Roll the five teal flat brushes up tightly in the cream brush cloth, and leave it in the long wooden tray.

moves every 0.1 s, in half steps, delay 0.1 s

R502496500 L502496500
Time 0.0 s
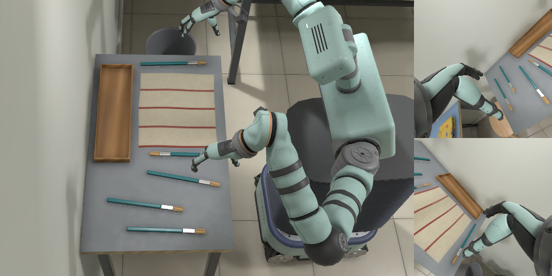C559 R517792507500600500400500491081t513490603i518589604m503590605e564774576 L526781396500600500600500509081t513510603i518411604m503410605e587776346

R504490500 L504488502e502490502
R506474501500500502500e510474499 L508472501500500502500e512470503
R510454501e516454498 L510456501e518452502
R510444501500500502500e518444496 L510444501500500502500e519440506
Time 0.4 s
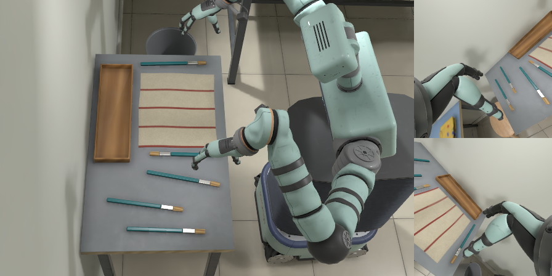C559 R517788508500600500400500491081t513490603i518589604m503590605e565771576 L527777396500600500600500509081t513510603i518411604m503410605e589772347

R506444501e516444494 L506444501e515440509
R500456502e512452495 L502456500e511450507
R496462500e512452497 L498462500e509454505
R498460498e514450495 L496460500e509452507
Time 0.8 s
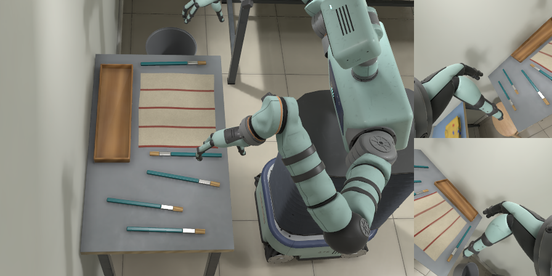C559 R519777508499600500400499491081t513490603i518589604m503590605e569758575 L528766396499600500600501509081t513510603i518411604m503410605e593759348

R500464500e510456495 L500462500e509456507
R500466502e508462497 L502466500e507460505
R500470500e510458497 L498472502500500500500e507458505
R498484498500500498500e508466497 L496484500500500498500e504466504
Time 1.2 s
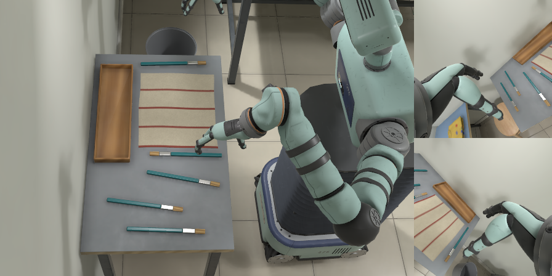C559 R518769508499600500400499491081t513490603i518589604m503590605e572748575 L527758396499600500600501509081t513510603i518411604m503410605e596749349

R496498500 L498498500
R498502500 L498502500
hold
hold
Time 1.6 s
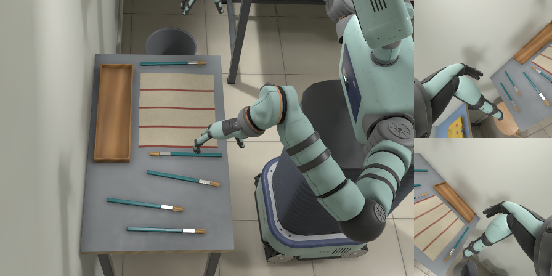C559 R517769507501600500400501491081t513490603i518589604m503590605e573744574 L526758396500600500600500509081t513510603i518411604m503410605e597745349

hold
B502500499
B512501496
B526502492
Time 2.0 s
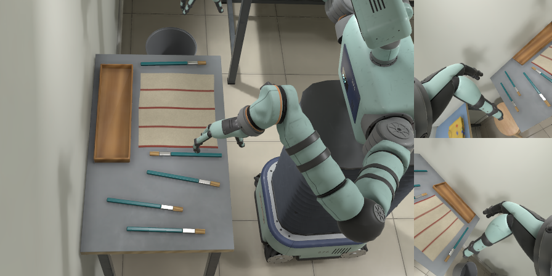C559 R517768508500600500400500491081t513490603i518589604m503590605e573744574 L526757397500600500600500509081t513510603i518411604m503410605e597745349

B538502489
B544502487
R492500501 B544502487
B537502489
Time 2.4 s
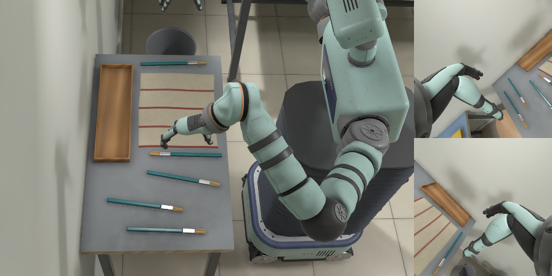C559 R500769510501600500400501495081t513490603i518589604m503590605e561744575 L505758398501600500600499505081t513510603i518411604m503410605e577745349

B524501493
hold
hold
hold
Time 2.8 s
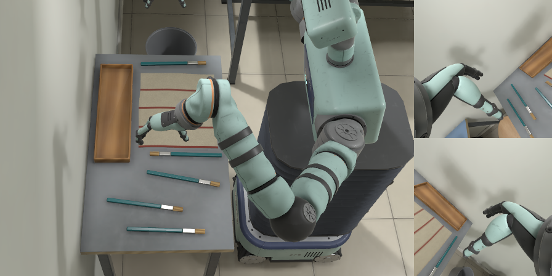C559 R493769512500600500400500497081t513490603i518589604m503590605e553743576 L496758400500600500600500503081t513510603i518411604m503410605e565744349

hold
hold
hold
hold
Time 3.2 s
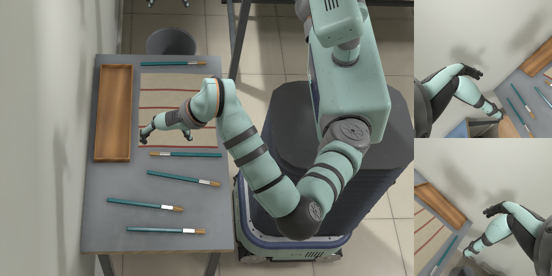C559 R493769512500600500400500497081t513490603i518589604m503590605e553744575 L496758400500600500600500503081t513510603i518411604m503410605e564745349

hold
hold
hold
hold
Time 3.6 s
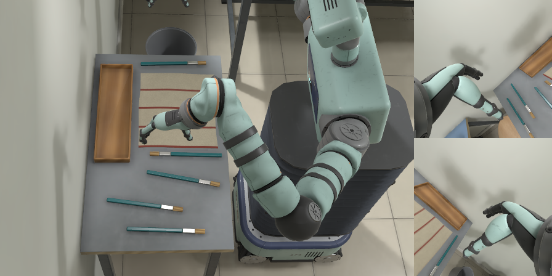C559 R494768512500600500400500497081t513490603i518589604m503590605e553743575 L497757400500600500600500503081t513510603i518411604m503410605e565744349

R500500498498500498500
R503502492494498497500
R508504483489496495500
R512506475485494491500e496506500
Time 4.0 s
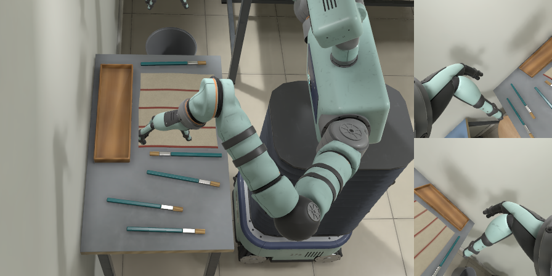C559 R494769510502600497400502496081t513490603i518589604m503590605e553744575 L496758400500600500600500503081t513510603i518411604m503410605e564745349

R513508467477492488500e494508499
R514508458470492485500e492512499
R517506450464492482500e490516499
R518502442456492480500e490518499
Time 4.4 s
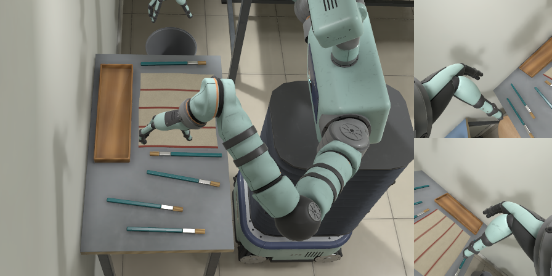C559 R497772501513597479401511489081t513490603i518589604m503590605e552746575 L497757400500600500600500503081t513510603i518411604m503410605e565744349

R522494437449494475500e492520503
R527490433444496467500e488520497
R531482429440500462500e488520497
R529474429435504454500e483524494
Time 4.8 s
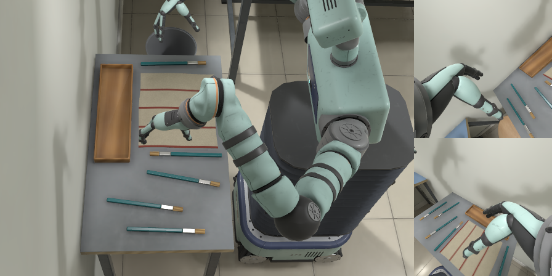C559 R502770485534576445406526478081t513490603i518589604m503590605e550749575 L497757400500600500600500503081t513510603i518411604m503410605e564745349

R521462432432510447500e481528496
R508452439428516441500e483528496
R489442451425524433500e485526495
R469438467426530425500e483532494
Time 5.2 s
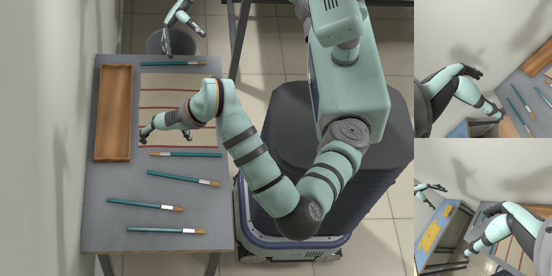C559 R506760470548520415419549467081t513490603i518589604m503590605e547754575 L497757400500600500600500503081t513510603i518411604m503410605e565744349

R444444486427536419500e483536494
R422458504429542413500e488536497
R404482522432546406500e485538493
R389514537436550400500e487540495
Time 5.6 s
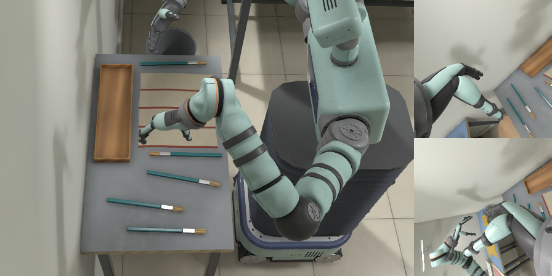C559 R490747468511451414448571453081t513490603i518589604m503590605e545760574 L497757400500600500600500503081t513510603i518411604m503410605e565744349

R382550550441554395500
R388588562447556391500
R406622566454558388500e491538495
R434652565462558387500e491538493
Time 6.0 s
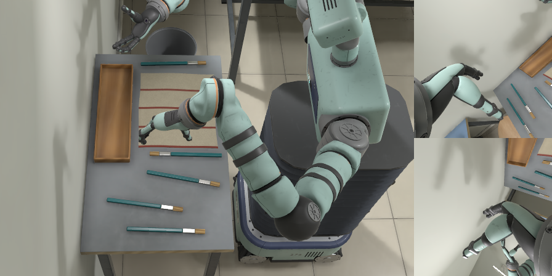C559 R462761480434443451486574434081t513490603i518589604m503590605e542768573 L496757400500600500600500503081t513510603i518411604m503410605e565744349

R468672562468554387500e493536493
R495648555471552394500e493530491
R510594557474550406500e495516494
R526568576477548414500e507506509
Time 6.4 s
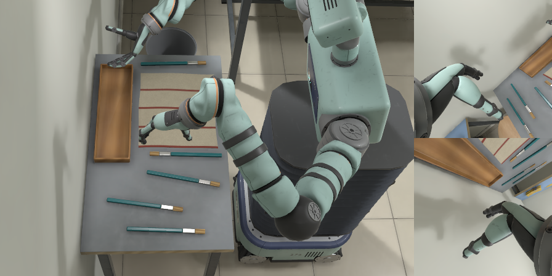C559 R454797495401509493511556418081t513490603i518589604m503590605e542776572 L497757400500600500600500503081t513510603i518411604m503410605e565744349

R545568588479542416500e518504520
R561562582480536420500e523502524
R569548569480532426500e523500524
R574534555481526432500e520502520
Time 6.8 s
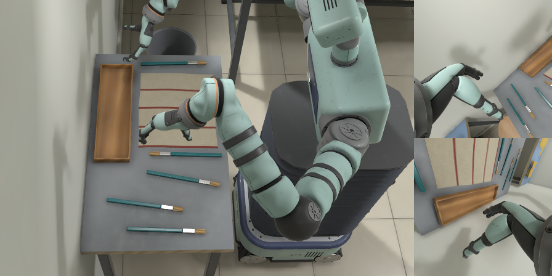C559 R463812512422561514513537408081t513490603i518589604m503590605e546777577 L497757400500600500600500503081t513510603i518411604m503410605e565744349

R573520543482522438500e520502518
R570506533482516444500e518500514
R565500526485512449500e515500513
R559492522486508457500e513498511
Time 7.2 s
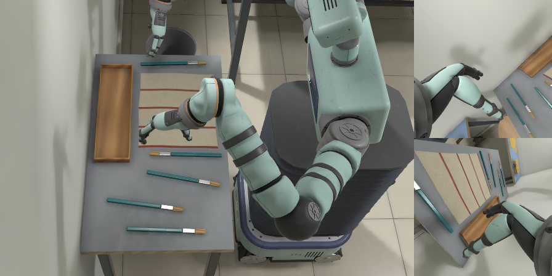C559 R483818522466593512510516402081t513490603i518589604m503590605e551777582 L497757400500600500600500503081t513510603i518411604m503410605e565744349

R552488517486506463500e511500509
R544486514489504471500e509500507
R535486510490502477500e507500505
R527486507492502481500e502500502
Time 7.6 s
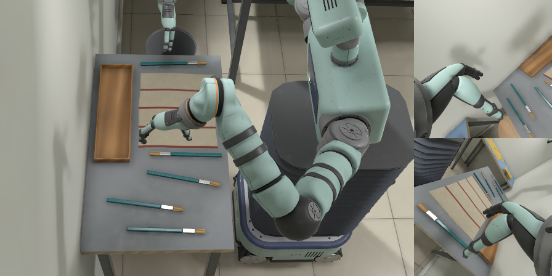C559 R494817526492600503508504400081t513490603i518589604m503590605e555776585 L497757400500600500600500503081t513510603i518411604m503410605e565744349

R519488506495502486500e500502500
R510492503
hold
hold
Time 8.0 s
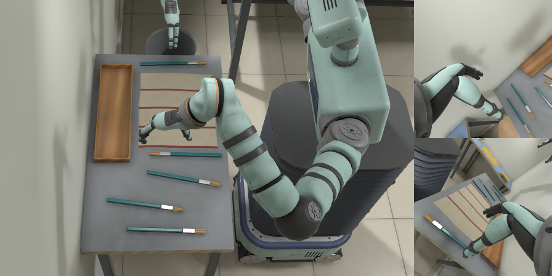C559 R497815527500600500507500400081t513490603i518589604m503590605e556776586 L497757400500600500600500503081t513510603i518411604m503410605e564744349

hold
hold
R504496500
hold
hold
R502496500
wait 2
R502508500t500505501i500495501m500494500 L507498513500506500500t500495501i500505501m500506500
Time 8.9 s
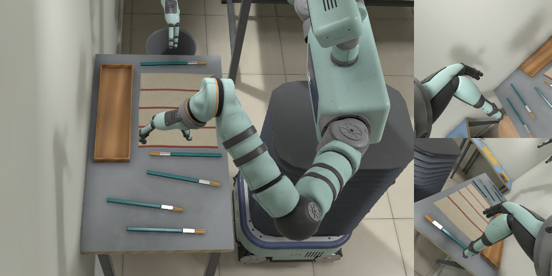C559 R498815527500600500507500400081t513490603i518589604m503590605e556776586 L497757400500600500600500503081t513510603i518411604m503410605e565744349

R504524500t500511501i500489501m500489500 L513498531500514500500t500489501i500511501m500511500
R504542500t500511501i500488501m500488500 L520496554500524500500t500489501i500512501m500512500
R502558500t500512500i500489500m500488500 L525498572500534500500t500488500i500511500m500512500
R502570500500498498500t500511500i500489500m500488500 L526512574500538500500t500489500i500511500m500512500
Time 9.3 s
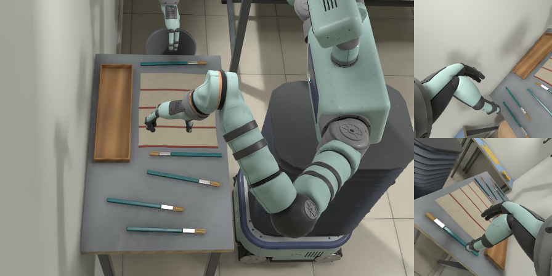C559 R498823526500600500508500400065t513500605i518577606m503578605e556779586 L499757409500600500599500489065t513500605i518423606m503422605e563744351

R502572500t500512500i500489500m500488500 L523528566500540500500t500489500i500511500m500512500
R502566500t500512500i500489500m500488500 L517552551502542500500t500488500i500511500m500512500
R502558498t500507500i500496500m500496500 L513572533502542500500t500489500i500505500m500505500
R504542498t500507499i500495499m500497499 L510584523502540500500t500497500i500506500m500505500
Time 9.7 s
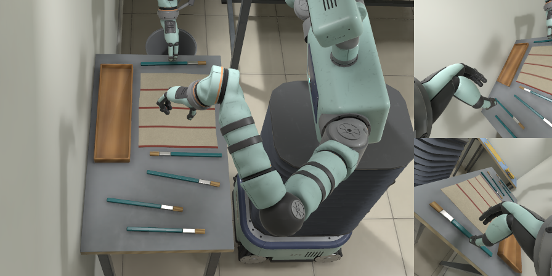C559 R498839527501600500508500400037t513514605i518564606m504564605e556787585 L503767423500600500591500459037t513486605i518436606m504437605e558749352

R504524498t500499500i500497500m500498500 L510588521502540500500t500497500m500504500
R502508500t500503500i500496500m500496500 L510588521500542500500t500498499i500504499m500502499
R502500500t501511498i500492499m500496499 L508588521500542500500t501489498i500508498m500504499
Rt500501500i500499500m500498500 L508590523500540500500t500499500i500502500m500501500
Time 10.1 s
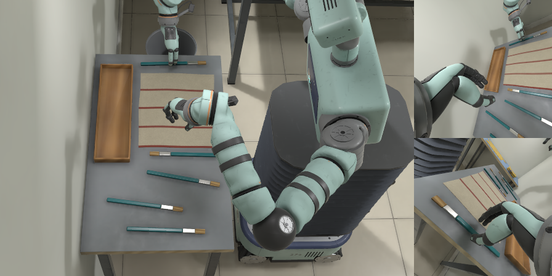C559 R498844527501600500508500400030t513518604i518560605m504560605e556791584 L505787428500600500574500432028t513481604i518441605m504440605e556762349

Rt500505499i500497499m500498500 L508590521500540500500t500494499i500504500m500502500
Rt499497501i500503501m500500501 L510590521500542500500t499503501i500496501m500499501
Ri500502500 L510590521500542500500
L508588521500540500500
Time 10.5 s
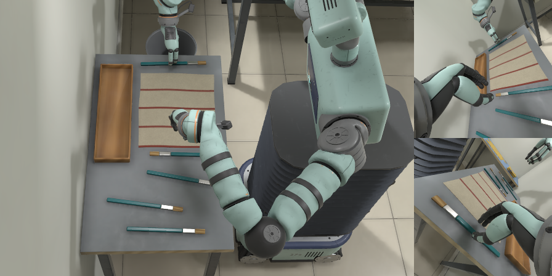C559 R498844526501600500508500400024t513521604i518558605m504559605e556791584 L507808433500600500549500413023t513478604i518443605m504441605e554776350

L510588521500540500500t500502500
L510588523500540500500
L508588521500540500500
L508582517500536500500
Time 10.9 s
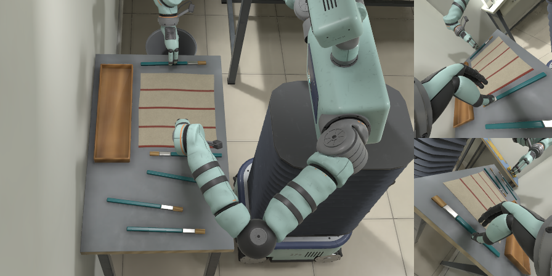C559 R498844526501600500508500400027t513520605i518559605m504559605e556791584 L508828438500600500520500402027t512480604i518441605m504441606e552791354

L507572513500528502500
L505552510500516502500
L504532504500508500500e501530514
L504512500
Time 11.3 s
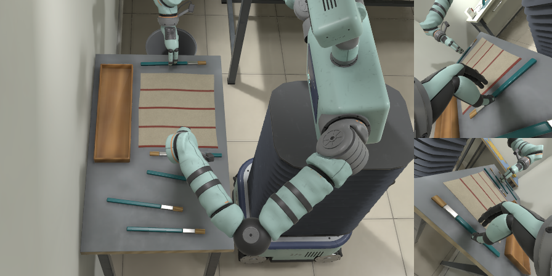C559 R498844526501600500508500400027t513520605i518559605m504559605e556791584 L509843441500600500502500400027t512480604i518441605m504441606e551802359

L502500500
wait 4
L502496498
L502494498
hold
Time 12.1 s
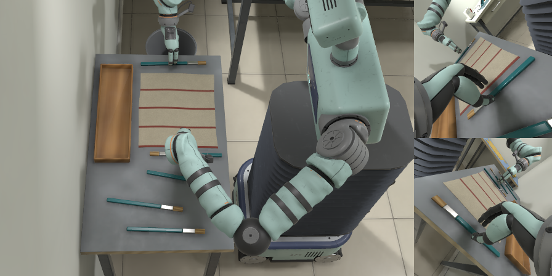C559 R498844526501600500508500400027t513520605i518559605m504559605e556791584 L509844441500600500501500400027t512480604i518441605m504441606e551804360

hold
hold
R504504500500500502500
R508514499
R506518499
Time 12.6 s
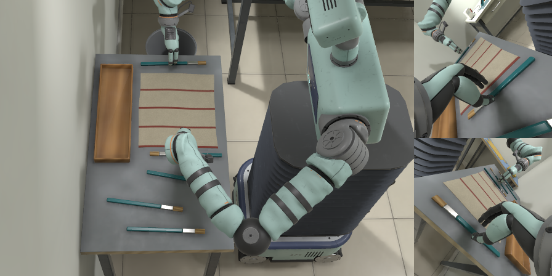C559 R498845527500600500508500400027t513520605i518559605m504559605e556791584 L509844441500600500501500400027t512480604i518441605m504441606e551804360

R504518500
R502514498
R502508498
hold
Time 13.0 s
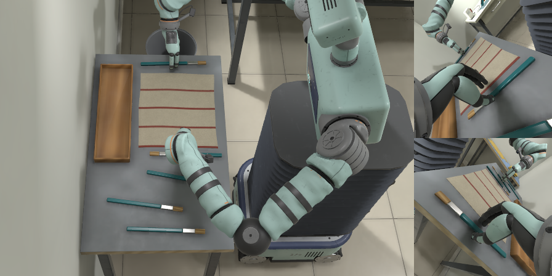C559 R498849526500600500508500400027t513520605i518559605m504559605e557794584 L509844441500600500501500400027t512480604i518441605m504441606e551804360

hold
hold
R502500500
R502502500
R502502500
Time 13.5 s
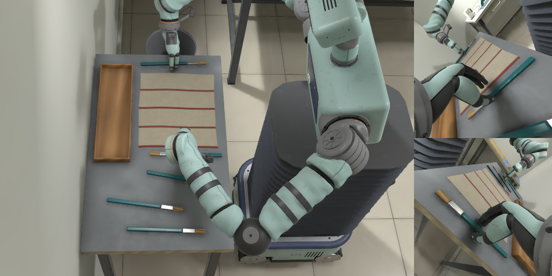C559 R499850526500600500508500400027t513520605i518559605m504559605e557794584 L509844441500600500501500400027t512480604i518441605m504441606e551804360

hold
hold
Rt500506500i500496500m500495500
hold
Rt500506500m500494500
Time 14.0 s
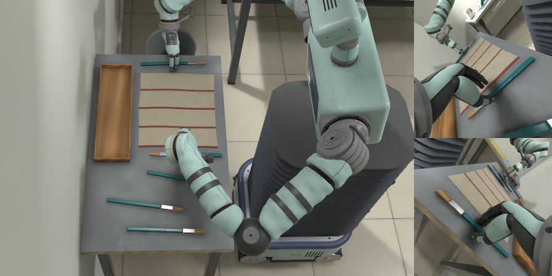C559 R499850526500600500508500400025t513520605i518558605m504558605e557794584 L509844441500600500501500400027t512480604i518441605m504441606e551804360

Rt500506500i500496501m500494500
Rt500506500m500494500
Rt500506500i500495500m500494500
Rt500507499i500492499m500494499
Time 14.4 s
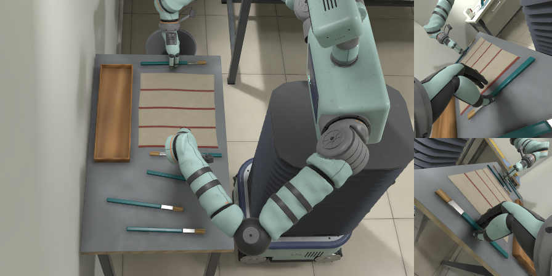C559 R499850527500600500508500400013t513526605i518554606m504550606e557794584 L509844441500600500501500400027t512480604i518441605m504441606e551804360

R502500500t500501499m500499499
Rt500503499i500497500m500498499
Rt500508498i500498499m500497499
Rt501513497i500495498m500495499
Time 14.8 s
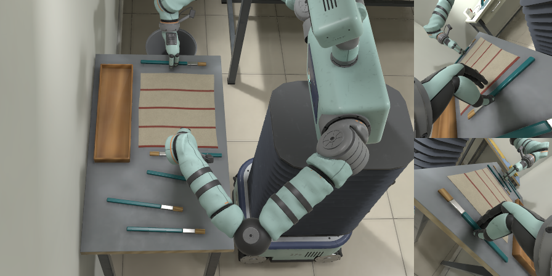C559 R499850526500600500508500400009t513527605i518549606m503548606e557794584 L509844440500600500501500400027t512480604i518441605m504441606e551804360

Rt501515495i499493497m500495498
hold
hold
hold
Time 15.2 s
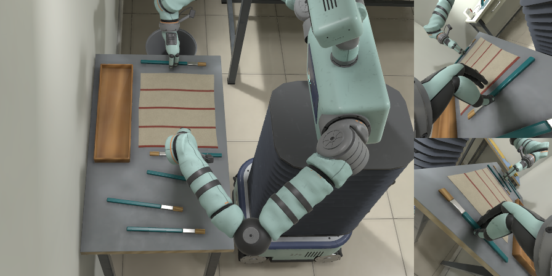C559 R499850526500600500508500400007t513529605i517549605m503548606e557794584 L509844441500600500501500400027t512480604i518441605m504441606e551804360

hold
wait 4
R502494500
R502482500
R502462496500504500500
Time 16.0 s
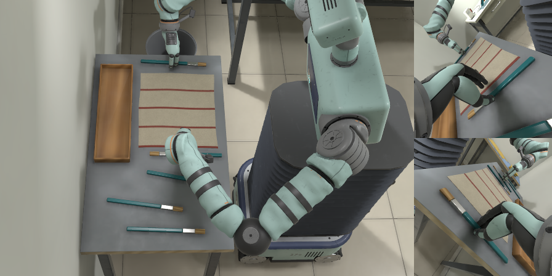C559 R499850527500600500508500400007t513529605i517549605m503548606e557794584 L509844441500600500501500400027t512480604i518441605m504441606e551804360

R503446490500510500500e499468506
R504448478500522500500
R502460460500540500500
R503474445500556500500
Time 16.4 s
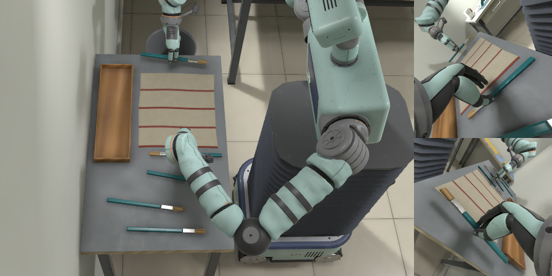C559 R499840523500600500495500400007t513529605i517549605m503548606e557788586 L509844441500600500501500400027t512480604i518441605m504441606e551804360

R502484436500566500500
R501490430500572502500t500513496
R503496427498574502500
R505500427498574500500
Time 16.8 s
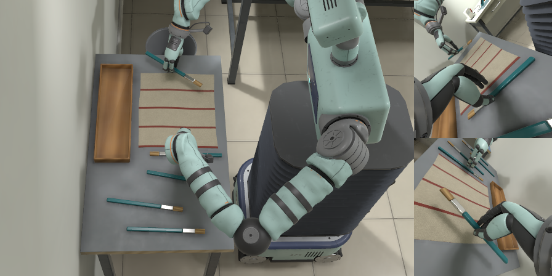C559 R499838509500600501446501416007t513529605i517549605m503548606e556784585 L509844441500600500501500400027t512480604i518441605m504441606e551804360

R503504427498574500500
R501508428498574502500
R501510428500576502500
R503514433500570502500
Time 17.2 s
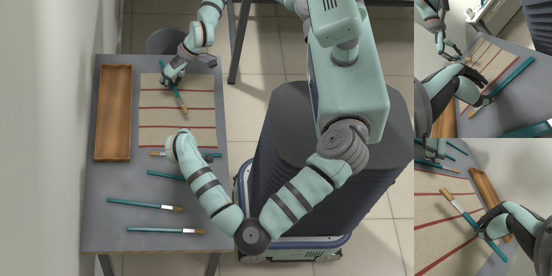C559 R499840493501600500409501458007t512529605i517549605m503548606e546789576 L509844441500600500501500400027t512480604i518441605m504441606e551804360

R503518445500558502500
R502520462500542500500
R502518480500524500500
R503512492
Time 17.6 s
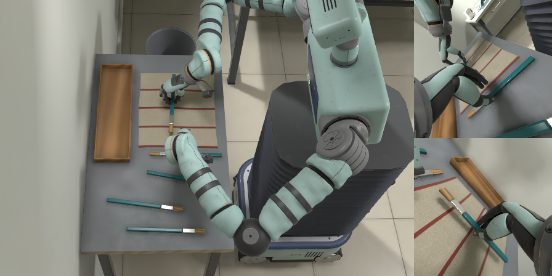C559 R499844482500600500400500495007t512529605i517549605m503548606e536797559 L509844440500600500501500400027t512480604i518441605m504441606e551804360

R504504498500502500500
hold
hold
R502498502500492500500 L506508501
R502500504500486500500 L508518503
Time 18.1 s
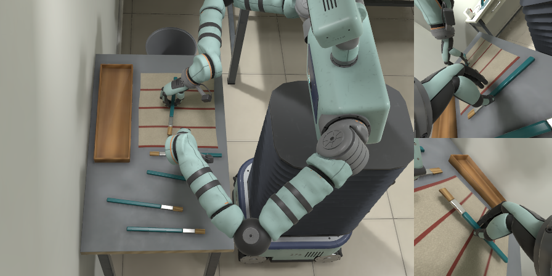C559 R499845481500600500400500497007t512529605i517549605m503548606e535798556 L509844440500600500501500400027t512480604i518441605m504441606e551804360

R502506504500486502500 L508522503
R502512502500490500500 L508524503t500497500i500503500m500503500
R502514502 L506520501t500495500i500506500m500506500
R502514500t500510497i500494498m500496498 L502510500t500495500
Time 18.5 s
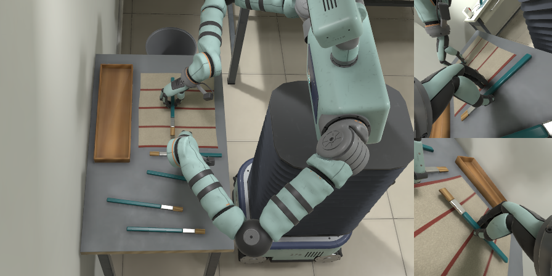C559 R499847482500600500401500488007t512529605i517549605m503548606e537799559 L510849441500600500501500400026t513480604i518441606m504441606e553807360

R502508500t500503499i500498499m500499499 L502502502t500496500i500506500m500506500
R502504500t500499500i500501500m500501500 Lt500496500i500506500m500506500
Rt500499500i500501500m500501500 Lt500496500i500506500m500506500
R502498500t500498500i500502500m500502500 L502502498t500496500i500507499m500506499
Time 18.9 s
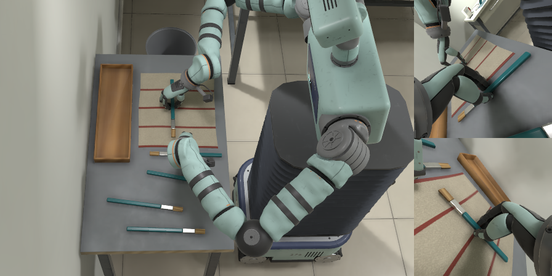C559 R499850482500600500401500488009t512528605i517550605m503549606e537801558 L511850441500600500501500400013t513474604i518448606m504449606e553808361

Rt500498500i500503500m500502500 Lt500501500i500507499m500501499
Rt500495500i500505500m500506500 Lt500499499i500504499m500501499
Rt500496500 Lt500494498i500504498m500502499
R502496500t500498500 L502500498t501488497i499506498m500504499
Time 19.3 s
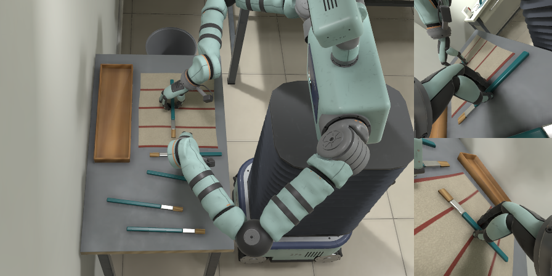C559 R499850482500600500401500488015t512525605i517553605m503552606e537801558 L511850441500600500501500400010t513474605i518452606m504452605e553808361

R502486502 L502488498t501487496i499507497
R501474506 L500474500m500504498
R500464522 L499456506500494502500t501489497m500505498
R498460544500502502500t501499500i500501500m501501500 L497444512500486502500
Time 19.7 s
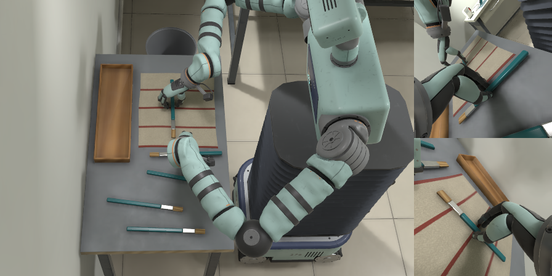C559 R499848482500600500401500488021t512523605i517556606m503556606e537799559 L510848441500600500501500400007t513472604i517452605m503452606e552806360

R497464571500504500500t501494500i500507500m501507500 L491452527500470500500
R493472591500506500500t500488500i500512500m500512500 L482468544500454500500
R492478599500506500500t500484500i500516500m500515500 L476480557500440500500
R492482601500504500500m500511499 L472486561500430500500e467504548
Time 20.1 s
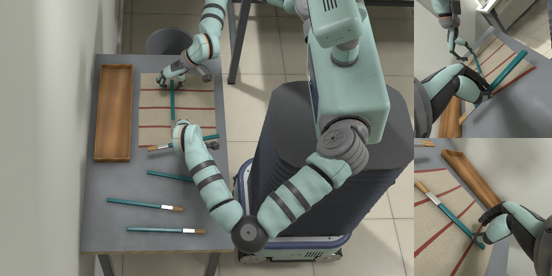C559 R498840497500600500400500490032t513518605i517562606m504562606e543792571 L508839447500600500523500403007t513472604i517452605m503453605e549801362

R492484601502504500500 L470492563500428500500e466510562
R492484599502506500500t500497499 L470496565500426502500e463510574
R494484595500506500500m500501500 L472500565500426502500
R495486589500506500500 L472508563500426502500
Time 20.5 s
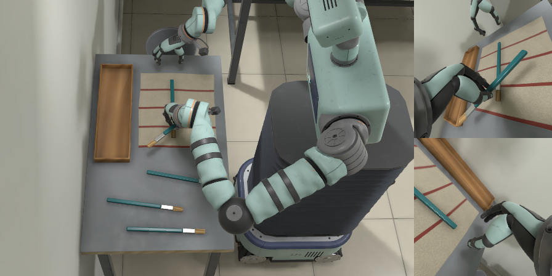C559 R495837519500600500400500494055t513506605i517573606m504573605e556784585 L501837461501600499570499429007t513472604i517452605m503453605e541802375

R497488567 L470510563500426502500
R498492540 L472514561500428502500
R500494518 L477518553500438502500
R500496504 L482520540500450502500
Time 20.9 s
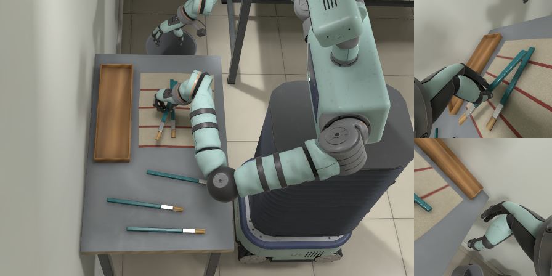C559 R494835535500600500400500497056t513505604i517574606m503573605e566777592 L494840475501600500597499477007t513472604i517452605m503453605e534804397

R502496498500502500500 L490520523500470502500
L497516510500486502500
L500508502
L502500498500498500500
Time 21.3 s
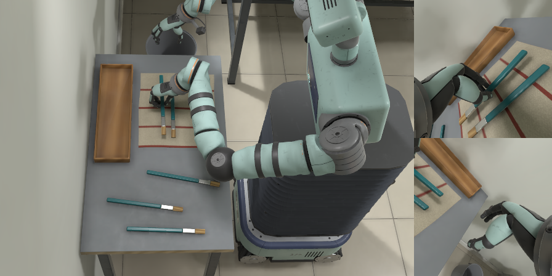C559 R494835536500600500400500497056t512505604i517574606m503573605e566777592 L491845482500600500600500502007t513472604i517452605m503453605e535806409

R502498498 L504498498
hold
hold
hold
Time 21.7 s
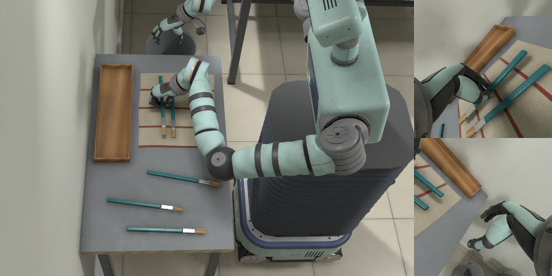C559 R494835536500600500400500497056t512505604i517574606m503573605e566777592 L491845481500600500600500503007t513472604i517452605m503453605e535806410

L502496498500508500500
L502498498500514500500
L504506498500512500500
L504514498500508500500t500489496i500506498m501505497
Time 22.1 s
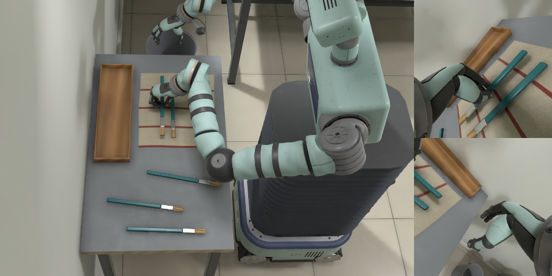C559 R494835536500600500400500497056t512505604i517574606m504573605e566777592 L491846481500600500600500497007t513472604i517452605m503453605e535806408

L502514498
L502512498t500492498i500505499m500504498
L502508498t500497500i500502500m500501500
L502502498t500501500i500500499m499499500
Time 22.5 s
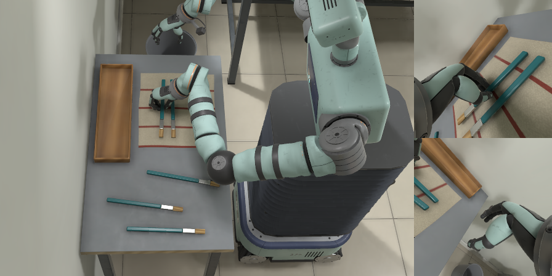C559 R494835536500600500400500497056t512505604i517574606m504573605e566777592 L491849481500600500600500494008t513473604i518452606m503453605e535807408

Lt500501500i500499499m500499500
Lt500501500i500498500m500498500
Lt500502500i499497500m500497500
Lt500504500i499494500m500494500
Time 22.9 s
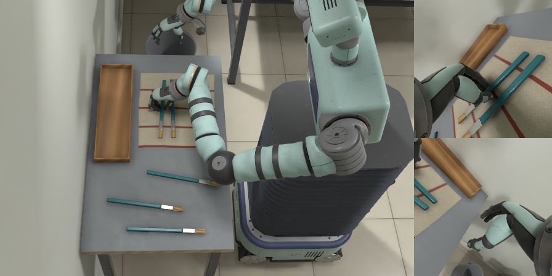C559 R494835536500600500400500497056t512505604i517574606m504573605e566777592 L491850481500600500600500494012t512475605i518450605m503451605e535808408

Lt500503500i500495500m500494500
Lt500501500
L502488498
L503476494500502500500
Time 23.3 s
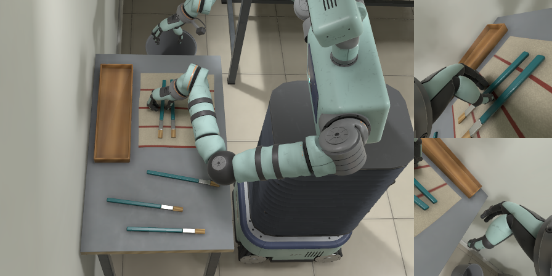C559 R494835536500600500400500497056t512505604i517574606m503573605e566777592 L491850481500600500600500494020t512478605i517445605m503445605e535808408

L508466481500514500500
L512462463500528500500t500501500i500498500m500498500
L518468440500546500500t500503500i500496500m500497500
L524476421500560500500
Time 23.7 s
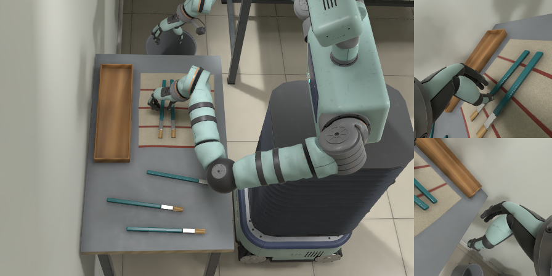C559 R494835536500600500400500497056t512505604i517574606m503573605e566777592 L492843476500600500598500479022t512478605i518444605m503443605e535805401

L527480413500568500500
L529484411500570498500
L529486409500572498500
L527490409500572498500
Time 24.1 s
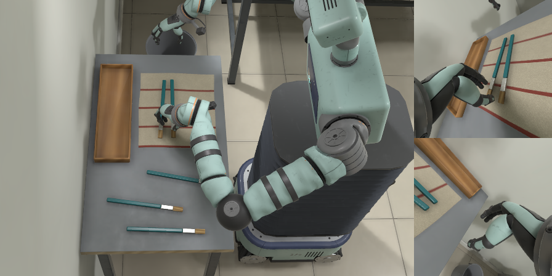C559 R494835535500600500400500497056t512505604i517574606m504573605e566777592 L498839457500600500574500433026t512480605i518441605m503441605e541802375

L527496409500572498500
L527500409500570498500
L527502409500570498500
L525504411500570498500
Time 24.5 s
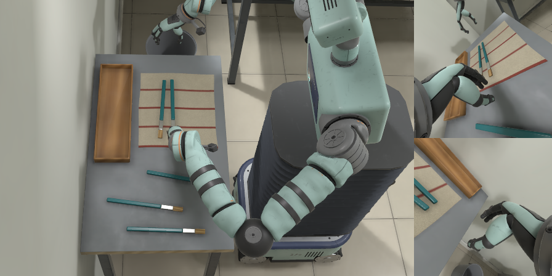C559 R494835535500600500400500497056t513505604i517574606m504573605e566777592 L504839437499600499529499404026t512480605i518441605m503441605e551797357

L523510425502560498500
L520516440502548498500
L514518462500530500500
L506516483498514500500
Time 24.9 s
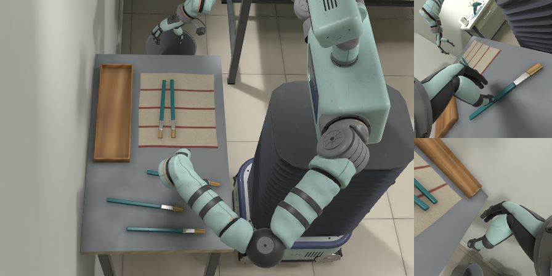C559 R494835535500600500400500497056t512505604i517574606m504573605e566777592 L509842422500600501488501401026t512480605i518441605m503441605e557796351

L503508494
hold
L502498500
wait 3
L502508500
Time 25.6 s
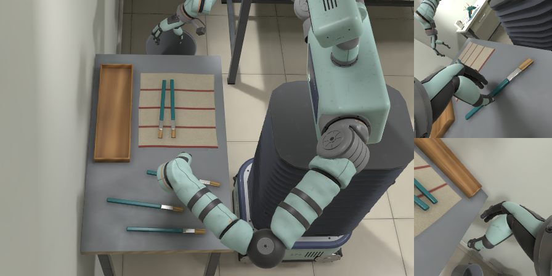C559 R494835535500600500400500497056t512505604i517574606m503573605e566777592 L509844421500600500485500401026t512480605i518441605m503441605e558797351

L502518500502502500500
L502522500
L502520498t500495500i500503500m500503500
L502516498t500493500i500505500m500505500
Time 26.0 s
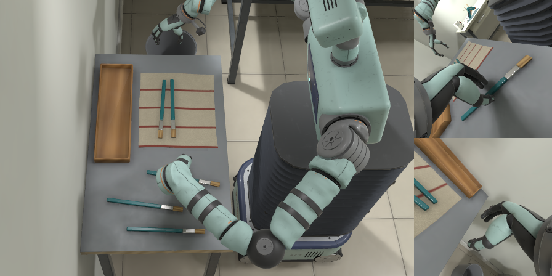C559 R494835535500600500400500497056t512505604i517574606m503573605e566777592 L509848421500600501484501401026t512480605i518441605m503441605e558800351

L502510500i500505500m500505500
Lt500494500i500505500m500506500
Lt500494500i500505500m500506500
L502502500500500498500t501493500i500505500m500506500
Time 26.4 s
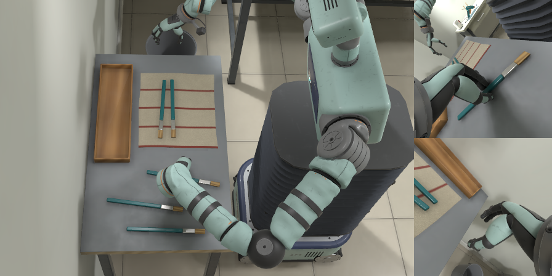C559 R494835535500600500400500497056t512505604i517574606m503573605e566777592 L509850420500600500484500401016t512475605i518446605m503447606e558801352

Lt501492499i500506500m500506500
Lt500497499i500506500m500501500
Lt500494498i500502499m500502499
Lt501489497i500503498m501503498
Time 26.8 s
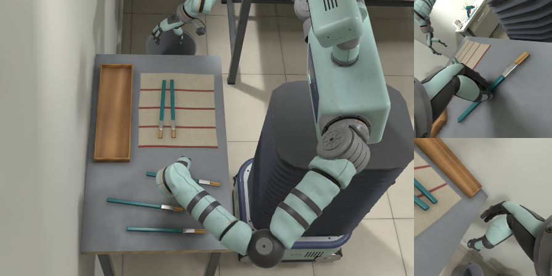C559 R494835535500600500400500497056t512505604i517574606m503573605e566777592 L509850420500600500484500401009t512473606i518451606m503452606e558801352

L502500500t501485496i500505497m501504498
L502490500t502484495i499507497
L502476502m500505498
L503458506500496500500
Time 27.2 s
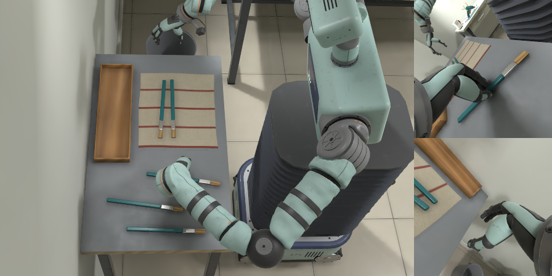C559 R494835535500600500400500497056t512505604i517574606m504573605e566777592 L509850421501600500484500401007t513471605i518451605m504451606e558800352

L501446512500490500500t501487496
L497452530500474500500
L493466553500456500500
L491480567500444500500
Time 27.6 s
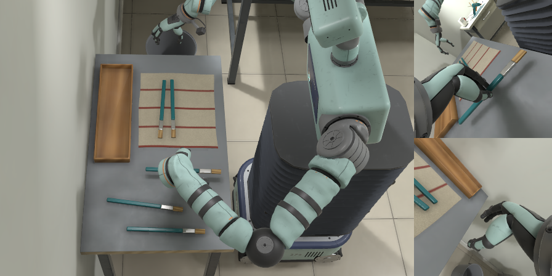C559 R494835535500600500400500497056t513505604i517574606m503573605e566777592 L508840424501600500494500400007t513471605i517451605m503451606e557796351

L490488577500436502500
L490492583500430502500e466506538
L491492585500430500500e457514553
L491494585502430502500
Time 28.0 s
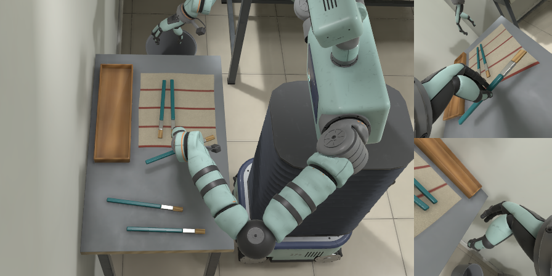C559 R494835535500600500400500497056t513505604i517574606m504573605e566777592 L506838441501600499541499409007t513471605i517451605m503452606e551795356

L488498584500430502500
L488500584500430502500
L488502584500430502500
L490504583500430502500
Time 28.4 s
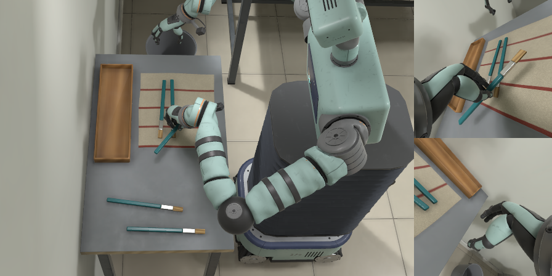C559 R494835535500600500400500498056t513505604i517574606m504573605e566777592 L503838459502600500582499442007t513471605i517451605m503452606e539798373

L490506581500432502500
L491510569498442502500
L495514553498454502500
L499516532500470502500
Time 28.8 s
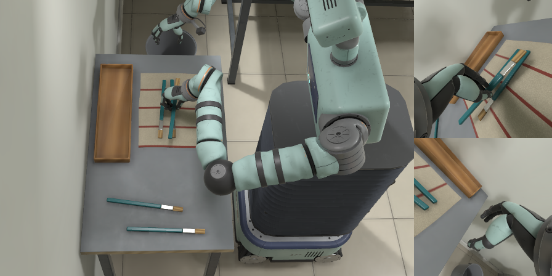C559 R494835536500600500400500498056t513505604i517574606m503573605e566777592 L500840477501600500599499488007t513471605i517451605m503452606e532799399

L501514514500486502500t500487496
L500506502
hold
hold
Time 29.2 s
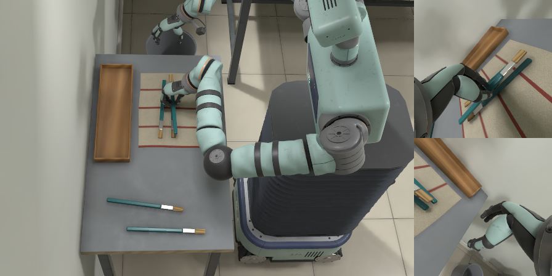C559 R494835536500600500400500497056t513505604i517574606m504573605e566777592 L499843482501600500600499502007t513471605i517451605m503452606e532801407

hold
L502498500500504500500
L502502498500510502500
L502508496
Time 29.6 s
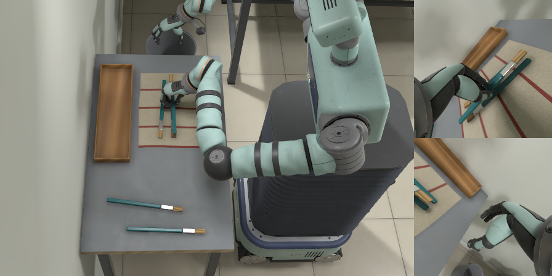C559 R494835536500600500400500497056t513505604i517574606m504573605e566777592 L499843482500600500600500500007t512471605i517451605m503452606e532801407

L504512498500504500500
L504514500
L502512500t500490497i500506498m500504498
L502506498t500497499i500502499m500501499
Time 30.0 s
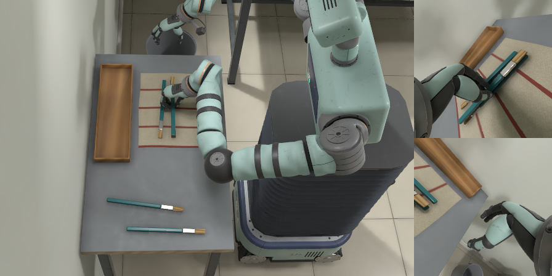C559 R494835536500600500400500497056t513505604i517574606m503573605e566777592 L499847482500600500600500497007t512471605i517451605m503452606e533802406

L502502498t500501500i500499500m500499500
Lt500501500i500499500m500499500
Lt500501500i500498500m500498500
Lt500502500i500497500m500497500
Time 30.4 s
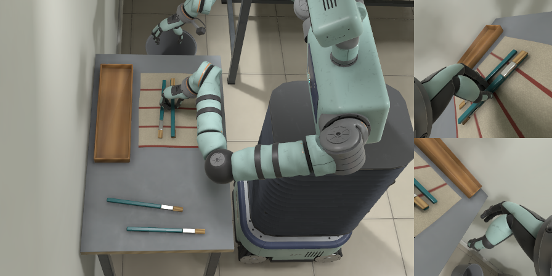C559 R494835536500600500400500497056t513505604i517574606m504573605e566777592 L499848482500600500600500497011t512473605i517449605m503450606e533803406

Lt500506500i500495500m500494500
Lt500505500
L502494498t500503499
L502486498t500500499
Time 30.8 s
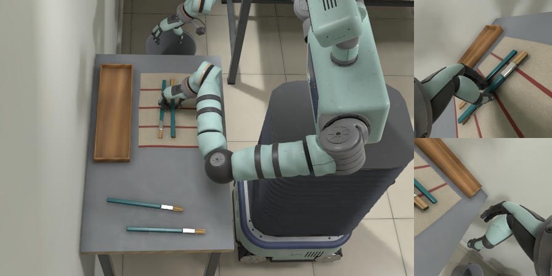C559 R494835536500600500400500497056t513505604i517574606m504573605e566777592 L499848482500600500600500497021t512478605i517445605m503444606e533803406

L501476494500502500500
L500470480500510500500
L494466460500520500500t500502500i501498500m500498499
L490474437500534500500t500503500i501497500m500497499
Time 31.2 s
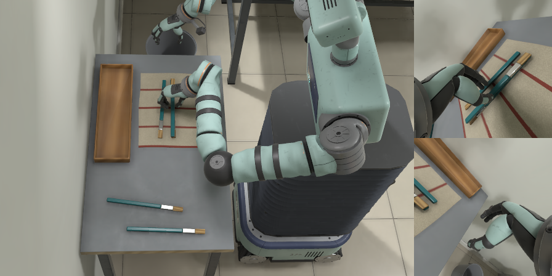C559 R494835536500600500400500497056t513505604i517574606m503573605e566777592 L499843479500600500600500491021t512477604i517444605m503444606e533801404

L486484419500546500500
L483488411500550500500
L483490409500552500500
L483492409500552500500
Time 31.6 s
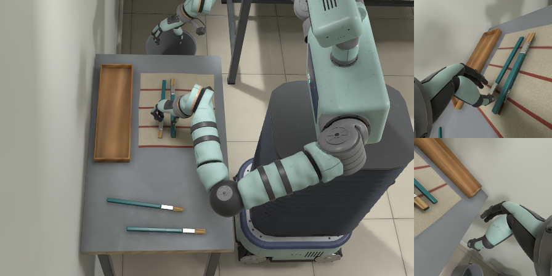C559 R494835535500600500400500497056t513505604i517574606m504573605e566777592 L495840461500600500591500458026t512480604i518441605m503441605e536799382

L483492407500552500500
L483494407500552500500
L483494409500552500500
L483496409500554500500
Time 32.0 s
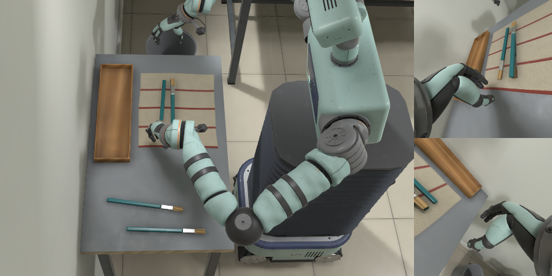C559 R494835535500600500400500497056t513505604i517574606m504573605e566777592 L491839441500600500567500426027t512480604i518441605m503441605e545794363

L483500409498554500500
L483502409498554500500
L483502409500554500500
L483502409500552500500
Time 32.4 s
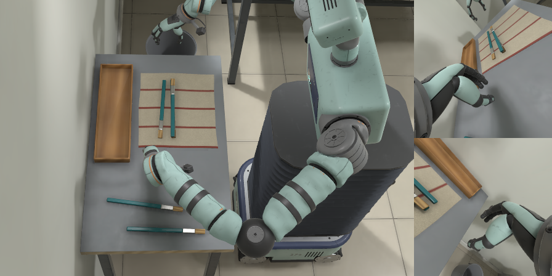C559 R494835535500600500400500497056t513505604i517574606m504573605e566777592 L487839420500600500532500405027t512480604i518441605m503441605e551792355

L483502413498552500500
L486510425498546500500
L490516443498536500500
L497516466498522500500
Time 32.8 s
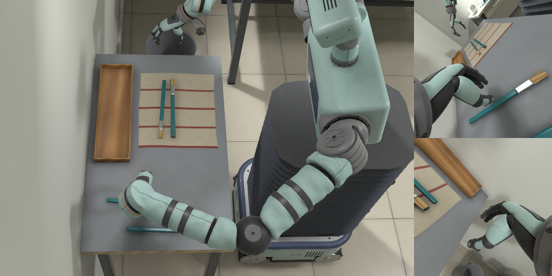C559 R494835535500600500400500497056t513505604i517574606m503573605e566777592 L483841402500600501497501400027t512480604i518441605m503441605e549794357

L501514486498510500500
L501508494498504500500
hold
hold
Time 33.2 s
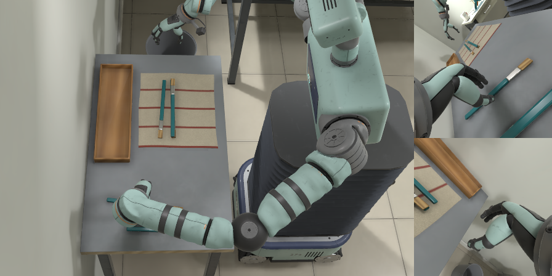C559 R494835535500600500400500497056t513505604i517574606m503573605e566777592 L482844399500600500489500401027t512480604i518441605m503441605e548795360

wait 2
L502496502
hold
L504498502
hold
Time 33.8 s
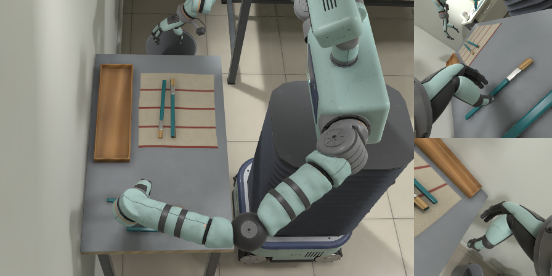C559 R494835535500600500400500497056t513505604i517574606m504573605e566777592 L482844399500600500489500401027t512480604i518441605m503441605e548795360

hold
L502496500
L502502500
L502512500
L502518500
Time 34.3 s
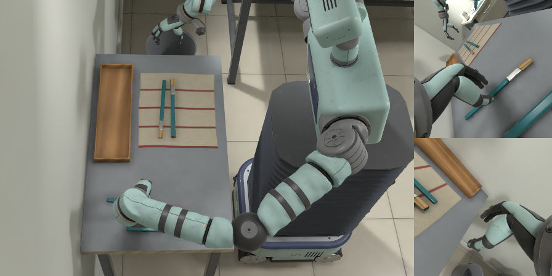C559 R494835535500600500400500497056t513505604i517574606m504573605e566777592 L482845399500600500489500401027t512480604i518441605m503441605e548795360

L502520500500502500500
L502516500t500494500i500505500m500504500
L502510500
L502506500i500505500m500504500
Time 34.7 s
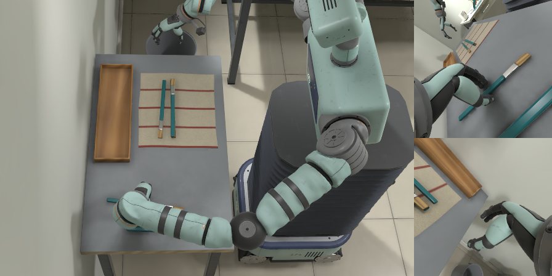C559 R494835535500600500400500497056t513505604i517574606m504573605e566777592 L482850399500600500488500401025t512479604i518442605m503442605e547798361

Lt500496500i500506500m500504500
Lt500496500m500504500
Lt500496500i500506500m500504500
Lt500496500i500507499m500504500
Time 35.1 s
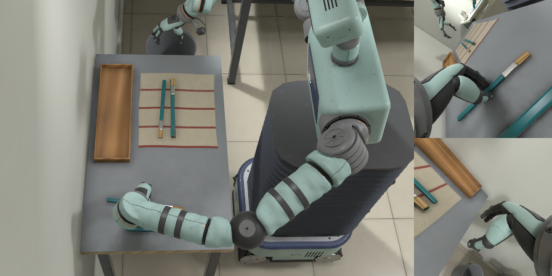C559 R494835536500600500400500497056t513505604i517574606m504573605e566777592 L482850399500600500488500401013t512473605i518448606m503447605e547798362

Lt500495500i499507499m500504500
Lt501500500i499502499m500505500
Lt501496499i499504499m501500500
L502494496t501492498i500507498m501501499
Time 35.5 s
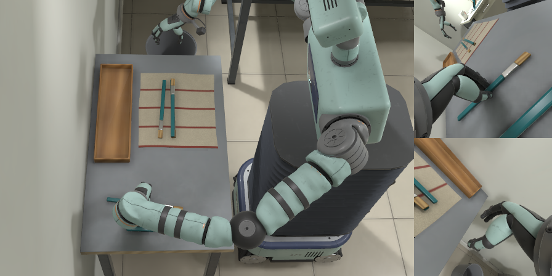C559 R494835536500600500400500497056t513505604i517574606m503573605e566777592 L482850400500600500488500401009t512472605i518451606m503451606e547798362

L502482498t501488496i500509497m500502498
L502464504500498500500t501487496m500503498
L505448510500494500500i499509497m500504499
L507446527500482500500
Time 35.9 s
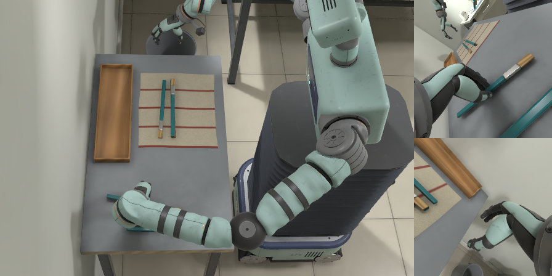C559 R494835535500600500400500497056t513505604i517574606m504573605e566777592 L482847399500600500489500401008t512471605i519452606m503450605e547796361

L509460553500468500500m500505498
L509476573500456500500
L511486585500448500500
L511492593502444500500
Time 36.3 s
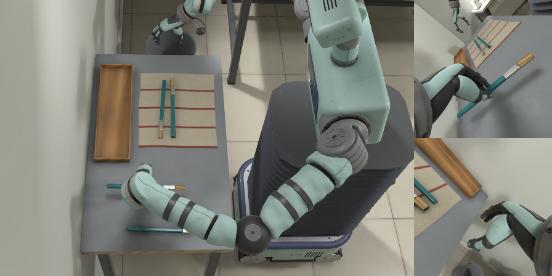C559 R494835535500600500400500497056t513505604i517574606m504573605e566777592 L483838410500600499512499401007t512471605i518452606m503451605e549793357

L514494597502442502500
L514494597500442502500
L514494597502442500500
L514496597502442500500
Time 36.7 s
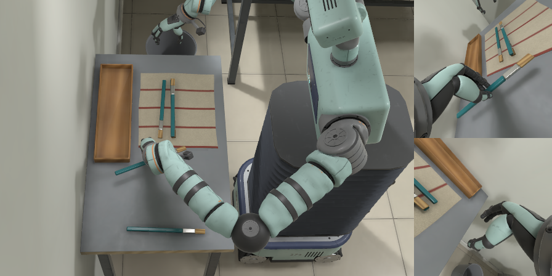C559 R494835535500600500400500497056t513505604i517574606m504573605e566777592 L486837431500600499553499415007t512471605i518452606m503451605e547791359

L512498597502442502500
L512500597502442502500t503487496
L514502595500442502500
L514502595500442502500
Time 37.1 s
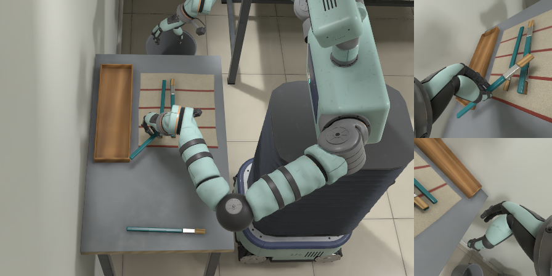C559 R494835535500600500400500497056t513505604i517574606m504573605e566777592 L488838453501600500584499446007t512471605i518452606m503451605e538791372

L512502595502440500500
L511506587500446500500
L511512571500454502500
L509516549500468502500
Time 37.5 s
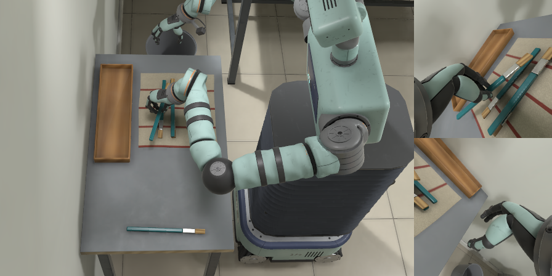C559 R494835536500600500400500497056t513505604i517574606m504573605e566777592 L490839474500600500599499486007t513471605i518452606m503451605e531793397

L507516525500482500500
L505510508
L502502500502498500500
hold
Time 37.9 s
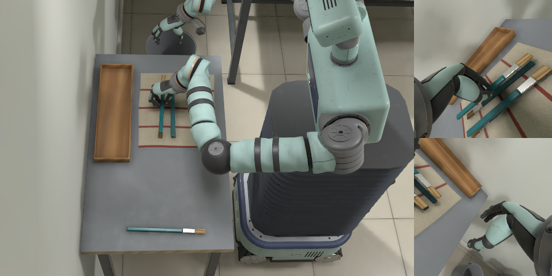C559 R494835536500600500400500497056t513505604i517574606m504573605e566777592 L491843481500600499600500502007t513471605i518452606m503451605e531795408

hold
hold
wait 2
L502496496
hold
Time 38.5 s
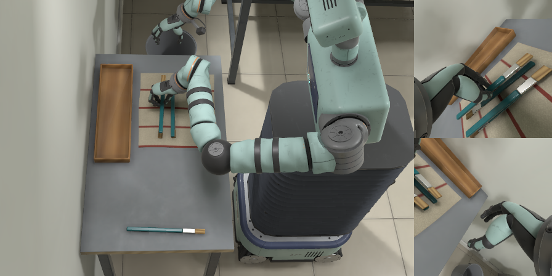C559 R494835536500600500400500497056t513505604i517574606m504573605e566777592 L491843482500600500600500503007t513471605i518452606m503451605e531795408

hold
hold
L504506498
L504514498
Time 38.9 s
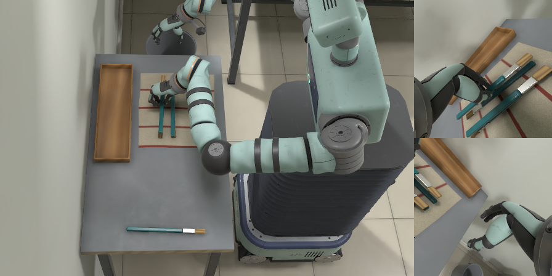C559 R494835536500600500400500497056t513505604i517574606m503573605e566777592 L491843481500600500600500503007t513471605i518452606m503451605e531795408

L502514498
L502512498t501490497i499507498m500503499
L504510500t500497499i500502499m500501500
Lt500501500i500499500m500499500
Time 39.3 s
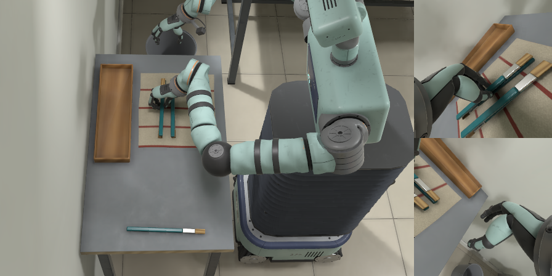C559 R494835536500600500400500497056t513505604i517574606m503573605e566777592 L491847481500600500600500503008t513471605i518452606m503451605e531797408

L502500498t500501500i500499500m500499500
Lt500502500i500498500m500498500
L502496498t500502500i500498500m500497500
Lt500505500i500493500m500494500
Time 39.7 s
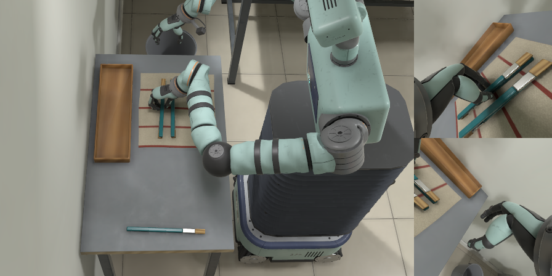C559 R494835536500600500400500497056t513505604i517574606m503573605e566777592 L491848481500600500600500503012t512474605i518450606m503449605e531797408

Lt500504500i500494500m500496500
R502496496 Lt501502500i499496499
R502496484 L502486498
R503496466 L503476492500502500500
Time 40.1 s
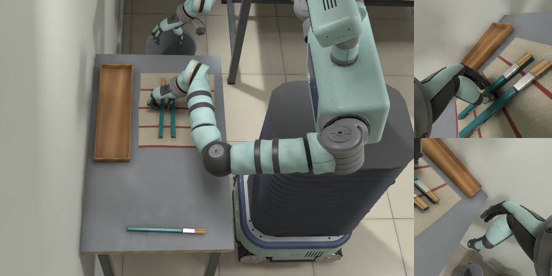C559 R494835535500600500400500498056t512505604i517574606m503573605e566777592 L491847481500600500600500503021t513478605i518444606m503444605e531797408

R504496441 L504468476500510500500
R504498419 L504466457500518500500t500501500i500499500m500498500
R504496405e435530452 L505474431500530500500t500503500i500497500m500496500e503482415
R504498401 L507484411500540500500
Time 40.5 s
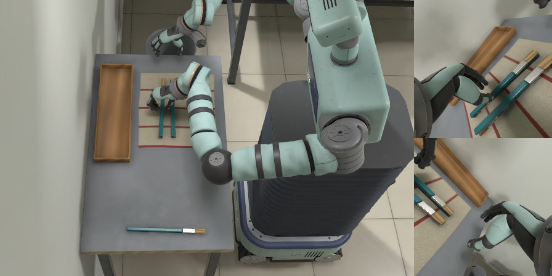C559 R494836521500600500400500498056t513505604i517574606m503573605e558782587 L491841475500600500600500492022t513478605i518443605m503443605e531795401

R504500401 L510490402500544500500
R504502403 L510492400500544500500
R506502403500498500500 L508492401500544500500
R504504405 L508492401500546498500
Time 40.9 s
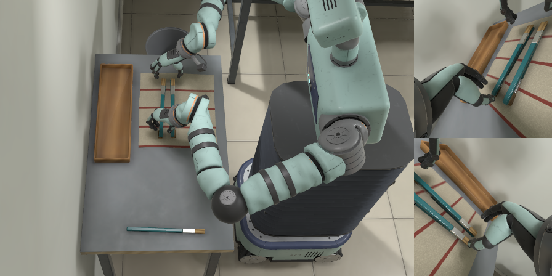C559 R495836499500600500400500497056t513505604i517574606m503573605e544789573 L493840453499600500592501460027t513480605i518441605m503440605e537792376

R504512419 L508492401500546498500
R505518435500500500500 L508492401500544500500
R504518459 L508494401500544500500
R502516484 L508496401500546498500
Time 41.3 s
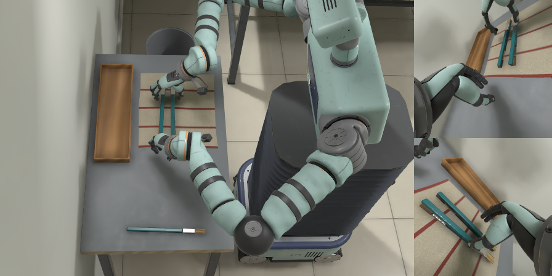C559 R496840482500600501400500497056t513505604i517574606m504573605e535794558 L495839431499600500572500431027t513480605i518441605m503440605e550787355

R504508496 L506500403500546498500
L506502405500544500500
L508502403498546500500
L508500403498546500500
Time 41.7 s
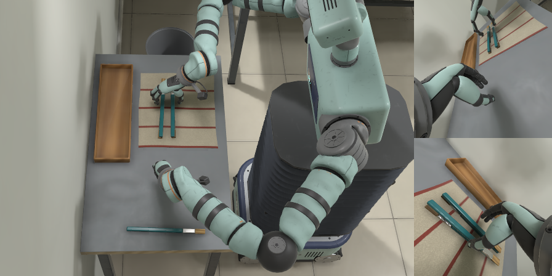C559 R496842481500600500400500497056t513505604i517574606m503573605e534796556 L496839409500600500545500411027t513480605i518441605m503440605e561783345

L508502403500546500500
L508504405500546498500
L508508419498540498500
L505514435498532500500
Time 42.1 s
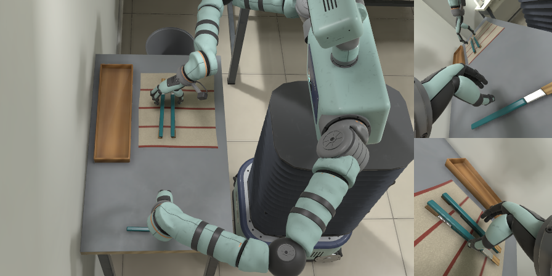C559 R496842481500600500400500497056t513505604i517574606m504573605e534796556 L498840388500600501512501401027t513480605i518441605m503440605e566785342

L504518459498520500500
R502498502 L504516483498510498500
L504508496
L502500502498500500500
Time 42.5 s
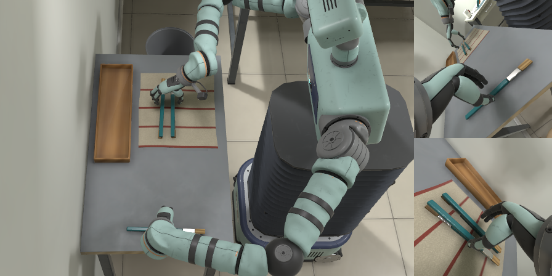C559 R496842481500600500400500497056t513505604i517574606m504573605e534796556 L498844380500600501499501400027t513480605i518441605m503440605e565787342

hold
hold
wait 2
R500496504
L500496504
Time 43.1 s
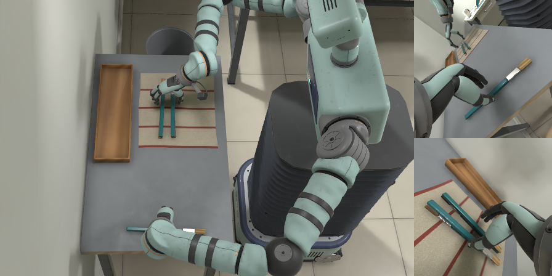C559 R496842481500600500400500497056t513505604i517574606m504573605e534796556 L498844380500600500499500400027t513480605i518441605m503440605e565788342

hold
L502496504
hold
hold
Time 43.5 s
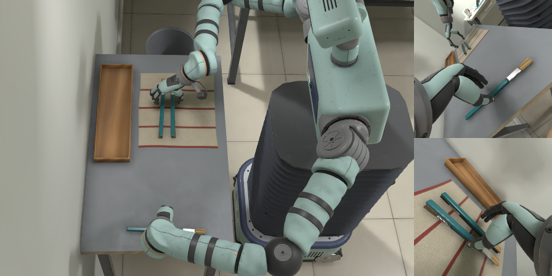C559 R495842481500600500400500497056t513505604i517574606m503573605e534796556 L498844380500600500499500400027t513480605i518441605m503440605e565788343

R502506502 L502506502
R502518502 L502516502
R502524502 L502522502
R502526502 L502522504t500495500i500503500m500503500
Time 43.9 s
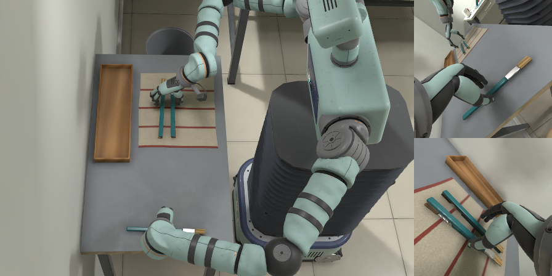C559 R495845481500600500400500497056t513505604i517574606m504573605e535797556 L498847380500600500499500400027t513480605i518441605m503440605e565789343

R502520502 L502514502t500492500i500505500m500506500
R502512502t500504500i500498500m500497500 L502506502i500505500
R502506502t500510500i500493500m500492500 L502502502t500493500i500505500m500506500
R502502502t500513500i500489500m500488500 Lt500493499i500505500m500506500
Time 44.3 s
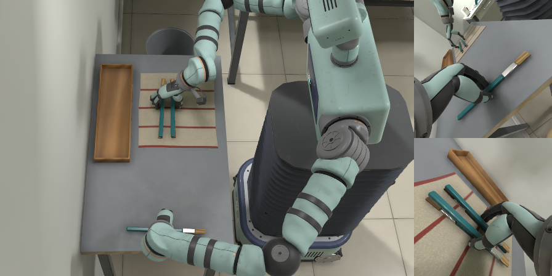C559 R495849481500600500400500497052t513507604i517572606m504572605e536800556 L498850380500600500499500400016t513475605i518446605m503446606e565791343

Rt500512500i500489500m500488500 Lt500492499i500505500m500506500
Rt500503500i500495500m500495500 Lt500492499i500505500m500506500
Rt500502500i500494500m500496500 Lt500498499m500501499
Rt500502500m500497500 Lt500493498i500503499m501502499
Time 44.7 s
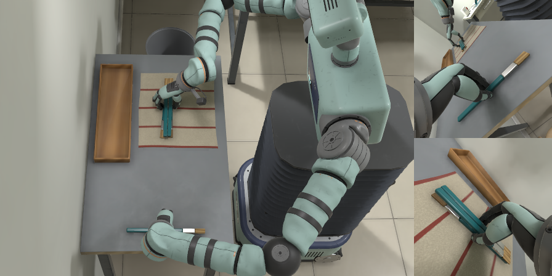C559 R496850482500600500400500497031t513518604i517562606m504560605e536800556 L498850380500600500499500400009t513472606i518450606m503451606e565791344

Rt500503500 Lt501489496i500504498m501503498
Rt500504499i500497499 L502498502t501486495i500506497m500504498
Rt501508498i500494498m500497499 L502488504
R502498502t500501500i501500500m500500499 L502472504m500505498
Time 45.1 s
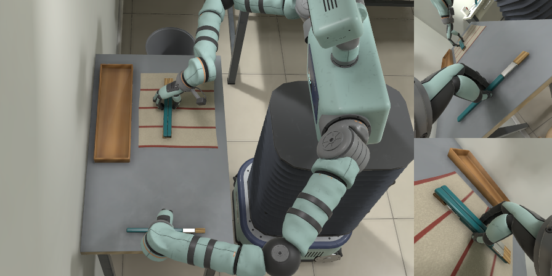C559 R495850481500600500400500497024t513521604i517557605m504557605e536800556 L498850380500600500499500400007t513470605i518450605m503450606e565791344

Rm500501500 L503452512500496500500i499507498
Rt500499501 L502444524498490500500
Ri500501500 L501454548500480500500e500474496
Rt500497500i500503500m500503500e498494498 L499470572500468500500
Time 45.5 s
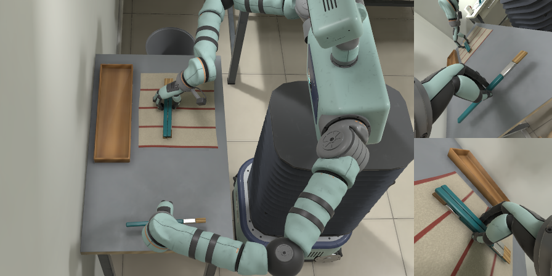C559 R496850482500600500400500497025t513521604i518558605m504558605e536800556 L498841384500600499505499400007t513470604i517450605m503450606e565787342

R500494502t500496500i500504500m500504500 L499482591500458500500
L500488600502454502500
L501494604502454502500
R502494500 L499494607500452500500
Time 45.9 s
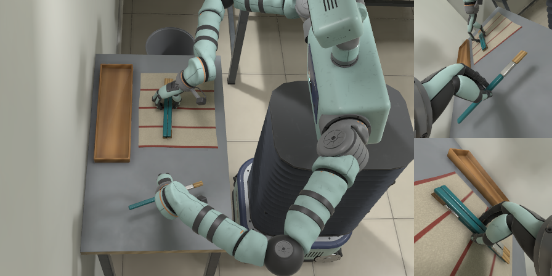C559 R495849482500600500400500497032t513517605i518562605m504562605e535799556 L497838404500600499536499407007t513470604i517450606m503450606e564783342

R502484502 L499494607500452500500
R500474504500498500500 L501494606500452502500
R495466511500484500500 L501494606500452502500
R488462521498468500500t500501500i499499500m500499500 L501494606502454502500
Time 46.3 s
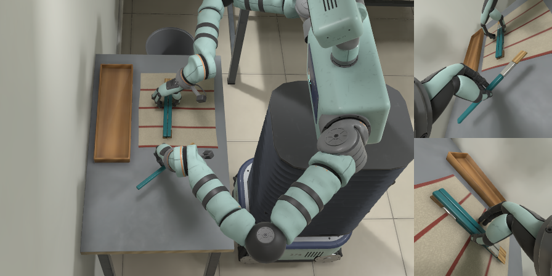C559 R495846482500600501400500494033t513517605i518562605m504562605e535798556 L497838427501600499567499426007t513470604i517450606m503450606e555782349

R481468534498450500500 L501496606502452502500
R474478543500434500500 L499496605500450502500
R469484547500424500500 L499498605500452502500
R467486550500422500500 L499498605500452502500t500489497i500508497
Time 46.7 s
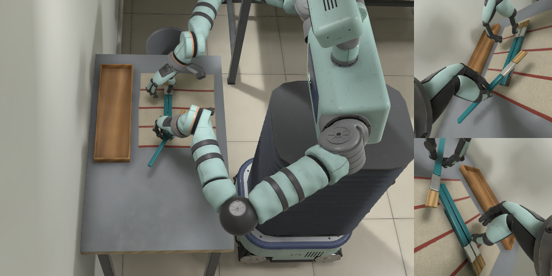C559 R490840490500600501411501454031t513518605i517561605m504561605e540792567 L496837451500600499589500455007t513470604i517450606m503450606e541786366

R467488550500422500500 L500498602500452500500
R465492550500424500500 L500500600500454500500
R465496550500422500500 L501506588500458502500
R468500545500422500500 L503510570502466502500
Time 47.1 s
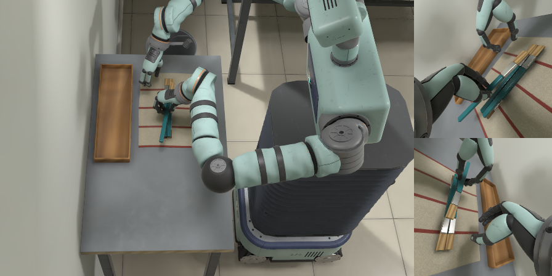C559 R482839501501600501452501412031t513518605i517561605m504561605e543788573 L495838473500600499599500488007t513471605i518451605m503451606e531788393

R474506537498432500500 L502514542502478500500
R479512528498444502500 L502512518500490500500
R488516517500464502500 L502506504
R497514508502482502500
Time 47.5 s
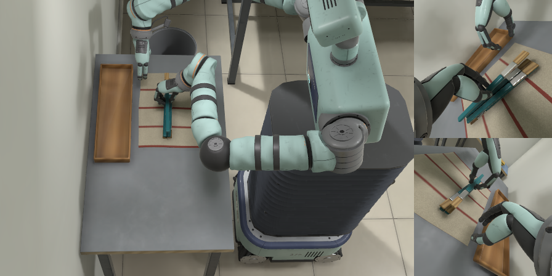C559 R475841509500600499498499400031t513518605i517561605m504561605e539792566 L495841482500600499600500503007t513471605i518451605m503451606e530790408

R502508504
hold
R502496498500500500500
hold
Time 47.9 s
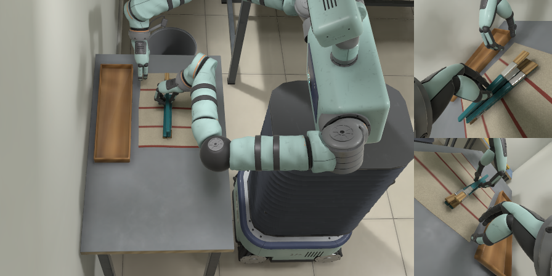C559 R475843510500600500503500400031t513518605i517561605m504561605e538794564 L495841482500600499600500502007t513471605i518451605m503451606e530790408

hold
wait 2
R504496498 L504496498
R504496496 L504496496
hold
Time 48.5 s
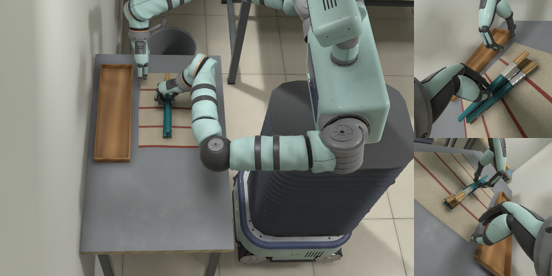C559 R475843510500600500503500400031t513518605i517561605m504561605e538794563 L495841482500600499600500502007t513471605i518451605m503451606e530790408

hold
hold
L502504498
L502512498502498500500
L502514498
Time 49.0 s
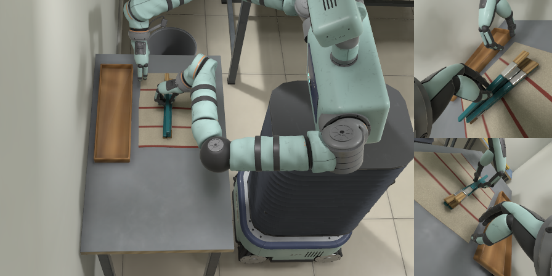C559 R475843510500600500503500400031t513518605i517561605m504561605e538794563 L495842481500600499600500502007t513471605i518451605m503451606e530790408

L502512498t501491497i500505498m500504498
L502508498t500497499i500502499m500501499
Lt500501500i500499500m500499500
L502498498t500501500i500499500m500498500
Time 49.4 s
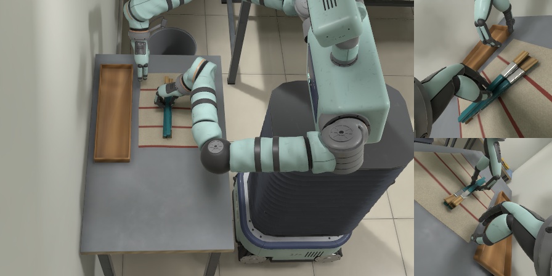C559 R475843510500600500503500400031t513518605i517561605m504561605e538794563 L495845481500600500600500503008t513471605i518450605m503451605e530792408

Lt500502500i500498500m500498500
Lt500502500i500498500m500497500
Lt500506500i500494500m500495500
Lt500504499i500496500
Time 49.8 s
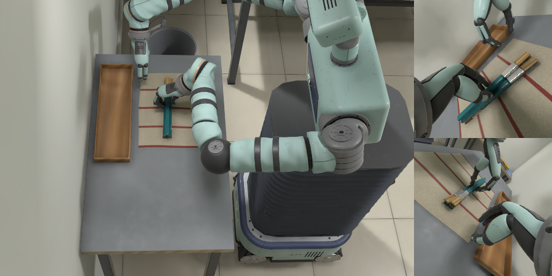C559 R475843510500600500503500400031t513518605i517561605m504561605e538794563 L495845481500600500600500503013t513474605i518448605m503448605e530793408

Lm500498500
L502490496500504500500
L499482492500510500500t500502500i500498500m500498500
L492476481500526500500t500505500i500495500m500495500
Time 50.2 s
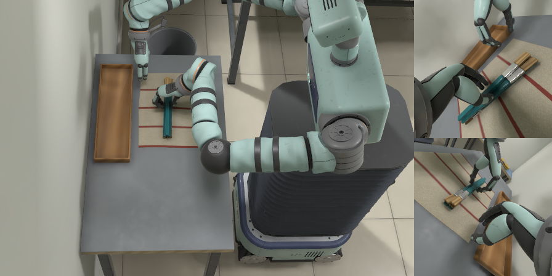C559 R475843510500600500503500400031t513518605i517561605m504561605e538794563 L495845481500600500600500502020t513477604i518444605m503444605e530792407

L485474469500544500500
L478480460502560500500
L475484454502570500500e510490421
L473486452500572500500
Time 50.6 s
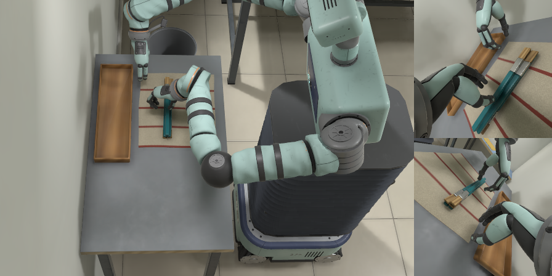C559 R475843510500600500503500400031t513518605i517561605m504561605e538794563 L491841475500600500596500471029t512482604i518440605m503440605e531791395

L473488452500572500500
L473492452502574500500
L471496451500574500500
L471498451500572500500
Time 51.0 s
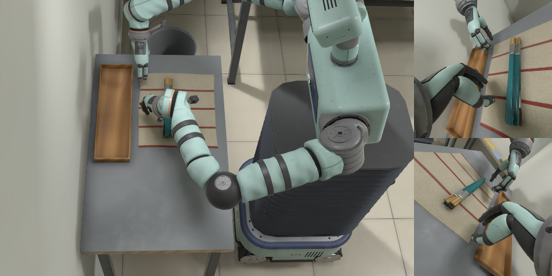C559 R475843510500600500503500400031t513518605i517561605m504561605e538794563 L485839465501600500565500424030t513482604i518439605m503439605e534788382

L473502452500572502500
L478508460500564502500
L485514469500552500500
L492516481500532500500
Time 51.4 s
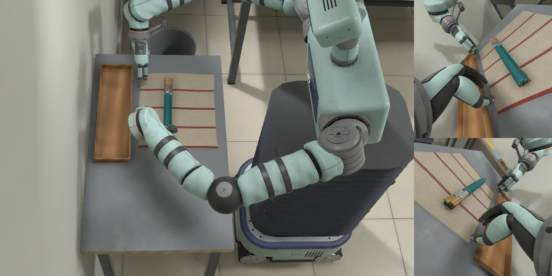C559 R475843509500600500503500400031t513518605i517561605m504561605e538794563 L478840455500600500519500402030t513482604i518439605m503439605e534792382

L499514490500514502500
L502508496
L502500498500502500500
hold
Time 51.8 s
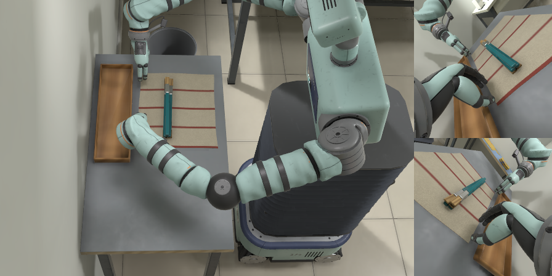C559 R475843510500600500503500400031t513518605i517561605m504561605e538794563 L477844452500600501504501400030t513482604i518439605m503439605e534795385

hold
hold
hold
R504508500 L504506500
R504518500502500500500 L504518500498500500500
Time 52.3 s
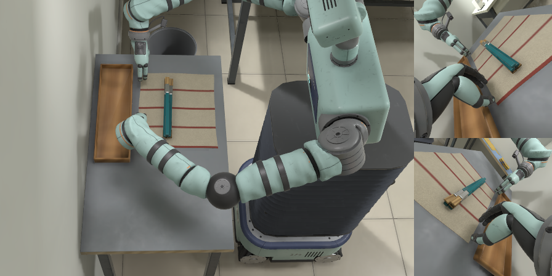C559 R475843510500600500503500400031t513518605i517561605m504561605e538794563 L477844452500600501503501400030t513482604i518439605m503439605e534795386

R502522500 L502522500
R502520502 L502520500
R504514500 L504514500
R504508498500500500500 L504506500500500502500
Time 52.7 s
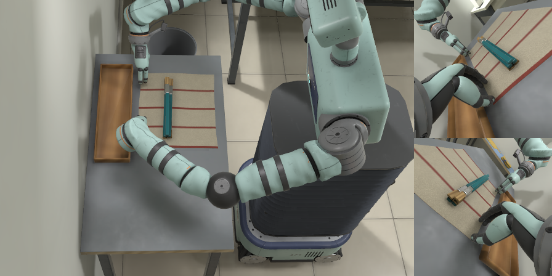C559 R475848510500600501503501400031t513518605i517561605m504561605e538796562 L477849452501600500503500400030t513482604i518439605m503439605e534797387

R504504500 L502504500
R502504500t500503500i500497500m500497500 L502504500t500498500i500502500m500503500
R502500496t500505500i500494500m500495500 Lt500495500i500504500m500505500
R502500496t500505500 L502500504m500505500
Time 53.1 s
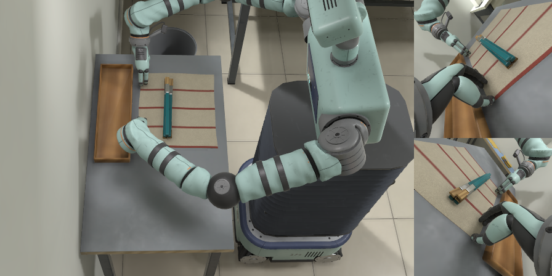C559 R475850510500600500503500400030t513518605i517560605m504560605e538797562 L477850453500600500503500400029t513482604i518440605m503440605e534798387

R501500494t500505500i500494500m500495500 L503500506t500496500i500504500m500505500
R501500494t500504500i500494500m500495500 L500500504t500496500i500504500m500505500
R502500496t500504500i500494500m500495500 L500500504i500504500m500505500
R504500496t500505500i500494500m500495500 L502500504t500497500i500504500m500505500
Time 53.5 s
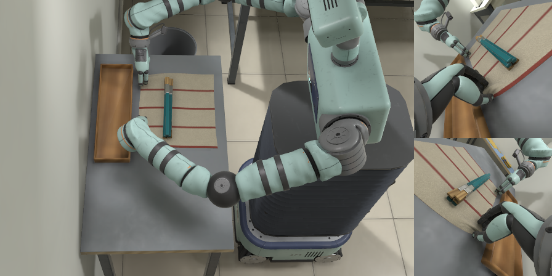C559 R475850508500600500503500400018t513524605i517554606m504555605e538797561 L477850454500600500503500400019t513477604i518445605m503446605e534798388

R503502494t500505500i500493500m500495500 L502500504t500496500i500504500m500505500
R501502494t500505500i500493499m500495500 L500500504t500496500i500504500m500505500
R502502496t500505500i500493499m500495500 L500500504t500496500i500504500m500505500
R504502496t500505500i500493499m500495500 L502500504t500496500i500504500m500505500
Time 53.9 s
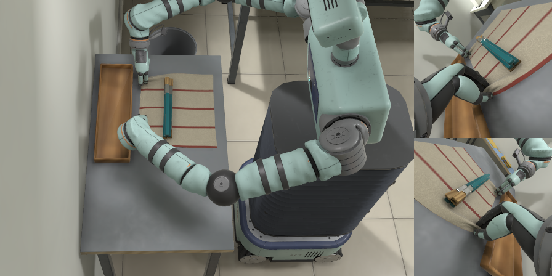C559 R475850507500600500503500400006t513529605i517548606m504549605e537798561 L477850455500600500503500400010t513473604i518450605m503451605e534798389

R504502496t500506500i500493499m500495500 L502500504t500496500i500504500m500505500
R502502496t500506500i500494498m500494500 L500500504t500496500i500505500m500505500
Rt500505499i500494498m500494499 Lt500496500i500505500m501506500
Rt500503498i500498499m500494499 Lt500495500i500505500m500506500
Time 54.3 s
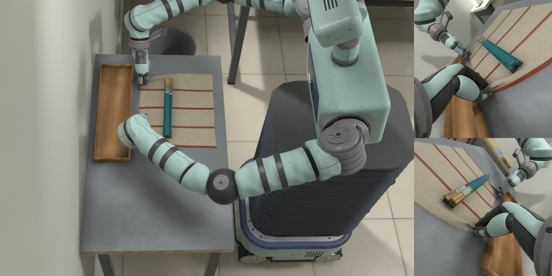C559 R475850506500600500503500400000t513532606i518543606m504544606e537798560 L477850456500600500503500400001t513469605i518455605m503456605e534798390

R502502500t500511497i499495498m500497498 L502502498t500494500i500505499m500501500
Rt501516495i499492497m500496498 Lm500502499
R504496502500500504500t501520493i499489496m501495497 L504498496498500504500t501490497i499506498m501505498
R508490501501500508500m501495497 L508492495499500508500t501485494i498509496m501508497
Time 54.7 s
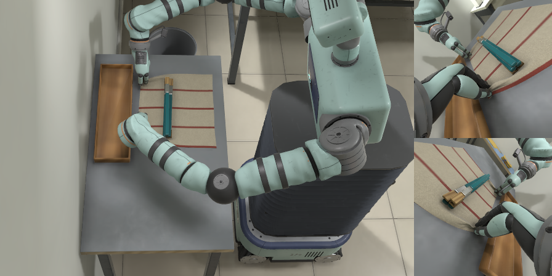C559 R475850506500600500503500400000t513532606i518544606m503542606e537798560 L477850457500600500503500400000t513468606i519458606m503458606e534798391

R514482501499500512500 L514482497499500512500t502481493i498512495m501509496
R518474502500500516500t502519494i497489495m500494497 L518474496500500516500
R516476502499500514500 L518476496499500514500
R510482501499500510500i497488495 L512484499501500510500t501481493
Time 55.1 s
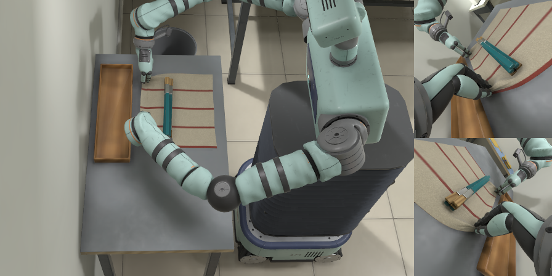C559 R477847506491600500503501400000t512534605i519543606m504543606e541797566 L479847456490600499503499400000t513468606i521459605m503460606e535797384

R506490499 L506492499
R502496500
R502498500500500500500
hold
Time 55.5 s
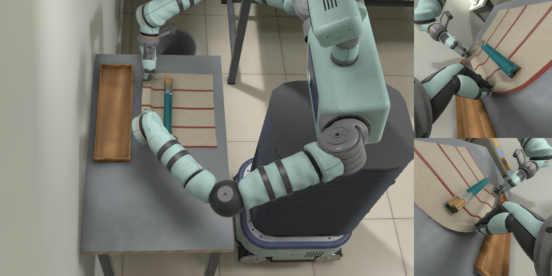C559 R478845506486599500503500400000t511535606i517544606m503543606e542796569 L480845456486599500503500400000t513468606i522460605m503460606e536797381

hold
R508492499500500504500 L508492497499500506500
R514488501501500510500 L514488499499500510500
R524484500500500516500 L524484500500500516500
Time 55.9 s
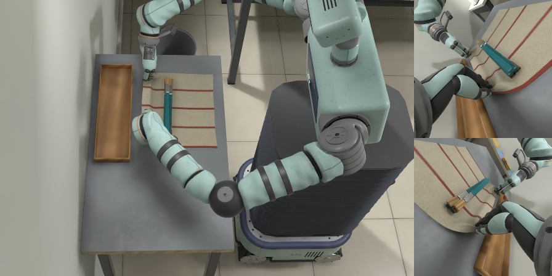C559 R479845507485599500503500400000t511535606i517544606m503543606e543796570 L480845456484599499503499400000t513468606i522460605m503460606e536797381

R532478501498500522500 L534480499500500522500
R538478500499500526500 L540478500499500526500
R542484500499500530500 L542484500499500530500
R540490502499500532500 L540492500499500532500
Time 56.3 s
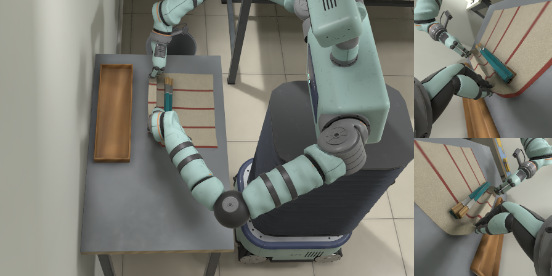C559 R485841507469595500503500400000t511535606i517544606m503543606e550795578 L486841456468595498503499400000t513468606i522460605m503460606e539795373

R538496500499500534500e542500534 L538496500499500534500
R532500499499500534500 L532500499499500534500
R528504499499498534500 L528504499499502534500
R524506500499498534500 L524506500499502534500
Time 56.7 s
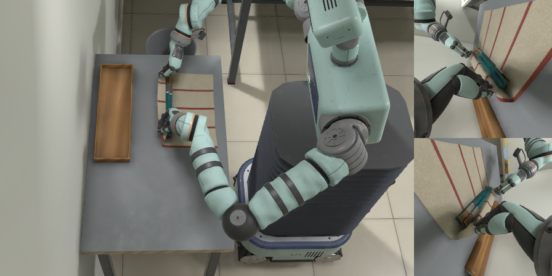C559 R492840507446584499502500400000t511535606i517544606m503543606e560795586 L493840456445584498503500400000t513468606i522460605m503460606e544801367

R520508500499500530500 L520508500499500530500e525540493
R514506501500500524500 L514506499498500524500i495509496
R510504501500500516500 L508504499500500516500
R508502501t502510496i500493497m501498498 L508502497t501488496i496505498m500501498
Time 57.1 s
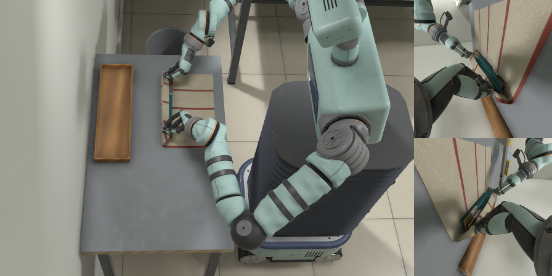C559 R495842507428570498503501400000t511535606i517544606m503543606e568801589 L497842456428569498503500400000t513468606i521459605m503460606e550809365

R508500503500500502500t502498498i500503499m500506498 L510500495500500502500t501500498i499494500m500491500
R508500503t501489499i500511500m500511499 L510500495t501509499i499487500m500486499
R512500503t501487499i500514500m500511499 L512500495t501511499i499485500m501486499
R515500505i500509500 L516500494i499489500
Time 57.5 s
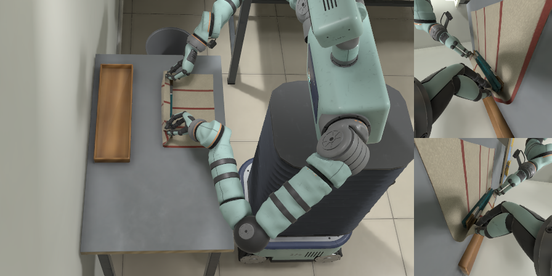C559 R497842508426567498503500400003t512533604i518547606m503549605e571803589 L498842456426567498503500400003t512469604i518454605m503452606e552811364

R517502504t500495500m500503500 L518502496t500504500i500496500m500497500
R519504504i500500499 L518504496
R518506502i500499500 L518506494
R516506502 L518508494
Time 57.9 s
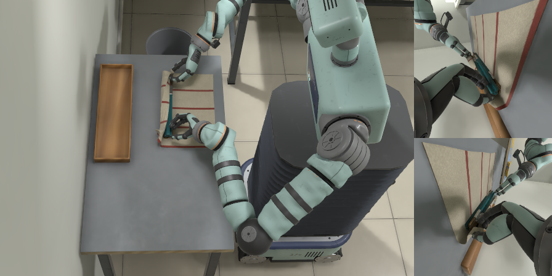C559 R500843509426567498503500400021t512523604i518556605m503556605e574803591 L502843455426567498503500400021t513477604i518444605m504444605e554813363

R516506502 L516508496
R514506503 L514506497
R512504503 L514502499500500498500
R514498501501500490500 L514496499499500490500
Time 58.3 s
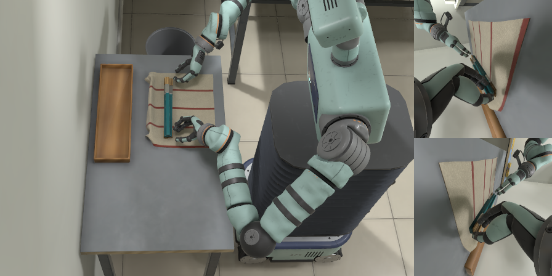C559 R503845510426567498503500400021t512522604i518556606m503556605e576803592 L505846454426567498503500400021t513477604i518444605m503444605e556815362

R516490500500500480500 L516492498500500480500
R524484502500500464500 L524488498501500466500
R536484502501500450500t500497500i500503500m500503500 L536482498501500452500t500503500i500497500m500497500
R548484501502500441500t500495500i500506500m500505500 L548484497502498441500t500505500i500495500m500494500
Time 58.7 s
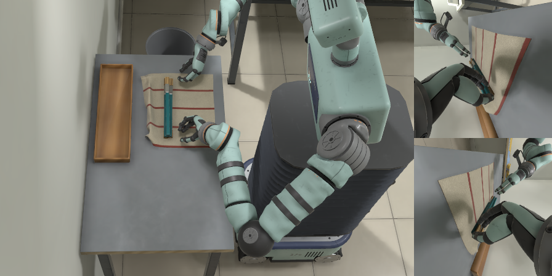C559 R507845510437578498503500400021t512522604i518555606m503556605e573796593 L509845454437578498503499400021t513477604i518444605m503445605e554810361

R558486500502500439500 L558488498502498438500
R562490502502500439500 L562490498502500439500
R561494502500500444500 L560494498502500443500
R548496499500500458500 L546496499502500458500
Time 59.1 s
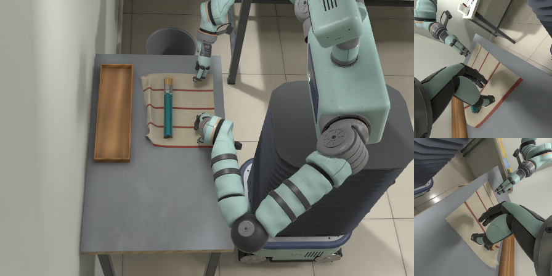C559 R520843511477597500503501400030t512518604i518561606m503561605e568785592 L522843454477597499503499400030t513482604i518439605m503439605e549799360

R532496499501500472500 L530496499501500472500
R516498500500500484500 L516496498501500486500
R506498499
L504498500
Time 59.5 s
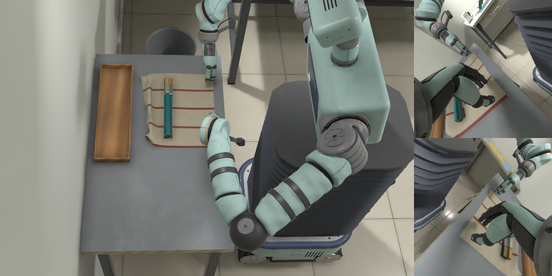C559 R528843511500600500502500400031t512518604i518561606m503561605e567784592 L530843454499600500503500400031t513482604i518439605m503439605e548796360

hold
hold
hold
L500498500
R502498500
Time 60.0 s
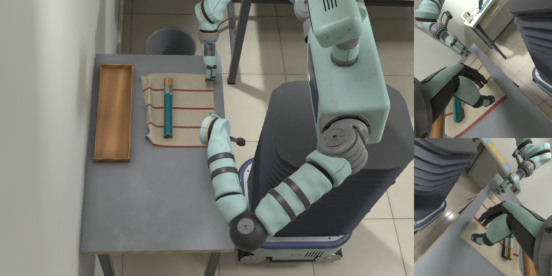C559 R528843511500600500502500400031t512518604i518561606m503561605e567784592 L530843454499600500503500400031t513482604i518439605m503439605e548796360

L502498500
hold
hold
R488494499 L488494499
R472492497 L470490499
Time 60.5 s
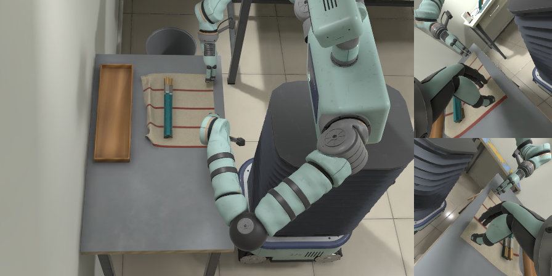C559 R528843511500600500502500400031t512518604i518561606m503561605e567784592 L529843454499600500503500400031t513482604i518439605m503439605e548797360

R451488497 L446486499
R433482497 L424482500
R423482496 L411482499500500500500
R419484496 L409484499
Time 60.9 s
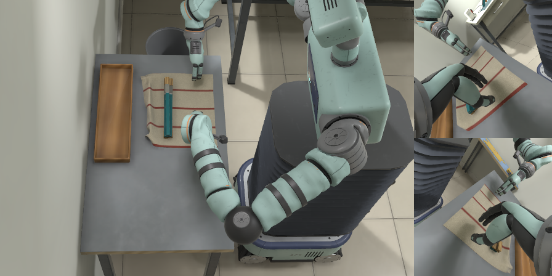C559 R515841511501600500503500400031t512518604i518561606m503561605e561786588 L515841454500600500503500400031t513482604i518439605m503439605e544794364

R419488496 L407488499
R417492496 L405494500
R417498496 L410500501
R419504496 L418502502
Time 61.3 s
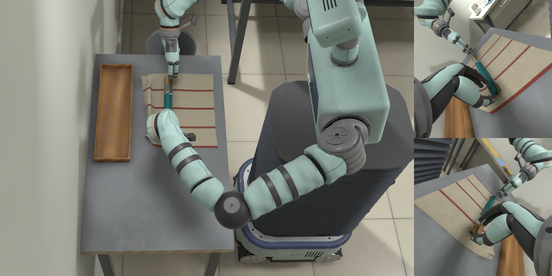C559 R496839510501600500503500400031t512518604i518561606m503561605e551789580 L494839454501600500503500400031t513482604i518439605m503439605e539794373

R423508498 L440502502
R430510501 L462502500
R448508501 L484500500
R468506499
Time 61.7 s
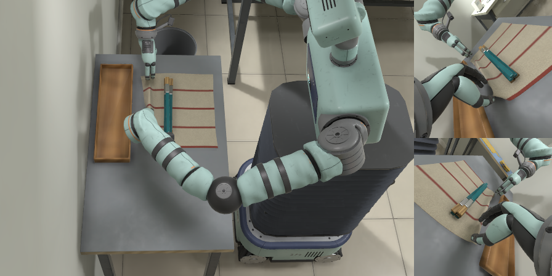C559 R480842510501600500503500400031t512518604i518561606m503561605e541793568 L482841454500600500503500400031t513482604i518439605m503439605e535794382

R486500499 L502496498
hold
hold
hold
R497510494t500502500i500498500 L502506498t500499500i500501500
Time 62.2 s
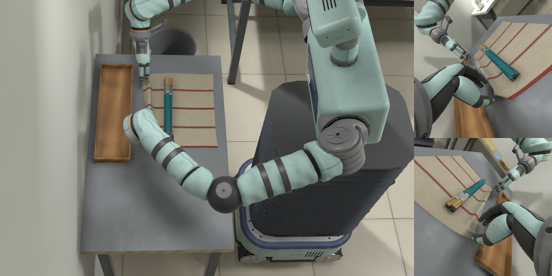C559 R476842510501600500503500400031t512518604i518561606m503561605e538793564 L481840454500600500503500400031t513482604i518439605m503439605e534794383

R495522490500500502500t501507499i500495499m500498500 L501516494t500495500i500504500m500501500
R497526490t500502500i500498500m501500500 L499524492t500498500i500503500m500502500
R499524494t500506499i500496499m500498500 L499526492t500497500m500501500
R502518496t500498500i500501500 L502524496502502500500t501493499i500505499m500503500
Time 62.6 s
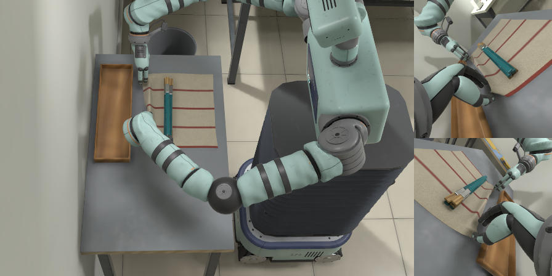C559 R475847508500600500503500400025t513522604i518558605m503560605e538796562 L481844453500600500503500400026t513479604i518442605m503439605e535796383

R502510500i500501500 L502520498t500501500i499500500m500502500
R502506500t500497501 L502512500500500500500t500502500i500499500
R504504500 L500506500
L500504498
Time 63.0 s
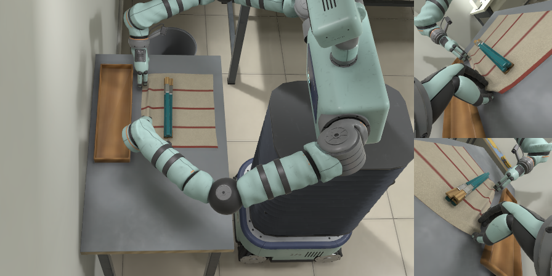C559 R475850508500600500502500400026t513520604i518558605m503559605e538798561 L481849453500600500502500400023t513478604i517443605m503442605e536799384

Rt500503500i500499500m500498500 L502504500t500498500i500503500m500502500
R502502496t500505500i500497500m500496500 L502502502t500496500i500505500m500504500
R501502494t500506500m500496500 L502502504m500505500
R503502494i500497500m500496500 L500502504t500496500i500505500m500505500
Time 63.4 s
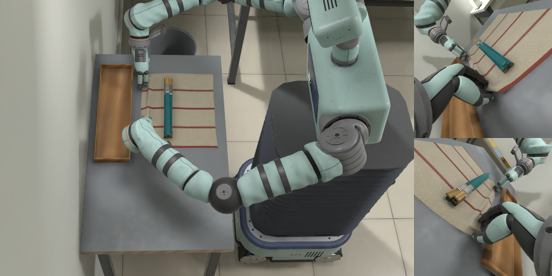C559 R475850508500600500502500400023t513521605i518557605m503557605e538798561 L481850453500600501503501400021t513477604i518445605m503444605e536800385

R503502492t500505500i500497501m500496501 L500502504t500497500i500504500m500505500
R503502492t500506499i500497500m500496500 L500502504t500497500i500504500m500505500
R503502492t500506499i500496500m500495500 L500502504t500497500i500504500m500505500
R501502492t500505500i500496501m500494500 Lt500496500i500503500m500505500
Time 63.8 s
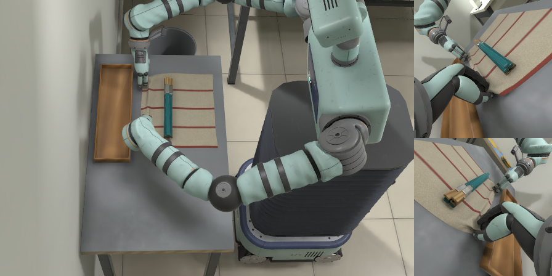C559 R475850507500600500502500400013t512526605i517552605m503552606e537798560 L480850455500600501502501400011t513474604i518451605m503450605e535800386

R501502492t500504500i500497501m500495500 L502500504i500503500m500505500
R503502494t500504500i500496500m500495500 Lt500496500i500503500m500505500
R502502496t500505500i500495500m500494500 L502502502t499496500i500503501m500505500
R502502498t501505500m500494500 L502500502t499496500i500503501m500505500
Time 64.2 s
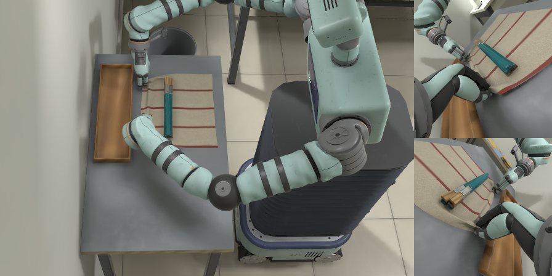C559 R475850505500600500503500400003t512530605i517546605m503546606e537798560 L480850456500600500503500400002t513470604i518455605m503456605e535800387

Rt500506500i500496500m500494500 Lt500495500i500504500m500505500
Rt500504499i500495498 L502502500t500494500i500505499
R502502500t501506498i500497499 Lt500493500
R506498501500500504500t501512496i499493497m501495497 L502496500498500504500t501492497i500505498m500503499
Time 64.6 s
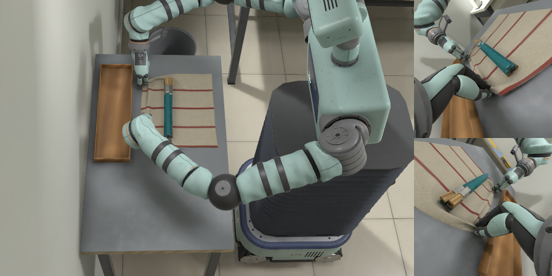C559 R475850505500600500503500400000t512531606i518543606m503541607e537798559 L480850456500600500503500400000t512469606i518458606m503461606e535800387

R510490503501500510500t502518494i499490496m501494496 L504488500499500510500t501485495i499509497m501504498
R514480503499498514500t502519493i499489496 L506480497499500514500t502481492i498512495m501505497
R518472502500498518500 L508472497500500518500
R518474500500500516500 L508474499500500516500
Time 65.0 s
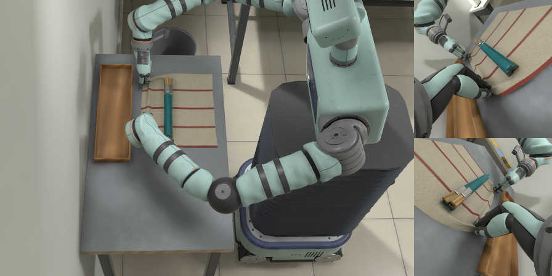C559 R476849505493600500503500400000t512532605i518543606m503540606e539798564 L480848456494600500503500400000t512467605i519459605m504463605e536799384

R514480499499500512500m501494497 L506482497501500512500
R508490499 L504490498
R502496500
hold
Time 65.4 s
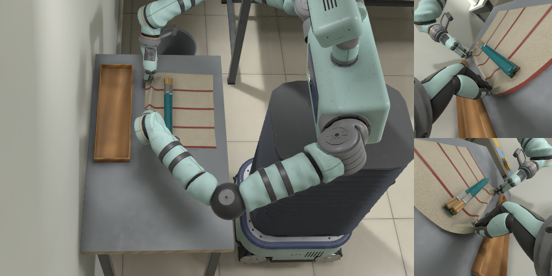C559 R479845505484599500503500400000t512532605i518542606m503540606e543796569 L481845456484599500503500400000t511465605i520460605m504462605e537798380

hold
hold
hold
hold
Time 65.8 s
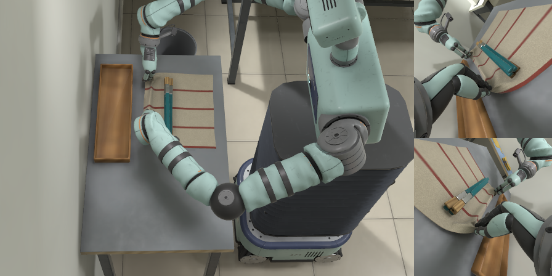C559 R478845505484599500503500400000t512532605i518542606m503540606e543796569 L481845456485599500503500400000t511465605i520460605m504462605e537798380

hold
R508494499500500504500e503494506 L506494497498500504500
R514488503499500510500 L514490497499500510500
R525482506500500516500 L524482498500500518500e509492473
R533480507500500522500 L532478497500500524500
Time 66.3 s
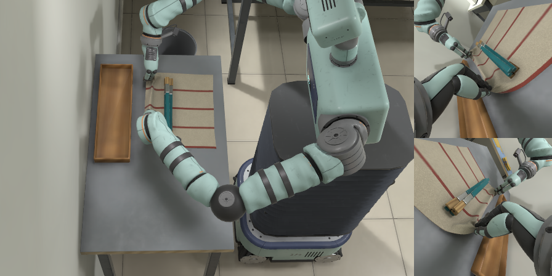C559 R480844506480598500503500400000t512532605i518542606m503540606e544795571 L482844455481598499503500400000t511465605i520460605m504462605e537798378

R537480506499500526500 L538482496499500528500
R539482506499500530500 L540486498499500530500
R539488504499500532500 L536490498499500530500
R536494502499500532500 L534496499499500532500
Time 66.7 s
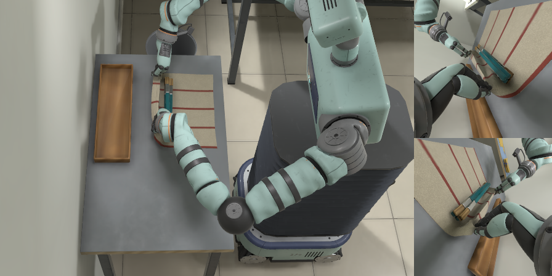C559 R486840507461592499503501400000t512532605i518542606m503540606e553794581 L489840455461592499503500400000t511465605i520460605m504462605e541797369

R532500503499500532500m501494497 L532500499499500532500
R530504501499500534500 L530502499499500532500
R528510499499500532500 L526506499499502532500
R526510499499498530500 L522508500499502530500
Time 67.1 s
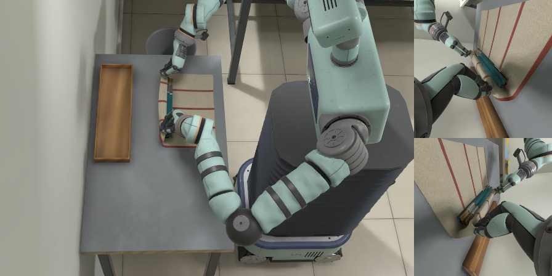C559 R493840508439579499503501400000t512532605i518542606m503540606e563796588 L495840455440580498503500400000t511465604i520460605m504462605e547803365

R520508500500498524500 L516508498500500522500
R512506501500500516500 L512504499499500514500
R506502499 L508502499499500508500
hold
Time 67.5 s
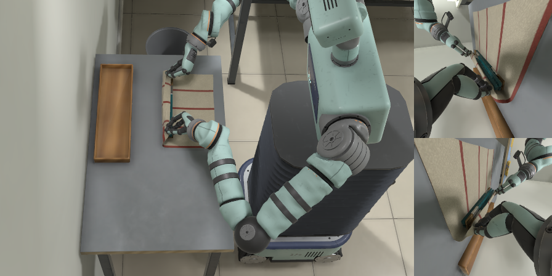C559 R497842508426567498503500400000t512532605i518542606m503540606e571802590 L498841455427568498502500400000t511465604i520460605m504462605e553811364

hold
hold
hold
R504498500500500502500 L502496498t503487495i497508496m500503497
R506498499 Lt502497498i498500499m499495499
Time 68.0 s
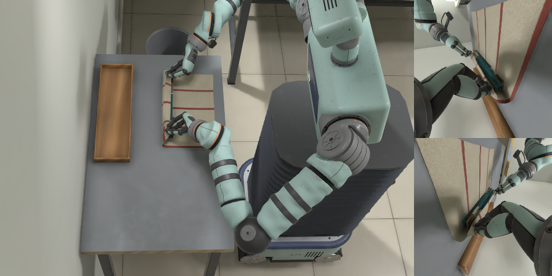C559 R497842508426567498503500400000t512532605i518542606m503540606e571802590 L498842455426567498502500400000t511465604i520460605m504462605e553812364

R508498501500500504500 L502496496t502508500i499490501m499489500
R508500501500500504500 L502496496t502512500i500486501m499487500
R508498499500500504500 Lt503513501i499487500m500489501
R506498499 L502494498t500507500i499493499m500493500
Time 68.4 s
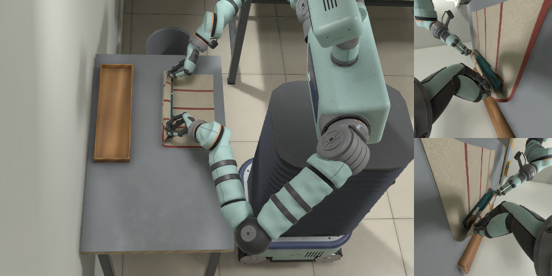C559 R498842508424565498503500400000t512532605i518542606m503540606e573804590 L498841455426567498502500400005t512470604i519452606m503452605e553812363

L502490498501500494500t500502500
L502484502501500486500m500499500
L499476510501500474500
L494470519500500464500t500497500i500501500m500503500
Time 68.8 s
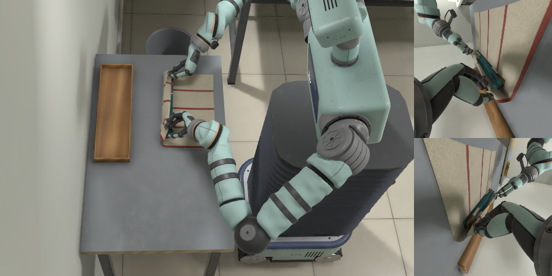C559 R498842508423564498503500400000t512532605i518542606m503540606e573804590 L498840455429571498502500400019t513476604i518445605m503445605e551809363

L485472530500500458500t500496500i500503501m500505500
L476474541502500456500t500496500
L473476547502500458500t500497500i500504500
L471480549502500458500i500502499
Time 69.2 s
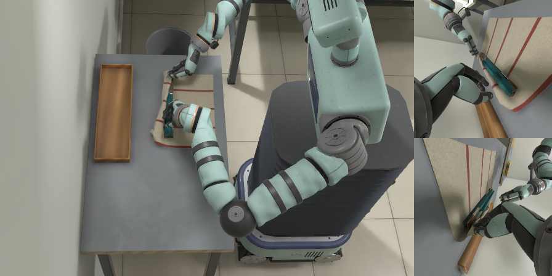C559 R498842508423564498503500400000t512532605i518542606m503540606e573804590 L495835461454589499502500400012t513473604i518447606m503449605e541797371

L467488554502500460500t500494498i500504498m500503499
L466494560502500464500t500499500i500501500m500501500
L468500562501500470500t500496499i500503500m500502499
L470504557501498474500t501493498i500505499m500502499
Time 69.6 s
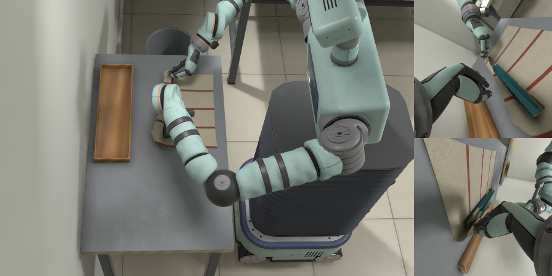C559 R498843508423564498503500400000t512532605i518542606m503540606e573804590 L488833474484599499502500400005t513469603i518451604m503452605e532791388

L478504544500498480500t500502501i500500501m500499501
L489502527501500488500i500498501m500498501
L497500510
hold
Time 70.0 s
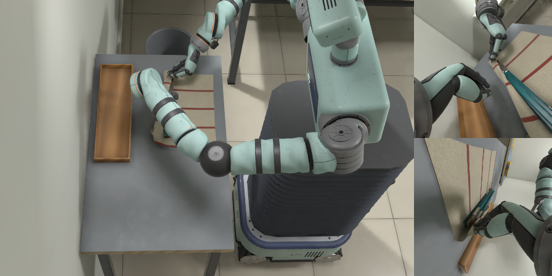C559 R498843509423564498503500400000t512532605i518542606m503540606e573804590 L483835484500600500502500400005t513468604i518452605m503451605e530790406

L502498498
hold
L502498498t500503500i500498500m500498500
L501504492500500496500t500508500i500492500m500492500
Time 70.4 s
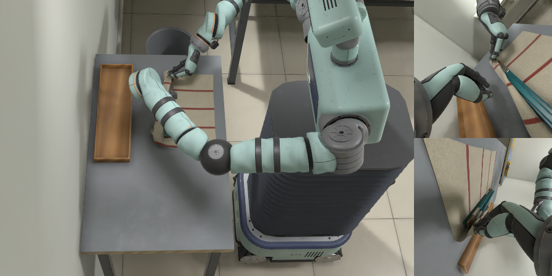C559 R498842508423564498503500400000t512532605i518542606m503540606e573804590 L483835484500600500502500400008t513471605i518451605m503450605e530791407

L500512484501500490500t500513500i500487500m500487500
L500522476501500486500t500517500i500483500m500486500
L501532470500500482500t500518500i500482500m500484500
L503536472500500480500t500519500i500482500m500482500
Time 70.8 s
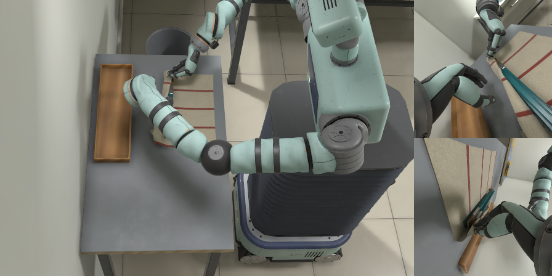C559 R498843508423564498503500400000t512532605i518542606m503540606e573804590 L483839481509600500502500400037t513485605i518435606m503436605e530793407

L506534475500500482500t500518500i500484500m500481500
L508528483501500486500i500489500
L509520487501500490500
L511508493499500492500
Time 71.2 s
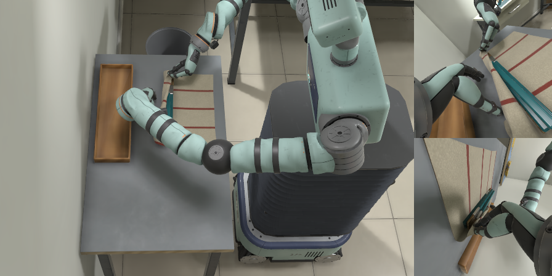C559 R498843508423564498503500400000t512532605i518542606m503540606e573804590 L484847476522598501503500400077t513505605i518416606m503416606e531797410

L516500496499500494500
L522496498499500494500
L524492498499500492500
R504496500t501512496i499495498m501499499 L520486498501500494500
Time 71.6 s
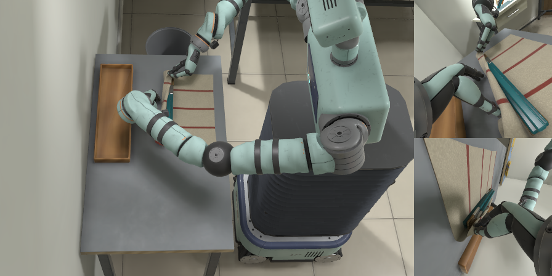C559 R498843508423564498503500400000t512532605i518542606m503540606e573804590 L487848476527596500502500400078t513506605i518415606m503415606e532798409

Rt501501499i500506501m501508500 L516480498
R504496500t500493499i500511500m500514500 L516476498500500504500t500497501m500501500
R504494500t501492499i500513500m500514500 L518476498499500510500t500493502i500503501m500502500
R506490499499500494500t500492500i500511499 L520482498500500518500t500490502i500505501m500503500
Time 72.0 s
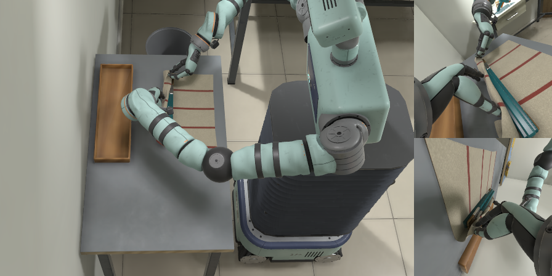C559 R499842509423564498503500400006t512530605i518548606m503549606e574804590 L491844476526596501503500400077t513505605i518415606m503416606e532798405

R506486501501500488500t500496500i500505499m500503500 L524486498500500524500
R504482502502500478500 L526492499499500530500m500502500
R502478500501500468500t500498500i500501500m500501500 L528498499499500534500t500499500e506498457
R498478500500500462500t500493500i500506500m500506500 L528502499499500534500t500502499i500498500
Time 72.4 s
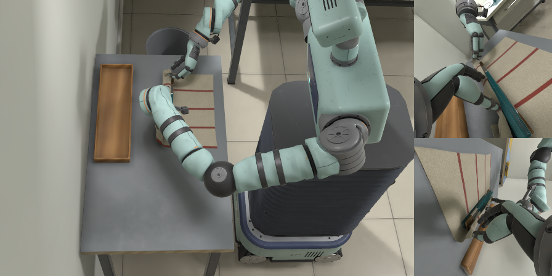C559 R499840509432574498503500400018t513524604i518555605m503555606e571798591 L495842476506600500503499400064t513496607i518420607m503418605e533798395

R494482501502500460500 L526504497499500534500t500504499m500499500
R492484501502500460500 L524506498499500534500t500505499i500498499
R492484499500500460500 L524508500499502534500t500504499i500498499
R494484497500500462500 L522512500499502534500t500503499
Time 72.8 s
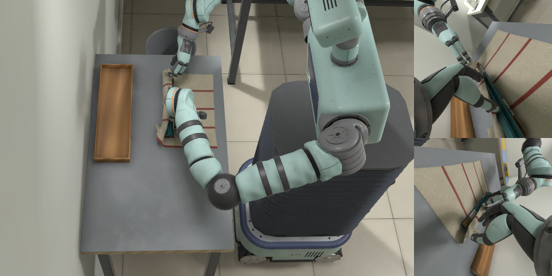C559 R498837510457590499503501400030t513518605i518561605m503561606e562788589 L499844476479598499503500400069t513500606i518419607m503418605e535798386

R494486499500500464500 L520514498499500534500t500505499i500496499m501497500
R494488499501500472500 L516516498499500528500t500505499
R496490498500500484500 L512512499498500522500m501497500
R500494498501502492500 L508504499497500512500i500497499m501498500
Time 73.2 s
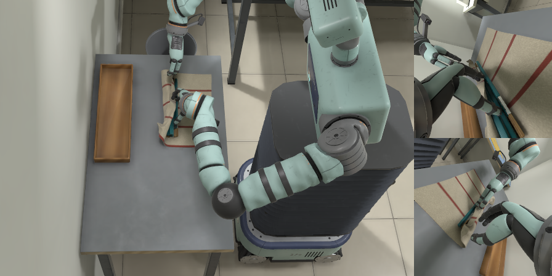C559 R497835510480598499503500400031t513517604i518561605m503561606e555786584 L502846476457590499502501400077t512505604i518417606m504415605e538804383

L504498500498500504500
R504496498500500500500 L502498498m500500501
Li500499499m499501500
hold
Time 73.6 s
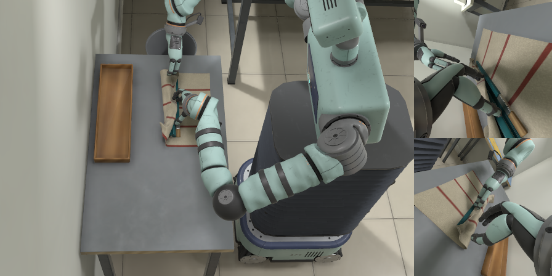C559 R498835510483598500503500400031t513517604i518561605m503561606e554786583 L503847476453588499502500400078t512506604i518417606m504414606e539805382

hold
R502498500 Lm500501500
L502494500
L504484500500500498500
R502496498 L508476499500500496500
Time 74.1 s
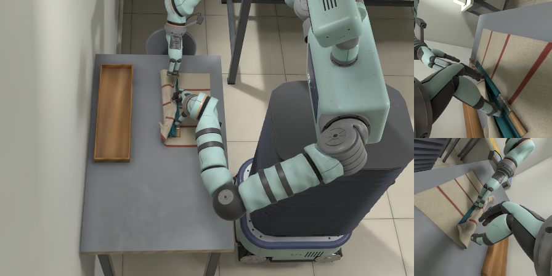C559 R498835510482598500503500400031t513517604i518561605m503561606e554786584 L503847476453588499502500400077t512506604i518419607m503415605e539805383

L508474497502500496500
L504474496502500496500t500496500i500497499m500503500
L499480492499500492500t500490500i500503499m500509500
L490484485499500486500t500487500i500505499m500512500
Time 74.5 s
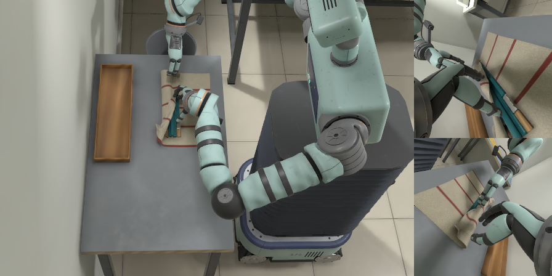C559 R497835510482598500503500400031t513517604i518561605m503561606e554786583 L504842476456590499502500400075t513505604i518419607m503416605e537802382

L479480474500500478500t500488500i500505499m500512500
L472476465501498472500t500488500i500507499m500512500
L466476461501498468500t500495500i500509499m500507500
L462482460500500464500t500495500i500510500m500505500
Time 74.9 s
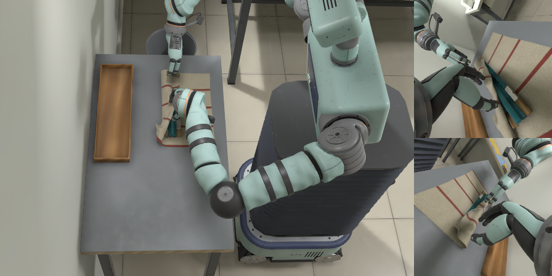C559 R497835510482598500503500400031t513517604i518561605m503561606e554786583 L500838471471596499503499400050t513491604i517426606m503431605e536795380

L460492460502500464500t500497500i500505500m500504500
L458500462502500464500t500497500i500505500
L458504464501500466500t500499500i500502500m500501500
L463504468501500470500t500494499i500505499m500502499
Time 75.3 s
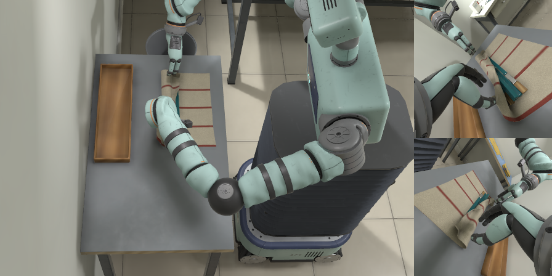C559 R497835510482598500503500400031t513517604i518561605m503561606e554786584 L491837462498600500503500400038t513486604i517435605m503437605e534792381

L474504477500500478500t500499500i500501500m500501500
L484502485501500486500t500495500i500504500m500502500
Lt500501500i500499500m500499500
Lt500501500m500499500
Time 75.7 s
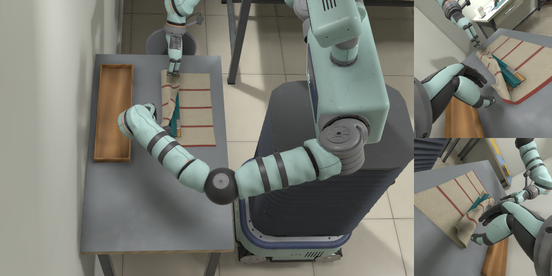C559 R497835510482598500503500400031t513517604i518561605m503561606e554786584 L485838457517599501502500400032t513483604i517438605m503438605e532792388

L504496498
hold
hold
L502498500
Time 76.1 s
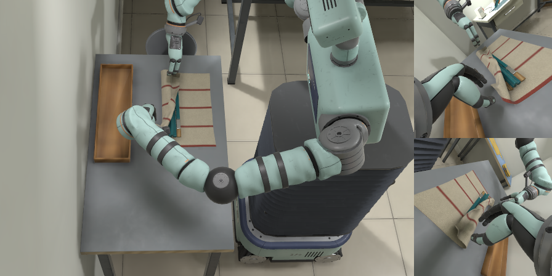C559 R497835510482598500503500400031t513517604i518561605m503561606e554786584 L485838457517599501502500400034t513484604i517437605m503438605e532792388

L504502504500502500500
L507506511500508502500t500495500i500502500m500501500
L510512519502514504500t500498500m500502500
L511518525502516504500t500498500i500501500m500501500
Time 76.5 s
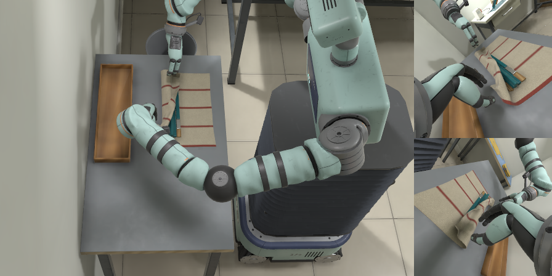C559 R497835510482598500503500400031t513517604i518561605m503561606e554786584 L485840459516599500498500400031t513482604i517438605m503438605e532793389

L510522521503514506500t501494499i500504500m500503500
L512524515503514506500t500501500i500499500m500501500
L509520509501510506500t500495500i500503500m500502500
L506516503501506506500t500502500i500501500
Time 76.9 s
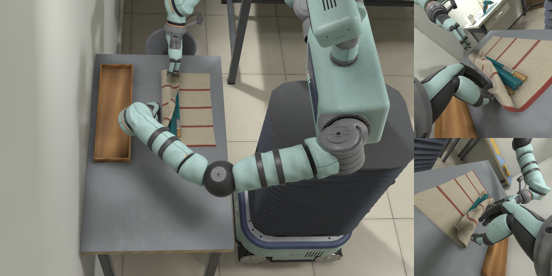C559 R497835510482598500503500400031t513517604i518561605m503561606e554786584 L487846463513599500487502401027t513479604i517440605m503440605e532796394

L506512499
L506510497500500504500t500503500
L504508498
L504506498t500498500i500502500m500502500
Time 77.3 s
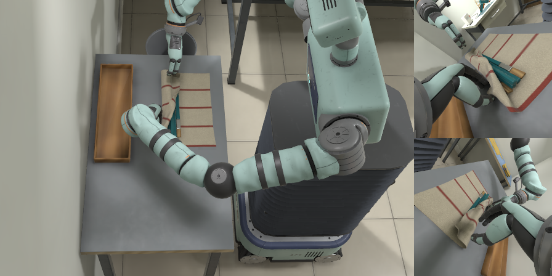C559 R497835510482598500503500400031t513517604i518561605m503561606e554786584 L487849464510600500485502401026t513480604i517441605m504441605e533799394

L504504500t500496500i500504500m500505500
hold
Lt500497500i500504500m500505500
L502496498t500497500i500504500m500505500
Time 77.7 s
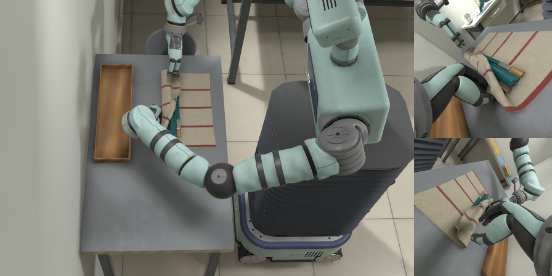C559 R497835510482598500503500400031t513517604i518561605m503561606e554786584 L488850464509600500485502401019t513477604i517445605m504446605e533799394

Li500504500m500505500
Lt500497500i500504500m500505500
Lt500497500i500504500m500505500
Lt500497500i500504500m500505500
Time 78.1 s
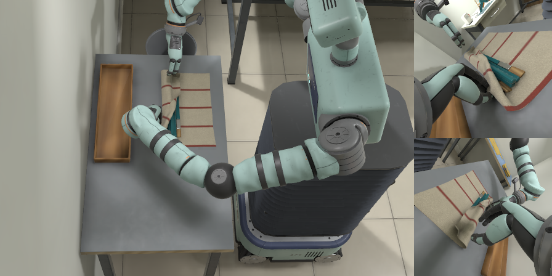C559 R497835510482598500503500400031t513517604i518561605m503561606e554786584 L487850464509600500485502401011t513474604i517450605m504452605e533799395

Lt500497500i500504500m500505500
Lt500496500i500505500m500505500
Li500505500m500505500
Lt499496501i500505500m500505500
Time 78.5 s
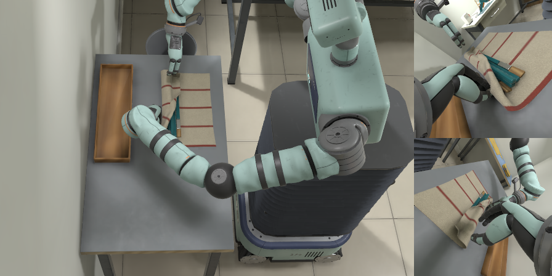C559 R497835510482598500503500400031t513517604i518561605m503561606e554786584 L487850464509600500485502401002t513470604i517455605m504458606e533799395

Lt499496500i500505499
Lt500495500i500505499
Lt500493500
Li500505498
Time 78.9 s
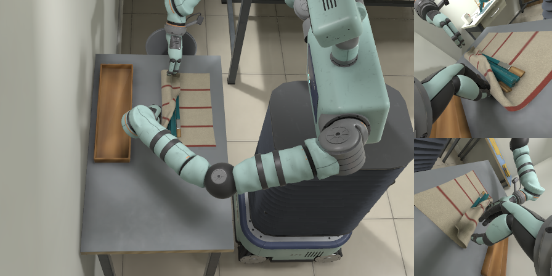C559 R497835510482598500503500400031t513517604i518561605m503561606e554786584 L488850464509600500485502401000t513468605i518457606m503461606e533799395

Lt500491499
Lt501489497i499506498m500503499
Lt502484495i499507497m500505498
Lt503480493i499509496m501506497
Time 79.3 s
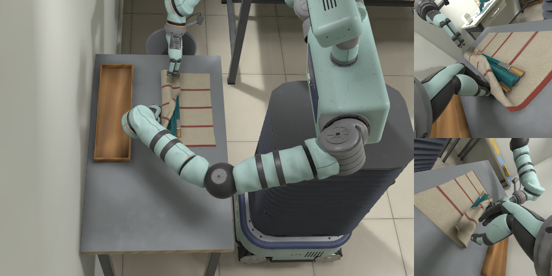C559 R497835510482598500503500400031t513517604i518561605m503561606e554786584 L488850464509600500485502401000t511466606i517462604m503461606e533799395

hold
hold
hold
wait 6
L504496498500500502500
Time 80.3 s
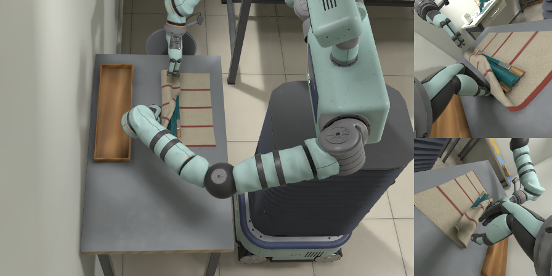C559 R497835510482598500503500400031t513517604i518561605m503561606e554786584 L487850464509600500485502401000t510466606i515461604m505461606e533799395

L504492496500498504500
L506484495501496506500
L509474493499492510500
L515468490499488514500
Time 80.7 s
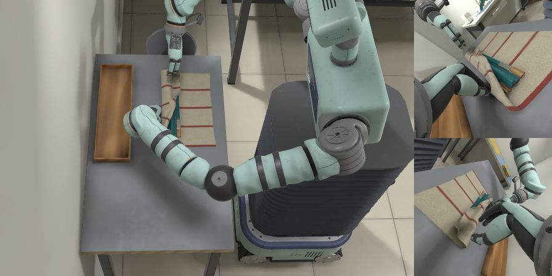C559 R497835510482598500503500400031t513517604i518561605m503561606e554786584 L488849463506600500487501401000t510466606i515461604m505461606e533799392

L521470486500486522500e510482445
L525474485501484528500
L529478485503482532500
L531484485503482534500
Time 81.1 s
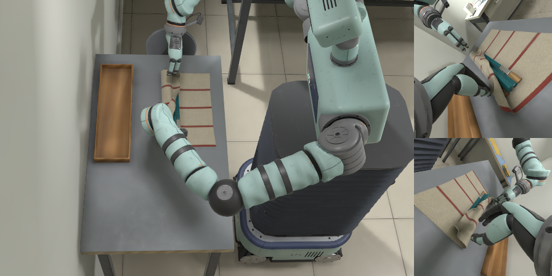C559 R497835510482598500503500400031t513517604i518561605m503561606e554786584 L491843461490599499498499400000t510466606i515461604m505461606e536795380

L533492485503484534500
L533498487506484536500
L533504489506484536500t502496499i503499501m499499500
L531508489506484536500t502498498i503496501m498496499
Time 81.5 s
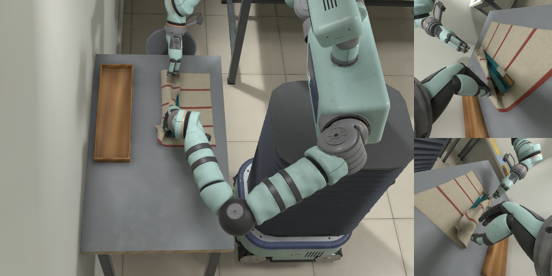C559 R497835510482598500503500400031t513517604i518561605m503561606e554786583 L497841458464593499511504401000t510466606i515461604m505461606e542796368

L529510491508486537500i503496501
L527512493508488537500t501498499
L522512496505492530500t501496499i501499500m501500500
L514506497502494520500t501495499m500501500
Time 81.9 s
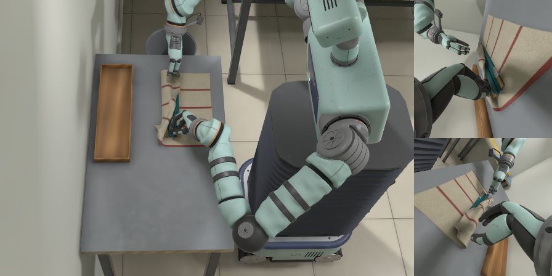C559 R497835510482598500503500400031t513517604i518561605m503561606e554786583 L503843456440580499519513403000t511466605i518460605m503458605e552811363

L508502497t501496499i500498500m500501500
Lt501498499i500497501
L500498500500500502500
Lt502497499
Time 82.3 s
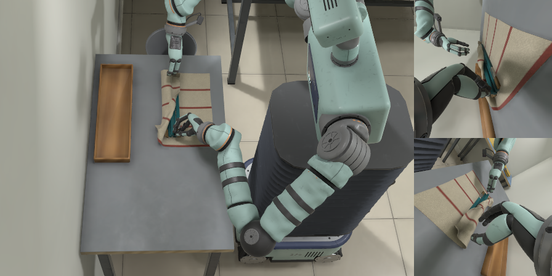C559 R497835510482598500503500400031t513517604i518561605m503561606e554786583 L504845456434575498521516404000t510466605i518460605m503458605e557816363

Lt502496499i500499500m501501500
Lt502495499
Lm500502499
Lt501496499m500501499
Lt501497499
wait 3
Lt501496499
Rt500498500i500502500m500503500 L502496500
R502496504500508500500t500492500i500508500m500508500 L502488502497502494500t501506501i501488503m500491502
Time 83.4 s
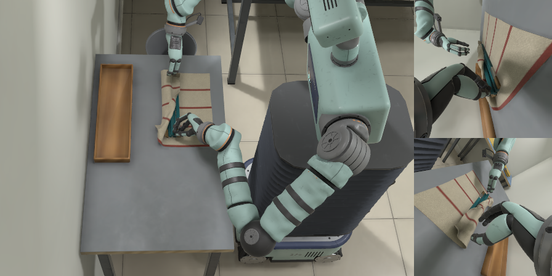C559 R497835510482598500503500400031t513517604i518561605m503561606e554786583 L504845456433574498521516404000t511466605i518460605m503458605e557817363

R501496508498518498500t500487500i500513500m500513500 L501480508497504488500t501524502i503471504m500479503
R500498516496532498500t500485500i500515500m500515499 L498474520496508480500t502531501i501464502m500465500
R500498522496544496500 L495468533495510472500t501530498i500468498
R500496524496550496500m500505500 L494470545499510470500i498483497
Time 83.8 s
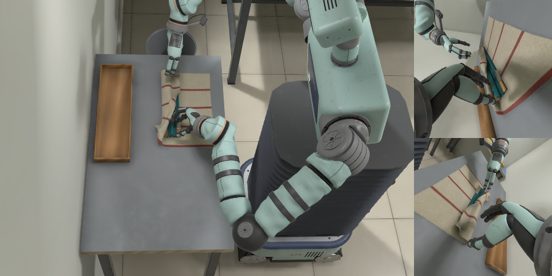C559 R497835512484599501484499401059t512504605i518576605m503576605e557785586 L504841459442582499518511402045t512489607i520432609m503432607e551811365

R501496526496552496500 L494476555501510470500i499489497m500492498
R501498526496552496500 L492480561503510468500
R501498526495554494500 L490484563503508468500t500501500i500494498
R499496526495554494500 L490484563503508468500i500496498
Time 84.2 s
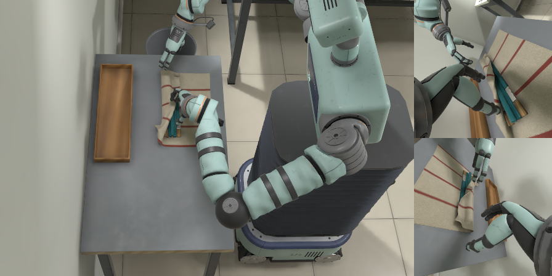C559 R497835518488599503451497413066t512500605i518578605m503579605e562781590 L502837470461592502514508401069t512502604i518421607m503420605e540800375

R499496526496554496500 L492486561503508468500i500496498
R501496526496554496500 L492490559503508470500i500497498
R501496526495554494500 L490496557503508470500i500497498
R499496526495554494500 L490500555505508469500i500497498
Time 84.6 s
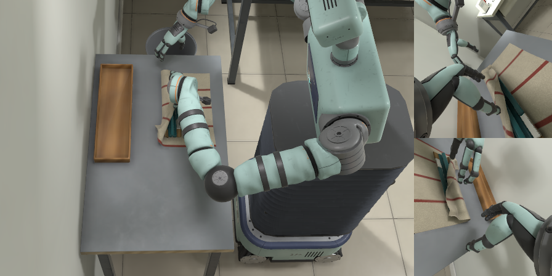C559 R496835525494600504417497445066t512500605i518579605m503579606e566778592 L500835486488599506509507401070t512502604i518421607m503419605e533795390

R500496524496554496500 L492502555505508469500i500496498
R500496524496552496500 L491504553503508472500i500496498
R500496522496548496500 L491502547503506474500i500496498
R502496516496536498500 L495502535502504480500i500496498
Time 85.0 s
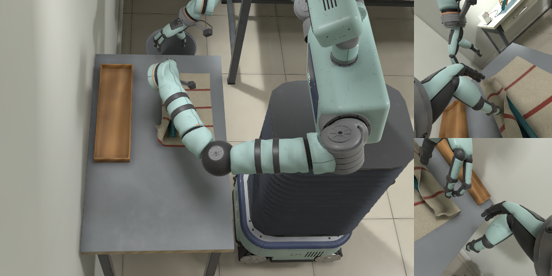C559 R496835531498600502402499482066t512500605i518579605m503579606e566778592 L498836499512599508504508400070t512502604i517421607m503419605e531795408

R501496510498524498500 L498500520503504488500i500496498
L501500508i500497498
L502498500i500497498
L502496498500498500500i500497498
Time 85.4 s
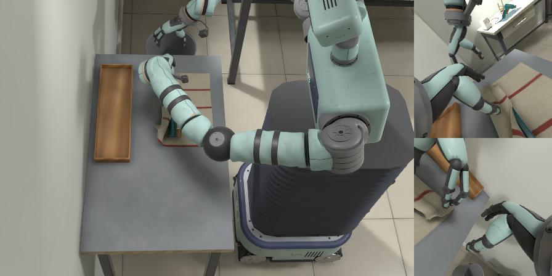C559 R496835533500600500400500497066t512500605i518579605m503579606e566779592 L498837503521597509502509400070t512502604i517421607m503419605e532796418

Li501496498
Li501496498
Li500496498
hold
Li500497498
Li500497498
Li501497498
Li501496498
Li500496498
L504496496i500496498
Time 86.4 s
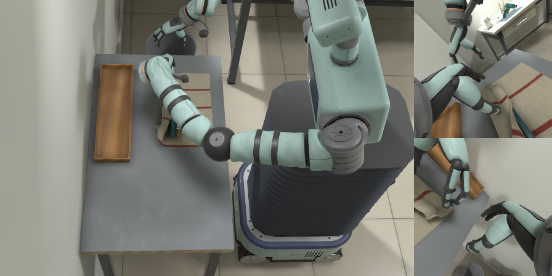C559 R496835533500600500400500496066t512500605i518579605m503579606e566779592 L498837503521597509503509400070t512502604i518421607m503419605e532796418

Li500496498
Li500496498
Li500497498
Li500497498
Li500497498
L504500498500502502500i500496498
L504506498502504502500
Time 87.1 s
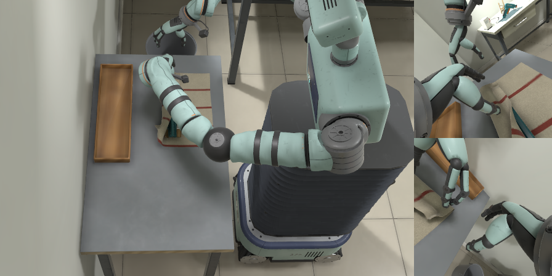C559 R496835533500600500400500496066t512500605i518579605m503579606e566779592 L498837503521597509503509400070t512502604i517421607m503419605e532796418

L506514499502508504500i501496498
L508520499505510506500i501496498
L508522495505510506500i500497498
L507522489504510504500i500497498
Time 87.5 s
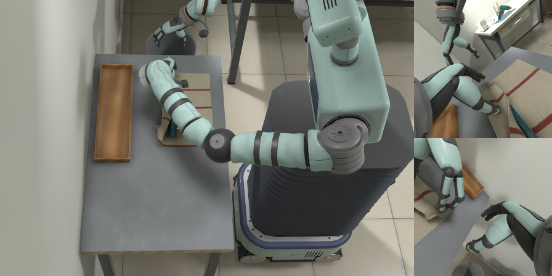C559 R496835533500600500400500496066t512500605i518579605m503579606e566779592 L499841503518598510496511401070t512502604i518421607m503419605e533798419

L504514481502510502500i500497498
L501504474502510498500i500496498
L499500470502508496500i500496498
L499498468500504496500i500496498
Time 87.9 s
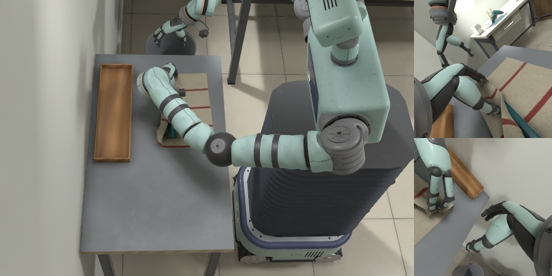C559 R496835533500600500400500496066t512500605i518579605m503579606e566779592 L499844499519598511489513402069t513502604i517421607m503419605e534801418

L501496468500502496500
L501494468500502496500
L501496468498502496500i501497498
L501496468498500496500i501497498
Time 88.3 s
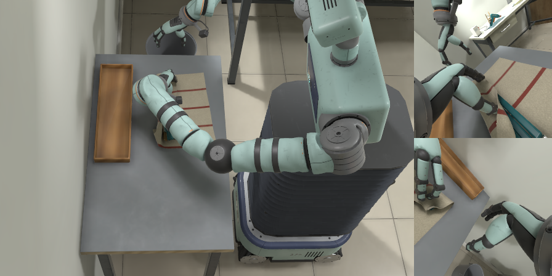C559 R496835533500600500400500496066t512500605i518579605m503579606e566779592 L498844492522597510487513402070t513502604i517421607m503419605e533802413

L501496468498500496500i500497498
L503496468i500496498
L505496467498500498500i500496498
L505498467i500494498
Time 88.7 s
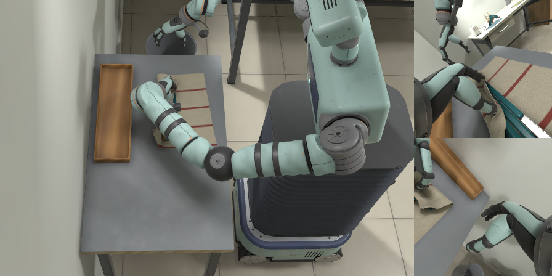C559 R496835533500600500400500496066t512500605i518579605m503579606e566779592 L498844485524597509488512401070t513502604i517421607m503419605e533802408

L503498472500500498500i500497498
L504496479500500498500i500497498
L505496485
Li500497498
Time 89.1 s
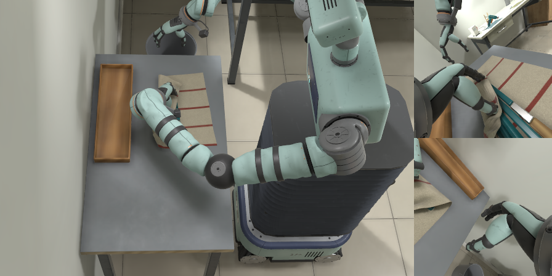C559 R496835533500600500400500496066t512500605i518579605m503579606e566779592 L499844480525596508488511401070t512502604i517421607m503419605e534803403

Li500497498
Lt500496501i500494499m500502501
Lt501490501i500498499m500504500
Rt500505500i500494500m500495500 L502490500t500501500i500498498m500500501
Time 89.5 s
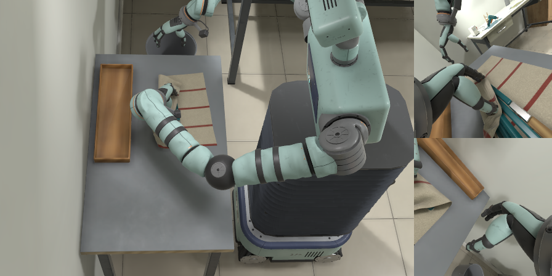C559 R496835533500600500400500497066t512500605i518579605m503579606e566779592 L499844480525596508488511401068t512500605i517418606m503420605e534803402

Rt500511500i500488500m500489500 L502480502498498504500i500501499m500498500
Rt500512500i500488500m500488500 L502472504499498506500m500498500
Rt500511500i500488500m500488500 L501470506501498506500
Rt500509500i500495500m500494500 L500476502499494506500t500496500i500505500m500505500
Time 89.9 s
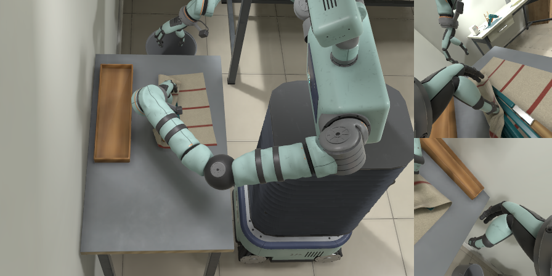C559 R496835533500600500400500496044t512510605i518567605m503568606e566779592 L499840481523597507488510401070t512502605i517419605m503419605e533801401

Rt500503500i500496500m500495500 L504486498498488504500t500490500i500510500m500511500e496488482
R502496496500498500500t500503500 L505492491498478502500t500490500i500512500m500512500e501492470
R503496492500490500500i500497500 L505492485496466502500t500490500i500510500m500510500e504496459
R504498483500478500500t501507499i500494499m500497499 L506490483494456503500t500497500i500505500
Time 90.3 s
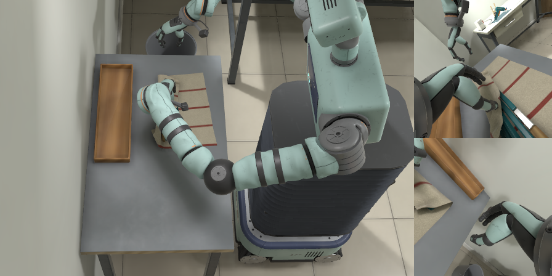C559 R496835533500600500400500495033t513516605i518562605m503561606e566779592 L499838480519598508502508400050t512493605i517430605m503430605e533799397

R506502475500466500500t500501500i499500500m500500499 L506492481494452503500t500498500i501503500
R505502469500458500500i500502500m500501500 L506490481494452503500t500497500
R505504467500456500500 L508490483494452503500t500498500i500503500m500502500
R507504465500454500500 L506492483494450503500t500500499i500501500m500500499
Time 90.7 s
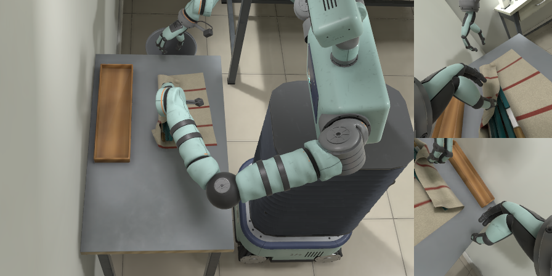C559 R497836527500600500405500468030t513518605i518561605m503561605e566779592 L499837476513599509537503407042t512489605i518434605m503434606e534796386

R507504465500452500500 L506492483492450503500t500498500i500502500m500501500
R507502465500452500500 L506490483492450503500t500499500i500499500m500499500
R505502467500452500500 L506490483494450503500
R507502465500452500500 L506490483494450503500
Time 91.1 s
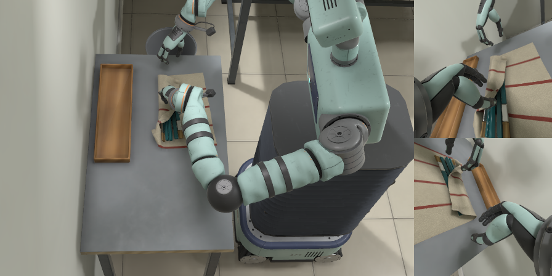C559 R498838520500600500423500436031t513518605i518561605m503561605e563781590 L500835473507599508569500428040t512487605i518435605m503435605e534790381

R507502465500452502500 L506490483494450503500
R507504465500452502500 L506492483492452503500
R507504467500452500500 L506492483492452503500
R505504467500452500500 L506490483492450503500
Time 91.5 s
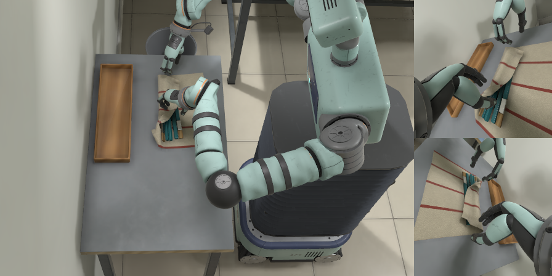C559 R499839512499600500451500413031t513518605i518561605m503561605e559784587 L501834469503600504591499458040t512487605i518434605m503434605e533787383

R505502465500452500500 L507490485494452503500
R507502467502454500500 L505492487494462503500
R507502469502456500500 L503494492496474500500
R505502473500462500500 L503496494498484500500
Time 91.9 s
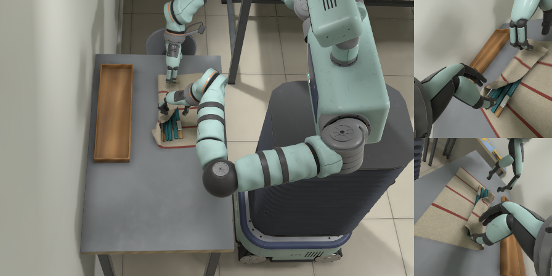C559 R499841505500600500485500401031t513518605i518561605m503561605e552789581 L502833466500600501599500489040t512487605i518434605m503434605e531783388

R502500480500474500500
R503498488500486500500
hold
hold
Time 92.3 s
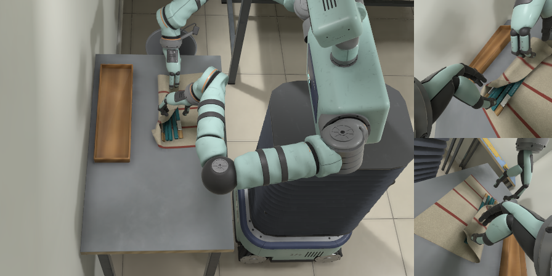C559 R500841502500600500503500400031t513518605i518561605m503561605e548792577 L502833466500600500600500494040t512487605i518434605m503434605e530782390

hold
hold
R502508496
R501518492
R503522490
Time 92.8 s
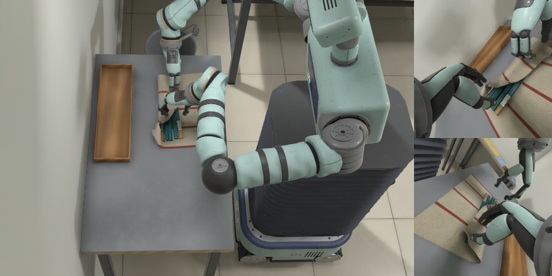C559 R500843501500600500503500400031t513518605i518561605m503561605e548792576 L502833466500600500600500494040t512487605i518434605m503434605e530782390

R503522490
R503514494
R502508498
R502506498
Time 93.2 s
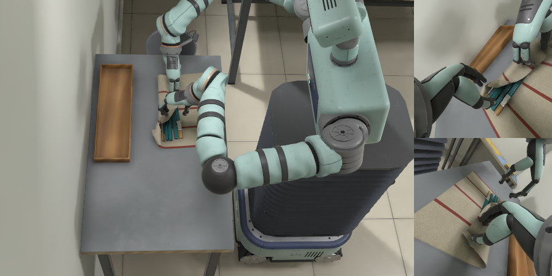C559 R500847500500600500503500400031t513518605i518561605m503561605e547795575 L502833466500600500600500494040t512487605i518434605m503434605e530782390

R502504498t500503500i500498500m500497500
R502502496t500506500i500496500m500495500
R501502494i500496500m500495500
R501502494t500506500i500496500m500495500
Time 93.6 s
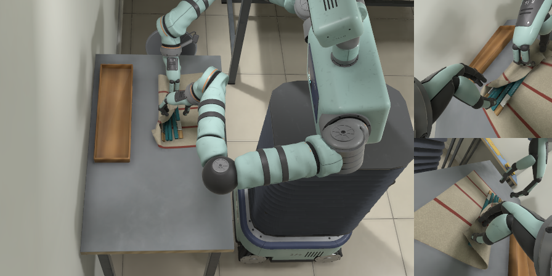C559 R500848499500600500503500400026t513520605i518559605m503558605e547796574 L502833466500600500600500494040t512487605i518434605m503434605e530782390

R501502494t500505500i500496500m500495500
R503502494t500505500i500496500m500495500
R503502492t500506499i500496500m500495500
R501502492t500507499i500496500m500495500
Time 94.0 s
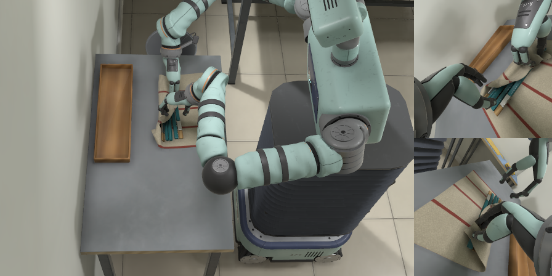C559 R500848498500600500503500400016t513524605i518554605m503552605e547796574 L502833466500600500600500494040t512487605i518434605m503434605e530782390

R501502492i500496501m500495500
R501502492i500496500m500495500
R501502494t500504500i500496500m500495500
R501502494i500496500m500495500
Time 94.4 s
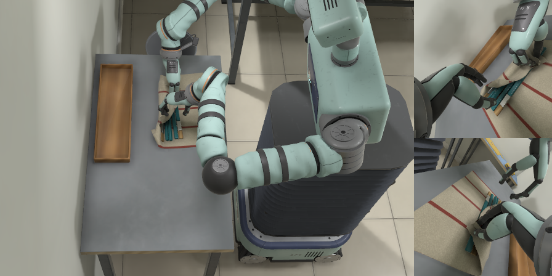C559 R500848497500600500503500400005t513529604i518547605m503546605e546797573 L502833466500600500600500494040t512487605i518434605m503434605e530782390

R501502494t500504500i500496500m500495500
Rt500505500i500496500m500495500
Ri500496500m500495500
Rt500501499i500495499
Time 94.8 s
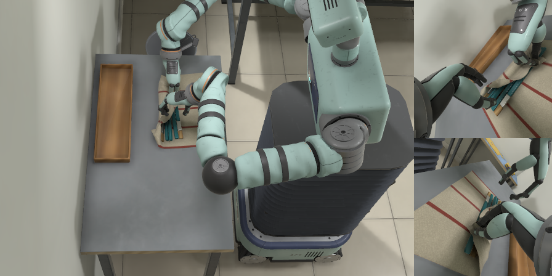C559 R500848496500600500503500400000t513531605i518544605m503541606e545797572 L502833466500600500600500494040t512487605i518434605m503434605e530782390

Ri500495498
R500498500t500509497m501497498
R498490500500500498500t501515496i499494498m501496498
R494480501500500496500t501519494i498492497m501495497
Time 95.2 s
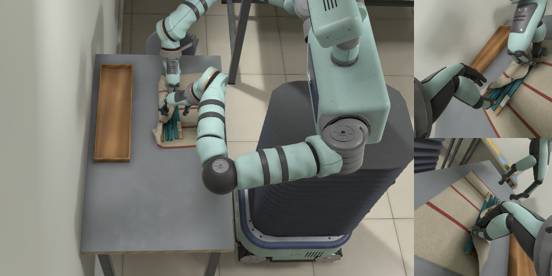C559 R500848496500600500503500400000t513530605i518541605m503539606e545797572 L502833466500600500600500494040t512487605i518434605m503434605e530782390

R494474501501500494500
R496476500501500494500
R498482498
R498488498
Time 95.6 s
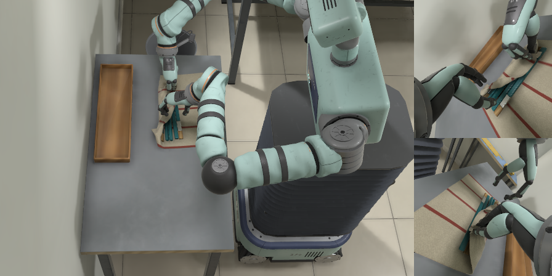C559 R498843496504600501503501400000t512532605i517542605m504539606e544794571 L502833466500600500600500494040t512487605i518434605m503434605e530782390

hold
R502496500
hold
hold
R498494502500500498500
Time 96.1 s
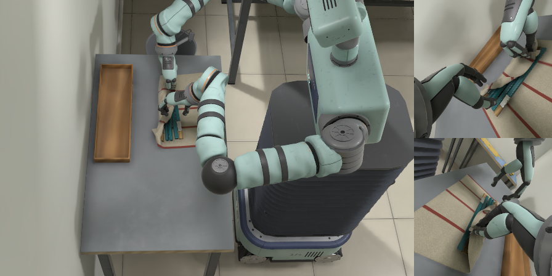C559 R498843496504600501503501400000t512532605i517542605m504539606e543794571 L502833466500600500600500494040t512487605i518434605m503434605e530782390

R492492505500500496500
R485488510499500494500
R477484514501500492500
R471484515501500490500
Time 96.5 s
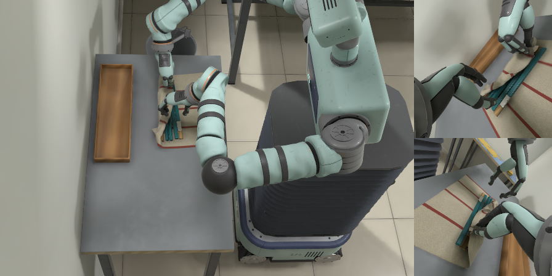C559 R495841498508600500503500400000t512532605i517542605m504539606e542793570 L502833466500600500600500494040t512487605i518434605m503434605e530782390

R469486515501500490500
R467492513501500490500
R465496512501500488500
R465500510501500490500
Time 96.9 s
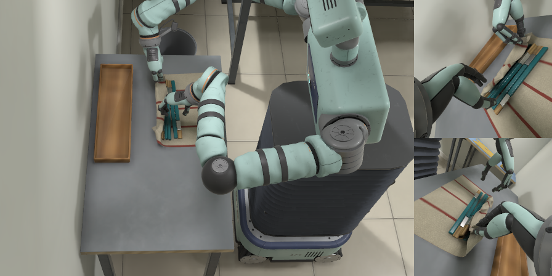C559 R488839502517599501503500400000t512532605i517542605m504539606e538792565 L502833466500600500600500494040t512487605i518434605m503434605e530782390

R467506507501500492500
R468510505501500494500
R472510505502502496500
R480506502502502498500
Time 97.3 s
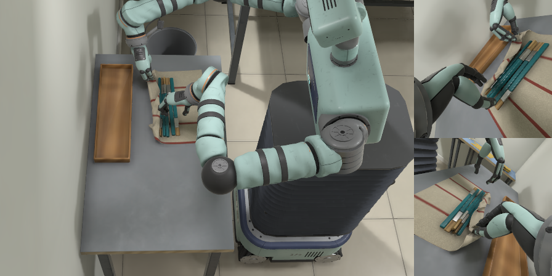C559 R480842504524597501503500400000t512532605i517542605m504539606e533792556 L502833466500600500600500494040t512487605i518434605m503434605e530782390

R490504501500500498500
R496500500
hold
hold
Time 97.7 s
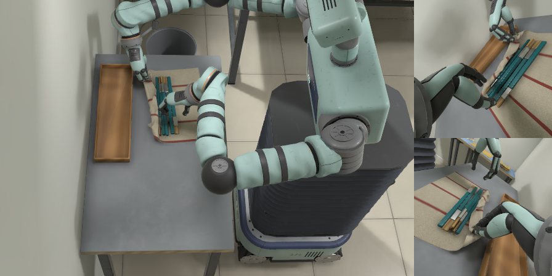C559 R477843504526597501503500400000t512532605i517542605m504539606e531792551 L502833466500600500600500494040t512487605i518434605m503434605e530782390

hold
hold
L503502508500494500500
L504510516500490500500
R504498500 L503518526500484500500
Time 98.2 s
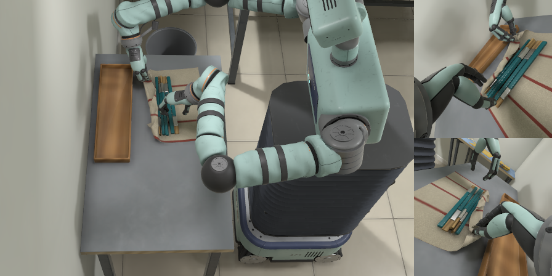C559 R477843504525597501503500400000t512532605i517542605m504539606e531792551 L502833467500600500600500497040t512487605i518434605m503434605e530782391

L501522532500480500500
L501522534500480500500
L501522532500480502500
L503522526500486502500
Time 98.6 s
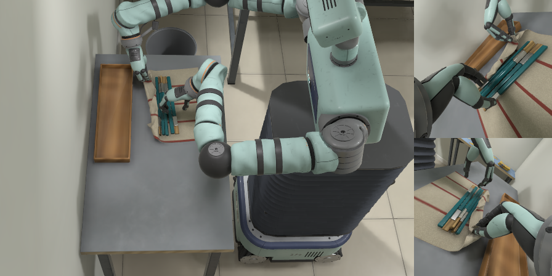C559 R477843504525597501503500400000t512532605i517542605m504539606e531793551 L501839474500600500599500511040t512487605i518434605m503434605e529784401

L502522520500492500500
L501518512
L503512506
L502504502
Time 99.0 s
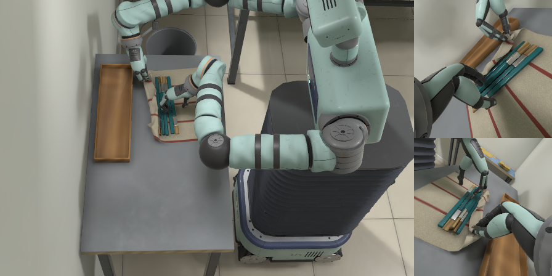C559 R477843504525597501503500400000t512532605i517542605m504539606e531793551 L501844478500600499599500517040t512487605i518434605m503434605e529787408

hold
hold
L504502498
L506510499
L506512499
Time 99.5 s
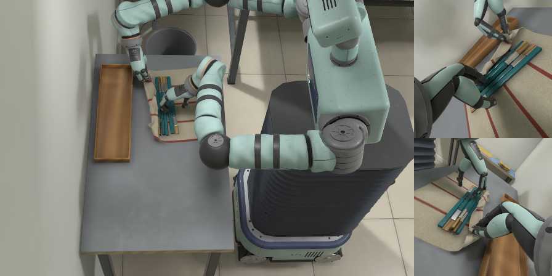C559 R477843504525597501503500400000t512532605i517542605m504539606e531793551 L501845479500600500599500517040t512487605i518434605m503434605e529788409

L504512498
L502508498
L502504498t500497500i500503500m500503500
L504504498t500498500i500502500m500501500
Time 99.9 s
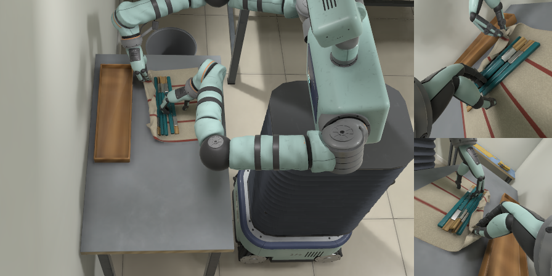C559 R477843504525597501503500400000t512532605i517542605m504539606e531793551 L502848479500600500599500517040t512487605i518434605m503435605e530790409

L504504500t501493499i500504499m500502500
L506502499t501493499i500504499m500502500
L508500499t500493499i500505500m500503500
L508502499t500494499i500505500m500503500
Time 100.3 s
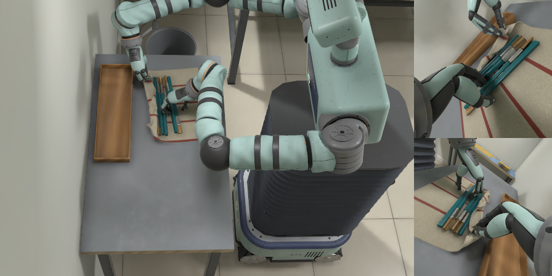C559 R477843504525597501503500400000t512532605i517542605m504539606e531793551 L502849479500600500599500517031t513482604i518438605m503437605e530791409

L504502498t500494499i500505500m500503500
L502502498t500504501i500498501m500500501
L500502498i500497500
Lt499506501i500497500
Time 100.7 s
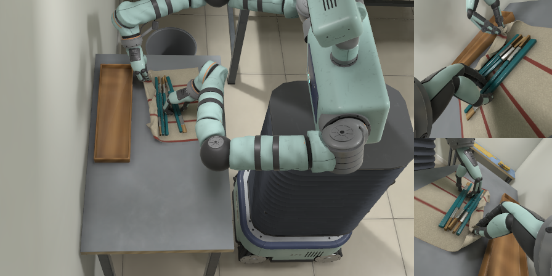C559 R477843504525597501503500400000t512532605i517542605m504539606e531793551 L503850479500600500599500517022t513477603i518442605m503441605e530791409

Lm500498500
Lt500501500
Lt500495500i500504500m500505500
Lm500505500
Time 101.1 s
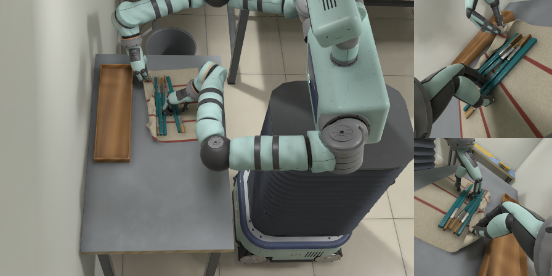C559 R477843504525597501503500400000t512532605i517542605m504539606e531793551 L503850479500600500599500517029t513482604i518440605m503440605e530791409

Lt500495500i500505500m500505500
Lt500496500i500505500m500505500
Lt500496500i500505500m500505500
Lt500501500i500499500m500505500
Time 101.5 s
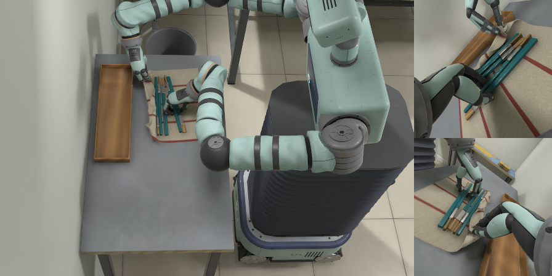C559 R477843504525597501503500400000t512532605i517542605m504539606e531793551 L503850479500600500599500517020t513477605i518444605m503445605e530791409

Lt500495499i500504499m500502499
Lt501490497i500507498m500503498
Lt501486496i500509498m500504498
hold
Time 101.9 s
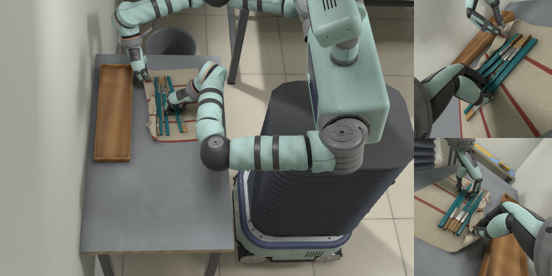C559 R477843504525597501503500400000t512532605i517542605m504539606e531793551 L503850479500600500599500517018t513477605i518446605m503447605e530791409

hold
hold
hold
hold
hold
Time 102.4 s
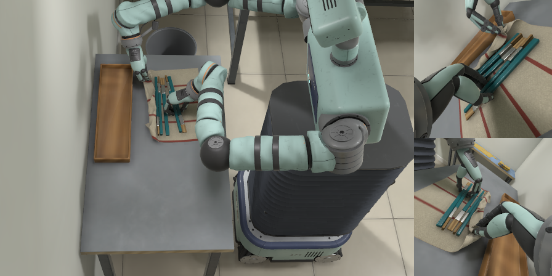C559 R477843504525597501503500400000t512532605i517542605m504539606e531793551 L503850479500600500599500517017t513476604i518446605m503447605e530791409

hold
L502496498
L502492498
L502486500
L502480500t501488497
L498476498
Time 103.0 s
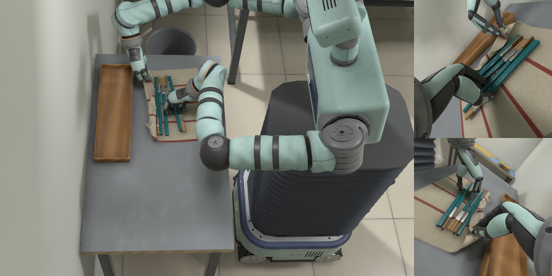C559 R477843504525597501503500400000t512532605i517542605m504539606e531793551 L503849479500600500599500517017t513476604i518446606m503447605e530791409

L494472497
L494474497
L496480496
L498486496
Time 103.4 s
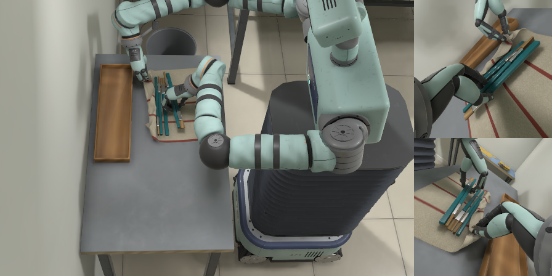C559 R477843504525597501503500400000t512532605i517542605m504539606e531793551 L501844479500600500599500517017t513476604i518446606m503447605e529788409

L500492498
hold
hold
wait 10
L494494497501504508500
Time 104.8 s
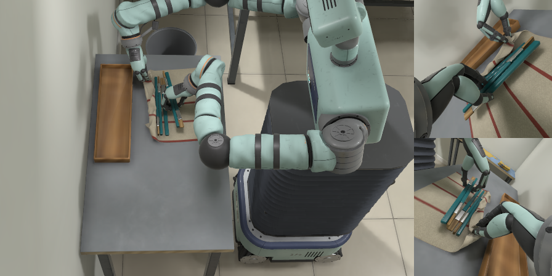C559 R477843504525597501503500400000t512532605i517542605m504539606e531793551 L500843479500600500599500517017t513476604i518446606m503447605e529787409

L485492495503508514500
L479492492504512522500
L473498491503514528500
L477506492503514526500
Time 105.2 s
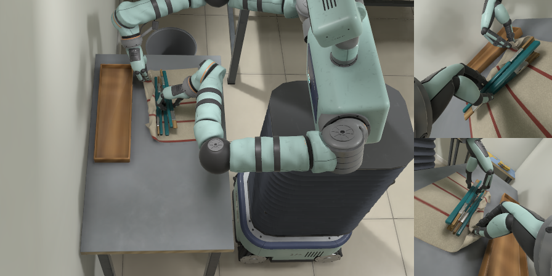C559 R477843504525597501503500400000t512532605i517542605m504539606e531793551 L496842478487599502599512510017t513476604i518446606m503447605e529788406

L483514494502512520500
L492514497
L500510498502502504500
hold
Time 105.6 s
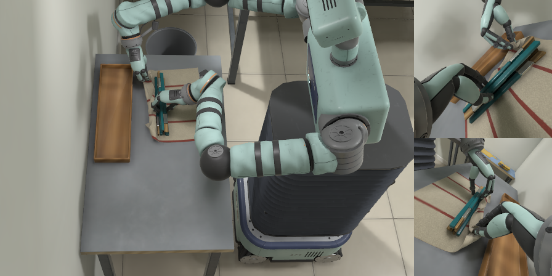C559 R477843504525597501503500400000t512532605i517542605m504539606e531793551 L492845477476597504597524503017t513476604i518446606m503447605e530791403

hold
hold
L502498500
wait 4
L502496498
hold
hold
L502500498
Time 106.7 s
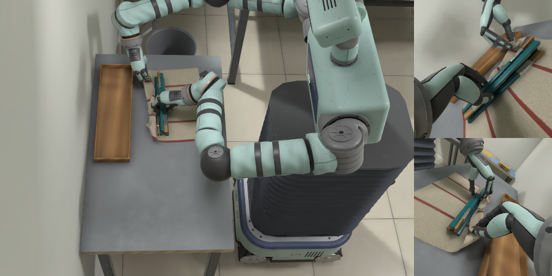C559 R477843504525597501503500400000t512532605i517542605m504539606e531793551 L492846477476597505597524503017t513476604i518446606m503447605e530792403

L502502498
L502504500
L502502500t501491498i499506498m500503499
L504500498t500497500i500502500m500501500
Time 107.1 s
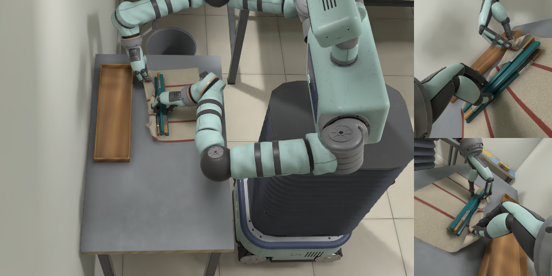C559 R477843504525597501503500400000t512532605i517542605m504539606e531793551 L492847477476597505597524503017t513476604i518446606m503447605e530792403

L504498498t500501500i500499500m500499500
Lt500501500i500499500m500498500
Lt500502500i500498500m500498500
Lt500502500i500498500m500497500
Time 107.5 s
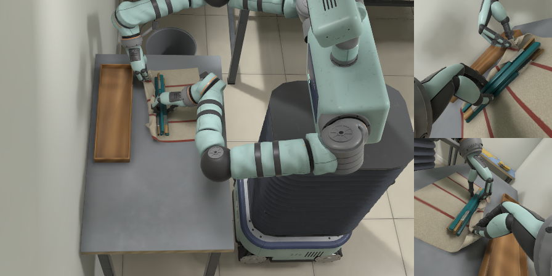C559 R477843504525597501503500400000t512532605i517542605m504539606e531793551 L492847477476597505597524503021t513478605i518445606m503445605e530793403

Lt500504500i500496500m500496500
Lm500497500
Lt500501500m500498500
hold
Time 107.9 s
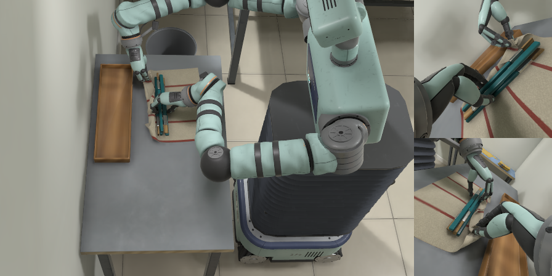C559 R477843504525597501503500400000t512532605i517542605m504539606e531793551 L492847477476597505597524503028t513481605i518441606m503442605e530793403

hold
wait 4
L502490500m501500500
L504482498
L504472496498504498500
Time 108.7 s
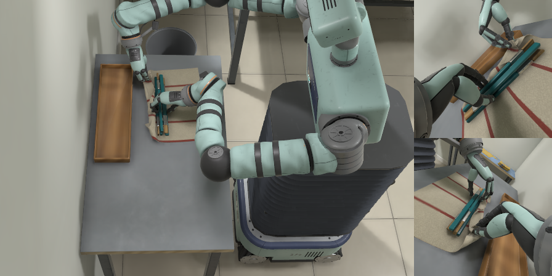C559 R477843504525597501503500400000t512532605i517542605m504539606e531793551 L492846477476597505597524503028t513481605i518440606m503441606e530792403

L503468492498512496500t500501500i499499500m500498500
L498472484495524492500e497464466
L494476477493536487500
L491480471492544485500t500501500
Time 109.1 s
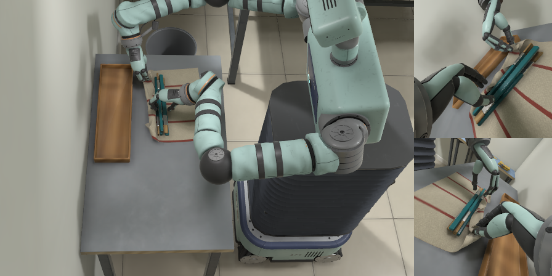C559 R477843504525597501503500400000t512532605i517542605m504539606e531793551 L492841475481598504597519489029t513482605i517440606m504439606e529787398

L489482469492546483500
L489484471490546483500
L489484473490548485500
L489486475493548489500
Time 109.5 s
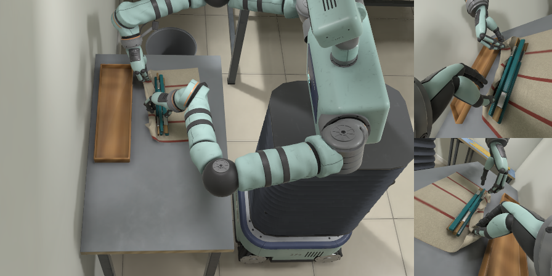C559 R477843504525597501503500400000t512532605i517542605m504539606e531793551 L489838468495600502589505455030t513482605i517440606m504439606e531779387

L490490477497550492500
L490496481498552496500
L492500483498550498500
L492500485500550500500
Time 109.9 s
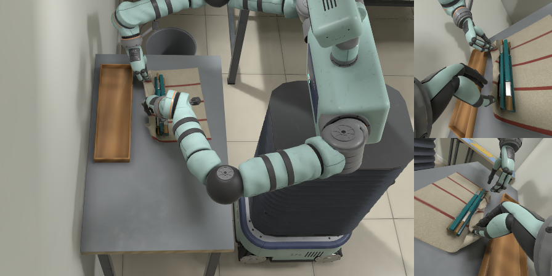C559 R477843504525597501503500400000t512532605i517542605m504539606e531792551 L487837464500600500566499425030t513482605i517440606m504439606e532776381

L492500485500552500500
L492500485500552500500
L493502487500548500500
L497500490500538502500
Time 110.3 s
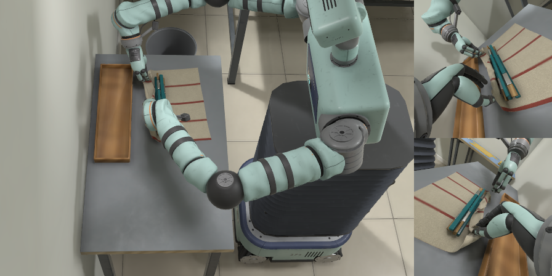C559 R477843504525597501503500400000t512532605i517542605m504539606e531792551 L485837461501600500533500405030t513482605i517440606m504439606e533781380

L499498494500526502500
L502498496500514500500
L502498498500504500500
hold
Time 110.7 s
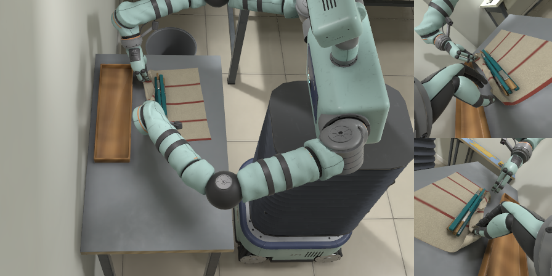C559 R477843504525597501503500400000t512532605i517542605m504539606e531792551 L484838459500600500516500401030t513482605i517440606m504439606e533785381

hold
L502502502500492500500t500501500i500498500m500499500
L500510504500486498500
L497520506500480496500
L497526508499474494500
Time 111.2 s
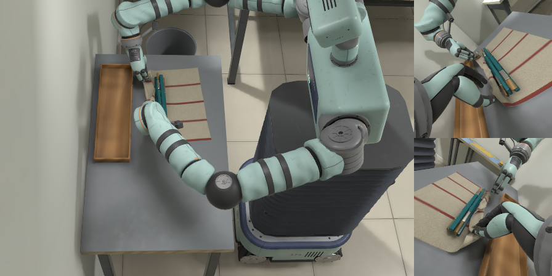C559 R477843504525597501503500400000t512532605i517542605m504539606e531792551 L484839460501600500522500402032t512483605i517438606m504438606e533785382

L499528506501476494500
L498528504502480496500e497508510
L500524502
L504516502
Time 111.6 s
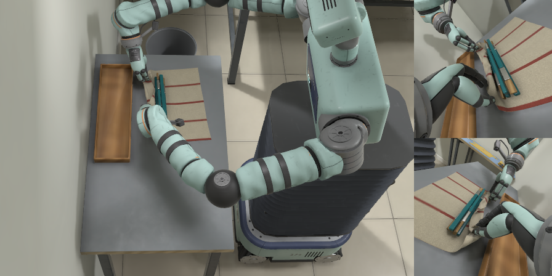C559 R477843504525597501503500400000t512532605i517542605m504539606e531793551 L483846462506600501539499408032t512483605i517438606m504438606e533786383

L504510500500498502500
L504508500
L504506500498500502500
L504504500
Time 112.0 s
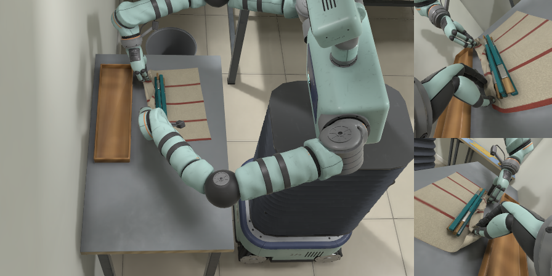C559 R477843504525597501503500400000t512532605i517542605m504539606e531793551 L483850462505600501540499409032t512483605i517438606m504438606e533788384

L502504500500500502500
hold
Li501499500m500499500
Lt500496500i501503500m500503500
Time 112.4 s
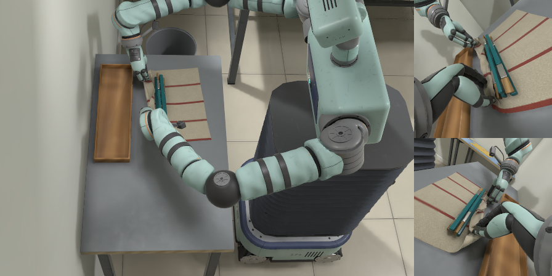C559 R477843504525597501503500400000t512532605i517542605m504539606e531793551 L483850462503600501540500408032t512483605i517439606m504439605e533788384

Lt500494500i500506500m500505500
L504502498
Lt500495500i500506500m500505500
Lt500495500i500506500m500505500
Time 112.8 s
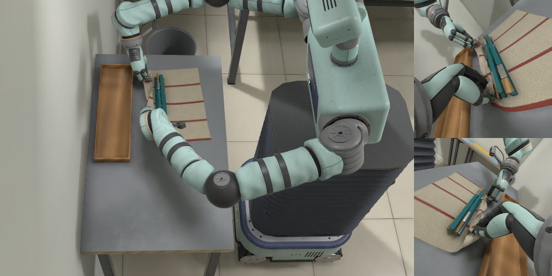C559 R477843504525597501503500400000t512532605i517542605m504539606e531793551 L483850462503600501540500408022t513478605i518443606m504443605e533788384

Lt500495500i500506500m500505500
Lt500495500i500506500m500505500
Lt500494500i500506500m500505500
Lt500494500i500506500m500505500
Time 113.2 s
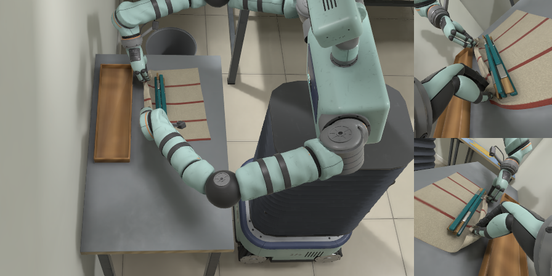C559 R477843504525597501503500400000t512532605i517542605m504539606e531793551 L483850462503600501540500409011t513472605i518449606m504449605e533788384

Lt500494499i500507499m500505500
Lt500493499i500507499m500505500
Li500507499m500505500
Lt500495500i500501500m500506500
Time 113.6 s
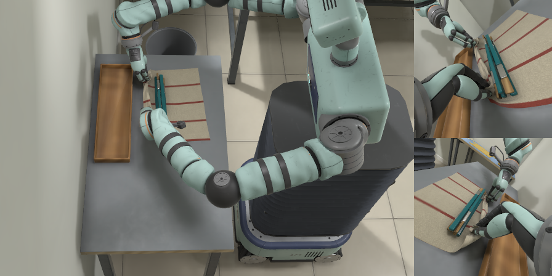C559 R477843504525597501503500400000t512532605i516542605m504539606e531793551 L483850462503600501540500409002t513468605i518454606m504454606e533788384

Lt500498499i500501499m500506499
Lt500495499i500503499m500503499
Lt501489496i499508497m500505497
Lt501483495i499511496m500506497
Lt501480493i498512495m501507496
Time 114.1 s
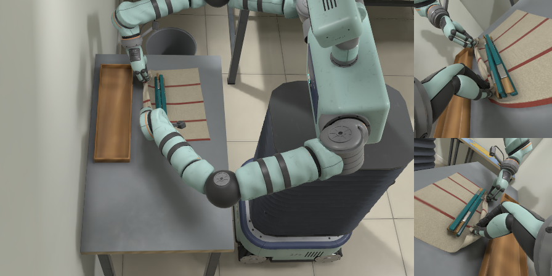C559 R477843504525597501503500400000t512532605i516542605m504539606e531793551 L483850462503600501540500409000t513469606i518457606m503456606e533788384

Lm501506497
Lt502481493i499512495
hold
hold
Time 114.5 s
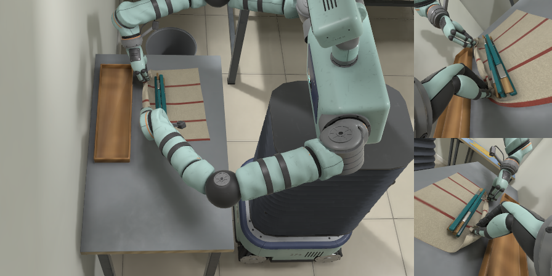C559 R477843504525597501503500400000t512532605i516542605m504539606e531793551 L483850462503600501540500409000t511468606i515457606m504457606e533788384

hold
hold
Lt502481493
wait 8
L502498498498500502500
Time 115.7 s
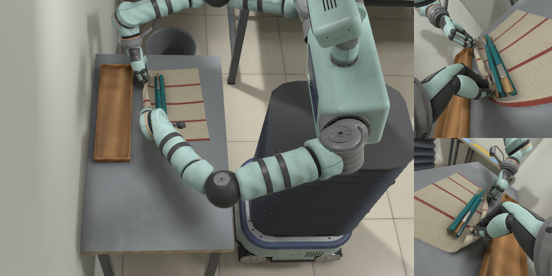C559 R477843504525597501503500400000t512532605i516542605m504539606e531793551 L483850462504600501540500409000t512468605i519458605m504457606e533788384

L502492496
L502484496498502504500
L503476494499502508500
L505474491499500510500
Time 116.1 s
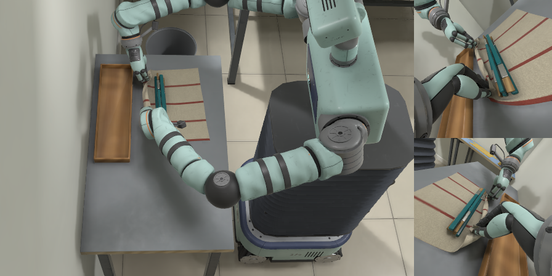C559 R477843504525597501503500400000t512532605i516542605m504539606e531793551 L482848461501600500540500408000t512467605i519458605m504457606e533787383

L505476493499500510500
L505480493499500508500
L503486494499500506500
L502490496
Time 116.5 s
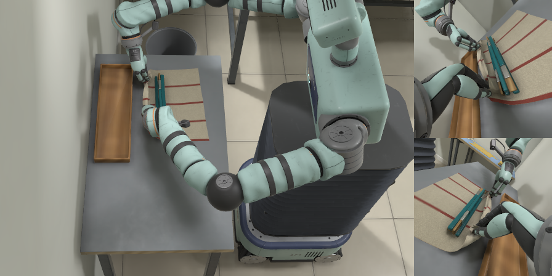C559 R477843504525597501503500400000t512532605i516542605m504540606e531793551 L483844460494600499540502408000t512467605i519458606m504457606e533783380

hold
hold
hold
hold
L500500496500504496500
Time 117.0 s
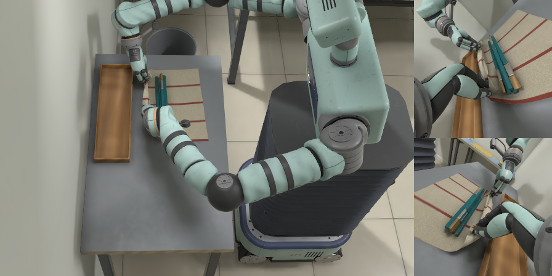C559 R477843504525597501503500400000t512532605i516542606m504540606e531793551 L482843460493600499540502408000t512467605i519458606m504457606e534782379

L497504494501508492500
L497504492501508490500t502489496i498505498m500501498
L497502492501508492500t501503499i499492500m500491499
L497502492502508496500t501513499i500485500m500484500
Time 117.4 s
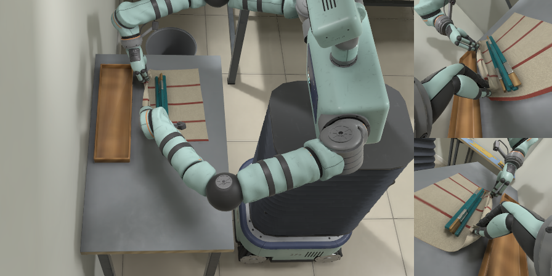C559 R477843504525597501503500400000t512532605i516542606m504540606e531793551 L482844459499600499535500406000t512466605i519456606m504456606e533784380

L495502492502506498500t500516500i499484500m500485500
L493502493500506498500i499489499m500491500
L493504491500506498500t500506500
L487504491502508496500t500502500i500499500
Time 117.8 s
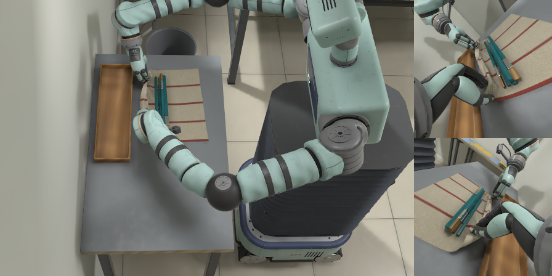C559 R477843504525597501503500400000t512532605i516542605m504540606e531793551 L480845457501600500530500405027t513480605i518440605m503440605e533787381

L483506490502510496500
L483506488500510498500i500501500
L485500487500510500500
L491488491500510500500
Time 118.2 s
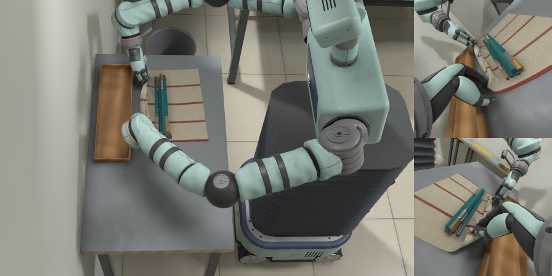C559 R477843504525597501503500400000t512532605i516542605m504540606e531793551 L476847454504600500523500403029t513482605i518440606m503440605e533790385

L497480494500508500500
L504476498500506502500
L510474501500506502500
L514474503500502504500e499482494
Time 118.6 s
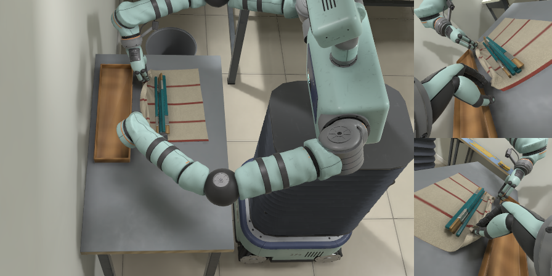C559 R477843504525597501503500400000t512532605i516542605m504540606e531793551 L475843454503600500517500402029t513482605i518441605m503440605e532789385

L516476502498500504500e501480490
L514478503
L512486503500500502500
L506490501
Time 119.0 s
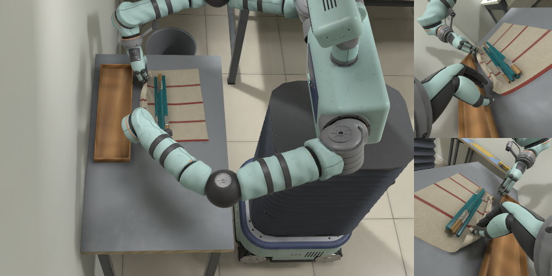C559 R477843504525597501503500400000t512532605i516542605m504540606e531793551 L478839454501600500517500401029t513482605i518441605m503440605e533785383

hold
hold
hold
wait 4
L502498504500488500500t500494500i500505500m500505500
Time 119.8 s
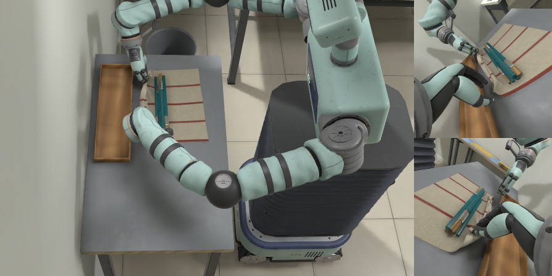C559 R477843504525597501503500400000t512532605i516542605m504540606e531792551 L478839454500600500517500401029t513482605i518441605m503440605e533785382

L503498510500474498500
L501496514500460496500t500494500i500505500m500505500
L500496516498450496500t500498500i500501500m500501500
L500498516498446496500t500494498i500504499m500502499
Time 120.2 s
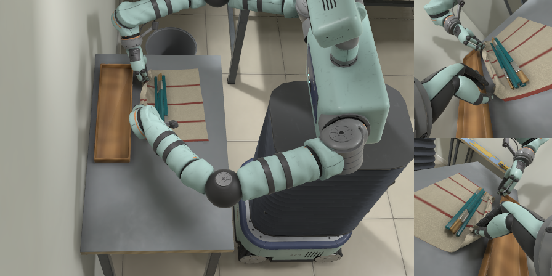C559 R477843504525597501503500400000t512532605i516542605m504540606e531792551 L478839457503600500539499408018t513476605i518446605m504445605e533782382

L502498518500444496500t500498500i500501500m500501500
L502498518500444496500t500494498i500504499m500503499
L502498518500444496500t501491497i500506498m500504499
L500498518498444496500t500501500i500499500m500500501
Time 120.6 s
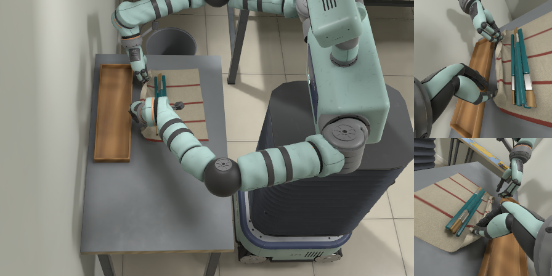C559 R477843504525597501503500400000t512532605i516542605m504540606e531792551 L477839461506600500574496433010t513471603i518449605m504447605e531774385

L500500516498444496500t500499500i499500500m500500501e491478545
L499504514497444494500t499506502i500496501
L499504514495444492500i500498501
L500506516495444492500
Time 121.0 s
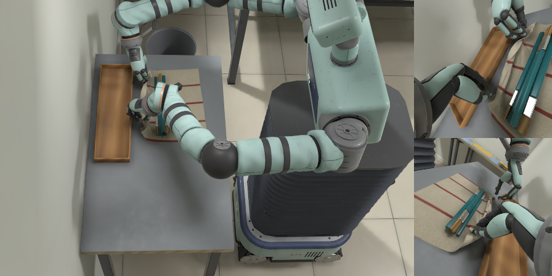C559 R477843504525597501503500400000t512532605i516542605m504540606e531792551 L477841464510600501595491469010t513471604i517449605m504448605e529769394

L499504514495448494500
L501504510496458496500
L501502508498468498500
hold
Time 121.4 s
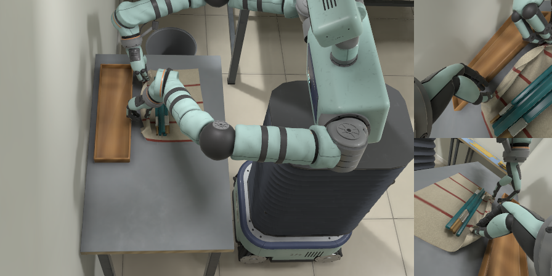C559 R477843504525597501503500400000t512532605i516542605m504540606e531792551 L476842468513599502599486505013t512473604i518447605m504448605e528768405

L504496500500496500500
L504496498
hold
Lt500503500i500498500m500497500
R508492499500498502500 L500492498500500496500t500505500i500496500m500496500
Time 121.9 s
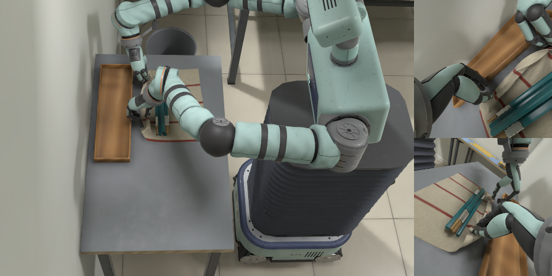C559 R477843504525597501503500400000t512532605i516542605m504540606e531792551 L476842468514599502599486510013t512473604i518447605m504448605e528768408

R512488501501494506500 L498486498501500494500m500496500
R518482502501492510500 L496480498503500492500
R525480506501490514500 L496478496503500488500
R531484505499486514500 L498480498501500490500
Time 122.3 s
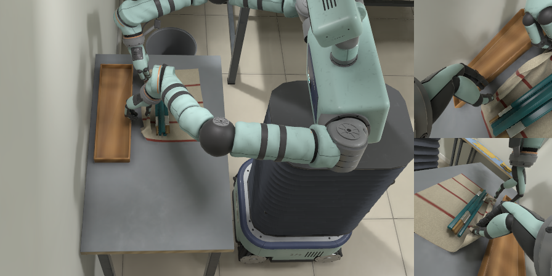C559 R479841504521598502507501400000t512532605i516542605m504540606e533792555 L475840468518598503598482509022t512478604i518444605m503444605e528768408

R533490505497486514500 L500484498501500494500
R533498507497486512500 L500490498
R533502505497486512500
R530508503495488513500 L502496498500500500500
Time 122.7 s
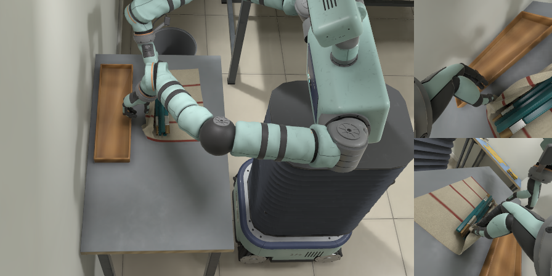C559 R485840506510600503517501401000t512532605i516542605m504540606e537792563 L475837468524597504597476509022t512478604i518443605m503443605e528767408

R529510505497490510500
R522508504499492508500
R514504501499496506500
R510500499
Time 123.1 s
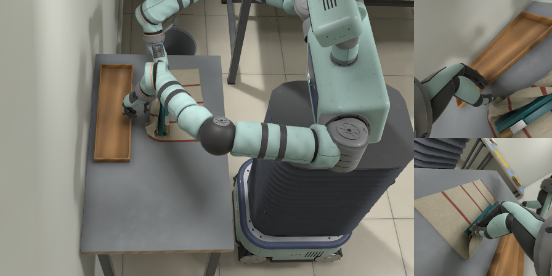C559 R490842507501600501525501403000t512532605i516542605m504540606e542794569 L475837468524597504597476509022t512478604i518443605m503443605e528767408

hold
hold
hold
hold
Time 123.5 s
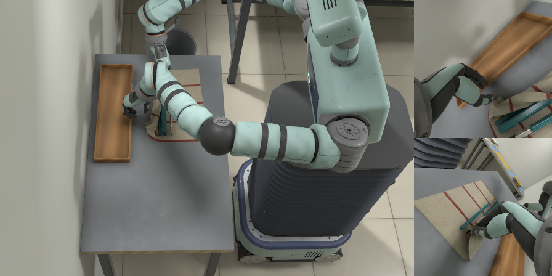C559 R491843507500600500525500403000t512532605i516542605m504540606e543795570 L475837468524597504597476509022t512478604i518443605m503443605e528767408

hold
hold
L506502503502506496500t500499500i500501500m500501500
R502498498 L509506507505510489500t501499500
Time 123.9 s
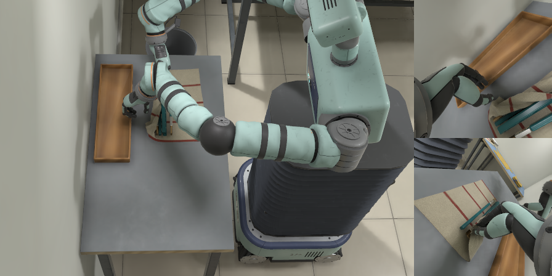C559 R491843507500600500525500403000t512532605i516542605m504540606e543795570 L475837468524597504597476509022t512478604i518443605m503443605e528767408

L509510513511516485500t501494499i500504499m500502499
L512512519512522481500t500499500i500501500m500501500
L514514519512522479500t500496499i500503499m500502499
L516516518514522480500t500501500i500501500m500502500
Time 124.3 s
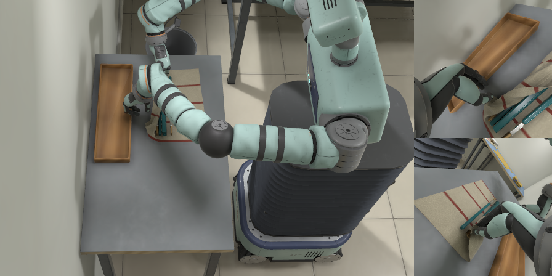C559 R491843507500600500525500403000t512532605i516542605m504540606e543795570 L477840471535593506594465496017t513475604i518446605m504445605e528773409

L518520516514522482500t500499500m500501500
L518522514515522484500t501495499i500503500m500501500
L515518509513518487500t500501501i500500501
L513514505509512491500t500499500i500501500
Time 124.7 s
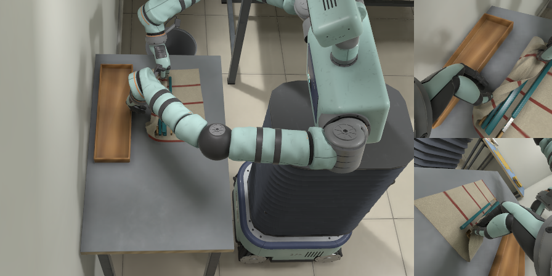C559 R491843507500600500525500403000t512532605i516542605m504540606e543795570 L480844475549586508585454476014t513473604i518447605m504446605e528781412

L512506501t500495499i500504499m500503500
L512502499t500501501i500499500m500500501
L512500495500500500500
L512498495m500499500
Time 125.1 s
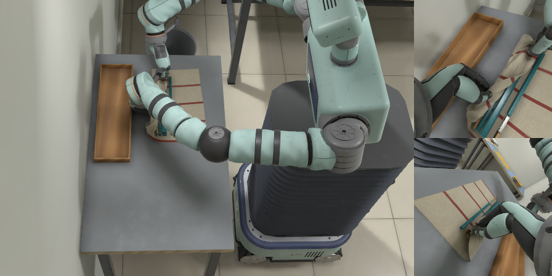C559 R491843507500600500525500403000t512532605i516542605m504540606e543795570 L482847476553584509582451469009t513471603i518450605m504448605e529784412

L510498495
L510496495
hold
hold
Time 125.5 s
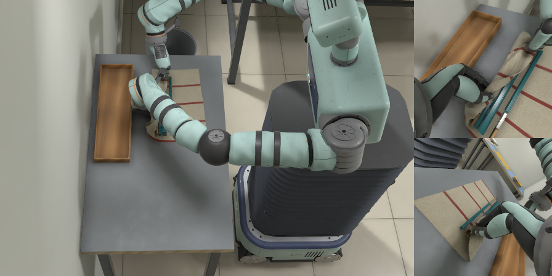C559 R491843507500600500525500403000t512532605i516542605m504540606e543795570 L484847476554584509582451469015t513474605i518447605m504447605e529784409

Lt500496500i500503500m500503500
Lt500493500i500505500m500505500
Li500505500
Lt500494500i500505500m500505500
Lt500494500i500505500m500505500
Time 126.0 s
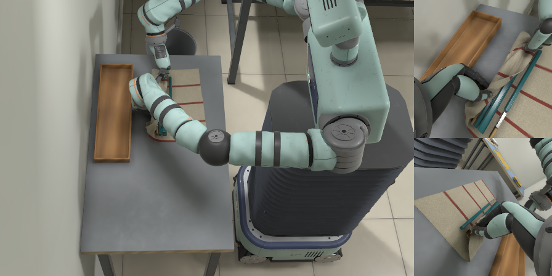C559 R491843507500600500525500403000t512532605i516542605m504540606e543795570 L484847476554584509582451469005t513469605i518451605m504451605e529784409

Lt500494500i500506500m500505500
Lt500493499i500506499m500505500
Li500508498m500506499
Lt500496499m500507499
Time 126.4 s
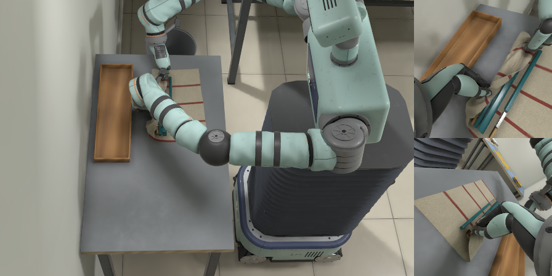C559 R491843507500600500525500403000t512532605i516542605m504540606e543795570 L484847476554584509582451469000t513467606i518454606m503455606e529784409

Lt500489497i499506498m500503498
Lt501482495i499509497m501505497
Lt502477492i498512495m501506496
Lt502477492
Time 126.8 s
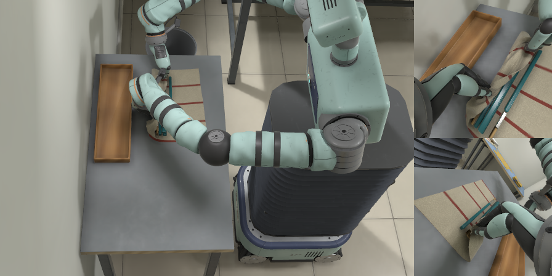C559 R491843507500600500525500403000t512532605i516542605m504540606e543795570 L484847476554584509582451469000t513467606i518456606m503456606e529784409

hold
hold
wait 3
L504496498
L506492495498498504500
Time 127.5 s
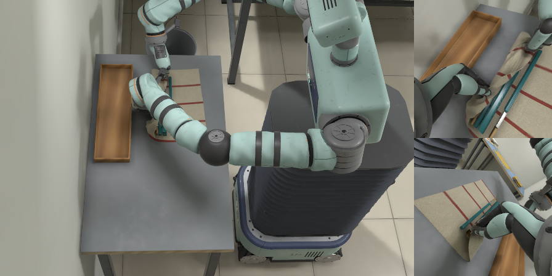C559 R491843507500600500525500403000t512532605i516542605m504540606e543795570 L484847476554584509582451469000t512465606i516454606m504456606e529784409

L508486495495494509500e497478492
L509478493493490513500
L513472491492488519500
L517472490490488525500
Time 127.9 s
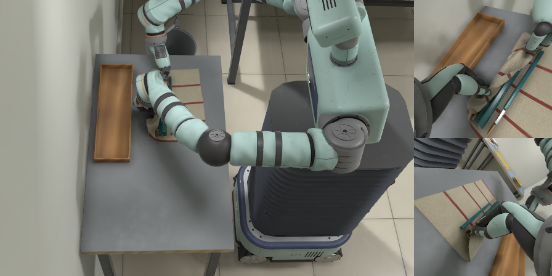C559 R491843507500600500525500403000t512532605i516542605m504540606e543795570 L485844475546588508587457476000t512465606i516454606m504456606e528779407

L519476490489486527500
L517480492490488523500
R502496500 L512484495494492517500
L508492497497496510500
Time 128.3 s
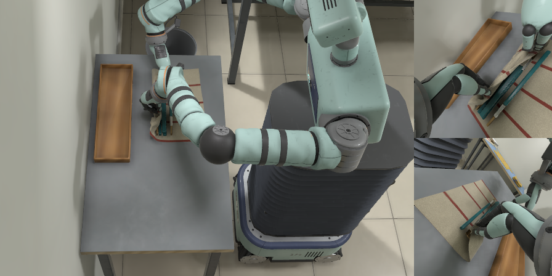C559 R491843507500600500525500403000t512532605i516542605m504540606e543795570 L488840473528596505595472487000t512465606i516454606m504456606e528769403

L504496498
hold
hold
hold
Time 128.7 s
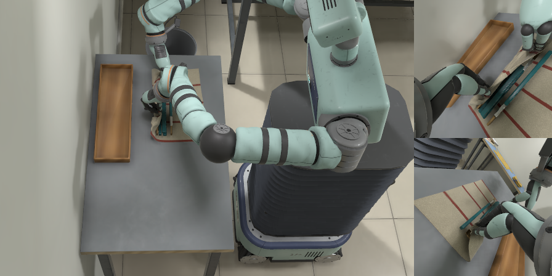C559 R491843507500600500525500403000t512532605i516542605m504540606e543795570 L488840473525597504596475488000t512465606i516454606m504456606e528767403

hold
R504498500 L506496497498498504500
R506498499 L512496499497496512500
R508498499 L518496498494494523500
R508500499 L524496498493492529500
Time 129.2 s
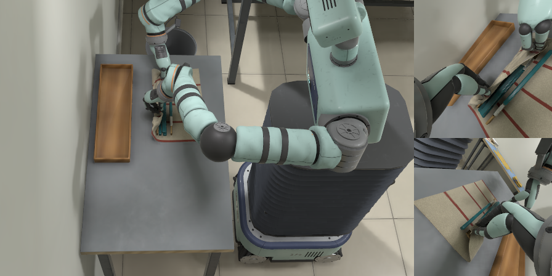C559 R492843507500600500525500403000t512532605i516542605m504540606e543795570 L489840473519598503598481491000t512465606i516454606m504456606e528766403

R510500501 L526498499493492533500
R512500501 L526500499494492537500
R510502501 L526504497494492537500
R508502501 L526506497496490537500
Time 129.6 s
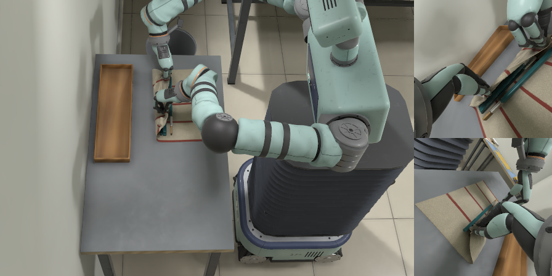C559 R494844508500600500525500403000t512532605i516542605m504540606e544795571 L494840473493600498600507497000t512465606i516454606m504456606e529762407

R508502501 L524508498496490537500
R510502501 L524510500496492537500e503514552
R510502501 L522512500495494535500e503522548
R508502501 L520510500497496532500e501540532
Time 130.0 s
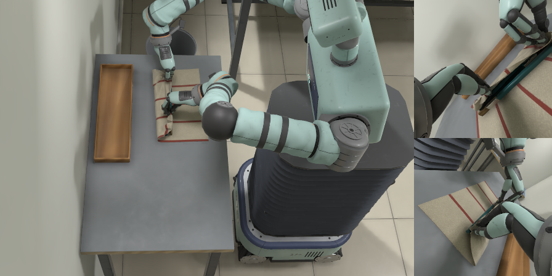C559 R495845508500600500525500403000t512532605i516542605m504540606e545796572 L498843473465594494594535502000t513465606i516454606m504457606e529764416

R504502500 L514508499498496524500e500544516
R504500500 L510504497498496516500e501534510
Le500520502
L504498498
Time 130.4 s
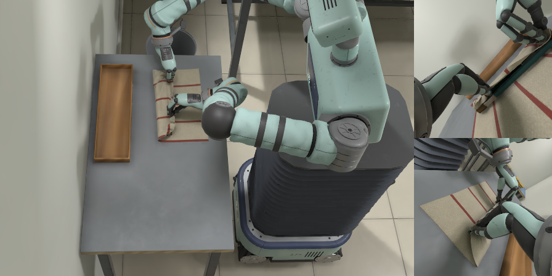C559 R496846508500600500525500403000t512532605i516542605m504540606e546796573 L500844473451587491587549504000t513465606i516454606m504457606e529771421

hold
hold
L504498498t502479493e497508494
Rt502511496i501495498m499498498 Lt501486496i501509497m500503498e497514488
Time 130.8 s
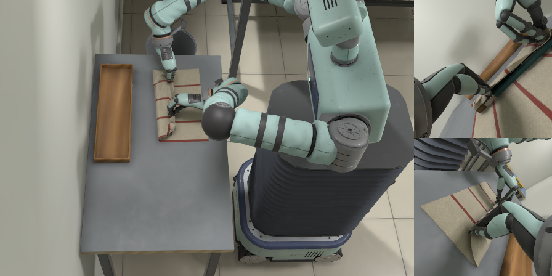C559 R496846508500600500525500403000t512532605i516542605m504540606e546796573 L500844473451587491587550504000t513465606i516454606m504457606e529772421

Rt501501499i501504500m499508500 L504496498t500499498i502500499m500496499e497516486
R502492500t501494499i501510500m500512500 L506494497t500507499i502494499m500491499e499516486
Rt500492500i500513501m500513500 L510496497t499510498i501492499m500492499e499518488
R504492498t500498500i500503500m500502499 L512496499i500493499m500494500e499518490
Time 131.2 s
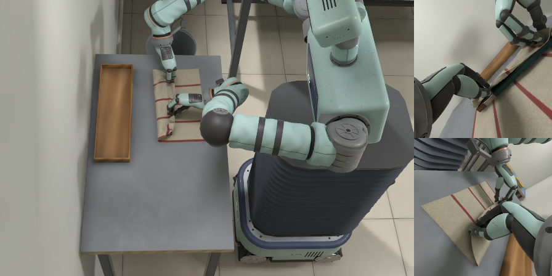C559 R496845509500600500525500403006t513530604i518548606m503549606e546796573 L501844473451587491587549504004t513468605i518452606m504451605e529775419

R506490499t500497500i500503499m500503499 L516498498t500505500i500497500e499522490
R506486499t500496500i500503499m500504499 L518496500t500501500m500499500e501520490
R510484501i500504500 L518496500e501520492
R519480504500502500500i500502500m500502500 L516496498500502500500t500503500i500497500m500498500e501520490
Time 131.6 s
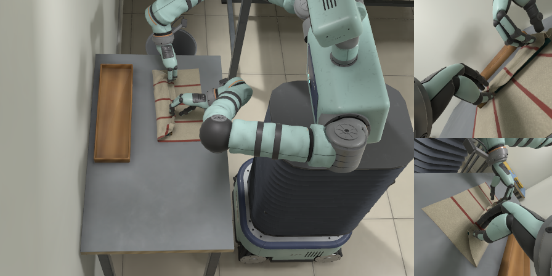C559 R497844509500600500525500403017t513525604i518554605m503554605e546795574 L504844474451587491587549504015t513474604i518447605m504447605e529780417

R527482507500504500500t500494500i500506500m500506500 L516496496498508496500t500508500i500492500m500492500e498516476
R531484511t500494500 L518490494495516490500e496508462
R537490512500504500500 L521488488490530481500e496496440
R540496514500506500500 L526484483485542475500e497468432
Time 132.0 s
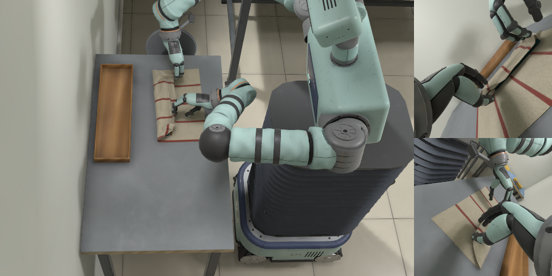C559 R502841511499600500523500403028t512519604i518560605m503560605e550793578 L507843473456589493590544494029t512481604i518440605m503440605e528783412

R542502514500508500500 L530486481485550475500e499446434
R542506514500508500500 L528490481488556477500e503438431
R538508514500508500500 L524496479490560479500e511446427
R535508512500510498500 L522498478492560481500e517452428
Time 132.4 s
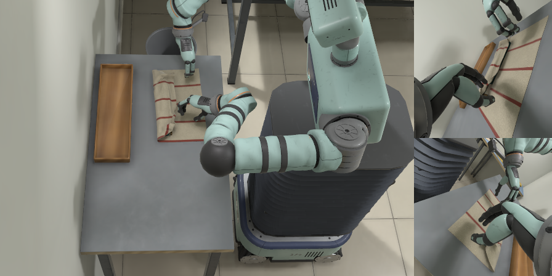C559 R511842515499600500517501401030t512518604i518561605m503561605e557791585 L514842469470595498585526455031t512482604i518439605m503439605e529773397

R527506507500508498500 L520500476492562481500e520452436
R519504504500504500500 L520500478492562481500e521450448
R510500503 L520500478492560481500e519444470
L520502478492560481500e515434492
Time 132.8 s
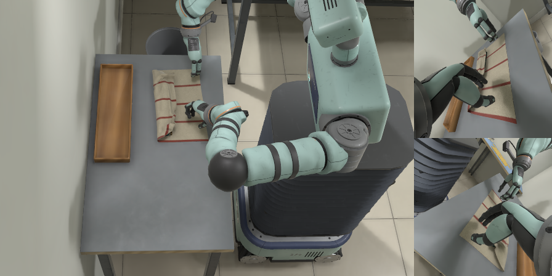C559 R516844517499600500512500401030t512518604i518561605m503561605e563790589 L518842465484599502558511419031t512482604i518439605m503439605e533763383

L520502480492558481500e511428525
L516498482494552482500e507422554
L511498485495540486500e506438556
L507498489495526492500
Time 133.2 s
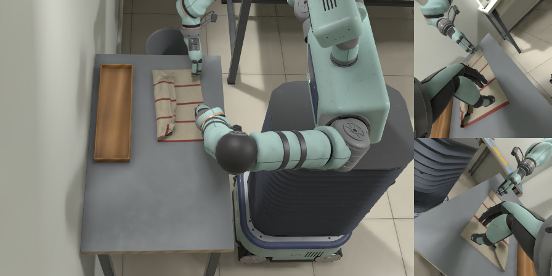C559 R516844517500600500512500401030t512518604i518561605m503561605e563790589 L523843461497600501520502402031t512482604i518439605m503439605e535748387

L504496496498512496500
L504498496
hold
L500498498500500500500
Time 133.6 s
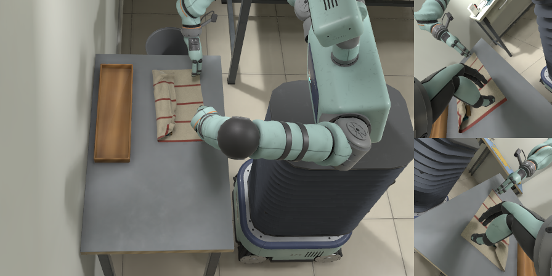C559 R516844517500600500512500401030t512518604i518561605m503561605e563790589 L523843460500600500512500401031t512482604i518439605m503439605e536742392

hold
hold
R504508498 L504508498
R506518497 L506520497
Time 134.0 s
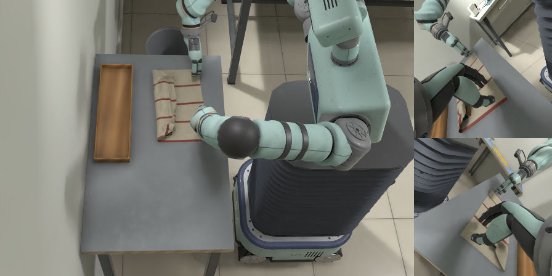C559 R516844517499600500512500401030t512518604i518561605m503561605e563790589 L523843460500600500512500401031t512482604i518439605m503439605e536742393

R506520495500502500500 L506524497
R504520496 L506522495
R504514498 L504516498
R504506498500500500500 L502508498
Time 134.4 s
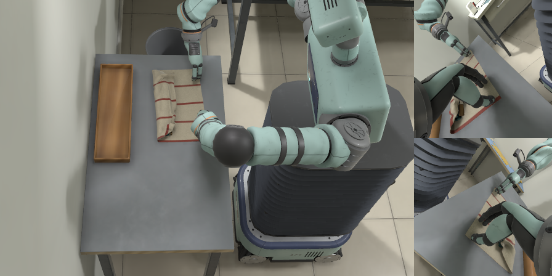C559 R517849516500600500511500401030t512518604i518561605m503561605e564793588 L524849460500600500512500401031t512482604i518439605m503439605e534748391

R502504500 L504504498
R502504500t500503500i500497500m500498500 L504504500t500497500i500503500m500502500
R502502496t500505500i500495500m500496500 L502502502t500495500i500505500m500505500
R503500494m500496500 L500502502t500495500i500505500
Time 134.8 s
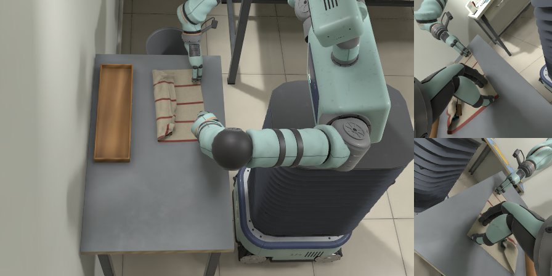C559 R517850516500600500511500401029t512519604i518560605m503560605e564794588 L524850460500600500512500401028t512481604i518440605m504440605e533750390

R501500494t500505500i500495500m500496500 L500502504t500496500i500505500m500505500
R501502494t500504500i500495500m500496500 L500502504t500496500i500506500m500505500
R501502494t500504500i500495500m500496500 L500502504t500496500i500505500m500505500
R501502494t500504500i500495500m500496500 L500502504t500496500i500506500m500505500
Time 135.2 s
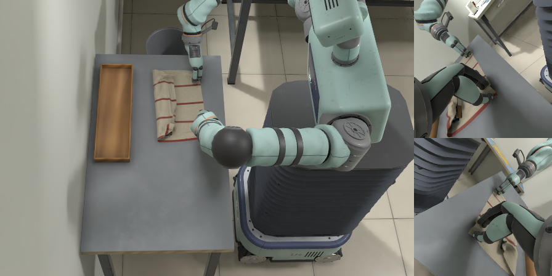C559 R517850515500600500511500401018t512524604i518555605m503555605e563794588 L524850461500600500512500401017t513476604i518445606m504446605e533751391

R501502494t500504500i500495500m500496500 L500502504t500496500i500506500m500505500
R501502494t500504500i500494500m500496500 L500502504t500496500i500506500m500505500
R503502494t500504500i500494500m500496500 L500502504t500496500i500507500m500505500
R503502494t500504500i500494500m500495500 L500502504t500496500i500507500m500505500
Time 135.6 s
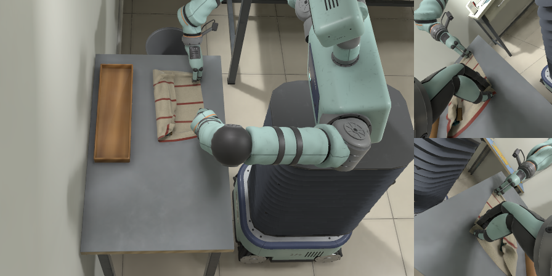C559 R517850513500600500511500401009t512528604i518549606m503550605e562795587 L524850463500600500512500401007t513471604i518451606m504452605e533751393

R501502494t500504500i500494499m500495500 Lt500495500i500507499m500505500
R501502494t500505500i500494499m500495500 L502502502t500495500i500507498m500505500
Rt500505500i500494499m500495500 L502502502t500494500i500505499m500506500
Rt500503500m500495500 Lt500497499m500502499
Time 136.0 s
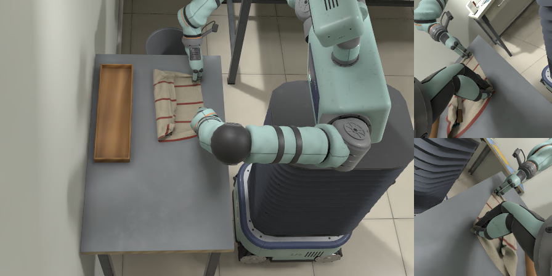C559 R518850512500600500511500401001t512531605i518544606m503544605e562795587 L524850463500600500512500401000t512469605i518457606m503457606e533751394

Rt500501499i500494498m500494500 Lt501490497i499507497m500503498
R502502500t501507498i499495498m500498499 Lt502484495i498511496m500506497
R498496500t501513496i499493497m501497498 L500496498t502481493i498512495m501507497
R496490502t502519494i498491496m501496497 L496490496
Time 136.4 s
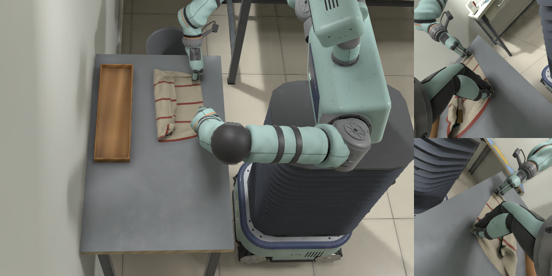C559 R518850512500600500511500401000t512530605i518541605m503542606e562795587 L523850463500600500512500401000t512469606i518458605m503458606e533751394

R494480501t502520493i498490496 L494480497m501506497
R492470499 L494470497
R492466499 L493468495
R492468499 L491470495
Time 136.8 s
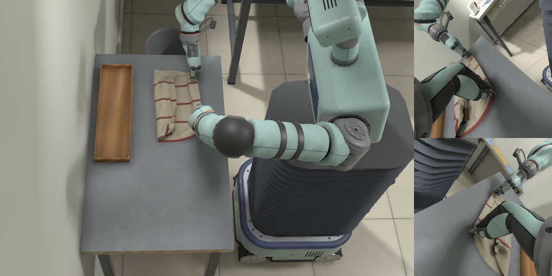C559 R516847512500600500511500401000t511531605i515542605m504542606e561793587 L522846463500600500512500401000t512469605i518458605m504459606e534746395

R494476499 L494476497
R496482498 L496484496
L498490496
hold
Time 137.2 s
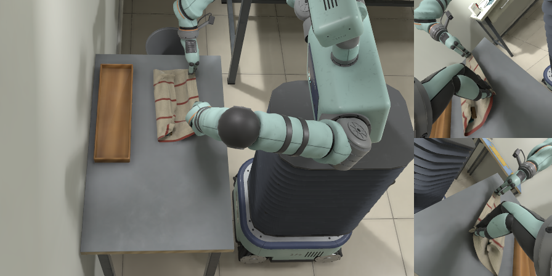C559 R514841512500600500511500401000t511531605i515542605m504542606e560791586 L520841463500600500512500401000t512469605i518458605m504459606e536740397

hold
hold
R496492498500500498500 L498494498
R488486497 L490488497502500496500e501496510
R479478496501500494500 L481480496501500492500e506484521
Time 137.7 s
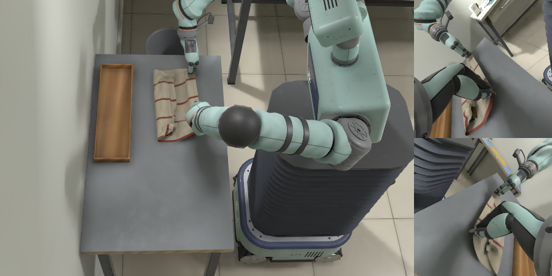C559 R513841512501600500511500401000t510531605i515542605m504542606e559790586 L519841463500600500512500401000t512469605i518458605m504459606e537739398

R473472495501500492500 L473474495501500490500e509476533
R469470495501500492500 L467468493501500490500
R467468495501500490500 L465466493501500488500
R465472495503500490500 L465472493503500488500e498502520
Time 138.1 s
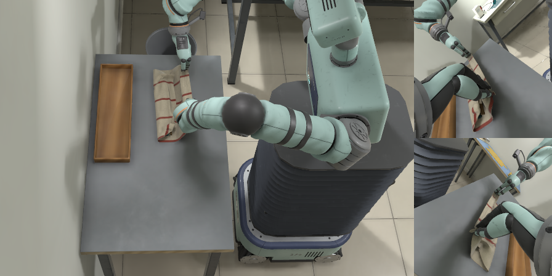C559 R507836512506600500511500401000t510531605i515542605m504542606e554789583 L513836462508600501512500401000t512469605i518458605m504459606e539734404

R461478494503500490500 L461478494503500488500e491516507
R457482492501500488500 L457484492501500486500e484528504
R457486492501500488500 L457488492500500484500e482534504
R457492494503500488500 L457494492502500484500e478544504
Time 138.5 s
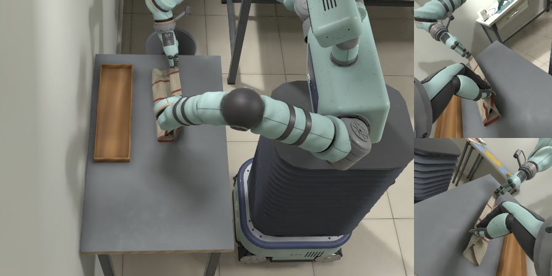C559 R499831511516599501512499401000t510531605i515542605m504542606e545788575 L505831461518598502511500401000t512469605i518458605m504459606e537736406

R455500494503500488500 L457500492503500486500e474554503
R457506494503500488500 L457508492503500486500
R459512494503502488500 L459516494502498484500e474576503
R461518496503502490500 L463520494503498486500e478580498
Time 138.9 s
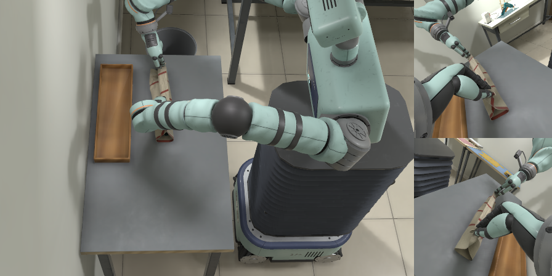C559 R489832509526596503512499401000t510531605i515542605m504542606e537788564 L495832460531595503511500401000t512469605i518458605m504459606e533746407

R468526497503500492500e471520431 L467526493501500490500e481582506
R476530496502500496500e477528432 L475532494501500494500e485580510
R480534498502500498500e481526434 L481536494502500496500e491578509
R488536499e486522441 L487536495e495572509
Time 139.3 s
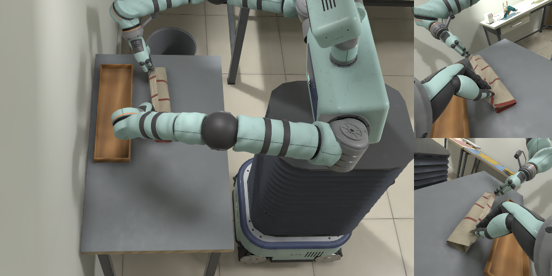C559 R481838509533594503511499401000t510531605i515542605m504543606e531791550 L487838459540592505512500401000t512469605i518458605m504459606e529763408

R494536499e489518449 L492536497e497564508
R498526498e492512459 L498526498e499548506
R502516500e495508470 L502518498e500534504
Re496502482 L504508500
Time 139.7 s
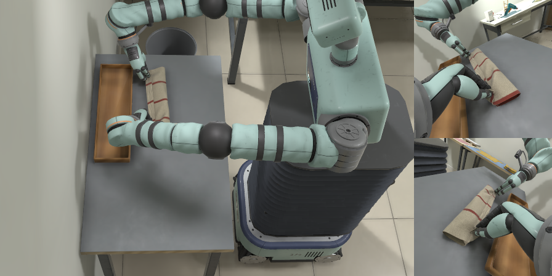C559 R478846508534594504511500401000t510531605i515542605m504543606e529796541 L484846458541591505511500401000t512469605i518458605m504459606e528774409

R506498499500500500500
hold
L504496498
L504496498500498500500
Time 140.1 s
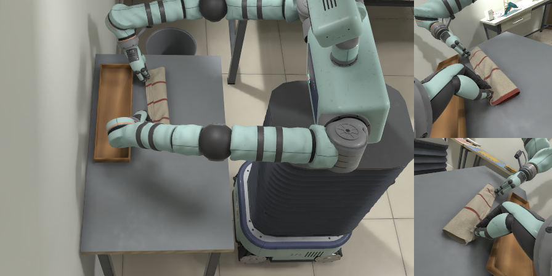C559 R478847508534594504512500401000t510531605i515542605m504543606e529796539 L484847458540591505512500401000t512469605i518458605m504459606e528776409

R504494500502506502500 L504496498498494504500
R504492502505514506500 L506494497495488509500
R506490501507524507500 L508490499491478513500e500458462
R506488501509534509500 L508486499490470517500
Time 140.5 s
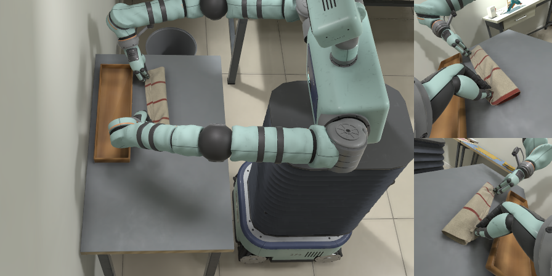C559 R477847508533594504507502400000t510531605i515542605m504543606e530797544 L484847458538592505516499401000t512469605i518458605m504458606e528772407

R504486502509540511500 L506484497488464521500
R504486502509542513500 L504486498486462522500
R502488502509542513500 L504488500488460521500
R500490502509542511500 L504490500490460521500
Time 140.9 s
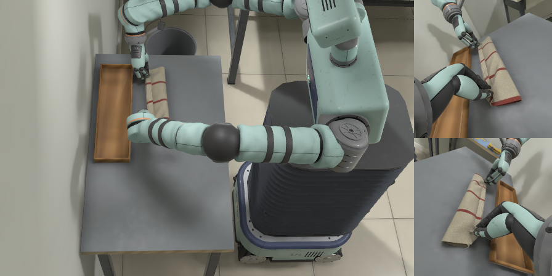C559 R478845508526597503478508403000t510531605i515542605m504543606e536799558 L484845458523597504542494409000t511469605i518458605m504458606e530758400

R498492500509542509500 L502490498492458519500
R498492500507542509500 L502492496492458519500
R498492502507544509500 L499494494494458519500
R498494502507544509500 L500494496496458517500
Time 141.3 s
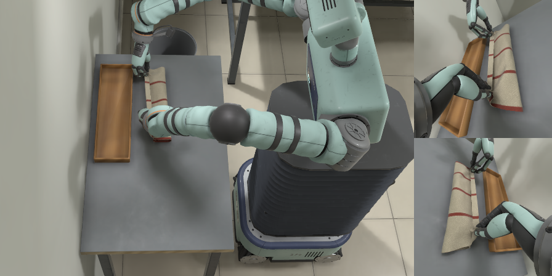C559 R477844509519598502448512415000t510531605i515542605m504543606e541798567 L483844458507600502569496428000t511469605i518458605m504458606e533746406

R498496500507544509500 L497494494497456514500e514478557
R496496500505544508500e505486510 L497496494497456512500e509490547
R496496500505542508500 L497498494499458512500
R496496500505538508500 L497498494501460510500e503504530
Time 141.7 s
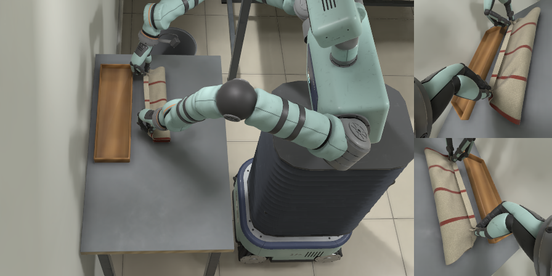C559 R475844509514599501422511438000t510531605i515542605m504543606e543795571 L482843457496600501589504454000t511469605i518458605m504458606e536740417

R498498500504530504500 L499500494501470508500e500508518
R500498500502520502500 L502498496499482506500e499508514
R502498500502510502500 L502498498498490502500
hold
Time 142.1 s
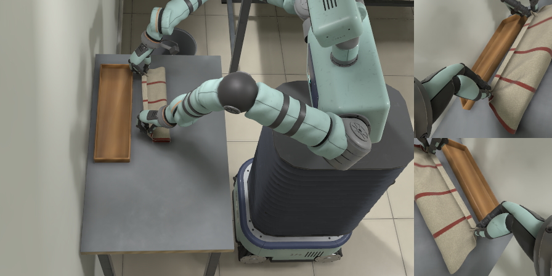C559 R474844509511599501410510457000t511531605i515542605m504542605e543794571 L481843456489599499596510476000t510468605i518459605m504458606e536740421

hold
hold
R502500500500500504500 L502502496e491514489
R500504502501500506500 L500506496e488518483
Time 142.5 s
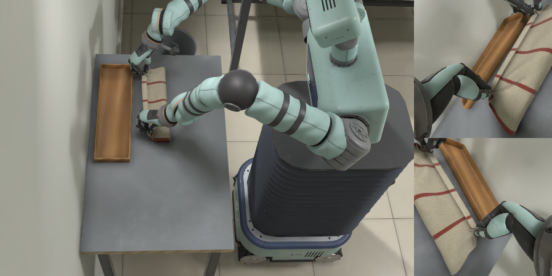C559 R474844509510599501409510459000t511531605i515542605m504542605e543794571 L481843457489599499597510478000t510468605i518459605m504458606e537740422

R500504502501500506500 L500506496e489520487
R502504502499500506500 L500506498e491516487
R500500502t503513496i502494498m500500499 L500502498t503488496i499506498m500502498e493512487
Rt502502498i503505500m500508500 L500498496t503499498i500495500m500494498e493512487
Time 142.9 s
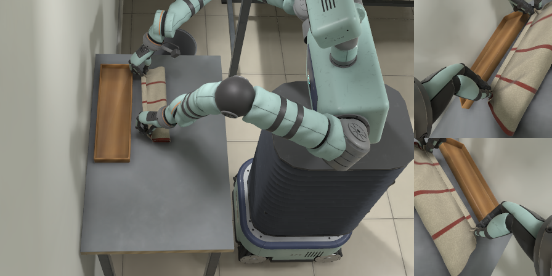C559 R474845509506600500409506459000t511531605i515542605m504541605e544796572 L480845456489599498597510478000t510468605i518459605m504458606e535743419

Rt502494499i502512500m500512500 Lt502507499i500487501m500490499e495508488
Rt502492499i501514500m500512500 Lt502508500i500487500m500488500
R502498498t501492500i501510499m500507500 Lt501508500i500488498m500491500
Rt500496500i500503500 Lt500504500i500495499m500496500
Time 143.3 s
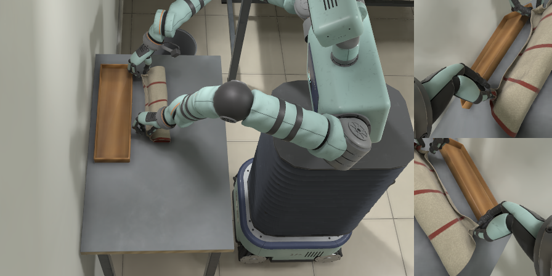C559 R473845510505600500409505459011t513527604i517552605m504551605e545795572 L480845456489599498597510477011t512473604i518450606m504449605e534744417

Lt500501500
Lm500501500
R502494498 L502496500
Le495508492
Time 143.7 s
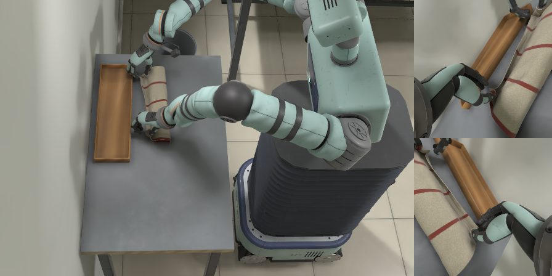C559 R473845510505600500409505459018t513524604i517555605m504554605e545796572 L480845456490599498597510477019t512476604i518445605m503445605e534744417

R500492498 L500494498
R500492498 L500492498e497506488
R502490498 L500490498e495508486
R502490498t500497500i500503500m500504500 L502490498t500503500i500497500m500496500e497506488
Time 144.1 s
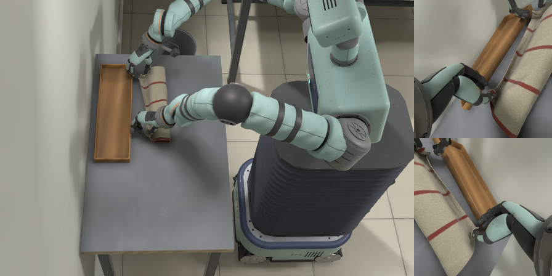C559 R473845510505600500409505459018t513524604i517555605m504554605e544795572 L479845456490599499597510477018t513476604i518445605m504446605e534744415

R504488498500500502500t500491500i500509500m500509500 L504488498502498498500t500509500i500492500m500491500e497500490
R506484497500502502500t500486500i500514500m500514500 L504484500502496498500t500514500i500487500m500486500e504498498
R508478497500504502500t500483500i500517500m500517500 L506478503502494496500t500517500i500483500m500484500e504492498
R512472495500504504500t500486500i500514500m500514500 L511474505501492494500t500514500i500486500m500486500e503492494
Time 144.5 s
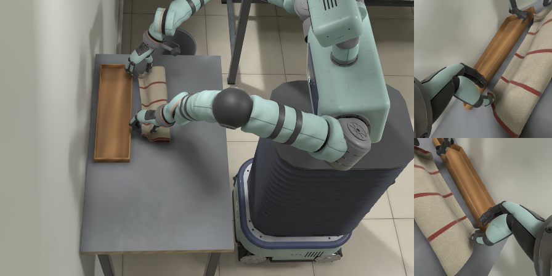C559 R473843509505600500409504459034t513516604i517563606m504563605e544794572 L480842456491600499597509479034t512484605i518437605m503437605e534743413

R515474490500504504500 L513476509501492494500e504490504
R519480486500504504500 L515478513501492494500e505490510
R525482485500504504500 L518482516501494494500e500500500
R527490485500504502500 L522490518501496494500e495510492
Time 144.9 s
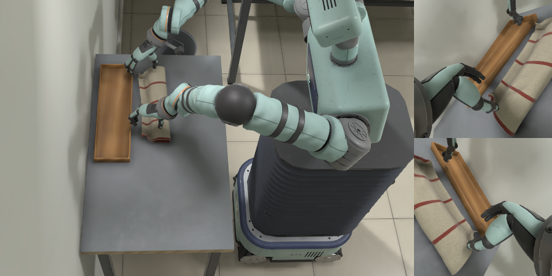C559 R476838508501600500407501462061t513503604i517576606m504576605e545792573 L482838459495600500599505485061t512497605i518424605m503424605e535740413

R524490483 L520490518502498496500e498504500
R524492483500502502500 L520494518500498496500e497508506
R525496485 L520498518e494514501
R523502486 L520502514e494514501
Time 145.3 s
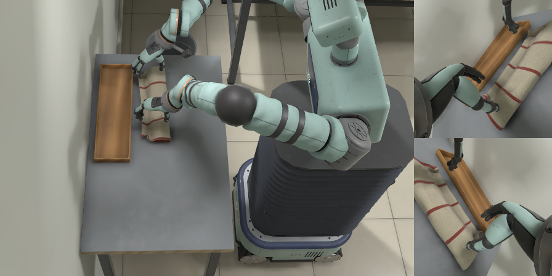C559 R481836505500600500407500465062t513502604i517577606m504577605e546792574 L486836463499600500599501487062t512498605i518424605m503423605e535741412

R519502486 L517502512
R519502488 L517502512502500500500
R515502490 L513502509
R509500493 L509500505
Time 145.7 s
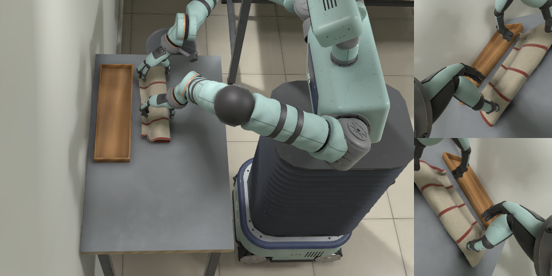C559 R485837502500600500406500465062t513502604i517577606m504577605e546793574 L490837467500600500599500487062t512498605i518424605m503423605e535742413

R506498495 L506500501
hold
hold
hold
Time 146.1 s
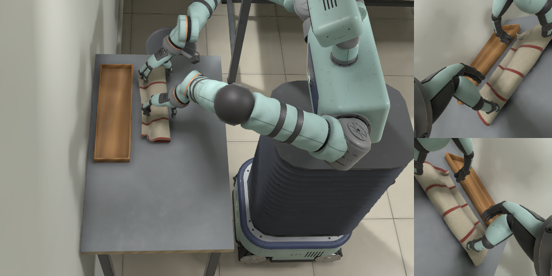C559 R486838501500600500406500465062t513502604i517577606m504577605e546793574 L491838468500600500599500487062t512498605i518424605m503423605e535742414

hold
R504508500500502500500 L502508498
R504520500 L502520498
R504530500 L502530500500502500500
R504534500500502500500 L502534500
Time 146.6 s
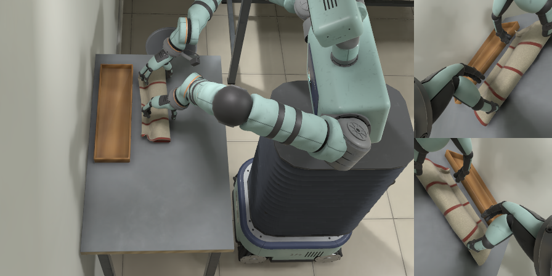C559 R487841502500600500406500465062t513502604i517577606m504577605e546795574 L491841468500600500599500487062t512498605i518424605m503423605e534745414

R504532498 L502532498500502500500
R504528498 L504526498
R504518500 L504518498
R504512500 L502512498
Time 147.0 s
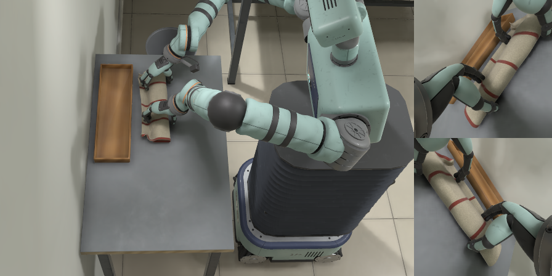C559 R487849502500600500406500466062t513502604i517577606m504577605e548799573 L491849468500600500599500486062t512498605i518424605m503423605e532751415

hold
hold
R502496498t500504500i500498500m500497500 Lt500497500i500503500m500503500
Rt500510500i500493500m500491500 Lt500492500i500509500m500508500
Rt500513500i500489500m500488500 Lt500488500i500512500m500512500
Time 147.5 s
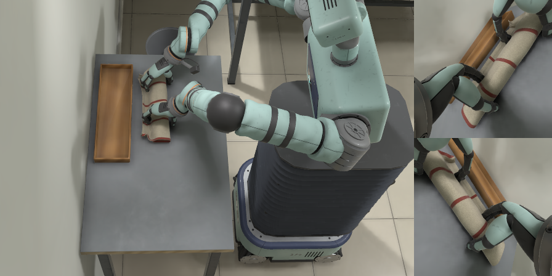C559 R487850502500600500406500466061t513503604i517576606m504576605e548800573 L491850468500600500599500486061t512497605i518424605m503424605e531752415

Rt500512500i500489500m500488500 Lt500489500i500512500m500512500
Rt500511500i500489500m500489500 Lt500489500i500511500m500512500
Rt500501500i500499500m500501500 Lt500501500i500501500m500505500
Rt500505499i500496499m500499500 Lt500501500i500500499m500502500
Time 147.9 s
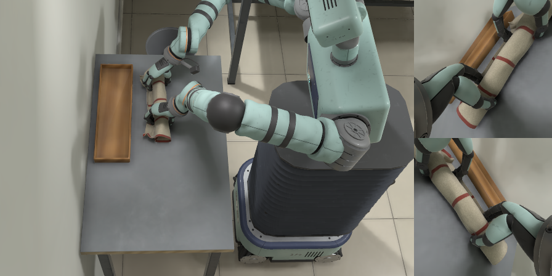C559 R487850502500600500406500466035t513516605i517564606m504562605e548800573 L491850468500600500599500486037t512486605i518436606m503438605e531752415

Rt501510498i500493498m500496499 Lt500496499i500505499m500501499
Rt501511498i500492499 Lt501490498i500509499m500503499
Ri500493499 Lt501487498i500509499m500504499
Rt500508498i500494499m500497499 Li499507499
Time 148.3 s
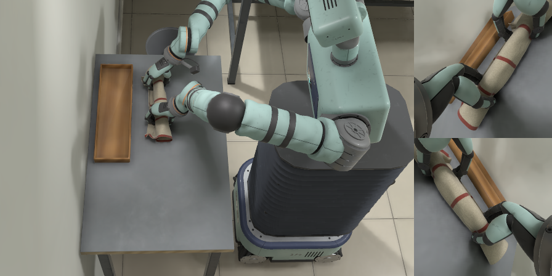C559 R487850502500600500406500466027t513521604i518561605m504559605e548800573 L491850468500600500599500486032t513485604i518440605m503441605e531752415

R502492498t500508499i500493499m500497500 L502494500t500491499i499506499m500503500
R502486498t500504499i500496499m500499500 L502488498i500507499m500503500
R500478498t500503500i500496500 L500478498t500493499m500503500
R498472498t500502500i500497500m500499500 L498472498t500494499i500506499m500503500
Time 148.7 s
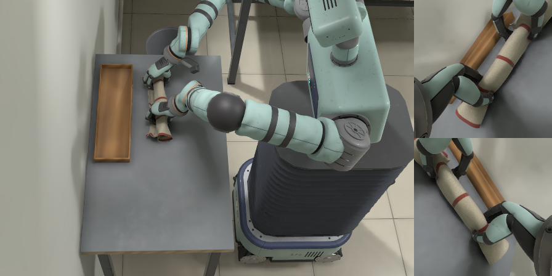C559 R487849502500600500406500466022t513523604i518558605m504557604e548800573 L491849468500600500599500486020t513477604i517444605m504445604e531752415

R496470498t500502500 L498470498t500497499e506480503
R496472498t500503499i500497499m500498500 L496472496t500499500i500503500
R496478498 L496478496t500500501
R496484498t500501500i500498500 L498484498t500501501i500502500
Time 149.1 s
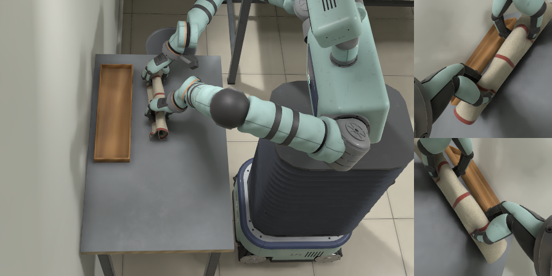C559 R486844502500600500406500466020t514524604i518557605m504556604e546797574 L489844468500600500599500486016t513475603i518446605m504448604e533747415

R500490498i500499500 L500490498
R502494498 Lm500501501
Ri500498500
Ri500499500
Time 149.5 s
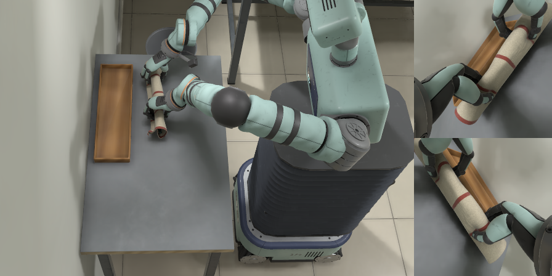C559 R485842501500600500406500466020t513524604i518557605m504555604e546796573 L489842468500600500599500486017t513477604i518447605m504448605e533746414

Rt499500500 Li500502500
Rm500500501
Rt499499501
Rt500499500
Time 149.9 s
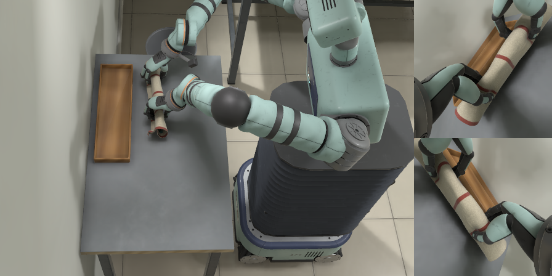C559 R485842501500600500406500466020t513523604i518557605m504555605e546796573 L489842468500600500599500486017t513477604i518447606m504449605e533746414

Lm500501500
Rt500501500m500499500
hold
Li500502500
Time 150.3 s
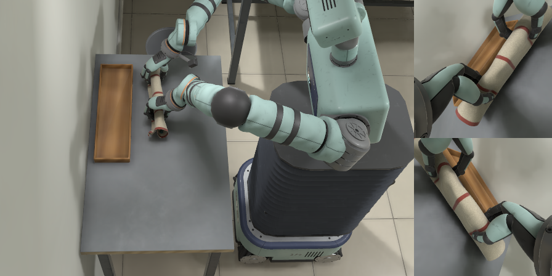C559 R485842501500600500406500466021t513522604i518556605m504555605e546796573 L489842468500600500599500486016t513477604i518447606m504449605e533746414

hold
hold
hold
R495496492500502498500 L495496494500502498500
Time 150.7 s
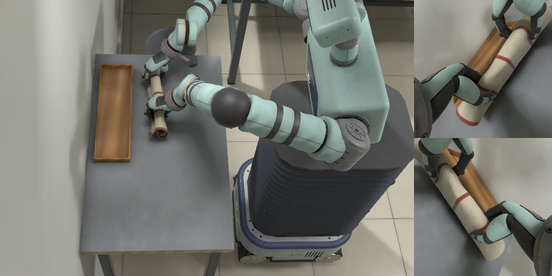C559 R485842501500600500406500466020t513523604i518556605m504555605e546796573 L489842468500600500599500486016t513477604i518447606m504449605e533746414

R486494485502504496500 L489496487
R475492476501506492500 L476494478501504494500
R465492469501506490500 L467494473501506492500
R457494470501506488500 L461494472501506490500t499498500e493518473
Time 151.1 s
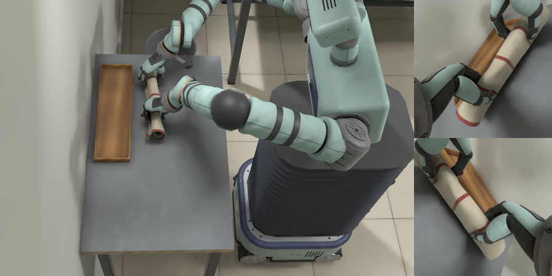C559 R482841499504600500405504469020t513523604i518556605m504555605e542796569 L486841465503600500599497484016t514477605i518447606m504449605e533746412

R454494479501506486500 L457494474501506488500e489534467
R452494487501502486500 L454494483501504488500
R451496493501500486500 L453496489501502488500i500503499m500501500
R451498497501500486500 L455496496501502488500
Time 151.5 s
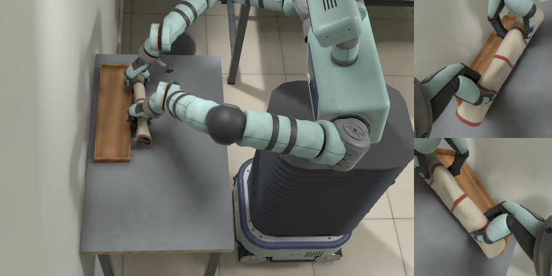C559 R471841494515599500405515472020t513523604i518556605m504555605e535794558 L476841460512599500597488480017t514478605i518447606m504449605e531752406

R456498498501500488500 L456498498501502488500
R464502500501500490500 L460500498501500488500
R472508499501502490500 L466502497501500488500
R480514498501502492500 L472506497501500490500
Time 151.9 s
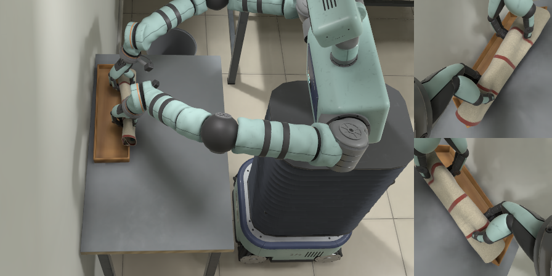C559 R462842494526597501407525472020t513523605i518556605m504555605e530793547 L466841460522597501595478480016t513478605i518447606m504450605e529763408

R488518499502500496500 L480510498501500492500
R492520501500500498500 L486514497501500494500
R492522501 L490520499500500496500
R492524501 L488522499
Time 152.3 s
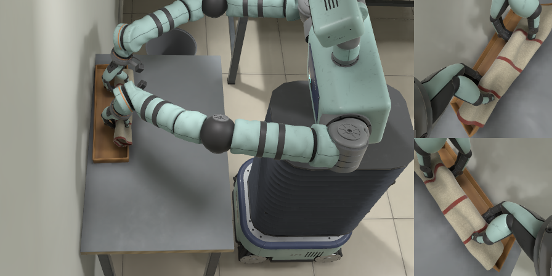C559 R458844493531595501409530473024t513519605i518556605m504555605e528793539 L461843459530595502594471480017t513479605i518448606m504450605e528774414

R492524503 L488524499
R492522503 L488524499
Rt498512499i500502500m500503500 L488520497
Rt497517498 L490510499500500502500i500495500m500494500
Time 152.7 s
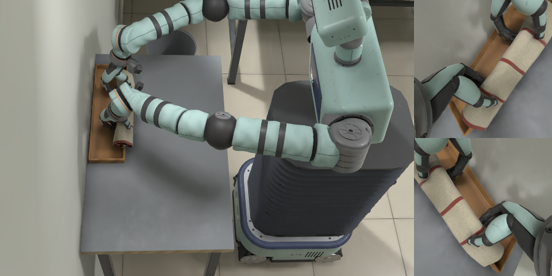C559 R457846493532595501409531473035t516507606i518556605m504555605e527793536 L459846459532595501593469480027t514490606i518450605m504450605e529780419

Rt496522498 Lt497482498i500493500m500492500
Rt496525497 Lt497478497
Rt496528496 Lt497475496
Rt496530495 Lt496472495
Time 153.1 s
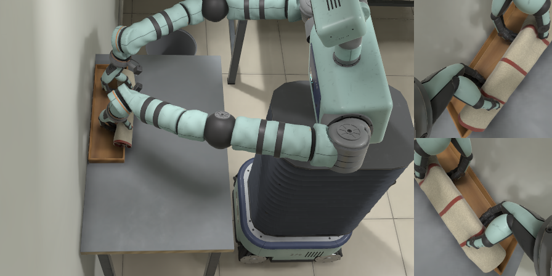C559 R457846493531595501409530473040t515506605i518558605m504558605e528794536 L459847459532595502593469479038t515495605i518444605m504444605e530781420

Rt496532494 Lt496470495i500499500
Rt497534493 Lt496468494
Rt498535492 Lt497467493
Rt498535491 Lt497466492
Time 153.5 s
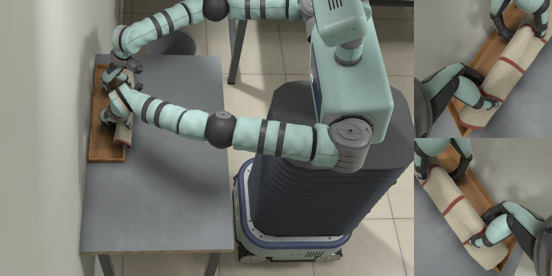C559 R457845493531595501409530473035t513510605i518558605m504558605e528793536 L459846459531595502593470479036t514491605i518442605m504442605e530781420

Rt499535490 Lt498465491
Rt499534489 Lt498466490
Rt500529490i500498500 Lt499466490
Ri500496500 L488514497t499467489
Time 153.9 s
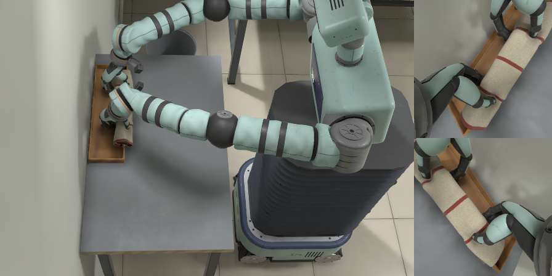C559 R458845493531595501409530473027t511521604i518561605m504559606e527793536 L460845459532595502593469480029t512484605i518442605m504442605e530781420

Rt501528490 Lt500467489
Rt502521492i500494499m500498499
Rt502515494i500492499m500495498
Rt502510496i499489498 Lt502483493i500505500
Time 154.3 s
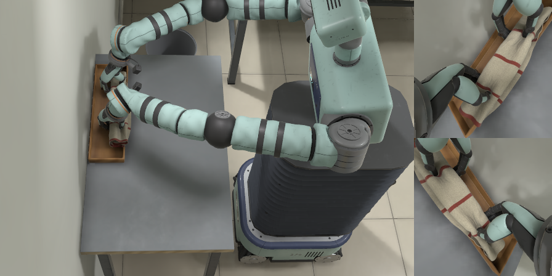C559 R456846493531595501409530473015t510535600i518565606m504562606e527793536 L458846459532595502593469480015t511468601i518439606m504442606e529781420

Rt502507497i499487498m500493498 Lt501490496i500509499
Rt502505498i500486498m500493498 Lt501493498i500510499m500504499
Rt502503499i500485497m500493498 Lt502495499i500511499m500505499
Rt502502500i500485497m500494498 Lt502496498i500512498m500505498
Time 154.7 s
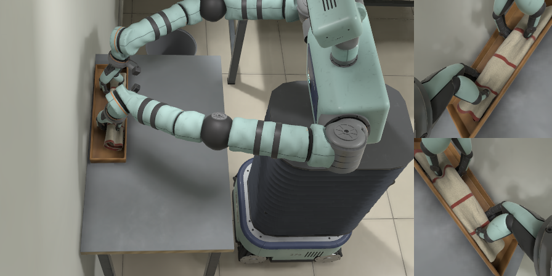C559 R456847493531595501408530473015t512534601i517563606m503559606e528794537 L457847459531595502593470480014t510465601i518436606m503439606e529780419

Rt501500500 Lt503498499i500512497
Rt501500500i500487496 Lt503499500m500504499
Rt501500500i500488496 Lt503500500i499510498m500503499
Rt500501500i500490497m500501500 Lt502500500i499510498
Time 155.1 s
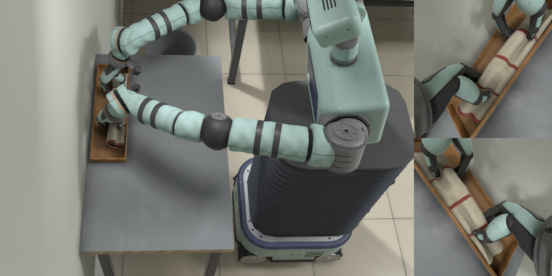C559 R456847493530595501408530473016t514527603i518557605m503554604e528794538 L457847459531595501593470480015t512470602i518441605m503443605e529780419

Rt499501500m500503501 Lt502501500
Ri499493498m500504501 Lt501501500m500498500
Rt499502500i499494499 Lt501500500i500506499m500498501
Ri500496499 Lt501500500i500504499m500498501
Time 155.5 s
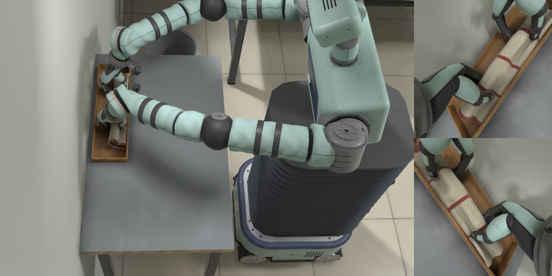C559 R456847493531595501408530473019t514523604i518553604m503556605e528794538 L457847459531595501593470480018t513475604i518446605m503445604e529780419

Rt499502499i500497499 Li500503499
Ri500498499 Lt500499500i500502499
Rt498502499i500499499 Lt500499500i500500499
Ri500499500 Li500499500
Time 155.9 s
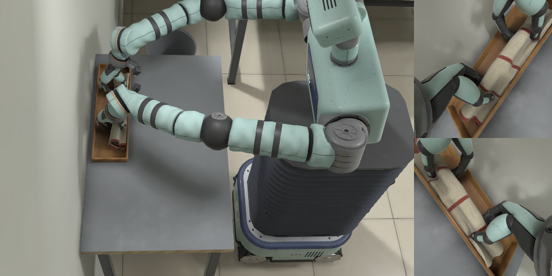C559 R456847493530595501408530473021t513522604i517553604m503558605e528794538 L457847459531595501593470480020t514478604i518447604m503443605e529780419

Ri500500501 Lt500499500
Rt499501500i500501501 Li499499500
Rt500501500i500501500 Lt499500500i499498500
Ri500501500 Li500498501
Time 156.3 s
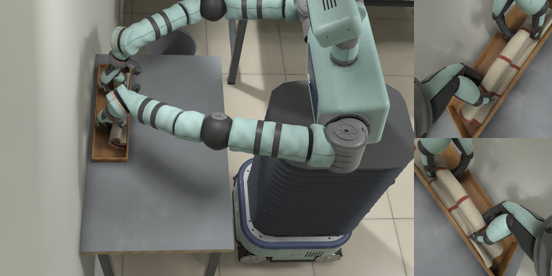C559 R456847493530595501408529473021t512522604i517555605m503558605e528794538 L457847459531595501593470480021t513478604i518445604m503443605e529780419

Ri500501500 Li501498501
Rt500499500 Lt500501500
Ri501501500
Rt501499500i500501500
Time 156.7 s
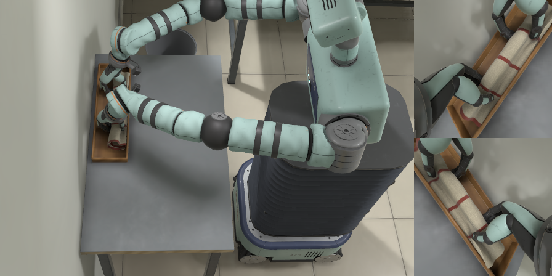C559 R456847493530595501408530473022t512523604i517556605m503558605e528794538 L457847459531595501593470480023t513478604i518443605m503443605e529780419

Rt501499500i500501500
hold
hold
hold
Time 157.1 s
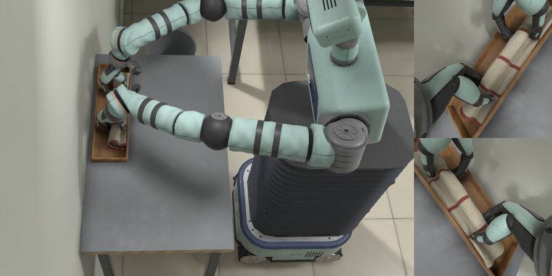C559 R456847493530595501408530473023t513521604i518557605m503558605e528794538 L457847459531595501593470480023t513479604i518443605m503443605e529780419

hold
hold
hold
hold
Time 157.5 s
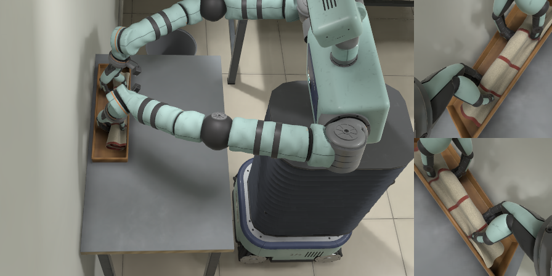C559 R456847493530595501408530473024t513521604i518557605m503558605e528794538 L457847459531595501593470480023t513479604i518443605m503443605e529780419

hold
R504494500501500508500 L506492497499500510500
R506492499500500518500 L508490497500500518500
R508490499500500522500 L510490499500500522500
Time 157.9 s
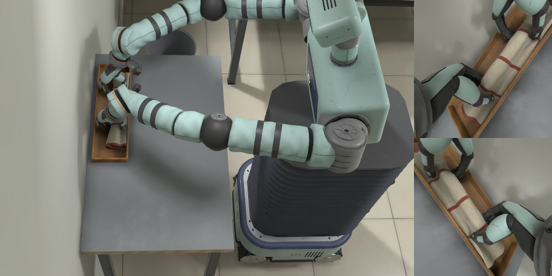C559 R456847493528596501408527473024t513521604i518557605m503558605e528794539 L457847459528596501594473480023t513479604i518443605m503443605e529778417

R506490499500500524500 L508490499498500524500e498458484
R506492499499500526500 L508490499499500526500
R506492501498500524500 L508492499500500524500
R506492499500500516500 L508494499500500516500
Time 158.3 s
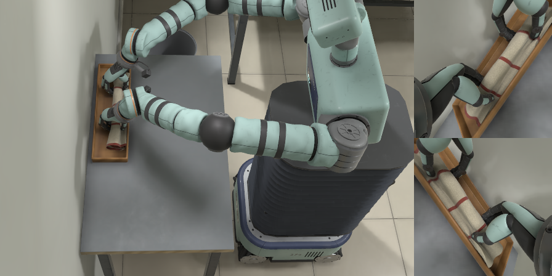C559 R456846493510600501404510473024t513521604i518557605m503558605e531796548 L458846459510600500598491480023t513479604i518443605m503443605e528767412

R506496499499500508500t500497500i500503500m500502500 L506496497499500508500t500503500i500497500m500497500
R504496498 L504496498
R502496498500500498500t500497500i500503500m500503500 L502496498500500498500
R502496498502500496500t500497500i500503500m500504500 L502496498502500496500t500503500i500497500m500497500
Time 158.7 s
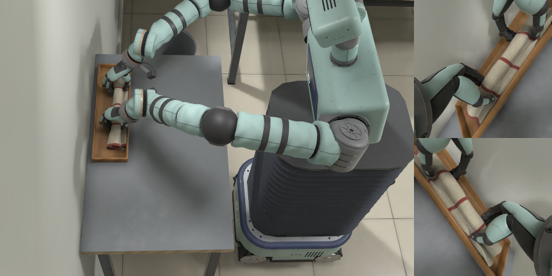C559 R456845493502600500404501473027t513519604i518560605m503559605e533798551 L458845459502600500598498480027t513481604i518441605m503441605e529763412

R502494500501500494500t500497500 L504496500501500492500
R502494500501500488500t500495500i500504500m500505500 L504494498499500490500t500505500i500495500m500495500
R504494500501498486500t500497500m500502500 L504492500501500488500t500503500i500498500m500498500
R504492498501500488500t500494500i500506500m500505500 L506492499501500488500t500506500i500494500m500494500
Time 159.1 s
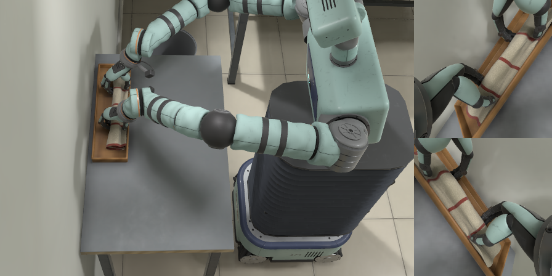C559 R456845493508600500404507473035t513516604i518563605m503564605e531796549 L458845459507600500598493480034t512484604i518437605m503437605e528765411

R506490499t500496500i500502500m500502500 L508492499501500492500t500503500i500498500m500498500
R508490499500500500500t500493500i500506500m500506500 L508490497500500500500t500507500i500494500m500493500
R508488499498500504500t500498500i500502500m500502500 L508488499501500506500t500502500i500498500m500498500
R506484499499500506500t500495500i500505500m500505500 L508484499501500506500t500505500i500495500m500495500
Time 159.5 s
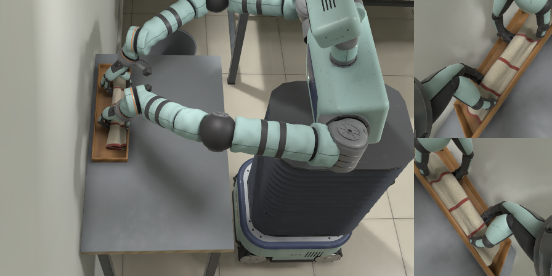C559 R457844493513599501405512473045t512511604i518568605m503568605e531795548 L459844459513599500597487480044t512489604i518432606m503432605e528766411

R506480501501500506500i500503500 L508480499499500506500
R504478500501500508500e501488508 L506478499499500508500
R502476498499500512500 L504476498499500512500
R502476498499500512500 L502476498501500512500
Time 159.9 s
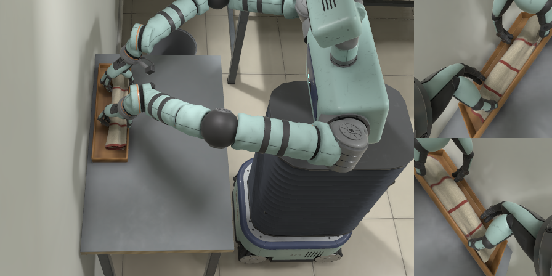C559 R458841493507600500404507473053t512506604i518572605m503572605e531794551 L459841459508600500598493480053t512493604i518428606m503428605e529761410

R504478500501500510500 L502478498501500510500
R502484500501500506500 L502484500
L504494500500500502500
hold
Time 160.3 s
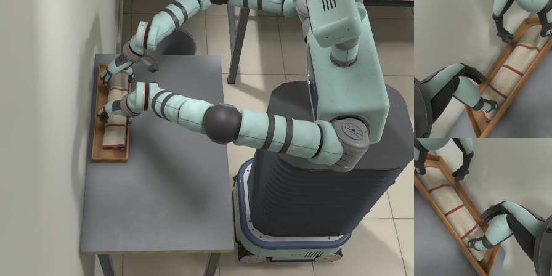C559 R457837493500600500404500473054t512506604i518572605m503573605e532792553 L459837459500600500598500480053t512493604i518428606m503428605e530756410

hold
hold
R500504498499500510500t500504500i500497500m500497500 L500502498499500510500t500496500i500502500m500503500e498512498
R496510498500500520500i500499500m500499500 L496510498498500520500i500504500m500505500e496518498
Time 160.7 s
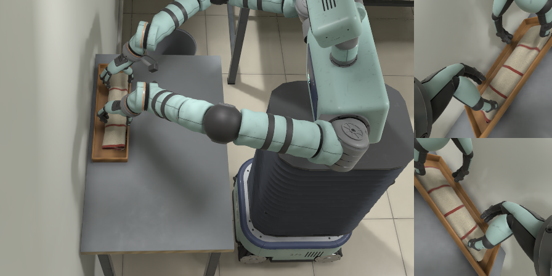C559 R457837493499600500404499473054t512506604i518572605m503573605e532792553 L458837459499600500598501480053t512493604i518428606m503428605e530756410

R492516501501500526500t501508500i500496500m500498500 L494516499498500524500i500504500e494526499
R492518501499500526500t500503500m500497500 L494520499499500526500t501496500i500502500m500501500e493536491
R496518498498500518500t500504500m500498500 L496518500500500518500t500499500i500502500m500501500
R500516498t500499500 L500518500501500508500t500497500i500503500m500502500
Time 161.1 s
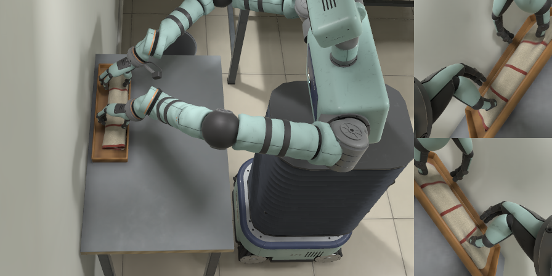C559 R455841493481598499406482473045t513512604i518569605m503570605e535798556 L456841459481598499596518480045t513489604i518431606m503432605e529760408

R502512498500500502500i500499500m500498500 L502514498t500501500i500501500m500501500
R502510500 L502508498t500501500
R498504500m500499500 L500502498t500501500
R494498499 L496500498
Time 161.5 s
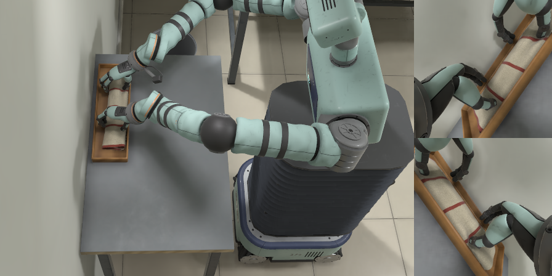C559 R454845493479598499406480473044t513511604i518568605m503568605e535800555 L455844459480598499596520480043t512489604i518433606m503433605e528764408

R492496499 L492498497
R490496499 L490498497
R488496497 L488496497
R490496499 L490496499
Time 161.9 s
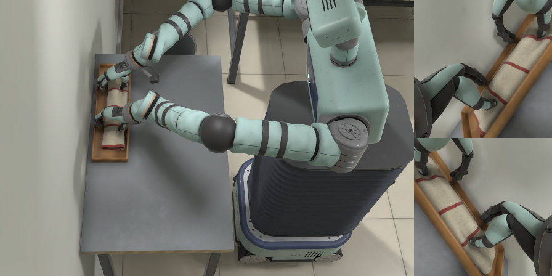C559 R451845493479598499406480473044t513511604i518568605m503568605e535800554 L453845459480598499596520480044t512489604i518433606m503433605e528765409

R492496499 L492496499
R494494499t500497500i500503500m500503500 L494496499t500502500i500497500m500497500
R498490498500500498500t500496500i500504500m500504500 L500492498500500498500t500504500i500496500m500496500
R502484500501500492500 L504484498501500494500m500496500
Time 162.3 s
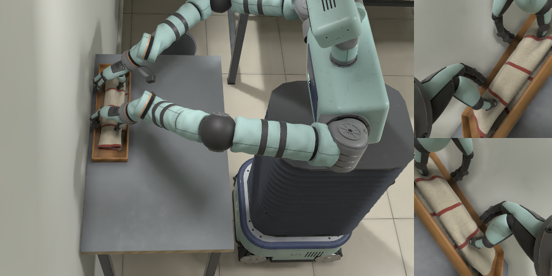C559 R449844493480598499406480473047t513510604i518569605m503569605e534800552 L451844459480598499596519480046t512490604i518431606m503431605e528767410

R506480499500500484500 L506480497501500486500
R510480499500500480500 L510480497500500478500
R512484499502500478500 L512484499502500476500
R510488499502500480500 L512488499502500480500
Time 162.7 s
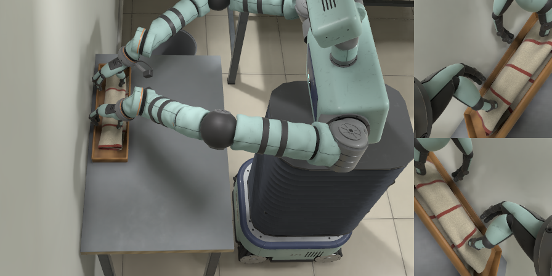C559 R451841493492600500404492473052t513507604i518571605m503571605e532796551 L452841459492600499598507480052t512493604i518429606m503428605e528764411

R506492497501500488500 L510494499501500488500
hold
hold
R504494500
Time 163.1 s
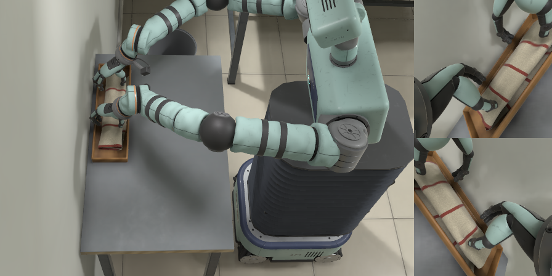C559 R452840493500600500404500473052t513507604i518571605m503571605e531794549 L453840459500600500598500480052t512493604i518429606m503428605e528765410

hold
Rt500498500i500502500m500502500 Lt500502500i500497500m500498500
R504496500t500492500i500508500m500508500 L506496499t500508500i500492500m500492500
R506496499t500487500i500513500m500513500 L508496499t500513500i500487500m500487500
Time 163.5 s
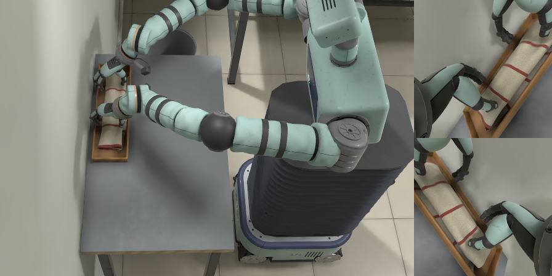C559 R452840493500600500404500473054t513506604i518573605m503573605e531794549 L453840459500600500598500480054t512494604i518427606m503427605e528765410

R510496499t500485499i500513499m500515500 L510494499t500515499i500486499m500485500
R512496499m500511500 L512494499e500496504
R512494499i500505499 L512496499i500496499e500498504
R510496501 L512496499e500500502
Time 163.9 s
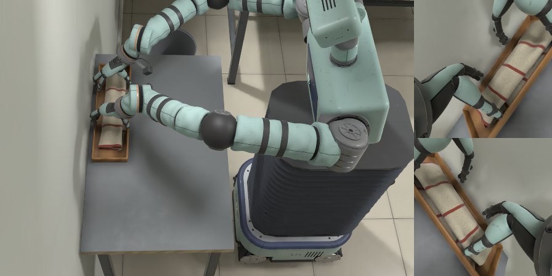C559 R453840493500600500404500473081t512491604i518586605m503588605e531794550 L454840459500600500598500480081t512509604i518412605m503412605e529763410

R510498501 L512496499
R510498499 L512498499
R510498499 L510500497
R510498499 L510498497
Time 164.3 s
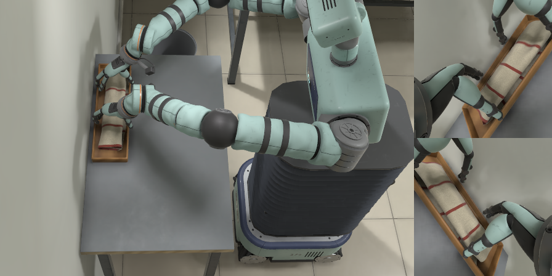C559 R455840493500600500404500473081t512490603i518589604m503590605e532794551 L456840459500600500598500480081t512510603i518411604m503411605e529762410

hold
R504498500 L504498500
R502504498 L504506500
R502512498 L504512500
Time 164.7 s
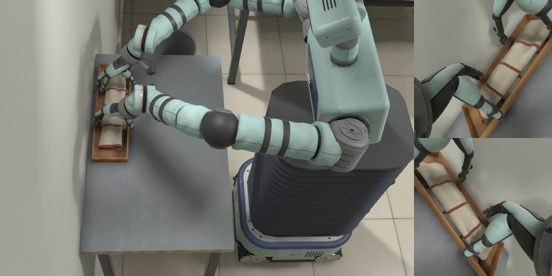C559 R456841493500600500404500473081t512490603i518589604m503590605e532794552 L457841459500600500598500480081t512510603i518411604m503411605e529761410

R502518500 L502520498
R502522500 L502522498
R504520500 L504520500
R504516500 L506516499
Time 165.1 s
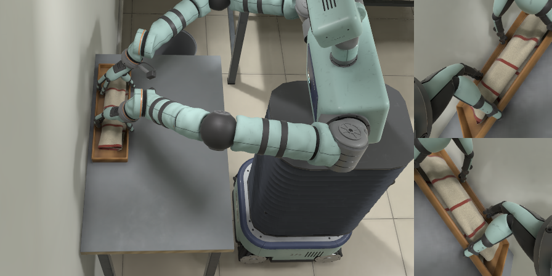C559 R456846493500600500404500473081t512490603i518589604m503590605e532796551 L457846459500600500598500480081t512510603i518411604m503411605e528765410

R504510500 L506510499
R504506500 L506506497
R504502498 L504502498
hold
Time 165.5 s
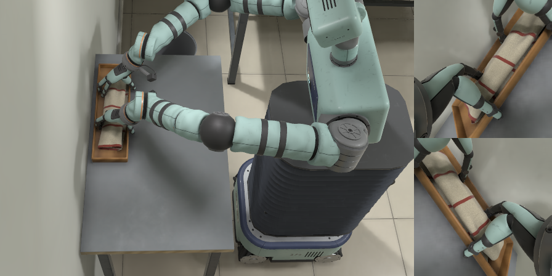C559 R456848494500600500404500473081t512490603i518589604m503590605e533798551 L457848459500600500598500480081t512510603i518411604m503411605e528767411

hold
Rt500502501i500498501m500497500 Lt501498501i499502501m500502500
Lt501496501m500501500
Lt500499501m500502500
Lt500499500
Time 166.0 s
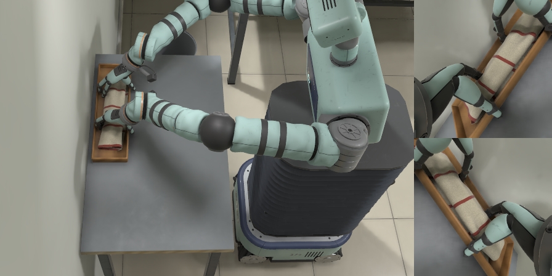C559 R456849493500600500404500473081t512491604i518588605m503587605e533798551 L457849459500600500598500480081t513509604i518413605m503412605e528767411

Rt500503501i500497501m500498500 Lt499500500i500502500m500502500
Rm500499500 Lt500496501i500503501
Rt500507502i500495501m500497500 Lt500491502i500506501m500504500
Rt500508502i500495501m500497500 Lt500498500i500501500m500502500
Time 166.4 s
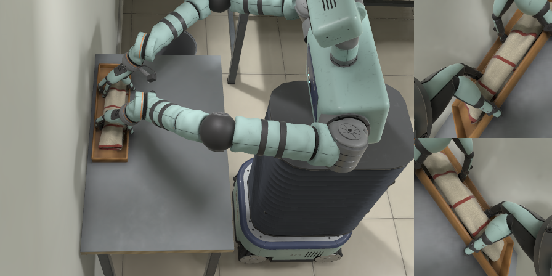C559 R456849493500600500404500473080t513493604i518585606m503586605e533798551 L457849459500600500598500480080t513507604i517415605m503414605e528767411

Rt500506501 Lt500501500i500501500m500502500
R504496500t500506501i500497500m500497500 L506498499t500499500
R506496499t500502500i500499500m500499500 L508498499t500494501i500503501m500502500
R506498499t500504500i500498500m500498500 L508496499t500499500i500501500m500502500
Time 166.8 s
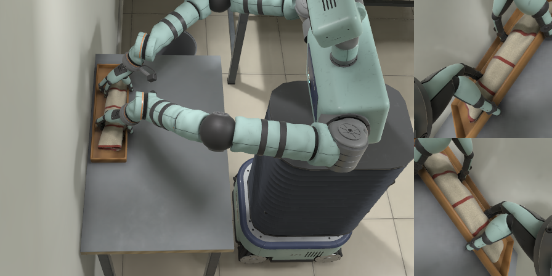C559 R456848493500600500404500473068t513500606i518580606m503582605e533798551 L458849459500600500598500480075t513504605i517417606m503416605e528767411

R506496499t500501500 L508496497t500501500m500501500
R508496499t500503500i500497500m500498500 L508496497t500497500i500503500m500502500
R508496499t500501500i500499500 L508496499t500498499i500503499m500505500
R508496499t500503500i500498500m500498500 L508496499i500503499
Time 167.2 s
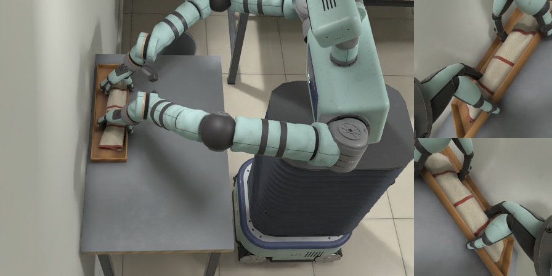C559 R457849493500600500404500473064t513503606i518578606m503581605e533798552 L458849459500600500598500480069t513501605i517419606m503419605e528766411

Rt500495498i500502499m500498500 L508496499t500499499i500503500m500505500
R506496499t500497498i500499499m500495500 L508496499t500496500i500505500m500504500
R508496499t500499499i500498499m500495500 L508496497t500495501m500502500
R508496499t500504500i500496500m500495500 L510498499t500497500i500502500m500502500
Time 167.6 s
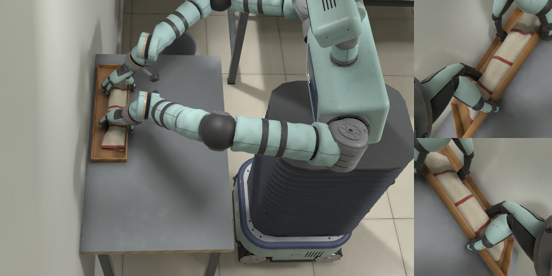C559 R458849493500600500404500473064t513501604i518578605m503577605e533799552 L459848459500600500598500480061t513498604i517424605m503424605e528765410

R506496499t500506500i500495500m500495500 L510498499t500496500i500505500m500505500
R506496499i500494500m500496500 L508496499
R508496499t500504500i500495500m500495500 L508496499t500496500i500505500m500505500
R508498499t500501500i500499500m500499500 Lt500499500i500501500m500501500
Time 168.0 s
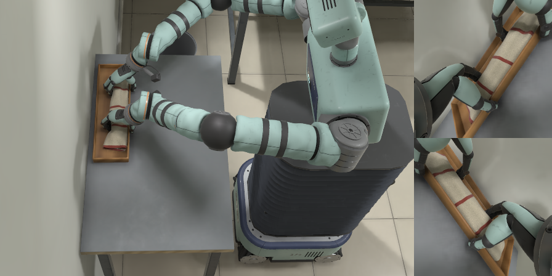C559 R459848493500600500404500473053t513506604i518573605m503571605e534799553 L460848459500600500598500480053t513494605i517428605m503429605e528764410

R506498499t500506500i500496500m500498500 L508496499t500494500i500504500m500501500
Rt500509500i500494500m500498500 Lt500491500i500506500m500502500
Rm500497500 Lm500503500
Rt500508500i500494500m500496500 Lt500492500i500506500m500504500
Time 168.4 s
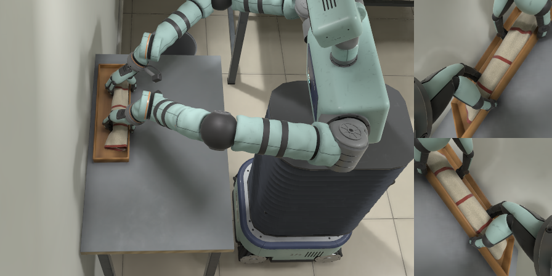C559 R460849494500600500404500473045t513511605i518569605m503569605e534799554 L461848459500600500598500480047t513490605i517431605m503430605e529764410

Rt500498500i499500500m500501500 Lt500501500i501500500m500501500
Ri500501500 L504498498m500499500
Rt500497500m500502500 Lt500501499
Li500501500
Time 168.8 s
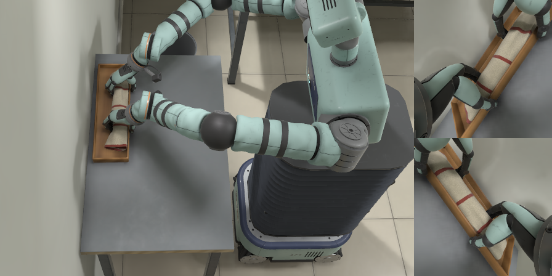C559 R460849494500600500404500473046t513510605i518569605m503569605e534799554 L461849459500600500598500480047t513491605i518431605m503432605e529764410

hold
Rt500501500 Lt500499500
hold
Rt500499500i500501500m500502500 Lt500501500i500499500m500498500
L502496500
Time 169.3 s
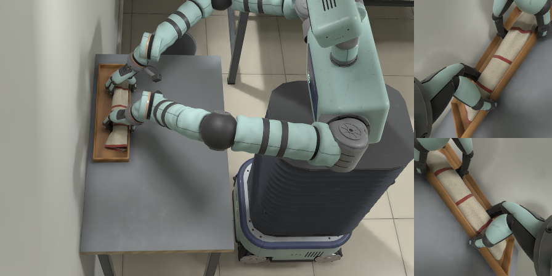C559 R460849494500600500404500473047t513510605i518569605m503569605e534799554 L461849459500600500598500480048t513491604i518431605m503431605e529764410

R500496498t500497500i500503500m500504500 L500496500t500503500i499497500m500497500
L500496498t500503500
R498494498t500495500i500505500m500504500 L500496498t500505500i500496500m500496500
R498492500 L500494498t500503500
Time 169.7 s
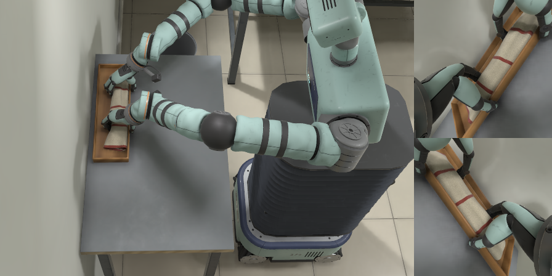C559 R459849493500600500404500473053t513507605i518572605m503573605e534799553 L460848459500600500598500480054t513494604i517428605m503428605e529764410

R498492500t500495500i500504500m500504500 L498492498t500503500i500496500m500496500
R496490500i500503500 L498492498t500503500i500497500m500496500
R496490498t500495500i500505500m500505500 L498492498t500504500i500496500m500496500
R498492498 L498490498t500504500i500496500m500496500
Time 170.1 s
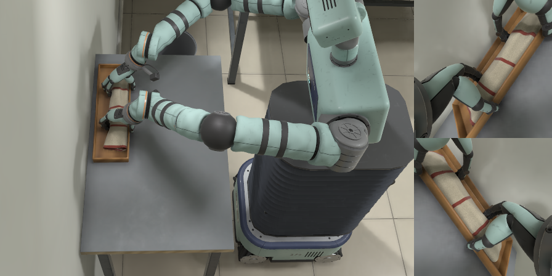C559 R458847494500600500404500473062t512502605i518577605m503577605e533798553 L459847459500600500598500480063t513499604i518423605m503423605e528765410

R500488500t500495500i500505500m500505500 L500488498t500504500i500496500m500496500e501500506
R500482502t500496500i500504500m500505500 L502482496t500505500i500495500m500495500
R500476504 L503476494t500503500
R501470510 L505470487
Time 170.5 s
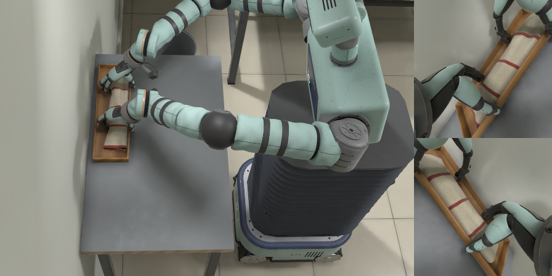C559 R457845494500600500404500473075t512496605i518583605m503583605e533797552 L459845459500600500598500480074t513504604i518417605m503418605e529763410

R502470518 L502470478
R501476528 L503478470
R499486534 L502486464
R500492538e506490519 L502494460
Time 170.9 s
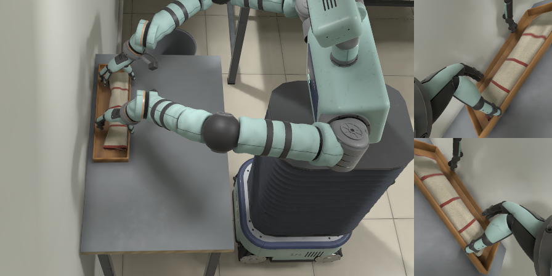C559 R457840499500600500404500473076t512495605i518584605m503584605e534794556 L459840454500600500598500480076t513505604i518416605m503417605e529759406

R499496534 L502498464
R501498526 L505500471
R502500516 L504498481
R503498506 L505498491
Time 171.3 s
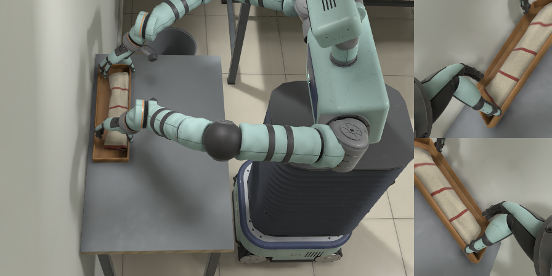C559 R456840506500600500404500473076t512495605i518584605m503584605e536793560 L458840447500600500598500480076t513505604i518416605m503417605e530758400

L504498498
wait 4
R504496500
hold
R504496498
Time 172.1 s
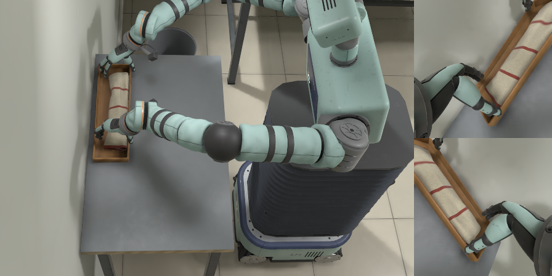C559 R456840506500600500404500473076t512495605i518584605m503584605e536793561 L459840446500600500598500480076t513505604i518416605m503417605e530758399

hold
hold
R500496498500500504500t500501500i500498500m500498500 L502496500500502504500t500496500i500502500m500502500
R498496498499500508500t500507500i500492500m500492500 L500496500501502508500t500491500i500508500m500507500
R498496496499500510500t500511500i500488500m500488500 L498496498499500510500t500487500i500512500m500512500
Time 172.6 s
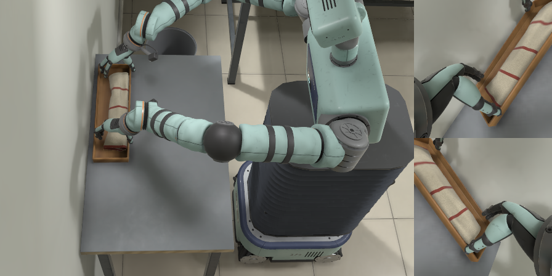C559 R456840506499600500404499473075t512496605i518583605m503584605e536793561 L458840446499600500598501479075t513504604i518417605m503417605e530758399

R496496496501500512500i500490500m500489500 L496496498499498512500t500494500i500510500m500511500
R495496494499500514500t500507499i500496500m500495500 L496498500499500514500t500494500i500504500m500505500
R495496494499500514500t500502500i500498500m500497500 L496498500499500514500m500500499e497518494
R493496495499500512500t500499500m500499500 L494496499499500512500t500492500i500503500m500501500
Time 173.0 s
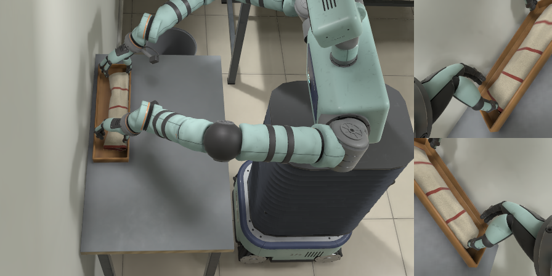C559 R454840505490599500404490473052t512507605i518571606m503571605e537795562 L457840447490600500597510479053t513494604i518429606m503429605e530758399

R495496494499500512500t500503500i500496500m500497500 L494496499499500512500t500499500i500501500
R495496494499500512500t500501500i500499500m500499500 L496498498501500512500t500495500i500504500m500503500
R498498496501500510500t500502500i500498500m500499500 L498498500501500510500t500502500i500500499m500501500
R500506498i500501500m500501500 L502506500i500499500
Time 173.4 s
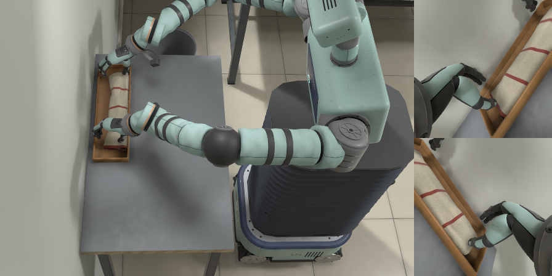C559 R452840504481598499406481473048t513508605i518569606m503569605e538797562 L454840447481598500596519479046t513489604i518430606m503430605e530761397

R502516500 L504516500t500503500i500499500
R502520500 L502520498
R502518500 L502520498
R502514500 L502514500
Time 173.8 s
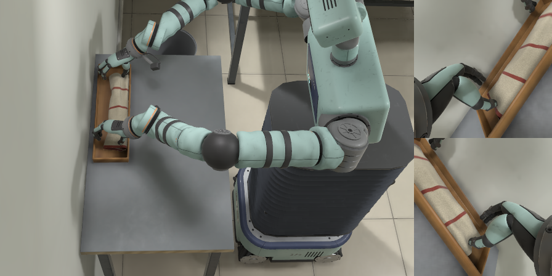C559 R452843504479598500406479473048t513509605i518570606m503570605e538799561 L454844447479598499596520479048t513491604i518430605m503430605e529764397

R502510500t500502500i500498500m500498500 L504510500t500499500
Rt500503500m500499500 L502504498500500502500t500495500i500503500m500502500
R500498498500500502500t500501500m500498500 L498498498t500497500i500502500
R498496498498500504500t500501500i500499500 L498496498500500504500m500501500
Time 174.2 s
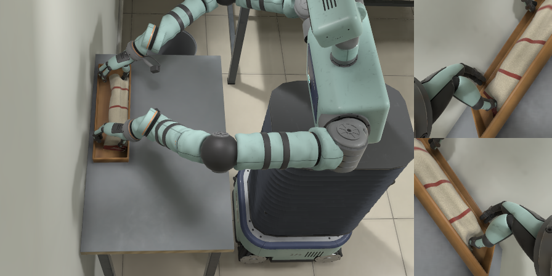C559 R452846505479598500406480473046t513510605i518568606m503569605e539801561 L454846447478598499596521479046t513490604i518431605m503431605e529767397

R496496500498500504500t500506499i500496499m500497499 L500498498t500494500i500504500m500503500
R496496500500500504500t500504500i500496500m500496500 L498498496500500504500t500498500m500504500
R498496500500500504500t500503500m500498500 L498498498498500504500t500497500m500502500
R498496500501500506500m500499500 L498498498498500504500i500502500m500502500
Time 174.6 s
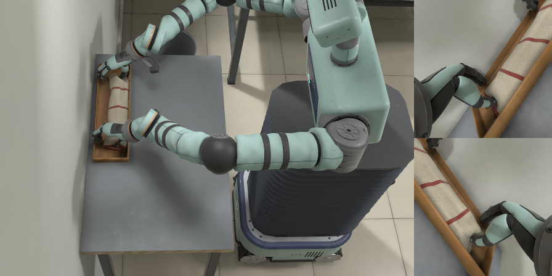C559 R451846505476597499407477473039t513514604i518565605m503566605e539801560 L453846446476597500595523479038t513485604i517435605m503434605e529768396

R498496500501500506500t500504500i500496500m500495500 L498496498501500506500m500501500
R498498500500500504500 L498496498501500506500t500495499i500504499m500502499
R498498500501500506500t500505500i500495500m500495500 L500498496501500506500t500496500i500505500m500505500
R498498500499500506500t500502500i500498500m500499500 L500498496501500506500t500496500
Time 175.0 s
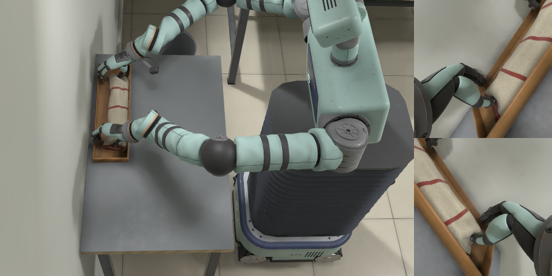C559 R449846505473596499408474473032t513517605i518562605m503562605e539802560 L451846446472596499594527479034t513483604i517437605m503436605e529769396

R498498500499500506500t500506499i500496499m500499500 L498496498501500506500m500504500
R500496500t500501500i500499500 Lt500498500m500501500
Rt500504499i500497499m500498499 Lt500493499i500504499m500501500
Rt500499500i500501500m500498500 Lt500499500i500501500
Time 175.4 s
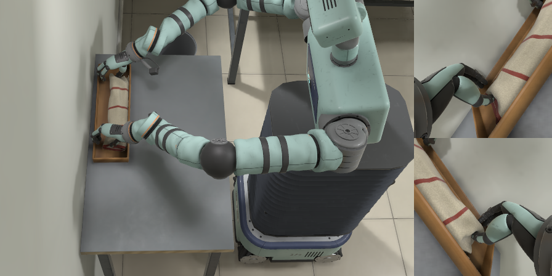C559 R448847505469595499409470473025t513521604i518558605m503560605e540803561 L451846446469595499593530479026t513480604i517441605m503440605e529771395

Lt500501500m500501500
hold
Li500499500
hold
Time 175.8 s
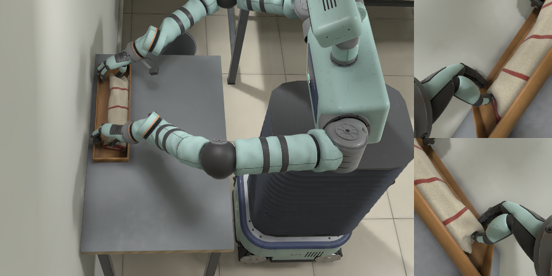C559 R448846505469595499409470473025t513521604i518558605m503558605e540803561 L451846446469595499593530479024t513479604i517442605m503441605e529771395

R502498498 L504500498
R502502498 L504502498
R504502500 L502504498
R504500500m500499500 L502502500i500501500m500501500
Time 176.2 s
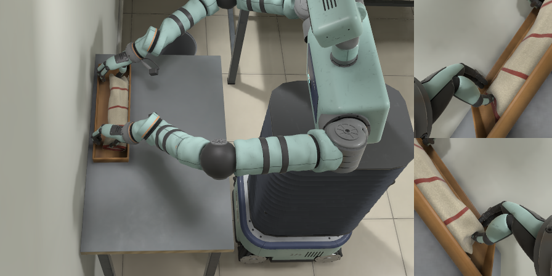C559 R448847505469595499409470473025t513521604i518559605m503558605e540804560 L451847446469595499593530479025t513479604i517442605m503441605e529772395

R502500500t500501500m500499500 L502502500t500499500
R498500500t500505500i500498500m500499500 L500502498t500501500i501500500
Rt500502500m500497500 Li501500500
R498498500t500504500i500496500m500496500 L498502498t501497500i500503500m500501500
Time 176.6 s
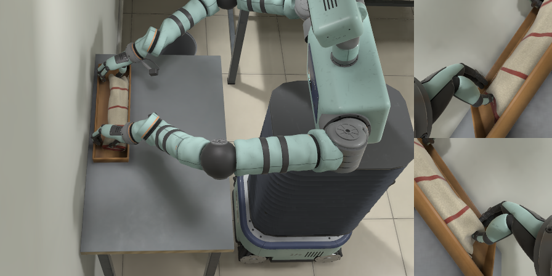C559 R448848505469595499409470473022t513523604i518558605m503557605e540804560 L450847446469595499593530479023t513478604i518442605m503442605e529772395

R498498500m500496500 L498502496t500499501m500503500
R498498500t500503500i500496500m500496500 L498502496t500498501i500505500m500505500
R498498500500500498500t500503500i500496500m500495500 L498502498500500498500t500498501i500505500
R498498500t500503500i500496500m500495500 L500504498t500497500i500505500m500505500
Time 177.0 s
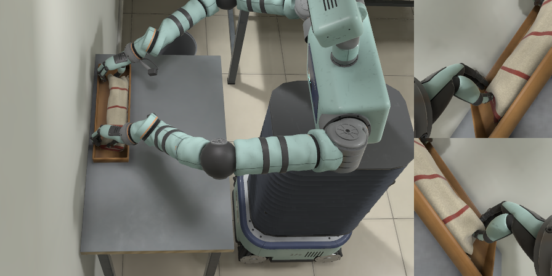C559 R447848505469595499409470473014t513526604i518553605m504552605e539804560 L450848445469595499593530479016t513475604i518446605m503446605e529772396

R498498500t499503500i500496500m500495500 L498504498t500497500i500505500m500505500e497502514
R498500500502500498500t499504500i500496500m500495500 L498502496t500497500i500505500m500505500e497502512
R498500500i500496500m500495500 L498502496500500498500i500505500m500505500e499506508
R498498500500500498500t500504500i500496500m500495500 L498502498t500498501i500505500m500505500
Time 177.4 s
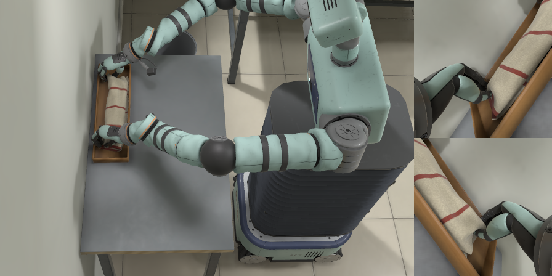C559 R447848506471596499408472473005t513530604i518549605m504546605e539804559 L449848445470595499593529479005t513469604i518452605m503452605e529772397

Rt500504500i500496500m500495500 L500500498500500498500i500506500m500505500
Rt500504500i500495500m500495500 Lt500498501i500506499m500505500
Rt500504500i500495500m500496500 Lt500496500i500507498m500506500
Rt500505500i500495499 Lt500495500m500506499
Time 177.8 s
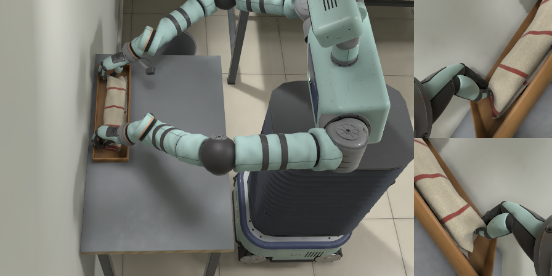C559 R446848506471596499408472473000t513533605i518544606m503541606e538803558 L449848445472596499594527479000t513468605i519456606m503456606e529771398

Rt500506500i500494498m500497499 Lt500496499i499505499m500503499
Rt500505499i499497499 Lt500491497i498508497m501504497
Rt500509497i499494498m501495497 Lt500489496i498510496m500503498
Rt501512496i499491497m501494497
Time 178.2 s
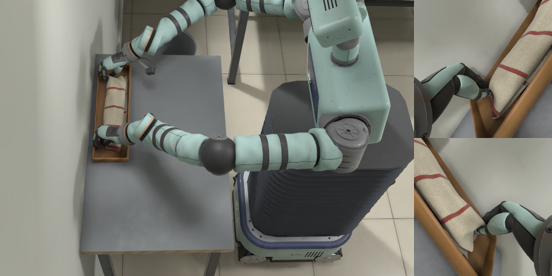C559 R446848506471596499408472473000t513534606i518543606m503541607e538803559 L449848445472596499594528479000t513468605i518457606m504461605e529771398

Ri499492497
Rt501512496
R500496498i498492497 L500500498
R500494498 L500496498
R498490498 L498492498
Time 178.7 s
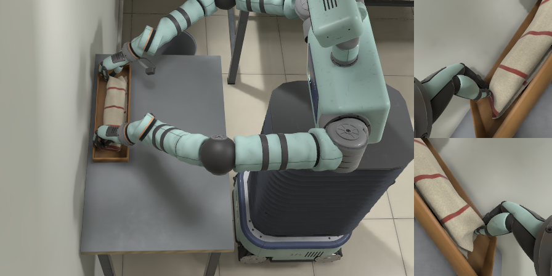C559 R446848506471596499408472473000t513533606i518542605m504540606e538803558 L448848445472596499594527479000t512467605i519458605m503462604e529771398

R496486498 L498490498t502488496
R498486500 L500488500
R500488500 L500490500
R502492498t501511497i500494498m500497498 L502492500t502490497i498506498m501500500
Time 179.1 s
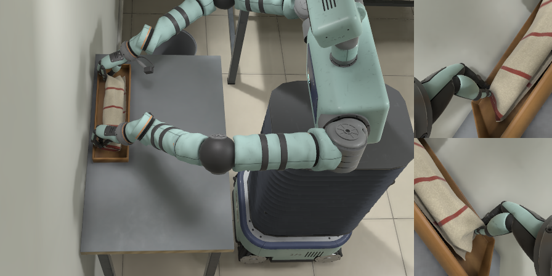C559 R445847506471596499408472473000t512533606i517542605m504540606e538802558 L447847445472596499594527479000t512468605i519459605m503462604e528771398

R506494497500500498500t501503498i500501500m500504499 L506492499t501497499i499499500m500494501
R508492499t500495499i500509501m500512501 L506492499500500498500t501505499i500490501m500490501
R508492499502500498500t500492499i500508500m500511499 L508492499t502507500i500488501m500487501
R508490497t501492499i500513499m500510499 L508490501500500498500t502508499i500487500m500489500
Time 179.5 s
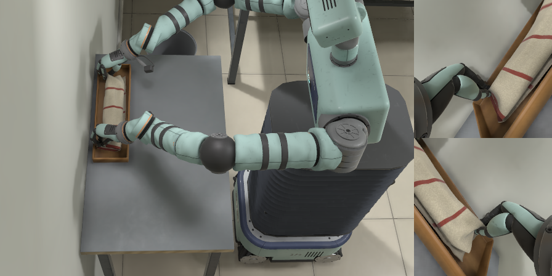C559 R445845505472596499408473473000t512532605i518543606m503544606e538801559 L448846445472596499594527479000t511468605i518457606m503457605e529769398

R508486497500500498500i500509499 L508486501t501505500i500491499
R508484497500500496500t500499500i500503500m500501500 L510486499500500498500t500501500i500498499m500499500
R510486497500500496500t500496500i500504500m500505500 L510486499501500494500t500505500i500496499m500495500
R510484495499500494500t500491500i500509500m500510500 L510484503501500490500t500510500i500491499m500490500
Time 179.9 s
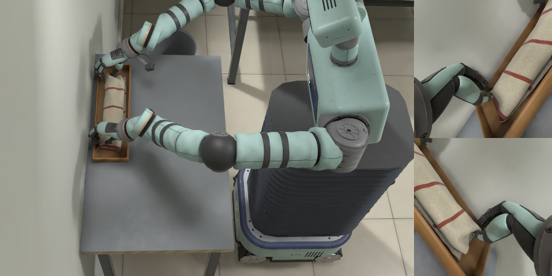C559 R447844505474597499407475473016t513525604i518554606m503553605e537800559 L449844446474596499594525479017t513475604i518445606m503447605e529767398

R512480495501500488500t500485500i500515500m500515500 L513478505501500488500t500515500i500485500m500485500
R513480493501500486500t500484500i500516500m500515500 L513478509501500488500t500515500i500485500m500485500
R513482487501500486500 L512484515501500488500
R510488481501500486500 L510490519499500488500
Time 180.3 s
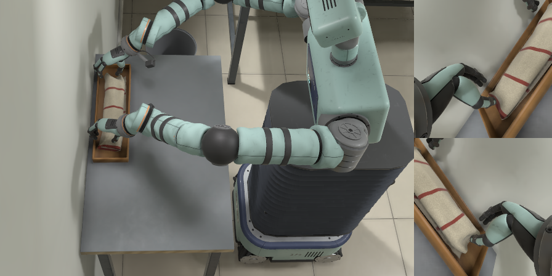C559 R449840504482598499405482473043t513512605i518568606m503568605e536797559 L451840447482598500596517479044t513489605i518432605m503432605e529762400

R508492477501500486500 L508494523499500486500
R508492475501500488500 L507494525501500488500
R510494475501500490500e485488475 L509494525501500490500
R510496475501500490500 L508496523501500490500
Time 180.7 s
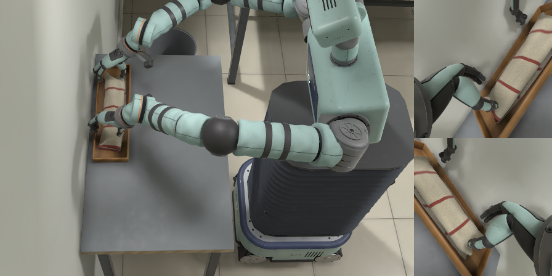C559 R451839500492600500404492473054t513506604i518573605m503572605e533794555 L452839452492600500597508479054t513494604i518427605m503428605e529761405

R508498475501500492500 L506500523501500492500
R506500477499500494500 L506502521501500494500
R504500481500500496500 L506500518500500496500
R503498490 L505498510500500498500
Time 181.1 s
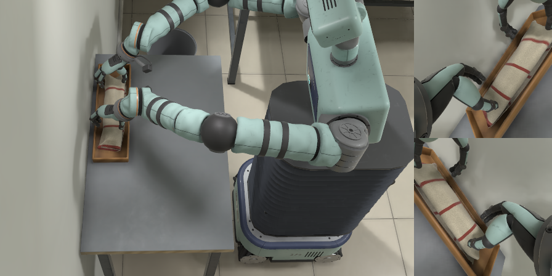C559 R452839494499600500404499472054t513506604i518573605m503572605e531793551 L453840458499600500598501479054t513494604i518427605m503428605e529764409

hold
R504496498500500500500
L504498498500500500500
hold
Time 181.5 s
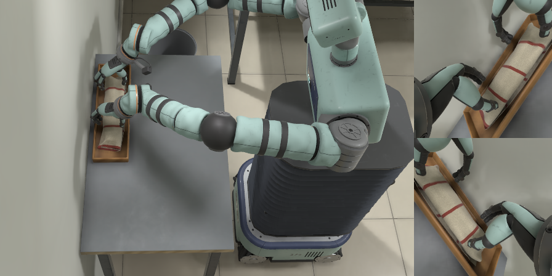C559 R452840493500600500404500473054t513506604i518573605m503572605e531793549 L454840459500600500598500479054t513494604i518427605m503428605e529764410

L502496500
hold
hold
R502508500500500498500t500499500i500501500m500501500 L504508498500500498500t500501500i500499500m500499500
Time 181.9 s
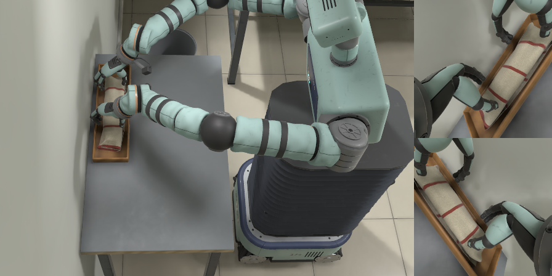C559 R452840493500600500404500473054t513506604i518573605m503572605e531793549 L453840459500600500598500479054t513494604i518427605m503428605e528765410

R502522500500500496500 L504522498500500496500
R504528500500500496500m500501500 L504530500502500496500
R504528500502500496500 L504528498502500496500
R502522500 L506520497
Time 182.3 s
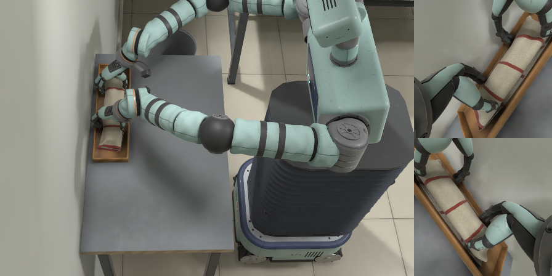C559 R452845493503600500404502472056t513505604i518574606m503573605e531795548 L454845459503600501598497479055t513495604i518427605m503427605e528769411

R504512498 L506512499
R504504500 L506508499
R500502500 L504508500
Lm501501501
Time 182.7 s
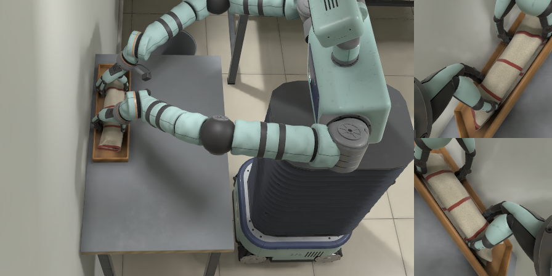C559 R453848493503600501404503472056t513505604i518574606m503573605e531796547 L454847459502600501598498479056t513495604i518427605m503426605e528771411

Rt500503500i500498500m500498500 Lt500497500i500503500m501503501
Rt500504500i500499500m500499500 Lt500496500m501501500
Rt500508500i500496500m500498500 Lt500492500i500506500m500503500
Rt500509500i500495500m500497500 Lt500491500i500506500m500503500
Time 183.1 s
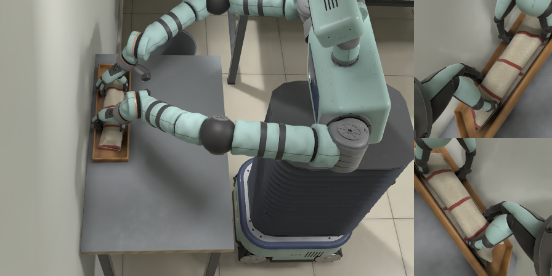C559 R453848493503600501404503473052t513507604i518572605m503571605e531797547 L453847459502600501598498479051t513492604i518429605m503427605e528771411

Rt500508500i500494500m500496500 Lt500492500i500506500m500504501
Rt500507500i500495500m500496500 Lt500493499i500505500m501505500
Rt500507499i500494499m500496499 Li500505500m501506500
Rt500507499i500494499m500496499 Lt501494499m500505500
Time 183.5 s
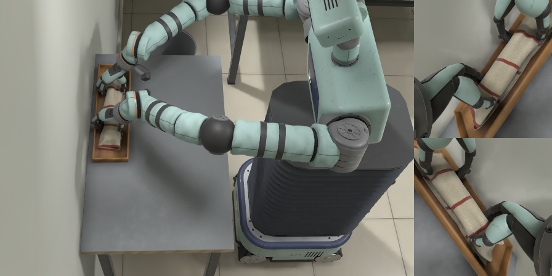C559 R453848493503600501404503473041t513514605i518568606m503567605e531797547 L454847459502600501598498479042t513487604i518433605m504431605e528771411

Rt500507499m500496500 Lt500493499i500506499m500503500
Ri500495500 Li500507499m500502500
Rt500503499i500497500 Lm500502500
Rt500501500m500498500 Lt500498500i500502500
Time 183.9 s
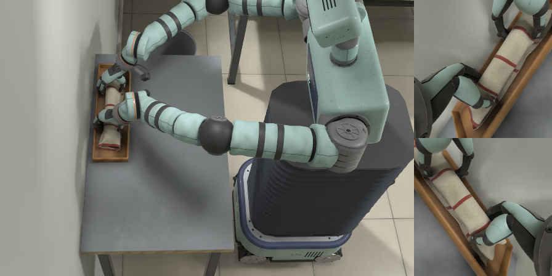C559 R452848493503600501404503473032t513519604i518563605m503563605e531796547 L454848459503600501598497479035t513483604i518437605m504435605e528772411

Rm500499500 Lt500497500i500503500m500502500
Rt500499500
Rt500497500i500500501m500501500 Lt500496500
hold
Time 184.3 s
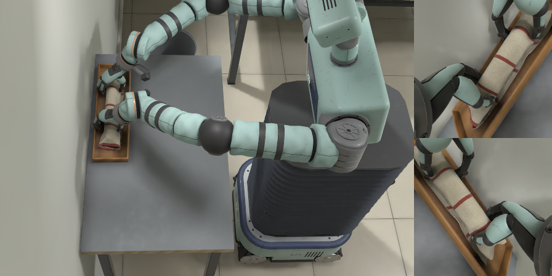C559 R452848493503600501404503473032t513518604i518563605m503562605e531796547 L454848459504600501598497479033t513483604i518438605m504437605e528772411

Lt500497500
Lm500501500
R502494500 L504496498
R502490500i500500499 L504492498t500498500
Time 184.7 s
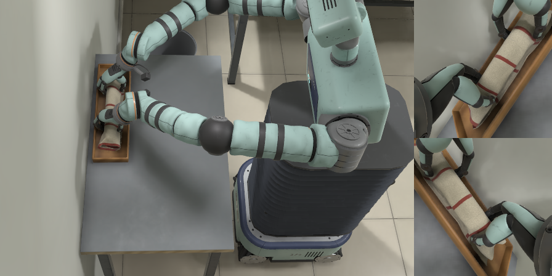C559 R452848493503600501404503473035t513516604i518563606m503563605e531796547 L454848459504600501598497479032t513483604i518438605m504437604e528772411

R504484500 L504486500t500499500i500501501
R504478498 L504478500m500500501
R504472498 L506470499498500502500i500501500
R506466499498500502500 L506464497m500501501
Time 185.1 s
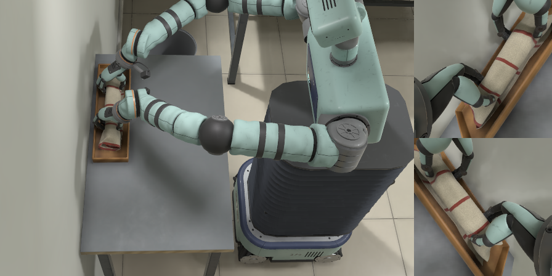C559 R452845493503600501404503473035t513516604i518563605m503563605e531795547 L454845459503600501598497479031t513482604i518439606m504437605e528770411

R506462499498500504500 L506462497500500504500m500501500
R504462500500500504500 L506462499t500503500i500497500m500499500
R504466500 L506466499500500502500
R504472498500500502500 L504474498500500502500
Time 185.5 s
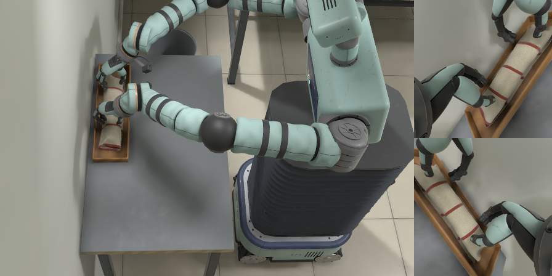C559 R453837493501600500404501472035t513516604i518563605m503563605e531792550 L454837459501600500598499479032t513483604i518439605m504438605e528764409

R504482500 L504484498500500502500
L504490500
hold
hold
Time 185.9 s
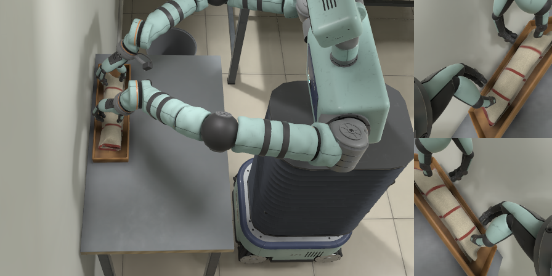C559 R453835493500600500404500473035t513516604i518563605m503563605e531791550 L454835459500600500598500479035t513485604i518437605m504437606e529762408

hold
R502502498t500494500i500506500m500506500 L504504498t500505500i500494500m500495500
R502510498 L502510498t500506500m500494500
R500516498 L500516498
R498518500 L500520498
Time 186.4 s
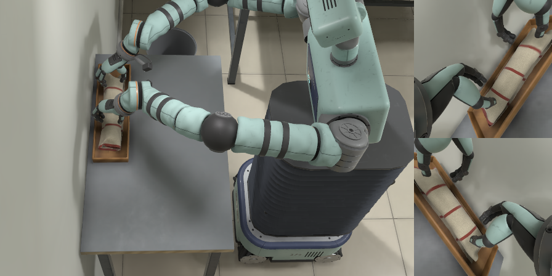C559 R453836493500600500404500472043t513512604i518567605m503567605e531791550 L454836459500600500598500479042t513488604i518433605m504433606e529763408

R500520500 L502522500e497520514
R502522500 L502522500
R502524500 L502522500
R500524498 L502524500
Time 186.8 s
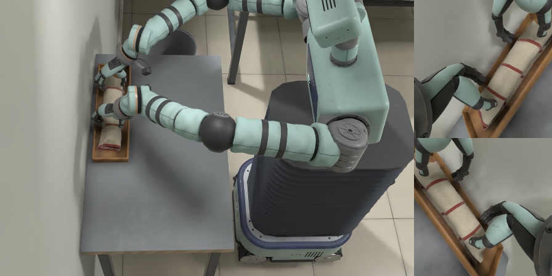C559 R452841493500600500404500473046t513510604i518569605m503569605e531794549 L453842459500600500598500479047t513490604i518431605m504431606e528766410

R502522498 L504522498
R502518500 L504518498
R502512500 L504514498
R504508500 L504508500
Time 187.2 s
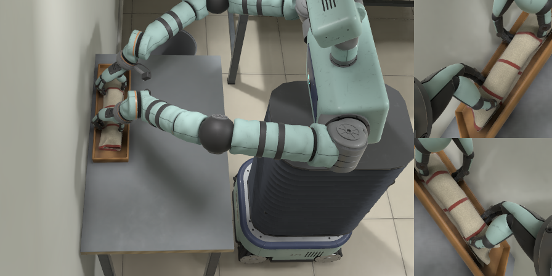C559 R452847493500600500404500472046t513510604i518569605m503569605e531797548 L453847459500600500598500479047t513490604i518431605m504431606e528770411

R504504498 L504502500
hold
hold
Rt500503500i500497500m500498500 Lt500497500i500503500m500502500
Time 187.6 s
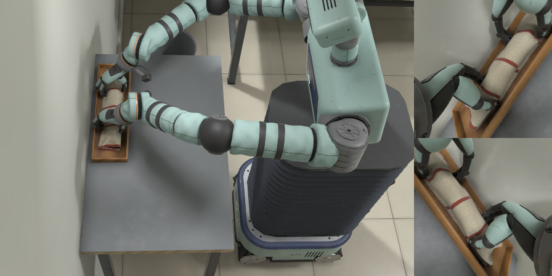C559 R452849493500600500404500473047t513510604i518569605m503569605e531798547 L453849459500600500598500479046t513490604i518431605m504431605e528771411

Rt500505500i500498500m500499500 Lt500495500
Rt501509500i500495500m500498500 L504498498t500491499i500505499m500503499
Rt501511499i500494500m500497500 Lt500489499i500506499m500504499
Ri500494500 Lt500490499i500506500
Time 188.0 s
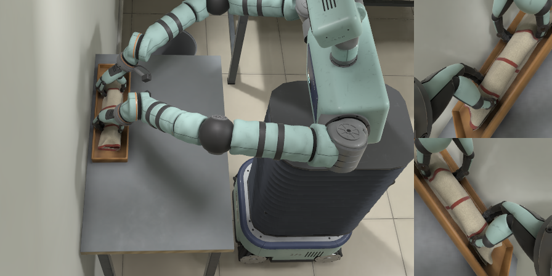C559 R452849493500600500404500473041t513513604i518567605m503568605e531798547 L453849459500600500598500479040t513487604i518434605m504433605e528771411

Rt500509499i500493500m500497500 Lm500503500
Rt500506500m500497500 Lt501493499i499506500m500503500
Lt501493499i499506499m500503500
Rm500498500 Lt501492499i500507499m500503500
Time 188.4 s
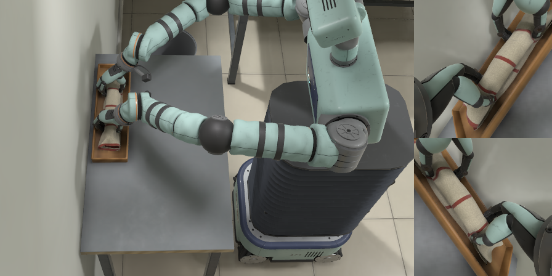C559 R452849493500600500404500473034t513518604i518565605m503565605e531798548 L453849459500600500598500479032t513481604i518436605m504437605e528771411

Rt500506499i500494499m500498500 Lm500503500
Lt500493499i500506499
Rt500504499i500497499 Lm500502500
Ri500497500 Lt500497500i500503500
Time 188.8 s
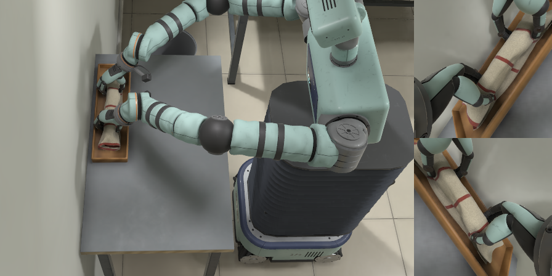C559 R452849493500600500404500473031t513518604i518562605m504562605e531798548 L453849459500600500598500479027t513479604i518439605m504440605e528771411

Lt500498500
R502496500
R502492500 L504492500t500497499
R502486500 L504486500t500496499i500503500
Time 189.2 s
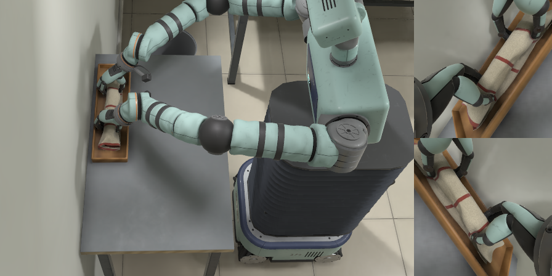C559 R452849493500600500404500473030t513519604i518562605m504561605e531798548 L453849459500600500598500479027t513479604i518439605m504441605e528771411

R504478500 L504478498
R506472499t500504500e496482500 L506472497
R506464499i500497500 L508466499m500501500
R506458499m500499500 L508460499i500503499
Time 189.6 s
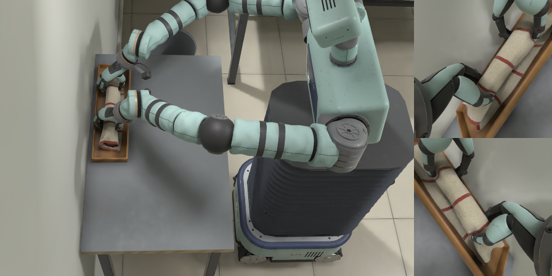C559 R452845493500600500404500473029t513519604i518561605m504561605e531795549 L453845459500600500598500479026t513479604i518440605m504441605e528769410

R508458499t500505499i500496499 L510458499
R508458499m500498500 L510460499
R506466499t500506499 L508466497i500503500
R506476499i500497500 L506474497
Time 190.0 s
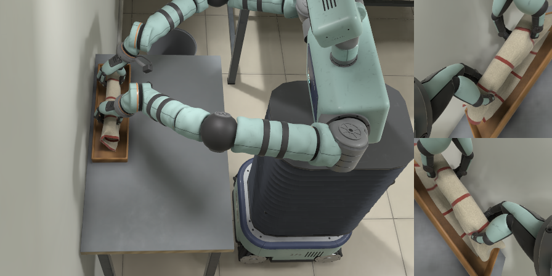C559 R453837493500600500404500473027t513520604i518560605m504560605e531791550 L454837459500600500598500479025t513479604i518440605m504442605e529763408

R504484498 L504484498
hold
Rt500506499i499495499m500499500
L504496500
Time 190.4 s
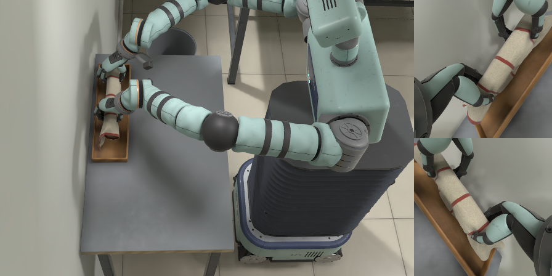C559 R453834493500600500404500473026t513521604i518560605m504559605e531790551 L455834459500600500598500479026t513479604i518440605m504442605e529761407

R504496500
Rt500506499i500496500m500499500
Rt500502499i500498500
hold
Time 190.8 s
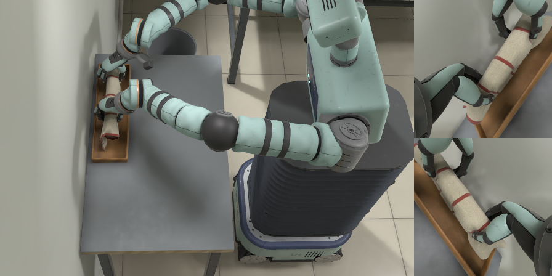C559 R454834493500600500404500473022t513523604i517558605m504558605e531790551 L455834459500600500598500479025t513479604i518440605m504442605e529761407

Rt500503500
Rt500503500
hold
hold
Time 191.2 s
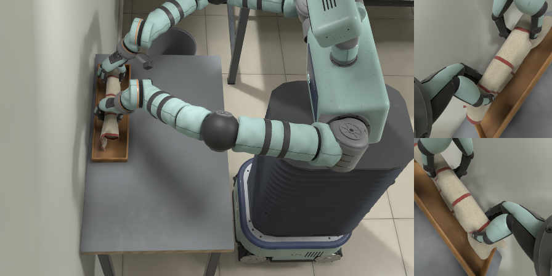C559 R454834493500600500404500473023t513522604i517558605m504558605e531790551 L455834459500600500598500479025t513479604i518441605m504442605e529761408

Rt500502499
Rt500501500i500499500
hold
Rt500501500m500501500
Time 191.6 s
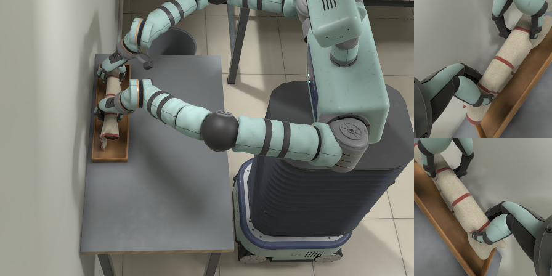C559 R454834493500600500404500473023t513522604i517558605m504558605e531790551 L455834459500600500598500479025t513479604i518441605m504442605e529761408

hold
Rt500501500
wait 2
Ri501500500
R508490499 L508490499
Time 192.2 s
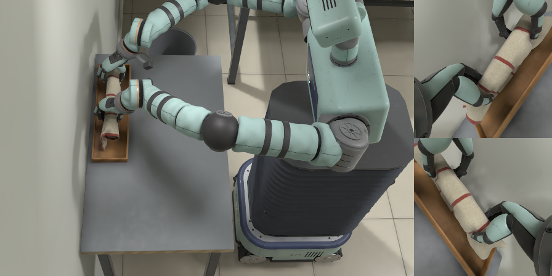C559 R454834493500600500404500473024t513521605i517558605m504559605e531790551 L455834459500600500598500479025t513479604i518441605m504442605e529761407

R514482501 L516482498
R526474499 L528476499e506472495
R538470500 L538470500
R550474501 L550474499t500496499i500503499m500501500
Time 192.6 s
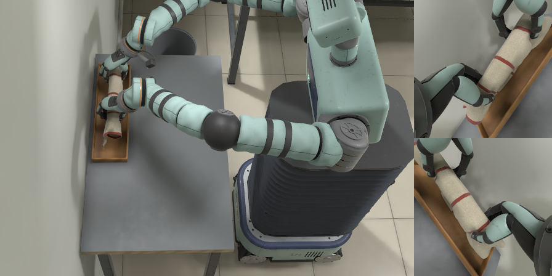C559 R456831493500600500404500473024t513522605i518558605m504559605e531788553 L457831459500600500598500479024t513479604i518441605m504442605e530756406

R558484500 L560484500
R560494500 L561494502
R556504500 L559502502
R544514500 L546514499
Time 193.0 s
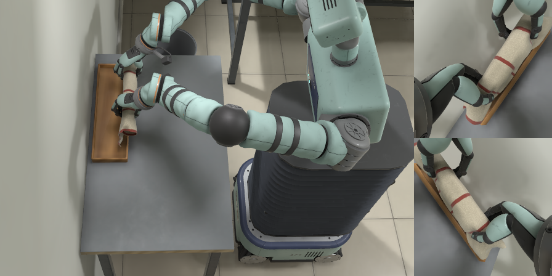C559 R468828494499600500404499473024t513522605i518558605m504559605e535787561 L469828460499600500598501479023t513478604i518442605m504443605e533747403

R530524499 L530524499e499502508
R510530499 L510530499t500496500e493518511
R492530499 L492530499
R482526498 L482524498i500503500
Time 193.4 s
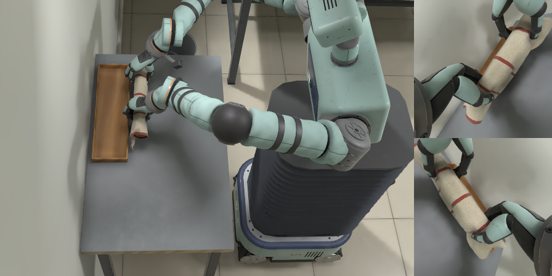C559 R474833494500600500404500473024t513522605i518558605m504559605e537789564 L476833460500600500598500479023t513478604i518442605m504443605e533746404

R476516498 L478518498
R482510498 L482510498t500497499i500502500
R490504499 L490504497t500498499
L498500498
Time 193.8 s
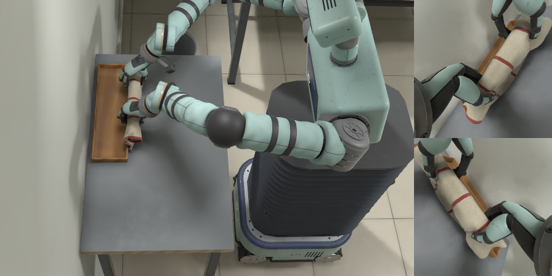C559 R469838494500600500404500473024t513522605i518558605m504559605e536792561 L471838460500600500598500479023t513478605i518441605m504443605e531752405

R502496498 Lt499499500
R502496498
Li500501500
hold
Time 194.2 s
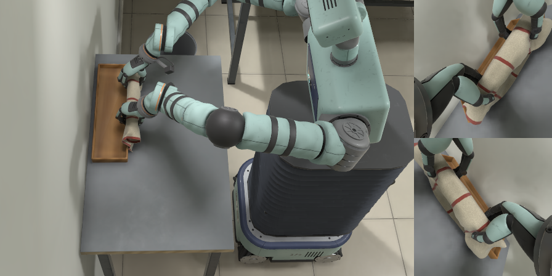C559 R469838494500600500404500473024t513522605i518558605m504559605e536793560 L470838460500600500598500479024t513479605i518442605m504443605e531753405

L502496498
R496496498 L496498498
R488498499 L490498499
R480500498500500502500 L480500498500500502500t500499500
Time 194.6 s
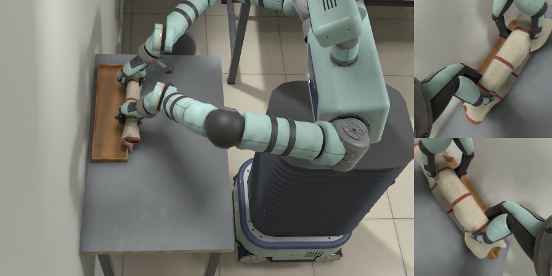C559 R468838494500600500404500473024t513522605i518558605m504559605e536793560 L469839460500600500598500479024t513479605i518441605m504443605e531753405

R472500499500500504500 L472500497500500504500
R466502497501500506500 L468502497501500506500
R466504497499500510500 L468506497499500508500
R472510499499500512500 L472510499499500512500
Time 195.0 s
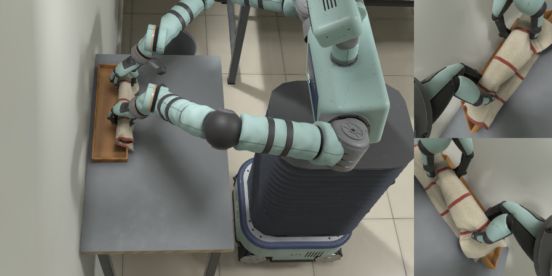C559 R461839493498600500404498473024t513522605i518558605m504559605e534794556 L463840459498600500598502479025t513479605i518441605m504443605e530757407

R476514500499500514500 L476514498499500514500
R480518498499500514500 L480516498500500516500
R484520498499500514500 L484520498500500516500e495530515
R486518499499500514500 L486518497501500514500e497526514
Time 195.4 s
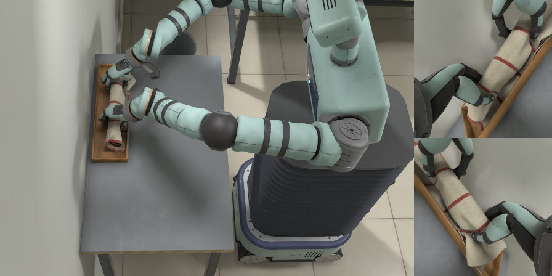C559 R455843493488599499405489472024t513522605i518558605m504559605e534797554 L456843459488599499597511479024t513479605i518441605m504443605e529763409

R488514499501500512500 L488514499501500510500e497530510
R492508499501500508500 L492510499499500508500
R496504498 L496506496
R498500498500500504500 L500502498500500502500
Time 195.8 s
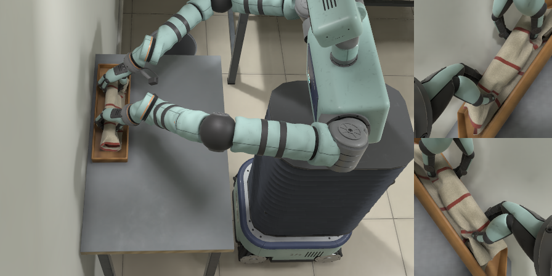C559 R451847493480598500406481472024t513522605i518558605m504559605e534801553 L452847459480598499596519479024t513479605i518441605m504443605e528767411

hold
hold
hold
hold
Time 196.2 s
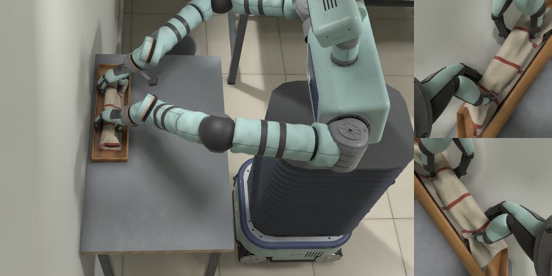C559 R451848493479598500406479472024t513522605i518558605m504559605e535801552 L452848459479598499596520479024t513479605i518441605m504443605e528768411

hold
hold
hold
Rt499500500
Rt500496500i499503501m500504501 Lt500503500i500497500m500496501
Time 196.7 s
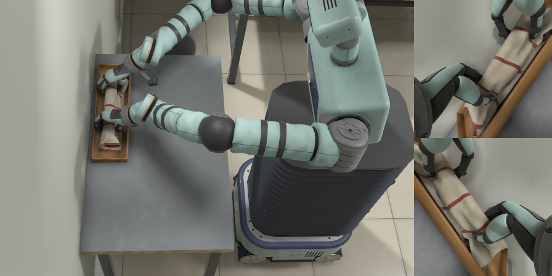C559 R451848493479598500406480472024t513522605i518558605m504559605e535801552 L452848459479598499596520479024t513479605i518441605m504443605e528768411

Rt500489500i499509500m500509500 Lt500510500i500491500m500490501
Rt500486500i500512500m500512500 Lt500513500i500488500m500487500
Rt500487500i500510500 Lt500513500
Rt500489500 Lt500512500i500495500
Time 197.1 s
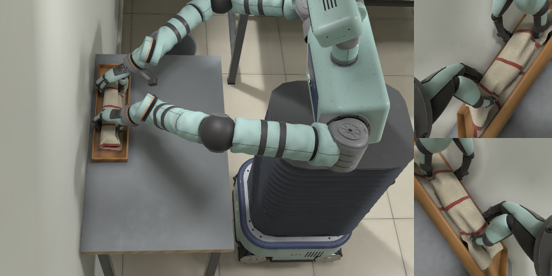C559 R451847493479598500406479472042t513513605i518568606m504569605e535801552 L452847459479598499596520479041t513486605i518432606m504432606e528768411

R504500500t499490499i500502500 Lt499511499m500498500
hold
Rt499492499 Lt499508499
hold
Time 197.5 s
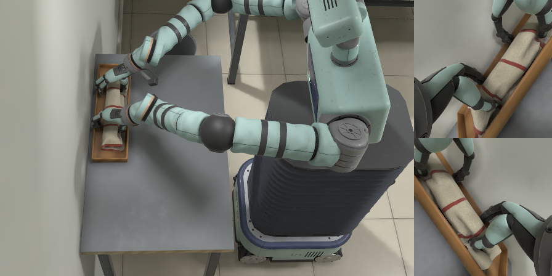C559 R451847493479598500406480472051t513507604i518571606m504571605e535801552 L452847459480598499596520479052t514493604i518429606m504429605e528768411

Lt498506500
R500500500 L502500498
hold
R500498500500500500500t498496500 L502500498t498504500
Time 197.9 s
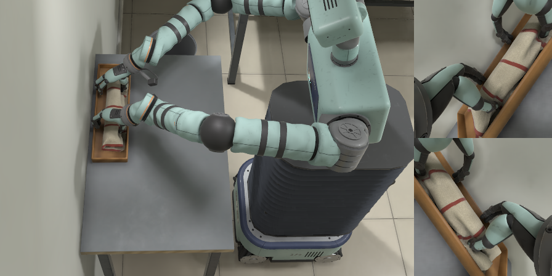C559 R450847493479598500406480472054t513505604i518571606m504571605e534801552 L452847459480598499596520479054t513495604i518429606m504429605e528768411

Rt498497501 L502498498t498503500
R502496500t498498501
R502496500t498499500 L502496498t498501500
R502496500t498500500 L502494498
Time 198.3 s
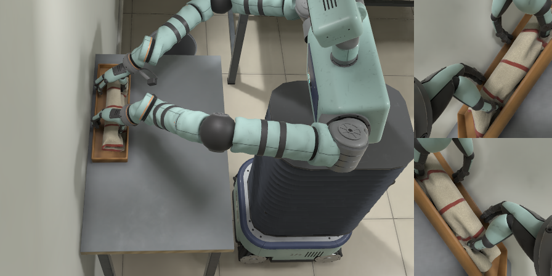C559 R450847493479598500406480473055t513503605i518571606m504571605e534801552 L452847459480598499596520479055t513496604i518429606m504429605e528768411

R502492500t499501500 L502494498t498499500
R502490500t499502500 L502492498t500498500
R502488500500500498500t500502500 L504488498t501497500
R502482500499500492500t501502500 L504482498499500492500
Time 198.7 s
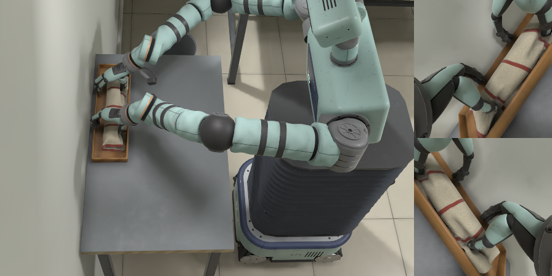C559 R450846493479598500406480473054t512505605i518571606m504571605e534800552 L451846459479598499596520479054t511496604i518429606m504429605e528767411

R506474499501500486500t501502500 L506474497500500484500t501498500
R512464499502500478500 L512462499502500480500e499490492
R518460500502500476500e485460491 L520460500502500476500
R522466498500500482500 L522468500500500480500
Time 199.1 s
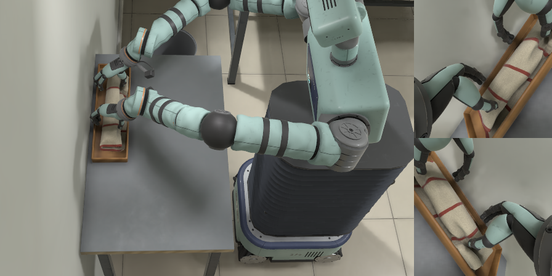C559 R452840493492600500404493473052t512506605i518571606m504571605e532796551 L453840459492600500598508480052t512494604i518429606m504429605e529764410

R522476498501500488500 L522478500501500488500
L516488498
R504494502500500498500
hold
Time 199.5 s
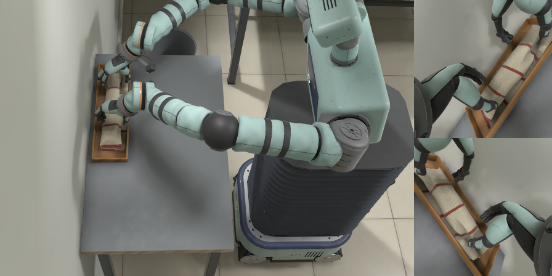C559 R455837493500600500404500472052t512507605i518571606m504571605e531791552 L456837459500600500598500479052t512494604i518429606m504429605e529761408

hold
R496504498500500496500t500498500i500503500m500503500 L496504498500500496500t500502500i500497500m500497500
R490512497499500492500t500497500i500504500m500504500 L490510499501500492500
R488516497501500492500t500496500i500505500m500505500 L490518499501500492500t500504500i500495500m500495500
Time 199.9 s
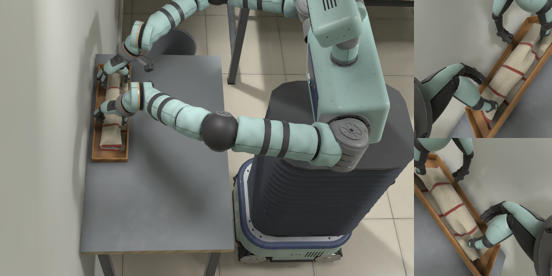C559 R454838493502600500404502473054t512506605i518573606m503573605e531791551 L455838459502600500598498479054t512494604i518427606m504427605e529762408

R490520499501500492500 L492522497499500492500
R496522498499500494500 L496524498501500494500
R500522500500500496500i500501500m500499500 L500524500502500496500t501500500i500501500m500501500
R502522500t500504500i500498500m500498500 L502522500i500501500m500501500
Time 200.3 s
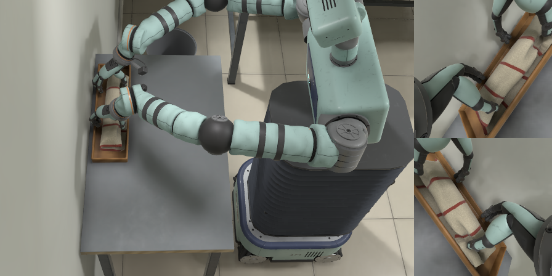C559 R452843493508600500404508472061t512503605i518577606m503577605e530792546 L453843459508600501598492479061t512497604i518423606m504424605e528770411

R504520498t500501500i500499500 L504520500t500497500i500501500m500503500
R504514498m500500501 L504512498t500497500m500501500
R502510500t500504500i500498500m500498500 L506512497t500492500i500504500m500501500
R500510500t501508500i500495500m500496500 L504514498t500490500i500507500m500503500
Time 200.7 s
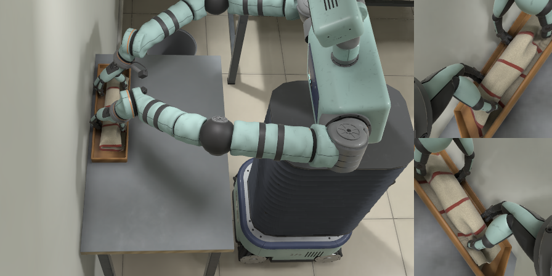C559 R452846493508600500404507472059t512504605i518576606m503576605e530795545 L453846459508600501598493479057t513495604i518425606m504425605e528774412

R500510500t500506500i500497500m500496500 Lt500494500i500504500
Rt500508500i500495500m500496500 Lt500493499i500505499m500507500
R500500498t500507500i500494500m500496500 Lt500504500i500499500m499504501
Rt500507499m500496500 Lt500499500i500502500
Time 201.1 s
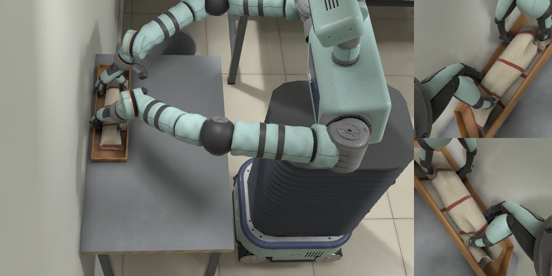C559 R452848493508600500404508472045t513513605i518570606m504570605e530795544 L453846459506600501598494479044t513486604i518431605m504427604e528775412

Rt500507499i500494500m500495500 Lt500497500i500507500m500507501
R500496500t500507498i500493499m500494499 Lt500496500i500512500m500512501
Rt500507499i500493499m500495500 Lt500496500i500505500
Rt500507499i500493499m500496500 Lt500496500i500505500m500510500
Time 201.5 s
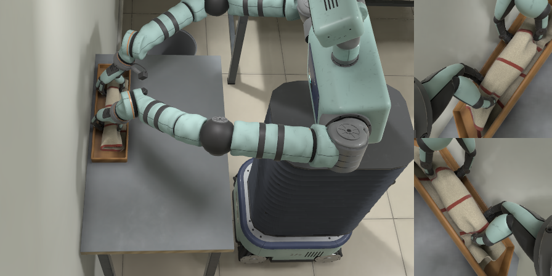C559 R452849493509600500404508472033t513519604i518565605m504563605e530796544 L453848459507600501598493479037t513486604i518438606m504435605e528775412

Rt500506499i500494499m500496500 Lt500502500i500504500
Rt501506499i500494499 Lt500497500m500501500
Ri500494499m500497499 Lt500492499i500507499m500501500
Rt500507499 Lt501488498i499508498m500502499
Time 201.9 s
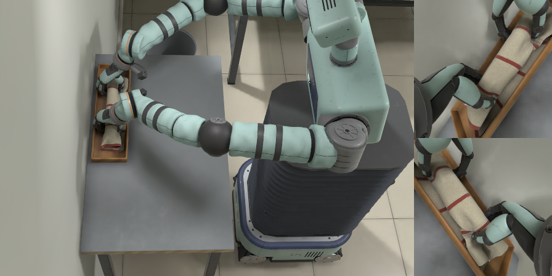C559 R452848493509600500404508472028t513521604i518563605m504560605e530795545 L453849459508600501598492479032t513486605i518440606m504442605e528775412

R504492498500500502500 L504492498
R504484498i500494499m500498500 L504484500500500504500t500490498i500509498m500502499
R504474500501500506500 L506474499499500506500
R506466501501500508500t500505499i500495500m500497500 L510466497499500506500t500493499m500502500
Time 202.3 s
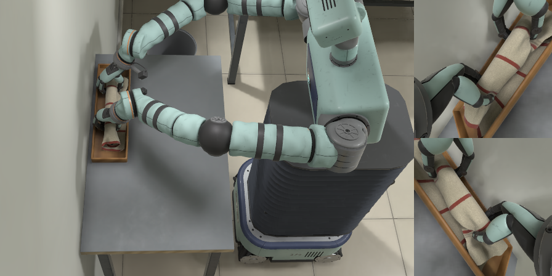C559 R452846493507600500404507472022t513524604i518560605m504558604e530795545 L453847459507600501598493480022t513479603i518444605m504443604e528774412

R508460501501500508500t500506499i500495500 L512458499501500508500e501464492
R512458499499500508500m500498500 L514456499501500508500i499506499e503458492
R520458500499500506500i499495499m500498500 L520456498501500506500m500501500
R524460502t500504499 L524460500500502504500t500496499
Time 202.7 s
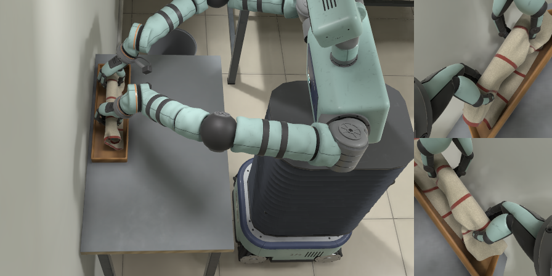C559 R454838493501600500404500473020t513525604i518559605m504555604e531792550 L455838459501600500598499480021t514478604i518444605m504445604e529764409

R522466500t500503500i500497500 L524466500t499497500i500505499
R518478500t500501500i500499500 L520476498500500500500t499499500
R512488499500500500500m500500501 L512486499t499499500i500504499
Lt499499500m500499501
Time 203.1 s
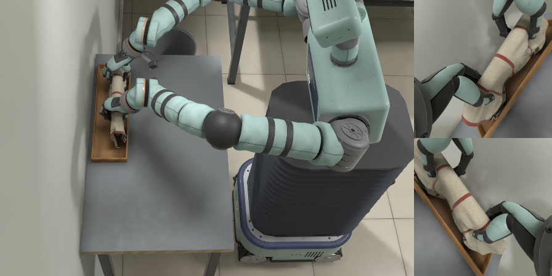C559 R458832493500600500404500472017t513525604i518556605m504554604e532789554 L459832459500600500598500479021t514478604i517445605m504446604e530756406

Rt499500500 Lt499500500i500503500
Ri500501500 Li500502500
Rt500499500
hold
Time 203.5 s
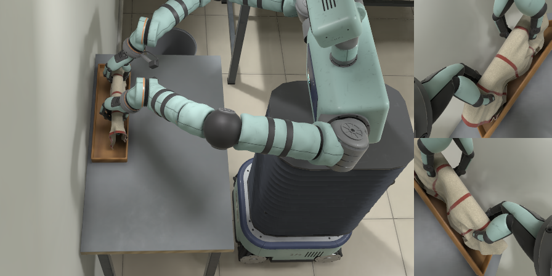C559 R458832493500600500404500473018t513525604i518556605m504554605e532789554 L459832459500600500598500479023t513480604i517445606m504444605e530756406

hold
hold
hold
hold
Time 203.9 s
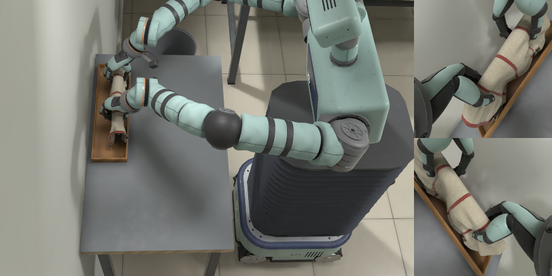C559 R458832493500600500404500473020t513524604i518557605m504554605e532789554 L459832459500600500598500479023t513480604i517445606m504444605e530756406

hold
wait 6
Lt500499500
R506496499 L508498499
R512496499 L514498499
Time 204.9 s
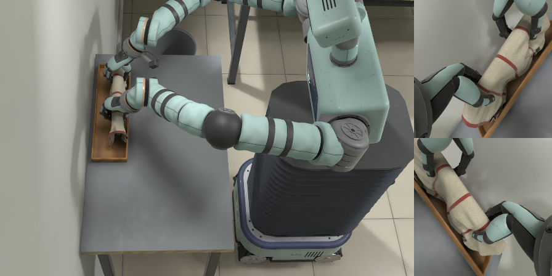C559 R458832493500600500404500473020t513524604i518557605m504554605e532789554 L459832459500600500598500479023t513480604i517445606m504444605e530756406

R524496500 L524496500
R538498500 L538498500
R546498501 L548498499
R550500501 L550500501e508476497
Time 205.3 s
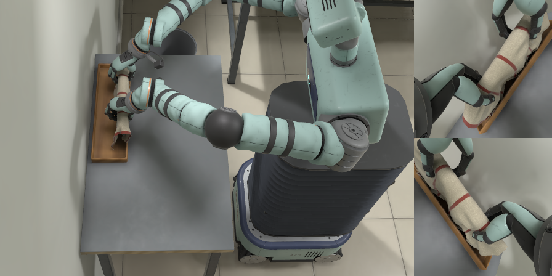C559 R462833494500600500404500473020t513524604i518557605m504554605e533789557 L463833459500600500598500479023t513481604i517445606m504444605e531753405

R550504501 L550504501e506480501
R548508499 L550510501
R544512500 L546514499
R540518500500500500500 L542518500500500502500
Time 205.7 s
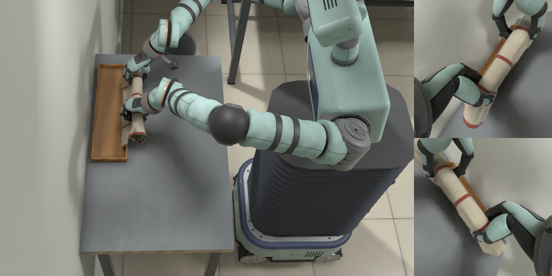C559 R473834494499600500404499473020t513524604i518557605m504554605e537790563 L474834460500600500598500479023t513481604i517445606m504444605e532747404

R536520498500500502500 L536520498
R532522499501500506500e509512511 L532522499498500504500
R530524499501500508500 L530524499499500508500
R528524499499500510500 L530524499499500510500
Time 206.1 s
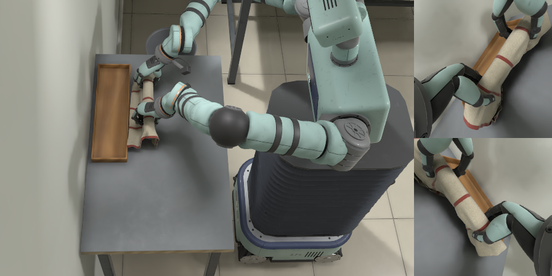C559 R481839494497600500404497473020t513524604i518557605m504554605e540792567 L482839460497600500598503479023t513481604i517445606m504444605e532749403

R528520499499500512500 L528522499499500512500
R528520499499500512500 L528522501499500512500
R524518500499500512500 L526520499499500512500
R522516500501500512500 L524516500499500514500e494522505
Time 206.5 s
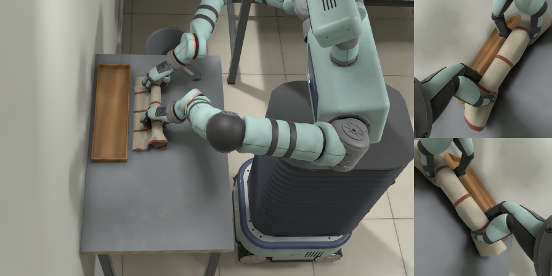C559 R486845494488599499404489473020t513524604i518557605m504554605e543797570 L487845460489599499597511480023t513481604i517445606m504444605e531754402

R520512500501500512500 L520510500501500512500e496516504
R516508498501500508500 L514506499501502508500
R510504499500500504500 L510504499
L506500499500500502500
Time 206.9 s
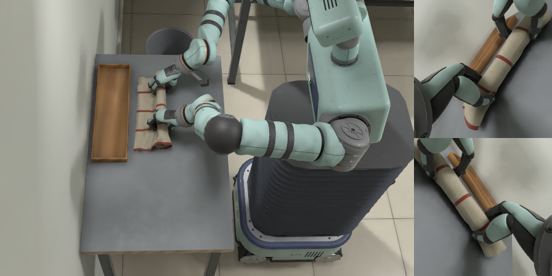C559 R490848494480598500406481473020t513523604i518557605m504554605e547802571 L491848461480598500596519479023t513481605i517445606m504444605e530757403

hold
hold
hold
R504496498500500502500
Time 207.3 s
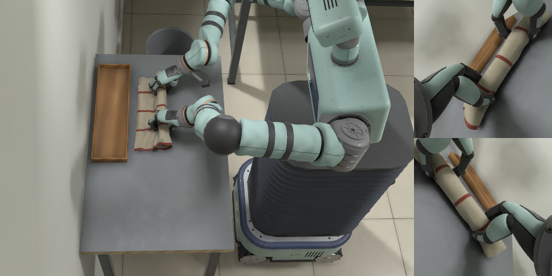C559 R490848495480598500406480473020t513523604i518557605m504554605e547802571 L491848461479598500596520479023t513481605i517445606m504444605e530758403

Rt500498500i500502500m500502500 L502498498t499500500i500499500m500498500
Rt500493501i500506501m500508501 Lt499504500i500493500m500493500
Rt500489500i500509500m500512500 Lt499508500i500489500m500489500
Rt500490500i500508500m500510500 Li500490500m500490500
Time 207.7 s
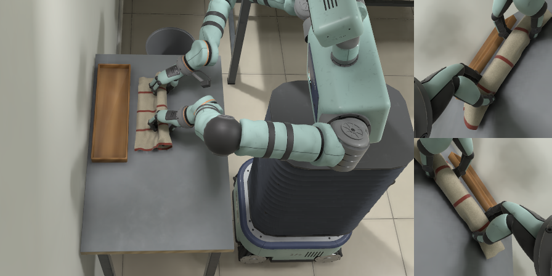C559 R490848494479598500406480473024t513521604i518559605m504557606e547802571 L491849461479598500596520479026t513481605i517443606m504442605e530758403

Lt500505500
hold
hold
hold
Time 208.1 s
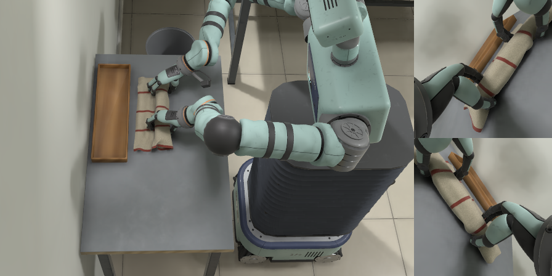C559 R490848494479598500406480473042t513512604i518567605m504567606e547802571 L491848461479598500596520479043t512488605i517433606m504433605e530758403

hold
hold
hold
R502496500 L502494498
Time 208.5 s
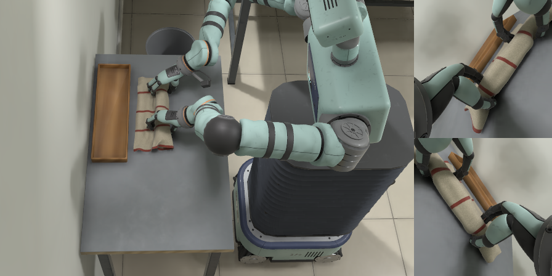C559 R490848494479598500406480473043t513511604i518567605m504567606e547802571 L491848460479598500596520479044t512489605i517433606m504432605e530758403

R502494500
R502490498 L502492500
R502486498500500496500 L502486500500500498500
R502482500499500494500 L502482498499500494500
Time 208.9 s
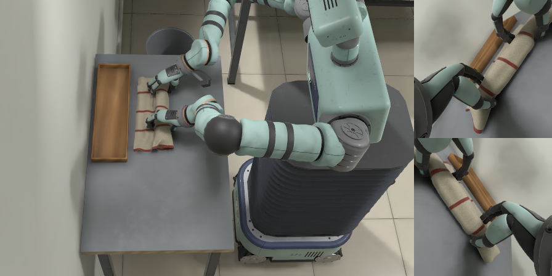C559 R490847494479598499406480473043t513511604i518567605m504567606e547802571 L491847461480598499596520479044t512489605i517433606m504432605e530757403

R500472500501498490500 L500472498501500490500
R498460500500496484500t500502500i500499500m500498500 L498460498501502486500t500498500i500502500m500502500
R492460503502486484500t500506500i500495500m500494499 L493460493498516484500t500494500i500505500m500505500
R487466507503470488500 L487466489499532486500i500505500e513466475
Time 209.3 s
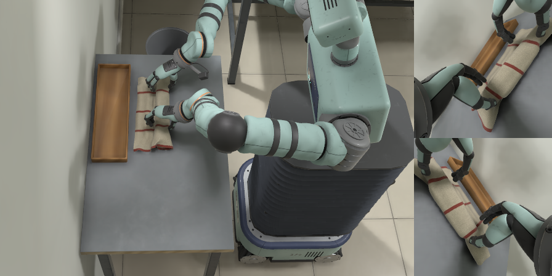C559 R490841495489599499405489470041t513512604i518567605m504566606e545797572 L491841460488599500597511477042t512488605i517434606m504433605e531751401

R479476514503452492500i500495500m500496500 L480476482499548490500t500499500i500501500m500502500e511474471
R474484519503438494500t500503500i500498500m500499500 L474484477497560494500t500496499i500504499m500502499
R470490519504432496500t499500500 L469492475498568496500t500499500i500502500m500501500
R470494519504430498500t500502500i500499500m500499500 L470496477498572496500t500498500i500503500
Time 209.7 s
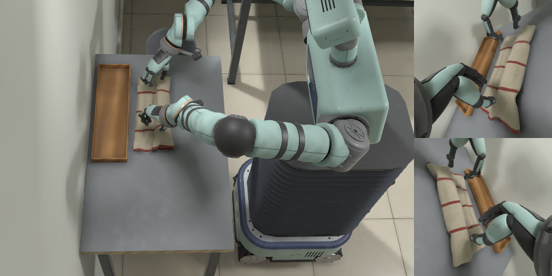C559 R485837498496600499424497435031t513517604i518561605m504561605e545789575 L486837456495600501581504441033t513483604i517439605m504437605e534745395

R472502519502428498500t499500500m500500501 L470502481500572498500t501495499i500504499m500502500e498488575
R472510519502428498500t500501500 L470506483500572498500t500499500i500499500e485526546
R475516515502430498500t500499500 L476516482498570496500t500501500m500501500
R479518508502434498500i500501500m500500499 L478520482497564494500e474578501
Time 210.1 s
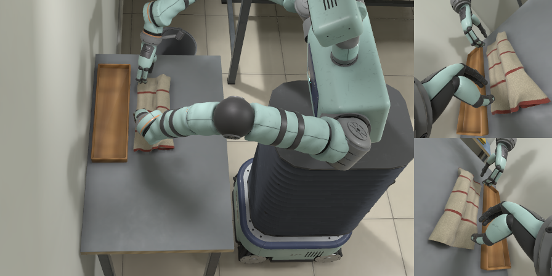C559 R478839503498600499468499405030t512518605i518560605m504561606e542789571 L478839452497600501537502407028t513481604i517441605m504439605e534743405

R482512506502448498500 L482514486498550496500e478576486
R490506505502464500500 L490508485498532498500e485558491
R498500502502482502500 L499500492500516500500
hold
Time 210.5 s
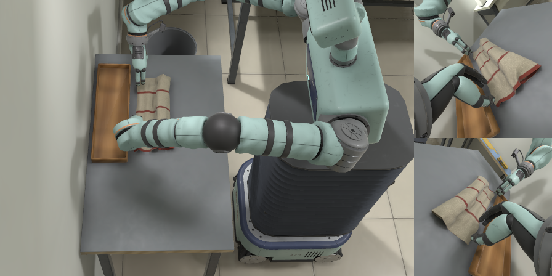C559 R474842504500600500502500400032t512517605i518561605m504561605e536793561 L474842449500600500505500400031t513482604i517439605m504439605e530756404

R504496500500500500500
L502498500500500500500
hold
hold
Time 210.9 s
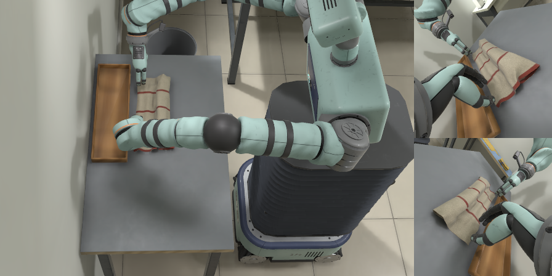C559 R474842504500600500503500400032t512517605i518561605m504561605e536793560 L474842449500600500504500400031t513482604i517439605m504439605e530757404

R502508500 L502508498
R502520500 L500520498e493538493
R500526500 L498524498e493546487
R500524498 L498524496e493542495
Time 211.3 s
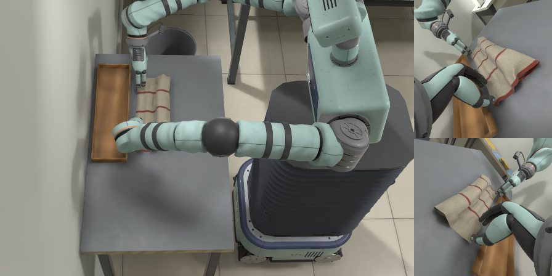C559 R474846504500600500503500400032t512517605i518561605m504561605e536794559 L474846449500600500504500400031t513482604i517439605m504439605e529761403

R502516498 L502518498e496532498
R504508500 L504510500e498524498
R504506500 L504504500e498520498
R504506500t500503500i500498500m500498500 L504504500t500498500i500503500m500502500e498520498
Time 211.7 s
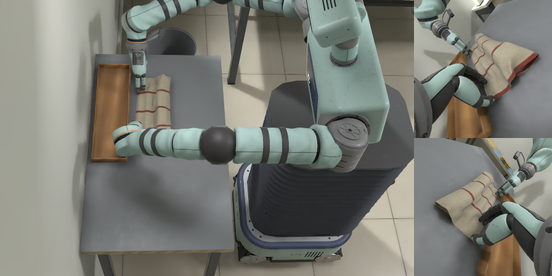C559 R474850504500600500503500400032t512517605i518561605m504561605e536796558 L473850449500600500504500400031t513482604i517439605m504439605e529766401

R504502498t500505500i500496500m500496500 L502502502t500496500i500506500m500505500
R503500494t500505500 L502502504
R501500492t500505500i500496500m500496500 L503502506t500496500i500506500m500505500
R501500494t500504500i500496500m500496500 L503502506t500497500i500506499m500505500e498518502
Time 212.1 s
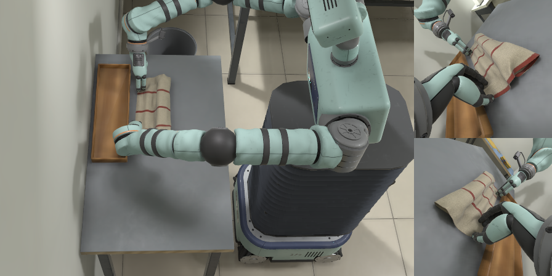C559 R474850503500600500503500400024t513521605i517558605m504558605e536797558 L473850449500600500504500400023t513479604i517443606m504443605e528767401

R501500494t500504500m500496501 L502502504t500497500i500506500m500505500
R501500492t500504500i500496500m500496500 L502500502t500496500i500505500m500505500
R503500492t500504500m500495500 L502500504i500505500m500505500
R503500494t500505500i500497500m500495500 L503502506t500496500i500506500m500505500
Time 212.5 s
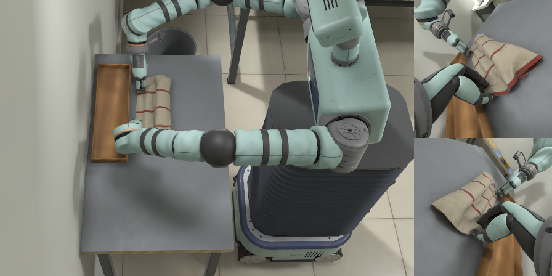C559 R474850502500600500503500400014t513526605i517553605m504552605e535797557 L473850451500600500504500400014t513475604i517449606m504449605e528769401

R501500494t500505500i500497501 L503502506t500496500i500506500m500505500
R501500494t500505500i500497501m500495500 L502502504t500496500i500506500m500505500
R501500494t500505500i500496500m500495500 L502502502t500496500i501506499m500505500
R501500494t500506500i500495500m500495500 L502502502t500496500i501506498m500505500
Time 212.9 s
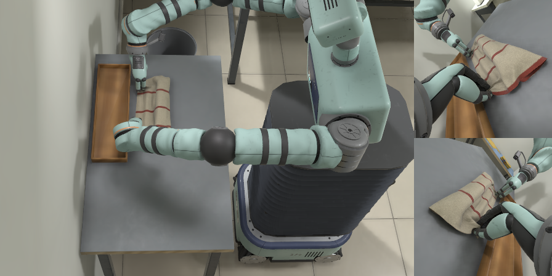C559 R474850501500600500503500400005t512530605i517548605m504547605e535797556 L473850452500600500504500400003t513471604i517456606m504455605e528769402

Rt500506499i500495500m500495500 Lt500495500i500505498m500505500
Rt500508499i500495500m500495500 Lt500494500m500505500
Rt500503499i500494499m500494499 Lt500496499i499501500m500501499
R502500500i500493498m500499499 L504500500t501490497i499505498m500503498
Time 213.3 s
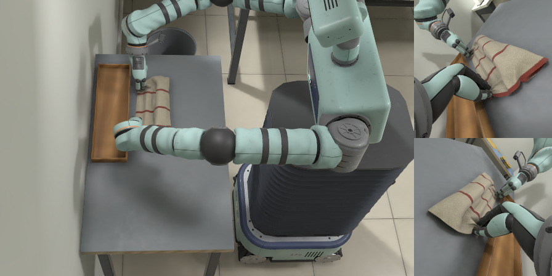C559 R474850500500600499503499400001t512531606i518545606m504544606e535797556 L473850453500600500504500400000t513470606i518458605m504459606e528769402

R502492502t501509497i500495498m500497498 L506494497t501484494i499509496m500505497
R500482502t502516495i499493497m500495497 L510482497t502483494i499510496m500506497
R504466502500500502500t502520493i499490496m500493497 L514466497
R508454503500500504500t502520493 L520454498500500502500t501484494
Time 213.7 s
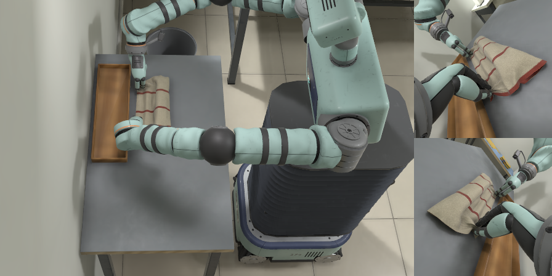C559 R473848500500600500503500400000t512531606i518544606m503544606e535797556 L474848452500600500504500400000t513469605i519458605m503461605e528767401

R516452500500500504500m501493497 L522452498500500504500t501484494i498511495m501505498
R520454500501500506500 L522454498501500506500
R520456500501500506500 L522456498501502506500
R522458500501500506500 L522458498499500508500i495508497
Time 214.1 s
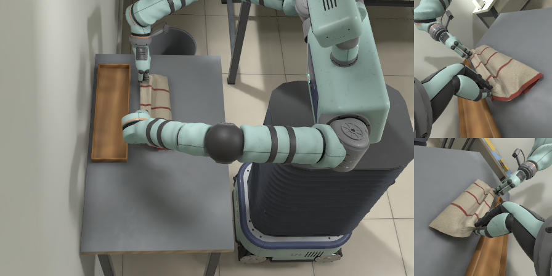C559 R476838501496600500503500400000t511533605i519543606m503544606e536792562 L478838452496600500504500400000t514468605i522461605m504462605e531756397

R528460501499500508500 L528460499499500510500
R534462501499500510500 L534464501499500510500
R536466500499500512500 L538466500499500510500
R536468500499500512500 L536468498501500510500i497509496
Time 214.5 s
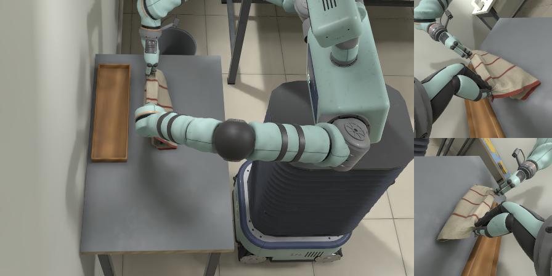C559 R482830501488599500503500400000t511533605i519543606m503544606e540788569 L484830452488599499504500400000t513467605i519460605m504462605e535745393

R530472501499500510500 L528474499501500510500
R520480500501498506500 L522480500499500506500
R510490499 L512488499
R504496500500500500500 L504496498500502500500
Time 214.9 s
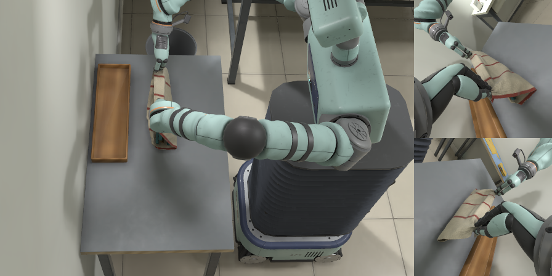C559 R487825501482598500503500400000t511533605i519543606m503544606e544786575 L489825453482598499504500400000t512467605i519460605m504462605e539738390

L502498498
hold
hold
R512494501500500504500 L512496499500500504500
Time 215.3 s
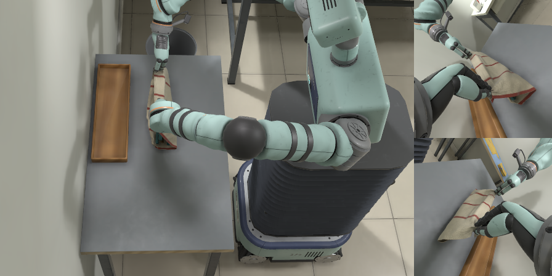C559 R487825501482598500503500400000t511533605i519543606m503544607e545785575 L489825453482598499503500400000t512467605i519460605m504462605e539738390

R524494500501500508500 L524494500501500508500
R542492500499500512500 L542492500499500512500
R556492500500500516500e536486537 L556494500500500516500
R564496502500500518500e540488536 L564496500500500518500
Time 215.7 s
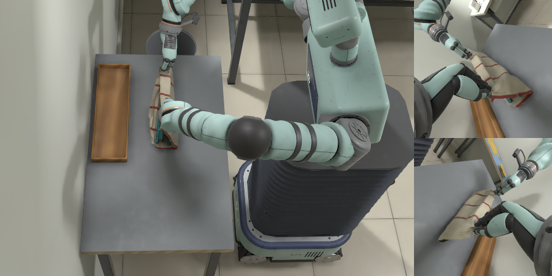C559 R494824501474597499503500400000t511533605i519543606m503544607e548785579 L495825453475597499503500400000t512467605i519460605m504462605e541734388

R566504501498500518500e541496532 L564502500500500520500
R564512502500500520500 L564512502498500518500
R562520502500500518500 L562520502498500518500
R560524500500500518500 L560524500500500518500
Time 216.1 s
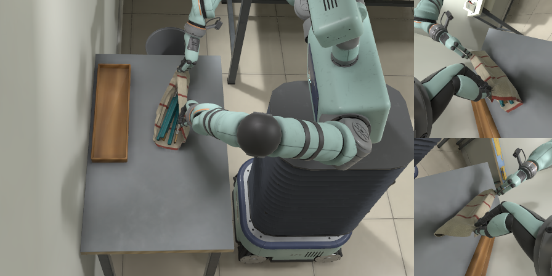C559 R507826502460592499503500400000t511533605i519543606m503544607e558782587 L509826453460592499503500400000t512467604i519460605m504462605e545729387

R558528500500500518500 L558528500500500518500
R556534500500500516500 L554532501500500516500
R552538501499498514500 L552538499500500516500
R548540499499498512500 L548542499499500514500e468548525
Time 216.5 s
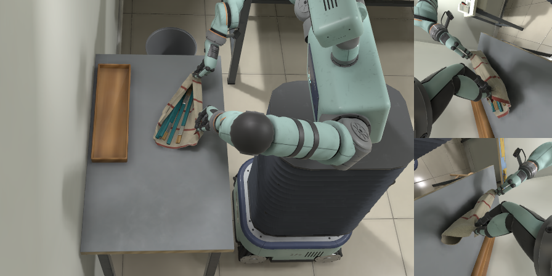C559 R519834502448586499503500400000t511533605i519543606m503544607e567785592 L521834454449586498504500400000t512467605i518460605m504462605e542733390

R546542499501500510500e541562506 L544542502499500510500
R542544500501500506500e562604496 L540544500499500506500
R534540501500500504500e575616486 L536540500500500504500
R526534501e555578486 L526534499
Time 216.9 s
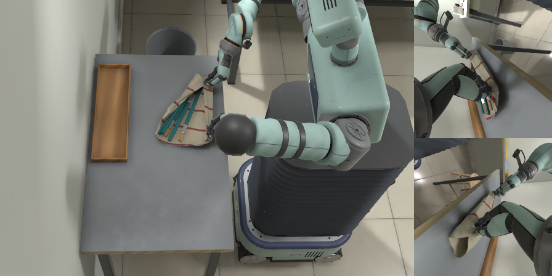C559 R528844502443582498504500400000t511533605i519543606m503544607e578800593 L530844454443582498504500400000t512467604i518460605m504462605e535744395

R518520500e527532493 L516520498
L508510497
R502500498
hold
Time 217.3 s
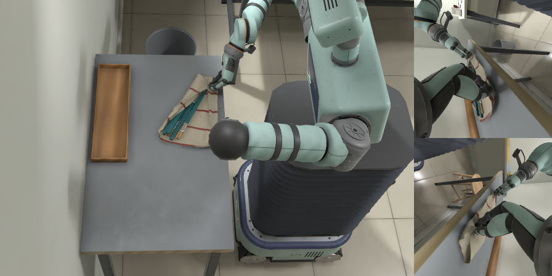C559 R531848503442582498503500400000t511533605i519543606m503544607e586810592 L533848454443582498504500400000t512467604i518460605m504462605e532752397

hold
R504498500
hold
hold
L500498498
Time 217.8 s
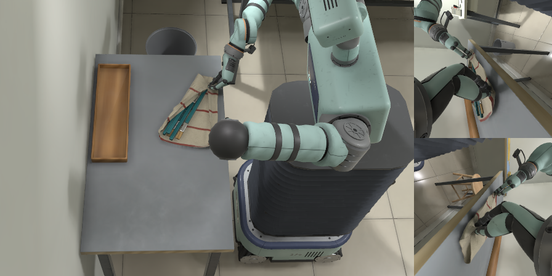C559 R531848503443582498503500400000t511533605i519543606m503544607e586810592 L533848454443582498504500400000t512467604i518460605m504462605e532752397

hold
hold
hold
R502498502t503515495i498492497m501494497e506508497 L504498496t502487495i498507497m500502498e499508490
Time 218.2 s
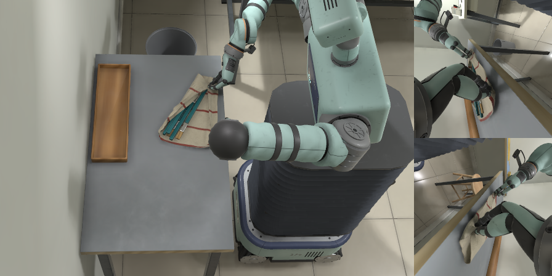C559 R531848503443582498503500400000t511533605i519543606m503544607e586810592 L533848454443582498504500400000t512467604i518460605m504462605e532752397

R504500504t502505498i498500499m500501498e512512497 L507500493t502496498i499496501m500494500e500512482
R508500503501500494500t501494499i499510500m500509499e502500500 L509500493499500494500t501506500i500488501m500488501e502506478
R510498503501500486500t501489499i499513500m500510499 L512498495501500486500t502510500i500485501m500488500e506498477
R513498505500500480500t501487500i499511499m501510500 L514498495502500480500t502510500i500484500m500487500
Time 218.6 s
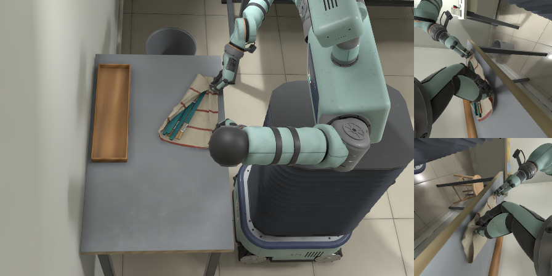C559 R532848504446584498504500400004t512532604i518548606m503550605e587811592 L534848453446584498504500400003t512469604i518454606m504453605e532753393

R517500504501500474500t500493500i499506499m500505499 L516500494501500474500t500506500i500492499m500492500
R517500504501500472500i500501500m500501500 L518500494501500472500i500498499m500496500
R517498504501500472500 L518498494501500472500i500501500
R516496502501500474500 L516496494501500474500
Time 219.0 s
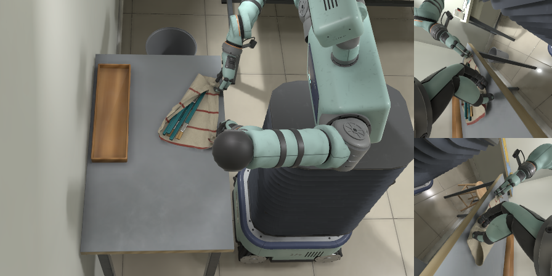C559 R536849505463593499503500400021t513523604i518556605m503556605e583805593 L538849452463593499504500400020t513477604i518444605m504444605e534750389

R512494501500500478500t500497500i500503500m500503500 L514496497500500478500t500503500i500497500m500497500
R506490501500500484500t500495500i500505500m500505500 L508490497500500484500t500505500i500495500m500495500
R502482502501500488500 L502482498501500488500
R498470500501500486500m500503500 L498470496501500486500
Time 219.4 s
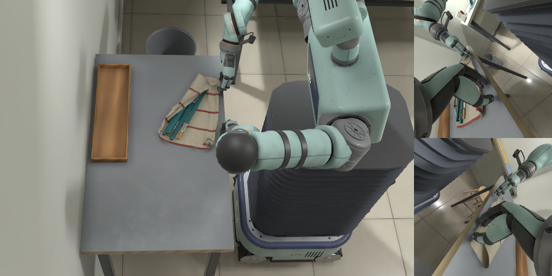C559 R538848506478597499503500400027t512520604i518559606m503559605e579801593 L540848452478597499504500400027t512480604i518441605m504441605e536747387

R494460503500500482500 L493460495500500482500
R482458506500500482500 L483458490500500482500
R469460509500500484500 L470460485500500484500
R455464515501500488500 L456464480501500488500
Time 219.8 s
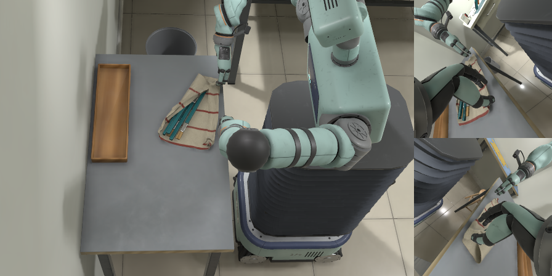C559 R537841507489599500504500400030t512518604i518561606m503561605e573794593 L538841451489599499504500400030t512482604i518439605m504439605e540739384

R447468517501500490500 L447468477501500490500
R445470518501500492500 L447472477501500492500
R449472515499500494500 L450474479501500494500
R463480512500500496500 L462480484500500496500
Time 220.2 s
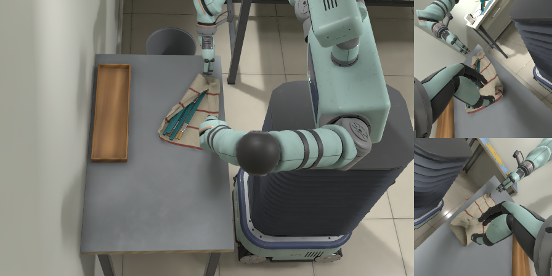C559 R524834511498600500504500400030t512518604i518561606m503561605e567790591 L526834446498600500504501400030t512482604i518439605m504439605e545734379

R477486508 L477486488
R490492503 L491490493500500498500
R498496500
hold
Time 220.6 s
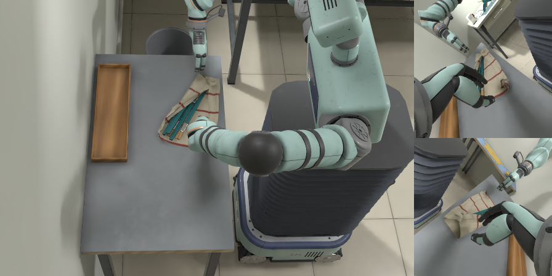C559 R519831512500600500504500400030t512518604i518561606m503561605e564790590 L521831443500600500504500400030t512482604i518439605m504439605e546733379

hold
L502498500
hold
L502498500
L502500502
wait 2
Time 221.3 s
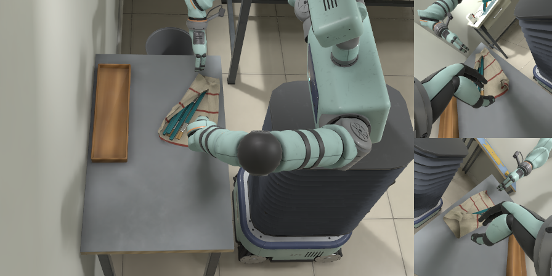C559 R519831512499600500504500400030t512518604i518561606m503561605e564790590 L521832444500600500504500400030t512482604i518439605m504439605e545734379

hold
R505504485500488500500 L494496499
R505514473500474500500 L482498500
R506524459502458500500 L468500501e486520505
R507530449502448500500 L454502505
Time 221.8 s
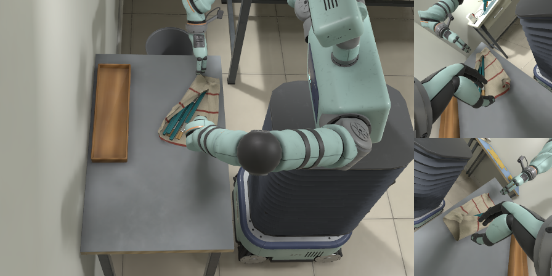C559 R519833510499600500513500401030t512518604i518561606m503561605e561792587 L519832444500600500504500400030t512482604i518439605m504439605e545734380

R507532447500450500500 L446502505
R507532453500456500500 L444502506
R507532467500472500500 L449504509
R506530481 L449506513
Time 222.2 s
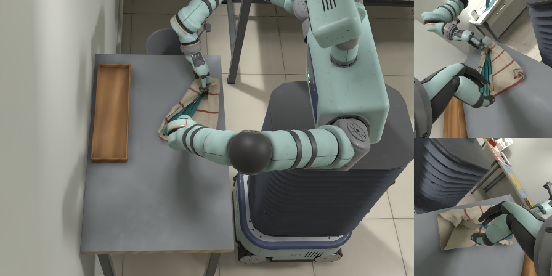C559 R521841499500600500549500413030t512518604i518561606m503561605e550801576 L507833445501600500503500400030t512482604i518439605m504439605e541739383

R505522493 L449508517
R502512500t500503500i500496500m500497500 L450510521
R502504500t500505500i500494500m500495500 L452512521
Ri500494500m500495500 L458512518
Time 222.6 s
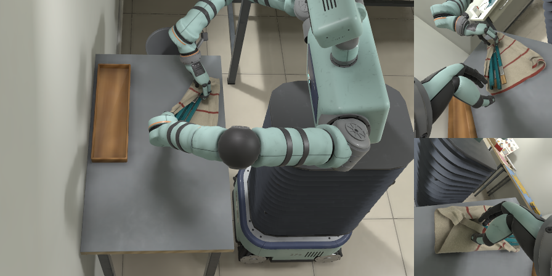C559 R521847496500600500552500415029t512519604i518560606m503561605e549804573 L496835449501600500503500400030t512482604i518439605m504439605e536745389

R502500498500498500500t500504500i500494500m500495500 L469508513
Rt500504500i500494500m500495500 L481504508
Rt500504500i500494500m500495500 L490500503
Rt500505500i500493500m500494500
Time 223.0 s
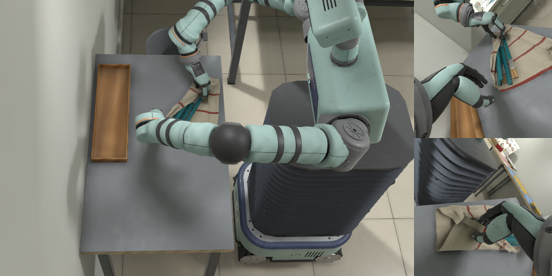C559 R521847496500600500553501415019t513522604i518552606m503554605e549804573 L488838452501600500503500400030t512482604i518439605m504439605e533750394

Rt500505500i500493500m500494500
Rt500505500i500493499m500494500
Rt500506500i500492498m500494500
Rt500507499m500494499
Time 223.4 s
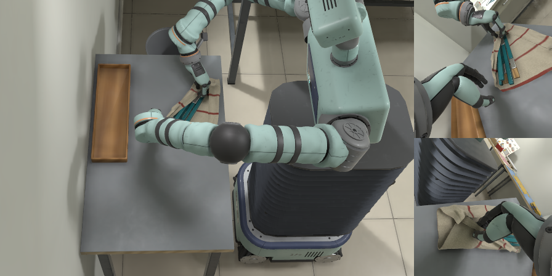C559 R521847496500600500553501415008t512525605i518544606m503547606e549804573 L487838452500600500504500400030t512482604i518439605m504439605e533750394

Rt500507500m500494500
Rt500508499m500494499
Rt501506499i499499500m500498499
Rt502510497i499495498m501496498
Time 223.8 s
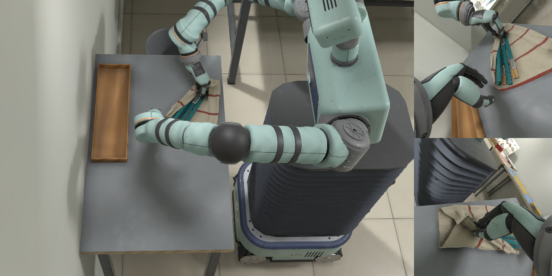C559 R521846496500600500553500415000t512529605i518540605m503542606e549804573 L487838452500600500504500400030t512482604i518439605m504439605e533750394

Rt502511496i499493497m501496498
Ri499493497
R500496502
R496488504t502512497
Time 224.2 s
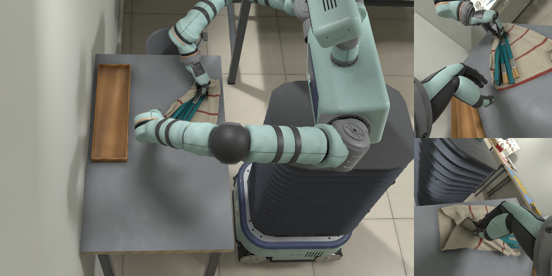C559 R521846496500600500553500415000t512529605i519539604m504540605e549804573 L487838452500600500504500400030t512482604i518439605m504439605e533750394

R490480505500502500500t502511497i499496498
R487476507500504500500
R481480512500506500500
R473482515500508500500i499495498
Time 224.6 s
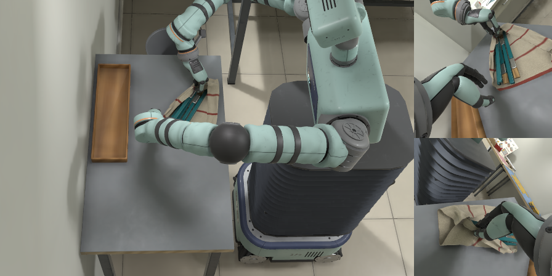C559 R519843498500600500552500415000t511529605i518539604m504540605e548802573 L487838452500600500504500400030t512482604i518439605m504439605e533750394

R471484513500510500500
R471486513500510500500t502512497
R477488512500508502500
R485490508500506502500
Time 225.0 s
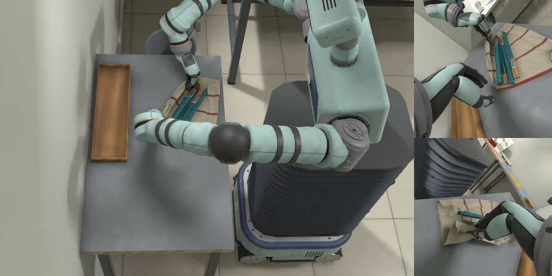C559 R512841501500600500546500411000t511529605i519539604m504540605e548800574 L487838452500600500504500400030t512482604i518439605m504439605e533750394

R492494503
R500496500t502512496
Ri498494497
hold
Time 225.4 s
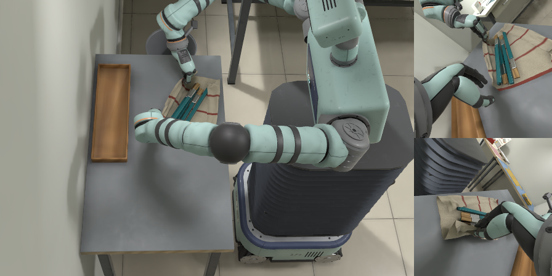C559 R510840502500600500544500410000t511529605i518539605m504540605e547799574 L487838452500600500504500400030t512482604i518439605m504439605e533750394

hold
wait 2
L502496498
hold
hold
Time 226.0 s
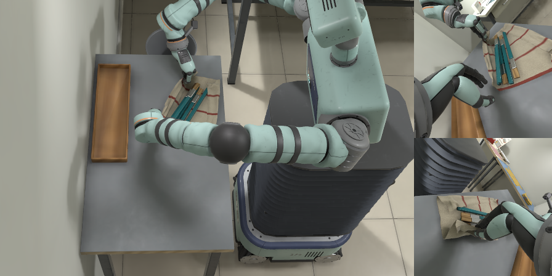C559 R510840502500600500544500410000t511529605i517539604m504540605e548799574 L487838452500600500504500400030t512482604i518439605m504439605e533750394

R496498500500502500500 L508488497500494500500
R490500503500506500500 L514478495500488500500
R483502508500510500500 L519462494500480500500
R475504511500512500500 L523450494500472500500
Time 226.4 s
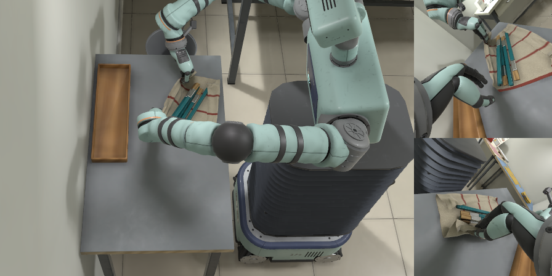C559 R508840503500600500541500409000t511529605i517539604m504540605e547799574 L489835452500600500510500401030t512482604i518439605m504439605e534747393

R473508511500516500500 L527446491500468500500
R473512509500518502500 L527448491500468500500
R475514507500518502500 L519458494500476500500
R478514504500518500500 L514472497500486500500
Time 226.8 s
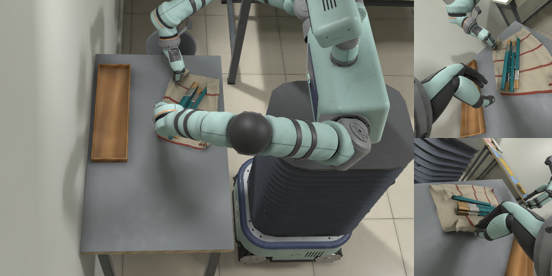C559 R501843505500600500529500404000t511529605i517539604m504540605e548800573 L494824450500600500533500406030t512482604i518439605m504439605e541734391

R484512502500514500500 L508486497
R490506501502508502500 L502494498500498500500
R496500500500504502500
hold
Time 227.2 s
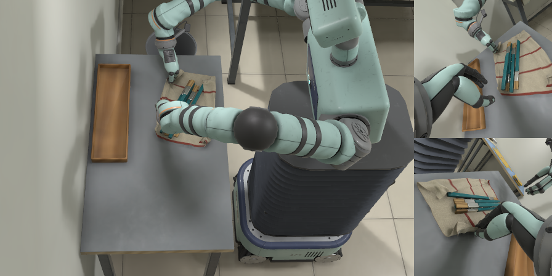C559 R498846506500600500521500402000t511529605i517539604m504540605e548802573 L495822450500600500538500407030t512482604i518439605m504439605e543730391

hold
hold
L502498502
L503500514504500502500
L501504534511498505500
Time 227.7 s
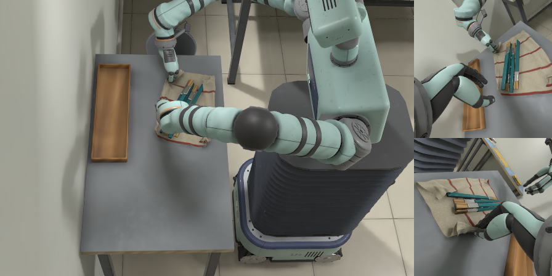C559 R498846506500600500520500402000t511529605i517539604m504540605e548802573 L495822450500600500538500407030t512482604i518439605m504439605e543730391

L502508556515496511500
L502510576522492514500
L503508590525486513500
L505504592527480513500e465574495
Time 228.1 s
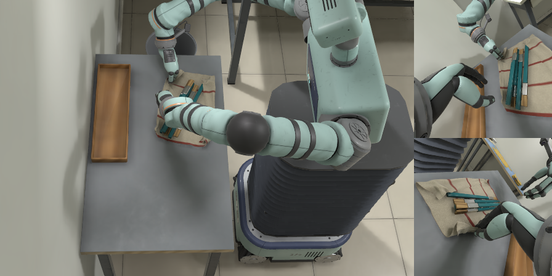C559 R498846506500600500521500402000t511529605i517539604m504540605e548802573 L494824463493599511540513409030t512482604i518439605m504439605e539736391

L506498584527472513500e467590487
L507494568523464508500e470598485
R504496498 L509490547516460502500e476606484
L512494523508458497500e482614484
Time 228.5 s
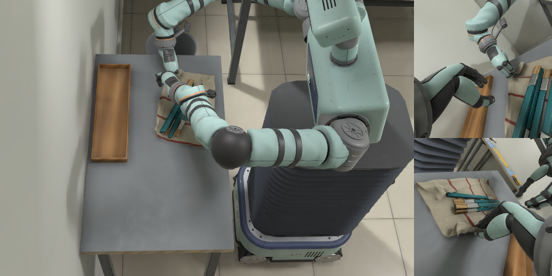C559 R498845506499600500521500402000t511529605i517539604m504540605e548802573 L495824482481595526556532424030t512482604i518439605m504439605e533752390

L512492499501458490500e492610483
L516496476494464484500e500606482
L518498458486470481500e508600483
L519500448482476480500e513592485
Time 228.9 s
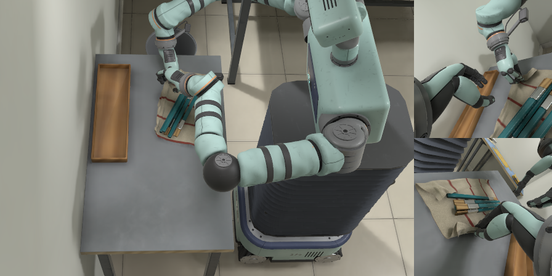C559 R498846506500600500521500402000t511529605i517539604m504540605e548802573 L497823482481596521579528445030t512482604i518439605m504439605e531776387

L520500442482482482500e517580486
L518500442484488484500e519568486
L515498448484492485500e517554490
L512500457487496489500e516542494
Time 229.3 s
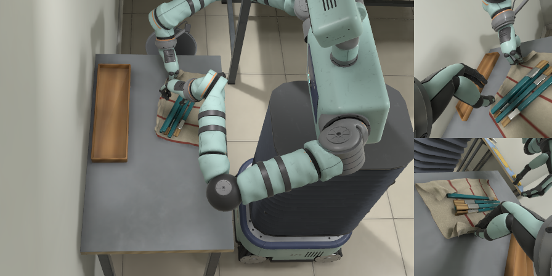C559 R498846506500600500521500402000t511529605i517539604m504540605e548802573 L501824470494600507589509455030t512482604i518439605m504439605e534794383

L509500471491498493500e510526495
L505498485e504512500
hold
L502496500
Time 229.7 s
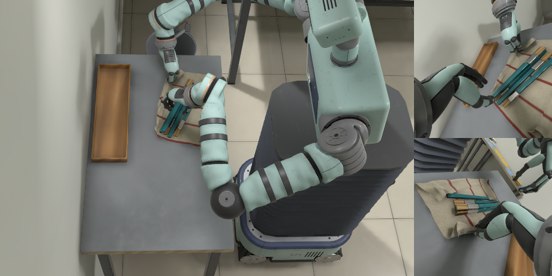C559 R498846506500600500521500402000t511529605i517539604m504540605e548802573 L503824463500600500590500456030t512482604i518439605m504439605e537800381

hold
hold
L505504506t500499500i500501500
L505512514t501495500i500504500m500501500
L507524525t500498500i500503500m500502500
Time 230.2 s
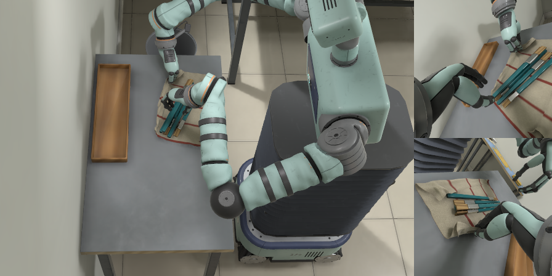C559 R498846506500600500521500402000t511529605i517539604m504540605e548802573 L503825463500600500590500456030t512482604i518439605m504439605e537800382

L510534535t500498500m500501500
L512538539t500494499i500504499m500503500
L512538537t500501500i500501500m499500500
L509528529t500497500i500503500m500501500
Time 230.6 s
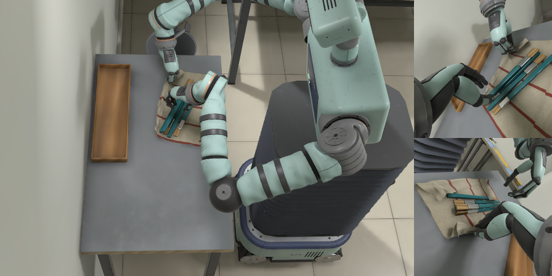C559 R498846506500600500521500402000t511529605i517539604m504540605e548802573 L505832471500600500590500456024t513478604i518443605m504441605e537805388

L508516517t500502501i500498500
L505506508
hold
Lt500501500
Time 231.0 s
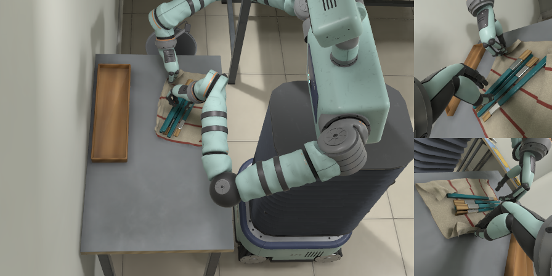C559 R498846506500600500521500402000t511529605i517539604m504540605e548802573 L506837476500600500590500456023t513478605i518443605m504442605e537808392

hold
hold
R498498496502502498500
R491500495502504496500
R483502494501506492500
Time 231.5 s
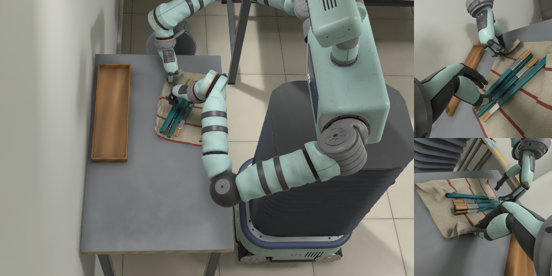C559 R497846505501600500520500402000t511529605i517539604m504540605e547802572 L506837476500600500590500456024t513479605i518442605m504442605e537808392

R479504490501506490500
R475504488501508488500
R475504488501508488500
R477502488501508490500
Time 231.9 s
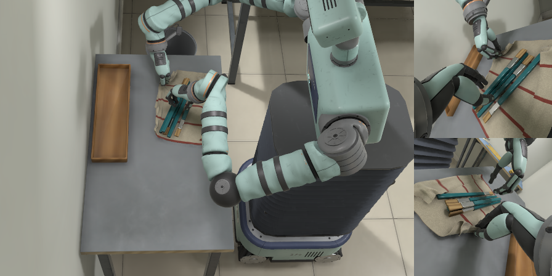C559 R492848504510600500514499401000t511529605i517539604m504540605e543802567 L506837476500600500590500456024t513479605i518442605m504442605e537808392

R477500490501508492500
R477500490501508490500
R477500488503508490500
R477500488503508492500
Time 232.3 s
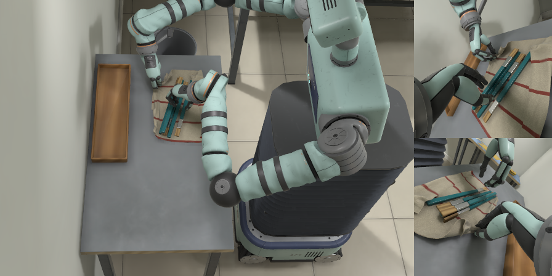C559 R487849502518598500508499400000t511529605i517539604m504540605e538801560 L506837476500600500590500456024t513479605i518442605m504442605e537808392

R479498490501508494500
R487498493502504496500
R494498497502502496500
R496498498t502508497i500499499m500501499
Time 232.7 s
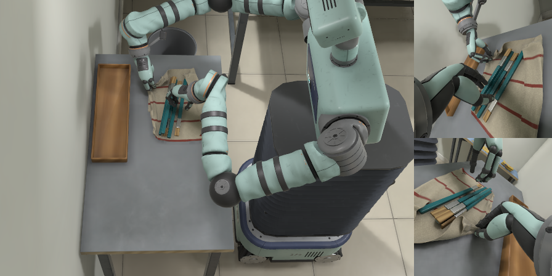C559 R483849500524597501504500400000t511529605i517539604m504540605e535801553 L506837476500600500590500456024t513479605i518442605m504442605e537808392

R498498500t502500499i501509502m499509500
R500498502t502495500i501516501m500514501
Rt502494500i501517501m500513500
R498496500500502504500m500509500
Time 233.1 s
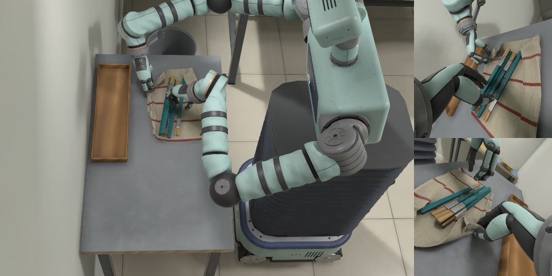C559 R482849500524597501504500400010t512527605i518548606m504550606e534800552 L506837476500600500590500456024t513479605i518442605m504442605e537808392

R496496500501502506500i500505500m500504500
R494498503501500508500i500501500
R490498503499500508500
R488498503499500508500
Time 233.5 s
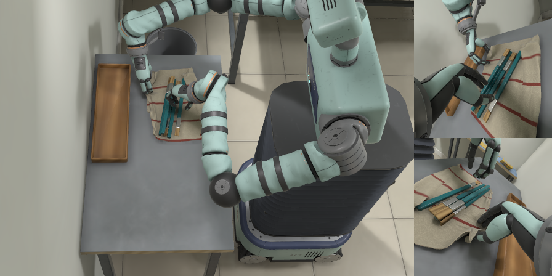C559 R480849501520598501503500400020t513523605i518556606m504556605e534800552 L506837476500600500590500456024t513479605i518442605m504442605e537808392

R488498501501500510500
R488498501501500510500
R488498501499500508500
R488496501499500508500
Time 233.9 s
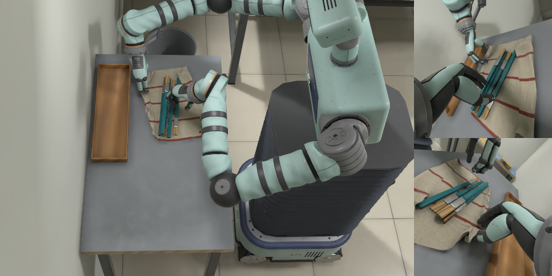C559 R476850501513599501503500400020t513523605i518556606m504556605e534800552 L506837476500600500590500456024t513479605i518442605m504442605e537808392

R488496501501500508500
R490498501501500508500m499500500
R492496501501500506500t500498500i500502500m499502500
R498488500500500504500t500495500i500505500m499506500
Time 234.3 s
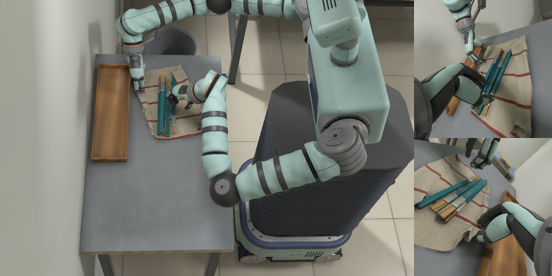C559 R473850502508600500503500400020t513523605i518556606m503556605e534801551 L506837476500600500590500456024t513479605i518442605m504442605e537808392

R502480500501500506500m500507500
R504470502499500508500m501504500
R508460503499500508500m501501500
R515456509501500506500t500499500m500499500
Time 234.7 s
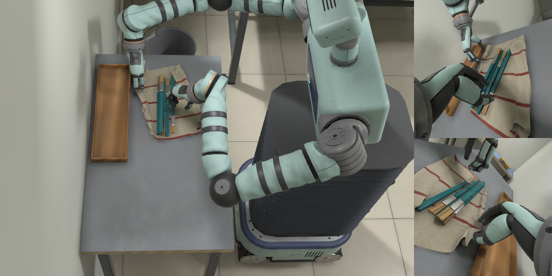C559 R473845502503600500503500400030t513518605i518560606m503562605e534799554 L506837476500600500590500456024t513479605i518442605m504442605e537808392

R524460514500500504500m500499500
R532466519
R536470522
R530478519500500500500
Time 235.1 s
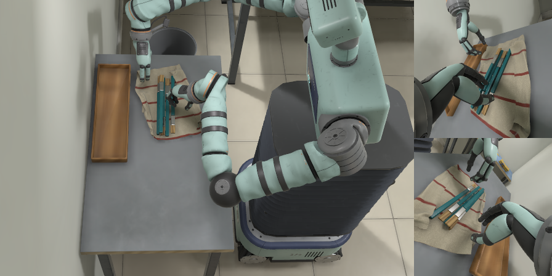C559 R478837506500600500503500400031t513518605i518561606m503561605e538797562 L506837476500600500590500456024t513479605i518442605m504442605e537808392

R521486512
R513492505
hold
hold
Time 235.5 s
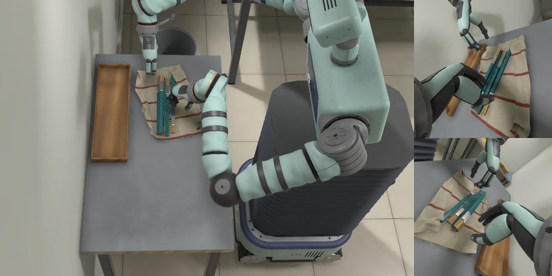C559 R482835508500600500503500400031t513518605i518561606m503561605e541795568 L506837476500600500590500456024t513479605i518442605m504442605e537808392

R504498498500494500500t500498500i500502500m500502500 L503500494
R506498495500488500500t500492500i500508500m500508500 L505502487
R509498493500480500500t500487500i500513500m500513500 L508506481500498500500
R515498492500472500500t500483500i500517500m500516500 L510510475500496500500
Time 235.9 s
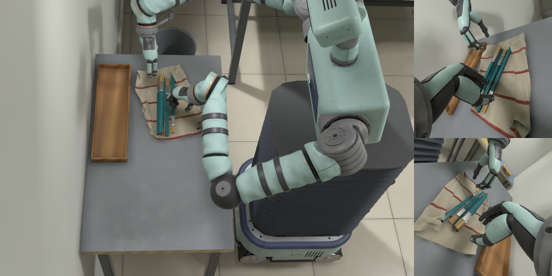C559 R482835508500600500510500400040t513513605i518565606m503566606e541795567 L506838474500600500590500456024t513479605i518442605m504442605e537808391

R517500490500470500500t500482500i500517500m500517500 L510512475
R517502490500470500500t500484498i499513499m500516499 L510514483500498500500
R519502494500474500500i500509498 L509516491
R522502498500482500500m500505500 L510518495
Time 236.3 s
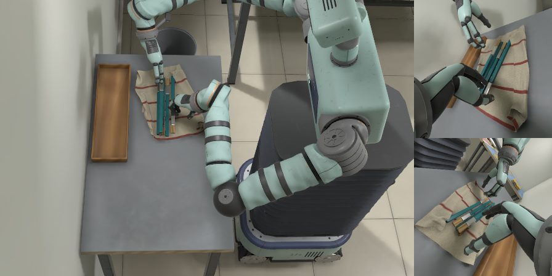C559 R486836506500600500532500405081t513492604i518586605m503587605e539796564 L508842470500600500591500458024t513479605i518442605m504442605e540811387

R524506498500490500500 L508516499
R526506499500494500500t501499500i500502499 L506514499
R526506499t500499500 L506510499
R526506499500498500500 L504506500
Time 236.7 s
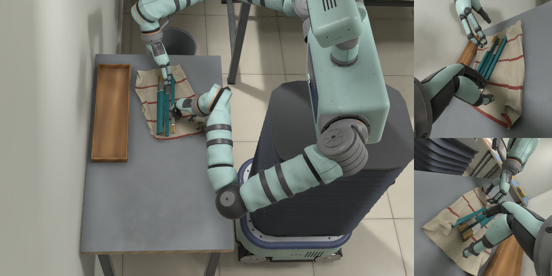C559 R491838506500600500539500408081t513490603i518587605m503590606e540797565 L509846470500600500591500458024t513479605i518442605m504442605e541813386

R526508499500496500500
R524508500500496500500
R524508500500496500500
R522508500
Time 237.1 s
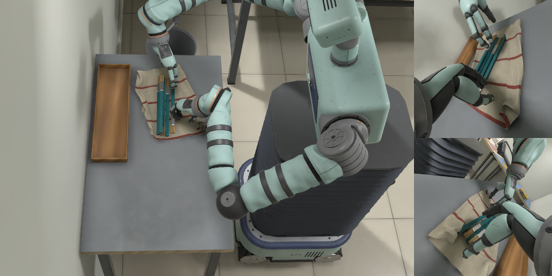C559 R496840506499600500541500409081t513489603i518586605m503589606e543799568 L509847470500600500591500458024t513479605i518442605m504442605e542814386

R516510498500498500500
R512514499
R508516499
R504514500
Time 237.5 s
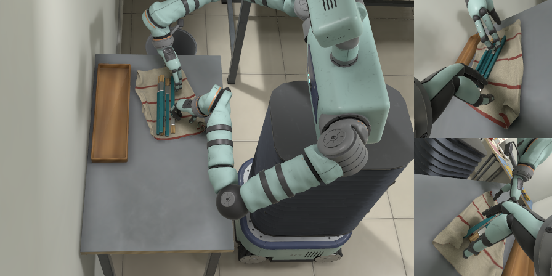C559 R499844507500600500542500409081t513489603i518585605m503589606e545801569 L509847470500600500591500458024t513479605i518442605m504442605e542814386

R502512500
R502508498 L504498500
R504506498 L504504500
R504508500 L504508498
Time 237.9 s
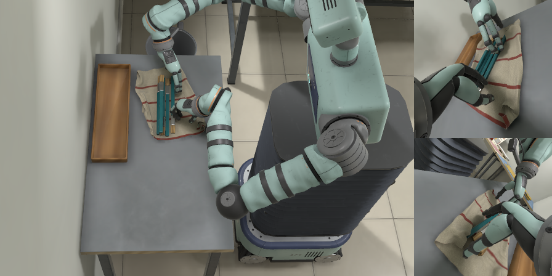C559 R499847507500600500542500409081t513489603i518585605m503589606e545803569 L509847470500600500591500458024t513479605i518442605m504442605e542814387

R506510501 L506510499
R510508501 L508510501
R516504502502502500500 L514506503
R522500504502504500500 L521500504
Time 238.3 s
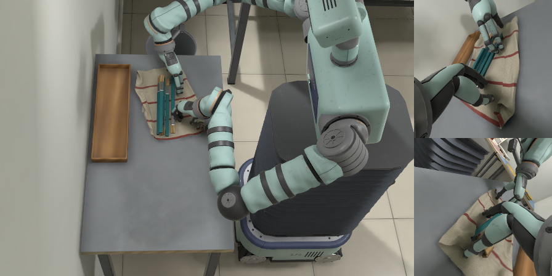C559 R500849507500600500542500409081t513489603i518585605m503589606e546804569 L510850470500600500591500458024t513479605i518442605m504442605e543815387

R525496506500504500500 L525496506
R525496506500504500500 L525496506
R525498506500504500500 L524498504
R522498504500504500500 L524498504
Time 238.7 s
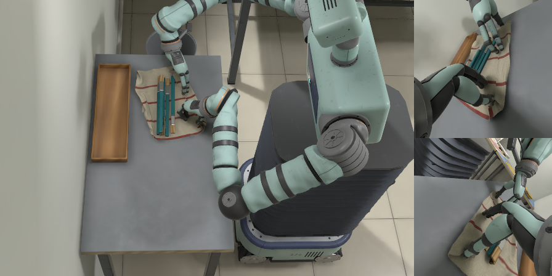C559 R505850508500600500539501408081t512489603i518585605m503589606e550804573 L515850471500600500591500458024t513479605i518442605m504442605e543817388

R522496504500504500500 L522496504
R524496504500504500500 L523496506
R525498506500504498500 L525498506
R525498506500504498500 L522498504
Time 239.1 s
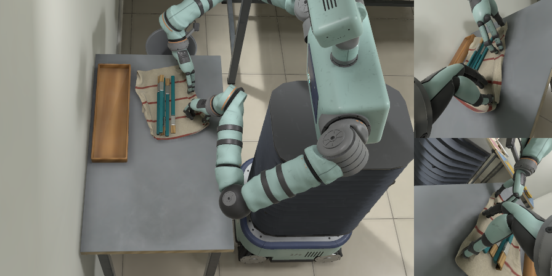C559 R510850510500600500536501407081t512489603i518585605m503589606e553804577 L520850473500600500591500458024t513479605i518442605m504442605e544819389

R525498506500504500500 L522498504
R522496504 L522498504
R524496504500504500500 L522496504
R524498504 L523496506
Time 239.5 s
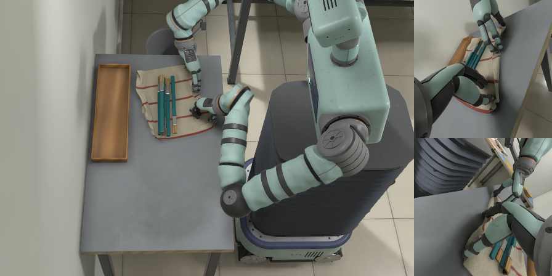C559 R515850511500600500534500406081t512489603i518585605m503589606e557804581 L525850474500600500591500459024t513479605i518442605m504442605e545820390

R525498506500504500500 L523498506
R523496506 L522498504
R522494504500502500500 L522494502
R520490502500502500500 L520490502
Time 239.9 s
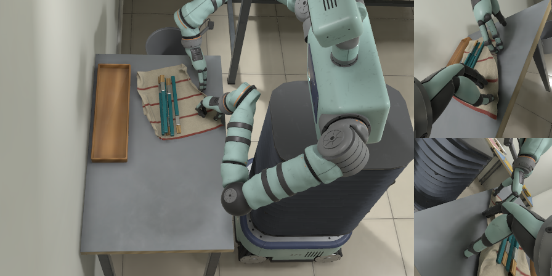C559 R520850513500600500531500405081t512489603i518585605m503589606e561803584 L529850475500600500591500459024t513479605i518442605m504442605e546822392

R514478503500502500500 L512476503
R510464501 L506462501
R506462499 L504462498
R504468498 L502468498e486480503
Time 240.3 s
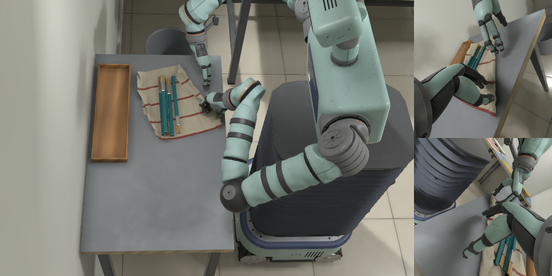C559 R523844513499600500530500405081t512489603i518585605m503589606e563800587 L532844476500600500591500458024t513479605i518442605m504442605e545822394

R502480498 L502480498
hold
R502496500
hold
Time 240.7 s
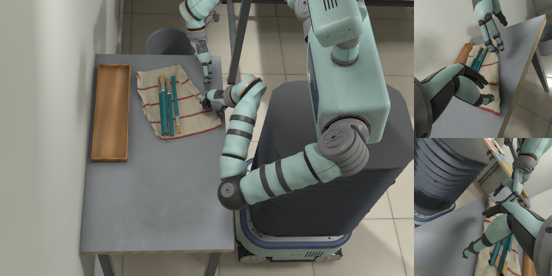C559 R523842513500600500530500405081t512489603i518585605m503589606e563797587 L532841476500600500591500458024t513479605i518442605m504442605e543819395

Rt500503501i500499500m500497500 L500496500
R498498498t500508501i500494500m500492500 L496496498500498500500
R494498497500498500500t500511501i500491500m500489500 L489494495500494500500
R488496497500494500500t500513500i500493499m500489500 L481490492500490500500
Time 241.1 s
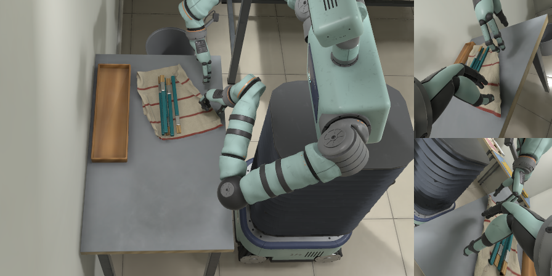C559 R522842513500600500530500405075t513495604i518580606m503584606e563797587 L531841476500600500591500460024t513479605i518442605m504442605e543819395

R482494498500492500500t500511500i500492499m500489500 L473488491500486500500
R478494496500492500500t500512500i500490500m500488500 L467488489500484500500
R478496496500492500500t500507500i500496500m500493500 L465488490500484500500
R478496496500492500500t500505500i500495500m500495500 L465488490500482502500
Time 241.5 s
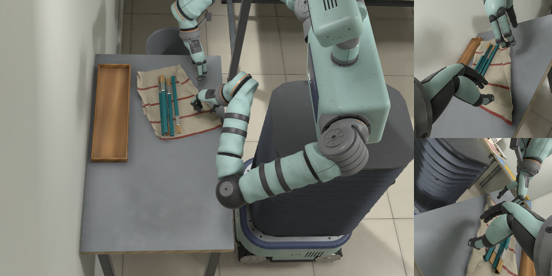C559 R517841513500600500536500407048t513509605i518569606m503570606e559798584 L524839474501600500595499470024t513479605i518442605m504442605e542817395

R478494496500492502500i500498500m500499500 L465488491500480502500
R478494496502492502500t500506499i500495499m500498499 L465492491500480500500
R478496496502492500500t500499500i500499500 L465496493500480500500
R478496496500494500500t500504500i500497500m500497500 L463496494500480502500
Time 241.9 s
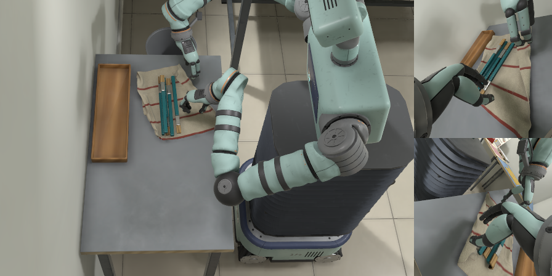C559 R512841512500600500542500409039t513514604i518565605m503567605e555798581 L515838472501600500599499484024t513479605i518442605m504442605e540815396

R479496496500494500500t500499500i500501500m500499500 L463496496500480502500
R482500498500494500500 L467498495500480502500
R484504498500494502500i500501500 L469498495500480502500
R485506495 L478496496500486500500
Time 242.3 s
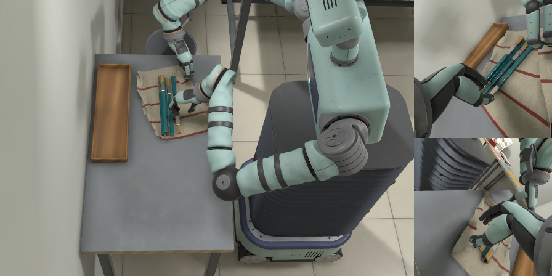C559 R507841512501600500546499411039t513514604i518566605m504565605e550799577 L507838471500600500600500500024t513479605i518442605m504442605e539814399

R485506495500498502500 L486496497500492500500
R486506497500498500500
R488506497502498500500
R490508497
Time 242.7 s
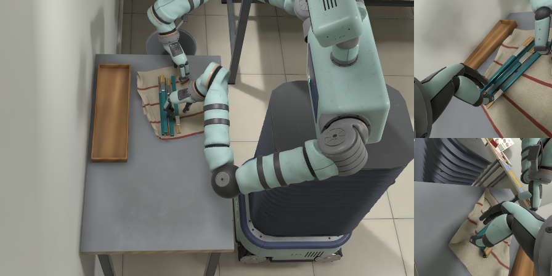C559 R503844512500600500548500412040t513513604i518566605m504565605e548800574 L504838471500600500600500506024t513479605i518442605m504442605e538813401

R492508497500498502500
R496510498 L502498498
R500510498
R502508498
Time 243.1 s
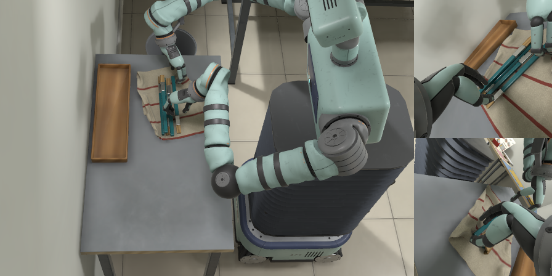C559 R501846511500600500549500413040t513513604i518565605m504565605e547801572 L504838471500600500600500505024t513479605i518442605m504442605e538813401

R504504498
R504506498
R504508500
R510508501500502500500
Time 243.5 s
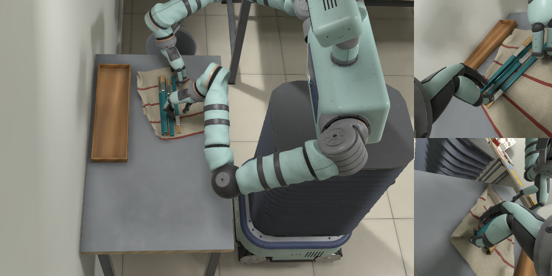C559 R502849511500600500549500413040t513513604i518565605m504565605e547802571 L504838471500600500600500505024t513479605i518442605m504442605e539813401

R516506502500504500500
R521500504500506500500
R524498504500508500500
R527498505500508500500
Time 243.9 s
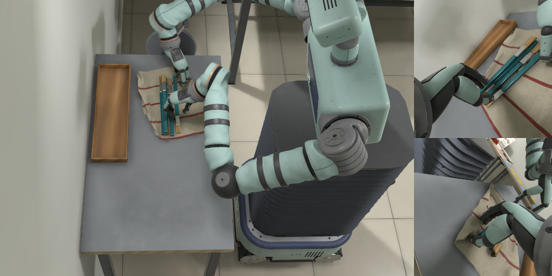C559 R505850512500600500546500411040t513513604i517565605m504565605e550803574 L504838471500600500600500505024t513479605i518442605m504442605e539813401

R527498505500508500500
R525498506500508500500 L502496498
R524498504500506500500
R527498505500506500500
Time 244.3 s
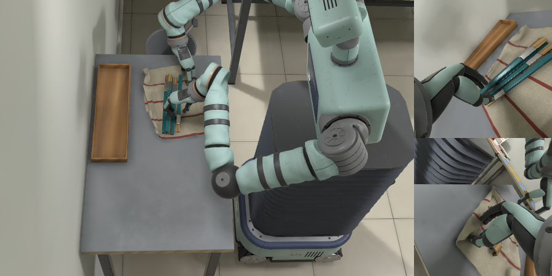C559 R510850514499600500540500408040t513513604i517565605m504565605e555803578 L504838471500600500600500505024t513479605i518442605m504442605e539813401

R527498505500506500500i501501500
R527498505500506500500
R525498506500506498500
R525498506500506498500
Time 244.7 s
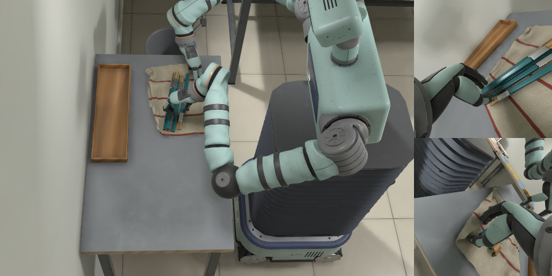C559 R516850515500600500535500407040t513513604i518566605m504565605e559803582 L504838471500600500600500505024t513479605i518442605m504442605e539813401

R526498503500506500500
R525494506502506500500
R521488506500506500500
R513474507i500499500
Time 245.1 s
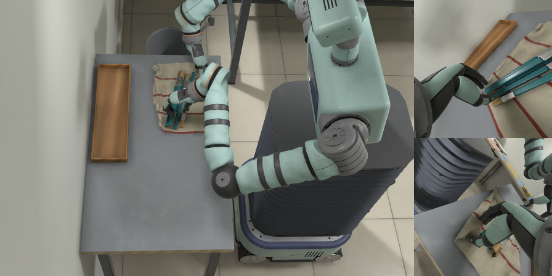C559 R521850517500600500531500405040t513513604i518566605m504565605e564801586 L504838471500600500600500505024t513479605i518442605m504442605e539813401

R507460507
R503458506
R502464504
R502478502
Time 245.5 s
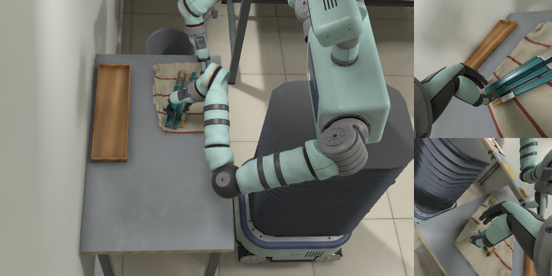C559 R522843518500600500530500405040t513513604i518565605m504565605e566797589 L504838471500600500600500505024t513479605i518442605m504442605e539813401

hold
R502496498
hold
R502496500502502500500 L504496500
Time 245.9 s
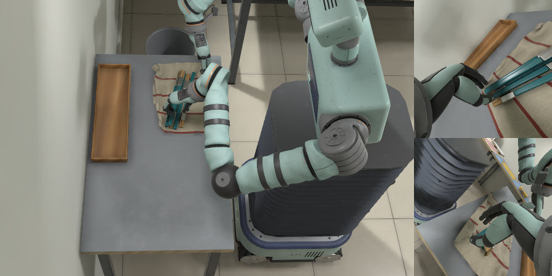C559 R522841519500600500530500405040t513513604i518565605m504565605e565795589 L504838471500600500600500505024t513479605i518442605m504442605e539813401

R500496502502506500500 L506498503500502500500
R498494502500510500500 L509498511500506500500
R497492506500518500500 L516500520500512500500
R493490511500526500500 L521502528500518500500
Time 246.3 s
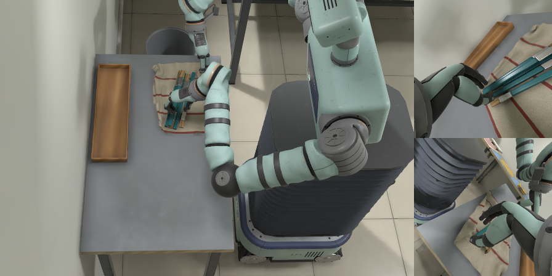C559 R521840519500600500524500403040t513513604i518565605m504565605e566794590 L505839473500600499600500502024t513479605i518442605m504442605e538813401

R491488513500528502500 L524502534502520500500
R491488513500530502500 L522504536502518500500t500499500i500501500m500501500
R491488513500532500500 L518508534500514500500t500496499
R491490513500532500500 L515510533500510500500t500499500m500501500
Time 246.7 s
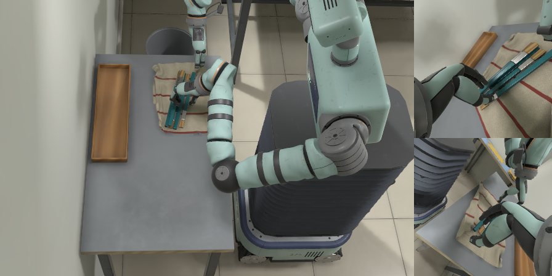C559 R519838523500600500502500400040t513513604i518565605m504565605e570791592 L509840481500600500599500488023t513478604i518443605m504442605e539814405

R485492514500532500500 L511510531
R481492512500530500500 L509510529
R475494513500530500500 L506508521t500501500
R473496513500532502500 L505504514502502500500
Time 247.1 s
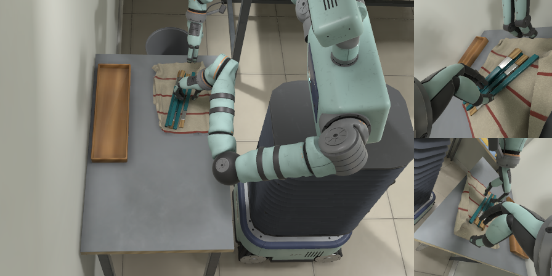C559 R515837526500600500478500403040t513513604i518565605m504565605e574788594 L511843488500600499599500485022t512478604i518443605m504443605e539814411

R473496513500530502500
R475496511500526500500 L502496500500500502500
R481496508500520500500
R488496505500514502500
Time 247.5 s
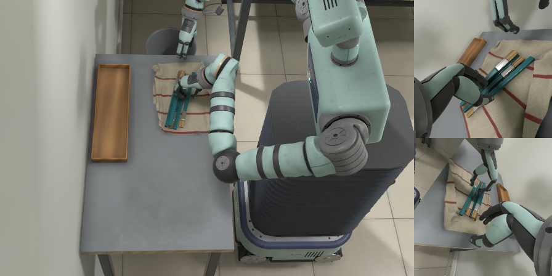C559 R508837529501600500457500410040t513513604i518565605m504565605e574787595 L511844490500600500599500484022t512478604i518443605m504443605e539815412

hold
hold
R502496498500500500500
hold
Lt500498500i500502500m500502500
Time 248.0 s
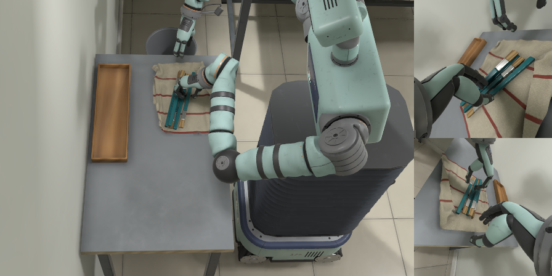C559 R507837529500600500453500412040t513513604i518565605m504565605e574786595 L511844490500600500599500484022t512478604i518443605m504443605e539815412

L504500500501500506500i500501500m500501500
L506502501503500514500t501495499i500502500m500501500
L510506501504500522500t500498500i500503500m500503500
L512508501505498526500t500497500i500501500m500501500
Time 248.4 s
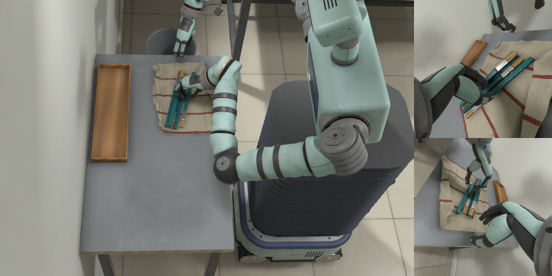C559 R507837529500600500453500412040t513513604i518565605m504565605e574786595 L512845490492600501599508485018t513475604i518445605m504444605e540815412

L510510501504498520500t500500501i500501500m500501500
L506510501503500512500t500499500i500501500m500501500
L504510500501500506500t500496499i500504500m500502500
L502510498t500501500i500501500m500501500
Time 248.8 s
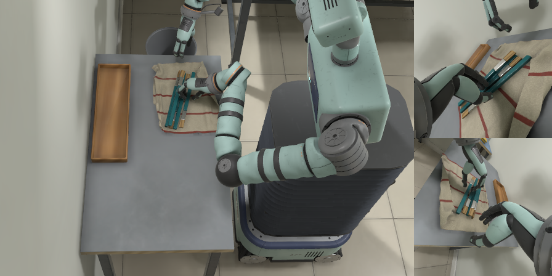C559 R507837529500600500453500412040t513513604i518565605m504565605e574786595 L513847491480598503597521486015t513474604i517447605m504446605e542818411

L502508498t500501500e496494498
hold
L502500498i500499500
hold
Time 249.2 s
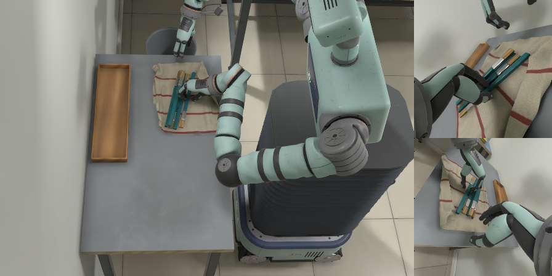C559 R507837529500600500453500412040t513513604i518565605m504565605e574786595 L513849491479598503597521486014t513474604i518448605m504447605e541818411

Lt500496500i500504500m500504500
hold
Lt500496500m500504500
Lt500496500i500504500m500504500
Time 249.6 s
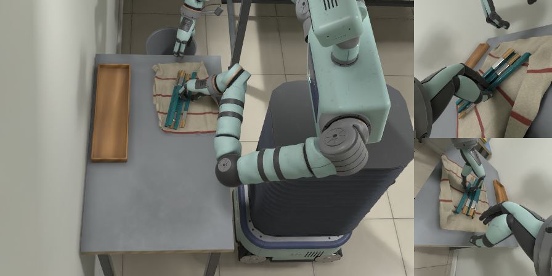C559 R507837529500600500453500412040t513513604i518565605m504565605e574787595 L512849490479598503597521486008t513471604i518450605m504450605e541818411

L504498500t500498500i500499500m500499500
Lt500497499i500501499m500500499
Lt500496498i500502499m500501499
Li500504499m500502500
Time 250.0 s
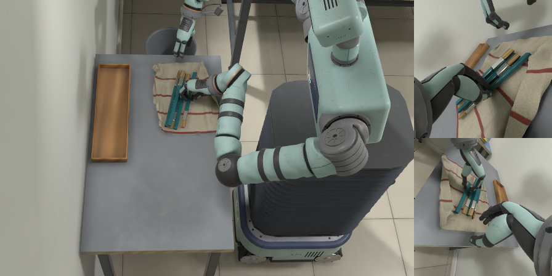C559 R507837529500600500453500412040t513513604i518565605m504565605e574787595 L513849491479598503597521486006t513469604i518451605m504450604e542818411

hold
hold
Lm500502499
hold
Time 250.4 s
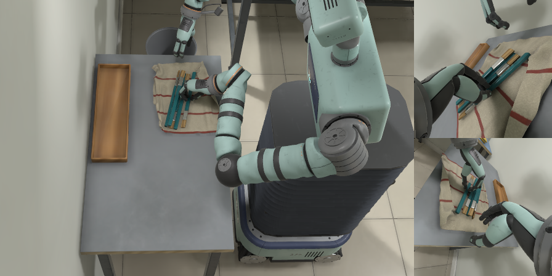C559 R507837529500600500453500412040t513513604i518565605m504565605e574786595 L513849491479598503597521486005t513469603i518453605m504450605e542818411

Li500501500
hold
hold
hold
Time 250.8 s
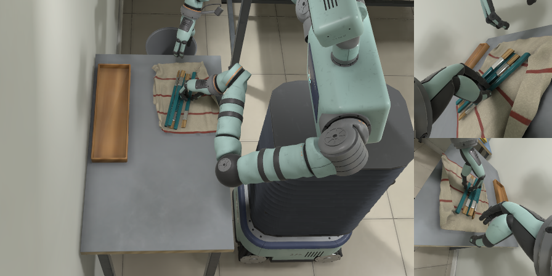C559 R507837529500600500453500412040t513513604i518565605m504565605e574786595 L513849491479598503597521486004t513469603i518453605m504451605e542818411

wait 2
L502498498
L504496498
L506492497
L508486497t501497500
L508482497i500502499
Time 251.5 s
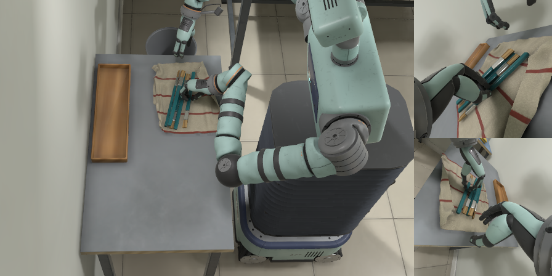C559 R507837529500600500453500412040t513513604i518565605m504565605e574787595 L513849490479598503597521486004t513468603i518453605m504451605e542818411

L508484497t500498500
L506488499
Lt499499501i500501501m500503501
hold
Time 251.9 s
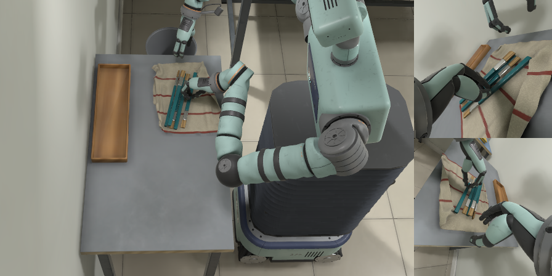C559 R507837529500600500453500412040t513513604i518565605m504565605e574786595 L514846490479598503597521486000t513466603i518454604m504452604e542819411

Lt500498501i500503501m500503501
Li500504500m500504500
L500496498500500496500t500507500i500494500m500494500
L500496502499500488500t500510500i500489500m500490500
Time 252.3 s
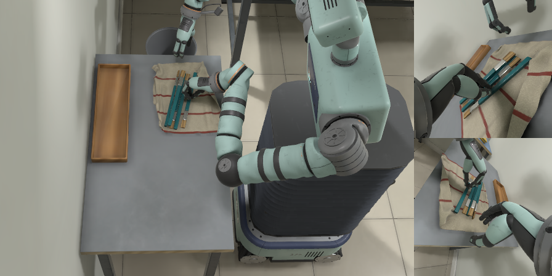C559 R507837529500600500453500412040t513513604i518565605m504565605e574786595 L514846490479598503597521486000t513465605i518456606m504456605e542819411

L498496504498500482500
L496496502496500480500i500495500
L496496500496500480500
L498496500498500484500t500501500
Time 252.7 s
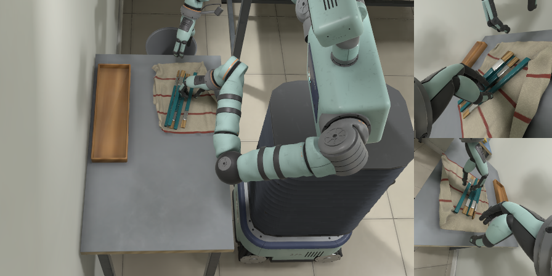C559 R507837529500600500453500412040t513513604i518565605m504565605e574786595 L514846491491600501599509485016t513474605i518446606m504446605e541818413

L502500498499500490500
L502504498
L502506498
L502508498
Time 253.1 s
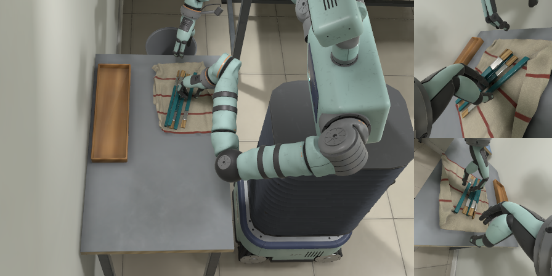C559 R507837529500600500453500412040t513513604i518565605m504565605e574786595 L513847491500600500599500486017t513475605i518446606m504446605e541817414

L502510498
L502508498e496496496
L502506498
L502504498
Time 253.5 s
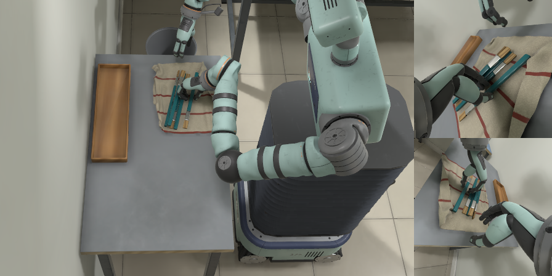C559 R507837529500600500453500412040t513513604i518565605m504565605e574786595 L513849491500600500599500486016t513475605i518446606m504446605e541817414

L500504498t500494500i500506500m500504501
L498502498
L498500498t500494500i500507500m500503501
Lt500499499i500506499m500498500
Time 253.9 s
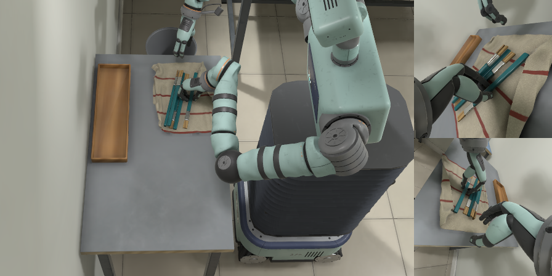C559 R507837529500600500453500412040t513513604i518565605m504565605e574787595 L513850491499600500599501486010t513473605i518450606m504451605e541817414

Lt500492498m500502499
Lt501487496i499507497m500503499
Lt501485496i499508497m500504499
hold
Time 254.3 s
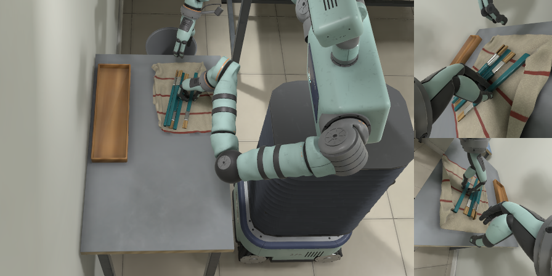C559 R507837529500600500453500412040t513513604i518565605m504565605e574787595 L513850491500600500599500486008t512473605i518452606m504452605e541817414

L502496498
L504490498
L504482500
L504476500
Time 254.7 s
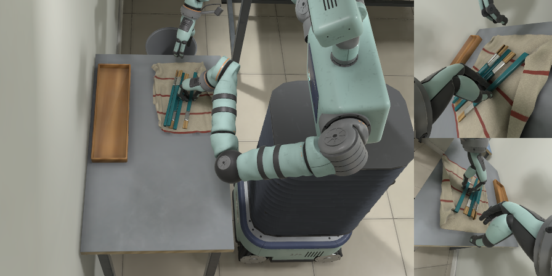C559 R507837529500600500453500412040t513513604i518565605m504565605e574787595 L513849491500600500599500486007t512472605i518452606m504451605e541817414

L502476498501500506500
L496480496503500512500
L490486497504500516500
L483490496504500522500
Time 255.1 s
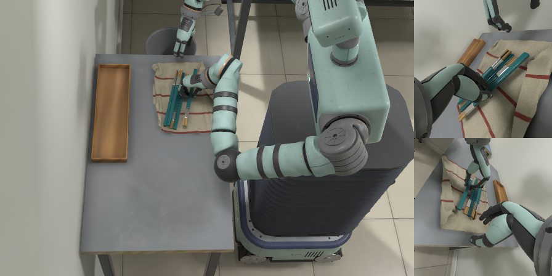C559 R507837529500600500453500412040t513513604i518565605m504565605e574786595 L512845491495600501599505485007t512472605i518452606m504451605e541816413

L485492495504500522500
L490494497502500516500
L494496499501500510500
hold
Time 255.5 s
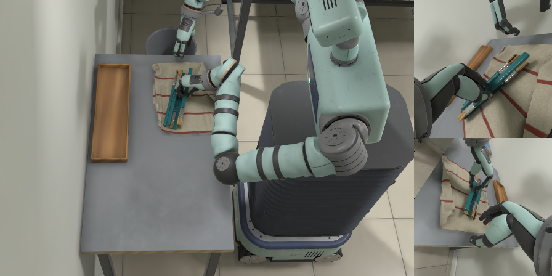C559 R507837529500600500453500412040t513513604i518565605m504565605e574786595 L508844491481598503597519486007t512472605i518452606m504451605e540816412

hold
hold
L495502494
L491506491
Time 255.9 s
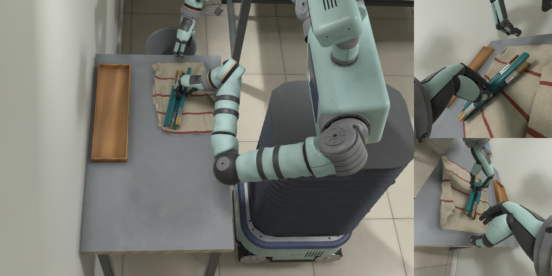C559 R507837529500600500453500412040t513513604i518565605m504565605e574786595 L508844491479598503597521486007t512472605i518452606m504451605e540816411

L491510491
L493512495
L496512496
L500508498
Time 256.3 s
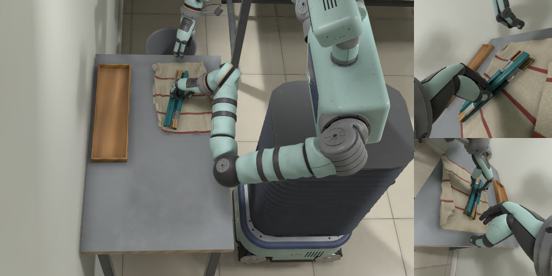C559 R507837529500600500453500412040t513513604i518565605m504565605e574786595 L505847490479598503597521486007t512472605i518452606m504451605e540816410

L502502498
hold
hold
hold
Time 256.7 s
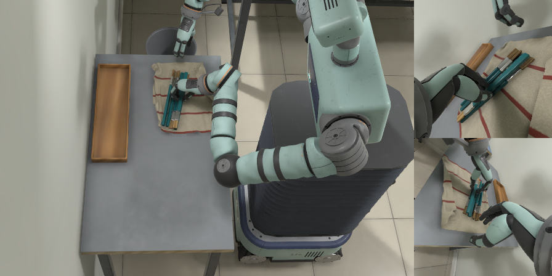C559 R507837529500600500453500412040t513513604i518565605m504565605e574787595 L506848489479598503597521486007t512472605i518452606m504451605e540816410

hold
L502498498
L504496498t501490497i500506498m500503499
L504496500t500497499i500502499m500501499
L506496499t500501500i500499500m500499500
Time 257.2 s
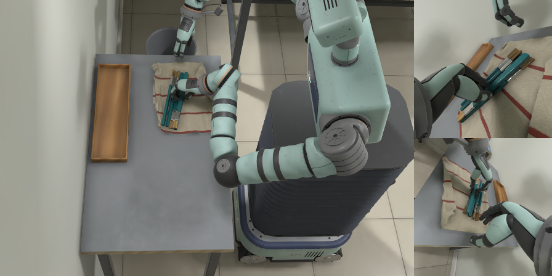C559 R507837529500600500453500412040t513513604i518565605m504565605e574787595 L506848489479598503597521486007t512472605i518452606m504451605e540816410

L506496497t500501500i500499500m500499500
L506496497t500502500i500498500m500498500
Lt500502500i500498500m500497500
L504494498t500504500i500496500m500496500e496492500
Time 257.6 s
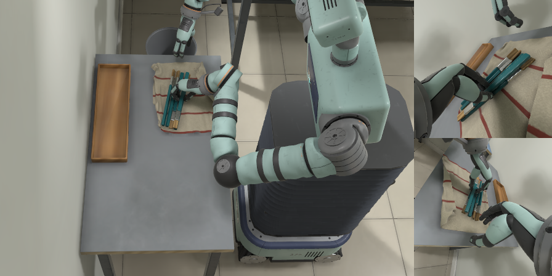C559 R507837529500600500453500412040t513513604i518565605m504565605e574786595 L506847489479598503597521486011t512474605i518450606m503450605e540817410

L504488498t500503500i500496500m500498500
L504480498t500501500
L502472496t501499499i500499499
L499468492t501498499i500501499
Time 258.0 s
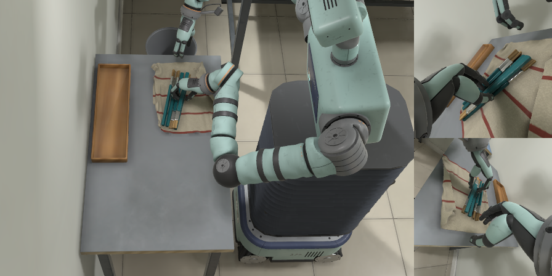C559 R507837529500600500453500412040t513513604i518565605m504565605e574786595 L507845489479598503597521486018t512477605i518446606m503447605e540816410

L501468488
L501470486t500499500
L501482490
hold
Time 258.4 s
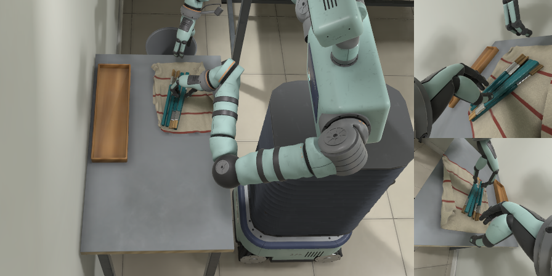C559 R507837529500600500453500412040t513513604i518565605m504565605e574786595 L506839487479598503597521486016t513475604i518447605m503447605e539815408

hold
R501498494500506500500t500497500i500503500m500503500 L500498496500502500500t500503500i500497500m500497500
R501498486498512500500t500491500i500509500m500509500 L497498494500504498500t500509500i500491500m500492500
R500498476498518500500t500486500i500514500m500514500 L497498490502506496500t500514500i500486500m500486500
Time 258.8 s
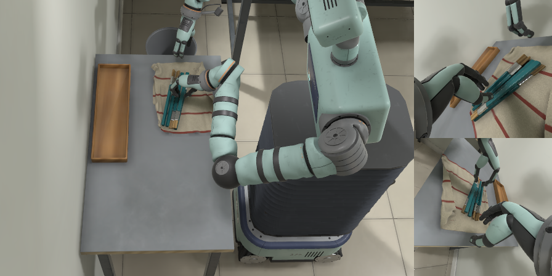C559 R507837529500600500451500413041t513513604i518566605m503566605e574786595 L506839487479598503597521485016t513475605i518446605m503446605e539814408

R497498470498526498500t500488500i499512500m500512500 L495496486503506494500t500517500i500483500m500484500
R496500464496530498500 L494498482503508494500t500518500i500483500m500482500e491484475
R496500462496532498500 L494498484503510494500t500515500i500486500m500486500
R496500464496534498500 L492498485501508494500
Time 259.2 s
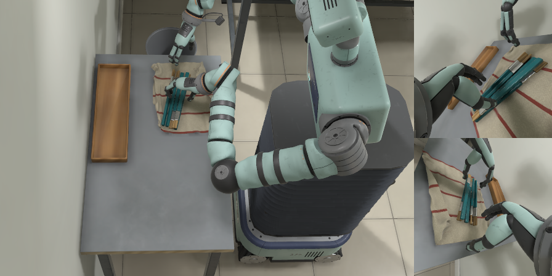C559 R506838523501600497436499423068t512499604i518580605m503580605e572788594 L505839484484599506597517481053t513493605i518427605m503428606e538812403

R498500464494532501500 L492498483501508494500
R498498462494532501500 L492498483503508494500
R496498462496534498500 L492498485503508494500
R496500462496534498500 L492498485503510492500
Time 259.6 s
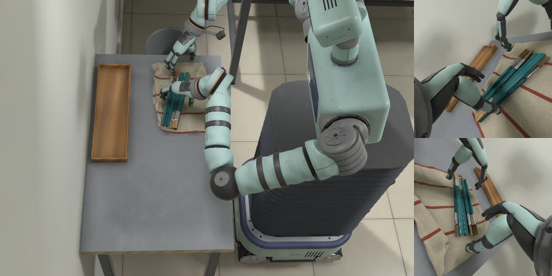C559 R505838515500600494419497441070t512498604i517581605m503580605e568793591 L503839481489599508596513474070t513502605i518419605m503420605e537810397

R498500464496532498500 L492498483503510492500
R498500464496532498500 L492498483503508494500
R496500462494534499500 L494498484503508494500
R496500462494532499500 L492498485503508494500
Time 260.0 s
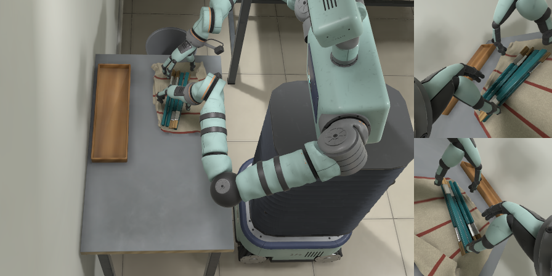C559 R504839508500600491408497461070t512498604i517581605m503580605e561799585 L501840478495599511595508468071t513503605i518419605m503420605e537809392

R498500464496530498500 L492498485503508494500
R499504470498526500500 L495504486502508496500
R500512478498520500500 L497510490502506496500
R501518486498512500500 L499518494
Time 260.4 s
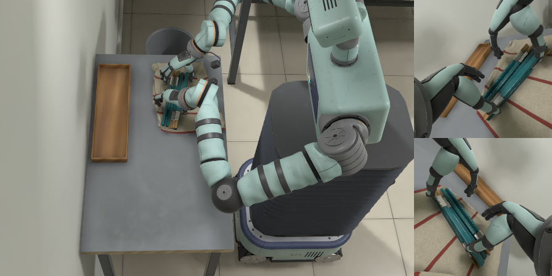C559 R503840499498599487401497486070t512498604i517581605m503580605e555806577 L499840475501599513592504462071t513503605i518419605m503420605e538808388

R501522494 L502522496
R502518500500502500500 L502518498
R502512500 L502512500
hold
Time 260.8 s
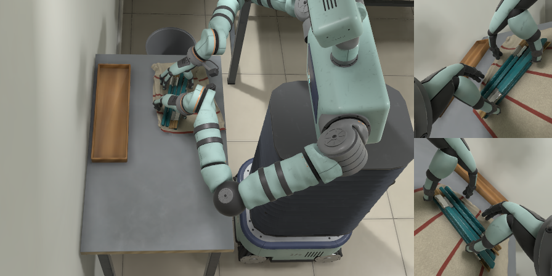C559 R503845498498599486400497492070t512498604i517581605m503580605e555810575 L499845474502599513592503461071t513503605i518419605m503420605e539811387

hold
hold
R502502498 L502502498
R502508498500500498500 L502508498500500498500
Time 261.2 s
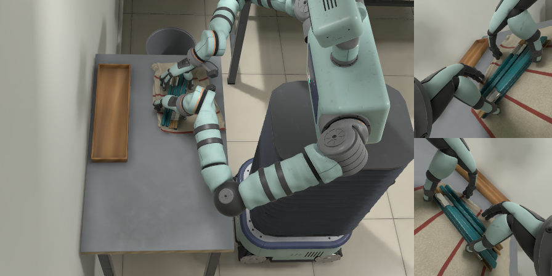C559 R503846498498599486400497492070t512498604i517581605m503580605e555811575 L499846474502599514592503461071t513503605i518419605m503420605e540811387

R502512500 L502510500
R502512500500500498500 L502510500500500498500
R504510500 L502508500
R502504500 L502506500
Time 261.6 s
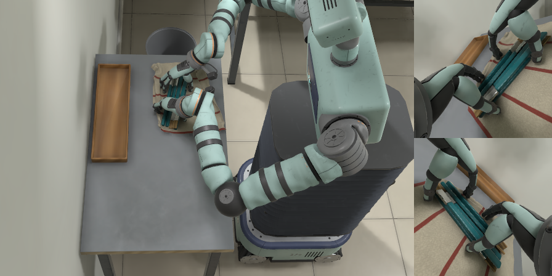C559 R503849498499599486400498492070t512498604i517581605m503580605e556812574 L499849474504599513592502461071t513503605i518419605m503420605e540812388

R502500498
R502498498
hold
Rt500504500i500498500m500497500 Lt500498500i499503500m500503500
Rt500510500i500492500m500491500 Lt500493500i499509500m500508500
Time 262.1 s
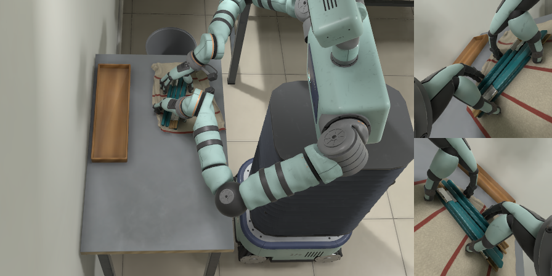C559 R503850498499599486400498492070t512498604i517581605m503580605e556812574 L499850474504599513592502461070t513503605i518419605m503420605e541813388

R500496500t500513500i500488500m500488500 Lt500489500i500512500m500512500
Rt500513500i500489500m500488500 Lt500490500i500512500m500512500
Rt500512500i500489500m500488500 Lt500490500i500512500m500512500
Rt500507500i501492500m500492500 Lt500491500i500510500m500512500
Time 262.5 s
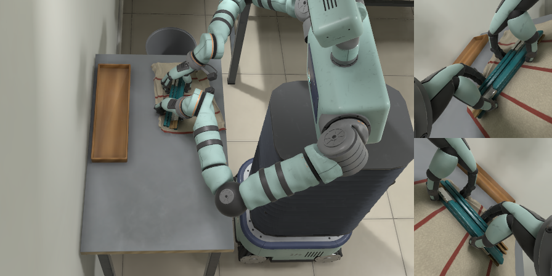C559 R503850498499599486400498492044t513512604i517568605m504568605e556812574 L499850474504599513592502461047t513492605i518433605m503431605e541813388

Rt500503500i500497500m500500499 Lt500503500i500499500m500505500
Rt500506499i500497499m500500499 Li500499500m500505500
Rt500507499i500496499 Lt500497499i500504499m500501499
Rm500499500 Lt500494499i500506499m500501499
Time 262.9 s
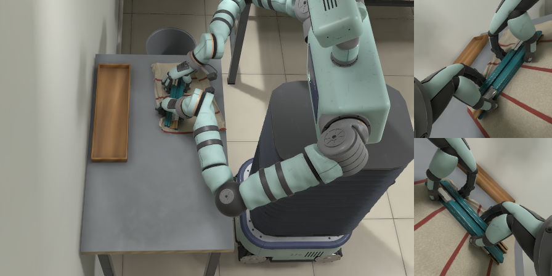C559 R503850498499599486400498492040t513513604i518567605m503565605e556812574 L499850474504599513592502461045t513494605i518434606m503438605e541813388

hold
Lt500494500i500505500m500502500
hold
hold
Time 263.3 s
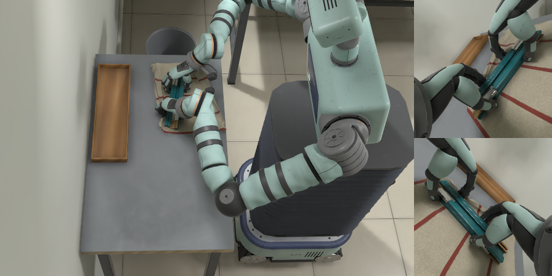C559 R503850498499599486400498492040t513513604i518567605m503565605e556812574 L499850474504599513592502461043t513492604i518436606m503438605e541813388

Lt500493500i500505499m500503500
hold
Li500505499
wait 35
L500498498
R500496498
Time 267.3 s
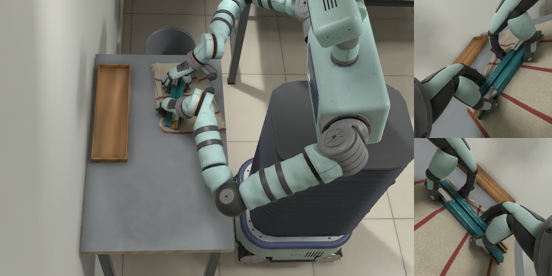C559 R503850498499599486400498492040t513513604i518567605m503565605e556812574 L499850474504599513592502461042t514492605i518437605m503438605e541813388

hold
R500498500 L500498500
R500498500
L500498500
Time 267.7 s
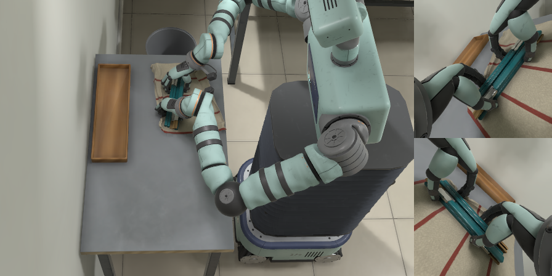C559 R502850498499599486400498492040t513513604i518567605m503565605e556812574 L498850474504599513592502461042t514493605i518437605m503439605e540813388

R500496498
L500498500
R500498500
R500498500
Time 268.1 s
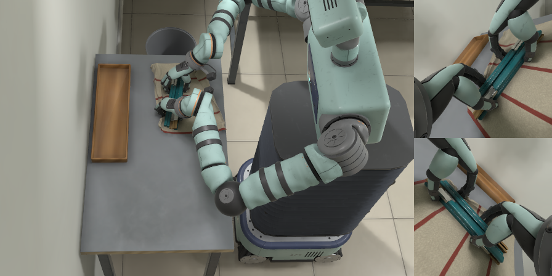C559 R502850498499599486400498492040t512513604i518567605m503565605e556812574 L498850475504599513592502461042t514493605i518437605m503439605e540813388

hold
hold
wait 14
R502494498 L502496498
R502492498 L502492498
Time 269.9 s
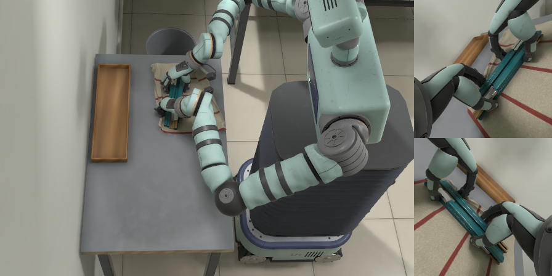C559 R502850498499599486400498492040t513513604i518567605m503565605e556812574 L498850475504599513592502461042t514493605i518437605m503439605e540813388

R502488500 L500490500
R502486500 L500488500
R502486500 L502486498
R502486498t500505500i500496500m500498500 L504486498i500505500
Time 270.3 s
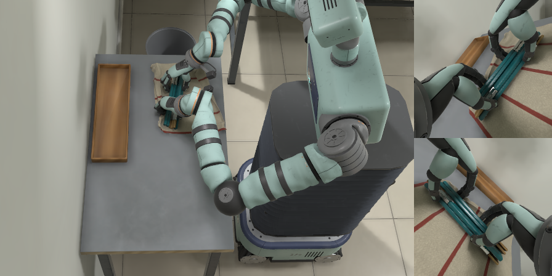C559 R502848498499599486400498492036t513516604i518565605m503564605e555811574 L498848475504599513592502461040t514491605i518438605m503439605e540812388

R502488498 L502488500t499494500m500502500
R502490498t500503500i500497500m500498500 L502490500t499495500i500504500m500503500
Rt500503500i500497500m500497500 Lt500495499i500504499m500503499
R502496500i500497500 Lt500495499i500505499m500504499
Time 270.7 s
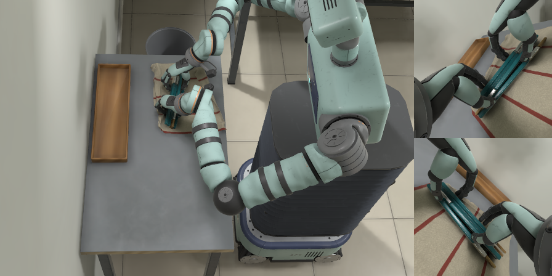C559 R502846498499599486400498492030t513520604i518561605m504562605e555810575 L498846475504599513592502461031t513486605i518442605m503442605e539811388

Rt500503500i500497500m500498500 Lt500495499
Rt500503499m500498500 Lm500502500
Rt500503499i500497499m500498500
Rt500503499i500496499m500498500
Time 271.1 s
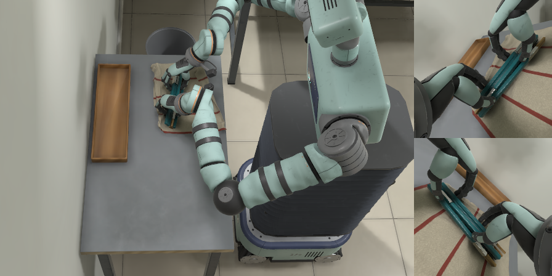C559 R502846498499599486400498492025t513522604i518560605m504560605e555810575 L498846475504599513592502461028t513484604i518444605m503444605e539811388

Ri500497500
R500498500i500499500 Lt500498501i500496501m500496501
Rt500496501i500502501m500501501 Li500495501
hold
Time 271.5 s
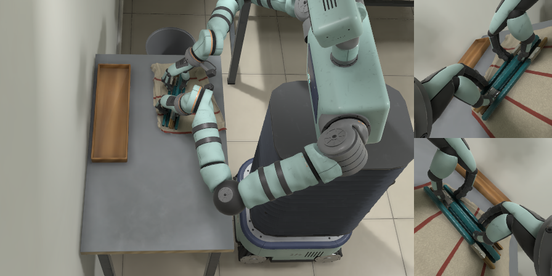C559 R501846498499599486400498492021t513524603i518557605m504558605e555810575 L498846475504599513592502461024t513480604i518444605m503443605e539811388

Lm500499500
hold
hold
hold
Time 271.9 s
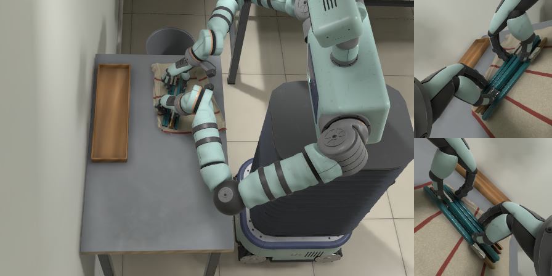C559 R501846498499599486400498492026t513520604i518558605m504559606e555810575 L498846475504599513592502461026t513480605i518442605m503442605e539811388

hold
hold
hold
hold
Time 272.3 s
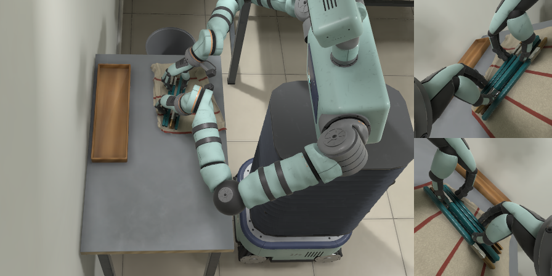C559 R501846498499599486400498492026t513520604i518558605m504559606e555810575 L498846475504599513592502461026t513480605i518441605m503442605e539811388

hold
hold
hold
hold
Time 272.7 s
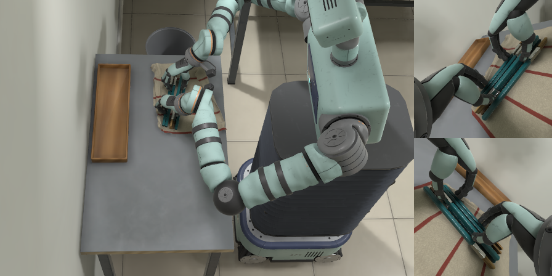C559 R501846498499599486400498492026t513520604i518558605m504559606e555810575 L498846475504599513592502461026t513480605i518441605m503442605e539811388

R502490498 L502490498
R502482498500498500500 L502482498500502500500
R500474502500494500500 L500476498500506500500
R498472504502488500500t500497500i500503500m500502500 L500474498500510502500t499502500i500498500m500498500
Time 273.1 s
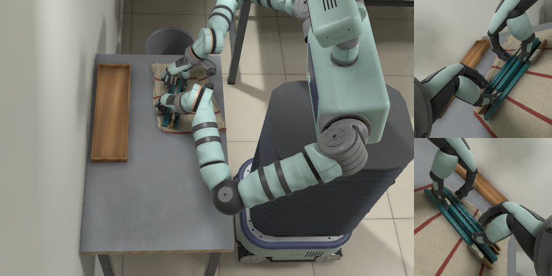C559 R501844498500599486400498491026t513520604i518559605m504559606e554809575 L498844474504599513592502460026t513480605i518441605m503442605e539810388

R495480509502480502500 L498478496498518502500t499503500m500497500
R491488513502470504500i500502500 L495486494498526502500i500498500
R489492515502466504500 L493492495498530502500
R490494517502464502500 L493496493496534504500
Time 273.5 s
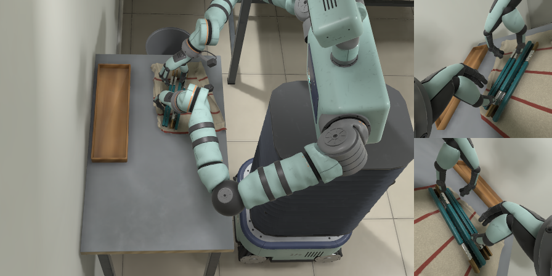C559 R500841500500599488404497473031t513518604i518561606m504561606e555805578 L497840474504599511584502446031t513482605i518439605m503439605e538807386

R488496517502462502500 L493496493496534504500
R488498517502462504500 L495496492498534504500
R489498515502464504500 L495498492498534502500
R489496515504464502500 L495498492496534502500
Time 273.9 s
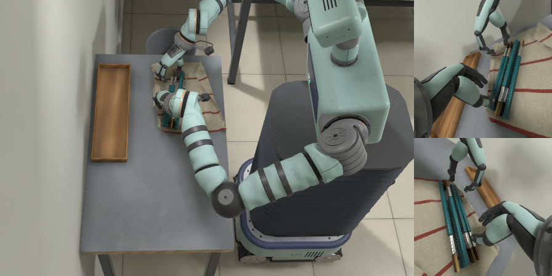C559 R497841505502599490415496447031t513517604i518561606m504561606e558801582 L495840472504600508567503426031t512483605i518439605m503439605e538804384

R488496517504462502500 L493496493496536504500
R490496517502462504500 L493496493498536504500
R489496515502462504500 L495496492498534504500
R489496515504462504500 L495496494496534504500
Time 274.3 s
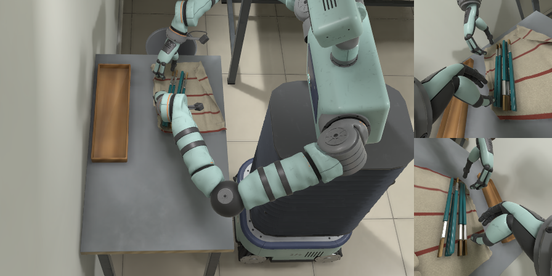C559 R494841509502600493434496425031t513517604i518561606m504561606e558798583 L493840471503600505544503410031t512483605i518439605m503439605e537803384

R489496515504462504500 L495496492496534502500
R490496517504462502500 L495498492496534502500
R490496517504462502500 L495498492496534504500
R489498515502462504500 L495496494498532504500
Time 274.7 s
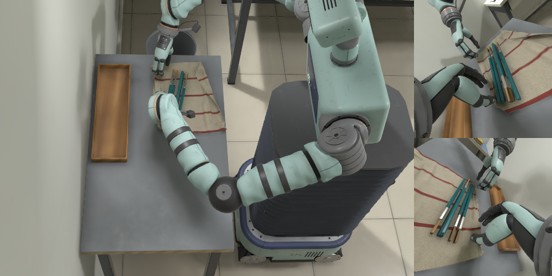C559 R491840513503600496459497409031t513517604i518561606m504561606e555797582 L492840470502600501519501402031t512483605i518439605m503439605e536802386

R489496515502462504500 L497496494498522502500
R489496515504464504500 L500496496498514502500
R489496515504464504500
R491496515504468502500 L502498498500502500500
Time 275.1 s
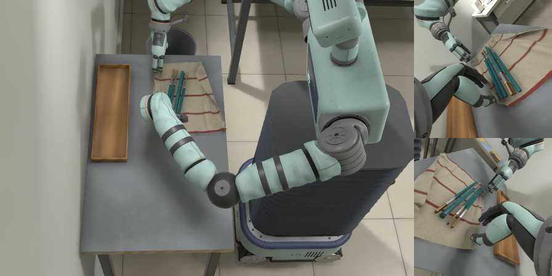C559 R488840516501600498486498401031t513517604i518561606m504561606e551798578 L491840469500600500504500400031t512483605i518439605m503439605e535801389

R495496509502476502500
R496496504502484502500
R500496502
R502496500
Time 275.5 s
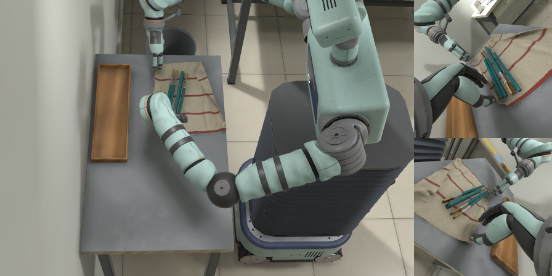C559 R486840518500600500503500400031t513517604i518561606m504561606e548798575 L490840469500600500503500400031t512483605i518439605m503439605e535801389

hold
hold
R504496496500506500500t500505501i500494500m500495500 L503496492500494500500
R507496491500514500500 L507494485500488500500
R513494487500524500500t500503500i500498500m500498500 L510490477500480500500
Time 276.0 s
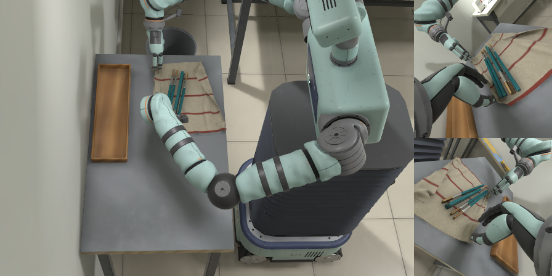C559 R486840518500600500500500400027t513519605i518558606m504559606e548798575 L491840468500600500507500400031t512483605i518439605m503439605e535801388

R516494482500532500500t500506499i500496499m500497499 L511488469500472500500
R518494478500536500500t500502500i500499500m500499500 L512486465500466500500
R520494476500538500500m500499500 L514486462500464500500
R520494478500540500500 L514488460500466500500
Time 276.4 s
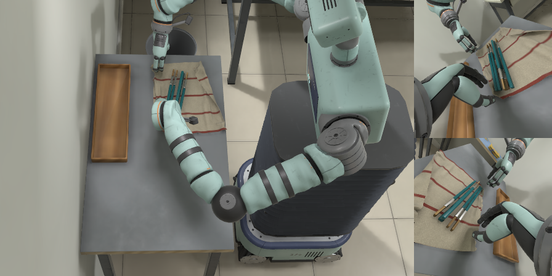C559 R490840514500600500475500403019t513524605i518555605m504556605e552797579 L493838461500600500529500404031t512483605i518439605m503439605e538800379

R518494478500540500500 L512488461500466500500
R518494478500540500500 L512488463500464500500
R518494478500540500500 L512488463500464500500
R518494478498540500500 L512488463500466500500
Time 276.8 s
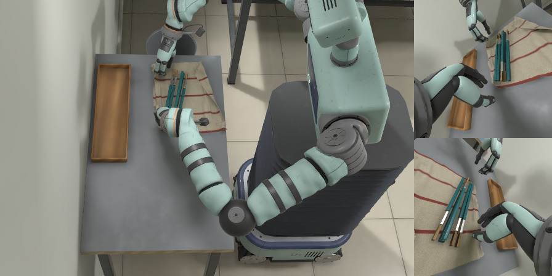C559 R493839510500600501446501416020t513523605i518555606m504556605e555795582 L495836453500600500554500416031t512483605i518439605m503439605e542798369

R518494478498540500500 L512488465500466500500
R516496476500540500500 L513490467500464500500
R513496475500540500500 L513492469500464498500
R513498475500540500500 L513494473500464498500
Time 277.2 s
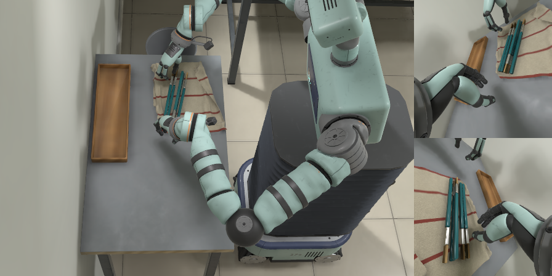C559 R496839505500600500423500436020t513523605i518555606m504556605e555795582 L498834445500600500575500433031t512483605i518439605m503439605e546796363

R512498475500542500500 L516496476500464500500
R510500475500542500500 L516496476500466500500
R510500475500540500500 L514496476500466500500
R511500473500540500500 L514498478500466500500
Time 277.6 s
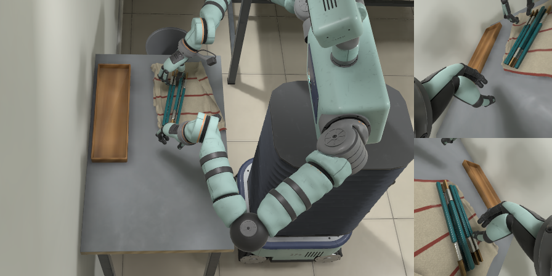C559 R498839500500600500409500459020t513523605i518555606m504556605e551798577 L500834440500600500588500453031t512483605i518439605m503439605e548794359

R511500473500540500500 L512498481500468500500
R510500475500540500500 L511498485498476500500
R510500475500540500500 L507496491498486500500
R510502475500540500500 L504496496500494500500
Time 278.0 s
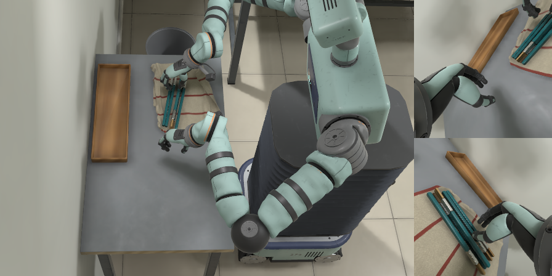C559 R501840493500600500400500493020t513523605i518555606m504556605e544802569 L503834436500600500597500476031t512483605i518439605m503439605e548794358

R510504477500536500500 L502496498500498500500
R508508483500526500500
R507512489500516500500
R504510496500508500500 L504498502
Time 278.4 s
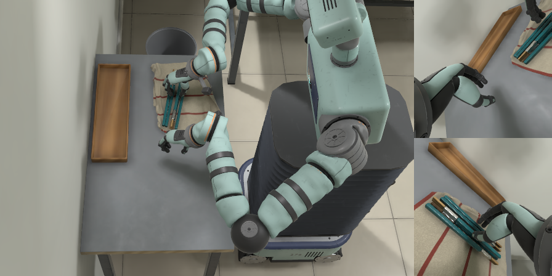C559 R502842489500600500401500516020t513523605i518555606m504556605e539804559 L503834435500600500597500478031t512483605i518439605m503439605e548793358

R502508500
hold
hold
hold
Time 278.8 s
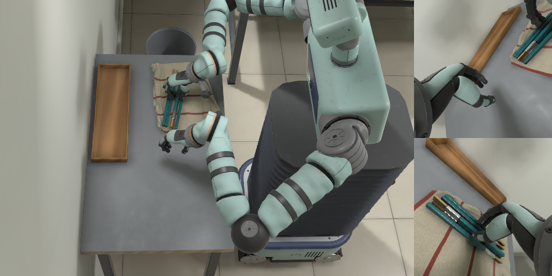C559 R502844489500600500402500518020t513523605i518555606m504556605e539805558 L503834435500600500597500477031t512483605i518439605m503439605e548793358

hold
hold
R502496502 L502496502
hold
hold
L502498502
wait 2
R504502500500498500500
R506508497500494500500
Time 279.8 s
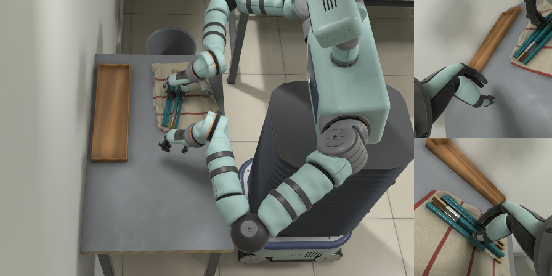C559 R502844489500600500402500518020t513523605i518555606m504556605e539805558 L503834435500600500597500477031t512483605i518439605m503439605e548794359

R506510497500494500500
R504510500500496502500t500504500i500496500m500497500
R502510500t500506500i500494500m500495500
R502506500t500507500i500494500m500495500
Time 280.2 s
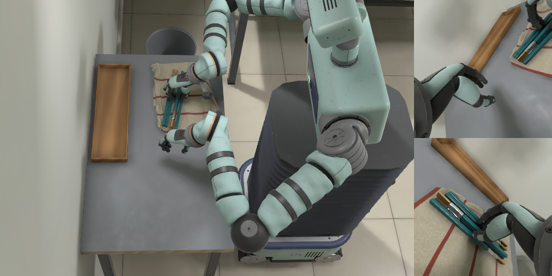C559 R503846488500600500401500514018t513524605i518555606m504555605e540807559 L503834435500600500597500477031t512483605i518439605m503439605e548794359

Rt500506500i500494500m500494500
Rt500506500i500494500m500494500
Rt500501500i500500499m500494500
Rt500505498i500497499m500499499
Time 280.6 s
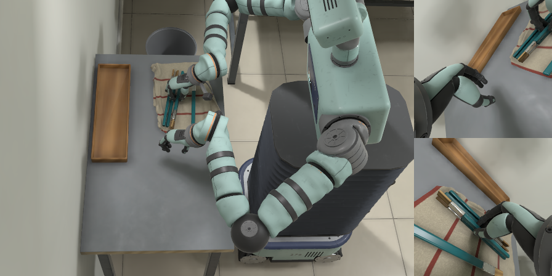C559 R503847488499600500401499514006t513530606i518548606m504549606e540808559 L503834435500600500597500477031t512483605i518439605m503439605e548794359

Rt500510497i499494498m500499499
Rt501512496i499493498m500498498
hold
hold
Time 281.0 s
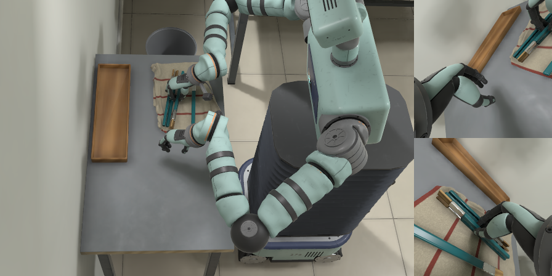C559 R503847488500600500401500514005t513530605i518548606m503548606e540808559 L503834435500600500597500477031t512483605i518439605m503439605e548794359

R502492500
R502486500
R504480502500498500500
R506476503
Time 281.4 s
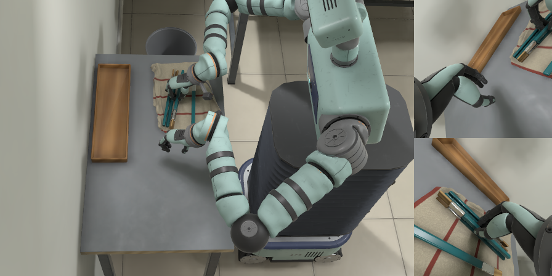C559 R503846488499600500401499514005t513531605i517548606m503548605e540807559 L503834435500600500597500477031t512483605i518439605m503439605e548794359

R513480505500496500500
R523486508500492500500
R527492511500488500500
R531496513500486500500
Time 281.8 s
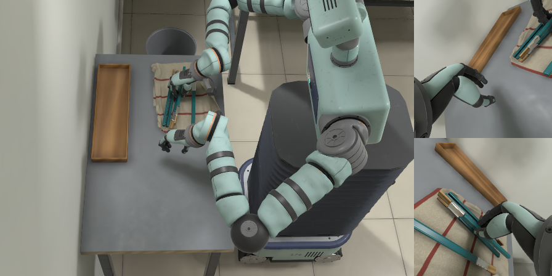C559 R505843489499600500401499510005t513531605i517548606m503548605e541805561 L503834435500600500597500477031t512483605i518439605m503439605e548794359

R532498515500486498500
R529498513500488498500
R523496510500490500500
R517496506500494500500
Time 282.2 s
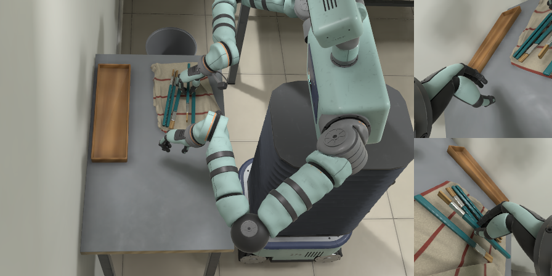C559 R512843492500600500400500500005t513531605i517548606m503548605e544805567 L503834435500600500597500477031t512483605i518439605m503439605e548794359

R510498503
R504498500500498500500
hold
hold
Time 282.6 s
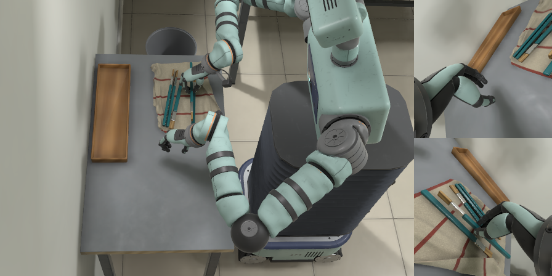C559 R514843493500600500400500497005t513531605i517548606m503548605e546805569 L503834435500600500597500477031t512483605i518439605m503439605e548794359

R500492504500494500500
R497486508500488500500 L502496500500498500500
R495482513500478500500 L502496500500496500500
R494476517500468500500 L502498502500496500500
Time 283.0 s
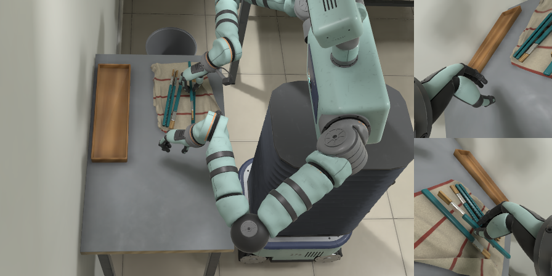C559 R513842494500600500400500492005t513531605i517548606m503548605e546803570 L503834435500600500598500478031t512483605i518439605m503439605e548793359

R490474521500464500500 L502498502500496500500
R488476523500462500500 L502496500500496500500
R485482530500462500500 L502496500500496500500
R483486534500462500500 L502498500500496500500
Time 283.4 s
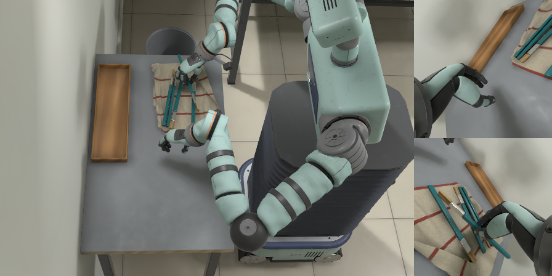C559 R511837498500600500406500466005t513531605i517548606m503548605e552797579 L503834436500600500598500481031t512483605i518439605m503439605e548793359

R482488536500460500500 L505498506500494500500
R482490538500460500500 L508498515t500495500i500503500m500503500
R482492538500460500500 L513500531500496500500i500502500m500501500
R482492538500460500500 L519502544500496500500t501492498i500504499m500502499
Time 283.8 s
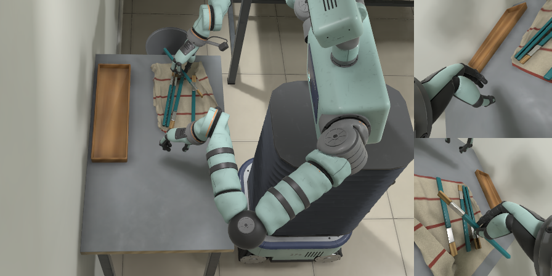C559 R506835507500600500420501440005t513531605i517548606m503548605e559790586 L504834437500600500599500484030t512482605i518440605m503439605e546794361

R480490538500462502500 L522502554500496500500t500499500i500501500m500501500
R480490538500462502500 L522502560500494500500t500496499i500503500m500502500
R482492538500460500500 L522502560500494500500t500502500i500501500
R482492538500460500500 L524502560500496502500t500499500
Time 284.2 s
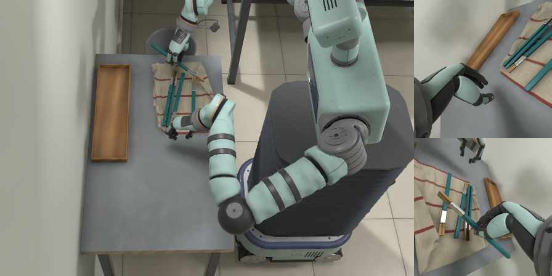C559 R501834515500600500441500419005t513531605i517548606m503548605e563786589 L508835449500600500599500488022t513476604i518443605m503441605e540796372

R482490536500460502500 L524504560500496502500t500502500m500501500
R482490536502462502500 L524504558500496500500m500501500
R484492536502464500500 L522504556500496500500
R485492532500466500500 L518504555502496500500
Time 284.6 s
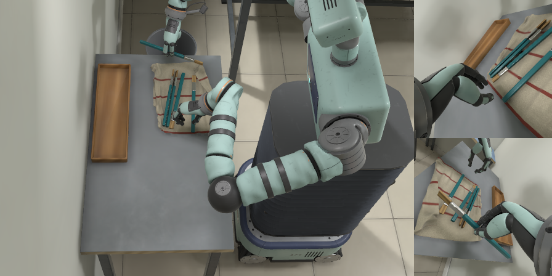C559 R496832524500600500468500405005t513531605i517548606m503549605e561787589 L512837463500600499600500492021t513477604i518444605m503443605e534797386

R488492521500474500500t500509497i500492497 L515506553502496500500
R493494513502482500500 L511508549500496500500
L509510549500496500500
R502496500500498502500 L507510548500496500500
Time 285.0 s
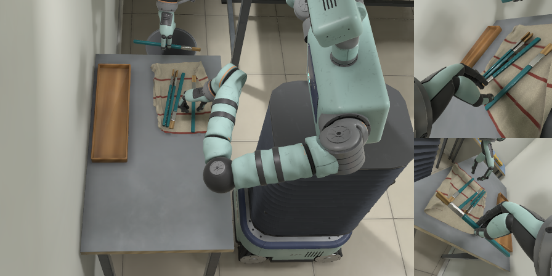C559 R493832530500600500488500401005t512530605i518547606m503548605e558788586 L515839475500600499600500495022t513478604i518444605m503443605e532798399

L507510546502496500500
L508510541502496502500
L507514529
L504516518500498500500
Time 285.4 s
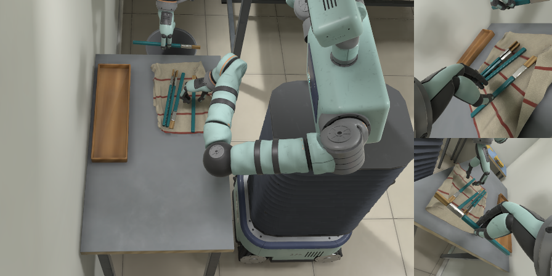C559 R493832530500600500489500401005t512530605i518547606m503549605e558788586 L516842485500600499600500499022t513478604i518444605m503443605e532800410

L503512506
L502508500
Rt502510497i499494498 L502504498
hold
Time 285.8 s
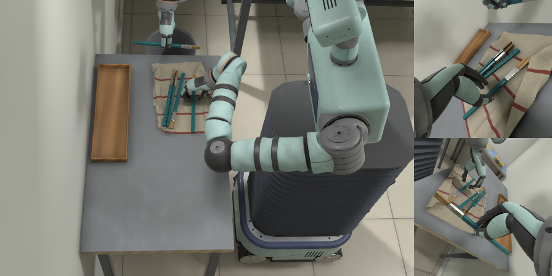C559 R493832530500600500489500401005t512530605i518547606m503549605e558788586 L516846488500600499600500500022t513478604i518444605m503443605e533802413

hold
hold
hold
L502496496
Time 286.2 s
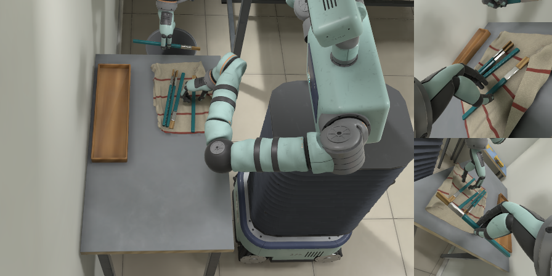C559 R493832530500600500489500401005t513530605i518547606m503548605e558788586 L516846488500600499600500500022t513478604i518444605m503443605e533802413

hold
hold
L504496498
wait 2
L500502500i500499500
L500508502t500496500i500502500m500501500
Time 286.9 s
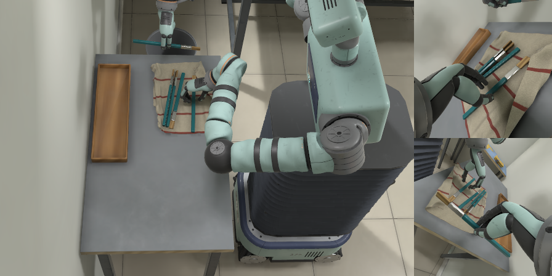C559 R493832530500600500489500401005t513530605i518547606m503548605e558788586 L516846488500600499600500500022t513478604i518444605m503443605e533802413

L500512502t500499500i500501500m500502500
L500514500t500499500m500501500
L502512500t500495499i500503499m500502499
L504506500t500500501i500499500m499500500
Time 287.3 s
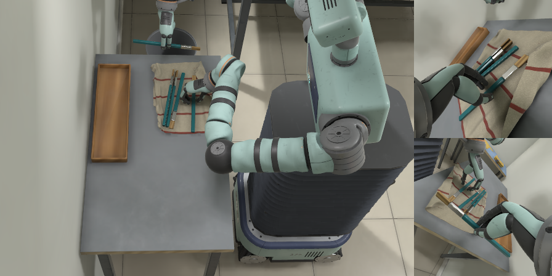C559 R493832530500600500489500401005t513530605i518547606m503548605e558788586 L516849488500600499600500500019t513476604i518444605m504445605e534804413

Lt500497500i500502500m500501500
L502498498t500495499i500503500m500502500
Lt500499500i500503500m500503500
Lt500497501i500503501m500504501
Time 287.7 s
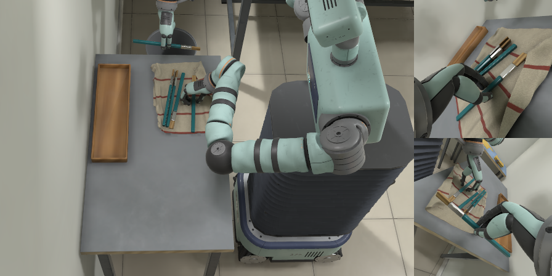C559 R493831530500600500489500401005t513530605i518547606m503548605e558788586 L516850488500600499600500499014t513473604i518447605m503446605e534804413

Li500503501m500504501
Lt500496500i500504500m500505500
Lt500498499i500502499m500502499
Lt500493498i500505499m500503499
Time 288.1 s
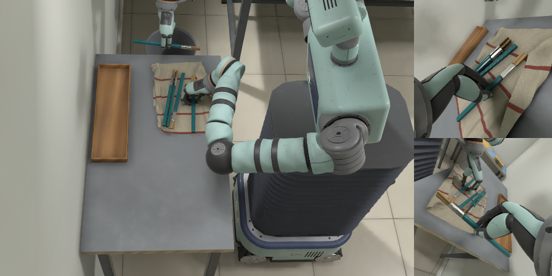C559 R493831530500600500489500401005t513530605i518547606m503548605e558788586 L516850488500600499600500500009t513471605i518449606m503449606e534804413

Lt501489497i500507498m500504498
hold
hold
hold
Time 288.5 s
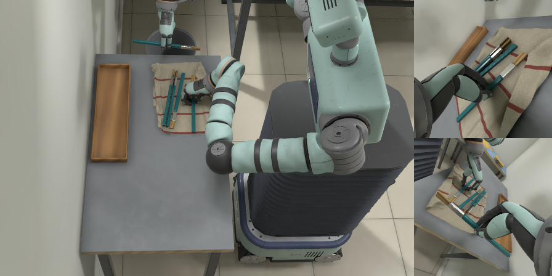C559 R493832530500600500489500401005t513530605i518547606m503548605e558788586 L516850488500600499600500500008t513470605i518450606m503450605e534804413

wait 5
L502494500
L502490500
L502486498
L504482498
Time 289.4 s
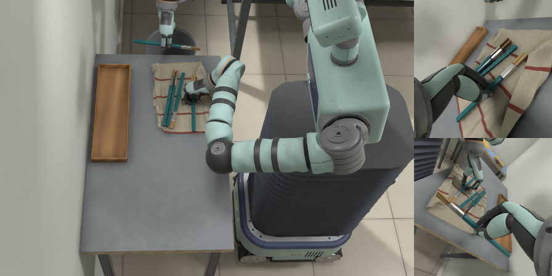C559 R493832530500600500489500401005t513530605i518547606m503548605e558788586 L516849488500600499600500500008t513470605i518450606m503450605e534804414

L504484498
L502488498
hold
hold
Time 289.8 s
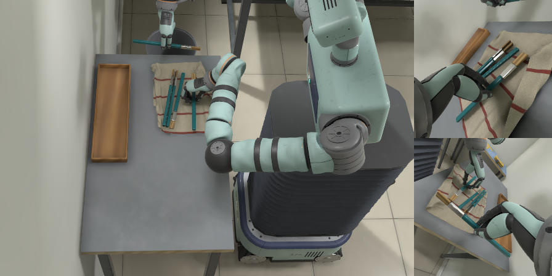C559 R493831530500600500489500401005t513530605i518547606m503548605e558788586 L516847488500600499600500500008t513470605i518450606m503450605e534803413

hold
L500496504
L499496510500496500500
L497498514500494500500
L498500518502494502500
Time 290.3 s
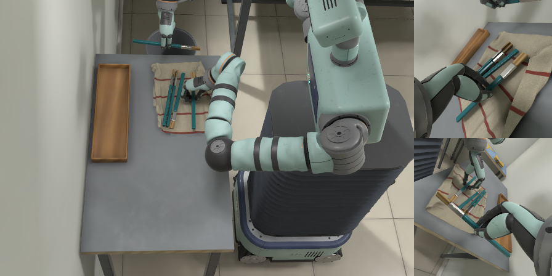C559 R493831530500600500489500401005t513530605i518547606m503548605e558788586 L515847490500600499600500501008t513470605i518450606m503450605e534802415

L498500518502496502500
L497502514500496500500
L501506506
L502508500
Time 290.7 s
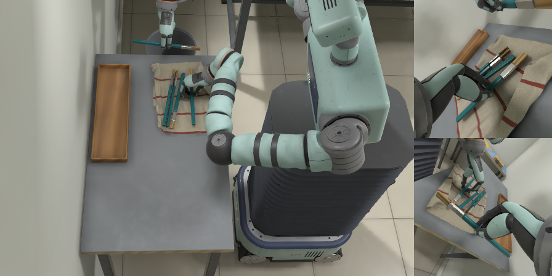C559 R493832530500600500489500401005t513530605i518547606m503548605e558788586 L514848494500600500600500505008t513470605i518450606m503450605e535803420

L502508498
L502506498t500493498i499505499m501503499
Lt500497500i500502500m500501500
Lt500501500i500499500m500499500
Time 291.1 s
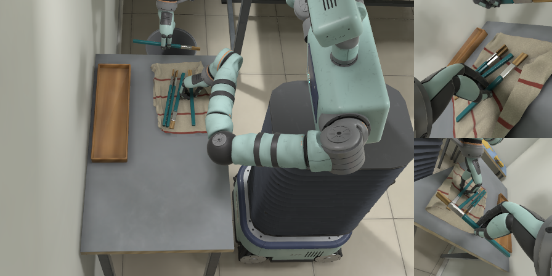C559 R493831530500600500489500401005t513530605i518547606m503548605e558788586 L514850494500600500600500505008t513470605i518450606m503450605e535804420

Lt500501500i500498500
Lt500502500i500498500m500498500
Lt500503500i500497500m500497500
Lt500506500i500495500m500495500
Lt500506499i500495499m500497499
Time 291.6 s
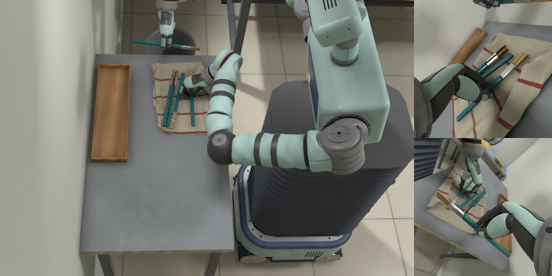C559 R493832530500600500489500401005t513530605i518547606m503548605e558788586 L514850494500600500600500505012t513472605i518448606m503448606e535804420

hold
hold
Rt503510497i500493497 Lt500499500i500501500
Lt500496500
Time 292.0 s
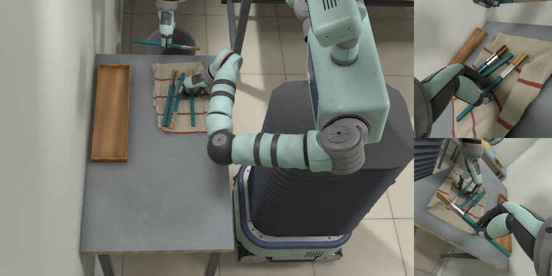C559 R493832530500600500489500401005t513530605i518547606m503548605e558788586 L514850494500600500600500505021t513478604i518444605m503445605e535804420

Lt501492499i499503500m501502500
Lt501492498i499504499
Lt500493498m500503500
L502490498t499505501i500499501m500499501
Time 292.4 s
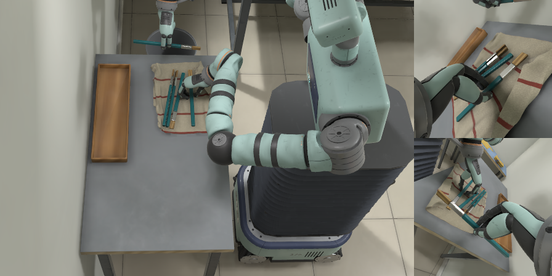C559 R493832530500600500489500401005t514530605i518547605m503548605e558788586 L514850494500600500600500505012t513471603i517447605m504446605e535804420

L502482498t499507502
L502476500t499507502i501498501
L498474500500502500500t500503501m500499500
L488478503500508500500t500501500
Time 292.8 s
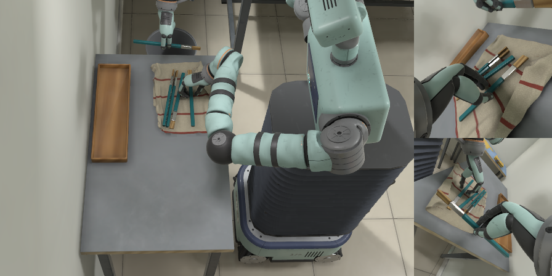C559 R493831530500600500489500401005t514530605i518547605m503548605e558788586 L514847494500600500600500505018t512476605i518446606m504446606e535803420

L477486508500514500500
L469494511500518500500
L467496511500520502500
L475496509502516502500
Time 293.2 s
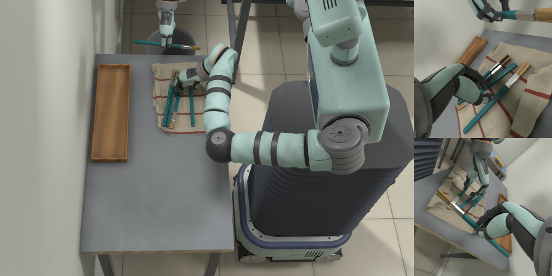C559 R493832530500600500489500401005t514530605i518547605m503548605e558788586 L509845496500600499600499495019t512477605i518445606m504445605e534801420

L482496506502512500500
hold
hold
hold
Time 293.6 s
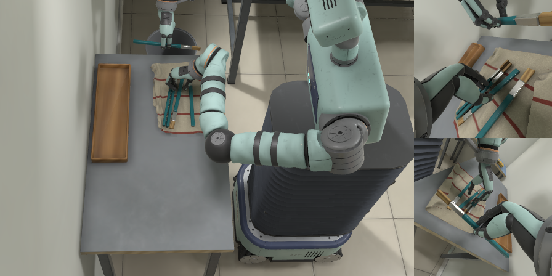C559 R493832530500600500489500401005t514530605i518547605m503548605e558788586 L504845498500600500599500486019t512477605i518445606m504445605e533800419

hold
L503500494
L505506487
L504508481
Rt501510497 L504510481
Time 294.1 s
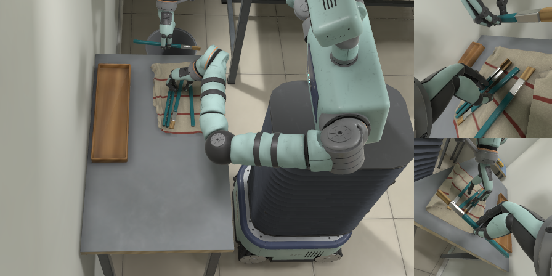C559 R493832530500600500489500401005t514530605i518547605m503548605e558788586 L505846497500600500599500486019t512477605i518445606m504445605e533801418

L505510487
L505510493
R502496500 L504508498
L504508498
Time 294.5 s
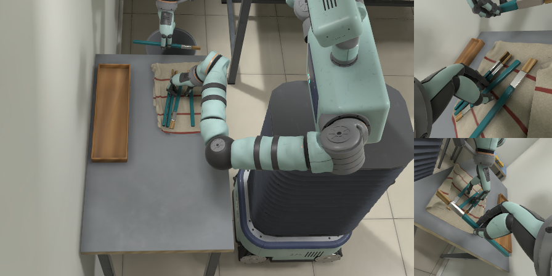C559 R493831530500600500489500401005t513530605i518547605m503548605e558788586 L505848494500600500599500486019t512477605i518445606m504446605e534802416

L506508497
L504508498t500496500i500504500m500501501
Lt500494500i500506500m500499501
L502508498t500494500i500506500
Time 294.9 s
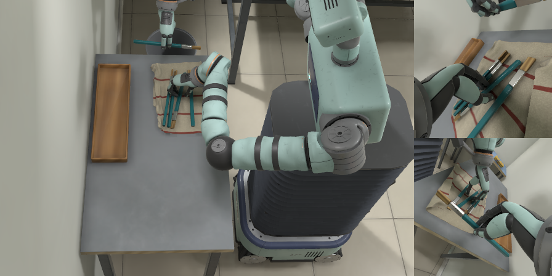C559 R494831530499600500489500401005t513530605i518547605m503548605e558788586 L506849494499600500599501486017t512476605i518446606m504447604e534803416

Lt500494500i500500499
Lt500495500
Lt501497499i499504499m500498501
Lt501495498i499508499m500499501
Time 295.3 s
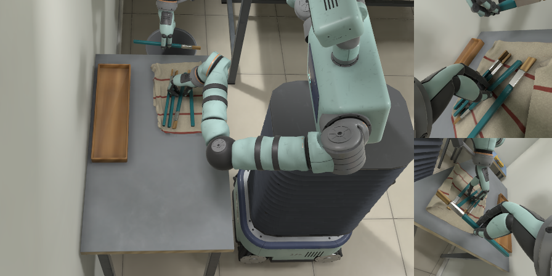C559 R494831530500600500489500401005t513530605i518547605m503548605e558788586 L506849494499600500599501486009t512470605i518449605m504448604e534803416

hold
Lt500495498i500507498m500499501
L504508498
hold
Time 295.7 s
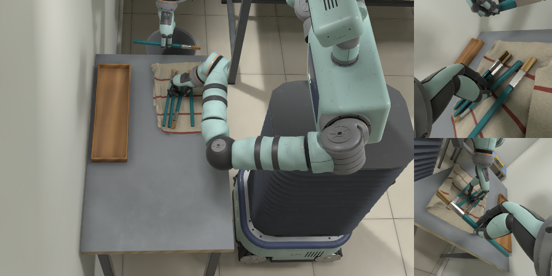C559 R493831530500600500489500401005t513530605i518547605m503548605e558788586 L506849494499600500599501486006t513469604i518452606m504449603e534803416

Li499505498
hold
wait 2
L504504498e498496500
L504502498
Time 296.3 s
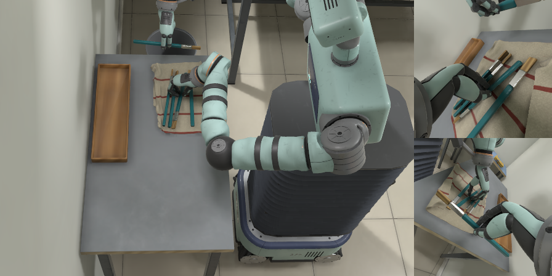C559 R493831530500600500489500401005t513530605i518547605m503548605e558788586 L506849494499600500599501486005t512469604i517453605m504449603e534803416

L504496498
L506490497
L506484497
L506478497t501495498
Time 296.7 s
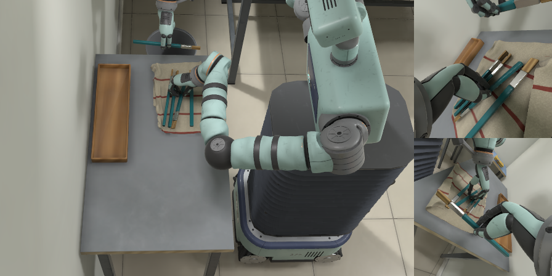C559 R493832530500600500489500401005t513530605i518547605m503548605e558788586 L506848494500600500599500486005t512468604i517453605m504448604e533802416

L506480497m500501500
L504486498i500505499
hold
L502496498i500506498
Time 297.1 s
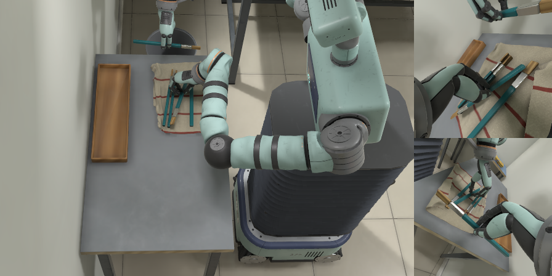C559 R493831530499600500489500401005t513530605i518547605m503548605e558788586 L507845494500600500599500486004t512467603i517453605m504448604e533800415

hold
hold
L504494500500496500500t500496499i500505498
L504492500500488500500
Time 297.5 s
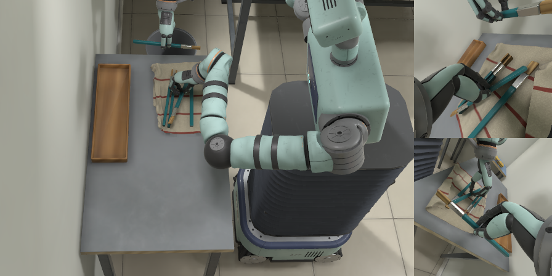C559 R493831530500600500489500401005t513530605i518547605m503548605e558788586 L507845494500600500599500486004t512467603i518454605m504448604e533800415

L502494502500482500500
L503496508500478500500
L505498512500476502500
L505500510500476502500
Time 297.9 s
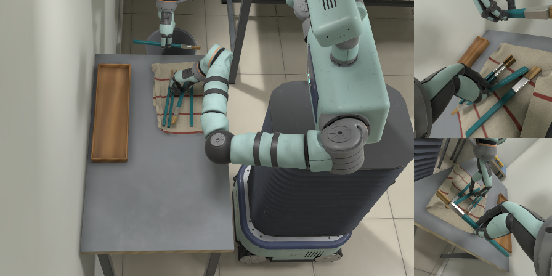C559 R493831530500600500489500401005t513530605i518547605m503548605e558788586 L507844495500600500600500496004t512468603i518454605m504448605e533800419

L505502508500478500500
L505504508500482500500
L504506504500490502500
L504510500
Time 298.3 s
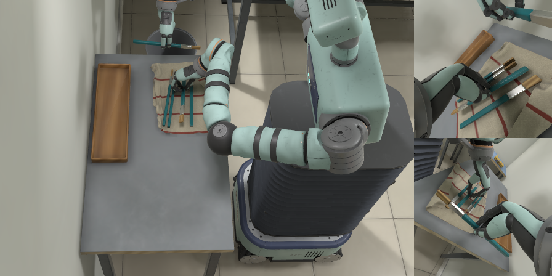C559 R493831530500600500489500401005t513530605i518547605m503548605e558788586 L508845497500600500599500515004t512468603i518454605m504448605e535800426

L502512498500500500500
L502512498
L504508498
L504504498t501497499i499503499
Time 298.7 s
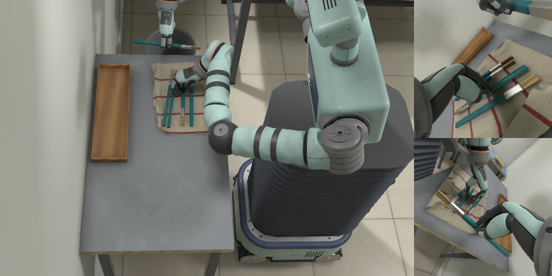C559 R493831530500600500489500401005t513530605i518547605m503548605e558788586 L508848498500600500599500517004t512468603i518454605m504448604e536802427

L502504498t500499500i500501500
Lt500501500i500499500m500499500
Lt500502500i500499500m500499500
Lt500503500i500498500m500498500
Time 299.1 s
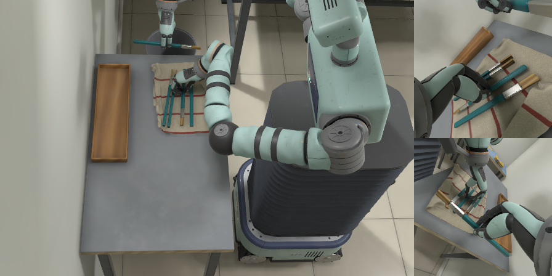C559 R493831530500600500489500401005t513530605i518547605m503548605e558788586 L508849498499600500599501517004t512467603i518453605m504448604e536802427

L504502498t500503500i500498499m500497500
Lt501503500m500498500
Lt501503500i500498500m500501500
hold
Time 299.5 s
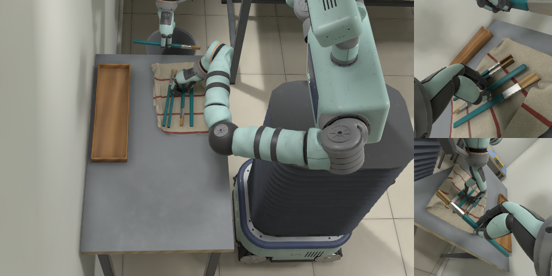C559 R493831530500600500489500401005t513530605i518547605m503548605e558788586 L508849498500600500599500517010t511471603i518451605m504445604e536802427

Lm500502500
Lt500500501
Lt500499500i500501500m500501500
hold
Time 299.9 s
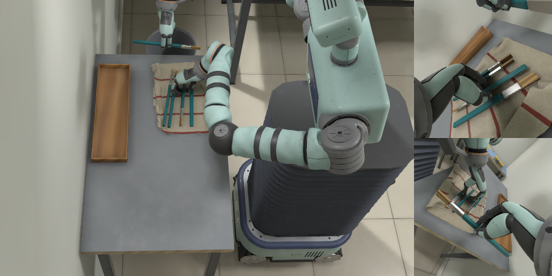C559 R493831530500600500489500401005t513530605i518547605m503548605e558788586 L508850498500600500599500517012t512473603i518449605m504447604e536802426

L502490498t500499500
L502484498
L502478498t500501500i500497500m500499500
L500474498500502500500t500504501i500495500m500497501
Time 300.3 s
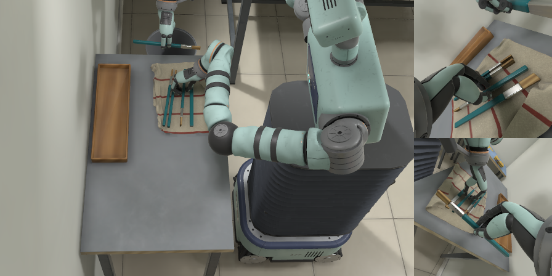C559 R493831530500600500489500401005t513530605i518547605m503548605e558788586 L508848498500600500599500517010t512472604i518450605m504448604e536802426

L491478493500506500500t500510501i500489500m500491501
L483486488500512500500t501511501i500490501m500491501
L474492485500516500500i500493500m500493500
L472494483500520500500
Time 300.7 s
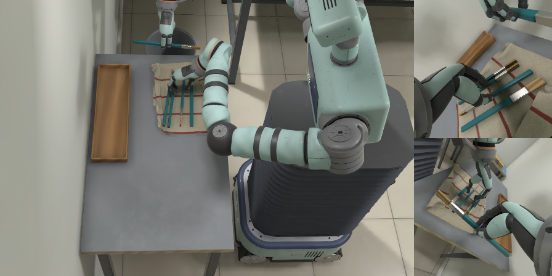C559 R493831530500600500489500401005t513530605i518547605m503548605e558788586 L505844496500600500599500512027t512480605i518440605m504441605e534800424

L470494483500520500500
L472494483500518500500t500501500
L478496486502516500500
L485496489502512500500
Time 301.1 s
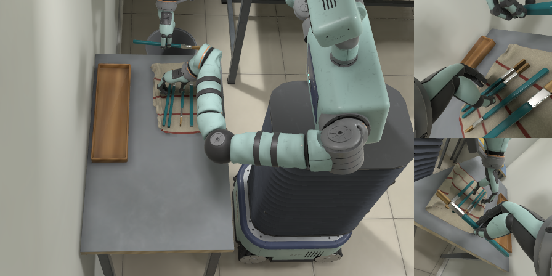C559 R493831530500600500489500401005t513530605i518547605m503548605e558788586 L498844493500600499600500497034t513484605i518438605m504437605e533799418

L493496493
hold
hold
L502498500
hold
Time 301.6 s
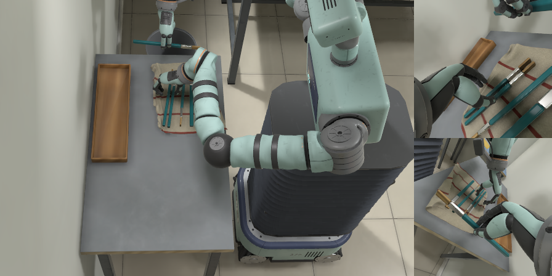C559 R493831530500600500489500401005t513530605i518547605m503548605e558788586 L496844492500600500600500492034t513484605i518438605m504437605e532799415

L504500500t500498500
L506506499t500493499i499503500m500502500
L506512501t500498500i499500500m500501500
L504516504t500495499i500503500m500502500
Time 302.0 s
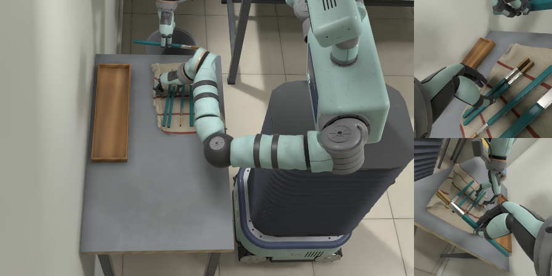C559 R493831530500600500489500401005t513530605i518547605m503548605e558788586 L496845492500600500600500492031t513482605i518438605m504438605e533799416

L504514502t500502500i500501500
L504512500500502500500
L504510500
L502506498
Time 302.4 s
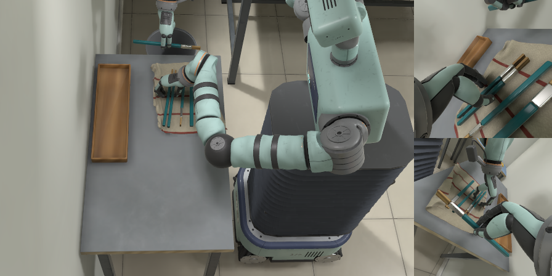C559 R493831530500600500489500401005t513530605i518547605m503548605e558788586 L497849493500600500600500491028t513481604i517440605m504439605e533801416

L502502498
hold
hold
Lt500498500i500502500m500502500
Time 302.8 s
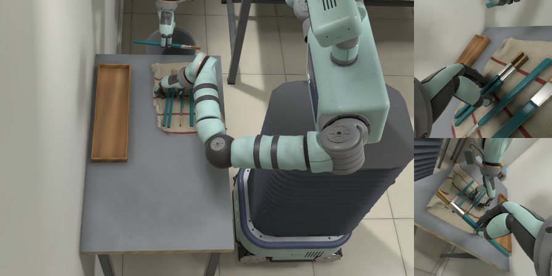C559 R493831530500600500489500401005t513530605i518547605m503548605e558788586 L497850493500600500600500491029t513482604i517440605m504440605e534802417

Lt500496500i500504500m500505500
Lt500496500i500504500
Lt500496500i500504500m500505500
Lt500496500i500504500m500505500
Li500504500m500505500
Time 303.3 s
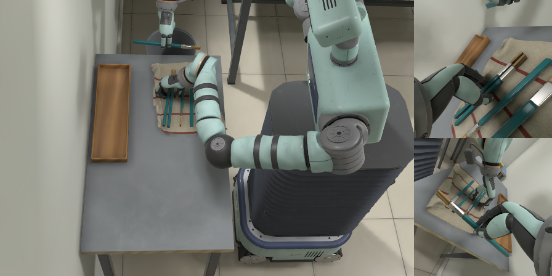C559 R493831530500600500489500401005t513530605i518547605m503548605e558788586 L497850493500600500600500491021t513478604i517444605m504445605e534802417

Lt500497500i500504500m500505500
Lt500501500i500505500m499500500
Lt500499500i500501500m500501500
Lt500494499i500503499m500503499
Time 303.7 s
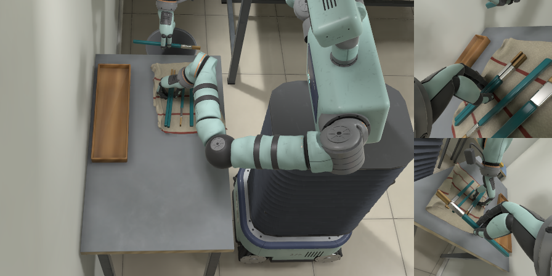C559 R493831530500600500489500401005t513530605i518547605m503548605e558788586 L497850493500600500600500491016t513477605i517448606m503448606e534802417

Lt500490498i500505498m500504499
hold
Lt501490498m500504499
Rt501511496i499494498m500497498
Li500505498
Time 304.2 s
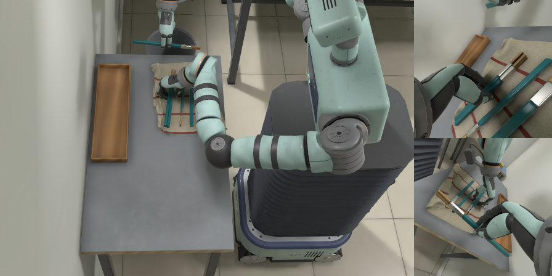C559 R493831530500600500489500401005t513530605i518547605m503548605e558788586 L497850493500600500600500491014t513475605i518449605m503449606e534802417

Li500506498m501505498
hold
hold
Lt500490497
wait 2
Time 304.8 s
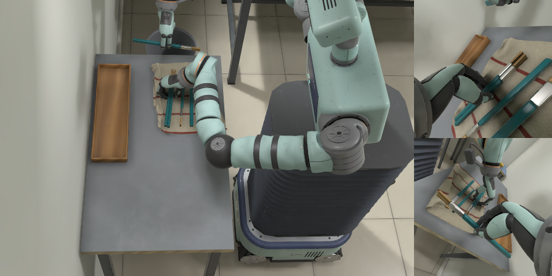C559 R493831530500600500489500401005t513531605i518548606m503548605e558788586 L497850493500600500600500491014t513476605i518449605m504449606e534802417

hold
hold
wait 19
Rt500510497i499492497m501497499
hold
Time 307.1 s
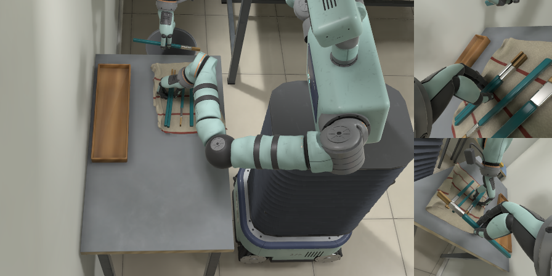C559 R493831530500600500489500401005t513531605i518548606m503548605e558788586 L497850493500600500600500491014t513476605i518449605m504449606e534802417

hold
hold
hold
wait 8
Rt502511497i499493498
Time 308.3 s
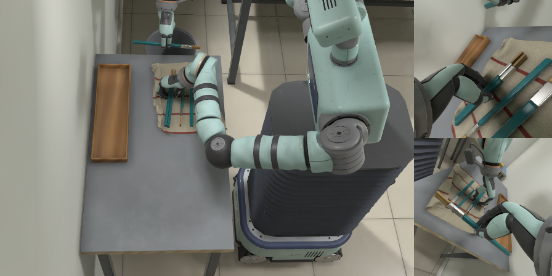C559 R493831530500600500489500401005t512530605i518547605m504549605e558788586 L497850493500600500600500491014t513476605i518449605m504449606e534802417

hold
hold
hold
hold
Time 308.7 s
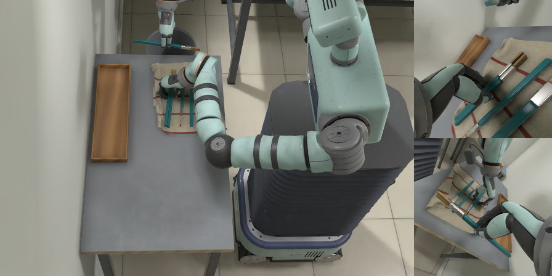C559 R493831530500600500489500401005t513531605i517548606m504549605e558788586 L497850493500600500600500491014t513476605i518449605m504449606e534802417

L502492498e498490502
L502486498
L504484498
L504482498
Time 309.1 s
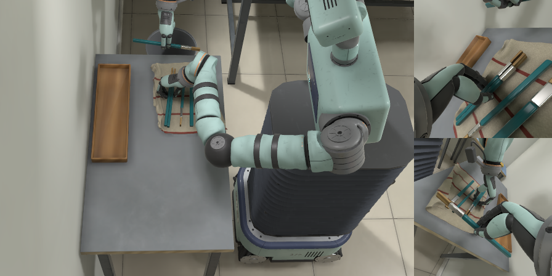C559 R493831530500600500489500401005t513531605i517548606m504549605e558788586 L497849493500600500600500491014t513476605i518449605m504449606e533801417

L502478498
L500480498
L502486500
L502492500
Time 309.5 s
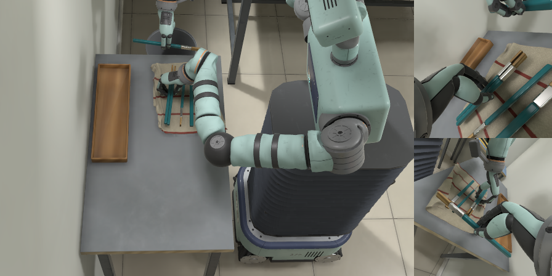C559 R493831530500600500489500401005t513531605i517548606m504549605e558788586 L497845493500600500600500491014t513476605i518449605m504449606e533799416

L502494498
hold
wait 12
Rt503510497i500492497m499498500
hold
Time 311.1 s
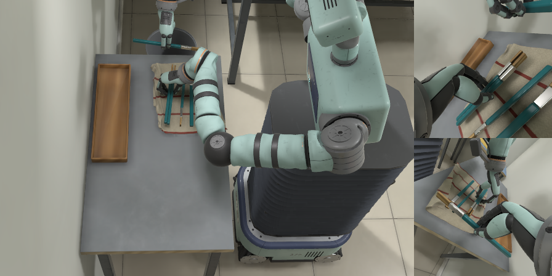C559 R493831530500600500489500401005t513531605i517548606m504549605e558788586 L497845493500600500600500491014t513476605i518449605m504449606e533799416

hold
hold
hold
hold
hold
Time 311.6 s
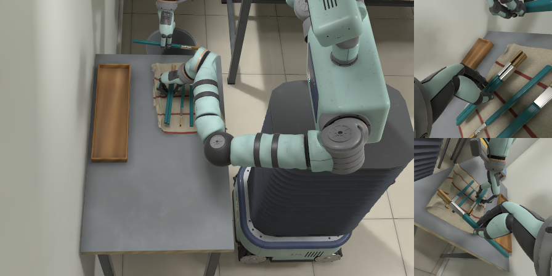C559 R493831530500600500489500401005t513531605i518547606m503549606e558788586 L497845493500600500600500491014t513476605i518449605m504449606e533799416

hold
hold
hold
Rt501510497m501497499
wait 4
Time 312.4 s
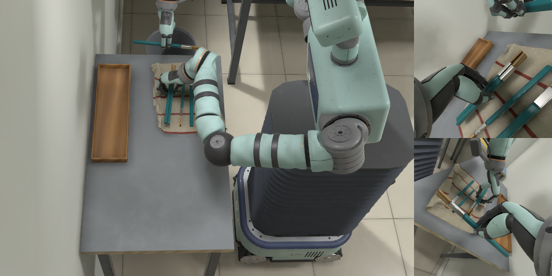C559 R493831530500600500489500401005t513531605i518547606m504549606e558788586 L497845493500600500600500491014t513476605i518449605m504449606e533799416

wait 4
R502496498500506500500 L504490498
R502496498500512500500 L504482498
R502496498500520500500 L503474490
R504496498500530500500 L504472478
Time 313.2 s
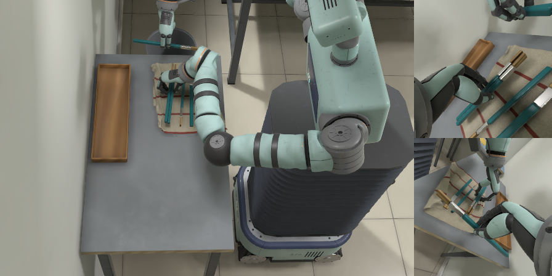C559 R493831530500600500483500402005t513531605i518547606m504549606e559788587 L497843493500600500600500491014t513476605i518449605m504449606e532798416

R504496498500534500500 L506478457
R502496498500536500500 L506484439
R503498494500536500500 L507490429
R505500489500536500500 L506494425
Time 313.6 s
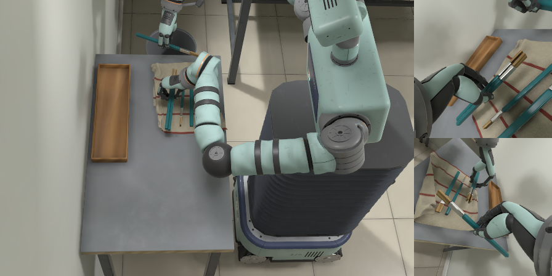C559 R493831530500600500457500410005t513531605i518547606m504549606e563786589 L498839482500600500600500491014t513476605i518449605m504449606e531797407

R508502477500536500500 L506494425
R509504465500536500500 L508494425
R509506455500536502500 L508496423498502500500e513492428
R513508448500536500500 L506496423
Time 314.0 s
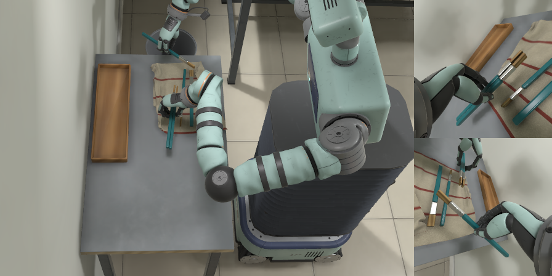C559 R494833524500600500434500425005t513531605i518547606m504549606e564783590 L499838466500600500600500491014t513476605i518449605m504449606e533797391

R513508446500536500500 L506494423
R513510448500536500500 L506494423
R513508448500538500500 L508494423
R511510449500538500500 L508494425
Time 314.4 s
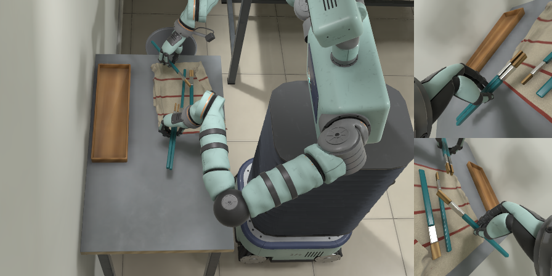C559 R497836513500600500416500446005t513531605i518547606m504549606e559787587 L500838449500600500599500490014t513476605i518449605m504449606e538795375

R511510451500536500500 L507496429
R511510453500536500500 L505496435
R509512453500538502500 L505494449500500500500
R509514455500538500500 L505496467
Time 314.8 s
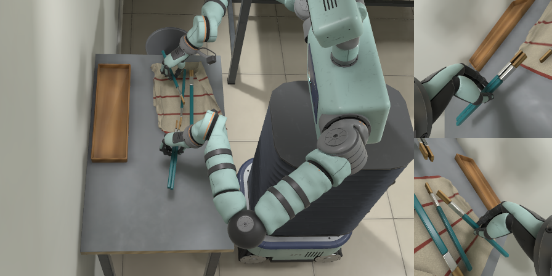C559 R499839502500600500404500472005t513531605i518547606m504549606e551793579 L502837434500600500599500490014t513476605i518449605m504449606e546793361

R510516459498534500500 L503496486
R509518465500530500500 L502496496
R506518475500520500500
R505518485500512500500
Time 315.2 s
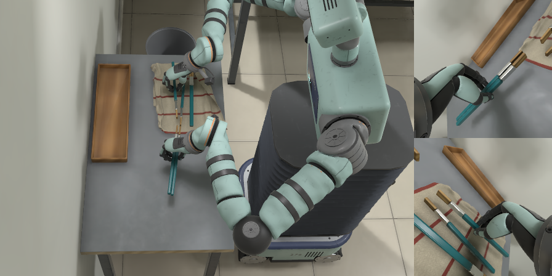C559 R500843493500600500400500496005t513531605i518547606m504549606e543800568 L502837430500600500599500490014t513476605i518449605m504449606e549792357

R505516493
R502510500
hold
hold
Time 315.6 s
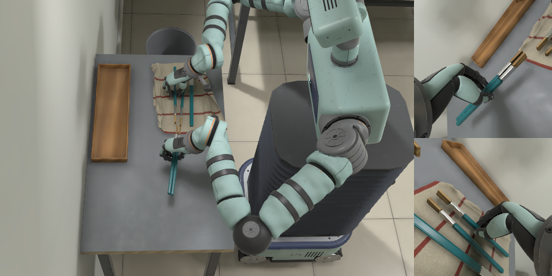C559 R501847492500600500400500499005t513531605i518547606m504549606e543803565 L502837431500600500599500490014t513476605i518449605m504449606e549792357

Rm500497498
hold
hold
hold
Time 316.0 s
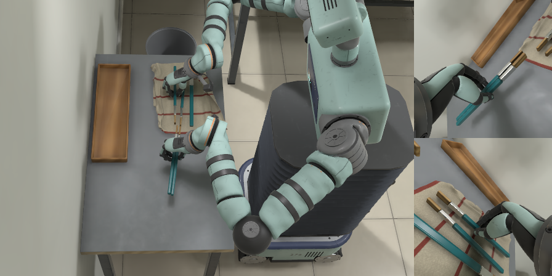C559 R501847492500600500400500499005t513531605i518547606m504548605e543803565 L502837431500600500599500490014t513476605i518449605m504449606e549792357

L502498502
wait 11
R504500500
R504504500
R504506500
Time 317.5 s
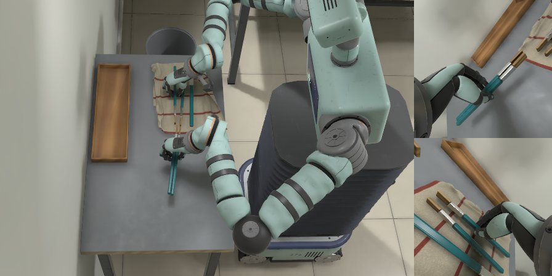C559 R501847492500600500400500499005t513531605i518547606m504548605e543803565 L502837431500600500599500490014t513476605i518449605m504449606e549792357

R506508499
R506506501
R504504502t501508498i500495498m500498499
R500500500t500503500i500498500m500499500
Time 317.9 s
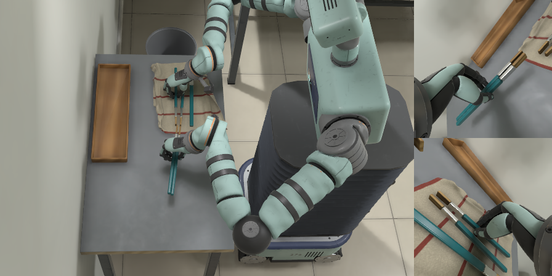C559 R501849492500600500400500499005t513531605i518547606m504548605e543805565 L502837431500600500599500490014t513476605i518449605m504449606e549792357

Rt500499500i500501500m500501500
R498496498i500501500m500501500
R498496498t500498499i500502499m500502499
R498494500t500498500i500503500m500503500
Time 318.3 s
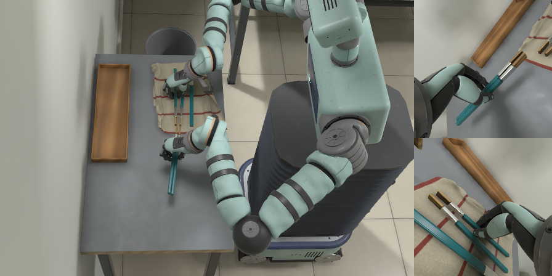C559 R501849492500600500400500499008t513529606i518549606m504549605e543805565 L502837431500600500599500490014t513476605i518449605m504449606e549792357

R500492500t500495500i500505500m500505500
R502488500t500497500m500503500
R502484500t500498499i500502500m500501500
R504482500t500500499
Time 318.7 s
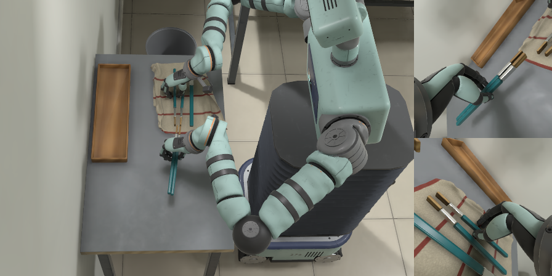C559 R500848492500600500400500499016t513525605i518553606m504554605e543804565 L502837431500600500599500490014t513476605i518449605m504449606e549792357

R506482501t500499499i500501499m500501500
R506486501t500493500i500507500m500507500
R506492501t500488500i500512500m500512500
R508496501t500484500i500516500m500516500
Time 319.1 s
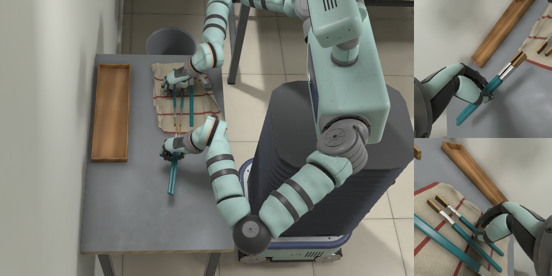C559 R501845492500600500400500499020t513523604i518555605m504556605e542803565 L502837431500600500599500490014t513476605i518449605m504449606e549792357

R508498501500498500500t500482500i500517500m500517500
R508498499t500484500i500515500m500515500
R510498499t500490500
R510498501
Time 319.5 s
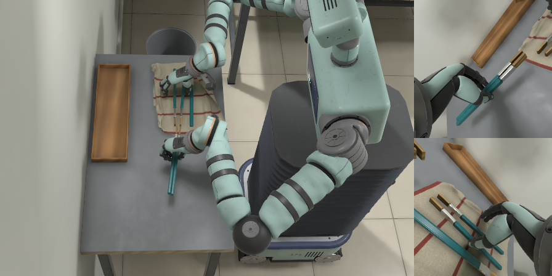C559 R502845492500600500400500498059t513504605i518576606m504575605e543803566 L502837431500600500599500490014t513476605i518449605m504449606e549792357

R508498501
R508498501500498500500
R508496501
R508496499
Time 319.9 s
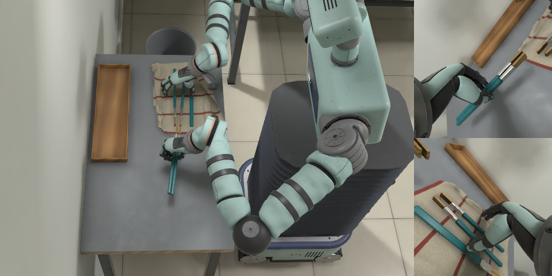C559 R504846492500600500400500498068t512499605i518580606m504580605e543803566 L502837431500600500599500490014t513476605i518449605m504449606e549792357

R510498499
R510498501
R508498501500498500500
R508498499
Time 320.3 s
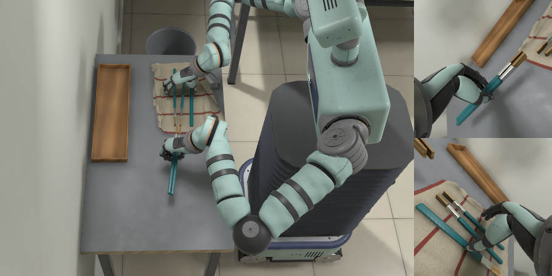C559 R505845492500600500400500497068t512499605i518580606m504580605e544803567 L502837431500600500599500490014t513476605i518449605m504449606e549792357

R510498499
R510498501
R508496501
R506496501500498500500
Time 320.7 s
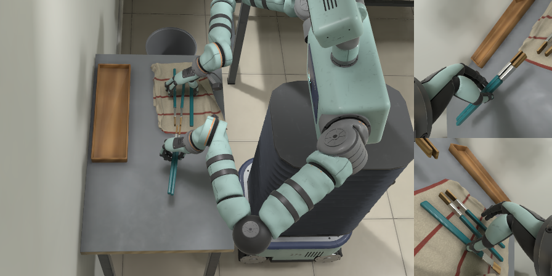C559 R507846492500600500400500496068t512499605i518580606m504580605e544803567 L502837431500600500599500490014t513476605i518449605m504449606e549792357

R506498499
R504498500
hold
hold
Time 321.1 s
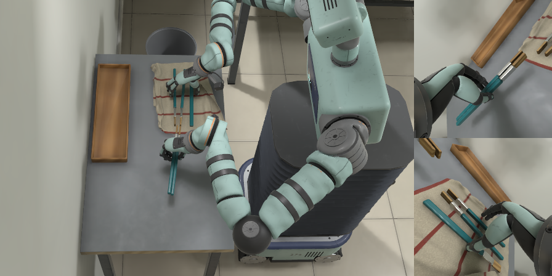C559 R508846492500600500400500496068t512499605i518580606m504580605e544804568 L502837431500600500599500490014t513476605i518449605m504449606e549792357

R502496500
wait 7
R502502500
R502508500
R500512500500502502500
R500514500
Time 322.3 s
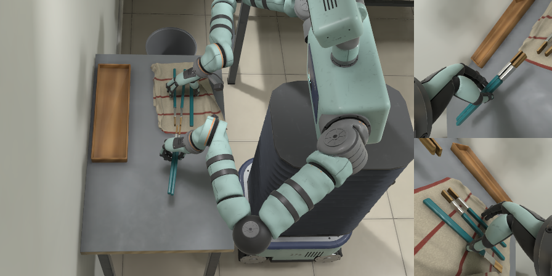C559 R508847492500600500400500496068t512499605i518580606m504580605e545804567 L502837431500600500599500490014t513476605i518449605m504449606e549792357

R502510500
R502506500
hold
hold
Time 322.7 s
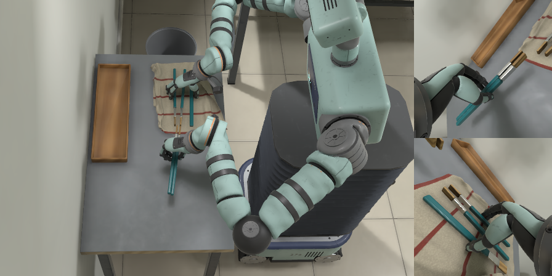C559 R508850492500600500400500496068t512499605i518580606m504580605e545806567 L502837431500600500599500490014t513476605i518449605m504449606e549792357

Rt500503500i500499500m500497500
Rt500508500i500493500m500492500
R504498502t500512500i500489500m500488500
Rt500511500i500490500m500488500
Rt500511500i500490500m500488500
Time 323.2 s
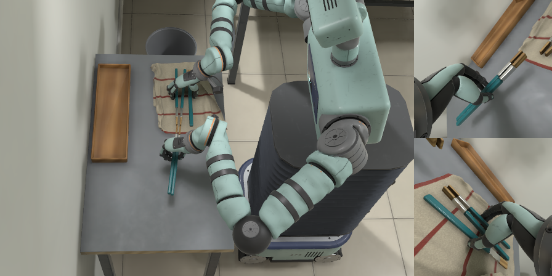C559 R508850493499600500400499496050t513508605i518571606m504570605e546806567 L502837431500600500599500490014t513476605i518449605m504449606e549792357

R502496500t500510500i500489500m500489500
Rt500509500i500494500m500495500
Rt500503500i500494500m500496500
Ri500498500m500499500
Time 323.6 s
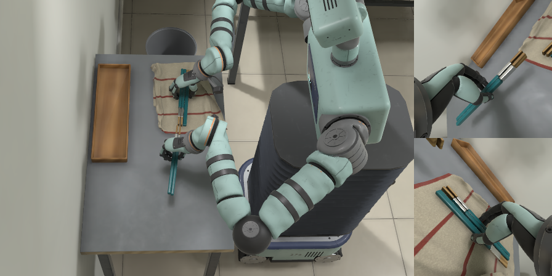C559 R508850493500600500400500496029t513519605i518561606m504560606e546806567 L502837431500600500599500490014t513476605i518449605m504449606e549792357

Rt500502499i500496499m500498499
Rt501508498i499494498m500497499
Rt501511498i499493499m500497499
R504496500t501510498i500494499m500497499
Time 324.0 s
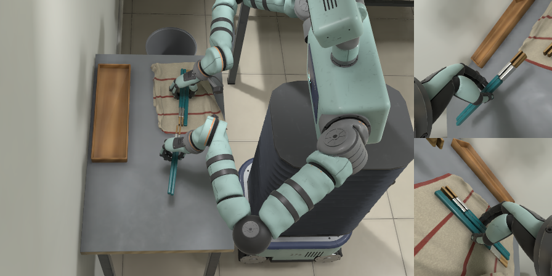C559 R508850493500600500400500496027t513519604i518558605m504558605e546806567 L502837431500600500599500490014t513476605i518449605m504449606e549792357

Rt501511498i500493499m500496499
Ri500492498m500495499
R504498500t500510498
Rt500502500i500499500m499500500
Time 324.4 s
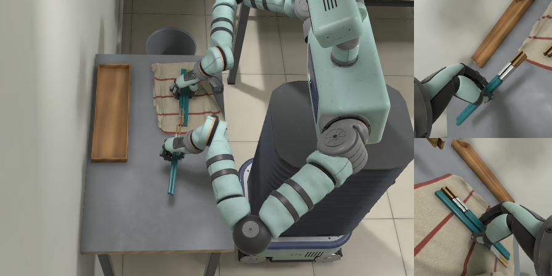C559 R508850492499600500400500496026t513519604i518558605m504558605e546806567 L502837431500600500599500490014t513476605i518449605m504449606e549792357

R504496502
R504496502t500503500
Rt500504500m500499500
R504498500i500498499
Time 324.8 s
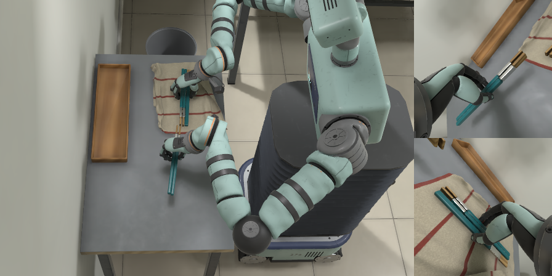C559 R509850493499600500400499496028t513518605i518559606m503559605e546806567 L502837431500600500599500490014t513476605i518449605m504449606e549792357

Rt500505499
R504496500
R504496500t500505499i500497499m501498499
Rt500505499
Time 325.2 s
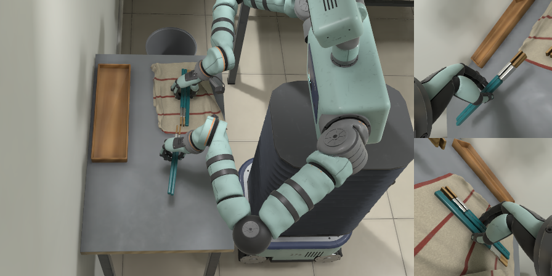C559 R509850493500600500400500496027t512519605i518559605m503559606e546806567 L502837431500600500599500490014t513476605i518449605m504449606e549792357

Rt501506499
hold
Ri499496500
Rt500507499m500497500
hold
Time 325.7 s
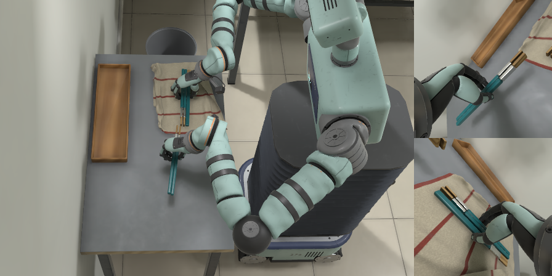C559 R509850493500600500400500496027t513519605i518559605m504559605e546806567 L502837431500600500599500490014t513476605i518449605m504449606e549792357

Ri500495499
Rt501508499m500497499
hold
Ri500495499
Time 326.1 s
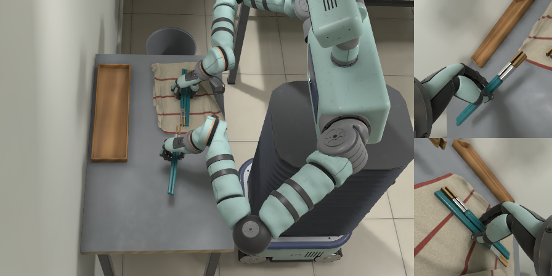C559 R509850492500600500400500496027t513519605i518559606m504558606e546806567 L502837431500600500599500490014t513476605i518449605m504449606e549792357

Rt500508498
Rt500509498
hold
Ri500494499m499496499
Rm499496498
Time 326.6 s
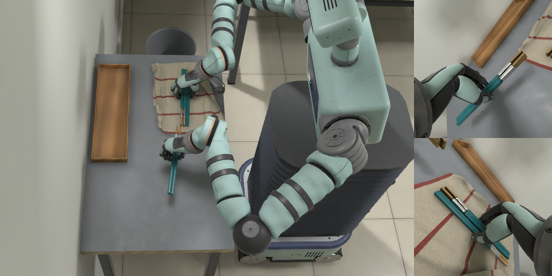C559 R509850493500600500400500496026t512520605i518559606m503558606e546806567 L502837431500600500599500490014t513476605i518449605m504449606e549792357

Rt501508499i500495499m500497499
Rt501509498
Rt501512497i499493498m501496499
R504496502i499492498
R502494502
R502494502500498500500
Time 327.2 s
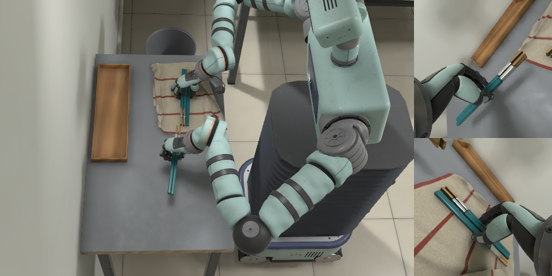C559 R509850493499600500400500496026t513520605i517558606m504558605e546806568 L502837431500600500599500490014t513476605i518449605m504449606e549792357

R502494500500494500500
R502496500500492500500
R502496502500494500500
R502496502500494500500
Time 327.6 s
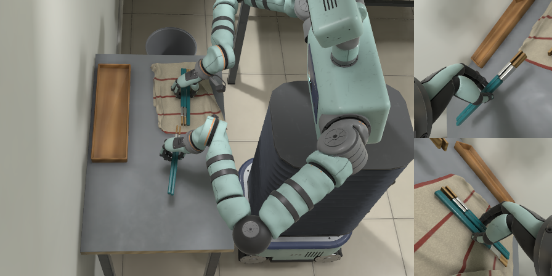C559 R509849493500600500400500493026t513520605i517558606m504558605e546806568 L502837431500600500599500490014t513476605i518449605m504449606e549792357

R502498502500492500500
R502498502500494500500
R502498502500494500500
hold
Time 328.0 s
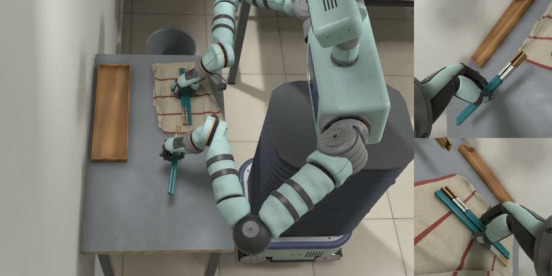C559 R509850493500600500401500488026t513520605i517558606m504558605e547805570 L502837431500600500599500490014t513476605i518449605m504449606e549792357

R502500500
hold
hold
Rt500512498
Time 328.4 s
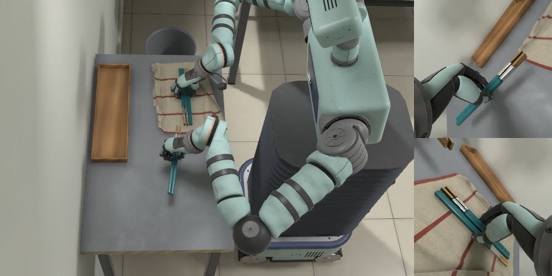C559 R509850493500600500401500486026t513520605i517558606m504558605e547805570 L502837431500600500599500490014t513476605i518449605m504449606e549792357

hold
Ri500492498
hold
hold
Rt501512497i500493498m500496499
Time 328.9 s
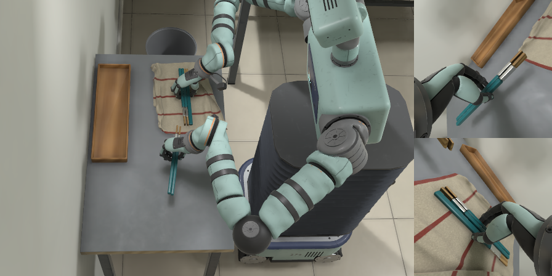C559 R509850493500600500401500486026t512520605i518558605m504558605e547805570 L502837431500600500599500490014t513476605i518449605m504449606e549792357

hold
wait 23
R500494500
R500492500
R496494500
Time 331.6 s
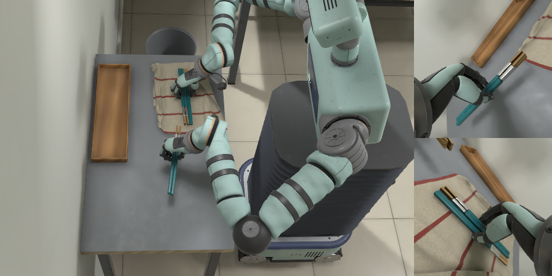C559 R509850493500600500401500486026t512520605i518558605m504558606e547805570 L502837431500600500599500490014t513476605i518449605m504449606e549792357

R492496501
R492496501
R492498501
hold
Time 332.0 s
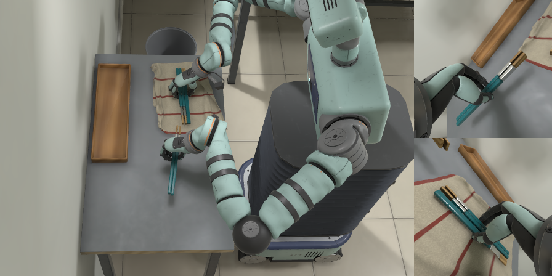C559 R507849493500600500401500486026t512520605i518558605m504558606e547804570 L502837431500600500599500490014t513476605i518449605m504449606e549792357

R500500500t501509498i500494499m500497499
Rt500503500i500498500m500499500
Rt500499500i500501500m500501500
Rt500499500i500501500m500501500
Rt500498500i500502500m500502500
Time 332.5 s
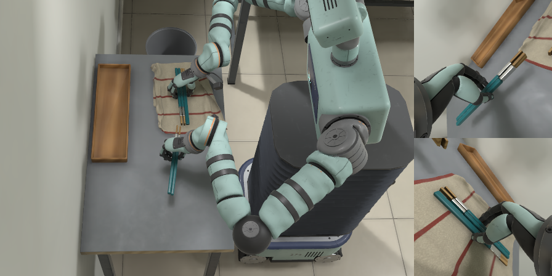C559 R506850493500600500401500486029t512518605i518560606m504559606e547805570 L502837431500600500599500490014t513476605i518449605m504449606e549792357

Rt500498500i500502500m500503500
Rt500496500i500504500m500504500
Ri500502500
Rt500499500m500501500
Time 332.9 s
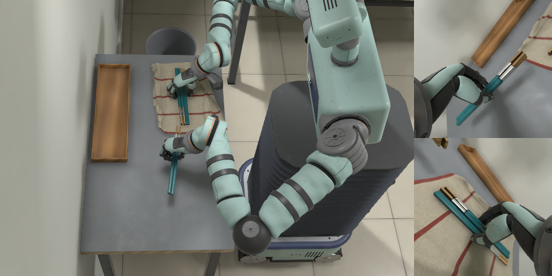C559 R506850493500600500401500486035t512516605i518563606m504563606e547805570 L502837431500600500599500490014t513476605i518449605m504449606e549792357

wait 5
R502496500
R502490500
R502484500
R500476502500496500500
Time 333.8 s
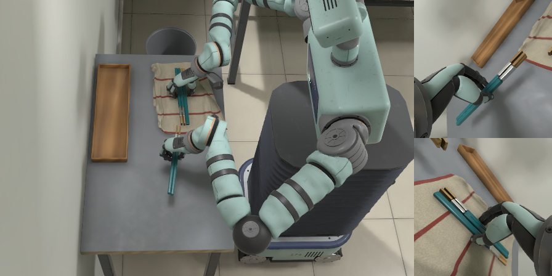C559 R506849493500600500401500486036t512515605i518563606m504563606e547804570 L502837431500600500599500490014t513476605i518449605m504449606e549792357

R499470506500492500500
R493474515500480500500
R492480523500470500500
R489482527500464500500
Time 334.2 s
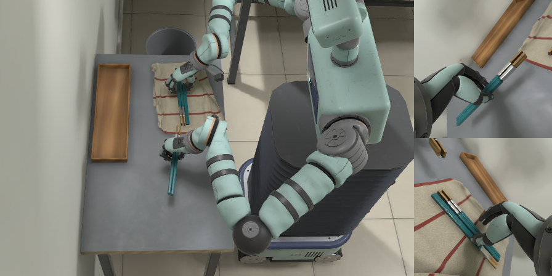C559 R505844496500600500403500475036t512515605i518563606m504563606e547800573 L502837431500600500599500490014t513476605i518449605m504449606e549792357

R487482529500460500500
R487484531500460500500
R487484529500458500500
R489484529500458500500
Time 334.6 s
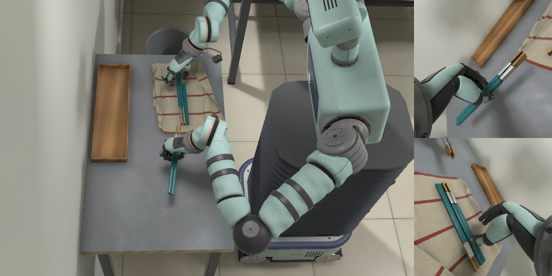C559 R502841502500600501415500447036t512515605i518563606m504563606e553793581 L502837431500600500599500490014t513476605i518449605m504449606e549792357

R487484529500460500500
R487484529500460500500
R487486529500458500500t501503499i500499499m500499499
R483488530500458500500t501502500i500498500m500498500
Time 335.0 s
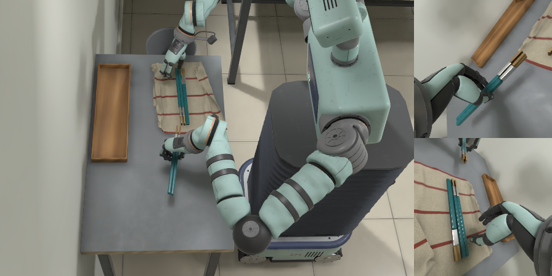C559 R499838509500600500436500424035t512515605i518563606m504563606e557787585 L502837431500600500599500490014t513476605i518449605m504449606e549792357

R483492528500458500500m500498500
R481496526500458500500
R481498526500460500500
R481498526500460502500
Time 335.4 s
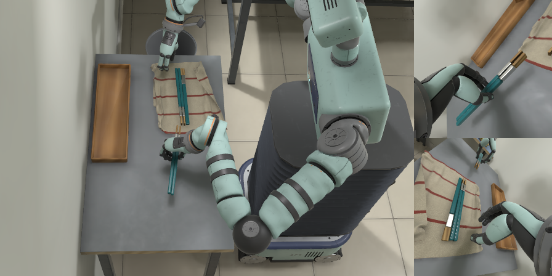C559 R494837515500600500463500407032t513517605i518561606m504561606e556786585 L502837431500600500599500490014t513476605i518449605m504449606e549792357

R481496526500458502500
R481496526502460500500
R482496524502462500500
R486496518500470500500
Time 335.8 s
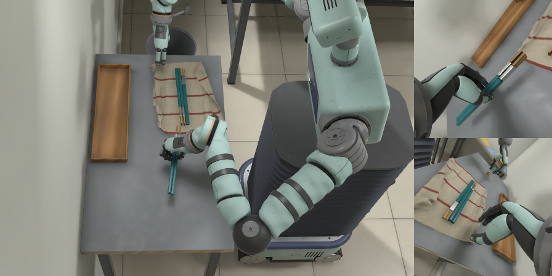C559 R489837521500600500493500400031t513517605i518561606m504561606e552789581 L502837431500600500599500490014t513476605i518449605m504449606e549792357

R491496513500480502500
R497496506502490502500
hold
hold
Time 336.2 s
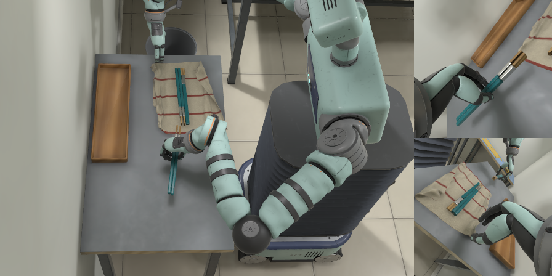C559 R487837524500600500506500400031t513517605i518561606m504561606e549790578 L502837431500600500599500490014t513476605i518449605m504449606e549792357

hold
hold
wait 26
L503498512
L504498524
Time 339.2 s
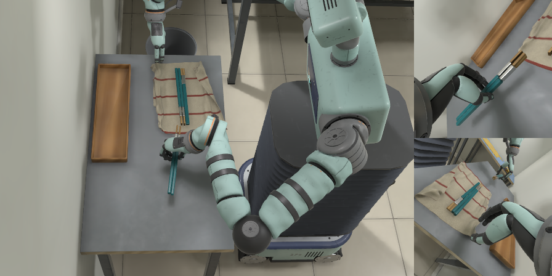C559 R487837524500600500506500400031t513517605i518561606m504561606e549790578 L502837431500600500599500490014t513476605i518449605m504449606e549792357

L504498540500498500500
L506498556500496500500
L507498566500494500500
L507498568500494500500
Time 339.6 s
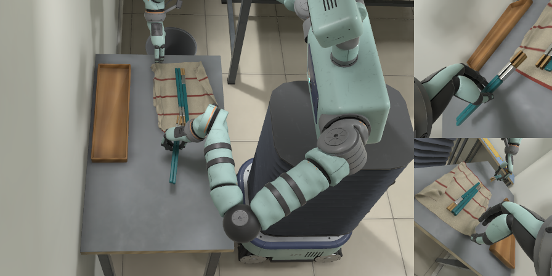C559 R487837524500600500506500400031t513517605i518561606m504561606e549790578 L502838441500600500600500492014t513476605i518449605m504449606e544794365

L509498569500496500500
L509498567500496502500
L507498568500494502500
L507498568502494500500
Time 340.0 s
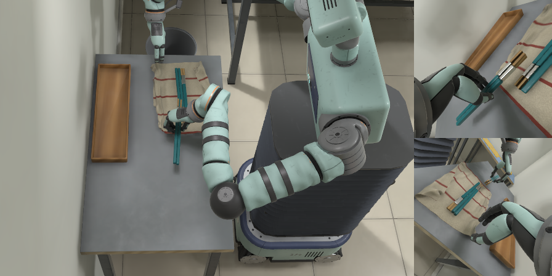C559 R487837524500600500506500400031t513517605i518561606m504561606e549790578 L503838457500600499600500496014t513476605i518449605m504449606e536796379

L507498568502496500500
L507498568500496500500
L509500567500496500500
L509500565502496502500
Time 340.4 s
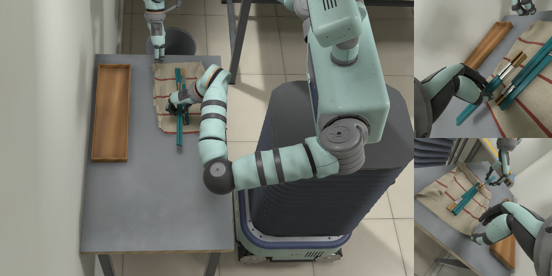C559 R487837524500600500506500400031t513517605i518561606m504561606e549790578 L504838473501600499600499500014t513476605i518449605m504449606e532796396

L506500560502494502500
L504500556500494502500
L503504550500496500500
L502508542502496500500
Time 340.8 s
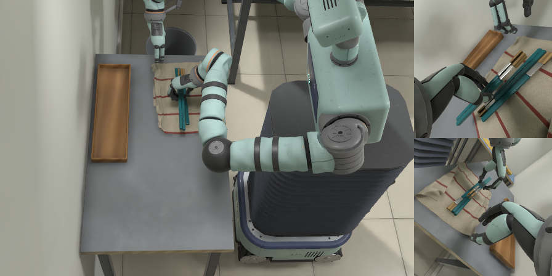C559 R487837524500600500506500400031t513517605i518561606m504561606e549790578 L505840486500600499600500504014t513476605i518449605m504449606e531797411

L502510536502496502500
L501510530500496502500
L502512518
L503514508
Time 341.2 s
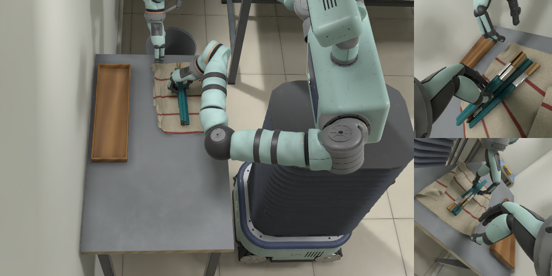C559 R487837524500600500506500400031t513517605i518561606m504561606e549790578 L505843494500600499600500507014t513476605i518449605m504449606e533798420

L502512502
L502506500502500500500
hold
L504498498
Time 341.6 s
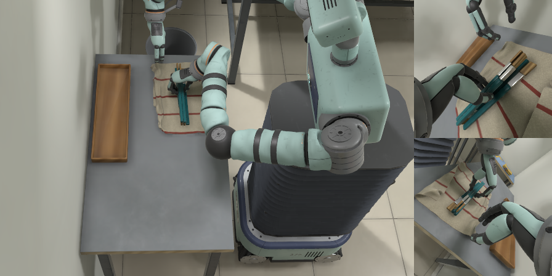C559 R487837524500600500506500400031t513517605i518561606m504561606e549790578 L505845495500600500600500507014t513476605i518449605m504449606e534799422

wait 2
L502496498
hold
L502496496
hold
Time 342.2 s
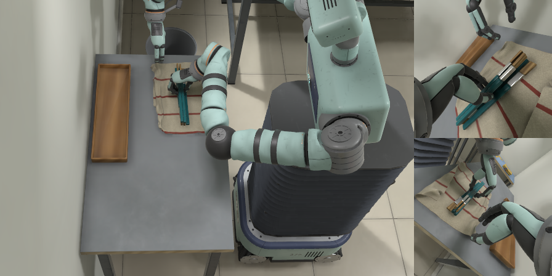C559 R487837524500600500506500400031t513517605i518561606m504561606e549790578 L505846495500600500600500507014t513476605i518449605m504449606e534800422

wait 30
L502498498
L502500498
L502502496
L502502496
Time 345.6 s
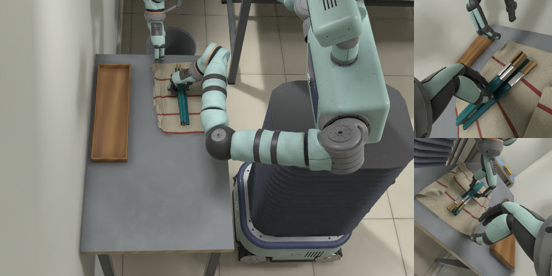C559 R487837524500600500506500400031t513517605i518561606m504561606e549790578 L505846495500600500600500507014t513476605i518449605m504449606e534800421

L502502498
L502502498
hold
Lt500493498i500504499m500503499
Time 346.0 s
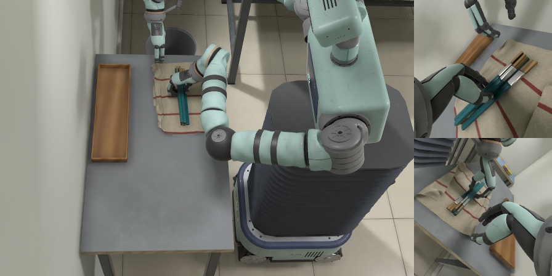C559 R487837524500600500506500400031t513517605i518561606m504561606e549790578 L505847495500600500600500507014t513475605i518449605m504449606e534800421

Lt500498500i500501500m500501500
Lt500501500i500499500m500499500
Lt500501500i500499500m500499500
Lt500502500i500498500m500498500
Lt500502500i500497500m500497500
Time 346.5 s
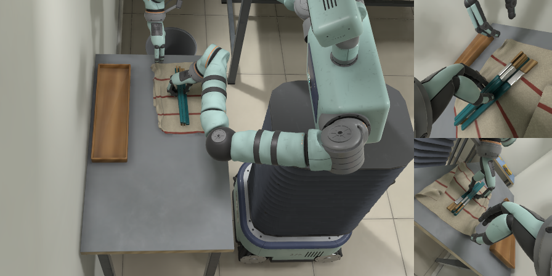C559 R487837524500600500506500400031t513517605i518561606m504561606e549790578 L504847495500600500600500507017t513477605i518448605m504448606e534800421

Lt500505500i500494500m500493500
Lt500503500
hold
Lm500498499
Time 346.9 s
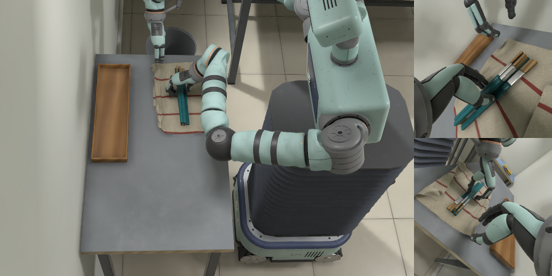C559 R487837524500600500506500400031t513517605i518561606m504561606e549790578 L504847495500600500600500507026t513481605i518442605m504442606e534800421

hold
hold
Lt500499500
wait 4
L504492498
L504484498
L502476498500502500500e494484499
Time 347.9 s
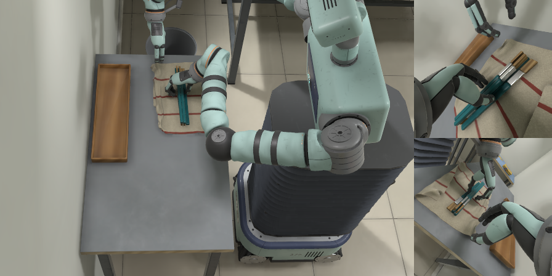C559 R487837524500600500506500400031t513517605i518561606m504561606e549790578 L505847495500600500600500507027t513480605i518442605m504440605e534800421

L499474494500506500500
L497478488500516500500
L494484484500524500500
L492486479500530500500
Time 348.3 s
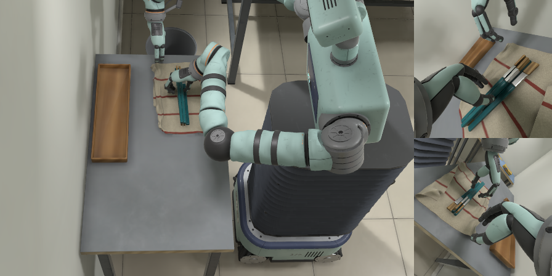C559 R487837524500600500506500400031t513517605i518561606m504561606e549790578 L504843494500600500600500501027t513480605i518442605m504440605e532797418

L492490477500534500500
L492492477500536500500
L492492477500536500500
L492492477500536500500
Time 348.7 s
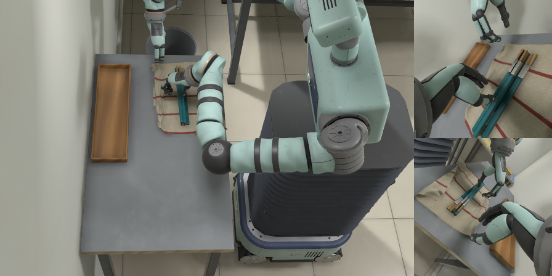C559 R487837524500600500506500400031t513517605i518561606m504561606e549790578 L502841489500600500597500476027t513480605i518442605m504440605e531797408

L490490477500536500500
L490490477500536500500
L492492477500536500500
L492494477500536500500
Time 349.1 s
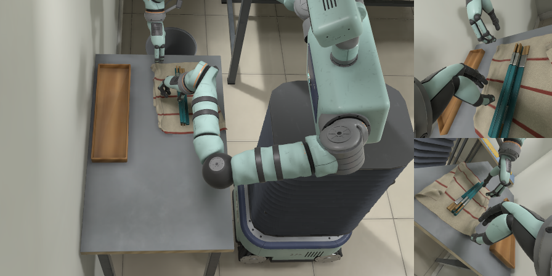C559 R487837524500600500506500400031t513517605i518561606m504561606e549790578 L499840484500600499587500450027t513480605i518442605m504440605e532796399

L492494477500536500500t500502500i499497500m500498500
L492496477500536500500
L492500477500536498500
L492502477500536498500
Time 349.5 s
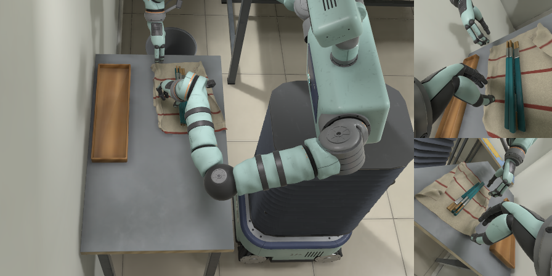C559 R487837524500600500506500400031t513517605i518561606m504561606e549790578 L497839480499600499569500428030t513481605i518439605m504439605e533796391

L492502477500536500500
L492502477500536500500
L492502477500536500500
L492504477500536500500
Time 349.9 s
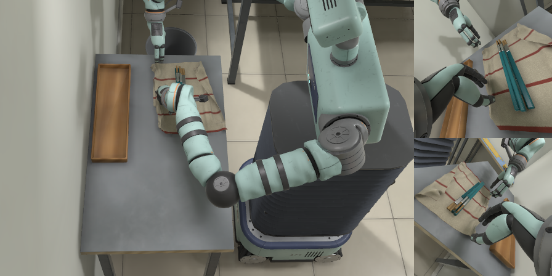C559 R487837524500600500506500400031t513517605i518561606m504561606e549790578 L495840475500600499547499412031t513482605i517439605m504438605e534796386

L492504477500536500500
L492502477500536500500
L492502479500534500500
L494500484500526500500
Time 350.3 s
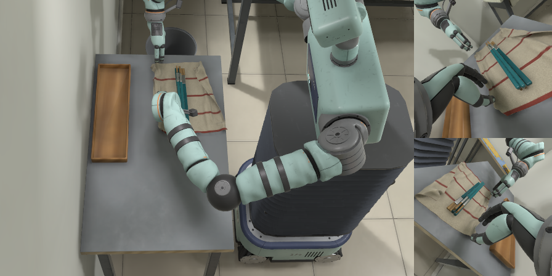C559 R487837524500600500506500400031t513517605i518561606m504561606e549790578 L492841470500600499521499402031t513482605i517439605m504438605e535797385

L499500490500518502500
L501498494500510502500
hold
hold
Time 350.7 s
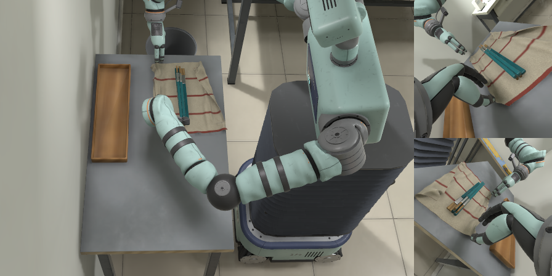C559 R487837524500600500506500400031t513517605i518561606m504561606e549790578 L491842468500600500506500400031t513482605i517439605m504438605e535798386

L502498498
L502500498t500498500i500503500m500502500
L502508496t500495499i500502500m500501500
L503518494t500491498i500505499m500502499
L503524494t500498500i500501500m499500500
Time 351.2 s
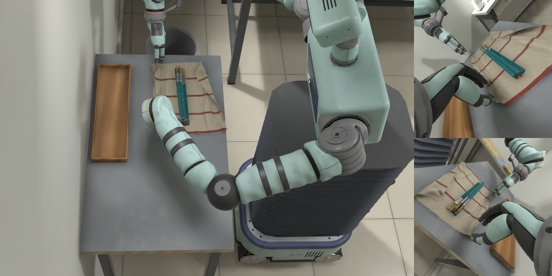C559 R487837524500600500506500400031t513517605i518561606m504561606e549790578 L491843467500600500506500400028t513480605i517440605m504440605e535799386

L501522494t500502500m500502500
L502516496t500504501m500501501
L502508498
L502504500
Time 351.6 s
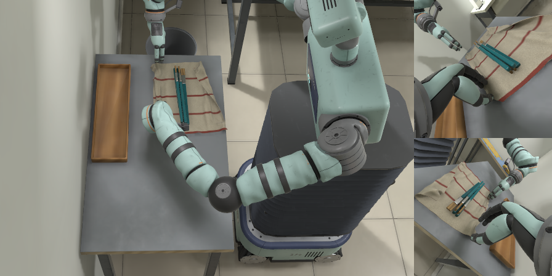C559 R487837524500600500506500400031t513517605i518561606m504561606e549790578 L491849466500600500506500400025t513479604i517442605m504441605e536802386

L504504500t500497500i500503500m500503500
L504502502t500494500i500505500m500505500
L502498504m500505500
L500498504t500495500i500505500m500505500
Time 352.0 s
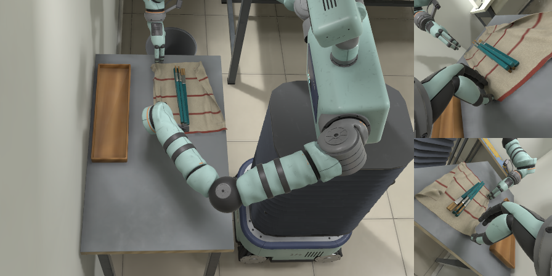C559 R487837524500600500506500400031t513517605i518561606m504561606e549790578 L491850467500600500506500400021t513477605i517444605m504444605e536803387

L500498504t500495500i500505500m500505500
L502498504t500495500i500505500m500506500
L502498504t500495500i500506500m500506500
L502498504t500495500i500506500m500506500
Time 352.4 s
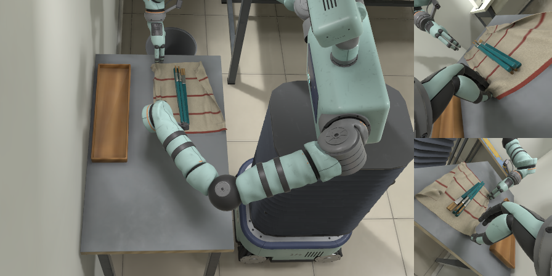C559 R487837524500600500506500400031t513517605i518561606m504561606e549790578 L491850468500600500506500400009t513472605i517450605m504450606e536803388

L502498504t500494500i500506500m500506500
Lt500494499i500506499m500506499
Lt500493499i500507498m500506499
Lt500494499i500504499m500503499
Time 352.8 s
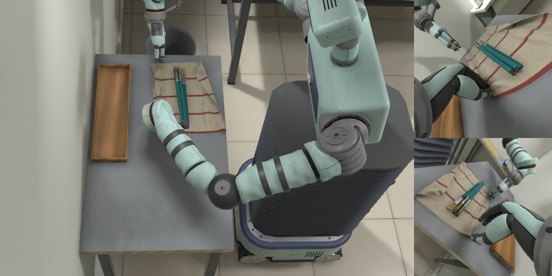C559 R487837524500600500506500400031t513517605i518561606m504561606e549790578 L491850469500600500506500400000t513468605i517455606m504456606e536802389

L502500498t500492497i500506498m500503498
Lt501487496i499509497m500504498
Lt501484494i499511496m500506497
L504496498500500504500
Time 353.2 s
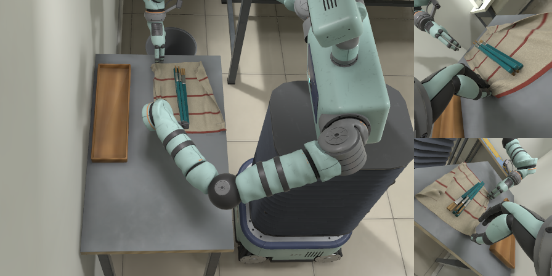C559 R487837524500600500506500400031t513517605i518561606m504561606e549790578 L491850469500600500506500400000t513468605i518456606m503458606e536802389

L506490497501500510500
L508484497500500518500
R504496498 L510478495498500524500e502488478
L512478497499500526500
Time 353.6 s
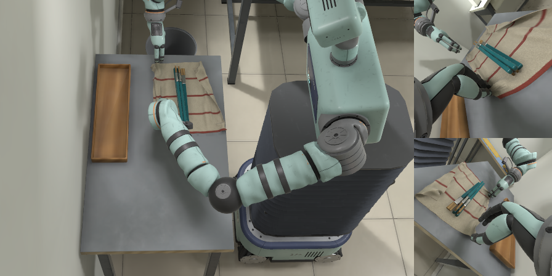C559 R487837524500600500506500400031t513517605i518561606m504561606e549790578 L492848469489599499506500400000t513467605i518457606m503462604e536802386

L514480497499500528500t501485495
L516482496499500530500
L516482498499500528500
L514486499498500522500
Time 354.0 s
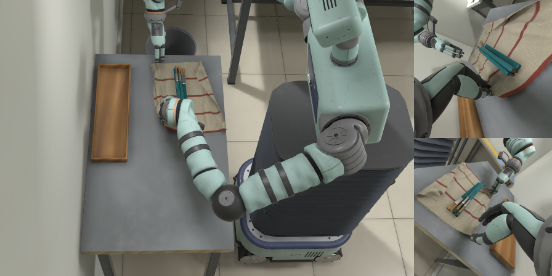C559 R487837524500600500506500400031t513517605i518561606m504561606e549790578 L494844468468595498506500400000t513467605i519456606m503463603e538801380

L510488499498500516500t501485495
L506492497499500510500
hold
hold
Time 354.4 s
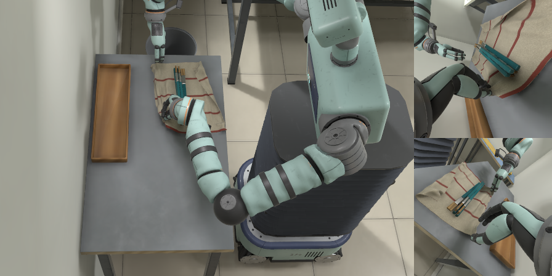C559 R487837524500600500506500400031t513517605i518561606m504561606e549790578 L495842468458591497506500400000t513467605i519456606m503463603e539802378

hold
R499506492 L500498500501500494500t501483494i498512495
R496518484 L498502498501500490500t501482493m501501499
R494528479 L494506499500500482500i498513495
R494532477 L492510497501500474500
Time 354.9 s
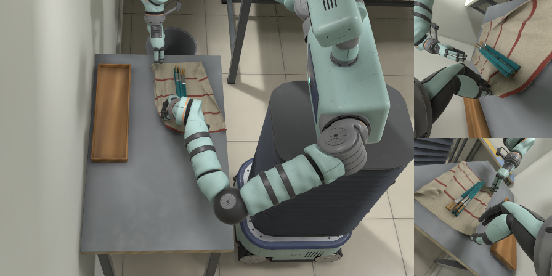C559 R487839522500600500506500400031t513517605i518561606m504561606e548791577 L494843468461592497506500400000t513466605i518455606m504463603e538801378

R496530482 L492510497503500470500m500502500
R501524492 L490510499503500470500
R504516498 L492508499501500470500
R506510499 L494508499501500472500
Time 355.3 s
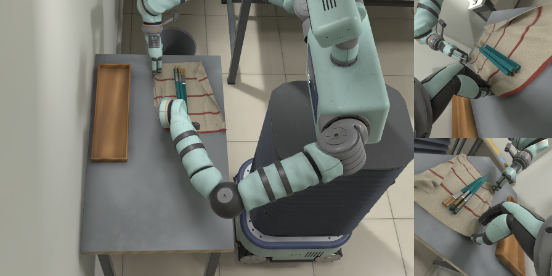C559 R485847519500600500506500400031t513517605i518561606m504561606e546796574 L492846468483598499506500400000t513466605i518455606m504463603e536800382

R506508499 L496506498502500480500
R508508497 L498502500501500488500
R508506497
R506504499t500504500i500496500m500497500 L502498498
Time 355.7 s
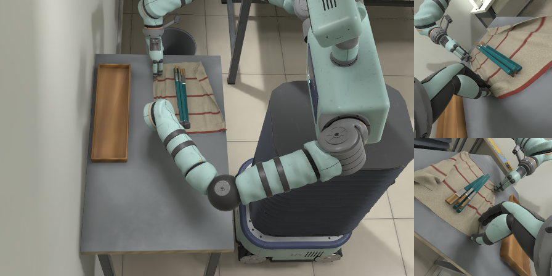C559 R486850519500600500506500400031t513517605i518561606m504561606e547797574 L491848468499600500506500400000t513466605i518455606m504464603e535800387

R506502497t500506500i500494500m500494500 L504498498500500500500
R503500494t500506500i500494500
R501500494t500506500i500494500m500495500
R501500494t500506500i500494500m500495500
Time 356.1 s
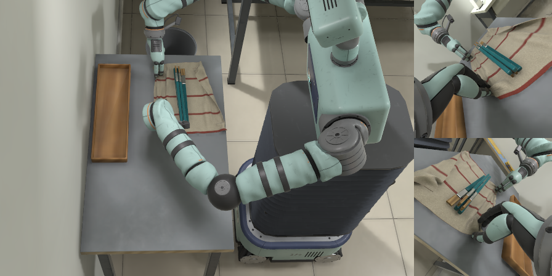C559 R487850518500600500506500400022t513522605i518556606m504556605e547798574 L492848468500600500506500400000t513466605i518455606m504464603e535800387

R503500494t500506500i500494500m500495500
R503500494t500506500i500494500m500495500
R501500494t500506500i500494500m500495500
R501500494t499507500i500493500m500495500
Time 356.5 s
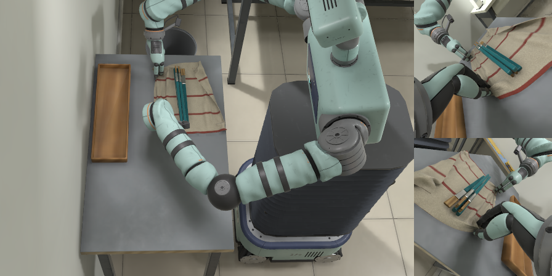C559 R487850517500600500506500400009t513529605i518550606m504550605e547798573 L492848468500600500506500400000t513466605i518455606m504464603e535800387

R503500494t499507499i500493499m500495500
R503500494t500508499i500492498m500495500
Rm500495500
R502500496t500504499i499498500m500494500
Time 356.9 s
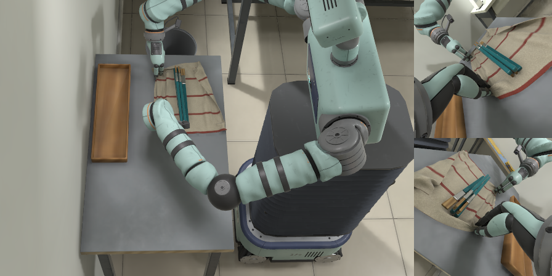C559 R487850516500600500506500400000t512532606i519544606m504545606e546798573 L492848468500600500506500400000t513466605i518455606m504464603e535800387

Rm500494499
Rt501512497i499493498m500498498
Rt501518495i499490496m500497497
Rt502522493i498488495m501495497
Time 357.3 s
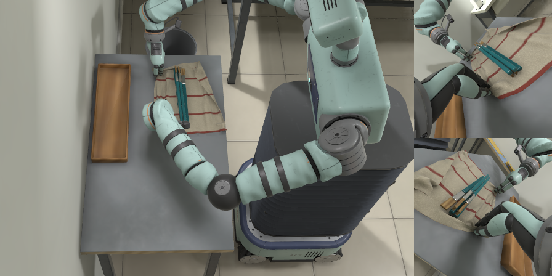C559 R487850515500600500506500400000t512531606i518543606m503542606e546798573 L492848468500600500506500400000t513466605i518455606m504464603e535800387

R502498498
R500494498t502521493i499486494
R500490500
R500486502
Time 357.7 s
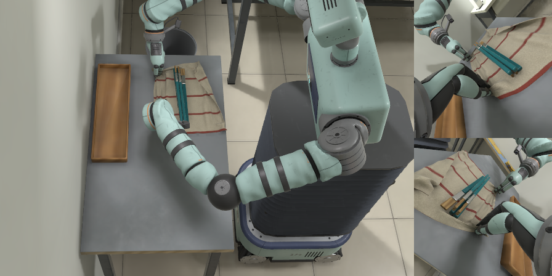C559 R487850515500600500506500400000t511533606i514544606m504542606e546798573 L492848468500600500506500400000t513466605i518455606m504464603e535800387

R500484502
R500488500
Rm500494497
R502496500
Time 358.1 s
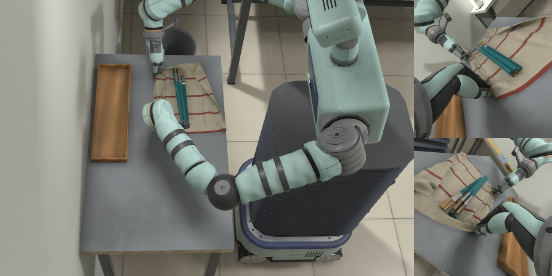C559 R486848516500600500506500400000t511533606i514544606m504542606e546797573 L492848468500600500506500400000t513466605i518455606m504464603e535800387

hold
hold
hold
hold
L502498498
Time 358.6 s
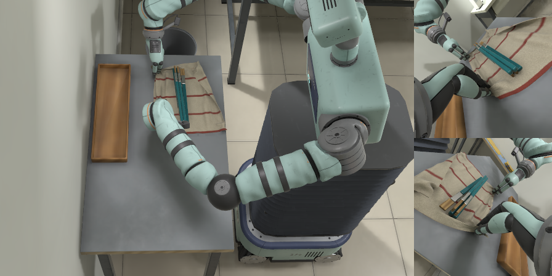C559 R486848516500600500506500400000t511533606i514544606m503542606e546797573 L492848468500600500506500400000t513466605i518455606m504464603e535800387

R500498500
R498498500 L500498498
R496498500
R494498501 L502498498
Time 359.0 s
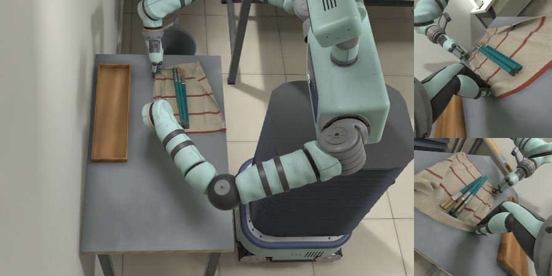C559 R486848516500600500506500400000t511533606i514544606m503542606e546797573 L491848468500600500506500400000t513466605i518455606m504464603e535800387

R494498501 L500500496
R494498501 L498500496
R492498501 L498498496
R492498501 L494498497
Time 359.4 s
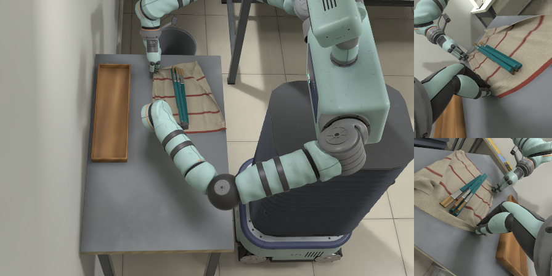C559 R484848516500600500506500400000t511533606i514544606m503542606e545797571 L491849468500600500506500400000t513466605i518455606m504464604e535800387

R492496499 L492498497
R490496499 L490496497
R490496499 L488496497
R490496499 L488498497
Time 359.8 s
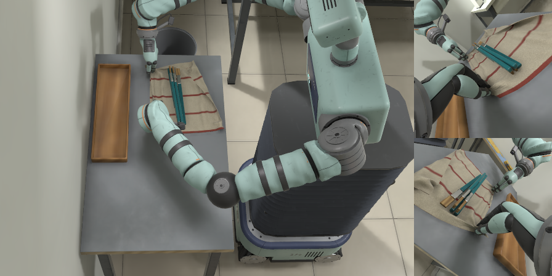C559 R481848517500600500506500400000t511533606i514544606m503542606e543797569 L488849467500600500506500400000t513466605i518455606m504464603e535800388

R488496499 L488498497
R488498499 L490496497
R490498499 L490496497
R490496499 L488498497
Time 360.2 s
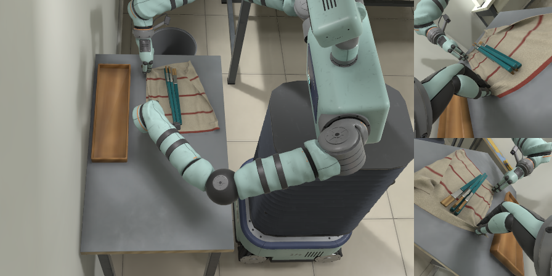C559 R478849517500600500506500400000t511533606i514544606m503542606e541797567 L485849467500600500506500400000t513466605i518455606m504464603e534800391

R490496499 L488498497
R490496499 L488496497
R490496499 L488496497
R490496499 L490496497
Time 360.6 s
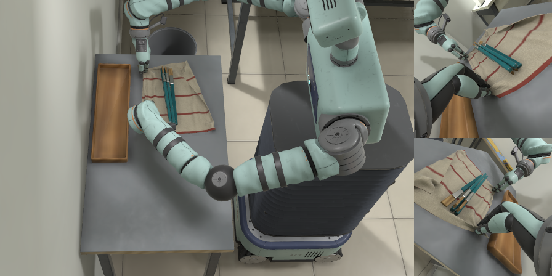C559 R475848517500600500506500400000t511533606i514544606m503542606e539797564 L482849467500600500506500400000t513466605i518455606m504464603e533800393

R490496499 L490496497
R492496497 L490496497
R494496499 L494496499
R498496500 L496498498
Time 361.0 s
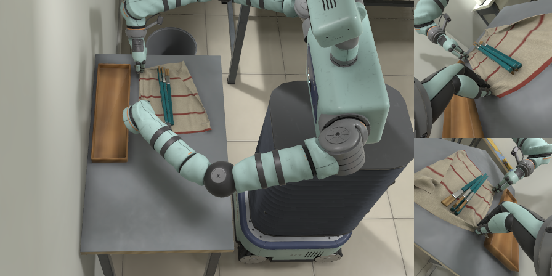C559 R472848516500600500506500400000t511533606i514544606m503542606e538797561 L479849467500600500506500400000t513466605i518455606m504464603e533799396

R500496498
R500496498 L502496498
hold
hold
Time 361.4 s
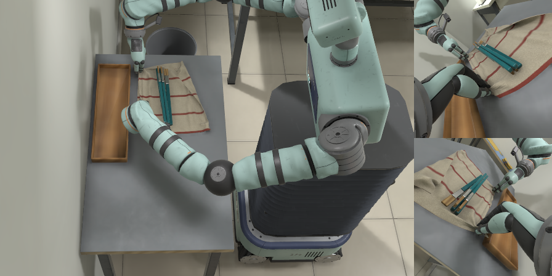C559 R472848516500600500506500400000t511533606i514544606m503542606e537797560 L478849467500600500506500400000t513466605i518455606m504464603e533799396

hold
hold
R506492499500500504500 L506492497500500504500
R510486499501500508500 L510488499501500508500
R514480501499500514500 L514482499499500512500
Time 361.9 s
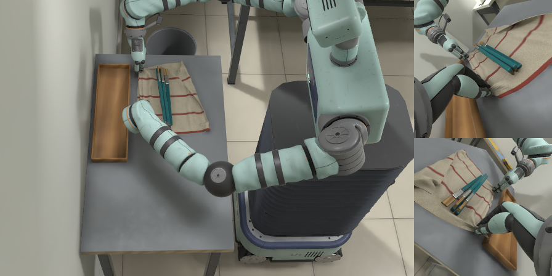C559 R472848516498600500506500400000t511533606i514544606m503542606e537797561 L478848467498600500506500400000t513466605i518455606m504464603e533799396

R518476500498500518500e522494536 L518476498498500516500
R522474502498500520500 L520472498498500520500
R524474502498500522500 L524474500500500522500
R526478499498500522500 L528476499500500522500e505490467
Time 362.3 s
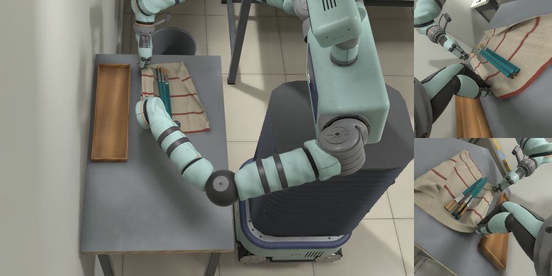C559 R475843517484599499506500400000t511533606i514544606m503542606e543796570 L481843467484599498506499400000t513466605i518455606m504464603e534798389

R528480499498500524500 L530478499498500522500
R530482501498500524500 L532482501498500524500
R532486503498500524500 L534486501499500526500
R534490503499500526500 L534490501499500526500
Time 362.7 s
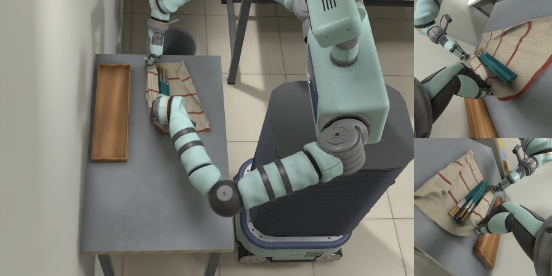C559 R481840517466594498506500400000t511533606i514544606m503542606e552795580 L487839467466594497507500400000t513466605i518455606m504464603e535796381

R534494501499500528500 L534494501499502526500
R532500501499500528500 L534500501497502528500
R532506501499500530500 L534506499497500530500
R532510501497500530500 L532510499499500530500
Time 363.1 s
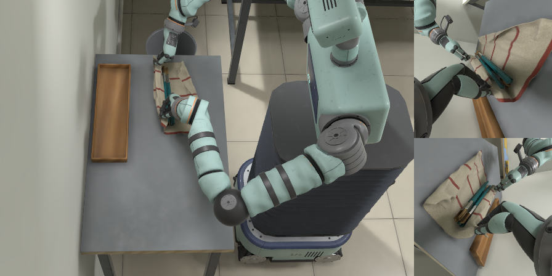C559 R487839518446584498505501400000t511533606i514544606m503542606e562796587 L494839468446584496506499400000t513466605i518455606m504464603e538799377

R528512499497498526500 L528512499499500528500
R520510500500498520500 L522510500498500522500
R512506499501500512500 L514506501499500514500
R506502497501500506500 L508502499
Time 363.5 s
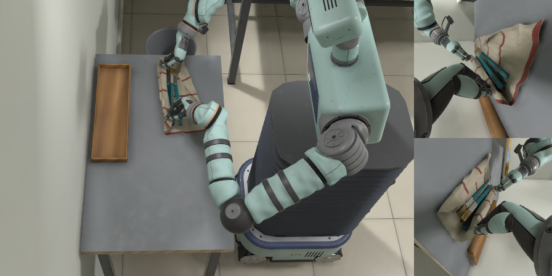C559 R492842518432573496506501400000t511533606i514544606m503542606e571799591 L499841468432573495506500400000t513466605i518455606m504464603e543808375

hold
R502496500
hold
hold
R498496498499500494500 L498496498500500496500
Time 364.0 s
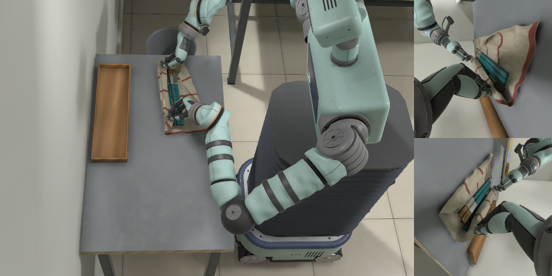C559 R492842518431572496506500400000t511533606i514544606m503542606e572799591 L499842468431572496506500400000t513466605i518455606m504464603e544810375

R494492499501500488500 L492494497501500488500
R486488497502500480500 L484490498502500480500
R480488498501500474500 L479488496501500474500
R474488497501500470500 L474488497501500470500
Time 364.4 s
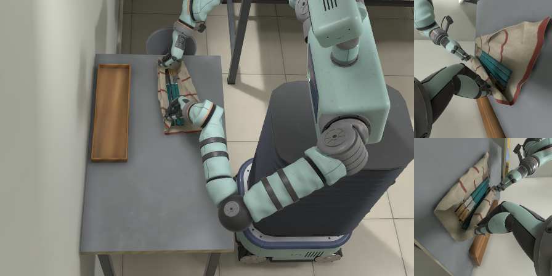C559 R490841518440580496506500400000t511533606i514544606m503542606e568797590 L496841468439579496506500400000t513466605i518455606m504464603e542806375

R472492497503502468500 L470492497503500468500
R470496497503502468500 L467496495503500468500
R467500495501500470500 L467500495501500470500
R468506497501500470500 L468506497501500470500
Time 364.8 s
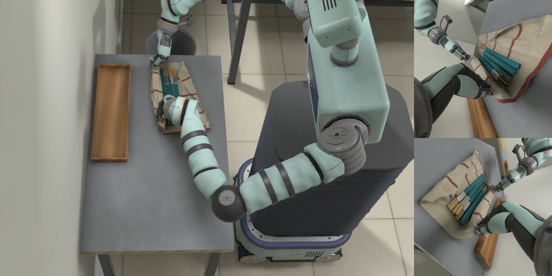C559 R483841517461592498506500400000t511533606i514544606m503542606e558796584 L490841467461592497506499400000t513466605i518455606m504464603e537797378

R468510497503500470500 L470510497503500470500
R472514497503500472500 L472514497503500470500
R474516497503500474500 L476518496501500472500
R478518498502500476500 L479518496501498474500
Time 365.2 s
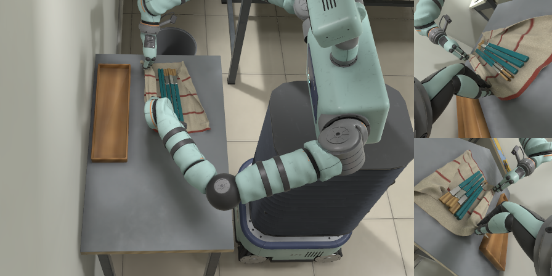C559 R477845517483599499506500400000t511533606i514544606m503542606e546796574 L483844467483599499506500400000t513466605i518455606m504464603e534795385

R482518498502500478500 L482518498502498478500
R488514497502502484500 L488514499500500484500
R494506499503502490500t503520493i502486495 L494508499501500490500
R498500500502500496500t502513496i503492497m501499498 L500502496t501490496i499507497m500495501
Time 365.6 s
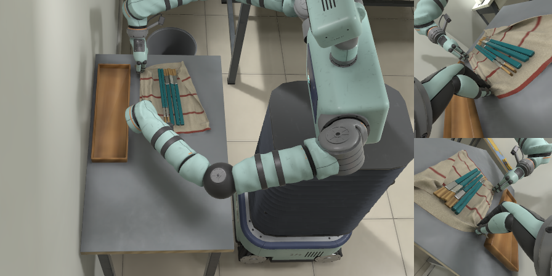C559 R473849517499600500506500400000t511533606i514544606m503542606e539797563 L480849467499600499506499400000t513466605i518455606m504464603e532797393

R502496502t502499498i503503499m501509499 L503496494t500503498i500496499m499489501
R502494504t501489499i502508499m501514500 L503494494t500512500i500490500m499481502
R503494506t500486498i501514499m500513500 L503496494500500500500t500514500i500488500
Ri501513500 L503496494i500488499m500486501
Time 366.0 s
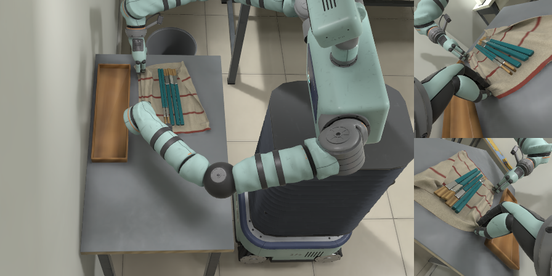C559 R473849517500600500506500400009t513529605i517549605m504552605e538797562 L479849466500600500506500400009t513472605i518450606m503450605e532797394

R502494502t500494499i501507500 L503492494t500505500i500494499m500494500
R502488502t500499500i500501500 L504488496i500498499m500498500
R504480500 L504480500
R510470499 L508470499i500501500
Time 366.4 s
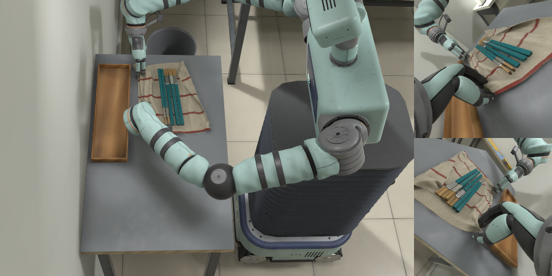C559 R473847518500600500506500400025t513521604i518558605m503557605e538796562 L480847465500600500506500400025t512479605i518442605m503442605e533797393

R516462500t500497500i500503500m500504500 L514464499t500502500i500498500m500498500
R532464501 L528466499t500503500i500497500m500497500
R548470501e526482540 L544472502
R561476504m500501500 L557478502
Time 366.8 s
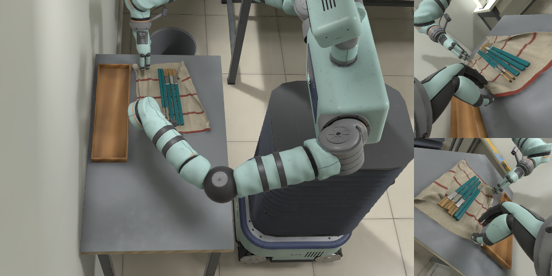C559 R477841518499600500506500400029t512519604i518560605m503561605e540793567 L484841465500600500506500400029t512481605i518440605m503440605e532794389

R569482505 L564482502
R573490505 L568488501e507490467
R571496505 L568494501
R567502505 L567500503
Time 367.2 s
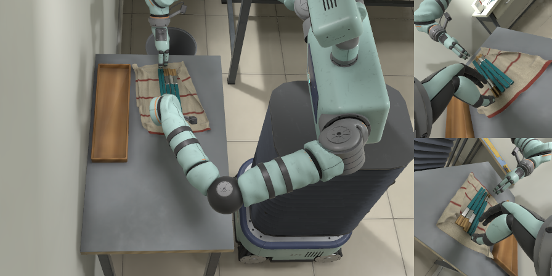C559 R492838520499600500506500400030t512518604i518561605m503561605e550790579 L498838466499600500507500400031t512482605i518439605m503439605e534791381

R563506504 L567504505
R548506501 L567508505
R530502499 L567510503
R516500498 L565510503
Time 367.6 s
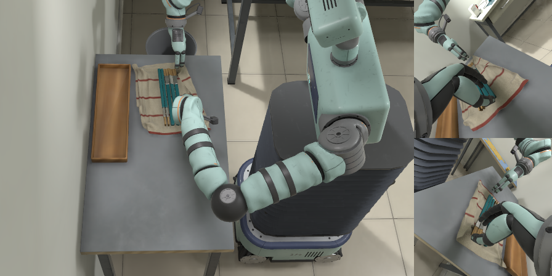C559 R504839521499600500506500400030t512518604i518561605m503561605e558788586 L512840467500600500507500400031t512482605i518439605m503439605e536791376

L559508504
L545506504
L530502501
L516500500
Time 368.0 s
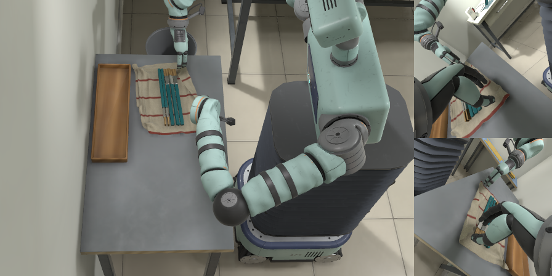C559 R505840521500600500506500400030t512518604i518561605m503561605e559788587 L523842468500600500506500400031t512482605i518439605m503439605e538793374

hold
hold
hold
hold
R504496496500506500500t500498500i500502500m500501500 L501496494
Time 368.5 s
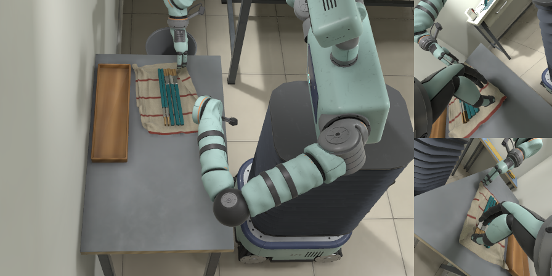C559 R505840521500600500506500400030t512518604i518561605m503561605e559788587 L524842469500600500506500400031t512482605i518439605m503439605e538793374

R505496489500514500500 L503494488
R509498485500522500500m500501500 L502492482
R510498481500532500500 L502492478
R510498477500536500500 L503492474
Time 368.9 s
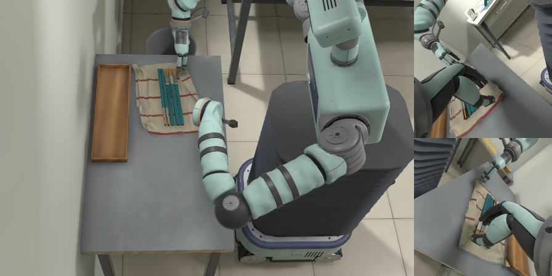C559 R506840519500600500493500400033t512516604i518563605m503562605e560787588 L524841466500600500506500400031t512482605i518439605m503439605e539792372

R512500475500538500500 L504490476
R512500475500540502500 L500492480
R512500475498538502500 L501494486
R512498477498538500500
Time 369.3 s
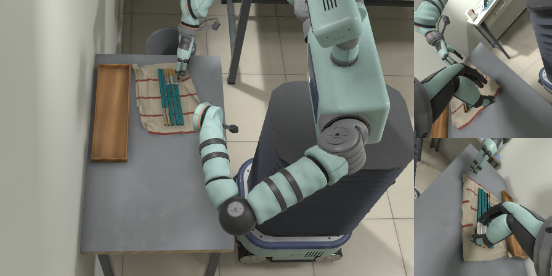C559 R508841513500600500464500407034t512516604i518563605m503562605e562785589 L524840461500600500506500400031t512482605i518439605m503439605e541791367

R512498477500540500500
R510500475500540500500
R512500475500538500500
R512500477500538500500
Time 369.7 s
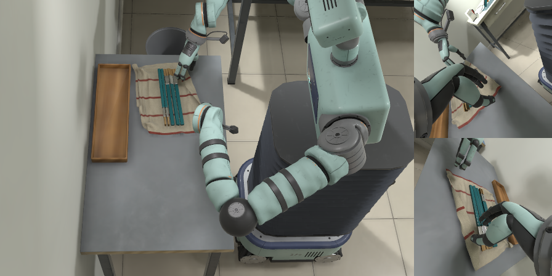C559 R510841508500600500438500422034t512516604i518563605m503562605e562786589 L524840461500600500506500400031t512482605i518439605m503439605e541790367

R512500477500540500500
R512498477500538500500
R510498477500534500500
R508498483500526500500
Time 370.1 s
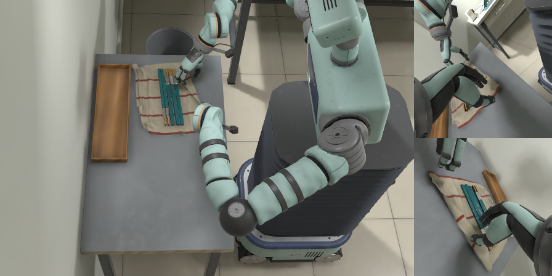C559 R512842503500600500418500443034t512516604i518563605m503562605e559791586 L524840461500600500506500400031t512482605i518439605m503439605e541790367

R505498489500518500500
R503496494
R504496498500502500500
hold
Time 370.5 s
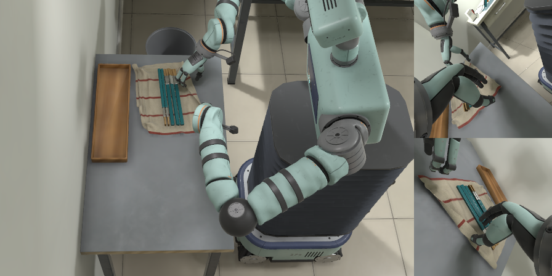C559 R513842501500600500412500452034t512516604i518563605m503562605e556794583 L524840461500600500506500400031t512482605i518439605m503439605e541790367

R502498500
hold
hold
L502498500
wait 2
R505502493t500502500i500498500m500497500 L502498500
R511508485i500499500m500499500
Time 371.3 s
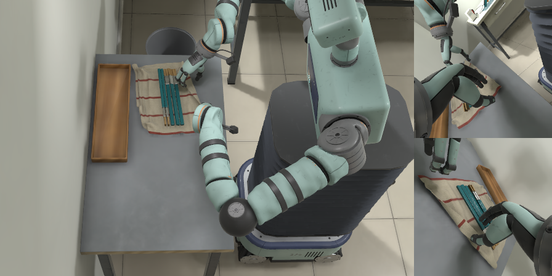C559 R513842501500600500412500452034t512516604i518563605m503562605e556794583 L524840461500600500506500400031t512482605i518439605m503439605e541791367

R514514480t501507499i500496499m500498499
R514518478t500499500i500499500m500499500
R511518485t500503500i500498500m500498500
R505516493t500499501i500500501
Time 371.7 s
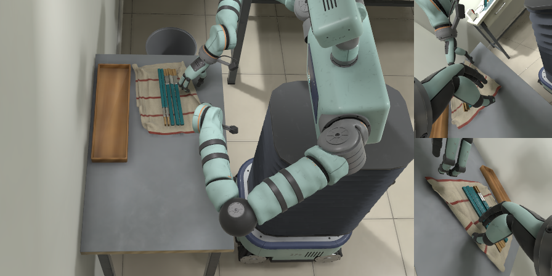C559 R515845497500600500412500452027t513520604i518560605m503560605e555798581 L524840461500600500506500400031t512482605i518439605m503439605e541791367

R504514498t500502500i500499500m500499500
R502510500t500506499i500496500m500498500
Rt500499500i500499500m500501500
Rm500501500
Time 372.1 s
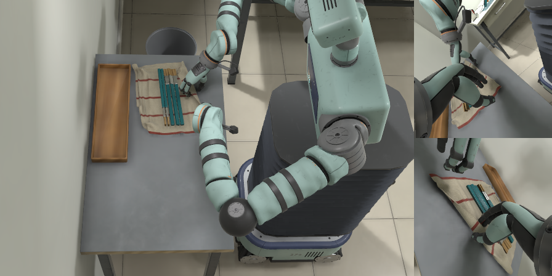C559 R516849497500600500412500452024t513522604i518559605m503558605e555801580 L524840461500600500506500400031t512482605i518439605m503439605e541791367

Rt500500501i500498500m500498500
Rt500504500i500495500m500495500
R504498500
Rt500505500i500495500m500495500
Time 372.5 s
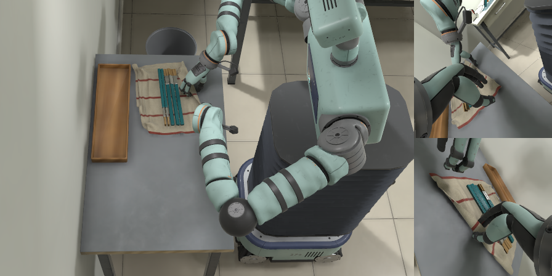C559 R516849497500600500412500452020t513523604i518555605m503556605e555801580 L524840461500600500506500400031t512482605i518439605m503439605e541791367

Ri500495500m500495500
Rt500504500i500495500m500495500
Rt500504500i500495500m500495500
Rt500504500i500495500m500495500
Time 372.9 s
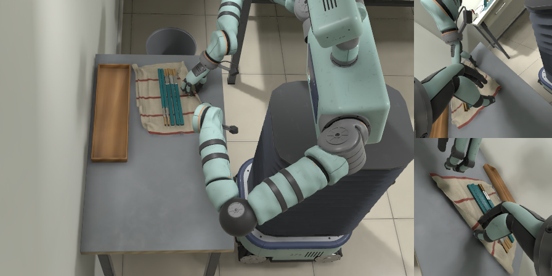C559 R516849497500600500412500452010t513527604i518549605m503550605e555801580 L524840461500600500506500400031t512482605i518439605m503439605e541791367

Rt500504500i500495500m500495500
Rt500505500i500494500m500495500
Rt500505500i500494499m500495500
Rt500505500i500494499m500495500
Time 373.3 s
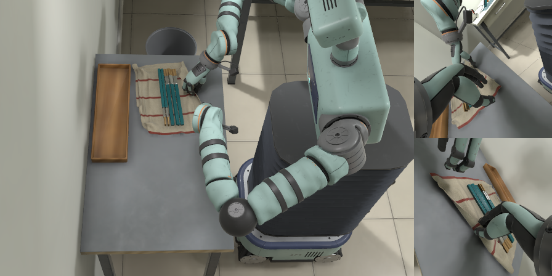C559 R516849497500600500412500452000t513532605i518544606m503544605e555801580 L524840461500600500506500400031t512482605i518439605m503439605e541791367

Rt500506500m500494500
Rt500506499i499497499m500498499
Rt501511497i499494498m501496498
Rt501517494i498490496m501494497
Rt502519493i498489495
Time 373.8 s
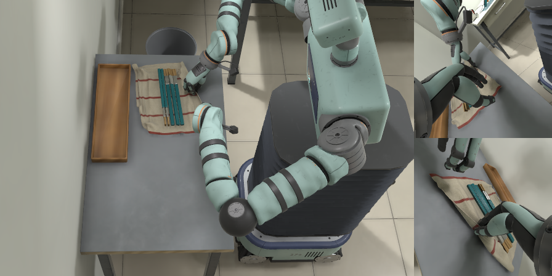C559 R516849497500600500412500452000t512532606i518542605m503542606e555801580 L524840461500600500506500400031t512482605i518439605m503439605e541791367

Rm500493496
hold
hold
R504496500m502494497
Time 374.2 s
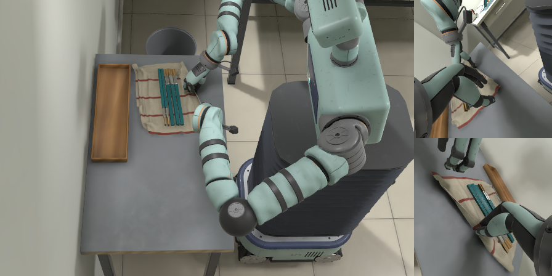C559 R516849497500600500412500452000t511533606i514543605m502541606e555801580 L524840461500600500506500400031t512482605i518439605m503439605e541791367

hold
hold
R504498502
hold
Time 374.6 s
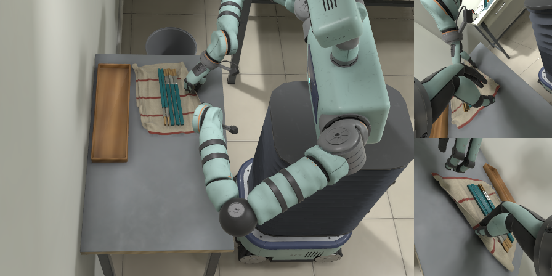C559 R516849497500600500412500452000t512533606i514542605m504542606e555801580 L524840461500600500506500400031t512482605i518439605m503439605e541791367

hold
R502496500
R502492500
R502488500
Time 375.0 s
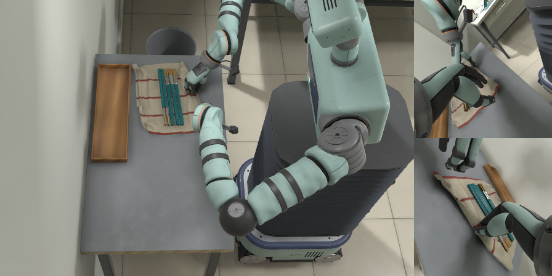C559 R516849497500600500412500452000t512532606i514542605m504541606e556801581 L524840461500600500506500400031t512482605i518439605m503439605e541791367

R502484498
R502480498
R500476498500504500500
R498474496500506500500
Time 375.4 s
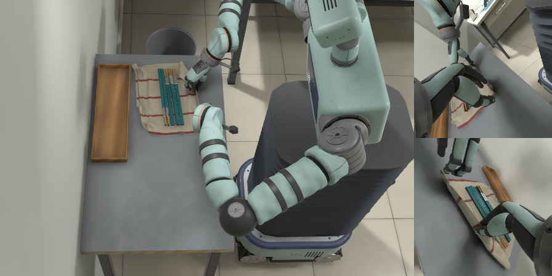C559 R516846497500600500412500453000t512533606i514542605m504541606e555799581 L524840461500600500506500400031t512482605i518439605m503439605e541791367

R498476496500508500500
R498476496500510500500
R500478498500508500500
R500484498500506500500
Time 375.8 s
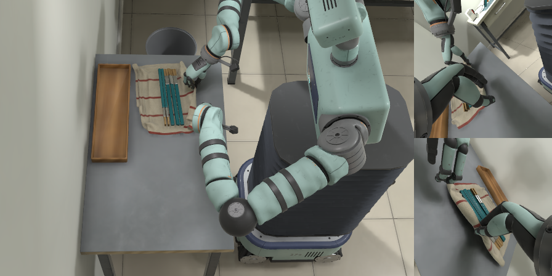C559 R515841496500600500409500459000t511533606i514542605m504541606e553797579 L524840461500600500506500400031t512482605i518439605m503439605e541791367

R500490498
hold
hold
hold
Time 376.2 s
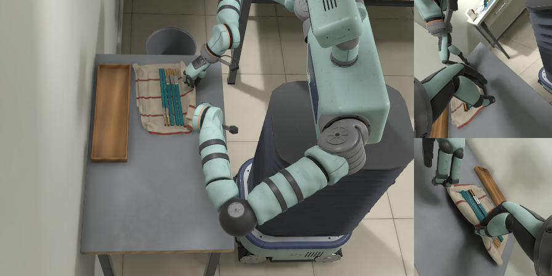C559 R515840496500600500408500460000t511533606i514542605m504541606e552796579 L524840461500600500506500400031t512482605i518439605m503439605e541791367

hold
hold
R498494500500502500500
R492492499500506500500
R486488497500510502500
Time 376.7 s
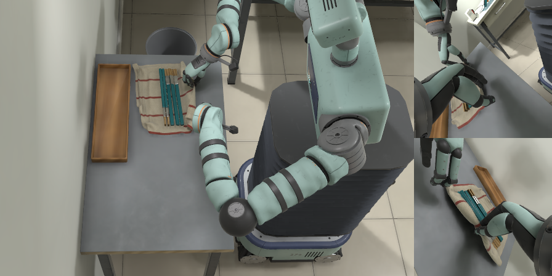C559 R514839496500600500408500461000t512533605i514542605m504541606e551796579 L524840461500600500506500400031t512482605i518439605m503439605e541791367

R481482496500514502500
R478482496500516500500
R478482496500516500500
R480484498500514500500
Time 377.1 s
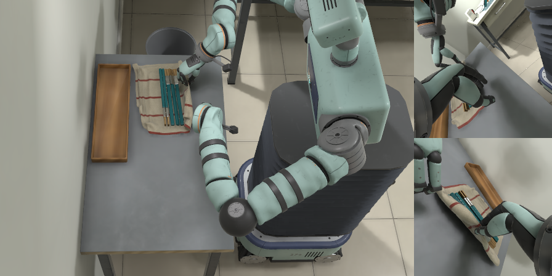C559 R510836496500600500404500472000t512533605i514542605m504541606e548795576 L524840461500600500506500400031t512482605i518439605m503439605e541791367

R480486498500512500500
R479488496500512502500
R479490496500512502500
R486490497500508500500
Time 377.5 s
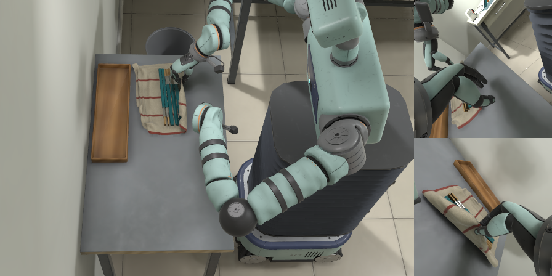C559 R505834495500600500402500481000t512533605i514542605m504541606e545794573 L524840461500600500506500400031t512482605i518439605m503439605e541791367

R490488499500506500500
R492488499
R494490499500502502500
R494490501500504502500
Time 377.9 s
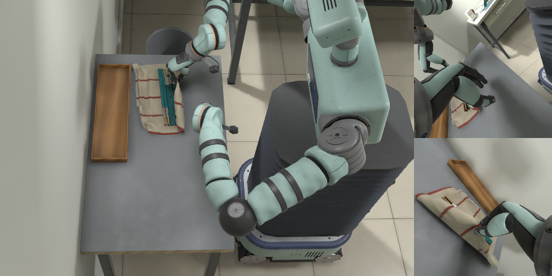C559 R502832495500600500401500485000t512533605i514542605m504541606e543793571 L524840461500600500506500400031t512482605i518439605m503439605e541791367

R494492501
R496492498500502500500
hold
hold
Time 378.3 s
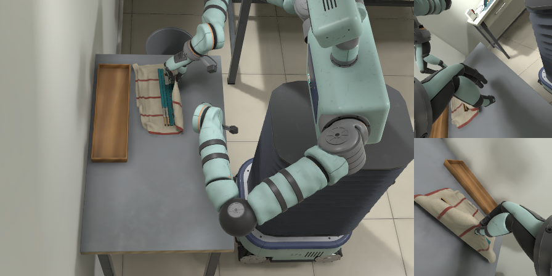C559 R500831495500600500401500487000t512533605i514542605m504541606e542792571 L524840461500600500506500400031t512482605i518439605m503439605e541791367

R502496500
hold
hold
hold
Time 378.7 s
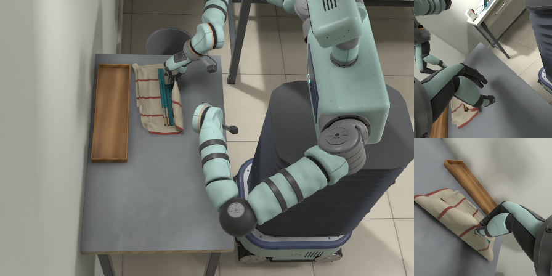C559 R500831495500600500401500487000t512533605i514542605m504541606e542792571 L524840461500600500506500400031t512482605i518439605m503439605e541791367

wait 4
R502496500
R500494500
R496492498
R496490498
R496490498
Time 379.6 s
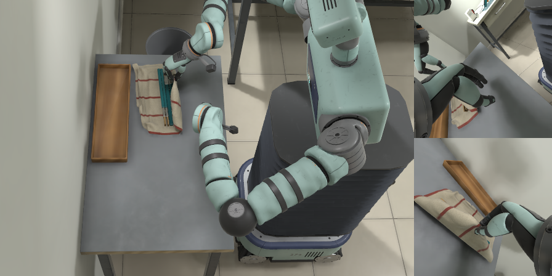C559 R499830495500600500401500487000t512533605i514542605m504541606e542792570 L524840461500600500506500400031t512482605i518439605m503439605e541791367

R496490500
R496490500
R494490499
R494490499
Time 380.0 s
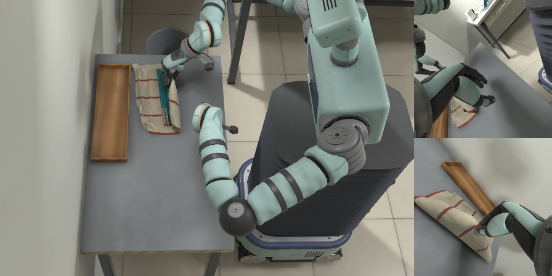C559 R498829495500600500401500487000t512533605i514542605m504541606e542791570 L524840461500600500506500400031t512482605i518439605m503439605e541791367

R496490498
R496490498
R496490500
R498490500
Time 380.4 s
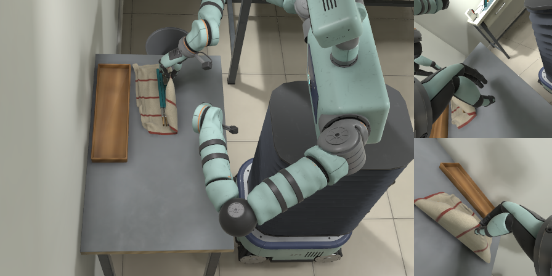C559 R496827495500600500401500487000t512533605i514542605m504541606e541790569 L524840461500600500506500400031t512482605i518439605m503439605e541791367

R498492500
hold
R502496498
hold
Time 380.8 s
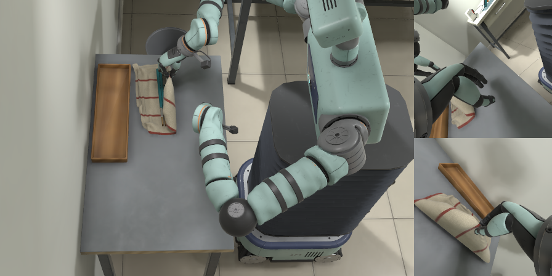C559 R496827495500600500401500487000t512533605i514542605m504541606e541790569 L524840461500600500506500400031t512482605i518439605m503439605e541791367

hold
hold
R502496500
R502494500
R500492500
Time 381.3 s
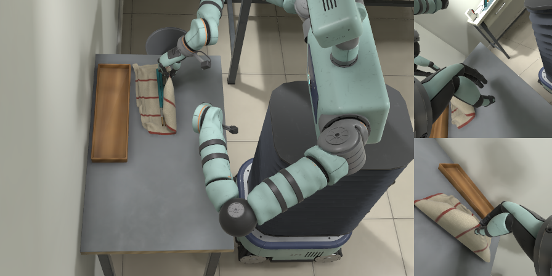C559 R496827494500600500401500487000t512533605i514542605m504541606e541790569 L524840461500600500506500400031t512482605i518439605m503439605e541791367

R498490500
R498490500
R500490500
R500488498
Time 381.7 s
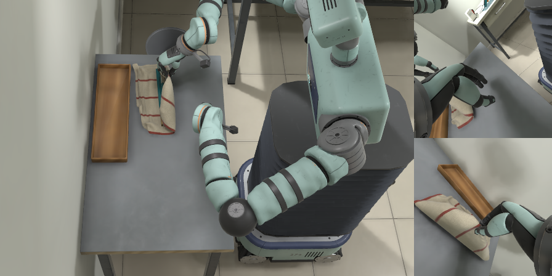C559 R495825495500600500401500487000t512533605i514542605m504541606e540789569 L524840461500600500506500400031t512482605i518439605m503439605e541791367

R498488498
hold
R500494500
hold
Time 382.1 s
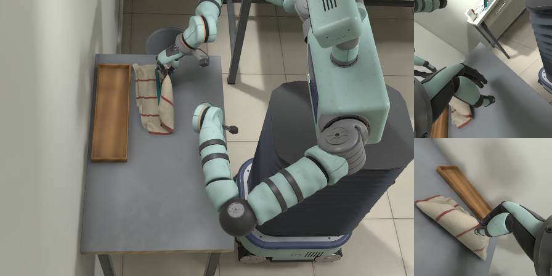C559 R494824494500600500401500487000t512533605i514542605m504541606e540788569 L524840461500600500506500400031t512482605i518439605m503439605e541791367

hold
hold
hold
R506498499
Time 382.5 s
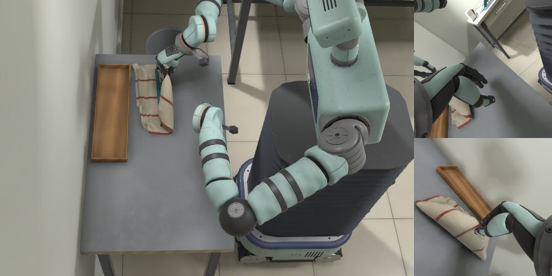C559 R494824494500600500401500487000t512533605i514542605m504541606e540788569 L524840461500600500506500400031t512482605i518439605m503439605e541791367

R508498499500500498500
R510498501500498496500
R514500501
R518502500500498496500
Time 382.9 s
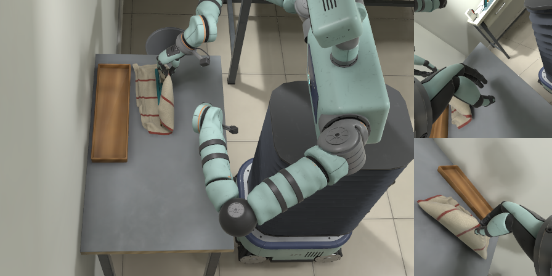C559 R495824495501600500401501486000t512533605i514542605m504541606e540788569 L524840461500600500506500400031t512482605i518439605m503439605e541791367

R520502500502498496500
R524502502501498494500
R526504501499498494500
R526504501499496494500
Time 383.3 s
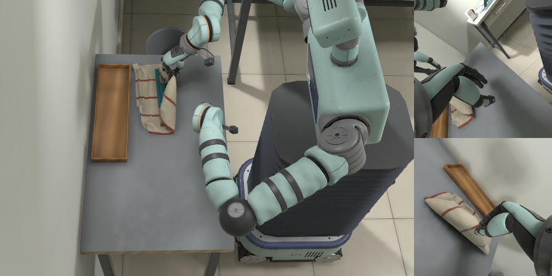C559 R500825495505600500401505485000t512533605i514542605m504541606e541787570 L524840461500600500506500400031t512482605i518439605m503439605e541791367

R528504501501496492500
R528508501501496492500
R528510501499496492500
R530514503499498490500
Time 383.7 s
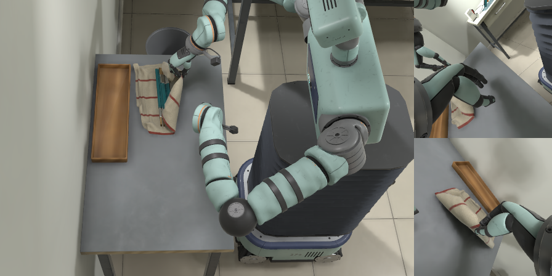C559 R505827495510600501402510482000t511533605i514542605m504541606e542787572 L524840461500600500506500400031t512482605i518439605m503439605e541791367

R530518503501498488500
R528518501501496488500
R528520501501496488500
R526522501501498486500
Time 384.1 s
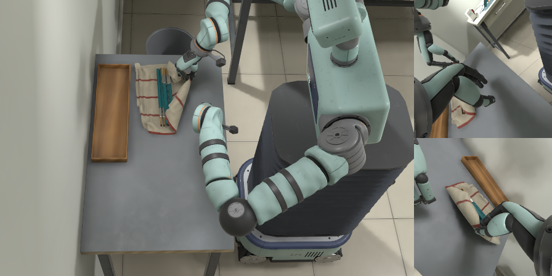C559 R512831496518598501404518480000t512533605i514542605m504541606e544789573 L524840461500600500506500400031t512482605i518439605m503439605e541791367

R524524502501498486500
R522528502501498488500
R518528502501498488500
R516528500499498486500
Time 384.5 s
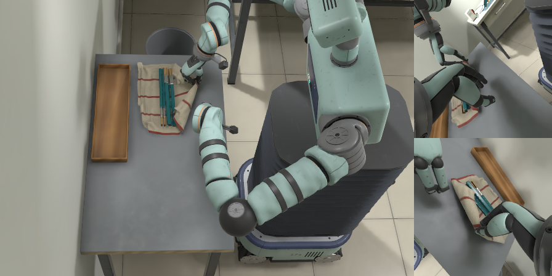C559 R517838496528596502406527478000t512533605i514542605m504541606e545791574 L524840461500600500506500400031t512482605i518439605m503439605e541791367

R514528501499498488500
R512526501501500490500
R510522501501500490500
R508514499501500492500
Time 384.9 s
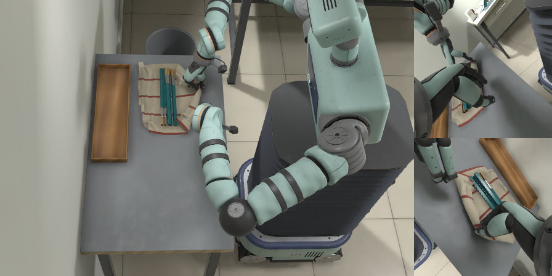C559 R520844497537593502410536477000t512533605i514542605m504541606e546794574 L524840461500600500506500400031t512482605i518439605m503439605e541791367

R506508499
R502504500500500498500
hold
R502496500
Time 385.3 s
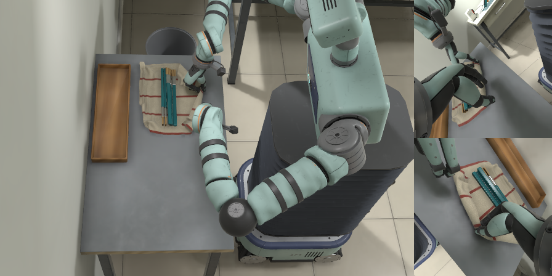C559 R521847497541591502411540477000t512533605i514542605m504541606e546796573 L524840461500600500506500400031t512482605i518439605m503439605e541791367

hold
Ri502488495m499493496
R500500500t503518493
R498504500m500493496
R500506498
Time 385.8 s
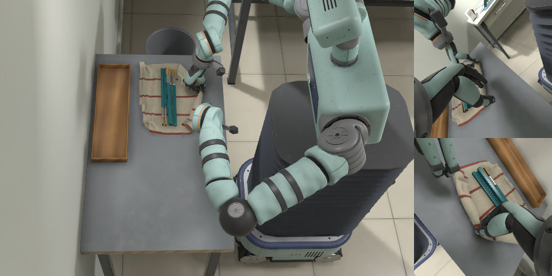C559 R521847497541591502411540477000t511533605i514542605m502541606e546796573 L524840461500600500506500400031t512482605i518439605m503439605e541791367

R500504498m502494497
Rt502511496i503494498m501499498
R504498500t501499499i503504500m501509500
Rt501490499i502511500m500514499
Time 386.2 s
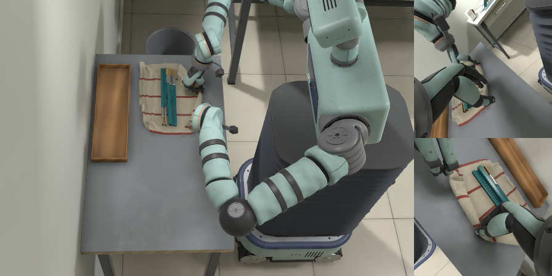C559 R521849497541591502411540477000t512533605i515542605m503541606e546797573 L524840461500600500506500400031t512482605i518439605m503439605e541791367

R502496500t500489499i501514500m500515500
R502494500t500490500i500513500m500509500
R502490500t500495500i500507500
R502486500500498504500i500502500
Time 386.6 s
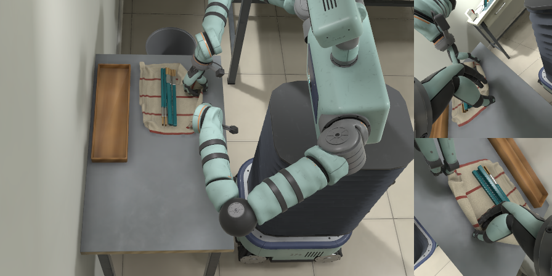C559 R521849497541591502411540477019t512523604i518555605m503556605e546797573 L524840461500600500506500400031t512482605i518439605m503439605e541791367

R502482502499496506500
R504474504497492508500 L498496500
R503466506495488513500t500498500i500502500m500502500 L492496501
R489466509495482515500t500496500i500504500m500504500 L476494500
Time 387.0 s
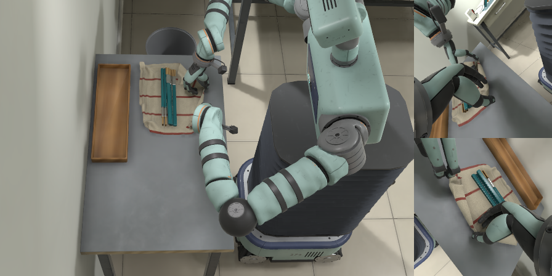C559 R521845497537593503410536474023t513522604i518557605m503557605e547795575 L524840461500600500506500400031t512482605i518439605m503439605e541791367

R477472514495476513500m500504500 L458490502
R466480520493470509500 L442488504
R458484524493464507500 L434488503
R454486527493462507500 L432488503
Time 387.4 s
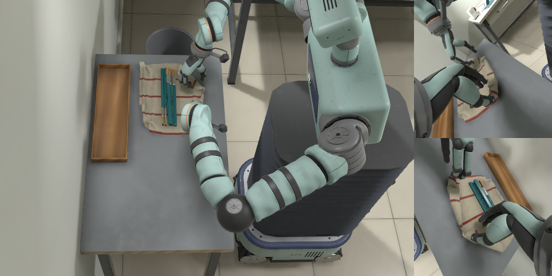C559 R516839500527596504414526456030t513518604i518561605m503561605e550793579 L515839461500600500506500400031t512482605i518439605m503439605e539790370

R454486527495462509500 L432490503t500499500i500501500m500501500
R456486525495462509500 L436496504
R456486525493462509500 L438500506
R456490523493462509500 L441506508i500501500
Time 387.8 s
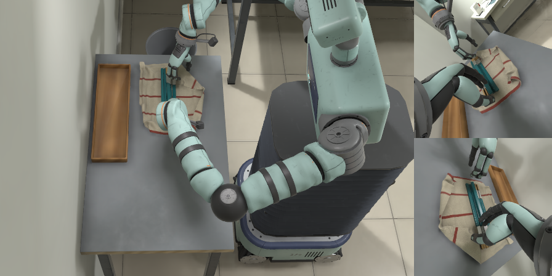C559 R505837506521598506429519432030t512518604i518561605m503561605e553793581 L499838462501600500506500400029t512482605i518440605m503440605e536790377

R456492521495462509500 L443510510
R456498521495462509500 L445510510
R458504518495462509500 L451510509
R457506514495462509500 L462508506
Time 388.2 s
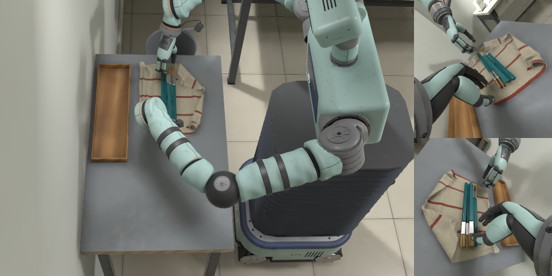C559 R494836511513599506451512414030t513518604i518561605m503561605e552795579 L486840464501600500506500400029t512482605i518440605m503440605e533792386

R457508512495462509500 L476504502
R459508512495462509500
R459508514495462509500
R459508514495464509500 L502496498
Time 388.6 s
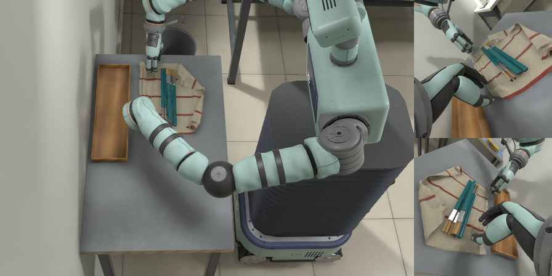C559 R484839515507600504478505403030t513518604i518561605m503561605e547799573 L480842466500600500506500400029t512482605i518441605m503440605e532793392

R463506512495466509500
R475504509497474506500
R484502504498484504500
R494498501
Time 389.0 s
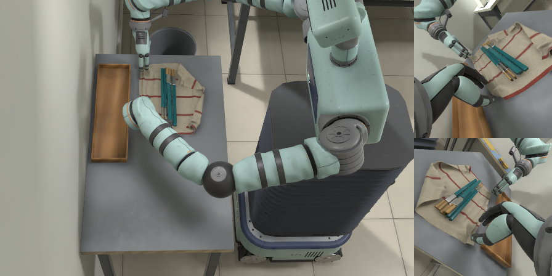C559 R475841518501600500503500400030t513518604i518561605m503561605e540800564 L479842465500600500506500400029t512482605i518441605m503440605e532793392

R500496500502498502500
hold
hold
hold
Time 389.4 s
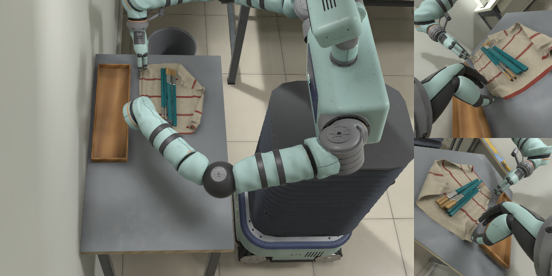C559 R474841518500600500506500400030t513518604i518561605m503561605e539800563 L479842465500600500506500400029t512482605i518441605m503440605e532793392

hold
R504496498
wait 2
R502510498 L502508500t500498500i500501500m500501500
R500524496 L502520500t500495499i500502500
R497528494 L502524500t500499500i500501500
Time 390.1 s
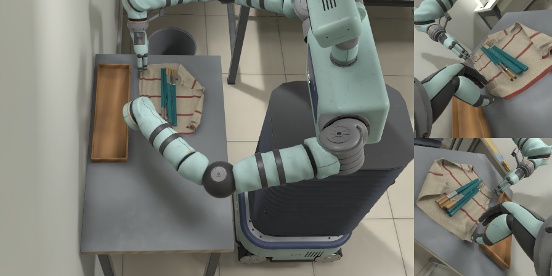C559 R474842518500600500506500400030t513518604i518561605m503561605e539800562 L479843466500600500506500400028t513481605i518441605m503441605e532794393

R498524496 L502522500
R500518498 L502516502
R502510500 L504510500
R504506498 L504508498
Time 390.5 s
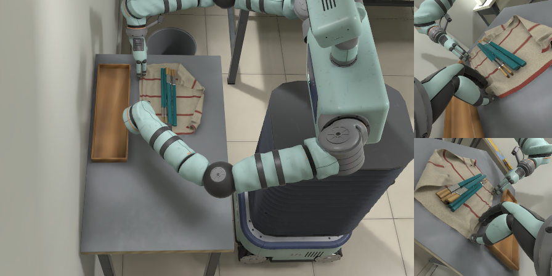C559 R473849517500600500506500400030t513518604i518561605m503561605e539803560 L479848466500600500506500400026t512480605i518442605m503441605e532797394

R504506498t500503500i500498500m500497500 L502506498t500497500i500502500m500503500
R504504496t500506500i500495500m500495500 L502502502t500495500i500504500m500505500
R503500494m500495500 L502498504t500495500m500505500
R503500494t500505500i500495500m500495500 L502498504t500495500i500504500m500505500
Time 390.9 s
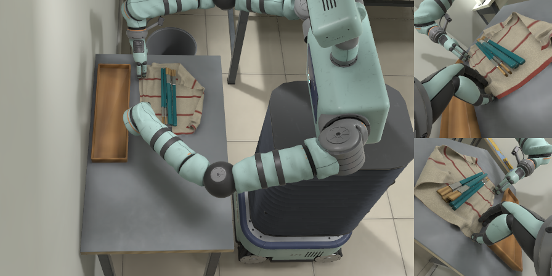C559 R473850517500600500506500400026t513520604i518559605m503559605e539804559 L479850466500600500506500400021t513478605i517444605m503444605e532798395

R501500494t500504500i500495500m500495500 L501498506t500495500i500504500m500505500
R501500492t500504500i500495500m500495500 L501498506t500495500i500504500m500505500
R503500492t500504500i500495500m500495500 L502498504t500495500i500504500m500505500
R503500494t500505500i500495500m500495500 L502498504t500495500i500504501m500505500
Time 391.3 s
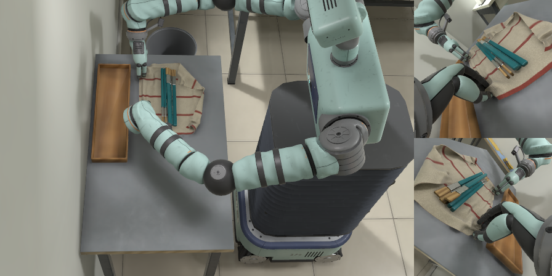C559 R473850516500600500506500400015t512525605i518553605m503552605e539804559 L479850468500600500506500400010t513472605i517449605m503450605e532798396

R503500494t500505500i500495500m500495500 Lt500495500m500505500
R503500494t500505500i500495500m500495500 L502498500t500494500i500505500m500506500
R503500494t500505500i500495500m500495500 Lt500494500i500506500m500506500
R503500494t500505500i500495500m500495500 Lt500493499i500507499m500506499
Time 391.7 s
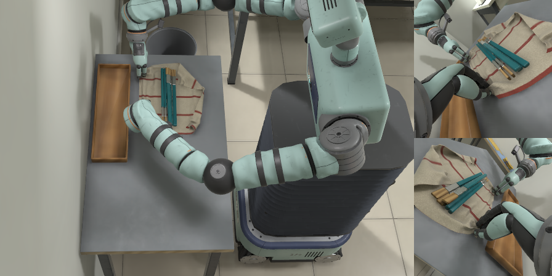C559 R473850514500600500506500400004t512530605i518547605m503546605e539804558 L479850468500600500506500400000t513467605i517453606m503456606e532798397

R503500494t500506500i500494499m500495500 Lt500493499i500507498
Ri500494499m500494500 Lt500493498i500505499m501503499
Rt501507498i500496499m500498499 Lt501486496i499509497m501506498
Rt501514495i499492497m501495497 Lt501481494i499512496m501507497
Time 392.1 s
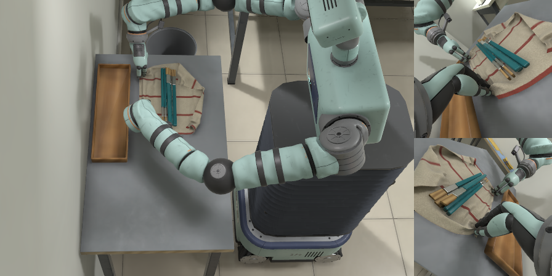C559 R474850513500600500506500400000t512531606i518542606m503542606e539804558 L479850468500600500506500400000t513466606i518455606m503459606e532798397

R502500500t502519493i498490495m501493496 Lt501479493i498513495m501508497
R504494502498500504500t502520493i498489495 L504494498500500504500i498513495m501508496
R506488503499500508500 L506488497499500508500t502479493
R511478505499500512500 L510480497499500512500
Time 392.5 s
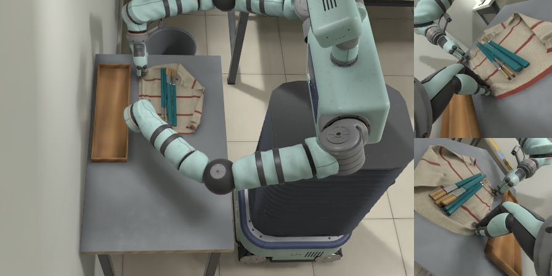C559 R474850513499600500506500400000t510533605i515542605m503541606e539804559 L479850468499600500506500400000t512466606i516456606m503460606e532798396

R515470505500500516500 L514474497500500516500e501482474
R512472503499500514500 L514478497499500514500
R508480503499500510500 L510482497499500510500
R506490501 L506490497
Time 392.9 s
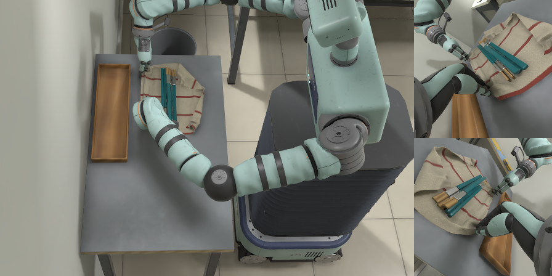C559 R475845514488599500506500400000t510533605i514542605m503541606e543804565 L481846468488599499507500400000t512466606i516457606m503461606e533794390

hold
hold
hold
hold
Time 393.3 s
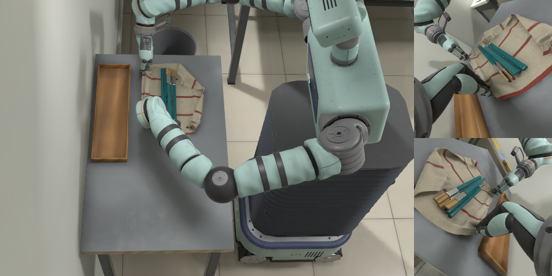C559 R476844515487599499506500400000t510533605i514542605m503541606e544804567 L481845468487599499507499400000t512466606i516457606m503461606e533794389

R502496498500500502500
hold
hold
hold
hold
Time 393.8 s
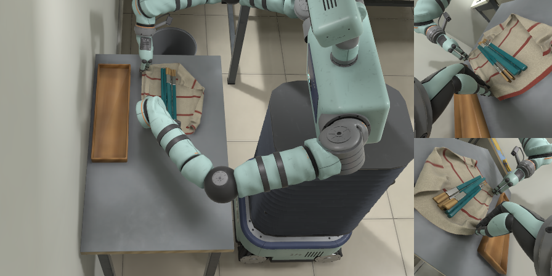C559 R476844515486599499506500400000t510533605i514542605m503541606e544804567 L481845468487599499506499400000t512466606i516456606m503461606e533794389

hold
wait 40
R506494499500500502500 L506494499500500504500
R510490501500500504500 L508490499501500506500
R516484500499500506500 L512486499501500508500
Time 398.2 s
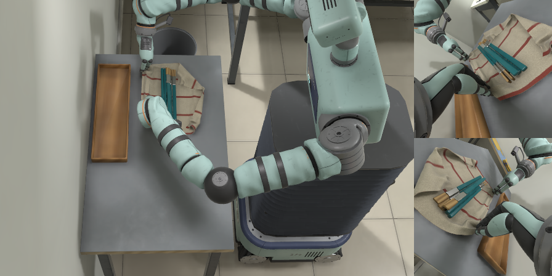C559 R476844515485599499506500400000t510533605i514542605m503541606e545804567 L482844468485599499506500400000t511466606i516457606m503461606e533794389

R520478500499500510500 L518484498499500510500
R522478500499500510500 L520484500499500510500
R524478500499500510500 L520484500499500510500
R524480500499500512500 L522486500499500512500
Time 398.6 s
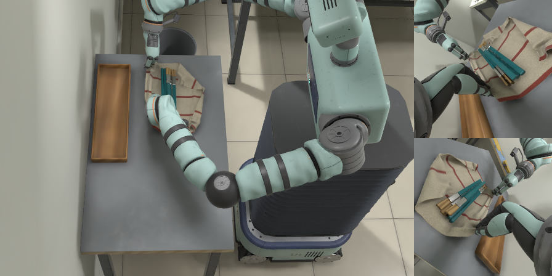C559 R480840515478597499506500400000t510533605i514542605m503541606e549804572 L485842468478597498507500400000t511466606i516457606m503461606e533792385

R526484501499500512500 L524486500499500512500
R528486501499500510500 L524488500499500512500
R528486501499500512500 L524488500499502512500
R526484501499500514500 L522488500499502512500
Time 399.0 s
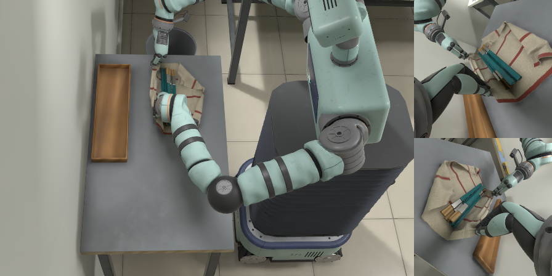C559 R485837516469595498506500400000t510533605i514542605m503541606e554805578 L489839468468595497506499400000t511466606i516457606m503461606e534790381

R524484500499500512500 L520486500499500512500
R518486500499500510500 L514486499501500510500
R512488499499500508500 L510490499501500506500
L506494499500500504500
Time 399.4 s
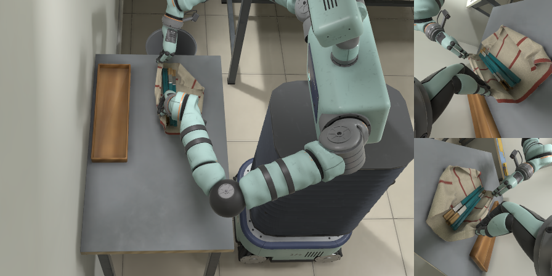C559 R489834516460592498506500400000t510533605i514542605m503541606e560805582 L492837468461592498506500400000t511466606i516457606m503461606e535790378

R504496500
hold
hold
hold
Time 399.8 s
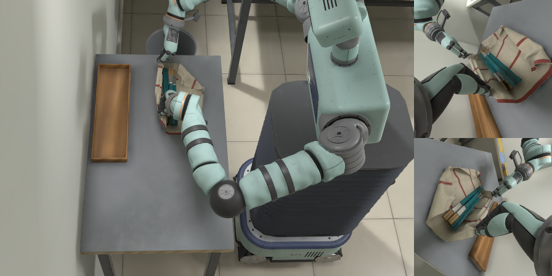C559 R489834516459591497506500400000t510533605i514542605m503541606e561805583 L492837469459591498506500400000t511466606i516457606m503461606e535790378

hold
hold
hold
hold
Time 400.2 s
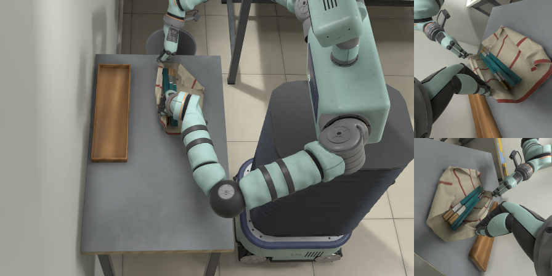C559 R490834516460591497506500400000t510533605i514542605m503541606e561805583 L492837469459591498506500400000t511466606i516457606m503461606e535790378

hold
hold
hold
hold
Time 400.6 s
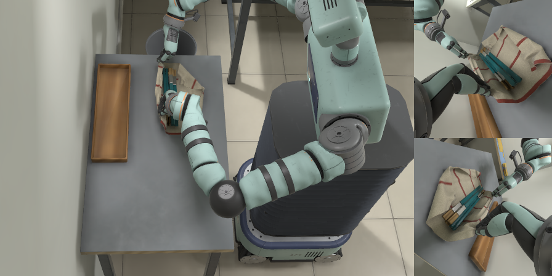C559 R489834516460591497506500400000t510533605i514542605m503541606e561805583 L492837469459591498506500400000t511466606i516457606m503461606e535790378

hold
R504496498500500502500 L506496497500500502500
R508494499501500506500 L508494499498500504500
R512492499501500508500 L510492499499500508500
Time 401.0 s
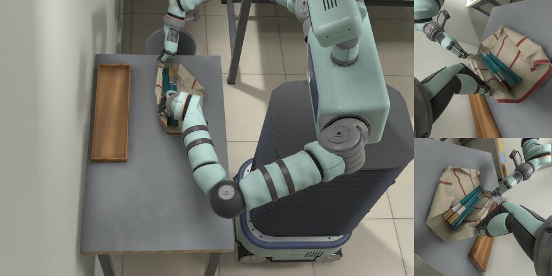C559 R490834516458591497506500400000t510533605i514542605m503541606e561805583 L493836469459591498506500400000t511466606i516457606m503461606e536790378

R514490499501500508500 L514490499501500508500
R516492498499500508500 L516492498501498508500
R516494500499500508500 L516496498499500508500
R514496501501500508500 L514496499499500508500
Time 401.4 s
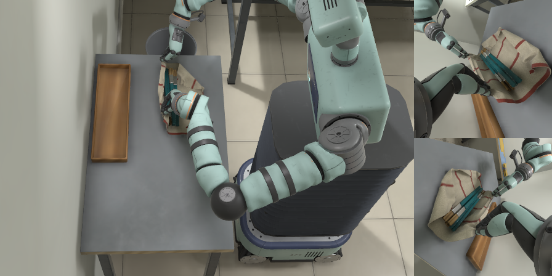C559 R492832516453588497506500400000t510533605i514542605m503541606e564805585 L495835469453588497506500400000t511466606i516457606m503461606e536791377

R510496499 L510496499
R506498499500500502500 L506496499500500502500
hold
R502496498
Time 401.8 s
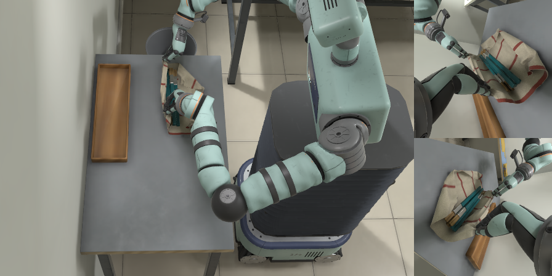C559 R494832516450587498506500400000t510533605i514542605m503541606e567806586 L497835469450587497506500400000t511466606i516457606m503461606e537792376

hold
hold
R502494498 L504498500500500502500
R502490498 L506498499500500504500
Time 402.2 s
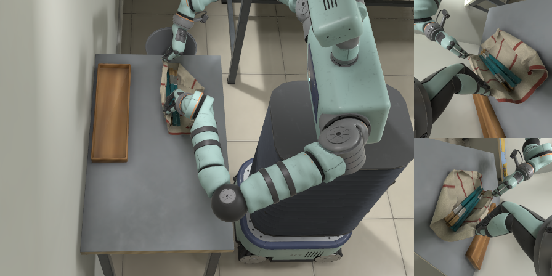C559 R494832516450587497506500400000t510533605i514542605m503541606e567806586 L496835469450587497506500400000t511466606i516457606m503461606e537792376

R504490500500500502500 L510498499500500504500e500500498
R508490499498500504500 L512498499500500504500
R514494499499500506500 L512500499499500506500
R516498500501500506500 L510500499499500506500
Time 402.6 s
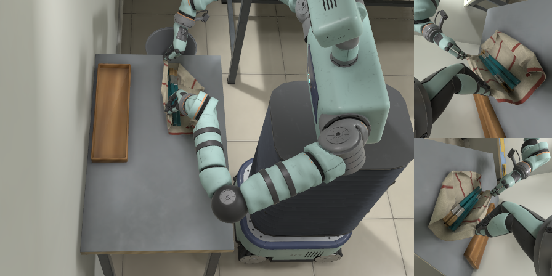C559 R494831516448586497506500400000t510533605i514542605m503541606e567805587 L498835469447585497506500400000t511466606i516457606m503461606e537793376

R516500500501500506500 L512500499501500506500
R516500498499500508500 L512500499501500506500
R514498499 L508500499
R510500499500500504500 L506500499498500502500
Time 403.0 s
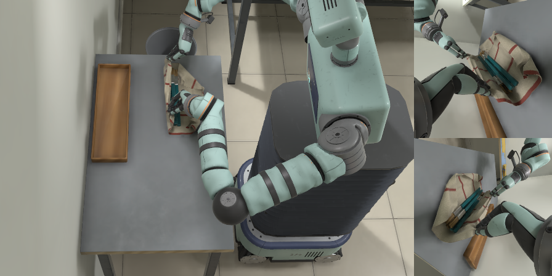C559 R498831516444583497506500400000t510533605i514542605m503541606e571806588 L500836469444583497506500400000t512466606i516457606m503461606e538795375

R506500499
L504496498500500502500
hold
hold
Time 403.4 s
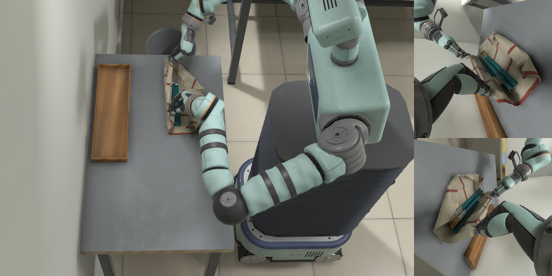C559 R498832516443582497506500400000t510533605i514542605m503541606e573807589 L500836469443582496506499400000t512466606i516457606m503461606e538795376

hold
hold
hold
hold
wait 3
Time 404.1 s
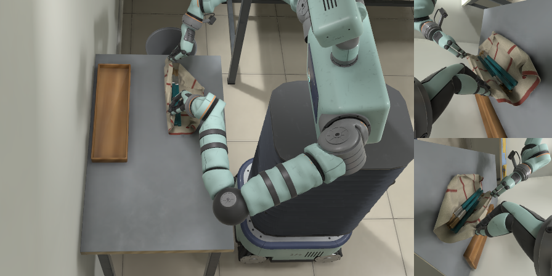C559 R498832516443582497506500400000t510533605i514542605m503541606e573807589 L500836469443582496506499400000t512466606i516457606m503461606e538795375

hold
hold
hold
hold
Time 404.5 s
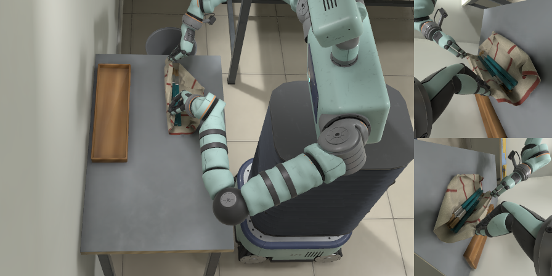C559 R498832516443582497506500400000t510533605i514542605m503541606e573807589 L500836469443582496506499400000t512466606i516457606m503461606e538795375

hold
hold
hold
hold
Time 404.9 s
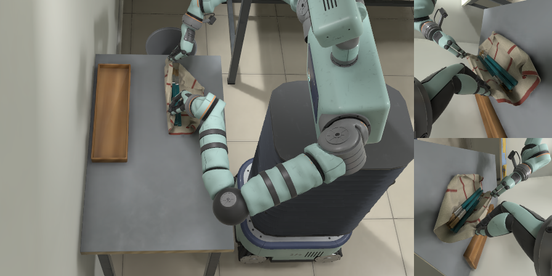C559 R498832516443582497506500400000t510533605i514542605m503541606e573807589 L500836469443582496506499400000t512466606i516457606m503461606e538795375

hold
hold
hold
hold
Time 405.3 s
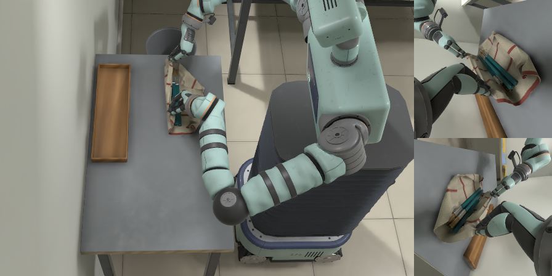C559 R498832516443582497506500400000t510533605i514542605m503541606e573807589 L500836469443582496506500400000t511466606i516457606m503461606e538795375

hold
hold
hold
hold
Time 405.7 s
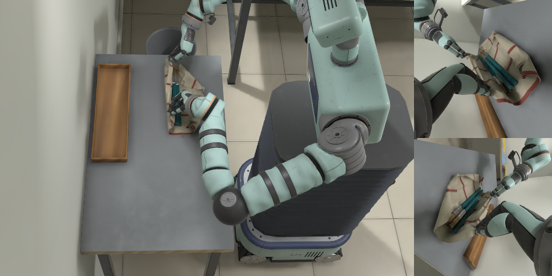C559 R498832516443582497506500400000t510533605i514542605m503541606e573807589 L500836469443582496506499400000t512466606i516457606m503461606e538795375

hold
hold
hold
hold
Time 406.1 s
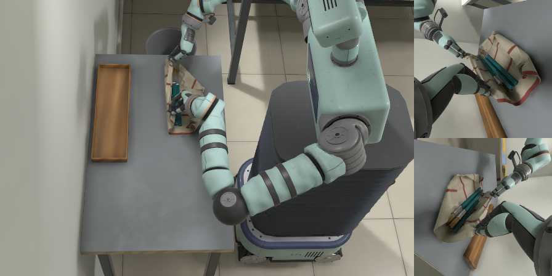C559 R498832516443582497506500400000t510533605i514542605m503541606e573807589 L500836469443582496506500400000t512466606i516457606m503461606e538795375

hold
hold
hold
hold
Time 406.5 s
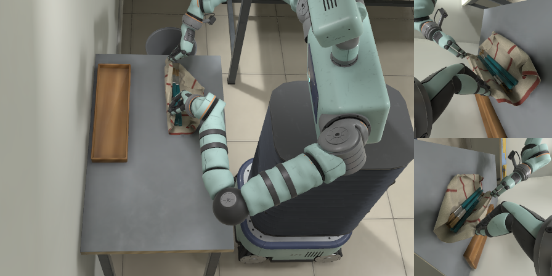C559 R498832516443582497506500400000t510533605i514542605m503541606e573807589 L500836469443582496506500400000t512466606i516457606m503461606e538795375

hold
hold
hold
hold
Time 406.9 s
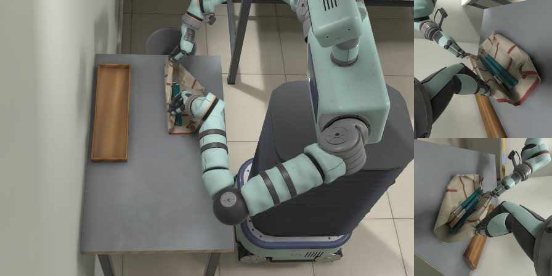C559 R498832516443582497506500400000t510533605i514542605m503541606e573807589 L500836469443582496506500400000t511466606i516457606m503461606e538795375

hold
hold
hold
hold
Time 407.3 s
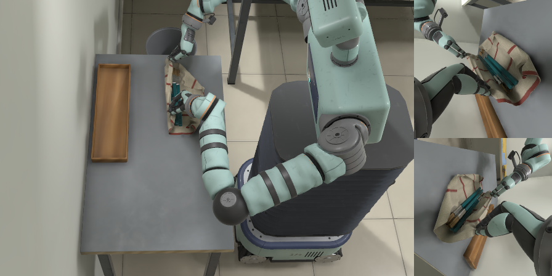C559 R498832516443582497506500400000t510533605i514542605m503541606e573807589 L500836469443582496506500400000t511466606i516457606m503461606e538795375

hold
hold
hold
hold
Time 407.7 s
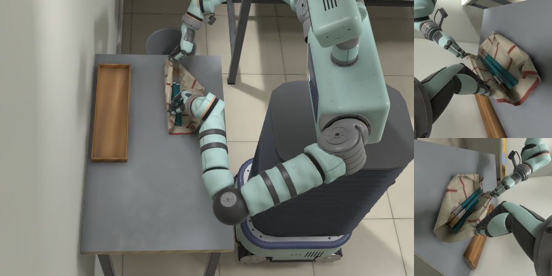C559 R498832516443582497506500400000t510533605i514542605m503541606e573807589 L500836469443582496506499400000t512466606i516457606m503461606e538795375

hold
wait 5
R506498499500500504500 L504500500500500502500
R510502499501500506500 L508502499500500504500
R516506498499500508500e518520498 L514502499501500508500
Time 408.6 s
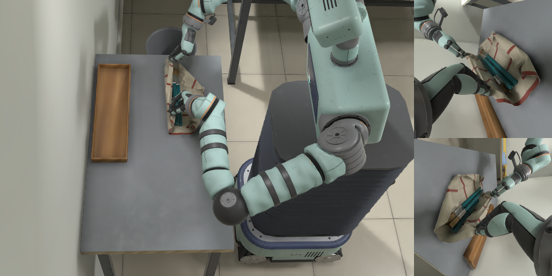C559 R499832516442581497506500400000t510533605i514542605m503541606e573807589 L501837469442581496506500400000t511466606i516457606m503461606e538796376

R520508500499500510500e526524499 L516504498499500512500
R522510500499500512500 L518506500499500512500
R522512500499500512500 L518506500499500512500
R520512500499500512500 L516508498499500512500
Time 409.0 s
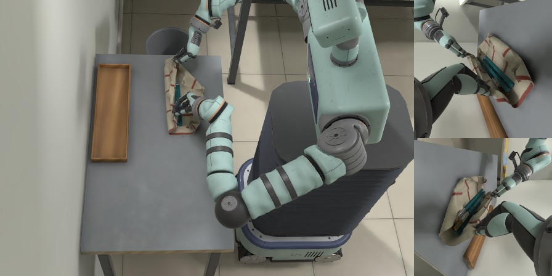C559 R503834517435576496506500400000t510533605i514542605m503541606e580811589 L504838469435576496506500400000t511466606i516457606m503461606e539800375

R518514498501500510500 L516510498499500512500
R516516498501500510500 L514512501499500512500
R516518500499500512500 L512510501499500510500
R514518501499500510500 L514510499501500508500
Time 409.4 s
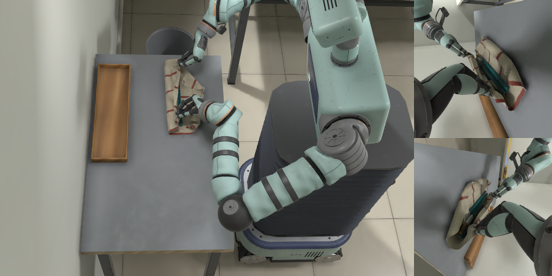C559 R506838517429570496506500400000t510533605i515541605m503541606e586816589 L506841469429570495506500400000t511466606i516457606m503461606e542806375

R514518499501500508500 L514512499501500508500
R512518499 L510512499
R508518499 L508512499
R506512499 L506510499
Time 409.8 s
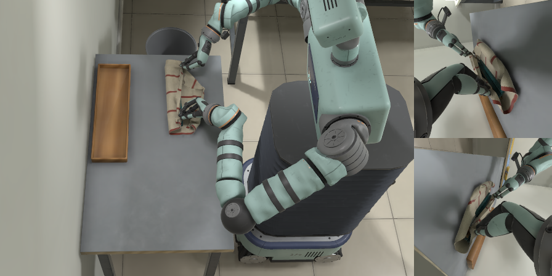C559 R508843517426567496506500400000t510533605i515541605m503541606e593820588 L508844470426567495506500400000t511466606i516457606m503461606e544810375

R504508500 L504506498
hold
R502498498
hold
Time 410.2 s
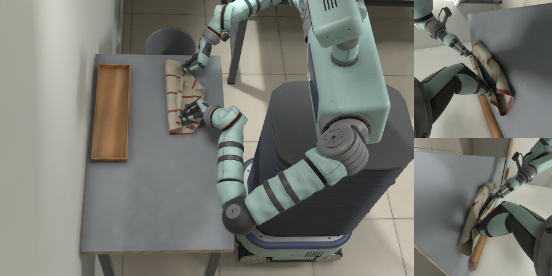C559 R509845517426567496506500400000t510533605i515541605m503541606e594821588 L509845469426567495506500400000t511466606i516457606m503461606e545811375

hold
hold
R502502500 L502502500
R502506500 L504506500
R502508498 L506508499
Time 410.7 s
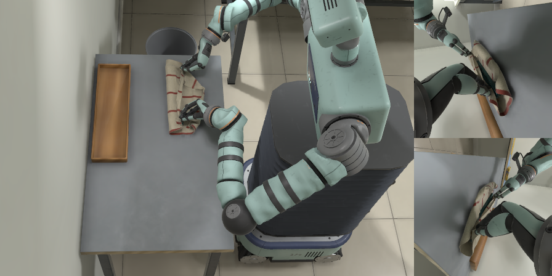C559 R509846517426567496506500400000t510533605i515541605m503541606e594821587 L509846470426567495506500400000t511466606i516457606m503461606e545812375

R502506498t504518493 L504508498m501505497
R502502500t503512496i503495498m501499499 L504504496t502487496i501507497m500500498
R504498502t503500498i503504500m500508499 L506500495t501501499i502496500m500490500
R504498502t502491499i502514501m500513500 Lt501510499i501488501m500487501
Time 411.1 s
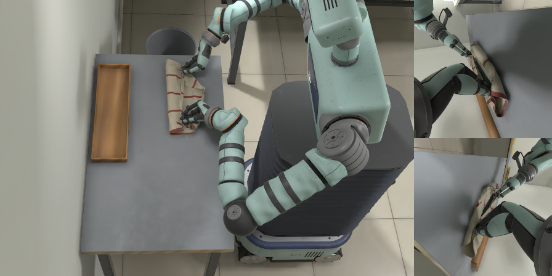C559 R509847517426567496506500400000t511533605i517542605m503542606e594822587 L510848469426567495506500400000t512466606i517457606m503460605e546813375

Rt501489500i501517501m500513500 Lt501512498i500487500m500485500
Rt500490500i500511500 Li500487499m501489500
Rt500496500i500503499m500503500 L504496498t500505500i500495499m500495500
R506494501e506504497 L508494497
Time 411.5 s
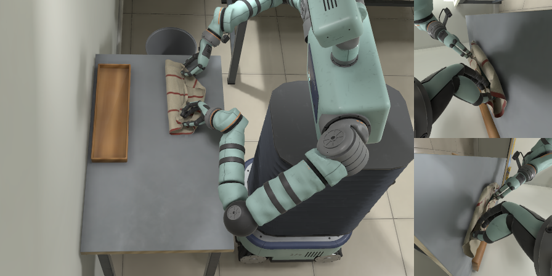C559 R509848518426567496506500400020t513524605i518556606m503556605e595821587 L510848469426567495506500400020t513477604i518444606m504445605e546813375

R510490503 L510492495
R514486503500500498500 L514488495500500496500i500501500
R514482501499500492500 L516484496499500492500
R510480501501500488500 L512480499501500488500
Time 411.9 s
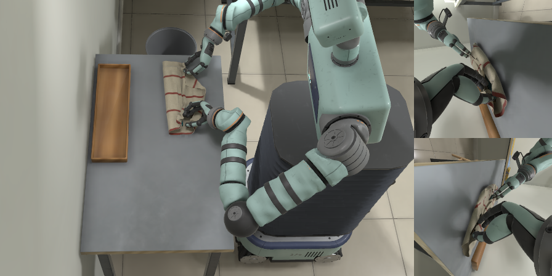C559 R511846518427568496506500400020t513523604i518555605m503556605e596821588 L512846468427569495506499400021t513477605i518444606m503444605e546813374

R508480501501500486500 L510478499503500486500
R508482501501500486500 L508480497501500488500
R508484499501500488500t500497500i500503501m500503500 L508484497501500488500t500502500i500498500m500498500
R506486495501500488500 L506488499501500486500t500503500i500497500m500497500
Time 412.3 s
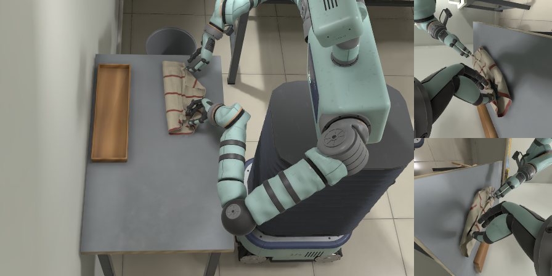C559 R513842519435576496506500400020t513523604i518556605m503556605e593815591 L514843468434575496506500400021t513477605i518444606m503444605e544809374

R503490492500500484500 L504490500500500484500
R501490486502498476500i500501500 L502488500502500476500
R500488484503498470500 L504488500503500470500
R500486484503500466500 L504488502503500468500
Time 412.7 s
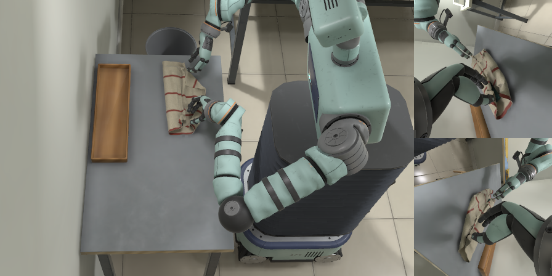C559 R513841517447585497506500400025t513520604i518558606m503558605e586810592 L515841469447585496506500400026t512480605i518441606m503441605e542804374

R500486482501500466500 L504486502503500466500
R502486482501500466500 L504486500503500466500
R502488484503500468500 L506486499501500468500
R501490486501500474500 L506488499501500474500
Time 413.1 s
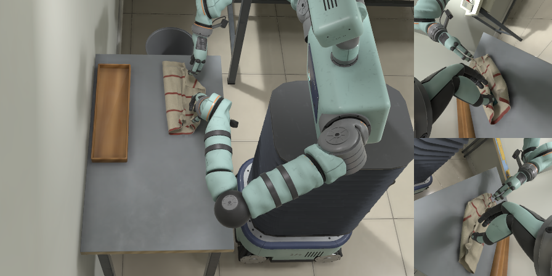C559 R514839513471596498506500400026t513520604i518559606m503559605e574804590 L516839469471596498506500400026t512480605i518441606m503441605e539796374

R501490490500500482500 L504492500502500482500
R501492494501500490500 L502494500501500490500
L502496500
hold
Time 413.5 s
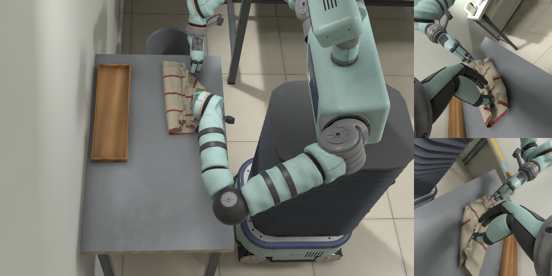C559 R514838512483599499506500400026t513520604i518559606m503559605e567801588 L517838469483598499506500400026t512480605i518441606m503441605e538793375

hold
R501502494500500496500t500499500i500501500m500501500 L500502498502500496500t500501500i500499500m500499500
R499508490501500490500 L498506498501500490500
R495514486501500486500 L496510498500500484500
R492520485500500482500t500499500 L496514498502500480500
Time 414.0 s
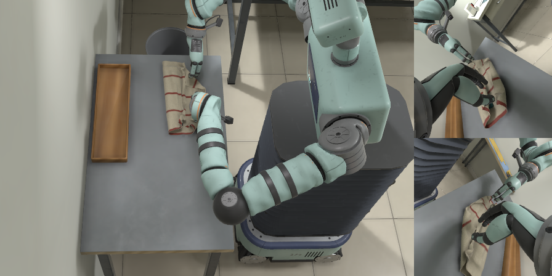C559 R514839511487599499506500400027t513520604i518559606m503559605e565802587 L517839469486599499506500400028t512481605i518441606m503441605e537793375

R494516484502500484500 L496512498502500484500
R497510488501500488500 L498508498501500488500
hold
R504498498500500498500
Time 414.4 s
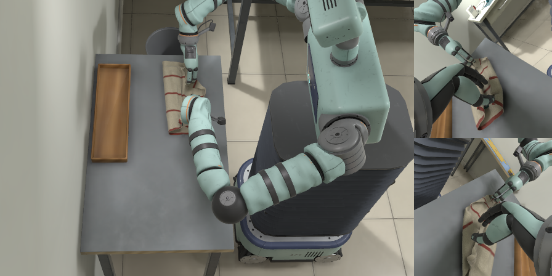C559 R513844508499600500506500400028t512519604i518559606m503559605e560804583 L516843469499600500506500400028t512481605i518440606m503440606e537794376

hold
hold
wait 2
R500496500
hold
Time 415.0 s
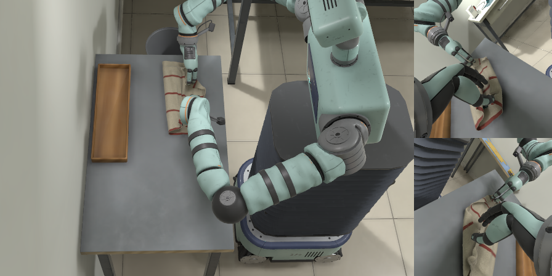C559 R513844508500600500506500400028t512519604i518559606m503559605e560804582 L516843469500600500506500400028t512481605i518440606m503440606e537795376

hold
R502498498
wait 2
R502504496t500502500i500497500m500499500 L499506494t500502500i500498500m500498500
R501512490t501506499i500495499m500498499 L499516488
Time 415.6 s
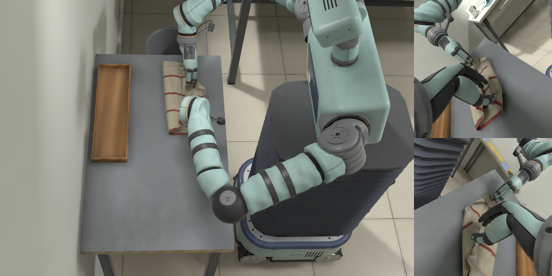C559 R513844508500600500506500400028t512519604i518559606m503559605e560804582 L516843469500600500506500400028t512481605i518440606m503440606e537795376

R501514488t500501500i500498500m500499500 L499518486
R501512490t500504499i500497499m500498499 L497516486
R501512494t500500501i500501500m500499500 L497512490
R502510496t500502500i500498500 L502510496
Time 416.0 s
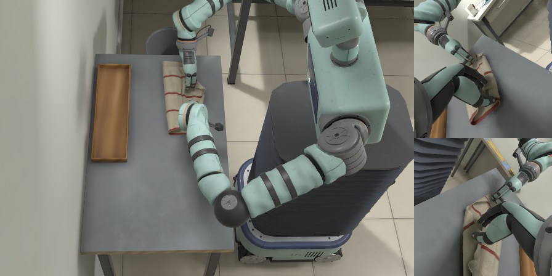C559 R513848506500600500506500400021t513523604i518555605m503557605e559806581 L515847466500600500506500400032t512483605i518439606m503438606e539797375

R502508498t500499500i500501500 L502508500
R502506500t500502500i500498500m500498500 L502508500t500495500i500504500m500503500
R502502498t500504500i500496500m500496500 L502504502t500493500i500506500m500506500
R501500494m500496500 L502498504i500507500
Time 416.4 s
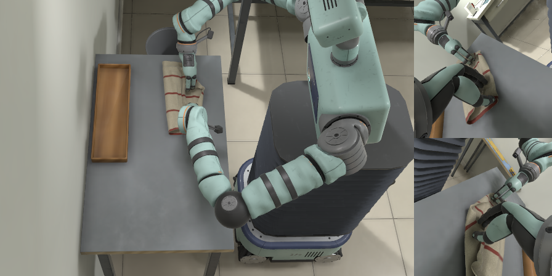C559 R513850505500600500506500400019t513524604i518555605m503556605e560808580 L515850466500600500506500400028t512481605i518440606m503440606e539799375

R501498494t500504500i500495500m500496500 L503496506t500494500i500507500m500506500
R501496494t500504500i500495500m500495500 L503498506t500494500i500507500m500506500
R503498492i500495500 L500498504t500494500i500507500m500506500
R503498492t500504500i500495500m500495500 L500496504t500494500i500507500m500506500
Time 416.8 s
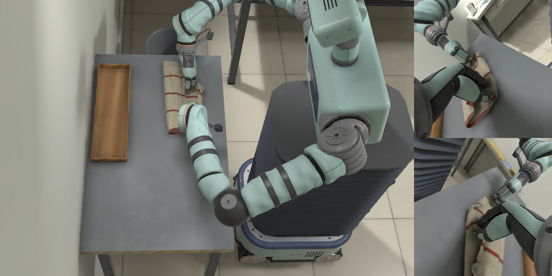C559 R512850504500600500506500400009t513528604i518549605m503551605e559808579 L515850468500600500506500400012t512473605i518449606m503448606e539799376

R503498492t500504500i500495500m500495500 L503496506t500494499i500507499m500506499
R501498494t500504500i500495500m500495500 L503498506t500494500i500508499m500506500
R502498496t500505500i500494499m500495500 L500498504t500494500i500507499m500506500
R502498498t500506500i500494498m500495500 L500498504t501493500i500507498m500505500
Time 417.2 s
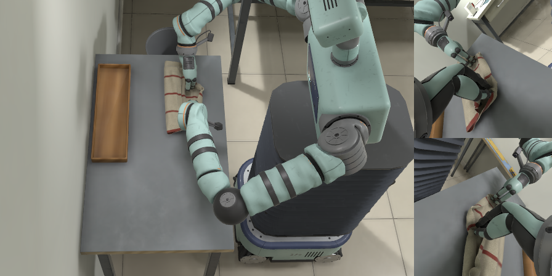C559 R513850503500600500506500400001t513531605i518544606m503545605e558809579 L515850469500600500506500400002t512469605i518455606m503454606e538799377

Rt500507500m500495500 Lt501491499m500506500
Rt500504498i500498499m500498499 Lt501493498i499502499m500502499
Rt501510497i499495498m501497498 Lt501487496i499505498m501505498
Rt502514495i499492497m501495497 Lt501484495i499507497m501506497
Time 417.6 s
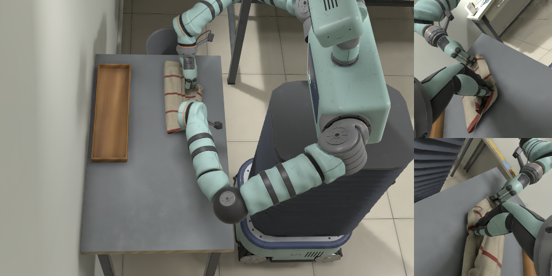C559 R513850503500600500506500400000t512532606i518542605m503543606e558809579 L515849470500600500506500400000t512466606i518460605m503457606e538799378

Rt502516495i498491497 Lt502483495i499508497m501507497
hold
R502494502 L504496498
R502490504i500492497 L504492498i499509496
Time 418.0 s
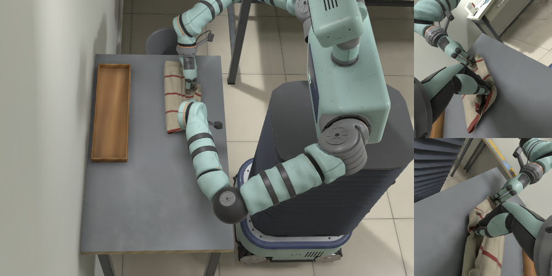C559 R513850503500600500506500400000t511532606i517540605m503542606e558809579 L515849470500600500506500400000t511464605i518460605m503458606e538799378

R505484506 L504486496
R507478507 L504480496t503484495i498509496m500506497
R507480505m500494498 L506482497
R505486506t502515495 L504486498
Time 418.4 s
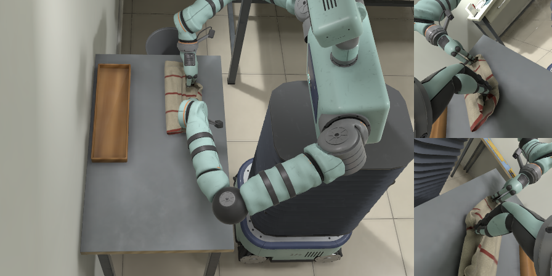C559 R513847504500600500506500400000t512534605i518538604m503543606e559807580 L515846469500600500506500400000t511461605i519460605m503461605e538797377

R502490502i499494497 L502490498
Rm501494497
hold
R502498500 Lt502502500i499499500m501498500
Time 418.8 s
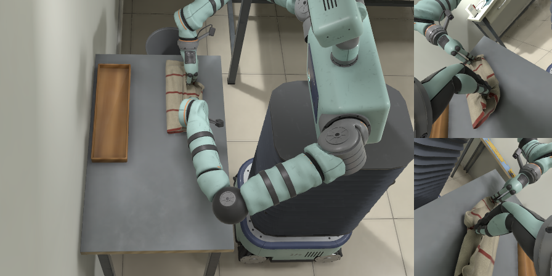C559 R513845505500600500506500400000t511535605i519538604m503542606e559805581 L515845469500600500506500400000t511460604i518460605m503460605e538796377

Lt502503500
hold
Lt501499499i500502499
Lt501498499
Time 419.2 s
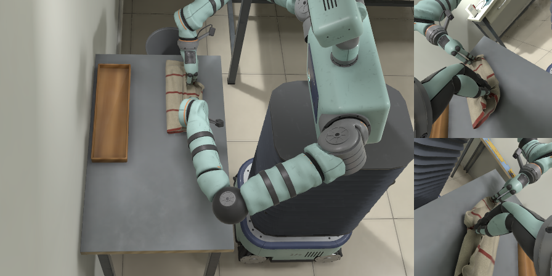C559 R513846505500600500506500400000t511535605i519538604m503543606e559805581 L515845469500600500506500400000t511463605i518457605m504459605e538796377

hold
Lt501498499m499500500
hold
hold
Lt501498499
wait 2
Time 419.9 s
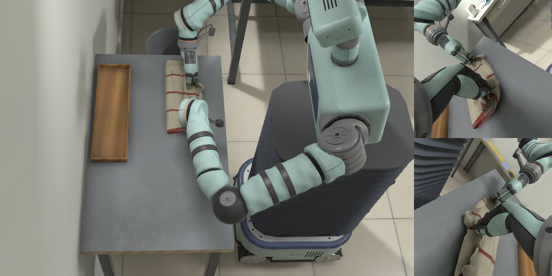C559 R513846505500600500506500400000t511535605i519538604m503543606e559805581 L515845469500600500506500400000t511463604i518458605m503459605e538796377

R504500500501500510500e510514501 L504500500499500510500
R506504499500500520500 L508504499500500518500t501498499i500501500
R508504499498500522500 L510506499500500522500
R508502499498500522500 L508506499498500522500t501494499i500506498m500504500
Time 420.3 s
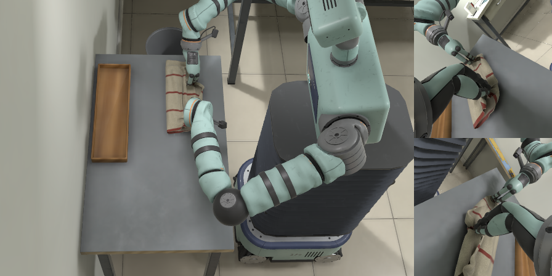C559 R514847505491600499506500400000t511535605i519538604m503543606e562808582 L516846469491600499506500400000t511463603i519458605m503459605e538797376

R506502499499500514500t502508497i498499499m501499498 L504504498t501499500i500502499m500499500
Rt501496499i500508501m501507499 L502500498500500504500t501509501i500492501m500491501
Rt501488500i500516502m500513499 L502498498t501516501i499485501m500488500
Rt501486500i500516502m500513500 Lt501515500i499486500m501487500
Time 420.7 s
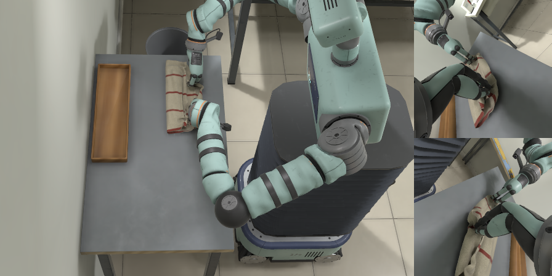C559 R514847505482598499506500400000t512534604i518543605m504546605e565809583 L516847469483598499506500400000t512466604i519455606m502455606e539799375

Rt501490500i499511500 Lm501491500
Rm500503500 Lt501503500i499496500m501495500
Rt500499500
R502496500i500501500
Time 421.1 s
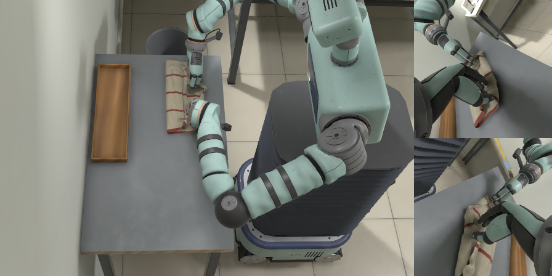C559 R514847505482598499506500400022t513522605i518556605m503557605e565809583 L516847469483598499506500400022t513478604i518443606m503444606e539799375

R506492499 L506492497
R510488501 L510488497
R514484501500500498500 L514484499500500498500
R514482501500500496500 L516482498500500496500
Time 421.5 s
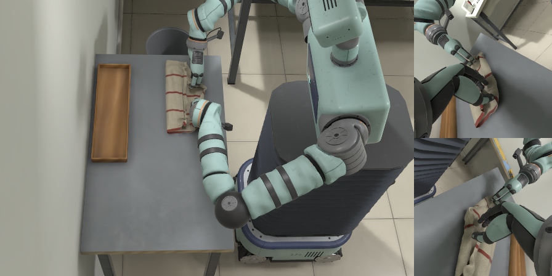C559 R515846505483598499506500400022t513522605i518557605m503557605e566809584 L517846469483599499506500400022t513478605i518443606m504444606e539798374

R514480503501500492500 L514482499499500492500
R512480503501500490500 L514482497501500490500
R510482501501500492500 L512482497501500492500
R510486499501500494500 L510486499501500494500
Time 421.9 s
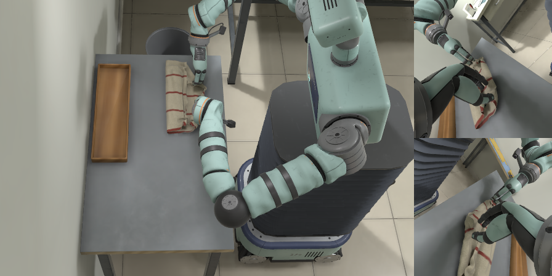C559 R518842506489599499506500400022t513522605i518557605m503557605e565805585 L520843468489599499506500400022t513478605i518443606m504444606e539795374

R508492499500500496500 L506490499500500496500
L504494498500500498500
L502498498
hold
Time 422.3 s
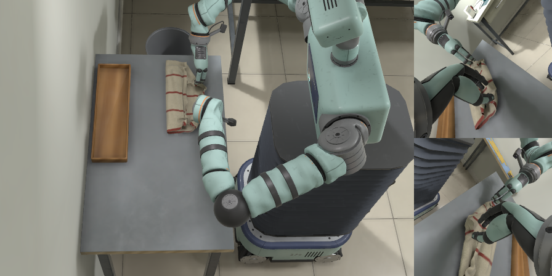C559 R519841506491600499506500400022t513522605i518557605m503557605e565804586 L521841468491600499506500400022t513478605i518443606m504444606e538794374

R500496498502502500500t500498500i500502500m500502500 L502498500500498500500t500502500i500499500m500498500
R500496498506508497500t500492500i500508500m500508500 L502496500498492498500t500508500i500493500m500492500
R502496498510514495500t500487500i500513500m500513500 L500496502496484496500t500513500i500488500m500487500
R500494496513524493500t500485500i500514500m500514500 L500496502495476494500t500515500i500485500m500485500
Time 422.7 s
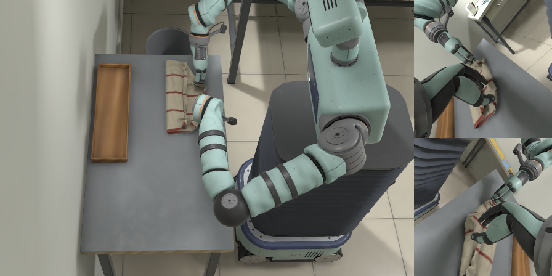C559 R519841506492600503502503400031t513518605i518561605m503562605e564803585 L521841468492600498511498401030t513482605i518439606m503439606e538794374

R497492494519532492500 L500494502493468493500
R497492494521534492500i500505500 L500494504493464491500
R497492494519534490500 L500496504493464491500
R497492494519534490500 L498496502491466491500
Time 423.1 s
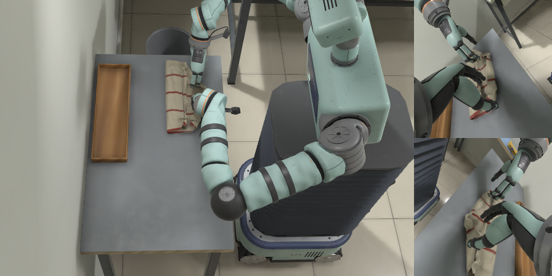C559 R518840506502598518479518404055t513505605i518573605m503573605e559799583 L521841469500600492534492406055t513494605i518427606m503426606e536792377

R500494496521532490500 L498494502491466491500
R500494496517526492500 L500494502491464493500
R500494496512520495500 L500494502493464493500
R500496498506512497500 L500494504493464491500
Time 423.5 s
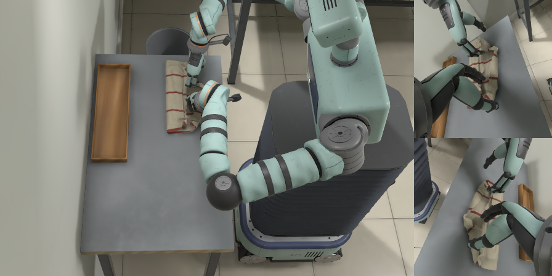C559 R518840505513595529460532414056t513505605i518573605m503573605e552794579 L520840470510599486557483420056t513495605i518426606m503426606e533788382

R502496498 L498496502491464491500
L498496502491464491500
L498494502493466491500
L500494502493466493500
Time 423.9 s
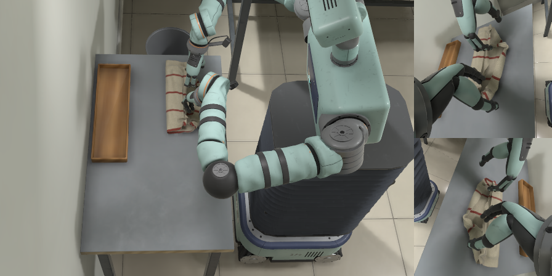C559 R518839505515594530458534416056t513505605i518573605m503573605e550793579 L520840470522596485575474440056t513495605i518426606m503426606e531784388

L500494502491466493500
L500496500493472493500
L500496500495480494500
hold
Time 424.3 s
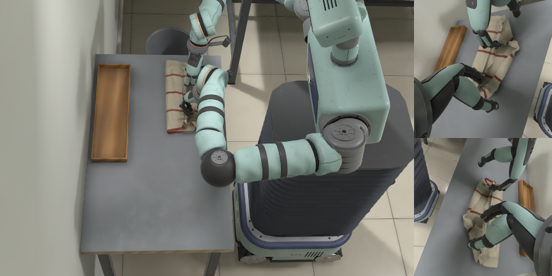C559 R518839505515594530458534416056t513505605i518573605m503573605e550793579 L520840471531594486585466460056t513495605i518426606m503426606e529779393

L502498500500498500500
hold
hold
R506508501 L504508502
R508520501 L505520506
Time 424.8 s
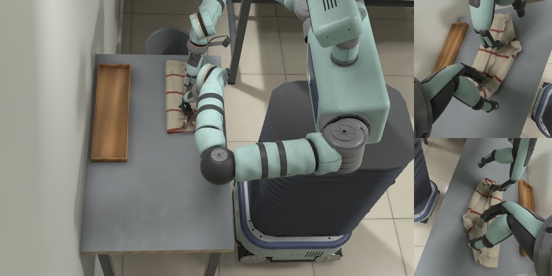C559 R518839505515594530458534416056t513505605i518573605m503573605e550793579 L520840471532594486586466463056t513495605i518426606m503426606e529778394

R508526501 L503524508
R506524501 L501522506
R504518500 L502518502
R502512500 L504514498
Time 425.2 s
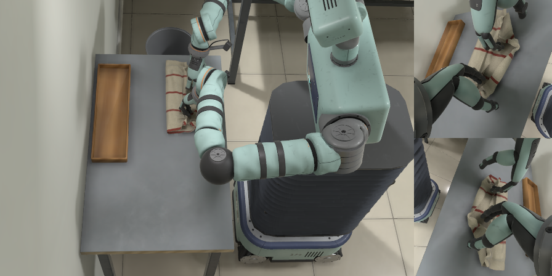C559 R519845506515594530458534416056t513505605i518573605m503573605e552797579 L520845473532594486586466463056t513495605i518426606m503426606e529782396

R502506504 L506506495
R505500508 L509500493
R507496513 L515496488
R510496519 L519496486
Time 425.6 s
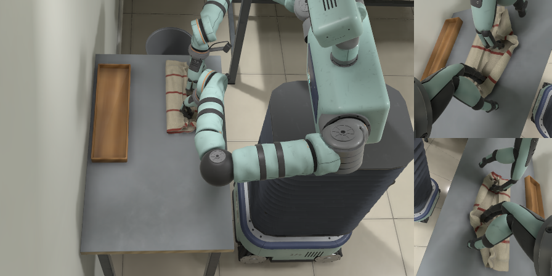C559 R519847507515594530458534416056t513505605i518574605m503573605e553798580 L521847472531594486586466463056t513495605i518426606m503426606e529784395

R510496521 L519498486
R510498521e517502512 L519498486
R510498521 L519496486
R510498521 L519496488
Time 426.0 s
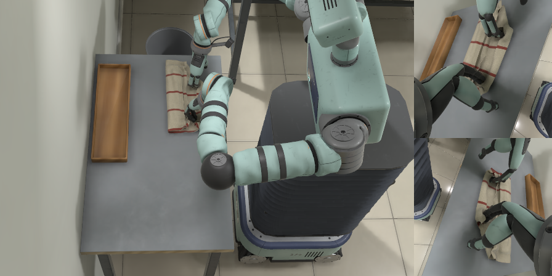C559 R521847512515594530458534416057t513505605i518574605m503574605e557797583 L524847469531594486586466463056t513495605i518426606m503426606e530783393

R508496515 L515496490
R505496512 L511498491
hold
R502498500 L504498498
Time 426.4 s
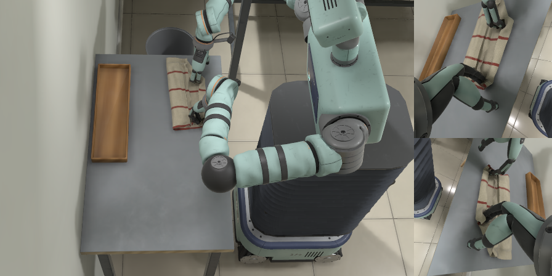C559 R522847516515594530458534416057t513505605i518574605m503574605e560795586 L527847467531594486586466463056t513495605i518426606m503426606e530783391

hold
hold
R500496496502500498500t500502500i500498500m500497500 L500496500
R497496492504500498500t500504500i500495500m500495500 L498496500
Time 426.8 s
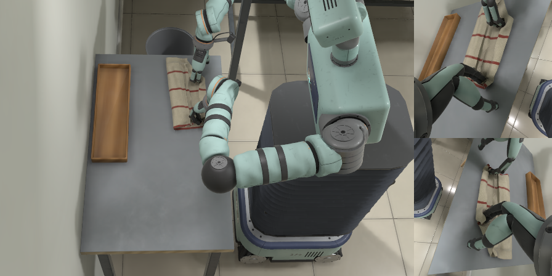C559 R522847516515594530458534416056t513505605i518573605m503574605e561795586 L528847467531594486586466463056t513495605i518426606m503426606e530783391

R497496490506500497500m500495500 L496496502
R497498492t500503500i500495500m500495500 L494498505
R497498492504500500500t500503500i500495500m500495500 L494498505
R499498494506500499500t500503500i500495500m500495500 L498496502
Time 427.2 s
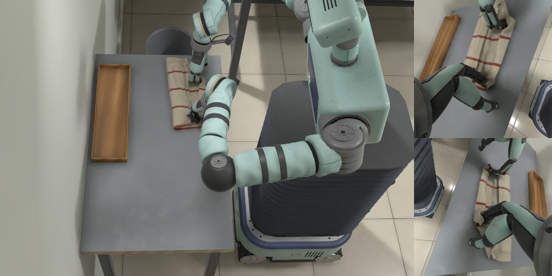C559 R521847515517593533458537417047t513508605i518568605m503568605e558795584 L526847468532594486586466463056t513495605i518426606m503426606e530783392

R499498492504500498500t500504500i500495500m500495500
R499498492504500498500t500504500i500495500m500495500
R499498494t500504500i500495500m500495500
R499498494t500505500i500495500m500495500
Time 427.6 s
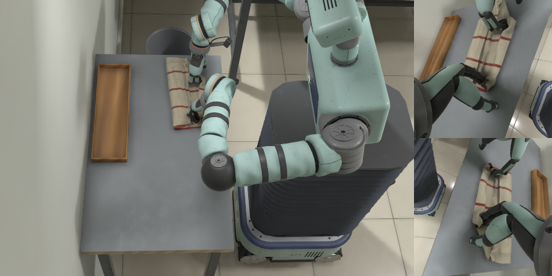C559 R521848513518591536459541418036t513513605i518561605m503561605e555796582 L526847469531594486586466463056t513495605i518426606m503426606e530783392

R499498492t500505500i500495500m500495500
R499498492t500505500i500494500m500495500
R499500494t500505500i500494500m500495500
R499500494t500506500i500494500m500495500
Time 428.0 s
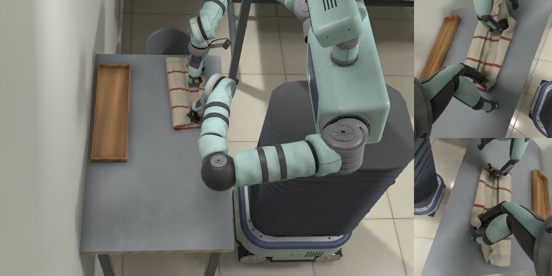C559 R520848512518591536459541418024t513518605i518555606m503555605e554796581 L526847469531594486586466463056t513495605i518426606m503426606e530783392

R499498494t500506500i500494500m500495500
R499498494t500506500i500494500m500495500
R499500494t500506500i500494500m500494500
R499500494t500506500i500494500m500494500
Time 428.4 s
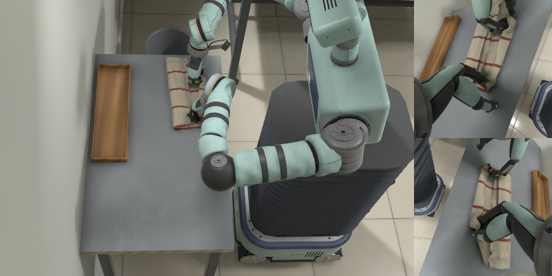C559 R520848511518591536459541418011t513525605i518548606m503549606e553797580 L526847469531594486586466463056t513495605i518426606m503426606e530783392

R499500494t500506500i500493499m500494500
R499498494t500506499i500493498m500494499
R501498494t500507499i500494498m500494499
R502498496t500507500m500495500
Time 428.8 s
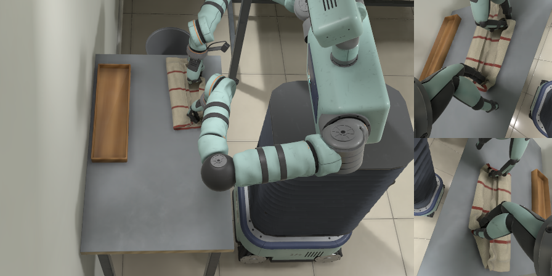C559 R519849510518591536459541418000t513530605i518542605m503542605e552797579 L526847469531594486586466463056t513495605i518426606m503426606e530783392

R502498496t500505499i499497499m500499500
Rt501510496i498493497m500497498
Rt502515495i498489496m501496498
R502496500
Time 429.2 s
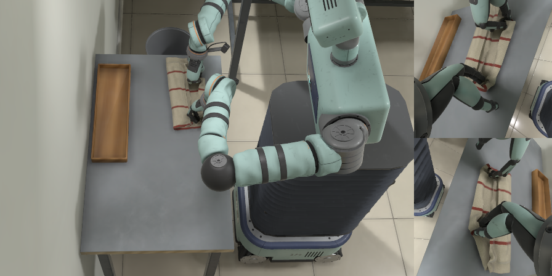C559 R519849510518591536459541418000t512531605i518542605m503539605e552798579 L526847469531594486586466463056t513495605i518426606m503426606e530783392

R504494500498502502500t502516495m500497499
R506492501496504502500
R508488503494508503500
R510488503494510503500
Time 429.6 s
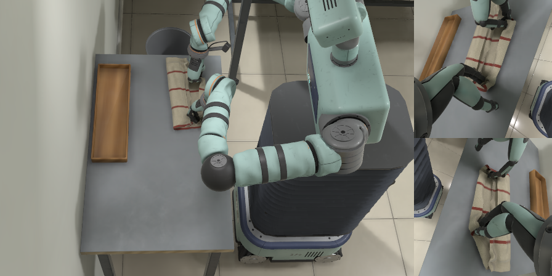C559 R520848510518592534457539419000t511533605i518542606m503537604e553797580 L526847469531594486586466463056t513495605i518426606m503426606e530783392

R508488501494508503500
R506490501494508505500
R508492499494512505500
R508492499494516505500
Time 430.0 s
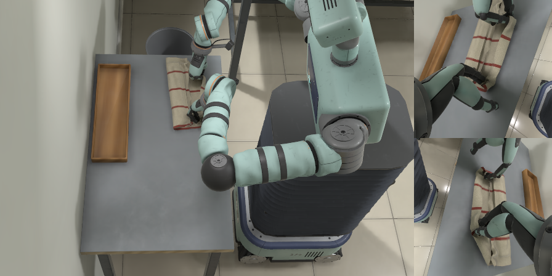C559 R521847510518594529450533420000t511533605i518542606m503537604e556796582 L526847469531594486586466463056t513495605i518426606m503426606e530783392

R510490501491524509500
R512488503487530511500
R514486503487534513500
R514488503489534513500
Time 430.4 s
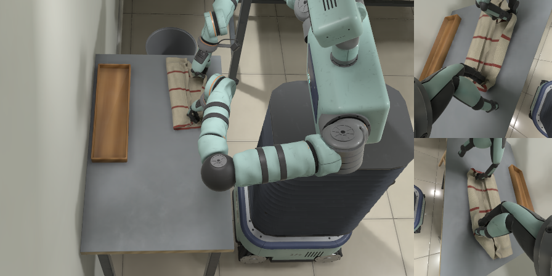C559 R523845511516597518433523430000t511533605i518542606m503537604e561795586 L526847469532594486586466463056t513495605i518426606m503426606e530783392

R512490501491526509500
R510492499493518507500
R506494499496510504500
hold
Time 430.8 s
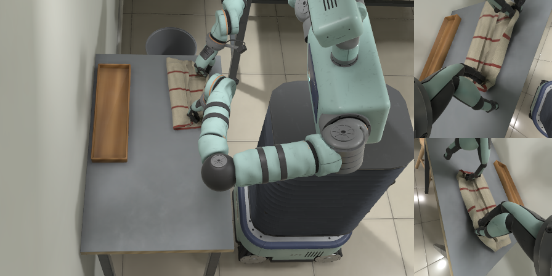C559 R525843511511599509420514442000t511533605i518542606m503537604e566795589 L526847469532594486586466463056t513495605i518426606m503426606e530783392

R502498498500500500500
hold
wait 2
R502494500500502500500 L500496502500496500500t500495500i500503500m500505500
R502490500 L499496506500492500500
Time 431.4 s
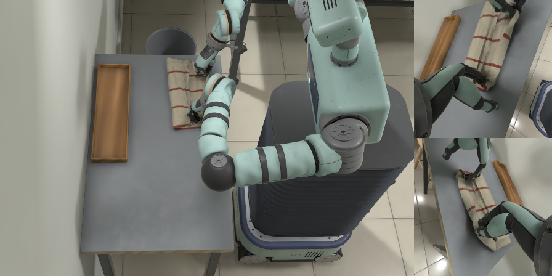C559 R525844511511599508419514443000t511533605i518542606m503537604e566795590 L526847469531594486586466463056t513495605i518426606m503426606e530783392

R500486498500504500500 L497496508500488500500i500503500m500505500
R500482498500506500500 L497494510500484500500t500497500i500504500
R500480500500506500500 L497494512500484502500t499500500i500499500
R500480500500506500500 L499496512500486502500t500495499i500502499m500502499
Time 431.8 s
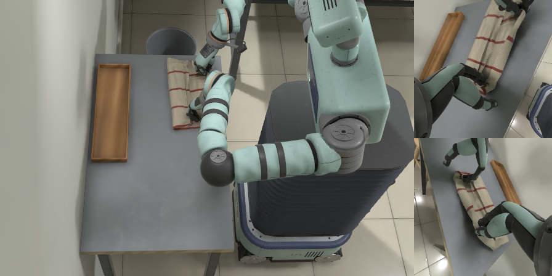C559 R525841511512599508418514445000t511533605i518542606m503537604e566794590 L525847471533594489589465471047t513490605i518430606m503432606e529782395

R502484498 L501498514t500499500m500501500
R502488498500504500500 L501498514500498500500t500498500i500502500m500502500
L503498510t500501500m500499500
L503500508t500501500m500499500
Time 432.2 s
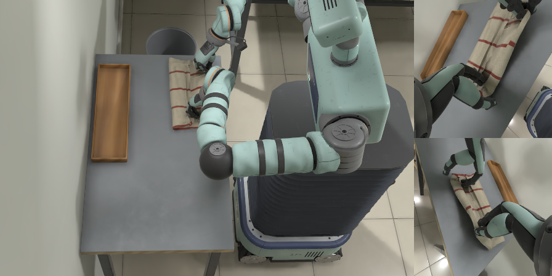C559 R525839511512599507416514448000t511533605i518542606m503537604e565792590 L524847474533594491591466477043t513488604i518432605m504433605e529781399

Li500501500
hold
hold
hold
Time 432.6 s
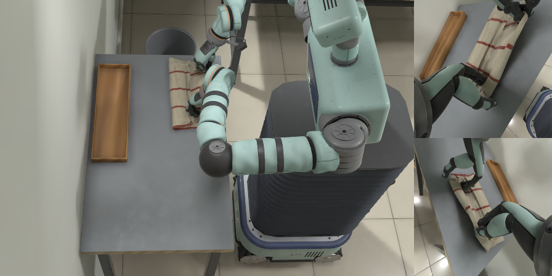C559 R525838511512599507415514449000t511533605i518542606m503537604e565792590 L525847475533594491591466477044t513489604i518432605m504432605e529782400

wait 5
L508496499500500498500
L512494499500500496500
L512494499500500496500
L510494497500500496500t500497500i500503500m500503500
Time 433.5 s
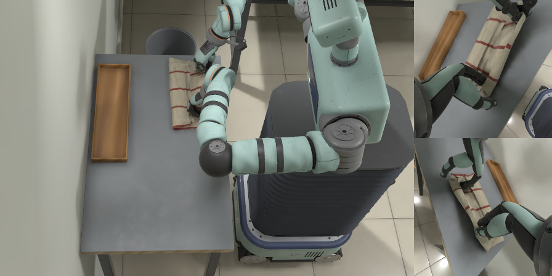C559 R525838511512599507415514449000t511533605i518542606m503537604e565792590 L526847475535593491590464477044t513489604i518432605m504432605e529781400

L506496497t500495500i500505500m500505500
L502498500500500498500i500505500m500505500
L498498500t500496500i500505500m500505500
L496498500500500498500t500496500i500505500m500505500
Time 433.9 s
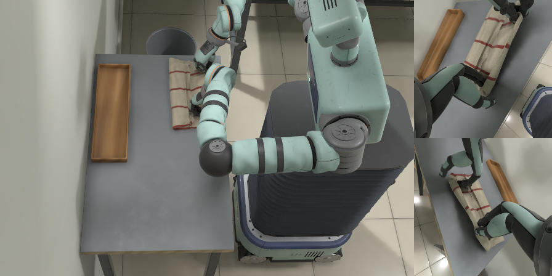C559 R525838511512599507415514449000t511533605i518542606m503537604e565792590 L527846475537593490590462477036t513485604i518437605m504437605e528781400

L496500500t500496500i500505500m500505500
L496500500498500498500t500496500i500505500m500505500
L496498500498500496500t500496500i500505500m500505500
L496498500t500496500i500505500m500505500
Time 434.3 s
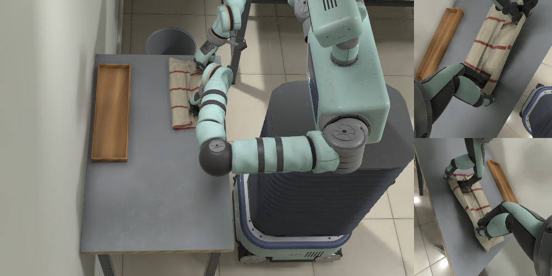C559 R525838511512599507415514449000t511533605i518542606m503537604e565792590 L525847476538592490589460477025t513481605i518443605m504442605e528781401

L496500498t500496500i500506500m500506500
L496500498t500495500i500506500m500506500
L496500500t500495500i500506500m500506500
L498500500t500495500i500506500m500506500
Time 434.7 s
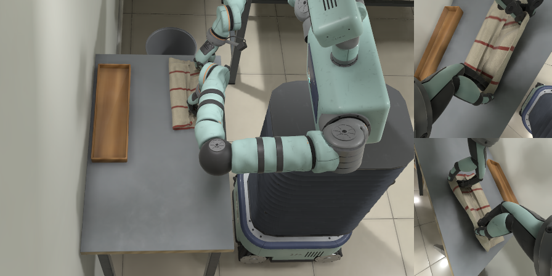C559 R525838511512599507415514449000t511533605i518542606m503537604e565792590 L524847476539591489588459477014t513476605i518449606m504449606e528782402

L498498500t500495500i500506500m500506500
L496498500t500495500i500506499m500506499
L496500498t499495500i500507499m500506500
L498500498t499495500m500506500
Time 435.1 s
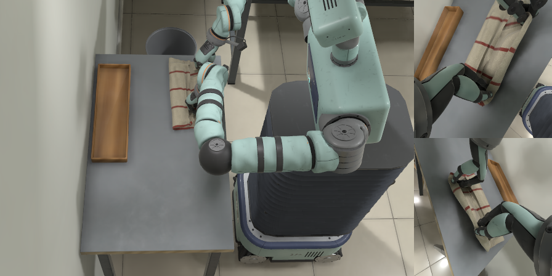C559 R525838511512599507415514449000t511533605i518542606m503537604e565792590 L523848477539591489588459477002t513470605i518456606m504456606e528782402

Lt500494500i500505499
L500496500i500502499m500501499
Lt501491497i499505498m500503498
L502498498t501487495i499509496m500505497
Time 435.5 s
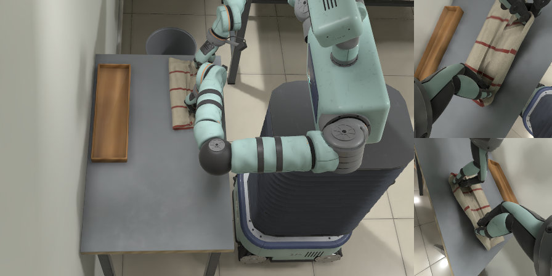C559 R525838511512599507415514449000t511533605i518542606m503537604e565792590 L522848477539591489588459477000t513469606i518458605m503460606e528783402

Lt501485494i498511495m501506497
Li498510496
L504494498502500502500
L508490497502500504500
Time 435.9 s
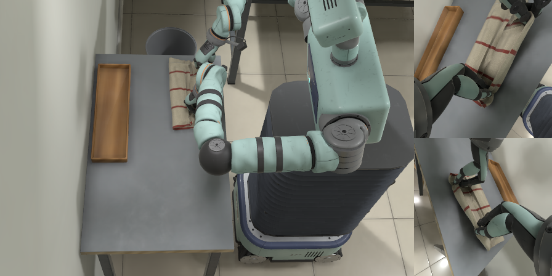C559 R525838511512599507415514449000t511533605i518542606m503537604e565792590 L522848477539591489588459477000t512468605i517458605m504461606e529783402

L510488497501500506500
L510486497501500508500
L508488499503500508500
L508490499503500506500
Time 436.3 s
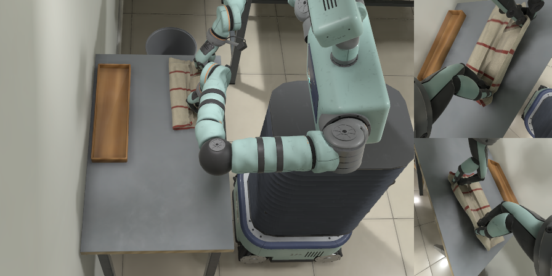C559 R525838511512599507415514449000t511533605i518542606m503537604e565792590 L523846476535593490590463477000t512468605i517459605m504461606e528781401

L508490497501498506500
L508488497501498508500
L510486497503496512500
L514484497506494516500
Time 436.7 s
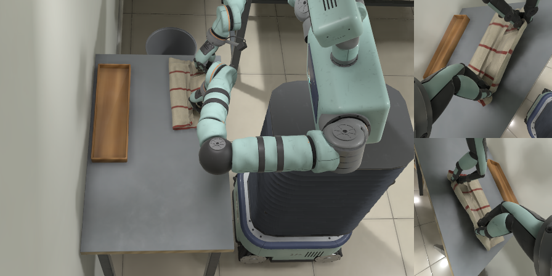C559 R524838511512599507415514449000t511533605i518542606m503537604e565792590 L524845476530595492592469477000t512468605i517459605m504461606e528779401

L514482497504494518500
L514482497504494518500
L512484499503496514500
L510488497501496510500
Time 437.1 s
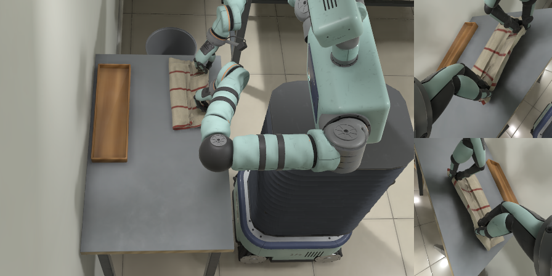C559 R525838511512599507415514449000t511533605i518542606m503537604e565792590 L527842476518598496596482481000t512468605i517459605m504461606e528776402

hold
hold
hold
R504504498504496498500 L504500500
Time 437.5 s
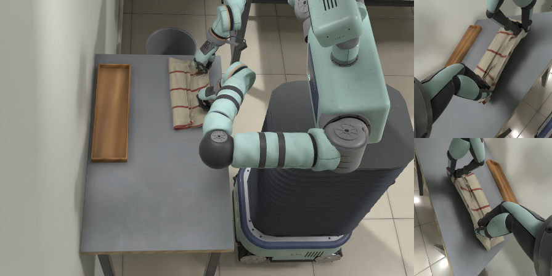C559 R525838511512599507415514449000t511533605i518542606m503537604e565792590 L527840476514599497597486482000t512468605i517459605m504461606e528774402

R506510497505490493500 L504502500
R508514497507488489500 L506504499
R510516497509488489500 L508506499
R508516499507490491500 L508506497
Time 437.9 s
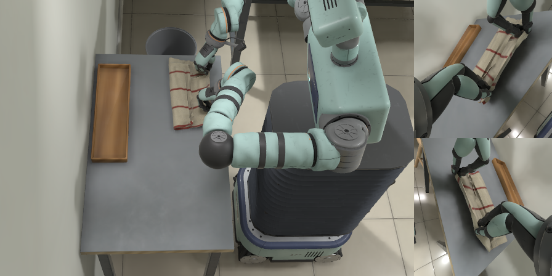C559 R525841511516598511419520444000t511533605i518542606m503537604e563793589 L528841476514599497597486482000t512468605i517459605m504461606e528775403

R508514499507490491500 L508506497
R506510497505492491500 L508508499
R504510496505492493500 L508508499
R504512496507488493500 L506504497
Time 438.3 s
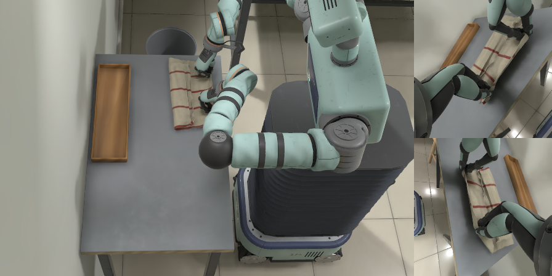C559 R527845511522596518426528440000t511533605i518542606m503537604e561794587 L529844476514599497597486482000t512468605i517459605m504461606e528777404

R506514497507486491500 L504502498
R506512497507488493500
R504508498506492495500
R504502498t502506497i499496498m500504500
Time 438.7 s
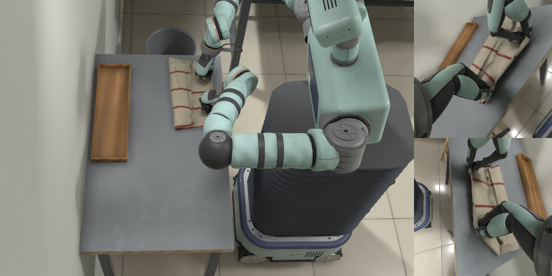C559 R528848511526593525433536435000t511533605i519542606m503537604e558796584 L530845476514599497597486482000t512468605i517459605m504461606e528778404

R504498500t502494499i500511501m500515501
R506496503t502486500i500517500m499522502
R506494503t501484500i499517500m500518501
R506494503t500489500i499511499m501511500
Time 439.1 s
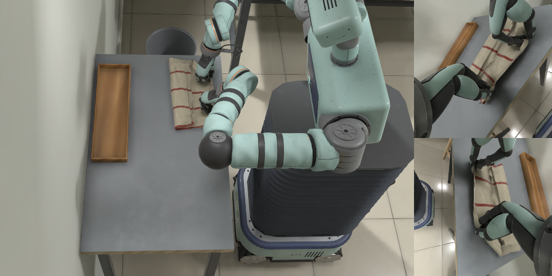C559 R528849511526593526435537434009t513529604i518550606m503550605e558796584 L530845476514599497597486482000t512468605i517459605m504461606e528778404

R506496503m501507500
R506496503i500501500m501505500
R506494501
R506494501m500503500e504508500
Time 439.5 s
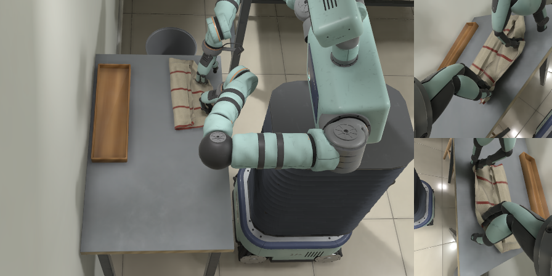C559 R529848513526593526434537434030t513518604i518561605m504561605e559795585 L530845476514599497597486482000t512468605i517459605m504461606e528778404

R504496502e504506500
R504496502m500501500
R504496502m500499500
hold
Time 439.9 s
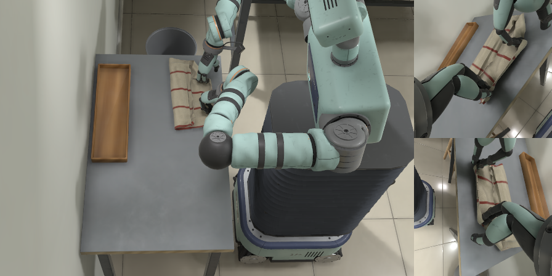C559 R530848513526593526435537434032t513518604i518561606m504563605e560795586 L530845476514599497597486482000t512468605i517459605m504461606e528777404

Rm500498500
hold
hold
R500488498t500498500i500502500m500502500
R498480496
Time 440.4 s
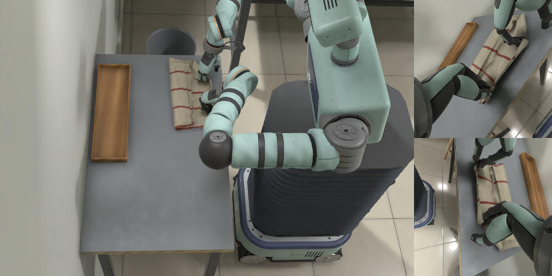C559 R530848513526593526435537434031t513518604i518561606m504561605e561795586 L530845476514599497597486482000t512468605i517459605m504461606e528777404

R498478496
R498480496500498500500t500497500i500503500m500502500
R494484497500492500500t500497500i500503500m500503500
R491488495500486500500
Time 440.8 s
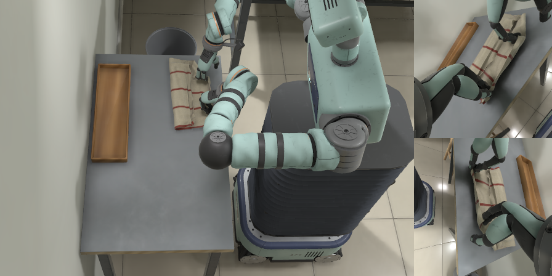C559 R529844513525593527436537433036t513515604i518564606m504564605e559793586 L530845476514599497597486482000t512468605i517459605m504461606e528777404

R487488493498480502500
R483486494498474502500
R481484494498470502500
R483484494498470502500
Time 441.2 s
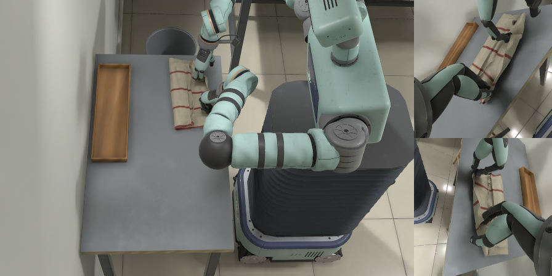C559 R525841512520593530448536423039t512513604i518565606m504566605e558793585 L530845476514599497597486482000t512468605i517459605m504461606e528777404

R487488495498476500500
R492492497498484500500
R496494496
R500494498500498502500
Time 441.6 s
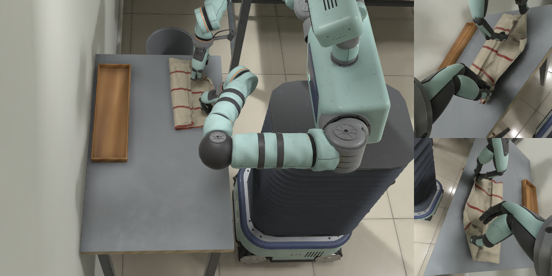C559 R522840511515594531461534415039t512513604i518565606m504566605e556793584 L530845476514599497597486482000t512468605i517459605m504461606e528777404

R502496498
hold
hold
hold
R500502500502492500500
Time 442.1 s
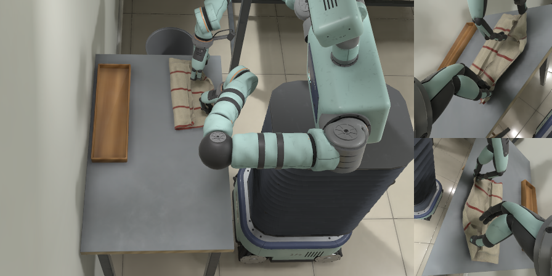C559 R522840511514594531461534414039t512513604i518565606m504566605e556793583 L530845476514599497597486482000t512468605i517459605m504461606e528777404

R500508502502482498500
R500512504504474498500
R499514506504470500500
R498512504504474500500
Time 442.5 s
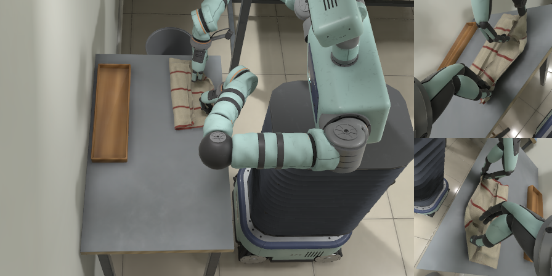C559 R521842512510593535475536410039t512513604i518565606m504566605e555794583 L530845476514599497597486482000t512468605i517459605m504461606e528777404

R498510504504480500500
R500510502502488500500
R502512500
R502512500
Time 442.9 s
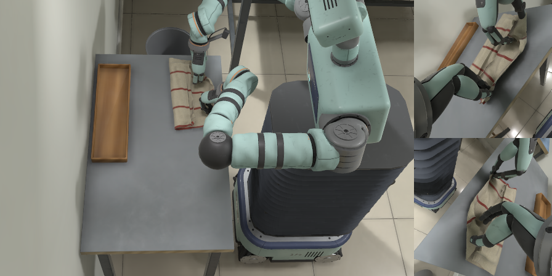C559 R520845513506593537487538408039t512513604i518565606m504566605e555796582 L530845476514599497597486482000t512468605i517459605m504461606e528777404

R502510500e504518498
R502504504
R503500506
R501498510
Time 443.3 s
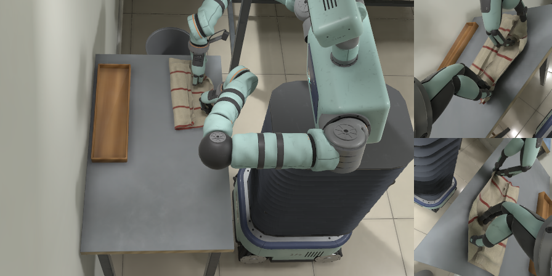C559 R520848514506593537486538408039t512513604i518565606m504566605e556799582 L530845476514599497597486482000t512468605i517459605m504461606e528778404

R501496512
R503496512
R503496512
R503494510
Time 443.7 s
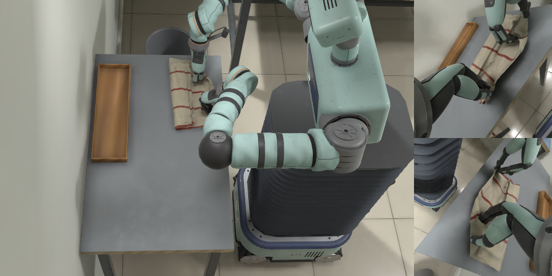C559 R520848517506593537486538408040t512513604i518565606m504566605e558798583 L530845476514599497597486482000t512468605i517459605m504461606e528777404

R503494508
R502496504
hold
hold
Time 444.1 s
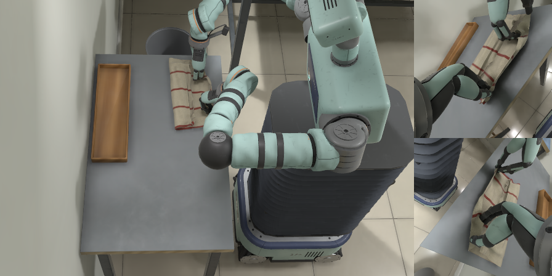C559 R521847519506593537486538408040t512513604i518565606m504566605e559797585 L530845476514599497597486482000t512468605i517459605m504461606e528778404

R504496500502506500500
R506496501504512500500
R506496501504514500500
R506496499504512500500t500503500i500497500m500498500
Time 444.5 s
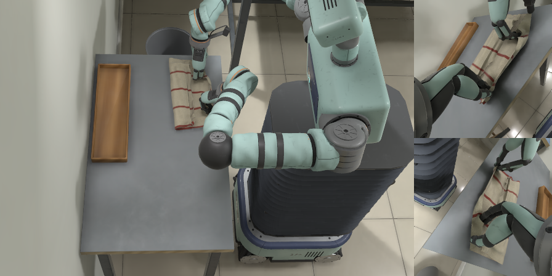C559 R521847519508592538481539410040t512513604i518565606m504566605e559796585 L530845476514599497597486482000t512468605i517459605m504461606e528778404

R504496498502508500500t500505500i500494500m500495500
R502498496t500505500
R501500494t500504500i500494500m500495500
R501500492t500504500i500494500m500495500
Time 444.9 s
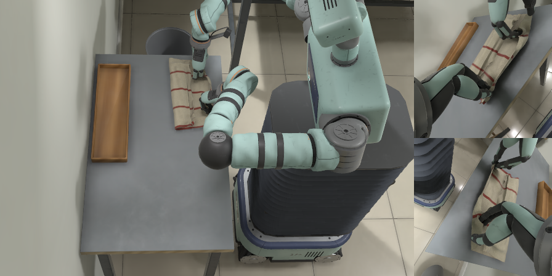C559 R522847519510592539477540411030t513518604i518560606m504561605e559796585 L530845476514599497597486482000t512468605i517459605m504461606e528777404

R499498492i500494500m500495500
R499498492t500503500i500494499m500495500
R501498494t500503500i500494499m500495500
R501498494t500504500i500495500m500495500
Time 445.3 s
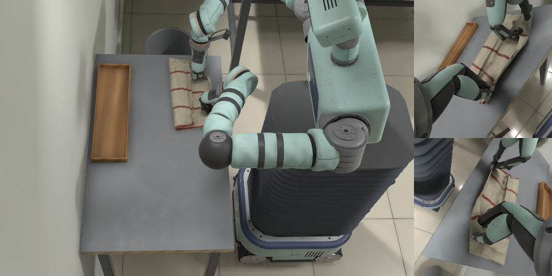C559 R521848518510592539477540411020t513521604i518553605m504555605e558796584 L530845476514599497597486482000t512468605i517459605m504461606e528777404

R501500492t500504500i500496500m500495500
R499500492t500504500i500496500m500495500
R499498494t500504500i500495500m500495500
R501498494t500504500m500495500
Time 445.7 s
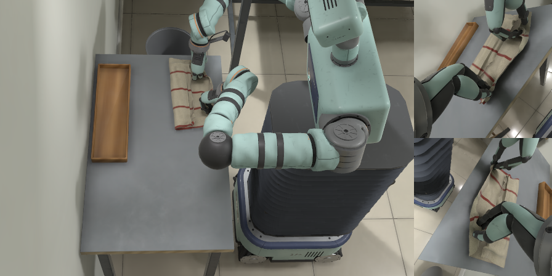C559 R521849516510592539477540411010t513526604i518547605m504549605e557797583 L530845476514599497597486482000t512468605i517459605m504461606e528777404

R501500494t500504500i500495500m500495500
R499500494t500504500i500495499m500495500
R499498494t500505500i500494499m500495500
Rt500505500m500495500
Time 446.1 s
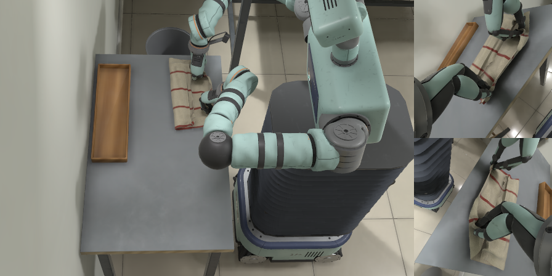C559 R521849515510592539477540411000t513530605i518542605m504543606e556798582 L530845476514599497597486482000t512468605i517459605m504461606e528777404

Rt500506500m500495500
Rt500505499i499498499m500497499
Rt500508497i499496498m500497498
Rt501512496i499492497m500495497
R504492500500506502500t501515495i499490496m500494497
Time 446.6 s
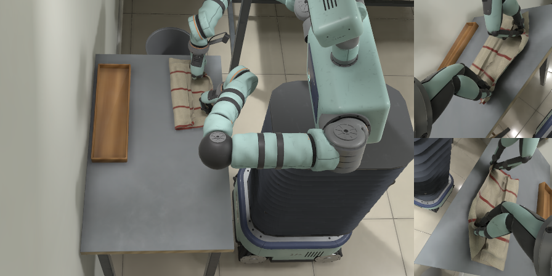C559 R521849515510592539477540411000t513531605i518542605m504541606e556798582 L530845476514599497597486482000t512468605i517459605m504461606e528777404

R506488501496514502500
R506486503494518503500
R508486503494520503500
R506486503494520503500
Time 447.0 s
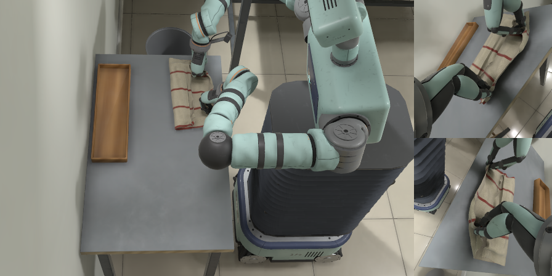C559 R521847516512593536469538413000t513531605i519542605m503539605e558797584 L530845476514599497597486482000t512468605i517459605m504461606e528778404

R506488501494518503500 L502494498
R504490502496516502500 L500490498
R504490500496518502500 L498490498
R504488502494526505500 L496490498
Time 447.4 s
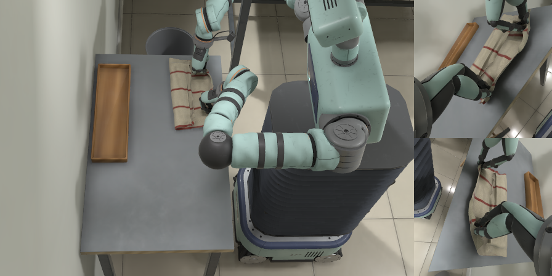C559 R522845516515594530456534417000t513532605i519542605m503539605e561795586 L530844476514599497597486482000t512468605i517459605m504461606e528777404

R506486503493534509500 L498488498
R506484503493538509500 L498488498
R506486503493538509500 L498488498
R506486503493538509500e519500510 L498490498
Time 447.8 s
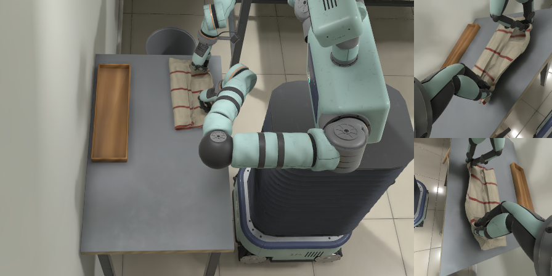C559 R523843517517596521435527429000t513532605i519542605m503539605e565792589 L529842476514599497597486482000t512468605i517459605m504461606e528776403

R506486503493538509500 L498490498
R506486503493536509500 L498490498
R506486503493536507500m501495498 L500492498
R506488501495530507500
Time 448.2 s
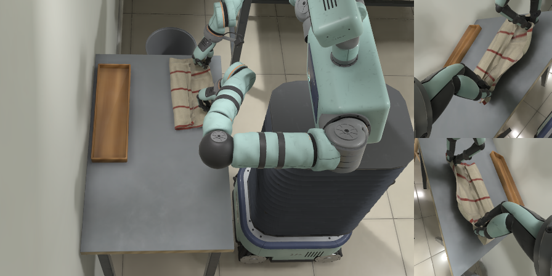C559 R524841518515598511416518449000t513532605i519542605m503539605e569791592 L528841476514599497597486482000t512468605i517459605m504461606e528775403

R504490502496520504500
R502494500498510502500
hold
hold
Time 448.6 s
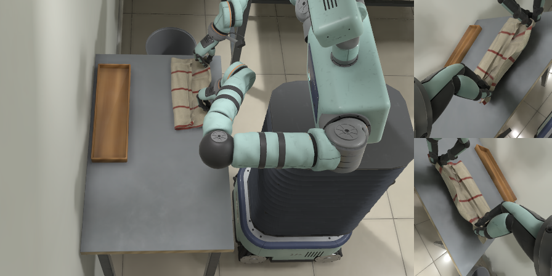C559 R524839518513599505408514464000t513532605i519542605m503539606e571790593 L527840476514599497597486482000t512468605i517459605m504461606e528774403

R504496500
hold
hold
R498494500500502500500 L498494500502500502500
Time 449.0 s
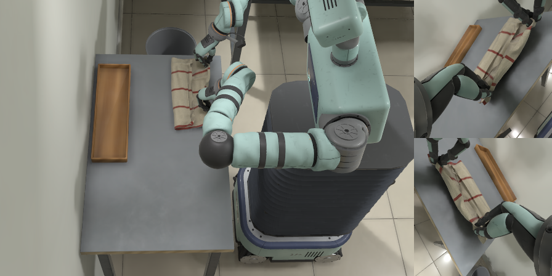C559 R525839518513599505408514464000t513532605i519542605m503539606e571790593 L527840476514599497597486482000t512468605i517459605m504461606e528774403

R494490503498502502500 L494490501
R488486505496502502500 L490486499502500502500
R485484508496504502500 L486482499502500504500
R483482508496504502500 L484480500504500504500
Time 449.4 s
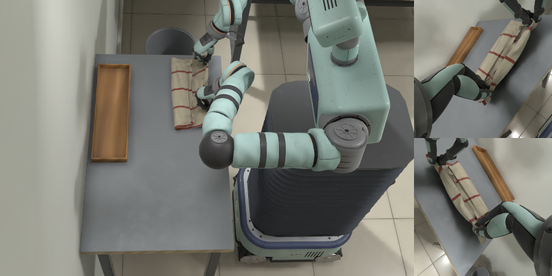C559 R523838519512599503407513464000t513532605i519542605m503539606e571789593 L526839476513599498598487482000t512468605i517459605m504461606e528774402

R483484508496504502500 L482480500504500504500
R482484504498502502500 L480482500
R480484500 L480484498
R478484498 L479484496
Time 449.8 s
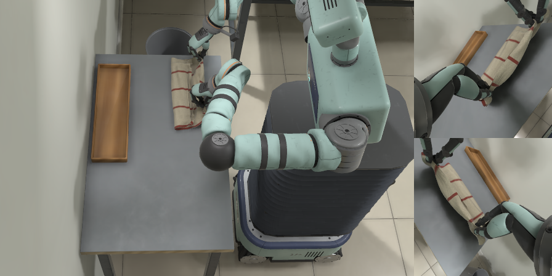C559 R518835521511599501406510467000t513532605i519542605m503538606e572787594 L521835477511599500598490482000t512468605i517459605m504461606e528772400

R478484496 L478486496
R478486496 L478488498
R478488498 L480488498
R480488498500500502500 L479488496
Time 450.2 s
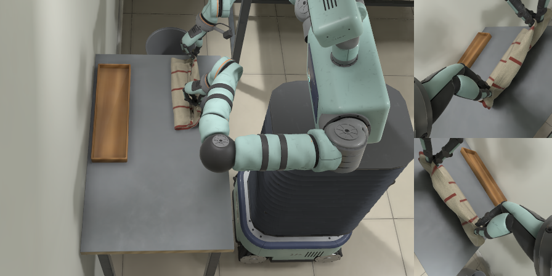C559 R514833521511599501406510467000t513532605i519542605m503538606e568787592 L516833477511599500598490482000t512468605i517459605m504461606e528772399

R482488498 L479488496
R486488497 L486488497
R492490497 L492488499
R498492498 L498492498
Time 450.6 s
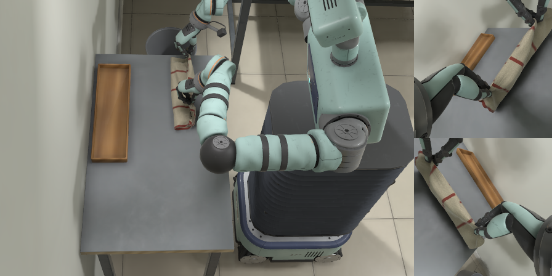C559 R508830520510599501406510467000t513532605i519542605m503538606e566788591 L511831476511599500598489482000t512468605i517459605m504461606e529771398

hold
R502496498
hold
hold
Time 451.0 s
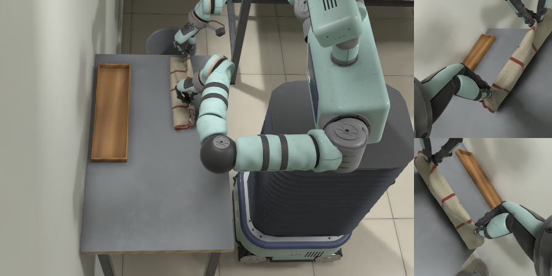C559 R508830520510599501406510467000t513532605i519542605m503538606e565787591 L511830476511599500598490482000t512468605i517459605m504461606e529771398

hold
R502496498 L500496498
R500492500500500498500 L500492498500500498500
R496490500500500496500 L498490498
R494488501502500496500 L496488496502500496500
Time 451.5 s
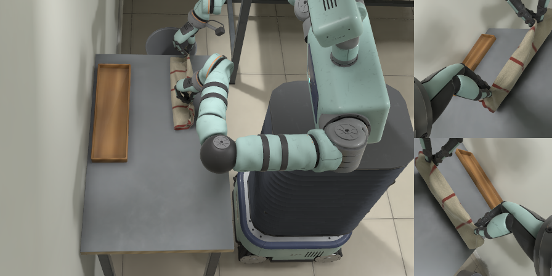C559 R507829520511599501406511467000t513532605i519542605m503538606e565787591 L510830476512599500598489482000t512468605i517459605m504461606e529770397

R494488499502500496500 L494488497501500494500
R494488499500500496500 L494490497
R492490499500500496500 L492490497500500496500
R492490499502500496500 L492490499500500496500
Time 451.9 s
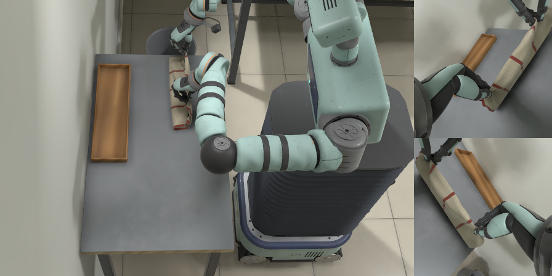C559 R506828521515599501407514467000t513532605i519542605m503538606e563786590 L509828476515599501597485482000t512468605i517459605m504461606e529770397

R494492499 L494494499
R496494498500500498500 L496496496502500498500
hold
R502496498 L502496498500500500500
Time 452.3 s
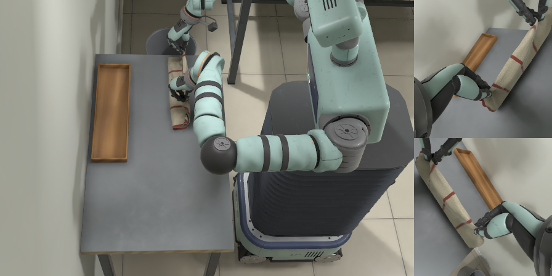C559 R504827521517599501407516467000t513532605i519542605m503538606e561786589 L507827476517598501597483482000t512468605i517459605m504461606e529770396

hold
hold
R500496498 L502496500
R500494498 L500494498
R498492498 L498492498
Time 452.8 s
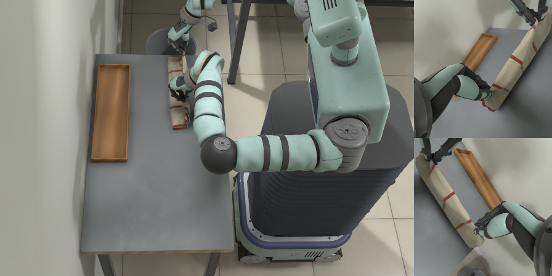C559 R504827521517599501407516467000t513532605i519542605m503538606e561786588 L507827476517598501597483482000t512468605i517459605m504461606e529770397

R496490498 L496490498
R496490496 L496490498
R496490496 L496490496
R494490499500500498500 L494490497500500498500
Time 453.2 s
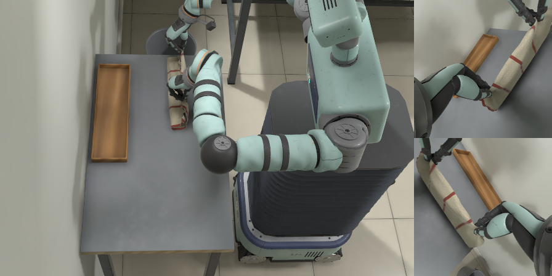C559 R503825520517599501407516467000t513532605i519542605m503538606e560786588 L506826476517598501597483482000t512468605i517459605m504461606e529769397

R494490499500500496500 L494492499
R494492499 L494492499502500498500
R494492499502500498500 L494492497502500496500
R496492498 L496494496
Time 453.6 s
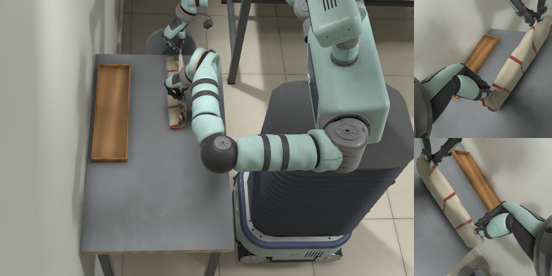C559 R501824520519598501408518466000t513532605i519542605m503538606e559785587 L504824476519598501597482482000t512468605i517459605m504461606e529769397

R500492496500500498500 L500494498
R502494498
L502496498
hold
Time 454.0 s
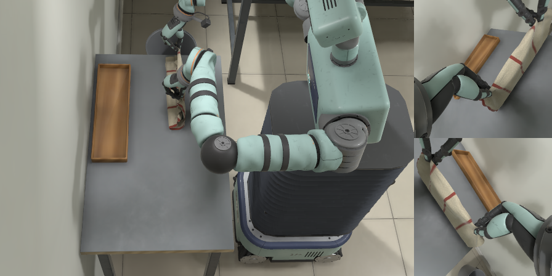C559 R500823520521598501408520466000t513532605i519542605m503538606e558785586 L503824476520598501596480482000t512468605i517459605m504461606e529768396

hold
R498498498500500498500 L498498498500500498500
R494498497502500496500 L494498499500500496500
R488498497501500494500t501515495 L488500497501500494500
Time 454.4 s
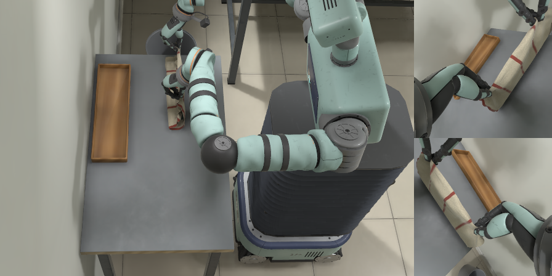C559 R499824520522598501408521467000t513532605i519542605m503538606e557785586 L502824475521598501596479482000t512468605i517459605m504461606e529769397

R484500498501500492500 L483500496501500492500
R482502498501500492500 L482500498501500490500
R481500496501500492500 L482500498501500490500
R482502498501502490500 L484502498501500490500
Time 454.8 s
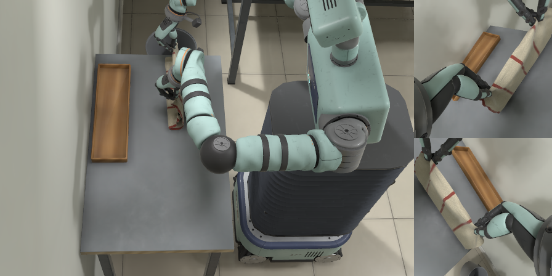C559 R495824520528596502410527467000t513532605i519542605m503539606e553786583 L498825475528596501594472481000t512468605i517459605m504461606e529770397

R482502498501500490500 L483504496501500490500
R483504496501500490500 L483506496501498492500
R483506496501500492500 L484506498501500492500
R484506498501500492500 L484506498501500490500
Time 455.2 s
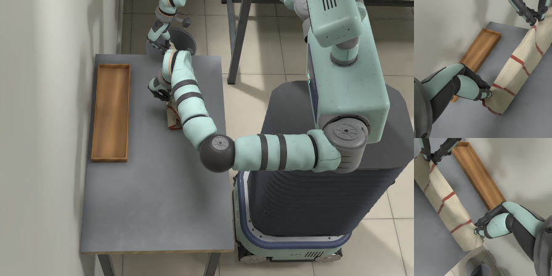C559 R491826520536593502412535467000t513532605i519542605m503539606e549786579 L494826475536593502592465482000t512468605i517459605m504461606e528772399

R486508497501500490500 L486508497501500490500
R486510497501500490500i497490496 L486510497501500490500
R486508497501500490500 L486510497501500490500
R490506497499500492500 L490506497501500492500
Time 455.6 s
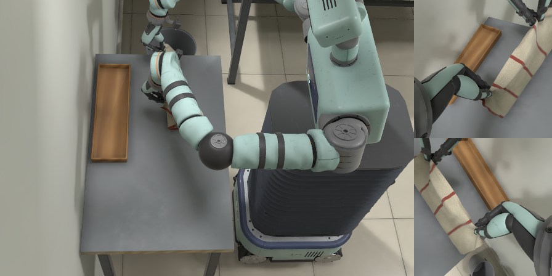C559 R488828520543590503415542467000t512532605i518542605m503539606e545787575 L491829475544590503589458481000t512468605i517459605m504461606e528775402

R496502498500500496500 L496502496
R500498498 L500500498500500498500
hold
hold
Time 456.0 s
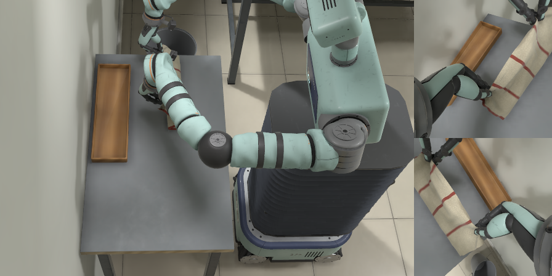C559 R486830519546589503417545467000t512532605i517542605m503538606e543788572 L489830475547588503587454481000t512468605i517459605m504461606e528777404

L502496498
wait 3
R504496498500500498500
hold
hold
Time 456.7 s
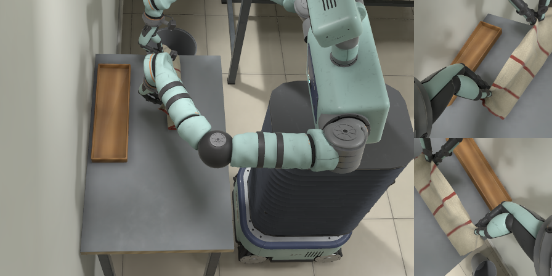C559 R486829519547588503417545467000t512532605i517542605m503538606e543788572 L489830475547588503587454481000t512468605i517459605m504461606e528777404

L502496498
L504494498
R506492499500500504500 L506494497500500502500
R510490499501500506500 L510492497501500506500
R514490499501500510500 L514488499499500510500
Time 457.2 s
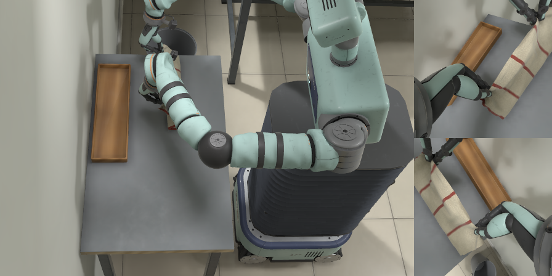C559 R487829519545589503416544467000t512532605i517542605m503538606e543788573 L490830475546589503587455481000t512468605i517459605m504461606e528776404

R518488500499500512500 L518486498499500512500
R520486500499500512500 L520486500499500512500
R520484500499500514500 L520488500499500514500
R520488500499500512500 L522490498499500512500
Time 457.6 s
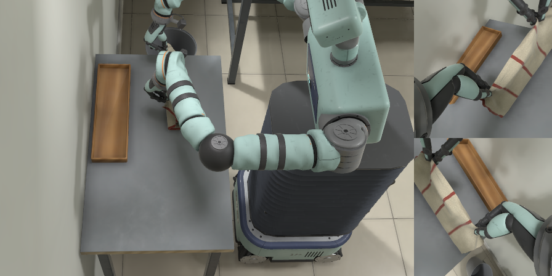C559 R490827520537593502413536467000t512532605i517542605m503538606e547787577 L493827475537593502591464481000t512468605i517459605m504461606e528774401

R520490500499500510500 L522488498499500510500
R520490498499500510500 L520490500499500510500
R522490498499500510500 L522492500499500510500
R522492500501500510500 L522492498501500510500
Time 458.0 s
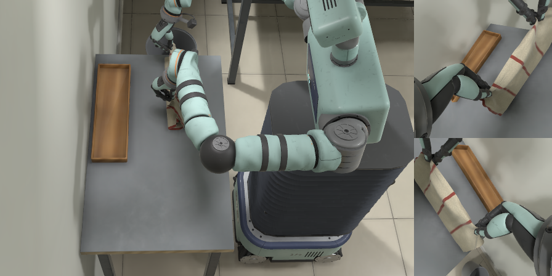C559 R494825520528596502410527467000t512532605i517542605m503538606e551786581 L497826475529596501594472482000t512468605i517459605m504461606e528771398

R522492500499500510500 L522492498501500510500
R522492500499500508500 L522492500499500508500
R522492500499500508500e515506511 L522492500499500508500
R522496500499500508500 L522496500499500510500
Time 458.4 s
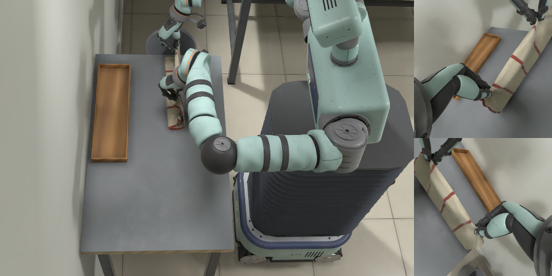C559 R498824520521598501408520467000t512532605i517542605m503538606e556785585 L501825475522598501596479482000t512468605i517459605m504461606e529769397

R522498500501500510500 L522498500499500510500
R522498500501500510500 L522498500499500508500
R522498500499500508500 L522498500501500508500
R522498498499500508500 L522498500501500508500
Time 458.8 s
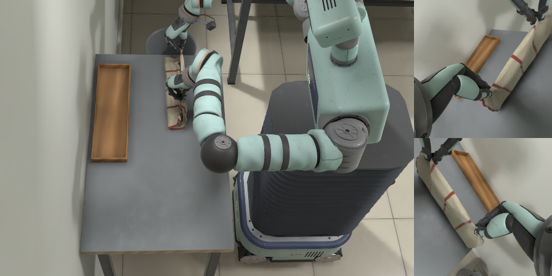C559 R503825520514599501407514467000t512532605i517542605m503538606e560786588 L505825475514599501597486482000t512468605i517459605m504461606e529768396

R522500498501500506500 L522500498499500506500
R522500500500500504500 L522502500498500504500
R520502500500500504500 L520502500500500504500
R520502500 L520502500500500504500
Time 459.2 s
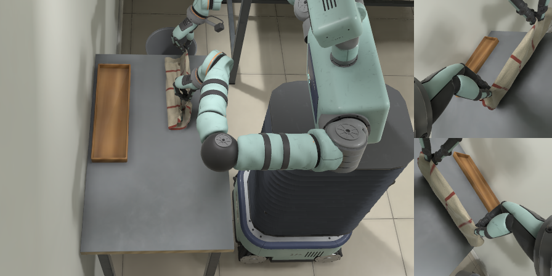C559 R507825521509600501406509467000t512532605i517542605m503538606e564785591 L510826476510600500598490482000t512468605i517459605m504461606e529767397

R520502500500500502500 L522504498
R520502500498500504500 L520504498500500502500
R520504498 L520504500500500504500
R520506498500500502500 L520506500500500504500
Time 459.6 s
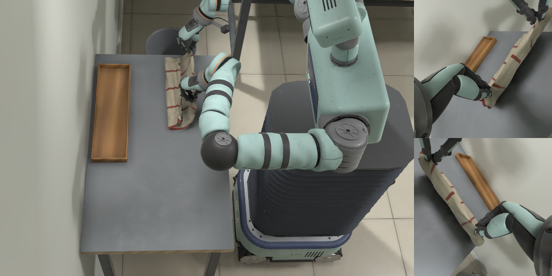C559 R511827521507600500406506467000t512532605i517542605m503538606e568784592 L514827476507600500598493482000t512468605i517459605m504461606e529767398

R518508498500500504500 L518508500
R516508500500500504500 L516508498498500504500
R516508500 L516508498
R514506499500500502500 L514506499500500502500
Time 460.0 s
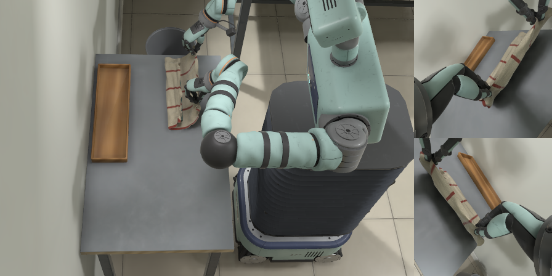C559 R514829521505600500406504467000t512532605i517542605m503538606e571784594 L517830476504600500598496482000t512468605i517459605m504461606e528768399

R510502499 L510504499
hold
R502498498
R502498498
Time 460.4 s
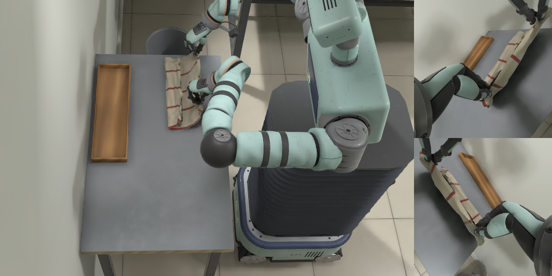C559 R516830521504600500406504467000t512532605i517542605m503538606e572784594 L518831476504600500598496482000t512468605i517459605m504461606e528768400

hold
L504496498
R506500499500500502500 L508500499500500502500
R512504499 L512506499
R518510498 L516510498
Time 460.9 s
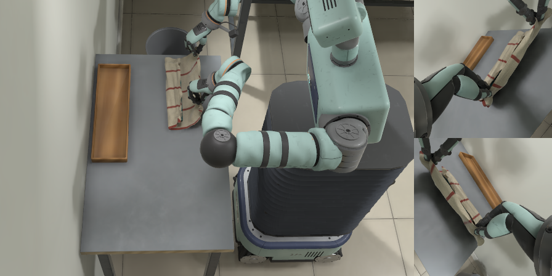C559 R516831521503600500406503467000t512532605i517542605m503538606e572784594 L519831476503600500598497482000t512468605i517459605m504461606e528768400

R522516500 L522514500
R524518500 L524518500
R524518500 L524520500
R522520500 L522520500
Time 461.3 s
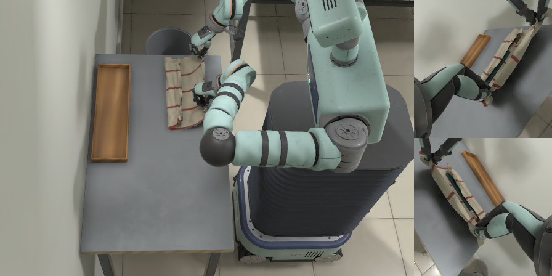C559 R520834521503600500406503466000t512532605i517542605m503538606e575785595 L523835477503600500598497482000t512468605i517459605m504461606e528770402

R522520500 L522520500
R522520500 L522522500
R520522500 L522522500
R518524498 L518522498
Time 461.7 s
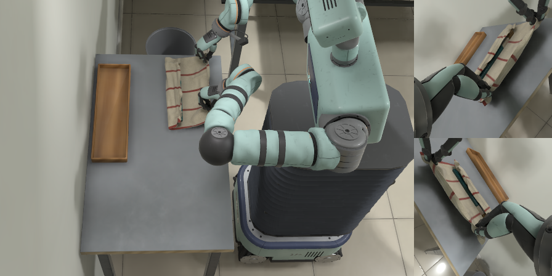C559 R525840522503600500406503467000t512532605i517542605m503538606e578787596 L528840477503600500598497482000t512468605i517459605m504461606e528773404

R516522498e514532499 L516522498
R512516499e514530499 L512518499
R510510499 L508510499
L506504497
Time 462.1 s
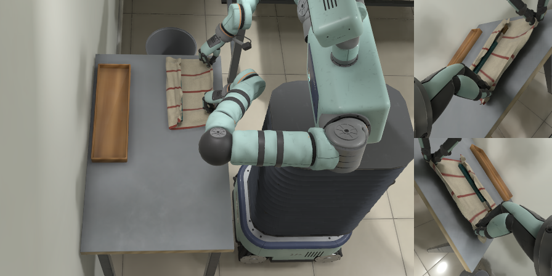C559 R527845522503600500406503467000t512532605i517542605m503538606e581792596 L531845477503600500598497482000t512468605i517459605m504461606e528777406

R502498498
hold
hold
R504500500 L502500500
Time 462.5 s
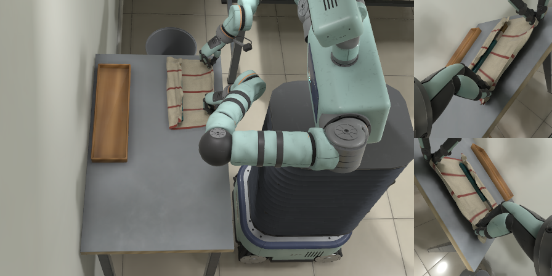C559 R528846522503600500406503467000t512532605i517542605m503538606e581793596 L531846477503600500598497482000t512468605i517459605m504461606e528778406

R504504500500500502500e508516499 L504504500500500502500
R504508500500500504500 L506508499500500504500
R506510499500500504500 L506510499500500504500
R506508497 L504508498500500504500
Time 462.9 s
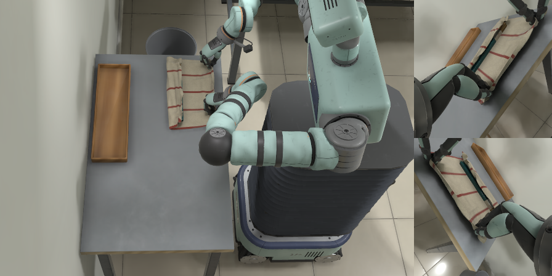C559 R528848522501600500406501467000t512532605i517542605m503538606e583795596 L532848477502600500598498482000t512468605i517459605m504461606e528779407

R504506498500500502500 L504506498t501486495
Rt501509497i500496499m501502499 Lt501492497i500503499m499499499
R502500498500500502500t501497499i501510502m500512500 Lt501503499i501491501m499489500
Rt501489499i500516501m500516500 Lt500510499i500484501m499485500
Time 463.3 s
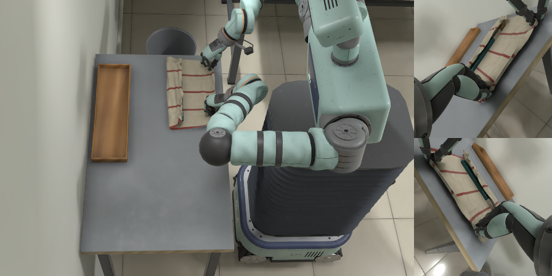C559 R529849522500600500406500466000t512532605i518542605m503540606e584797596 L532849477500600500598500482000t512469605i518459605m504460605e528780408

Rt501488499i500517500m501514499 Lt500512500i500482500m500482501
R504496500t500490500i500513499m501511500 Li500489499m500488500
Rt500496500i500505499 Lt500504500i500494499m500494500
R502496498m500503500
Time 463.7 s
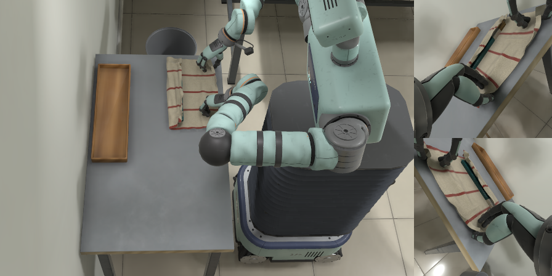C559 R529849522500600500406500466025t513521604i518559606m504557605e584797596 L532850477500600500598500482025t512480605i518443606m503442605e528781408

hold
hold
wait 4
R502496498e504514498
R501490492e521562486 L502492498
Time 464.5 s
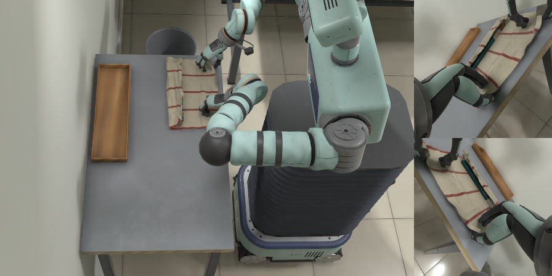C559 R529849522500600500406500466026t513520604i518559606m504559605e584797596 L532850477500600500598500482026t513480605i518442605m503441605e528781408

R499484494e545614465 L502484498
R500478500500498500500e559654432 L502478498500502502500
R498474502500496502500e554682380 L500476498500504500500
R496478504502492502500e534658358 L496476496500510500500
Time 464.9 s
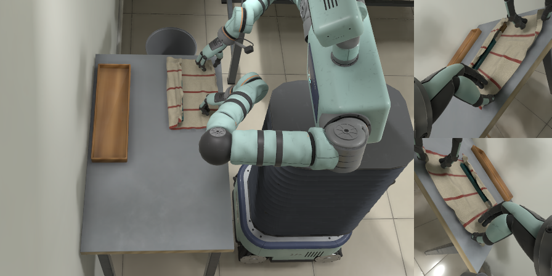C559 R528847521500600499406500466026t513520604i518559606m504559605e593819588 L532847477500600500598500481026t513480605i518442605m503441605e528779407

R492480503502482500500e499566426 L489478495500522500500
R486480501502470500500e476498496 L483480494500532500500
R480482504502464500500e468480517 L481482492500536500500
R476484504500462500500 L481484492500540500500
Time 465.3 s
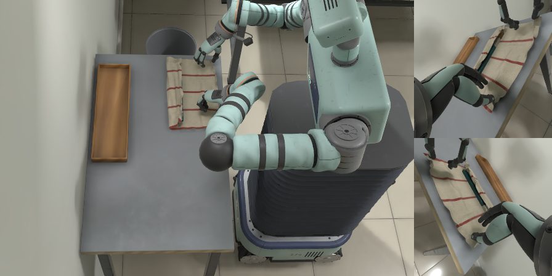C559 R526842522500600500412500453026t513520604i518559606m504559605e595837572 L529843476500600500594500466026t513480605i518442605m503441605e528776401

R476482502500460502500 L479484492500542500500
R478484502500460502500 L479484490500540500500
R476486502500460500500e460484506 L479484490500540500500
R476486502500460500500e456486500 L477488490500542500500
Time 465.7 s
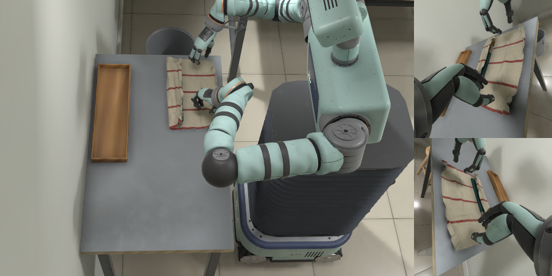C559 R521840524500600500430500428026t513520604i518559606m504559605e588833576 L524840475500600499579500439026t513480605i518442605m503441605e530775390

R474490505500462500500e458486498 L475492488500542500500
R472494505500462500500e457484496 L475494488500540500500
R472496503500460500500e455484494 L475496488500540500500
R472498503500460500500e453484493 L473498487502542500500
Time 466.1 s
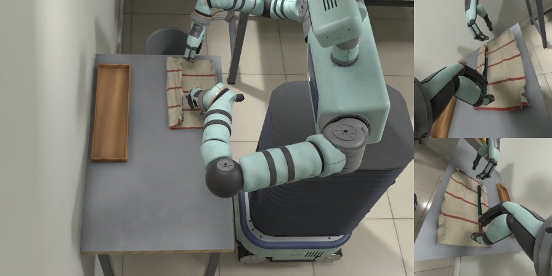C559 R514838525500600500455500411026t513520604i518559606m504559605e579829576 L518838473500600499556499417026t513480605i518442605m503441605e532772383

R472496505502460502500e453482491 L471498487502542500500
R472496505502462502500 L471496487500540500500
R474496503500462500500 L473496489500540502500
R476496502500466500500 L477498490500538502500
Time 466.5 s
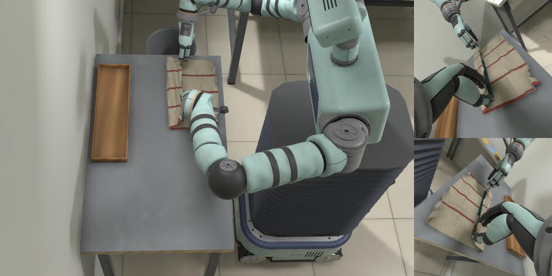C559 R508838526500600500485500401026t513520604i518559606m504559605e569825574 L511838470501600500528500404026t513480605i518442605m503441605e533768381

R482496502500474502500 L483496492500528500500
R490496501500484502500 L491496493500518500500
hold
hold
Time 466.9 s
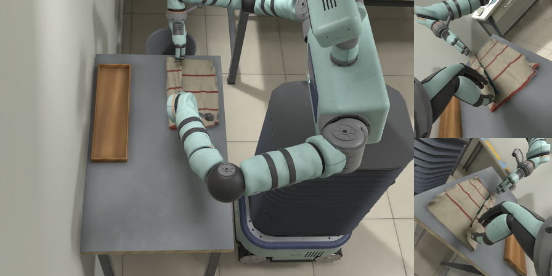C559 R503838526500600500505500400026t513520604i518559606m504559605e562821573 L507838468500600500507500400026t513480605i518442605m503441605e533773380

L504498500
hold
hold
L502500500
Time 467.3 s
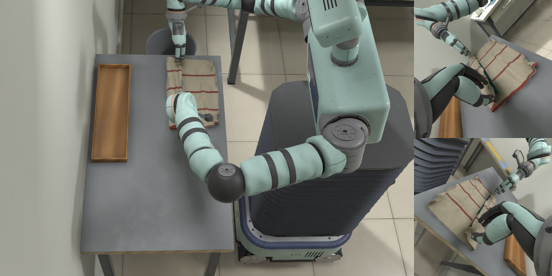C559 R503838526500600500506500400026t513520604i518559606m504559605e562821573 L507838469500600500506500400026t513480605i518442605m503441605e533773380

hold
hold
hold
R502506504 L502504498
R501516512 L498512498
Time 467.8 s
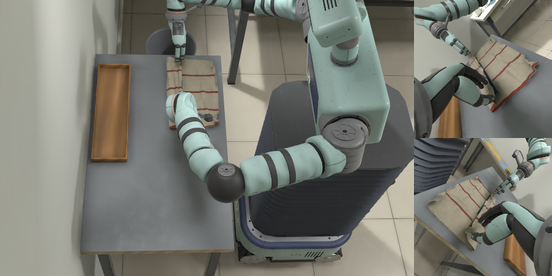C559 R503838526500600500506500400026t513520604i518559606m504559605e562821573 L507839469500600500506500400026t513480605i518442605m503441605e533773381

R502522516 L496514500
R502524518 L496514500
R502522518 L500512500
R503518514e503512492 L502510500
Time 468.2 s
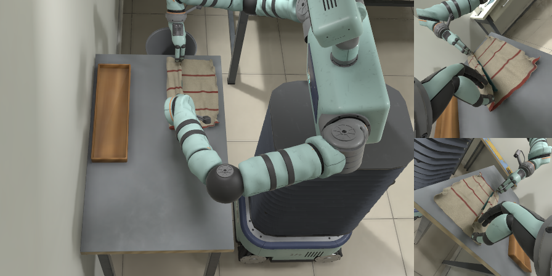C559 R503843530500600499506499400026t513520604i518559606m504559605e565823573 L506842469500600500506500400026t513480605i518442605m503441605e532776381

R503512506502498500500e499510490 L502508498
R502508500 L502506498t500497500i500503500m500503500
R502508498 L502504500t500494500i500505500m500505500
R502506498t500503500i500496500m500498500 L502500504i500505500m500505500
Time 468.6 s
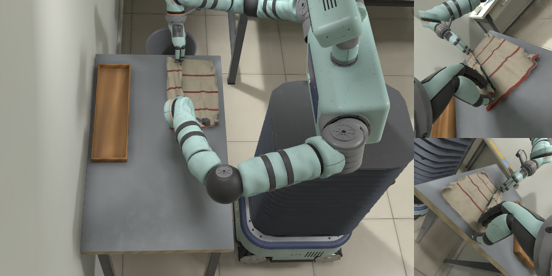C559 R503847532500600500506500400026t513520604i518559606m504559605e566825572 L506845469500600500506500400025t513479605i518442605m503442605e532778382

R502502496t500505500i500494499m500496500 Lt500495500i500505500m500505500
R501500494i500494499m500496500 Lt500496500i500505500m500505500
R503498494t500504500i500494500m500496500 Lt500496500i500505500m500505500
R503496494t500503500m500496500 Lt500495500i500506500m500505500
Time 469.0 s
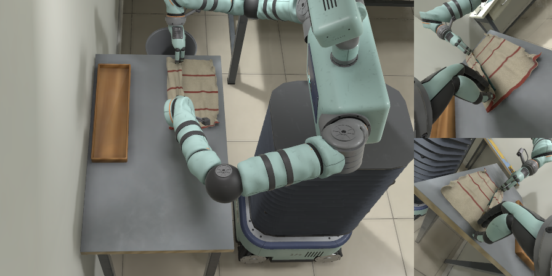C559 R503849531500600500506500400018t513524604i518554605m504555605e566826571 L506845470500600500506500400012t513473605i518448605m503448605e532778382

R501496492t500504500i500496500m500496500 Lt500495500i500506500m500506500
R501498492t499504500i500494500m500496500 Lt500495500i500506500m500506500
R503498492t499504500m500496500 Lt500495500i500506499m500506500
Rt500504500i500494500m500496500 Lt500495500i500507498m500506499
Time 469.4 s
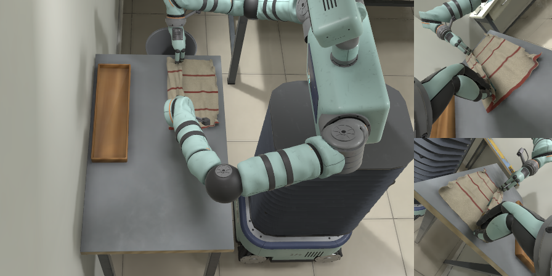C559 R503849530500600500506500400008t513528604i518548605m504550605e566826571 L506845470500600500506500400000t513468605i518455606m503455606e532778382

R501496494t500504500i500494499m500496500 Lt500494499m500506499
R501496494t500504500i500494498m500496500 Lt500493499
Rt500504500i500495498m500496500 Lt501494498i499503499m500502499
Rt500505500m500496500 Lt501489496i499506498m501503498
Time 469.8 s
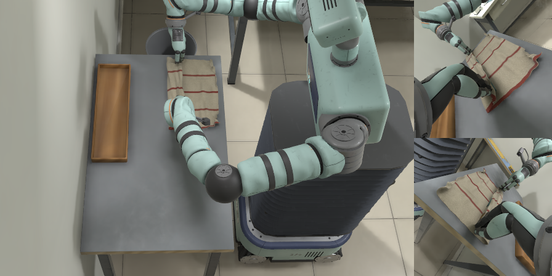C559 R503848529500600500506500400000t513532605i518541605m504545605e565826570 L506845470500600500506500400000t512465605i519458605m503460606e532778382

Rt500506500m500496501 Lt501486495i498509497m501504498
Rt500507499m500496500
R504494498500500504500t501507499m500496500 L506496497500500504500
R506492497499502506500i499499500m500499499 L508494497501500508500
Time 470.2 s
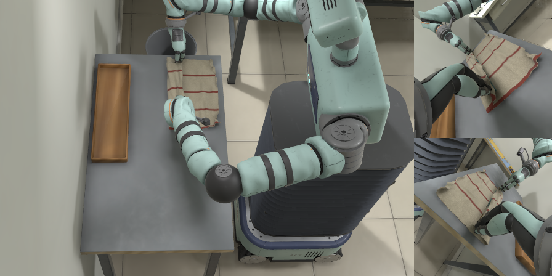C559 R503848529500600500506500400000t512534606i518541605m504541606e565826570 L506845470500600500506500400000t512463605i517458606m504461605e532778382

R508488499499502510500t501508497i499498499m500498498 L510494495499500512500
R510486499499500512500t501514495i499493497m500495497 L514494495498500516500
R512488499499498514500t502515495i499490497m500494498 L516496494498500516500
R512492501500500516500 L516500494500500516500
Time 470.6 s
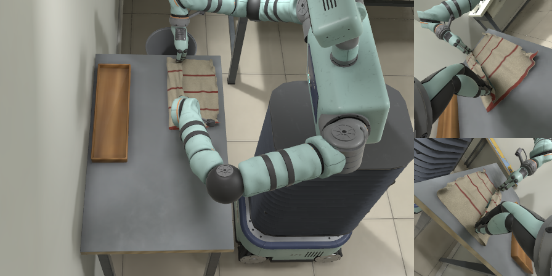C559 R504847529493600499506500400000t512536605i518543605m503540605e568828571 L507844469491600499507500400000t512463605i517458606m504461606e533775381

R514494501500500518500t501503500i499498500m501500500e527526487 L516500494500500518500
R516496498500500520500t501499500i499499500m501503500 L516502494500500516500e502498496
R514498499500500516500t500499499i500499500 L514500497499500512500
R512498499499500510500 L510498499499502510500
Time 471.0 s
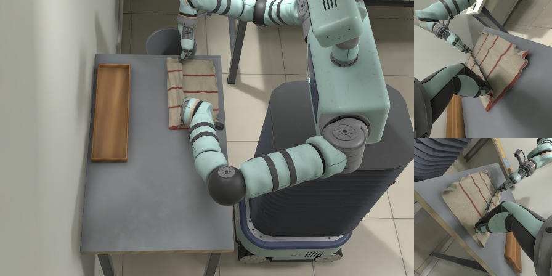C559 R507846529479598499506500400000t512536606i518544606m503541606e575833569 L510845468479598498507500400000t512463605i517458606m504461606e533774379

Rt500501499
Rt501503499i499497499m500499499
Rt501504499i499497499
hold
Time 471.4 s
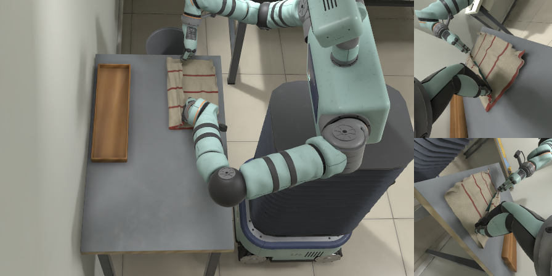C559 R508846529474597498506500400000t512535605i518543606m504542605e577835568 L510845468474597498506500400000t512463605i517458606m504461606e533774379

Rt501504499
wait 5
Rt500503499i500498499 Lt501500500i501501500m500498500
Li501500500m500497500
Rt500504499 Lt501494498i500505498m500502499
Rt500504498i500497499 Lt501488496i499508497m500505498
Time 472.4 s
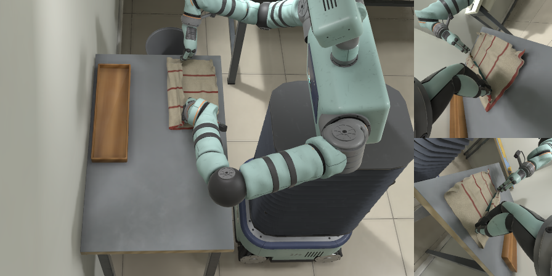C559 R508846529475597498506500400000t512536605i518543606m503541605e577835568 L510845468474597498506500400000t512465605i518457606m504459606e533774379

Lt501486495i499509496
hold
Rt501505499i499496499 Lm501504498
Lm501505498
hold
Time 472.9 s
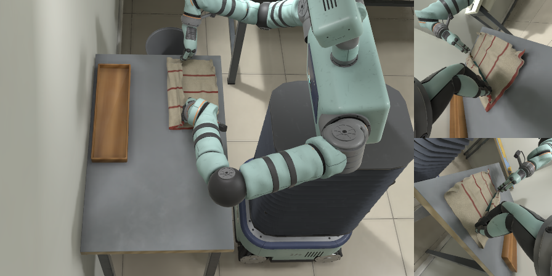C559 R508846529475597498506500400000t512536604i518543606m503541605e577835568 L510845468474597498506500400000t511464605i518461604m503461605e533774379

Rt500503499i500498499
R502496500t500502499
hold
Lt502486495
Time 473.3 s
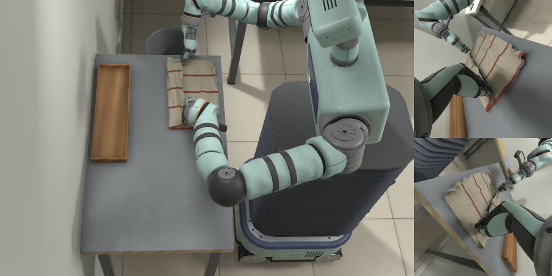C559 R508846529475597498506500400000t512535605i518541605m503541605e577835568 L510845468474597498506500400000t511464605i518461604m504461606e533774379

hold
hold
hold
Ri500501500
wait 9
Ri501501500
hold
Rt500503498i501502500
Rt500502498
R502496498500502500500t500502499
R502496498500508498500t500496500i501507502m500506501 L504498498500498502500
R500494498498518496500t500488501i502515502m500514501 L506498497500498504500
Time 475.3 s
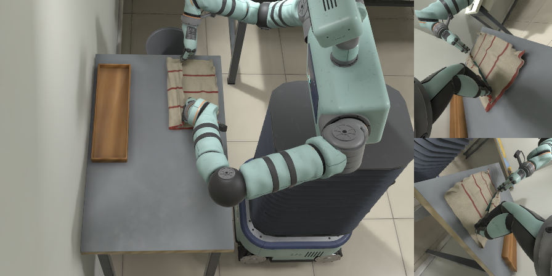C559 R508846529475597499505500400000t512534604i519541605m503541605e577835568 L510845468474597498506500400000t511464605i518461604m504461606e533774379

R500492498497528492500t500483500i500520501m500517501 L510500499500500504500
R498490498497534488500m500513500 L510500499501500506500
R498490498495538488500i499510498m500508500e500502496 L510498499501500506500
R498490498495538488500e501504494 L510500497499500506500
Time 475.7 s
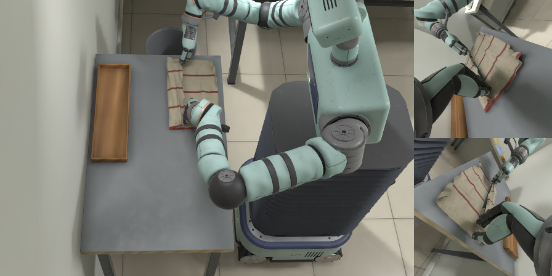C559 R507845529481598501486498401025t512520604i519557607m503557606e578835569 L512846468471596498507500400000t511464605i518461604m504461606e534777378

R498490496495538488500t501499500i499501499e500502496 L510500497499500506500
R498490498497538488500t501500500e498500498 L510498499501500506500
R498490498497538488500 L510500499
R498490498495538488500t501501501 L506500497500500502500
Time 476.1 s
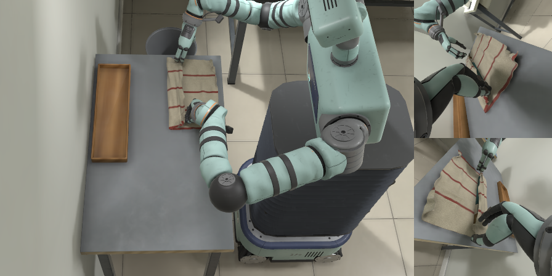C559 R507844529491600502457498410032t512517604i518561606m503561606e579835568 L513846468467594498507500400000t511464605i519461605m504461606e534779377

R498492500495538490500 L504498498t501499500i499498501m500497500
R498492500497538492500t500501500e500502496 Lt501500500i500497501
R498494498500538496500e501508492
R498496498500538498500 Lt500499499
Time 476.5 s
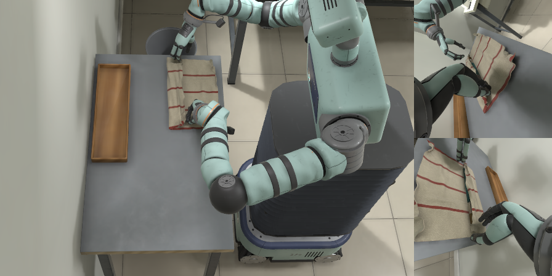C559 R506842529499600500432500427031t513518605i518561605m503561606e579835569 L514846467466594498507500400000t512465605i518457606m504459606e535779376

R500496498500540500500 Lt500498498i500502499
R500496498500540500500e505512485 Lt500497499m500501499
R498496500500540500500 Lt501496499i499504499
R498496500500538502500 Lt501494499m500501499
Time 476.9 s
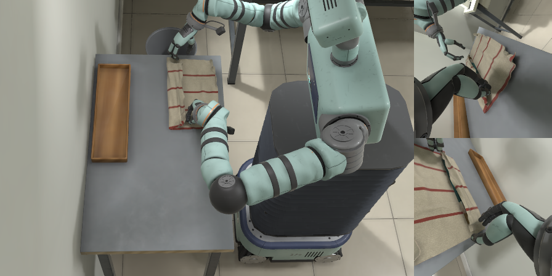C559 R505842529500600500413500451030t513518604i518561605m503561606e581837567 L514846467466594498507500400000t512464604i519457606m504458605e535779376

R500496498500530502500 Lt501496499
R500498498500520500500 Lt501497499i499503499
R500496500500510500500 Lt500499499i500502499
hold
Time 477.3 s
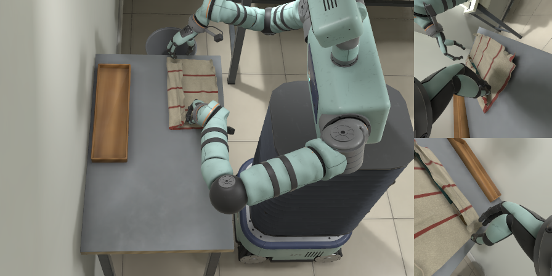C559 R505842529500600500404500472030t513518604i518561605m503561606e581838565 L514846467466594498507500400000t512464605i518457606m503458605e535779376

Lt500498499
hold
Li500499500
hold
hold
hold
hold
hold
hold
hold
hold
hold
hold
hold
hold
Li501498500
Lt500498499
hold
hold
Lt500497499i500499500
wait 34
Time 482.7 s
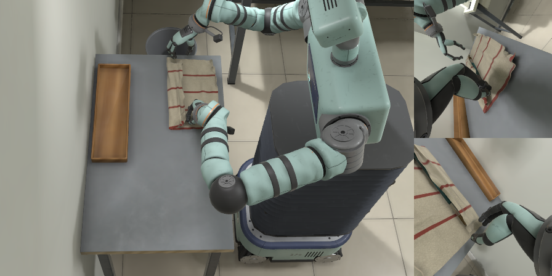C559 R505842529500600500404500473030t513518604i518561605m503561606e581838565 L514846467466594498507500400000t512465604i519459605m503459605e535779376

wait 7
R506496497500494500500 L502494500t500499499i501498500m500499500
R508492497500486500500 L504492500500500496500t500506500i502492501m500492501
R512488499500476500500e501496508 L508488501499500490500t500516500i501483501m500483502
R518488498500468500500e501494510 L512486503501500486500t500518500i501480501m500482500
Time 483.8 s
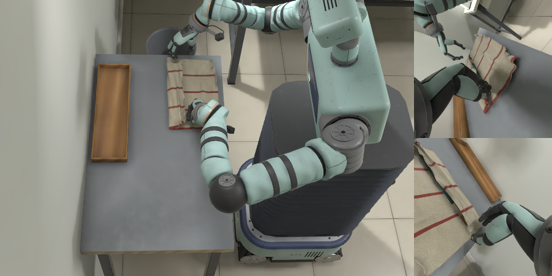C559 R506841528500600500406500466030t513518604i518561605m503561606e581838566 L514845468469595498507500400000t511468604i520456606m503454605e534779377

R522490496500462500500e503490514 L525488506502500484500i500484500
R524492496500458500500e504490516 L535490507502500482500i499492499
R526496495500458500500e505492514 L541490510502500480500t500502500i498497499m500498500
R528498495500460500500e505492512 L547492511502500478500t501500500
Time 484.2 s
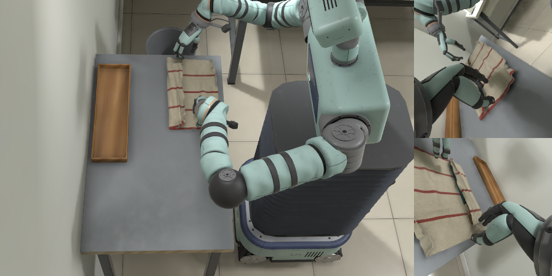C559 R510840528500600500420500440030t513518604i518561605m503561606e582836569 L520843469481598499507500400032t511483604i519438606m503439605e534775378

R528498495500460500500e505492512 L547492509500500478500i499500499
R528500495500458500500e503492510 L541494510500500480500
R528502495500458498500e501492510 L533496507501502486500t501499500i499501500
R528500495500460498500e499490510 L522496504501502490500
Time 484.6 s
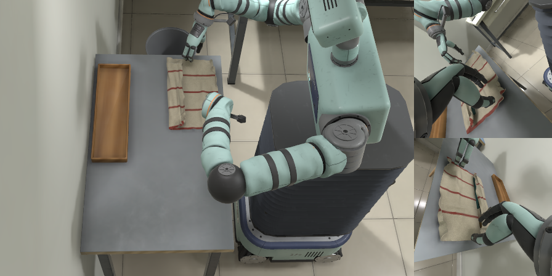C559 R516841527499600500443500418030t513518604i518561605m503561606e584835572 L530843472497600499506499400032t512483604i518438605m503439605e533773380

R529500493500460500500e497490510 Li500501500
R527500493500460500500e495490511
R528500495500458500500e493488511
R528500495502458500500e491488509
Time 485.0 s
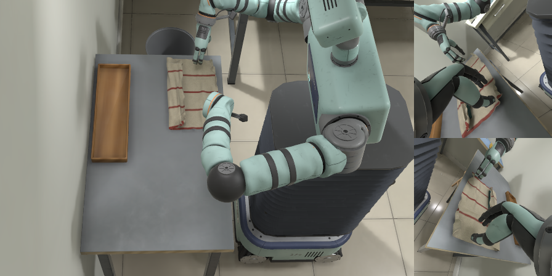C559 R522841526499600500472500404030t513518604i518561605m503561606e584832575 L532842472500600500506500400031t513483604i518439605m503439605e533773381

R528500495500462500500
R526500495500464498500
R520500496500472498500
R512498497500484500500
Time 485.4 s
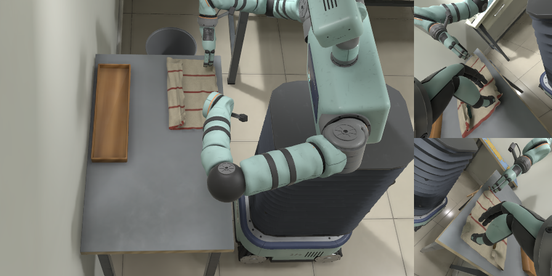C559 R527842525500600500501500400030t513518604i518561605m503561606e583830577 L532842472500600500506500400031t513483604i518439605m503439605e533772381

R508498497500492500500
R504496498
hold
hold
R498502498 L500502500
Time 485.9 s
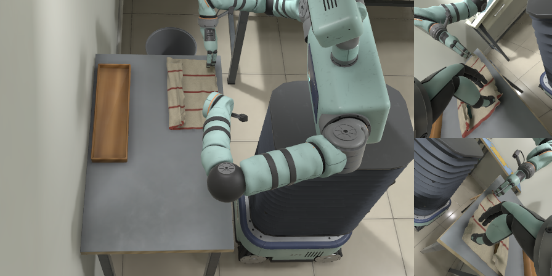C559 R528842525500600500506500400030t513518604i518561605m503561606e583829578 L532842472500600500506500400031t513483604i518439605m503439605e533772381

R492506499 L494508499
R488510499 L488512499
R486514497 L486514499
R490516497e492514481 L490516499
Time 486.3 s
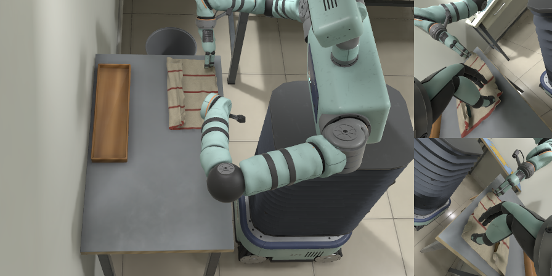C559 R527844525500600500506500400030t513518604i518561605m503561606e582829577 L530844472500600499506499400031t513483604i518439605m503439605e532774381

R494516499e498516482 L494516501
R498514500e501512486 L498514500
R502512500 L502512498
R506506499 L506506497
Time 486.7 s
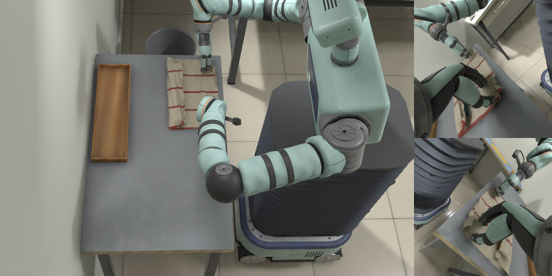C559 R524848525500600500506500400030t513518604i518561605m503561606e582832574 L528849472500600500506500400031t513483604i518439605m503439605e532777382

R510500499 L510502499
R512498499 L514498501
R514498499 L516498500
R516498500 L516498500
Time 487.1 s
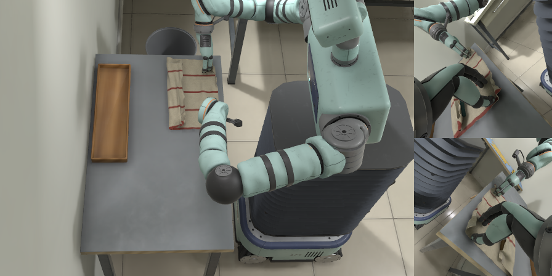C559 R526850525500600500506500400030t513518604i518561605m503561606e584833573 L529850473500600500506500400031t513483604i518439605m503439605e532778382

R516498500 L516498500
R516498500 L516498498
R516496498 L516498498
R514496499 L516498498
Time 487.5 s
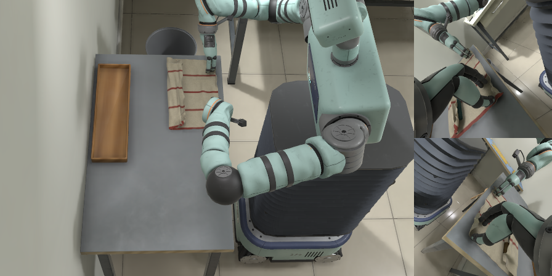C559 R529850526500600500506500400030t513518604i518561605m503561606e587833574 L532850473500600500506500400031t513483604i518439605m503439605e533779382

R510498499 L512498499
R506498499
L504498500
hold
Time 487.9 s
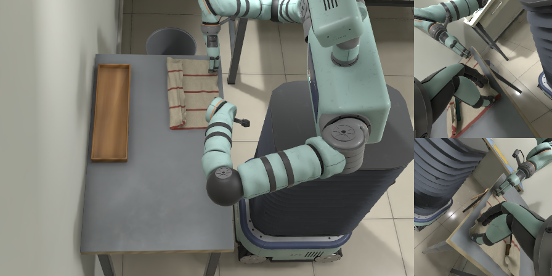C559 R531850526500600500506500400030t513518604i518561605m503561606e588833575 L535850473500600500506500400031t513483604i518439605m503439605e533780381

Li500499500
hold
R504498498
R504500496 L502500500
R503500494 L504502500
Rt500502500i500497500m500497500 L504502500t500498500i500502500m500502500
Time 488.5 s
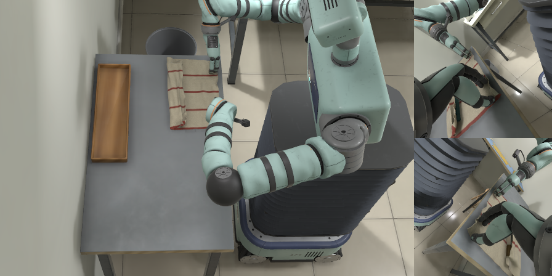C559 R531850525500600500506500400030t513518604i518561605m503561605e589834575 L535850473500600500506500400031t513483604i518439605m503439605e533780381

R502500496t500505500i500495500m500495500 L502502502t500496500i500504500m500505500
R501500494i500495500m500495500 L503502506
R501500494t500504500i500495500m500495500 L503502506t500496500i500504500m500505500
R501500494t500504500i500495500m500495500 L500502504i500504500m500504500
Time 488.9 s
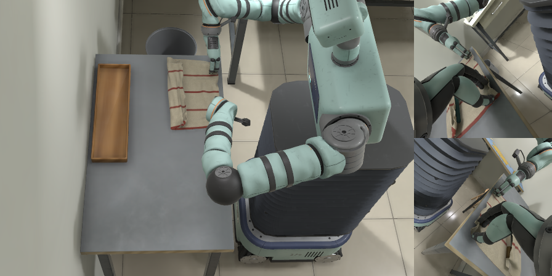C559 R532850524500600500506500400022t513522604i518556605m503556605e588834574 L535850474500600500506500400024t513480604i518443605m503444605e532780382

R501500494t500504500i500495500m500495500 L500502504t500497500m500504500
R501500494t500504500i500495500m500495500 L501502506t500497500i500503500m500504500
R501500492t500504500i500495500m500495500 L501502506t500496500i500503500m500504500
R501500492t500504500i500495500m500495500 L500502504i500503500m500504500
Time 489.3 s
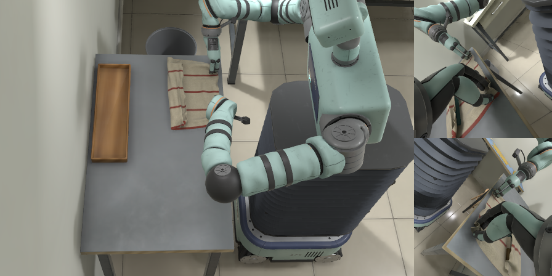C559 R531850523500600500506500400011t513526604i518550605m503550605e588834574 L535850475500600500506500400017t513478604i518448605m503449605e532780384

R503500494t500505500i500495500m500495500e497508490 L500502504t500496500i500503500m500504500
R503500494t500505500i500495500m500495500 L503502506t500496500m500504500
R501500494t500505500i500495500m500494500 L503502506t500496500i500503500m500504500
R502500496t500506500i500494499m500494500 L500502504t500496500i500503501m500504500
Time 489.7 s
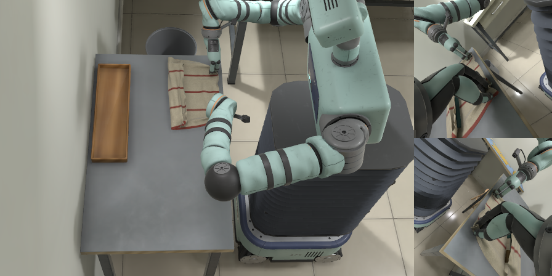C559 R532850521500600500506500400002t512529605i518544606m503544606e587835573 L535850476500600499506499400009t512474604i518451605m503454605e531781385

Rt501507499i500494498m500495499 Lt500495500m500505500
Rt501508498i499496499m500497499 Li500504500m500505500
Rt502514495i498493497m501495497 Lt500495500i500505500m500505500
R500500500t502519493i498490495m501493496 Lt501495500i500505500m500505500
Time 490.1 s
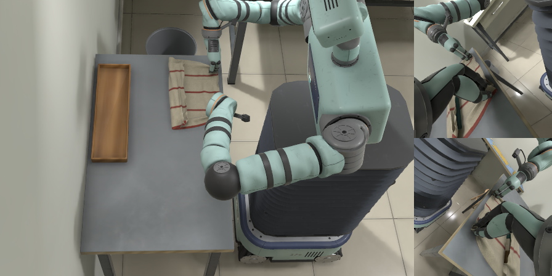C559 R532850521500600500506500400000t512530606i518542605m503541606e587835573 L535850477500600500506500400001t512470605i518456605m503458605e531781385

R498494498i499489495 L498496498t501494500i500505499
R496486498502500498500 L496490496500498498500t501495499i500503499m500502499
R492478501502500496500 L492480497502498496500t501489496i499507497m501505497
R492470501499500494500i497490496 L492470497502500496500t502483494i499511495m501506496
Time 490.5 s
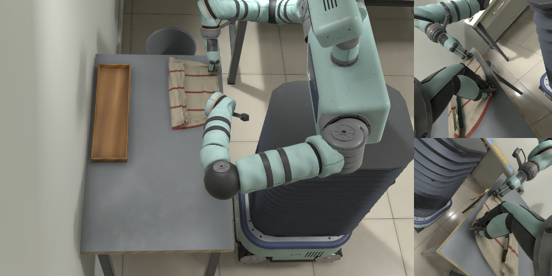C559 R531848521501600500506500400000t512532605i520541605m503541606e586834573 L534849477501600500506500400000t512470605i518458605m503460606e531780385

R492466499499500494500 L492468497499500494500t502482494m501507497
R490468499500500496500 L492468497499500494500
R492474499500500496500 L492474497502500496500e500476500
R494482499 L496482496
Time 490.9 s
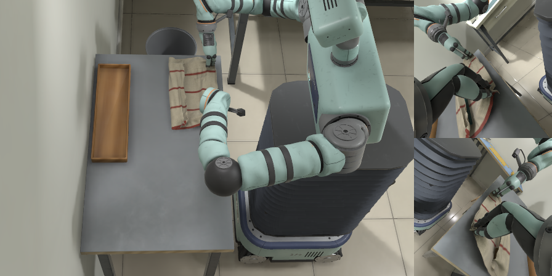C559 R528842521505600500506500400000t512532605i520540605m503541606e580828577 L531842477505600500506500400000t513469605i520459605m504461606e531774385

R498490500 L500488498m500506496
L502494498
hold
hold
R496492498502500498500 L498494498500500498500
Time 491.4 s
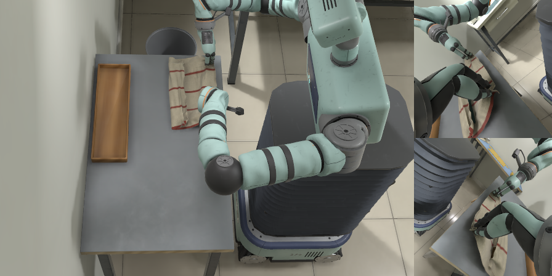C559 R528841521506600500506500400000t512532605i520540605m503541606e578827578 L531841476506600500507500400000t513469605i521459605m504460606e531771384

R490488497 L492488499
R484482498500500496500e473490495 L482482498500500496500
R478474498499500494500e465484493 L476476496501500494500
R472472499501500494500 L471472495501500494500
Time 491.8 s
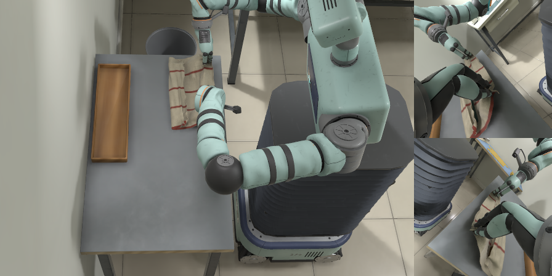C559 R525839521508600500506500400000t512532605i520540605m503541606e574825578 L528839476508600500507499400000t513469605i521459605m504460606e531770384

R470472499501500494500 L471472493501500494500
R470474497499502494500 L469474495501500494500
R468478497499500494500 L467478495499500494500
R464482498501500494500 L465484495499500492500
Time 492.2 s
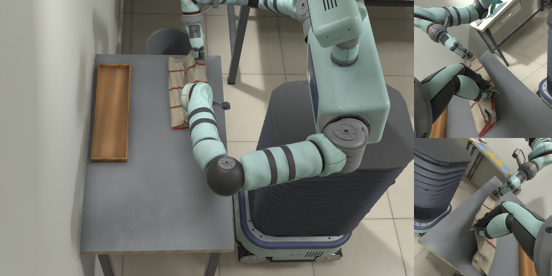C559 R518833521513599501506500400000t512532605i520540605m503541606e566819577 L521833475513599501507500400000t513469605i521459605m504460606e532770383

R461486496501500494500 L463490496501500492500
R461492496501500494500 L461494496501500492500
R461496496501500492500 L461496496501500494500
R464500498501500492500e463492472 L461502496501500492500
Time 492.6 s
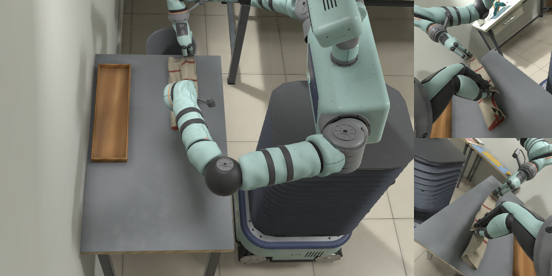C559 R510831521519598501506500400000t512532605i520540605m503541606e557814574 L513831475520598501506500400000t513469605i521459605m504460606e531773385

R464506498501500492500 L463506496499500492500
R465510495501500492500 L468512497499500492500
R470512497501502494500 L470512497501500492500
R478510496500502496500 L478510496
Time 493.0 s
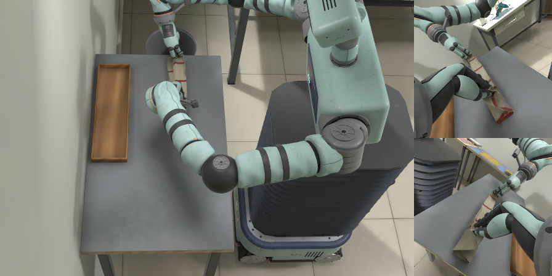C559 R501833520527596502506500400000t512532605i520540605m503541606e550811569 L504833474526596501506500400000t513469605i521459605m504460606e530778389

R488504497500500498500 L488506497500500498500
L496500498
hold
R502496498
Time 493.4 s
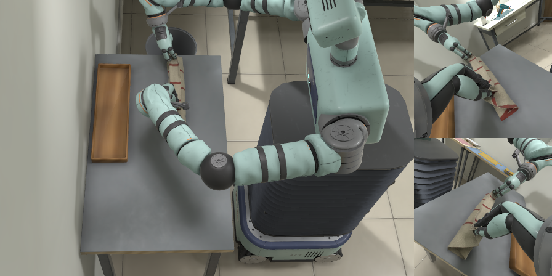C559 R498835520529596502506500400000t512532605i520540605m503541606e547811566 L501835474529596501506500400000t513469605i521459605m504460606e530781392

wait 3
L502496498
hold
L502496498
hold
hold
R500500500500500498500 L500500498500500498500
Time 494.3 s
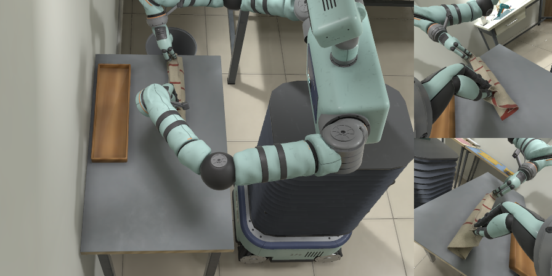C559 R497835520529596502506500400000t512532605i520540605m503541606e547811566 L500835474529596501506500400000t513469605i521459605m504460606e530781392

R496504498500500496500 L496504498500500496500
R490510497501500494500 L492510497501500494500
R488514497501500494500 L488514497501500494500
R486516497501500492500 L486518497501500494500
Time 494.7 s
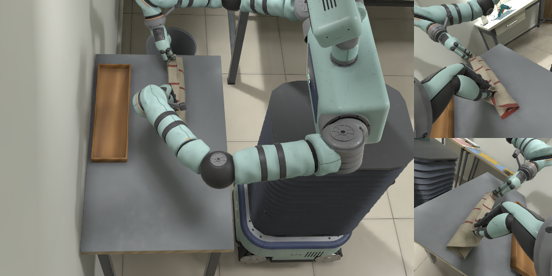C559 R496836520532595502506500400000t512532605i520540605m503541606e545810564 L499836474532595502506500400000t513469605i521459605m504460606e529783394

R486518499501500492500 L488520497499500492500e501532528
R488520499501500494500 L490520497499498492500e503534530
R492520497501500494500 L490520497501498494500e503530530
R494520499501500494500 L492520499501500494500e503526530
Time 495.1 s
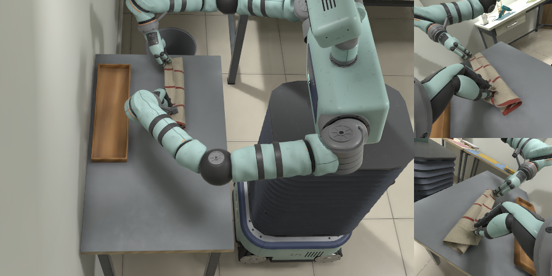C559 R493841520538593502506500400000t512532605i520540605m503541606e542810559 L496841474538592502506499400000t513469605i521459605m504460606e530789399

R496520498500500496500 L496520496e501528528
R496512498500500498500 L498514496500500498500e502522522
R498504498 L500508498500500498500e504514520
R502502498502500500500
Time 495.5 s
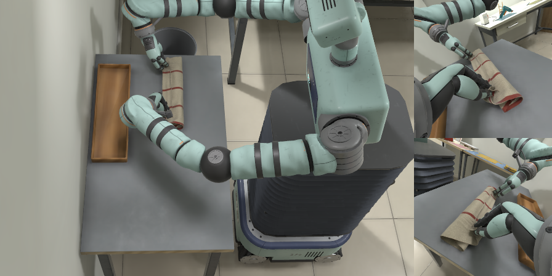C559 R491846520542591502506500400000t512532605i520540605m503541606e540810556 L494846473541591502506500400000t513469605i521459605m504460606e530794403

hold
hold
hold
R502496500t502515495i497493497m500495498 L504496496t501485495i496508497m500505497
R502496502t501506497i498500499m500503499 Lt500494497i497500499m499497499
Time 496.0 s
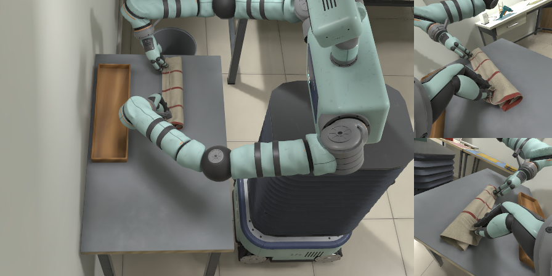C559 R491847520542591503506500400000t512532605i520540605m503541606e540810555 L494847473542591502506500400000t513469605i521459605m504460606e531794404

R498496504498500504500t501495499i499510500m500512500 L499498494500500504500t500504499i499489501m499488501e504512504
R494498505499500510500t502491500i500515501m501510499 L493500493499500510500t501508500i500486501m499486500e504514500
R490500503499500514500t502489500i499515499m501512499 L491500493499500514500t501510500i499486500m500487499
R488500501500500518500t501494500i499508500m500506500 L489500491500500518500t500506500i499493499m500494499
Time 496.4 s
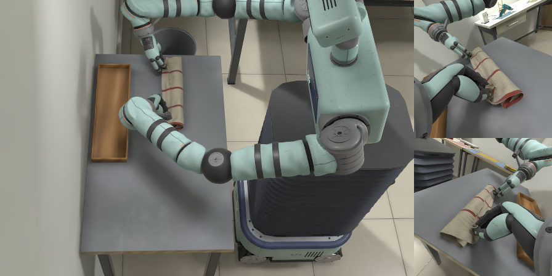C559 R490847521539592502506500400008t512529604i519549605m503550605e540810555 L493847472539592502506500400008t512471604i519451606m503450606e531796403

R486500501500500518500t500498500i499502500 L487500491500500518500i499498499
R486500501500500518500 L487502493500500518500
R486500501500500520500 L485502495498500520500
R486502501498500520500 L485500495498500518500
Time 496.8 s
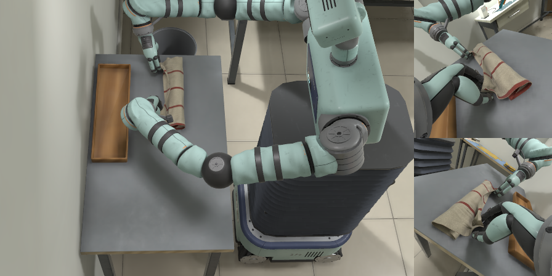C559 R486848521526597502506500400021t513523604i518556605m503556605e541812556 L489848471526597502506500400020t513477604i517444605m503444605e531796400

R488500499498500516500 L489500495500500516500
R492500499499500512500 L494500497499500512500
L498498496501500506500
hold
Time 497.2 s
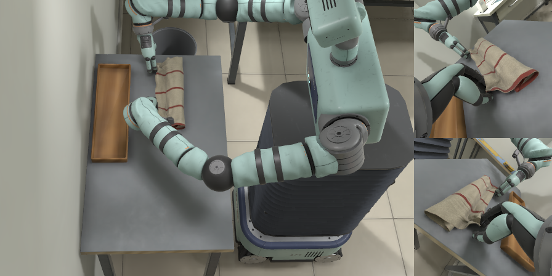C559 R482849521514599501506500400020t513523604i518556605m503556605e543815555 L485849470514599500506499400020t512477604i517444605m503444605e531796398

hold
R496494500500500504500 L498496498500500504500
R492494501501500506500 L492496497499500506500
R490494499501500506500 L489496495499500506500
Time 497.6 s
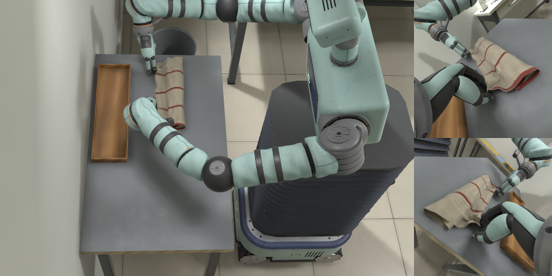C559 R481849522512599501506500400020t513523604i518556605m503556605e543815555 L485849470512599501506500400020t512477604i517444605m503444605e532796397

R490494499501500506500t500498500i500502500m500502500 L491494495501500506500t500503500i500497500m500497500
R496488500501500506500t500492500i500508500m500508500 L496488496501500506500t500509500i500492500m500491500
R502480500499500506500t500487500i500513500m500513500 L502480498499500506500t500514500i500487500m500486500
R504468498499502508500t500483500i500516500m500516500 L504468500499498508500t500517500i500484500m500484500
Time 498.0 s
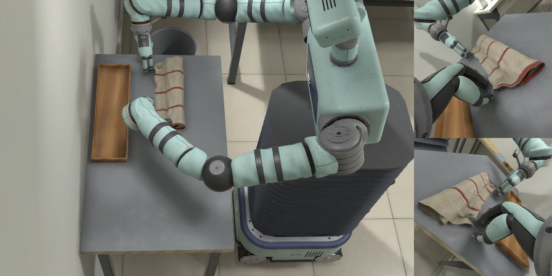C559 R479848522508600501506500400025t513521604i518559605m503558605e542814555 L482848470508600500506500400026t512480604i517441605m503441605e531795397

R506458497499506510500t500486500i500513500m500514500e507502507 L506458499499494510500t500514500i500487500m500487500
R510462497501514510500t500491500 L510462499499486508500
R516472496501522506500 L514472501501478506500
R520480498500530502500 L521480504500470504500
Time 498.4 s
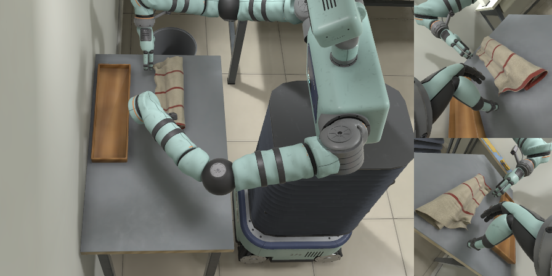C559 R479841522501600500500500400059t513504605i518575606m503576606e545815558 L483841470501600499512499401060t512497605i518425605m503424606e531790392

R522486498500536500500i500501500 L522484504500464502500
R522488496498538500500 L522486504500462500500
R522488498498538500500 L522486504502462500500
R524488496500536500500e527520511 L524490504502462500500e497472494
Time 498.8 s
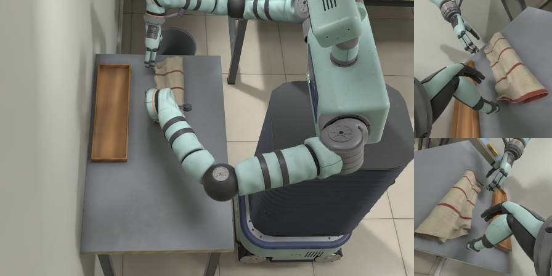C559 R483838521500600500474500403062t513502605i518576606m503577606e552819564 L487838471499600499537500407062t512498604i517424605m503423606e531785386

R523490494500536500500 L523490506500462498500
R523494492500538500500 L521494510500462498500
R523496492500538500500 L521498512500462500500
R523498490500536500500 L521498512500462500500
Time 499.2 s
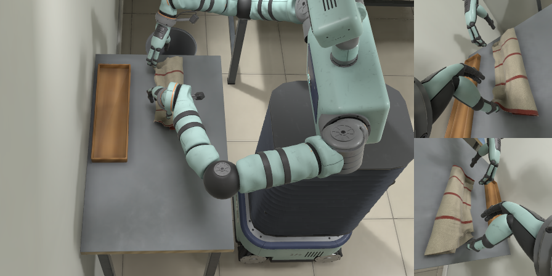C559 R488836520499600500448500415062t513502605i518577606m503577606e559823567 L491837473500600500562500422062t512498604i517424605m503423606e531779386

R521500488500536500500 L522498514500462500500
R521500488498538500500e518518496 L522500514502462500500
R523500488500538500500e516518494 L522500514502462500500
R523498488500538500500e512512495 L522500514500462500500
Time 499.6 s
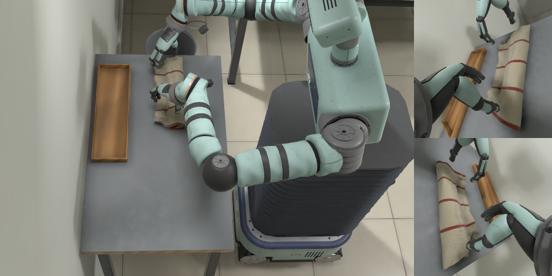C559 R493837518499600500425500434062t513502605i518577606m503577606e564827569 L496837476500600500582500443062t512498604i517424605m503423606e530778390

R523498488500536500500e508510495 L521498512500462500500
R521500488500534500500e505510493 L519498512500464500500
R519500488500532500500e503508492 L517500512500468500500
R515498490500526500500 L515500509500474500500
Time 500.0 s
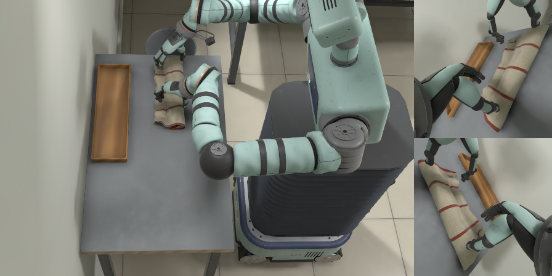C559 R497837516499600500410499457062t513502605i518577606m503577606e567829568 L500837479500600500595500468062t512498604i517424605m503423606e528778398

R511498493500516500500 L511498505500484500500
R506498495500508500500 L506496501500492500500
R502496498
hold
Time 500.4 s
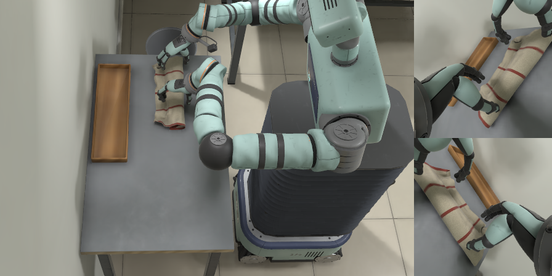C559 R499838514499600500405499470062t513502605i518577606m503577606e567830567 L502838481500600500598500482062t512498604i517424605m503423606e528777403

hold
R506504499t500501500 L506506497t500497500i500502500m500501499
R510514499t500505500i500498500m500498500 L508516497t501493500i500505500m500502499
R512522499t500502500i500499500 L510522499t500498500i500502500m500501500
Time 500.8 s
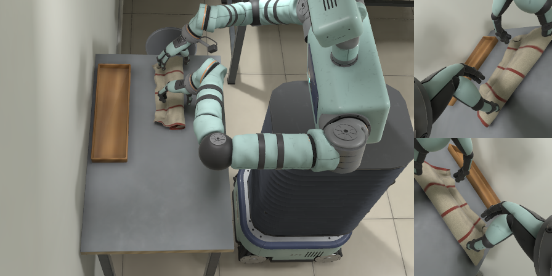C559 R500839515499600500405499470062t513502605i518577606m503577606e568830567 L502839480500600500598500482060t512497604i517425605m503424605e528777403

R510526499t500502500m500499500 L512524499m500501500
R508522497t500499500i500499500m500499500 L510522499i500498500
R506518497 L506518499t500501500
R504514498 L504514498
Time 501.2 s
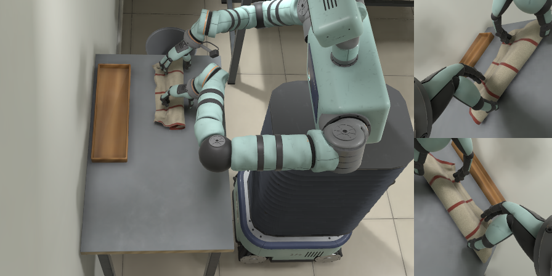C559 R501845515499600500405499470058t513505605i518575606m503575606e572833567 L504845481500600500598500482057t513496604i517426605m503425605e528781404

R504512498 L504512498
R502510500 L502512498
R502510500 L502512500
R502510498 L502508500
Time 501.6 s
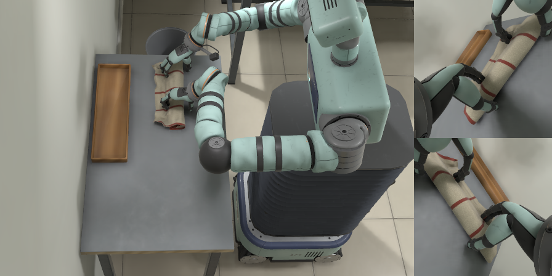C559 R502848515499600500405499470058t513504605i518575606m503575606e574834567 L504848481500600500598500482058t513496604i517425605m503425605e529784404

R502506498 L502506498
hold
R502498500
Rt500502500i500499500m500497500 Lt500497500i500504500m500503500
Rt500508500i500493500m500492500 Lt500492500i500509500m500508500
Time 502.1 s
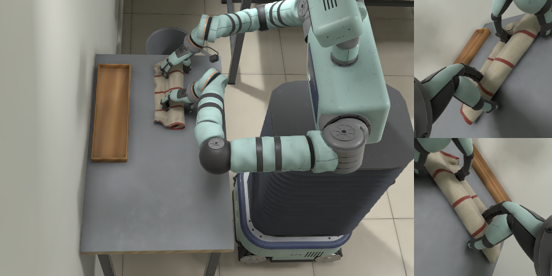C559 R502850515499600500405499470058t513504605i518575606m503575606e575835567 L504850481500600500598500482058t513496604i517425605m503425605e529785404

R500498498t500511500i500489500m500488500 L500498498t500488500i500513500m500512500
Rt500511500i500489500m500488500 Lt500489500i500512500m500512500
Rt500510500i500489500m500494500 Li500504500m500507500
Rt500499500i500495500m500494500 Lt500496500i500503500m500499500
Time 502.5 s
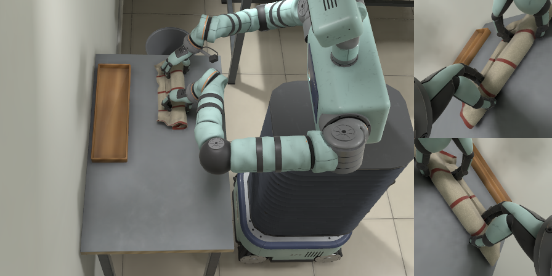C559 R501850515499600500405499470041t513512605i518567606m503564606e575835567 L504850481500600500598500482040t513488605i518434605m503436605e529785404

Rt500501499i500497499m500498499 Lt501491498i500507499m500501499
Rt500507499i500494499m500496499 Lt501488498i500509499m500502499
Rt500513498i500492498m500496498 Lt501488498m500503499
Lt500492499i500507499m500502500
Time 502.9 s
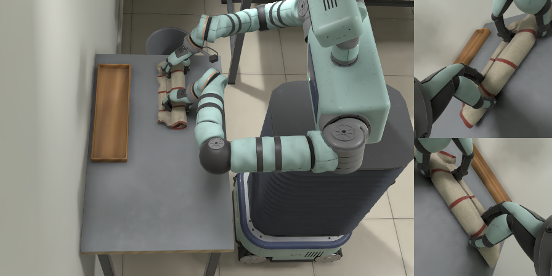C559 R501850515499600500405499470041t513510605i518565606m503561606e575835566 L504850481500600500598500482039t513487604i518434606m503437605e529785404

Rt500513499 Lt500495499i500505499m500501500
R500496498
L500498498
R500496498m500496499 Lt500494500
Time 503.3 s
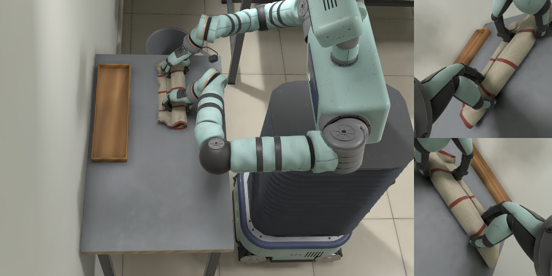C559 R501850515499600500404499470040t513510605i518564605m503561605e575835566 L504850481500600500598500482039t513487604i518435605m503437605e529785404

R500496498 L500496498
R500496498 L500496498
Lt500493499i500506500
Lt500494499i500505500
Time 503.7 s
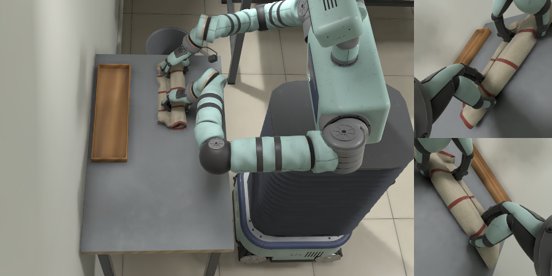C559 R501850514499600500404499470040t513510605i518564605m503561605e574835566 L503850481500600500598500482039t513488605i518435605m503437605e529785404

hold
Lt500493499
Lt500494500
hold
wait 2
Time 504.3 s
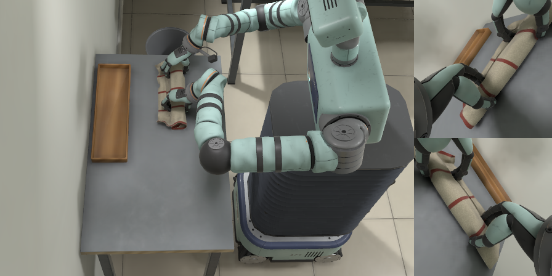C559 R501850514499600500404500470040t513510605i518564605m503561605e574835566 L503850481500600500598500482039t513488605i518435606m503437605e529785404

R502492500 L500494498t500492499i500506499
R502488500 L500490498t500491499i500507499m500502500
R500484498t500513498 L502486498t500492499m500501500
R500480498 L502480498t500491499m500501500
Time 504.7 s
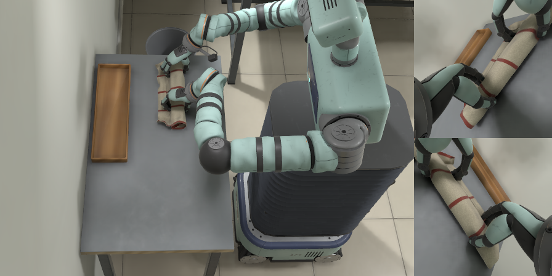C559 R501849515499600500404500470040t513510605i518565605m503561605e574835566 L503849481500600500598500482039t513487605i518435605m503438605e529785404

R500474498 L500474498t500490498i499508499m500502499
R498470498e479494496 L498470498t500488498i499509499
R492468497e475492494 L492468499t500487498m500503499
R488468497e473486495 L488470499t500491499i500507499m500502500
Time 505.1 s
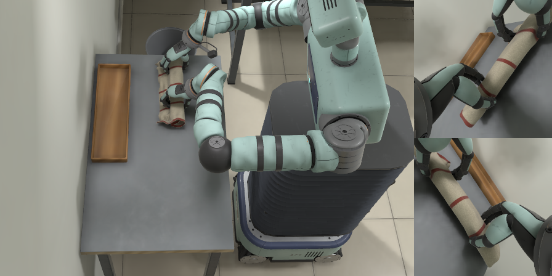C559 R500844514499600500404499470040t513510605i518565605m503561605e571833567 L502844480500600500598500482038t513487604i517435605m503437605e528782403

R488474497 L488474497t500492499m500501500
R492480497 L492480497t500491499
Lt500490499i500508499m500502500
R500494498 Lt501489499i500509499
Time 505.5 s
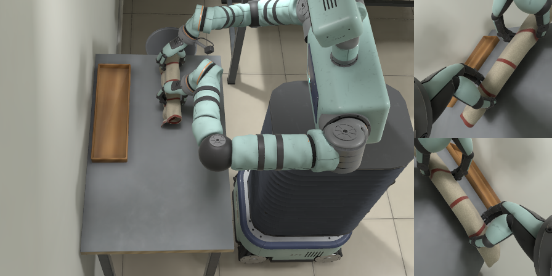C559 R497839514499600500404500470040t513510605i518565605m503561605e567831566 L499839480500600500598500482038t513487605i517435605m503437605e528779403

Ri500492499 Lt501487498m500503499
L502496498i500510499
hold
hold
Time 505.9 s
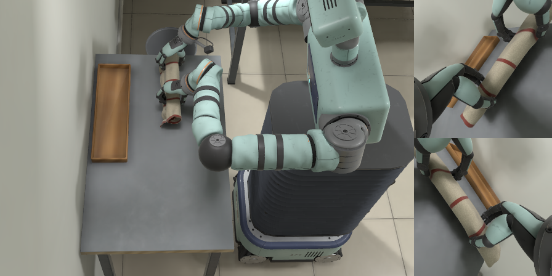C559 R497839514499600500404499470040t513510604i518565605m503561605e566830566 L499839480500600500598500482038t513487605i518435606m503438605e528778403

hold
hold
hold
R495496492 L495496492
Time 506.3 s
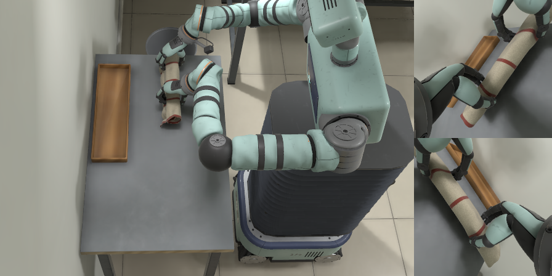C559 R497839514499600500404499470040t513510604i518565605m503561605e566831566 L499839480500600500598500482038t513487605i518435606m503438605e528778403

R488494485 L488496485
R479494474 L477496476500502500500t500489499i500509499
R469494467500500500500 L469496469t500493499i500507499m500501500
R464494461 L462494464i500506499
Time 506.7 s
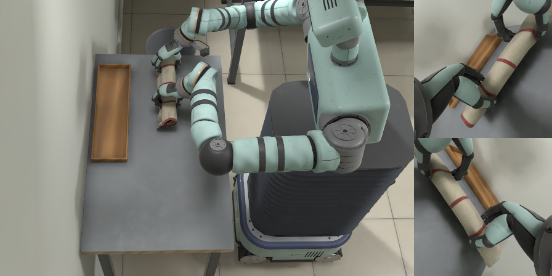C559 R493839511500600500404500470040t513510604i518565605m503561605e563830563 L495839477500600500598500481038t513487605i518435606m503438605e528779400

R464494459500502500500 L460494462500502500500t500492499i500507499
R464494459 L462494462t500490499i500508499m501502500
R462492462 L462494460500502500500t500491499i500507499
R462494462500502502500 L462494462t500490499
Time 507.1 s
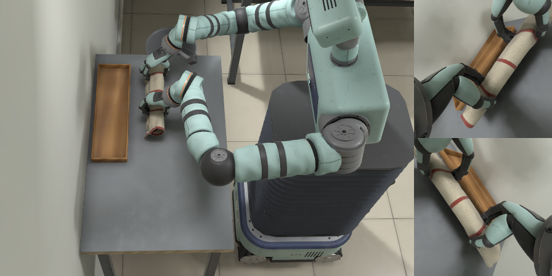C559 R484839502501600500404501471040t513510604i518565605m503561605e555828555 L486839468500600499598500480038t513487605i517435606m503438605e529779394

R462494464 L460494464500502502500t500489499i500508499e504498481
R461494470 L459496470t500493499i500506499m500501499e503498490
R460496478 L460496478t500491499i500507499
R459498488 L459496488t500493499i500506499
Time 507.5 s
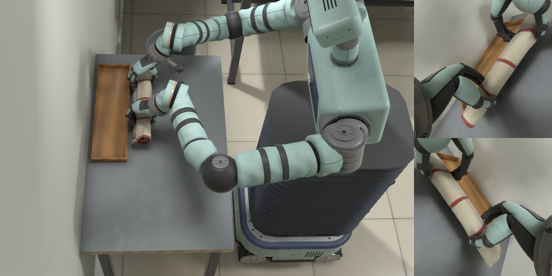C559 R475838495500600501404500473040t513510604i518564605m503561605e547825547 L476838461500600500598500479039t513488605i517435606m504438605e530778389

R459498496 L457498494m500501500
R460496498 L460500498
R464498500498500504500 L464500498
R468500499499500506500 L468500497500500504500
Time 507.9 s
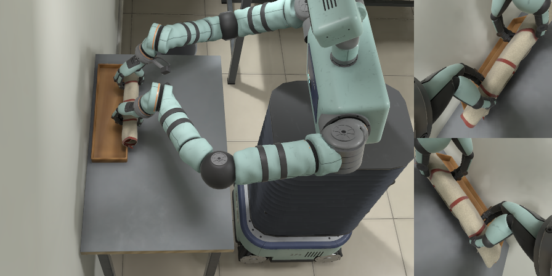C559 R465839494500600500404500473040t513510604i518564605m503561605e542821543 L467839460500600499598500479039t513488605i517435605m504438605e530780392

R470500499501500508500 L470500499501500508500
R474504499501500508500 L474504499501502510500
R478506498499500510500 L478506498499502510500
R484508500499500510500 L482508498499500510500
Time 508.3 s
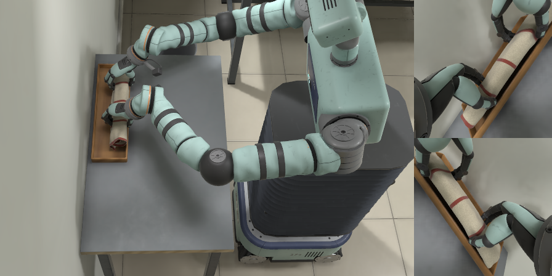C559 R458840493495600500404495473040t513510604i518565605m503561605e540819541 L459840459495600500598505479039t514488605i517435605m504438605e529782395

R488508501499500510500 L488510499501500510500t500492499
R492506499499500508500 L494508499501500508500t500491499i500507499
R498504498501500506500 L498504498499500506500t499493499i500506499
R500500500 Lt499492499
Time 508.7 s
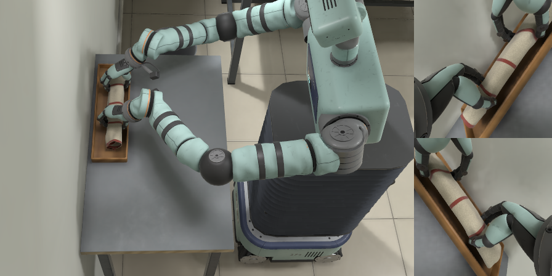C559 R455843493488599500404489473040t513510604i518565605m503561605e541820541 L456843459489599500597511479039t514487605i518435605m504438605e529785397

L502496500500500502500t500491499i500507499
Lt500490499i500508499m500502500
Lt500488499i500509499
Lt500487498m500503499
Li500510499
hold
L504496500
hold
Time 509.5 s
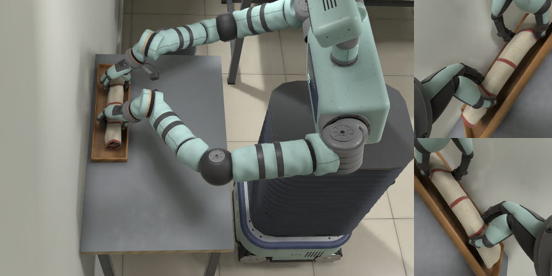C559 R454843493488599500404488473040t513510604i518565605m503561605e541820541 L456843459488599499597512479038t514487605i518435606m504438605e529785397

hold
R500500498 L500500500
R498502498 L498502498
R494506499 L494506499
R490508499 L492508499
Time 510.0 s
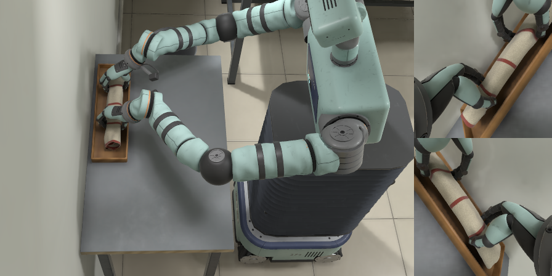C559 R454844493488599500404488473040t513510604i518565605m503561605e541820540 L455844459488599499597512479038t514487605i518435606m504438605e529786397

R490508499 L492508499500500498500
R492506499500500498500 L492506499
R492504499 L492506499500500498500
R494504499500500498500 L494504499500500498500
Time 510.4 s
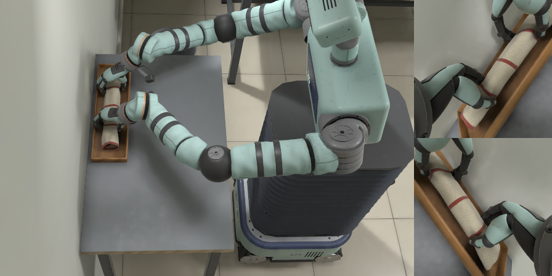C559 R451846493489599500404489473040t513510604i518565605m503561605e540819539 L452846459489599499597511479038t514487605i518435606m504438605e529787400

R496504500500500496500 L496504500500500498500
R498502500 L500502500502502498500
hold
L504498498500500500500
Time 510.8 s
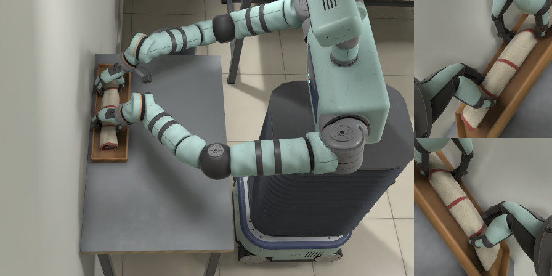C559 R450848493491600500404491473040t513510604i518564605m503561605e539818537 L451848459491600500597509479037t514486604i518435606m504438605e529788402

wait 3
R504496500t500509500i500496500m500499500 Lt499493499i500506499m500499500
R506496499t500501500i500503500m500507500 L506496499t499502500i500498500m500493500
Rt500495500i500508500m500512500 Lt499508500i500492499m500489500
R504494500t500494500i500508500m500512500 L506496499t499509500i500492499m500489500
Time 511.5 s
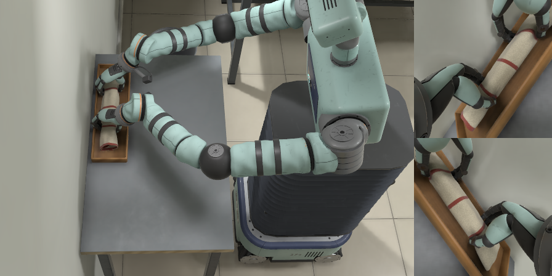C559 R450848493491600500404491473041t513511605i518566606m503563605e539818538 L451848459491600500597509479039t514487604i518434606m504436605e529788402

R506494499i500506500m500509500 L506496499i500494500m500492500
L506494499t500503500
R504494500t500497500i500502500 Lt500502500i500499500m500496500
R504490500i500502500 L504490500t500502500i500498500m500498500
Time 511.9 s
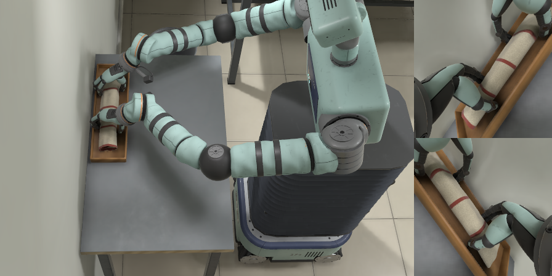C559 R451848493491600500404491473056t513505605i518574605m503575605e539819538 L452848459491600500597509479057t513495605i518426605m504425605e529788402

R502488500t500497500i500503500m500501500 L504488500t500503500i500497500
R502486500i500502500 L504486500t500502500i500498500
R502484500 L504484500
R504482500500500498500 L502482500500500498500
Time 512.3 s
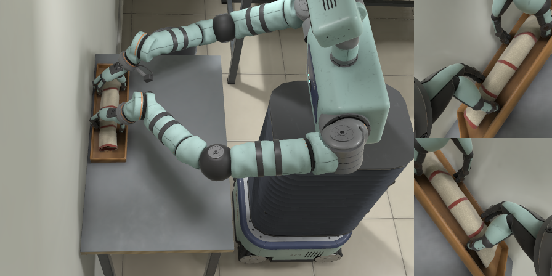C559 R451846493491600500404491473061t513502605i518576606m503576605e539818538 L452846459491600500597509479061t513498605i518424605m504423605e529787401

R504480500 L502482498500500496500
R504476498502500496500 L504476500500500496500
R506472497501500494500 L508472499500500496500e496482502
R512472499501500494500 L514472499501500494500
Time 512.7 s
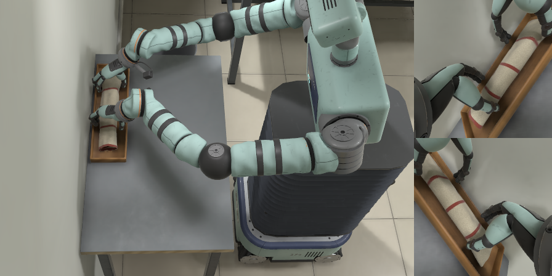C559 R451842493493600500404493473062t513502605i518577606m503576605e538817538 L452842459493600499598507479062t513498605i518424605m504423605e529785401

R518474500501500492500 L518472498501500492500
R518478500499500492500 L520478500499500492500
R516484500499500494500 L516484500499500494500
R510492501 L510490499
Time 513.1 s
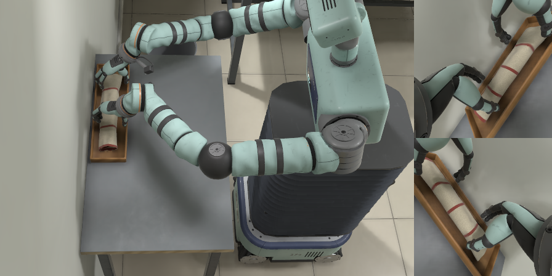C559 R454837493498600500404498473062t513502605i518577606m503576605e537815538 L455837459498600500598502479062t513498605i518424605m504423605e529781399

hold
hold
hold
R514490499 L514492501
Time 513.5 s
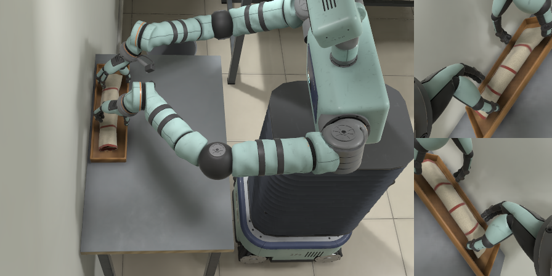C559 R455837493500600500404500473062t513502605i518577606m503576605e537815538 L456837459500600500598500479062t513498605i518424605m504423605e529780399

R526482499 L526484501
R540472500 L540472500
R552464501 L552464501
R561460502 L560460500
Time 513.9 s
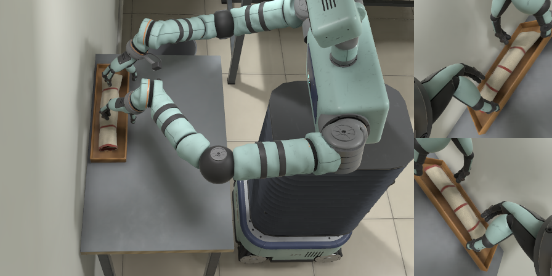C559 R461833493499600500404499473062t513502605i518577606m503576605e538817540 L463833459499600500598501479062t513498605i518424605m504423605e529778395

R562460502 L564460500
R562462502 L562460502e506466477
R557462502 L557462502
R544470502 L544470500
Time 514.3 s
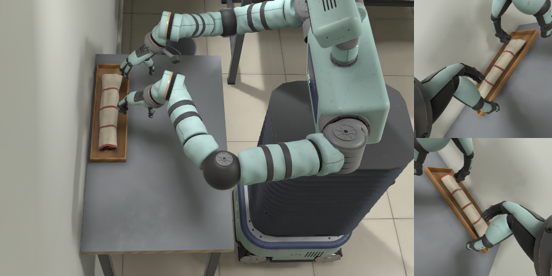C559 R473826494499600500404499473062t513502605i518577606m503576605e541819545 L474825460499600500598501479062t513498605i518424605m504423605e530771388

R528480499 L528480501
R514490499 L514490501
L506496499
R502496500
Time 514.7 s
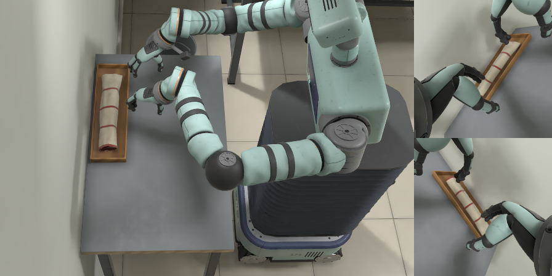C559 R479822494499600500404499473062t513502605i518577606m503576605e542820546 L481821460499600500598501479062t513498605i518424605m504423605e531767386

hold
hold
hold
hold
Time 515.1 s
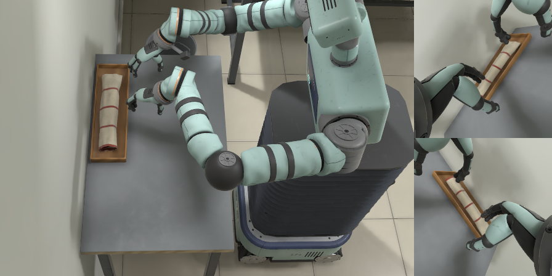C559 R479821494500600500404500473062t513502605i518577606m503576605e542819546 L481821460500600500598500479062t513498605i518424605m504423605e531767386

hold
hold
hold
hold
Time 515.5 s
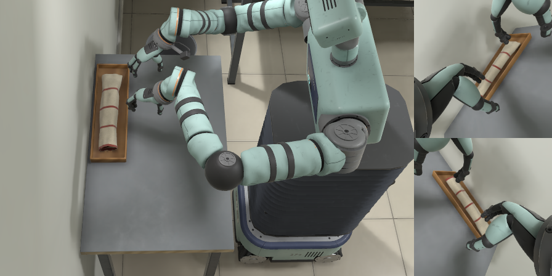C559 R479821494500600500404500473062t513502605i518577606m503576605e542819546 L481821460500600500598500479062t513498605i518424605m504423605e531767386

done
